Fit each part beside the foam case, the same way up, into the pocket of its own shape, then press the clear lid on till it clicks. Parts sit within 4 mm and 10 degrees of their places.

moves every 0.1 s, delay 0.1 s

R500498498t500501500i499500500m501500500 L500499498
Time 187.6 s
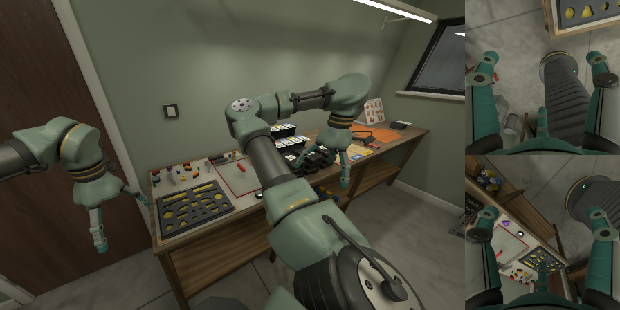C531 R576576356500600500429500429142t500418647i571541647m429541647e509532350 L419593321500600500570500571142t500582647i571459647m429459647e398535254 E455530

R499498500t500509500i492496500m508496500
R497498502t500512500i490494500m510494500
R494499506500499500500t500511500i491494500m509494500
R490499511500498500500t500508499i491495499m509495499
R486499516500497500500t500506500i491495500m509495500
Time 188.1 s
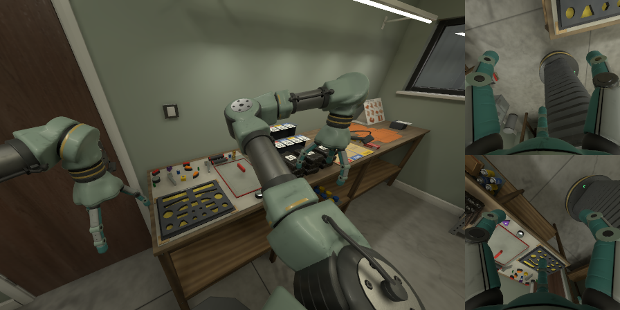C531 R575576357500600500430500429124t500430647i561535647m439535647e508532350 L419593321500600500570500571142t500582647i571459647m429459647e398535254 E455530

R482500520501497500500t500505500i491495500m509495500
R480503522501497500500t500506500i490494500m510494500
R479508524501497500500t500507500i490494500m510494500
R480515524500497500500t500508500i490494500m510494500
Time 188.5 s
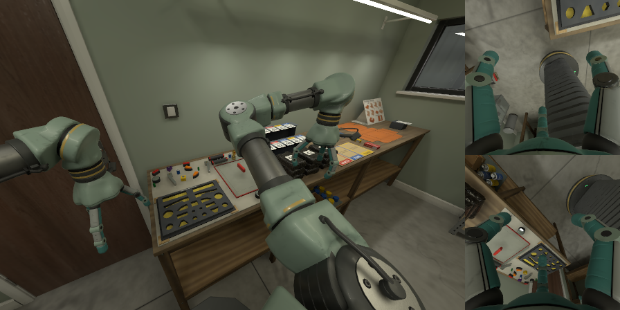C531 R570576364500600500432500427103t500437647i550529647m450529647e504534349 L419593321500600500570500571142t500582647i571459647m429459647e398535254 E455530

R479522524500497500500t500508500i490494500m510494500
R479529524500496500500t500508500i490494500m510494500
R479535524500496500500t500508500i490494500m510494500
R479540524501496500500t500508500i495497500m505497500
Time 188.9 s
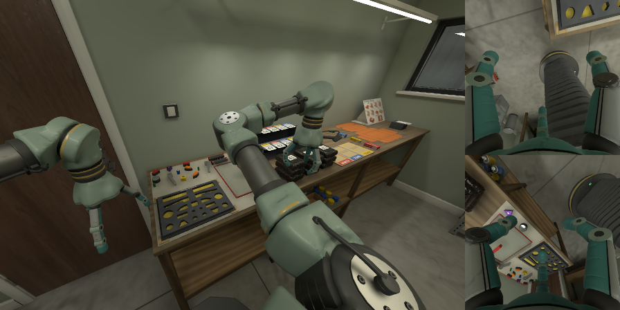C531 R564583372500600500434500424077t500447647i538522647m462522647e500541350 L419593321500600500570500571142t500582647i571459647m429459647e398535254 E455530

R479543524501497501500t500512500i496498500m504498500e491551502
R479546524501497500500t500512500
R480549524500497500500t500503499i493496498m507496498
R480551524500496500500t500510497i483490494m517490494
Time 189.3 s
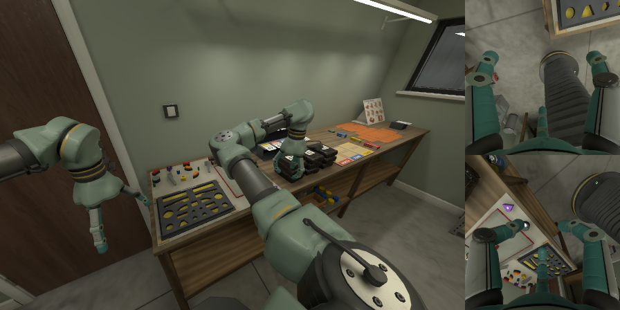C531 R557596380500600500438500422059t500461647i532518647m468518647e497556350 L419593321500600500570500571142t500582647i571459647m429459647e398535254 E455530

R480552524t500502500i501500500m499500500
R479552524501497501500
R479551524501497501500i509505503m491505503
R479549524501496500500
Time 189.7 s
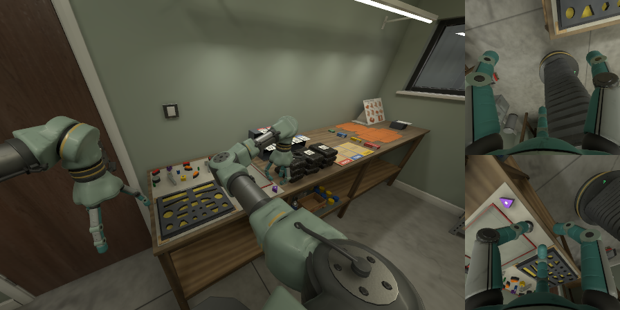C531 R550613389500600499440500420049t500465646i527515646m473515646e496573349 L419593321500600500570500571142t500582647i571459647m429459647e398535253 E455530

R479547524501496500500
R479544524501496500500
R480540523
R482535520501497501500e521536493
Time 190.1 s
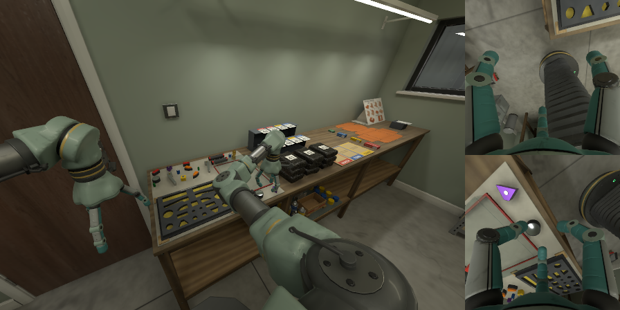C531 R544629397500600500444500417055t500464647i531517647m469517647e499589346 L419593321500600500570500571142t500582647i571459647m429459647e398535253 E455530

R486529516e520530494
R490521511501498500500
R494513506
R497506502
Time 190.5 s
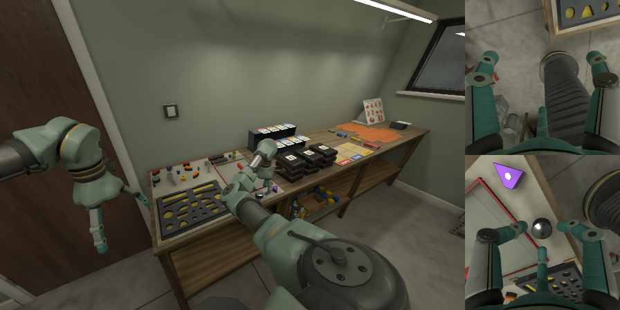C531 R538641404500600500446500416055t500464647i531517647m469517647e505599344 L419593321500600500570500571142t500582647i571459647m429459647e398535253 E455530

R499502500
R500501499
hold
hold
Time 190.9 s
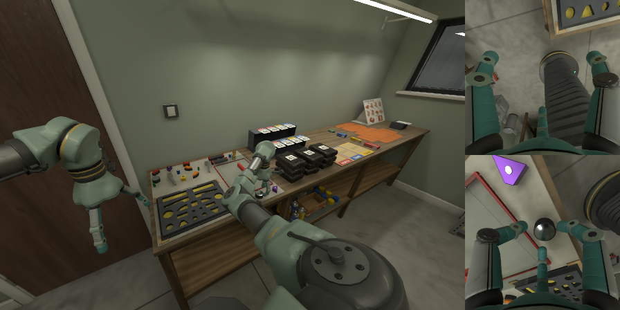C531 R538643405500600500447500415055t500464647i531517647m469517647e506601344 L419593321500600500570500571142t500582647i571459647m429459647e398535253 E455530

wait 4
R500497497
R500496496
hold
hold
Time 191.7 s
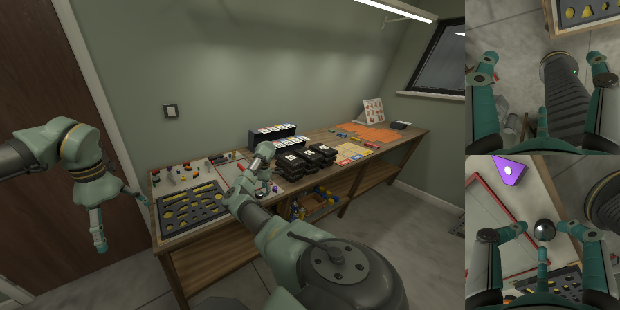C531 R538643405500600500447500415055t500464647i531517647m469517647e506601344 L419593321500600500570500571142t500582647i571459647m429459647e398535253 E455530

hold
hold
R499503497
R499508496
R499513496
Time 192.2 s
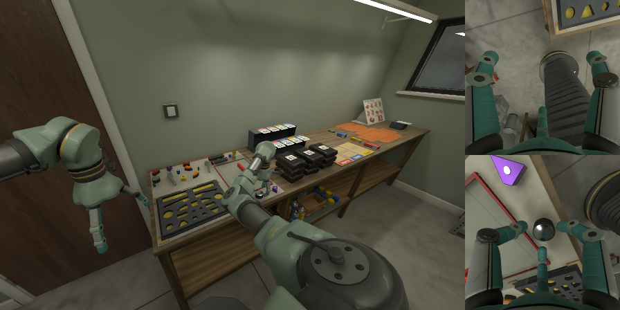C531 R537643404500600500447500415055t500464647i531517647m469517647e506601344 L419593321500600500570500571142t500582647i571459647m429459647e398535253 E455530

R499514497500500501500
R499512498
R500509498
R500505498
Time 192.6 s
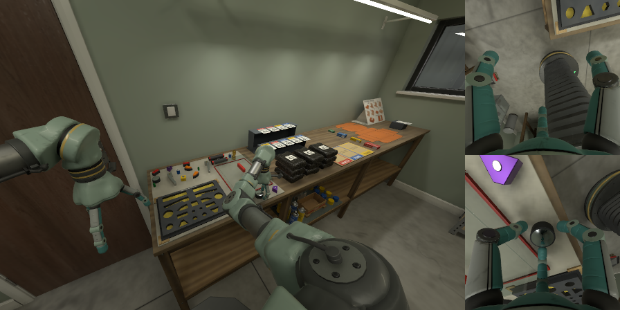C531 R537648404500600500447500415055t500464647i531517647m469517647e507605342 L419593321500600500570500571142t500582647i571459647m429459647e398535253 E455530

hold
hold
Rt500504500i496498500m504498500
Rt500510500i495498500m505498500
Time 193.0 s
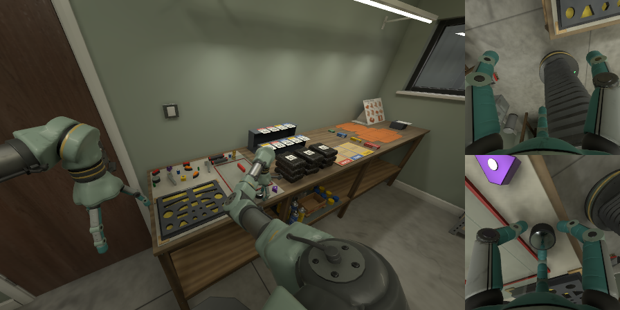C531 R537649404500600500447500415055t500464647i531517647m469517647e507606342 L419593321500600500570500571142t500582647i571459647m429459647e398535253 E455530

Rt500505500i495497500m505497500
Rt500505500i495497500m505497500
Rt500501500i498499500m502499500
Rt500504499i496498498m505497498
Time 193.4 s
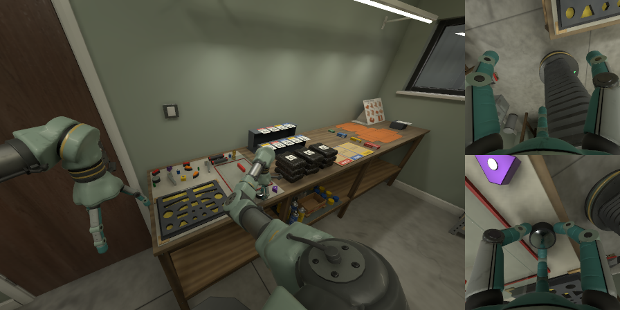C531 R537649404500600500447500415042t500472647i525514647m475515647e507606342 L419593321500600500570500571142t500582647i571459647m429459647e398535253 E455530

Rt500507497i492495496m509495496
Rt500509496i489494495m511494495
Rt500509497i490494496
R500498498
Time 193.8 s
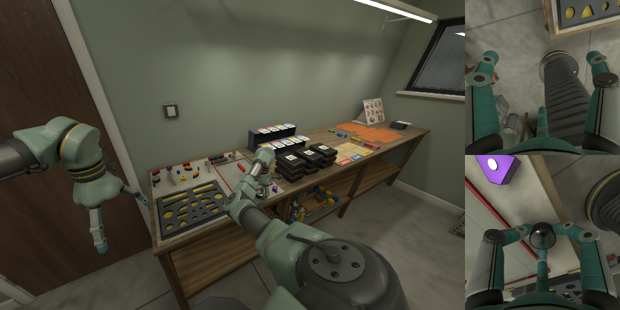C531 R537649404499600500447500415039t500473646i524514646m476514646e507606342 L419593321500600500570500571142t500582647i571459647m429459647e398535253 E455530

R500499498t500508498
hold
hold
hold
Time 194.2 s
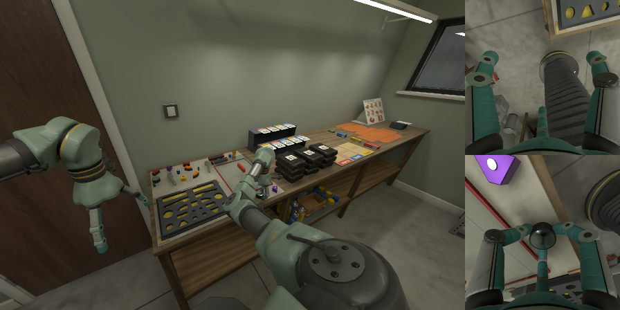C531 R537650404500600500447500415038t500473646i524514646m476514646e507606342 L419593321500600500570500571142t500582647i571459647m429459647e398535253 E455530

R500487498
R499474498
R493459498
R483451498
R466457496500500502500e466462502
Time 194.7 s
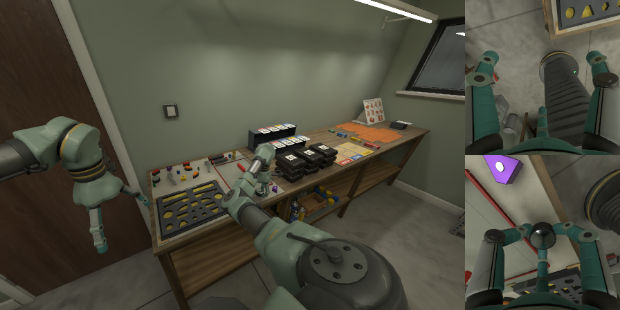C531 R537644403499600500447500415039t500473646i524514646m476514646e505602343 L419593321500600500570500571142t500582647i571459647m429459647e398535253 E455530

R449469495501500503500e461471494
R432483493501500504500e459485484
R420492492501500504500
R413496492501500505500
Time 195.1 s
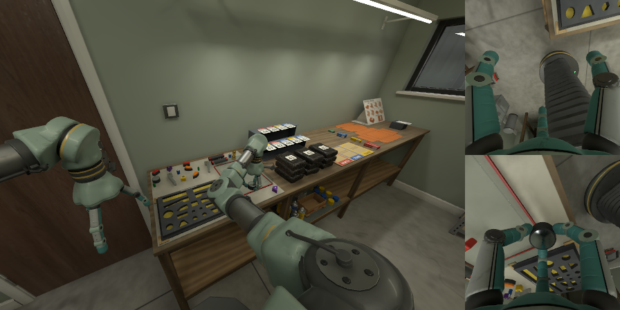C531 R523633403497600501447499415038t500473646i524513646m476514646e493592342 L419593321500600500570500571142t500582647i571459647m429459647e398535253 E455530

R413498492501500505500
R423502492501500505500
R435508493501500504500i490495497m509494497
R455516495501500503500
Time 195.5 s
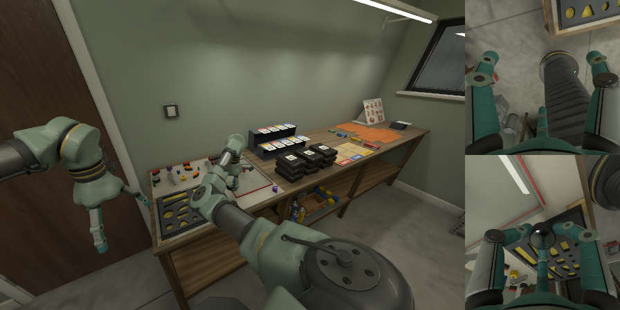C531 R496633401492600502447498415038t500473646i524513646m476514646e482593334 L419593321500600500570500571142t500582647i571459647m429459647e398535254 E455530

R473523496
R487522497
R495518497
R499510498501500501500t500505498i494497498m506496498
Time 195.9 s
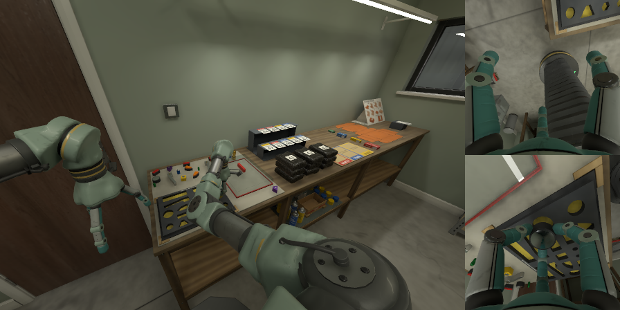C531 R484640400490599503447497415039t500473646i523514646m476514646e481598330 L420593321500600500570500571142t500582647i571459647m429459647e398535254 E455530

R500505498
R500501498t500506498i494496498m507495498
R500500498t500507497i493495497m508495497
Rt500508497i491495496m510494496
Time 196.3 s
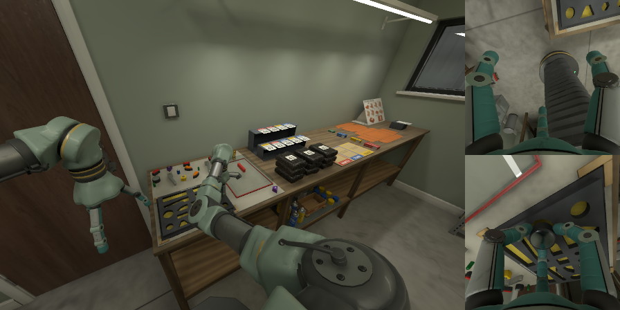C531 R483643400489599503447497415039t500473646i524514646m475514646e482600330 L419593321500600500570500571142t500582647i571459647m429459647e398535254 E455530

Ri491494496
Rt500508497
R501498498
hold
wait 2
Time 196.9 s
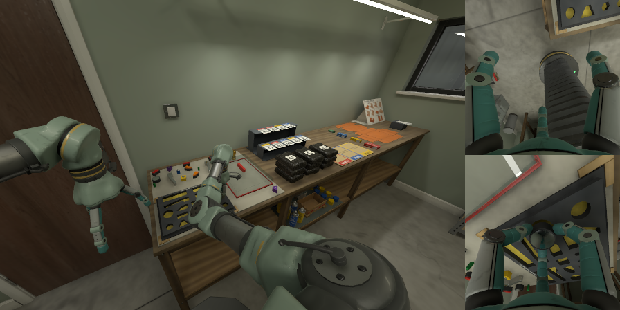C531 R483643400489599503447497415039t500473646i523514646m476514646e482600330 L419593321500600500570500571142t500582647i571459647m429459647e398535254 E455530

hold
R500499499
R499500499
R499501499
R500502498
R502501497
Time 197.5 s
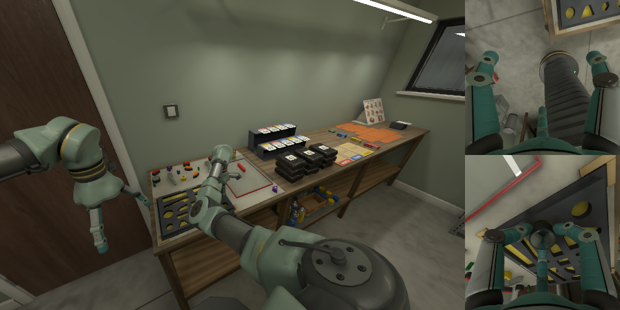C531 R483644400489599503447497415039t500473646i523514646m476514646e482601330 L419593321500600500570500571142t500582647i571459647m429459647e398535254 E455530

R503501497
R501501498499500498500
R499502498498500495500
R498503499497500492500
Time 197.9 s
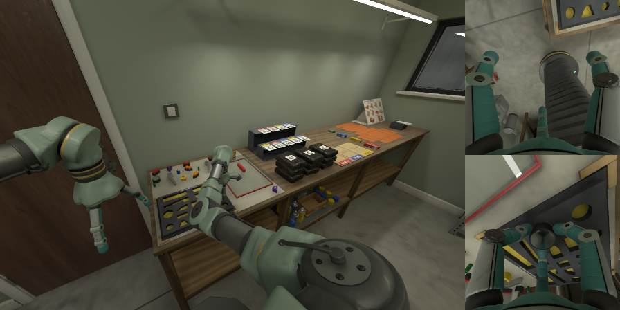C531 R483645400489599503447497415038t500473646i523514646m476514646e482601329 L419593321500600500570500571142t500582647i571459647m429459647e398535254 E455530

R497504499498500491500
R498506499
R498507499499500497500
R500498498500500501500
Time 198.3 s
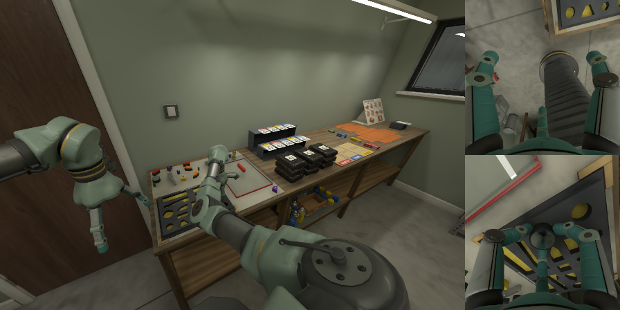C531 R483646401498600501447500416038t500474646i524514645m476514646e483600331 L419593321500600500570500571142t500582647i571459647m429459647e398535254 E455530

hold
R501498498500500501500
hold
hold
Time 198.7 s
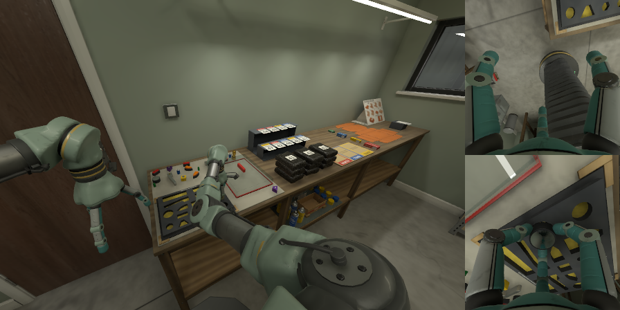C531 R482646400498600500446499416038t500474646i524514645m476514646e483600331 L419593321500600500570500571142t500582647i571459647m429459647e398535254 E455530

hold
R500492498500500499500
R499487498
R499486498501500502500
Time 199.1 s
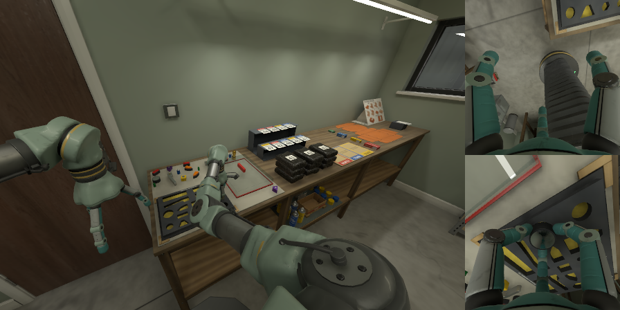C531 R483646400498600500446499416038t500473646i524514646m476514646e483600331 L420593321500600500570500571142t500582647i571459647m429459647e398535254 E455530

R500490498502500505500
R501495498503500507500
R501497498503500507500
R501497498502500506500
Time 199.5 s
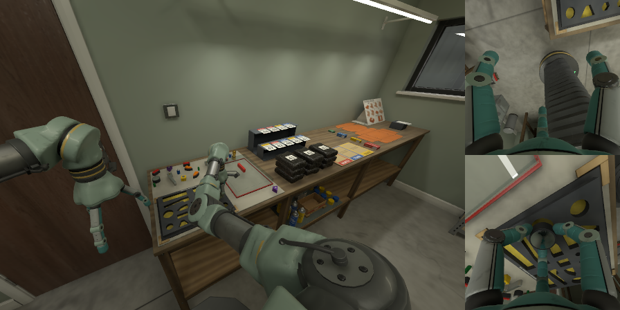C531 R482643400495600502446499416038t500473646i524514646m476514646e482599330 L419593321500600500570500571142t500582647i571459647m429459647e398535254 E455530

hold
hold
hold
R500498498
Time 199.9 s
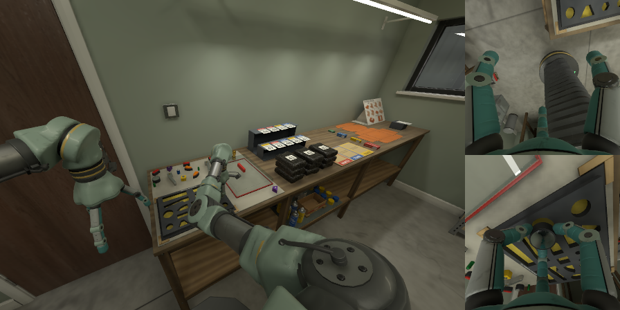C531 R482643400490599503447497416038t500473646i524514646m476514646e482600330 L419593321500600500570500571142t500582647i571459647m429459647e398535254 E455530

R500500498
R501503498
R501505498501500501500
R502504498
R503502497
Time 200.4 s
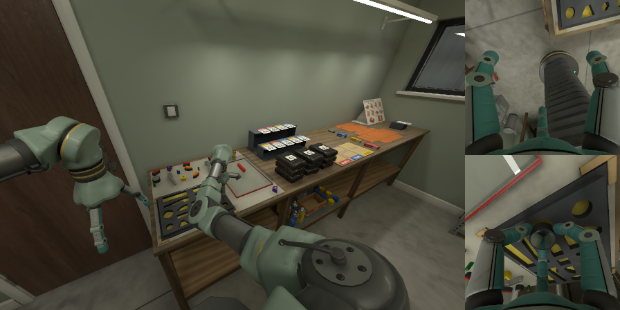C531 R482644400489599504447497415038t500473646i524514646m476514646e482600330 L419593321500600500570500571142t500582647i571459647m429459647e398535254 E455530

R502501497500500499500i491495497m510495496
R500502498499500496500
R498503499498500493500
R497504499497500491500
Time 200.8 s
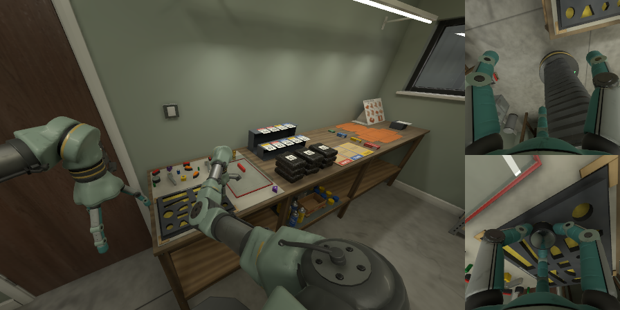C531 R483645400491600503446498416039t500474646i524514646m476514646e482601329 L419593321500600500570500571142t500582647i571459647m429459647e398535254 E455530

R497506499498500492500
R498507499
R500498499500500501500
R500498498500500501500i490496498m509494497
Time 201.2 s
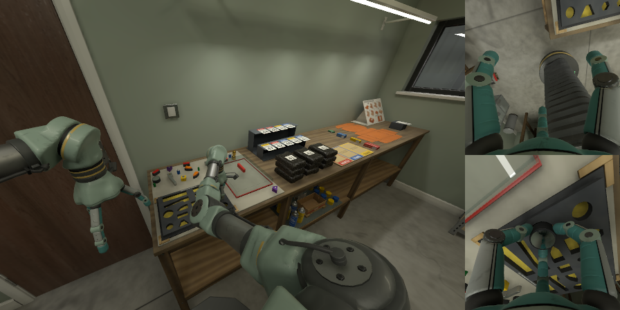C531 R482646401499600501446501416039t500474646i525514645m477515646e483600331 L419593322500600500570500571142t500582647i571459647m429459647e398535254 E455530

hold
R500498498
hold
hold
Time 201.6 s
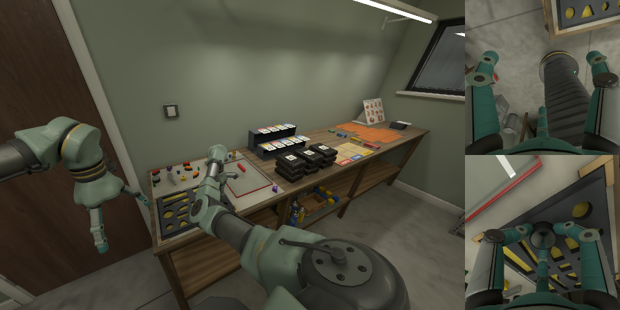C531 R482646400498600501446500416039t500474646i524514646m477515646e482600330 L419593321500600500570500571142t500582647i571459647m429459647e398535254 E455530

R499487498500500499500
R499474498
R504459498
R513454496
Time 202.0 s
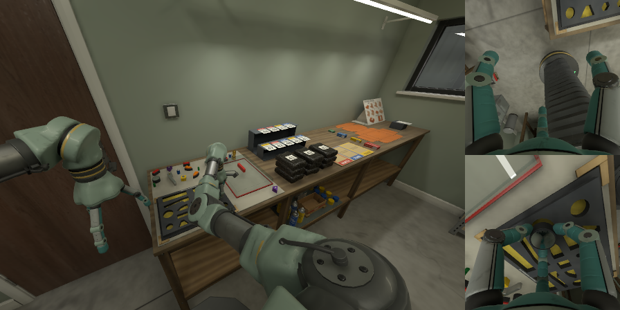C531 R482642400499600501446500416039t500474646i524514646m476514646e482598330 L419593321500600500570500571142t500582647i571459647m429459647e398535253 E455530

R530462493500500499500
R546476491499500499500
R562491489499500498500
R572500488498500498500
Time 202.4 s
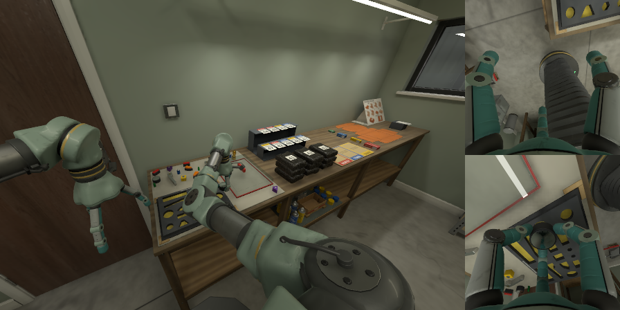C531 R492631399500600501446500416039t500474646i524514646m476514646e479591332 L420593321500600500570500571142t500582647i571459647m429459647e398535254 E455530

R573511487
R567519487499500498500
R552527489499500498500
R537530492
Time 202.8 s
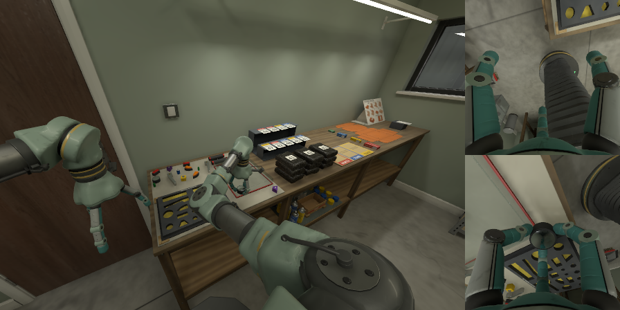C531 R514635395501600499446500416039t500474646i524514646m476514646e482593334 L419593321500600500570500571142t500582647i571459647m429459647e398535254 E455530

R521527495
R510521497
R503512498
hold
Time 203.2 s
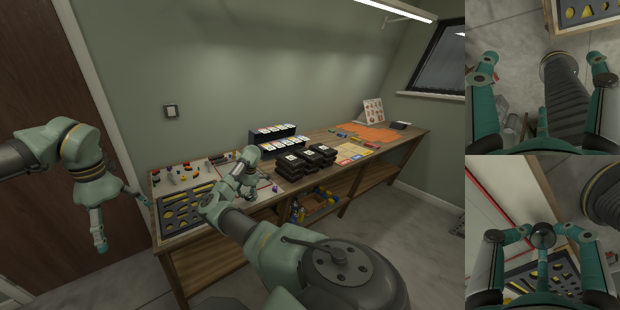C531 R521644394502600498446500416039t500474646i524514646m476514646e488600334 L419593321500600500570500571142t500582647i571459647m429459647e398535253 E455530

hold
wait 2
R500499498
R501502498501500501500
R502504498501500502500
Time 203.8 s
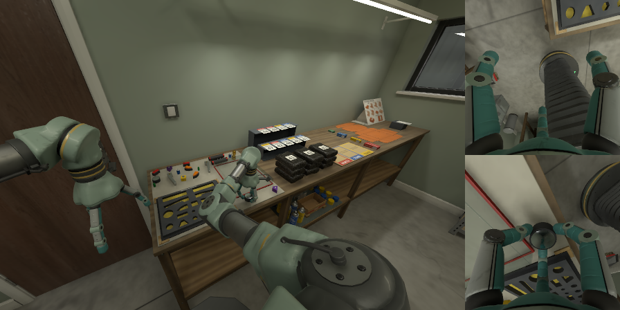C531 R521645394502600499446500416039t500474646i524514646m476514646e489602334 L419593321500600500570500571142t500582647i571459647m429459647e398535254 E455530

R502505498
R502504498501500502500
R501504498
R501504499
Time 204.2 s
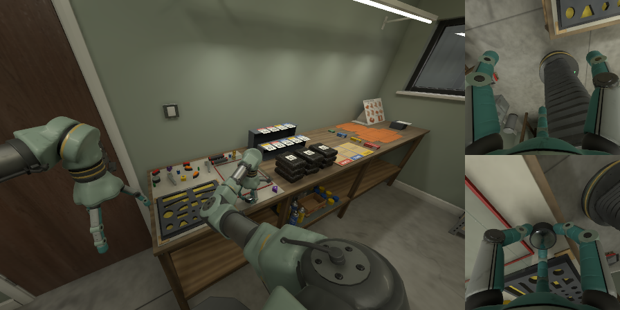C531 R522647394500600499446500416039t500474646i524514646m476514646e489603334 L419593321500600500570500571142t500582647i571459647m429459647e398535254 E455530

R500503499
R500503499
R500502498
R500502498
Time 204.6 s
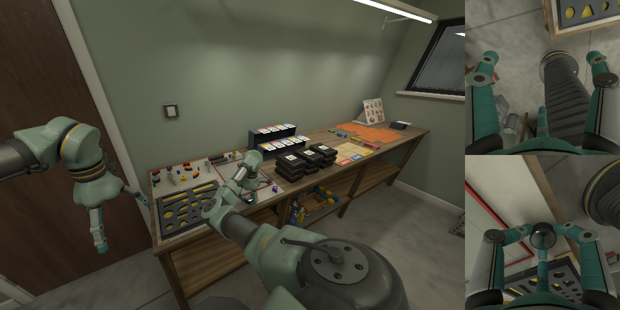C531 R522649394500600500446500416039t500474646i524514646m476514646e490605333 L419593321500600500570500571142t500582647i571459647m429459647e398535254 E455530

R500502498
R500502498
R500502498
R500498498
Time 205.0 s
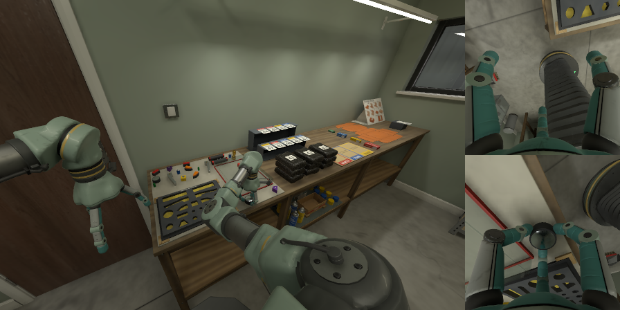C531 R522650394500600500446500416039t500474646i524514646m476514646e491606333 L419593321500600500570500571142t500582647i571459647m429459647e398535254 E455530

hold
hold
hold
hold
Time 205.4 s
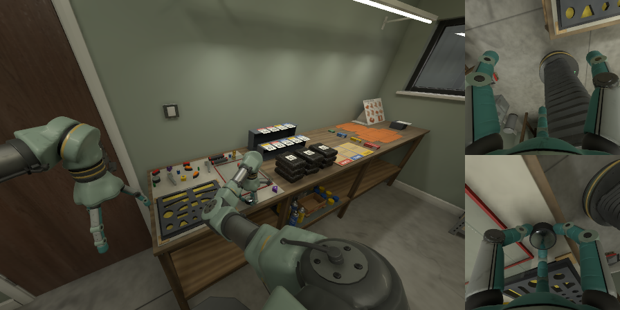C531 R522650394500600500446500416039t500474646i524514646m476514646e491606333 L419593321500600500570500571142t500582647i571459647m429459647e398535254 E455530

hold
Rt500505499i494497498m506496498
Rt500501500i499499500m501499500
Rt500499500i501501500m499501500
Rt500498500i502501500m498501500
Rt500497500i503502500m497502500
Rt500494500i505503500m495503500
Rm496502500
Rt500496500
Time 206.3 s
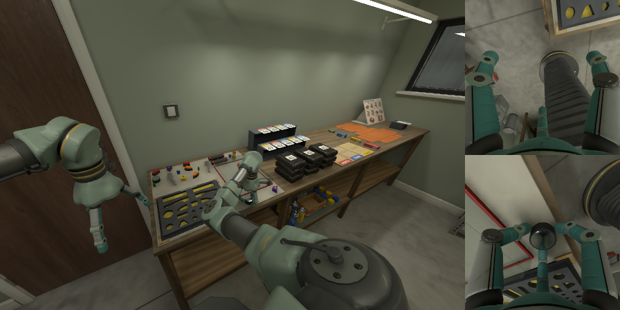C531 R522650394500600500446500416047t500469646i527516646m472516647e490606333 L419593321500600500570500571142t500582647i571459647m429459647e398535254 E455530

hold
Rt500499500m499500500
R500493499
R500482499
R500469499
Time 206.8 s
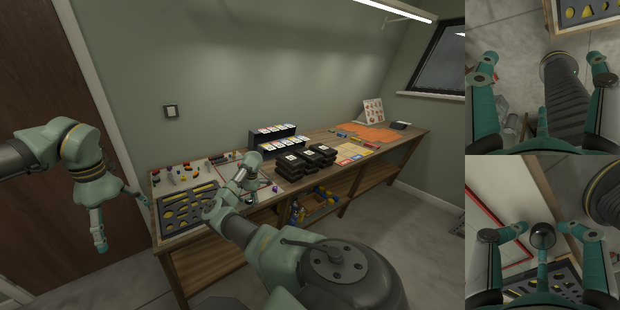C531 R522650394500600500446500416054t500465646i530518646m470518647e490606333 L419593321500600500570500571142t500582647i571459647m429459647e398535254 E455530

R501459499
R501462498
R502479498
R503497499
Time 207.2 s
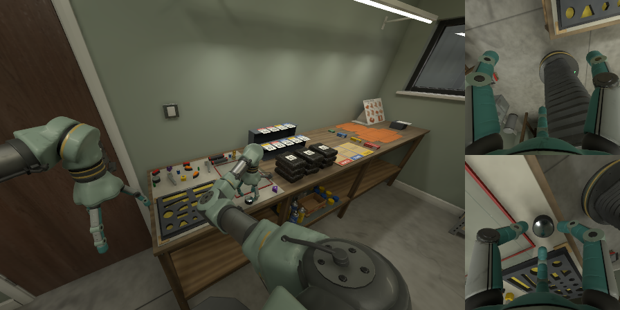C531 R522639394500600500446500416054t500465646i530518646m469518647e487597336 L419593321500600500570500571142t500582647i571459647m429459647e398535254 E455530

R502509499
R502511499
R501509499
hold
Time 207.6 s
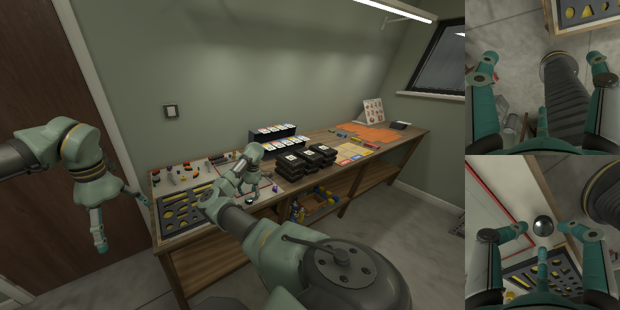C531 R523640394500600500446500416054t500465646i530518646m469518647e487597336 L419593321500600500570500571142t500582647i571459647m429459647e398535254 E455530

R500501499
R500500498
hold
hold
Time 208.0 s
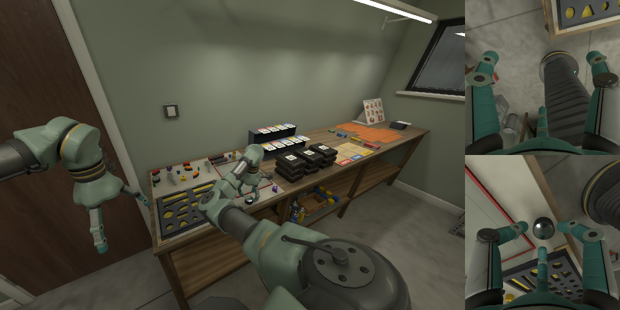C531 R523642394500600500446500416054t500465646i530518646m469518647e488599335 L419593321500600500570500571142t500582647i571459647m429459647e398535254 E455530

hold
R500504498
R500510498501500499500
R500515498
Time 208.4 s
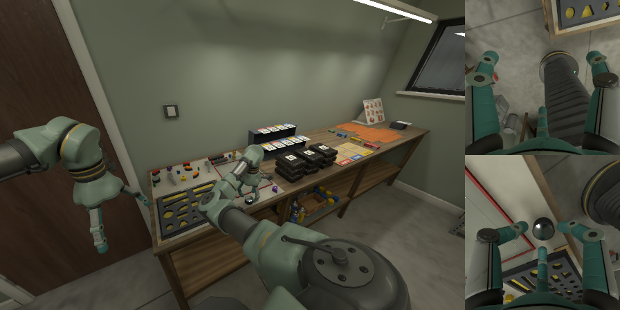C531 R523643394500600500446500416054t500465646i530518646m469518647e488599335 L419593321500600500570500571142t500582647i571459647m429459647e398535254 E455530

R500517498
R500514498
R500511498
hold
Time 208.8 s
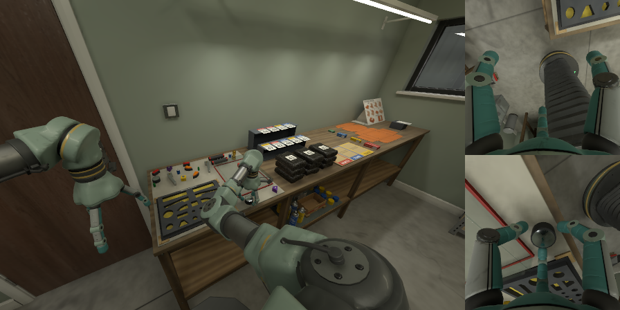C531 R523648394501600500446501416054t500465646i530518646m469518647e490604333 L419593321500600500570500571142t500582647i571459647m429459647e398535254 E455530

R500502499
hold
Rt500503500i497498500m504498500
Rt500509500i492495500
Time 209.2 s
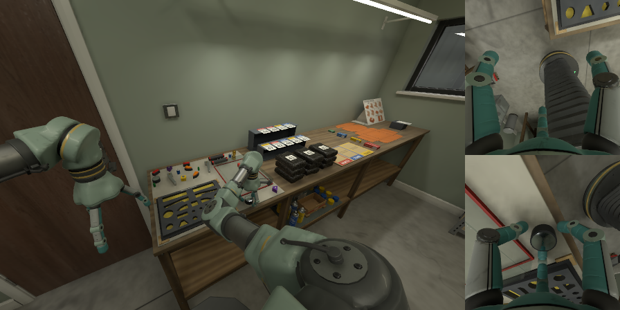C531 R523650394501600500446501416054t500465646i530518646m470518647e491606333 L419593321500600500570500571142t500582647i571459647m429459647e398535254 E455530

Rt500506500i496497500m504498500
Rt500504500i496497500m504497500
Rt500503500i497498500m504497500
Rt500502500i496498499m503498499
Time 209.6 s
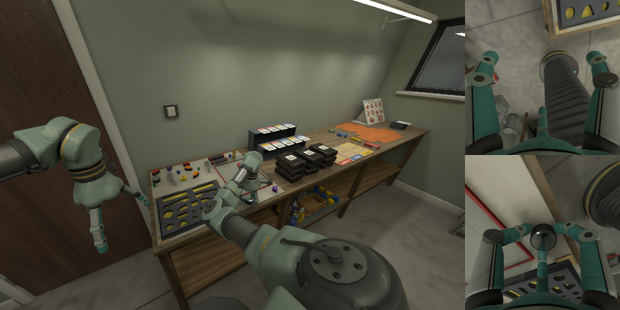C531 R523650394501600501446501416042t500472646i525514647m473515647e491606333 L419593321500600500570500571142t500582647i571459647m429459647e398535254 E455530

Rt500504498i492496497m507497497
Rt500507497i488494495m511494495
Ri489494496
R500499498
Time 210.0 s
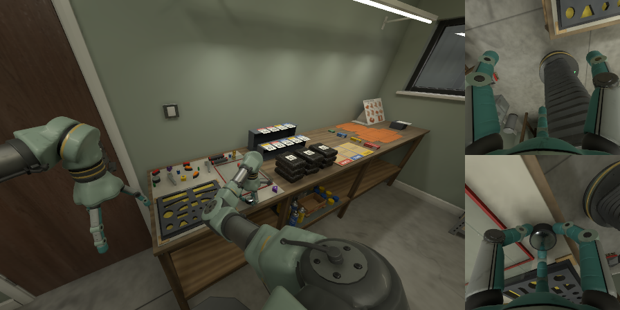C531 R523650394501600501446501416039t500474646i524513646m475514646e491606333 L419593321500600500570500571142t500582647i571459647m429459647e398535254 E455530

Rm510496497
hold
hold
R500487498
R499475499
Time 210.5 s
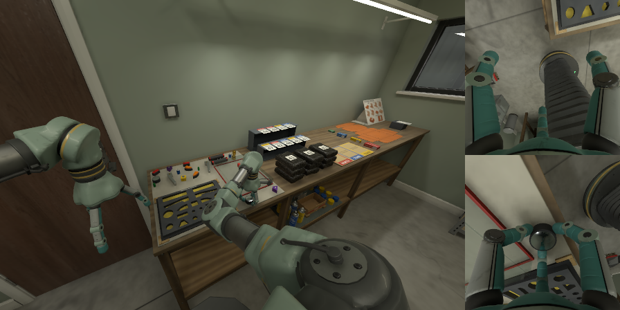C531 R523650394501600501446501416039t500474646i524513646m475514646e491606333 L419593321500600500570500571142t500582647i571459647m429459647e398535254 E455530

R493459500500500501500
R484452501
R466457503501500503500
R449469506501500504500
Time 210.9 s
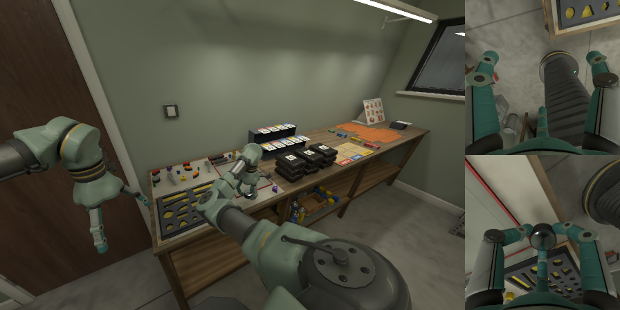C531 R520639395500600501446500416039t500474646i524513646m475514646e487598335 L419593321500600500570500571142t500582647i571459647m429459647e398535254 E455530

R431483509502500505500
R423492511502500505500
R424501510502500506500e494510490
R435508507502500505500
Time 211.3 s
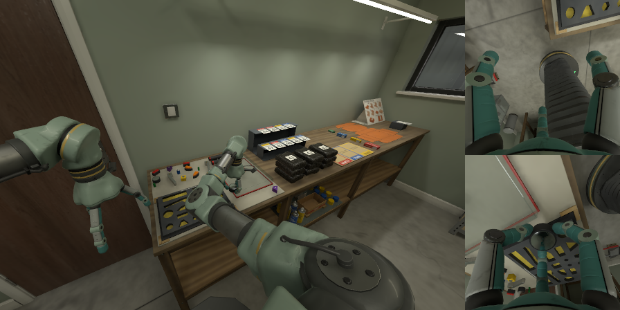C531 R499633398495600503446499416039t500474646i524513646m475514646e480592333 L419593321500600500570500571142t500582647i571459647m429459647e398535254 E455530

R454517504501500504500
R472523502
R487523500
R496519499
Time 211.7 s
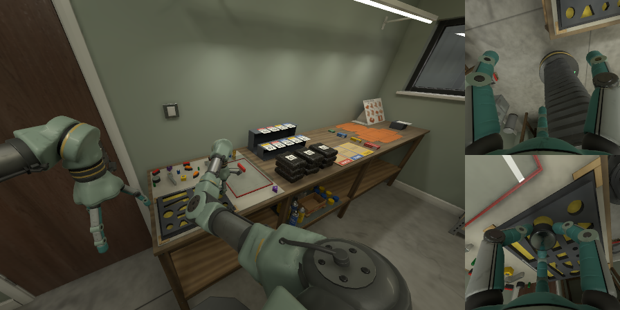C531 R484639400491600503447498416039t500474646i524513646m475514646e480596330 L420593321500600500570500571142t500582647i571459647m429459647e398535254 E455530

R499511498501500501500i489496496m509495497
R500506498
hold
hold
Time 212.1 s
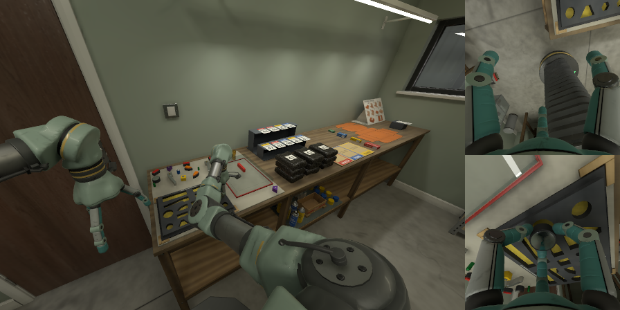C531 R483643400490599504446498416039t500474646i524513646m474514646e482600330 L419593321500600500570500571142t500582647i571459647m429459647e398535254 E455530

R501499498
hold
hold
hold
hold
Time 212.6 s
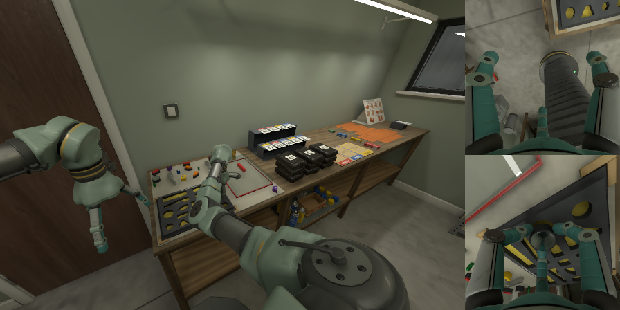C531 R483644400490599504447498416039t500474646i524513646m474513646e482601329 L419593321500600500570500571142t500582647i571459647m429459647e398535254 E455530

R501498498
R501499498500500501500
R501501498
R501502498
R502502497
hold
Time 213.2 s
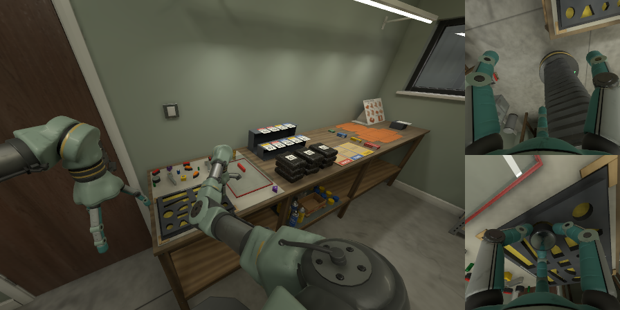C531 R483644400490599504446497416039t500474646i524513646m474513646e482601330 L419593321500600500570500571142t500582647i571459647m429459647e398535254 E455530

R501501497499500497500
R500502498498500494500i491494497m511496497
R498504499498500492500
R497505499498500491500
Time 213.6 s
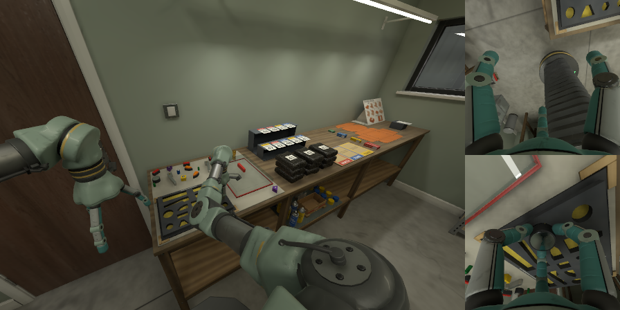C531 R483645400492600503446498416039t500474646i523513645m474513646e482601330 L419593321500600500570500571142t500582647i571459647m429459647e398535254 E455530

R500498498500500500500
hold
hold
hold
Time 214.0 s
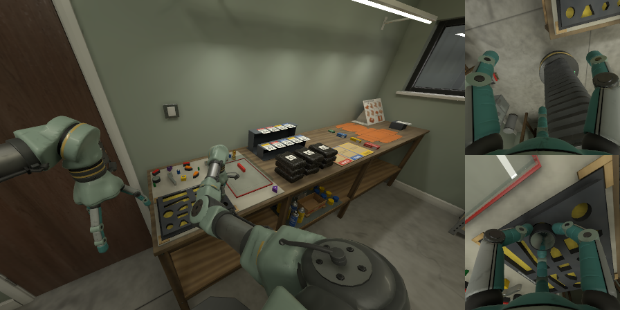C531 R483645401496600501446499416039t500474646i524513646m475514646e483600331 L419593321500600500570500571142t500582647i571459647m429459647e398535254 E455530

hold
R501499498
hold
R501496498
R501491498
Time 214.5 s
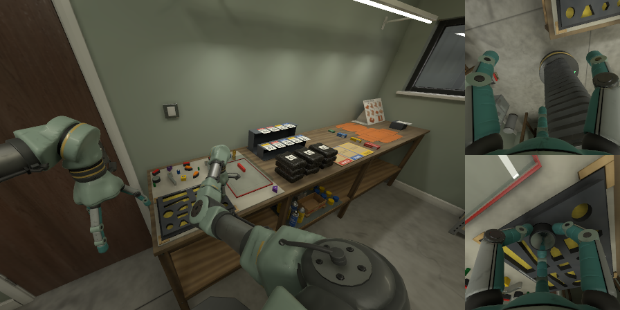C531 R483645400494600502446498416039t500474646i524513646m475514646e483601330 L420593321500600500570500571142t500582647i571459647m429459647e398535254 E455530

R500489498501500501500
R500490499501500502500
R499494498502500503500
R500497498502500503500
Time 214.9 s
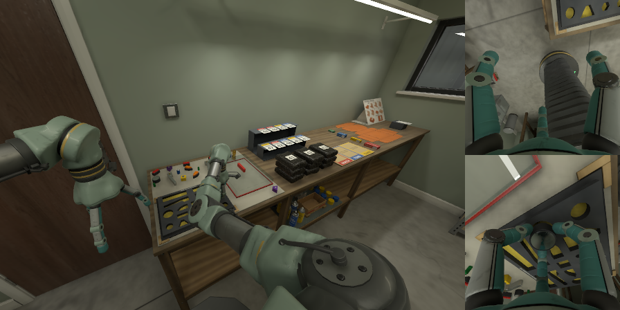C531 R483643400494600502446498416039t500474646i524513646m475514646e482600330 L419593321500600500570500571142t500582647i571459647m429459647e398535254 E455530

R500498498
R500498498501500501500
hold
hold
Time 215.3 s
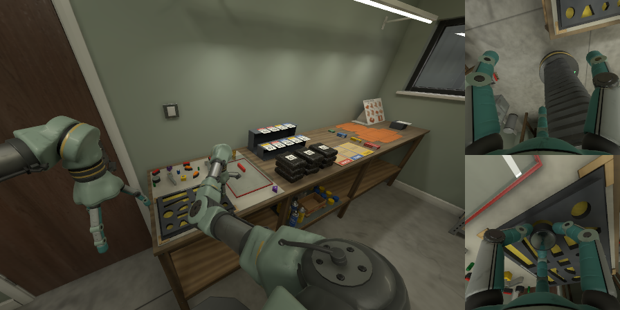C531 R483643400491600504446498416039t500474646i524513646m475514646e482600329 L419593321500600500570500571142t500582647i571459647m429459647e398535254 E455530

hold
Ri489496496m509495496
R500500499499500501500
R500502499499500502500
R500503499
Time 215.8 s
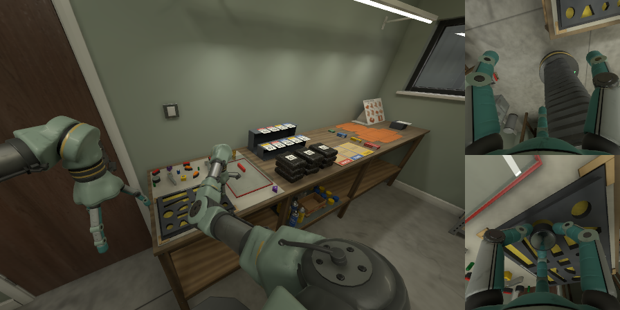C531 R483643400490599504446498416039t500474646i524513646m475514646e482600329 L419593321500600500570500571142t500582647i571459647m429459647e398535254 E455530

R501503498
R502501497
R503500497
R501501498499499497500
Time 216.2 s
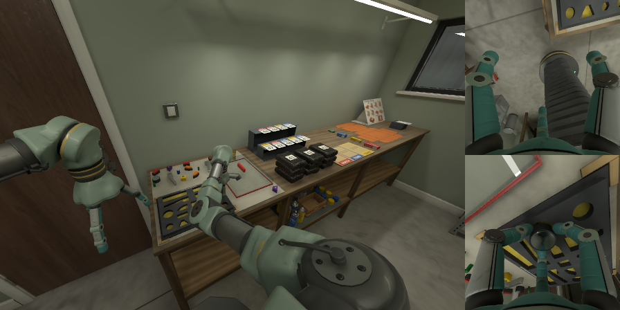C531 R483645400489599503446497416039t500474646i524513646m475513646e482601330 L419593321500600500570500571142t500582647i571459647m429459647e398535254 E455530

R499502498498499494500
R498504499497500492500
R497506499498500491500
R498506499
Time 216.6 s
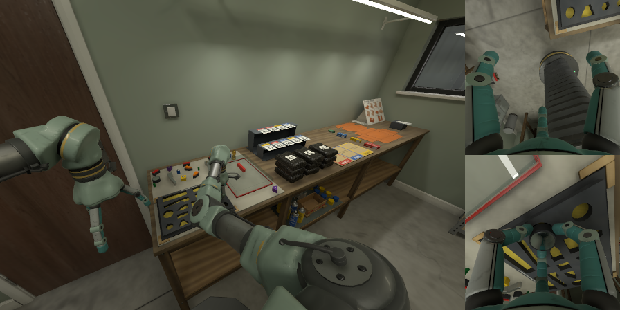C531 R483645401495600501447498416039t500474646i523513645m474513646e483600331 L419593321500600500570500571142t500582647i571459647m429459647e398535254 E455530

R501498498501500502500
hold
Ri491495497m510497497
hold
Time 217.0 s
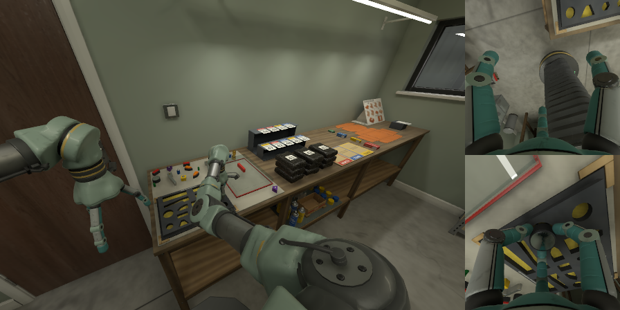C531 R483645401496600501446498416039t500474645i524513645m474513646e483600331 L419593321500600500570500571142t500582647i571459647m429459647e398535254 E455530

hold
R500498498500500500500
R500495498
R500484498
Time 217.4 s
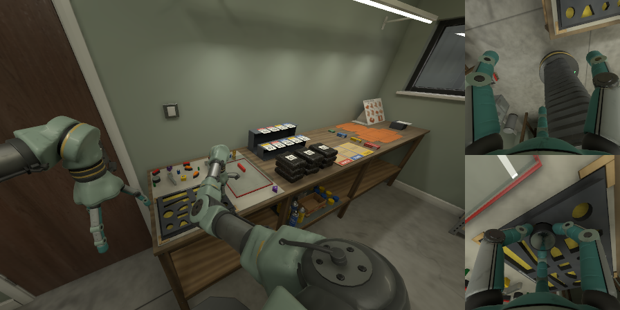C531 R483645401495600501446498416039t500474645i524513645m475514646e483600331 L419593321500600500570500571142t500582647i571459647m429459647e398535254 E455530

R502471498
R508458497
R517456495500500499500
R533466493500500498500
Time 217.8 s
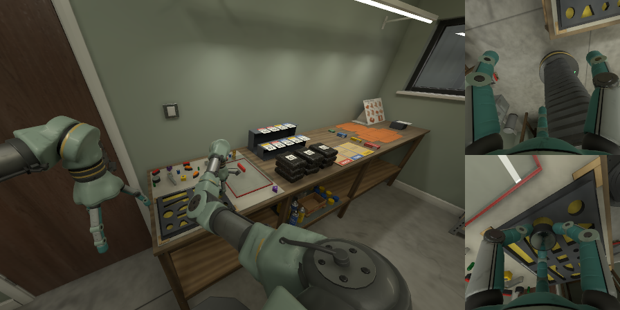C531 R484637400495600501446498416039t500474645i524513646m475514646e481596331 L419593321500600500570500571142t500582647i571459647m429459647e398535253 E455530

R549481490
R565495488499500497500
R573505487499500496500
R572516487499500496500
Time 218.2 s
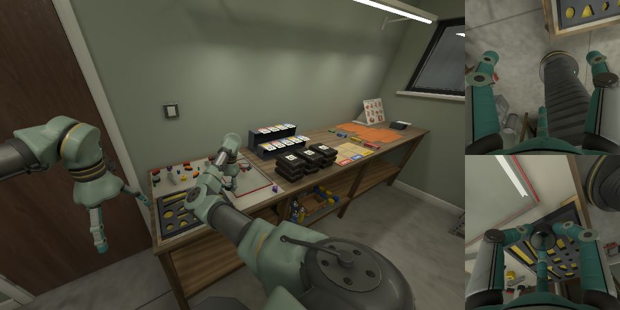C531 R500631398497600501446499416039t500474645i524513646m475514646e479591333 L420593321500600500570500571142t500582647i571459647m429459647e398535254 E455530

R564525488499500496500
R548530490500500497500
R532531493
R517526495
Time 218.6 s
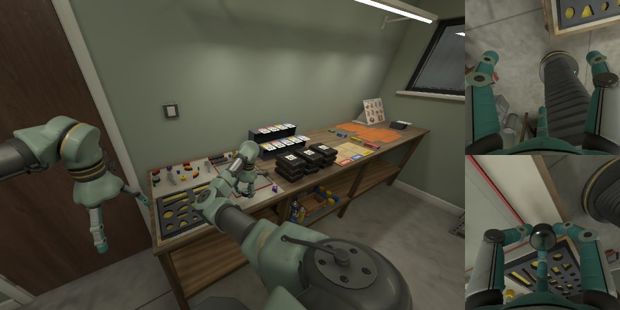C531 R519639395500600500446500416039t500474645i524513646m475514646e485596335 L419593321500600500570500571142t500582647i571459647m429459647e398535254 E455530

R508519497
R502510498t500507498i490496497m509495497
hold
hold
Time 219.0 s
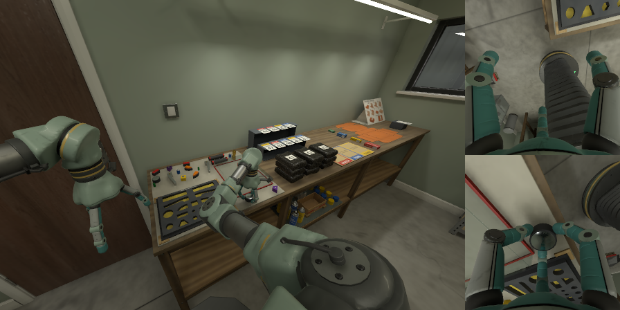C531 R522646394501600500446501416039t500474645i524513646m475514646e489603334 L419593321500600500570500571142t500582647i571459647m429459647e398535253 E455530

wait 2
R500500498
R501502498
R501504498
R501504498
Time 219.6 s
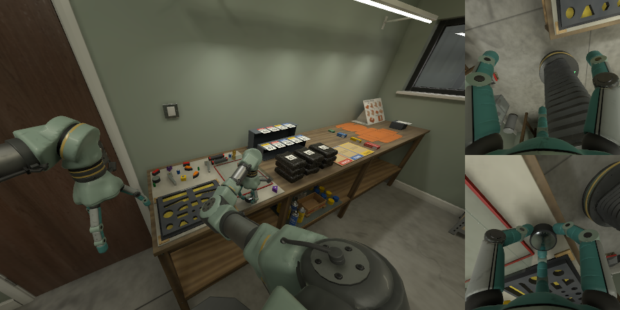C531 R522647394501600500446501416039t500475646i524514646m475514646e489604333 L419593321500600500570500571142t500582647i571459647m429459647e398535254 E455530

R501504498
R500503498
R500503499
R500502499
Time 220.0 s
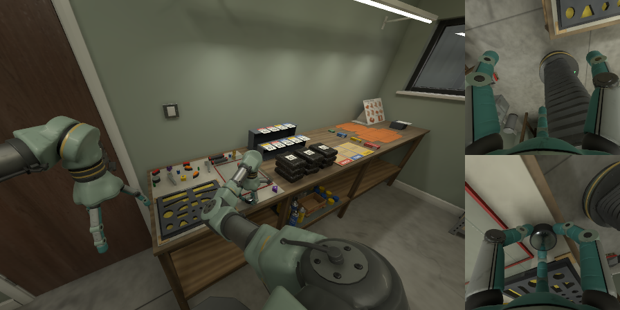C531 R522649394501600500446501416039t500475646i524514646m475514646e490606333 L419593321500600500570500571142t500582647i571459647m429459647e398535254 E455530

R500502499
R501502498
R500503498
R500498498
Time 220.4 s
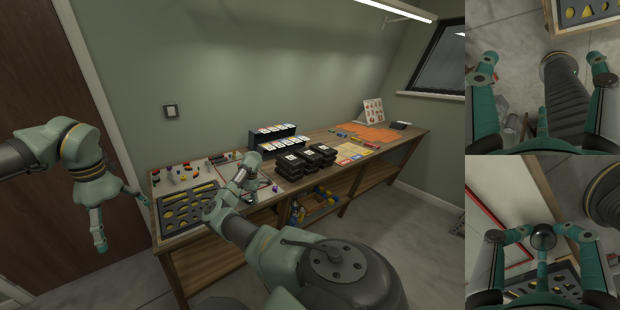C531 R522650394501600500446501416039t500475646i524514646m475514646e491606333 L419593321500600500570500571142t500582647i571459647m429459647e398535254 E455530

hold
hold
hold
hold
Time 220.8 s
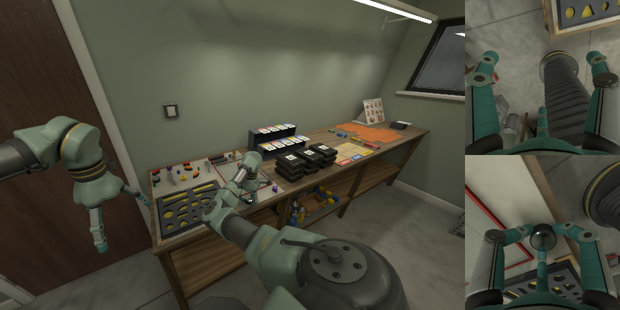C531 R522650394501600500446501416039t500475646i524514646m475514646e491606333 L419593321500600500570500571142t500582647i571459647m429459647e398535254 E455530

hold
Rt500505498i491495497m508496497
Rt500502499i496498499m504498499
Rt500499500i501500500m499500500
Rt500498500i502501500m498501500
Rt500497500i503502500m497502500
Rt500496500i503502500m497502500
R501498498t500494500i504503500m497502500
Rt500495500m497502500
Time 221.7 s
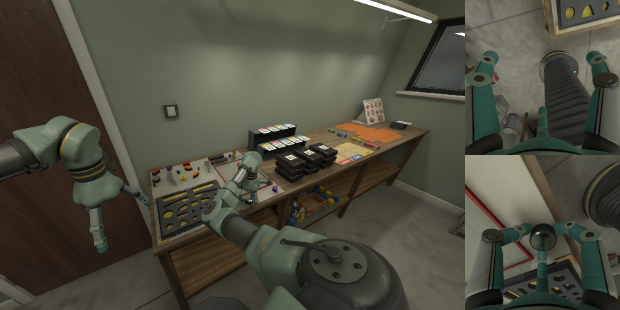C531 R522650394501600500446501416046t500471646i527515646m472515646e491606332 L419593321500600500570500571142t500582647i571459647m429459647e398535254 E455530

Rt500496501m497502501
Rm499502501
Ri501500500
R500496499500500501500
R499494498
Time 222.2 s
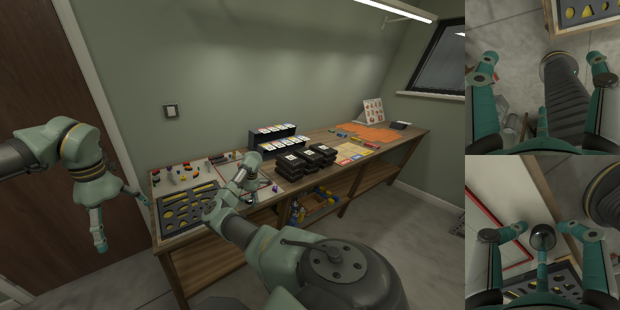C531 R522650394501600500446501416054t500465647i530517646m469517647e491606333 L419593321500600500570500571142t500582647i571459647m429459647e398535254 E455530

R499492498
R499491498
hold
hold
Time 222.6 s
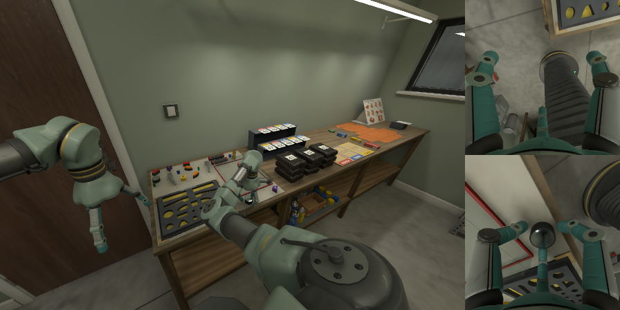C531 R522648394500600500446500416055t500465647i531517646m469518647e490605333 L419593321500600500570500571142t500582647i571459647m429459647e398535254 E455530

hold
R500497499t500503500i498499500m503498500
Rt500505500i492495500m505497500
Rt500505500
Rt500505500i496498500m505497500
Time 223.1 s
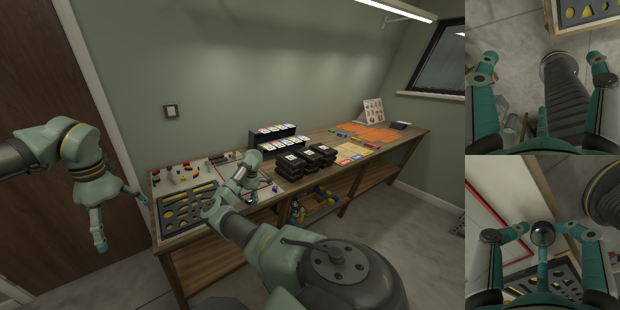C531 R522648394500600500446500416047t500468647i527515646m472516647e490604333 L419593321500600500570500571142t500582647i571459647m429459647e398535254 E455530

Rt500505500i497499500m505497500
Rt500502499i497499499m504497498
Rt500505498i492496497m507495497
Rt500507497i489494495m511493495
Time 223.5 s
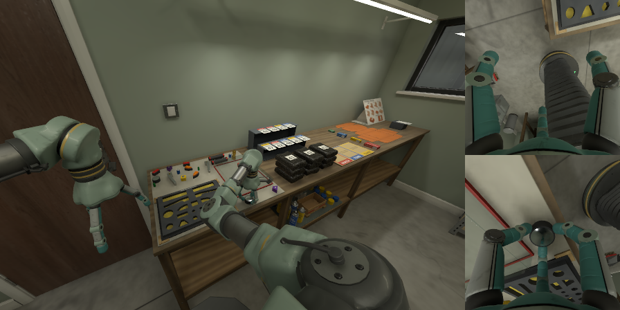C531 R522648394500600500446500416040t500472647i524513646m475515647e490604333 L419593321500600500570500571142t500582647i571459647m429459647e398535254 E455530

Ri490494496m510494496
Rt500507497
Rm510495496
hold
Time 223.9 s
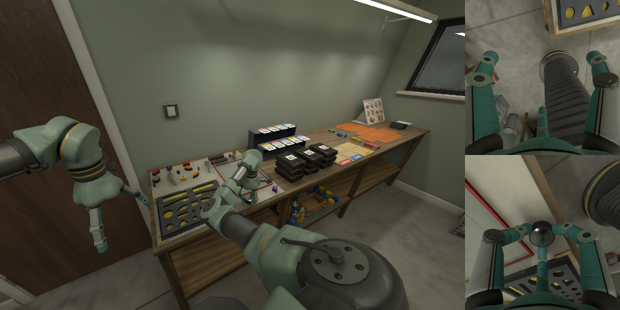C531 R522648394500600500446500416038t500472646i523513646m476514646e490604333 L419593321500600500570500571142t500582647i571459647m429459647e398535254 E455530

hold
hold
Re507507500
Re511512500
R501496498e512512500
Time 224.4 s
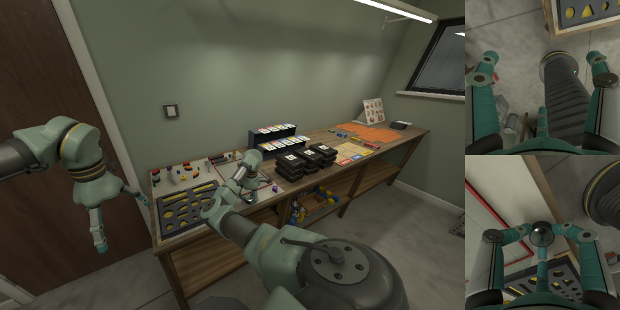C531 R522648394500600500446500416038t500472646i523512646m476514646e490605333 L419593321500600500570500571142t500582647i571459647m429459647e398535254 E455530

R500487498e502497503
R499475498e489477507
R493460497e477459509
R485452495500500501500
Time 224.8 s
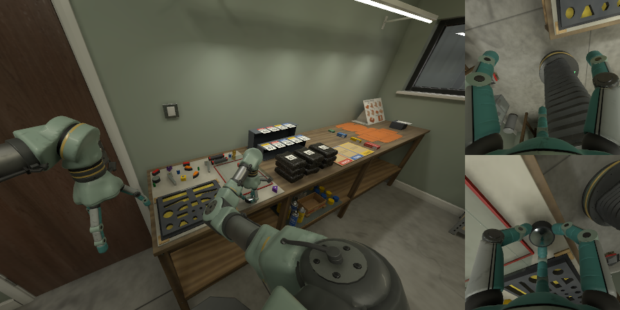C531 R522645394500600500446500416038t500472646i523512646m476514646e490605333 L419593321500600500570500571142t500582647i571459647m429459647e398535253 E455530

R471457491
R457469487500499501500
R443483484500499501500
R433492482501500502500
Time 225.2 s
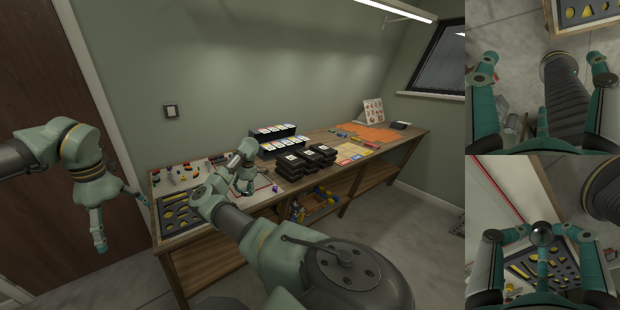C531 R515632392499600500446500416038t500472646i523512646m476514646e481592333 L419593321500600500570500571142t500582647i571459647m429459647e398535254 E455530

R427496480
R425498479501500503500
R424498479
R424498479501500503500
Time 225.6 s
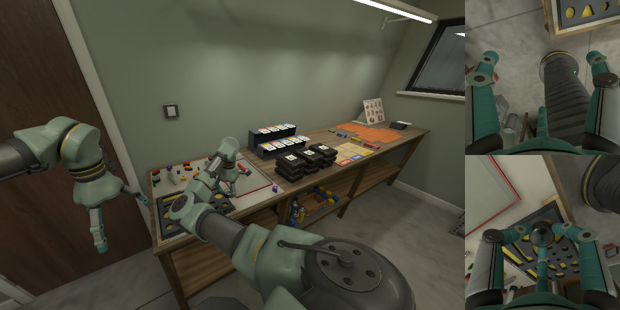C531 R492631387498600501447500416038t500472646i523512646m476514646e470591323 L419593321500600500570500571142t500582647i571459647m429459647e398535254 E455530

R424498479501500503500
R424498479501500503500
R424499479500500503500e492509481
R424498479500500503500
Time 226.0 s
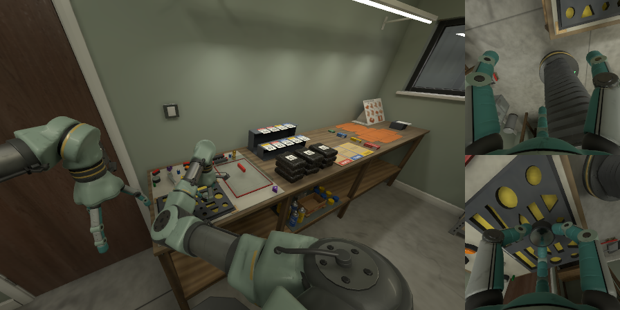C531 R468631381495600502447499415038t500472646i523512646m476514646e463593312 L420593321500600500570500571142t500582647i571459647m429459647e398535254 E455530

R425498479501500503500
R427499479501500503500
R435503481501500503500e504508501
R447509485
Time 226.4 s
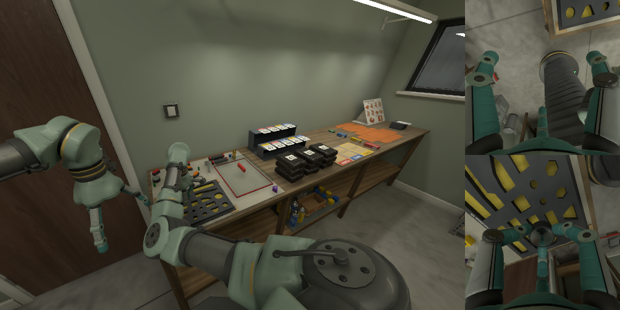C531 R443630374492600503447498415038t500472646i523512646m476514646e461595307 L420593321500600500570500571142t500582647i571459647m429459647e399535254 E455530

R464518489500500502500e511513508
R479524493500500502500e513516508
R491523496e512516507
R498518498
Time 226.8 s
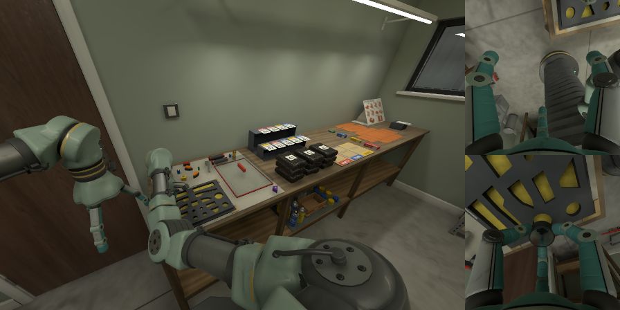C531 R428635371491600503447498415038t500472646i523512646m476514646e463598308 L420593321500600500570500571142t500582647i571459647m429459647e399535254 E455530

R501510499
R502505499
R502502499
hold
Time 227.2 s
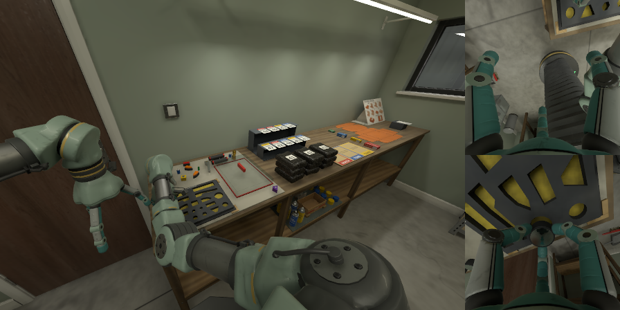C531 R427640370490599503447497415038t500472646i523512646m476514646e465602309 L420593321500600500570500571142t500582647i571459647m429459647e399535254 E455530

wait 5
R502498499
hold
R503498499t500507498i491494497
hold
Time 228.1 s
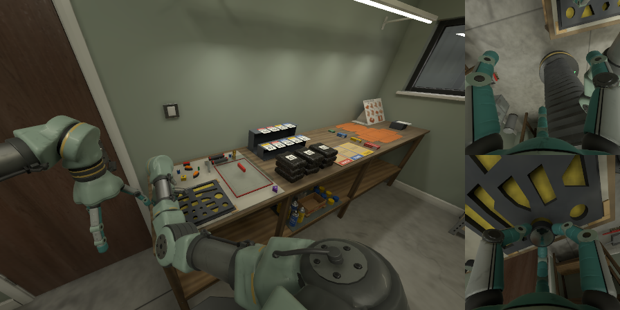C531 R427641371490599503447497415038t500472646i523512646m476514646e466602309 L420593321500600500570500571142t500582647i571459647m429459647e399535254 E455530

hold
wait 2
R501499498
R501502499
R501503499
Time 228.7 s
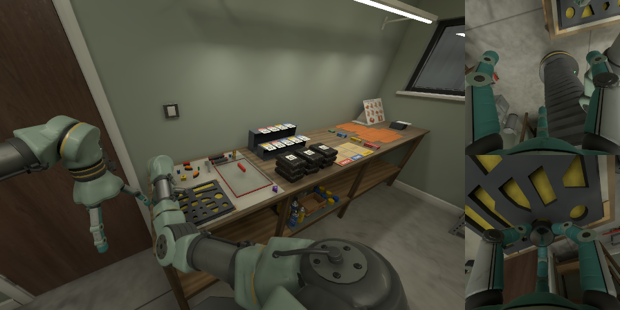C531 R428641371490599503447497415038t500472646i523512646m476514646e466602309 L420593321500600500570500571142t500582647i571459647m429459647e399535254 E455530

R503503499
R504501498500500499500
R503502498499500496500i491494496m508494497
R500502499498500494500
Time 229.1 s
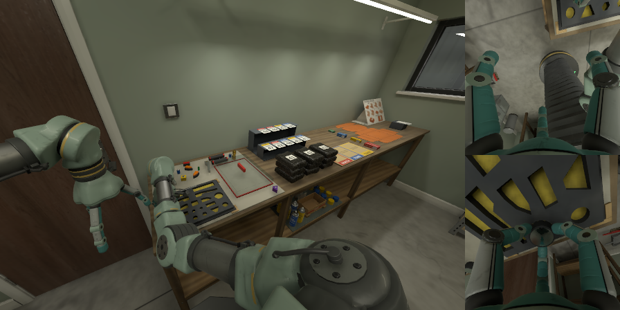C531 R428643371490599503447497415038t500472646i523512646m476514646e466603309 L420593321500600500570500571142t500582647i571459647m429459647e399535254 E455530

R498504499497500492500
R498505499497500492500e504485518
R500505499498500494500e505490516
R501503499e506495512
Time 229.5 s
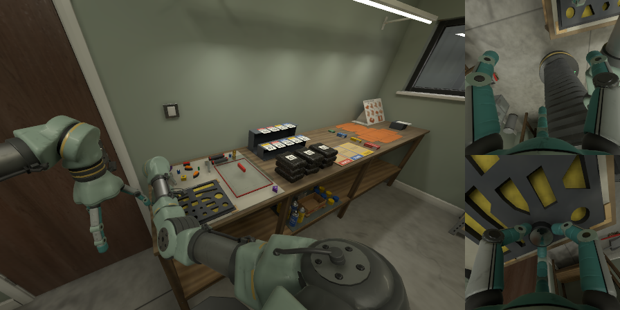C531 R427645371499600500447499415038t500472646i522512646m475513646e466600312 L420593321500600500570500571142t500582647i571459647m429459647e399535254 E455530

hold
hold
hold
hold
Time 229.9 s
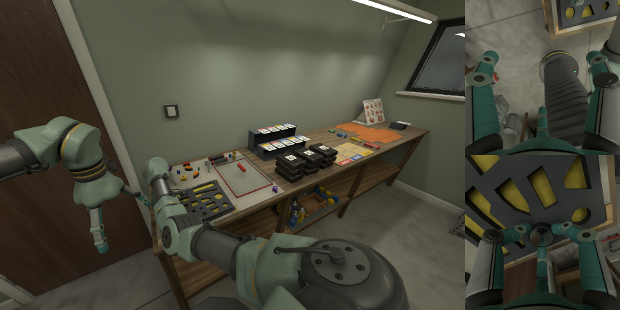C531 R427646371500600500447500415038t500472646i522512646m475513646e468599314 L420593321500600500570500571142t500582647i571459647m429459647e398535254 E455530

Rt500506498i494496497m507497498
Rt500502500i498499500m502499500
Rt500499500i501500500m499500500
Rt500498500i502501500m498501500
Rt500497500m497501500
hold
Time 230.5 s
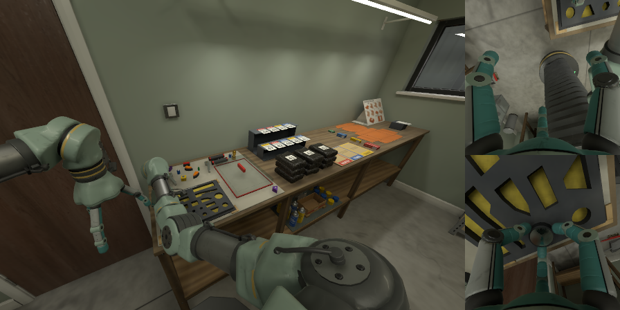C531 R427646371500600500447500415041t500470646i524513646m475514646e468599314 L420593321500600500570500571142t500582647i571459647m429459647e398535254 E455530

hold
Rt500498500
R502496499m498501500
R502486499t500498500
R502474499m498501501
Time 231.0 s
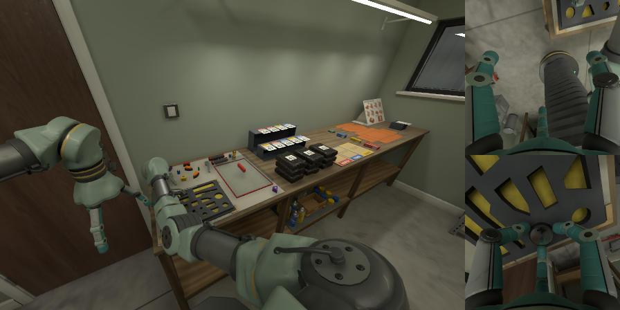C531 R427646371500600500447500415044t500468646i525513646m473514646e468599314 L420593321500600500570500571142t500582647i571459647m429459647e399535254 E455530

R505464499500501500500t500501500i502502500
R510463500500503500500t500504501i497500501m504499501
R524473504500506500500
R538484510500510500500t500504501m505498500e503504502
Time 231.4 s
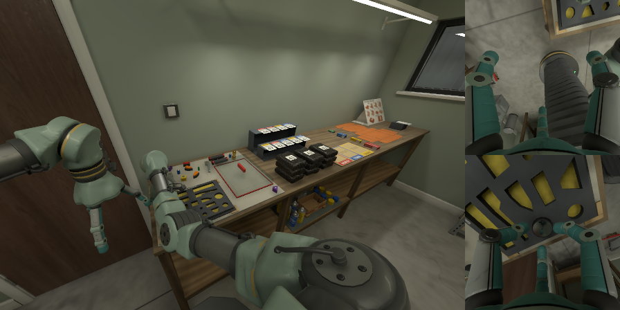C531 R428637371500600500446500416045t500469646i525514646m472515647e467597315 L420593321500600500570500571142t500582647i571459647m429459647e399535254 E455530

R556493517500515500500t500503499i497498499m504498499e500504497
R569497520500519500500t500507498i493496497m508496497e497500496
R578498522500521499500t500502500i501500500m501500500e500498502
R581498523500522499500i502501501e504495510
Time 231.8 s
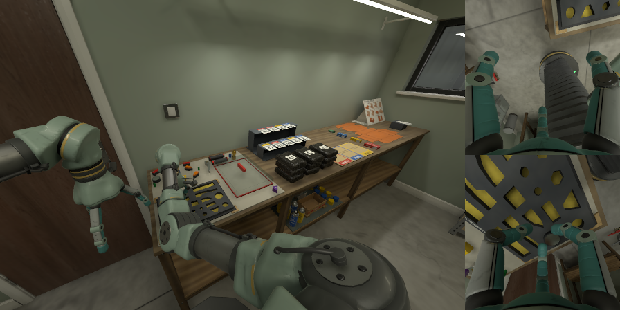C531 R443633376499600500434499424033t500474646i520512646m478512646e466598314 L420593321500600500570500571142t500582647i571459647m429459647e399535254 E455530

R583499524500522499500e510495518
R583498525500523499500e513491524
R583499525500523499500e519493529
R581498525500523499500e524493533
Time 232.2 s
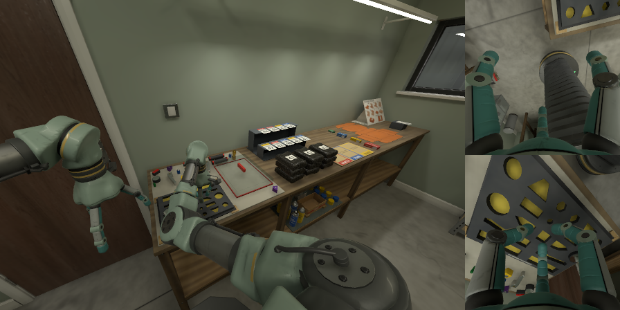C531 R469634384499600500418499443035t500474647i522513647m478513647e468596317 L420593321500600500570500571142t500582647i571459647m429459647e399535254 E455530

R582498524500523499500e528493536
R581497525500523499500e534494538
R581497525501522499500
R581498525501522499500
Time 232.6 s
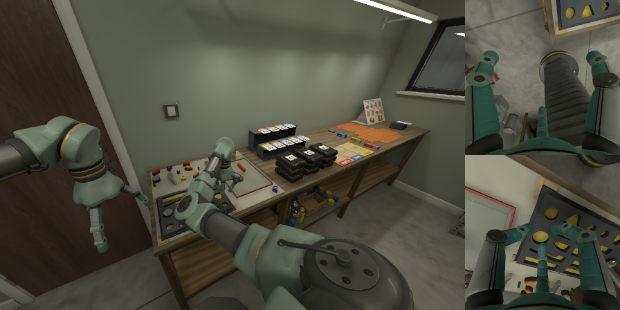C531 R495633393500600499406500466035t500474647i522513647m478513647e475593328 L420593321500600500570500571142t500582647i571459647m429459647e398535254 E455530

R581498524501522500500
R581498524500523500500
R581498524500523500500
R580497524500523500500
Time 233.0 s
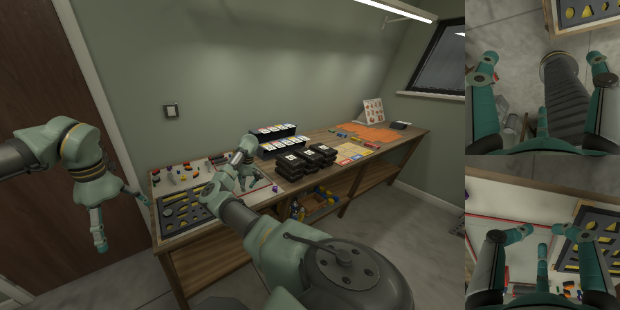C531 R521634401500600500401500490035t500474647i522513647m478513647e491593340 L419593321500600500570500571142t500582647i571459647m429459647e398535254 E455530

R579497523501522500500
R575498522501521500500
R565504519501518500500
R551510514501514500500
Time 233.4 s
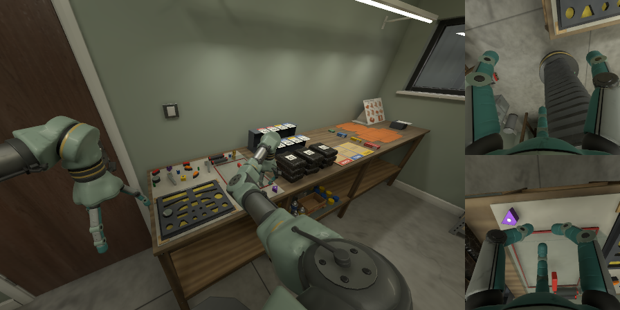C531 R546633410500600499401500515035t500474647i522513647m478513647e513592350 L419593321500600500570500571142t500582647i571459647m429459647e398535253 E455530

R532513508501509500500
R517512503
R507509500
R502505499
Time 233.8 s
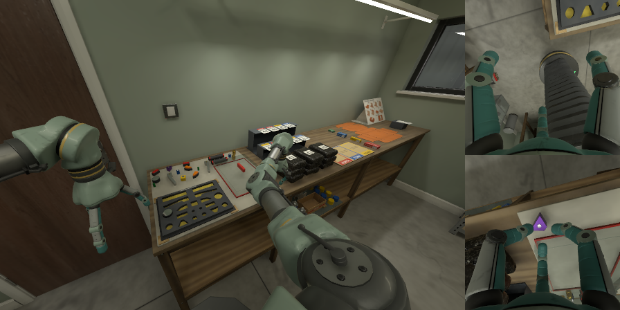C531 R559638414500600499404500528035t500474647i522513647m478513647e527592353 L419593321500600500571500571142t500582647i571459647m429459647e397535253 E455530

R501502498
hold
hold
hold
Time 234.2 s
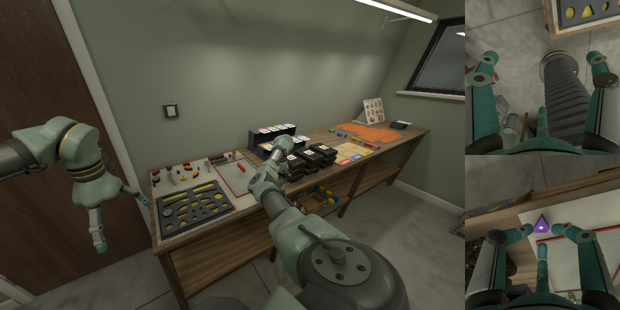C531 R560640414500600500404500528035t500474647i522513647m478513647e529593352 L419593321500600500570500571142t500582647i571459647m429459647e398535253 E455530

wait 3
R499498497
R498498497
hold
hold
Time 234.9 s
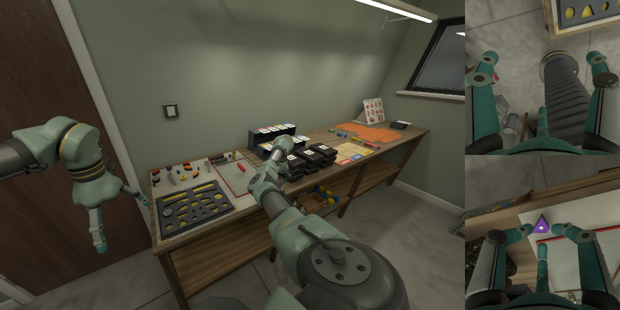C531 R560640414500600500404500528035t500474647i522513647m478513647e528594352 L419593321500600500570500571142t500582647i571459647m429459647e398535253 E455530

hold
R500498498t500501500i499500500m501499500
R501504498t500503499i497499499m503498499
R501510499t500506498i493496497m507496497
R501515498t500502499i498499499m502499499
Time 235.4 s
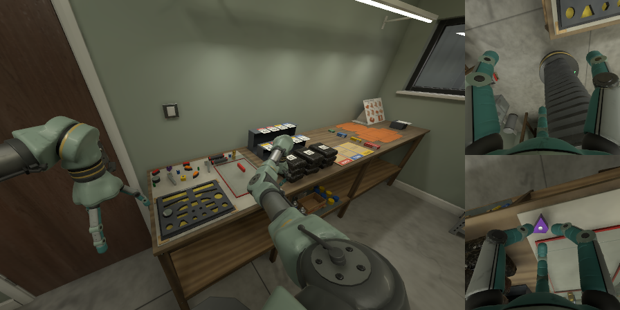C531 R559640414500600500404500528033t500475647i521513646m479512646e528594352 L419593321500600500570500571142t500582647i571459647m429459647e398535253 E455530

R501516498t500504499i496497499m504498499
R501514498t500499501i501500501m499501501
R500510498t500503499i497498499m504498499
R500505498t500498501i503502501m497501501
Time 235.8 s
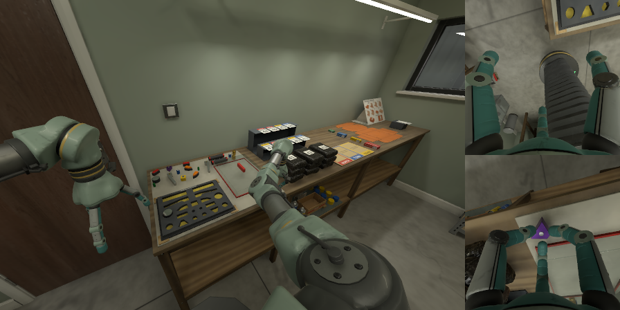C531 R560645414500600500404500528024t500480645i517510645m483510645e529596351 L419593321500600500570500571142t500582647i571459647m429459647e398535253 E455530

Rt500498501m497502502
Rt500497501i503502502m496502502
Rt500503500i498499501m500500501
Rt500505500m503498500
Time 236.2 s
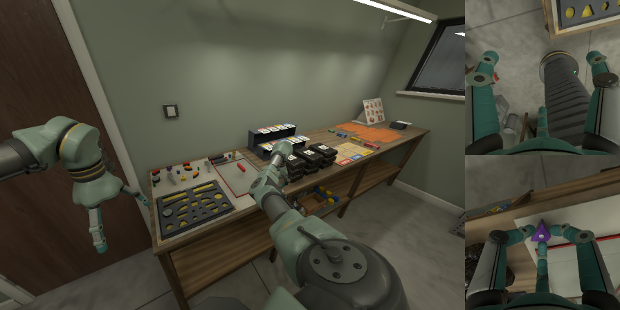C531 R560647415500600500404500528028t500478646i519511646m482510646e530597351 L419593321500600500570500571142t500582647i571459647m429459647e398535254 E455530

R500500498i496497500
Rt500499500i498499500m501500500
Rt500503499i496497498m503498499
Rt500506497i492495496m507496497
Rt500509496i489494494m510494495
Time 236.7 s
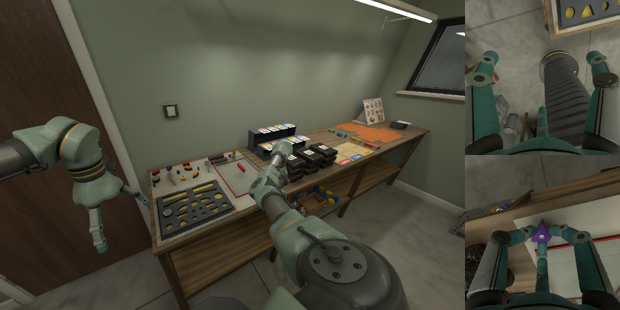C531 R560647414500600500404500528022t500481646i517510647m484509646e530597351 L419593321500600500570500571142t500582647i571459647m429459647e398535253 E455530

R500499498t500505498i493496497m507497497
hold
Rm506497497
Rm507496497
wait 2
R500487498t500506497i492496496m508496496
R499475497500499500500t500507497i491495495m509495495
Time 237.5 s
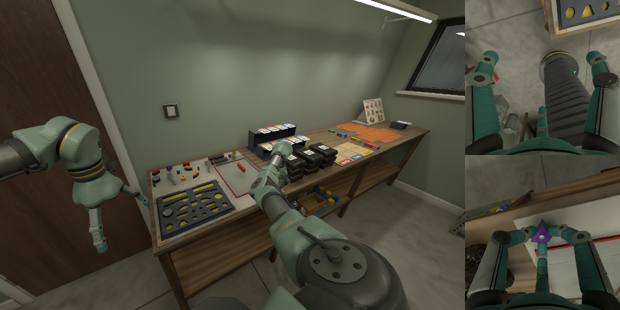C531 R560648414500600500404500528020t500482646i516509646m485509646e530597351 L419593321500600500570500571142t500582647i571459647m429459647e398535253 E455530

R495459496500496500500t500506497i492496496m508496496
R488451492501490500500t500504498i494497497m506497497
R475457486501480500500
R463469480502470500500t500505498i493496497m507497497
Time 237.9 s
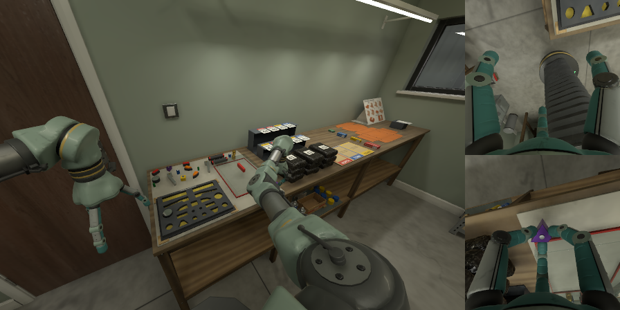C531 R559638414500600500403500524020t500482646i516509646m485509646e526593352 L419593321500600500570500571142t500582647i571459647m429459647e397535253 E455530

R450483475502459501500t500506498i492496496m508496496
R443492472502452501500i491495496m509495496
R438496469501448502500t500507497i490495495m509495495
R437498468501446502500
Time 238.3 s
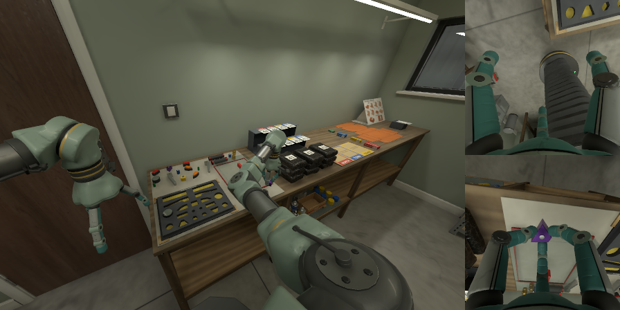C531 R545631408498600503401499485020t500482646i516509646m485509646e508590349 L419593321500600500570500571142t500582647i571459647m429459647e398535253 E455530

R436498468500445502500
R436498468500445502500
R436498468500445502500
R436498468500446503500
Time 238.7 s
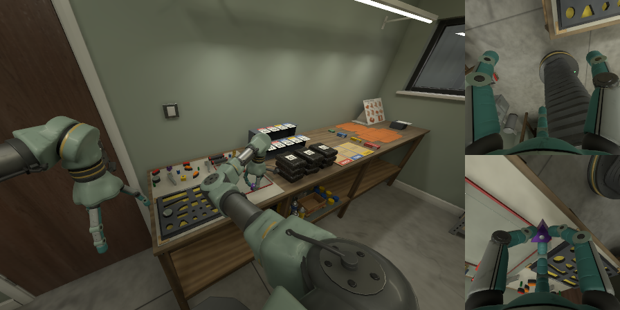C531 R524631398495600502427497432020t500482646i516509646m485509645e487586341 L419593321500600500570500571142t500582647i571459647m429459647e398535253 E455530

R436498469499446503500
R436498469499446503500
R436498469498446503500e464485466
R438499470498447502500t500505498i492496497m508496497
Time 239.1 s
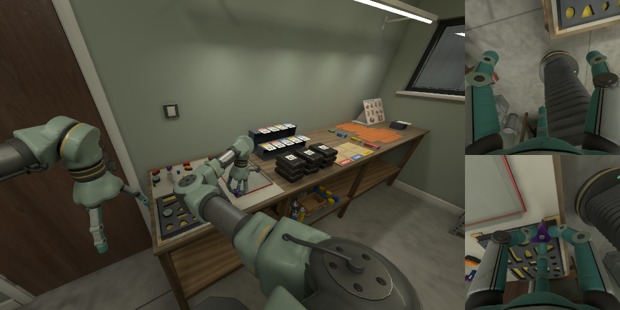C531 R504631388492600497479496402020t500482646i516509646m485509645e472579330 L419593321500600500570500571142t500582647i571459647m429459647e398535254 E455530

R445502473498453502500t500504498i494497497m506497497
R454507477499461502500
R468516484499473502500i494497497
R480522490499483501500
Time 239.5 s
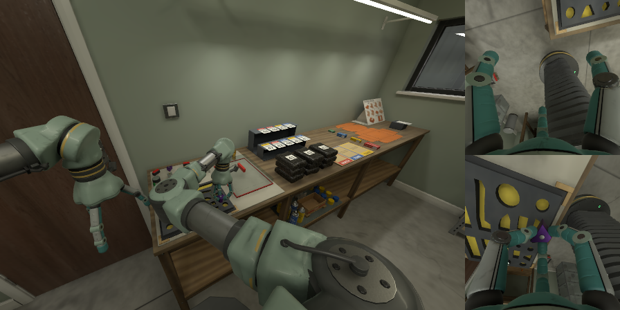C531 R485632380493599491533494406021t500482646i516510646m484509646e462575320 L420593321500600500570500571142t500582647i571459647m429459647e399535254 E455530

R491523494
R497519497
R499511498
R500506499
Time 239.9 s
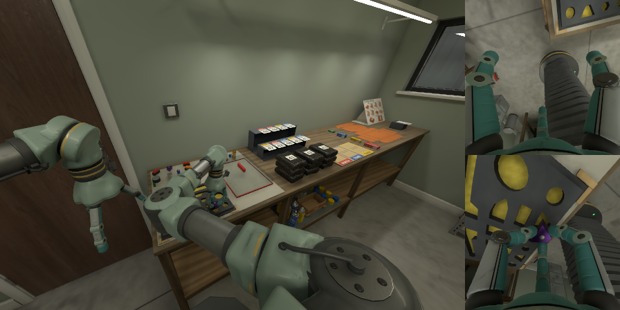C531 R480639377494599489546493412021t500482646i516510646m484509645e461579317 L420593321500600500570500571142t500582647i571459647m429459647e399535254 E455530

hold
R501500499
hold
hold
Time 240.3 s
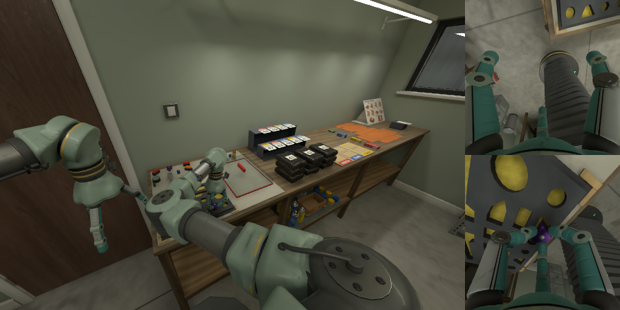C531 R480641377494599489546493412021t500482646i516510646m484509645e462581317 L420593321500600500570500571142t500582647i571459647m429459647e399535254 E455530

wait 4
R501499499
hold
hold
R501499499501499500500
R501500499
R501501499501498500500
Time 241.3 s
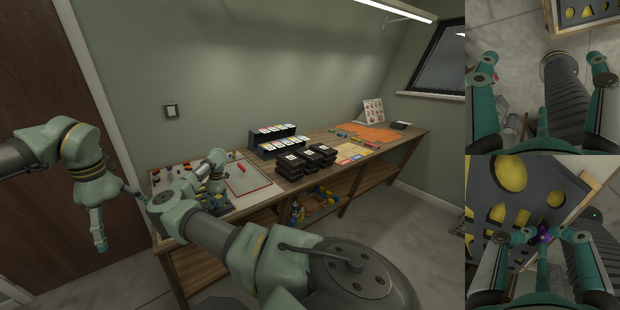C531 R481641377494599489547493412021t500482646i516510646m484509645e462581317 L420593321500600500570500571142t500582647i571459647m429459647e398535254 E455530

R500502499
R501502499
R502501501
R502501501501500499500
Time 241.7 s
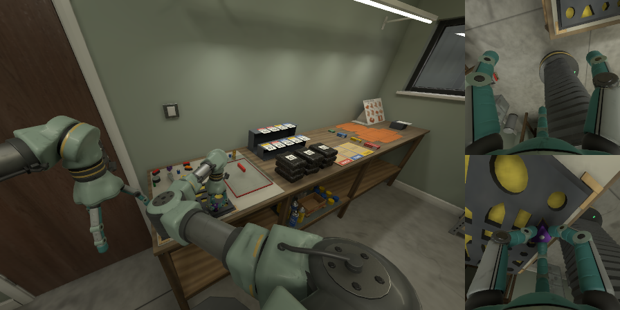C531 R481642378494599490548494412021t500482646i516510646m484509645e462582317 L420593321500600500570500571142t500582647i571459647m429459647e398535254 E455530

R501502499504500497500
R499503497507500496500i494497498m507498497
R499504495509500495500
R498505495508500495500i495496498
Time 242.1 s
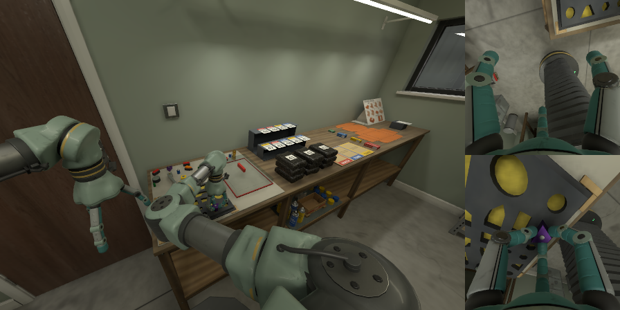C531 R481644378497600494548496412021t500482646i516510646m484509645e461584315 L420593321500600500570500571142t500582647i571459647m429459647e399535254 E455530

R499505496
Rm507497497
R500501499i494497497
R500500499
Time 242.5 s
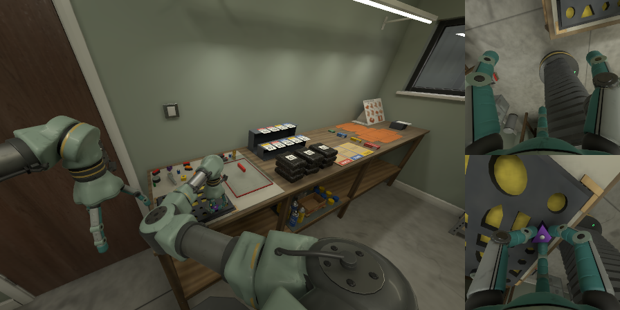C531 R481645377500600500548499412021t500482646i516510646m485509645e460588310 L420593321500600500570500571142t500582647i571459647m429459647e399535254 E455530

hold
hold
Rt500502499i496498499m504498498
Rt500501500i499500500m501500500
Rt500499500i501501500m499501500
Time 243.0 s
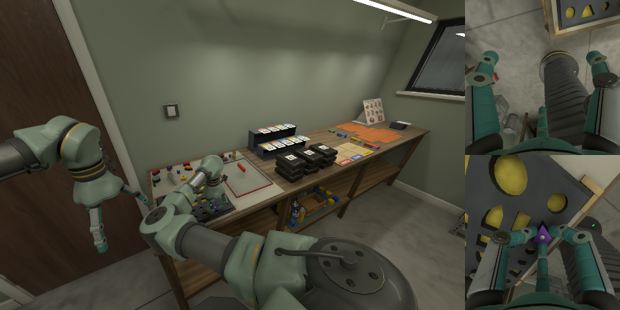C531 R480645377501600500548500412021t500482645i516510646m485509645e460588310 L419593321500600500570500571142t500582647i571459647m429459647e398535254 E455530

Rt500498500i502501500m499501500
hold
hold
R501497498m499500500
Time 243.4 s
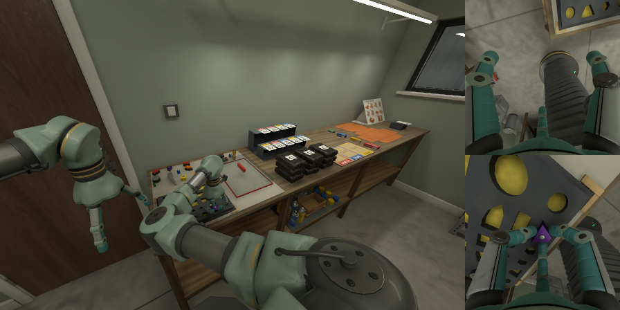C531 R480645377501600500548500412024t500481645i517511646m483510646e460588310 L419593321500600500570500571142t500582647i571459647m429459647e399535254 E455530

R501492498
R501482499t500499500
R500468499
R500456499m499501500
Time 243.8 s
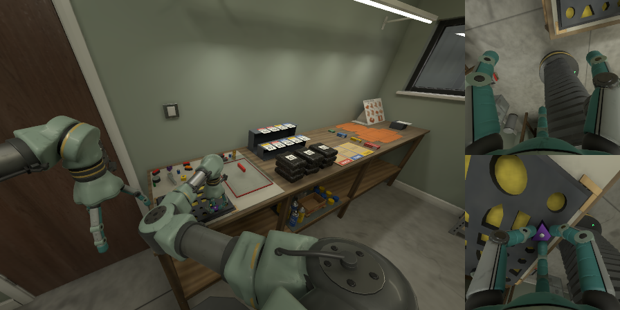C531 R481644377501600500548499412025t500480646i518511646m483510646e459587310 L420593321500600500570500571142t500582647i571459647m429459647e399535254 E455530

R500446498t500499501i501501501m499501501
R500440498500501500500t500498501m498501501
R500436499
R501437499500501500500i501500500
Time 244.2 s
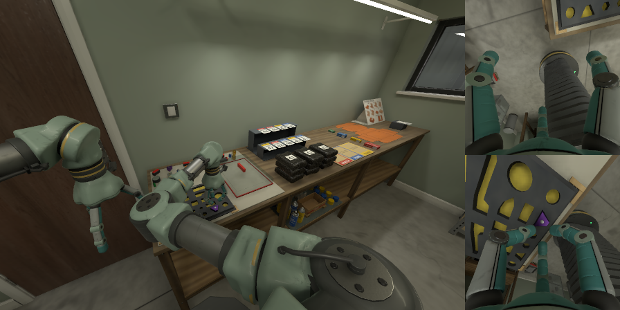C531 R480629377500600500548500412028t500478646i519511646m481511646e457576311 L420593321500600500570500571142t500582647i571459647m429459647e399535254 E455530

R501441499500501500500
R501448499500501500500
R501460498
R501472498
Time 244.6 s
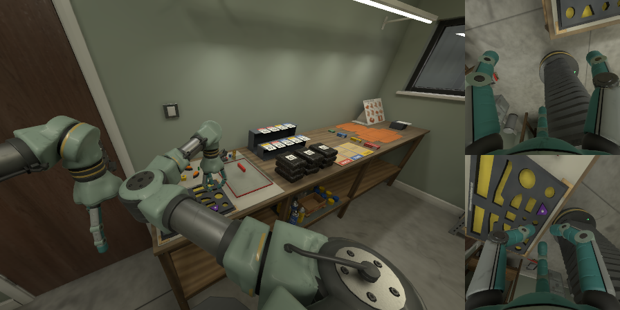C531 R480610377500600500547500412029t500478646i520511647m481511646e456561312 L420593321500600500570500571142t500582647i571459647m429459647e399535254 E455530

R500484499
R500492499
hold
hold
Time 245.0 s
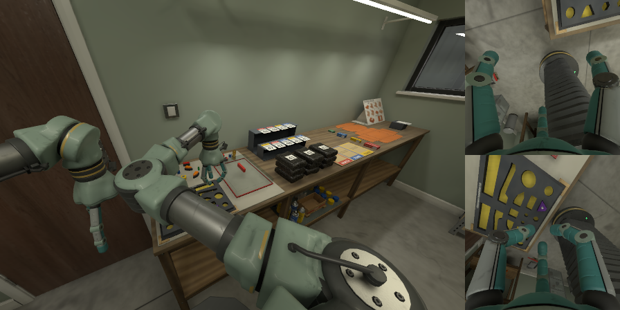C531 R480603377500600500546500411029t500478646i520511647m481511646e456555312 L420593321500600500570500571142t500582647i571459647m429459647e399535254 E455530

hold
B503500503
B508500508
B516500516
B523500523
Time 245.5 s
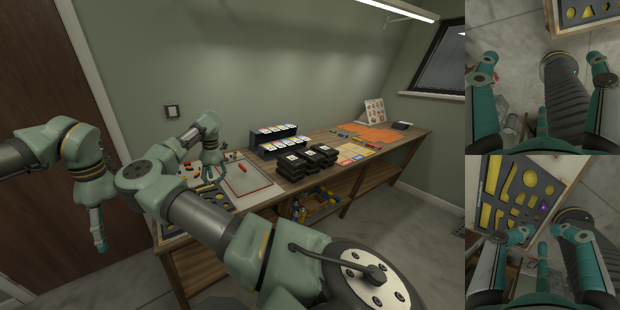C531 R480603377500600500546500411029t500478646i520511647m481511646e455555312 L419593322500600500570500571142t500582647i571459647m429459647e398535254 E455530

B530501530
B536501536
B541501542
B545502546
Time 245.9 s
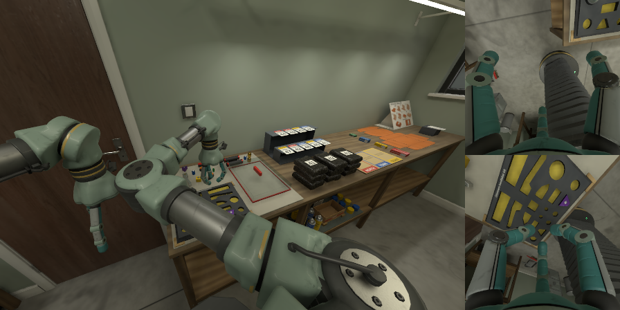C531 R480603378500600500546500411029t500478646i520511647m481511646e455555312 L419593322500600500571500571142t500582647i571459647m429459647e398535254 E455530

B548502550
B551502552
B552502553
B552503553
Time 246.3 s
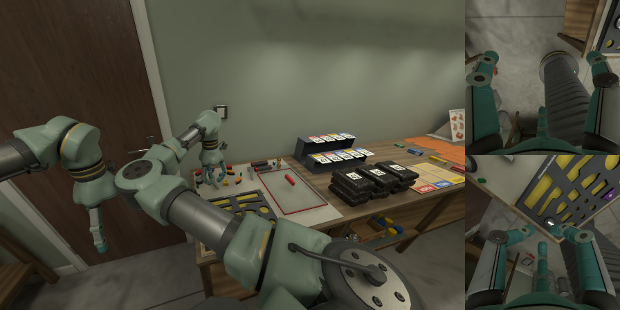C531 R480603377500600500546500411029t500478646i520511647m481511646e456555312 L419593321500600500570500571142t500582647i571459647m429459647e398535254 E455530

B551502553
B550502551
B547502547
B542502543
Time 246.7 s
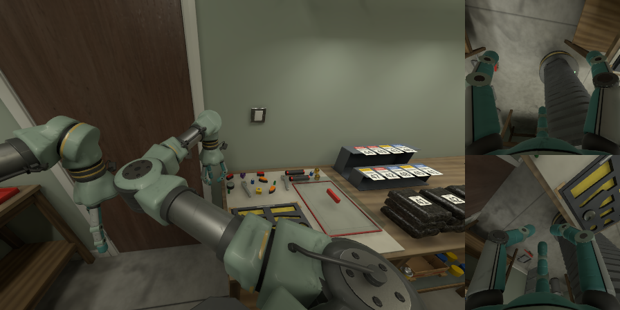C531 R480603377500600500546500411029t500478646i520511647m481511646e456555311 L420593321500600500570500571142t500582647i571459647m429459647e399535253 E455530

B537501538
B532500532
B526500526
B518500519
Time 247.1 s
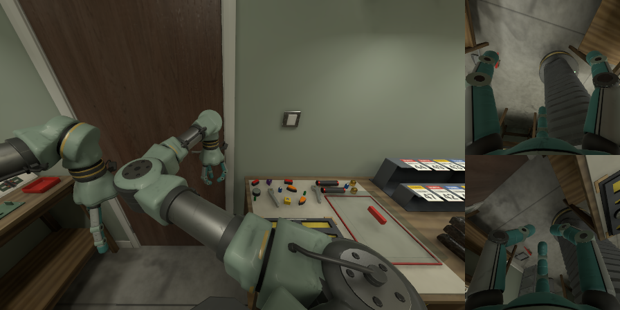C531 R481603377500600500546500411029t500478646i520511647m481511646e457555311 L420593321500600500571500571142t500582647i571459647m429459647e399534253 E455530

B511500512
hold
hold
hold
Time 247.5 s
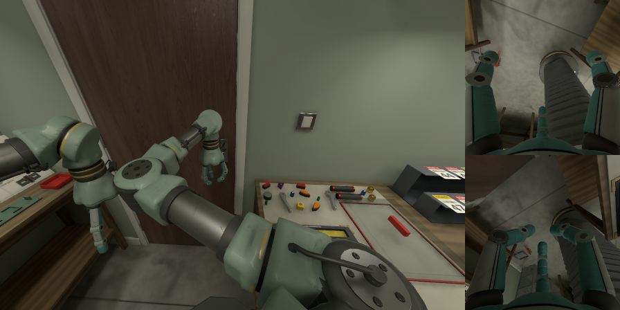C531 R481603377500600500546500411029t500478646i520511647m481511646e457555311 L420593321500600500571500571142t500582647i571459647m429459647e399534253 E455530

hold
hold
hold
hold
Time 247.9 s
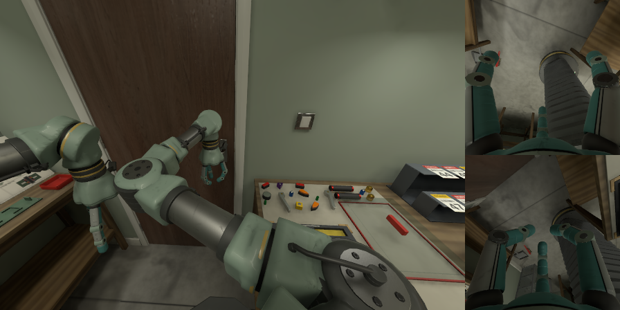C531 R480603377500600500546500411029t500478646i520511647m481511646e456555312 L419593321500600500570500571142t500582647i571459647m429459647e398535254 E455530

hold
hold
R501499498 L501499498
R500505499e501508502 L500505499e501508502
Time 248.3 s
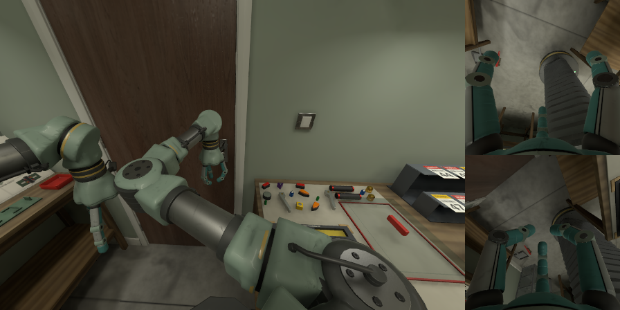C531 R480603377500600500546500411029t500478646i520511647m481511646e456555312 L420593321500600500570500571142t500582647i571459647m429459647e399535254 E455530

R500513499e501517502 L500514499e501516502
R500523499e501526502 L500524499e501526502
R500531499e501533502 L501531498e500532502
R501531499e501533502 L501531498e500533502
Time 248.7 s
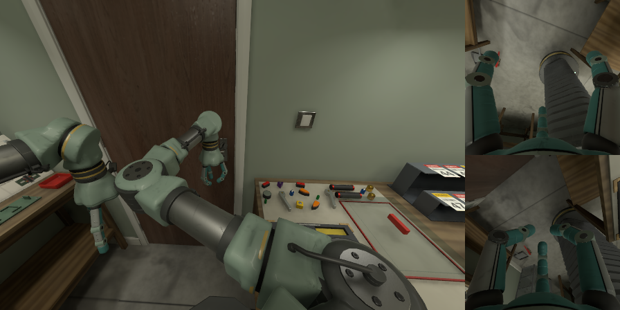C531 R480604377500600500546500411029t500478646i520511647m481511646e456556312 L419594322500600500570500571142t500582647i571459647m429459647e398535254 E455530

R501527498e501531502 L501527498e501530502
R501526498e501530502 L500526498e501529502
R500525498e501529502 L500525498e501528502
R500522499e501526502 L500523498e502526502
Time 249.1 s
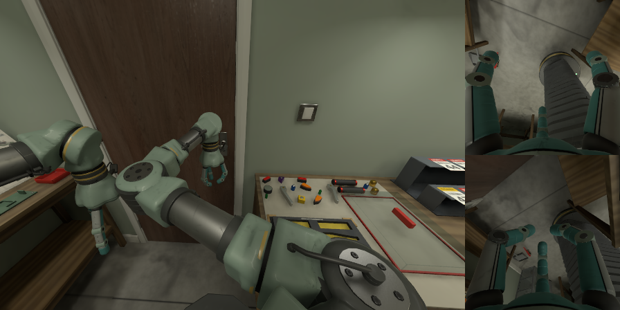C531 R480605377500600500546500411029t500478646i520511647m481511646e456557312 L420595321500600500571500571142t500582647i571459647m429459647e398536254 E455530

R500515499e501520502 L500516499e503522502
hold
hold
hold
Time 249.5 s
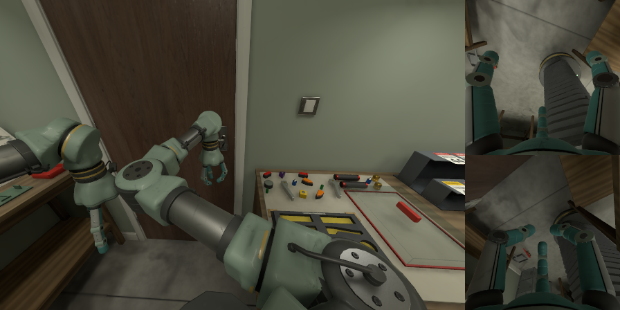C531 R480603377500600500546500411029t500478646i520511647m481511646e456555312 L419593321500600500570500571142t500582647i571459647m429459647e399535254 E455530

L501499498
hold
hold
E498500
E482502
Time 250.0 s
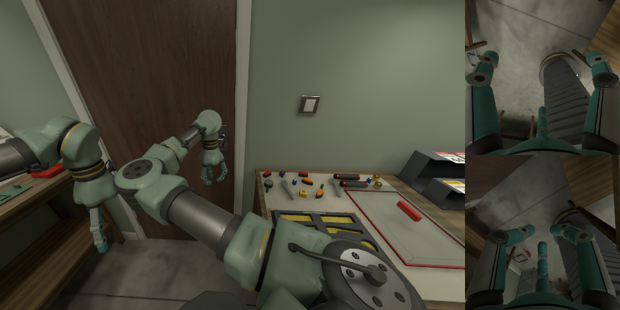C531 R480603377500600500546500411029t500478646i520511647m481511646e456555312 L419593321500600500570500571142t500582647i571459647m429459647e398535254 E455530

E452506
E418511
E393514
E384515
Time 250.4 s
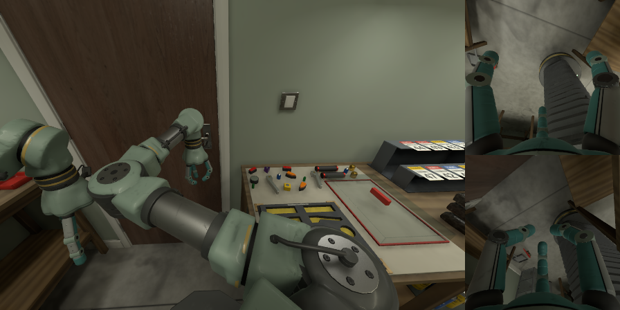C532 R458603373500600500559500419029t500478646i520511647m481511646e444555305 L406593308500600500559500581142t500582647i571459647m429459647e396534239 E446531

E396514
E425510
R501499499
hold
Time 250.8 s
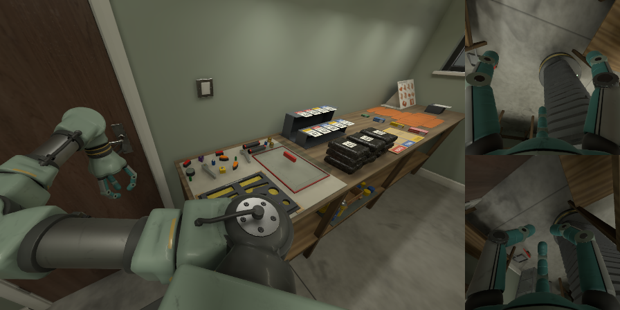C535 R400601341500600500588500452029t500478646i520511647m481511646e416553273 L381591261500600500519500598142t500582647i571459647m429459647e401533193 E421534

hold
hold
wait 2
R502498500t500499500i501500500m499501500
R506498504500503500500t500491500i508504500m492505500
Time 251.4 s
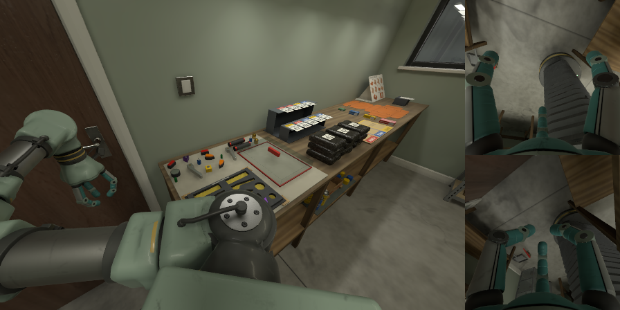C536 R393601335500600500591500458029t500477646i520511647m481511646e414553268 L379591253500600500513500599142t500582647i571459647m429459647e403533187 E418534

R513498509500508500500
R525499521500516500500t500493500i506504500
R537499531500524500500
R550499543500532500500
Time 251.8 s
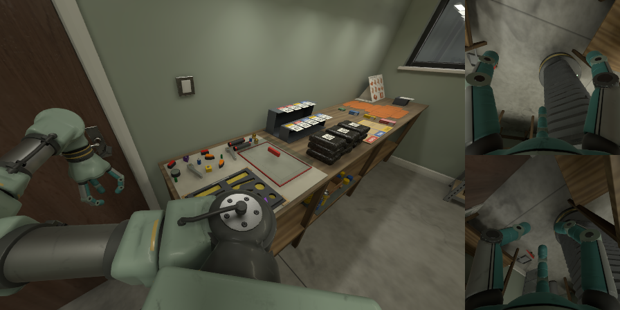C535 R398601339500600500586500449046t500469646i527515647m473516646e413553270 L379591253500600500513500599142t500582647i571459647m429459647e403533187 E418534

R558499550500538500500
R563499555500541500500
R565499556500542500500
R565498556500543500500
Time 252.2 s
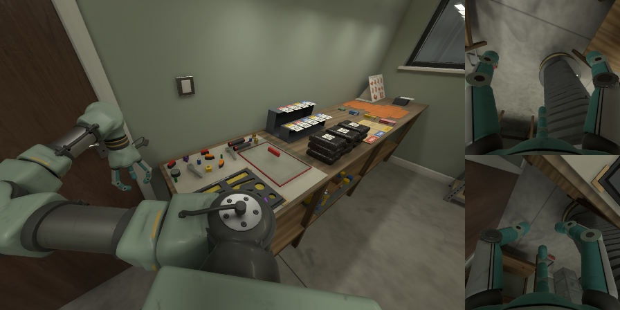C536 R415601355500600499558500418047t500468646i527516647m473516646e413554283 L379591253500600500513500599142t500582647i571459647m429459647e403533187 E418534

R565498556501543500500
R565498556501543500500
R565499556501542499500
R565502555500542500500
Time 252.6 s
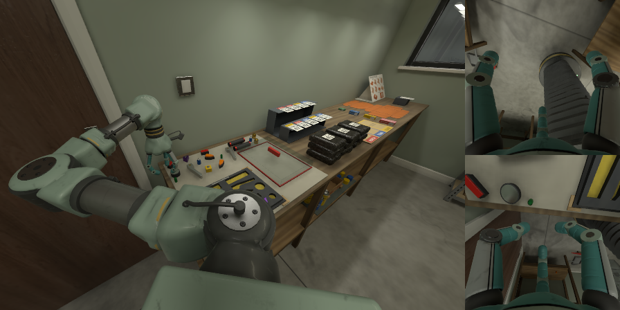C536 R436601373500600500513500401047t500468646i527516647m473516646e416556305 L379591253500600500513500599142t500582647i571459647m429459647e403533187 E418534

R565507555500542500500e534524572
R564516555501542500500
R562525552501540500500
R554531545501534500500
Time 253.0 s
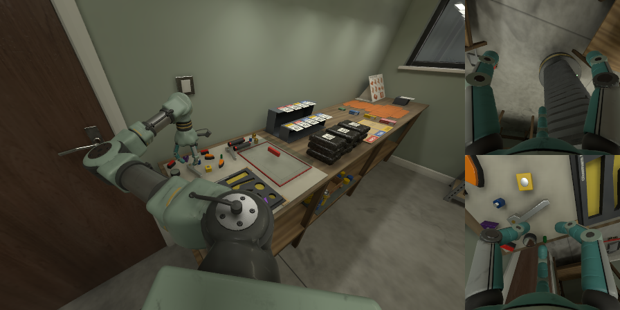C536 R456605391500600499467499406047t500468646i527516647m473516646e425562328 L379591253500600500513500599142t500582647i571459647m429459647e403533186 E418534

R543532535501527500500
R528526523501518500500
R516518512501510500500
R507510504
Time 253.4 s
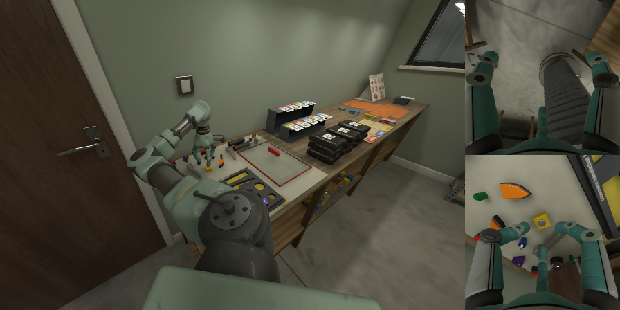C536 R469615402500600500441500419047t500468646i527516647m473516646e438574342 L378591253500600500513500599142t500582647i571459647m429459647e403533186 E418534

R503505500500502500500
R501502499
R501501499
hold
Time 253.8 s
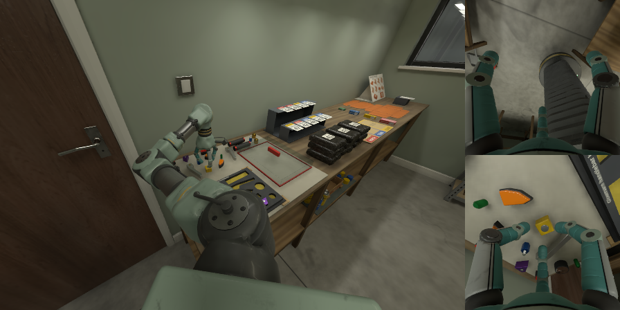C536 R470617403500600500439500421047t500468646i527516647m473516646e440578344 L378591253500600500513500599142t500582647i571459647m429459647e403533186 E418534

hold
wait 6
R499504498501502500500
R498509497501505500500
R499514497e500514495
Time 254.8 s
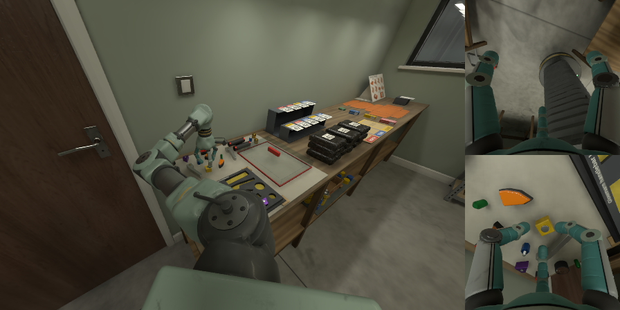C536 R470618403500600500438500421047t500468646i527516647m473516646e440578344 L378591253500600500513500599142t500582647i571459647m429459647e403533186 E418534

R500516498e501513496
R500514499e501510497
R500511499
hold
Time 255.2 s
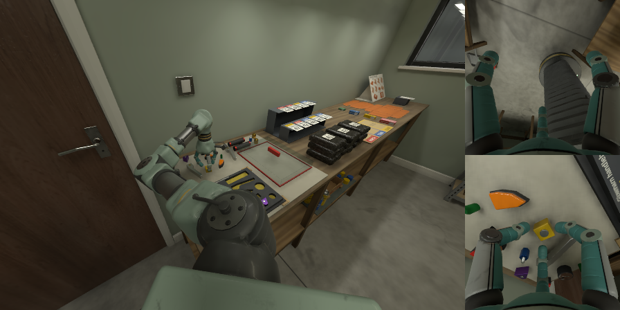C536 R470623403500600500435500424047t500468646i527516647m473516646e440583342 L378591253500600500513500599142t500582647i571459647m429459647e403533186 E418534

hold
hold
Rt500504500i496498500m503498500
Rt500510500i496497500m508495500
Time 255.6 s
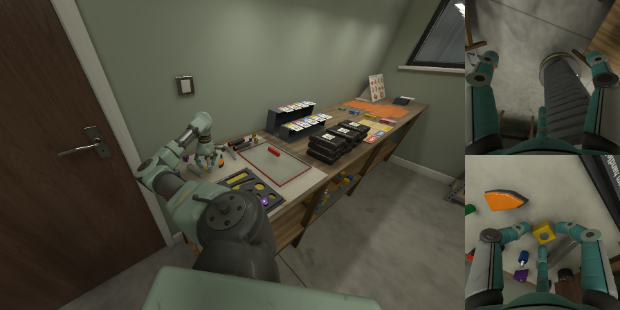C536 R469625403500600500435500424047t500468646i527516647m473516646e440584342 L378591253500600500513500599142t500582647i571459647m429459647e403533186 E418534

R501499499t500505500i496497500m504497500
Rt500505500i496497500m504497500
Rt500499500i496498500m503498500
Rt500501500i499500500m501499500
Rt500504499i495497498m505497498
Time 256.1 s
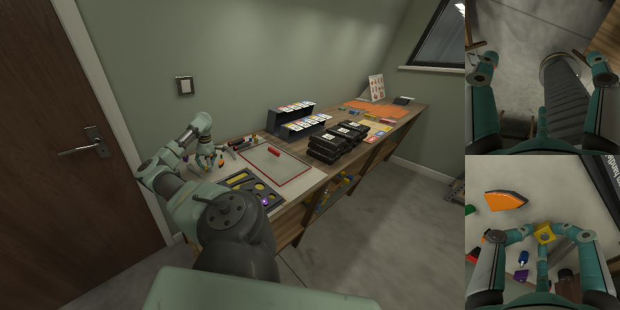C536 R470625403500600500435500424035t500475647i523513647m478512647e440584342 L378591253500600500513500599142t500582647i571459647m429459647e403533186 E418534

Rt500508497i491495496m509495496
Rt500508497i490495496m510494496
Ri490495496
Rm509494496
hold
Rm510494496
Rt500508497i490494496
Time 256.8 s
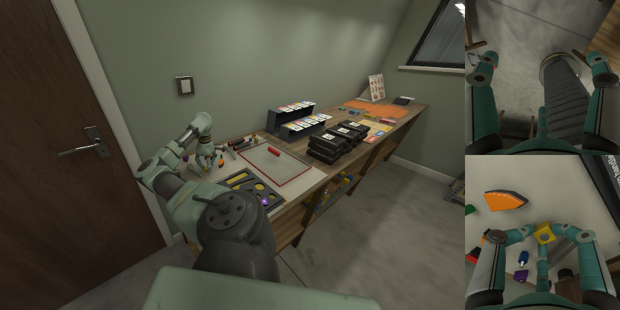C536 R470625403500600500435500424032t500476646i521512646m480512646e440584342 L378591253500600500513500599142t500582647i571459647m429459647e403533186 E418534

hold
hold
R501486499
R501473498
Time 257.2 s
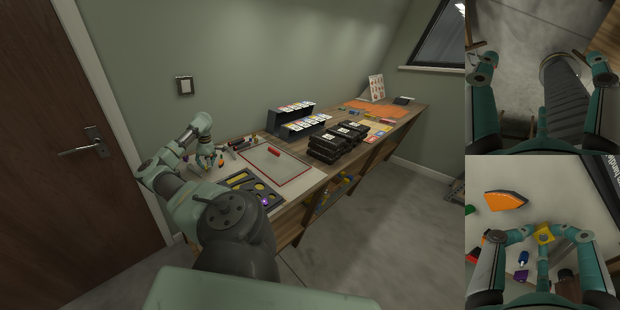C536 R470625403500600500435500424031t500476646i520511646m480513646e440584342 L378591253500600500513500599142t500582647i571459647m429459647e403533186 E418534

R505459494i494497497m509492495
R509455487500498499500
R518463475499496498500i496498498m508491495
R525477463498494497500
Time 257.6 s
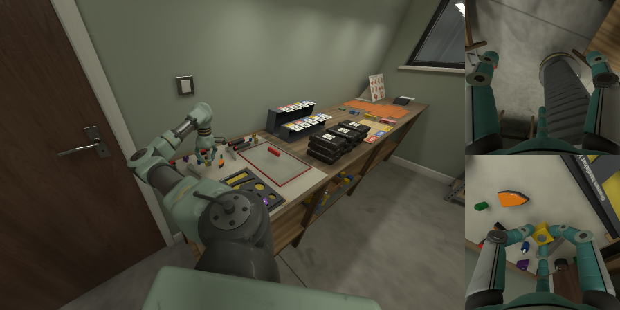C536 R471614401501600500436501423029t500476646i518510645m481513646e438575342 L378591253500600500513500599142t500582647i571459647m429459647e403533186 E418534

R534489451498492496500
R539496443498491496500m507490496
R543498438498490495500
R544499436498490495500
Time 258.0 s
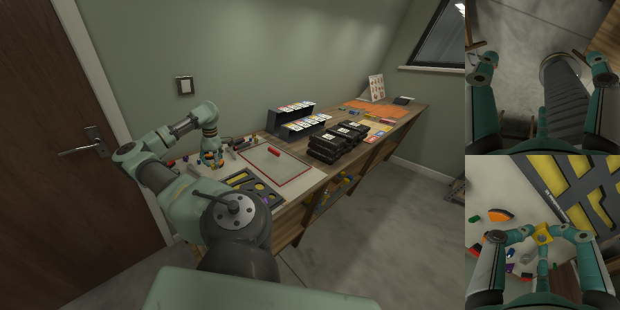C536 R481610386504600499443502418029t500476646i518510645m480512646e433567338 L378591253500600500513500599142t500582647i571459647m429459647e403533186 E418534

R545499436498490494500
R543499437498490494500e494499492
R539500444498491495500t500509497i496499499m508489495e498502497
R533502453498492496500e500504500
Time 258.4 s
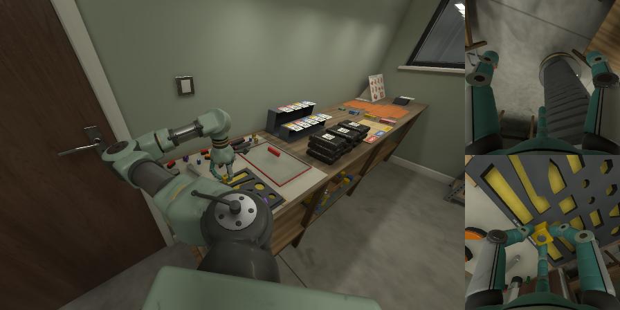C536 R495610366510599499452504412029t500476646i518510645m480512646e430565335 L378591253500600500513500599142t500582647i571459647m429459647e403533186 E418534

R523509467499495497500e502511500
R515517479499497498500e501519498
R508520489i498499499m507490495e498522495
R504518495e499520495
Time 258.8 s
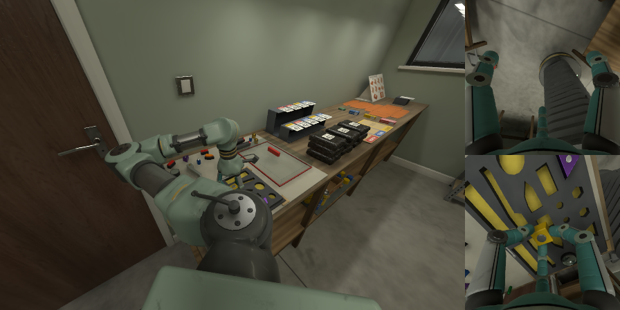C536 R503614356513599498458504410029t500476646i517511645m480512646e430567335 L378591253500600500513500599142t500582647i571459647m429459647e403533187 E418534

R502512497
R501507498
hold
Rt500509496i499499499m508490495
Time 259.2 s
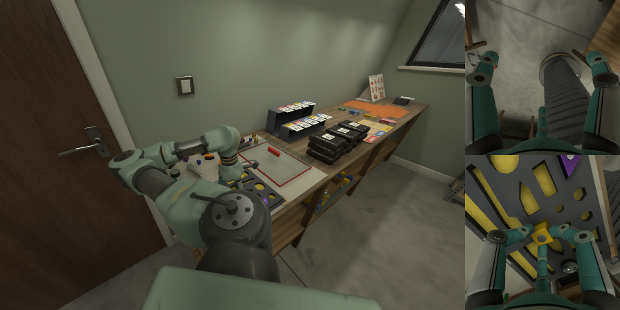C536 R503619355514599498458504409029t500476646i517511645m479512646e431572335 L378591253500600500513500599142t500582647i571459647m429459647e403533186 E418534

R501499499
hold
Ri500499500
hold
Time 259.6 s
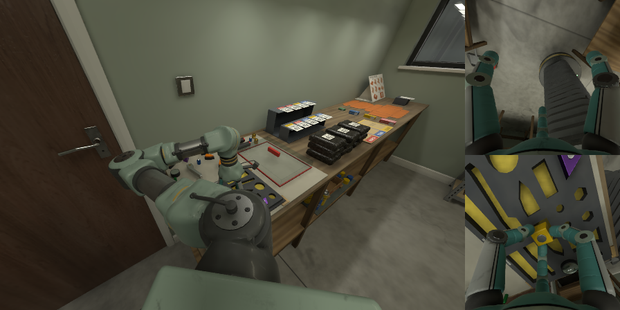C536 R503619355514599498458504409029t500477646i517511645m479512646e431572335 L378591253500600500513500599142t500582647i571459647m429459647e403533186 E418534

hold
R502499498501499500500
R503500497503497501500
R504502496504496502500
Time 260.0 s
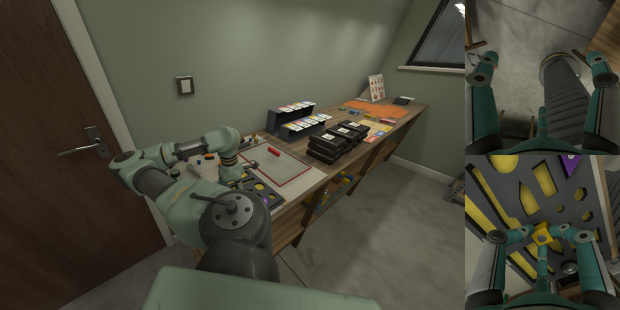C536 R503619355514599498458504409029t500477646i518511645m479512646e431572335 L378591253500600500513500599142t500582647i571459647m429459647e403533186 E418534

R503503496
R502502497
R499501499
R499501499501499502500
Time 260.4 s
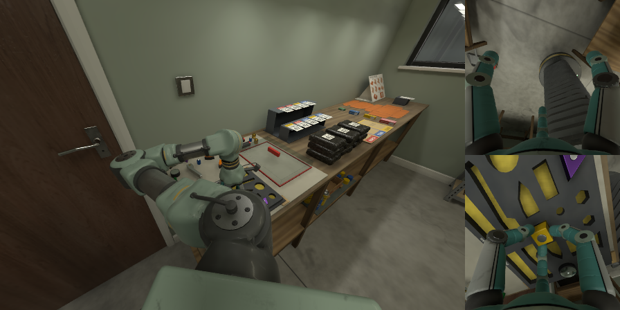C536 R504620354512599502461506408029t500477646i518511645m479512646e431573335 L378591253500600500513500599142t500582647i571459647m429459647e403533186 E418534

R500502499501499506500
R503503499502500509500
R505504499502500511500
R505505498502500510500
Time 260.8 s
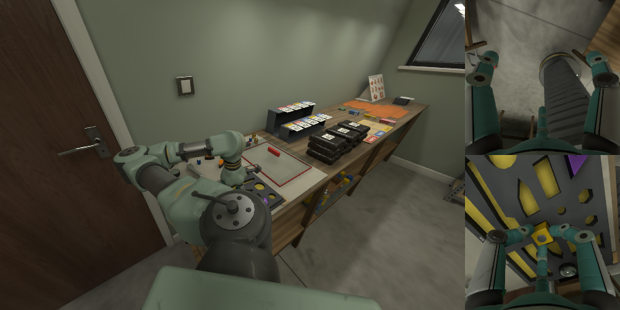C536 R504621355506600503461505408029t500476646i518511645m479512646e433570338 L378591253500600500513500599142t500582647i571459647m429459647e403533187 E418534

R503504498502500507500
R502502498501500504500
hold
R501499499
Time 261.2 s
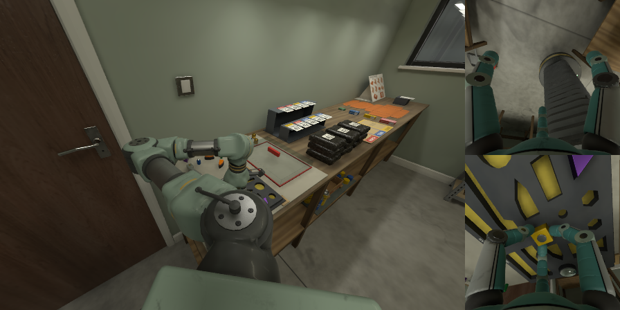C536 R504623354498600505461504408029t500476646i518510645m479512646e437566343 L378591253500600500513500599142t500582647i571459647m429459647e402533186 E418534

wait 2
Rt500506498m505493497
Rt500501499m501498499
Rt500499500i501500500m499500500
Rt500498500i503501500m498501500
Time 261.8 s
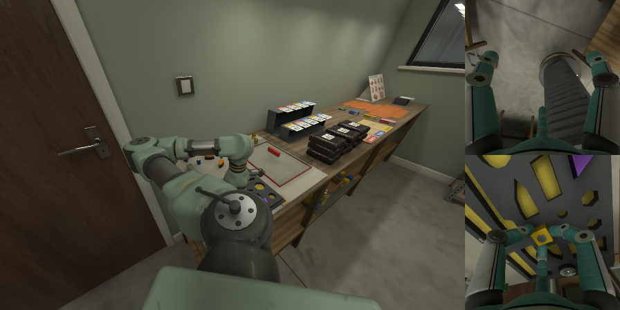C536 R504623354498600504461503408030t500476646i518510645m479512646e437566343 L378591253500600500513500599142t500582647i571459647m429459647e402533187 E418534

Rt500497500i504502500m498501500
Rt500498500m498501500
hold
hold
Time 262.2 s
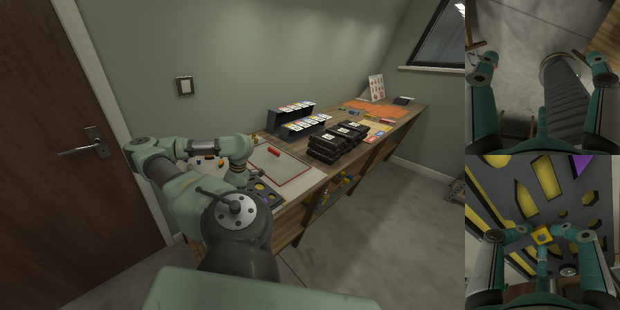C536 R504623354498600504461503408036t500472646i521512645m477513646e437566343 L378591253500600500513500599142t500582647i571459647m429459647e403533187 E418534

R501496499
R501487499
R500478499i502501501
R498471501t500499500i502502501
R493471505500501500500
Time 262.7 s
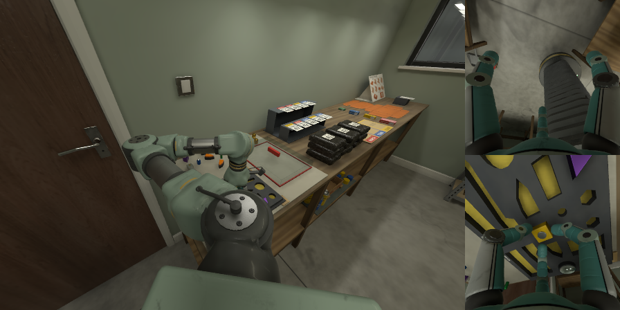C536 R504620354498600505461503408037t500472646i522512645m476513646e437563344 L378591253500600500513500599142t500582647i571459647m429459647e403533186 E418534

R482479514500503500500i502501501m500500501
R470488524500505499500
R456495536500507499500
R446498544500509499500
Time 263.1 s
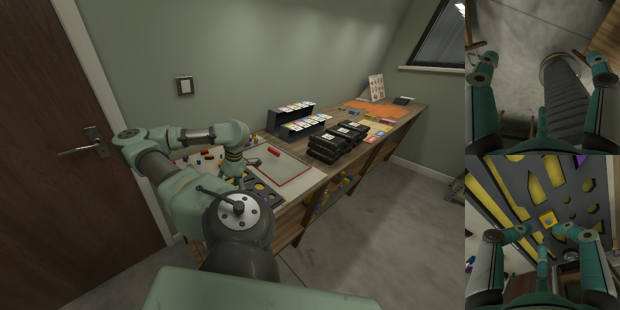C536 R499613358498600505458504409040t500472646i524514646m476514647e433559340 L378591253500600500513500599142t500582647i571459647m429459647e402533187 E418534

R439499549501510499500e481535468
R437499550501510499500
R436499551501510499500
R436499551501510499500m499501500
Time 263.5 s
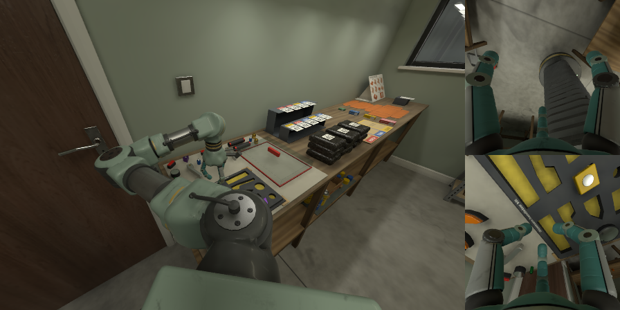C536 R481613374501600505450504414040t500472646i524514646m476514647e427568330 L378592253500600500513500599142t500582647i571459647m429459647e403533187 E418534

R437499550501510499500
R441500547501509499500
R450504540501508500500
R462508531501506500500
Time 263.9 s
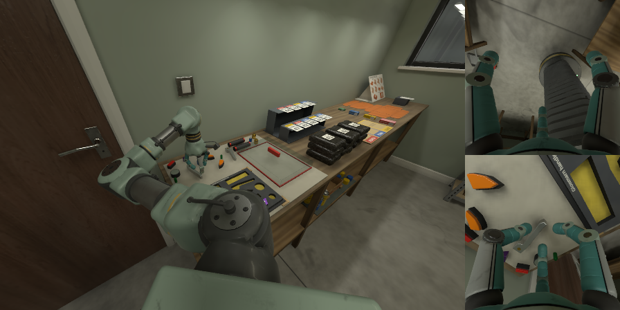C536 R461614390504600505441506420040t500472646i524514646m475514647e428576329 L378592253500600500513500599142t500582647i571459647m429459647e403533186 E418534

R476510519
R488509511501502501500
R496506504
hold
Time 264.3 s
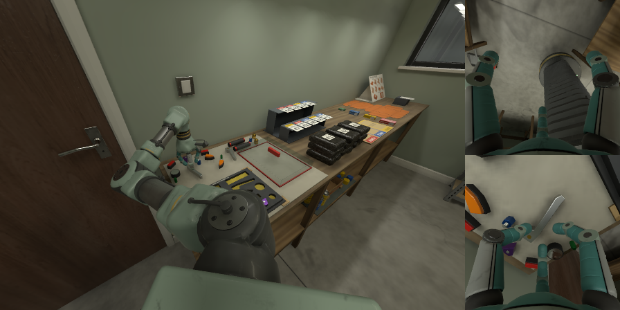C536 R451617398505600504437506423041t500472646i524514646m475514647e431581332 L379592253500600500513500599142t500582647i571459647m429459647e403533186 E418534

R501500500
R501499499
R501499499
hold
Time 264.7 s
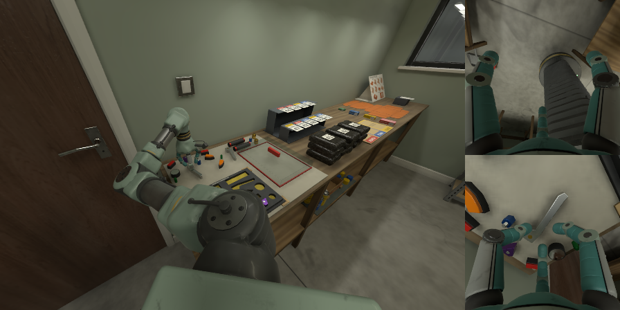C536 R450618399504600505436506423041t500472646i524514646m475514647e432582332 L378592253500600500513500599142t500582647i571459647m429459647e403533186 E418534

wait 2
R501504498500501500500
R500510498500502500500
R500515498500503500500e502513497
R500517498e502513497
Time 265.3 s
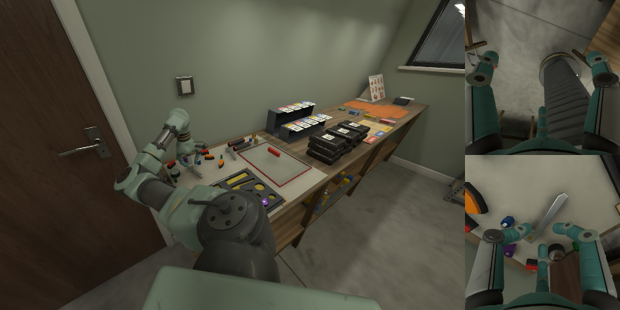C536 R450620399504600505436506424041t500472646i524514646m475514647e432584332 L378592253500600500513500599142t500582647i571459647m429459647e403533186 E418534

R501514498
R501511498
hold
R501502499
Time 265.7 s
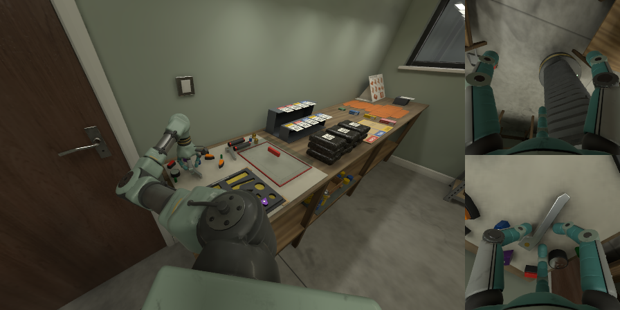C536 R450625398504600505434506425041t500472646i524514646m475514647e432587331 L379591253500600500513500599142t500582647i571459647m429459647e403533186 E418534

hold
Rt500504500i497498500m504498500
Rt500511500i490494500m511494500
Rt500511500
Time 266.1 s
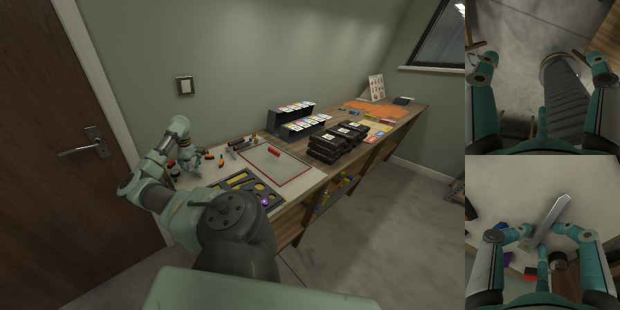C536 R450626398504600505434506425039t500472646i524513646m476514647e433588331 L378591253500600500513500599142t500582647i571459647m429459647e403533186 E418534

Rt500503499i495498498m505497498
R501499499t500505498i493496497m507496496
Ri495497497
Ri495497498m505496498
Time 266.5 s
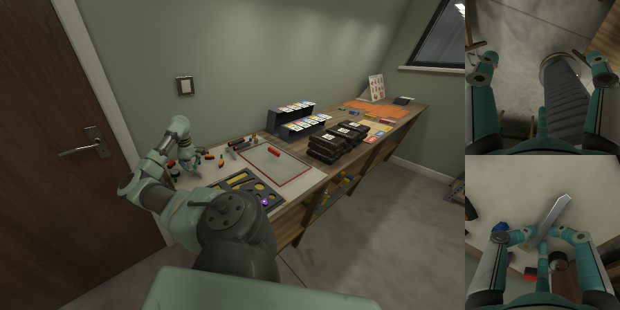C536 R450626398504600505434506425021t500480646i515509645m485509646e433588331 L378591253500600500513500599142t500582647i571459647m429459647e403533186 E418534

Rt500505498i497497499
Ri498497499m502497499
hold
Ri499497499m501496499
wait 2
R501486499
R501474498
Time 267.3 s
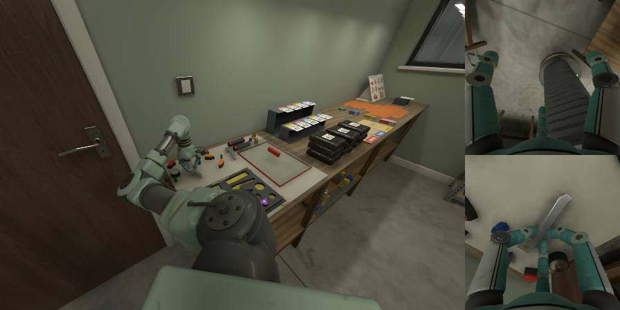C536 R450626399504600505434506425016t500481646i512508645m488509645e433588331 L378591253500600500513500599142t500582647i571459647m429459647e403533186 E418534

R503459495500504500500
R507454490500509499500t500506498i500496499m500496499
R514463482500519498500
R520477474500529497500
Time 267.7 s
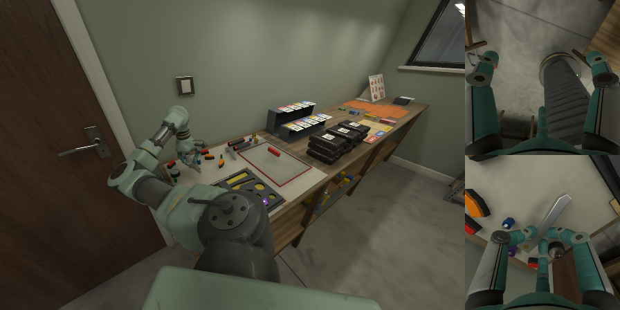C536 R451614397505600505430507429016t500481646i512508645m488508645e430579331 L379591253500600500513500599142t500582647i571459647m429459647e403533186 E418534

R527489465500540496500
R531495460499547496500e492503486
R534498456498551496500e492502486
R535498455497552496500e494499490
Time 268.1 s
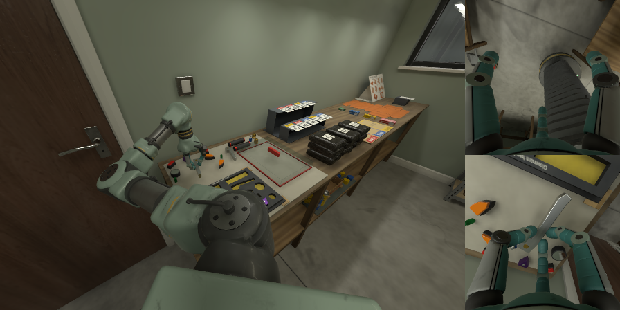C536 R459611386510600501407510465016t500481646i512508645m488508645e427577327 L379591253500600500513500599142t500582647i571459647m429459647e403533186 E418534

R535498454497553496500e495496492
R535498454496553497500e496495495
R535499455496553497500
R535499456495551498500i501496500m500496500e501491505
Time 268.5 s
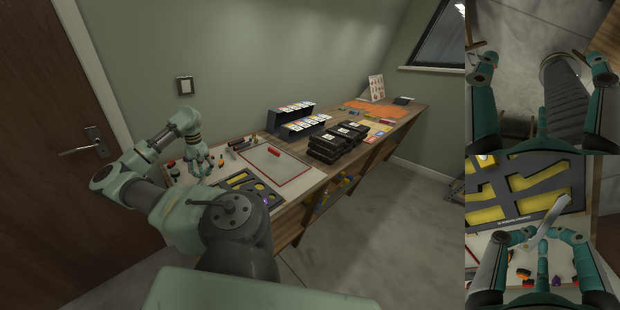C536 R470611372511599492403513522016t500481646i512508645m488508645e425576324 L378591253500600500513500599142t500582647i571459647m429459647e403533186 E418534

R532499461495546498500e502492507
R527501467496538499500
R519508476497527499500
R512516485498516500500
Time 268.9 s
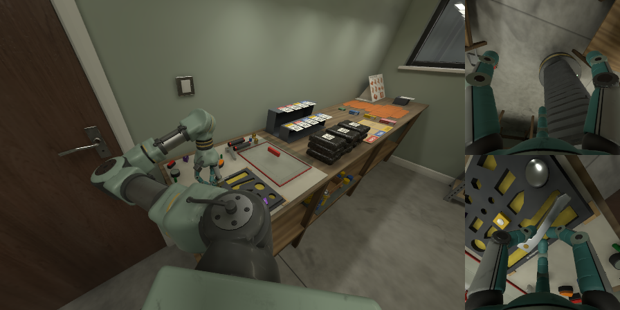C536 R480611360506598483425516565017t500481646i513508645m488508645e425573326 L378591253500600500513500599142t500582647i571459647m429459647e403533186 E418534

R506519492499508500500
R503518496e501515496
R502512498e499508495
R501507499e498502496
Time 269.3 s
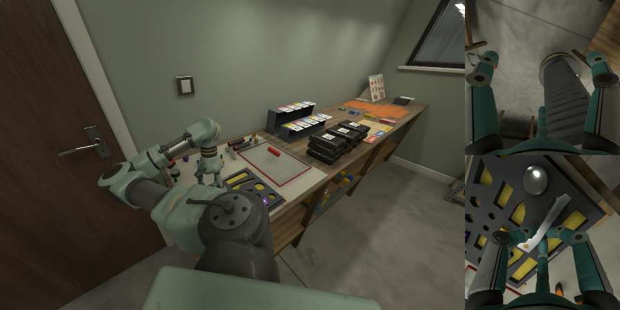C536 R482617357505598481433517572017t500481647i513508645m488508645e427578327 L378591253500600500513500599142t500582647i571459647m429459647e403533186 E418534

hold
hold
hold
hold
hold
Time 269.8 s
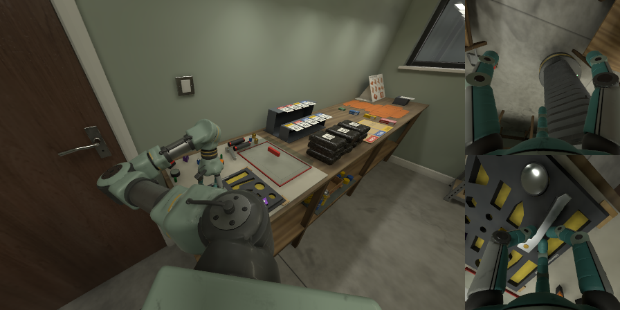C536 R482619357505598481433517572017t500481647i513508645m488508645e427578326 L378591253500600500513500599142t500582647i571459647m429459647e403533186 E418534

R500499499
R500500500498499498500
R500501500
R501503500
R501503500
R501502502
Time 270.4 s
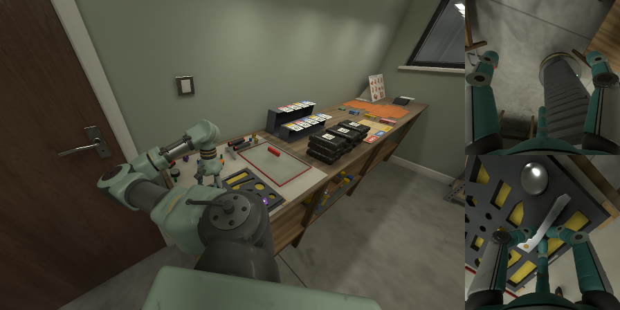C536 R482619357507598479432520571017t500481647i513508645m488508645e427579326 L378591253500600500513500599142t500582647i571459647m429459647e403533186 E418534

R502500501503500502500
R503499498508500505500
R503500496511501506500
R502502495510500503500
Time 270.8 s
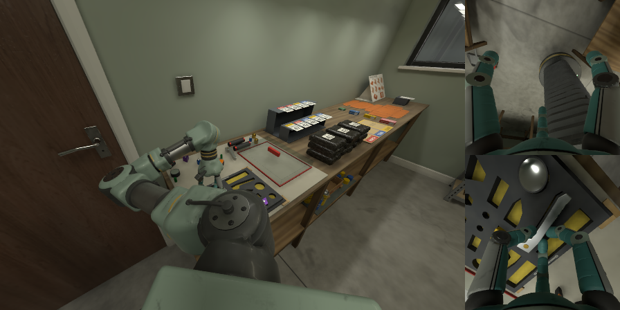C536 R482620358505598482432517572017t500481647i513508645m488508645e427580326 L378591253500600500513500599142t500582647i571459647m429459647e403533186 E418534

R501504496507500499500
R500506497505500496500
R499506497504500495500
hold
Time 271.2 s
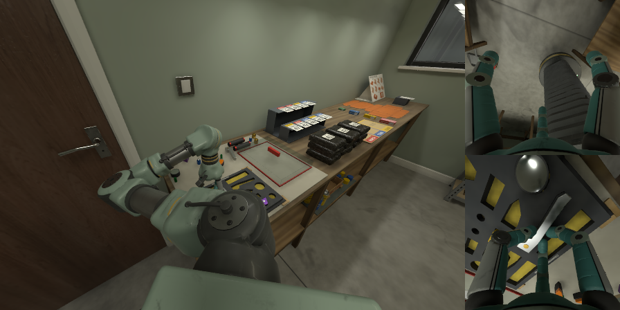C536 R482622357504600491432509573017t500481647i513508645m488508645e426584323 L378591253500600500513500599142t500582647i571459647m429459647e403533187 E418534

hold
hold
hold
R501500499t500505498i500498500m499497500
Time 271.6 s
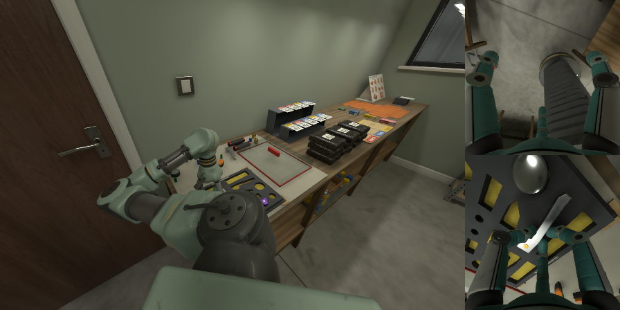C536 R482623357507600494432509573016t500481647i513507645m488508645e426587321 L378591253500600500513500599142t500582647i571459647m429459647e403533187 E418534

Rt500501500i500499500m500499500
R501499499t500499500i501500500m499500500
Rt500498500i502501500m498501500
Rt500497499i504502500m496502500
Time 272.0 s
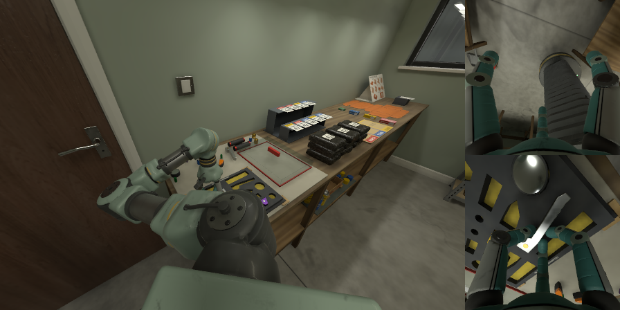C536 R482623357507600494432509573018t500479647i513508645m488508645e426588321 L378591253500600500513500599142t500582647i571459647m429459647e403533187 E418534

hold
Ri504502501m496502501
Ri503502501m497502501
R501497499i503502501m497502501
R501489499i503502501
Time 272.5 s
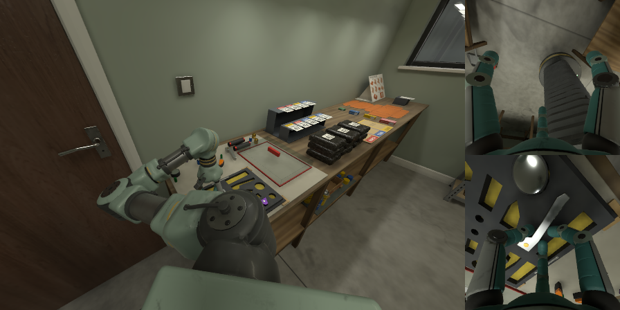C536 R482623357507600493432509573024t500476646i516509645m485510645e426587321 L378591253500600500513500599142t500582647i571459647m429459647e403533187 E418534

R500479500
R498471501m498501500
R494469504t500495501i506503501m493503501
R485478510501499501500t500488501i512507501m488506501
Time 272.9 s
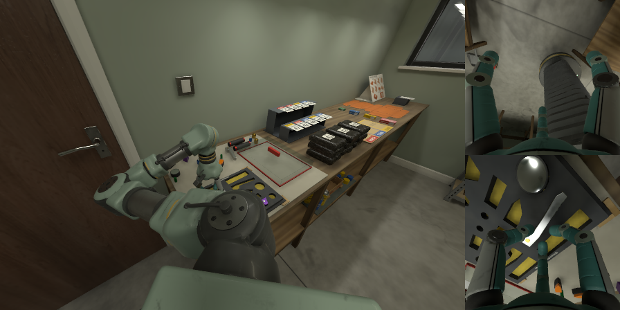C536 R481618357507600494432509573028t500476646i518511646m482511646e425582322 L378591253500600500513500599142t500582647i571459647m429459647e403533187 E418534

R474487519501498501500t500489500m489506501
R460495528501497502500e494497489
R450498535502497502500e494496489
R443498540502496503500e494493491
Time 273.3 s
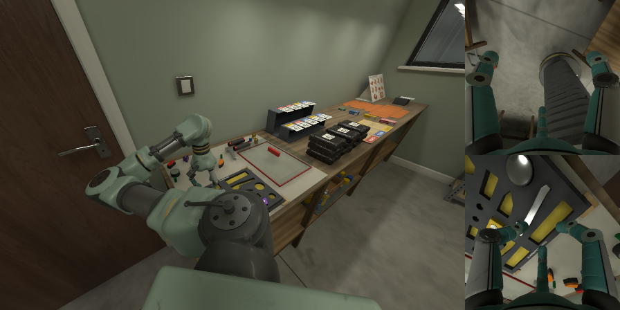C536 R474613362506600494431508572053t500465647i529517647m471517647e423578321 L378591253500600500513500599142t500582647i571459647m429459647e403533187 E418534

R441498541503496503500e497495496
R440498542503496503500e500495502
R440499542503496503500e503498507
R441499541503496503500e505497512
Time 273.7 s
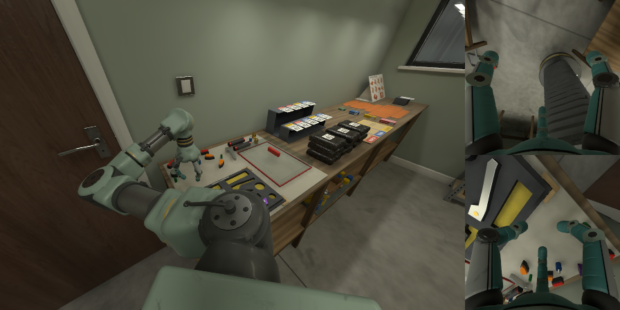C536 R456613376504600496428505569055t500464646i530518647m470518647e422575319 L379591253500600500513500599142t500582647i571459647m429459647e403533187 E418534

R445499539503496503500e508500516
R453502533503497503500
R463506526502498503500e511509517
R477509516e508509511
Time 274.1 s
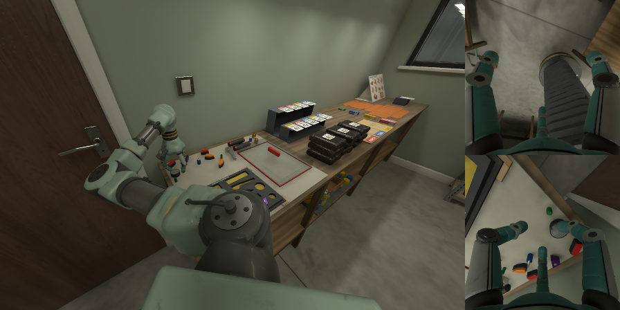C536 R437613389502600499425502566055t500464646i530518647m470518647e424574324 L379591253500600500513500599142t500582647i571459647m429459647e403533186 E418534

R488509509501499502500e505506507
R496506503
R499503501
hold
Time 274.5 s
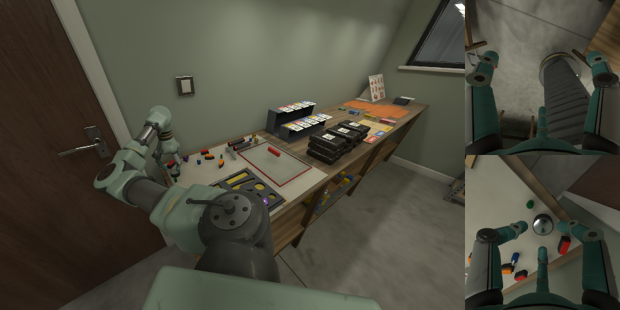C536 R431617393500600499424501565055t500464646i530518647m470518647e426576326 L379591253500600500513500599142t500582647i571459647m429459647e403533186 E418534

R501500499
hold
hold
hold
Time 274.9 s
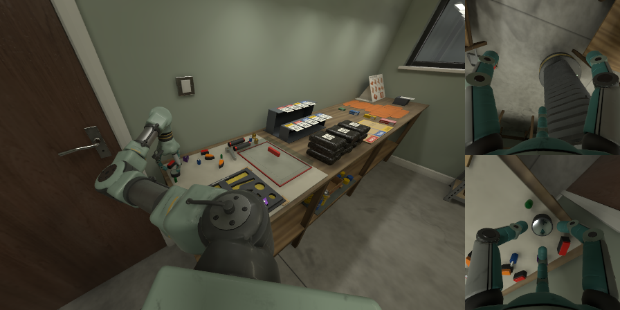C536 R431617394500600500424500565055t500464646i530518647m470518647e426577326 L379591253500600500513500599142t500582647i571459647m429459647e403533186 E418534

R501499499
R501504498
R501509498
R501514498
R501516499
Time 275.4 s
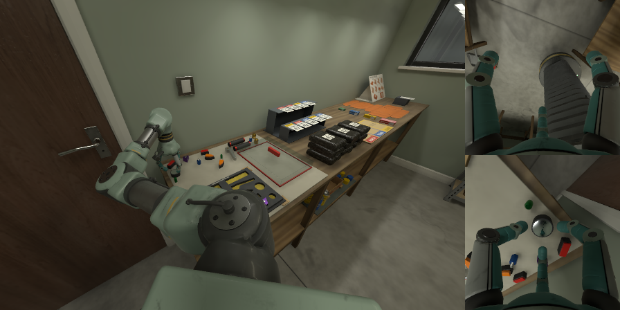C536 R431619394500600500424500565055t500464646i530518647m470518647e426578326 L379591253500600500513500599142t500582647i571459647m429459647e403533186 E418534

R501514499
R501511499
hold
R502502499
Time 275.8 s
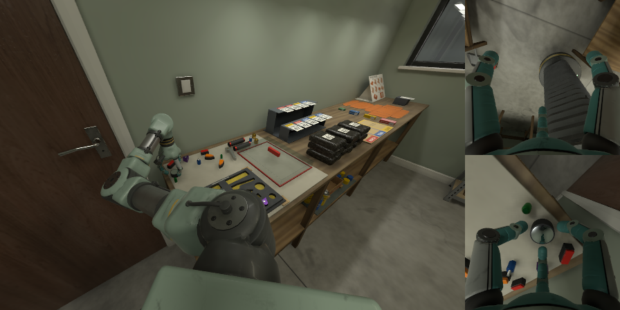C536 R431624394500600500424500565055t500464646i530518647m470518647e428583326 L379591253500600500513500599142t500582647i571459647m429459647e403533186 E418534

hold
Rt500504500i496498500m504497500
R501498499t500510500i496497500m505497500
Rt500507500i496497500m505497500
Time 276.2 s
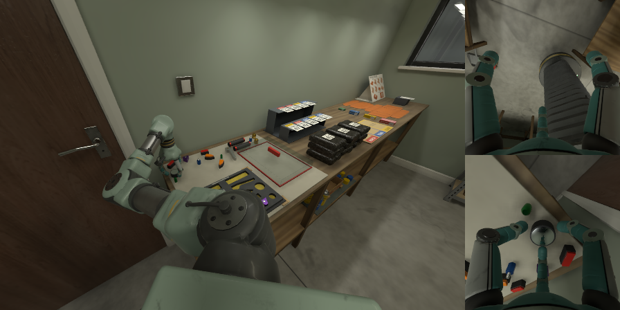C536 R431625394500600500424500565053t500465646i530517647m470517647e428584326 L379591253500600500513500599142t500582647i571459647m429459647e403533186 E418534

Rt500505500i496497500m505497500
R501499499t500503500i495497500m504498500
Ri497498499m503498499
Rt500505498i493496497m507496497
Rt500508497i489494495m511494495
Rt500508497
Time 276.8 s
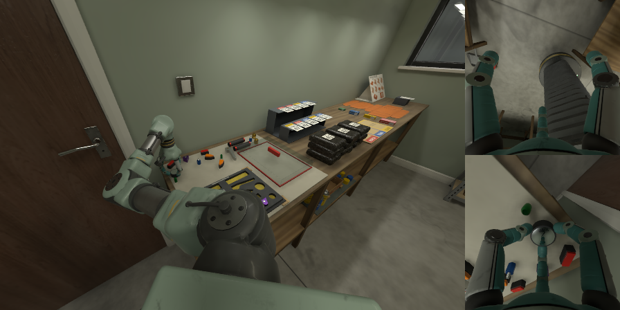C536 R431625394500600500424500565039t500474646i525514646m476514647e428584326 L379591253500600500513500599142t500582647i571459647m429459647e403533186 E418534

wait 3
R501486498
R502473498
R507459497
R515455495
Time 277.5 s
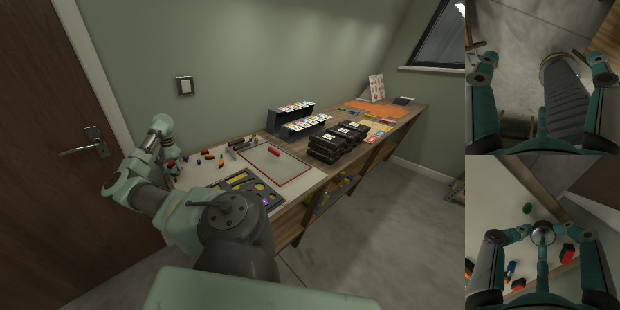C536 R431623393500600500424500565038t500474646i524514646m476513646e427581326 L379591253500600500513500599142t500582647i571459647m429459647e403533186 E418534

R531463492499500500500
R546477489
R563490486498500500500
R573496483497500500500
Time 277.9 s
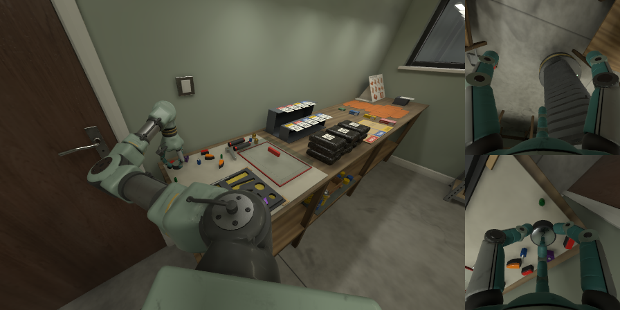C536 R439611392499600500424500565038t500474646i524514646m477513646e425570326 L379591253500600500513500599142t500582647i571459647m429459647e403533186 E418534

R579498482
R581498481497500500500
R582498481497500500500
R582498480497500500500
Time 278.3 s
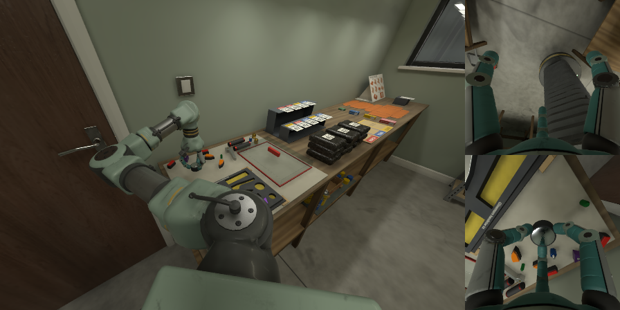C536 R462610387499600497424501565038t500474646i524514646m477513646e427564330 L379591253500600500513500599142t500582647i571459647m429459647e403533186 E418534

R582499480497500500500
R582499481497500500500
R582499481
R581498481497500500500
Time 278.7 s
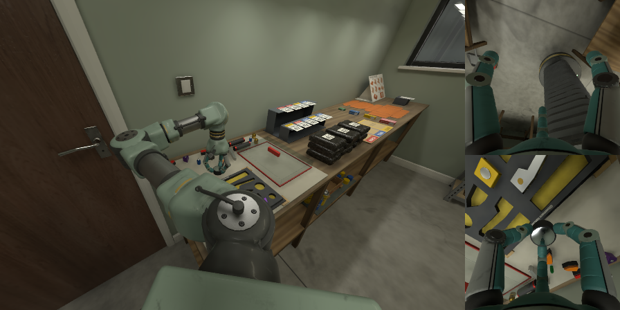C536 R488610381498600494424502565038t500474646i524514646m477513646e435558342 L378591253500600500513500599142t500582647i571459647m429459647e403533186 E418534

R581498481
R579498481497500500500
R571500483
R559502485498500500500
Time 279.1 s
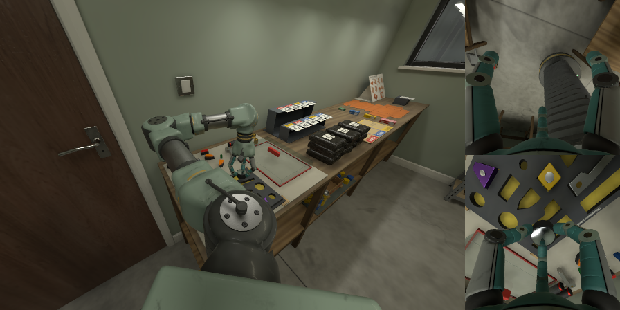C536 R514610375497600491424504565038t500474646i524514646m477513646e451554356 L378591253500600500513500599142t500582647i571459647m429459647e402533186 E418534

R541510490
R525517493
R512520496
R505518498
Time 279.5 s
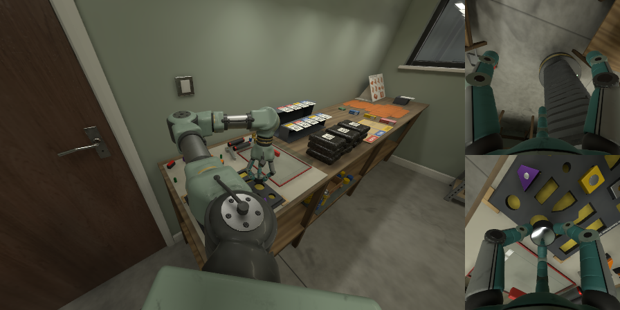C536 R529613372497599489424505564038t500474646i524514646m477513646e463554363 L378591253500600500513500599142t500582647i571459647m429459647e402533186 E418534

R502512499
R501507499
hold
hold
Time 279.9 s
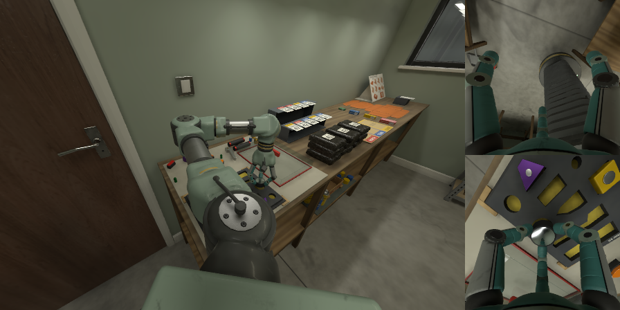C536 R531618371497599489424505565038t500474646i524514646m477513646e465557364 L378591253500600500513500599142t500582647i571459647m429459647e402533186 E418534

R501500499
hold
Rt500508497i491493496m510496497
hold
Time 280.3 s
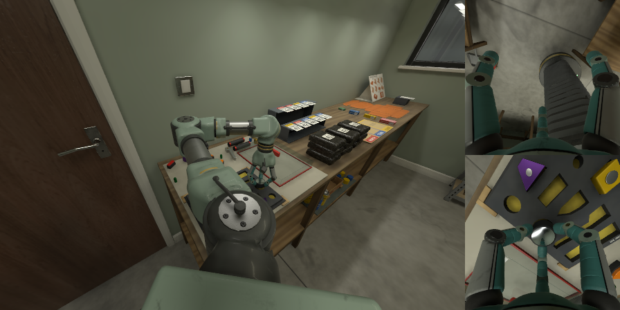C536 R531619371498599489424505565038t500474646i524514646m477513646e465558364 L378591253500600500513500599142t500582647i571459647m429459647e402533186 E418534

hold
R500499499
R500502499500500499500
R500503500
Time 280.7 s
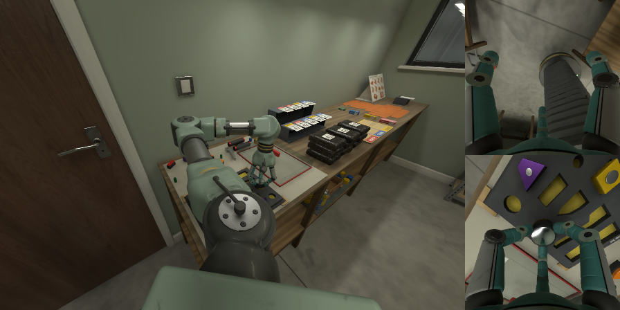C536 R531619371498599489424505565038t500474646i525513646m477514646e465558364 L378591253500600500513500599142t500582647i571459647m429459647e402533186 E418534

R501502501i489494496m508494497
R501501501502500500500
R501502500505500499500
R501504497507500499500
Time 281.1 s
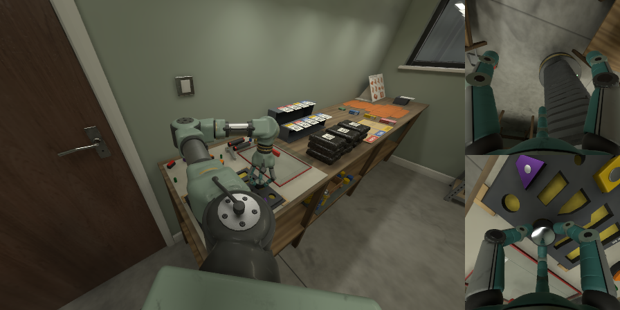C536 R531620372498599490424505565038t500474646i525514646m477513646e464559363 L378591253500600500513500599142t500582647i571459647m429459647e402533186 E418534

R500505496509500498500
R500505496508500499500
R500503497
R501502498
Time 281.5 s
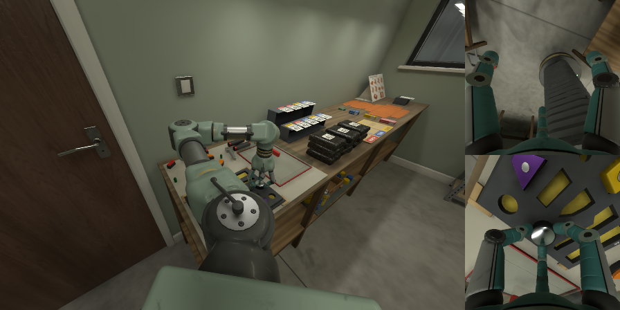C536 R531622371500600499424501565038t500474646i525514646m477513646e462561363 L378591253500600500513500599142t500582647i571459647m429459647e402533186 E418534

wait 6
Rm509496497
R501500499
hold
hold
Rt500507497i492495497m507496497
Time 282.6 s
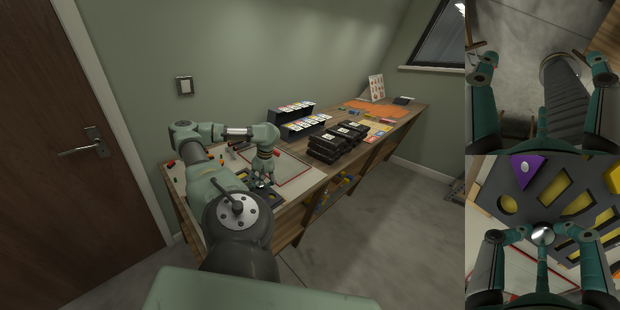C536 R531623371500600500424500565038t500474646i525514646m477513646e462561363 L378591253500600500513500599142t500582647i571459647m429459647e402533186 E418534

Rt500503499i497498499m503499499
Rt500499500i501500500m499500500
Rt500498500i502501500m498501500
Rt500497500i503502500m497502500
Rt500497500i503502500m497502500
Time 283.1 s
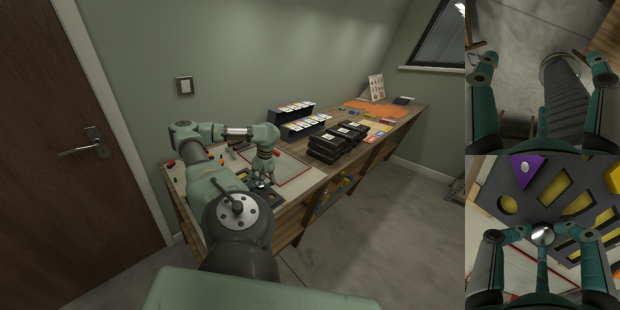C536 R531623371500600500424500565041t500472646i526514646m475514646e462561363 L378591253500600500513500599142t500582647i571459647m429459647e402533186 E418534

hold
Rt500498500
R501498499t500498500i502501501m498501501
R501490499
R500481499i502501501m497502501
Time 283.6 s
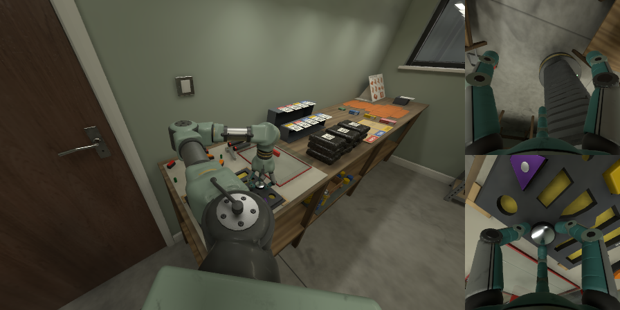C536 R531623371500600500424500565047t500469646i528516646m473515646e462561363 L378591253500600500513500599142t500582647i571459647m429459647e402533186 E418534

R499472500i499500500m499501500
R496470503t500502501i497499500m503498500
R488476511t500501500i496499499m504498499
R478486521500499500500t500505499i492496498m508495498
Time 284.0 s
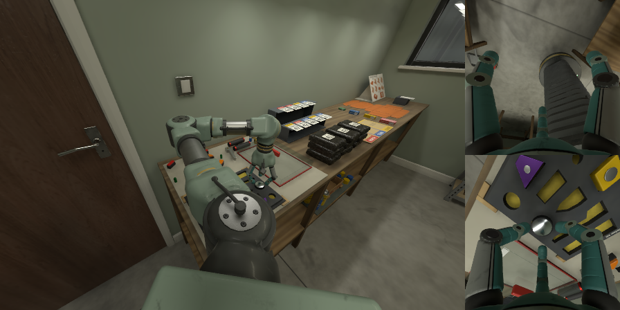C536 R530615372500600500424500565046t500469647i528516647m473515647e462557362 L378591253500600500513500599142t500582647i571459647m429459647e402533186 E418534

R466494532t500501500i499500500m501500500
R457498541500498500500t500503499i497498499m503498499
R451499547500498500500t500500501i501500501m498501501
R448499550501498500500t500502500i498498500m502499500
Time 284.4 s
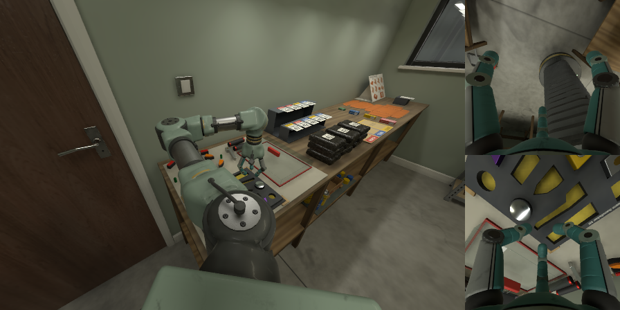C536 R519613382500600500423501564038t500472646i524514646m477513646e455557359 L378591253500600500513500599142t500582647i571459647m429459647e402533186 E418534

R447498550501498500500t500504499i494496498m506496498
R447498550501498501500t500499500i501501500m499501500
R447498550501497501500t500498501i502502501m497502501
R449499548
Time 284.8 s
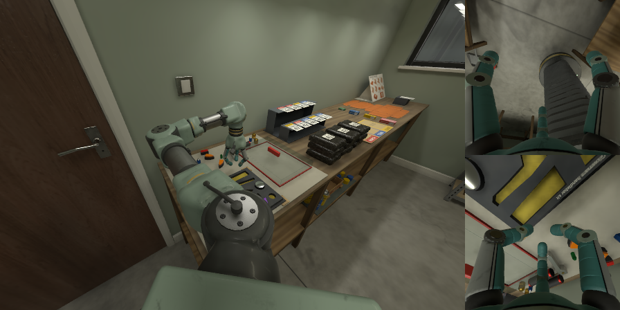C536 R502613399501600500422501562034t500474646i522512645m479512645e449561355 L378591253500600500513500599142t500582647i571459647m429459647e402533186 E418534

R455503541500498501500
R465508533
R477511522
R488511512501499501500
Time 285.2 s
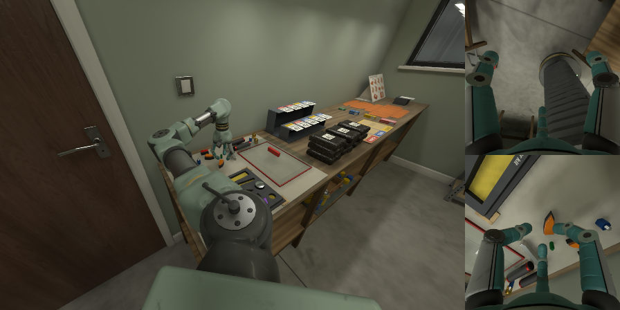C536 R488615412500600499420501560040t500472647i524514646m476514646e450565355 L378591253500600500513500599142t500582647i571459647m429459647e403533186 E418534

R495508504
R499504501
R500502499
hold
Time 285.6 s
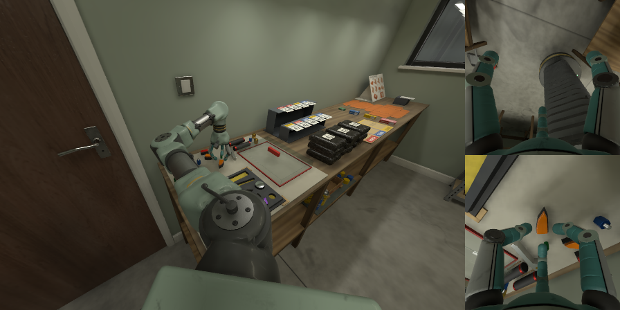C536 R486618415500600500420500560040t500472647i524514646m476514646e451568355 L378591253500600500513500599142t500582647i571459647m429459647e402533186 E418534

hold
hold
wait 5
R501503499
R502509498
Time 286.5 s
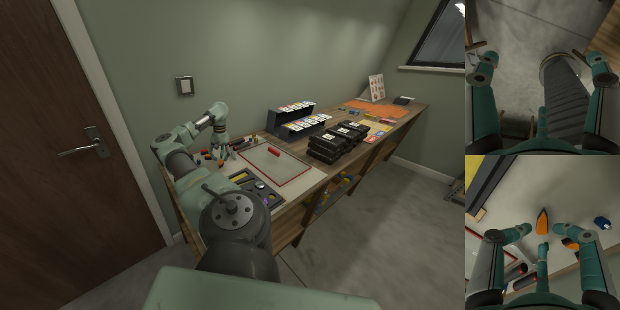C536 R486618415500600500420500560040t500472647i524514646m476514646e451569355 L378591253500600500513500599142t500582647i571459647m429459647e402533186 E418534

R502515498
R502517498
R501514499
R501511499
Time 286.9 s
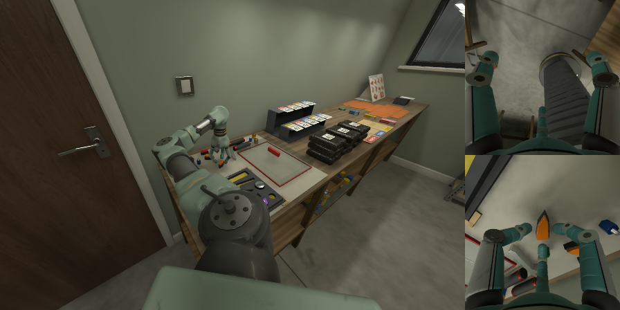C536 R486623414500600500420500560040t500472647i524514646m476514646e451572355 L378591253500600500513500599142t500582647i571459647m429459647e402533186 E418534

hold
hold
hold
Rt500505500i497498500m503498500
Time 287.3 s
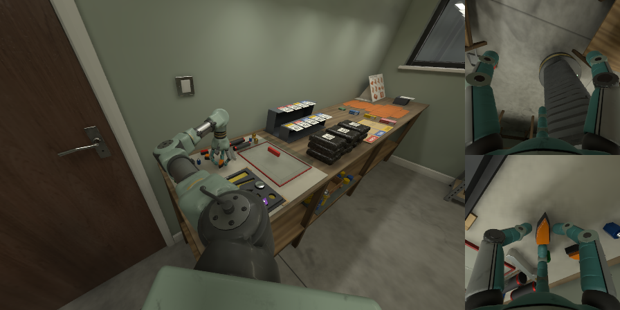C536 R486626414500600500420500560040t500472647i524514646m476514646e451574354 L378591253500600500513500599142t500582647i571459647m429459647e402533186 E418534

Rt500506500i496497500m508495500
R500499499t500506500m504498500
Rt500506500i496498500m504498500
Ri496498500m504498500
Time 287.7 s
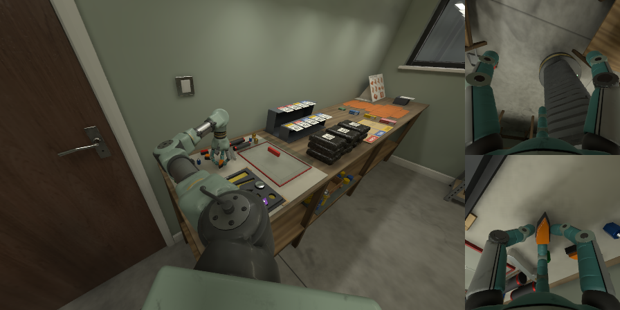C536 R486626415500600500420500560029t500478647i520511646m481511647e451574354 L378591253500600500513500599142t500582647i571459647m429459647e402533186 E418534

Rt500501500i496498500
Rt500503498i496498498m504498498
Rt500507497i493495496m508495496
Rt500510495i490494494m511494494
Rt500509496m510494495
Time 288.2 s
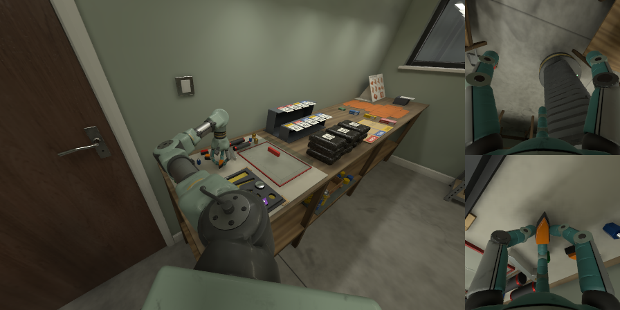C536 R486626415500600500420500560025t500480647i518511646m483510647e451575354 L378591253500600500513500599142t500582647i571459647m429459647e402533186 E418534

hold
hold
R501486499i491493496
R502474498
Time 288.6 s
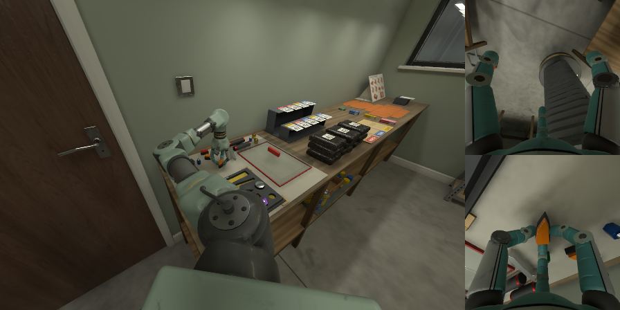C536 R486626415500600500420500560023t500481646i517511646m483510646e451575354 L378591253500600500513500599142t500582647i571459647m429459647e402533186 E418534

R503460495500497499500
R506455491500491499500
R509464482500481499500
R513477474499471499500e485467491
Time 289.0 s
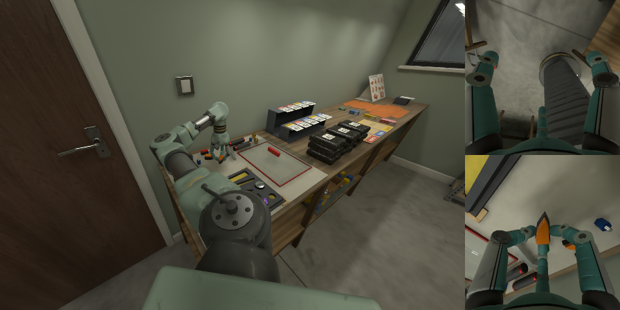C536 R486616414500600500418500557023t500481646i518511646m484510646e450567354 L378591253500600500513500599142t500582647i571459647m429459647e402533186 E418534

R518490466499462498500
R521496461499455497500
R523498457500451497500
R523498455500449496500
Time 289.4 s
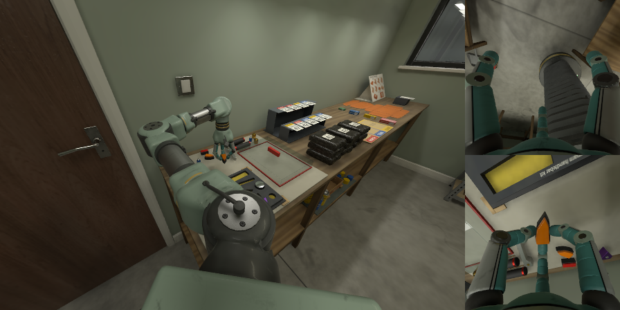C536 R491611405502600500403502524023t500481646i518511646m484510646e445557351 L378591253500600500513500599142t500582647i571459647m429459647e403533186 E418534

R523498455500449496500
R523498455500448496500
R523498455501449497500
R523499455501448497500
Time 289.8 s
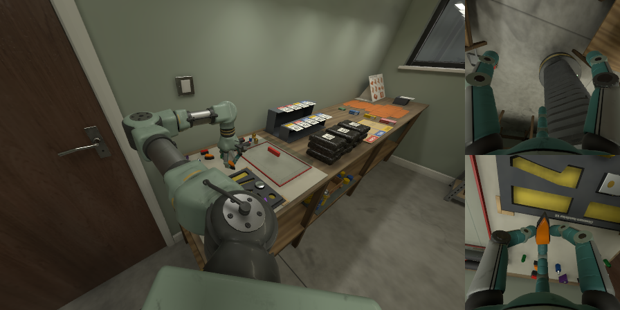C536 R498611391505600503405506468023t500481646i518510646m484510646e441548347 L378591253500600500513500599142t500582647i571459647m429459647e403533186 E418534

R524499455502449497500
R524499455502448497500
R524498455502449498500i491492495m508493495
R523498456502450498500
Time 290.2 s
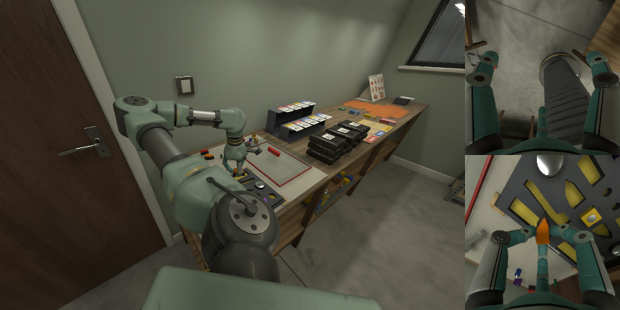C536 R506611377505600508438509422023t500481646i518510646m484510646e441536344 L378591253500600500513500599142t500582647i571459647m429459647e403533186 E418534

R521499461502455499500
R518502467502462499500
R513510477501474499500
R508518485500484499500
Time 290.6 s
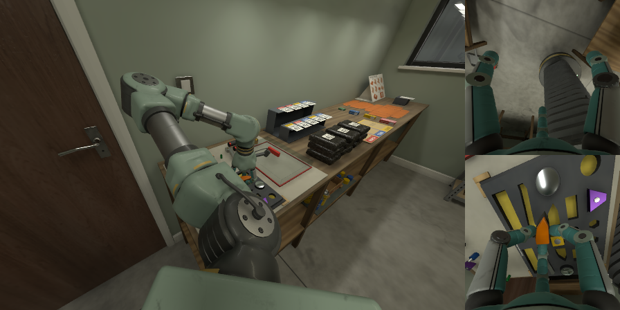C536 R512611365501599512484512402023t500480646i518510646m484509646e449525347 L378591253500600500513500599142t500582647i571459647m429459647e402533187 E418534

R504521492500492499500
R502518496
R501512498
R501507499
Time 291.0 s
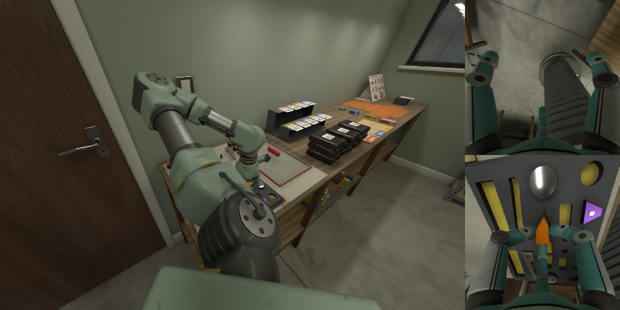C536 R514617361500599513498513401023t500480646i518510646m484509646e453527350 L378591253500600500513500599142t500582647i571459647m429459647e402533186 E418534

hold
hold
hold
R501499499
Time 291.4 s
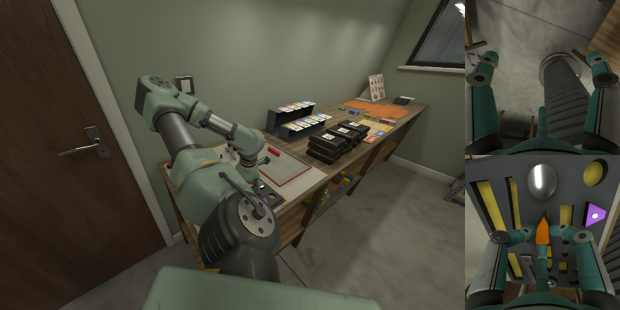C536 R514620361500599513499513401023t500480646i518510646m484509646e453528351 L378591253500600500513500599142t500582647i571459647m429459647e402533186 E418534

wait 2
R501500498
R501502498
R501504498501501500500
R500504497
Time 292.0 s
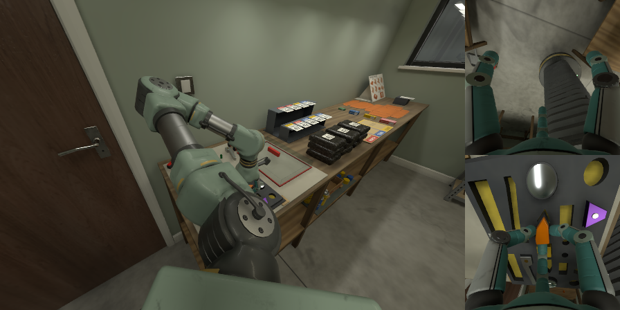C536 R514620361500599513499513401023t500480646i518510646m484509646e453529351 L378591253500600500513500599142t500582647i571459647m429459647e402533186 E418534

Ri492493495m507494496
R500502498497500500500
R500502500493500500500
R501504502490500500500
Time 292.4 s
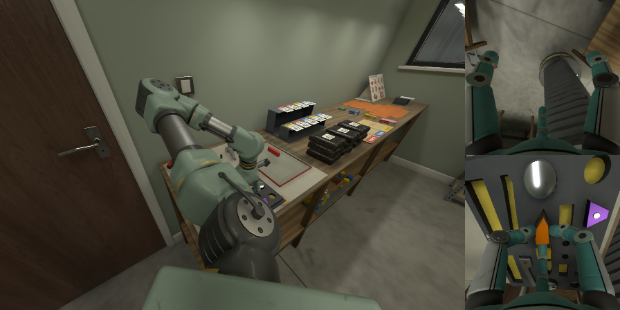C536 R514622360500599512498512401023t500480646i518510645m484509646e453530352 L378591253500600500513500599142t500582647i571459647m429459647e402533186 E418534

R501504502489500500500
R501503502
hold
hold
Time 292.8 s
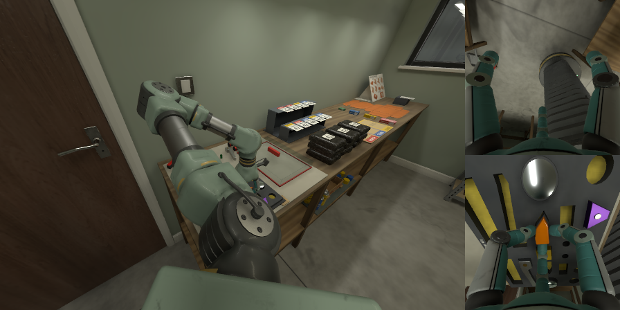C536 R514623361500600501498501400023t500480646i518509645m484509645e453531352 L378591253500600500513500599142t500582647i571459647m429459647e402533186 E418534

hold
hold
Rt500507497i494495497m505495498
Rt500502499i498498499m502498499
Rt500499500i501500500m499500500
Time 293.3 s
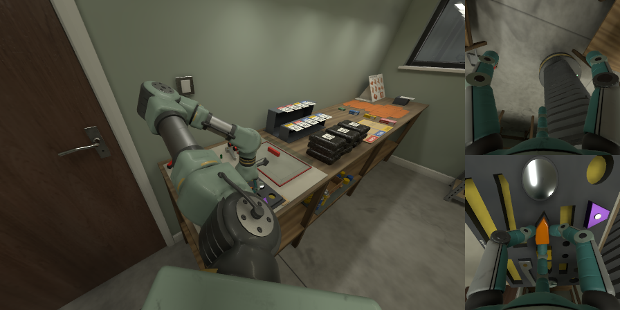C536 R514623361500600501498501400023t500480646i518510645m484509645e453531352 L378591253500600500513500599142t500582647i571459647m429459647e402533187 E418534

Rt500498500i502501500m498501500
Rt500497500i502501500m498501500
Rm498501500
R501498499
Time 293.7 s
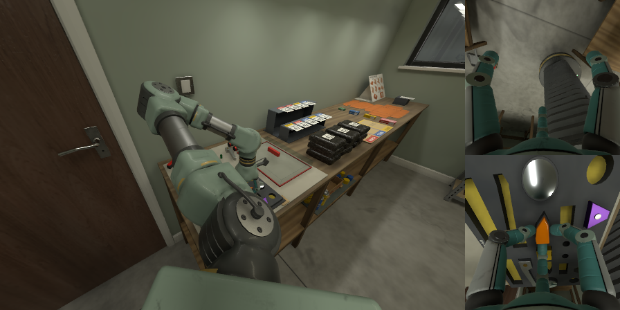C536 R514623361500600501498501400027t500478646i520511646m483510645e453531352 L378591253500600500513500599142t500582647i571459647m429459647e402533187 E418534

R501489499m497501500
R500479499e495485491
R498471500t500499500m498501500e492480486
R494469502500501500500t500497501i501501501m497502501e489481483
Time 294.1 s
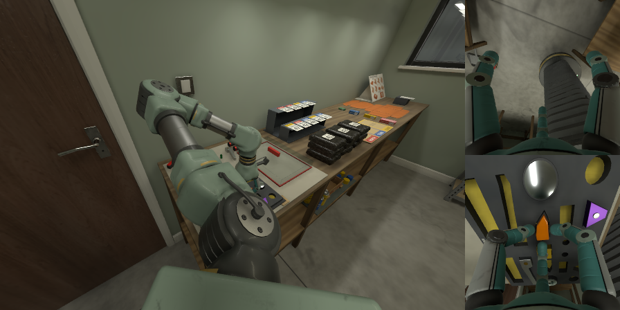C536 R514621361500600501498501400030t500477646i521511646m481511645e453530351 L378591253500600500513500599142t500582647i571459647m429459647e402533186 E418534

R483477508499502500500i502502501e481490480
R471486516499503500500t500498500e472500477
R455494526500504500500e463510472
R443498532500505500500e460516469
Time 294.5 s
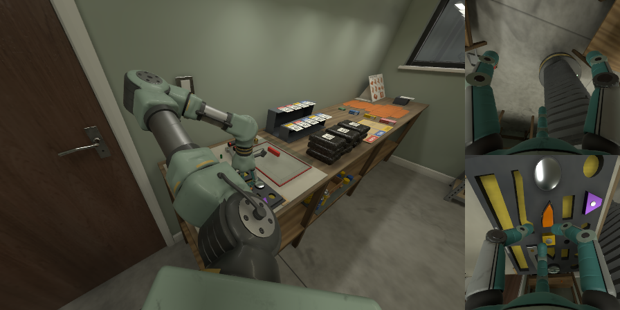C536 R509613364500600501496501400035t500474647i522512646m478512646e448525346 L378591253500600500513500599142t500582647i571459647m429459647e402533187 E418534

R435499536500506500500
R432499537500506500500
R431499538500506500500
R431499538500506501500
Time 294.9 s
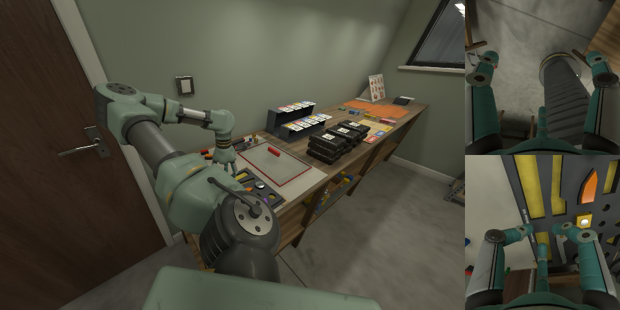C536 R490613375501600500490500400036t500474646i522513646m478512646e436530336 L378591253500600500513500599142t500582647i571459647m429459647e403533186 E418534

R431499539500506501500
R430498539500507501500
R430498539500507501500
R430498538501507501500
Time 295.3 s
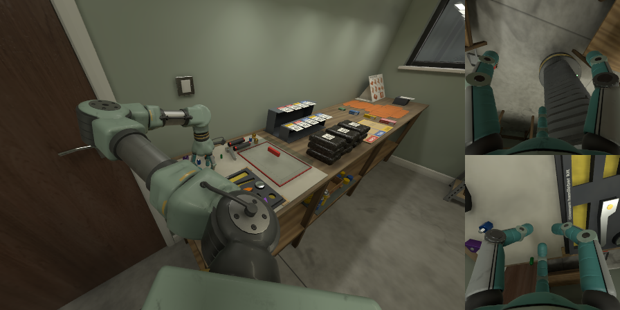C536 R468613388501600500484500401036t500474646i522513646m478512646e430538331 L378591253500600500513500599142t500582647i571459647m429459647e403533186 E418534

R431499538501506501500
R432499538501506501500
R434498537501506501500
R437498536501506501500
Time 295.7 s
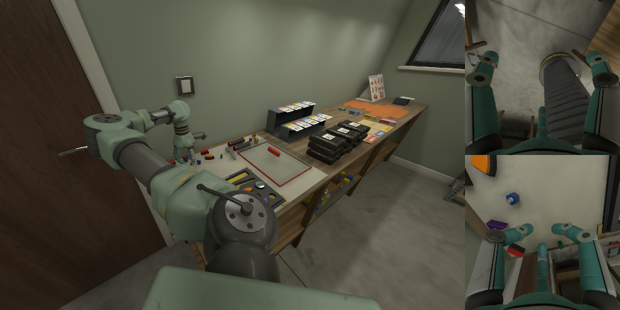C536 R445613401501600500477500403036t500474646i522513646m478512646e429546333 L379591253500600500513500599142t500582647i571459647m429459647e403533186 E418534

R446502531501505501500
R456507525500504501500
R471510516
R484510508
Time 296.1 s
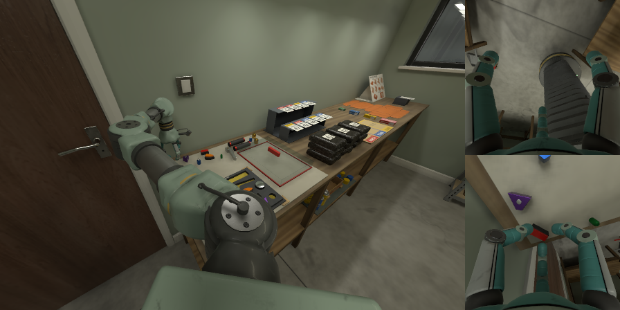C536 R426614411501600500471500404036t500474646i522513646m478512646e436553342 L379591253500600500513500599142t500582647i571459647m429459647e403533186 E418534

R495507503501501502500
R499504500
hold
hold
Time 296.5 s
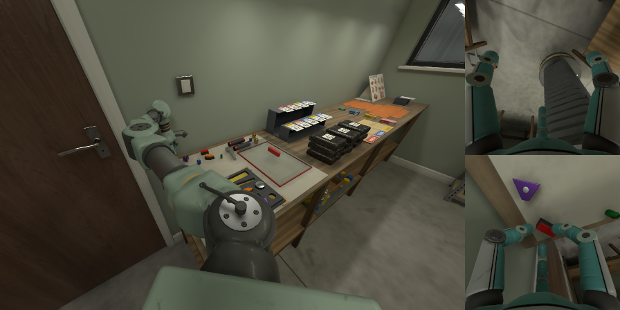C536 R421617414500600500469500405036t500474646i522513646m478512646e439556345 L379591253500600500513500599142t500582647i571459647m429459647e403533186 E418534

hold
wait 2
R502504499
R502510499
R502516499
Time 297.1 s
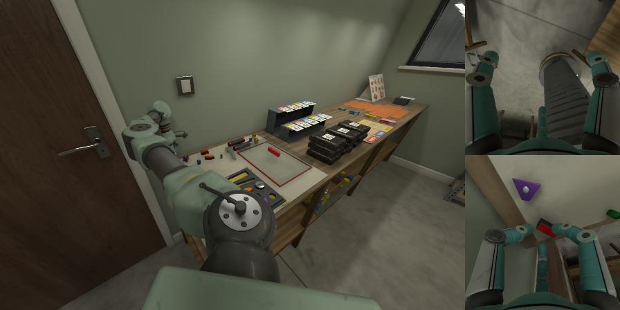C536 R421618414500600500469500405036t500474646i522513646m478512646e439557345 L379591253500600500513500599142t500582647i571459647m429459647e403533186 E418534

R501517499500501500500
R501514498
R501510498
R502505498
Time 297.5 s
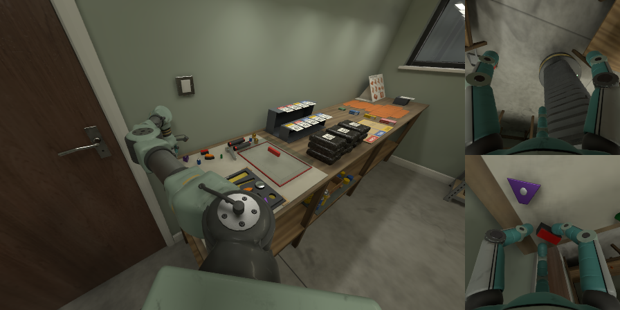C536 R421624414500600500469500405036t500474646i522513646m478512646e439560346 L379591253500600500513500599142t500582647i571459647m429459647e403533186 E418534

hold
hold
Rt500504500i497498500m503499500
Rt500510500i496498500m508496500
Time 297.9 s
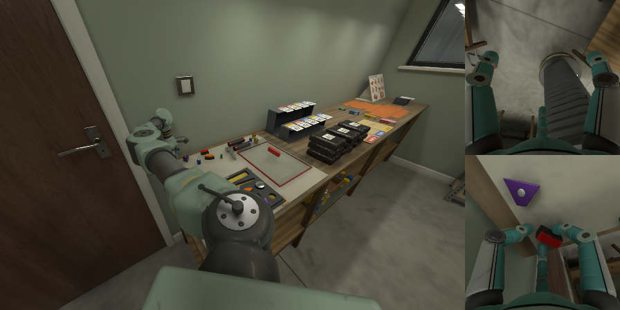C536 R421626414500600500469500405036t500474646i522513646m478512646e439561346 L379591253500600500513500599142t500582647i571459647m429459647e403533186 E418534

R501499498t500507500i496498500m504498500
Rt500505500i496498500m504498500
Rt500502500i496498500m503498500
Rt500502500i496498500
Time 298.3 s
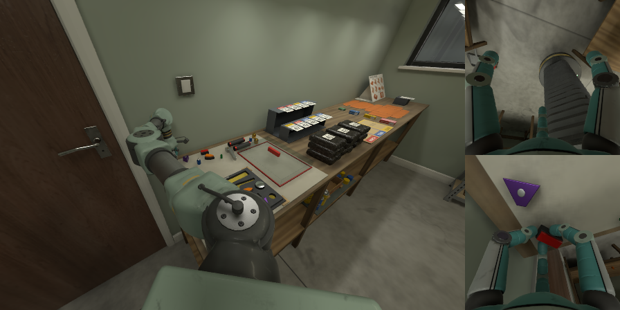C536 R421626414500600500469500405023t500482646i518511647m483510646e439562346 L379591253500600500513500599142t500582647i571459647m429459647e403533186 E418534

Rt500502499i497498498m503498498
Rt500505497i493496496m507496496
Ri492496496
Rt500505498
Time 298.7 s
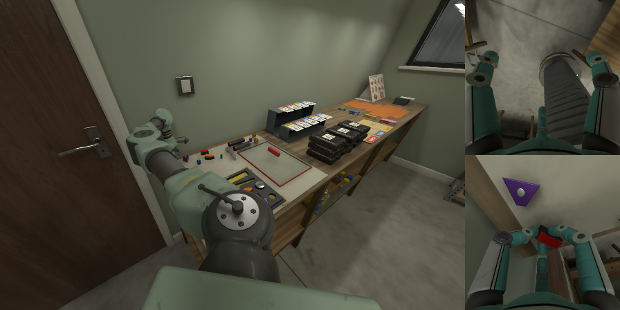C536 R421626414500600500469500405019t500484646i517509646m484508646e439562346 L379591253500600500513500599142t500582647i571459647m429459647e403533186 E418534

Rt500503499i494497498m505498498
Ri495498498
hold
hold
R501486498
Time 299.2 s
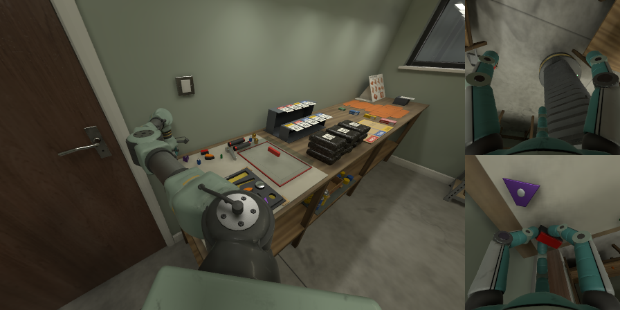C536 R421626414500600500469500405019t500484646i517509646m484508646e439562346 L379591253500600500513500599142t500582647i571459647m429459647e403533186 E418534

R502473498
R507459495
R515454491500502500500
R529463483500505501500
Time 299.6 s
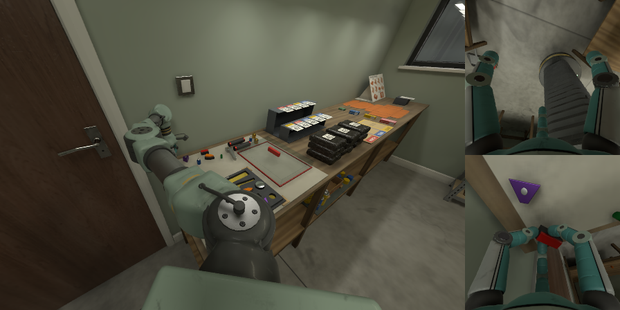C536 R422620414500600500469500405019t500484646i517509646m484508646e439558345 L379591253500600500513500599142t500582647i571459647m429459647e403533186 E418534

R542477476500507502500
R557490468500509502500t500504498i493497497m507498497e479480472
R567496463500511502500t500505498i492496496m508497497
R574498459499512502500i491496496m508497496
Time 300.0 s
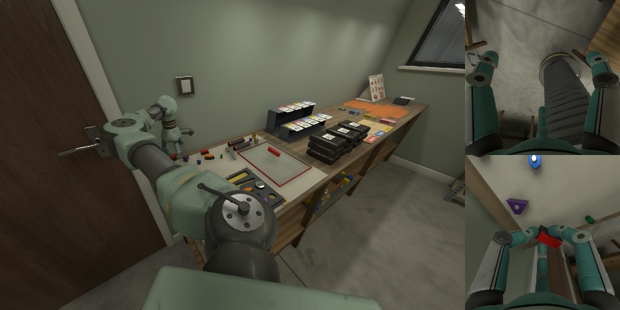C536 R433611408498600500462500407019t500484646i517509646m485508646e432549337 L379591253500600500513500599142t500582647i571459647m429459647e403533186 E418534

R577499457499513502500
R578499457499513502500
R578499457500513502500
R578499457500513502500
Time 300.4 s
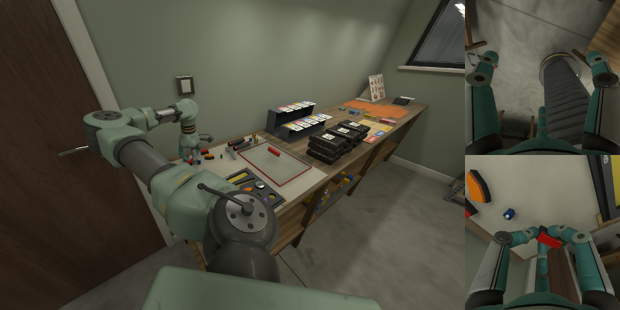C536 R456611396495600501450498413018t500485645i516509646m485508645e430542332 L379591253500600500513500599142t500582647i571459647m429459647e403533186 E418534

R578499457500513503500
R578499457500514503500
R577499458500514503500
R577499457500513502500
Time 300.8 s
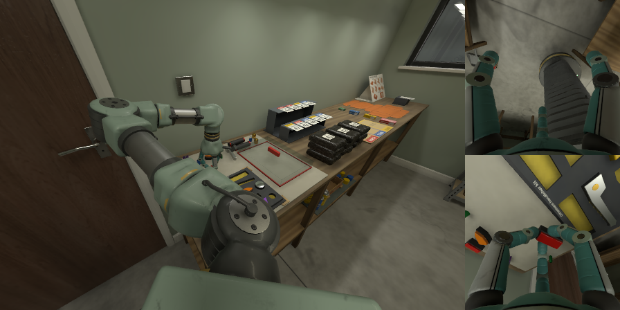C536 R481611382491600502438496422018t500485645i516509646m485508645e435536337 L378591253500600500513500599142t500582647i571459647m429459647e403533186 E418534

R576499457501513502500
R576499457501513502500t500502499i494498498m505498499
R574499458501513502500
R567500462500511502500t500503499i494498497m506498498
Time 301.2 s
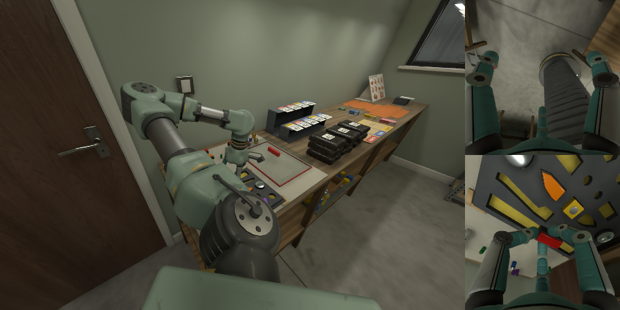C536 R505611369488599505427495432019t500484645i517509646m485509646e449530348 L378591253500600500513500599142t500582647i571459647m429459647e403533186 E418534

R556503468500509502500t500504498i492497496m507497496
R540510477500507501500t500505498m508497496
R525518485i491496496
R513520492t500502499i494498498m505498498
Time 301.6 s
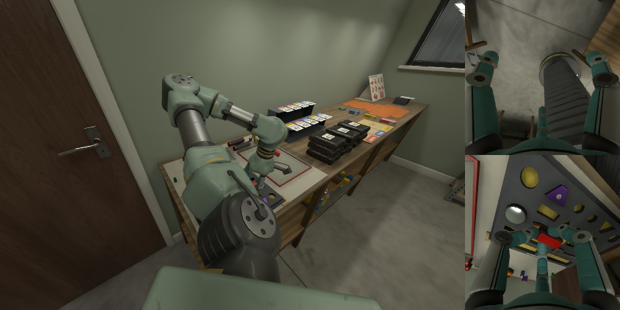C536 R524612358486599507420493440018t500485645i516509646m485508646e467528360 L378591253500600500513500599142t500582647i571459647m429459647e402533186 E418534

R506518496
R503512498
R501507499
R501504499m506499498
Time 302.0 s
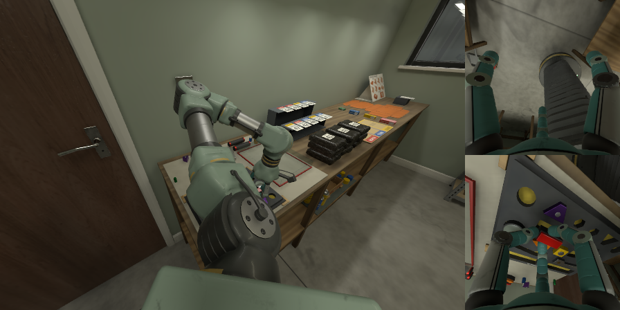C536 R527618357487599507419493442019t500484645i517510646m484508646e472532363 L378591253500600500513500599142t500582647i571459647m429459647e402533186 E418534

hold
hold
hold
hold
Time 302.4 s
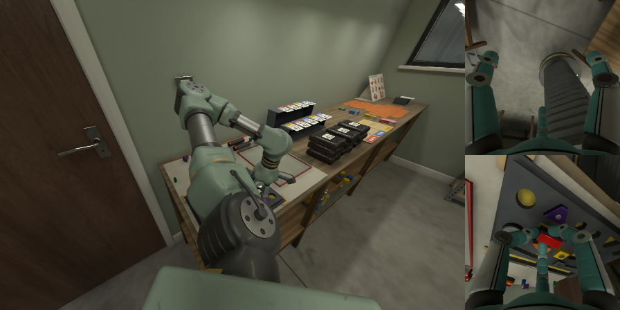C536 R527620357487599507419494442019t500484645i517510646m485509646e472533363 L378591253500600500513500599142t500582647i571459647m429459647e402533186 E418534

R501500499
R501502499501501501500
R501504499
R502503499
R503502499500501499500
R502502499498501496500
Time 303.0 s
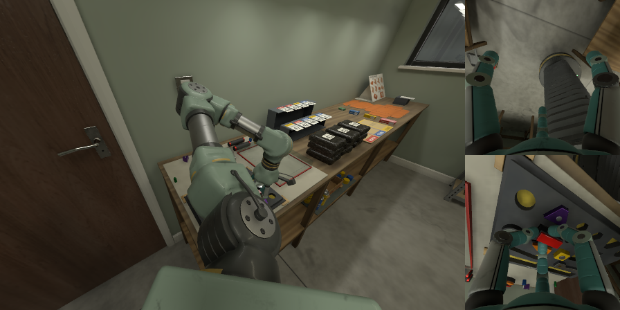C536 R527621357486599508419493442019t500484645i517510646m485509646e473534364 L378591253500600500513500599142t500582647i571459647m429459647e402533186 E418534

R500502500496500493500
R497503500494500490500m506498497
R497504501494500489500
R498503500
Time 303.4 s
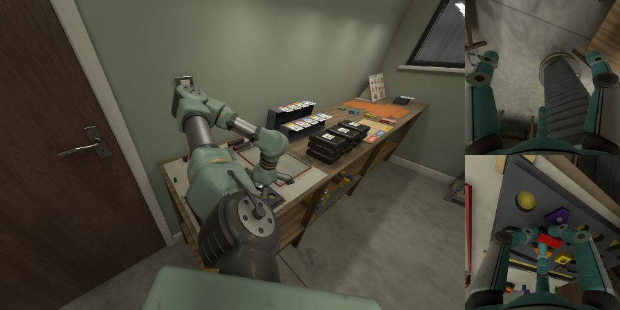C536 R527622357492600504418496443019t500484645i517510646m485509646e469536362 L378591253500600500513500599142t500582647i571459647m429459647e402533186 E418534

hold
R500500499499500499500
hold
hold
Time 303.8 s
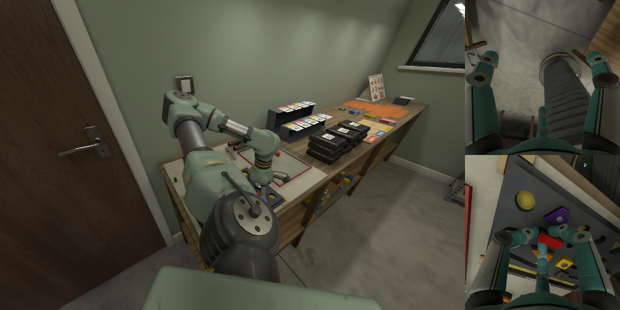C536 R527623357499600501418500443019t500484645i516510646m484509646e463539361 L378591253500600500513500599142t500582647i571459647m429459647e402533186 E418534

R501499499t500503499i493498497m507497497
Rt500502500i497499499m503499499
Rt500499500i500501500m500501500
Rt500498500i502501500m499501500
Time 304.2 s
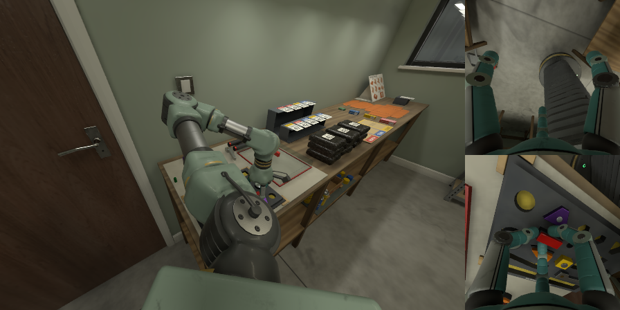C536 R527623357500600500418500443019t500484646i516510646m484509646e463539361 L378591253500600500513500599142t500582647i571459647m429459647e402533186 E418534

Rt500497500i503502500m498502500
Rt500497500
Rm498501500
hold
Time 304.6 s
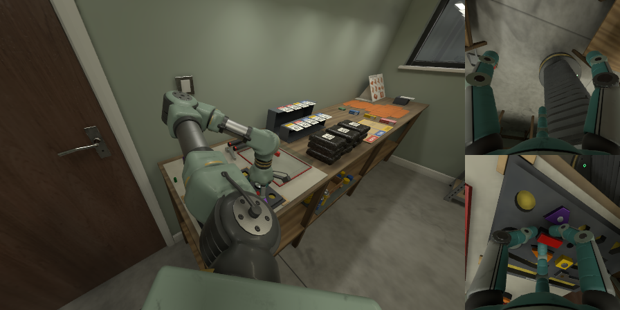C536 R527623357499600500418500443024t500482646i518511645m482510646e463539361 L378591253500600500513500599142t500582647i571459647m429459647e402533186 E418534

Ri502501501
R501492499i503501501
R501480499
R500469501500501500500
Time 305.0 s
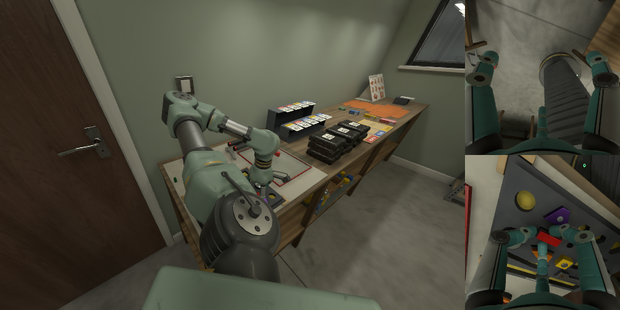C536 R527623357499600500418500443026t500481646i518511646m481511646e463539360 L378591253500600500513500599142t500582647i571459647m429459647e402533186 E418534

R499463504500502500500t500497500i500500501m499501500
R495469514500507500500t500492501i504502501m495503501
R491480528499514500500i504502500
R485490547499522500500
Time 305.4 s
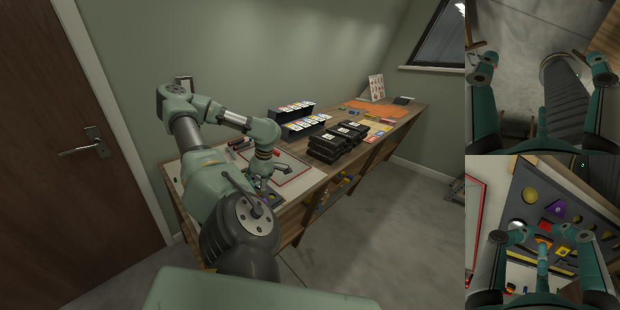C536 R526613359500600500416500445031t500477646i521512647m480512646e460533358 L378591253500600500513500599142t500582647i571459647m429459647e402533186 E418534

R480496563498529500500t500498500
R476498574499534501500m499501500
R474499579499538501500
R473499580499539501500
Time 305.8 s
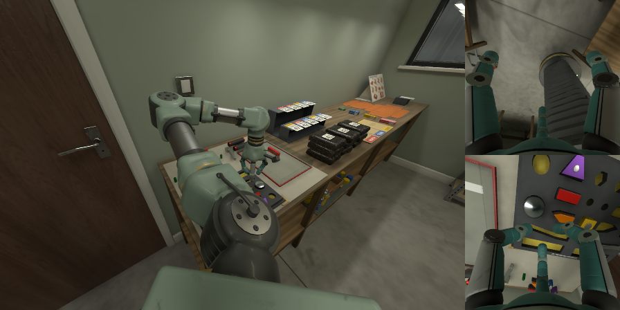C536 R521611377500600499404499470039t500472646i524514647m476514647e456539357 L378591253500600500513500599142t500582647i571459647m429459647e402533187 E418534

R473499581499539501500
R473499582499539501500
R473499582500540502500
R475498577500537502500
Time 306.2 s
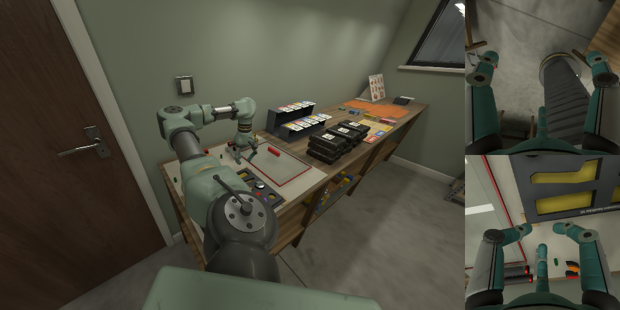C536 R512611403499600497401499513040t500472646i524514647m476514647e459550360 L378591253500600500513500599142t500582647i571459647m429459647e402533186 E418534

R478498569500534502500
R480498561500530502500
R484503550501525502500
R487508541501521502500
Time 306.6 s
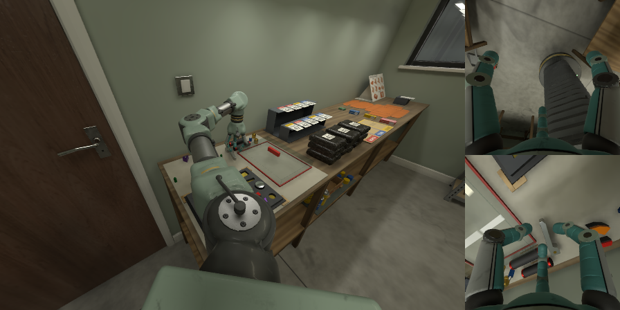C536 R504611427497600497413499550040t500472646i524514647m476514647e473558367 L378591253500600500513500599142t500582647i571459647m429459647e402533186 E418534

R491512531501516502500
R494514520501511502500
R498512510
R499508504
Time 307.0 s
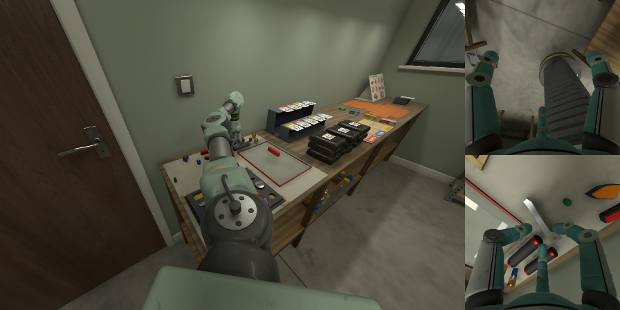C536 R499615439495600497425498566040t500472646i524514647m476514647e490560371 L378591253500600500513500599142t500582647i571459647m429459647e402533186 E418534

R500503500
R501501499
hold
hold
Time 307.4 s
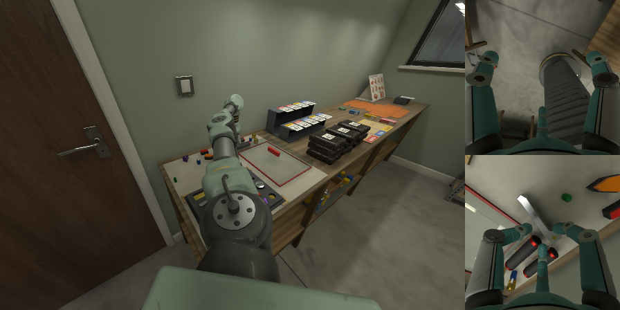C536 R499617440494600498426497568040t500472646i524514647m476514647e493561372 L378591253500600500513500599142t500582647i571459647m429459647e402533186 E418534

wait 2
R501498497
hold
R501501497i499500500m501499500
R501507499t500504499i494497498m506496498
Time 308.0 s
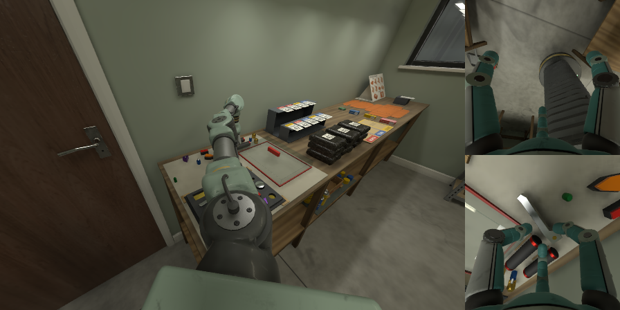C536 R499617440494600498426497568040t500472646i524514647m476514647e493561372 L378591253500600500513500599142t500582647i571459647m429459647e402533186 E418534

R501512499500499500500t500501500i499500500m501499500
R501515499t500503499i496498498m504498498
R501515498t500501501i500500501m500500501
R501512498t500501500i498499500m502499500
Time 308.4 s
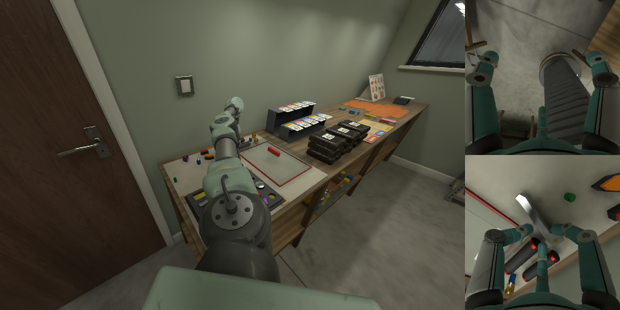C536 R499621441494600498426497567034t500474646i521513646m479512646e495562372 L378591253500600500513500599142t500582647i571459647m429459647e402533186 E418534

R501508497t500504499i495497499m505497499
Rt500501500i500499500m499500500
Rt500503499i497498499m502497499
R501500497t500499501i502502501m495501502
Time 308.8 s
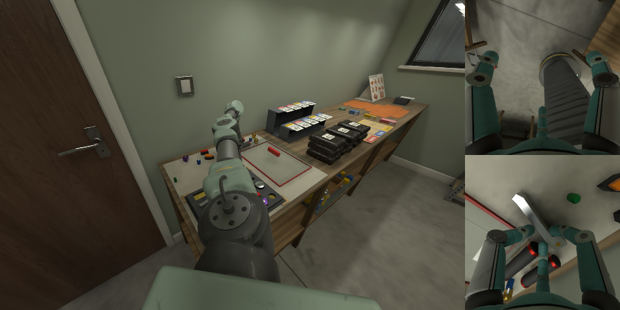C536 R499625441494600498426497567026t500477646i518510645m483511645e497564372 L378591253500600500513500599142t500582647i571459647m429459647e402533186 E418534

Rt500503501i498499501m496501502
R501499497
Rt500504501i497498501m498500501
R501499497t500505500i496498500
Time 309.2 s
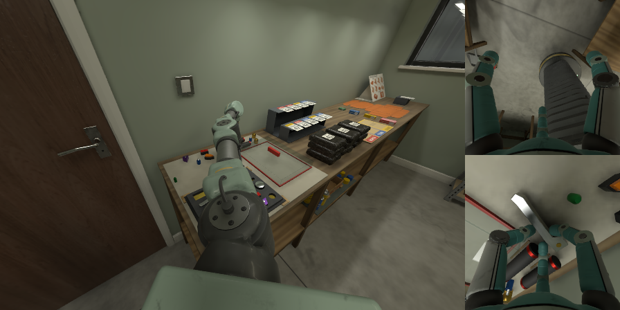C536 R499625441494600498426497567027t500479647i518510646m481512646e497564372 L378591253500600500513500599142t500582647i571459647m429459647e402533186 E418534

Rt500503499i497498499m503497499
Rt500504497i494496496m506495497
hold
R501499497t500505498i493496497m505496498
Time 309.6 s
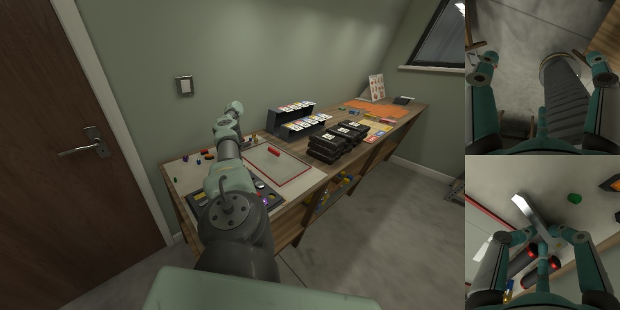C536 R499625441494600498426497567022t500482646i517510647m484510646e497564372 L378591253500600500513500599142t500582647i571459647m429459647e402533186 E418534

Rt500503499i494497498m503498499
Rt500503500i493497498m503498500
Rt500503499i492496497m504499499
Rt500504499
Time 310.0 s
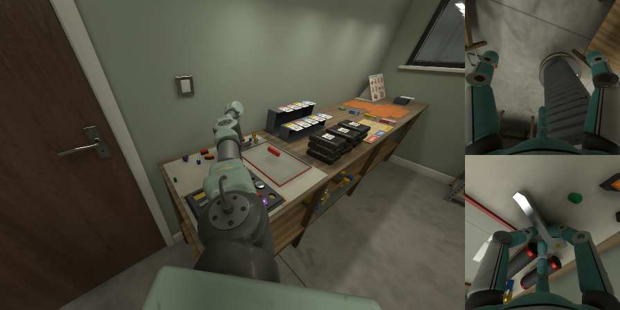C536 R499625441494600498426497567019t500484646i516509646m485508645e498564372 L378591253500600500513500599142t500582647i571459647m429459647e402533186 E418534

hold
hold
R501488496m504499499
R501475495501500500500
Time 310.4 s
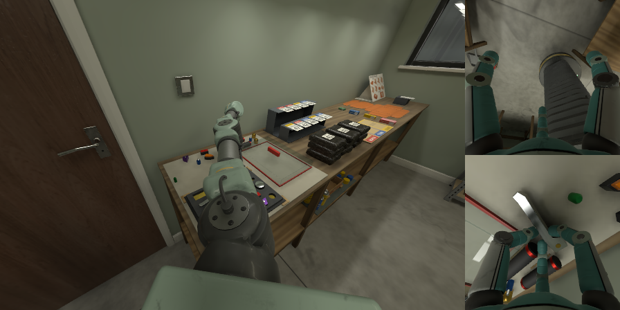C536 R499625441494600498426497567018t500485646i516510646m485508645e498564372 L378591253500600500513500599142t500582647i571459647m429459647e402533186 E418534

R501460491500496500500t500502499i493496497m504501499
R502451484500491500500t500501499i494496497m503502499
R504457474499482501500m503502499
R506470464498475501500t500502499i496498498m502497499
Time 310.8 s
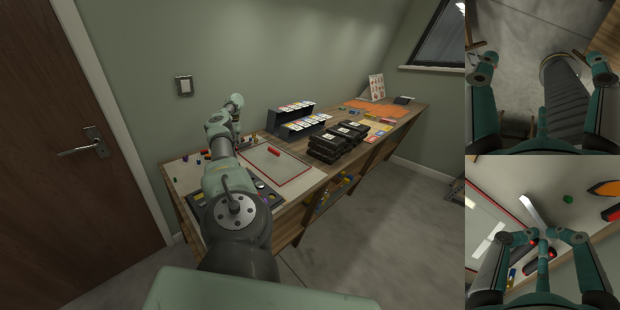C536 R500614439494600498422497563012t500486645i512507644m488509644e490560371 L378591253500600500513500599142t500582647i571459647m429459647e402533186 E418534

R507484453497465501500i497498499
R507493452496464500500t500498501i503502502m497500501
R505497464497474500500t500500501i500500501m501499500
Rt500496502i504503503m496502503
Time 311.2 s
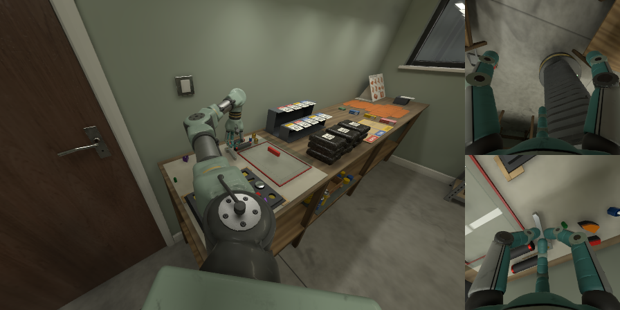C536 R501608426495600494405497533011t500486645i511506644m488507644e475557367 L378591253500600500513500599142t500582647i571459647m429459647e402533186 E418534

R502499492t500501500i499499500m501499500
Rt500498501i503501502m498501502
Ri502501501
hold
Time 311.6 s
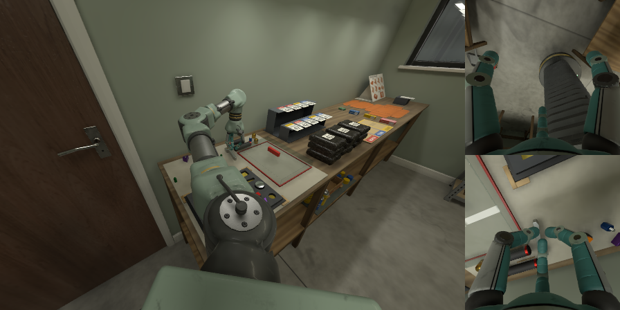C536 R502608423495600492403498526014t500485646i512507646m487508646e471555366 L378591253500600500513500599142t500582647i571459647m429459647e402533186 E418534

R500498500500501500500t500493500i506504500m495503500
R500498505501504500500t500488500i511506500m490506500
R499498514501510500500i510506500
R498500527502519500500
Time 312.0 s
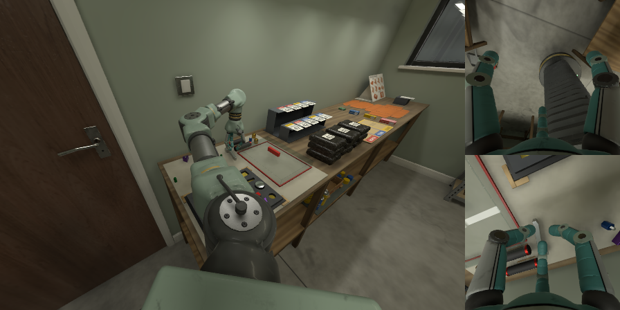C536 R502608424495600493404498528031t500476646i520511646m480511647e471556366 L378591253500600500513500599142t500582647i571459647m429459647e402533186 E418534

R497504536502526500500
R497513538502528500500t500499500
R496519533502525500500
R497520522502518500500
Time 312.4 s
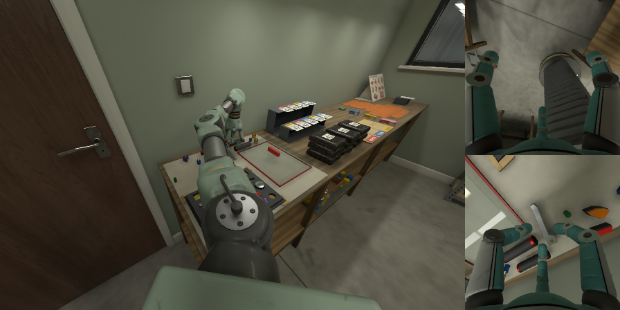C536 R500611435495600495414498552040t500472646i524514647m476514647e483559370 L378591253500600500513500599142t500582647i571459647m429459647e402533186 E418534

R498516512502511500500
R499510504
R500506500
hold
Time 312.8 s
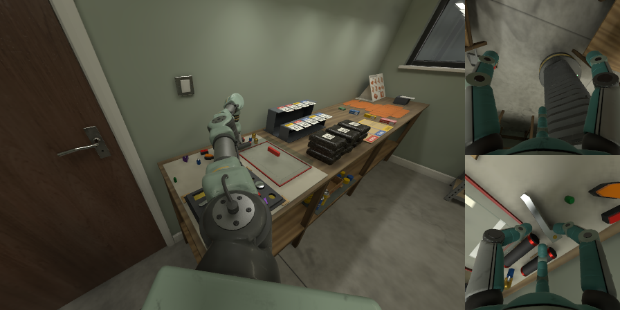C536 R500617440495600497422498562040t500472646i524514647m476514647e493561372 L378591253500600500513500599142t500582647i571459647m429459647e402533186 E418534

hold
hold
R501499497
hold
hold
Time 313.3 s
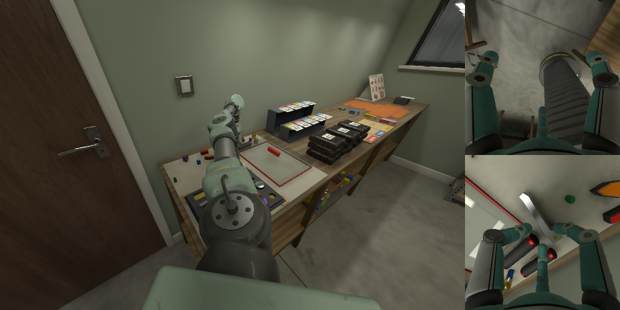C536 R500617440494600498422497562040t500472646i524514647m476514647e493561372 L378591253500600500513500599142t500582647i571459647m429459647e402533186 E418534

hold
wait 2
R501498496
hold
hold
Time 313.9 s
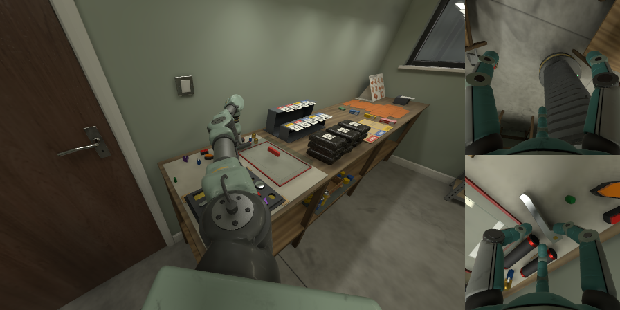C536 R500618440494600498422497562040t500472646i524514647m476514647e493561372 L378591253500600500513500599142t500582647i571459647m429459647e402533186 E418534

hold
hold
R501504498t500505500i496497500m504498500
R500510499500501501500
R500515499t500501500i499499500m502499500
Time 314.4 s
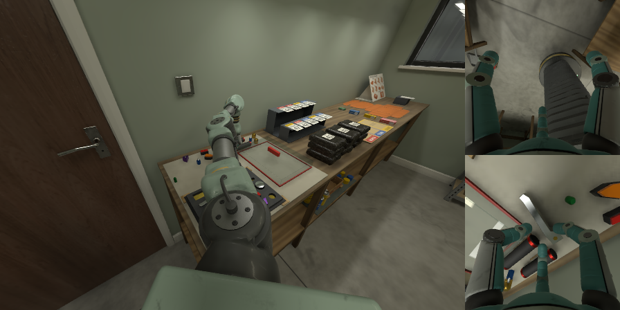C536 R500618440494600498422497562039t500473646i524514647m477514647e492562371 L378591253500600500513500599142t500582647i571459647m429459647e402533186 E418534

R501516498t500504499i494497498m506496498
R501513498500501500500t500500501i499500500m501499500
R501510497t500504499i496498498m504497498
R501505497t500500501i501501501m498501501
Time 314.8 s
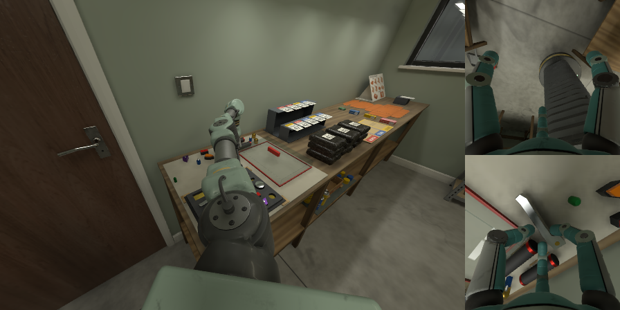C536 R499623440494600497423497563028t500477646i519511646m481511646e494564372 L378591253500600500513500599142t500582647i571459647m429459647e402533186 E418534

hold
R500499497t500499500
Rt500505499i497498500m503498500
Rt500506500i496497500m505498500
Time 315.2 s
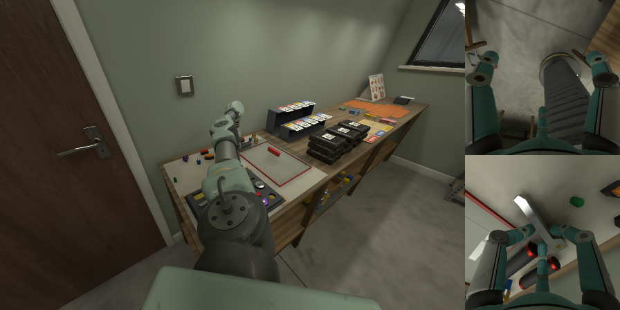C536 R500625440494600497423497564030t500477647i520512647m480511647e495565372 L378591253500600500513500599142t500582647i571459647m429459647e402533186 E418534

R501499497i496497500m505497500
Rt500500499i499500500m501500500
Rt500502498i495498497m504498497
Ri495497497
Rt500503499i495497498m505498498
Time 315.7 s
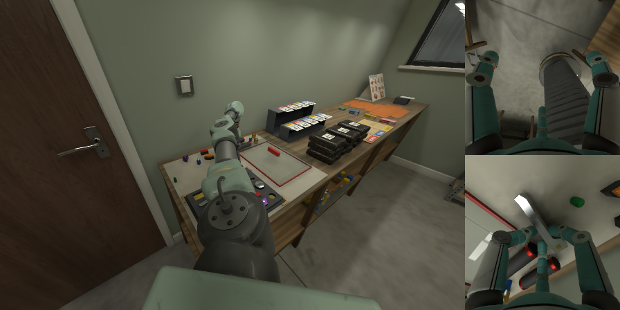C536 R499625440494600497423497563021t500482646i517510647m484509646e495565372 L378591253500600500513500599142t500582647i571459647m429459647e402533186 E418534

Rm503500499
R501498497m503500500
Ri495497498
hold
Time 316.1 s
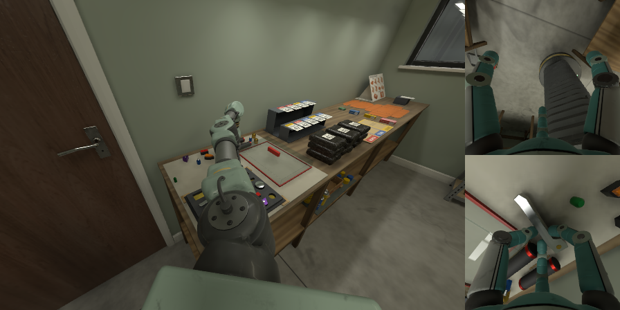C536 R499625440494600497423497563019t500483646i516510646m485508646e495565372 L378591253500600500513500599142t500582647i571459647m429459647e402533186 E418534

Ri495496498
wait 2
R501487497
R501475496500499500500
R502460492500496500500
R502452485500491501500
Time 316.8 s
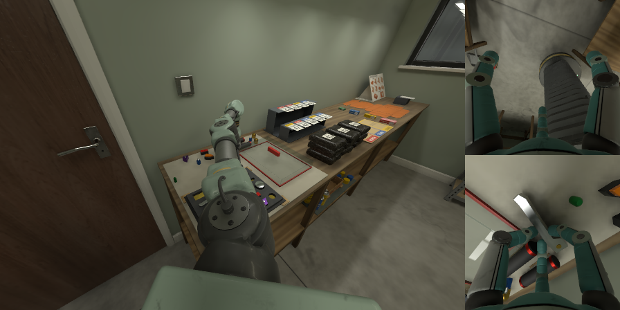C536 R500623440494600497423497563019t500483646i517509647m485507646e494564371 L378591253500600500513500599142t500582647i571459647m429459647e402533186 E418534

R505457473499482501500t500503499i494496497m503501499
R506469462498473501500t500504499i493495496m505501498
R508483449497463500500i492495496m505500498
R509492439496456500500
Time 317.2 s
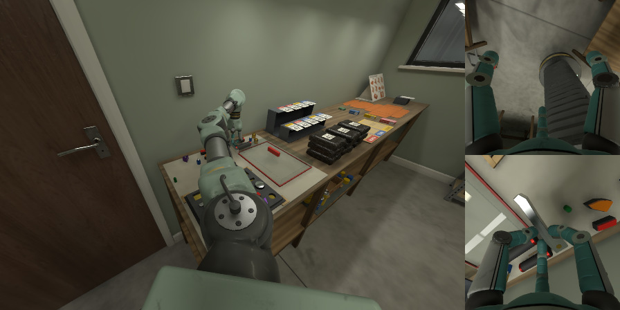C536 R501610434494600496414497550018t500484646i517509646m486508646e483560370 L378591253500600500513500599142t500582647i571459647m429459647e402533186 E418534

R510497431495450500500i493495496
R511499427494448499500
R511500426494447498500m504501499e451471473
R511499427494447497500e454472471
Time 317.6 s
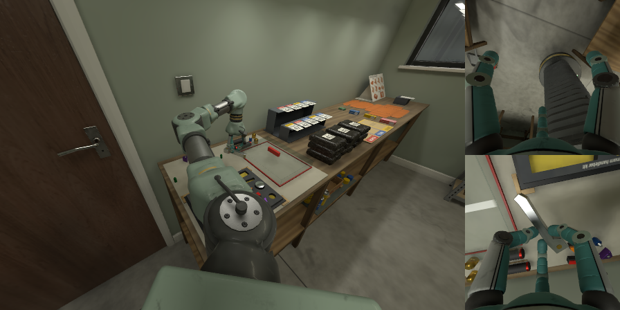C536 R504608414497600491400497502018t500484646i517509646m486507645e464554363 L378591253500600500513500599142t500582647i571459647m429459647e402533186 E418534

R511499428494447496500
R511499429495447496500
R510502436496452496500
R509506444497459496500
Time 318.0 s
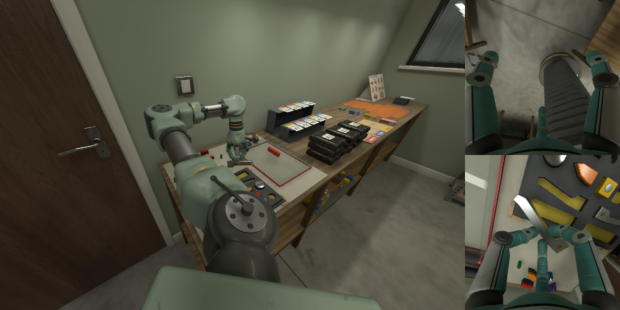C536 R507608392507599487415499447018t500484646i517509646m486508646e450545354 L378591253500600500513500599142t500582647i571459647m429459647e402533186 E418534

R507514460498470497500i493497497m505497498
R505521474498481497500
R503523487499490498500
R502520494i493495497m504500499
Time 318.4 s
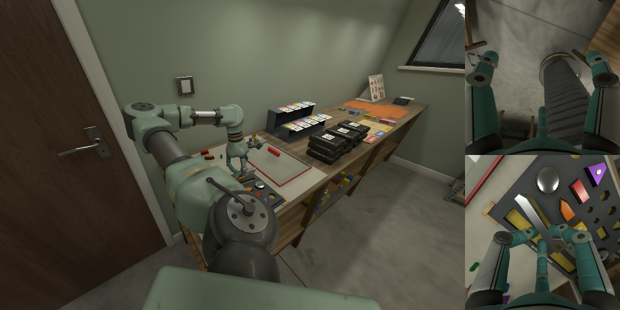C536 R509612377515598489441500419017t500485646i517510646m487506645e442543347 L378591253500600500513500599142t500582647i571459647m429459647e403533187 E418534

R501513498m503502499
R501507498
hold
R501501498m504502499
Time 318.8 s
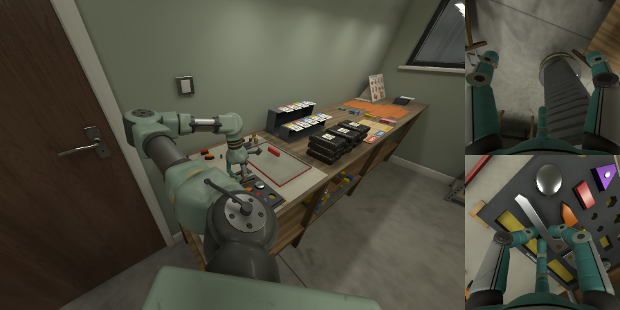C536 R510618376517598489445500417016t500485646i517510646m487506645e441547347 L378591253500600500513500599142t500582647i571459647m429459647e403533186 E418534

Ri493494497
hold
Ri492496497m503499499
hold
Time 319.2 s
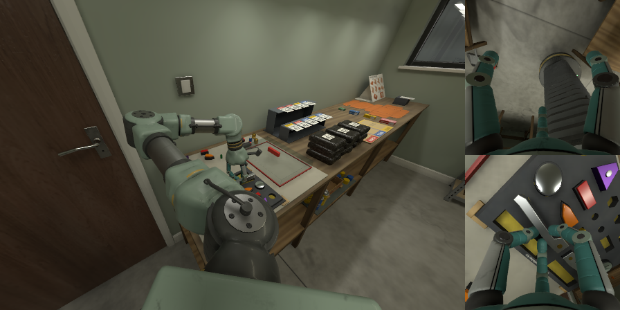C536 R510619376517598489445500417016t500485646i517509647m488506645e441548347 L378591253500600500513500599142t500582647i571459647m429459647e402533186 E418534

hold
hold
Ri494495497
R501498501
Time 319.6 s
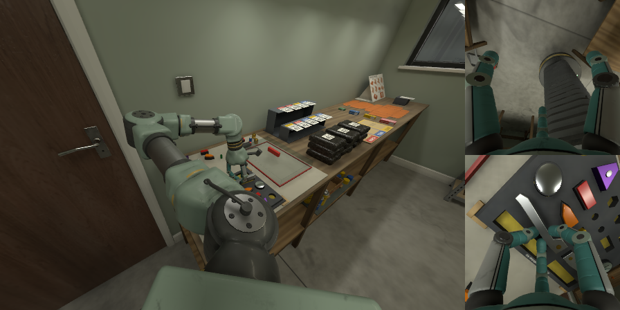C536 R510619376517598489444500417016t500485646i516510647m487505645e441548347 L378591253500600500513500599142t500582647i571459647m429459647e402533186 E418534

hold
hold
Rm504501499
hold
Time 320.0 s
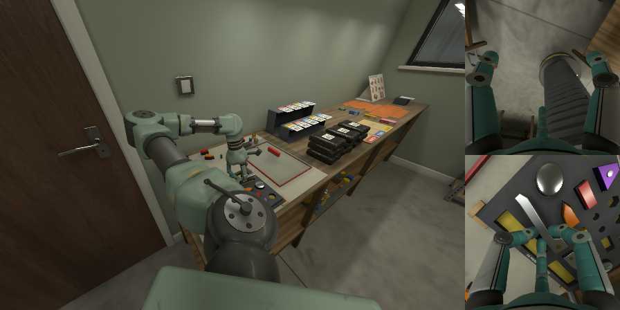C536 R510619376517598489444500417016t500485646i517509647m487505645e441548347 L378591253500600500513500599142t500582647i571459647m429459647e402533186 E418534

hold
R500499499499500500500
R500500499498499499500
R499501500497499498500
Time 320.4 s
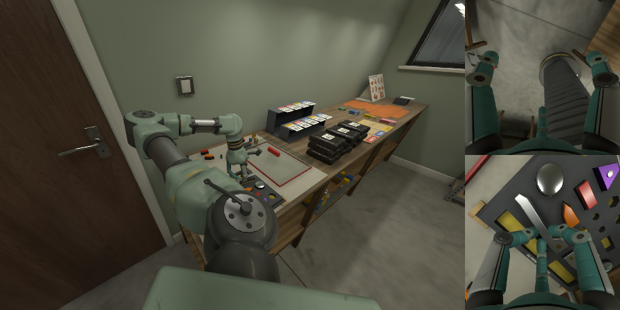C536 R510619376517598489444500417016t500485646i517509647m487505645e441548347 L378591253500600500513500599142t500582647i571459647m429459647e402533186 E418534

R500502500498499498500
R499502500
R498502499
R498501498502499501500
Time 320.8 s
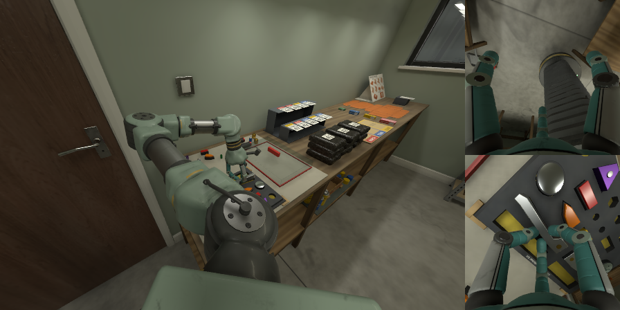C536 R509620376519597487445499416016t500485646i517509647m487505645e441549347 L378591253500600500513500599142t500582647i571459647m429459647e403533186 E418534

R500500497507499505500
R503500496510499508500
R504502496507500508500
R504504498503500507500
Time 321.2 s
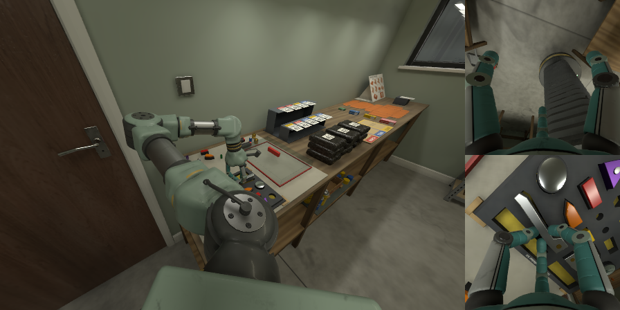C536 R509621376515599492446502416016t500485646i517509647m488505645e441548347 L378591253500600500513500599142t500582647i571459647m429459647e403533186 E418534

R504505499498500506500
R503505500497500506500m504502499
R502503500
R502502499
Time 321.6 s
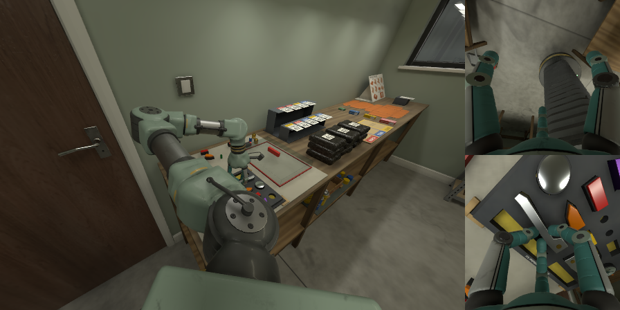C536 R510623376508599493446498416016t500485646i517509647m488505645e445546350 L378591253500600500513500599142t500582647i571459647m429459647e402533186 E418534

Rm504502498
hold
hold
hold
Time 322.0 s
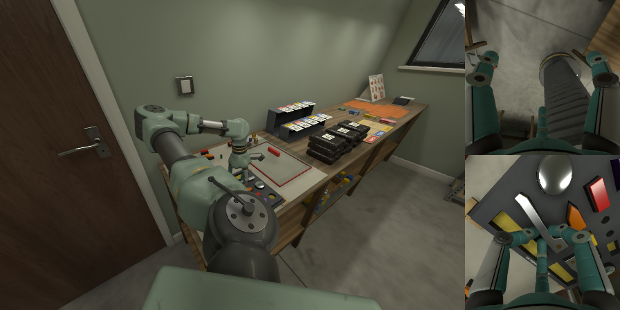C536 R510623376506600492446497416016t500485645i517509647m488506644e446545351 L378591253500600500513500599142t500582647i571459647m429459647e402533186 E418534

Rt500501500i496497498m502501500
Rt500501500i499499500m501500500
Rt500498500i501500500m499501500
Rt500497500i502501500m498501500
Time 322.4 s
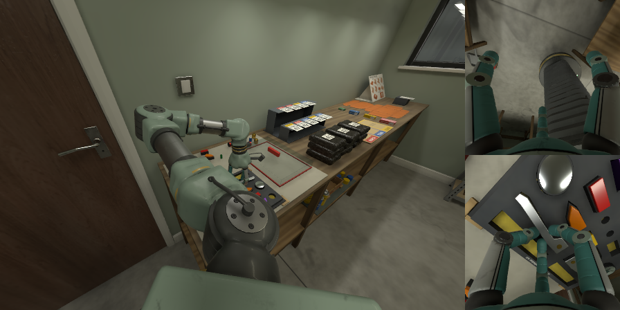C536 R510623376506600492446497416016t500486645i518510647m488506645e446545351 L378591253500600500513500599142t500582647i571459647m429459647e402533186 E418534

Rt500495500i503501499m496502500
Rt500495501i503502500m496502500
Rt500495501i502501500m496503500
Rt500495501
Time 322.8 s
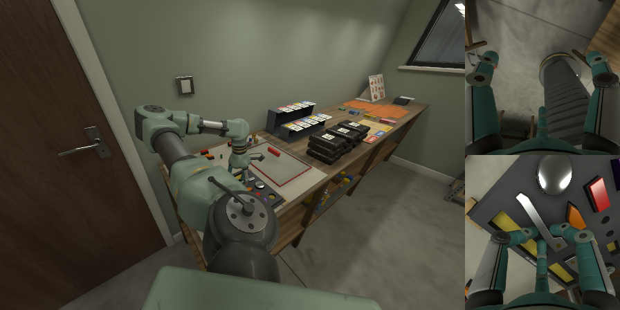C536 R510623376506600492446497416022t500483644i521511647m485507644e446545351 L378591253500600500513500599142t500582647i571459647m429459647e402533186 E418534

R501496499m499501500
R501487499
R500477500500501500500t500497501
R497469502500502500500t500499501m499501501
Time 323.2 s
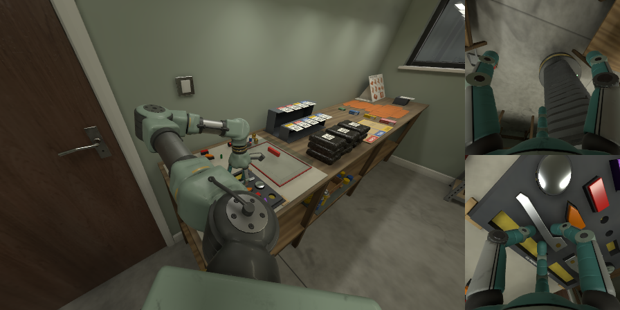C536 R510623376506600492446496416027t500478645i521512647m483509644e446545351 L378591253500600500513500599142t500582647i571459647m429459647e402533186 E418534

R490470505500504500500t500497501i501501500m496503502
R478479513501508501500m496504502
R464489523501514501500
R449496533502520501500t500499500
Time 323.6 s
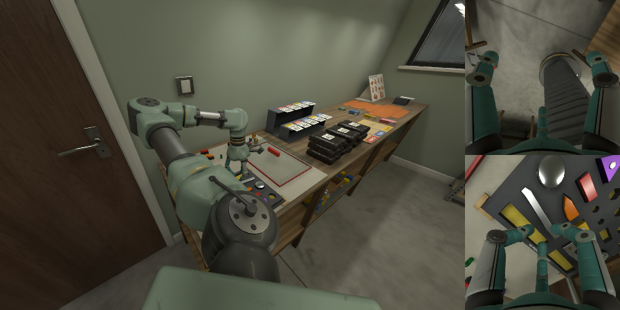C536 R507614378505600492443497418032t500476646i522512647m480511646e445540349 L378591253500600500513500599142t500582647i571459647m429459647e402533186 E418534

R437498540502524501500t500499500m499501500
R430499544503526501500
R428499545503527502500
R427499545503528502500m499500500
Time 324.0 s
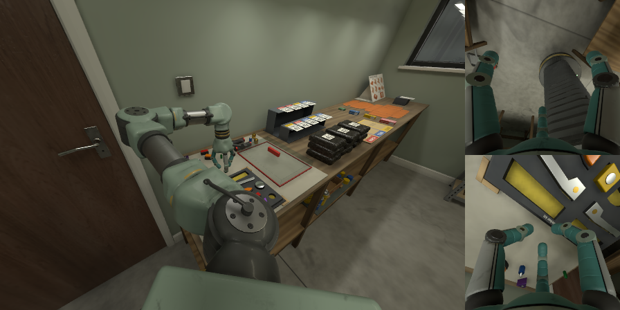C536 R489613390503600493425498434035t500474646i522512647m478513646e439546344 L378591253500600500513500599142t500582647i571459647m429459647e403533186 E418534

R427498546503529502500
R426498546503529501500
R428498545503528501500
R431498543504526501500
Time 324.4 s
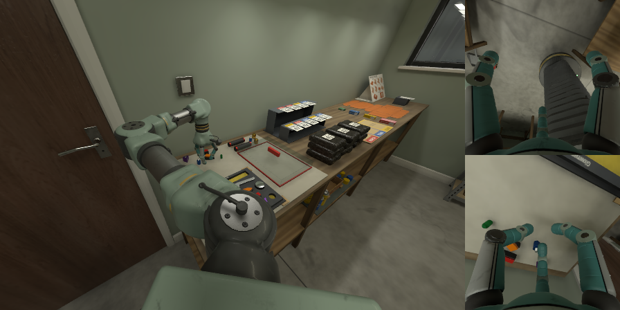C536 R465613405501600496408499460035t500474646i522512647m478513646e437555343 L378591253500600500513500599142t500582647i571459647m429459647e403533186 E418534

R436499540504525501500
R445503534503521501500
R457507526502517501500
R473510516501511501500
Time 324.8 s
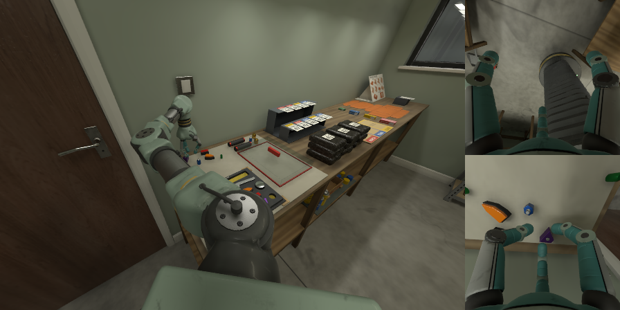C536 R443613419501600499401500487035t500474646i522512647m478513646e444562350 L379591253500600500513500599142t500582647i571459647m429459647e403533186 E418534

R486509508501507501500
R495505503
R499502500
R501500499
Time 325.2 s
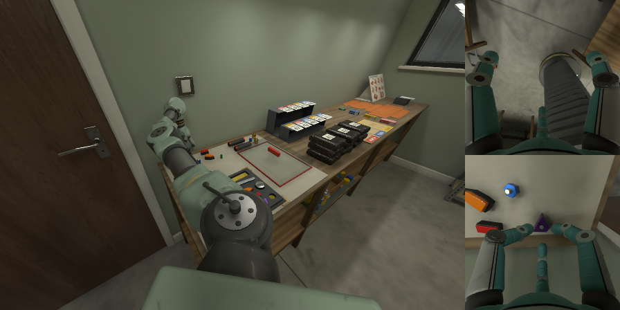C536 R436617423501600499400501497035t500474646i522512647m478513646e450563355 L378591253500600500513500599142t500582647i571459647m429459647e403533186 E418534

hold
hold
hold
R502498498
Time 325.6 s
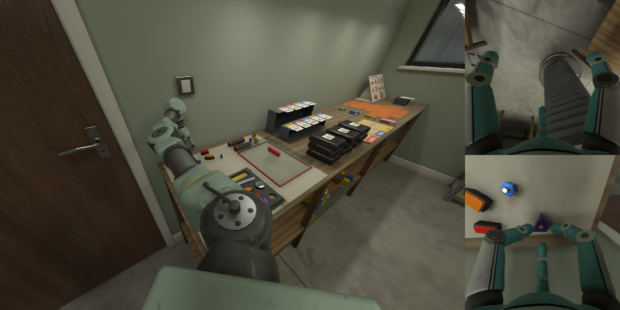C536 R435617424500600500400500498035t500474646i522512647m478513646e450563355 L378591253500600500513500599142t500582647i571459647m429459647e403533186 E418534

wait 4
R502498497
hold
R502498496
hold
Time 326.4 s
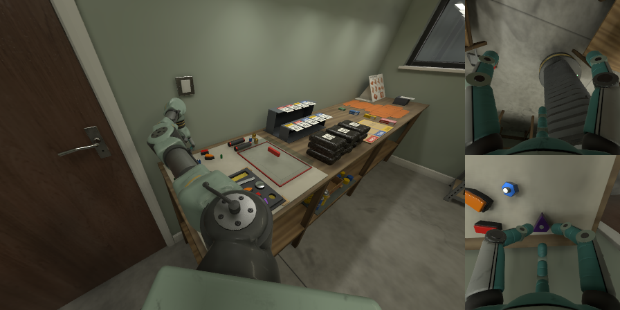C536 R436617424500600500400500498035t500474646i522512647m478513646e450563355 L378591253500600500513500599142t500582647i571459647m429459647e403533186 E418534

hold
hold
hold
R502503498
R502509497
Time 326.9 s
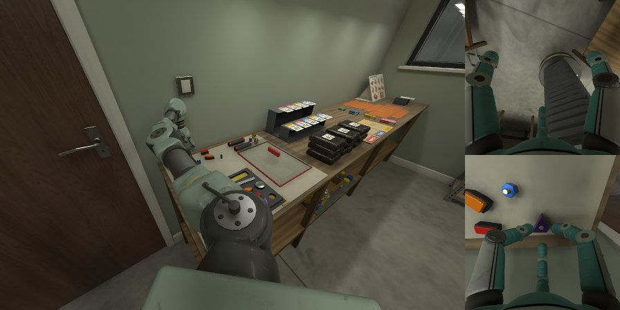C536 R436617424500600500400500498035t500474646i522512647m478513646e450564354 L378591253500600500513500599142t500582647i571459647m429459647e403533186 E418534

R502515497
R502516497
R502514498
R501510498
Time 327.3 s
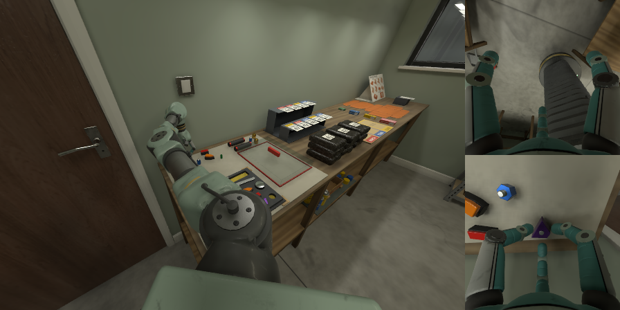C536 R436622423500600500400500498035t500474646i522512647m478513646e450566354 L378591253500600500513500599142t500582647i571459647m429459647e403533186 E418534

R501506498
hold
hold
Rt500504500i495498499m503498500
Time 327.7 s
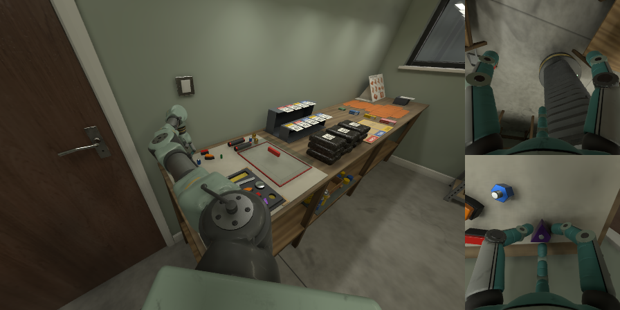C536 R436625423500600500400500498035t500474646i522512647m478513646e450568354 L378591253500600500513500599142t500582647i571459647m429459647e403533186 E418534

Rt500510500i494497499m509495500
Rt500504500
Rt500505500i496497500m504498500
Rt500501500i498499500
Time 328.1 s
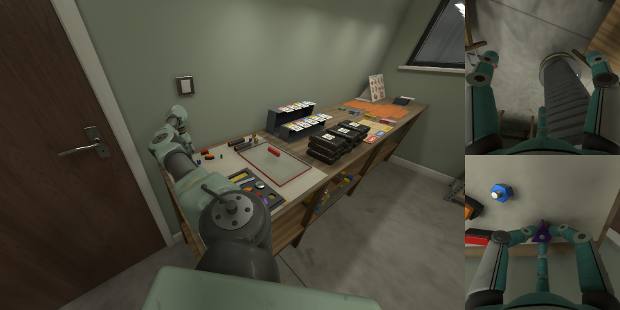C536 R436625423500600500400500498023t500480647i517510646m484509647e450568354 L378591253500600500513500599142t500582647i571459647m429459647e403533186 E418534

Rt500504498i496498498m505497497
Rt500507497i492496496m509495495
Rt500506497i493496496
Rm508496497
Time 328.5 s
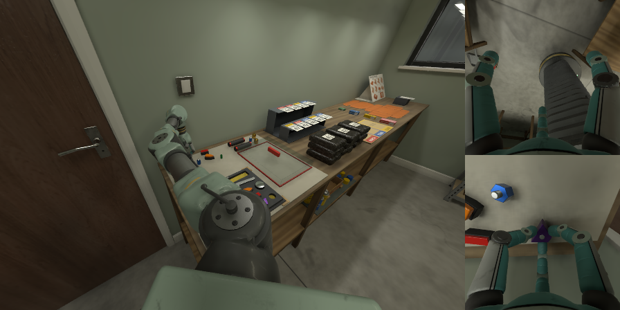C536 R436625423500600500400500498021t500482646i516509646m484509646e450568354 L378591253500600500513500599142t500582647i571459647m429459647e403533186 E418534

Rt500505498m507496497
R502499497
hold
hold
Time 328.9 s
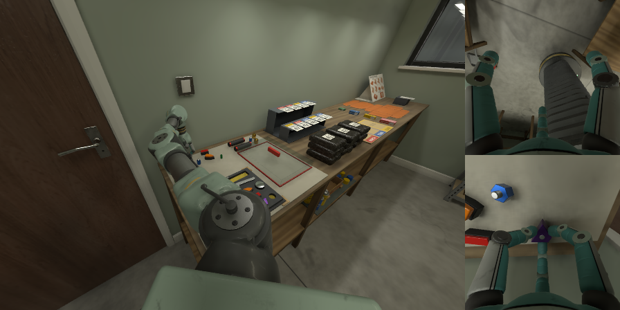C536 R436625423500600500400500498020t500482646i516509646m484509646e450568354 L378591253500600500513500599142t500582647i571459647m429459647e403533186 E418534

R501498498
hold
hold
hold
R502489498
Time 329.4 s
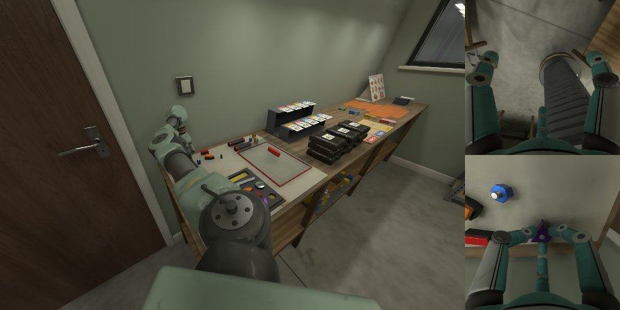C536 R436625423500600500400500498020t500482646i516509646m484509646e450568354 L378591253500600500513500599142t500582647i571459647m429459647e403533186 E418534

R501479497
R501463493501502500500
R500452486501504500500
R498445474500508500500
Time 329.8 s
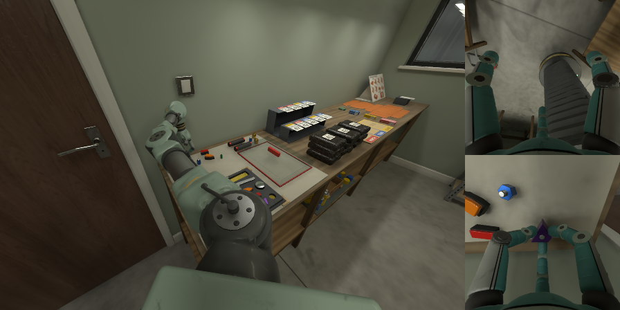C536 R436619423500600500400500499020t500482646i516509646m484509646e449566353 L378591253500600500513500599142t500582647i571459647m429459647e403533186 E418534

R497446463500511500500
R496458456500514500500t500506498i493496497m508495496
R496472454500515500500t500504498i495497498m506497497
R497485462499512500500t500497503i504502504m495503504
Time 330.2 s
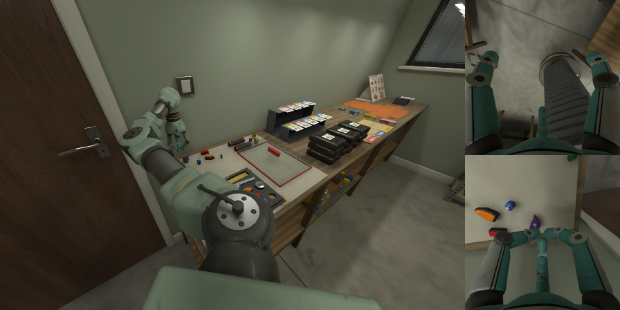C536 R435603412499600501401499511005t500488644i510505643m492504643e438558344 L378591253500600500513500599142t500582647i571459647m429459647e403533186 E418534

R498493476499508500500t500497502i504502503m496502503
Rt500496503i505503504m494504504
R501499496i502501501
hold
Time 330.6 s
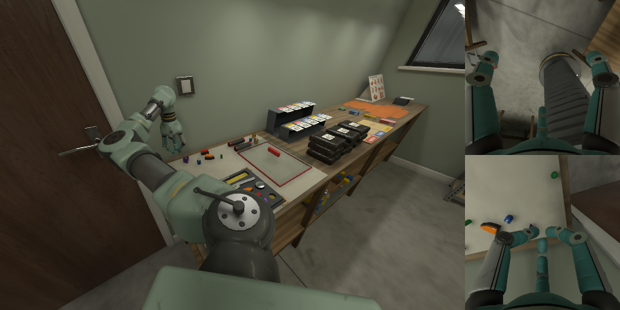C536 R434601405499600501402499520013t500485646i513507646m488507646e431557336 L379591253500600500513500599142t500582647i571459647m429459647e403533186 E418534

hold
R502502503500497500500t500499500i501501500m498501500
R503506510500494500500t500491500i508505500m491505500
R506516524500488500500t500490500i509505500
R508524535500483500500
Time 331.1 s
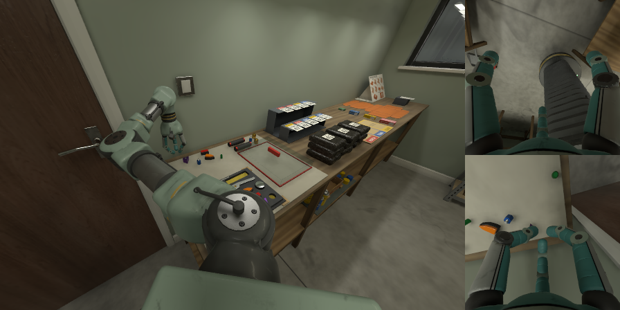C536 R434602406500600500402500517020t500482647i515509646m485509647e432558337 L379591253500600500513500599142t500582647i571459647m429459647e403533186 E418534

R509531539500481500500
R508532535500482500500
R506527524501487500500
R504519513501492501500
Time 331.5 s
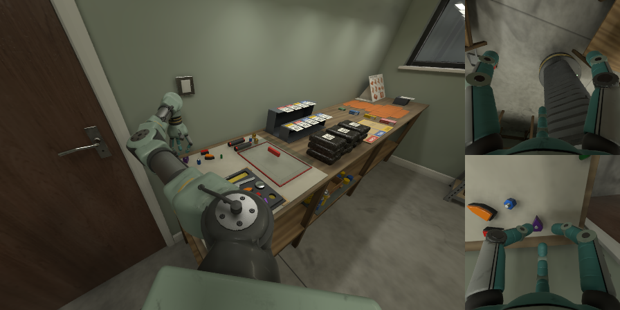C536 R436611417500600499400500498035t500474647i522513646m478513647e442562348 L379591253500600500513500599142t500582647i571459647m429459647e403533186 E418534

R502511504501496501500
R501505500
hold
R502500499
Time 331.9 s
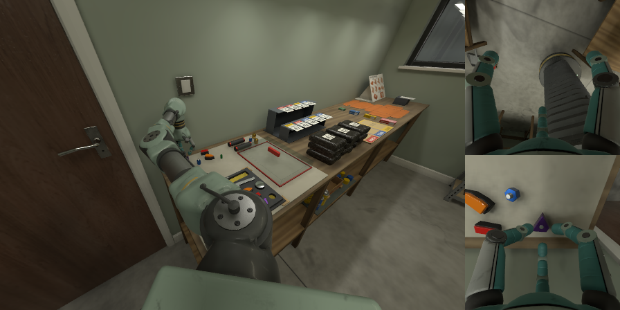C536 R436617421500600500400500491036t500474647i523513646m478513647e446565351 L378591253500600500513500599142t500582647i571459647m429459647e403533186 E418534

hold
hold
hold
R502504498500504500500
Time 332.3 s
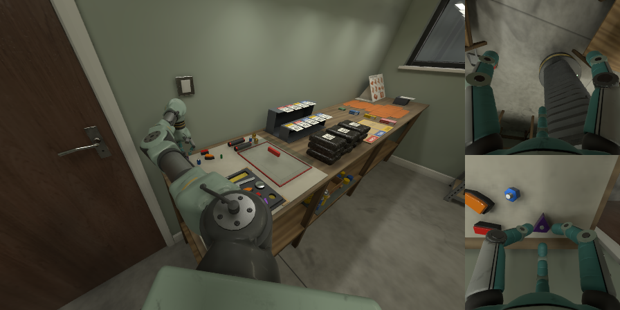C536 R437617421500600500400500491036t500474647i523513646m478513647e446565351 L378591253500600500513500599142t500582647i571459647m429459647e403533186 E418534

R502510498500507500500
R502516498
R502517499501504500500
R501514498
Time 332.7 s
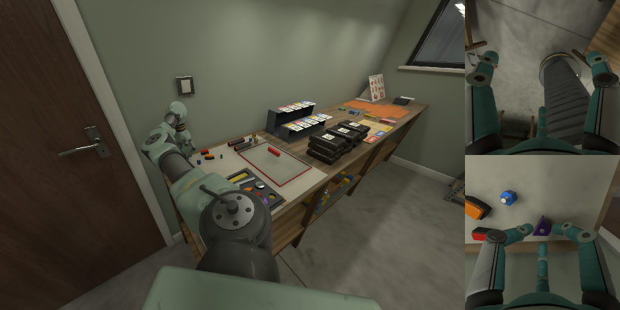C536 R437621421500600500400500497036t500474647i523513646m478513647e446567352 L378591253500600500513500599142t500582647i571459647m429459647e403533186 E418534

R501510498
R501505498500500500500
hold
hold
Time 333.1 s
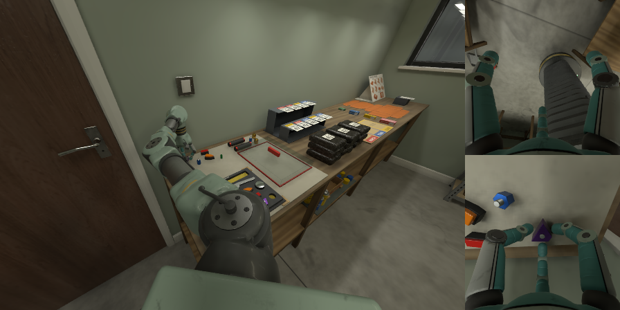C536 R437625421500600500400500498036t500474647i523513646m478513647e446570351 L378591253500600500513500599142t500582647i571459647m429459647e403533186 E418534

Rt500505500i497498500m504498500
R501498498t500506500i491495500m504497500
R501499498t500506500m504497500
Rt500506500i496498500m505497500
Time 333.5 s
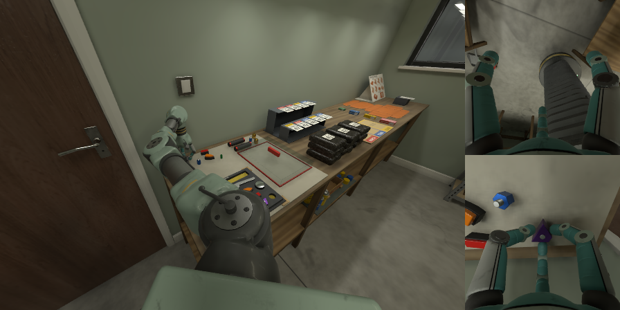C536 R437625421500600500400500498026t500479647i518510647m481511647e447570351 L378591253500600500513500599142t500582647i571459647m429459647e403533186 E418534

Ri497499500m505497500
Rt500503498i496498498m504498498
Rt500506496i491495495m508496495
Ri492495496
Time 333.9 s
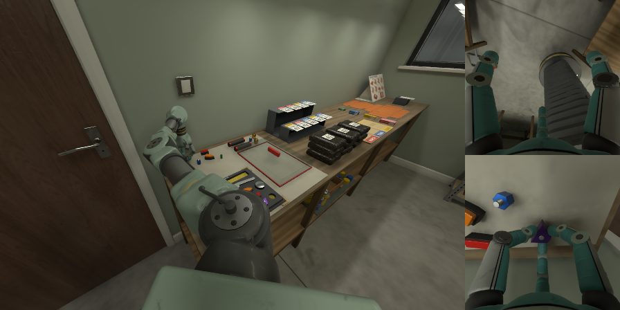C536 R437625421500600500400500498021t500481647i515509647m483510647e447570351 L378591253500600500513500599142t500582647i571459647m429459647e403533186 E418534

hold
Rt500505498m507496497
hold
hold
R501489498
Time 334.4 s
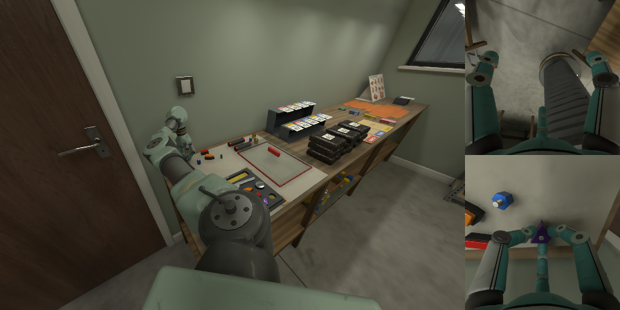C536 R437625421500600500400500498020t500482646i515508646m483510646e447570351 L378591253500600500513500599142t500582647i571459647m429459647e403533186 E418534

R501479497
R501463493500502500500
R500452487500503500500
R498445475500507500500
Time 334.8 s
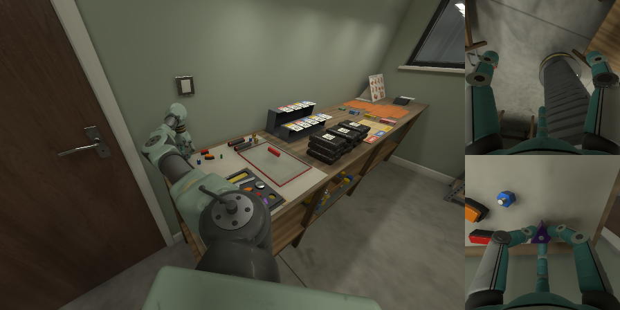C536 R437621421500600500400500498020t500482646i515508646m483510646e446568351 L378591253500600500513500599142t500582647i571459647m429459647e403533186 E418534

R496446464500510500500
R495458456500512500500t500506498i491495496m508496497
R495471454500513500500t500507497i490494495m509495496
R497485461500511500500t500508497m510494495
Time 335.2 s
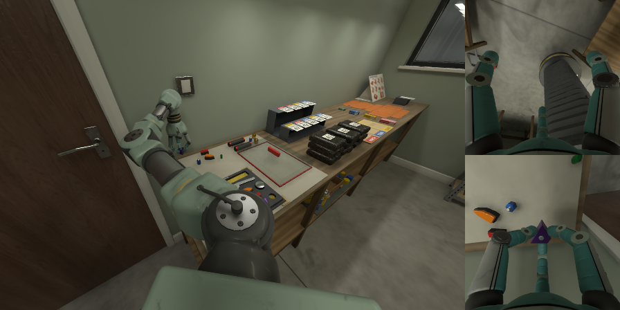C536 R435604412500600500400500507020t500482646i515508646m483510646e436559342 L378591253500600500513500599142t500582647i571459647m429459647e403533186 E418534

R498493472499508499500i490494495
R500497484
Rt500505498i493496497m507497497
hold
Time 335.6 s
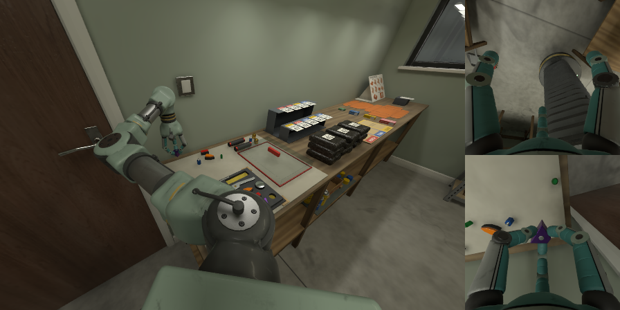C536 R434601402500600500402500518020t500482646i515508646m483509646e429558334 L379591253500600500513500599142t500582647i571459647m429459647e403533186 E418534

hold
Ri492496496m507496497
hold
hold
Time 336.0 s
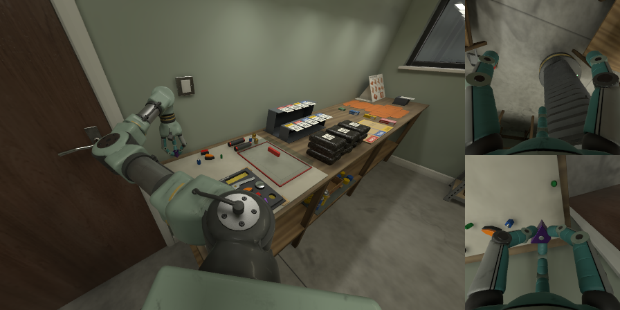C536 R434601401500600500402500518020t500482646i515508646m483510646e429558333 L379591253500600500513500599142t500582647i571459647m429459647e403533186 E418534

hold
R501498500
hold
hold
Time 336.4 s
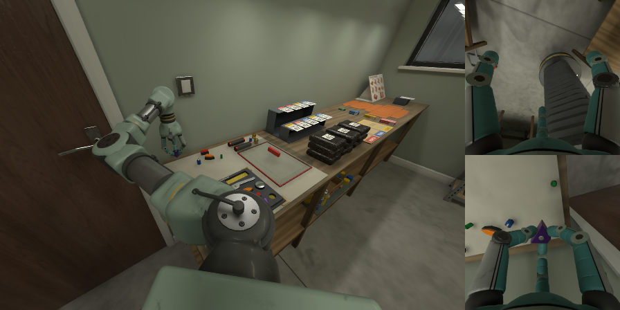C536 R434601402500600500402501518020t500482646i515508646m483510646e429558333 L379591253500600500513500599142t500582647i571459647m429459647e403533186 E418534

hold
hold
B496498502
B489493507
R502498499 B480488513
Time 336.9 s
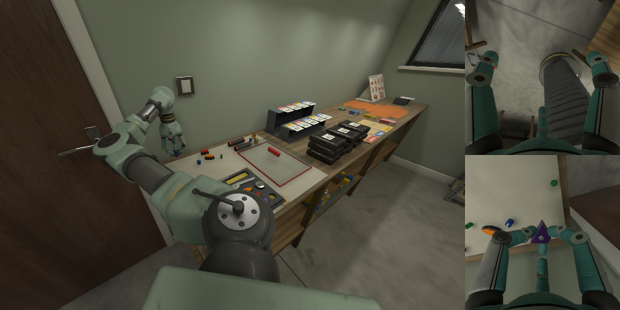C536 R435601402501600500402501518020t500482646i515508646m483510646e430558334 L379591253500600500513500599142t500582647i571459647m429459647e403533186 E418534

B472483518
B464479522
B457475526
B452471530
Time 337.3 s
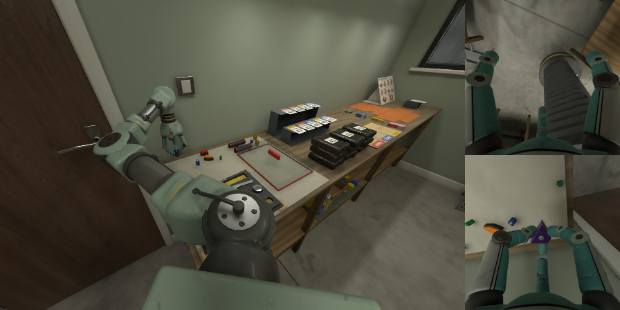C536 R435601402500600500402501518020t500482646i515508646m483510646e430558334 L380591253500600500513500599142t500582647i571459647m429459647e404533187 E418534

B447467533
B443464536
B440463538
B439462539
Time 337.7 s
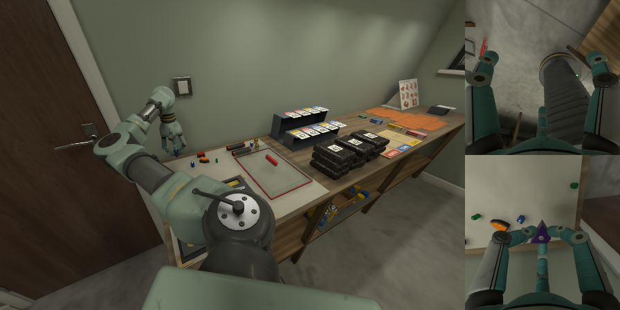C536 R435601402501600500402501518020t500482646i515508646m483510646e430558334 L379591253500600500513500599142t500582647i571459647m429459647e403533187 E418534

B438461539
B438462539
B440463538
B443465536
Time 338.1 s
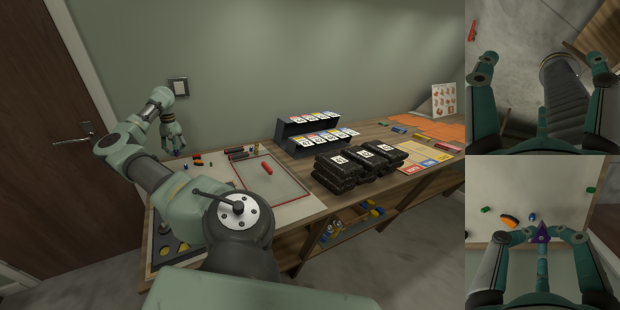C536 R434601402500600500402500518020t500482646i515508646m483510646e429558334 L378591253500600500513500599142t500582647i571459647m429459647e403533186 E418534

B447467534
B451470530
B457474526
Ri493495496 B464479522
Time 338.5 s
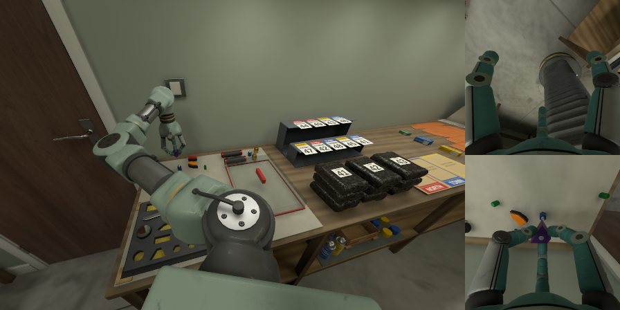C536 R434601402500600500402500518020t500482646i515508646m483510646e428558333 L378591253500600500513500599142t500582647i571459647m429459647e402533186 E417534

B472483518
B480488513
B488493508
hold
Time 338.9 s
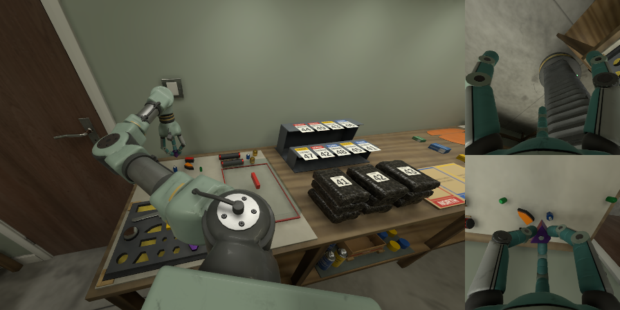C536 R433601401500600500402500518020t500482646i515508646m483510646e428558333 L378591253500600500513500599142t500582647i571459647m429459647e401533186 E417534

hold
hold
hold
hold
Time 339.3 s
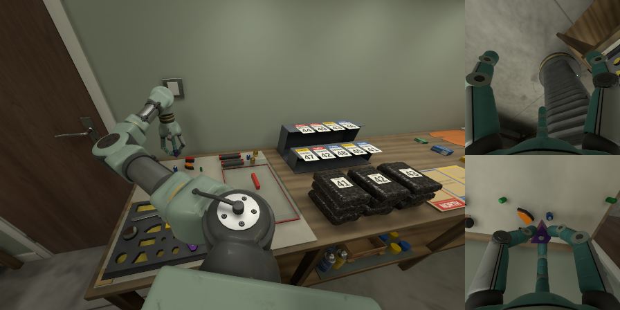C536 R434601402501600500402501518020t500482646i515508646m483510646e429558333 L378592253500600500513500599142t500582647i571459647m429459647e403533186 E418534

hold
hold
hold
hold
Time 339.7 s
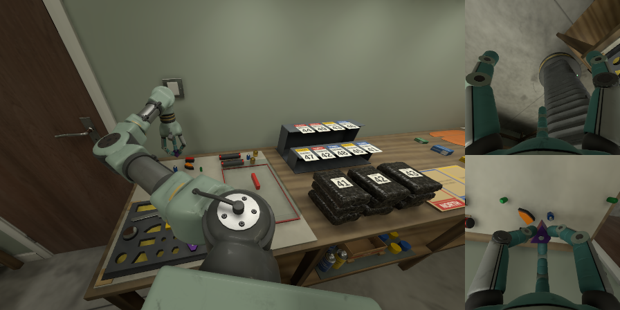C536 R434601402500600500402500518020t500482646i515508646m483510646e429558333 L379591253500600500513500599142t500582647i571459647m429459647e403533186 E418534

hold
hold
R502487499
R502477498
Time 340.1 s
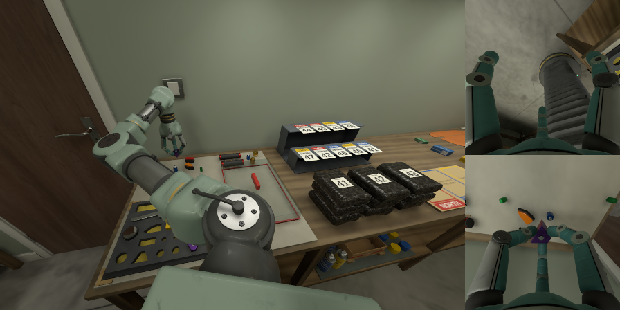C536 R434601402500600500402501518020t500482646i515508646m483510646e429558334 L379591253500600500513500599142t500582647i571459647m429459647e403533186 E418534

R503467496500501500500
R506466492500503500500
R513474482500507500500
R522485472500512500500
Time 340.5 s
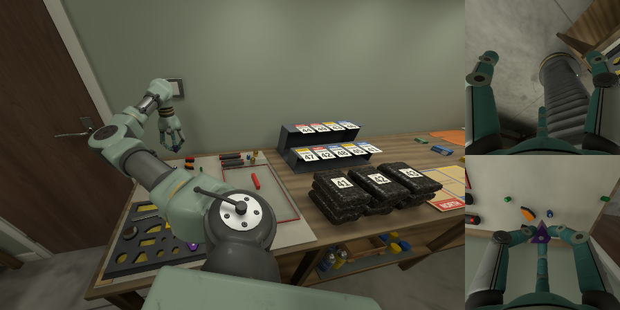C536 R435593401500600500402501519020t500482646i515508646m483510646e429551333 L379591253500600500513500599142t500582647i571459647m429459647e403533186 E418534

R532494458500519500500
R540497448500523500500
R545498441500527500500t500507498i491495496m509496496
R548498437500528500500t500507497i490494495m510495495
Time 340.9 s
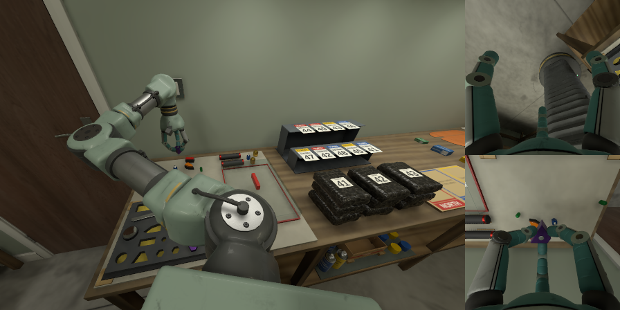C536 R443590390500600500406500535020t500482646i515508646m483510646e424549325 L379591253500600500513500599142t500582647i571459647m429459647e403533186 E418534

R549499436499529500500t500508497m511495495
R549499436499528500500
R546499441499526499500
R541499447499523499500m510494495
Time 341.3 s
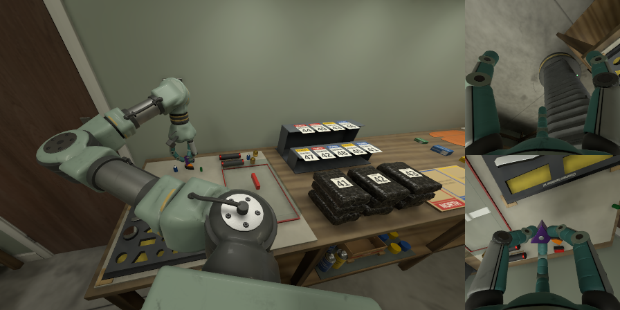C536 R458590371499600501422499563020t500482647i515508646m484510646e420549316 L379591253500600500513500599142t500582647i571459647m429459647e403533187 E418534

R532499459499518499500
R522499471499513500500
R513498484
Rt500506497i491495496m508495496
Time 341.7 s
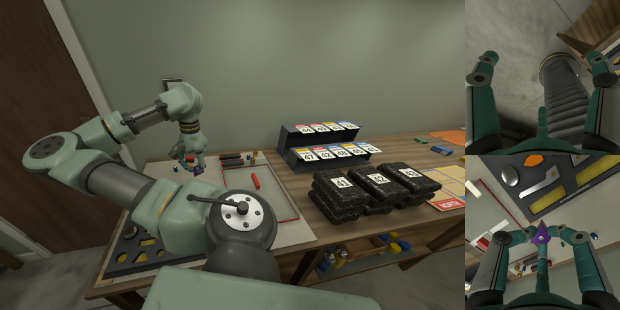C536 R469590356500600500438499578020t500482647i515508646m484510646e418548313 L378591253500600500513500599142t500582647i571459647m429459647e403533187 E418534

R503498497t500505498i493496497m507496497
hold
hold
Ri492496496 B500500501
B496500507
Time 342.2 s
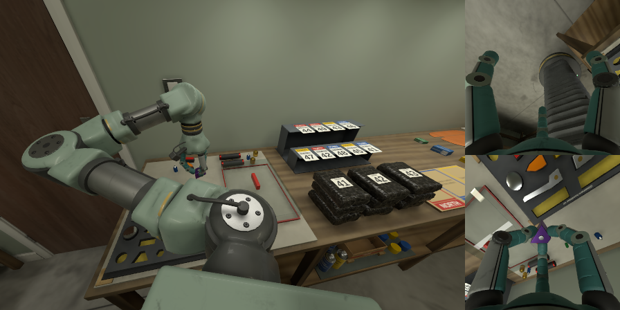C536 R471590355500600500440500580020t500482647i515508646m484510646e419548313 L378591253500600500513500599142t500582647i571459647m429459647e403533187 E418534

B490499520
B483497536
B476496550
B470495561
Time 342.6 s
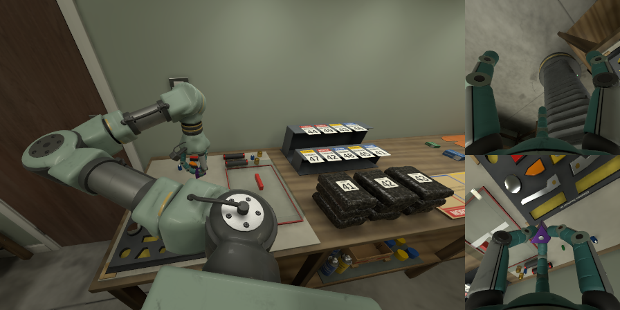C536 R471590354500600500440500580020t500482647i515508646m483510646e420547313 L379592253500600500513500599142t500582647i571459647m429459647e404533186 E418534

B466495569
B464494575
B463494577
B463493577
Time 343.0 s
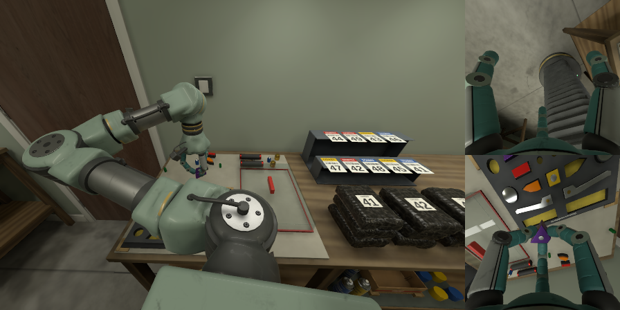C536 R471590355500600500440500580020t500482647i515508646m483510646e419548313 L379591253500600500513500599142t500582647i571459647m429459647e403533187 E418534

B465494572
B469495565
B474496554
B480497541
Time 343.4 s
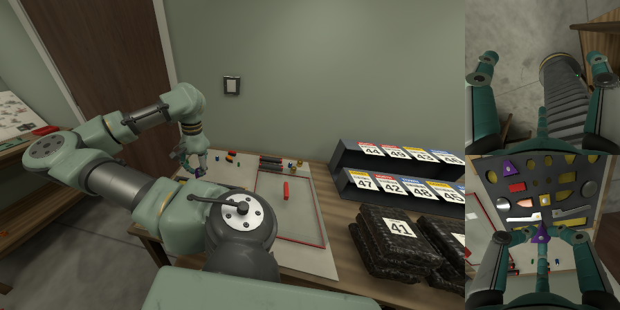C536 R470590355500600500440500580020t500482647i515508646m484510646e418548313 L378591253500600500513500599142t500582647i571459647m429459647e402533187 E418534

B487498526
B494499512
hold
hold
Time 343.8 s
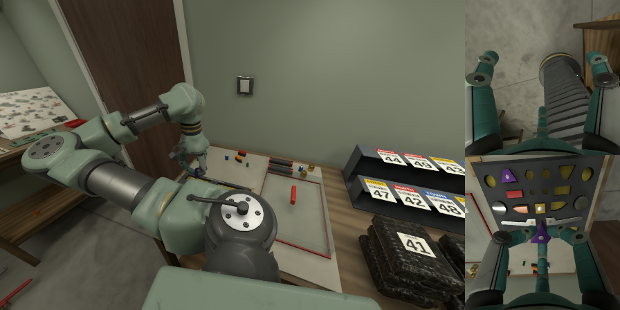C535 R470590355500600500440500580020t500482647i515508646m483510646e418548313 L378591253500600500513500599142t500582647i571459647m429459647e402533187 E417534

hold
hold
hold
hold
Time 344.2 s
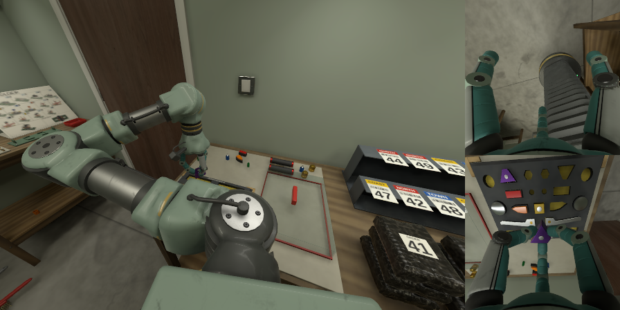C536 R471590355500600500440500580020t500482647i515508646m483510646e419548313 L379591253500600500513500599142t500582647i571459647m429459647e403533187 E418534

hold
hold
R498498496501504500500
R494499493501509500500
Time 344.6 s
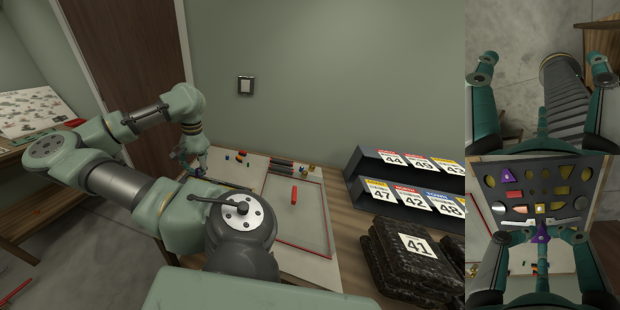C536 R471590355500600500440500580020t500482647i515508646m483510646e419548313 L378591253500600500513500599142t500582647i571459647m429459647e403533187 E418534

R486501488502518499500
R478505483503527498500
R469513477504536497500t501506497m506496497
R464521473504542496500e489558449
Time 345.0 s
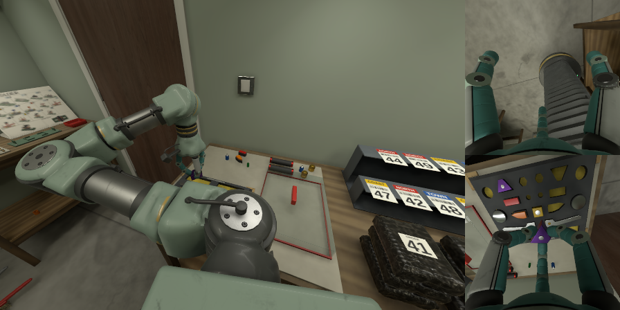C536 R467591352501600502453499588020t500482647i515508646m483510646e416553308 L378591253500600500513500599142t500582647i571459647m429459647e403533187 E418534

R462531472504546496500t501507497i491495496m508495496e493561443
R462537472503546496500t501508496i490494495m510495495e498557441
R466542475502542496500t501508496m510494495e503552446
R472543478501535497500t501508496e507548454
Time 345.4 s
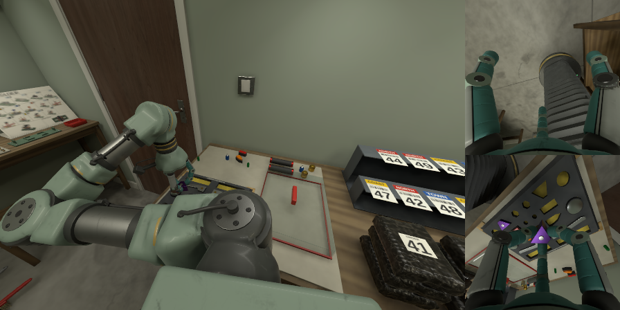C536 R455599344507600504500496600020t500482646i515508646m483509646e414571291 L379591253500600500513500599142t500582647i571459647m429459647e403533187 E418534

R481541484501525497500t501508497e510543467
R489537490501516499500t501508497e511537478
R495528495e509526488
R498518498t501505498i492496496m506496497e505515492
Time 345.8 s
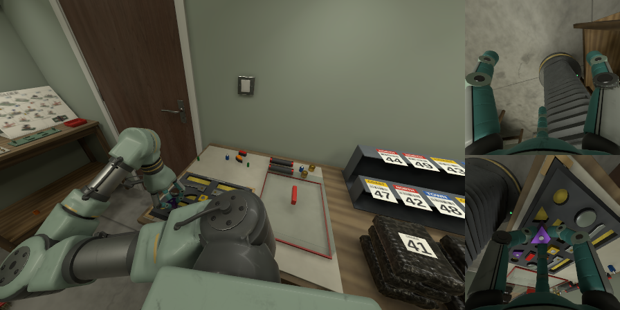C536 R447613338513599502532494595020t500482646i515508646m483509646e416585279 L379591253500600500513500599142t500582647i571459647m429459647e403533187 E418534

R500509499
R501504499500500500500
R501502499m507497497
hold
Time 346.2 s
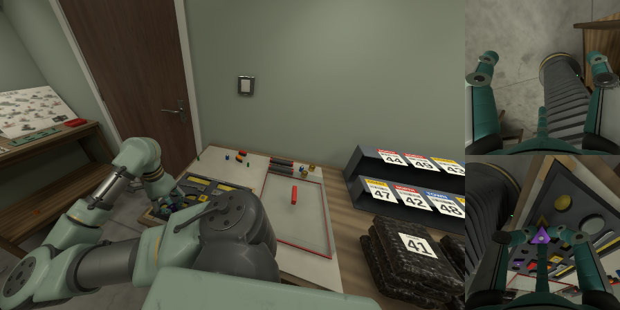C536 R447618338512599502534494594020t500482646i514509646m483509646e417589277 L379591253500600500513500599142t500582647i571459647m429459647e403533187 E418534

hold
R501499499
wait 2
R501499499
R500500499
R499501499
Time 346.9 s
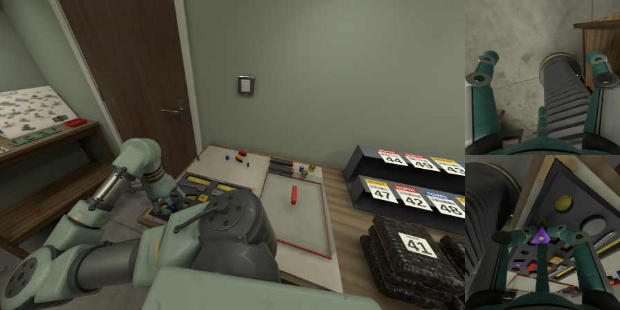C536 R447619338512599502534494594020t500482646i514509646m483510646e418590277 L379591253500600500513500599142t500582647i571459647m429459647e403533187 E418534

R499502499501500501500
R499502499
R499501499
R499501499500500502500
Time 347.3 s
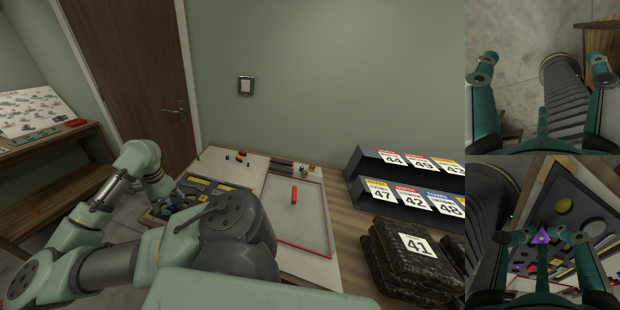C536 R446620338512599503534493594020t500482646i514509646m483510646e418591277 L379591253500600500513500599142t500582647i571459647m429459647e403533187 E418534

R501502499499500505500
R503504499499500507500
R504504500499500508500
R504505500499500508500
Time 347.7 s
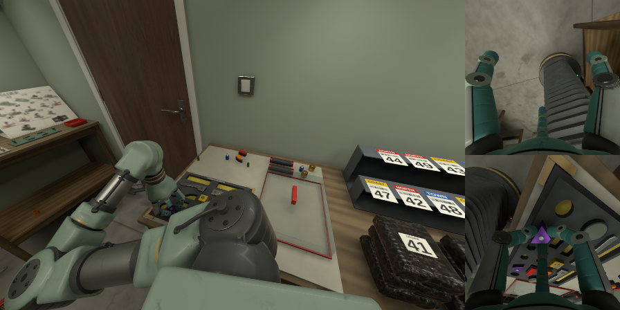C536 R446621338508600502535495594020t500482646i514509646m483510646e418591278 L379591253500600500513500599142t500582647i571459647m429459647e403533187 E418534

R504503500499500507500e497494503
hold
hold
Ri493495497
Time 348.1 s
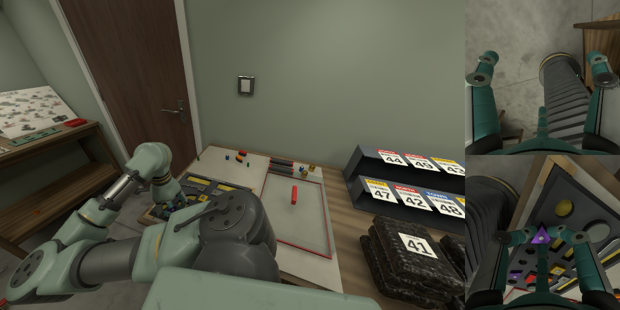C536 R446623338500600501535499594020t500482646i514509646m483510646e417589279 L379591253500600500513500599142t500582647i571459647m429459647e403533187 E418534

hold
hold
Rt500504498i495497497m504498498
Rt500501500i499499500m501499500
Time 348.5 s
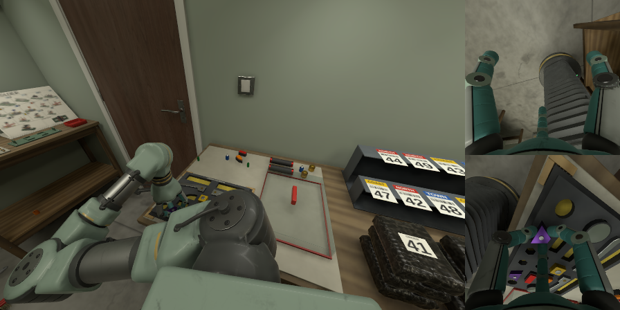C536 R447623338500600501535499594020t500482646i515508646m483510646e417588280 L379591253500600500513500599142t500582647i571459647m429459647e403533187 E418534

Rt500499500i501501500m499500500
R501499499t500497500i502501500m498501500
Rt500497500i502501500m498501500
hold
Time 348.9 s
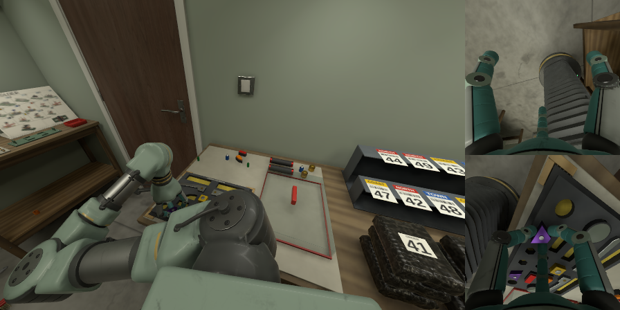C536 R446623338500600501535499594024t500480647i516509647m482510647e417588279 L379591253500600500513500599142t500582647i571459647m429459647e403533187 E418534

Rt500498500i501501500m498501500
hold
R501496499
R501487499
R501478500i502501500m501500500
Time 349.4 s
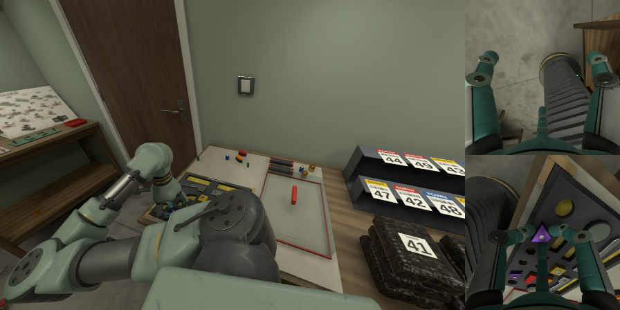C536 R447623338500600501535499594028t500478646i518510646m480512646e417588280 L379591253500600500513500599142t500582647i571459647m429459647e403533187 E418534

R501471503
R502471510i500499500
R503479524t500503499i495497498m504498498
R504488541t500502500i498499500m502499500
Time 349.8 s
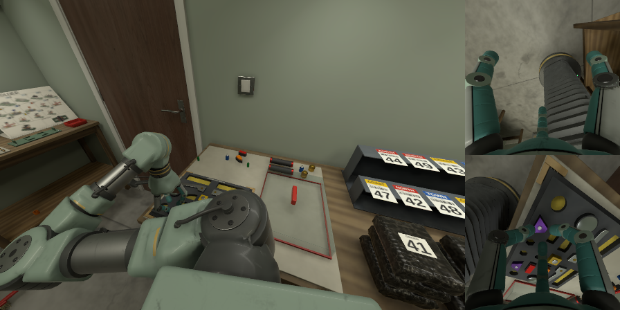C535 R447615340500600501535499594028t500478646i519510646m481511646e415581282 L379591253500600500513500599142t500582647i571459647m429459647e403533187 E418534

R506495559t500502499i497499499m503498499e504492555
R507498573499499500500t500499501i501501501m498501501e510494568
R508499581t500501500i499499500m500499500e516494574
R508499584t500504499i495497498m504497498e523501575
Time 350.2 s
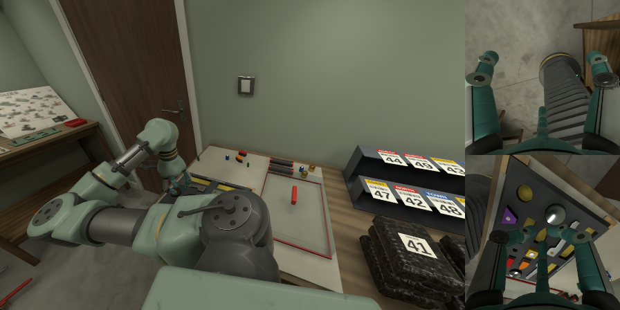C536 R448613359500600500534500594024t500479646i516509646m482510646e416577298 L379591253500600500513500599142t500582647i571459647m429459647e403533187 E418534

R508499585t500499500i501500500m499500500e527497572
R508498585t500499501m500501501e532498569
R508498585e539498570
R508498584i502501501e546500569
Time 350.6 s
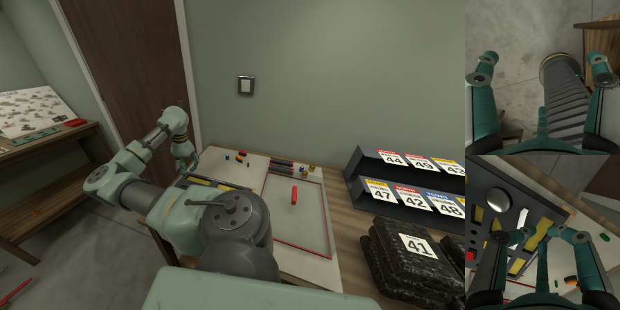C536 R450613386500600499534501594023t500480646i516509646m483510646e424575322 L379591253500600500513500599142t500582647i571459647m429459647e403533186 E418534

R507498583e552498567
R507500578e557497563
R506503566
R505507550
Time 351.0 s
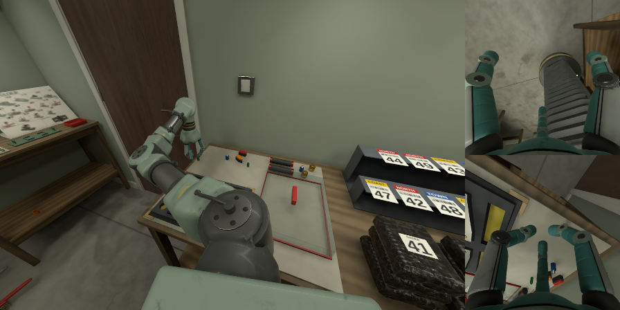C536 R452613413500600499534501594024t500480647i517510646m483510646e439573344 L379591253500600500513500599142t500582647i571459647m429459647e403533186 E418534

R504509530
R502509515
R501506505
hold
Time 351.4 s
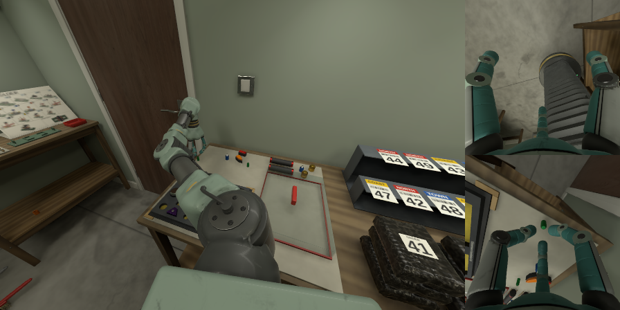C536 R453617423500600499534501594024t500480647i517510646m483510646e452573355 L378591253500600500513500599142t500582647i571459647m429459647e402533186 E418534

R501501499
hold
hold
hold
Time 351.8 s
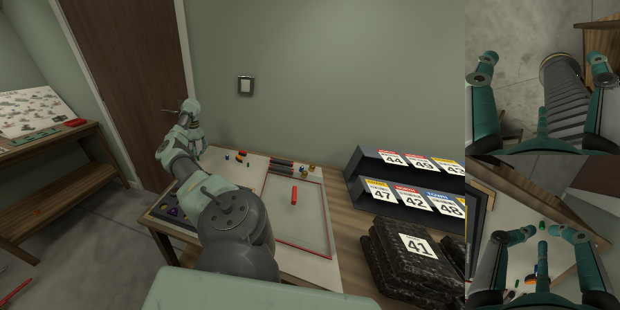C536 R453618424500600500534500594024t500480647i517510646m483510646e453574355 L378591253500600500513500599142t500582647i571459647m429459647e403533186 E418534

hold
hold
hold
R501498497
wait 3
R501497498500492500500
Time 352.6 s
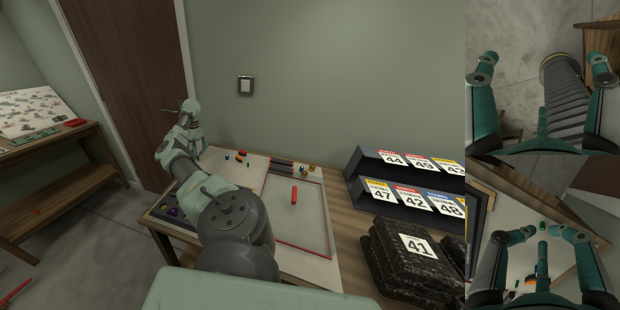C536 R453618424500600500534500594024t500480647i517510646m483510646e453574355 L378591253500600500513500599142t500582647i571459647m429459647e403533186 E418534

R501498498500485500500
R501500498500479500500
R501503497500479500500
R502505498500484500500
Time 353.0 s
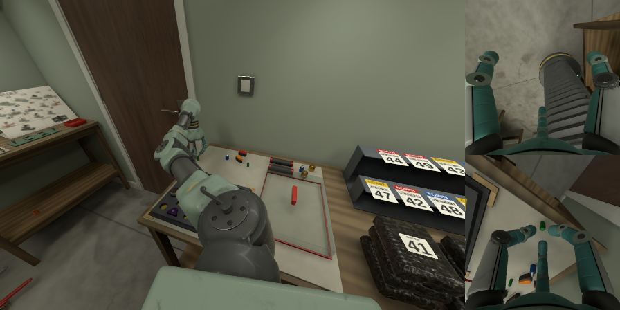C536 R453618424500600500522500598024t500480647i517510646m483510646e452574355 L378591253500600500513500599142t500582647i571459647m429459647e403533186 E418534

R502508498
R502511498
R501513498
R501512498
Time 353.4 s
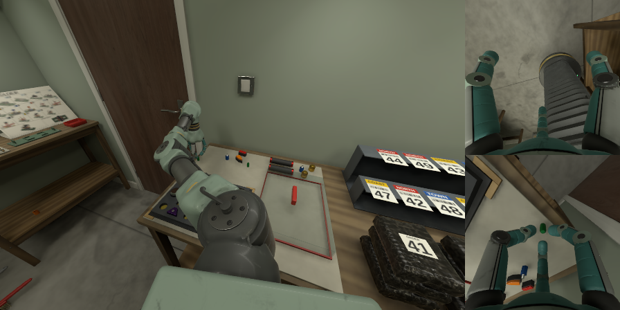C536 R453621424500600500508500600024t500480647i517510646m483510646e452575355 L378591253500600500513500599142t500582647i571459647m429459647e403533186 E418534

R501510498t500505500i496498500m503498500
R501506498m504497500
Rt500506500i496498500
Rt500505500i495498500m504497500
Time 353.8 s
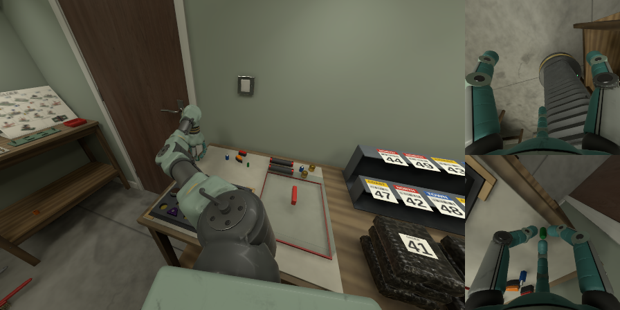C536 R453625423500600500508500600018t500483647i515508647m485509646e453578354 L378591253500600500513500599142t500582647i571459647m429459647e403533186 E418534

Rt500505500i496498500m504498500
Ri496498500m504498500
Rt500502498i497498498m503498498
Rt500505497i493496496m507496496
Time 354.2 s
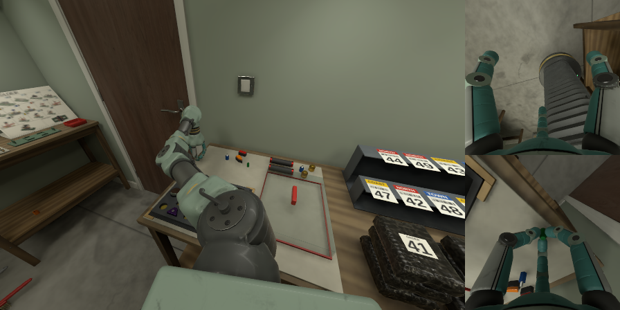C536 R453625423500600500508500600010t500488647i512507647m488507647e453578354 L378591253500600500513500599142t500582647i571459647m429459647e403533186 E418534

Rt500508495i489494493m510494493
hold
Rt500508496
hold
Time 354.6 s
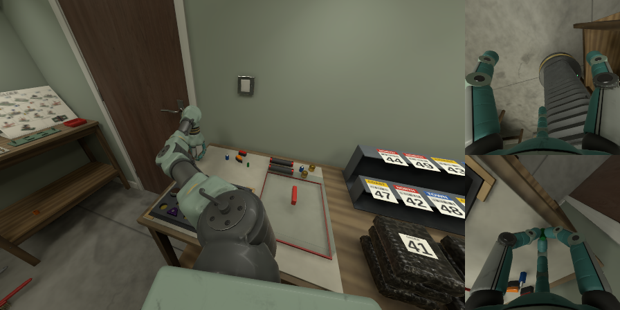C536 R453625423500600500508500600008t500489646i511506646m489506646e453578354 L378591253500600500513500599142t500582647i571459647m429459647e403533186 E418534

hold
hold
R501486499
R501474497
R502460491501500499500
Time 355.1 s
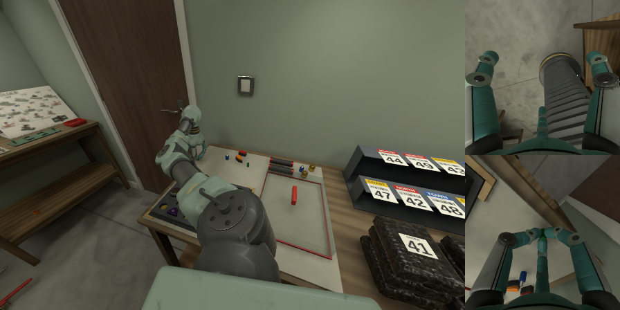C536 R453624423500600500508500600008t500489646i510506646m489506646e453578354 L378591253500600500513500599142t500582647i571459647m429459647e403533186 E418534

R503455482
R504463466502500498500
R506476449502500497500
R507490430502500495500
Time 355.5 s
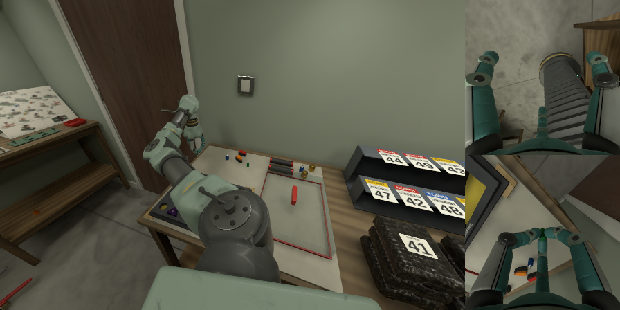C536 R454611417501600501508499600008t500489646i510506646m489506646e446571351 L378591253500600500513500599142t500582647i571459647m429459647e402533186 E418534

R510496418502500493500
R511499411502500493500
R511499408502500493500e455508425
R511500408501500493500e462508424
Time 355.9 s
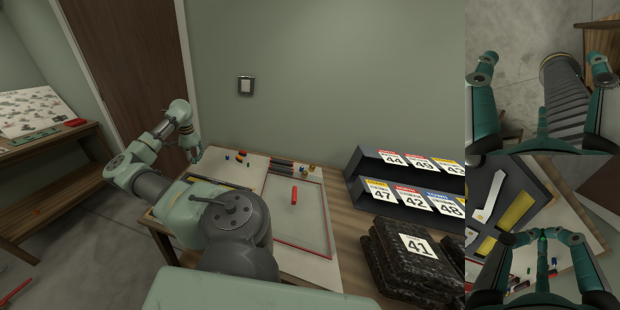C536 R457610393507600505508494600008t500489646i510506646m489506646e429573332 L378591253500600500513500599142t500582647i571459647m429459647e403533186 E418534

R511500408501500493500e468507422
R512500409501500492500
R511500411502500493500
R510502421502500493500
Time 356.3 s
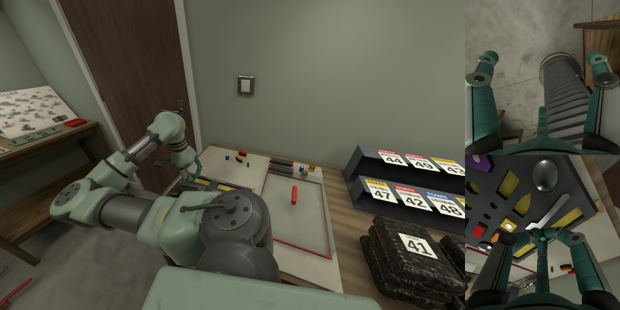C536 R460610364514599508507491599008t500489646i510506646m489506646e418575307 L379591253500600500513500599142t500582647i571459647m429459647e403533187 E418534

R509505433
R507513454500501496500
R505520471
R503522486
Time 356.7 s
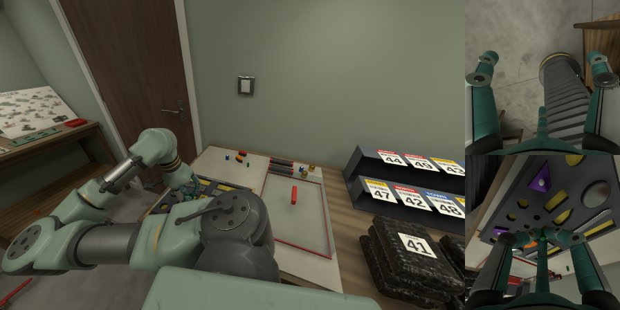C535 R462613344519598510507489599008t500489646i510506646m489506646e415580287 L379591253500600500513500599142t500582647i571459647m429459647e403533187 E418534

R502519494500500499500
R501513498
R501507498500500500500
hold
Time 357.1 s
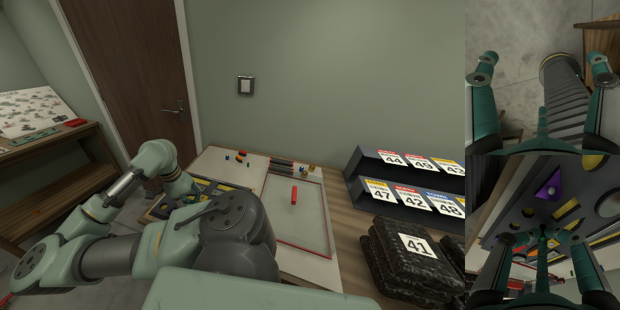C536 R463619342520597510507489599008t500489646i510506646m489506646e417588282 L379591253500600500513500599142t500582647i571459647m429459647e403533187 E418534

R501500499
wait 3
R501499499
hold
R501500500
hold
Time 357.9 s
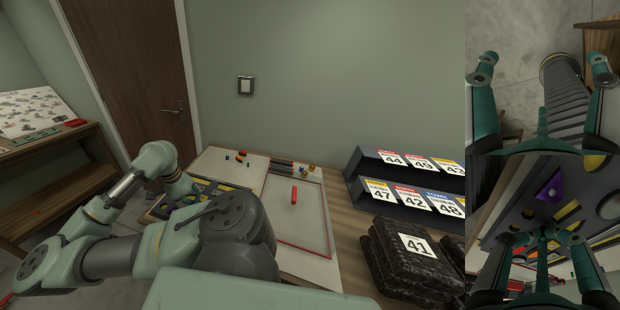C536 R463620342520597509507489599008t500489646i510506646m489506646e417589282 L379591253500600500513500599142t500582647i571459647m429459647e403533187 E418534

hold
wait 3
R501499500
R501500500
R501502500
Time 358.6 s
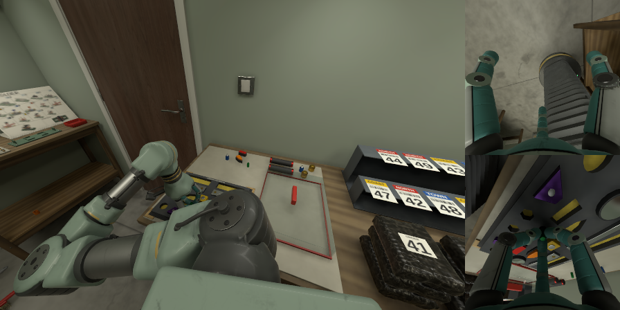C536 R463620342520597509507489599008t500489646i510506646m489506646e418589282 L379591253500600500513500599142t500582647i571459647m429459647e403533187 E418534

R500502499
R499502498
R499501498499499504500
R502501500496500510500
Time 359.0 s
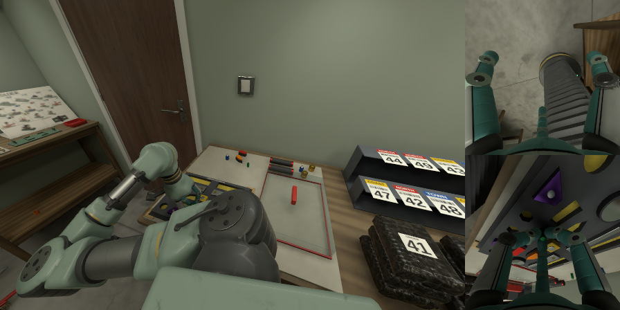C536 R462621342520598509507489599008t500489646i510506646m489506646e418590282 L379591253500600500513500599142t500582647i571459647m429459647e403533187 E418534

R505502502493500515500
R507503503492500517500
R507504502492500517500
R505502501495500512500
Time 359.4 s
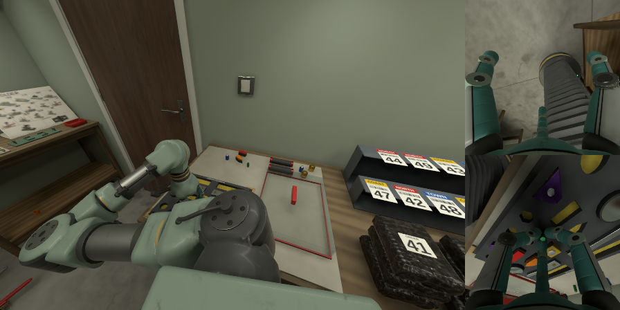C536 R463622343505600502508497600008t500489646i510506646m489506646e416584290 L379591253500600500513500599142t500582647i571459647m429459647e403533187 E418534

R503500500497500507500
hold
hold
hold
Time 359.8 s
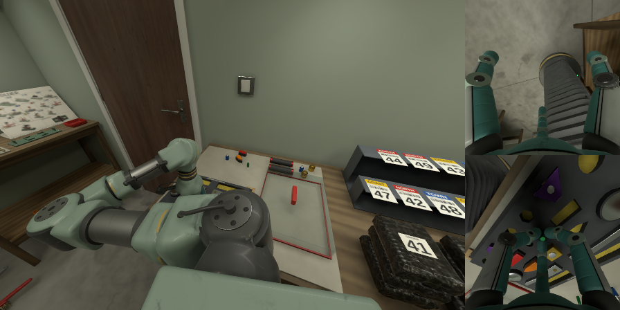C536 R463623343497600498508502600008t500489646i510506646m489506646e416577297 L378591253500600500513500599142t500582647i571459647m429459647e403533187 E418534

hold
Rt500504499i494497497m506497498
Rt500501500i499500500m501500500
Rt500499500i501501500m499501500
R501499499t500498499i502501499m498501499
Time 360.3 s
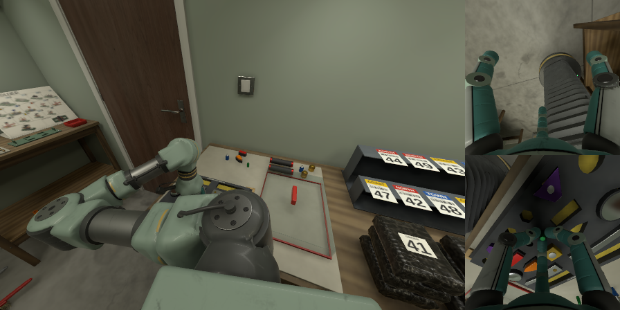C536 R464623343497600498508502600010t500488647i511507647m488507646e416577298 L379591253500600500513500599142t500582647i571459647m429459647e403533187 E418534

Rt500498499i502501499
hold
Rt500498500
Ri501501501m500500501
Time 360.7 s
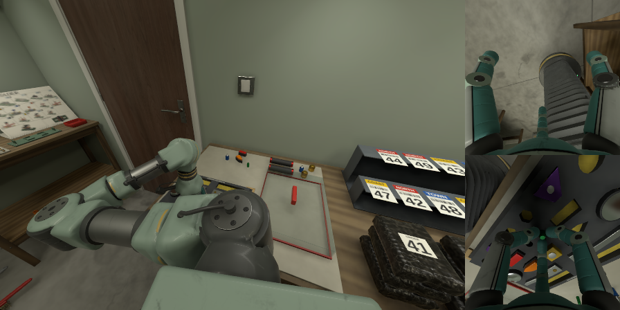C536 R464623343497600498508502600014t500486646i513508646m486507645e416577297 L379591253500600500513500599142t500582647i571459647m429459647e403533187 E418534

R501493499t500498501m499501501
R501483499i501500501
R502470500i501500500
R505456501e495452506
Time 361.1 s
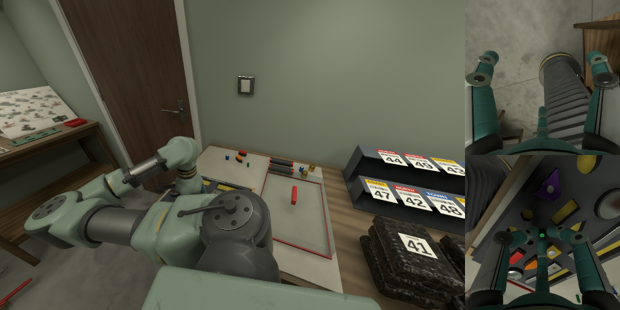C536 R464621343497600498508502600017t500484647i514508647m486508646e415576298 L379591253500600500513500599142t500582647i571459647m429459647e403533187 E418534

R513453505t500492500i507504500m493504500
R525461511t500489500i509505500m491506500
R541475518i508505500
R557488524
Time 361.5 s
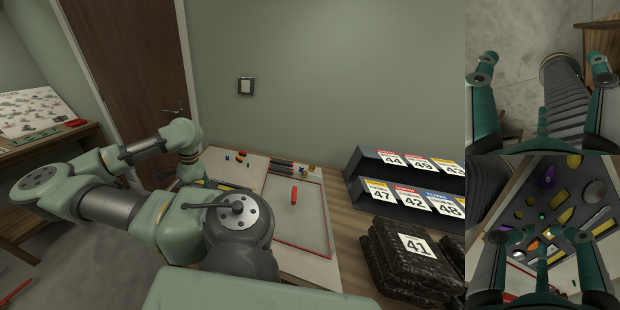C535 R468608345497600499508502600032t500475647i521512646m479512646e415560303 L379592253500600500513500599142t500582647i571459647m429459647e403533187 E418534

R569494528
R575498530501500499500
R578498531
R578498532
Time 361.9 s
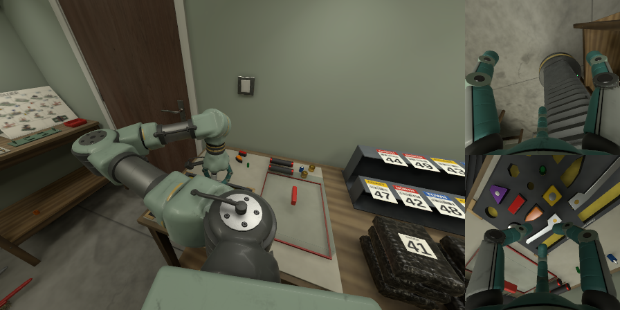C536 R489606354497600499508502600039t500473647i524514646m477514646e425553327 L379592253500600500513500599142t500582647i571459647m429459647e403533187 E418534

R578498532
R578499532e565495560
R578499532e568496553
R578499532501500499500e570499546
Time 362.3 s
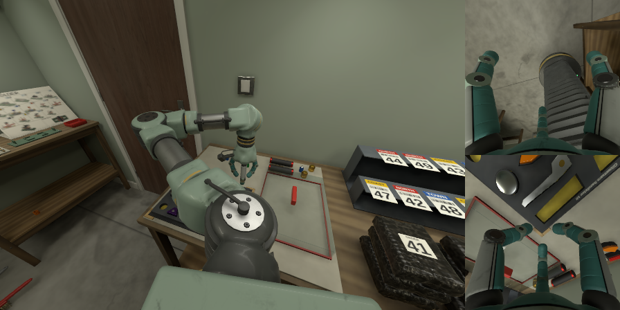C536 R514606365497600499508502600039t500473647i524514646m477514646e445550351 L378592253500600500513500599142t500582647i571459647m429459647e402533186 E418534

R578498532e569501539
R578498532501500498500
R578498532
R578498533
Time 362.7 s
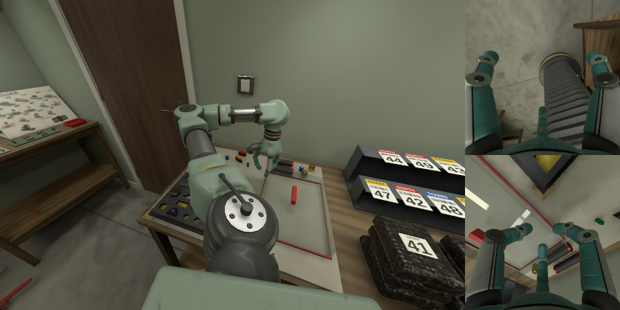C536 R538606376498600499508501600039t500473647i524514646m477514646e468549365 L378591253500600500513500599142t500582647i571459647m429459647e402533186 E418534

R578498533
R577498533
R577498533
R577498533502500499500
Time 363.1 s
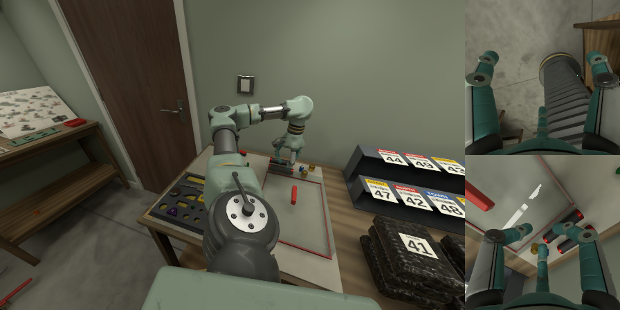C536 R563605387498600499508502600039t500473647i524514646m477514646e494552372 L378591253500600500513500599142t500582647i571459647m429459647e402533186 E418534

R575501532
R571505530
R565511528
R556518524501500499500
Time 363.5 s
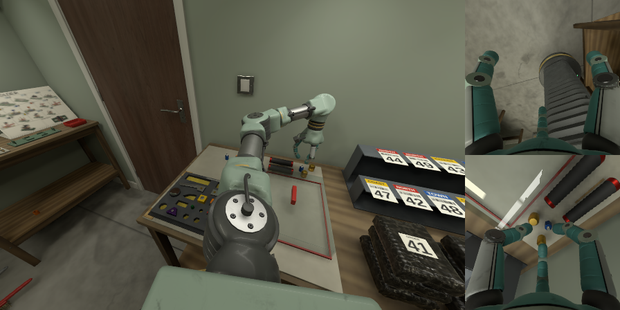C536 R587607397499600499508501600039t500473647i524514646m477514646e521557370 L378591253500600500513500599142t500582647i571459647m429459647e402533186 E418534

R545523519
R529522512
R515517507
R505510504
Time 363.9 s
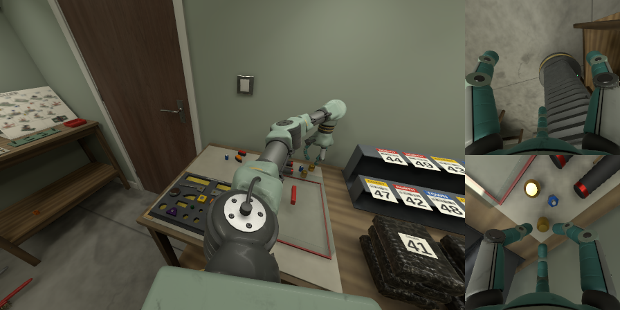C536 R601614403499600498508502600039t500473647i524514646m477514646e544561362 L378591253500600500513500599142t500582647i571459647m429459647e401533186 E418534

R501505502
hold
hold
R501500499
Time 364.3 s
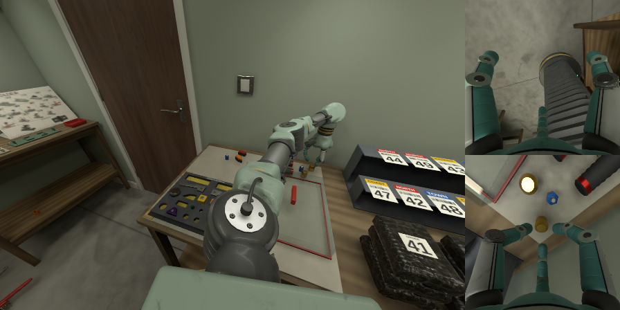C536 R602616404500600499508501600039t500473647i524514646m477514646e547562361 L378591253500600500513500599142t500582647i571459647m429459647e402533186 E418534

hold
hold
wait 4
R500498498
hold
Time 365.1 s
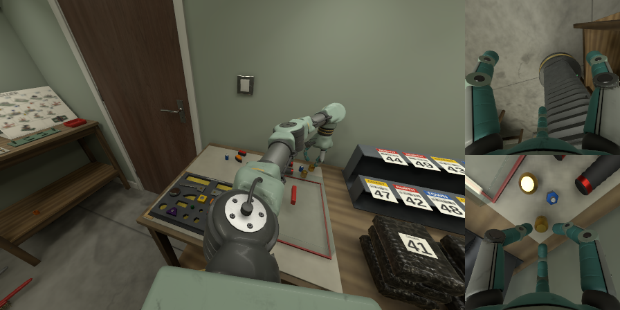C536 R602616404500600500508500600039t500473647i524514646m477514646e547562361 L378591253500600500513500599142t500582647i571459647m429459647e402533186 E418534

hold
hold
R500505497
R499511496
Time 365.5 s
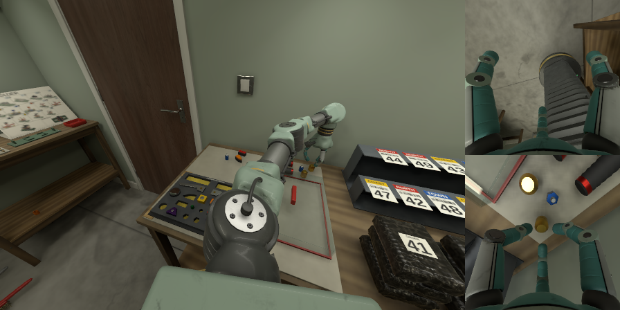C536 R602616404500600500508500600039t500473647i524514646m477514646e546562361 L378591253500600500513500599142t500582647i571459647m429459647e402533186 E418534

R499516496
R499517498
R500514498
R501511498
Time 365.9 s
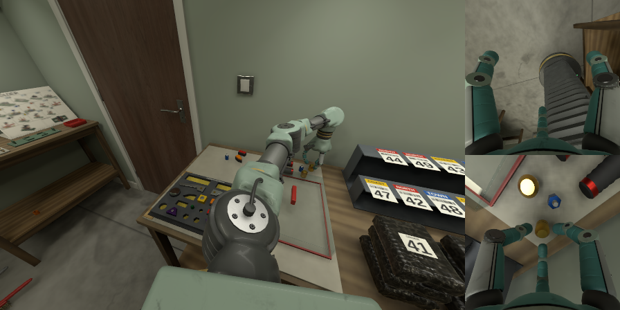C536 R601621403500600500508500600039t500473647i524514646m477514646e545563362 L378591253500600500513500599142t500582647i571459647m429459647e402533186 E418534

R501506498
hold
hold
Rt500504500i497498500m503498500
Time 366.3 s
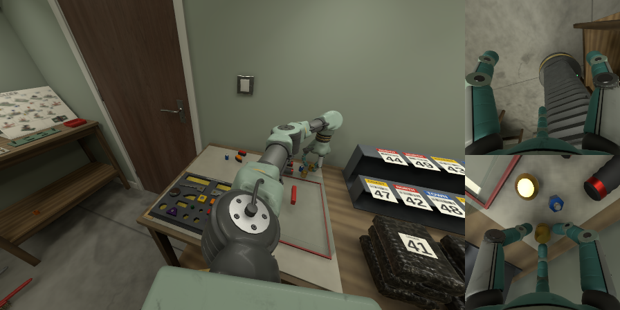C536 R601624403500600500508500600039t500473647i524514646m477514646e545565362 L378591253500600500513500599142t500582647i571459647m429459647e402533186 E418534

Rt500505500i492495500m508495500
Rt500505500i496498500
R501499499t500505500i496497500m504498500
Rt500505500i496498500m499500500
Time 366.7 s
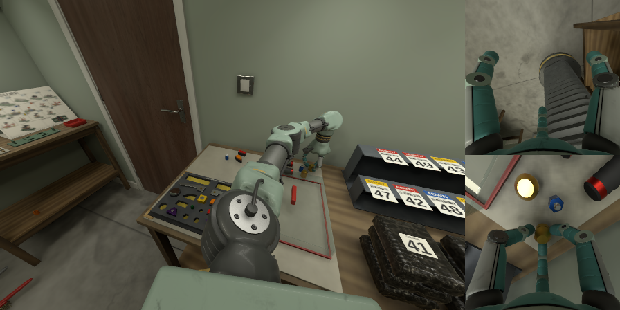C536 R601624403500600500508500600028t500477647i519511647m482511647e545565362 L378591253500600500513500599142t500582647i571459647m429459647e402533186 E418534

Rt500502499i496498499m503498499
Rt500505497i493496496m508495496
Ri492495496
Ri493495496m507496497
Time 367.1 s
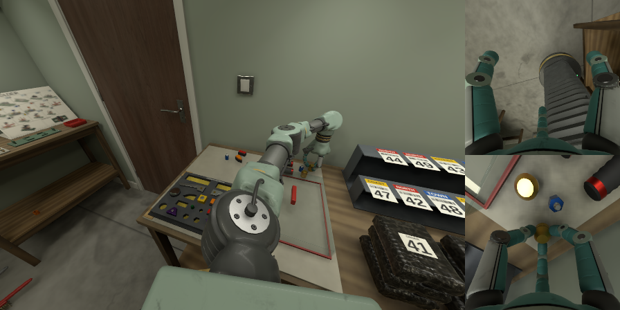C536 R601624403500600500508500600024t500479646i517510647m483510646e545565362 L378591253500600500513500599142t500582647i571459647m429459647e402533186 E418534

R500499498
Rm506497498
hold
R500499499
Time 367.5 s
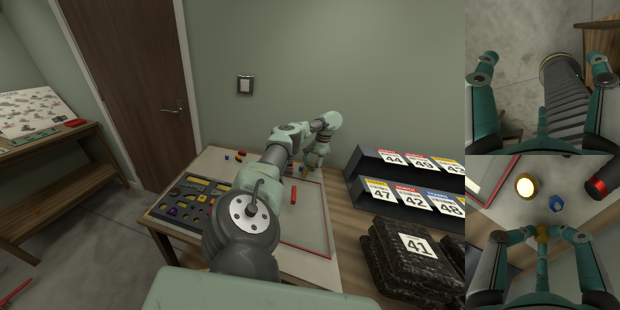C536 R601624403500600500508500600024t500479646i517510646m483509646e545565362 L378591253500600500513500599142t500582647i571459647m429459647e402533186 E418534

hold
hold
R501488499
R499475498
R494460496
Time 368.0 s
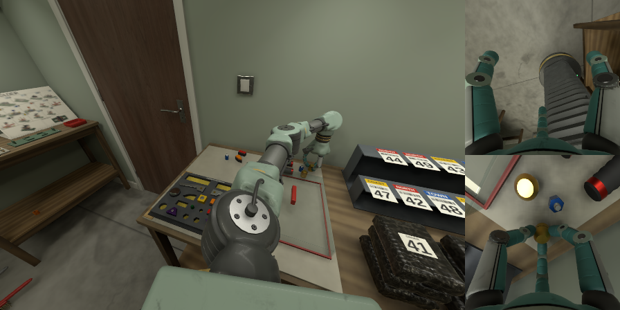C536 R601624403500600500508500600024t500479646i517510646m483509646e545565362 L378591253500600500513500599142t500582647i571459647m429459647e402533186 E418534

R486452493501500500500
R471458489501500499500
R456470484t500506498i493495497m508497497
R440484479501500499500t500507497i492494496m509496496
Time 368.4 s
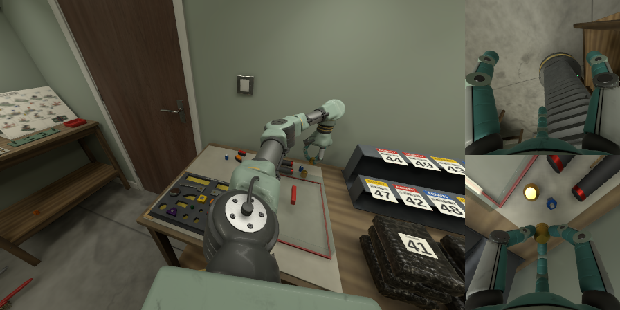C536 R598611402501600500508500600024t500479646i517510646m483509646e538560365 L378591253500600500513500599142t500582647i571459647m429459647e402533186 E418534

R428493473500500499500t500508497i491493495m510496495
R421498470
R418499468499500499500
R417499468499500499500i490494495m508495496
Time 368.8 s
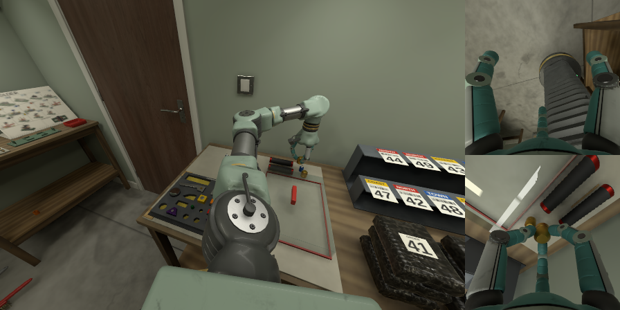C536 R577607395502600502508498600023t500479646i518509646m484509646e510555372 L378591253500600500513500599142t500582647i571459647m429459647e402533186 E418534

R417499468499500499500
R417499469500500499500
R418500469500500499500
R418500469500500498500
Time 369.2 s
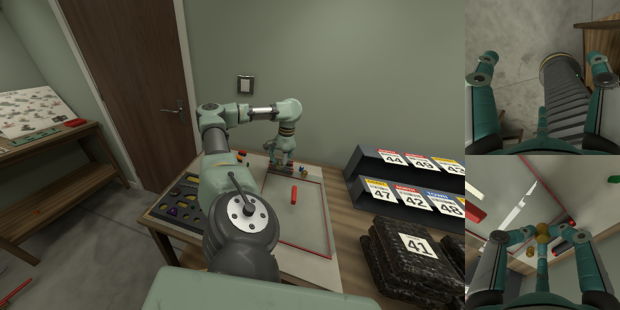C536 R550607385504600503508497600023t500479646i518509646m484509646e480549369 L378591253500600500513500599142t500582647i571459647m429459647e402533186 E418534

R418499469
R418499469
R418499469500500499500
R419499469500501499500
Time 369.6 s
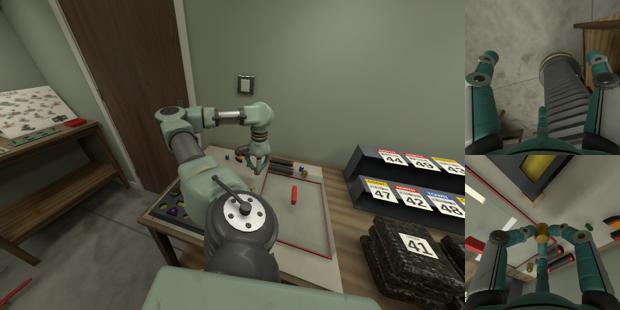C536 R524607376506600504508496600023t500479646i518509646m484509646e453549357 L378591253500600500513500599142t500582647i571459647m429459647e402533186 E418534

R419499469500501498500
R419499470
R419499470500500499500
R419499470500500499500
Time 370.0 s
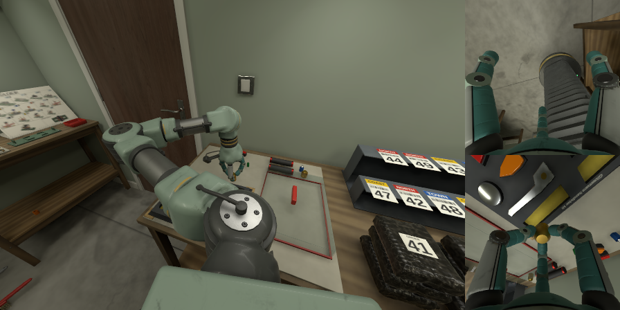C536 R498607367509600504508495600023t500479646i518509646m484509646e430554335 L378591253500600500513500599142t500582647i571459647m429459647e403533186 E418534

R419499470501500499500
R419499470e468520409
R419499469501500499500
R419498470
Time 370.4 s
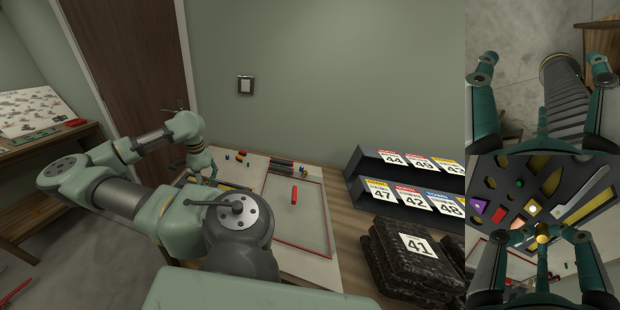C536 R471607358511599505508494599023t500479646i518509646m484509646e416561308 L379591253500600500513500599142t500582647i571459647m429459647e403533187 E418534

R421499470500500499500
R429503473500500499500
R440509477
R458517484
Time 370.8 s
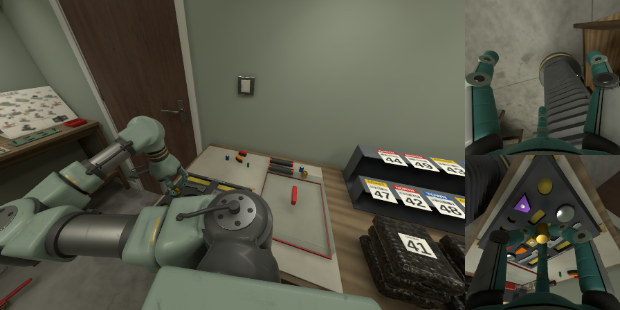C536 R446608349512599505508493599023t500479646i518509646m484509646e413567284 L379592253500600500513500599142t500582647i571459647m429459647e403533187 E418534

R474523490
R488523495t501507497i491494495m506495497e504524489
R496519497t501505498i493496497m504497499e504519495
R500512499m504497498e502512496
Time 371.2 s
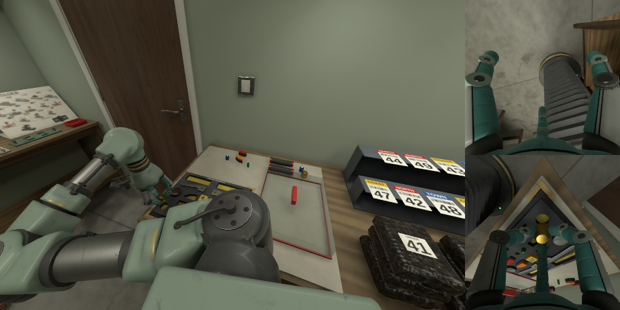C536 R434615345513599505508493599023t500479646i517509646m484509646e414576276 L379591253500600500513500599142t500582647i571459647m429459647e403533187 E418534

R501506499
R501502499
R501500499
hold
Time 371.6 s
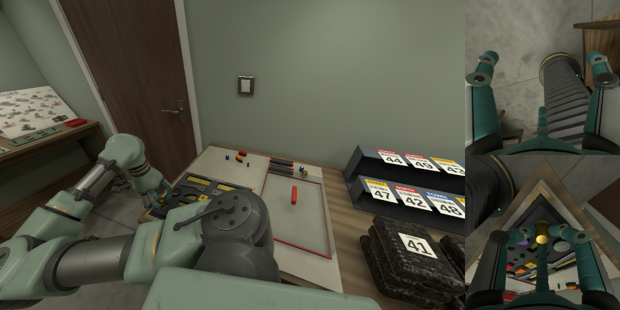C536 R434618345512599505508494599024t500479646i517509646m483509646e415578275 L379591253500600500513500599142t500582647i571459647m429459647e403533187 E418534

R501499499
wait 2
R501499499
R502500500501499499500
R502501500
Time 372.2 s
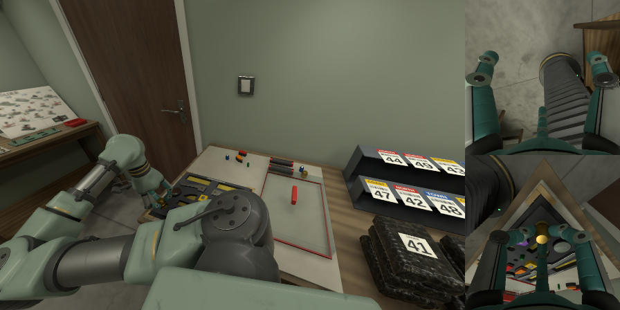C536 R434618345512599505508494599024t500479646i517509646m483509646e415578275 L379591253500600500513500599142t500582647i571459647m429459647e403533187 E418534

R502502500
R501502499
R499501498
R499501498499500502500
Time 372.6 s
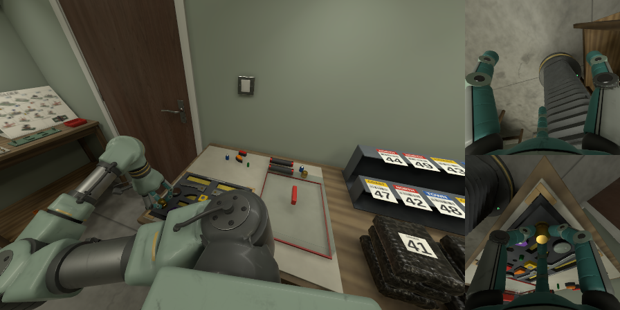C536 R434620345513599506507493599024t500479646i517509646m483509646e415580275 L379591253500600500513500599142t500582647i571459647m429459647e403533187 E418534

R501501499498500505500
R503502500496500508500
R505503501495500510500i493494496m505498498
R505504501495500510500
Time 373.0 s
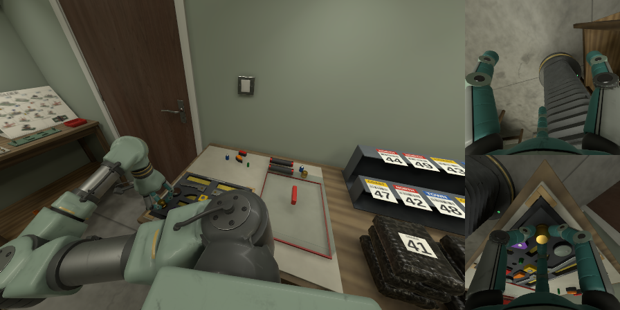C536 R434621345508600504508496600024t500479646i517510646m483509646e415579276 L379591253500600500513500599142t500582647i571459647m429459647e403533187 E418534

R504505501
R502505500
hold
hold
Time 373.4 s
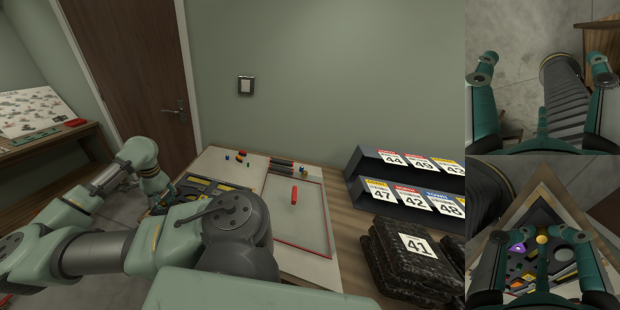C536 R435623345501600500508500600024t500479646i517509646m483509646e414577280 L379591253500600500513500599142t500582647i571459647m429459647e403533187 E418534

Rt501506497m506497497
hold
hold
Rt501506498m505497498
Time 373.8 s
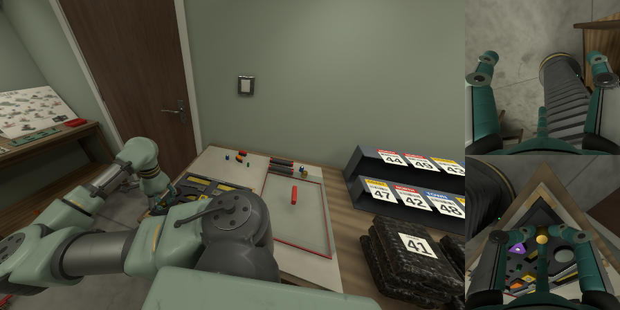C536 R435623345501600500508500600025t500478646i518510646m483509646e414578280 L379591253500600500513500599142t500582647i571459647m429459647e403533187 E418534

Rt500502499i497498498m502499499
Rt500499500i501500500m499500500
Rt500498500i502501500m498501500
Rt500498500
Rm499501500
R501498499
R501489499i501501500m498501500
R502478499i502502500m498502500
R504468500i502502501
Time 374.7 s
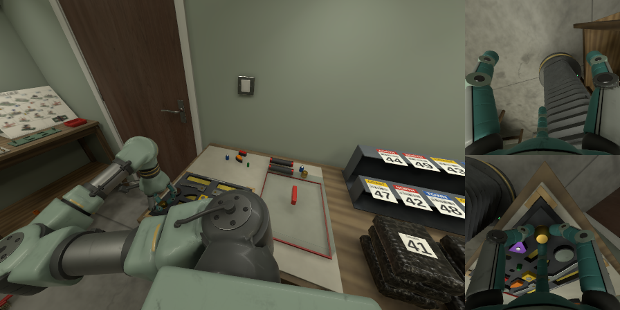C536 R435622345501600500508500600029t500476646i520511646m481511646e414577280 L379591253500600500513500599142t500582647i571459647m429459647e403533187 E418534

R507464502t500497501i503502501m496502501
R517471508500501500500t500488501i510506501m490506501
R529482515500502500500t500485500i513508500m487508500
R546492524500503500500t500488500m489506500
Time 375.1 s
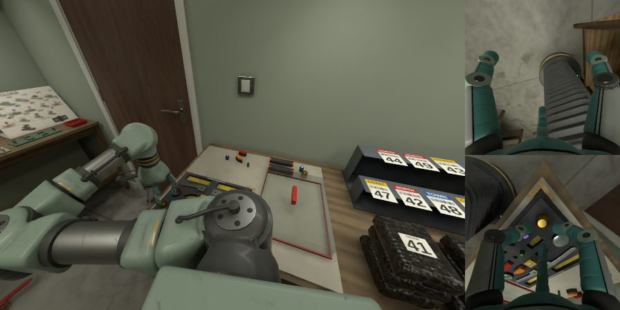C535 R437612347501600500508500600044t500469647i526515647m474515647e413568282 L379591253500600500513500599142t500582647i571459647m429459647e403533187 E418534

R559497531500503500500e505489556
R568498536500504500500e510487567
R573499538500504500500
R574498539500504500500
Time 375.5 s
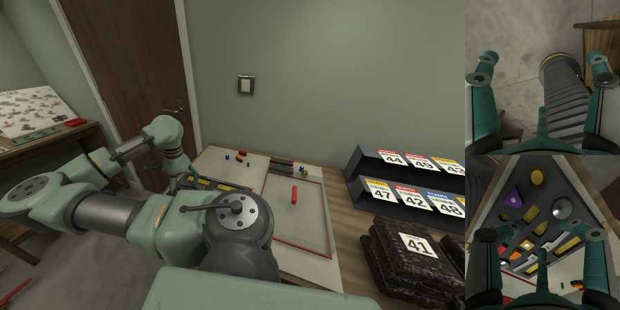C536 R456611356500600500512500599063t500461647i534520647m466519647e414563298 L379591253500600500513500599142t500582647i571459647m429459647e403533187 E418534

R574499538501504500500
R574498538501504500500
R574498538501504500500
R574498539500504500500
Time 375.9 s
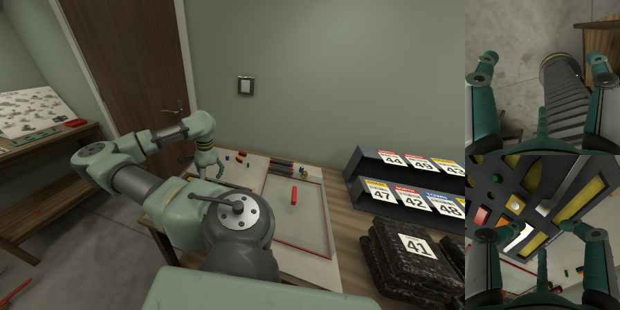C536 R479612369500600500516500599063t500461647i534520647m466519647e423560324 L378592253500600500513500599142t500582647i571459647m429459647e403533186 E418534

R574498539500504500500e551495564
R574498539501504499500e557497560
R574498538501504499500e560497554
R574498538501504499500e564501550
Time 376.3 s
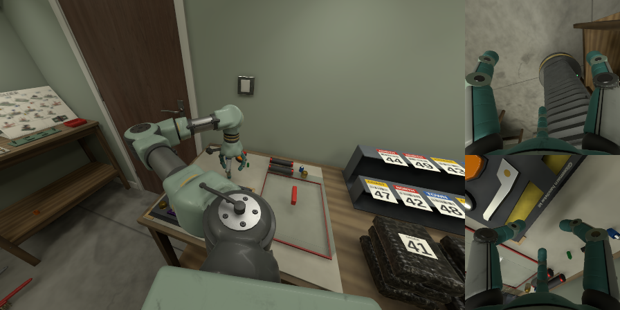C536 R502611382500600499521501598063t500460647i534520647m466519647e440557346 L378592253500600500513500599142t500582647i571459647m429459647e402533186 E418534

R574499538501504500500
R574498538501504500500
R574498538501504500500
R574498538501504500500
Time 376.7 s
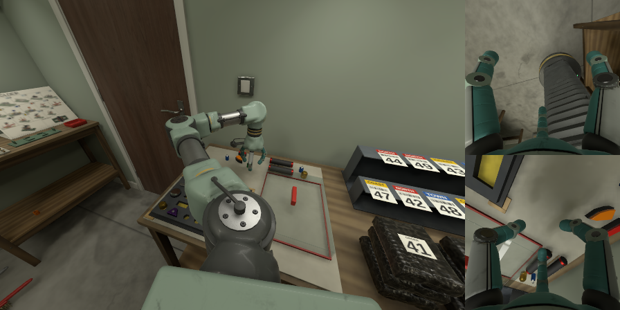C536 R526612395500600499525501597063t500460647i534520647m466519647e461557362 L378592253500600500513500599142t500582647i571459647m429459647e402533186 E418534

R574498539501504500500
R573498538501504500500
R571499537
R562504532501503500500
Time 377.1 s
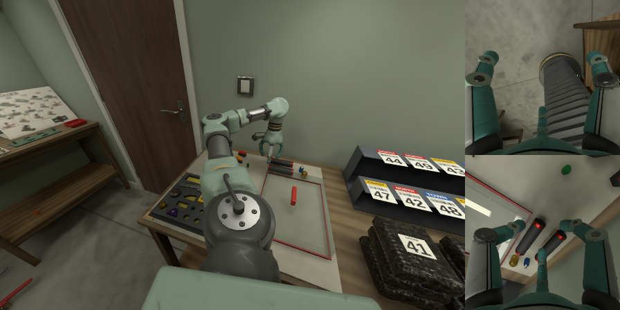C536 R549612407500600499529501596063t500460647i534520647m466519647e487558371 L378592253500600500513500599142t500582647i571459647m429459647e402534186 E418534

R550510526
R533515518502502499500
R519516510
R508513505
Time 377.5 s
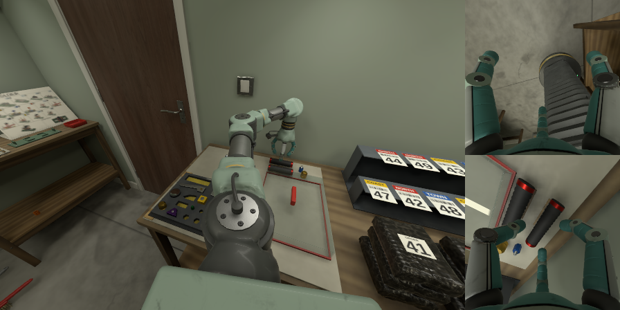C536 R565616416500600499531501595063t500460647i534520647m466519647e510559372 L378592253500600500513500599142t500582647i571459647m429459647e401534186 E418534

R503508501
R501504500
hold
hold
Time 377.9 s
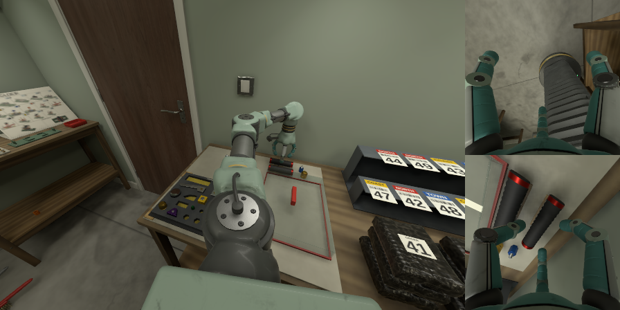C536 R566619417500600500532500595063t500460647i534520647m466519647e512559372 L378592253500600500513500599142t500582647i571459647m429459647e402534186 E418534

hold
hold
R501505500500501501500
R502511501500502501500
R503516500
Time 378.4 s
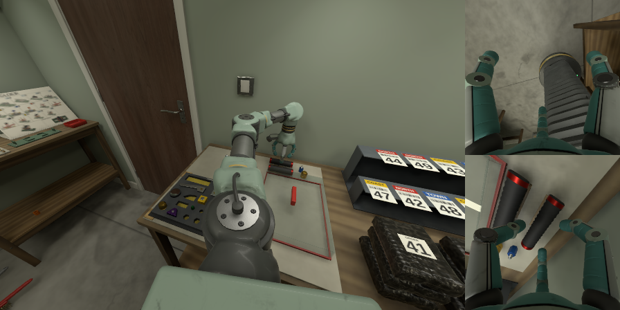C536 R566620417500600500532500595063t500460647i534520647m466519647e512559372 L378592253500600500513500599142t500582647i571459647m429459647e402534186 E418534

R502517500
R501514499
R500511499
hold
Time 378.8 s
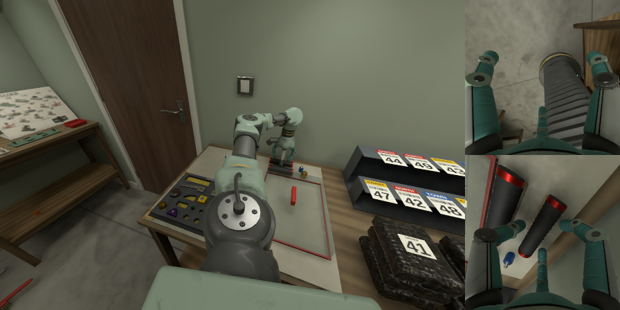C536 R567626417499600500533500594063t500460647i534520647m466519647e514560372 L378592253500600500513500599142t500582647i571459647m429459647e402534186 E418534

hold
hold
Rt500504500i496498500m504498500
R501499499t500512500i490494500m510494500
Rt500503499i496497499m504498499
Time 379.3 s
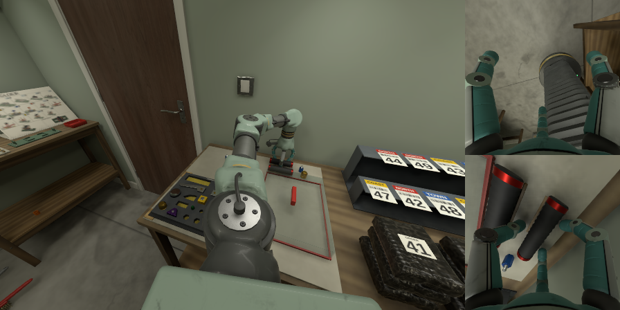C536 R567627417500600500533500594062t500461647i534520647m466519647e514560372 L378592253500600500513500599142t500582647i571459647m429459647e402534186 E418534

Rt500502500i498499500m502499500
Rt500501500i499500500m501500500
R500499498t500506499i495497499m506497499
Rt500503500i498499500m502499500
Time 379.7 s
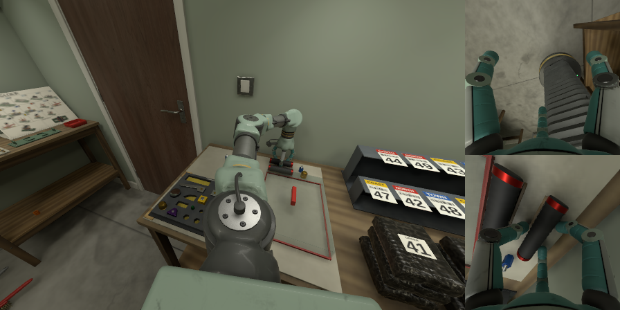C536 R567627417500600500533500594050t500467647i528517646m472516646e514560372 L378592253500600500513500599142t500582647i571459647m429459647e402534186 E418534

Rt500501500
Rt500503499i497498499m503498499
Rt500507498i492495497m508495497
Rt500507498i492495497
Rt500508498i493495498m507495498
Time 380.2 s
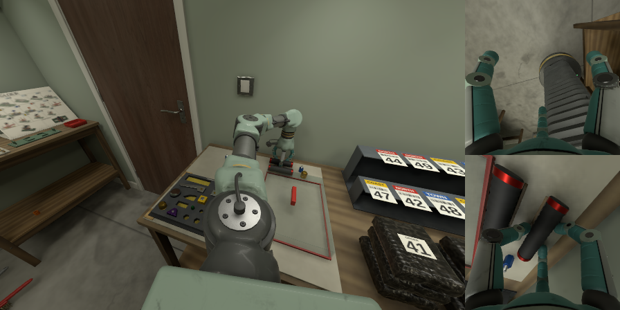C536 R566627417500600500533500594042t500470646i524515646m476515646e514560372 L378592253500600500513500599142t500582647i571459647m429459647e402534186 E418534

R501499499t500509498
Ri496495499m504495499
hold
Rt500508497i497494498m503494498
hold
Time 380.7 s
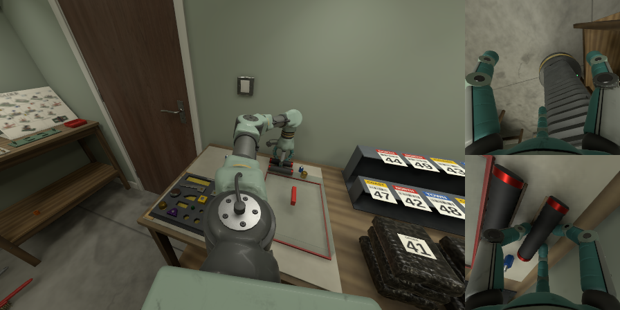C536 R567627417500600500533500594038t500471646i521514645m479514645e514560372 L378592253500600500513500599142t500582647i571459647m429459647e402534186 E418534

hold
R501487499
R500475498
R496460495
R489452490i498494499m502494499
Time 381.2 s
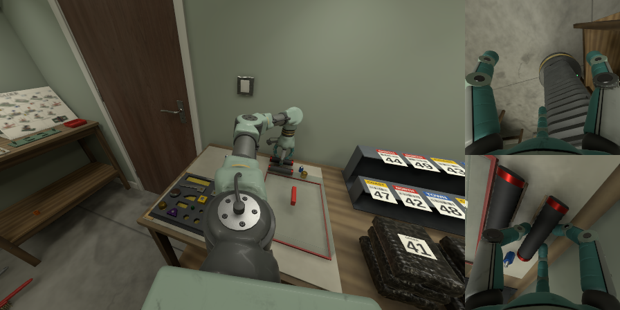C536 R566623417500600500533500594038t500470646i521514645m479513645e514559371 L378592253500600500513500599142t500582647i571459647m429459647e402534186 E418534

R477458482500500499500
R465470474
R452484465
R444492459
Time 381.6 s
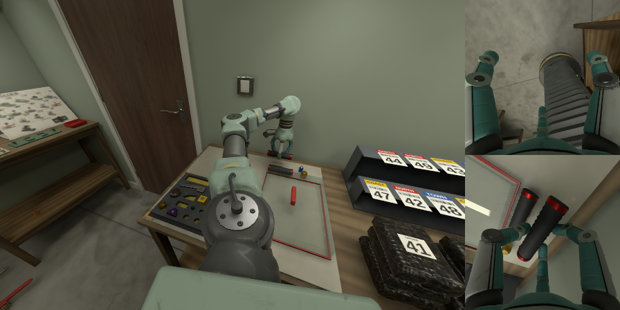C536 R559611412501600500533499594038t500470646i522513645m478513646e504559372 L378592253500600500513500599142t500582647i571459647m429459647e402534186 E418534

R439496455499500500500
R438498454
R438499453i499494498m501493498
R438499453
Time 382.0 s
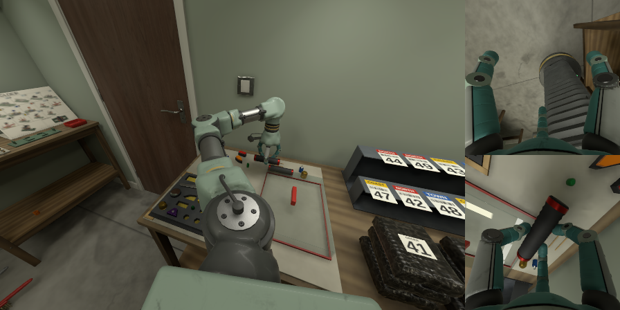C536 R540610398501600501533499594038t500470646i522513645m478513646e480559369 L378592253500600500513500599142t500582647i571459647m429459647e402534186 E418534

R438499453498500500500
R438499453
R438499453498500499500
R440500455
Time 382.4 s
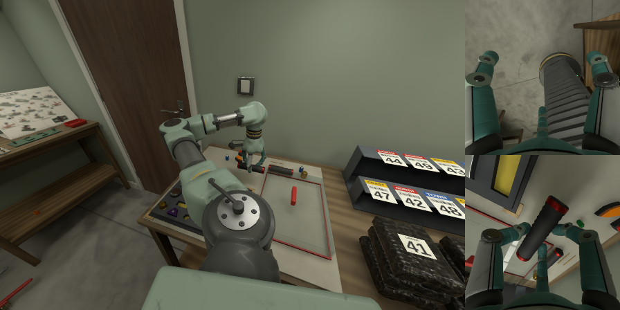C536 R520610384502600500533499594038t500470646i522513645m478512645e457559360 L378592253500600500513500599142t500582647i571459647m429459647e402534186 E418534

R446504459
R455510466
R469519476e470517469
R482524485
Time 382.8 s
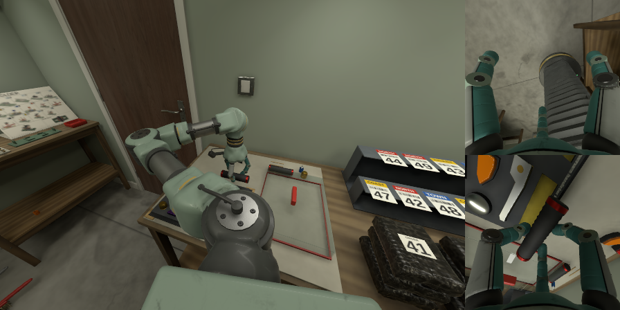C536 R503612372503600500533499594038t500470646i522513645m478512645e439561346 L378592253500600500513500599142t500582647i571459647m429459647e403534186 E418534

R492523492
R498518496
R500511498t500510497i500494500
R501506498
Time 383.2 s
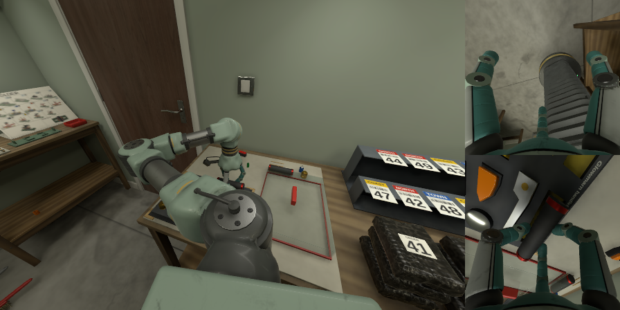C536 R499619369503600499533500594038t500470646i522513645m478512645e435567341 L378592253500600500513500599142t500582647i571459647m429459647e402533186 E418534

R500502499
hold
hold
R501499499
hold
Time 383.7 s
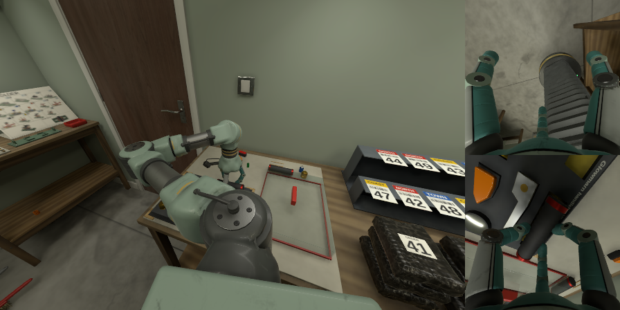C536 R499621369502600499533500594038t500470646i522513646m478512645e435569341 L378592253500600500513500599142t500582647i571459647m429459647e402533186 E418534

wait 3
R502498499
hold
hold
Ri499494498m501495499
hold
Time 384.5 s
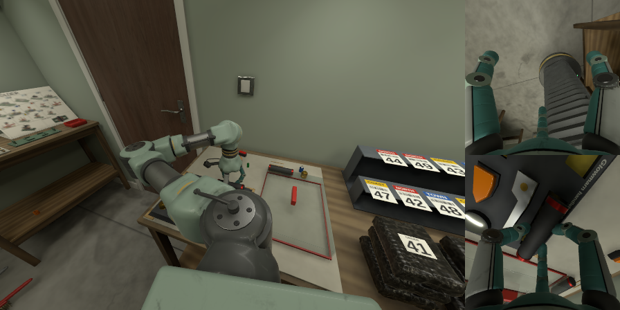C536 R499621369502600499533500594038t500470646i522513646m478512645e435569341 L378592253500600500513500599142t500582647i571459647m429459647e402533186 E418534

hold
R501499499
R501500499501499501500
R501501499
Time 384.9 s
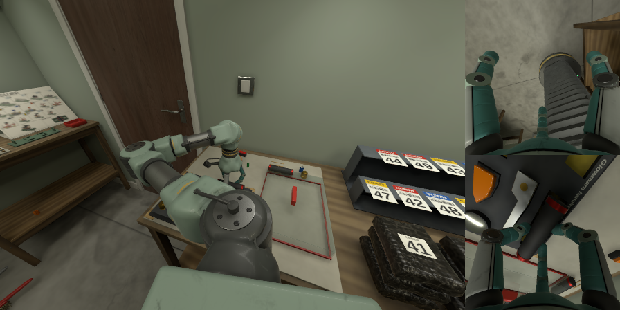C536 R499621369502600499533500594038t500470646i522513645m478513645e435569341 L378592253500600500513500599142t500582647i571459647m429459647e402533186 E418534

R501502499
R500502500
R498501500
R498501500500500501500
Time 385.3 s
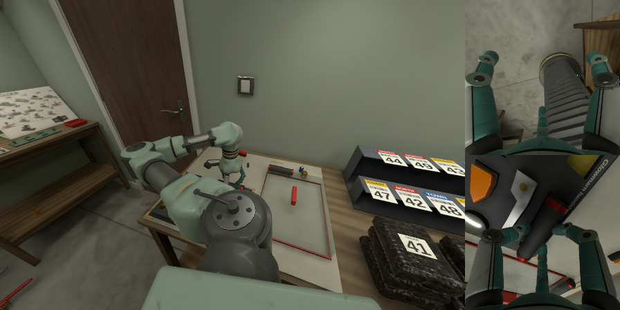C536 R499622369502600500533500595038t500470646i522513645m478513645e435569341 L378592253500600500513500599142t500582647i571459647m429459647e402533186 E418534

R499501499501500502500
R501503499
R502503499501500503500
R502503499
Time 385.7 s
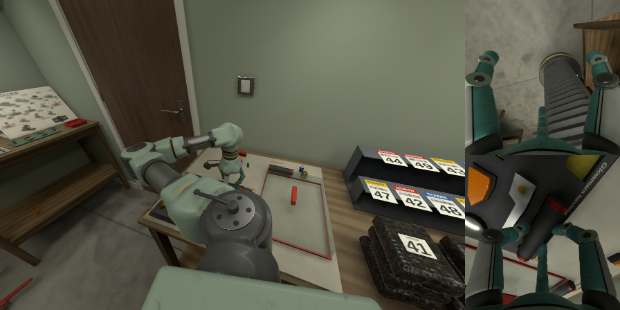C536 R499623370500600500533500595038t500470646i522513645m478513645e436570341 L378592253500600500513500599142t500582647i571459647m429459647e402533186 E418534

hold
hold
hold
Rt500505499i500497500m500497500
Rt500499500i499500500m500499500
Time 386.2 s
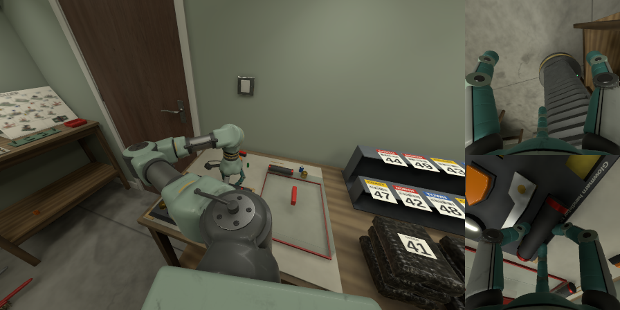C536 R499624370498600500533500595038t500470646i522513645m478513645e436570342 L378592253500600500513500599142t500582647i571459647m429459647e402533186 E418534

Rt500498500i501501500m499501500
Rt500497500i503501500m497501500
Rt500496500i504501500m496502500
R501499498t500496500i504501500m496502500
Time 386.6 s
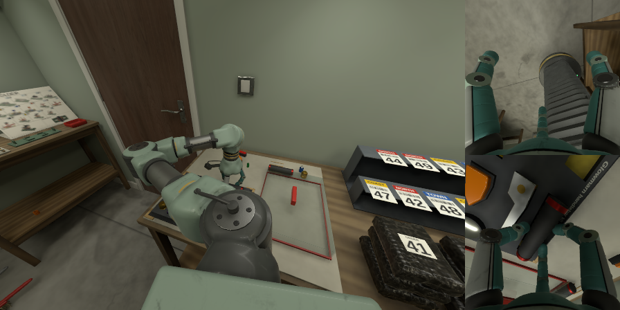C536 R499624370498600500533500595042t500468646i523515646m477514645e436570342 L378592253500600500513500599142t500582647i571459647m429459647e402533186 E418534

Rt500496500i503501500m496502500
Rt500497500
R501494499t500497500
R501484499m498500500
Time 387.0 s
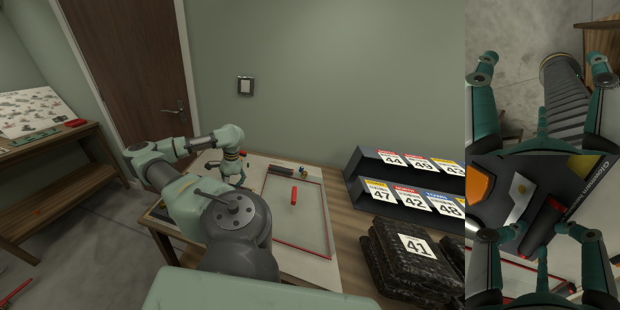C536 R499624369498600500533500595050t500464646i527516646m473516645e436570342 L378592253500600500513500599142t500582647i571459647m429459647e402533186 E418534

R501475500501499500500t500501500i502501500m498501500
R502469502500497500500i503501501m498501501
R503473509500491500500t500507500i498498501m502499501
R505482518500482500500t500504500i497498501
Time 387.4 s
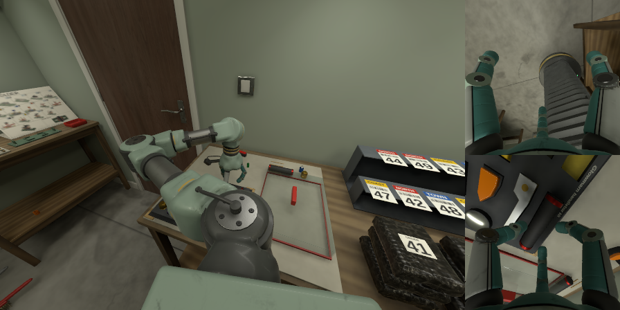C536 R499617370499600501531500595053t500464646i529516646m471517646e436564343 L378592253500600500513500599142t500582647i571459647m429459647e402533186 E418534

R507491530500471500500t500504500i496498500m504498500
R509496541500461500500t500504500m503498500
R510498549500453500500
R511498553501449500500t500501500i496498499m503499499
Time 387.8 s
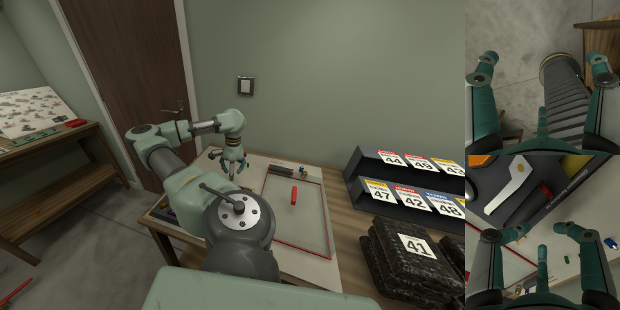C536 R501614380498600500499500600043t500470646i525514647m475514646e440558347 L378592253500600500513500599142t500582647i571459647m429459647e402533186 E418534

R511498554501447500500t500504499i491495498m507496498
R511498554501447499500t500501500i499499500m501499500e529484521
R511498554501447499500t500504499i496498499m504498499
R511499555502447500500t500499501i504503501m497502501
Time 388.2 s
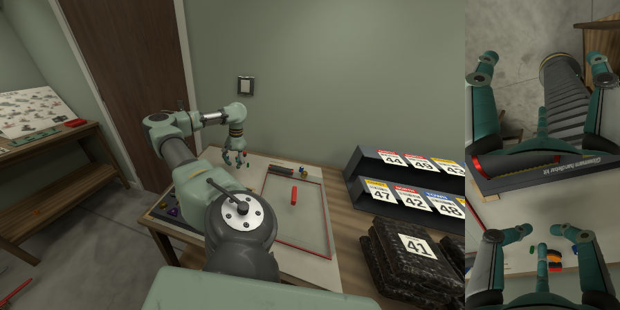C536 R504613397499600499444501583034t500473646i520512646m478512645e449552354 L378592253500600500513500599142t500582647i571459647m429459647e402533186 E418534

R511498554502447500500m497502501
R511498553502448500500
R510500548502453500500
R508505540501461500500
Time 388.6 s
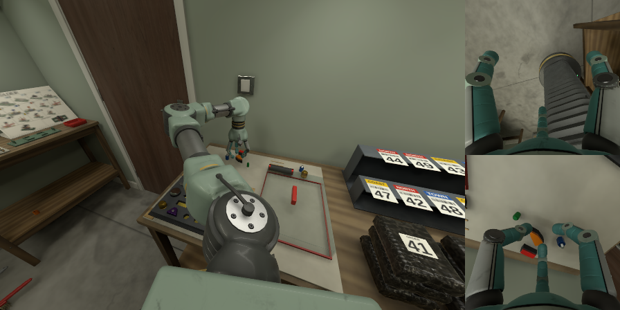C536 R507613415500600499407500537039t500472647i523514646m476514646e461547361 L378591253500600500513500599142t500582647i571459647m429459647e402533186 E418534

R506509529501472500500i501500500
R504511517501483500500
R503509508501491500500
R502506502
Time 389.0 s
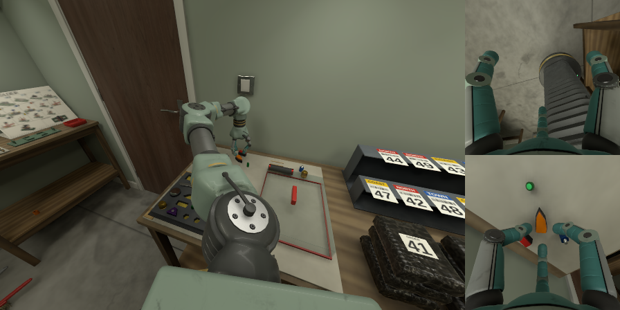C536 R509616425500600499400500507040t500472647i524514646m476514646e472548366 L378591253500600500513500599142t500582647i571459647m429459647e402533186 E418534

R501503499501499500500
hold
hold
R501499499
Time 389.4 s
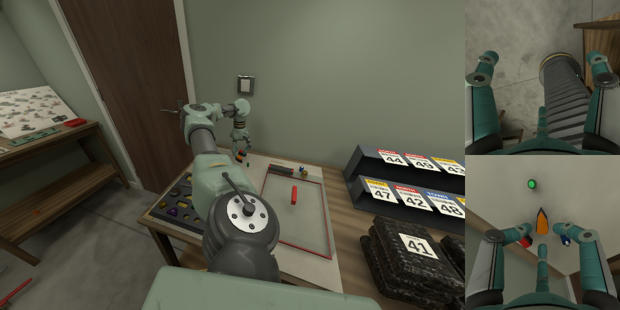C536 R509618425500600500400500505040t500472647i524514646m476514646e472549366 L378591253500600500513500599142t500582647i571459647m429459647e402533186 E418534

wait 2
R501505499500501500500
R502510499500502500500
R502516499
R502517498
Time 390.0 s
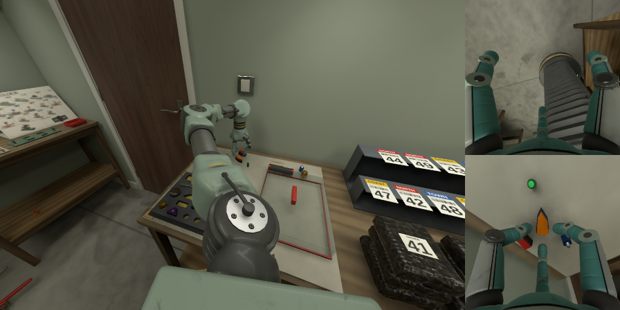C536 R509620425500600500400500506040t500472647i524514646m476514646e472550366 L378591253500600500513500599142t500582647i571459647m429459647e402533186 E418534

R501515498
R501510498
R500505499
R501502499
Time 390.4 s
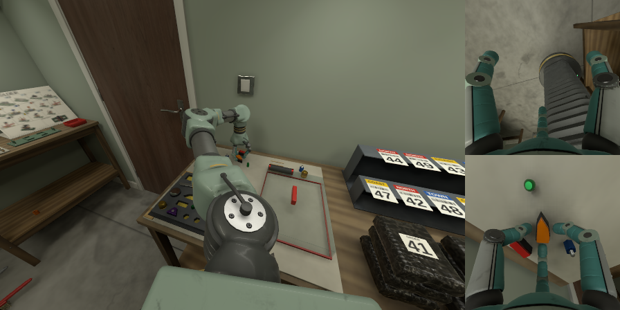C536 R509625425500600500400500507040t500472647i524514646m476514646e473553367 L378591253500600500513500599142t500582647i571459647m429459647e402533186 E418534

hold
Rt500504500i497498500m503498500
Rt500505500i491495500m509495500
Rt500505500
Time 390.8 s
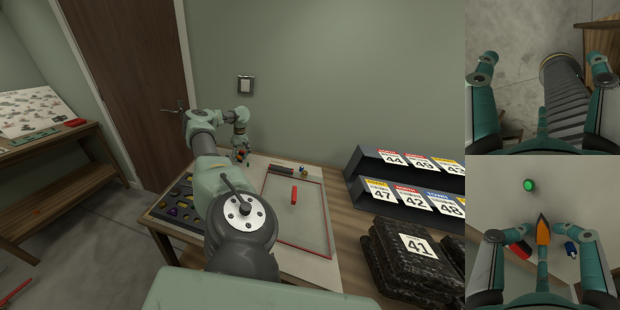C536 R509626425500600500400500507039t500473647i524514646m476514646e473554367 L378591253500600500513500599142t500582647i571459647m429459647e402533186 E418534

Rt500505500i496498500m504498500
Rt500505500m503498500
Rt500502499i496498499m503498499
Rt500504497i491495496m508495496
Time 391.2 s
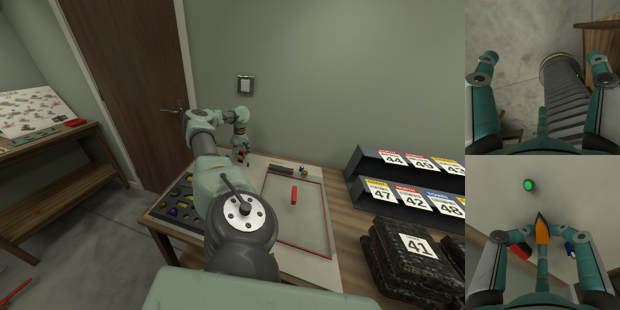C536 R509626425500600500400500507026t500478647i518511647m482510647e473554367 L378591253500600500513500599142t500582647i571459647m429459647e402533186 E418534

Rt500507496i487492494m512494494
hold
Rt500508497i489493494
R501499498
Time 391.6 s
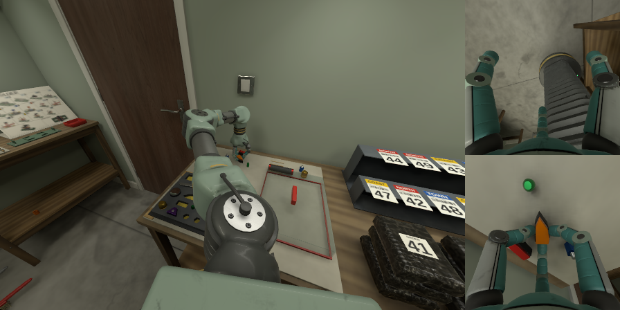C536 R509626425500600500400500507023t500479646i516510646m484509646e473554367 L378591253500600500513500599142t500582647i571459647m429459647e402533186 E418534

hold
hold
hold
R501486499
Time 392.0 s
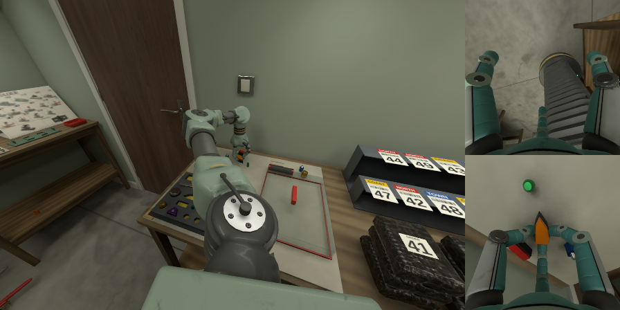C536 R509626425500600500400500507023t500479646i516509646m484509646e473554367 L378591253500600500513500599142t500582647i571459647m429459647e402533186 E418534

R500473498500501500500
R497460495500504500500
R493455488500510501500
R486464478501519501500
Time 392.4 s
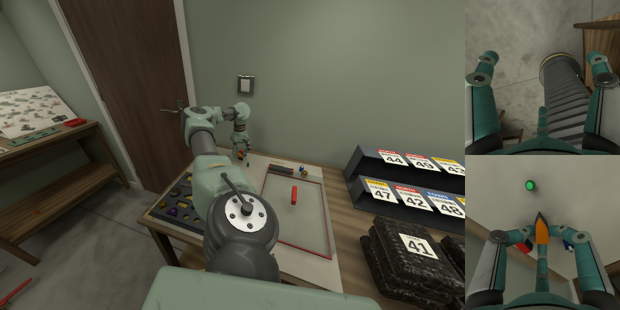C536 R509620425500600500400500508023t500479646i516509646m484509646e472551366 L378591253500600500513500599142t500582647i571459647m429459647e402533186 E418534

R479477467501530502500
R471489456501540502500m511497495
R466495449501547503500
R463498444501551503500
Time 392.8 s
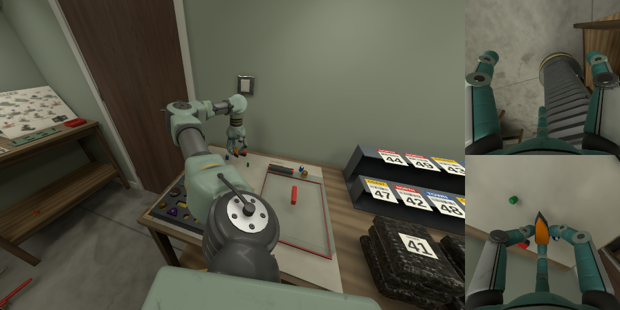C536 R503611416499600501406498535023t500479646i516509646m484509646e461547361 L378591253500600500513500599142t500582647i571459647m429459647e402533186 E418534

R462499442501553503500e441516457
R461499441502553502500
R461499441502553502500
R461499442502553501500
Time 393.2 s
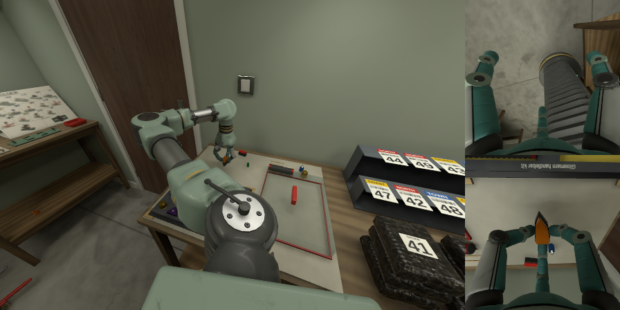C536 R491611399497600505441495580023t500479646i517509646m484509646e442551348 L378591253500600500513500599142t500582647i571459647m429459647e403533186 E418534

R461499442502554501500
R461499442502554501500
R461499442502554500500
R461500442502553500500
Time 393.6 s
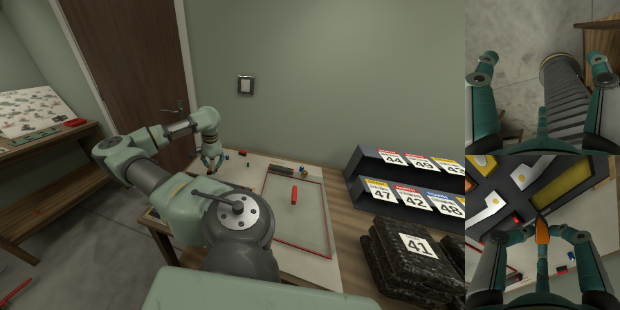C536 R478611381501600509496491600023t500479646i517509646m484509646e426561330 L378591253500600500513500599142t500582647i571459647m429459647e403533186 E418534

R462500444502551500500
R466500450502546499500e484532438
R472502459501539499500
R481510471500527499500
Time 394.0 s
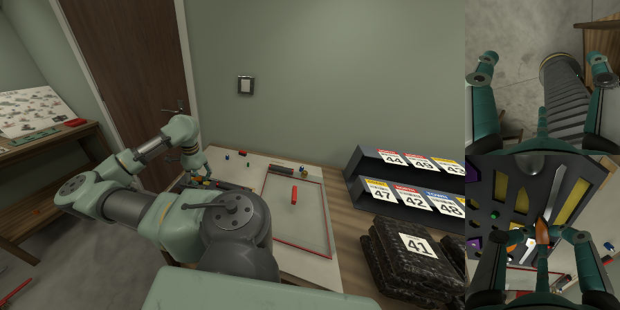C536 R466611363507599510550488586023t500479646i517509646m485509646e418574308 L379591253500600500513500599142t500582647i571459647m429459647e403533187 E418534

R489517482500517500500
R495520491
R498518496
R500513498
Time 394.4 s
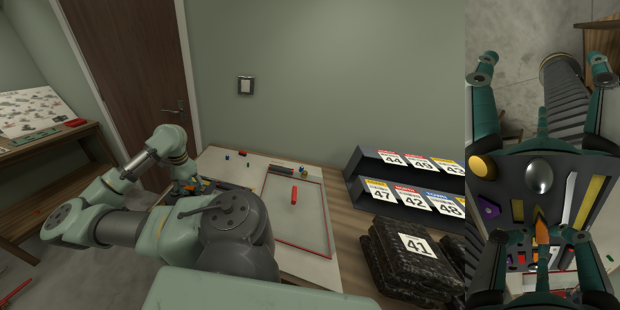C536 R461616356510599508570487570023t500479646i517509646m485509646e417583299 L379591253500600500513500599142t500582647i571459647m429459647e403533187 E418534

R501507498
hold
R501500499
hold
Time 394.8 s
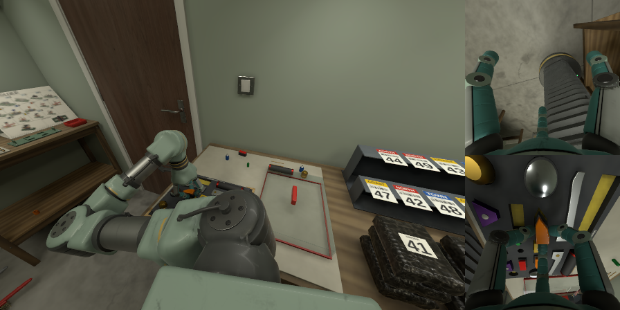C536 R460620355510599508571487570023t500479646i517509646m485509646e418587297 L379591253500600500513500599142t500582647i571459647m429459647e403533187 E418534

hold
R501499499
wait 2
R501499499500501500500
R501502499501502499500
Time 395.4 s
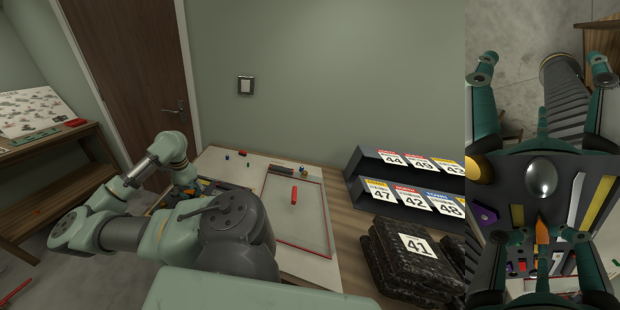C536 R460620356510599508570487570023t500479646i517509646m485509646e418587297 L379591253500600500513500599142t500582647i571459647m429459647e403533187 E418534

R500503498
R499502498
R499501498499500502500i488494494m509496496
R501502499497500505500
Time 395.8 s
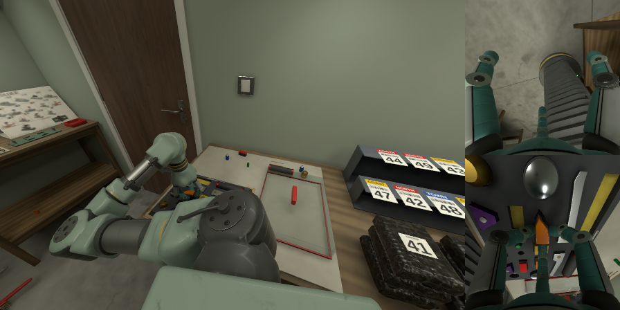C536 R460621355511599509572486568023t500479646i517509646m484509646e419589296 L379591253500600500513500599142t500582647i571459647m429459647e403533187 E418534

R503503501495500507500
R504504502493500508500
R504503502494500507500
R502501500496500505500
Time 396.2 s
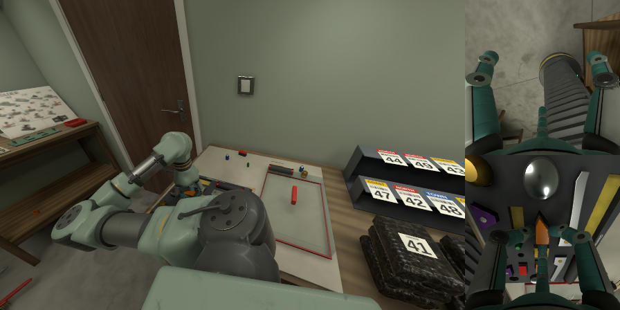C536 R460623356504600503572495569023t500479646i517510646m484509646e418586300 L379591253500600500513500599142t500582647i571459647m429459647e403533187 E418534

hold
hold
hold
hold
Rt500505498i491494495m508497497
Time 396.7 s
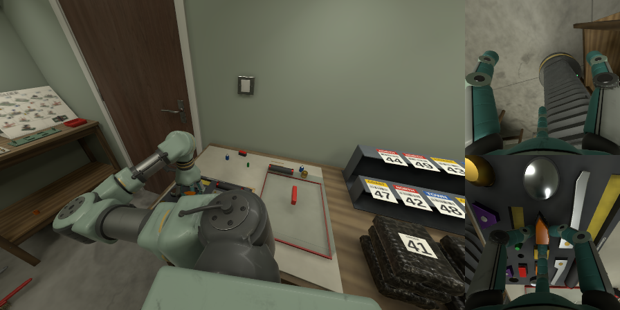C536 R460623356501600501572499569023t500479646i516510646m484509646e418583303 L379591253500600500513500599142t500582647i571459647m429459647e403533187 E418534

Rt500502499i497498498m503499499
Rt500499500i501500500m499500500
Rt500498500i501501500m498501500
Rt500497500i502502500m497502500
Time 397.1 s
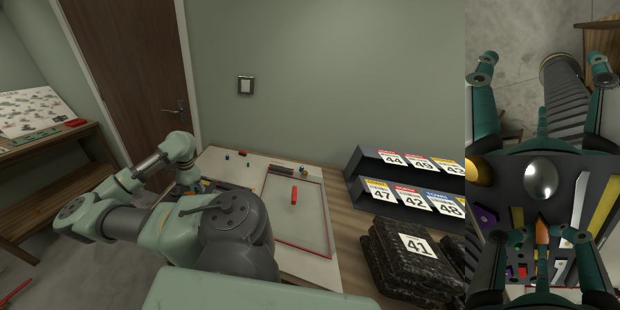C536 R460623356501600501572499569026t500478646i518510646m483509646e418583303 L379591253500600500513500599142t500582647i571459647m429459647e403533187 E418534

Ri501501500
Rt500499500
Rt500501500
R501497499m498501500
R502489499
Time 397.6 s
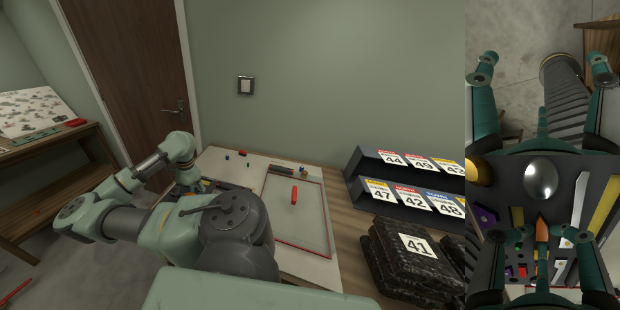C536 R460623356501600501572499569029t500476646i519511646m482510646e418583303 L379591253500600500513500599142t500582647i571459647m429459647e403533187 E418534

R502480500
R503472502i502501500m498501501
R505470506500498500500t500498500i503502500m497502500
R512477517500495500500m497502500
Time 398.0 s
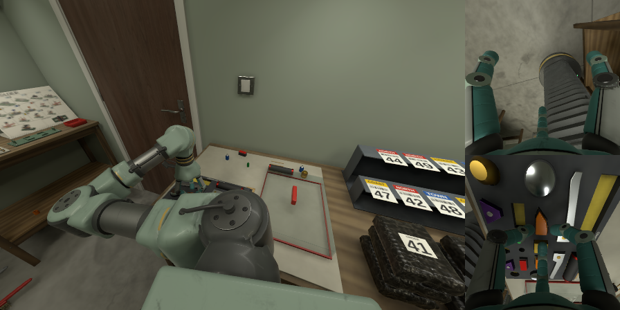C536 R461617356501600501572499569031t500476646i520512646m480512646e417578304 L379591253500600500513500599142t500582647i571459647m429459647e403533187 E418534

R520487530500491500500i502501500m498501500e510481537
R531494547500488500500e517486551
R538498559500485500500
R543498567500482500500
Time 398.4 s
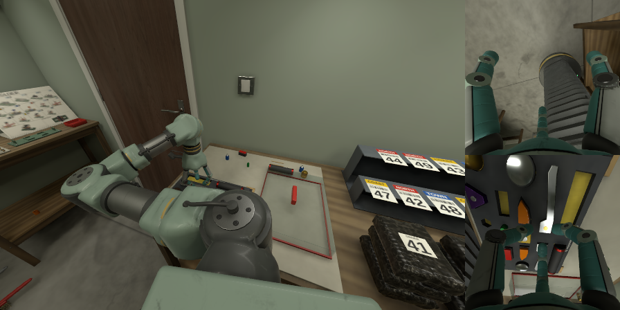C536 R467613367501600500565499576036t500475646i522513646m477513646e420571315 L379591253500600500513500599142t500582647i571459647m429459647e403533187 E418534

R546498569500481500500
R546498570501481501500t500499500
R546498570501481501500
R546498571501481501500
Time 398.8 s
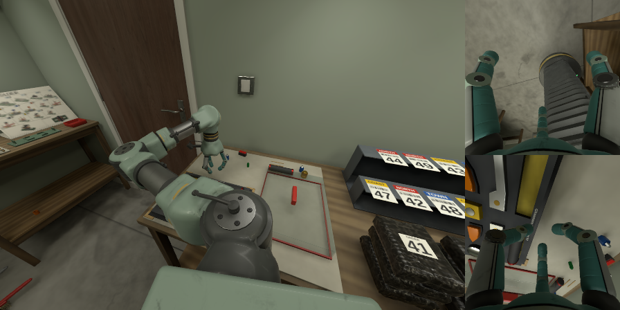C536 R481613389500600500548500588036t500474646i522513646m477513646e432567337 L378591253500600500513500599142t500582647i571459647m429459647e403533186 E418534

R546498571501480500500
R547498571501481500500
R546498570501481500500
R543498566501482500500
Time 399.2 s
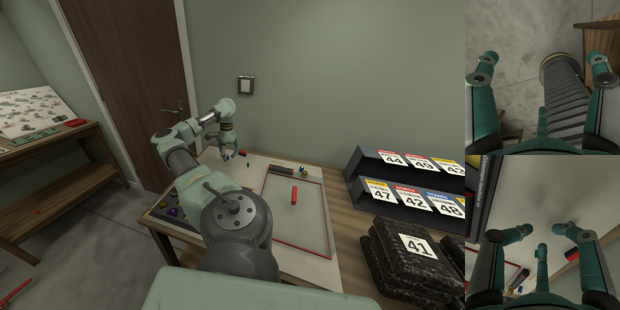C536 R496613412500600499528501596036t500474646i522513646m477513646e451565356 L378591253500600500513500599142t500582647i571459647m429459647e402533186 E418534

R540498561502483500500
R535501553502485500500
R530505545502488501500
R521509532501491501500
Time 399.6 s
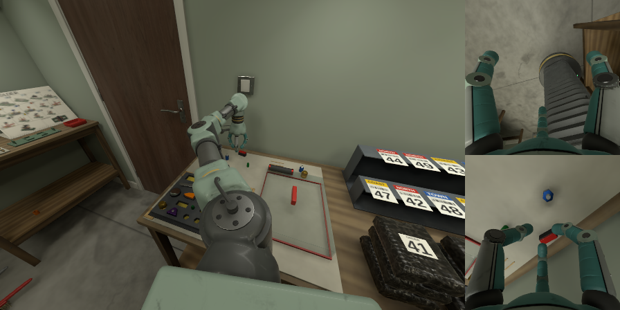C536 R508614432501600499510501599036t500474646i522513646m477513646e476564368 L378591253500600500513500599142t500582647i571459647m429459647e402533186 E418534

R513510519
R505508509501497500500
R502505503
R501502500
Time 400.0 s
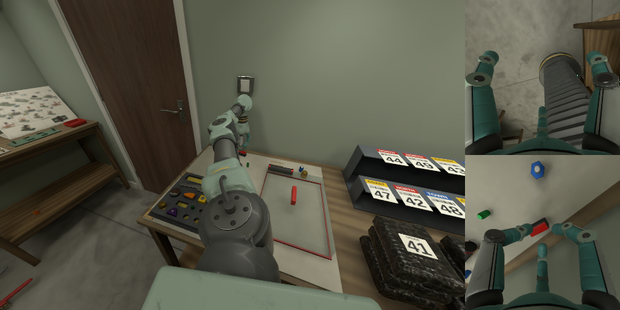C536 R512617439500600499504501600036t500474646i522513646m477513646e493563371 L378591253500600500513500599142t500582647i571459647m429459647e402533186 E418534

hold
hold
R500499498
hold
hold
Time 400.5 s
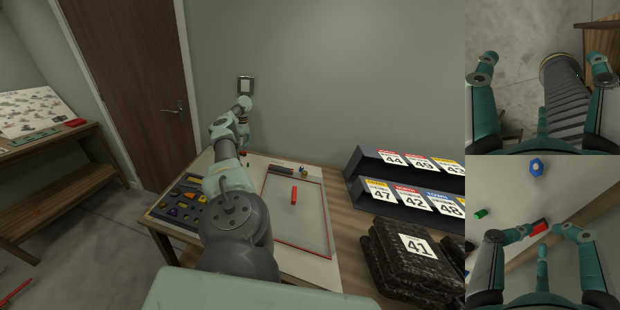C536 R513618440500600500503500600036t500474646i522513646m477513646e494563372 L378591253500600500513500599142t500582647i571459647m429459647e402533186 E418534

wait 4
R501498497
hold
hold
hold
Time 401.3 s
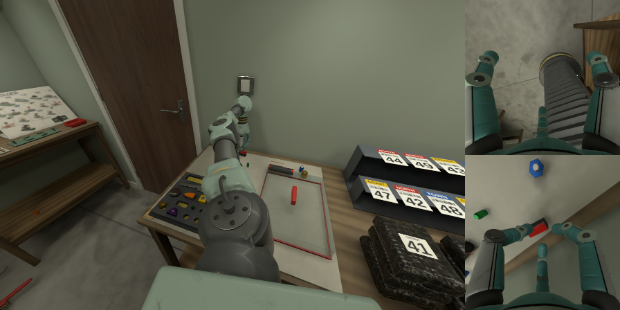C536 R512618439500600500503500600036t500474646i522513646m477513646e494563372 L378591253500600500513500599142t500582647i571459647m429459647e402533186 E418534

R501504497500501500500
R501510496500502500500
R501515497
R501516497
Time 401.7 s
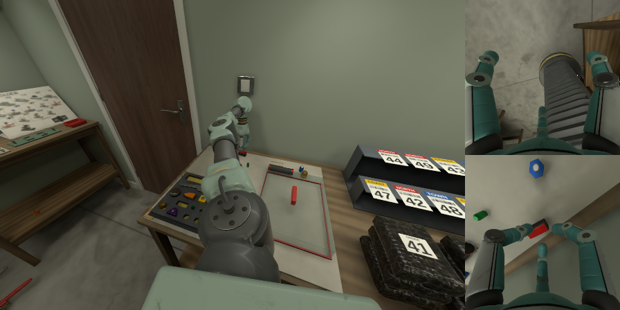C536 R512620439500600500504500600036t500474646i522513646m477513646e493564372 L378591253500600500513500599142t500582647i571459647m429459647e402533186 E418534

R501514498
R501511498
hold
hold
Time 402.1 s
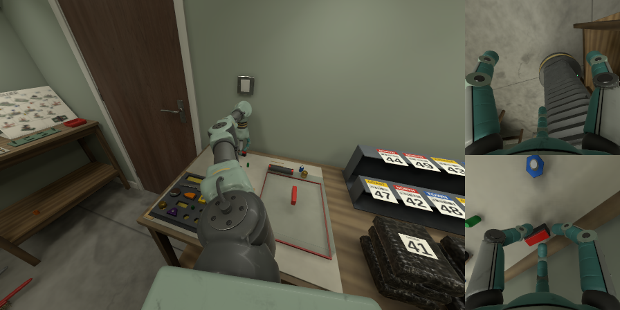C536 R513625439500600500505500600036t500474646i522513646m477513646e493566371 L378591253500600500513500599142t500582647i571459647m429459647e402533186 E418534

hold
Rt500503500i497498500m503499500
Rt500510500i492495500m509495500
R500499498t500502500i496497499m503498499
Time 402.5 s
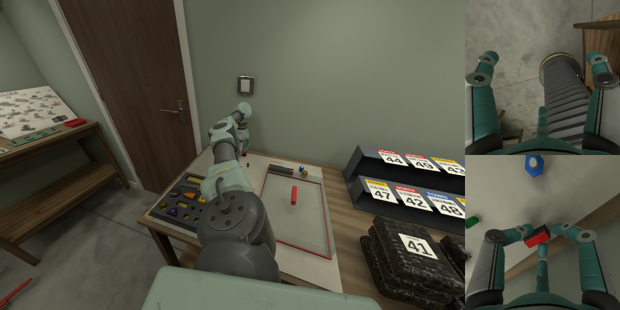C536 R513626439500600500505500600033t500475646i521512647m479512646e493567371 L378591253500600500513500599142t500582647i571459647m429459647e402533186 E418534

Rt500501500i498499500m501499500
Rt500500501i499500500m500499500
Rt500505499i495497499m505497499
Rt500508497i491495496m509495496
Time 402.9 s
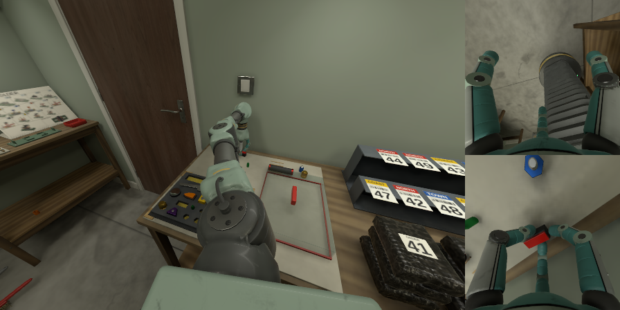C536 R512626439500600500505500600025t500479647i517510646m482510646e493567371 L378591253500600500513500599142t500582647i571459647m429459647e402533186 E418534

Rt500501500i500499500m499501500
Rt500503499i498499499m502498499
Rt500506498i494497497m506496497
Rt500505498i495497498m506496498
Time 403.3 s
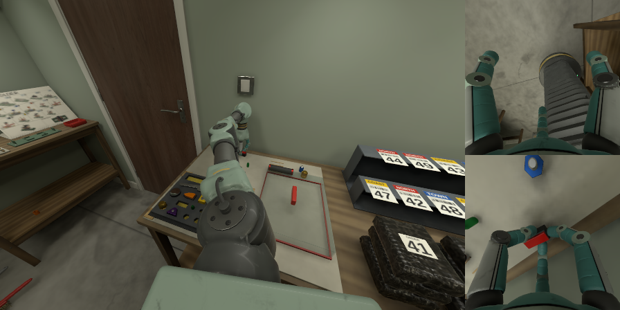C536 R512626439500600500505500600021t500481646i515509646m483510646e493567371 L378591253500600500513500599142t500582647i571459647m429459647e402533186 E418534

hold
hold
hold
R501486497
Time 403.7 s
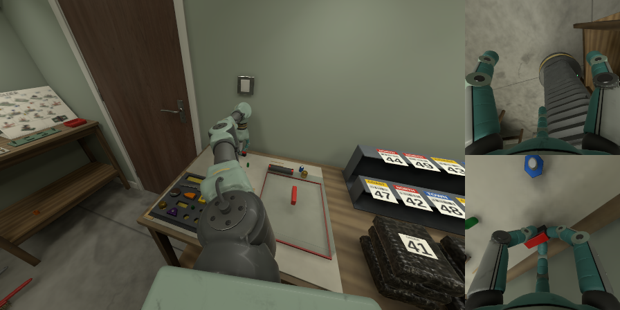C536 R512626439500600500505500600020t500481646i514509646m484510646e493567371 L378591253500600500513500599142t500582647i571459647m429459647e402533186 E418534

R501474496
R497460492500500501500
R492456485m504495497
R482464473500498502500e453488492
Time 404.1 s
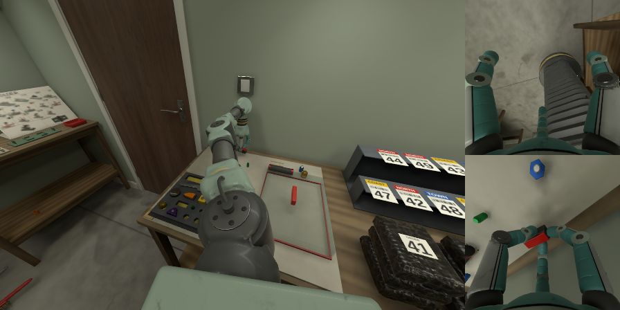C536 R512618438500600500505500600020t500481646i514509646m484510646e492565371 L378591253500600500513500599142t500582647i571459647m429459647e402533186 E418534

R474477461500497502500t500506497i494497497m506494496
R464489447499496502500t500507497i494496497m508494496
R457496436498495502500
R452498428497495502500
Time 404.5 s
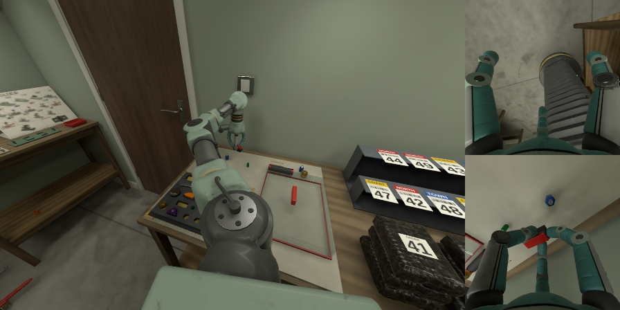C536 R503611426498600500502500600019t500482646i513508645m484509645e473561367 L378591253500600500513500599142t500582647i571459647m429459647e402533186 E418534

R450499424496494503500
R450499423496494503500
R450500424496494503500
R450500424496494502500
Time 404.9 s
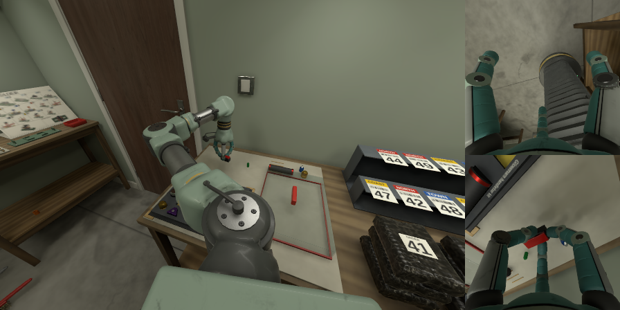C536 R487611403495600498496502600019t500482646i513508645m484509645e448559354 L378591253500600500513500599142t500582647i571459647m429459647e403533186 E418534

R449500425496494502500e445491439
R450499424496494502500e449489434
R450499425497494502500
R450500425497494502500
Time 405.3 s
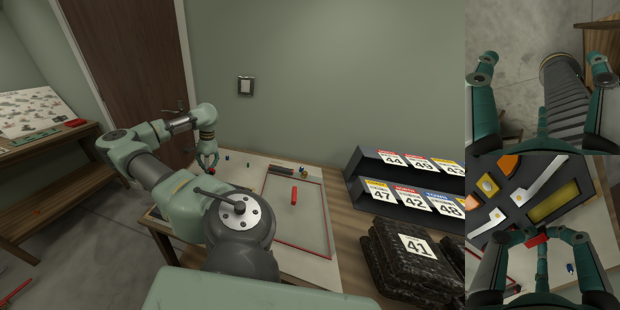C536 R471611380493600495489504599019t500482646i513508645m484509645e430556335 L378592253500600500513500599142t500582647i571459647m429459647e403533186 E418534

R451500426497494502500
R456500433496495502500
R463501442497496502500
R474508458497497502500
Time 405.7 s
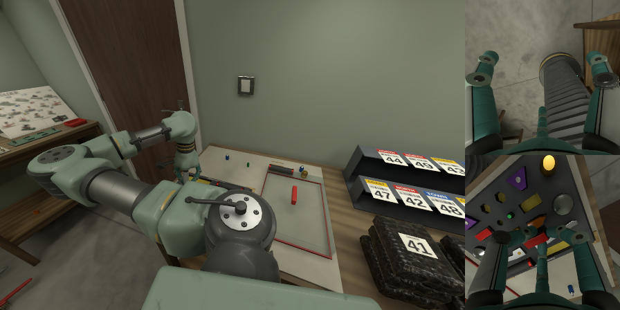C536 R455611357491599492483507598019t500482646i513508645m484509645e418554311 L379591253500600500513500599142t500582647i571459647m429459647e403533187 E418534

R484516473
R492520486
R497519494
R499514498
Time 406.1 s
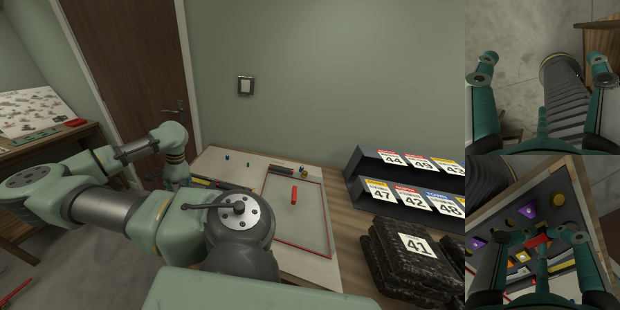C536 R449616349490599490481508598019t500482646i513508645m484509645e414558299 L379591253500600500513500599142t500582647i571459647m429459647e403533187 E418534

R501508499
R501504499
hold
hold
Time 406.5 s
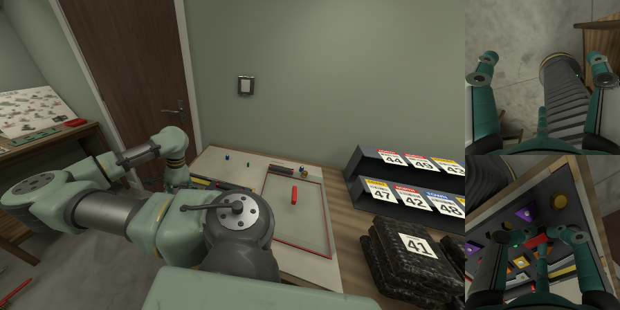C536 R449619348490599489481508598019t500482646i513508645m484509645e414562299 L379591253500600500513500599142t500582647i571459647m429459647e403533187 E418534

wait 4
R501498500
hold
hold
hold
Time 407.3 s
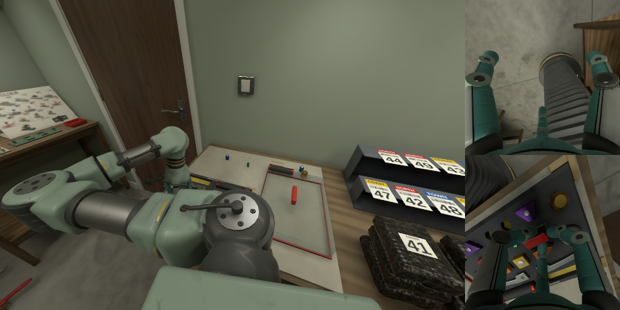C536 R449619349490599489481508598019t500482646i513508645m484509645e414562299 L379591253500600500513500599142t500582647i571459647m429459647e403533187 E418534

R501499499
R501500500
R501501500i496496498m507493496e500503499
R501502500e500503499
R501503500e499505497
R502502500e500505499
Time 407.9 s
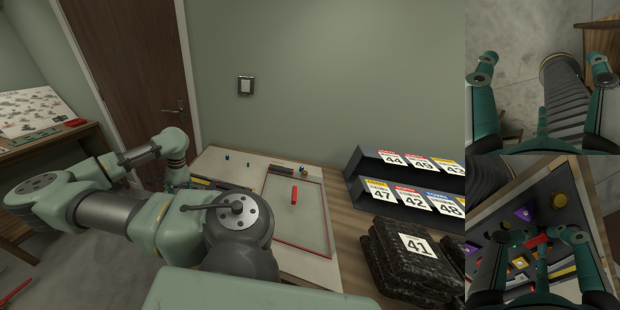C536 R449620349490599489481509598019t500481646i514508645m484509645e414563299 L379591253500600500513500599142t500582647i571459647m429459647e403533187 E418534

R503501500e500503500
R502501499503500497500
R500503498505500494500
R498504496508499492500
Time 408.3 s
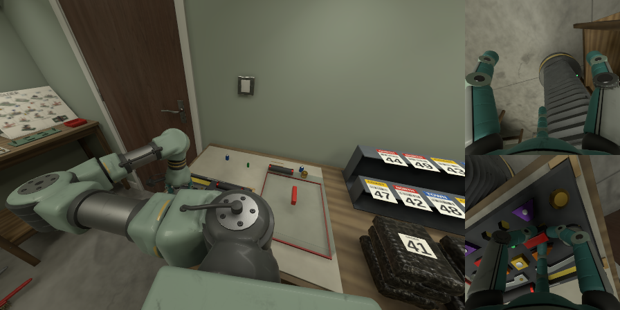C536 R450621349490599490481508598019t500481646i514508645m484508645e414563299 L379591253500600500513500599142t500582647i571459647m429459647e403533187 E418534

R498505496508499492500
R498505496507500494500
R499503497505500496500
hold
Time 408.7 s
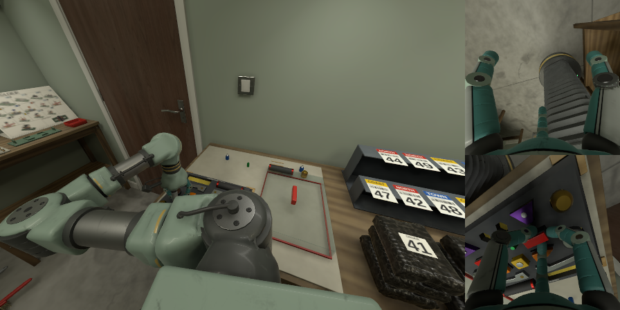C536 R449623349499600498481502598019t500481646i514508645m484508645e414572291 L379591253500600500513500599142t500582647i571459647m429459647e403533187 E418534

hold
hold
Ri496497498
Rt500503499i498499499m503497499
Rt500499500i501500500m499500500
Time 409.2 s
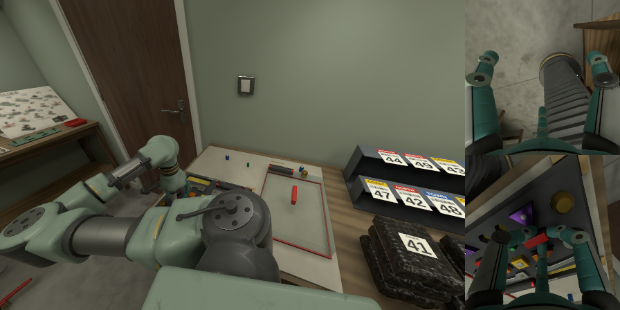C536 R449623349500600500481500598019t500481646i514508645m484508645e414574289 L379591253500600500513500599142t500582647i571459647m429459647e403533187 E418534

Rt500498500i502501500m499501500
Rt500497500i502501500m498501500
Ri502501500
hold
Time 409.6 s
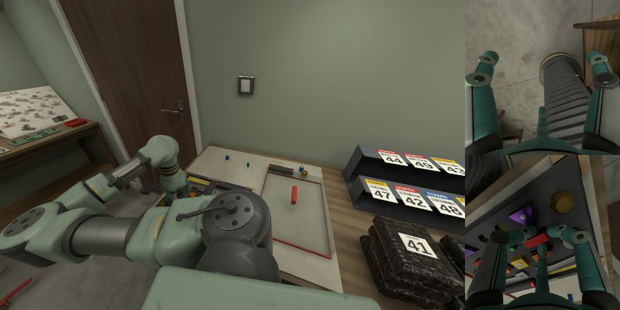C536 R449623349500600500481500598022t500480646i515509645m482510646e414574289 L379591253500600500513500599142t500582647i571459647m429459647e403533187 E418534

R502491499m499500500
R502479500t500498501
R503468501500501500500i502501500
R506462502t500498500i504502500m498502500
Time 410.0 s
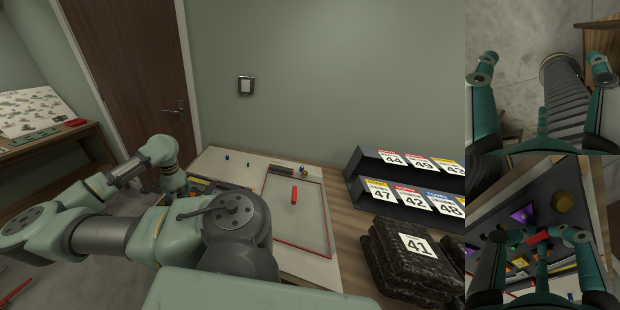C536 R449621349500600500481500598025t500478646i516510646m481510646e414572289 L379591253500600500513500599142t500582647i571459647m429459647e403533187 E418534

R517469506500502500500t500490500i511506501m491506501
R530480513500504500500t500483500i516509501m485509501
R546491521500506500500m487508501
R560497528500508500500m492505500
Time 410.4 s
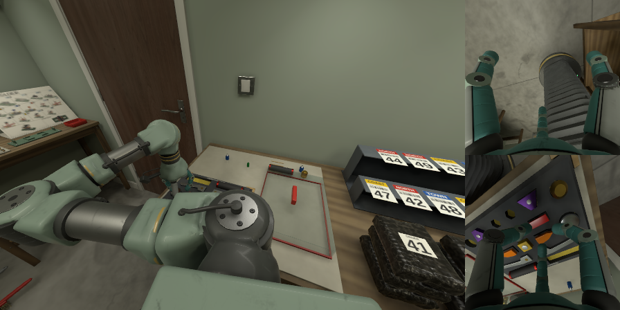C535 R453611351500600500483500599045t500468646i526515646m474515647e413562294 L379591253500600500513500599142t500582647i571459647m429459647e403533187 E418534

R570499532500509500500e522489575
R576499534500510500500
R578498534500511500500
R578498534500511500500
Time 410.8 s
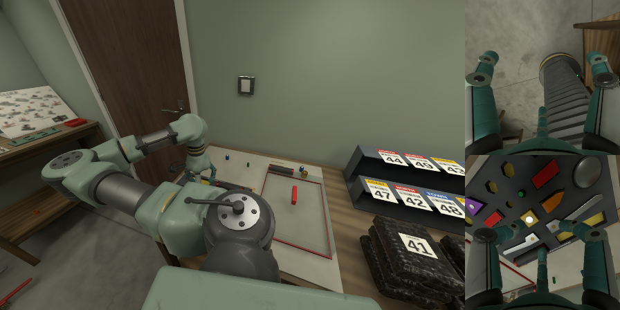C536 R473611360500600500492500600062t500460646i534519647m466519647e420558317 L379591253500600500513500599142t500582647i571459647m429459647e403533187 E418534

R577498534501511500500
R577499534501510499500
R577499535501510499500
R578498535500510500500
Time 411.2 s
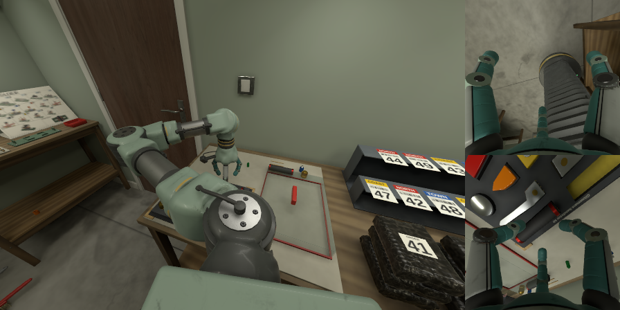C536 R498611372500600500504500600063t500460646i534519647m466519647e436556342 L378591253500600500513500599142t500582647i571459647m429459647e403533186 E418534

R578498535501511500500
R578498535501511500500
R577498535501511499500
R577498534501510500500
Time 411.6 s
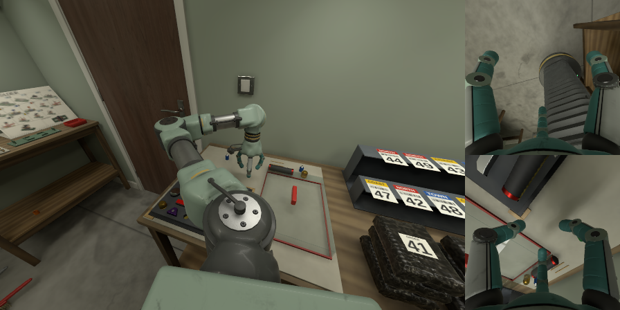C536 R522611383500600499516501599063t500460646i534519647m466519647e458557360 L378591253500600500513500599142t500582647i571459647m429459647e402533186 E418534

R576498534501510500500
R575499533501510500500
R566503529501509499500
R554510524501507500500
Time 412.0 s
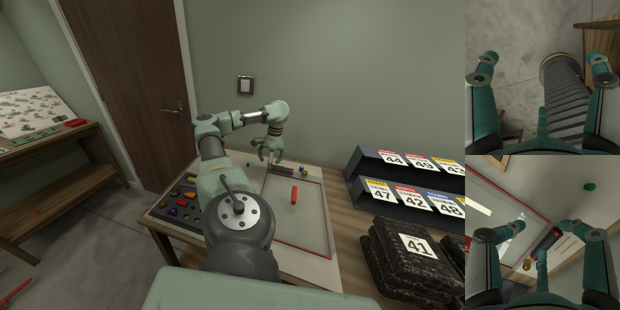C536 R547611395500600499527501596063t500460646i534519647m466519647e483558370 L378591253500600500513500599142t500582647i571459647m429459647e402533186 E418534

R537515517501505500500
R522517510
R510513505
R504509501501501499500
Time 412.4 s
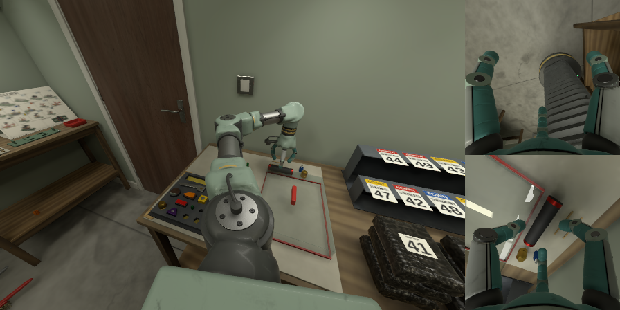C536 R561616401499600499534501594063t500460646i534519647m466519647e498560372 L378591253500600500513500599142t500582647i571459647m429459647e402533186 E418534

hold
hold
R501505500t500500501
hold
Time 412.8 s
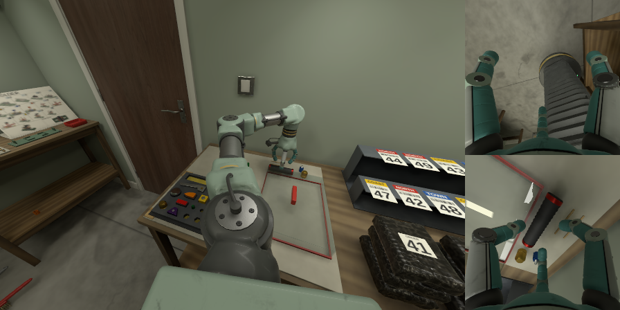C535 R562617402500600499535501594062t500461646i534519647m466519647e500560373 L378591253500600500513500599142t500582647i571459647m429459647e402533187 E418534

hold
R501500500i501501500
R501497501t500496502i503502500m497502500
R506496504i503502500
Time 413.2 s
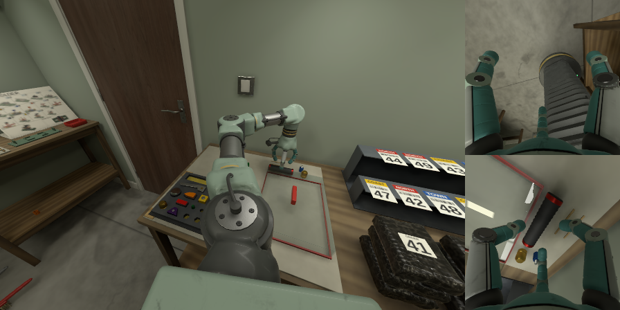C536 R562617402500600499535502594063t500460646i534520647m466519647e501560373 L378591253500600500513500599142t500582647i571459647m429459647e402533187 E418534

R511497507t500496501
R515500508
R515504507
R511508504
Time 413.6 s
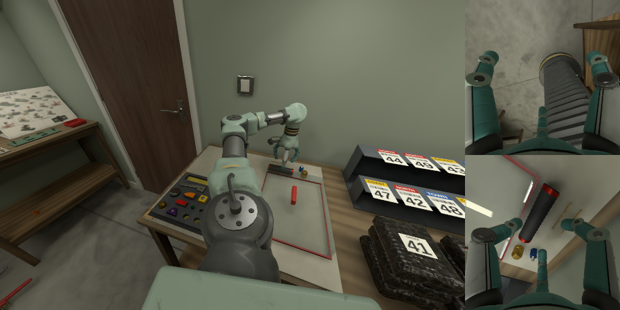C536 R565617404500600499535501594071t500454648i537521647m463521647e503560372 L378591253500600500513500599142t500582647i571459647m429459647e402533186 E418534

R507510501t500502499
R502507498
R499503494
R497500491
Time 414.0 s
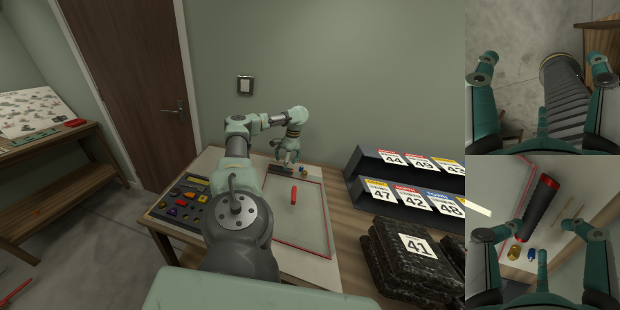C536 R567620405500600500534500594070t500457647i537521647m463521647e506560372 L378591253500600500513500599142t500582647i571459647m429459647e402533186 E418534

R496499488
R496499486
R496499485
R496499485
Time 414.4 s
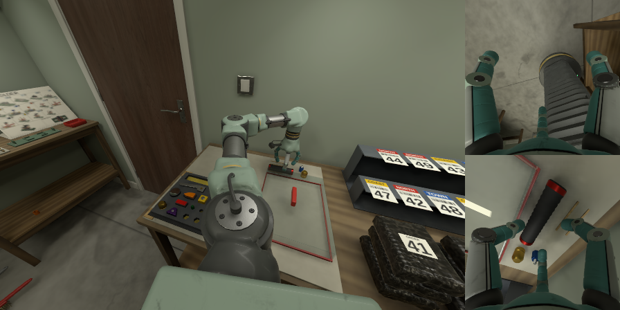C536 R566620402500600500534500594068t500459646i537521647m463521647e503560372 L378591253500600500513500599142t500582647i571459647m429459647e402533186 E418534

R496499487t500496501
R498499489
R499498493t500500501i498499500m503499500
R499497498t500503499i496497499m505497499
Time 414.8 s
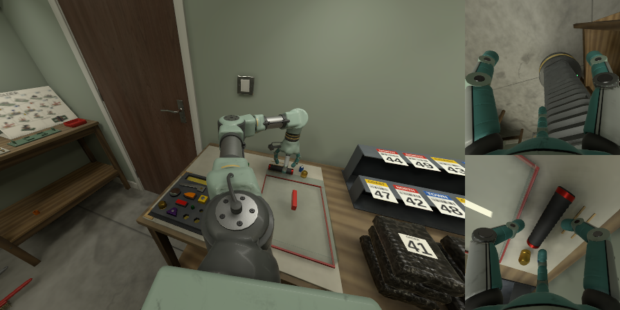C536 R565620398500600500534500594068t500459647i537521647m463521647e500560372 L378591253500600500513500599142t500582647i571459647m429459647e402533186 E418534

R497496504t500507498i491495498m509495498
R495495509t500509498i489494498m510494498
R493494511t500498501i502501501m498501501
R494495509
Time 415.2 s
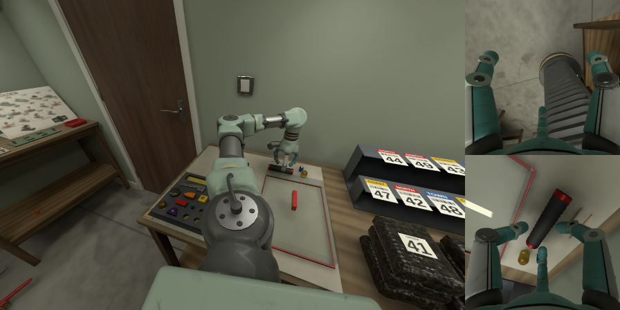C536 R563619400500600500534500594049t500467645i528516645m472516645e500560372 L378591253500600500513500599142t500582647i571459647m429459647e402533186 E418534

R496496506
R499498503
hold
hold
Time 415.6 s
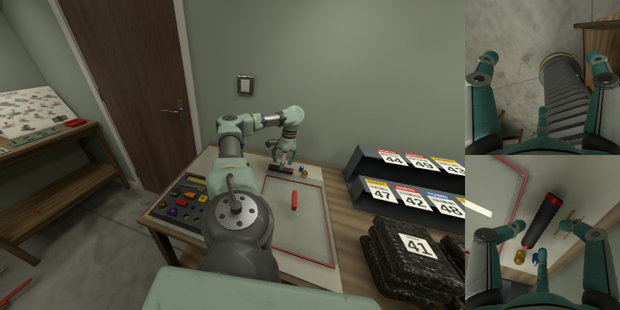C536 R562618402500600500534500594062t500461647i534520647m466519647e499560372 L378591253500600500513500599142t500582647i571459647m429459647e402533186 E418534

hold
R500498499500503500500
R500498498500508500500
R499498497500517500500
R499498495500526500500
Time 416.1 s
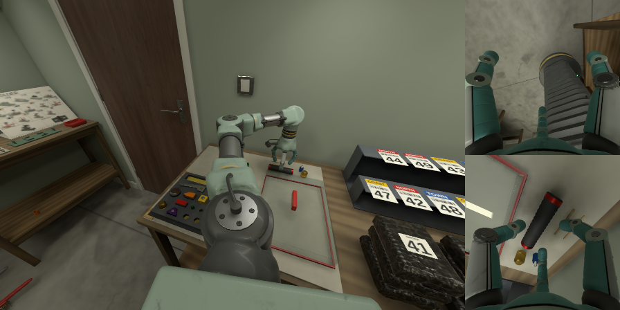C536 R562618402500600500537500593063t500461647i534520647m466520647e499560372 L378591253500600500513500599142t500582647i571459647m429459647e402533186 E418534

R499498494500535500500
R500498493500541500500
R499499493500545500500
R499499494500546500500
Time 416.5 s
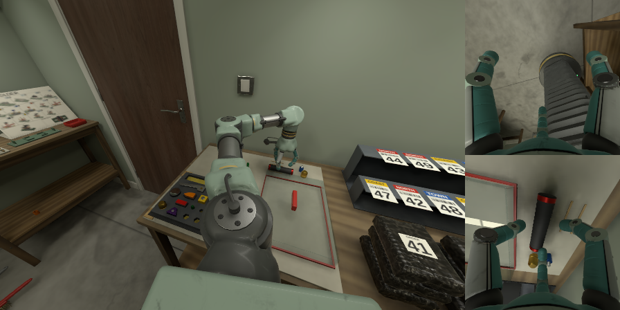C536 R562618401500600500566500575063t500461647i534520647m466520647e498561372 L378591253500600500513500599142t500582647i571459647m429459647e402533186 E418534

R499499494500543500500
R499498494500538500500
R499498495500529500500
R499499496500521501500
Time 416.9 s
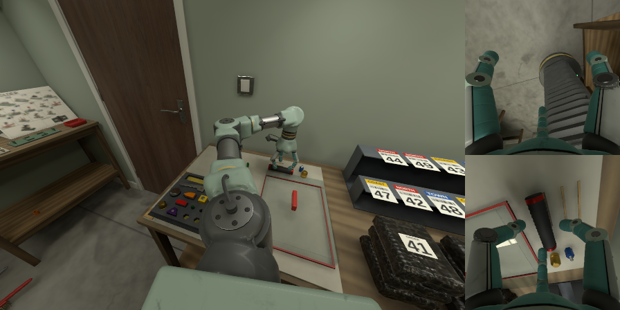C536 R561618399500600500593500536063t500461647i534520647m466520647e497563372 L378591253500600500513500599142t500582647i571459647m429459647e402533186 E418534

hold
hold
hold
R501498499
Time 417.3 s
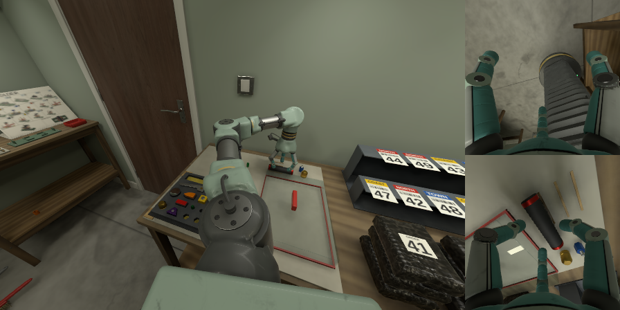C536 R561618398500600500598501518063t500461647i534520647m466520647e497563372 L378591253500600500513500599142t500582647i571459647m429459647e402533186 E418534

hold
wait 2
R501504498
R501510498501501499500
R501516498
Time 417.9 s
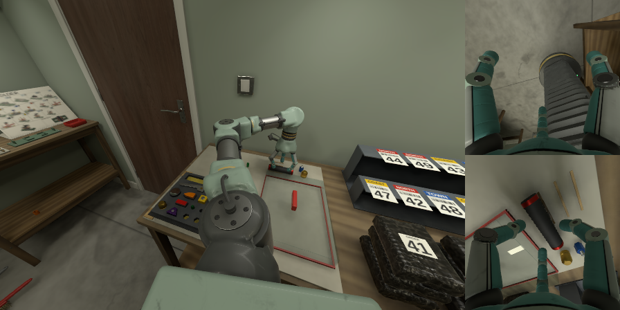C536 R561619398499600500598501518063t500461647i534520647m466520647e497563372 L378591253500600500513500599142t500582647i571459647m429459647e402533186 E418534

R500517499
R501515499500500500500
R501511499
hold
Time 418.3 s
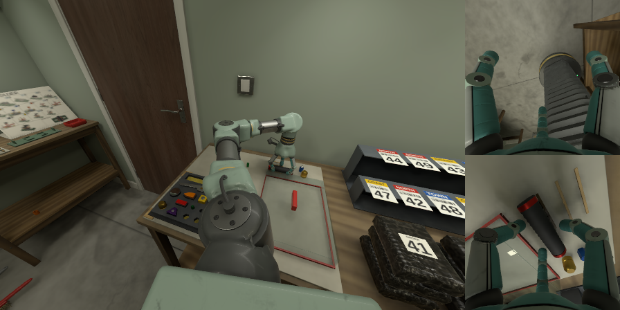C536 R561625398500600500598500518063t500461647i534520647m466520647e496565372 L378591253500600500513500599142t500582647i571459647m429459647e402533186 E418534

hold
hold
Rt500504500i496498500m504498500
R500500499t500512500i490494500m510494500
Rt500503499i496498499m504497499
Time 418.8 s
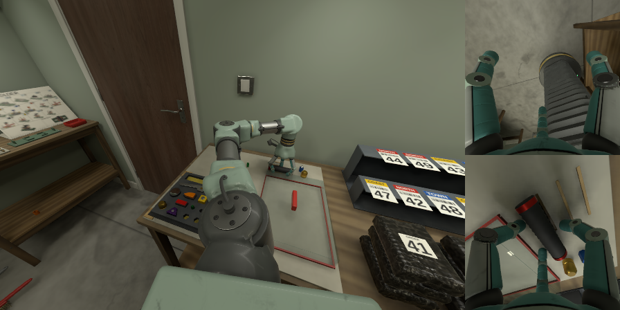C536 R561626398500600500598500518061t500461647i534519647m467519647e496565372 L378591253500600500513500599142t500582647i571459647m429459647e402533186 E418534

Rt500502500i498499500m502499500
Rt500501500i499500500m501500500
Rt500506499i494497499m506497499
Rt500503500i498499500m503499500
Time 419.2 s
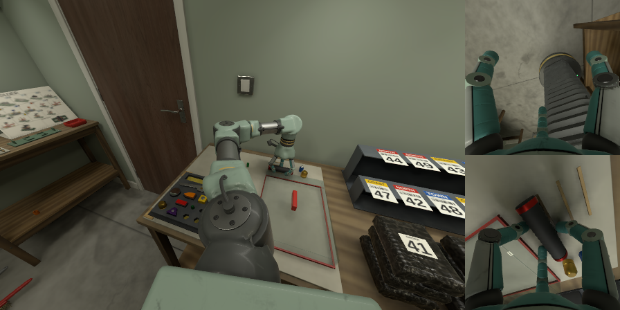C536 R561626398500600500598500518049t500467646i529516646m472516647e496565372 L378591253500600500513500599142t500582647i571459647m429459647e402533186 E418534

Rt500501500m501500500
Rt500503500i495497499m504498499
Rt500506498i491495497m508495497
Rt500507498i490494497m509495497
Rt500507498i489494497m509495497
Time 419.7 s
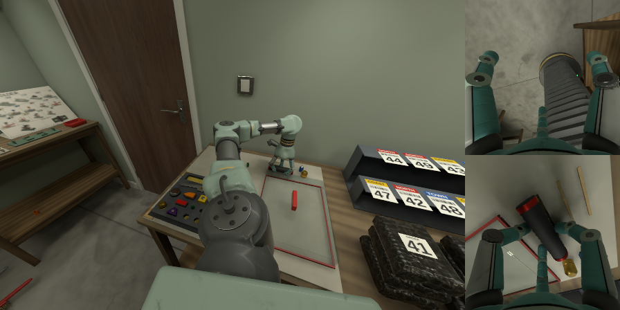C536 R561626398500600500598500518042t500471646i526515646m476513646e496565372 L378591253500600500513500599142t500582647i571459647m429459647e402533186 E418534

hold
Ri490494496m507499498
hold
Ri489493496
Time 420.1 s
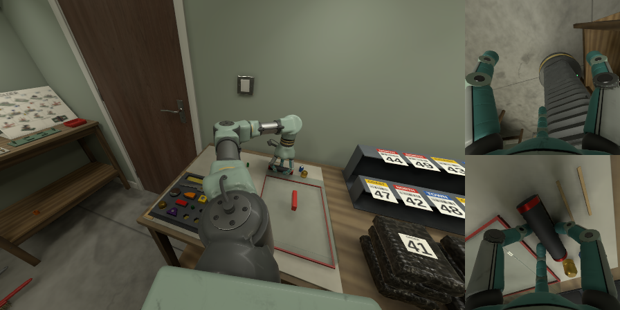C536 R561626398500600500598500518038t500474646i526515647m478510645e496565372 L378591253500600500513500599142t500582647i571459647m429459647e402533186 E418534

Ri490494496
hold
Rm507500498
R501493499
R501482499
R499468498500498500500
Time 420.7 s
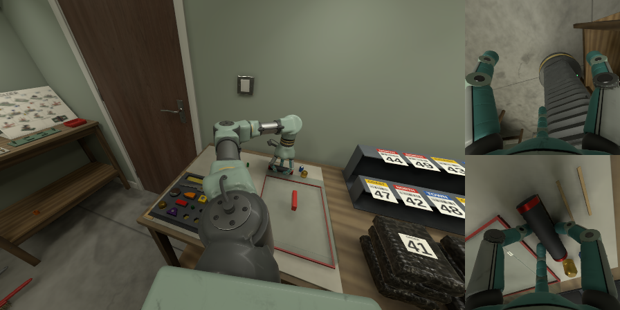C536 R561626398500600500598500518038t500474646i526515646m478510645e496565372 L378591253500600500513500599142t500582647i571459647m429459647e402533186 E418534

R494455497500494500500
R485454496500485500500
R474464495500475500500
R462478493500465500500
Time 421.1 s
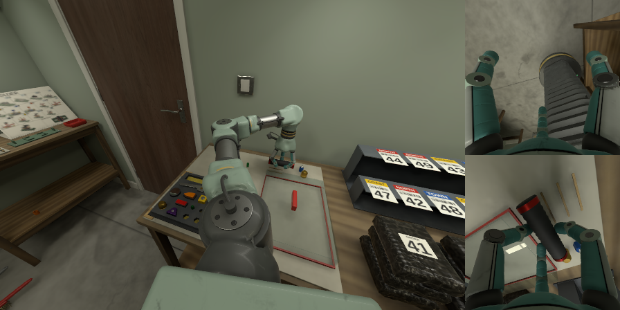C536 R559615398501600500597499523038t500474646i526515646m478510645e494563372 L378591253500600500513500599142t500582647i571459647m429459647e402533186 E418534

R452489492500457500500
R447494491500451500500
R444497490500448500500
R444498489500447500500m508501498
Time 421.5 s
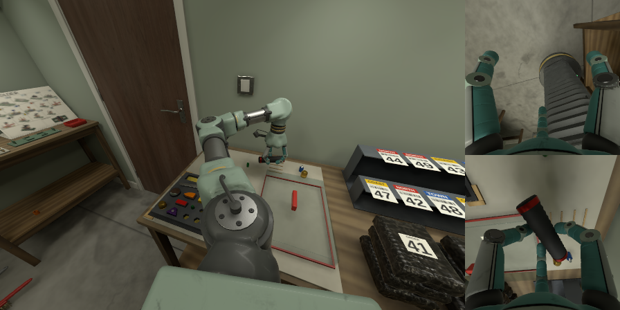C536 R545610396501600501578499562038t500474646i526515646m478510645e481560369 L378591253500600500513500599142t500582647i571459647m429459647e402533186 E418534

R443498489500447500500e444480477
R443498490500447500500
R443498490500447500500m506498498
R444498490500447499500
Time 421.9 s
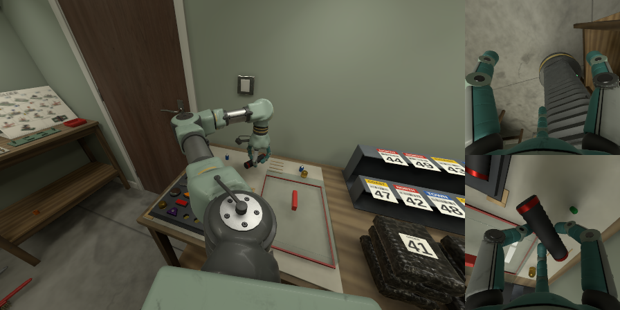C536 R527609393501600501530499595038t500474646i527515646m479511645e463554363 L378591253500600500513500599142t500582647i571459647m429459647e402533186 E418534

R444498490500447500500
R443498490500447500500
R443498490500448500500
R443498489500448500500
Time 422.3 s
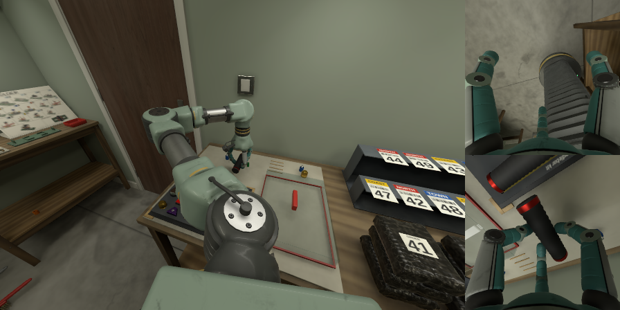C536 R508609390500600502472498596037t500474646i526515646m478510645e449547353 L378591253500600500513500599142t500582647i571459647m429459647e403533186 E418534

R443498489500448500500
R444498489500447501500e469478462
R444498490501447501500e473479463
R444498490501447501500e476478463
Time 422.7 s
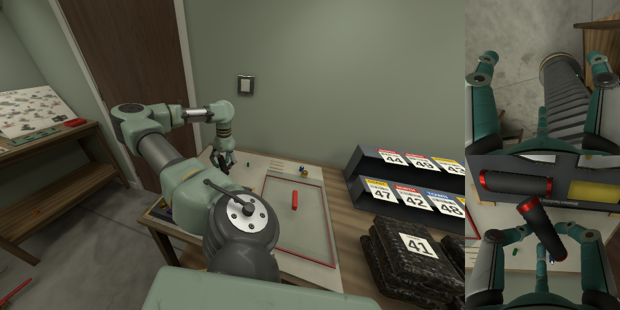C536 R490609387500600502423498564037t500474646i526515646m478510645e437541341 L378591253500600500513500599142t500582647i571459647m429459647e403533186 E418534

R444498490501448501500
R448501491500452500500
R455505492500458500500i490493497m507500498
R466513494500468500500
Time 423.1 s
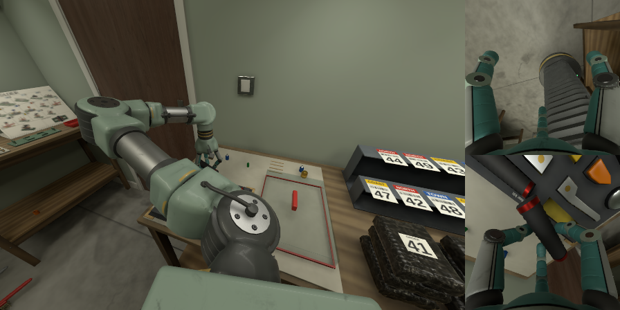C536 R472610384498600502401497511037t500474646i526515646m478510645e430535330 L378591253500600500513500599142t500582647i571459647m429459647e403533186 E418534

R477521496500478501500
R488524497500488501500
R495521498
R499514498
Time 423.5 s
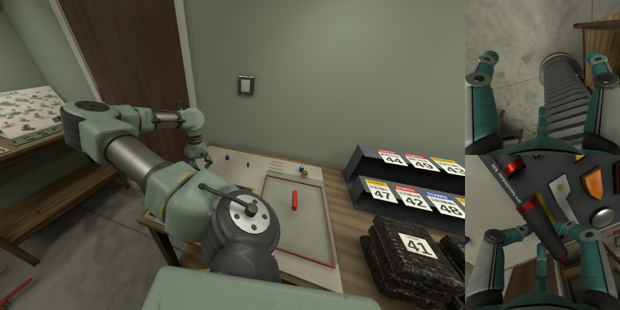C536 R462616383497600501402497481037t500474646i527515647m479510645e427537326 L378591253500600500513500599142t500582647i571459647m429459647e403533187 E418534

R501508498
hold
R501501499
hold
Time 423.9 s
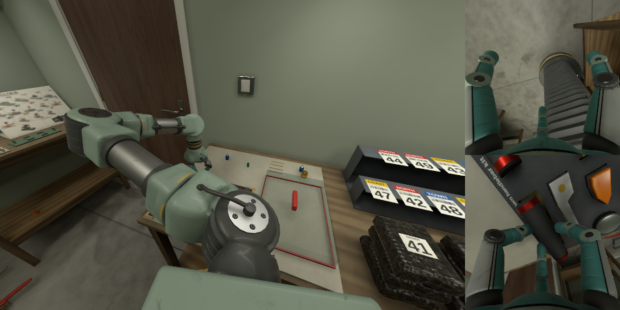C536 R462620383497600501402497480037t500474646i527515647m479510645e427540327 L379591253500600500513500599142t500582647i571459647m429459647e403533186 E418534

hold
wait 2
R501499499
R501500499501501499500
R501501500
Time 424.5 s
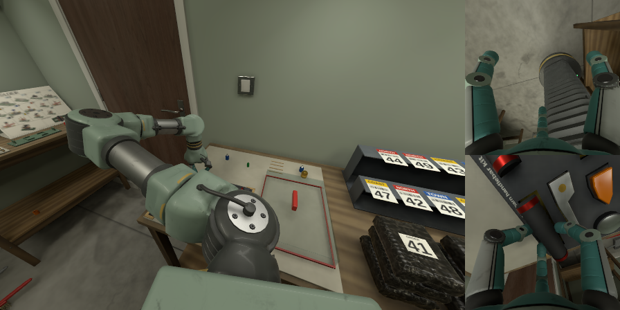C536 R462620383497600501402497480037t500474646i527515647m479510645e427540327 L378591253500600500513500599142t500582647i571459647m429459647e403533186 E418534

R501502499
R502502499
R503501498
R503501498
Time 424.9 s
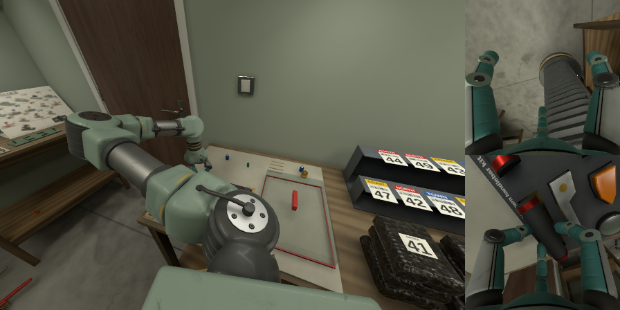C536 R462621383498600502402498481037t500474646i527515647m479510645e426542326 L378591253500600500513500599142t500582647i571459647m429459647e403533186 E418534

R502502498499500499500
R501502499499500498500
R500501499
R500500499499500498500i489494496m506498498
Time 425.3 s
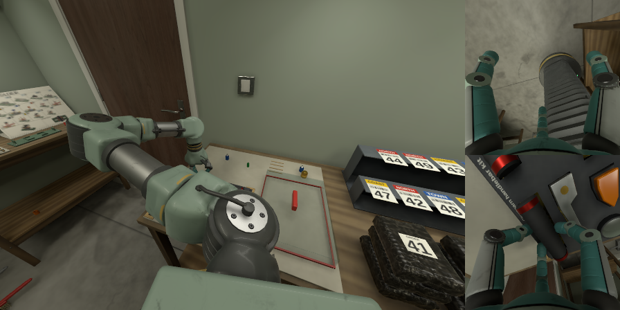C536 R462622383499600501402499481037t500474645i527515647m479511645e426543327 L378591253500600500513500599142t500582647i571459647m429459647e403533186 E418534

R500499499
hold
hold
hold
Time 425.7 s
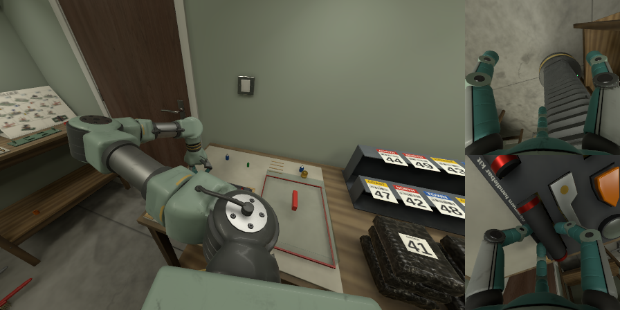C536 R462623383500600500402500481037t500474645i526515646m478510645e426543326 L379591253500600500513500599142t500582647i571459647m429459647e403533186 E418534

Rt500502499i495497498m503500499
Rt500501500i500500501m501500500
Rt500498500i501501500m499501500
Rt500497500i502501500m497502500
Rt500496500i503501499m496502500
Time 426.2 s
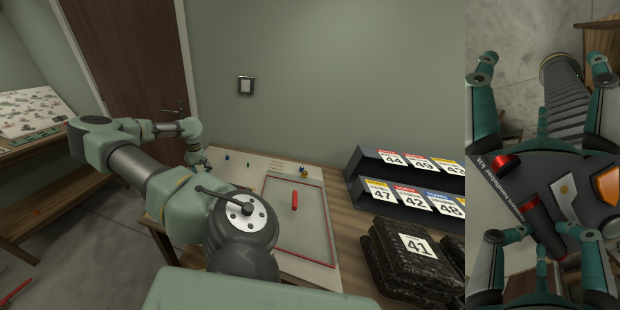C536 R462623383500600500402500481040t500473646i528517647m477510645e426544326 L378591253500600500513500599142t500582647i571459647m429459647e403533186 E418534

Rt500494500i504502499m494504500
R501499499t500494501i502501500m494505501
Rm496505501
hold
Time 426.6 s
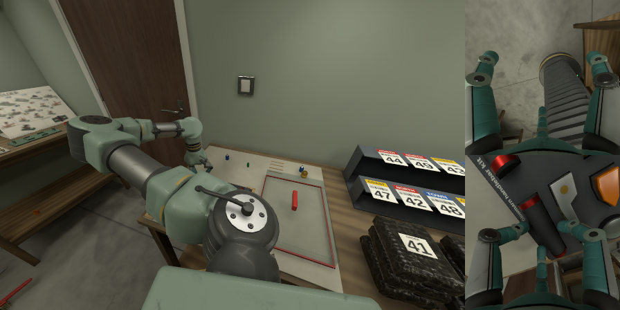C536 R462623383500600500402500481052t500466646i531518646m471515646e426544326 L378591253500600500513500599142t500582647i571459647m429459647e403533186 E418534

Rt500499500m499502501
R501493499t500499500
R501484499
R502475500
R503470503501501500500e505480500
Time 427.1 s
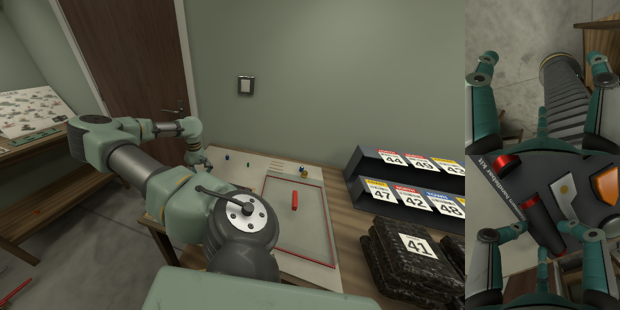C536 R462622383501600500402500481055t500465646i531518647m470517647e426543326 L378591253500600500513500599142t500582647i571459647m429459647e403533186 E418534

R509473510500504500500t500508500i493496500m508496500e509483508
R516482521500507500500t500512500i489494500m511494500e515492520
R526491535500510500500t500511500i490494500
R535497548500513500500t500503499i495497498m505497498
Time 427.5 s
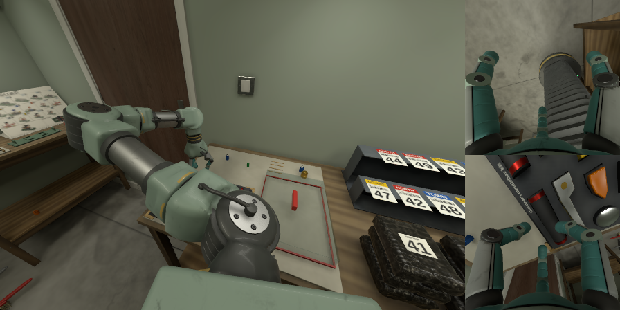C536 R464614386501600500401501484042t500472647i526515647m475514647e428537328 L379591253500600500513500599142t500582647i571459647m429459647e403533187 E418534

R543498558500516500500t500502500i497498500m502499500
R546499562500518501500t500502499i497498499m503498499
R547498563501518501500t500506499i493496498m507496498
R546498562501518501500t500501500i499500500m501499500
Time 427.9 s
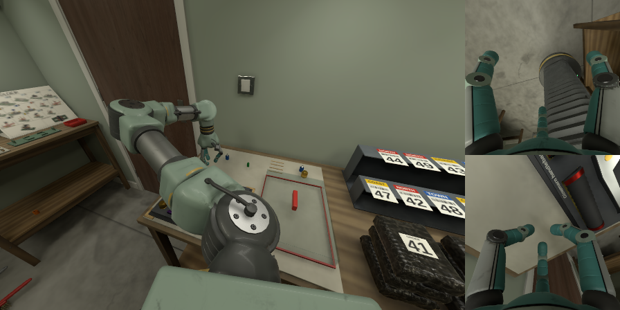C536 R476613403501600499400501500030t500477646i520511646m481511646e440540344 L379591253500600500513500599142t500582647i571459647m429459647e403533186 E418534

R542500556501516500500t500503500i496498499m503498499
R536504546501514500500t500498501i503502501m496502501
R526507533501510500500i503501501m497502501
R516507520
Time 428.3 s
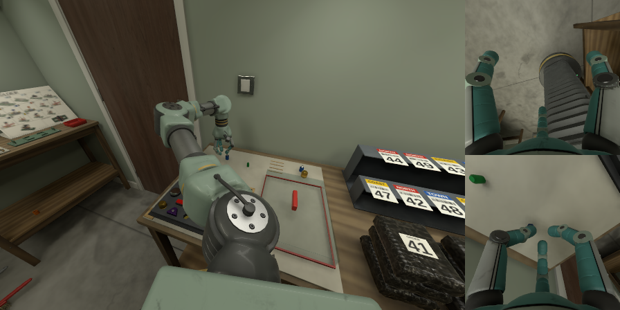C536 R489614422500600499402500519022t500480646i516510645m484509645e458546359 L378591253500600500513500599142t500582647i571459647m429459647e402533186 E418534

R508506509
R503504503501501500500
hold
hold
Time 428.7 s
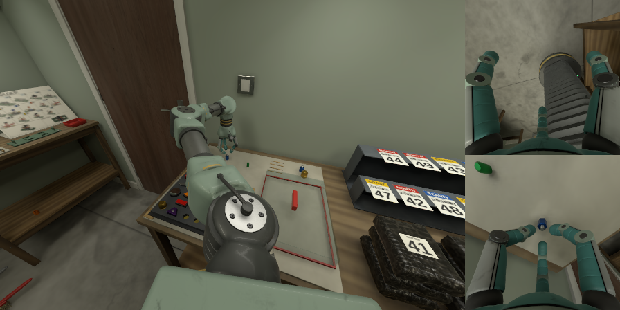C536 R493616427500600500403500524028t500478646i519511646m481511646e465550363 L378591253500600500513500599142t500582647i571459647m429459647e402533186 E418534

hold
R501499499
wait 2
R501504498
R502510497
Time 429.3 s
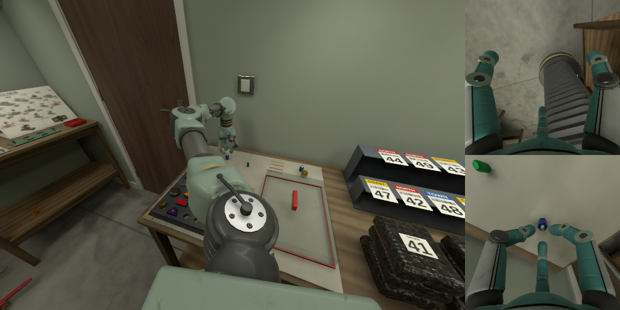C536 R493617427500600500403500524028t500478646i519511646m481511646e465551363 L378591253500600500513500599142t500582647i571459647m429459647e402533186 E418534

R502515497
R502517498
R501515499
R501511499
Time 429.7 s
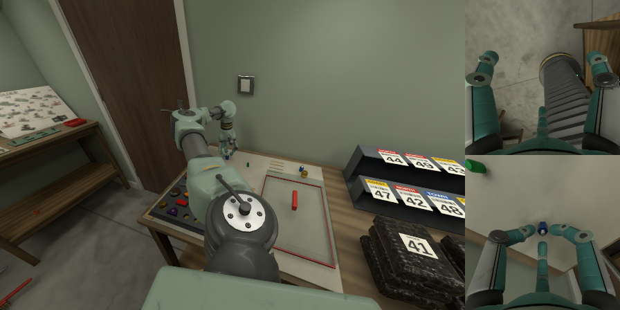C536 R493621427500600500403500524028t500478646i519511646m481511646e465553363 L378591253500600500513500599142t500582647i571459647m429459647e402533186 E418534

hold
hold
hold
Rt500504500i497499500m503498500
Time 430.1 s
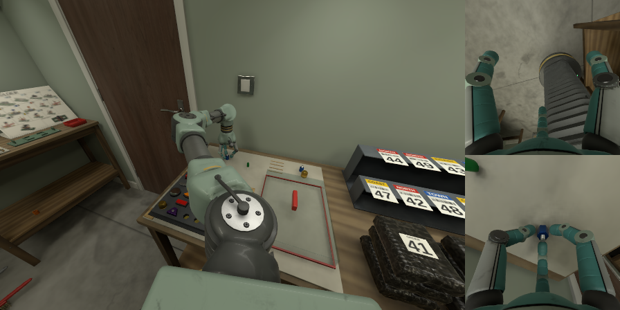C536 R493624427500600500403500524028t500478646i519511646m481511646e465555363 L378591253500600500513500599142t500582647i571459647m429459647e402533186 E418534

R500499499i492496500m508495500
Rt500505500i494497500m506497500
Rt500505500m504498500
Rt500504500m503498500
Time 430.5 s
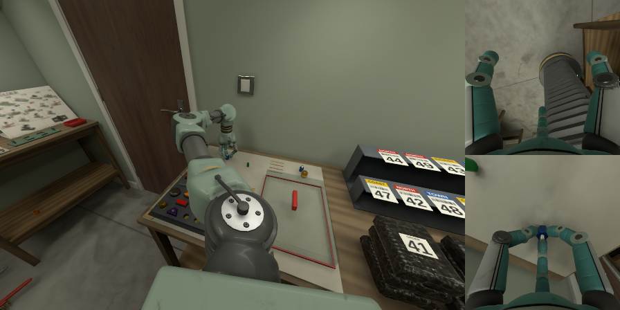C536 R493625427500600500403500524017t500483646i514508647m486508647e465555364 L378591253500600500513500599142t500582647i571459647m429459647e402533186 E418534

Rt500500499m501499499
Rt500503498i494496497m506497497
Rt500506497i490494495m509495495
Rt500506498i492496496m507496496
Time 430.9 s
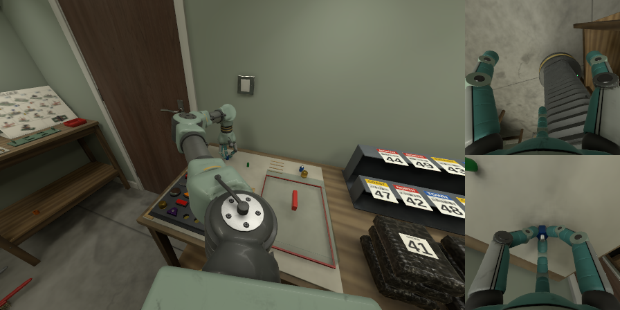C536 R493625427500600500403500524015t500484646i513507646m487507646e465555364 L378591253500600500513500599142t500582647i571459647m429459647e402533186 E418534

R501499498
hold
hold
Rm507496497
hold
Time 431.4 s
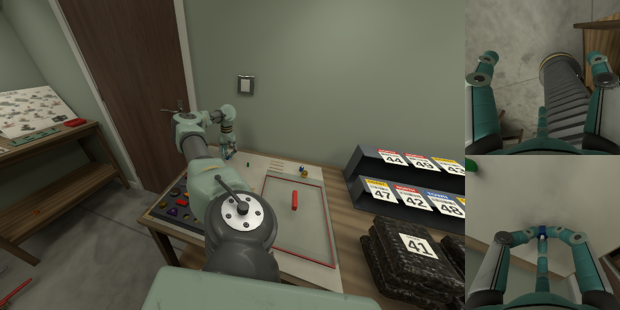C536 R493625427500600500403500524014t500484646i513508646m487507646e465555363 L378591253500600500513500599142t500582647i571459647m429459647e402533186 E418534

hold
R501487499
R501473499e502482500
R501454499e502473499
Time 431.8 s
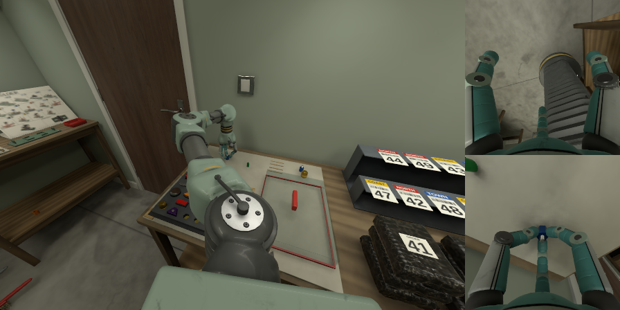C536 R493624427500600500403500524014t500484646i513508646m487507646e465555363 L378591253500600500513500599142t500582647i571459647m429459647e402533186 E418534

R501441498
R501441498500499500500
R501450498t500506497i492495496m509496496
R502468499t500507497i491494495m510495495
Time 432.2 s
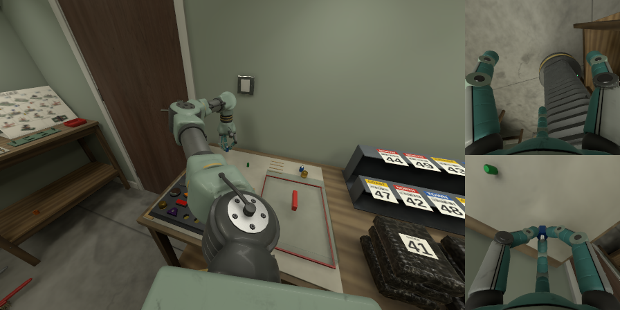C536 R493609427500600500403500524014t500484646i513508646m487507646e465545363 L378591253500600500513500599142t500582647i571459647m429459647e402533186 E418534

R502483499i490494495
hold
hold
hold
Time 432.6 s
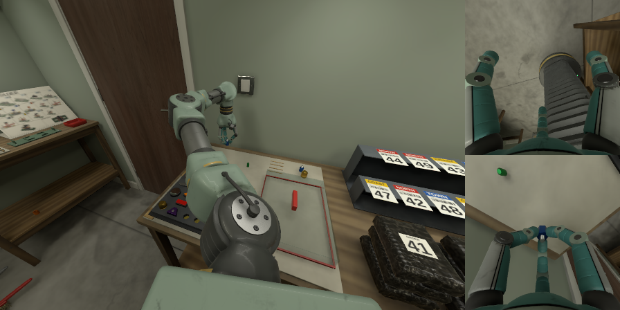C536 R493601427500600500403500523013t500485646i513507646m488507646e466541362 L378591253500600500513500599142t500582647i571459647m429459647e402533186 E418534

B499500500
B492502500
B479505500
B464508500
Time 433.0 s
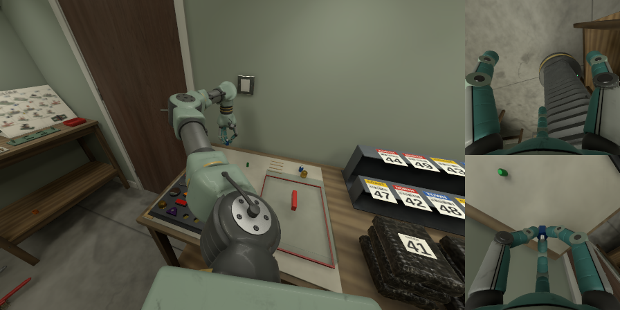C536 R494601427501600500403501523013t500485646i513507646m488507646e467541362 L379592253500600500513500599142t500582647i571459647m429459647e403533186 E418534

B452510499
B444512499
B440513499
B442513499
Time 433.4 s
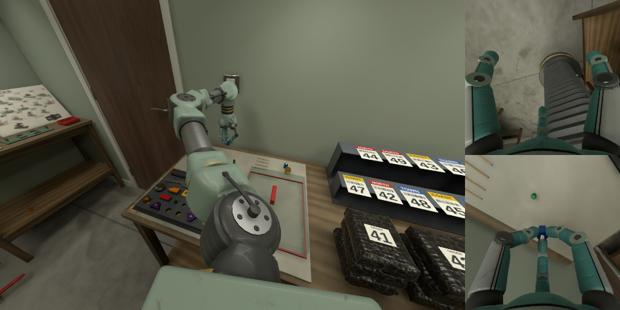C536 R494601427500600500403500523013t500485646i513507646m488507646e463540363 L379591252500600500513500599142t500582647i571459647m429459647e399533186 E418534

B448511499
B458509500
B471506500
B487503500
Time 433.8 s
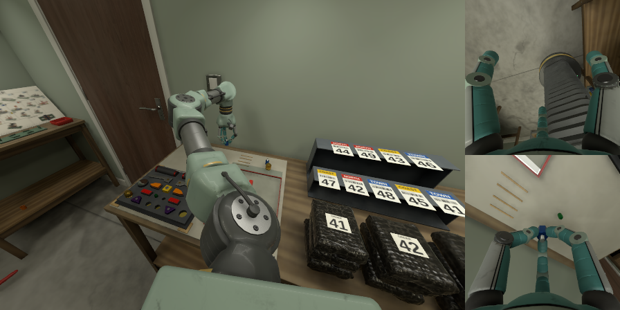C536 R492601427500600500403500523013t500485646i513507646m488507646e463541363 L377591253500600500513500599142t500582647i571459647m429459647e399533187 E417534

hold
hold
hold
hold
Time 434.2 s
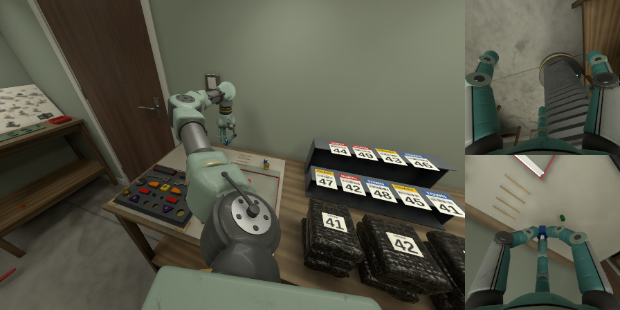C536 R493601427501600500403501523013t500485646i513507646m488507646e467541362 L378592253500600500513500599142t500582647i571459647m429459647e403533186 E418534

hold
hold
hold
hold
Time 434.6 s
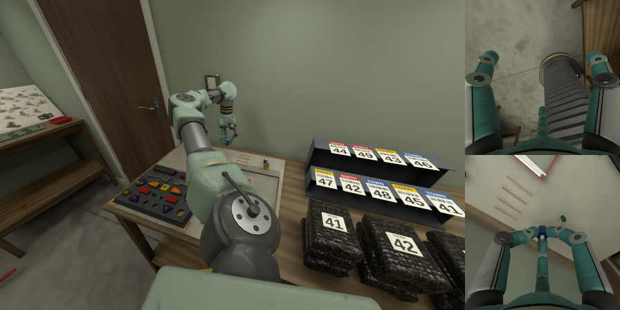C536 R493601427500600500403500523013t500485646i513507646m488507646e465541362 L378591253500600500513500599142t500582647i571459647m429459647e402533186 E417534

hold
hold
hold
R497498493501499500500
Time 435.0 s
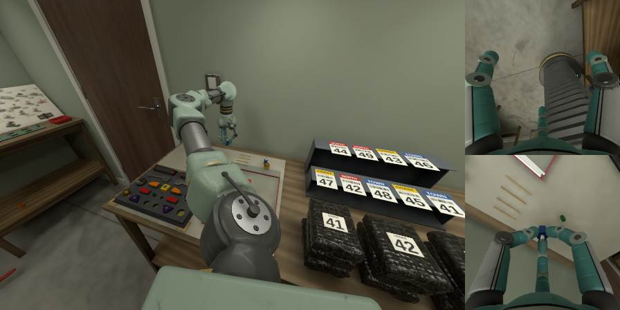C536 R493601427500600500403500523013t500485646i513507646m488507646e466541362 L378591253500600500513500599142t500582647i571459647m429459647e403533186 E418534

R490498487501498500500
R477498474502496501500
R465498462503495501500
R453498449504493501500i490495495m510494495
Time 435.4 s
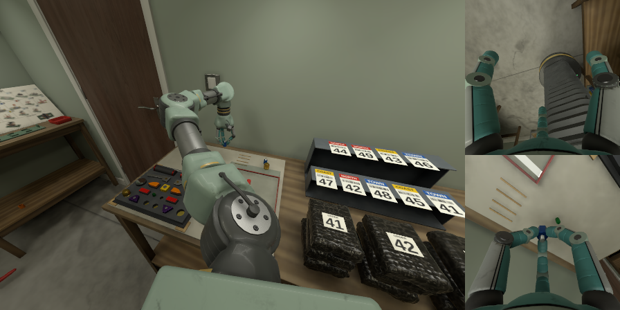C536 R489601422500600501402499521013t500485646i513507646m488507646e461540359 L378591253500600500513500599142t500582647i571459647m429459647e402533186 E418534

R446498440504492502500
R442498435504491502500
R441498434505490502500
R441499434505490502500
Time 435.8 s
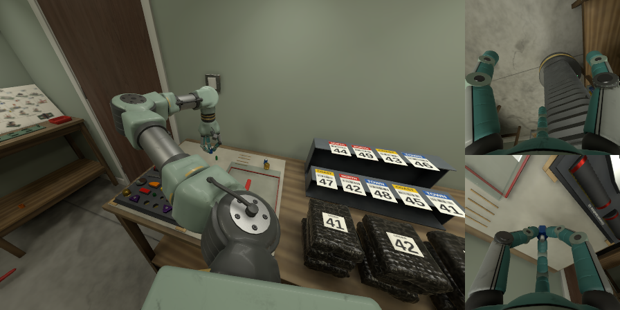C536 R472601405497600507401497512013t500485646i513507646m488507646e441536343 L378591253500600500513500599142t500582647i571459647m429459647e403533186 E418534

R440499434504490502500e452498424
R441499434504491502500
R440499434504490503500
R440499434504490503500
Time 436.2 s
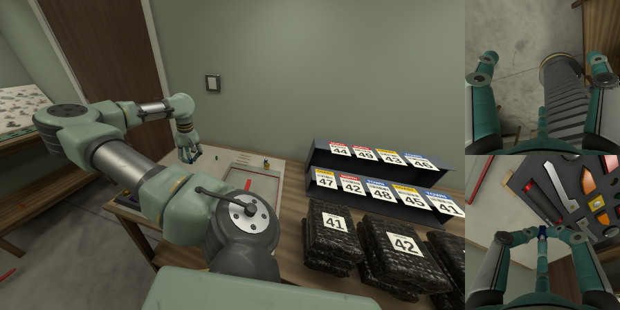C536 R452601384494599512400494501013t500485646i513507646m488507646e424535319 L379591253500600500513500599142t500582647i571459647m429459647e403533186 E418534

R440500434504490503500
R441504434504491503500
R443510436504491503500e488524416
R449520443503492503500e493531427
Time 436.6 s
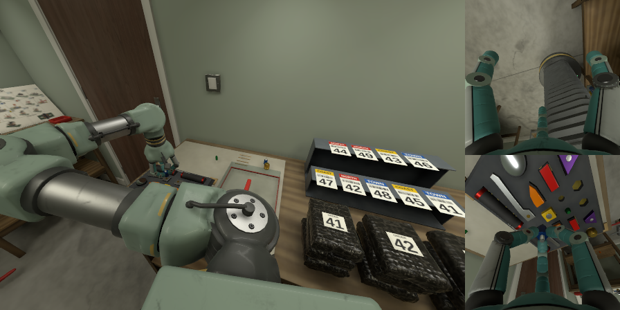C536 R432602364490598516401491489013t500485646i513507646m488507646e415539292 L379591253500600500513500599142t500582647i571459647m429459647e403533187 E418534

R457528452503493503500e498534442
R471534467502495502500
R483534479
R492528490500498501500
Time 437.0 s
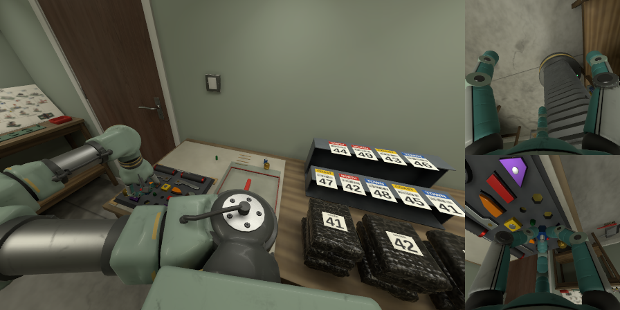C535 R419611349486597519402489482013t500485646i513507646m488507646e414549271 L379591253500600500513500599142t500582647i571459647m429459647e403533187 E418534

R497520495
R500511498
R501506499
hold
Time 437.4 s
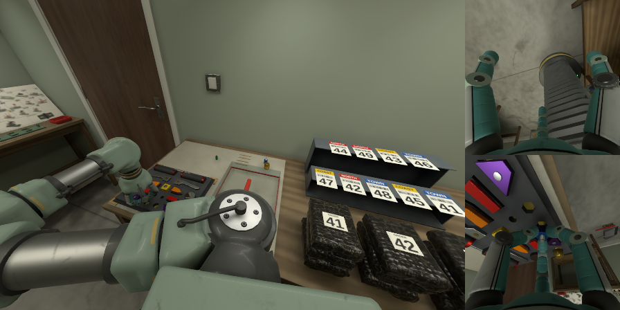C536 R417618348485597518403489481013t500485646i513507646m488507646e413556268 L379591253500600500513500599142t500582647i571459647m429459647e403533187 E418534

hold
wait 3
R501499500
R501500500
R501502500501501501500
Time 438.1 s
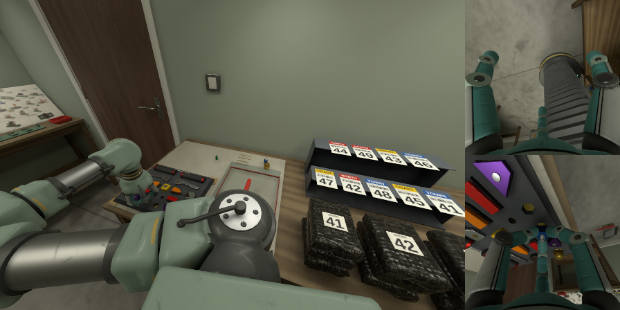C536 R417618348485597518403489481013t500485646i513507646m488507646e413556268 L379591253500600500513500599142t500582647i571459647m429459647e403533187 E418534

R501503500
R502503499
R503501498
R502501498497500498500
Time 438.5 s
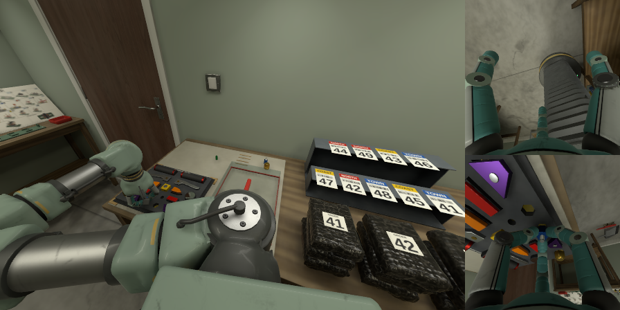C536 R417620348484597519402488481013t500485646i513507646m488507646e413558268 L379591253500600500513500599142t500582647i571459647m429459647e403533187 E418534

R500501500492500494500t500508496
R497502503488500490500
R497503504486500488500
R497504505487500489500t500506497i492495496m508495495
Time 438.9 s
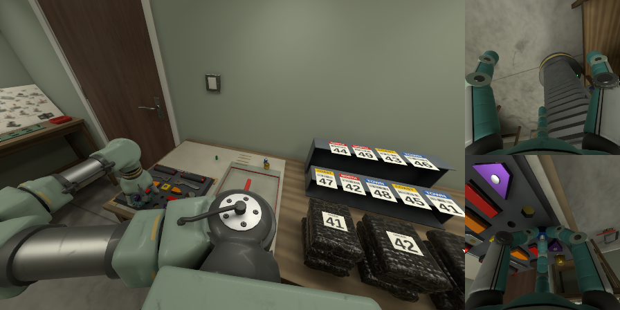C535 R417621348491599511402493482013t500485646i513507646m488507646e413557271 L379591253500600500513500599142t500582647i571459647m429459647e403533187 E418534

R498503503491500492500
R499503501
hold
hold
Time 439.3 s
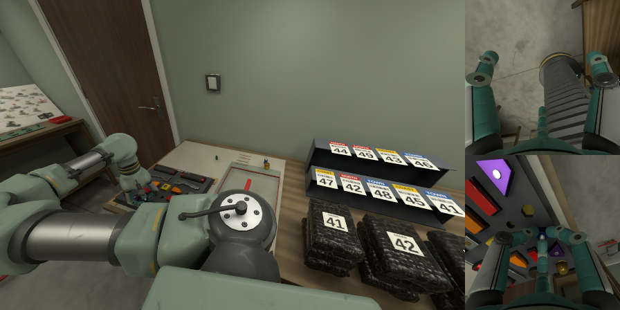C536 R417622349500600501402500483014t500484646i513507646m488507646e413555278 L379591253500600500513500599142t500582647i571459647m429459647e403533187 E418534

hold
Rm508496496
Rt500503498i496498498m504498498
Rt500499500i500501500m499500500
Rt500498500i501501500m499501500
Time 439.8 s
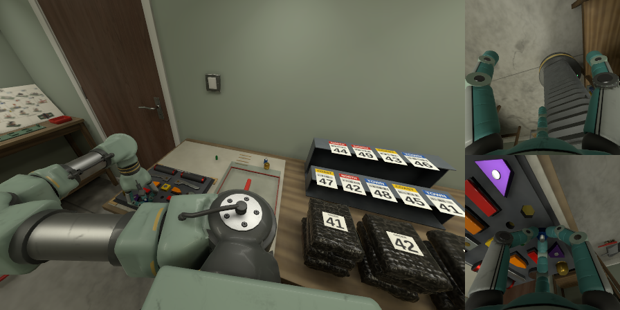C536 R417623349500600501402500483014t500484646i513507646m488507646e412555279 L379591253500600500513500599142t500582647i571459647m429459647e403533187 E418534

Rt500498500i502501500m498501500
hold
hold
R501493499
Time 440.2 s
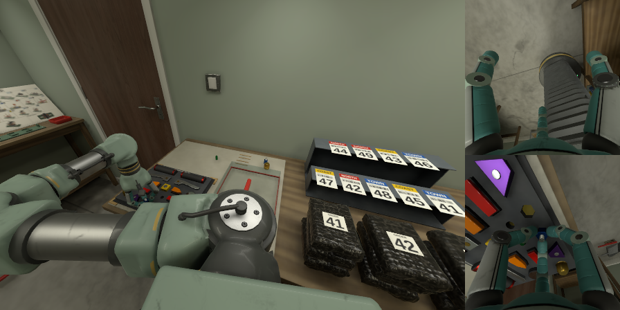C536 R417623349500600501402500483018t500482646i514508646m485508646e412555279 L379591253500600500513500599142t500582647i571459647m429459647e403533187 E418534

R501483499i501501500
R503474501i502501500m499501500
R505469503t500499500m498501500
R512474511e502477514
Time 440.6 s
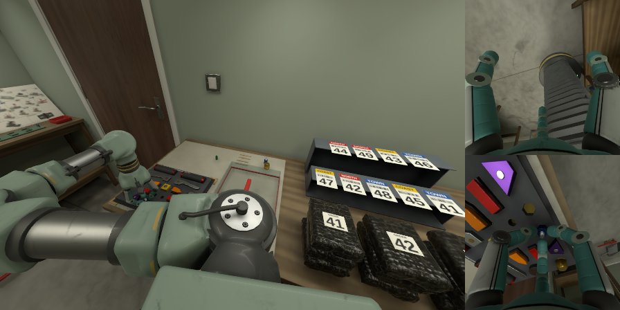C536 R417619349500600501402500483020t500482646i515509646m485508646e413552279 L379591253500600500513500599142t500582647i571459647m429459647e403533187 E418534

R520483523t500499501i501501501
R531491538m499501501
R541497550
R548498559
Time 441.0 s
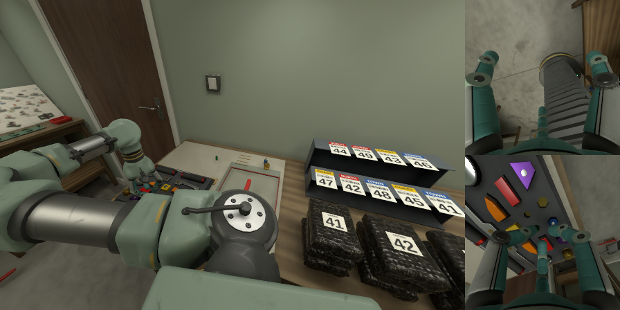C535 R422613355500600501402500483023t500480647i517510647m483509646e413546286 L379591253500600500513500599142t500582647i571459647m429459647e403533187 E418534

R553499564
R554498565500499500500
R555498565e527496574
R555498565e533498574
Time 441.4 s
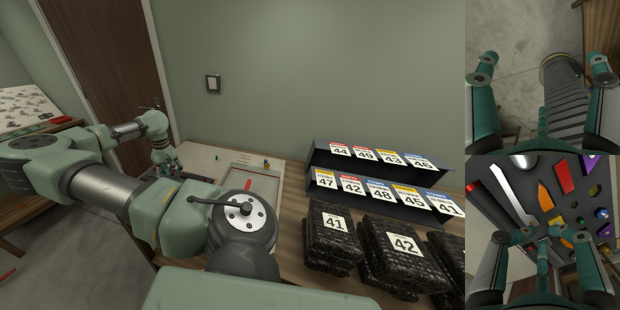C536 R437613375500600500402500482024t500480647i517510647m483510647e418544308 L379591253500600500513500599142t500582647i571459647m429459647e403533187 E418534

R555498565e538498571
R555498565
R554498566
R554498565
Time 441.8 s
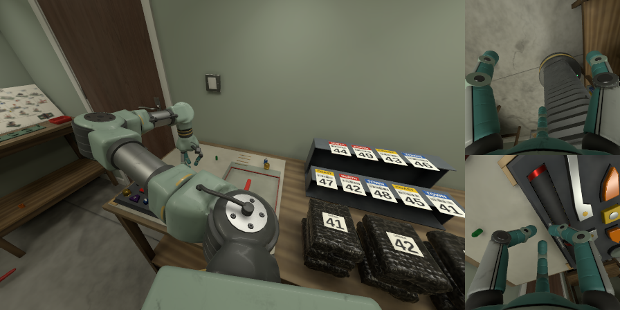C536 R454613396500600500402500482024t500480647i517510647m483510647e429543332 L379591253500600500513500599142t500582647i571459647m429459647e403533186 E418534

R553498563
R547500556
R540504546
R528508532
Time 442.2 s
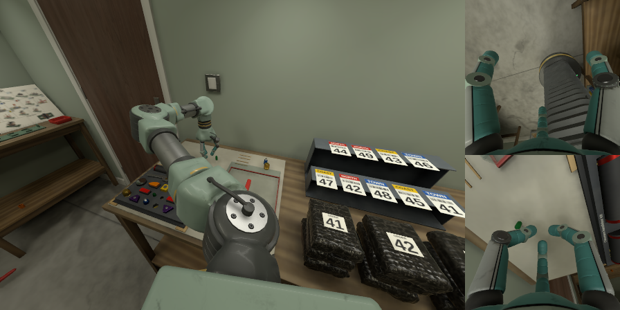C536 R471613417500600500402500482024t500480647i517510647m483510647e447545351 L378591253500600500513500599142t500582647i571459647m429459647e403533186 E418534

R517509519
R508507508
R503504502
hold
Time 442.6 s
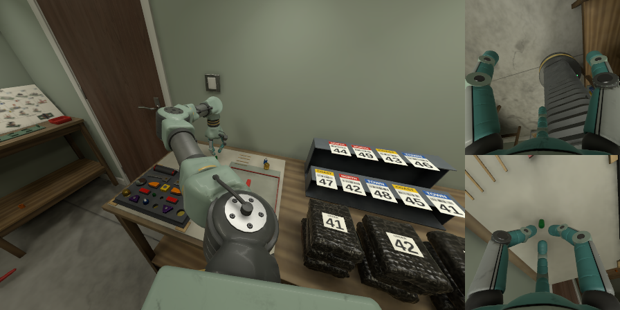C536 R478616426500600500402500482024t500480647i517510647m483510647e457549359 L378591253500600500513500599142t500582647i571459647m429459647e402533186 E418534

R501500499
hold
hold
hold
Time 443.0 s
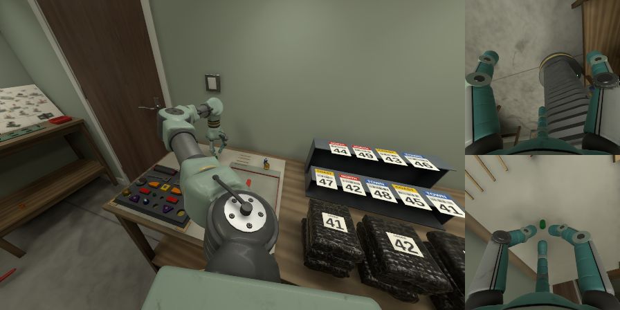C536 R478617426500600500402500482024t500480647i517510647m483510647e457550359 L378591253500600500513500599142t500582647i571459647m429459647e402533186 E418534

R501500499
R501504498
R502510498
R502515498
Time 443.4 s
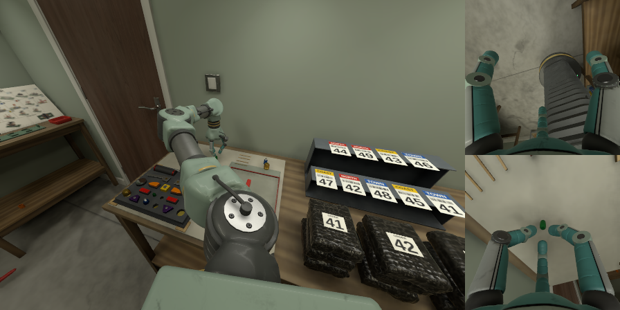C536 R478618426500600500402500482024t500480647i517510647m483510647e457550359 L378591253500600500513500599142t500582647i571459647m429459647e402533186 E418534

R502517498
R502515498
R501511498
hold
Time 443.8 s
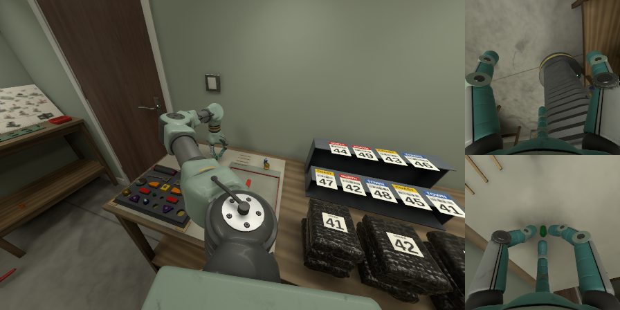C536 R479624426500600500402500482024t500480647i517510647m483510647e457554359 L378591253500600500513500599142t500582647i571459647m429459647e402533186 E418534

hold
R501499499
Rt500505500i496497500m505497500
Rt500506500i495497500
R501499499t500506500i495497500m506497500
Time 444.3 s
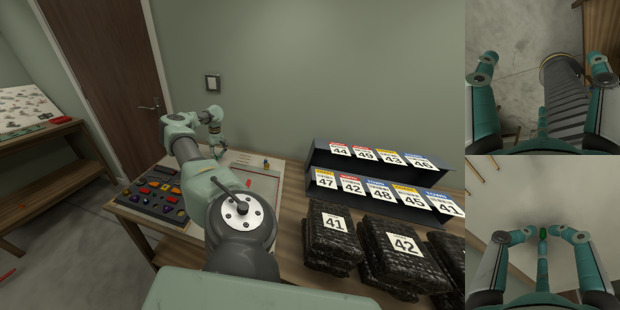C536 R479625426500600500402500482022t500481647i517510647m483510647e457555359 L378591253500600500513500599142t500582647i571459647m429459647e402533186 E418534

Rt500506499i494497499m506497499
Rt500503499i496498498m504498498
Rt500505497i492496495m508495495
Rt500508496i489493493m511493493
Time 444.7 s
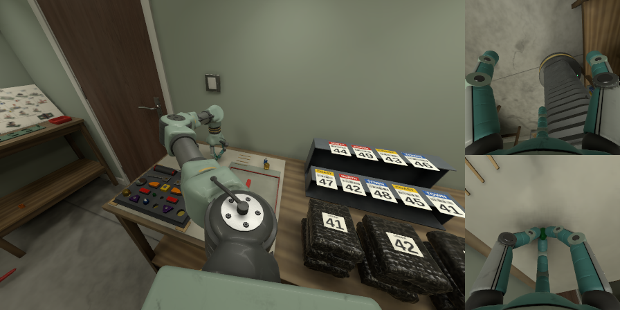C536 R479625426500600500402500482010t500488647i512507647m489507647e457555359 L378591253500600500513500599142t500582647i571459647m429459647e402533186 E418534

Rt500508496
hold
hold
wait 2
R501486499
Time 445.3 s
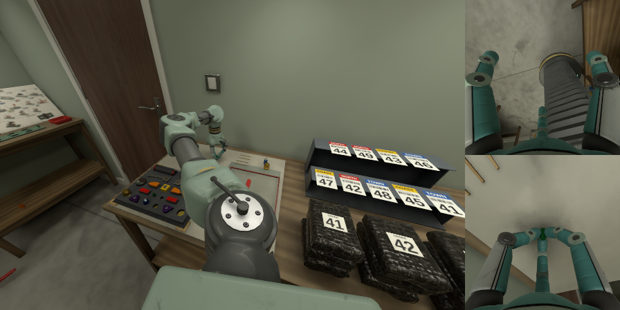C536 R479625426500600500402500482008t500488646i511506646m490506646e457555359 L378591253500600500513500599142t500582647i571459647m429459647e402533186 E418534

R500474498
R497460493
R492455486501500501500
R484464473502500501500
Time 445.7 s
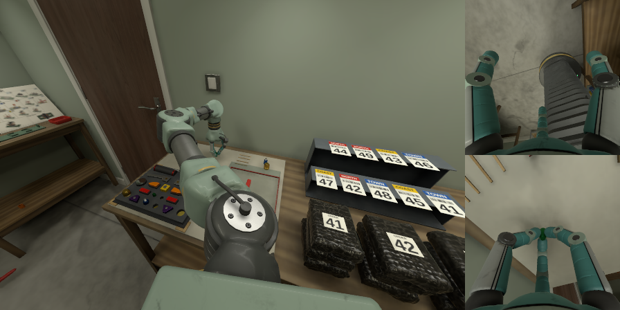C536 R478618425500600501402500482008t500488646i511506646m490506646e456551359 L378591253500600500513500599142t500582647i571459647m429459647e402533186 E418534

R476477460503500501500e459477466
R467489447504500501500
R460495439505500502500
R457498433505500502500
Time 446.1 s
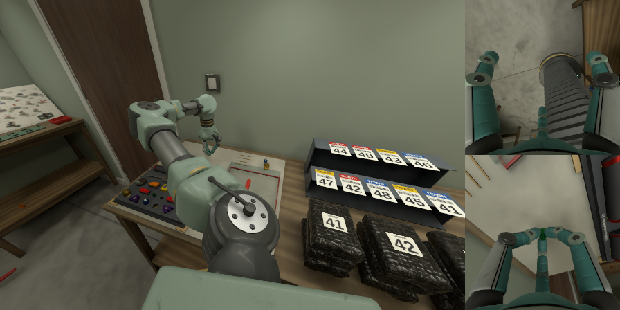C536 R470610413498600504402499482008t500488646i511506646m490506646e445543349 L378591253500600500513500599142t500582647i571459647m429459647e402533186 E418534

R457499431505500502500
R457499431505500502500
R457499431505500502500
R456499431505500502500
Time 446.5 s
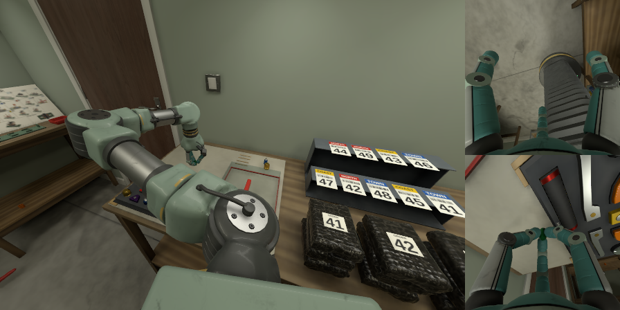C536 R455610392496599511402498482008t500488646i511506646m490506646e427541327 L378591253500600500513500599142t500582647i571459647m429459647e403533186 E418534

R456498431505500502500
R457498432505500502500e475510413
R458499434505500502500e483511415
R463501441504500502500e489512421
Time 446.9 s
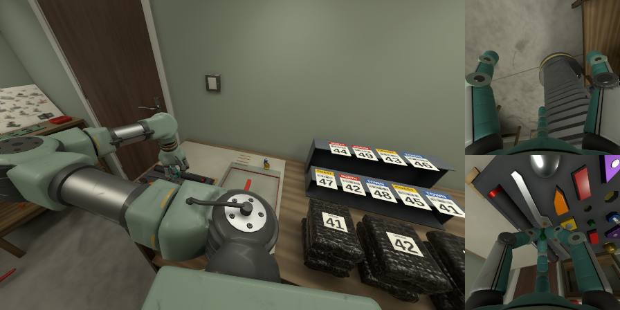C536 R441610370494598517402497482008t500488646i511506646m490506646e416543301 L379591253500600500513500599142t500582647i571459647m429459647e403533187 E418534

R469505450503500502500e494518434
R479513465
R487520478501500501500t500508496i490495495m510495495
R495522489
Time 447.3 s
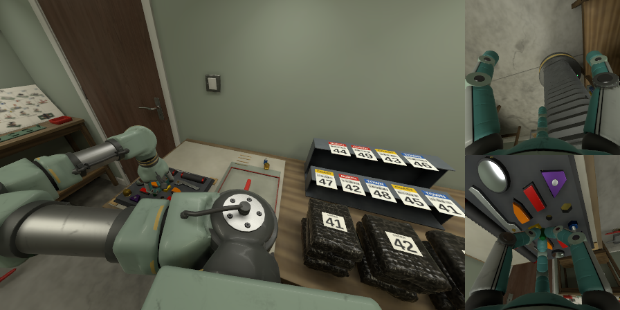C535 R431613356492597521402496482008t500488646i511506646m490506646e413548279 L379591253500600500513500599142t500582647i571459647m429459647e403533187 E418534

R498519495
R500512498
R501506499
R501502499
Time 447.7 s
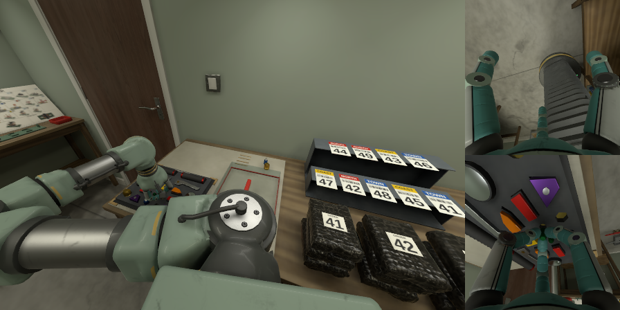C536 R430619354492597521402496482008t500489646i511506646m490506646e413555275 L379591253500600500513500599142t500582647i571459647m429459647e403533187 E418534

hold
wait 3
R501499500
R502501500
R502502500500500501500
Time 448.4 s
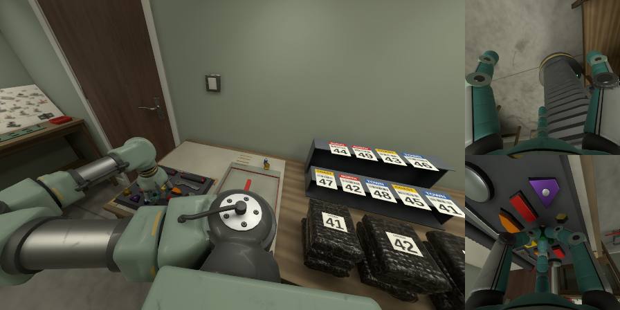C536 R430620354492597521402496481008t500489646i511506646m490506646e413556275 L379591253500600500513500599142t500582647i571459647m429459647e403533187 E418534

R501503500
R501503499
R502502497
R502501497497501498500
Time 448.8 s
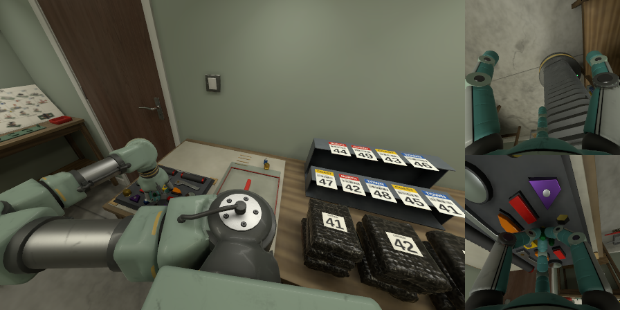C536 R430621354491597521402495481008t500489646i511506646m490506646e413557276 L379591253500600500513500599142t500582647i571459647m429459647e403533187 E418534

R501501500491500495500
R499502503485500493500
R498504505483500492500
R498504505483500492500t500505498i493496497m507497497
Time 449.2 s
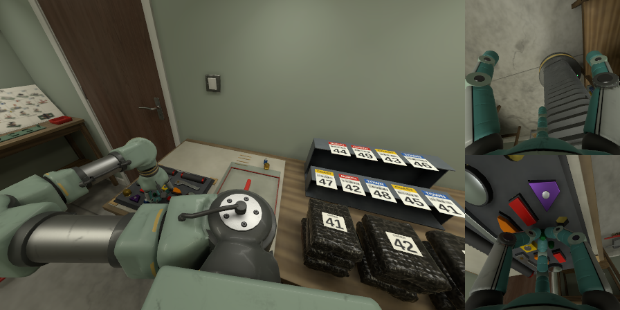C535 R430622354495599514402498482008t500489646i511506646m490506646e412555280 L379591253500600500513500599142t500582647i571459647m429459647e403533187 E418534

R499502503
R500500501494500497500t500506497i492496496m507496496
Rt500507496i491495495m508495495
Rt500508496i490494495m509495495
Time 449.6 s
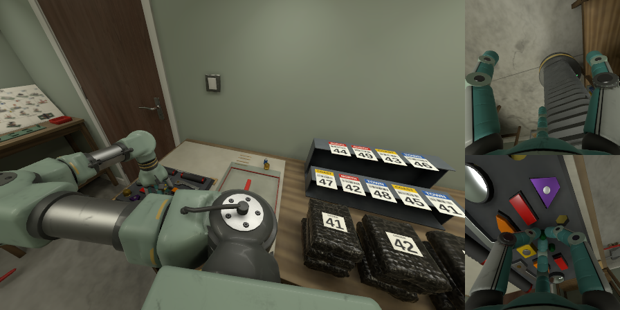C536 R429623355502600499402502482008t500488646i511506646m490506646e413552288 L379591253500600500513500599142t500582647i571459647m429459647e403533187 E418534

Ri489494494m509494495
hold
R501498499
hold
hold
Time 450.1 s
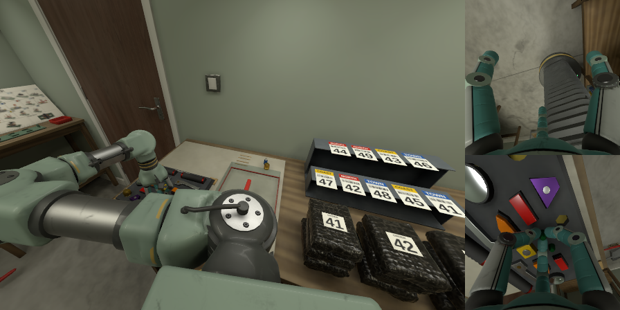C536 R429623355503600498402502482008t500489646i511506646m490506646e413552288 L379591253500600500513500599142t500582647i571459647m429459647e403533187 E418534

hold
R501499499t500505498i493496497m506496497
Rt500501499i498499499m502499499
Rt500499500i501501500m499501500
R501500499t500498500i502501500m498501500
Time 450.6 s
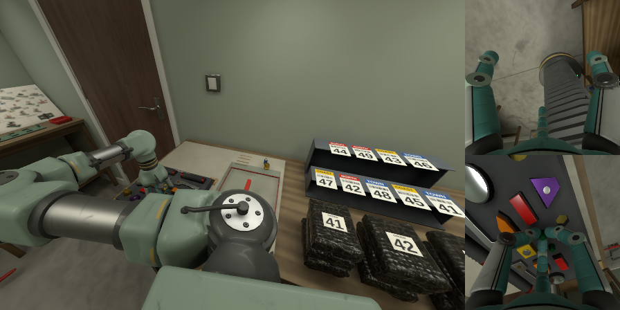C536 R430623355503600499402502482009t500488646i512506646m489506646e413552288 L379591253500600500513500599142t500582647i571459647m429459647e403533187 E418534

Rt500498500i502501500m498502500
Ri502501500m498501500
hold
Rt500499500m498501501
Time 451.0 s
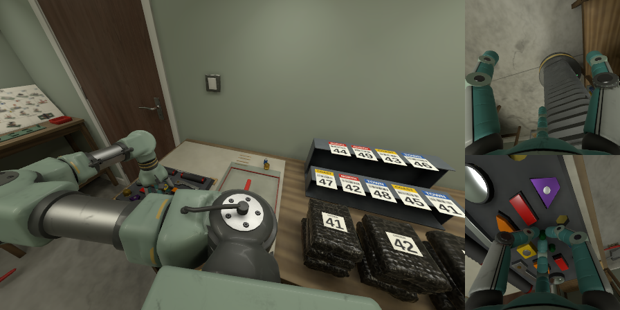C536 R430623355503600499402502482012t500486646i513507646m488507646e413552288 L379591253500600500513500599142t500582647i571459647m429459647e403533187 E418534

R501496499i502502501
R501486499i503502501m497502501
R502473500
R504458501t500499500i501500500m499501500
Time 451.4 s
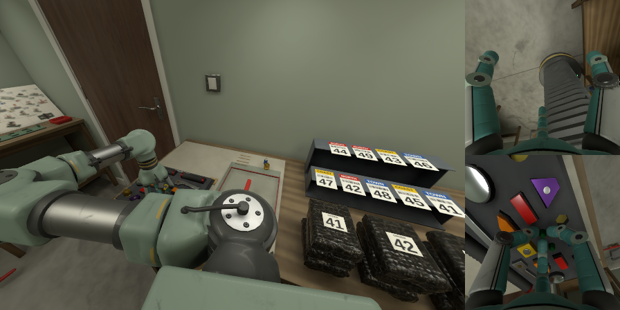C536 R430622355503600499402502482016t500485646i515509647m486508646e413551288 L379591253500600500513500599142t500582647i571459647m429459647e403533187 E418534

R511452503500499500500t500493500i504502500m495503500
R524458509500497500500t500488500i508505500m491505500
R539471516500495500500
R555484524500493500500e513473541
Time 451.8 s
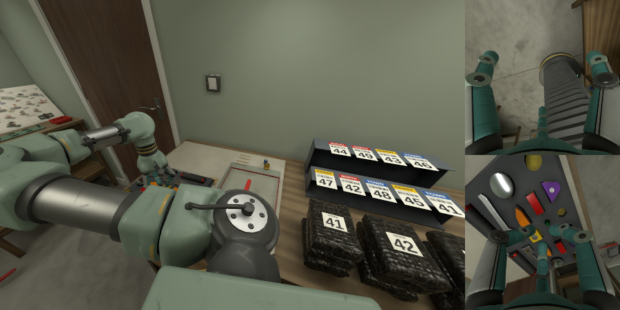C535 R434608357502600499402502480031t500476646i520511647m480512646e415541289 L379591253500600500513500599142t500582647i571459647m429459647e403533187 E418534

R567493529500491501500
R575497532500490501500
R578499533500490500500
R579498533501490500500
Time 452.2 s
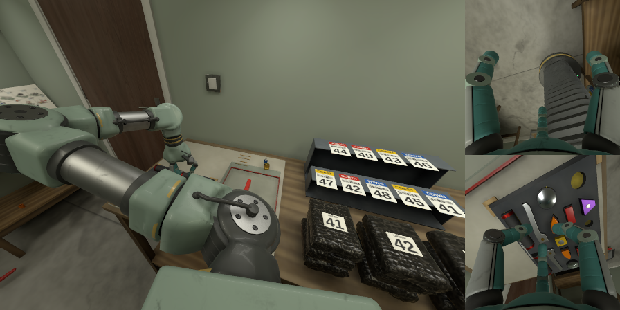C536 R454606366501600499404501471038t500473646i523514647m477514646e420531305 L379591253500600500513500599142t500582647i571459647m429459647e403533187 E418534

R579498533501490500500
R579498533501490500500e545485566
R579499533500490500500e550486564
R579499533501490500500e555488560
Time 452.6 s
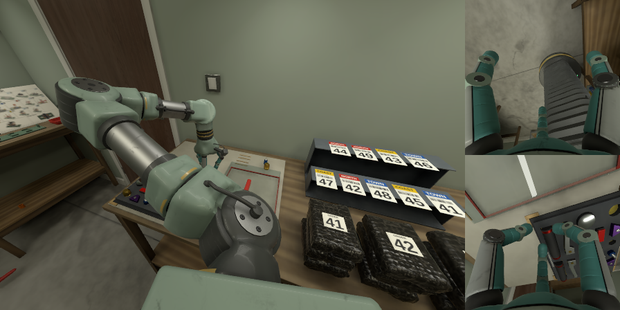C536 R479606377501600499408501460038t500473646i523514647m477514646e432526327 L378591253500600500513500599142t500582647i571459647m429459647e403533186 E418534

R579499533501490500500
R579499533501490500500
R579498533501490500500
R579499533501490500500
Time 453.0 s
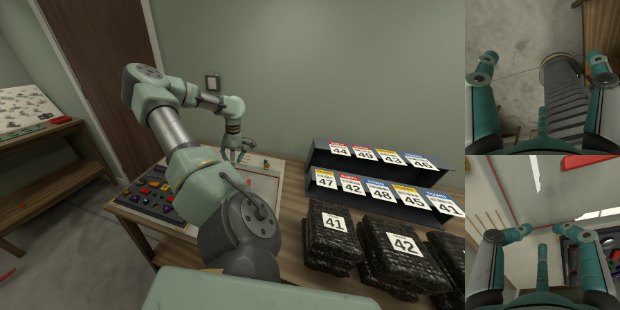C536 R504606388501600499413500450038t500473646i523514647m477514646e451522346 L378591253500600500513500599142t500582647i571459647m429459647e402533186 E418534

R578500533501490500500
R577506532501490500500
R573512530500491500500
R562521526500492500500
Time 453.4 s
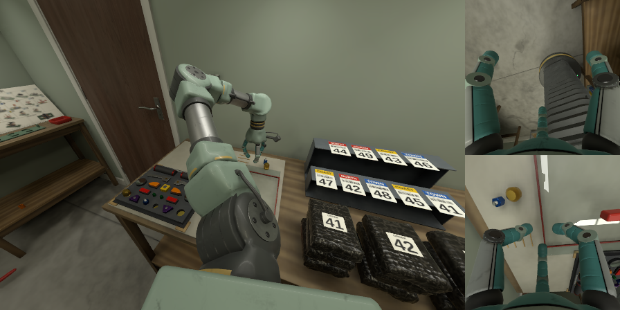C536 R529607399500600500419500441038t500473646i523514647m477514646e473523359 L378591253500600500513500599142t500582647i571459647m429459647e402533186 E418534

R548525520501494500500
R530523512501496500500
R516516506
R507509502
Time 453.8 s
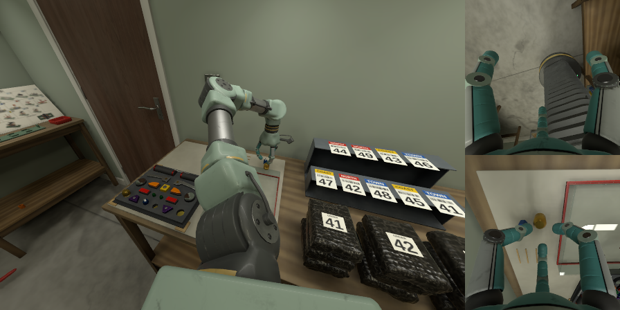C536 R544615406500600499424499436038t500473646i523514647m477514646e490531367 L378591253500600500513500599142t500582647i571459647m429459647e402533186 E418534

R502505500
R501502499
hold
hold
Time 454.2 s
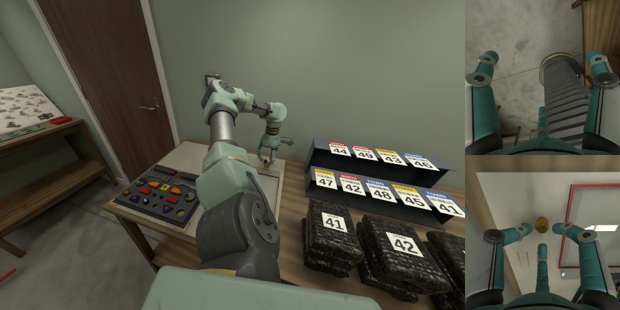C536 R545617406500600500424500435038t500473646i523514647m477514646e492533368 L378591253500600500513500599142t500582647i571459647m429459647e402533186 E418534

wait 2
R501504499
R502510500
R502516500
R502517500
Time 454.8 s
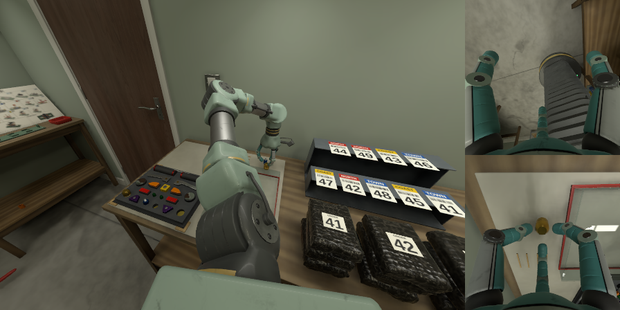C536 R545618406500600500424500435038t500473646i523514647m477514646e492534368 L378591253500600500513500599142t500582647i571459647m429459647e402533186 E418534

R501515499
R501511499
hold
R501502498
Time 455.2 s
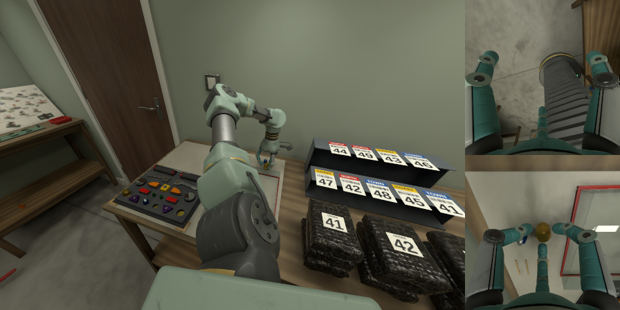C536 R545624407500600500424500435038t500473646i523514647m477514646e493536369 L378591253500600500513500599142t500582647i571459647m429459647e402533186 E418534

hold
Rt500503500i496498500m503498500
Rt500510500i496497500m508495500
Ri496497500m504498500
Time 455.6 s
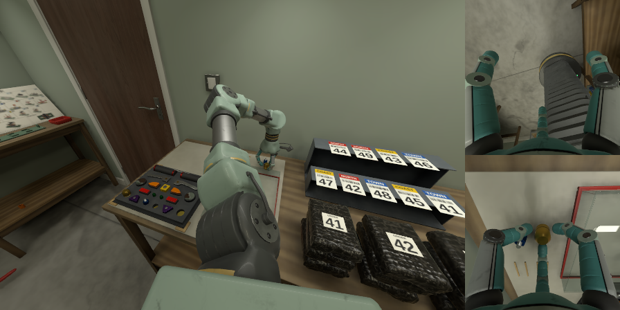C536 R545625406500600500424500435037t500473646i523513647m477513646e493537369 L378591253500600500513500599142t500582647i571459647m429459647e402533186 E418534

Rt500504500i495497500m504498500
R501499499t500499500i495498500m501500500
Rt500502499i497498498m504497498
Rt500506498i493496496m508495496
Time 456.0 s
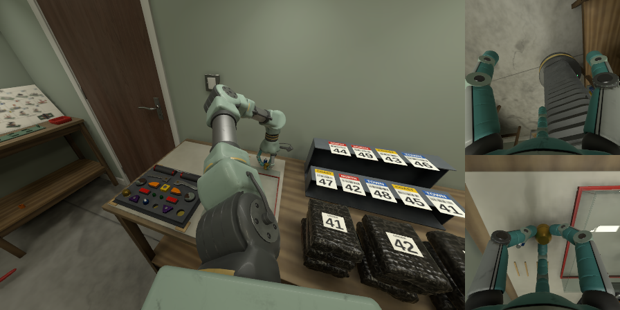C536 R545625406500600500424500435026t500480646i519510647m481511647e493537369 L378591253500600500513500599142t500582647i571459647m429459647e402533186 E418534

Rt500509496i490494494m512493494
Rt500507497i491496496m510495496
Rt500505498i494497497m508496497
hold
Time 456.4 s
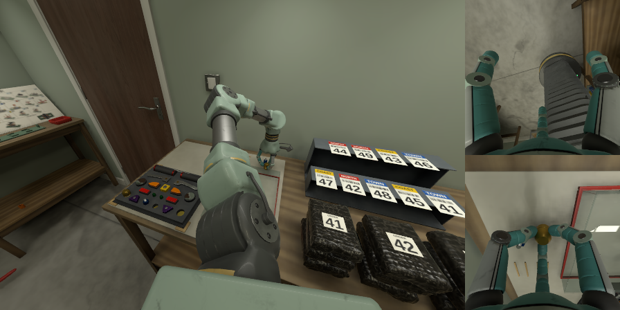C536 R545625406500600500424500435023t500482646i517509646m482510646e493537369 L378591253500600500513500599142t500582647i571459647m429459647e402533186 E418534

hold
R500489499i493497497
R500479498
R495463495
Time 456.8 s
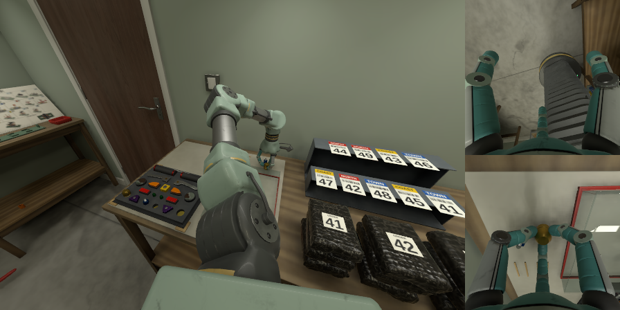C536 R545624406500600500424500435023t500482646i518510646m482510646e493537369 L378591253500600500513500599142t500582647i571459647m429459647e402533186 E418534

R489452490500502499500
R476446481500504499500
R463450471499506499500
R450463462499508498500
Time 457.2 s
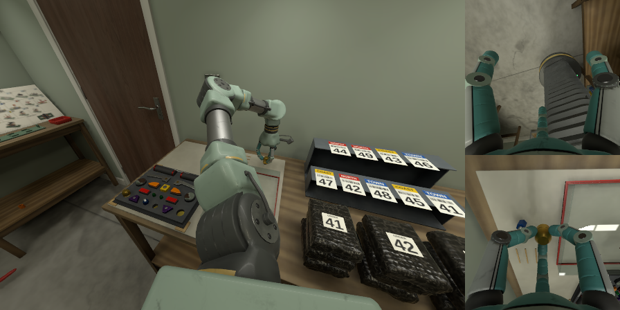C536 R542612404501600500423501437023t500482646i518510646m482510646e487530366 L378591253500600500513500599142t500582647i571459647m429459647e402533186 E418534

R442478455499509498500t500506498i492497497m509495496e435476466
R437490451498510498500t500507497i491496496m510494495e431485463
R436496450498511498500i490496496m511494495e430492459
R435498450498511498500t500507497
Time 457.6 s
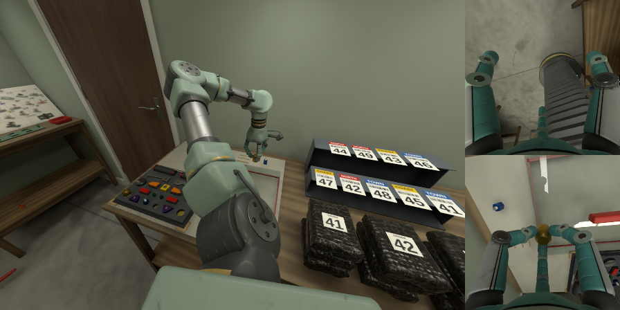C536 R525602392503600500417502444023t500482646i518510646m482510646e468520356 L378591253500600500513500599142t500582647i571459647m429459647e402533186 E418534

R435499449498511498500
R435500449497511498500
R435499449497511498500
R435499450497511498500
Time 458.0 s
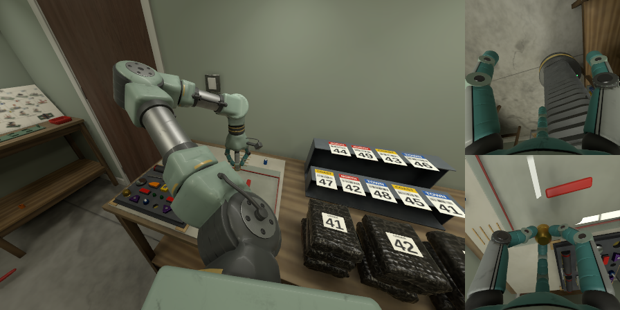C536 R503602376505600498411504455023t500482646i517510646m482511646e446521341 L378592253500600500513500599142t500582647i571459647m429459647e402533186 E418534

R435499450497510498500
R435499450497510498500
R436500450498510498500e458518422
R436503450498511499500
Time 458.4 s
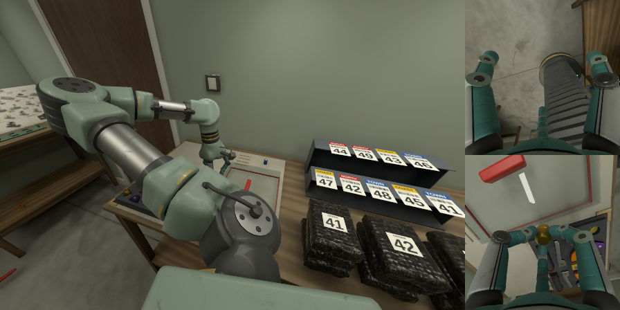C536 R482602360508600494406505466023t500482646i517510646m482511646e427525319 L378592253500600500513500599142t500582647i571459647m429459647e403533186 E418534

R438508451498511499500
R444517456497510499500
R454525464498508499500
R468532475498505500500
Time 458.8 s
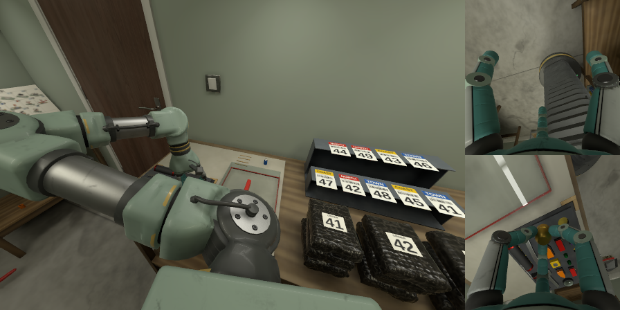C536 R462605345509599492403507477023t500482646i517510646m482511646e417533294 L379592253500600500513500599142t500582647i571459647m429459647e403533187 E418534

R481533485499503500500
R491527492
R497519496
R500511498t500505498i494498498m508496496
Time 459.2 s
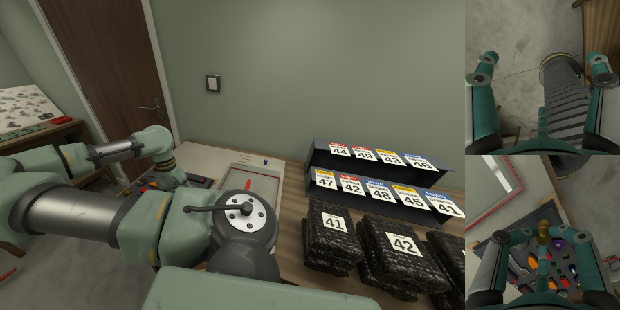C536 R454615338510599489402507481023t500482646i517510646m482511646e414545285 L379592253500600500513500599142t500582647i571459647m429459647e403533187 E418534

R501506499
hold
hold
R501499499
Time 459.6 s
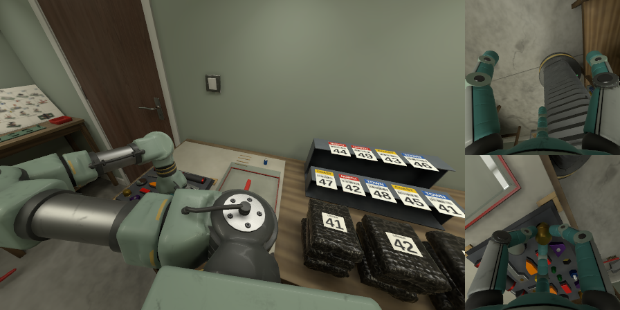C536 R453619338509599489402507482023t500482646i518510646m483511646e413548285 L379592253500600500513500599142t500582647i571459647m429459647e403533187 E418534

R501499499
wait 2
R501500499500500501500
R501502499
R501504499499501502500
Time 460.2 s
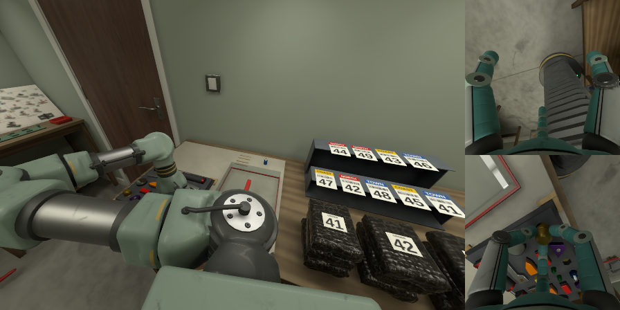C536 R453619338509599489402507481023t500482646i518510646m483511646e413548285 L379592253500600500513500599142t500582647i571459647m429459647e403533187 E418534

R500503500
R500502501500500502500
R500501499504500504500
R502502497507500506500
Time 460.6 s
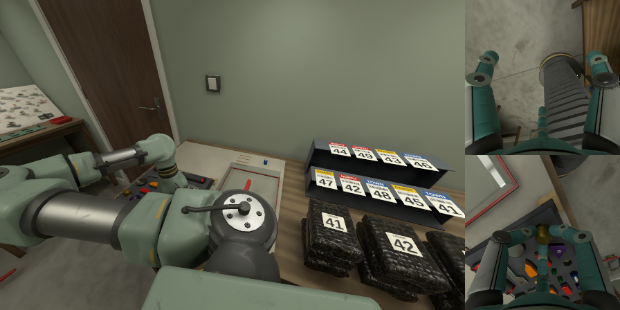C536 R453621338507599489402505482023t500482646i518510646m483511646e413549287 L379592253500600500513500599142t500582647i571459647m429459647e403533187 E418534

R503504496509500507500e499504489
R503505496508500507500t500506497i491498496m509495496e500505493
R502506497506500505500t500508497i490497496m510495496
R502505498t500507497i491497496m509496496
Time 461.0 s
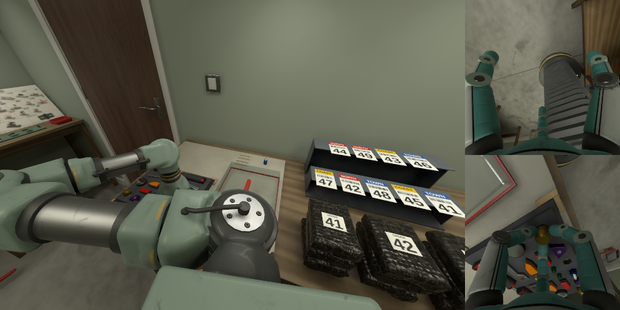C536 R453622338500600497402499482023t500482646i518510646m483511646e413549285 L378591253500600500513500599142t500582647i571459647m429459647e403533187 E418534

Rt500505498i493498497m508496497
hold
hold
Rm507496497
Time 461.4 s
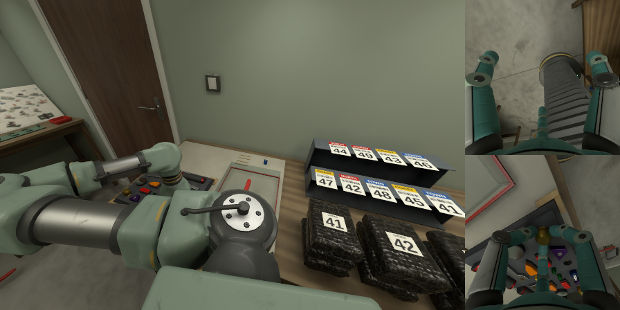C536 R453623338498600499402498482023t500482646i518511646m483511646e413551284 L379591253500600500513500599142t500582647i571459647m429459647e403533187 E418534

R501499499t500502499i497499499m504498499
Rt500499500i501500500m500501500
Rt500498500i501501500m499501500
Rt500497500i502502500m497502500
Rm498501500
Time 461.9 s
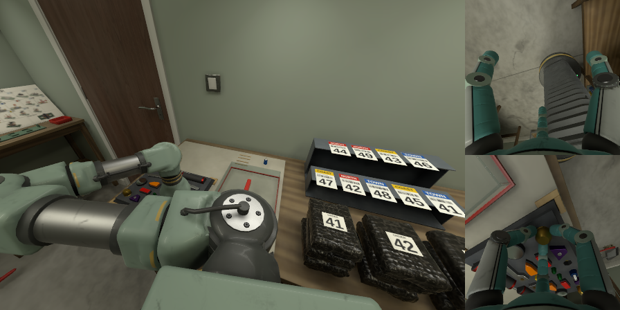C536 R453623338498600499402498482026t500480646i519511646m482512646e413551284 L379591253500600500513500599142t500582647i571459647m429459647e403533187 E418534

hold
R501492499m499501500
R501482499i501500500
R503467500t500498500m499500500
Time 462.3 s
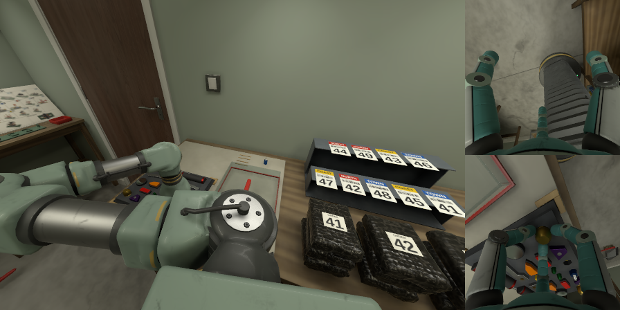C536 R454622338498600499402498482030t500479646i520513646m480513646e413551284 L379591253500600500513500599142t500582647i571459647m429459647e403533187 E418534

R505454502t500499501
R513454509500502500500t500501500i498498499m501498499
R523463518500503500500t500505499i494496498m506496498
R537477530500505500500t500501500i499499500m501499500e512474550
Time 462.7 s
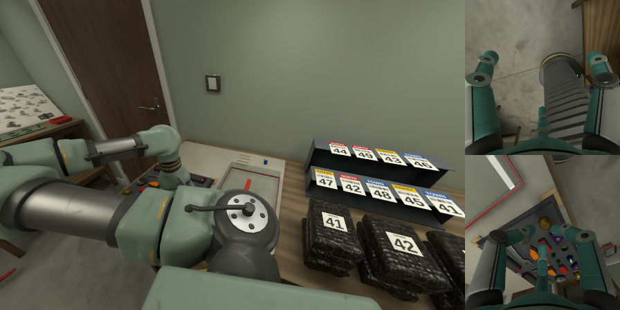C535 R455610339498600499401498483029t500478646i520512646m480512646e414539285 L379591253500600500513500599142t500582647i571459647m429459647e403533187 E418534

R548488541500507500500t500503499i496497499m504497499e516482568
R557495548500509500500t500497501i502501501m498501501e522488580
R561498551500509499500i502501501m498501501e529494583
R563499552500509499500
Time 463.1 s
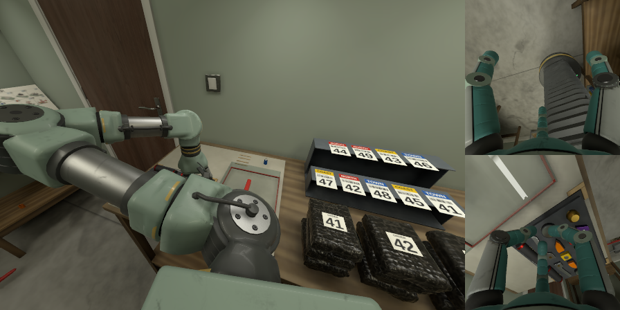C536 R470606352498600499400498491024t500480646i517510645m482510645e420531304 L379591253500600500513500599142t500582647i571459647m429459647e403533187 E418534

R564499551501509499500
R564499551501509499500
R563498551501509499500
R563498552501509499500
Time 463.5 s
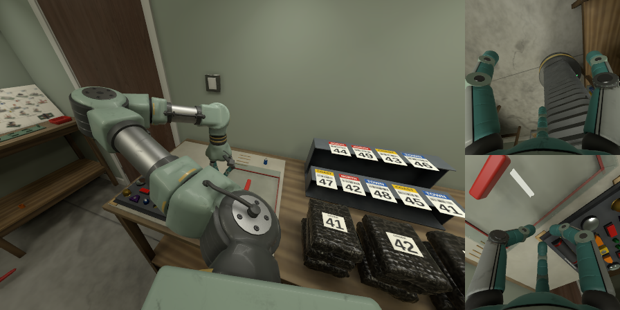C536 R490606369499600499400499501028t500478646i519511646m481511646e432530331 L378591253500600500513500599142t500582647i571459647m429459647e403533186 E418534

R563498552501509500500
R563499552501510500500
R563499552501510499500
R563499552501510499500
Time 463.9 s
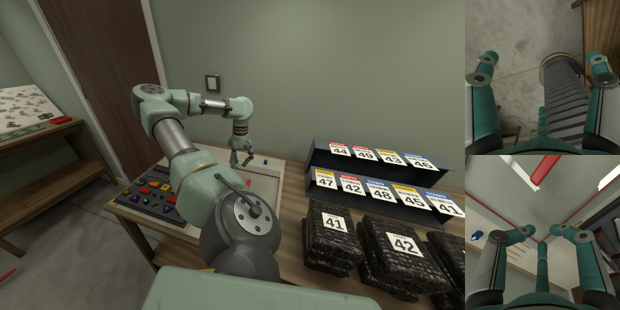C536 R510606386499600499401499511028t500478646i519511646m481511646e450532350 L378591253500600500513500599142t500582647i571459647m429459647e402533186 E418534

R563498552501509499500
R562502552501509500500
R561509551501509500500
R555517545501508499500
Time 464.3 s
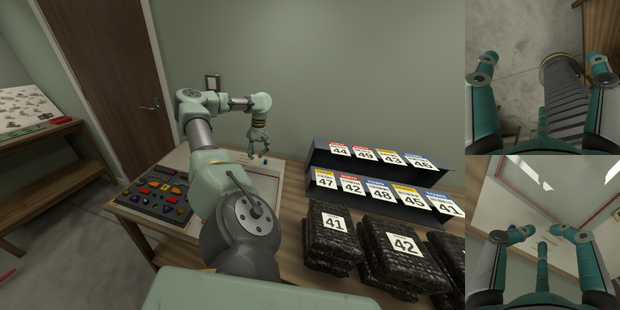C536 R530606404499600499402500521028t500478646i519511646m481511646e470538364 L378591253500600500513500599142t500582647i571459647m429459647e402533186 E418534

R545524537501507499500
R532524526
R519520515502503500500
R509513507
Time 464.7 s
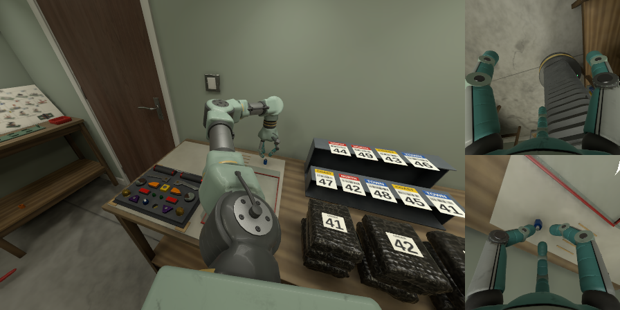C536 R544614415500600499404500528028t500478646i519511646m481511646e490547370 L378591253500600500513500599142t500582647i571459647m429459647e402533186 E418534

R503507502
R501503500
hold
R501500499
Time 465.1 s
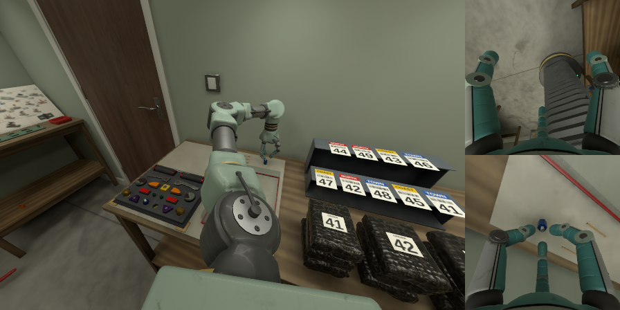C536 R545617417500600500404500529028t500478646i519511646m481511646e493549371 L378591253500600500513500599142t500582647i571459647m429459647e402533186 E418534

hold
hold
hold
R501504499
R501510500
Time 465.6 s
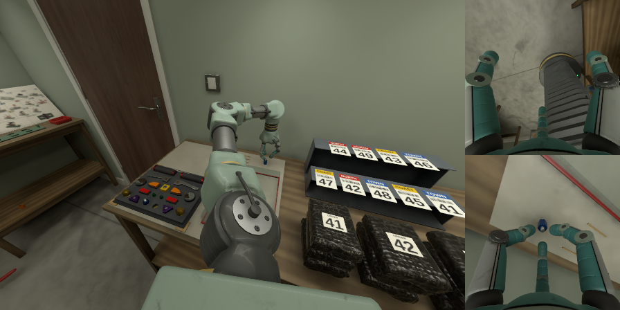C536 R545617417500600500404500529028t500478646i519511646m481511646e493549371 L378591253500600500513500599142t500582647i571459647m429459647e402533186 E418534

R501516500
R501517500
R501515499
R501511499
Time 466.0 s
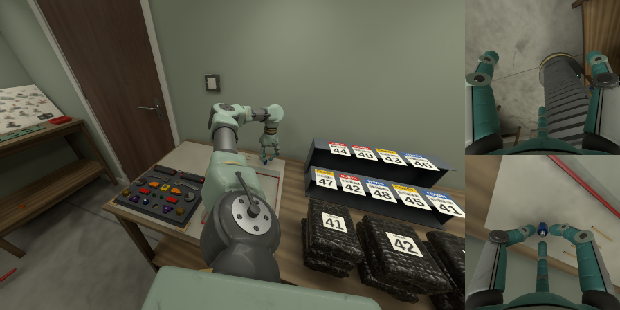C536 R545622417500600500404500529028t500478646i519511646m481511646e494550371 L378591253500600500513500599142t500582647i571459647m429459647e402533186 E418534

hold
hold
hold
Rt500504500i497498500m503499500
Rt500508500i494496500m506496500
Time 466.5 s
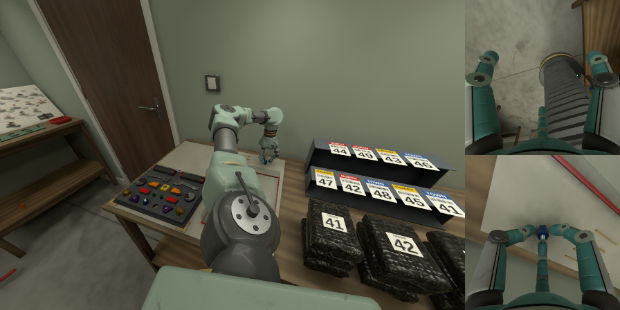C536 R545625417500600500404500529028t500478646i519511646m481511646e494551371 L378591253500600500513500599142t500582647i571459647m429459647e402533186 E418534

R500499499t500503499i496498499m504498499
Rt500502500i498499500m501499500
Rt500504500i496498500m503498500
R501499498t500504501i497498501
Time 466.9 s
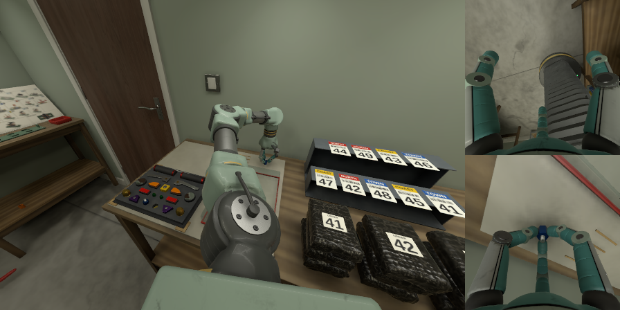C536 R545625417500600500404500529018t500483646i515508646m485509646e494551372 L378591253500600500513500599142t500582647i571459647m429459647e402533186 E418534

Rt500502500i496498500
Rt500502499i498499499
R501499499t500505497i493496496m505497497
Rt500509496i490494494m510495495
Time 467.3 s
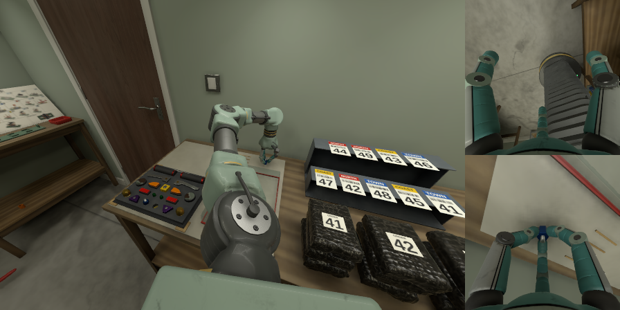C536 R545625417500600500404500529015t500485647i514508647m486508647e494551372 L378591253500600500513500599142t500582647i571459647m429459647e402533186 E418534

Ri489493493m510494494
Rt500508496
Ri490494494
Rt500507497i492495496m508496496
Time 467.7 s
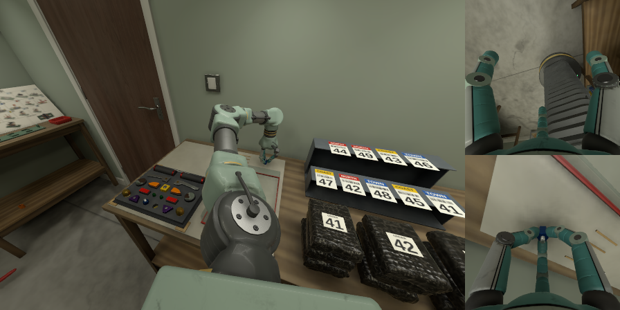C536 R545625417500600500404500529013t500486646i513507646m487507646e494551371 L378591253500600500513500599142t500582647i571459647m429459647e402533186 E418534

Rt500505498i493496497m506497497
hold
hold
R500487499t500506497
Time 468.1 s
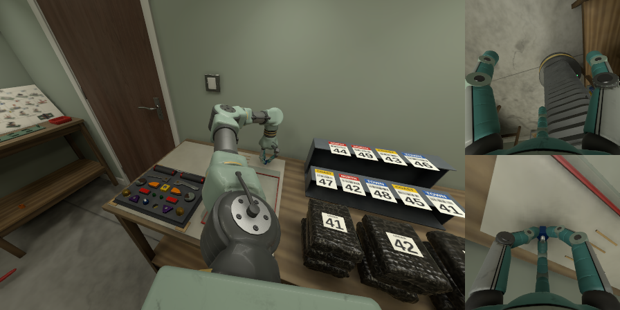C536 R545625417500600500404500529014t500486646i513508646m487508646e494551371 L378591253500600500513500599142t500582647i571459647m429459647e402533186 E418534

R500475498
R495460496500499500500
R488453491499498500500
R475458483498497500500
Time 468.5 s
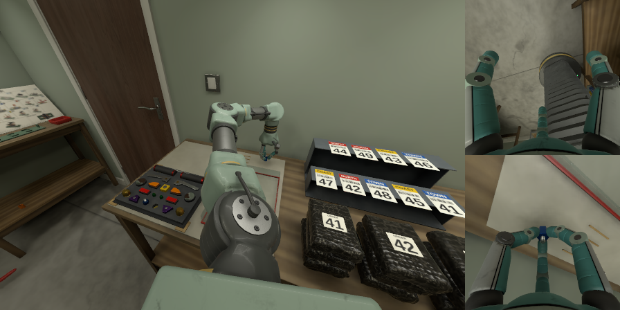C536 R545618417500600500404500529014t500486646i513508647m487508646e493550371 L378591253500600500513500599142t500582647i571459647m429459647e402533186 E418534

R461470475498496500500
R448483468497494499500t500506497i492494495m508495496e442478482
R439492463496493499500t500507497i491494495m509495496
R434496459496492499500t500508496i489493494m510494495
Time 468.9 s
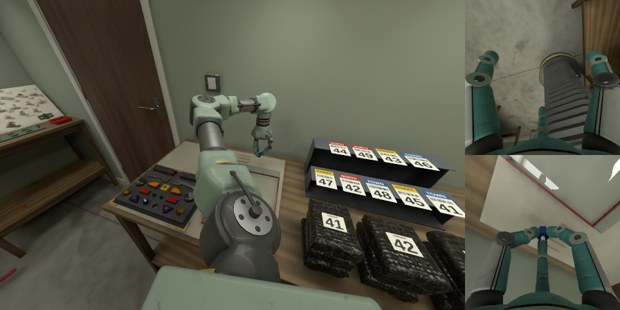C536 R532608409501600498403501524014t500486646i513508646m487508646e480543368 L378591253500600500513500599142t500582647i571459647m429459647e402533186 E418534

R432499457496492499500
R431499457496492499500
R432499457495492498500
R432499457495492498500
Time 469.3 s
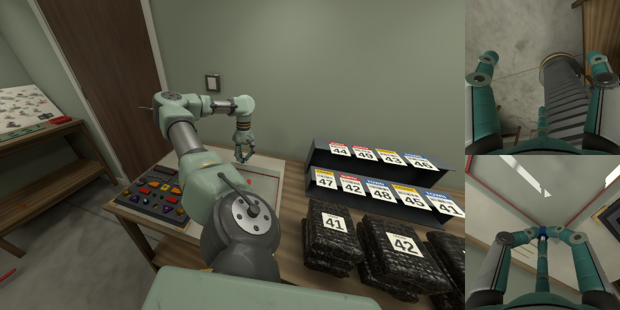C536 R510608396503600495401503515013t500486646i513507646m487508646e458538357 L378592253500600500513500599142t500582647i571459647m429459647e402533186 E418534

R432499457495492499500
R432499457496492499500
R432498457496492499500
R431499457496492498500
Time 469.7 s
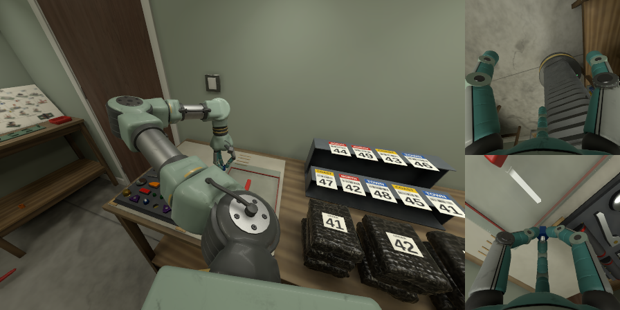C536 R488608383505599491400506506013t500486646i513507646m487508646e439537342 L378591253500600500513500599142t500582647i571459647m429459647e403533186 E418534

R431499457496492498500t500507497i491494495m508495496e459501437
R431499457496492498500t500508496i490493494m509494495e464503436
R432498457496492499500t500505498i493495496m506496497
R432498457496492499500
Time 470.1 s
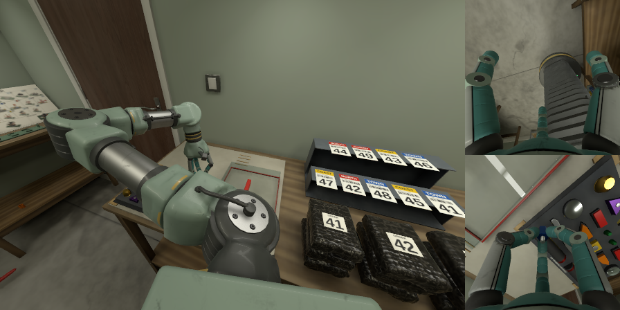C536 R466608369509599487400509497013t500486646i513507646m487507646e424538322 L378591253500600500513500599142t500582647i571459647m429459647e403533186 E418534

R432498457496492498500
R432499458496492498500
R434500459497492498500
R441504463497493499500
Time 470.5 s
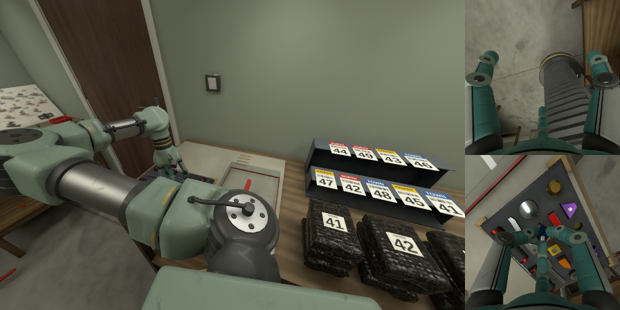C536 R443608356513598484401511488014t500485646i513507646m487507646e417540301 L379591253500600500513500599142t500582647i571459647m429459647e403533187 E418534

R451510468498495499500
R466519478498496499500
R480524486e496521489
R491523493
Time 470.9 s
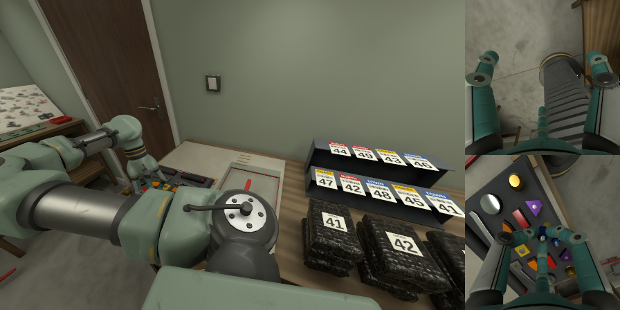C535 R428612347515597483403512481014t500485646i513507646m487507646e414544288 L379591253500600500513500599142t500582647i571459647m429459647e403533187 E418534

R497518497
R500511499
R501506499
R501502499
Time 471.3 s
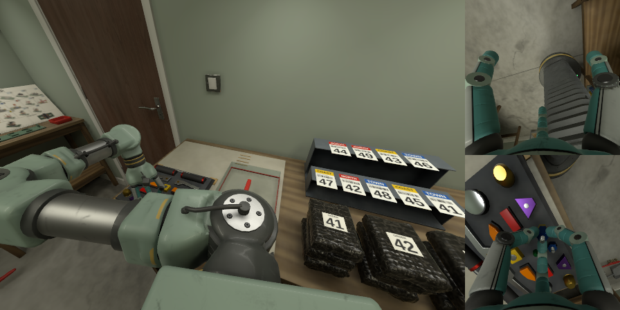C536 R426618346516597482403512481014t500485646i513507646m487507646e413549287 L379591253500600500513500599142t500582647i571459647m429459647e403533187 E418534

hold
R501499499
R501499499
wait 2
R501500499
R501502499
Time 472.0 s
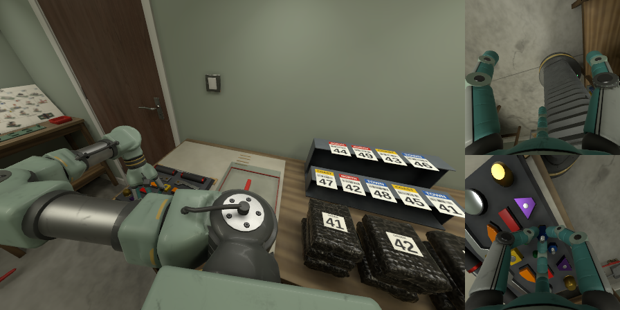C536 R426619346515597482403512481014t500485646i513507646m487507646e413550287 L379591253500600500513500599142t500582647i571459647m429459647e403533187 E418534

R501503500
R500502501
R500501501502500502500
R501502498507500506500
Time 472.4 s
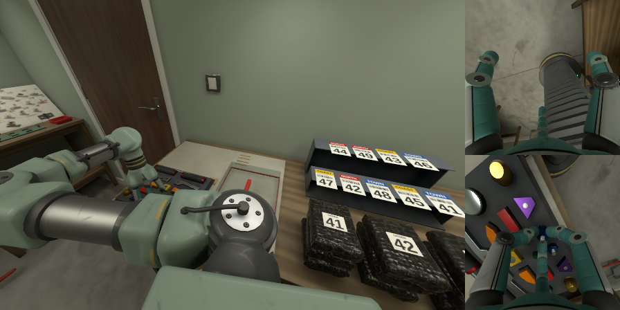C536 R426620346516597482403512481014t500485646i513507646m487507646e413551287 L379591253500600500513500599142t500582647i571459647m429459647e403533187 E418534

R503502495511500509500
R504503493514500512500
R505503494514500511500
R504503496510500508500
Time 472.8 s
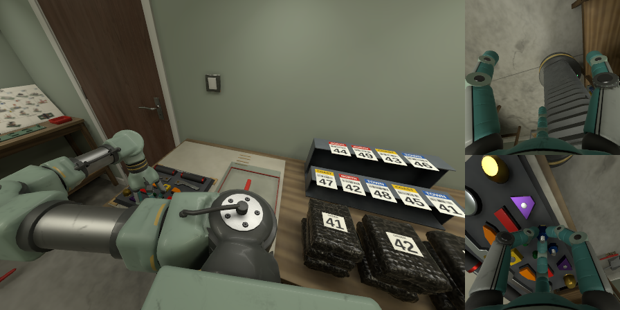C536 R426622345508599491402506482014t500485647i513507646m487507646e412554281 L379591253500600500513500599142t500582647i571459647m429459647e403533187 E418534

R503503498
hold
hold
R501499499
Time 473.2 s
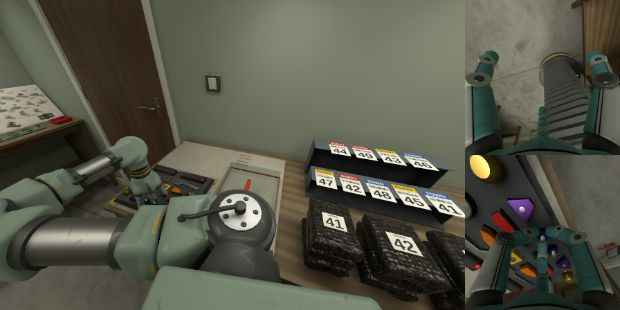C536 R427623345501600500402501482014t500485647i513507646m487507646e412557277 L379591253500600500513500599142t500582647i571459647m429459647e403533187 E418534

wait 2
Rt500503499i497498499m503498499
Rt500501500i499500500m501500500
Rt500498500i501501500m499501500
Rt500497500i503501500m498501500
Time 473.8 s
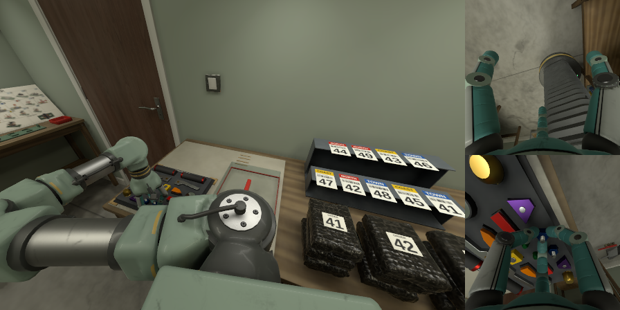C536 R427623345501600500402501482015t500485647i513507647m486508646e412557277 L379591253500600500513500599142t500582647i571459647m429459647e403533187 E418534

Rt500497500m498501500
Rt500498500i502501500m498501500
Rt500498500
hold
R501493499i501501500
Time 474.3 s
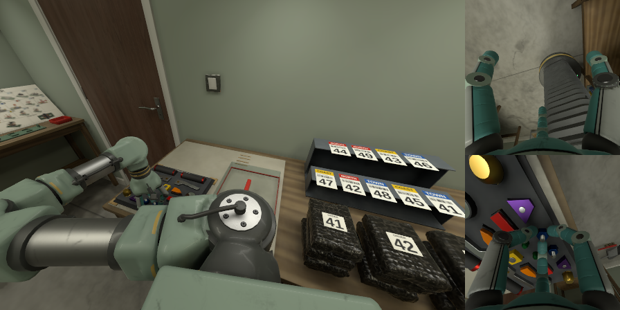C536 R427623345501600500402501482021t500482646i516509646m484509646e412557277 L379591253500600500513500599142t500582647i571459647m429459647e403533187 E418534

R501482499m499500500
R503468499m500500499
R506455500501501500500m501500500
R515453501501502500500t500491500i507504500m493505500
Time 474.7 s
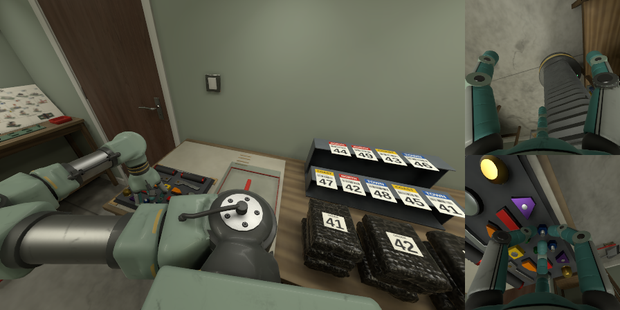C536 R427618345501600500402501482022t500481647i517509646m484509646e413554276 L379591253500600500513500599142t500582647i571459647m429459647e403533187 E418534

R528462504500505499500m492505501e504466510
R545476507500508499500i506504500
R561488510500510498500
R572495512500512498500
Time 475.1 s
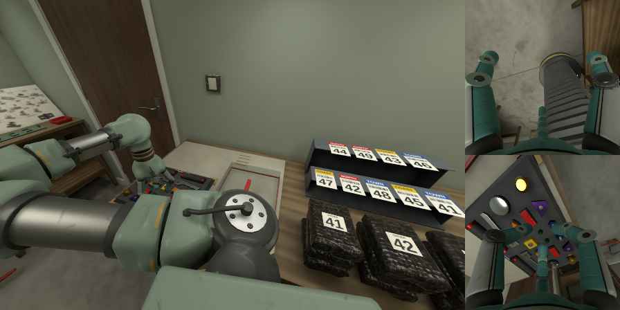C535 R436606347501600501401501488038t500472647i523513646m477514647e414542279 L379591253500600500513500599142t500582647i571459647m429459647e403533187 E418534

R578498513500513498500
R580498513500513498500e510489558
R581498513500513497500e515490564
R582499512500513497500e520491568
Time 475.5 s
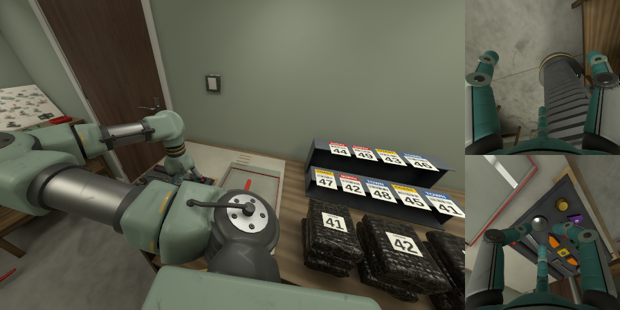C536 R461606351503600500400503502039t500472647i524514646m476514647e416538294 L379592253500600500513500599142t500582647i571459647m429459647e403533187 E418534

R582499512500514497500e525493571
R582499512500514497500
R581498513500514497500
R578498512499513497500
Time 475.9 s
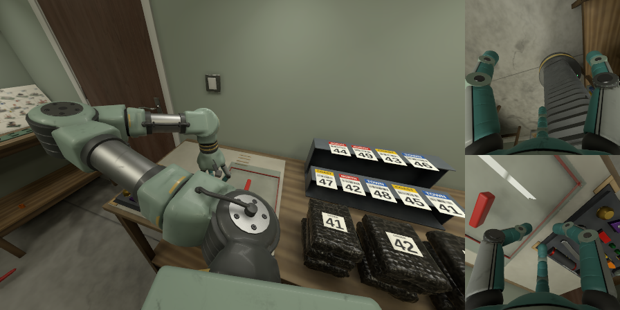C536 R487606355506600499402506517039t500472647i524514646m476514647e424534318 L379591253500600500513500599142t500582647i571459647m429459647e403533187 E418534

R572499511499512497500
R559499508500510498500
R544499506500507498500
R528498503
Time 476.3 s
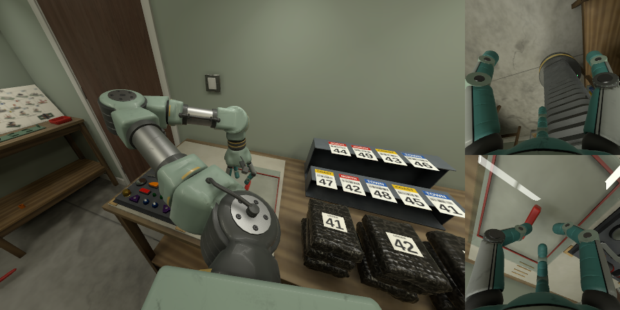C536 R509606359508600497405508529039t500472647i524514646m476514647e438533340 L378591253500600500513500599142t500582647i571459647m429459647e402533186 E418534

R514498501500502499500
hold
hold
hold
hold
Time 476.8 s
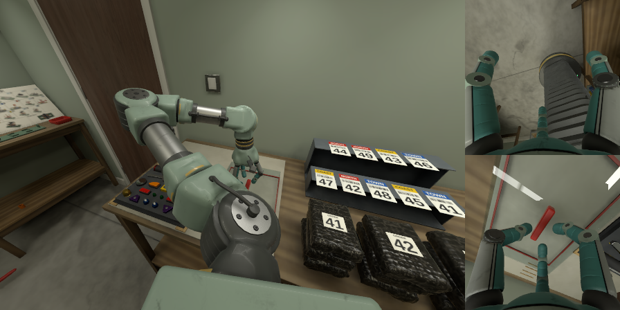C536 R514606360509600497406509532039t500472647i524514646m476514647e443534345 L378591253500600500513500599142t500582647i571459647m429459647e402533186 E418534

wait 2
R501506498
R501513498
R501520498
R501522498
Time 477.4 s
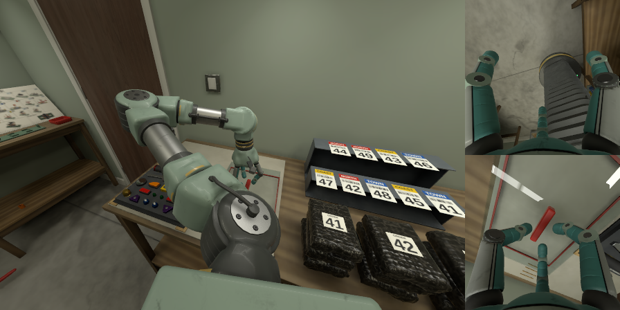C536 R514608360509600497406509532039t500472647i524514646m476514647e443535346 L378591253500600500513500599142t500582647i571459647m429459647e402533186 E418534

R501519498
R502514498t500504500i497498500m504498500
R501508499t500512500i490494500m511494500
R501504499t500512500
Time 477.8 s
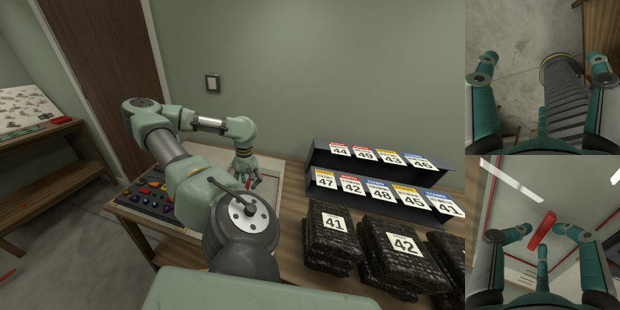C536 R514614359509600497406509532038t500473647i523514646m477514647e443540347 L378591253500600500513500599142t500582647i571459647m429459647e402533186 E418534

Rt500502499i498499499m502498499
R501501499t500504498i494496497m506496497
Rt500508496i490493495m510493494
Rt500511496i487492494m513492493
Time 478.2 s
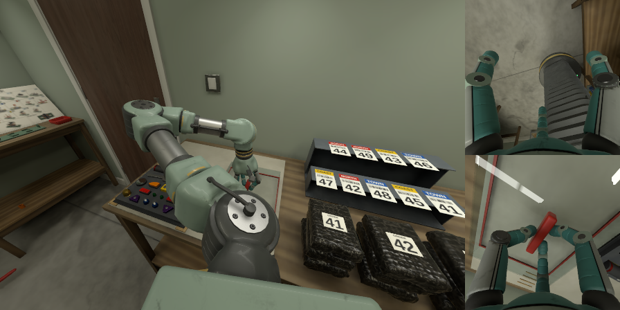C536 R514616360509600497406509532023t500480646i517510646m484510646e443541347 L378591253500600500513500599142t500582647i571459647m429459647e402533186 E418534

Rt500510496
Rt500511496m509492495
hold
hold
R501487499
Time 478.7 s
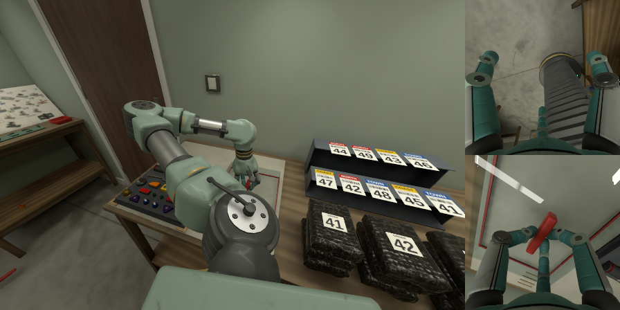C536 R514616360509600497406509532013t500482646i510509644m491509644e443542348 L378591253500600500513500599142t500582647i571459647m429459647e402533186 E418534

R500474499e498480492
R498459499500499500500e496469486
R495452499500497500500
R485461499500492500500
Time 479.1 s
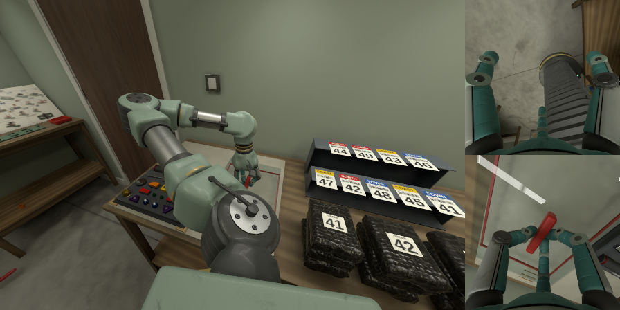C536 R514608359509600497405509531013t500482647i509509644m492509644e443537346 L378591253500600500513500599142t500582647i571459647m429459647e402533186 E418534

R474475501500486500500
R460488502500479500500
R450494504500473500500
R443497504500469500500
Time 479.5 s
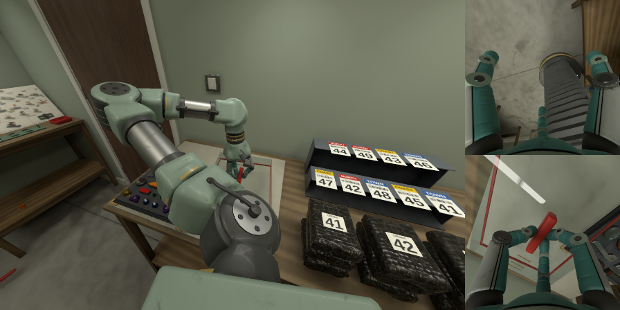C536 R505601360509600498402509516013t500482647i509509644m492509644e438529337 L378591253500600500513500599142t500582647i571459647m429459647e402533186 E418534

R440498504500468500500
R440498503500468500500
R440498503500467501500
R439498504500467501500e480498453
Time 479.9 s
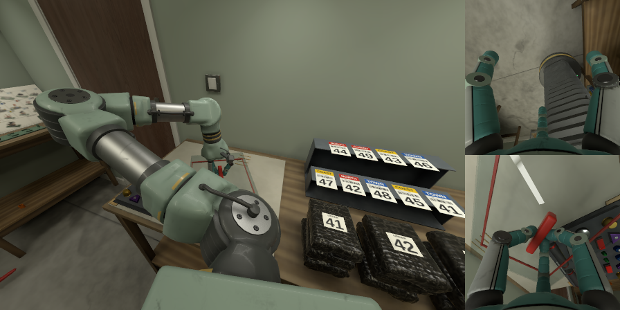C536 R486600362510600502402510481012t500482647i509509644m492509644e427529321 L378592253500600500513500599142t500582647i571459647m429459647e403533186 E418534

R439498504500467501500e484498456
R439497504500467501500e487499460
R439497504501468500500e489500463
R439497504501468500500
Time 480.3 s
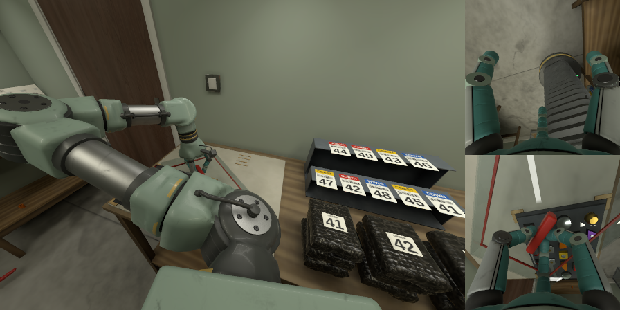C536 R466600364508600504416509446012t500482647i508509644m492509644e422528307 L379591253500600500513500599142t500582647i571459647m429459647e403533187 E418534

R439498504501467500500
R439498503500467501500
R440498503500468501500
R446497503500471501500
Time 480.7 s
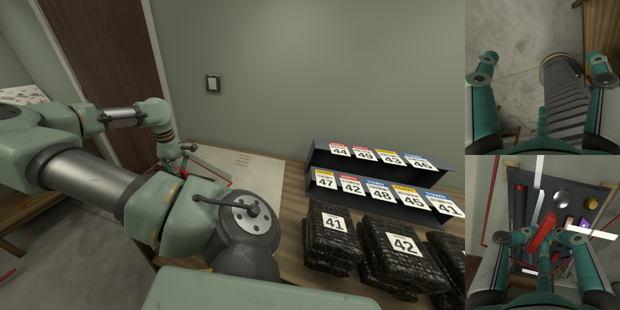C536 R446601366506600507441510420012t500482647i508509644m492509644e419528298 L379592253500600500513500599142t500582647i571459647m429459647e403533187 E418534

R454498502500476501500
R468499502500482501500
R480502501500489501500
R490510500501494500500
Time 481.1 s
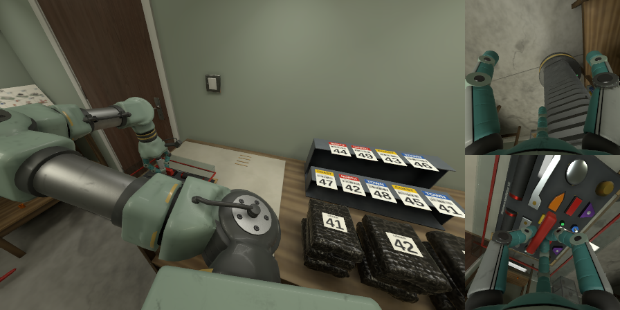C536 R431601367503600508464509407012t500481647i508509644m492509644e419529294 L379592253500600500513500599142t500582647i571459647m429459647e403533187 E418534

R496518499
R500521499e496515503
R501518499e497513503
R502511499
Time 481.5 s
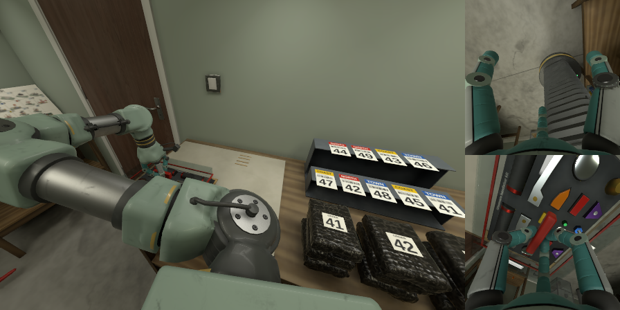C536 R429607367504600509467510406012t500481647i508509644m492509644e417532294 L379592253500600500513500599142t500582647i571459647m429459647e403533187 E418534

R501505498
R501501499
hold
R501499499
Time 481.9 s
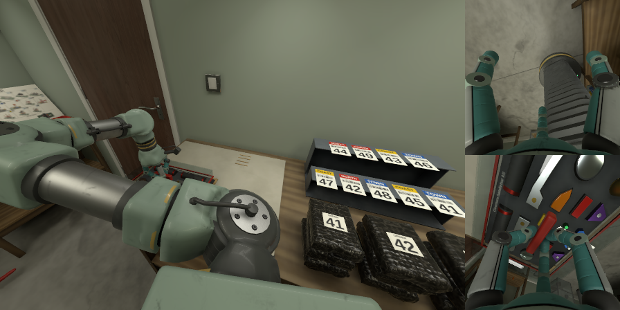C536 R429609367503600509467510406012t500481647i508509644m492509644e417534294 L379591253500600500513500599142t500582647i571459647m429459647e403533187 E418534

hold
hold
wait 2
R501498498501501500500
R501499497502501500500
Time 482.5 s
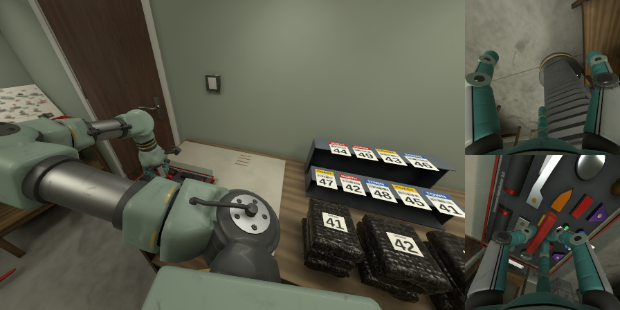C536 R429609367503600509467510406012t500481647i508509644m492509644e417534294 L379591253500600500513500599142t500582647i571459647m429459647e403533187 E418534

R501501497
R501503498
R501504499501500500500
R501505499
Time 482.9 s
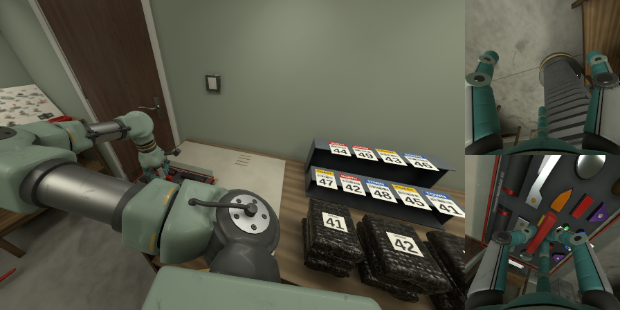C536 R429610367504599511466511407012t500481647i508509644m492509644e416535293 L379591253500600500513500599142t500582647i571459647m429459647e403533187 E418534

R501505499
R501505499
R501504499
R501504499
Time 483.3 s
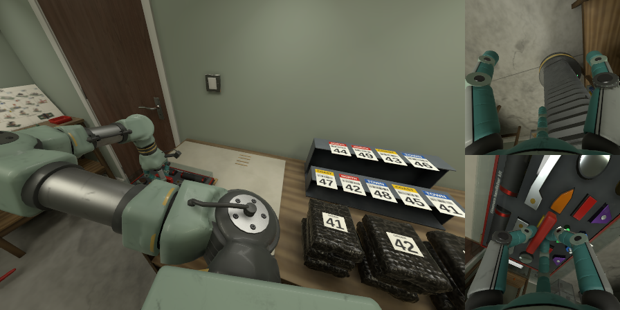C536 R429613367504599511466512407012t500481647i508509644m492509644e416537293 L379591253500600500513500599142t500582647i571459647m429459647e403533187 E418534

R501504499
R502505499
R502506498
R502508499
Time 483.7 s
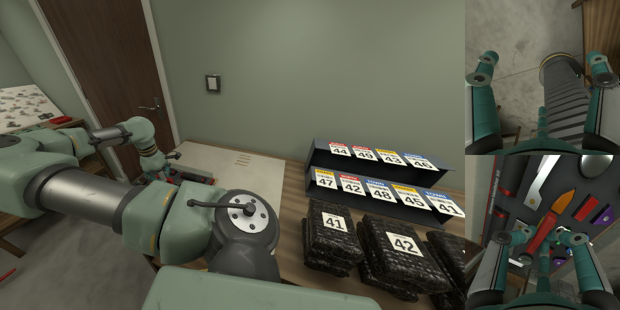C536 R429614367503599511466512407012t500482647i508509643m492509644e415539294 L379591253500600500513500599142t500582647i571459647m429459647e403533187 E418534

R501508499
hold
Rt500511495i498494498m503493497
hold
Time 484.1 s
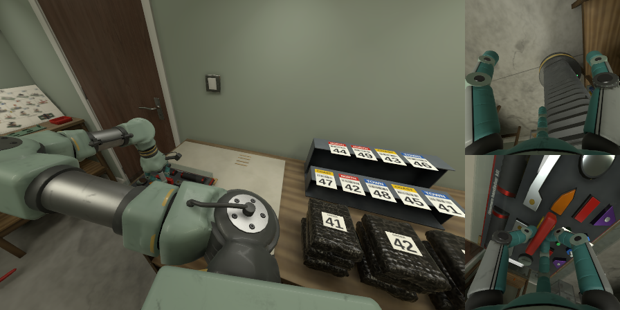C535 R429615368503599512466512407011t500482647i507509642m493509643e415539294 L378591253500600500513500599142t500582647i571459647m429459647e403533187 E418534

hold
Rt500514493i494491496m506490495
Rt500522488i486487489m514486489
R501506499t500523487i484485488m516485487
R501507499i485485487m516484487
R501509499m515484487
R501511499
R501512499
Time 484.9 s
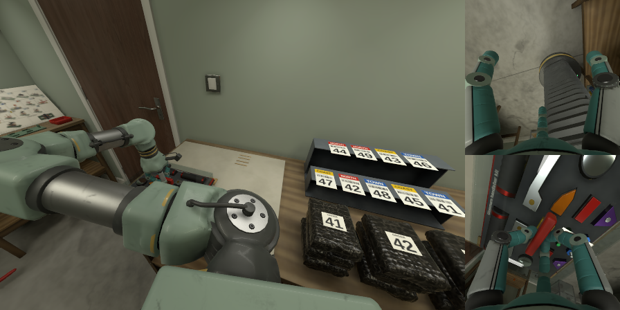C535 R429615368503599512466512407010t500482646i506508642m495508642e415540294 L378591253500600500513500599142t500582647i571459647m429459647e403533187 E418534

R501513499i484486487m516485487
R501515499
R501517499
R501518499
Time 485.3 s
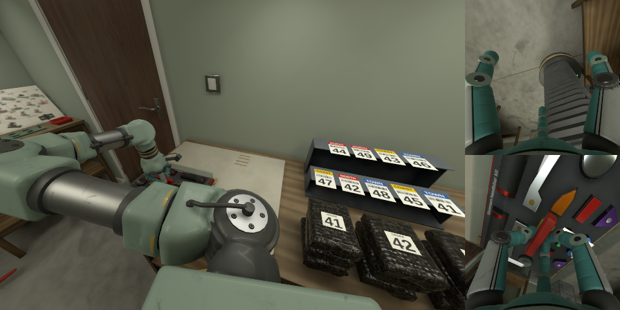C535 R429616368503599513466513407009t500482645i506508641m495509642e414541295 L378591254500600500513500599142t500582647i571459647m429459647e402533188 E418534

R501520499
R501520499
R501521499
hold
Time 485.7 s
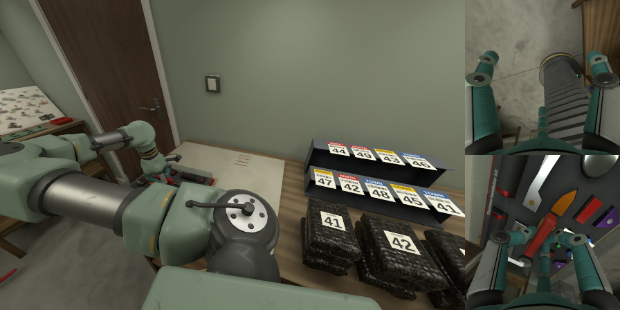C535 R428616369503599513466514407009t500482645i505508641m495508641e414542295 L378591254500600500513500599142t500582647i571459647m429459647e402533188 E418534

hold
R500500503500500500500
hold
hold
hold
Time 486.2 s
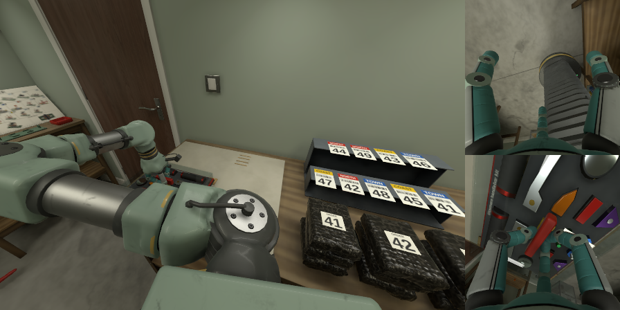C535 R429616368504599514466514407010t500483645i505509641m495509642e414541294 L378591254500600500513500599142t500582647i571459647m429459647e402533188 E418534

R500502501t500521489
hold
Rt500515493i488489492m512489491
R500501501t500505498i496497498m504496498
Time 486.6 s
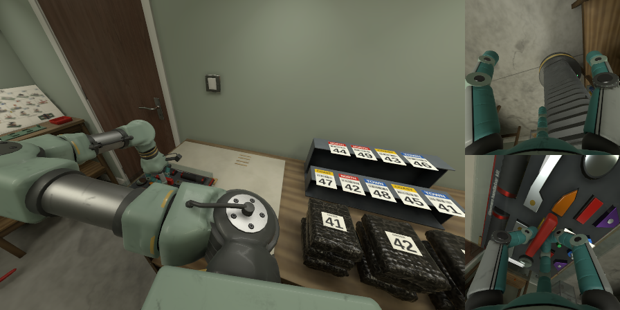C535 R429616368503599514466514407010t500483645i506510642m495510642e414541293 L378591253500600500513500599142t500582647i571459647m429459647e403533187 E418534

R500498501t500499500i501500500m499500500
R500495501t500498500i502501500m498501500
R500488500t500497500i502501500m497501500
R501475499t500496500i502501500m497501500
R502462498t500496500i504501500m496501500
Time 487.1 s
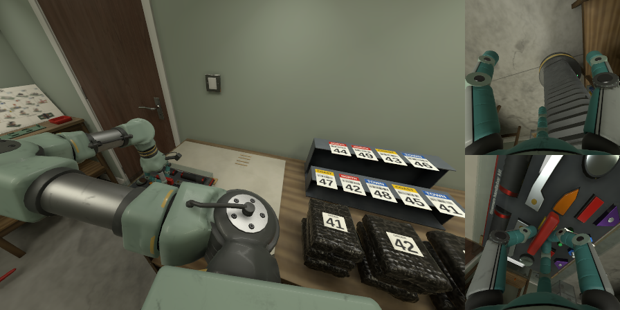C536 R429614368503599513466514407017t500480645i509512643m493512643e415540293 L379591253500600500513500599142t500582647i571459647m429459647e403533187 E418534

R506450498499501500500t500487501i517506502m482506502
R511444498499503500500t500484501i524508503m475508503
R520440499498506501500i519506503m480506503
R529441501497509501500i511503502e519455508
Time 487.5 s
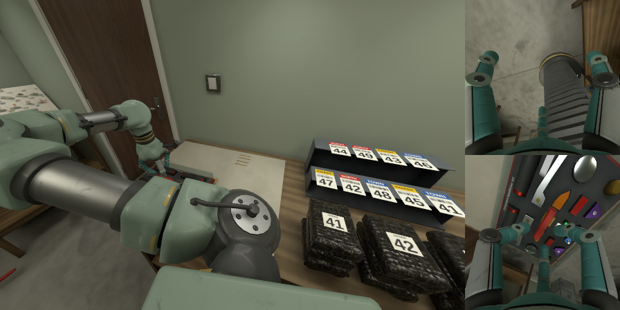C536 R431599368503599513465513407049t500465646i526518645m474518645e417531292 L379591253500600500513500599142t500582647i571459647m429459647e403533187 E418534

R538445502496511502500t500497500m496501501
R544453502495513502500
R547464502495514503500i501500500
R547476502495515503500m499500500
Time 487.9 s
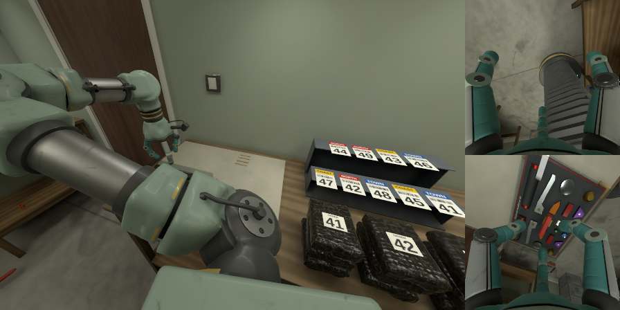C536 R442582369502600508453508412061t500461646i533519646m467520647e424516295 L379591253500600500513500599142t500582647i571459647m429459647e403533187 E418534

R544486503496514503500i501500500
R539494502496512502500
R530497502497509501500
R520498500498506501500
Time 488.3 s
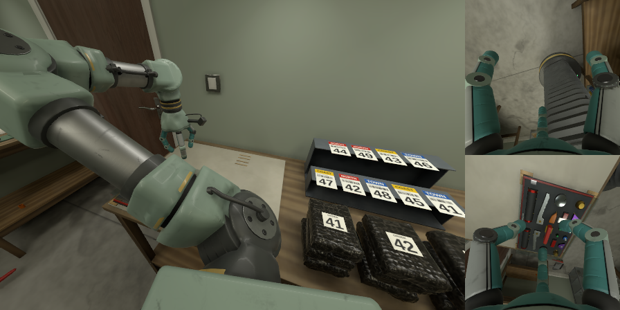C536 R456578369500600503441503420062t500461646i533519646m467520647e430508302 L378591253500600500513500599142t500582647i571459647m429459647e403533187 E418534

R511498500
hold
R503499499
hold
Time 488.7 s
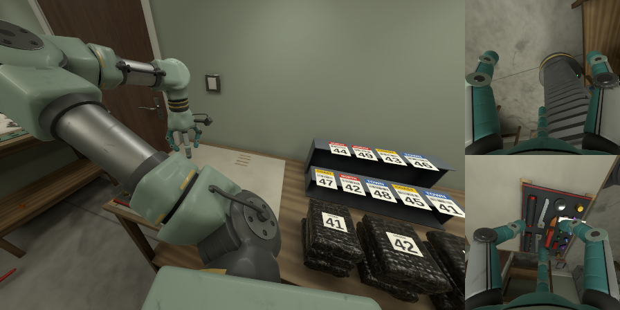C536 R459578370499600502437501422062t500461646i534519646m467520647e432507305 L378591253500600500513500599142t500582647i571459647m429459647e403533187 E418534

hold
hold
hold
hold
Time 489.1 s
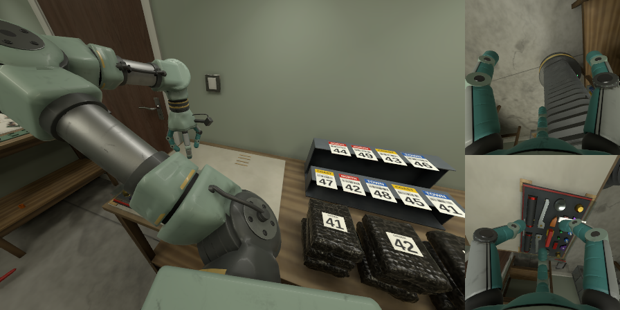C536 R459578370500600502437501422062t500461646i534519646m467520647e432507305 L378591253500600500513500599142t500582647i571459647m429459647e403533187 E418534

hold
hold
hold
hold
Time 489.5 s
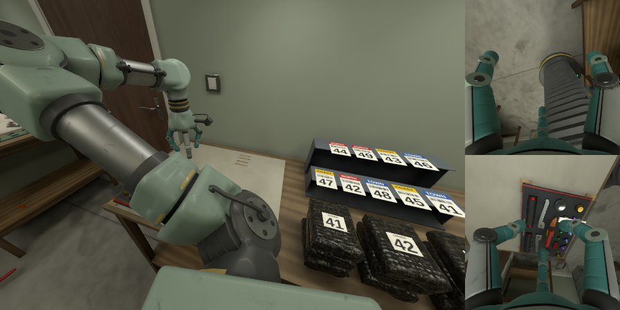C536 R459578370500600502437501422062t500461646i534519646m467520647e432507305 L378591253500600500513500599142t500582647i571459647m429459647e403533187 E418534

done
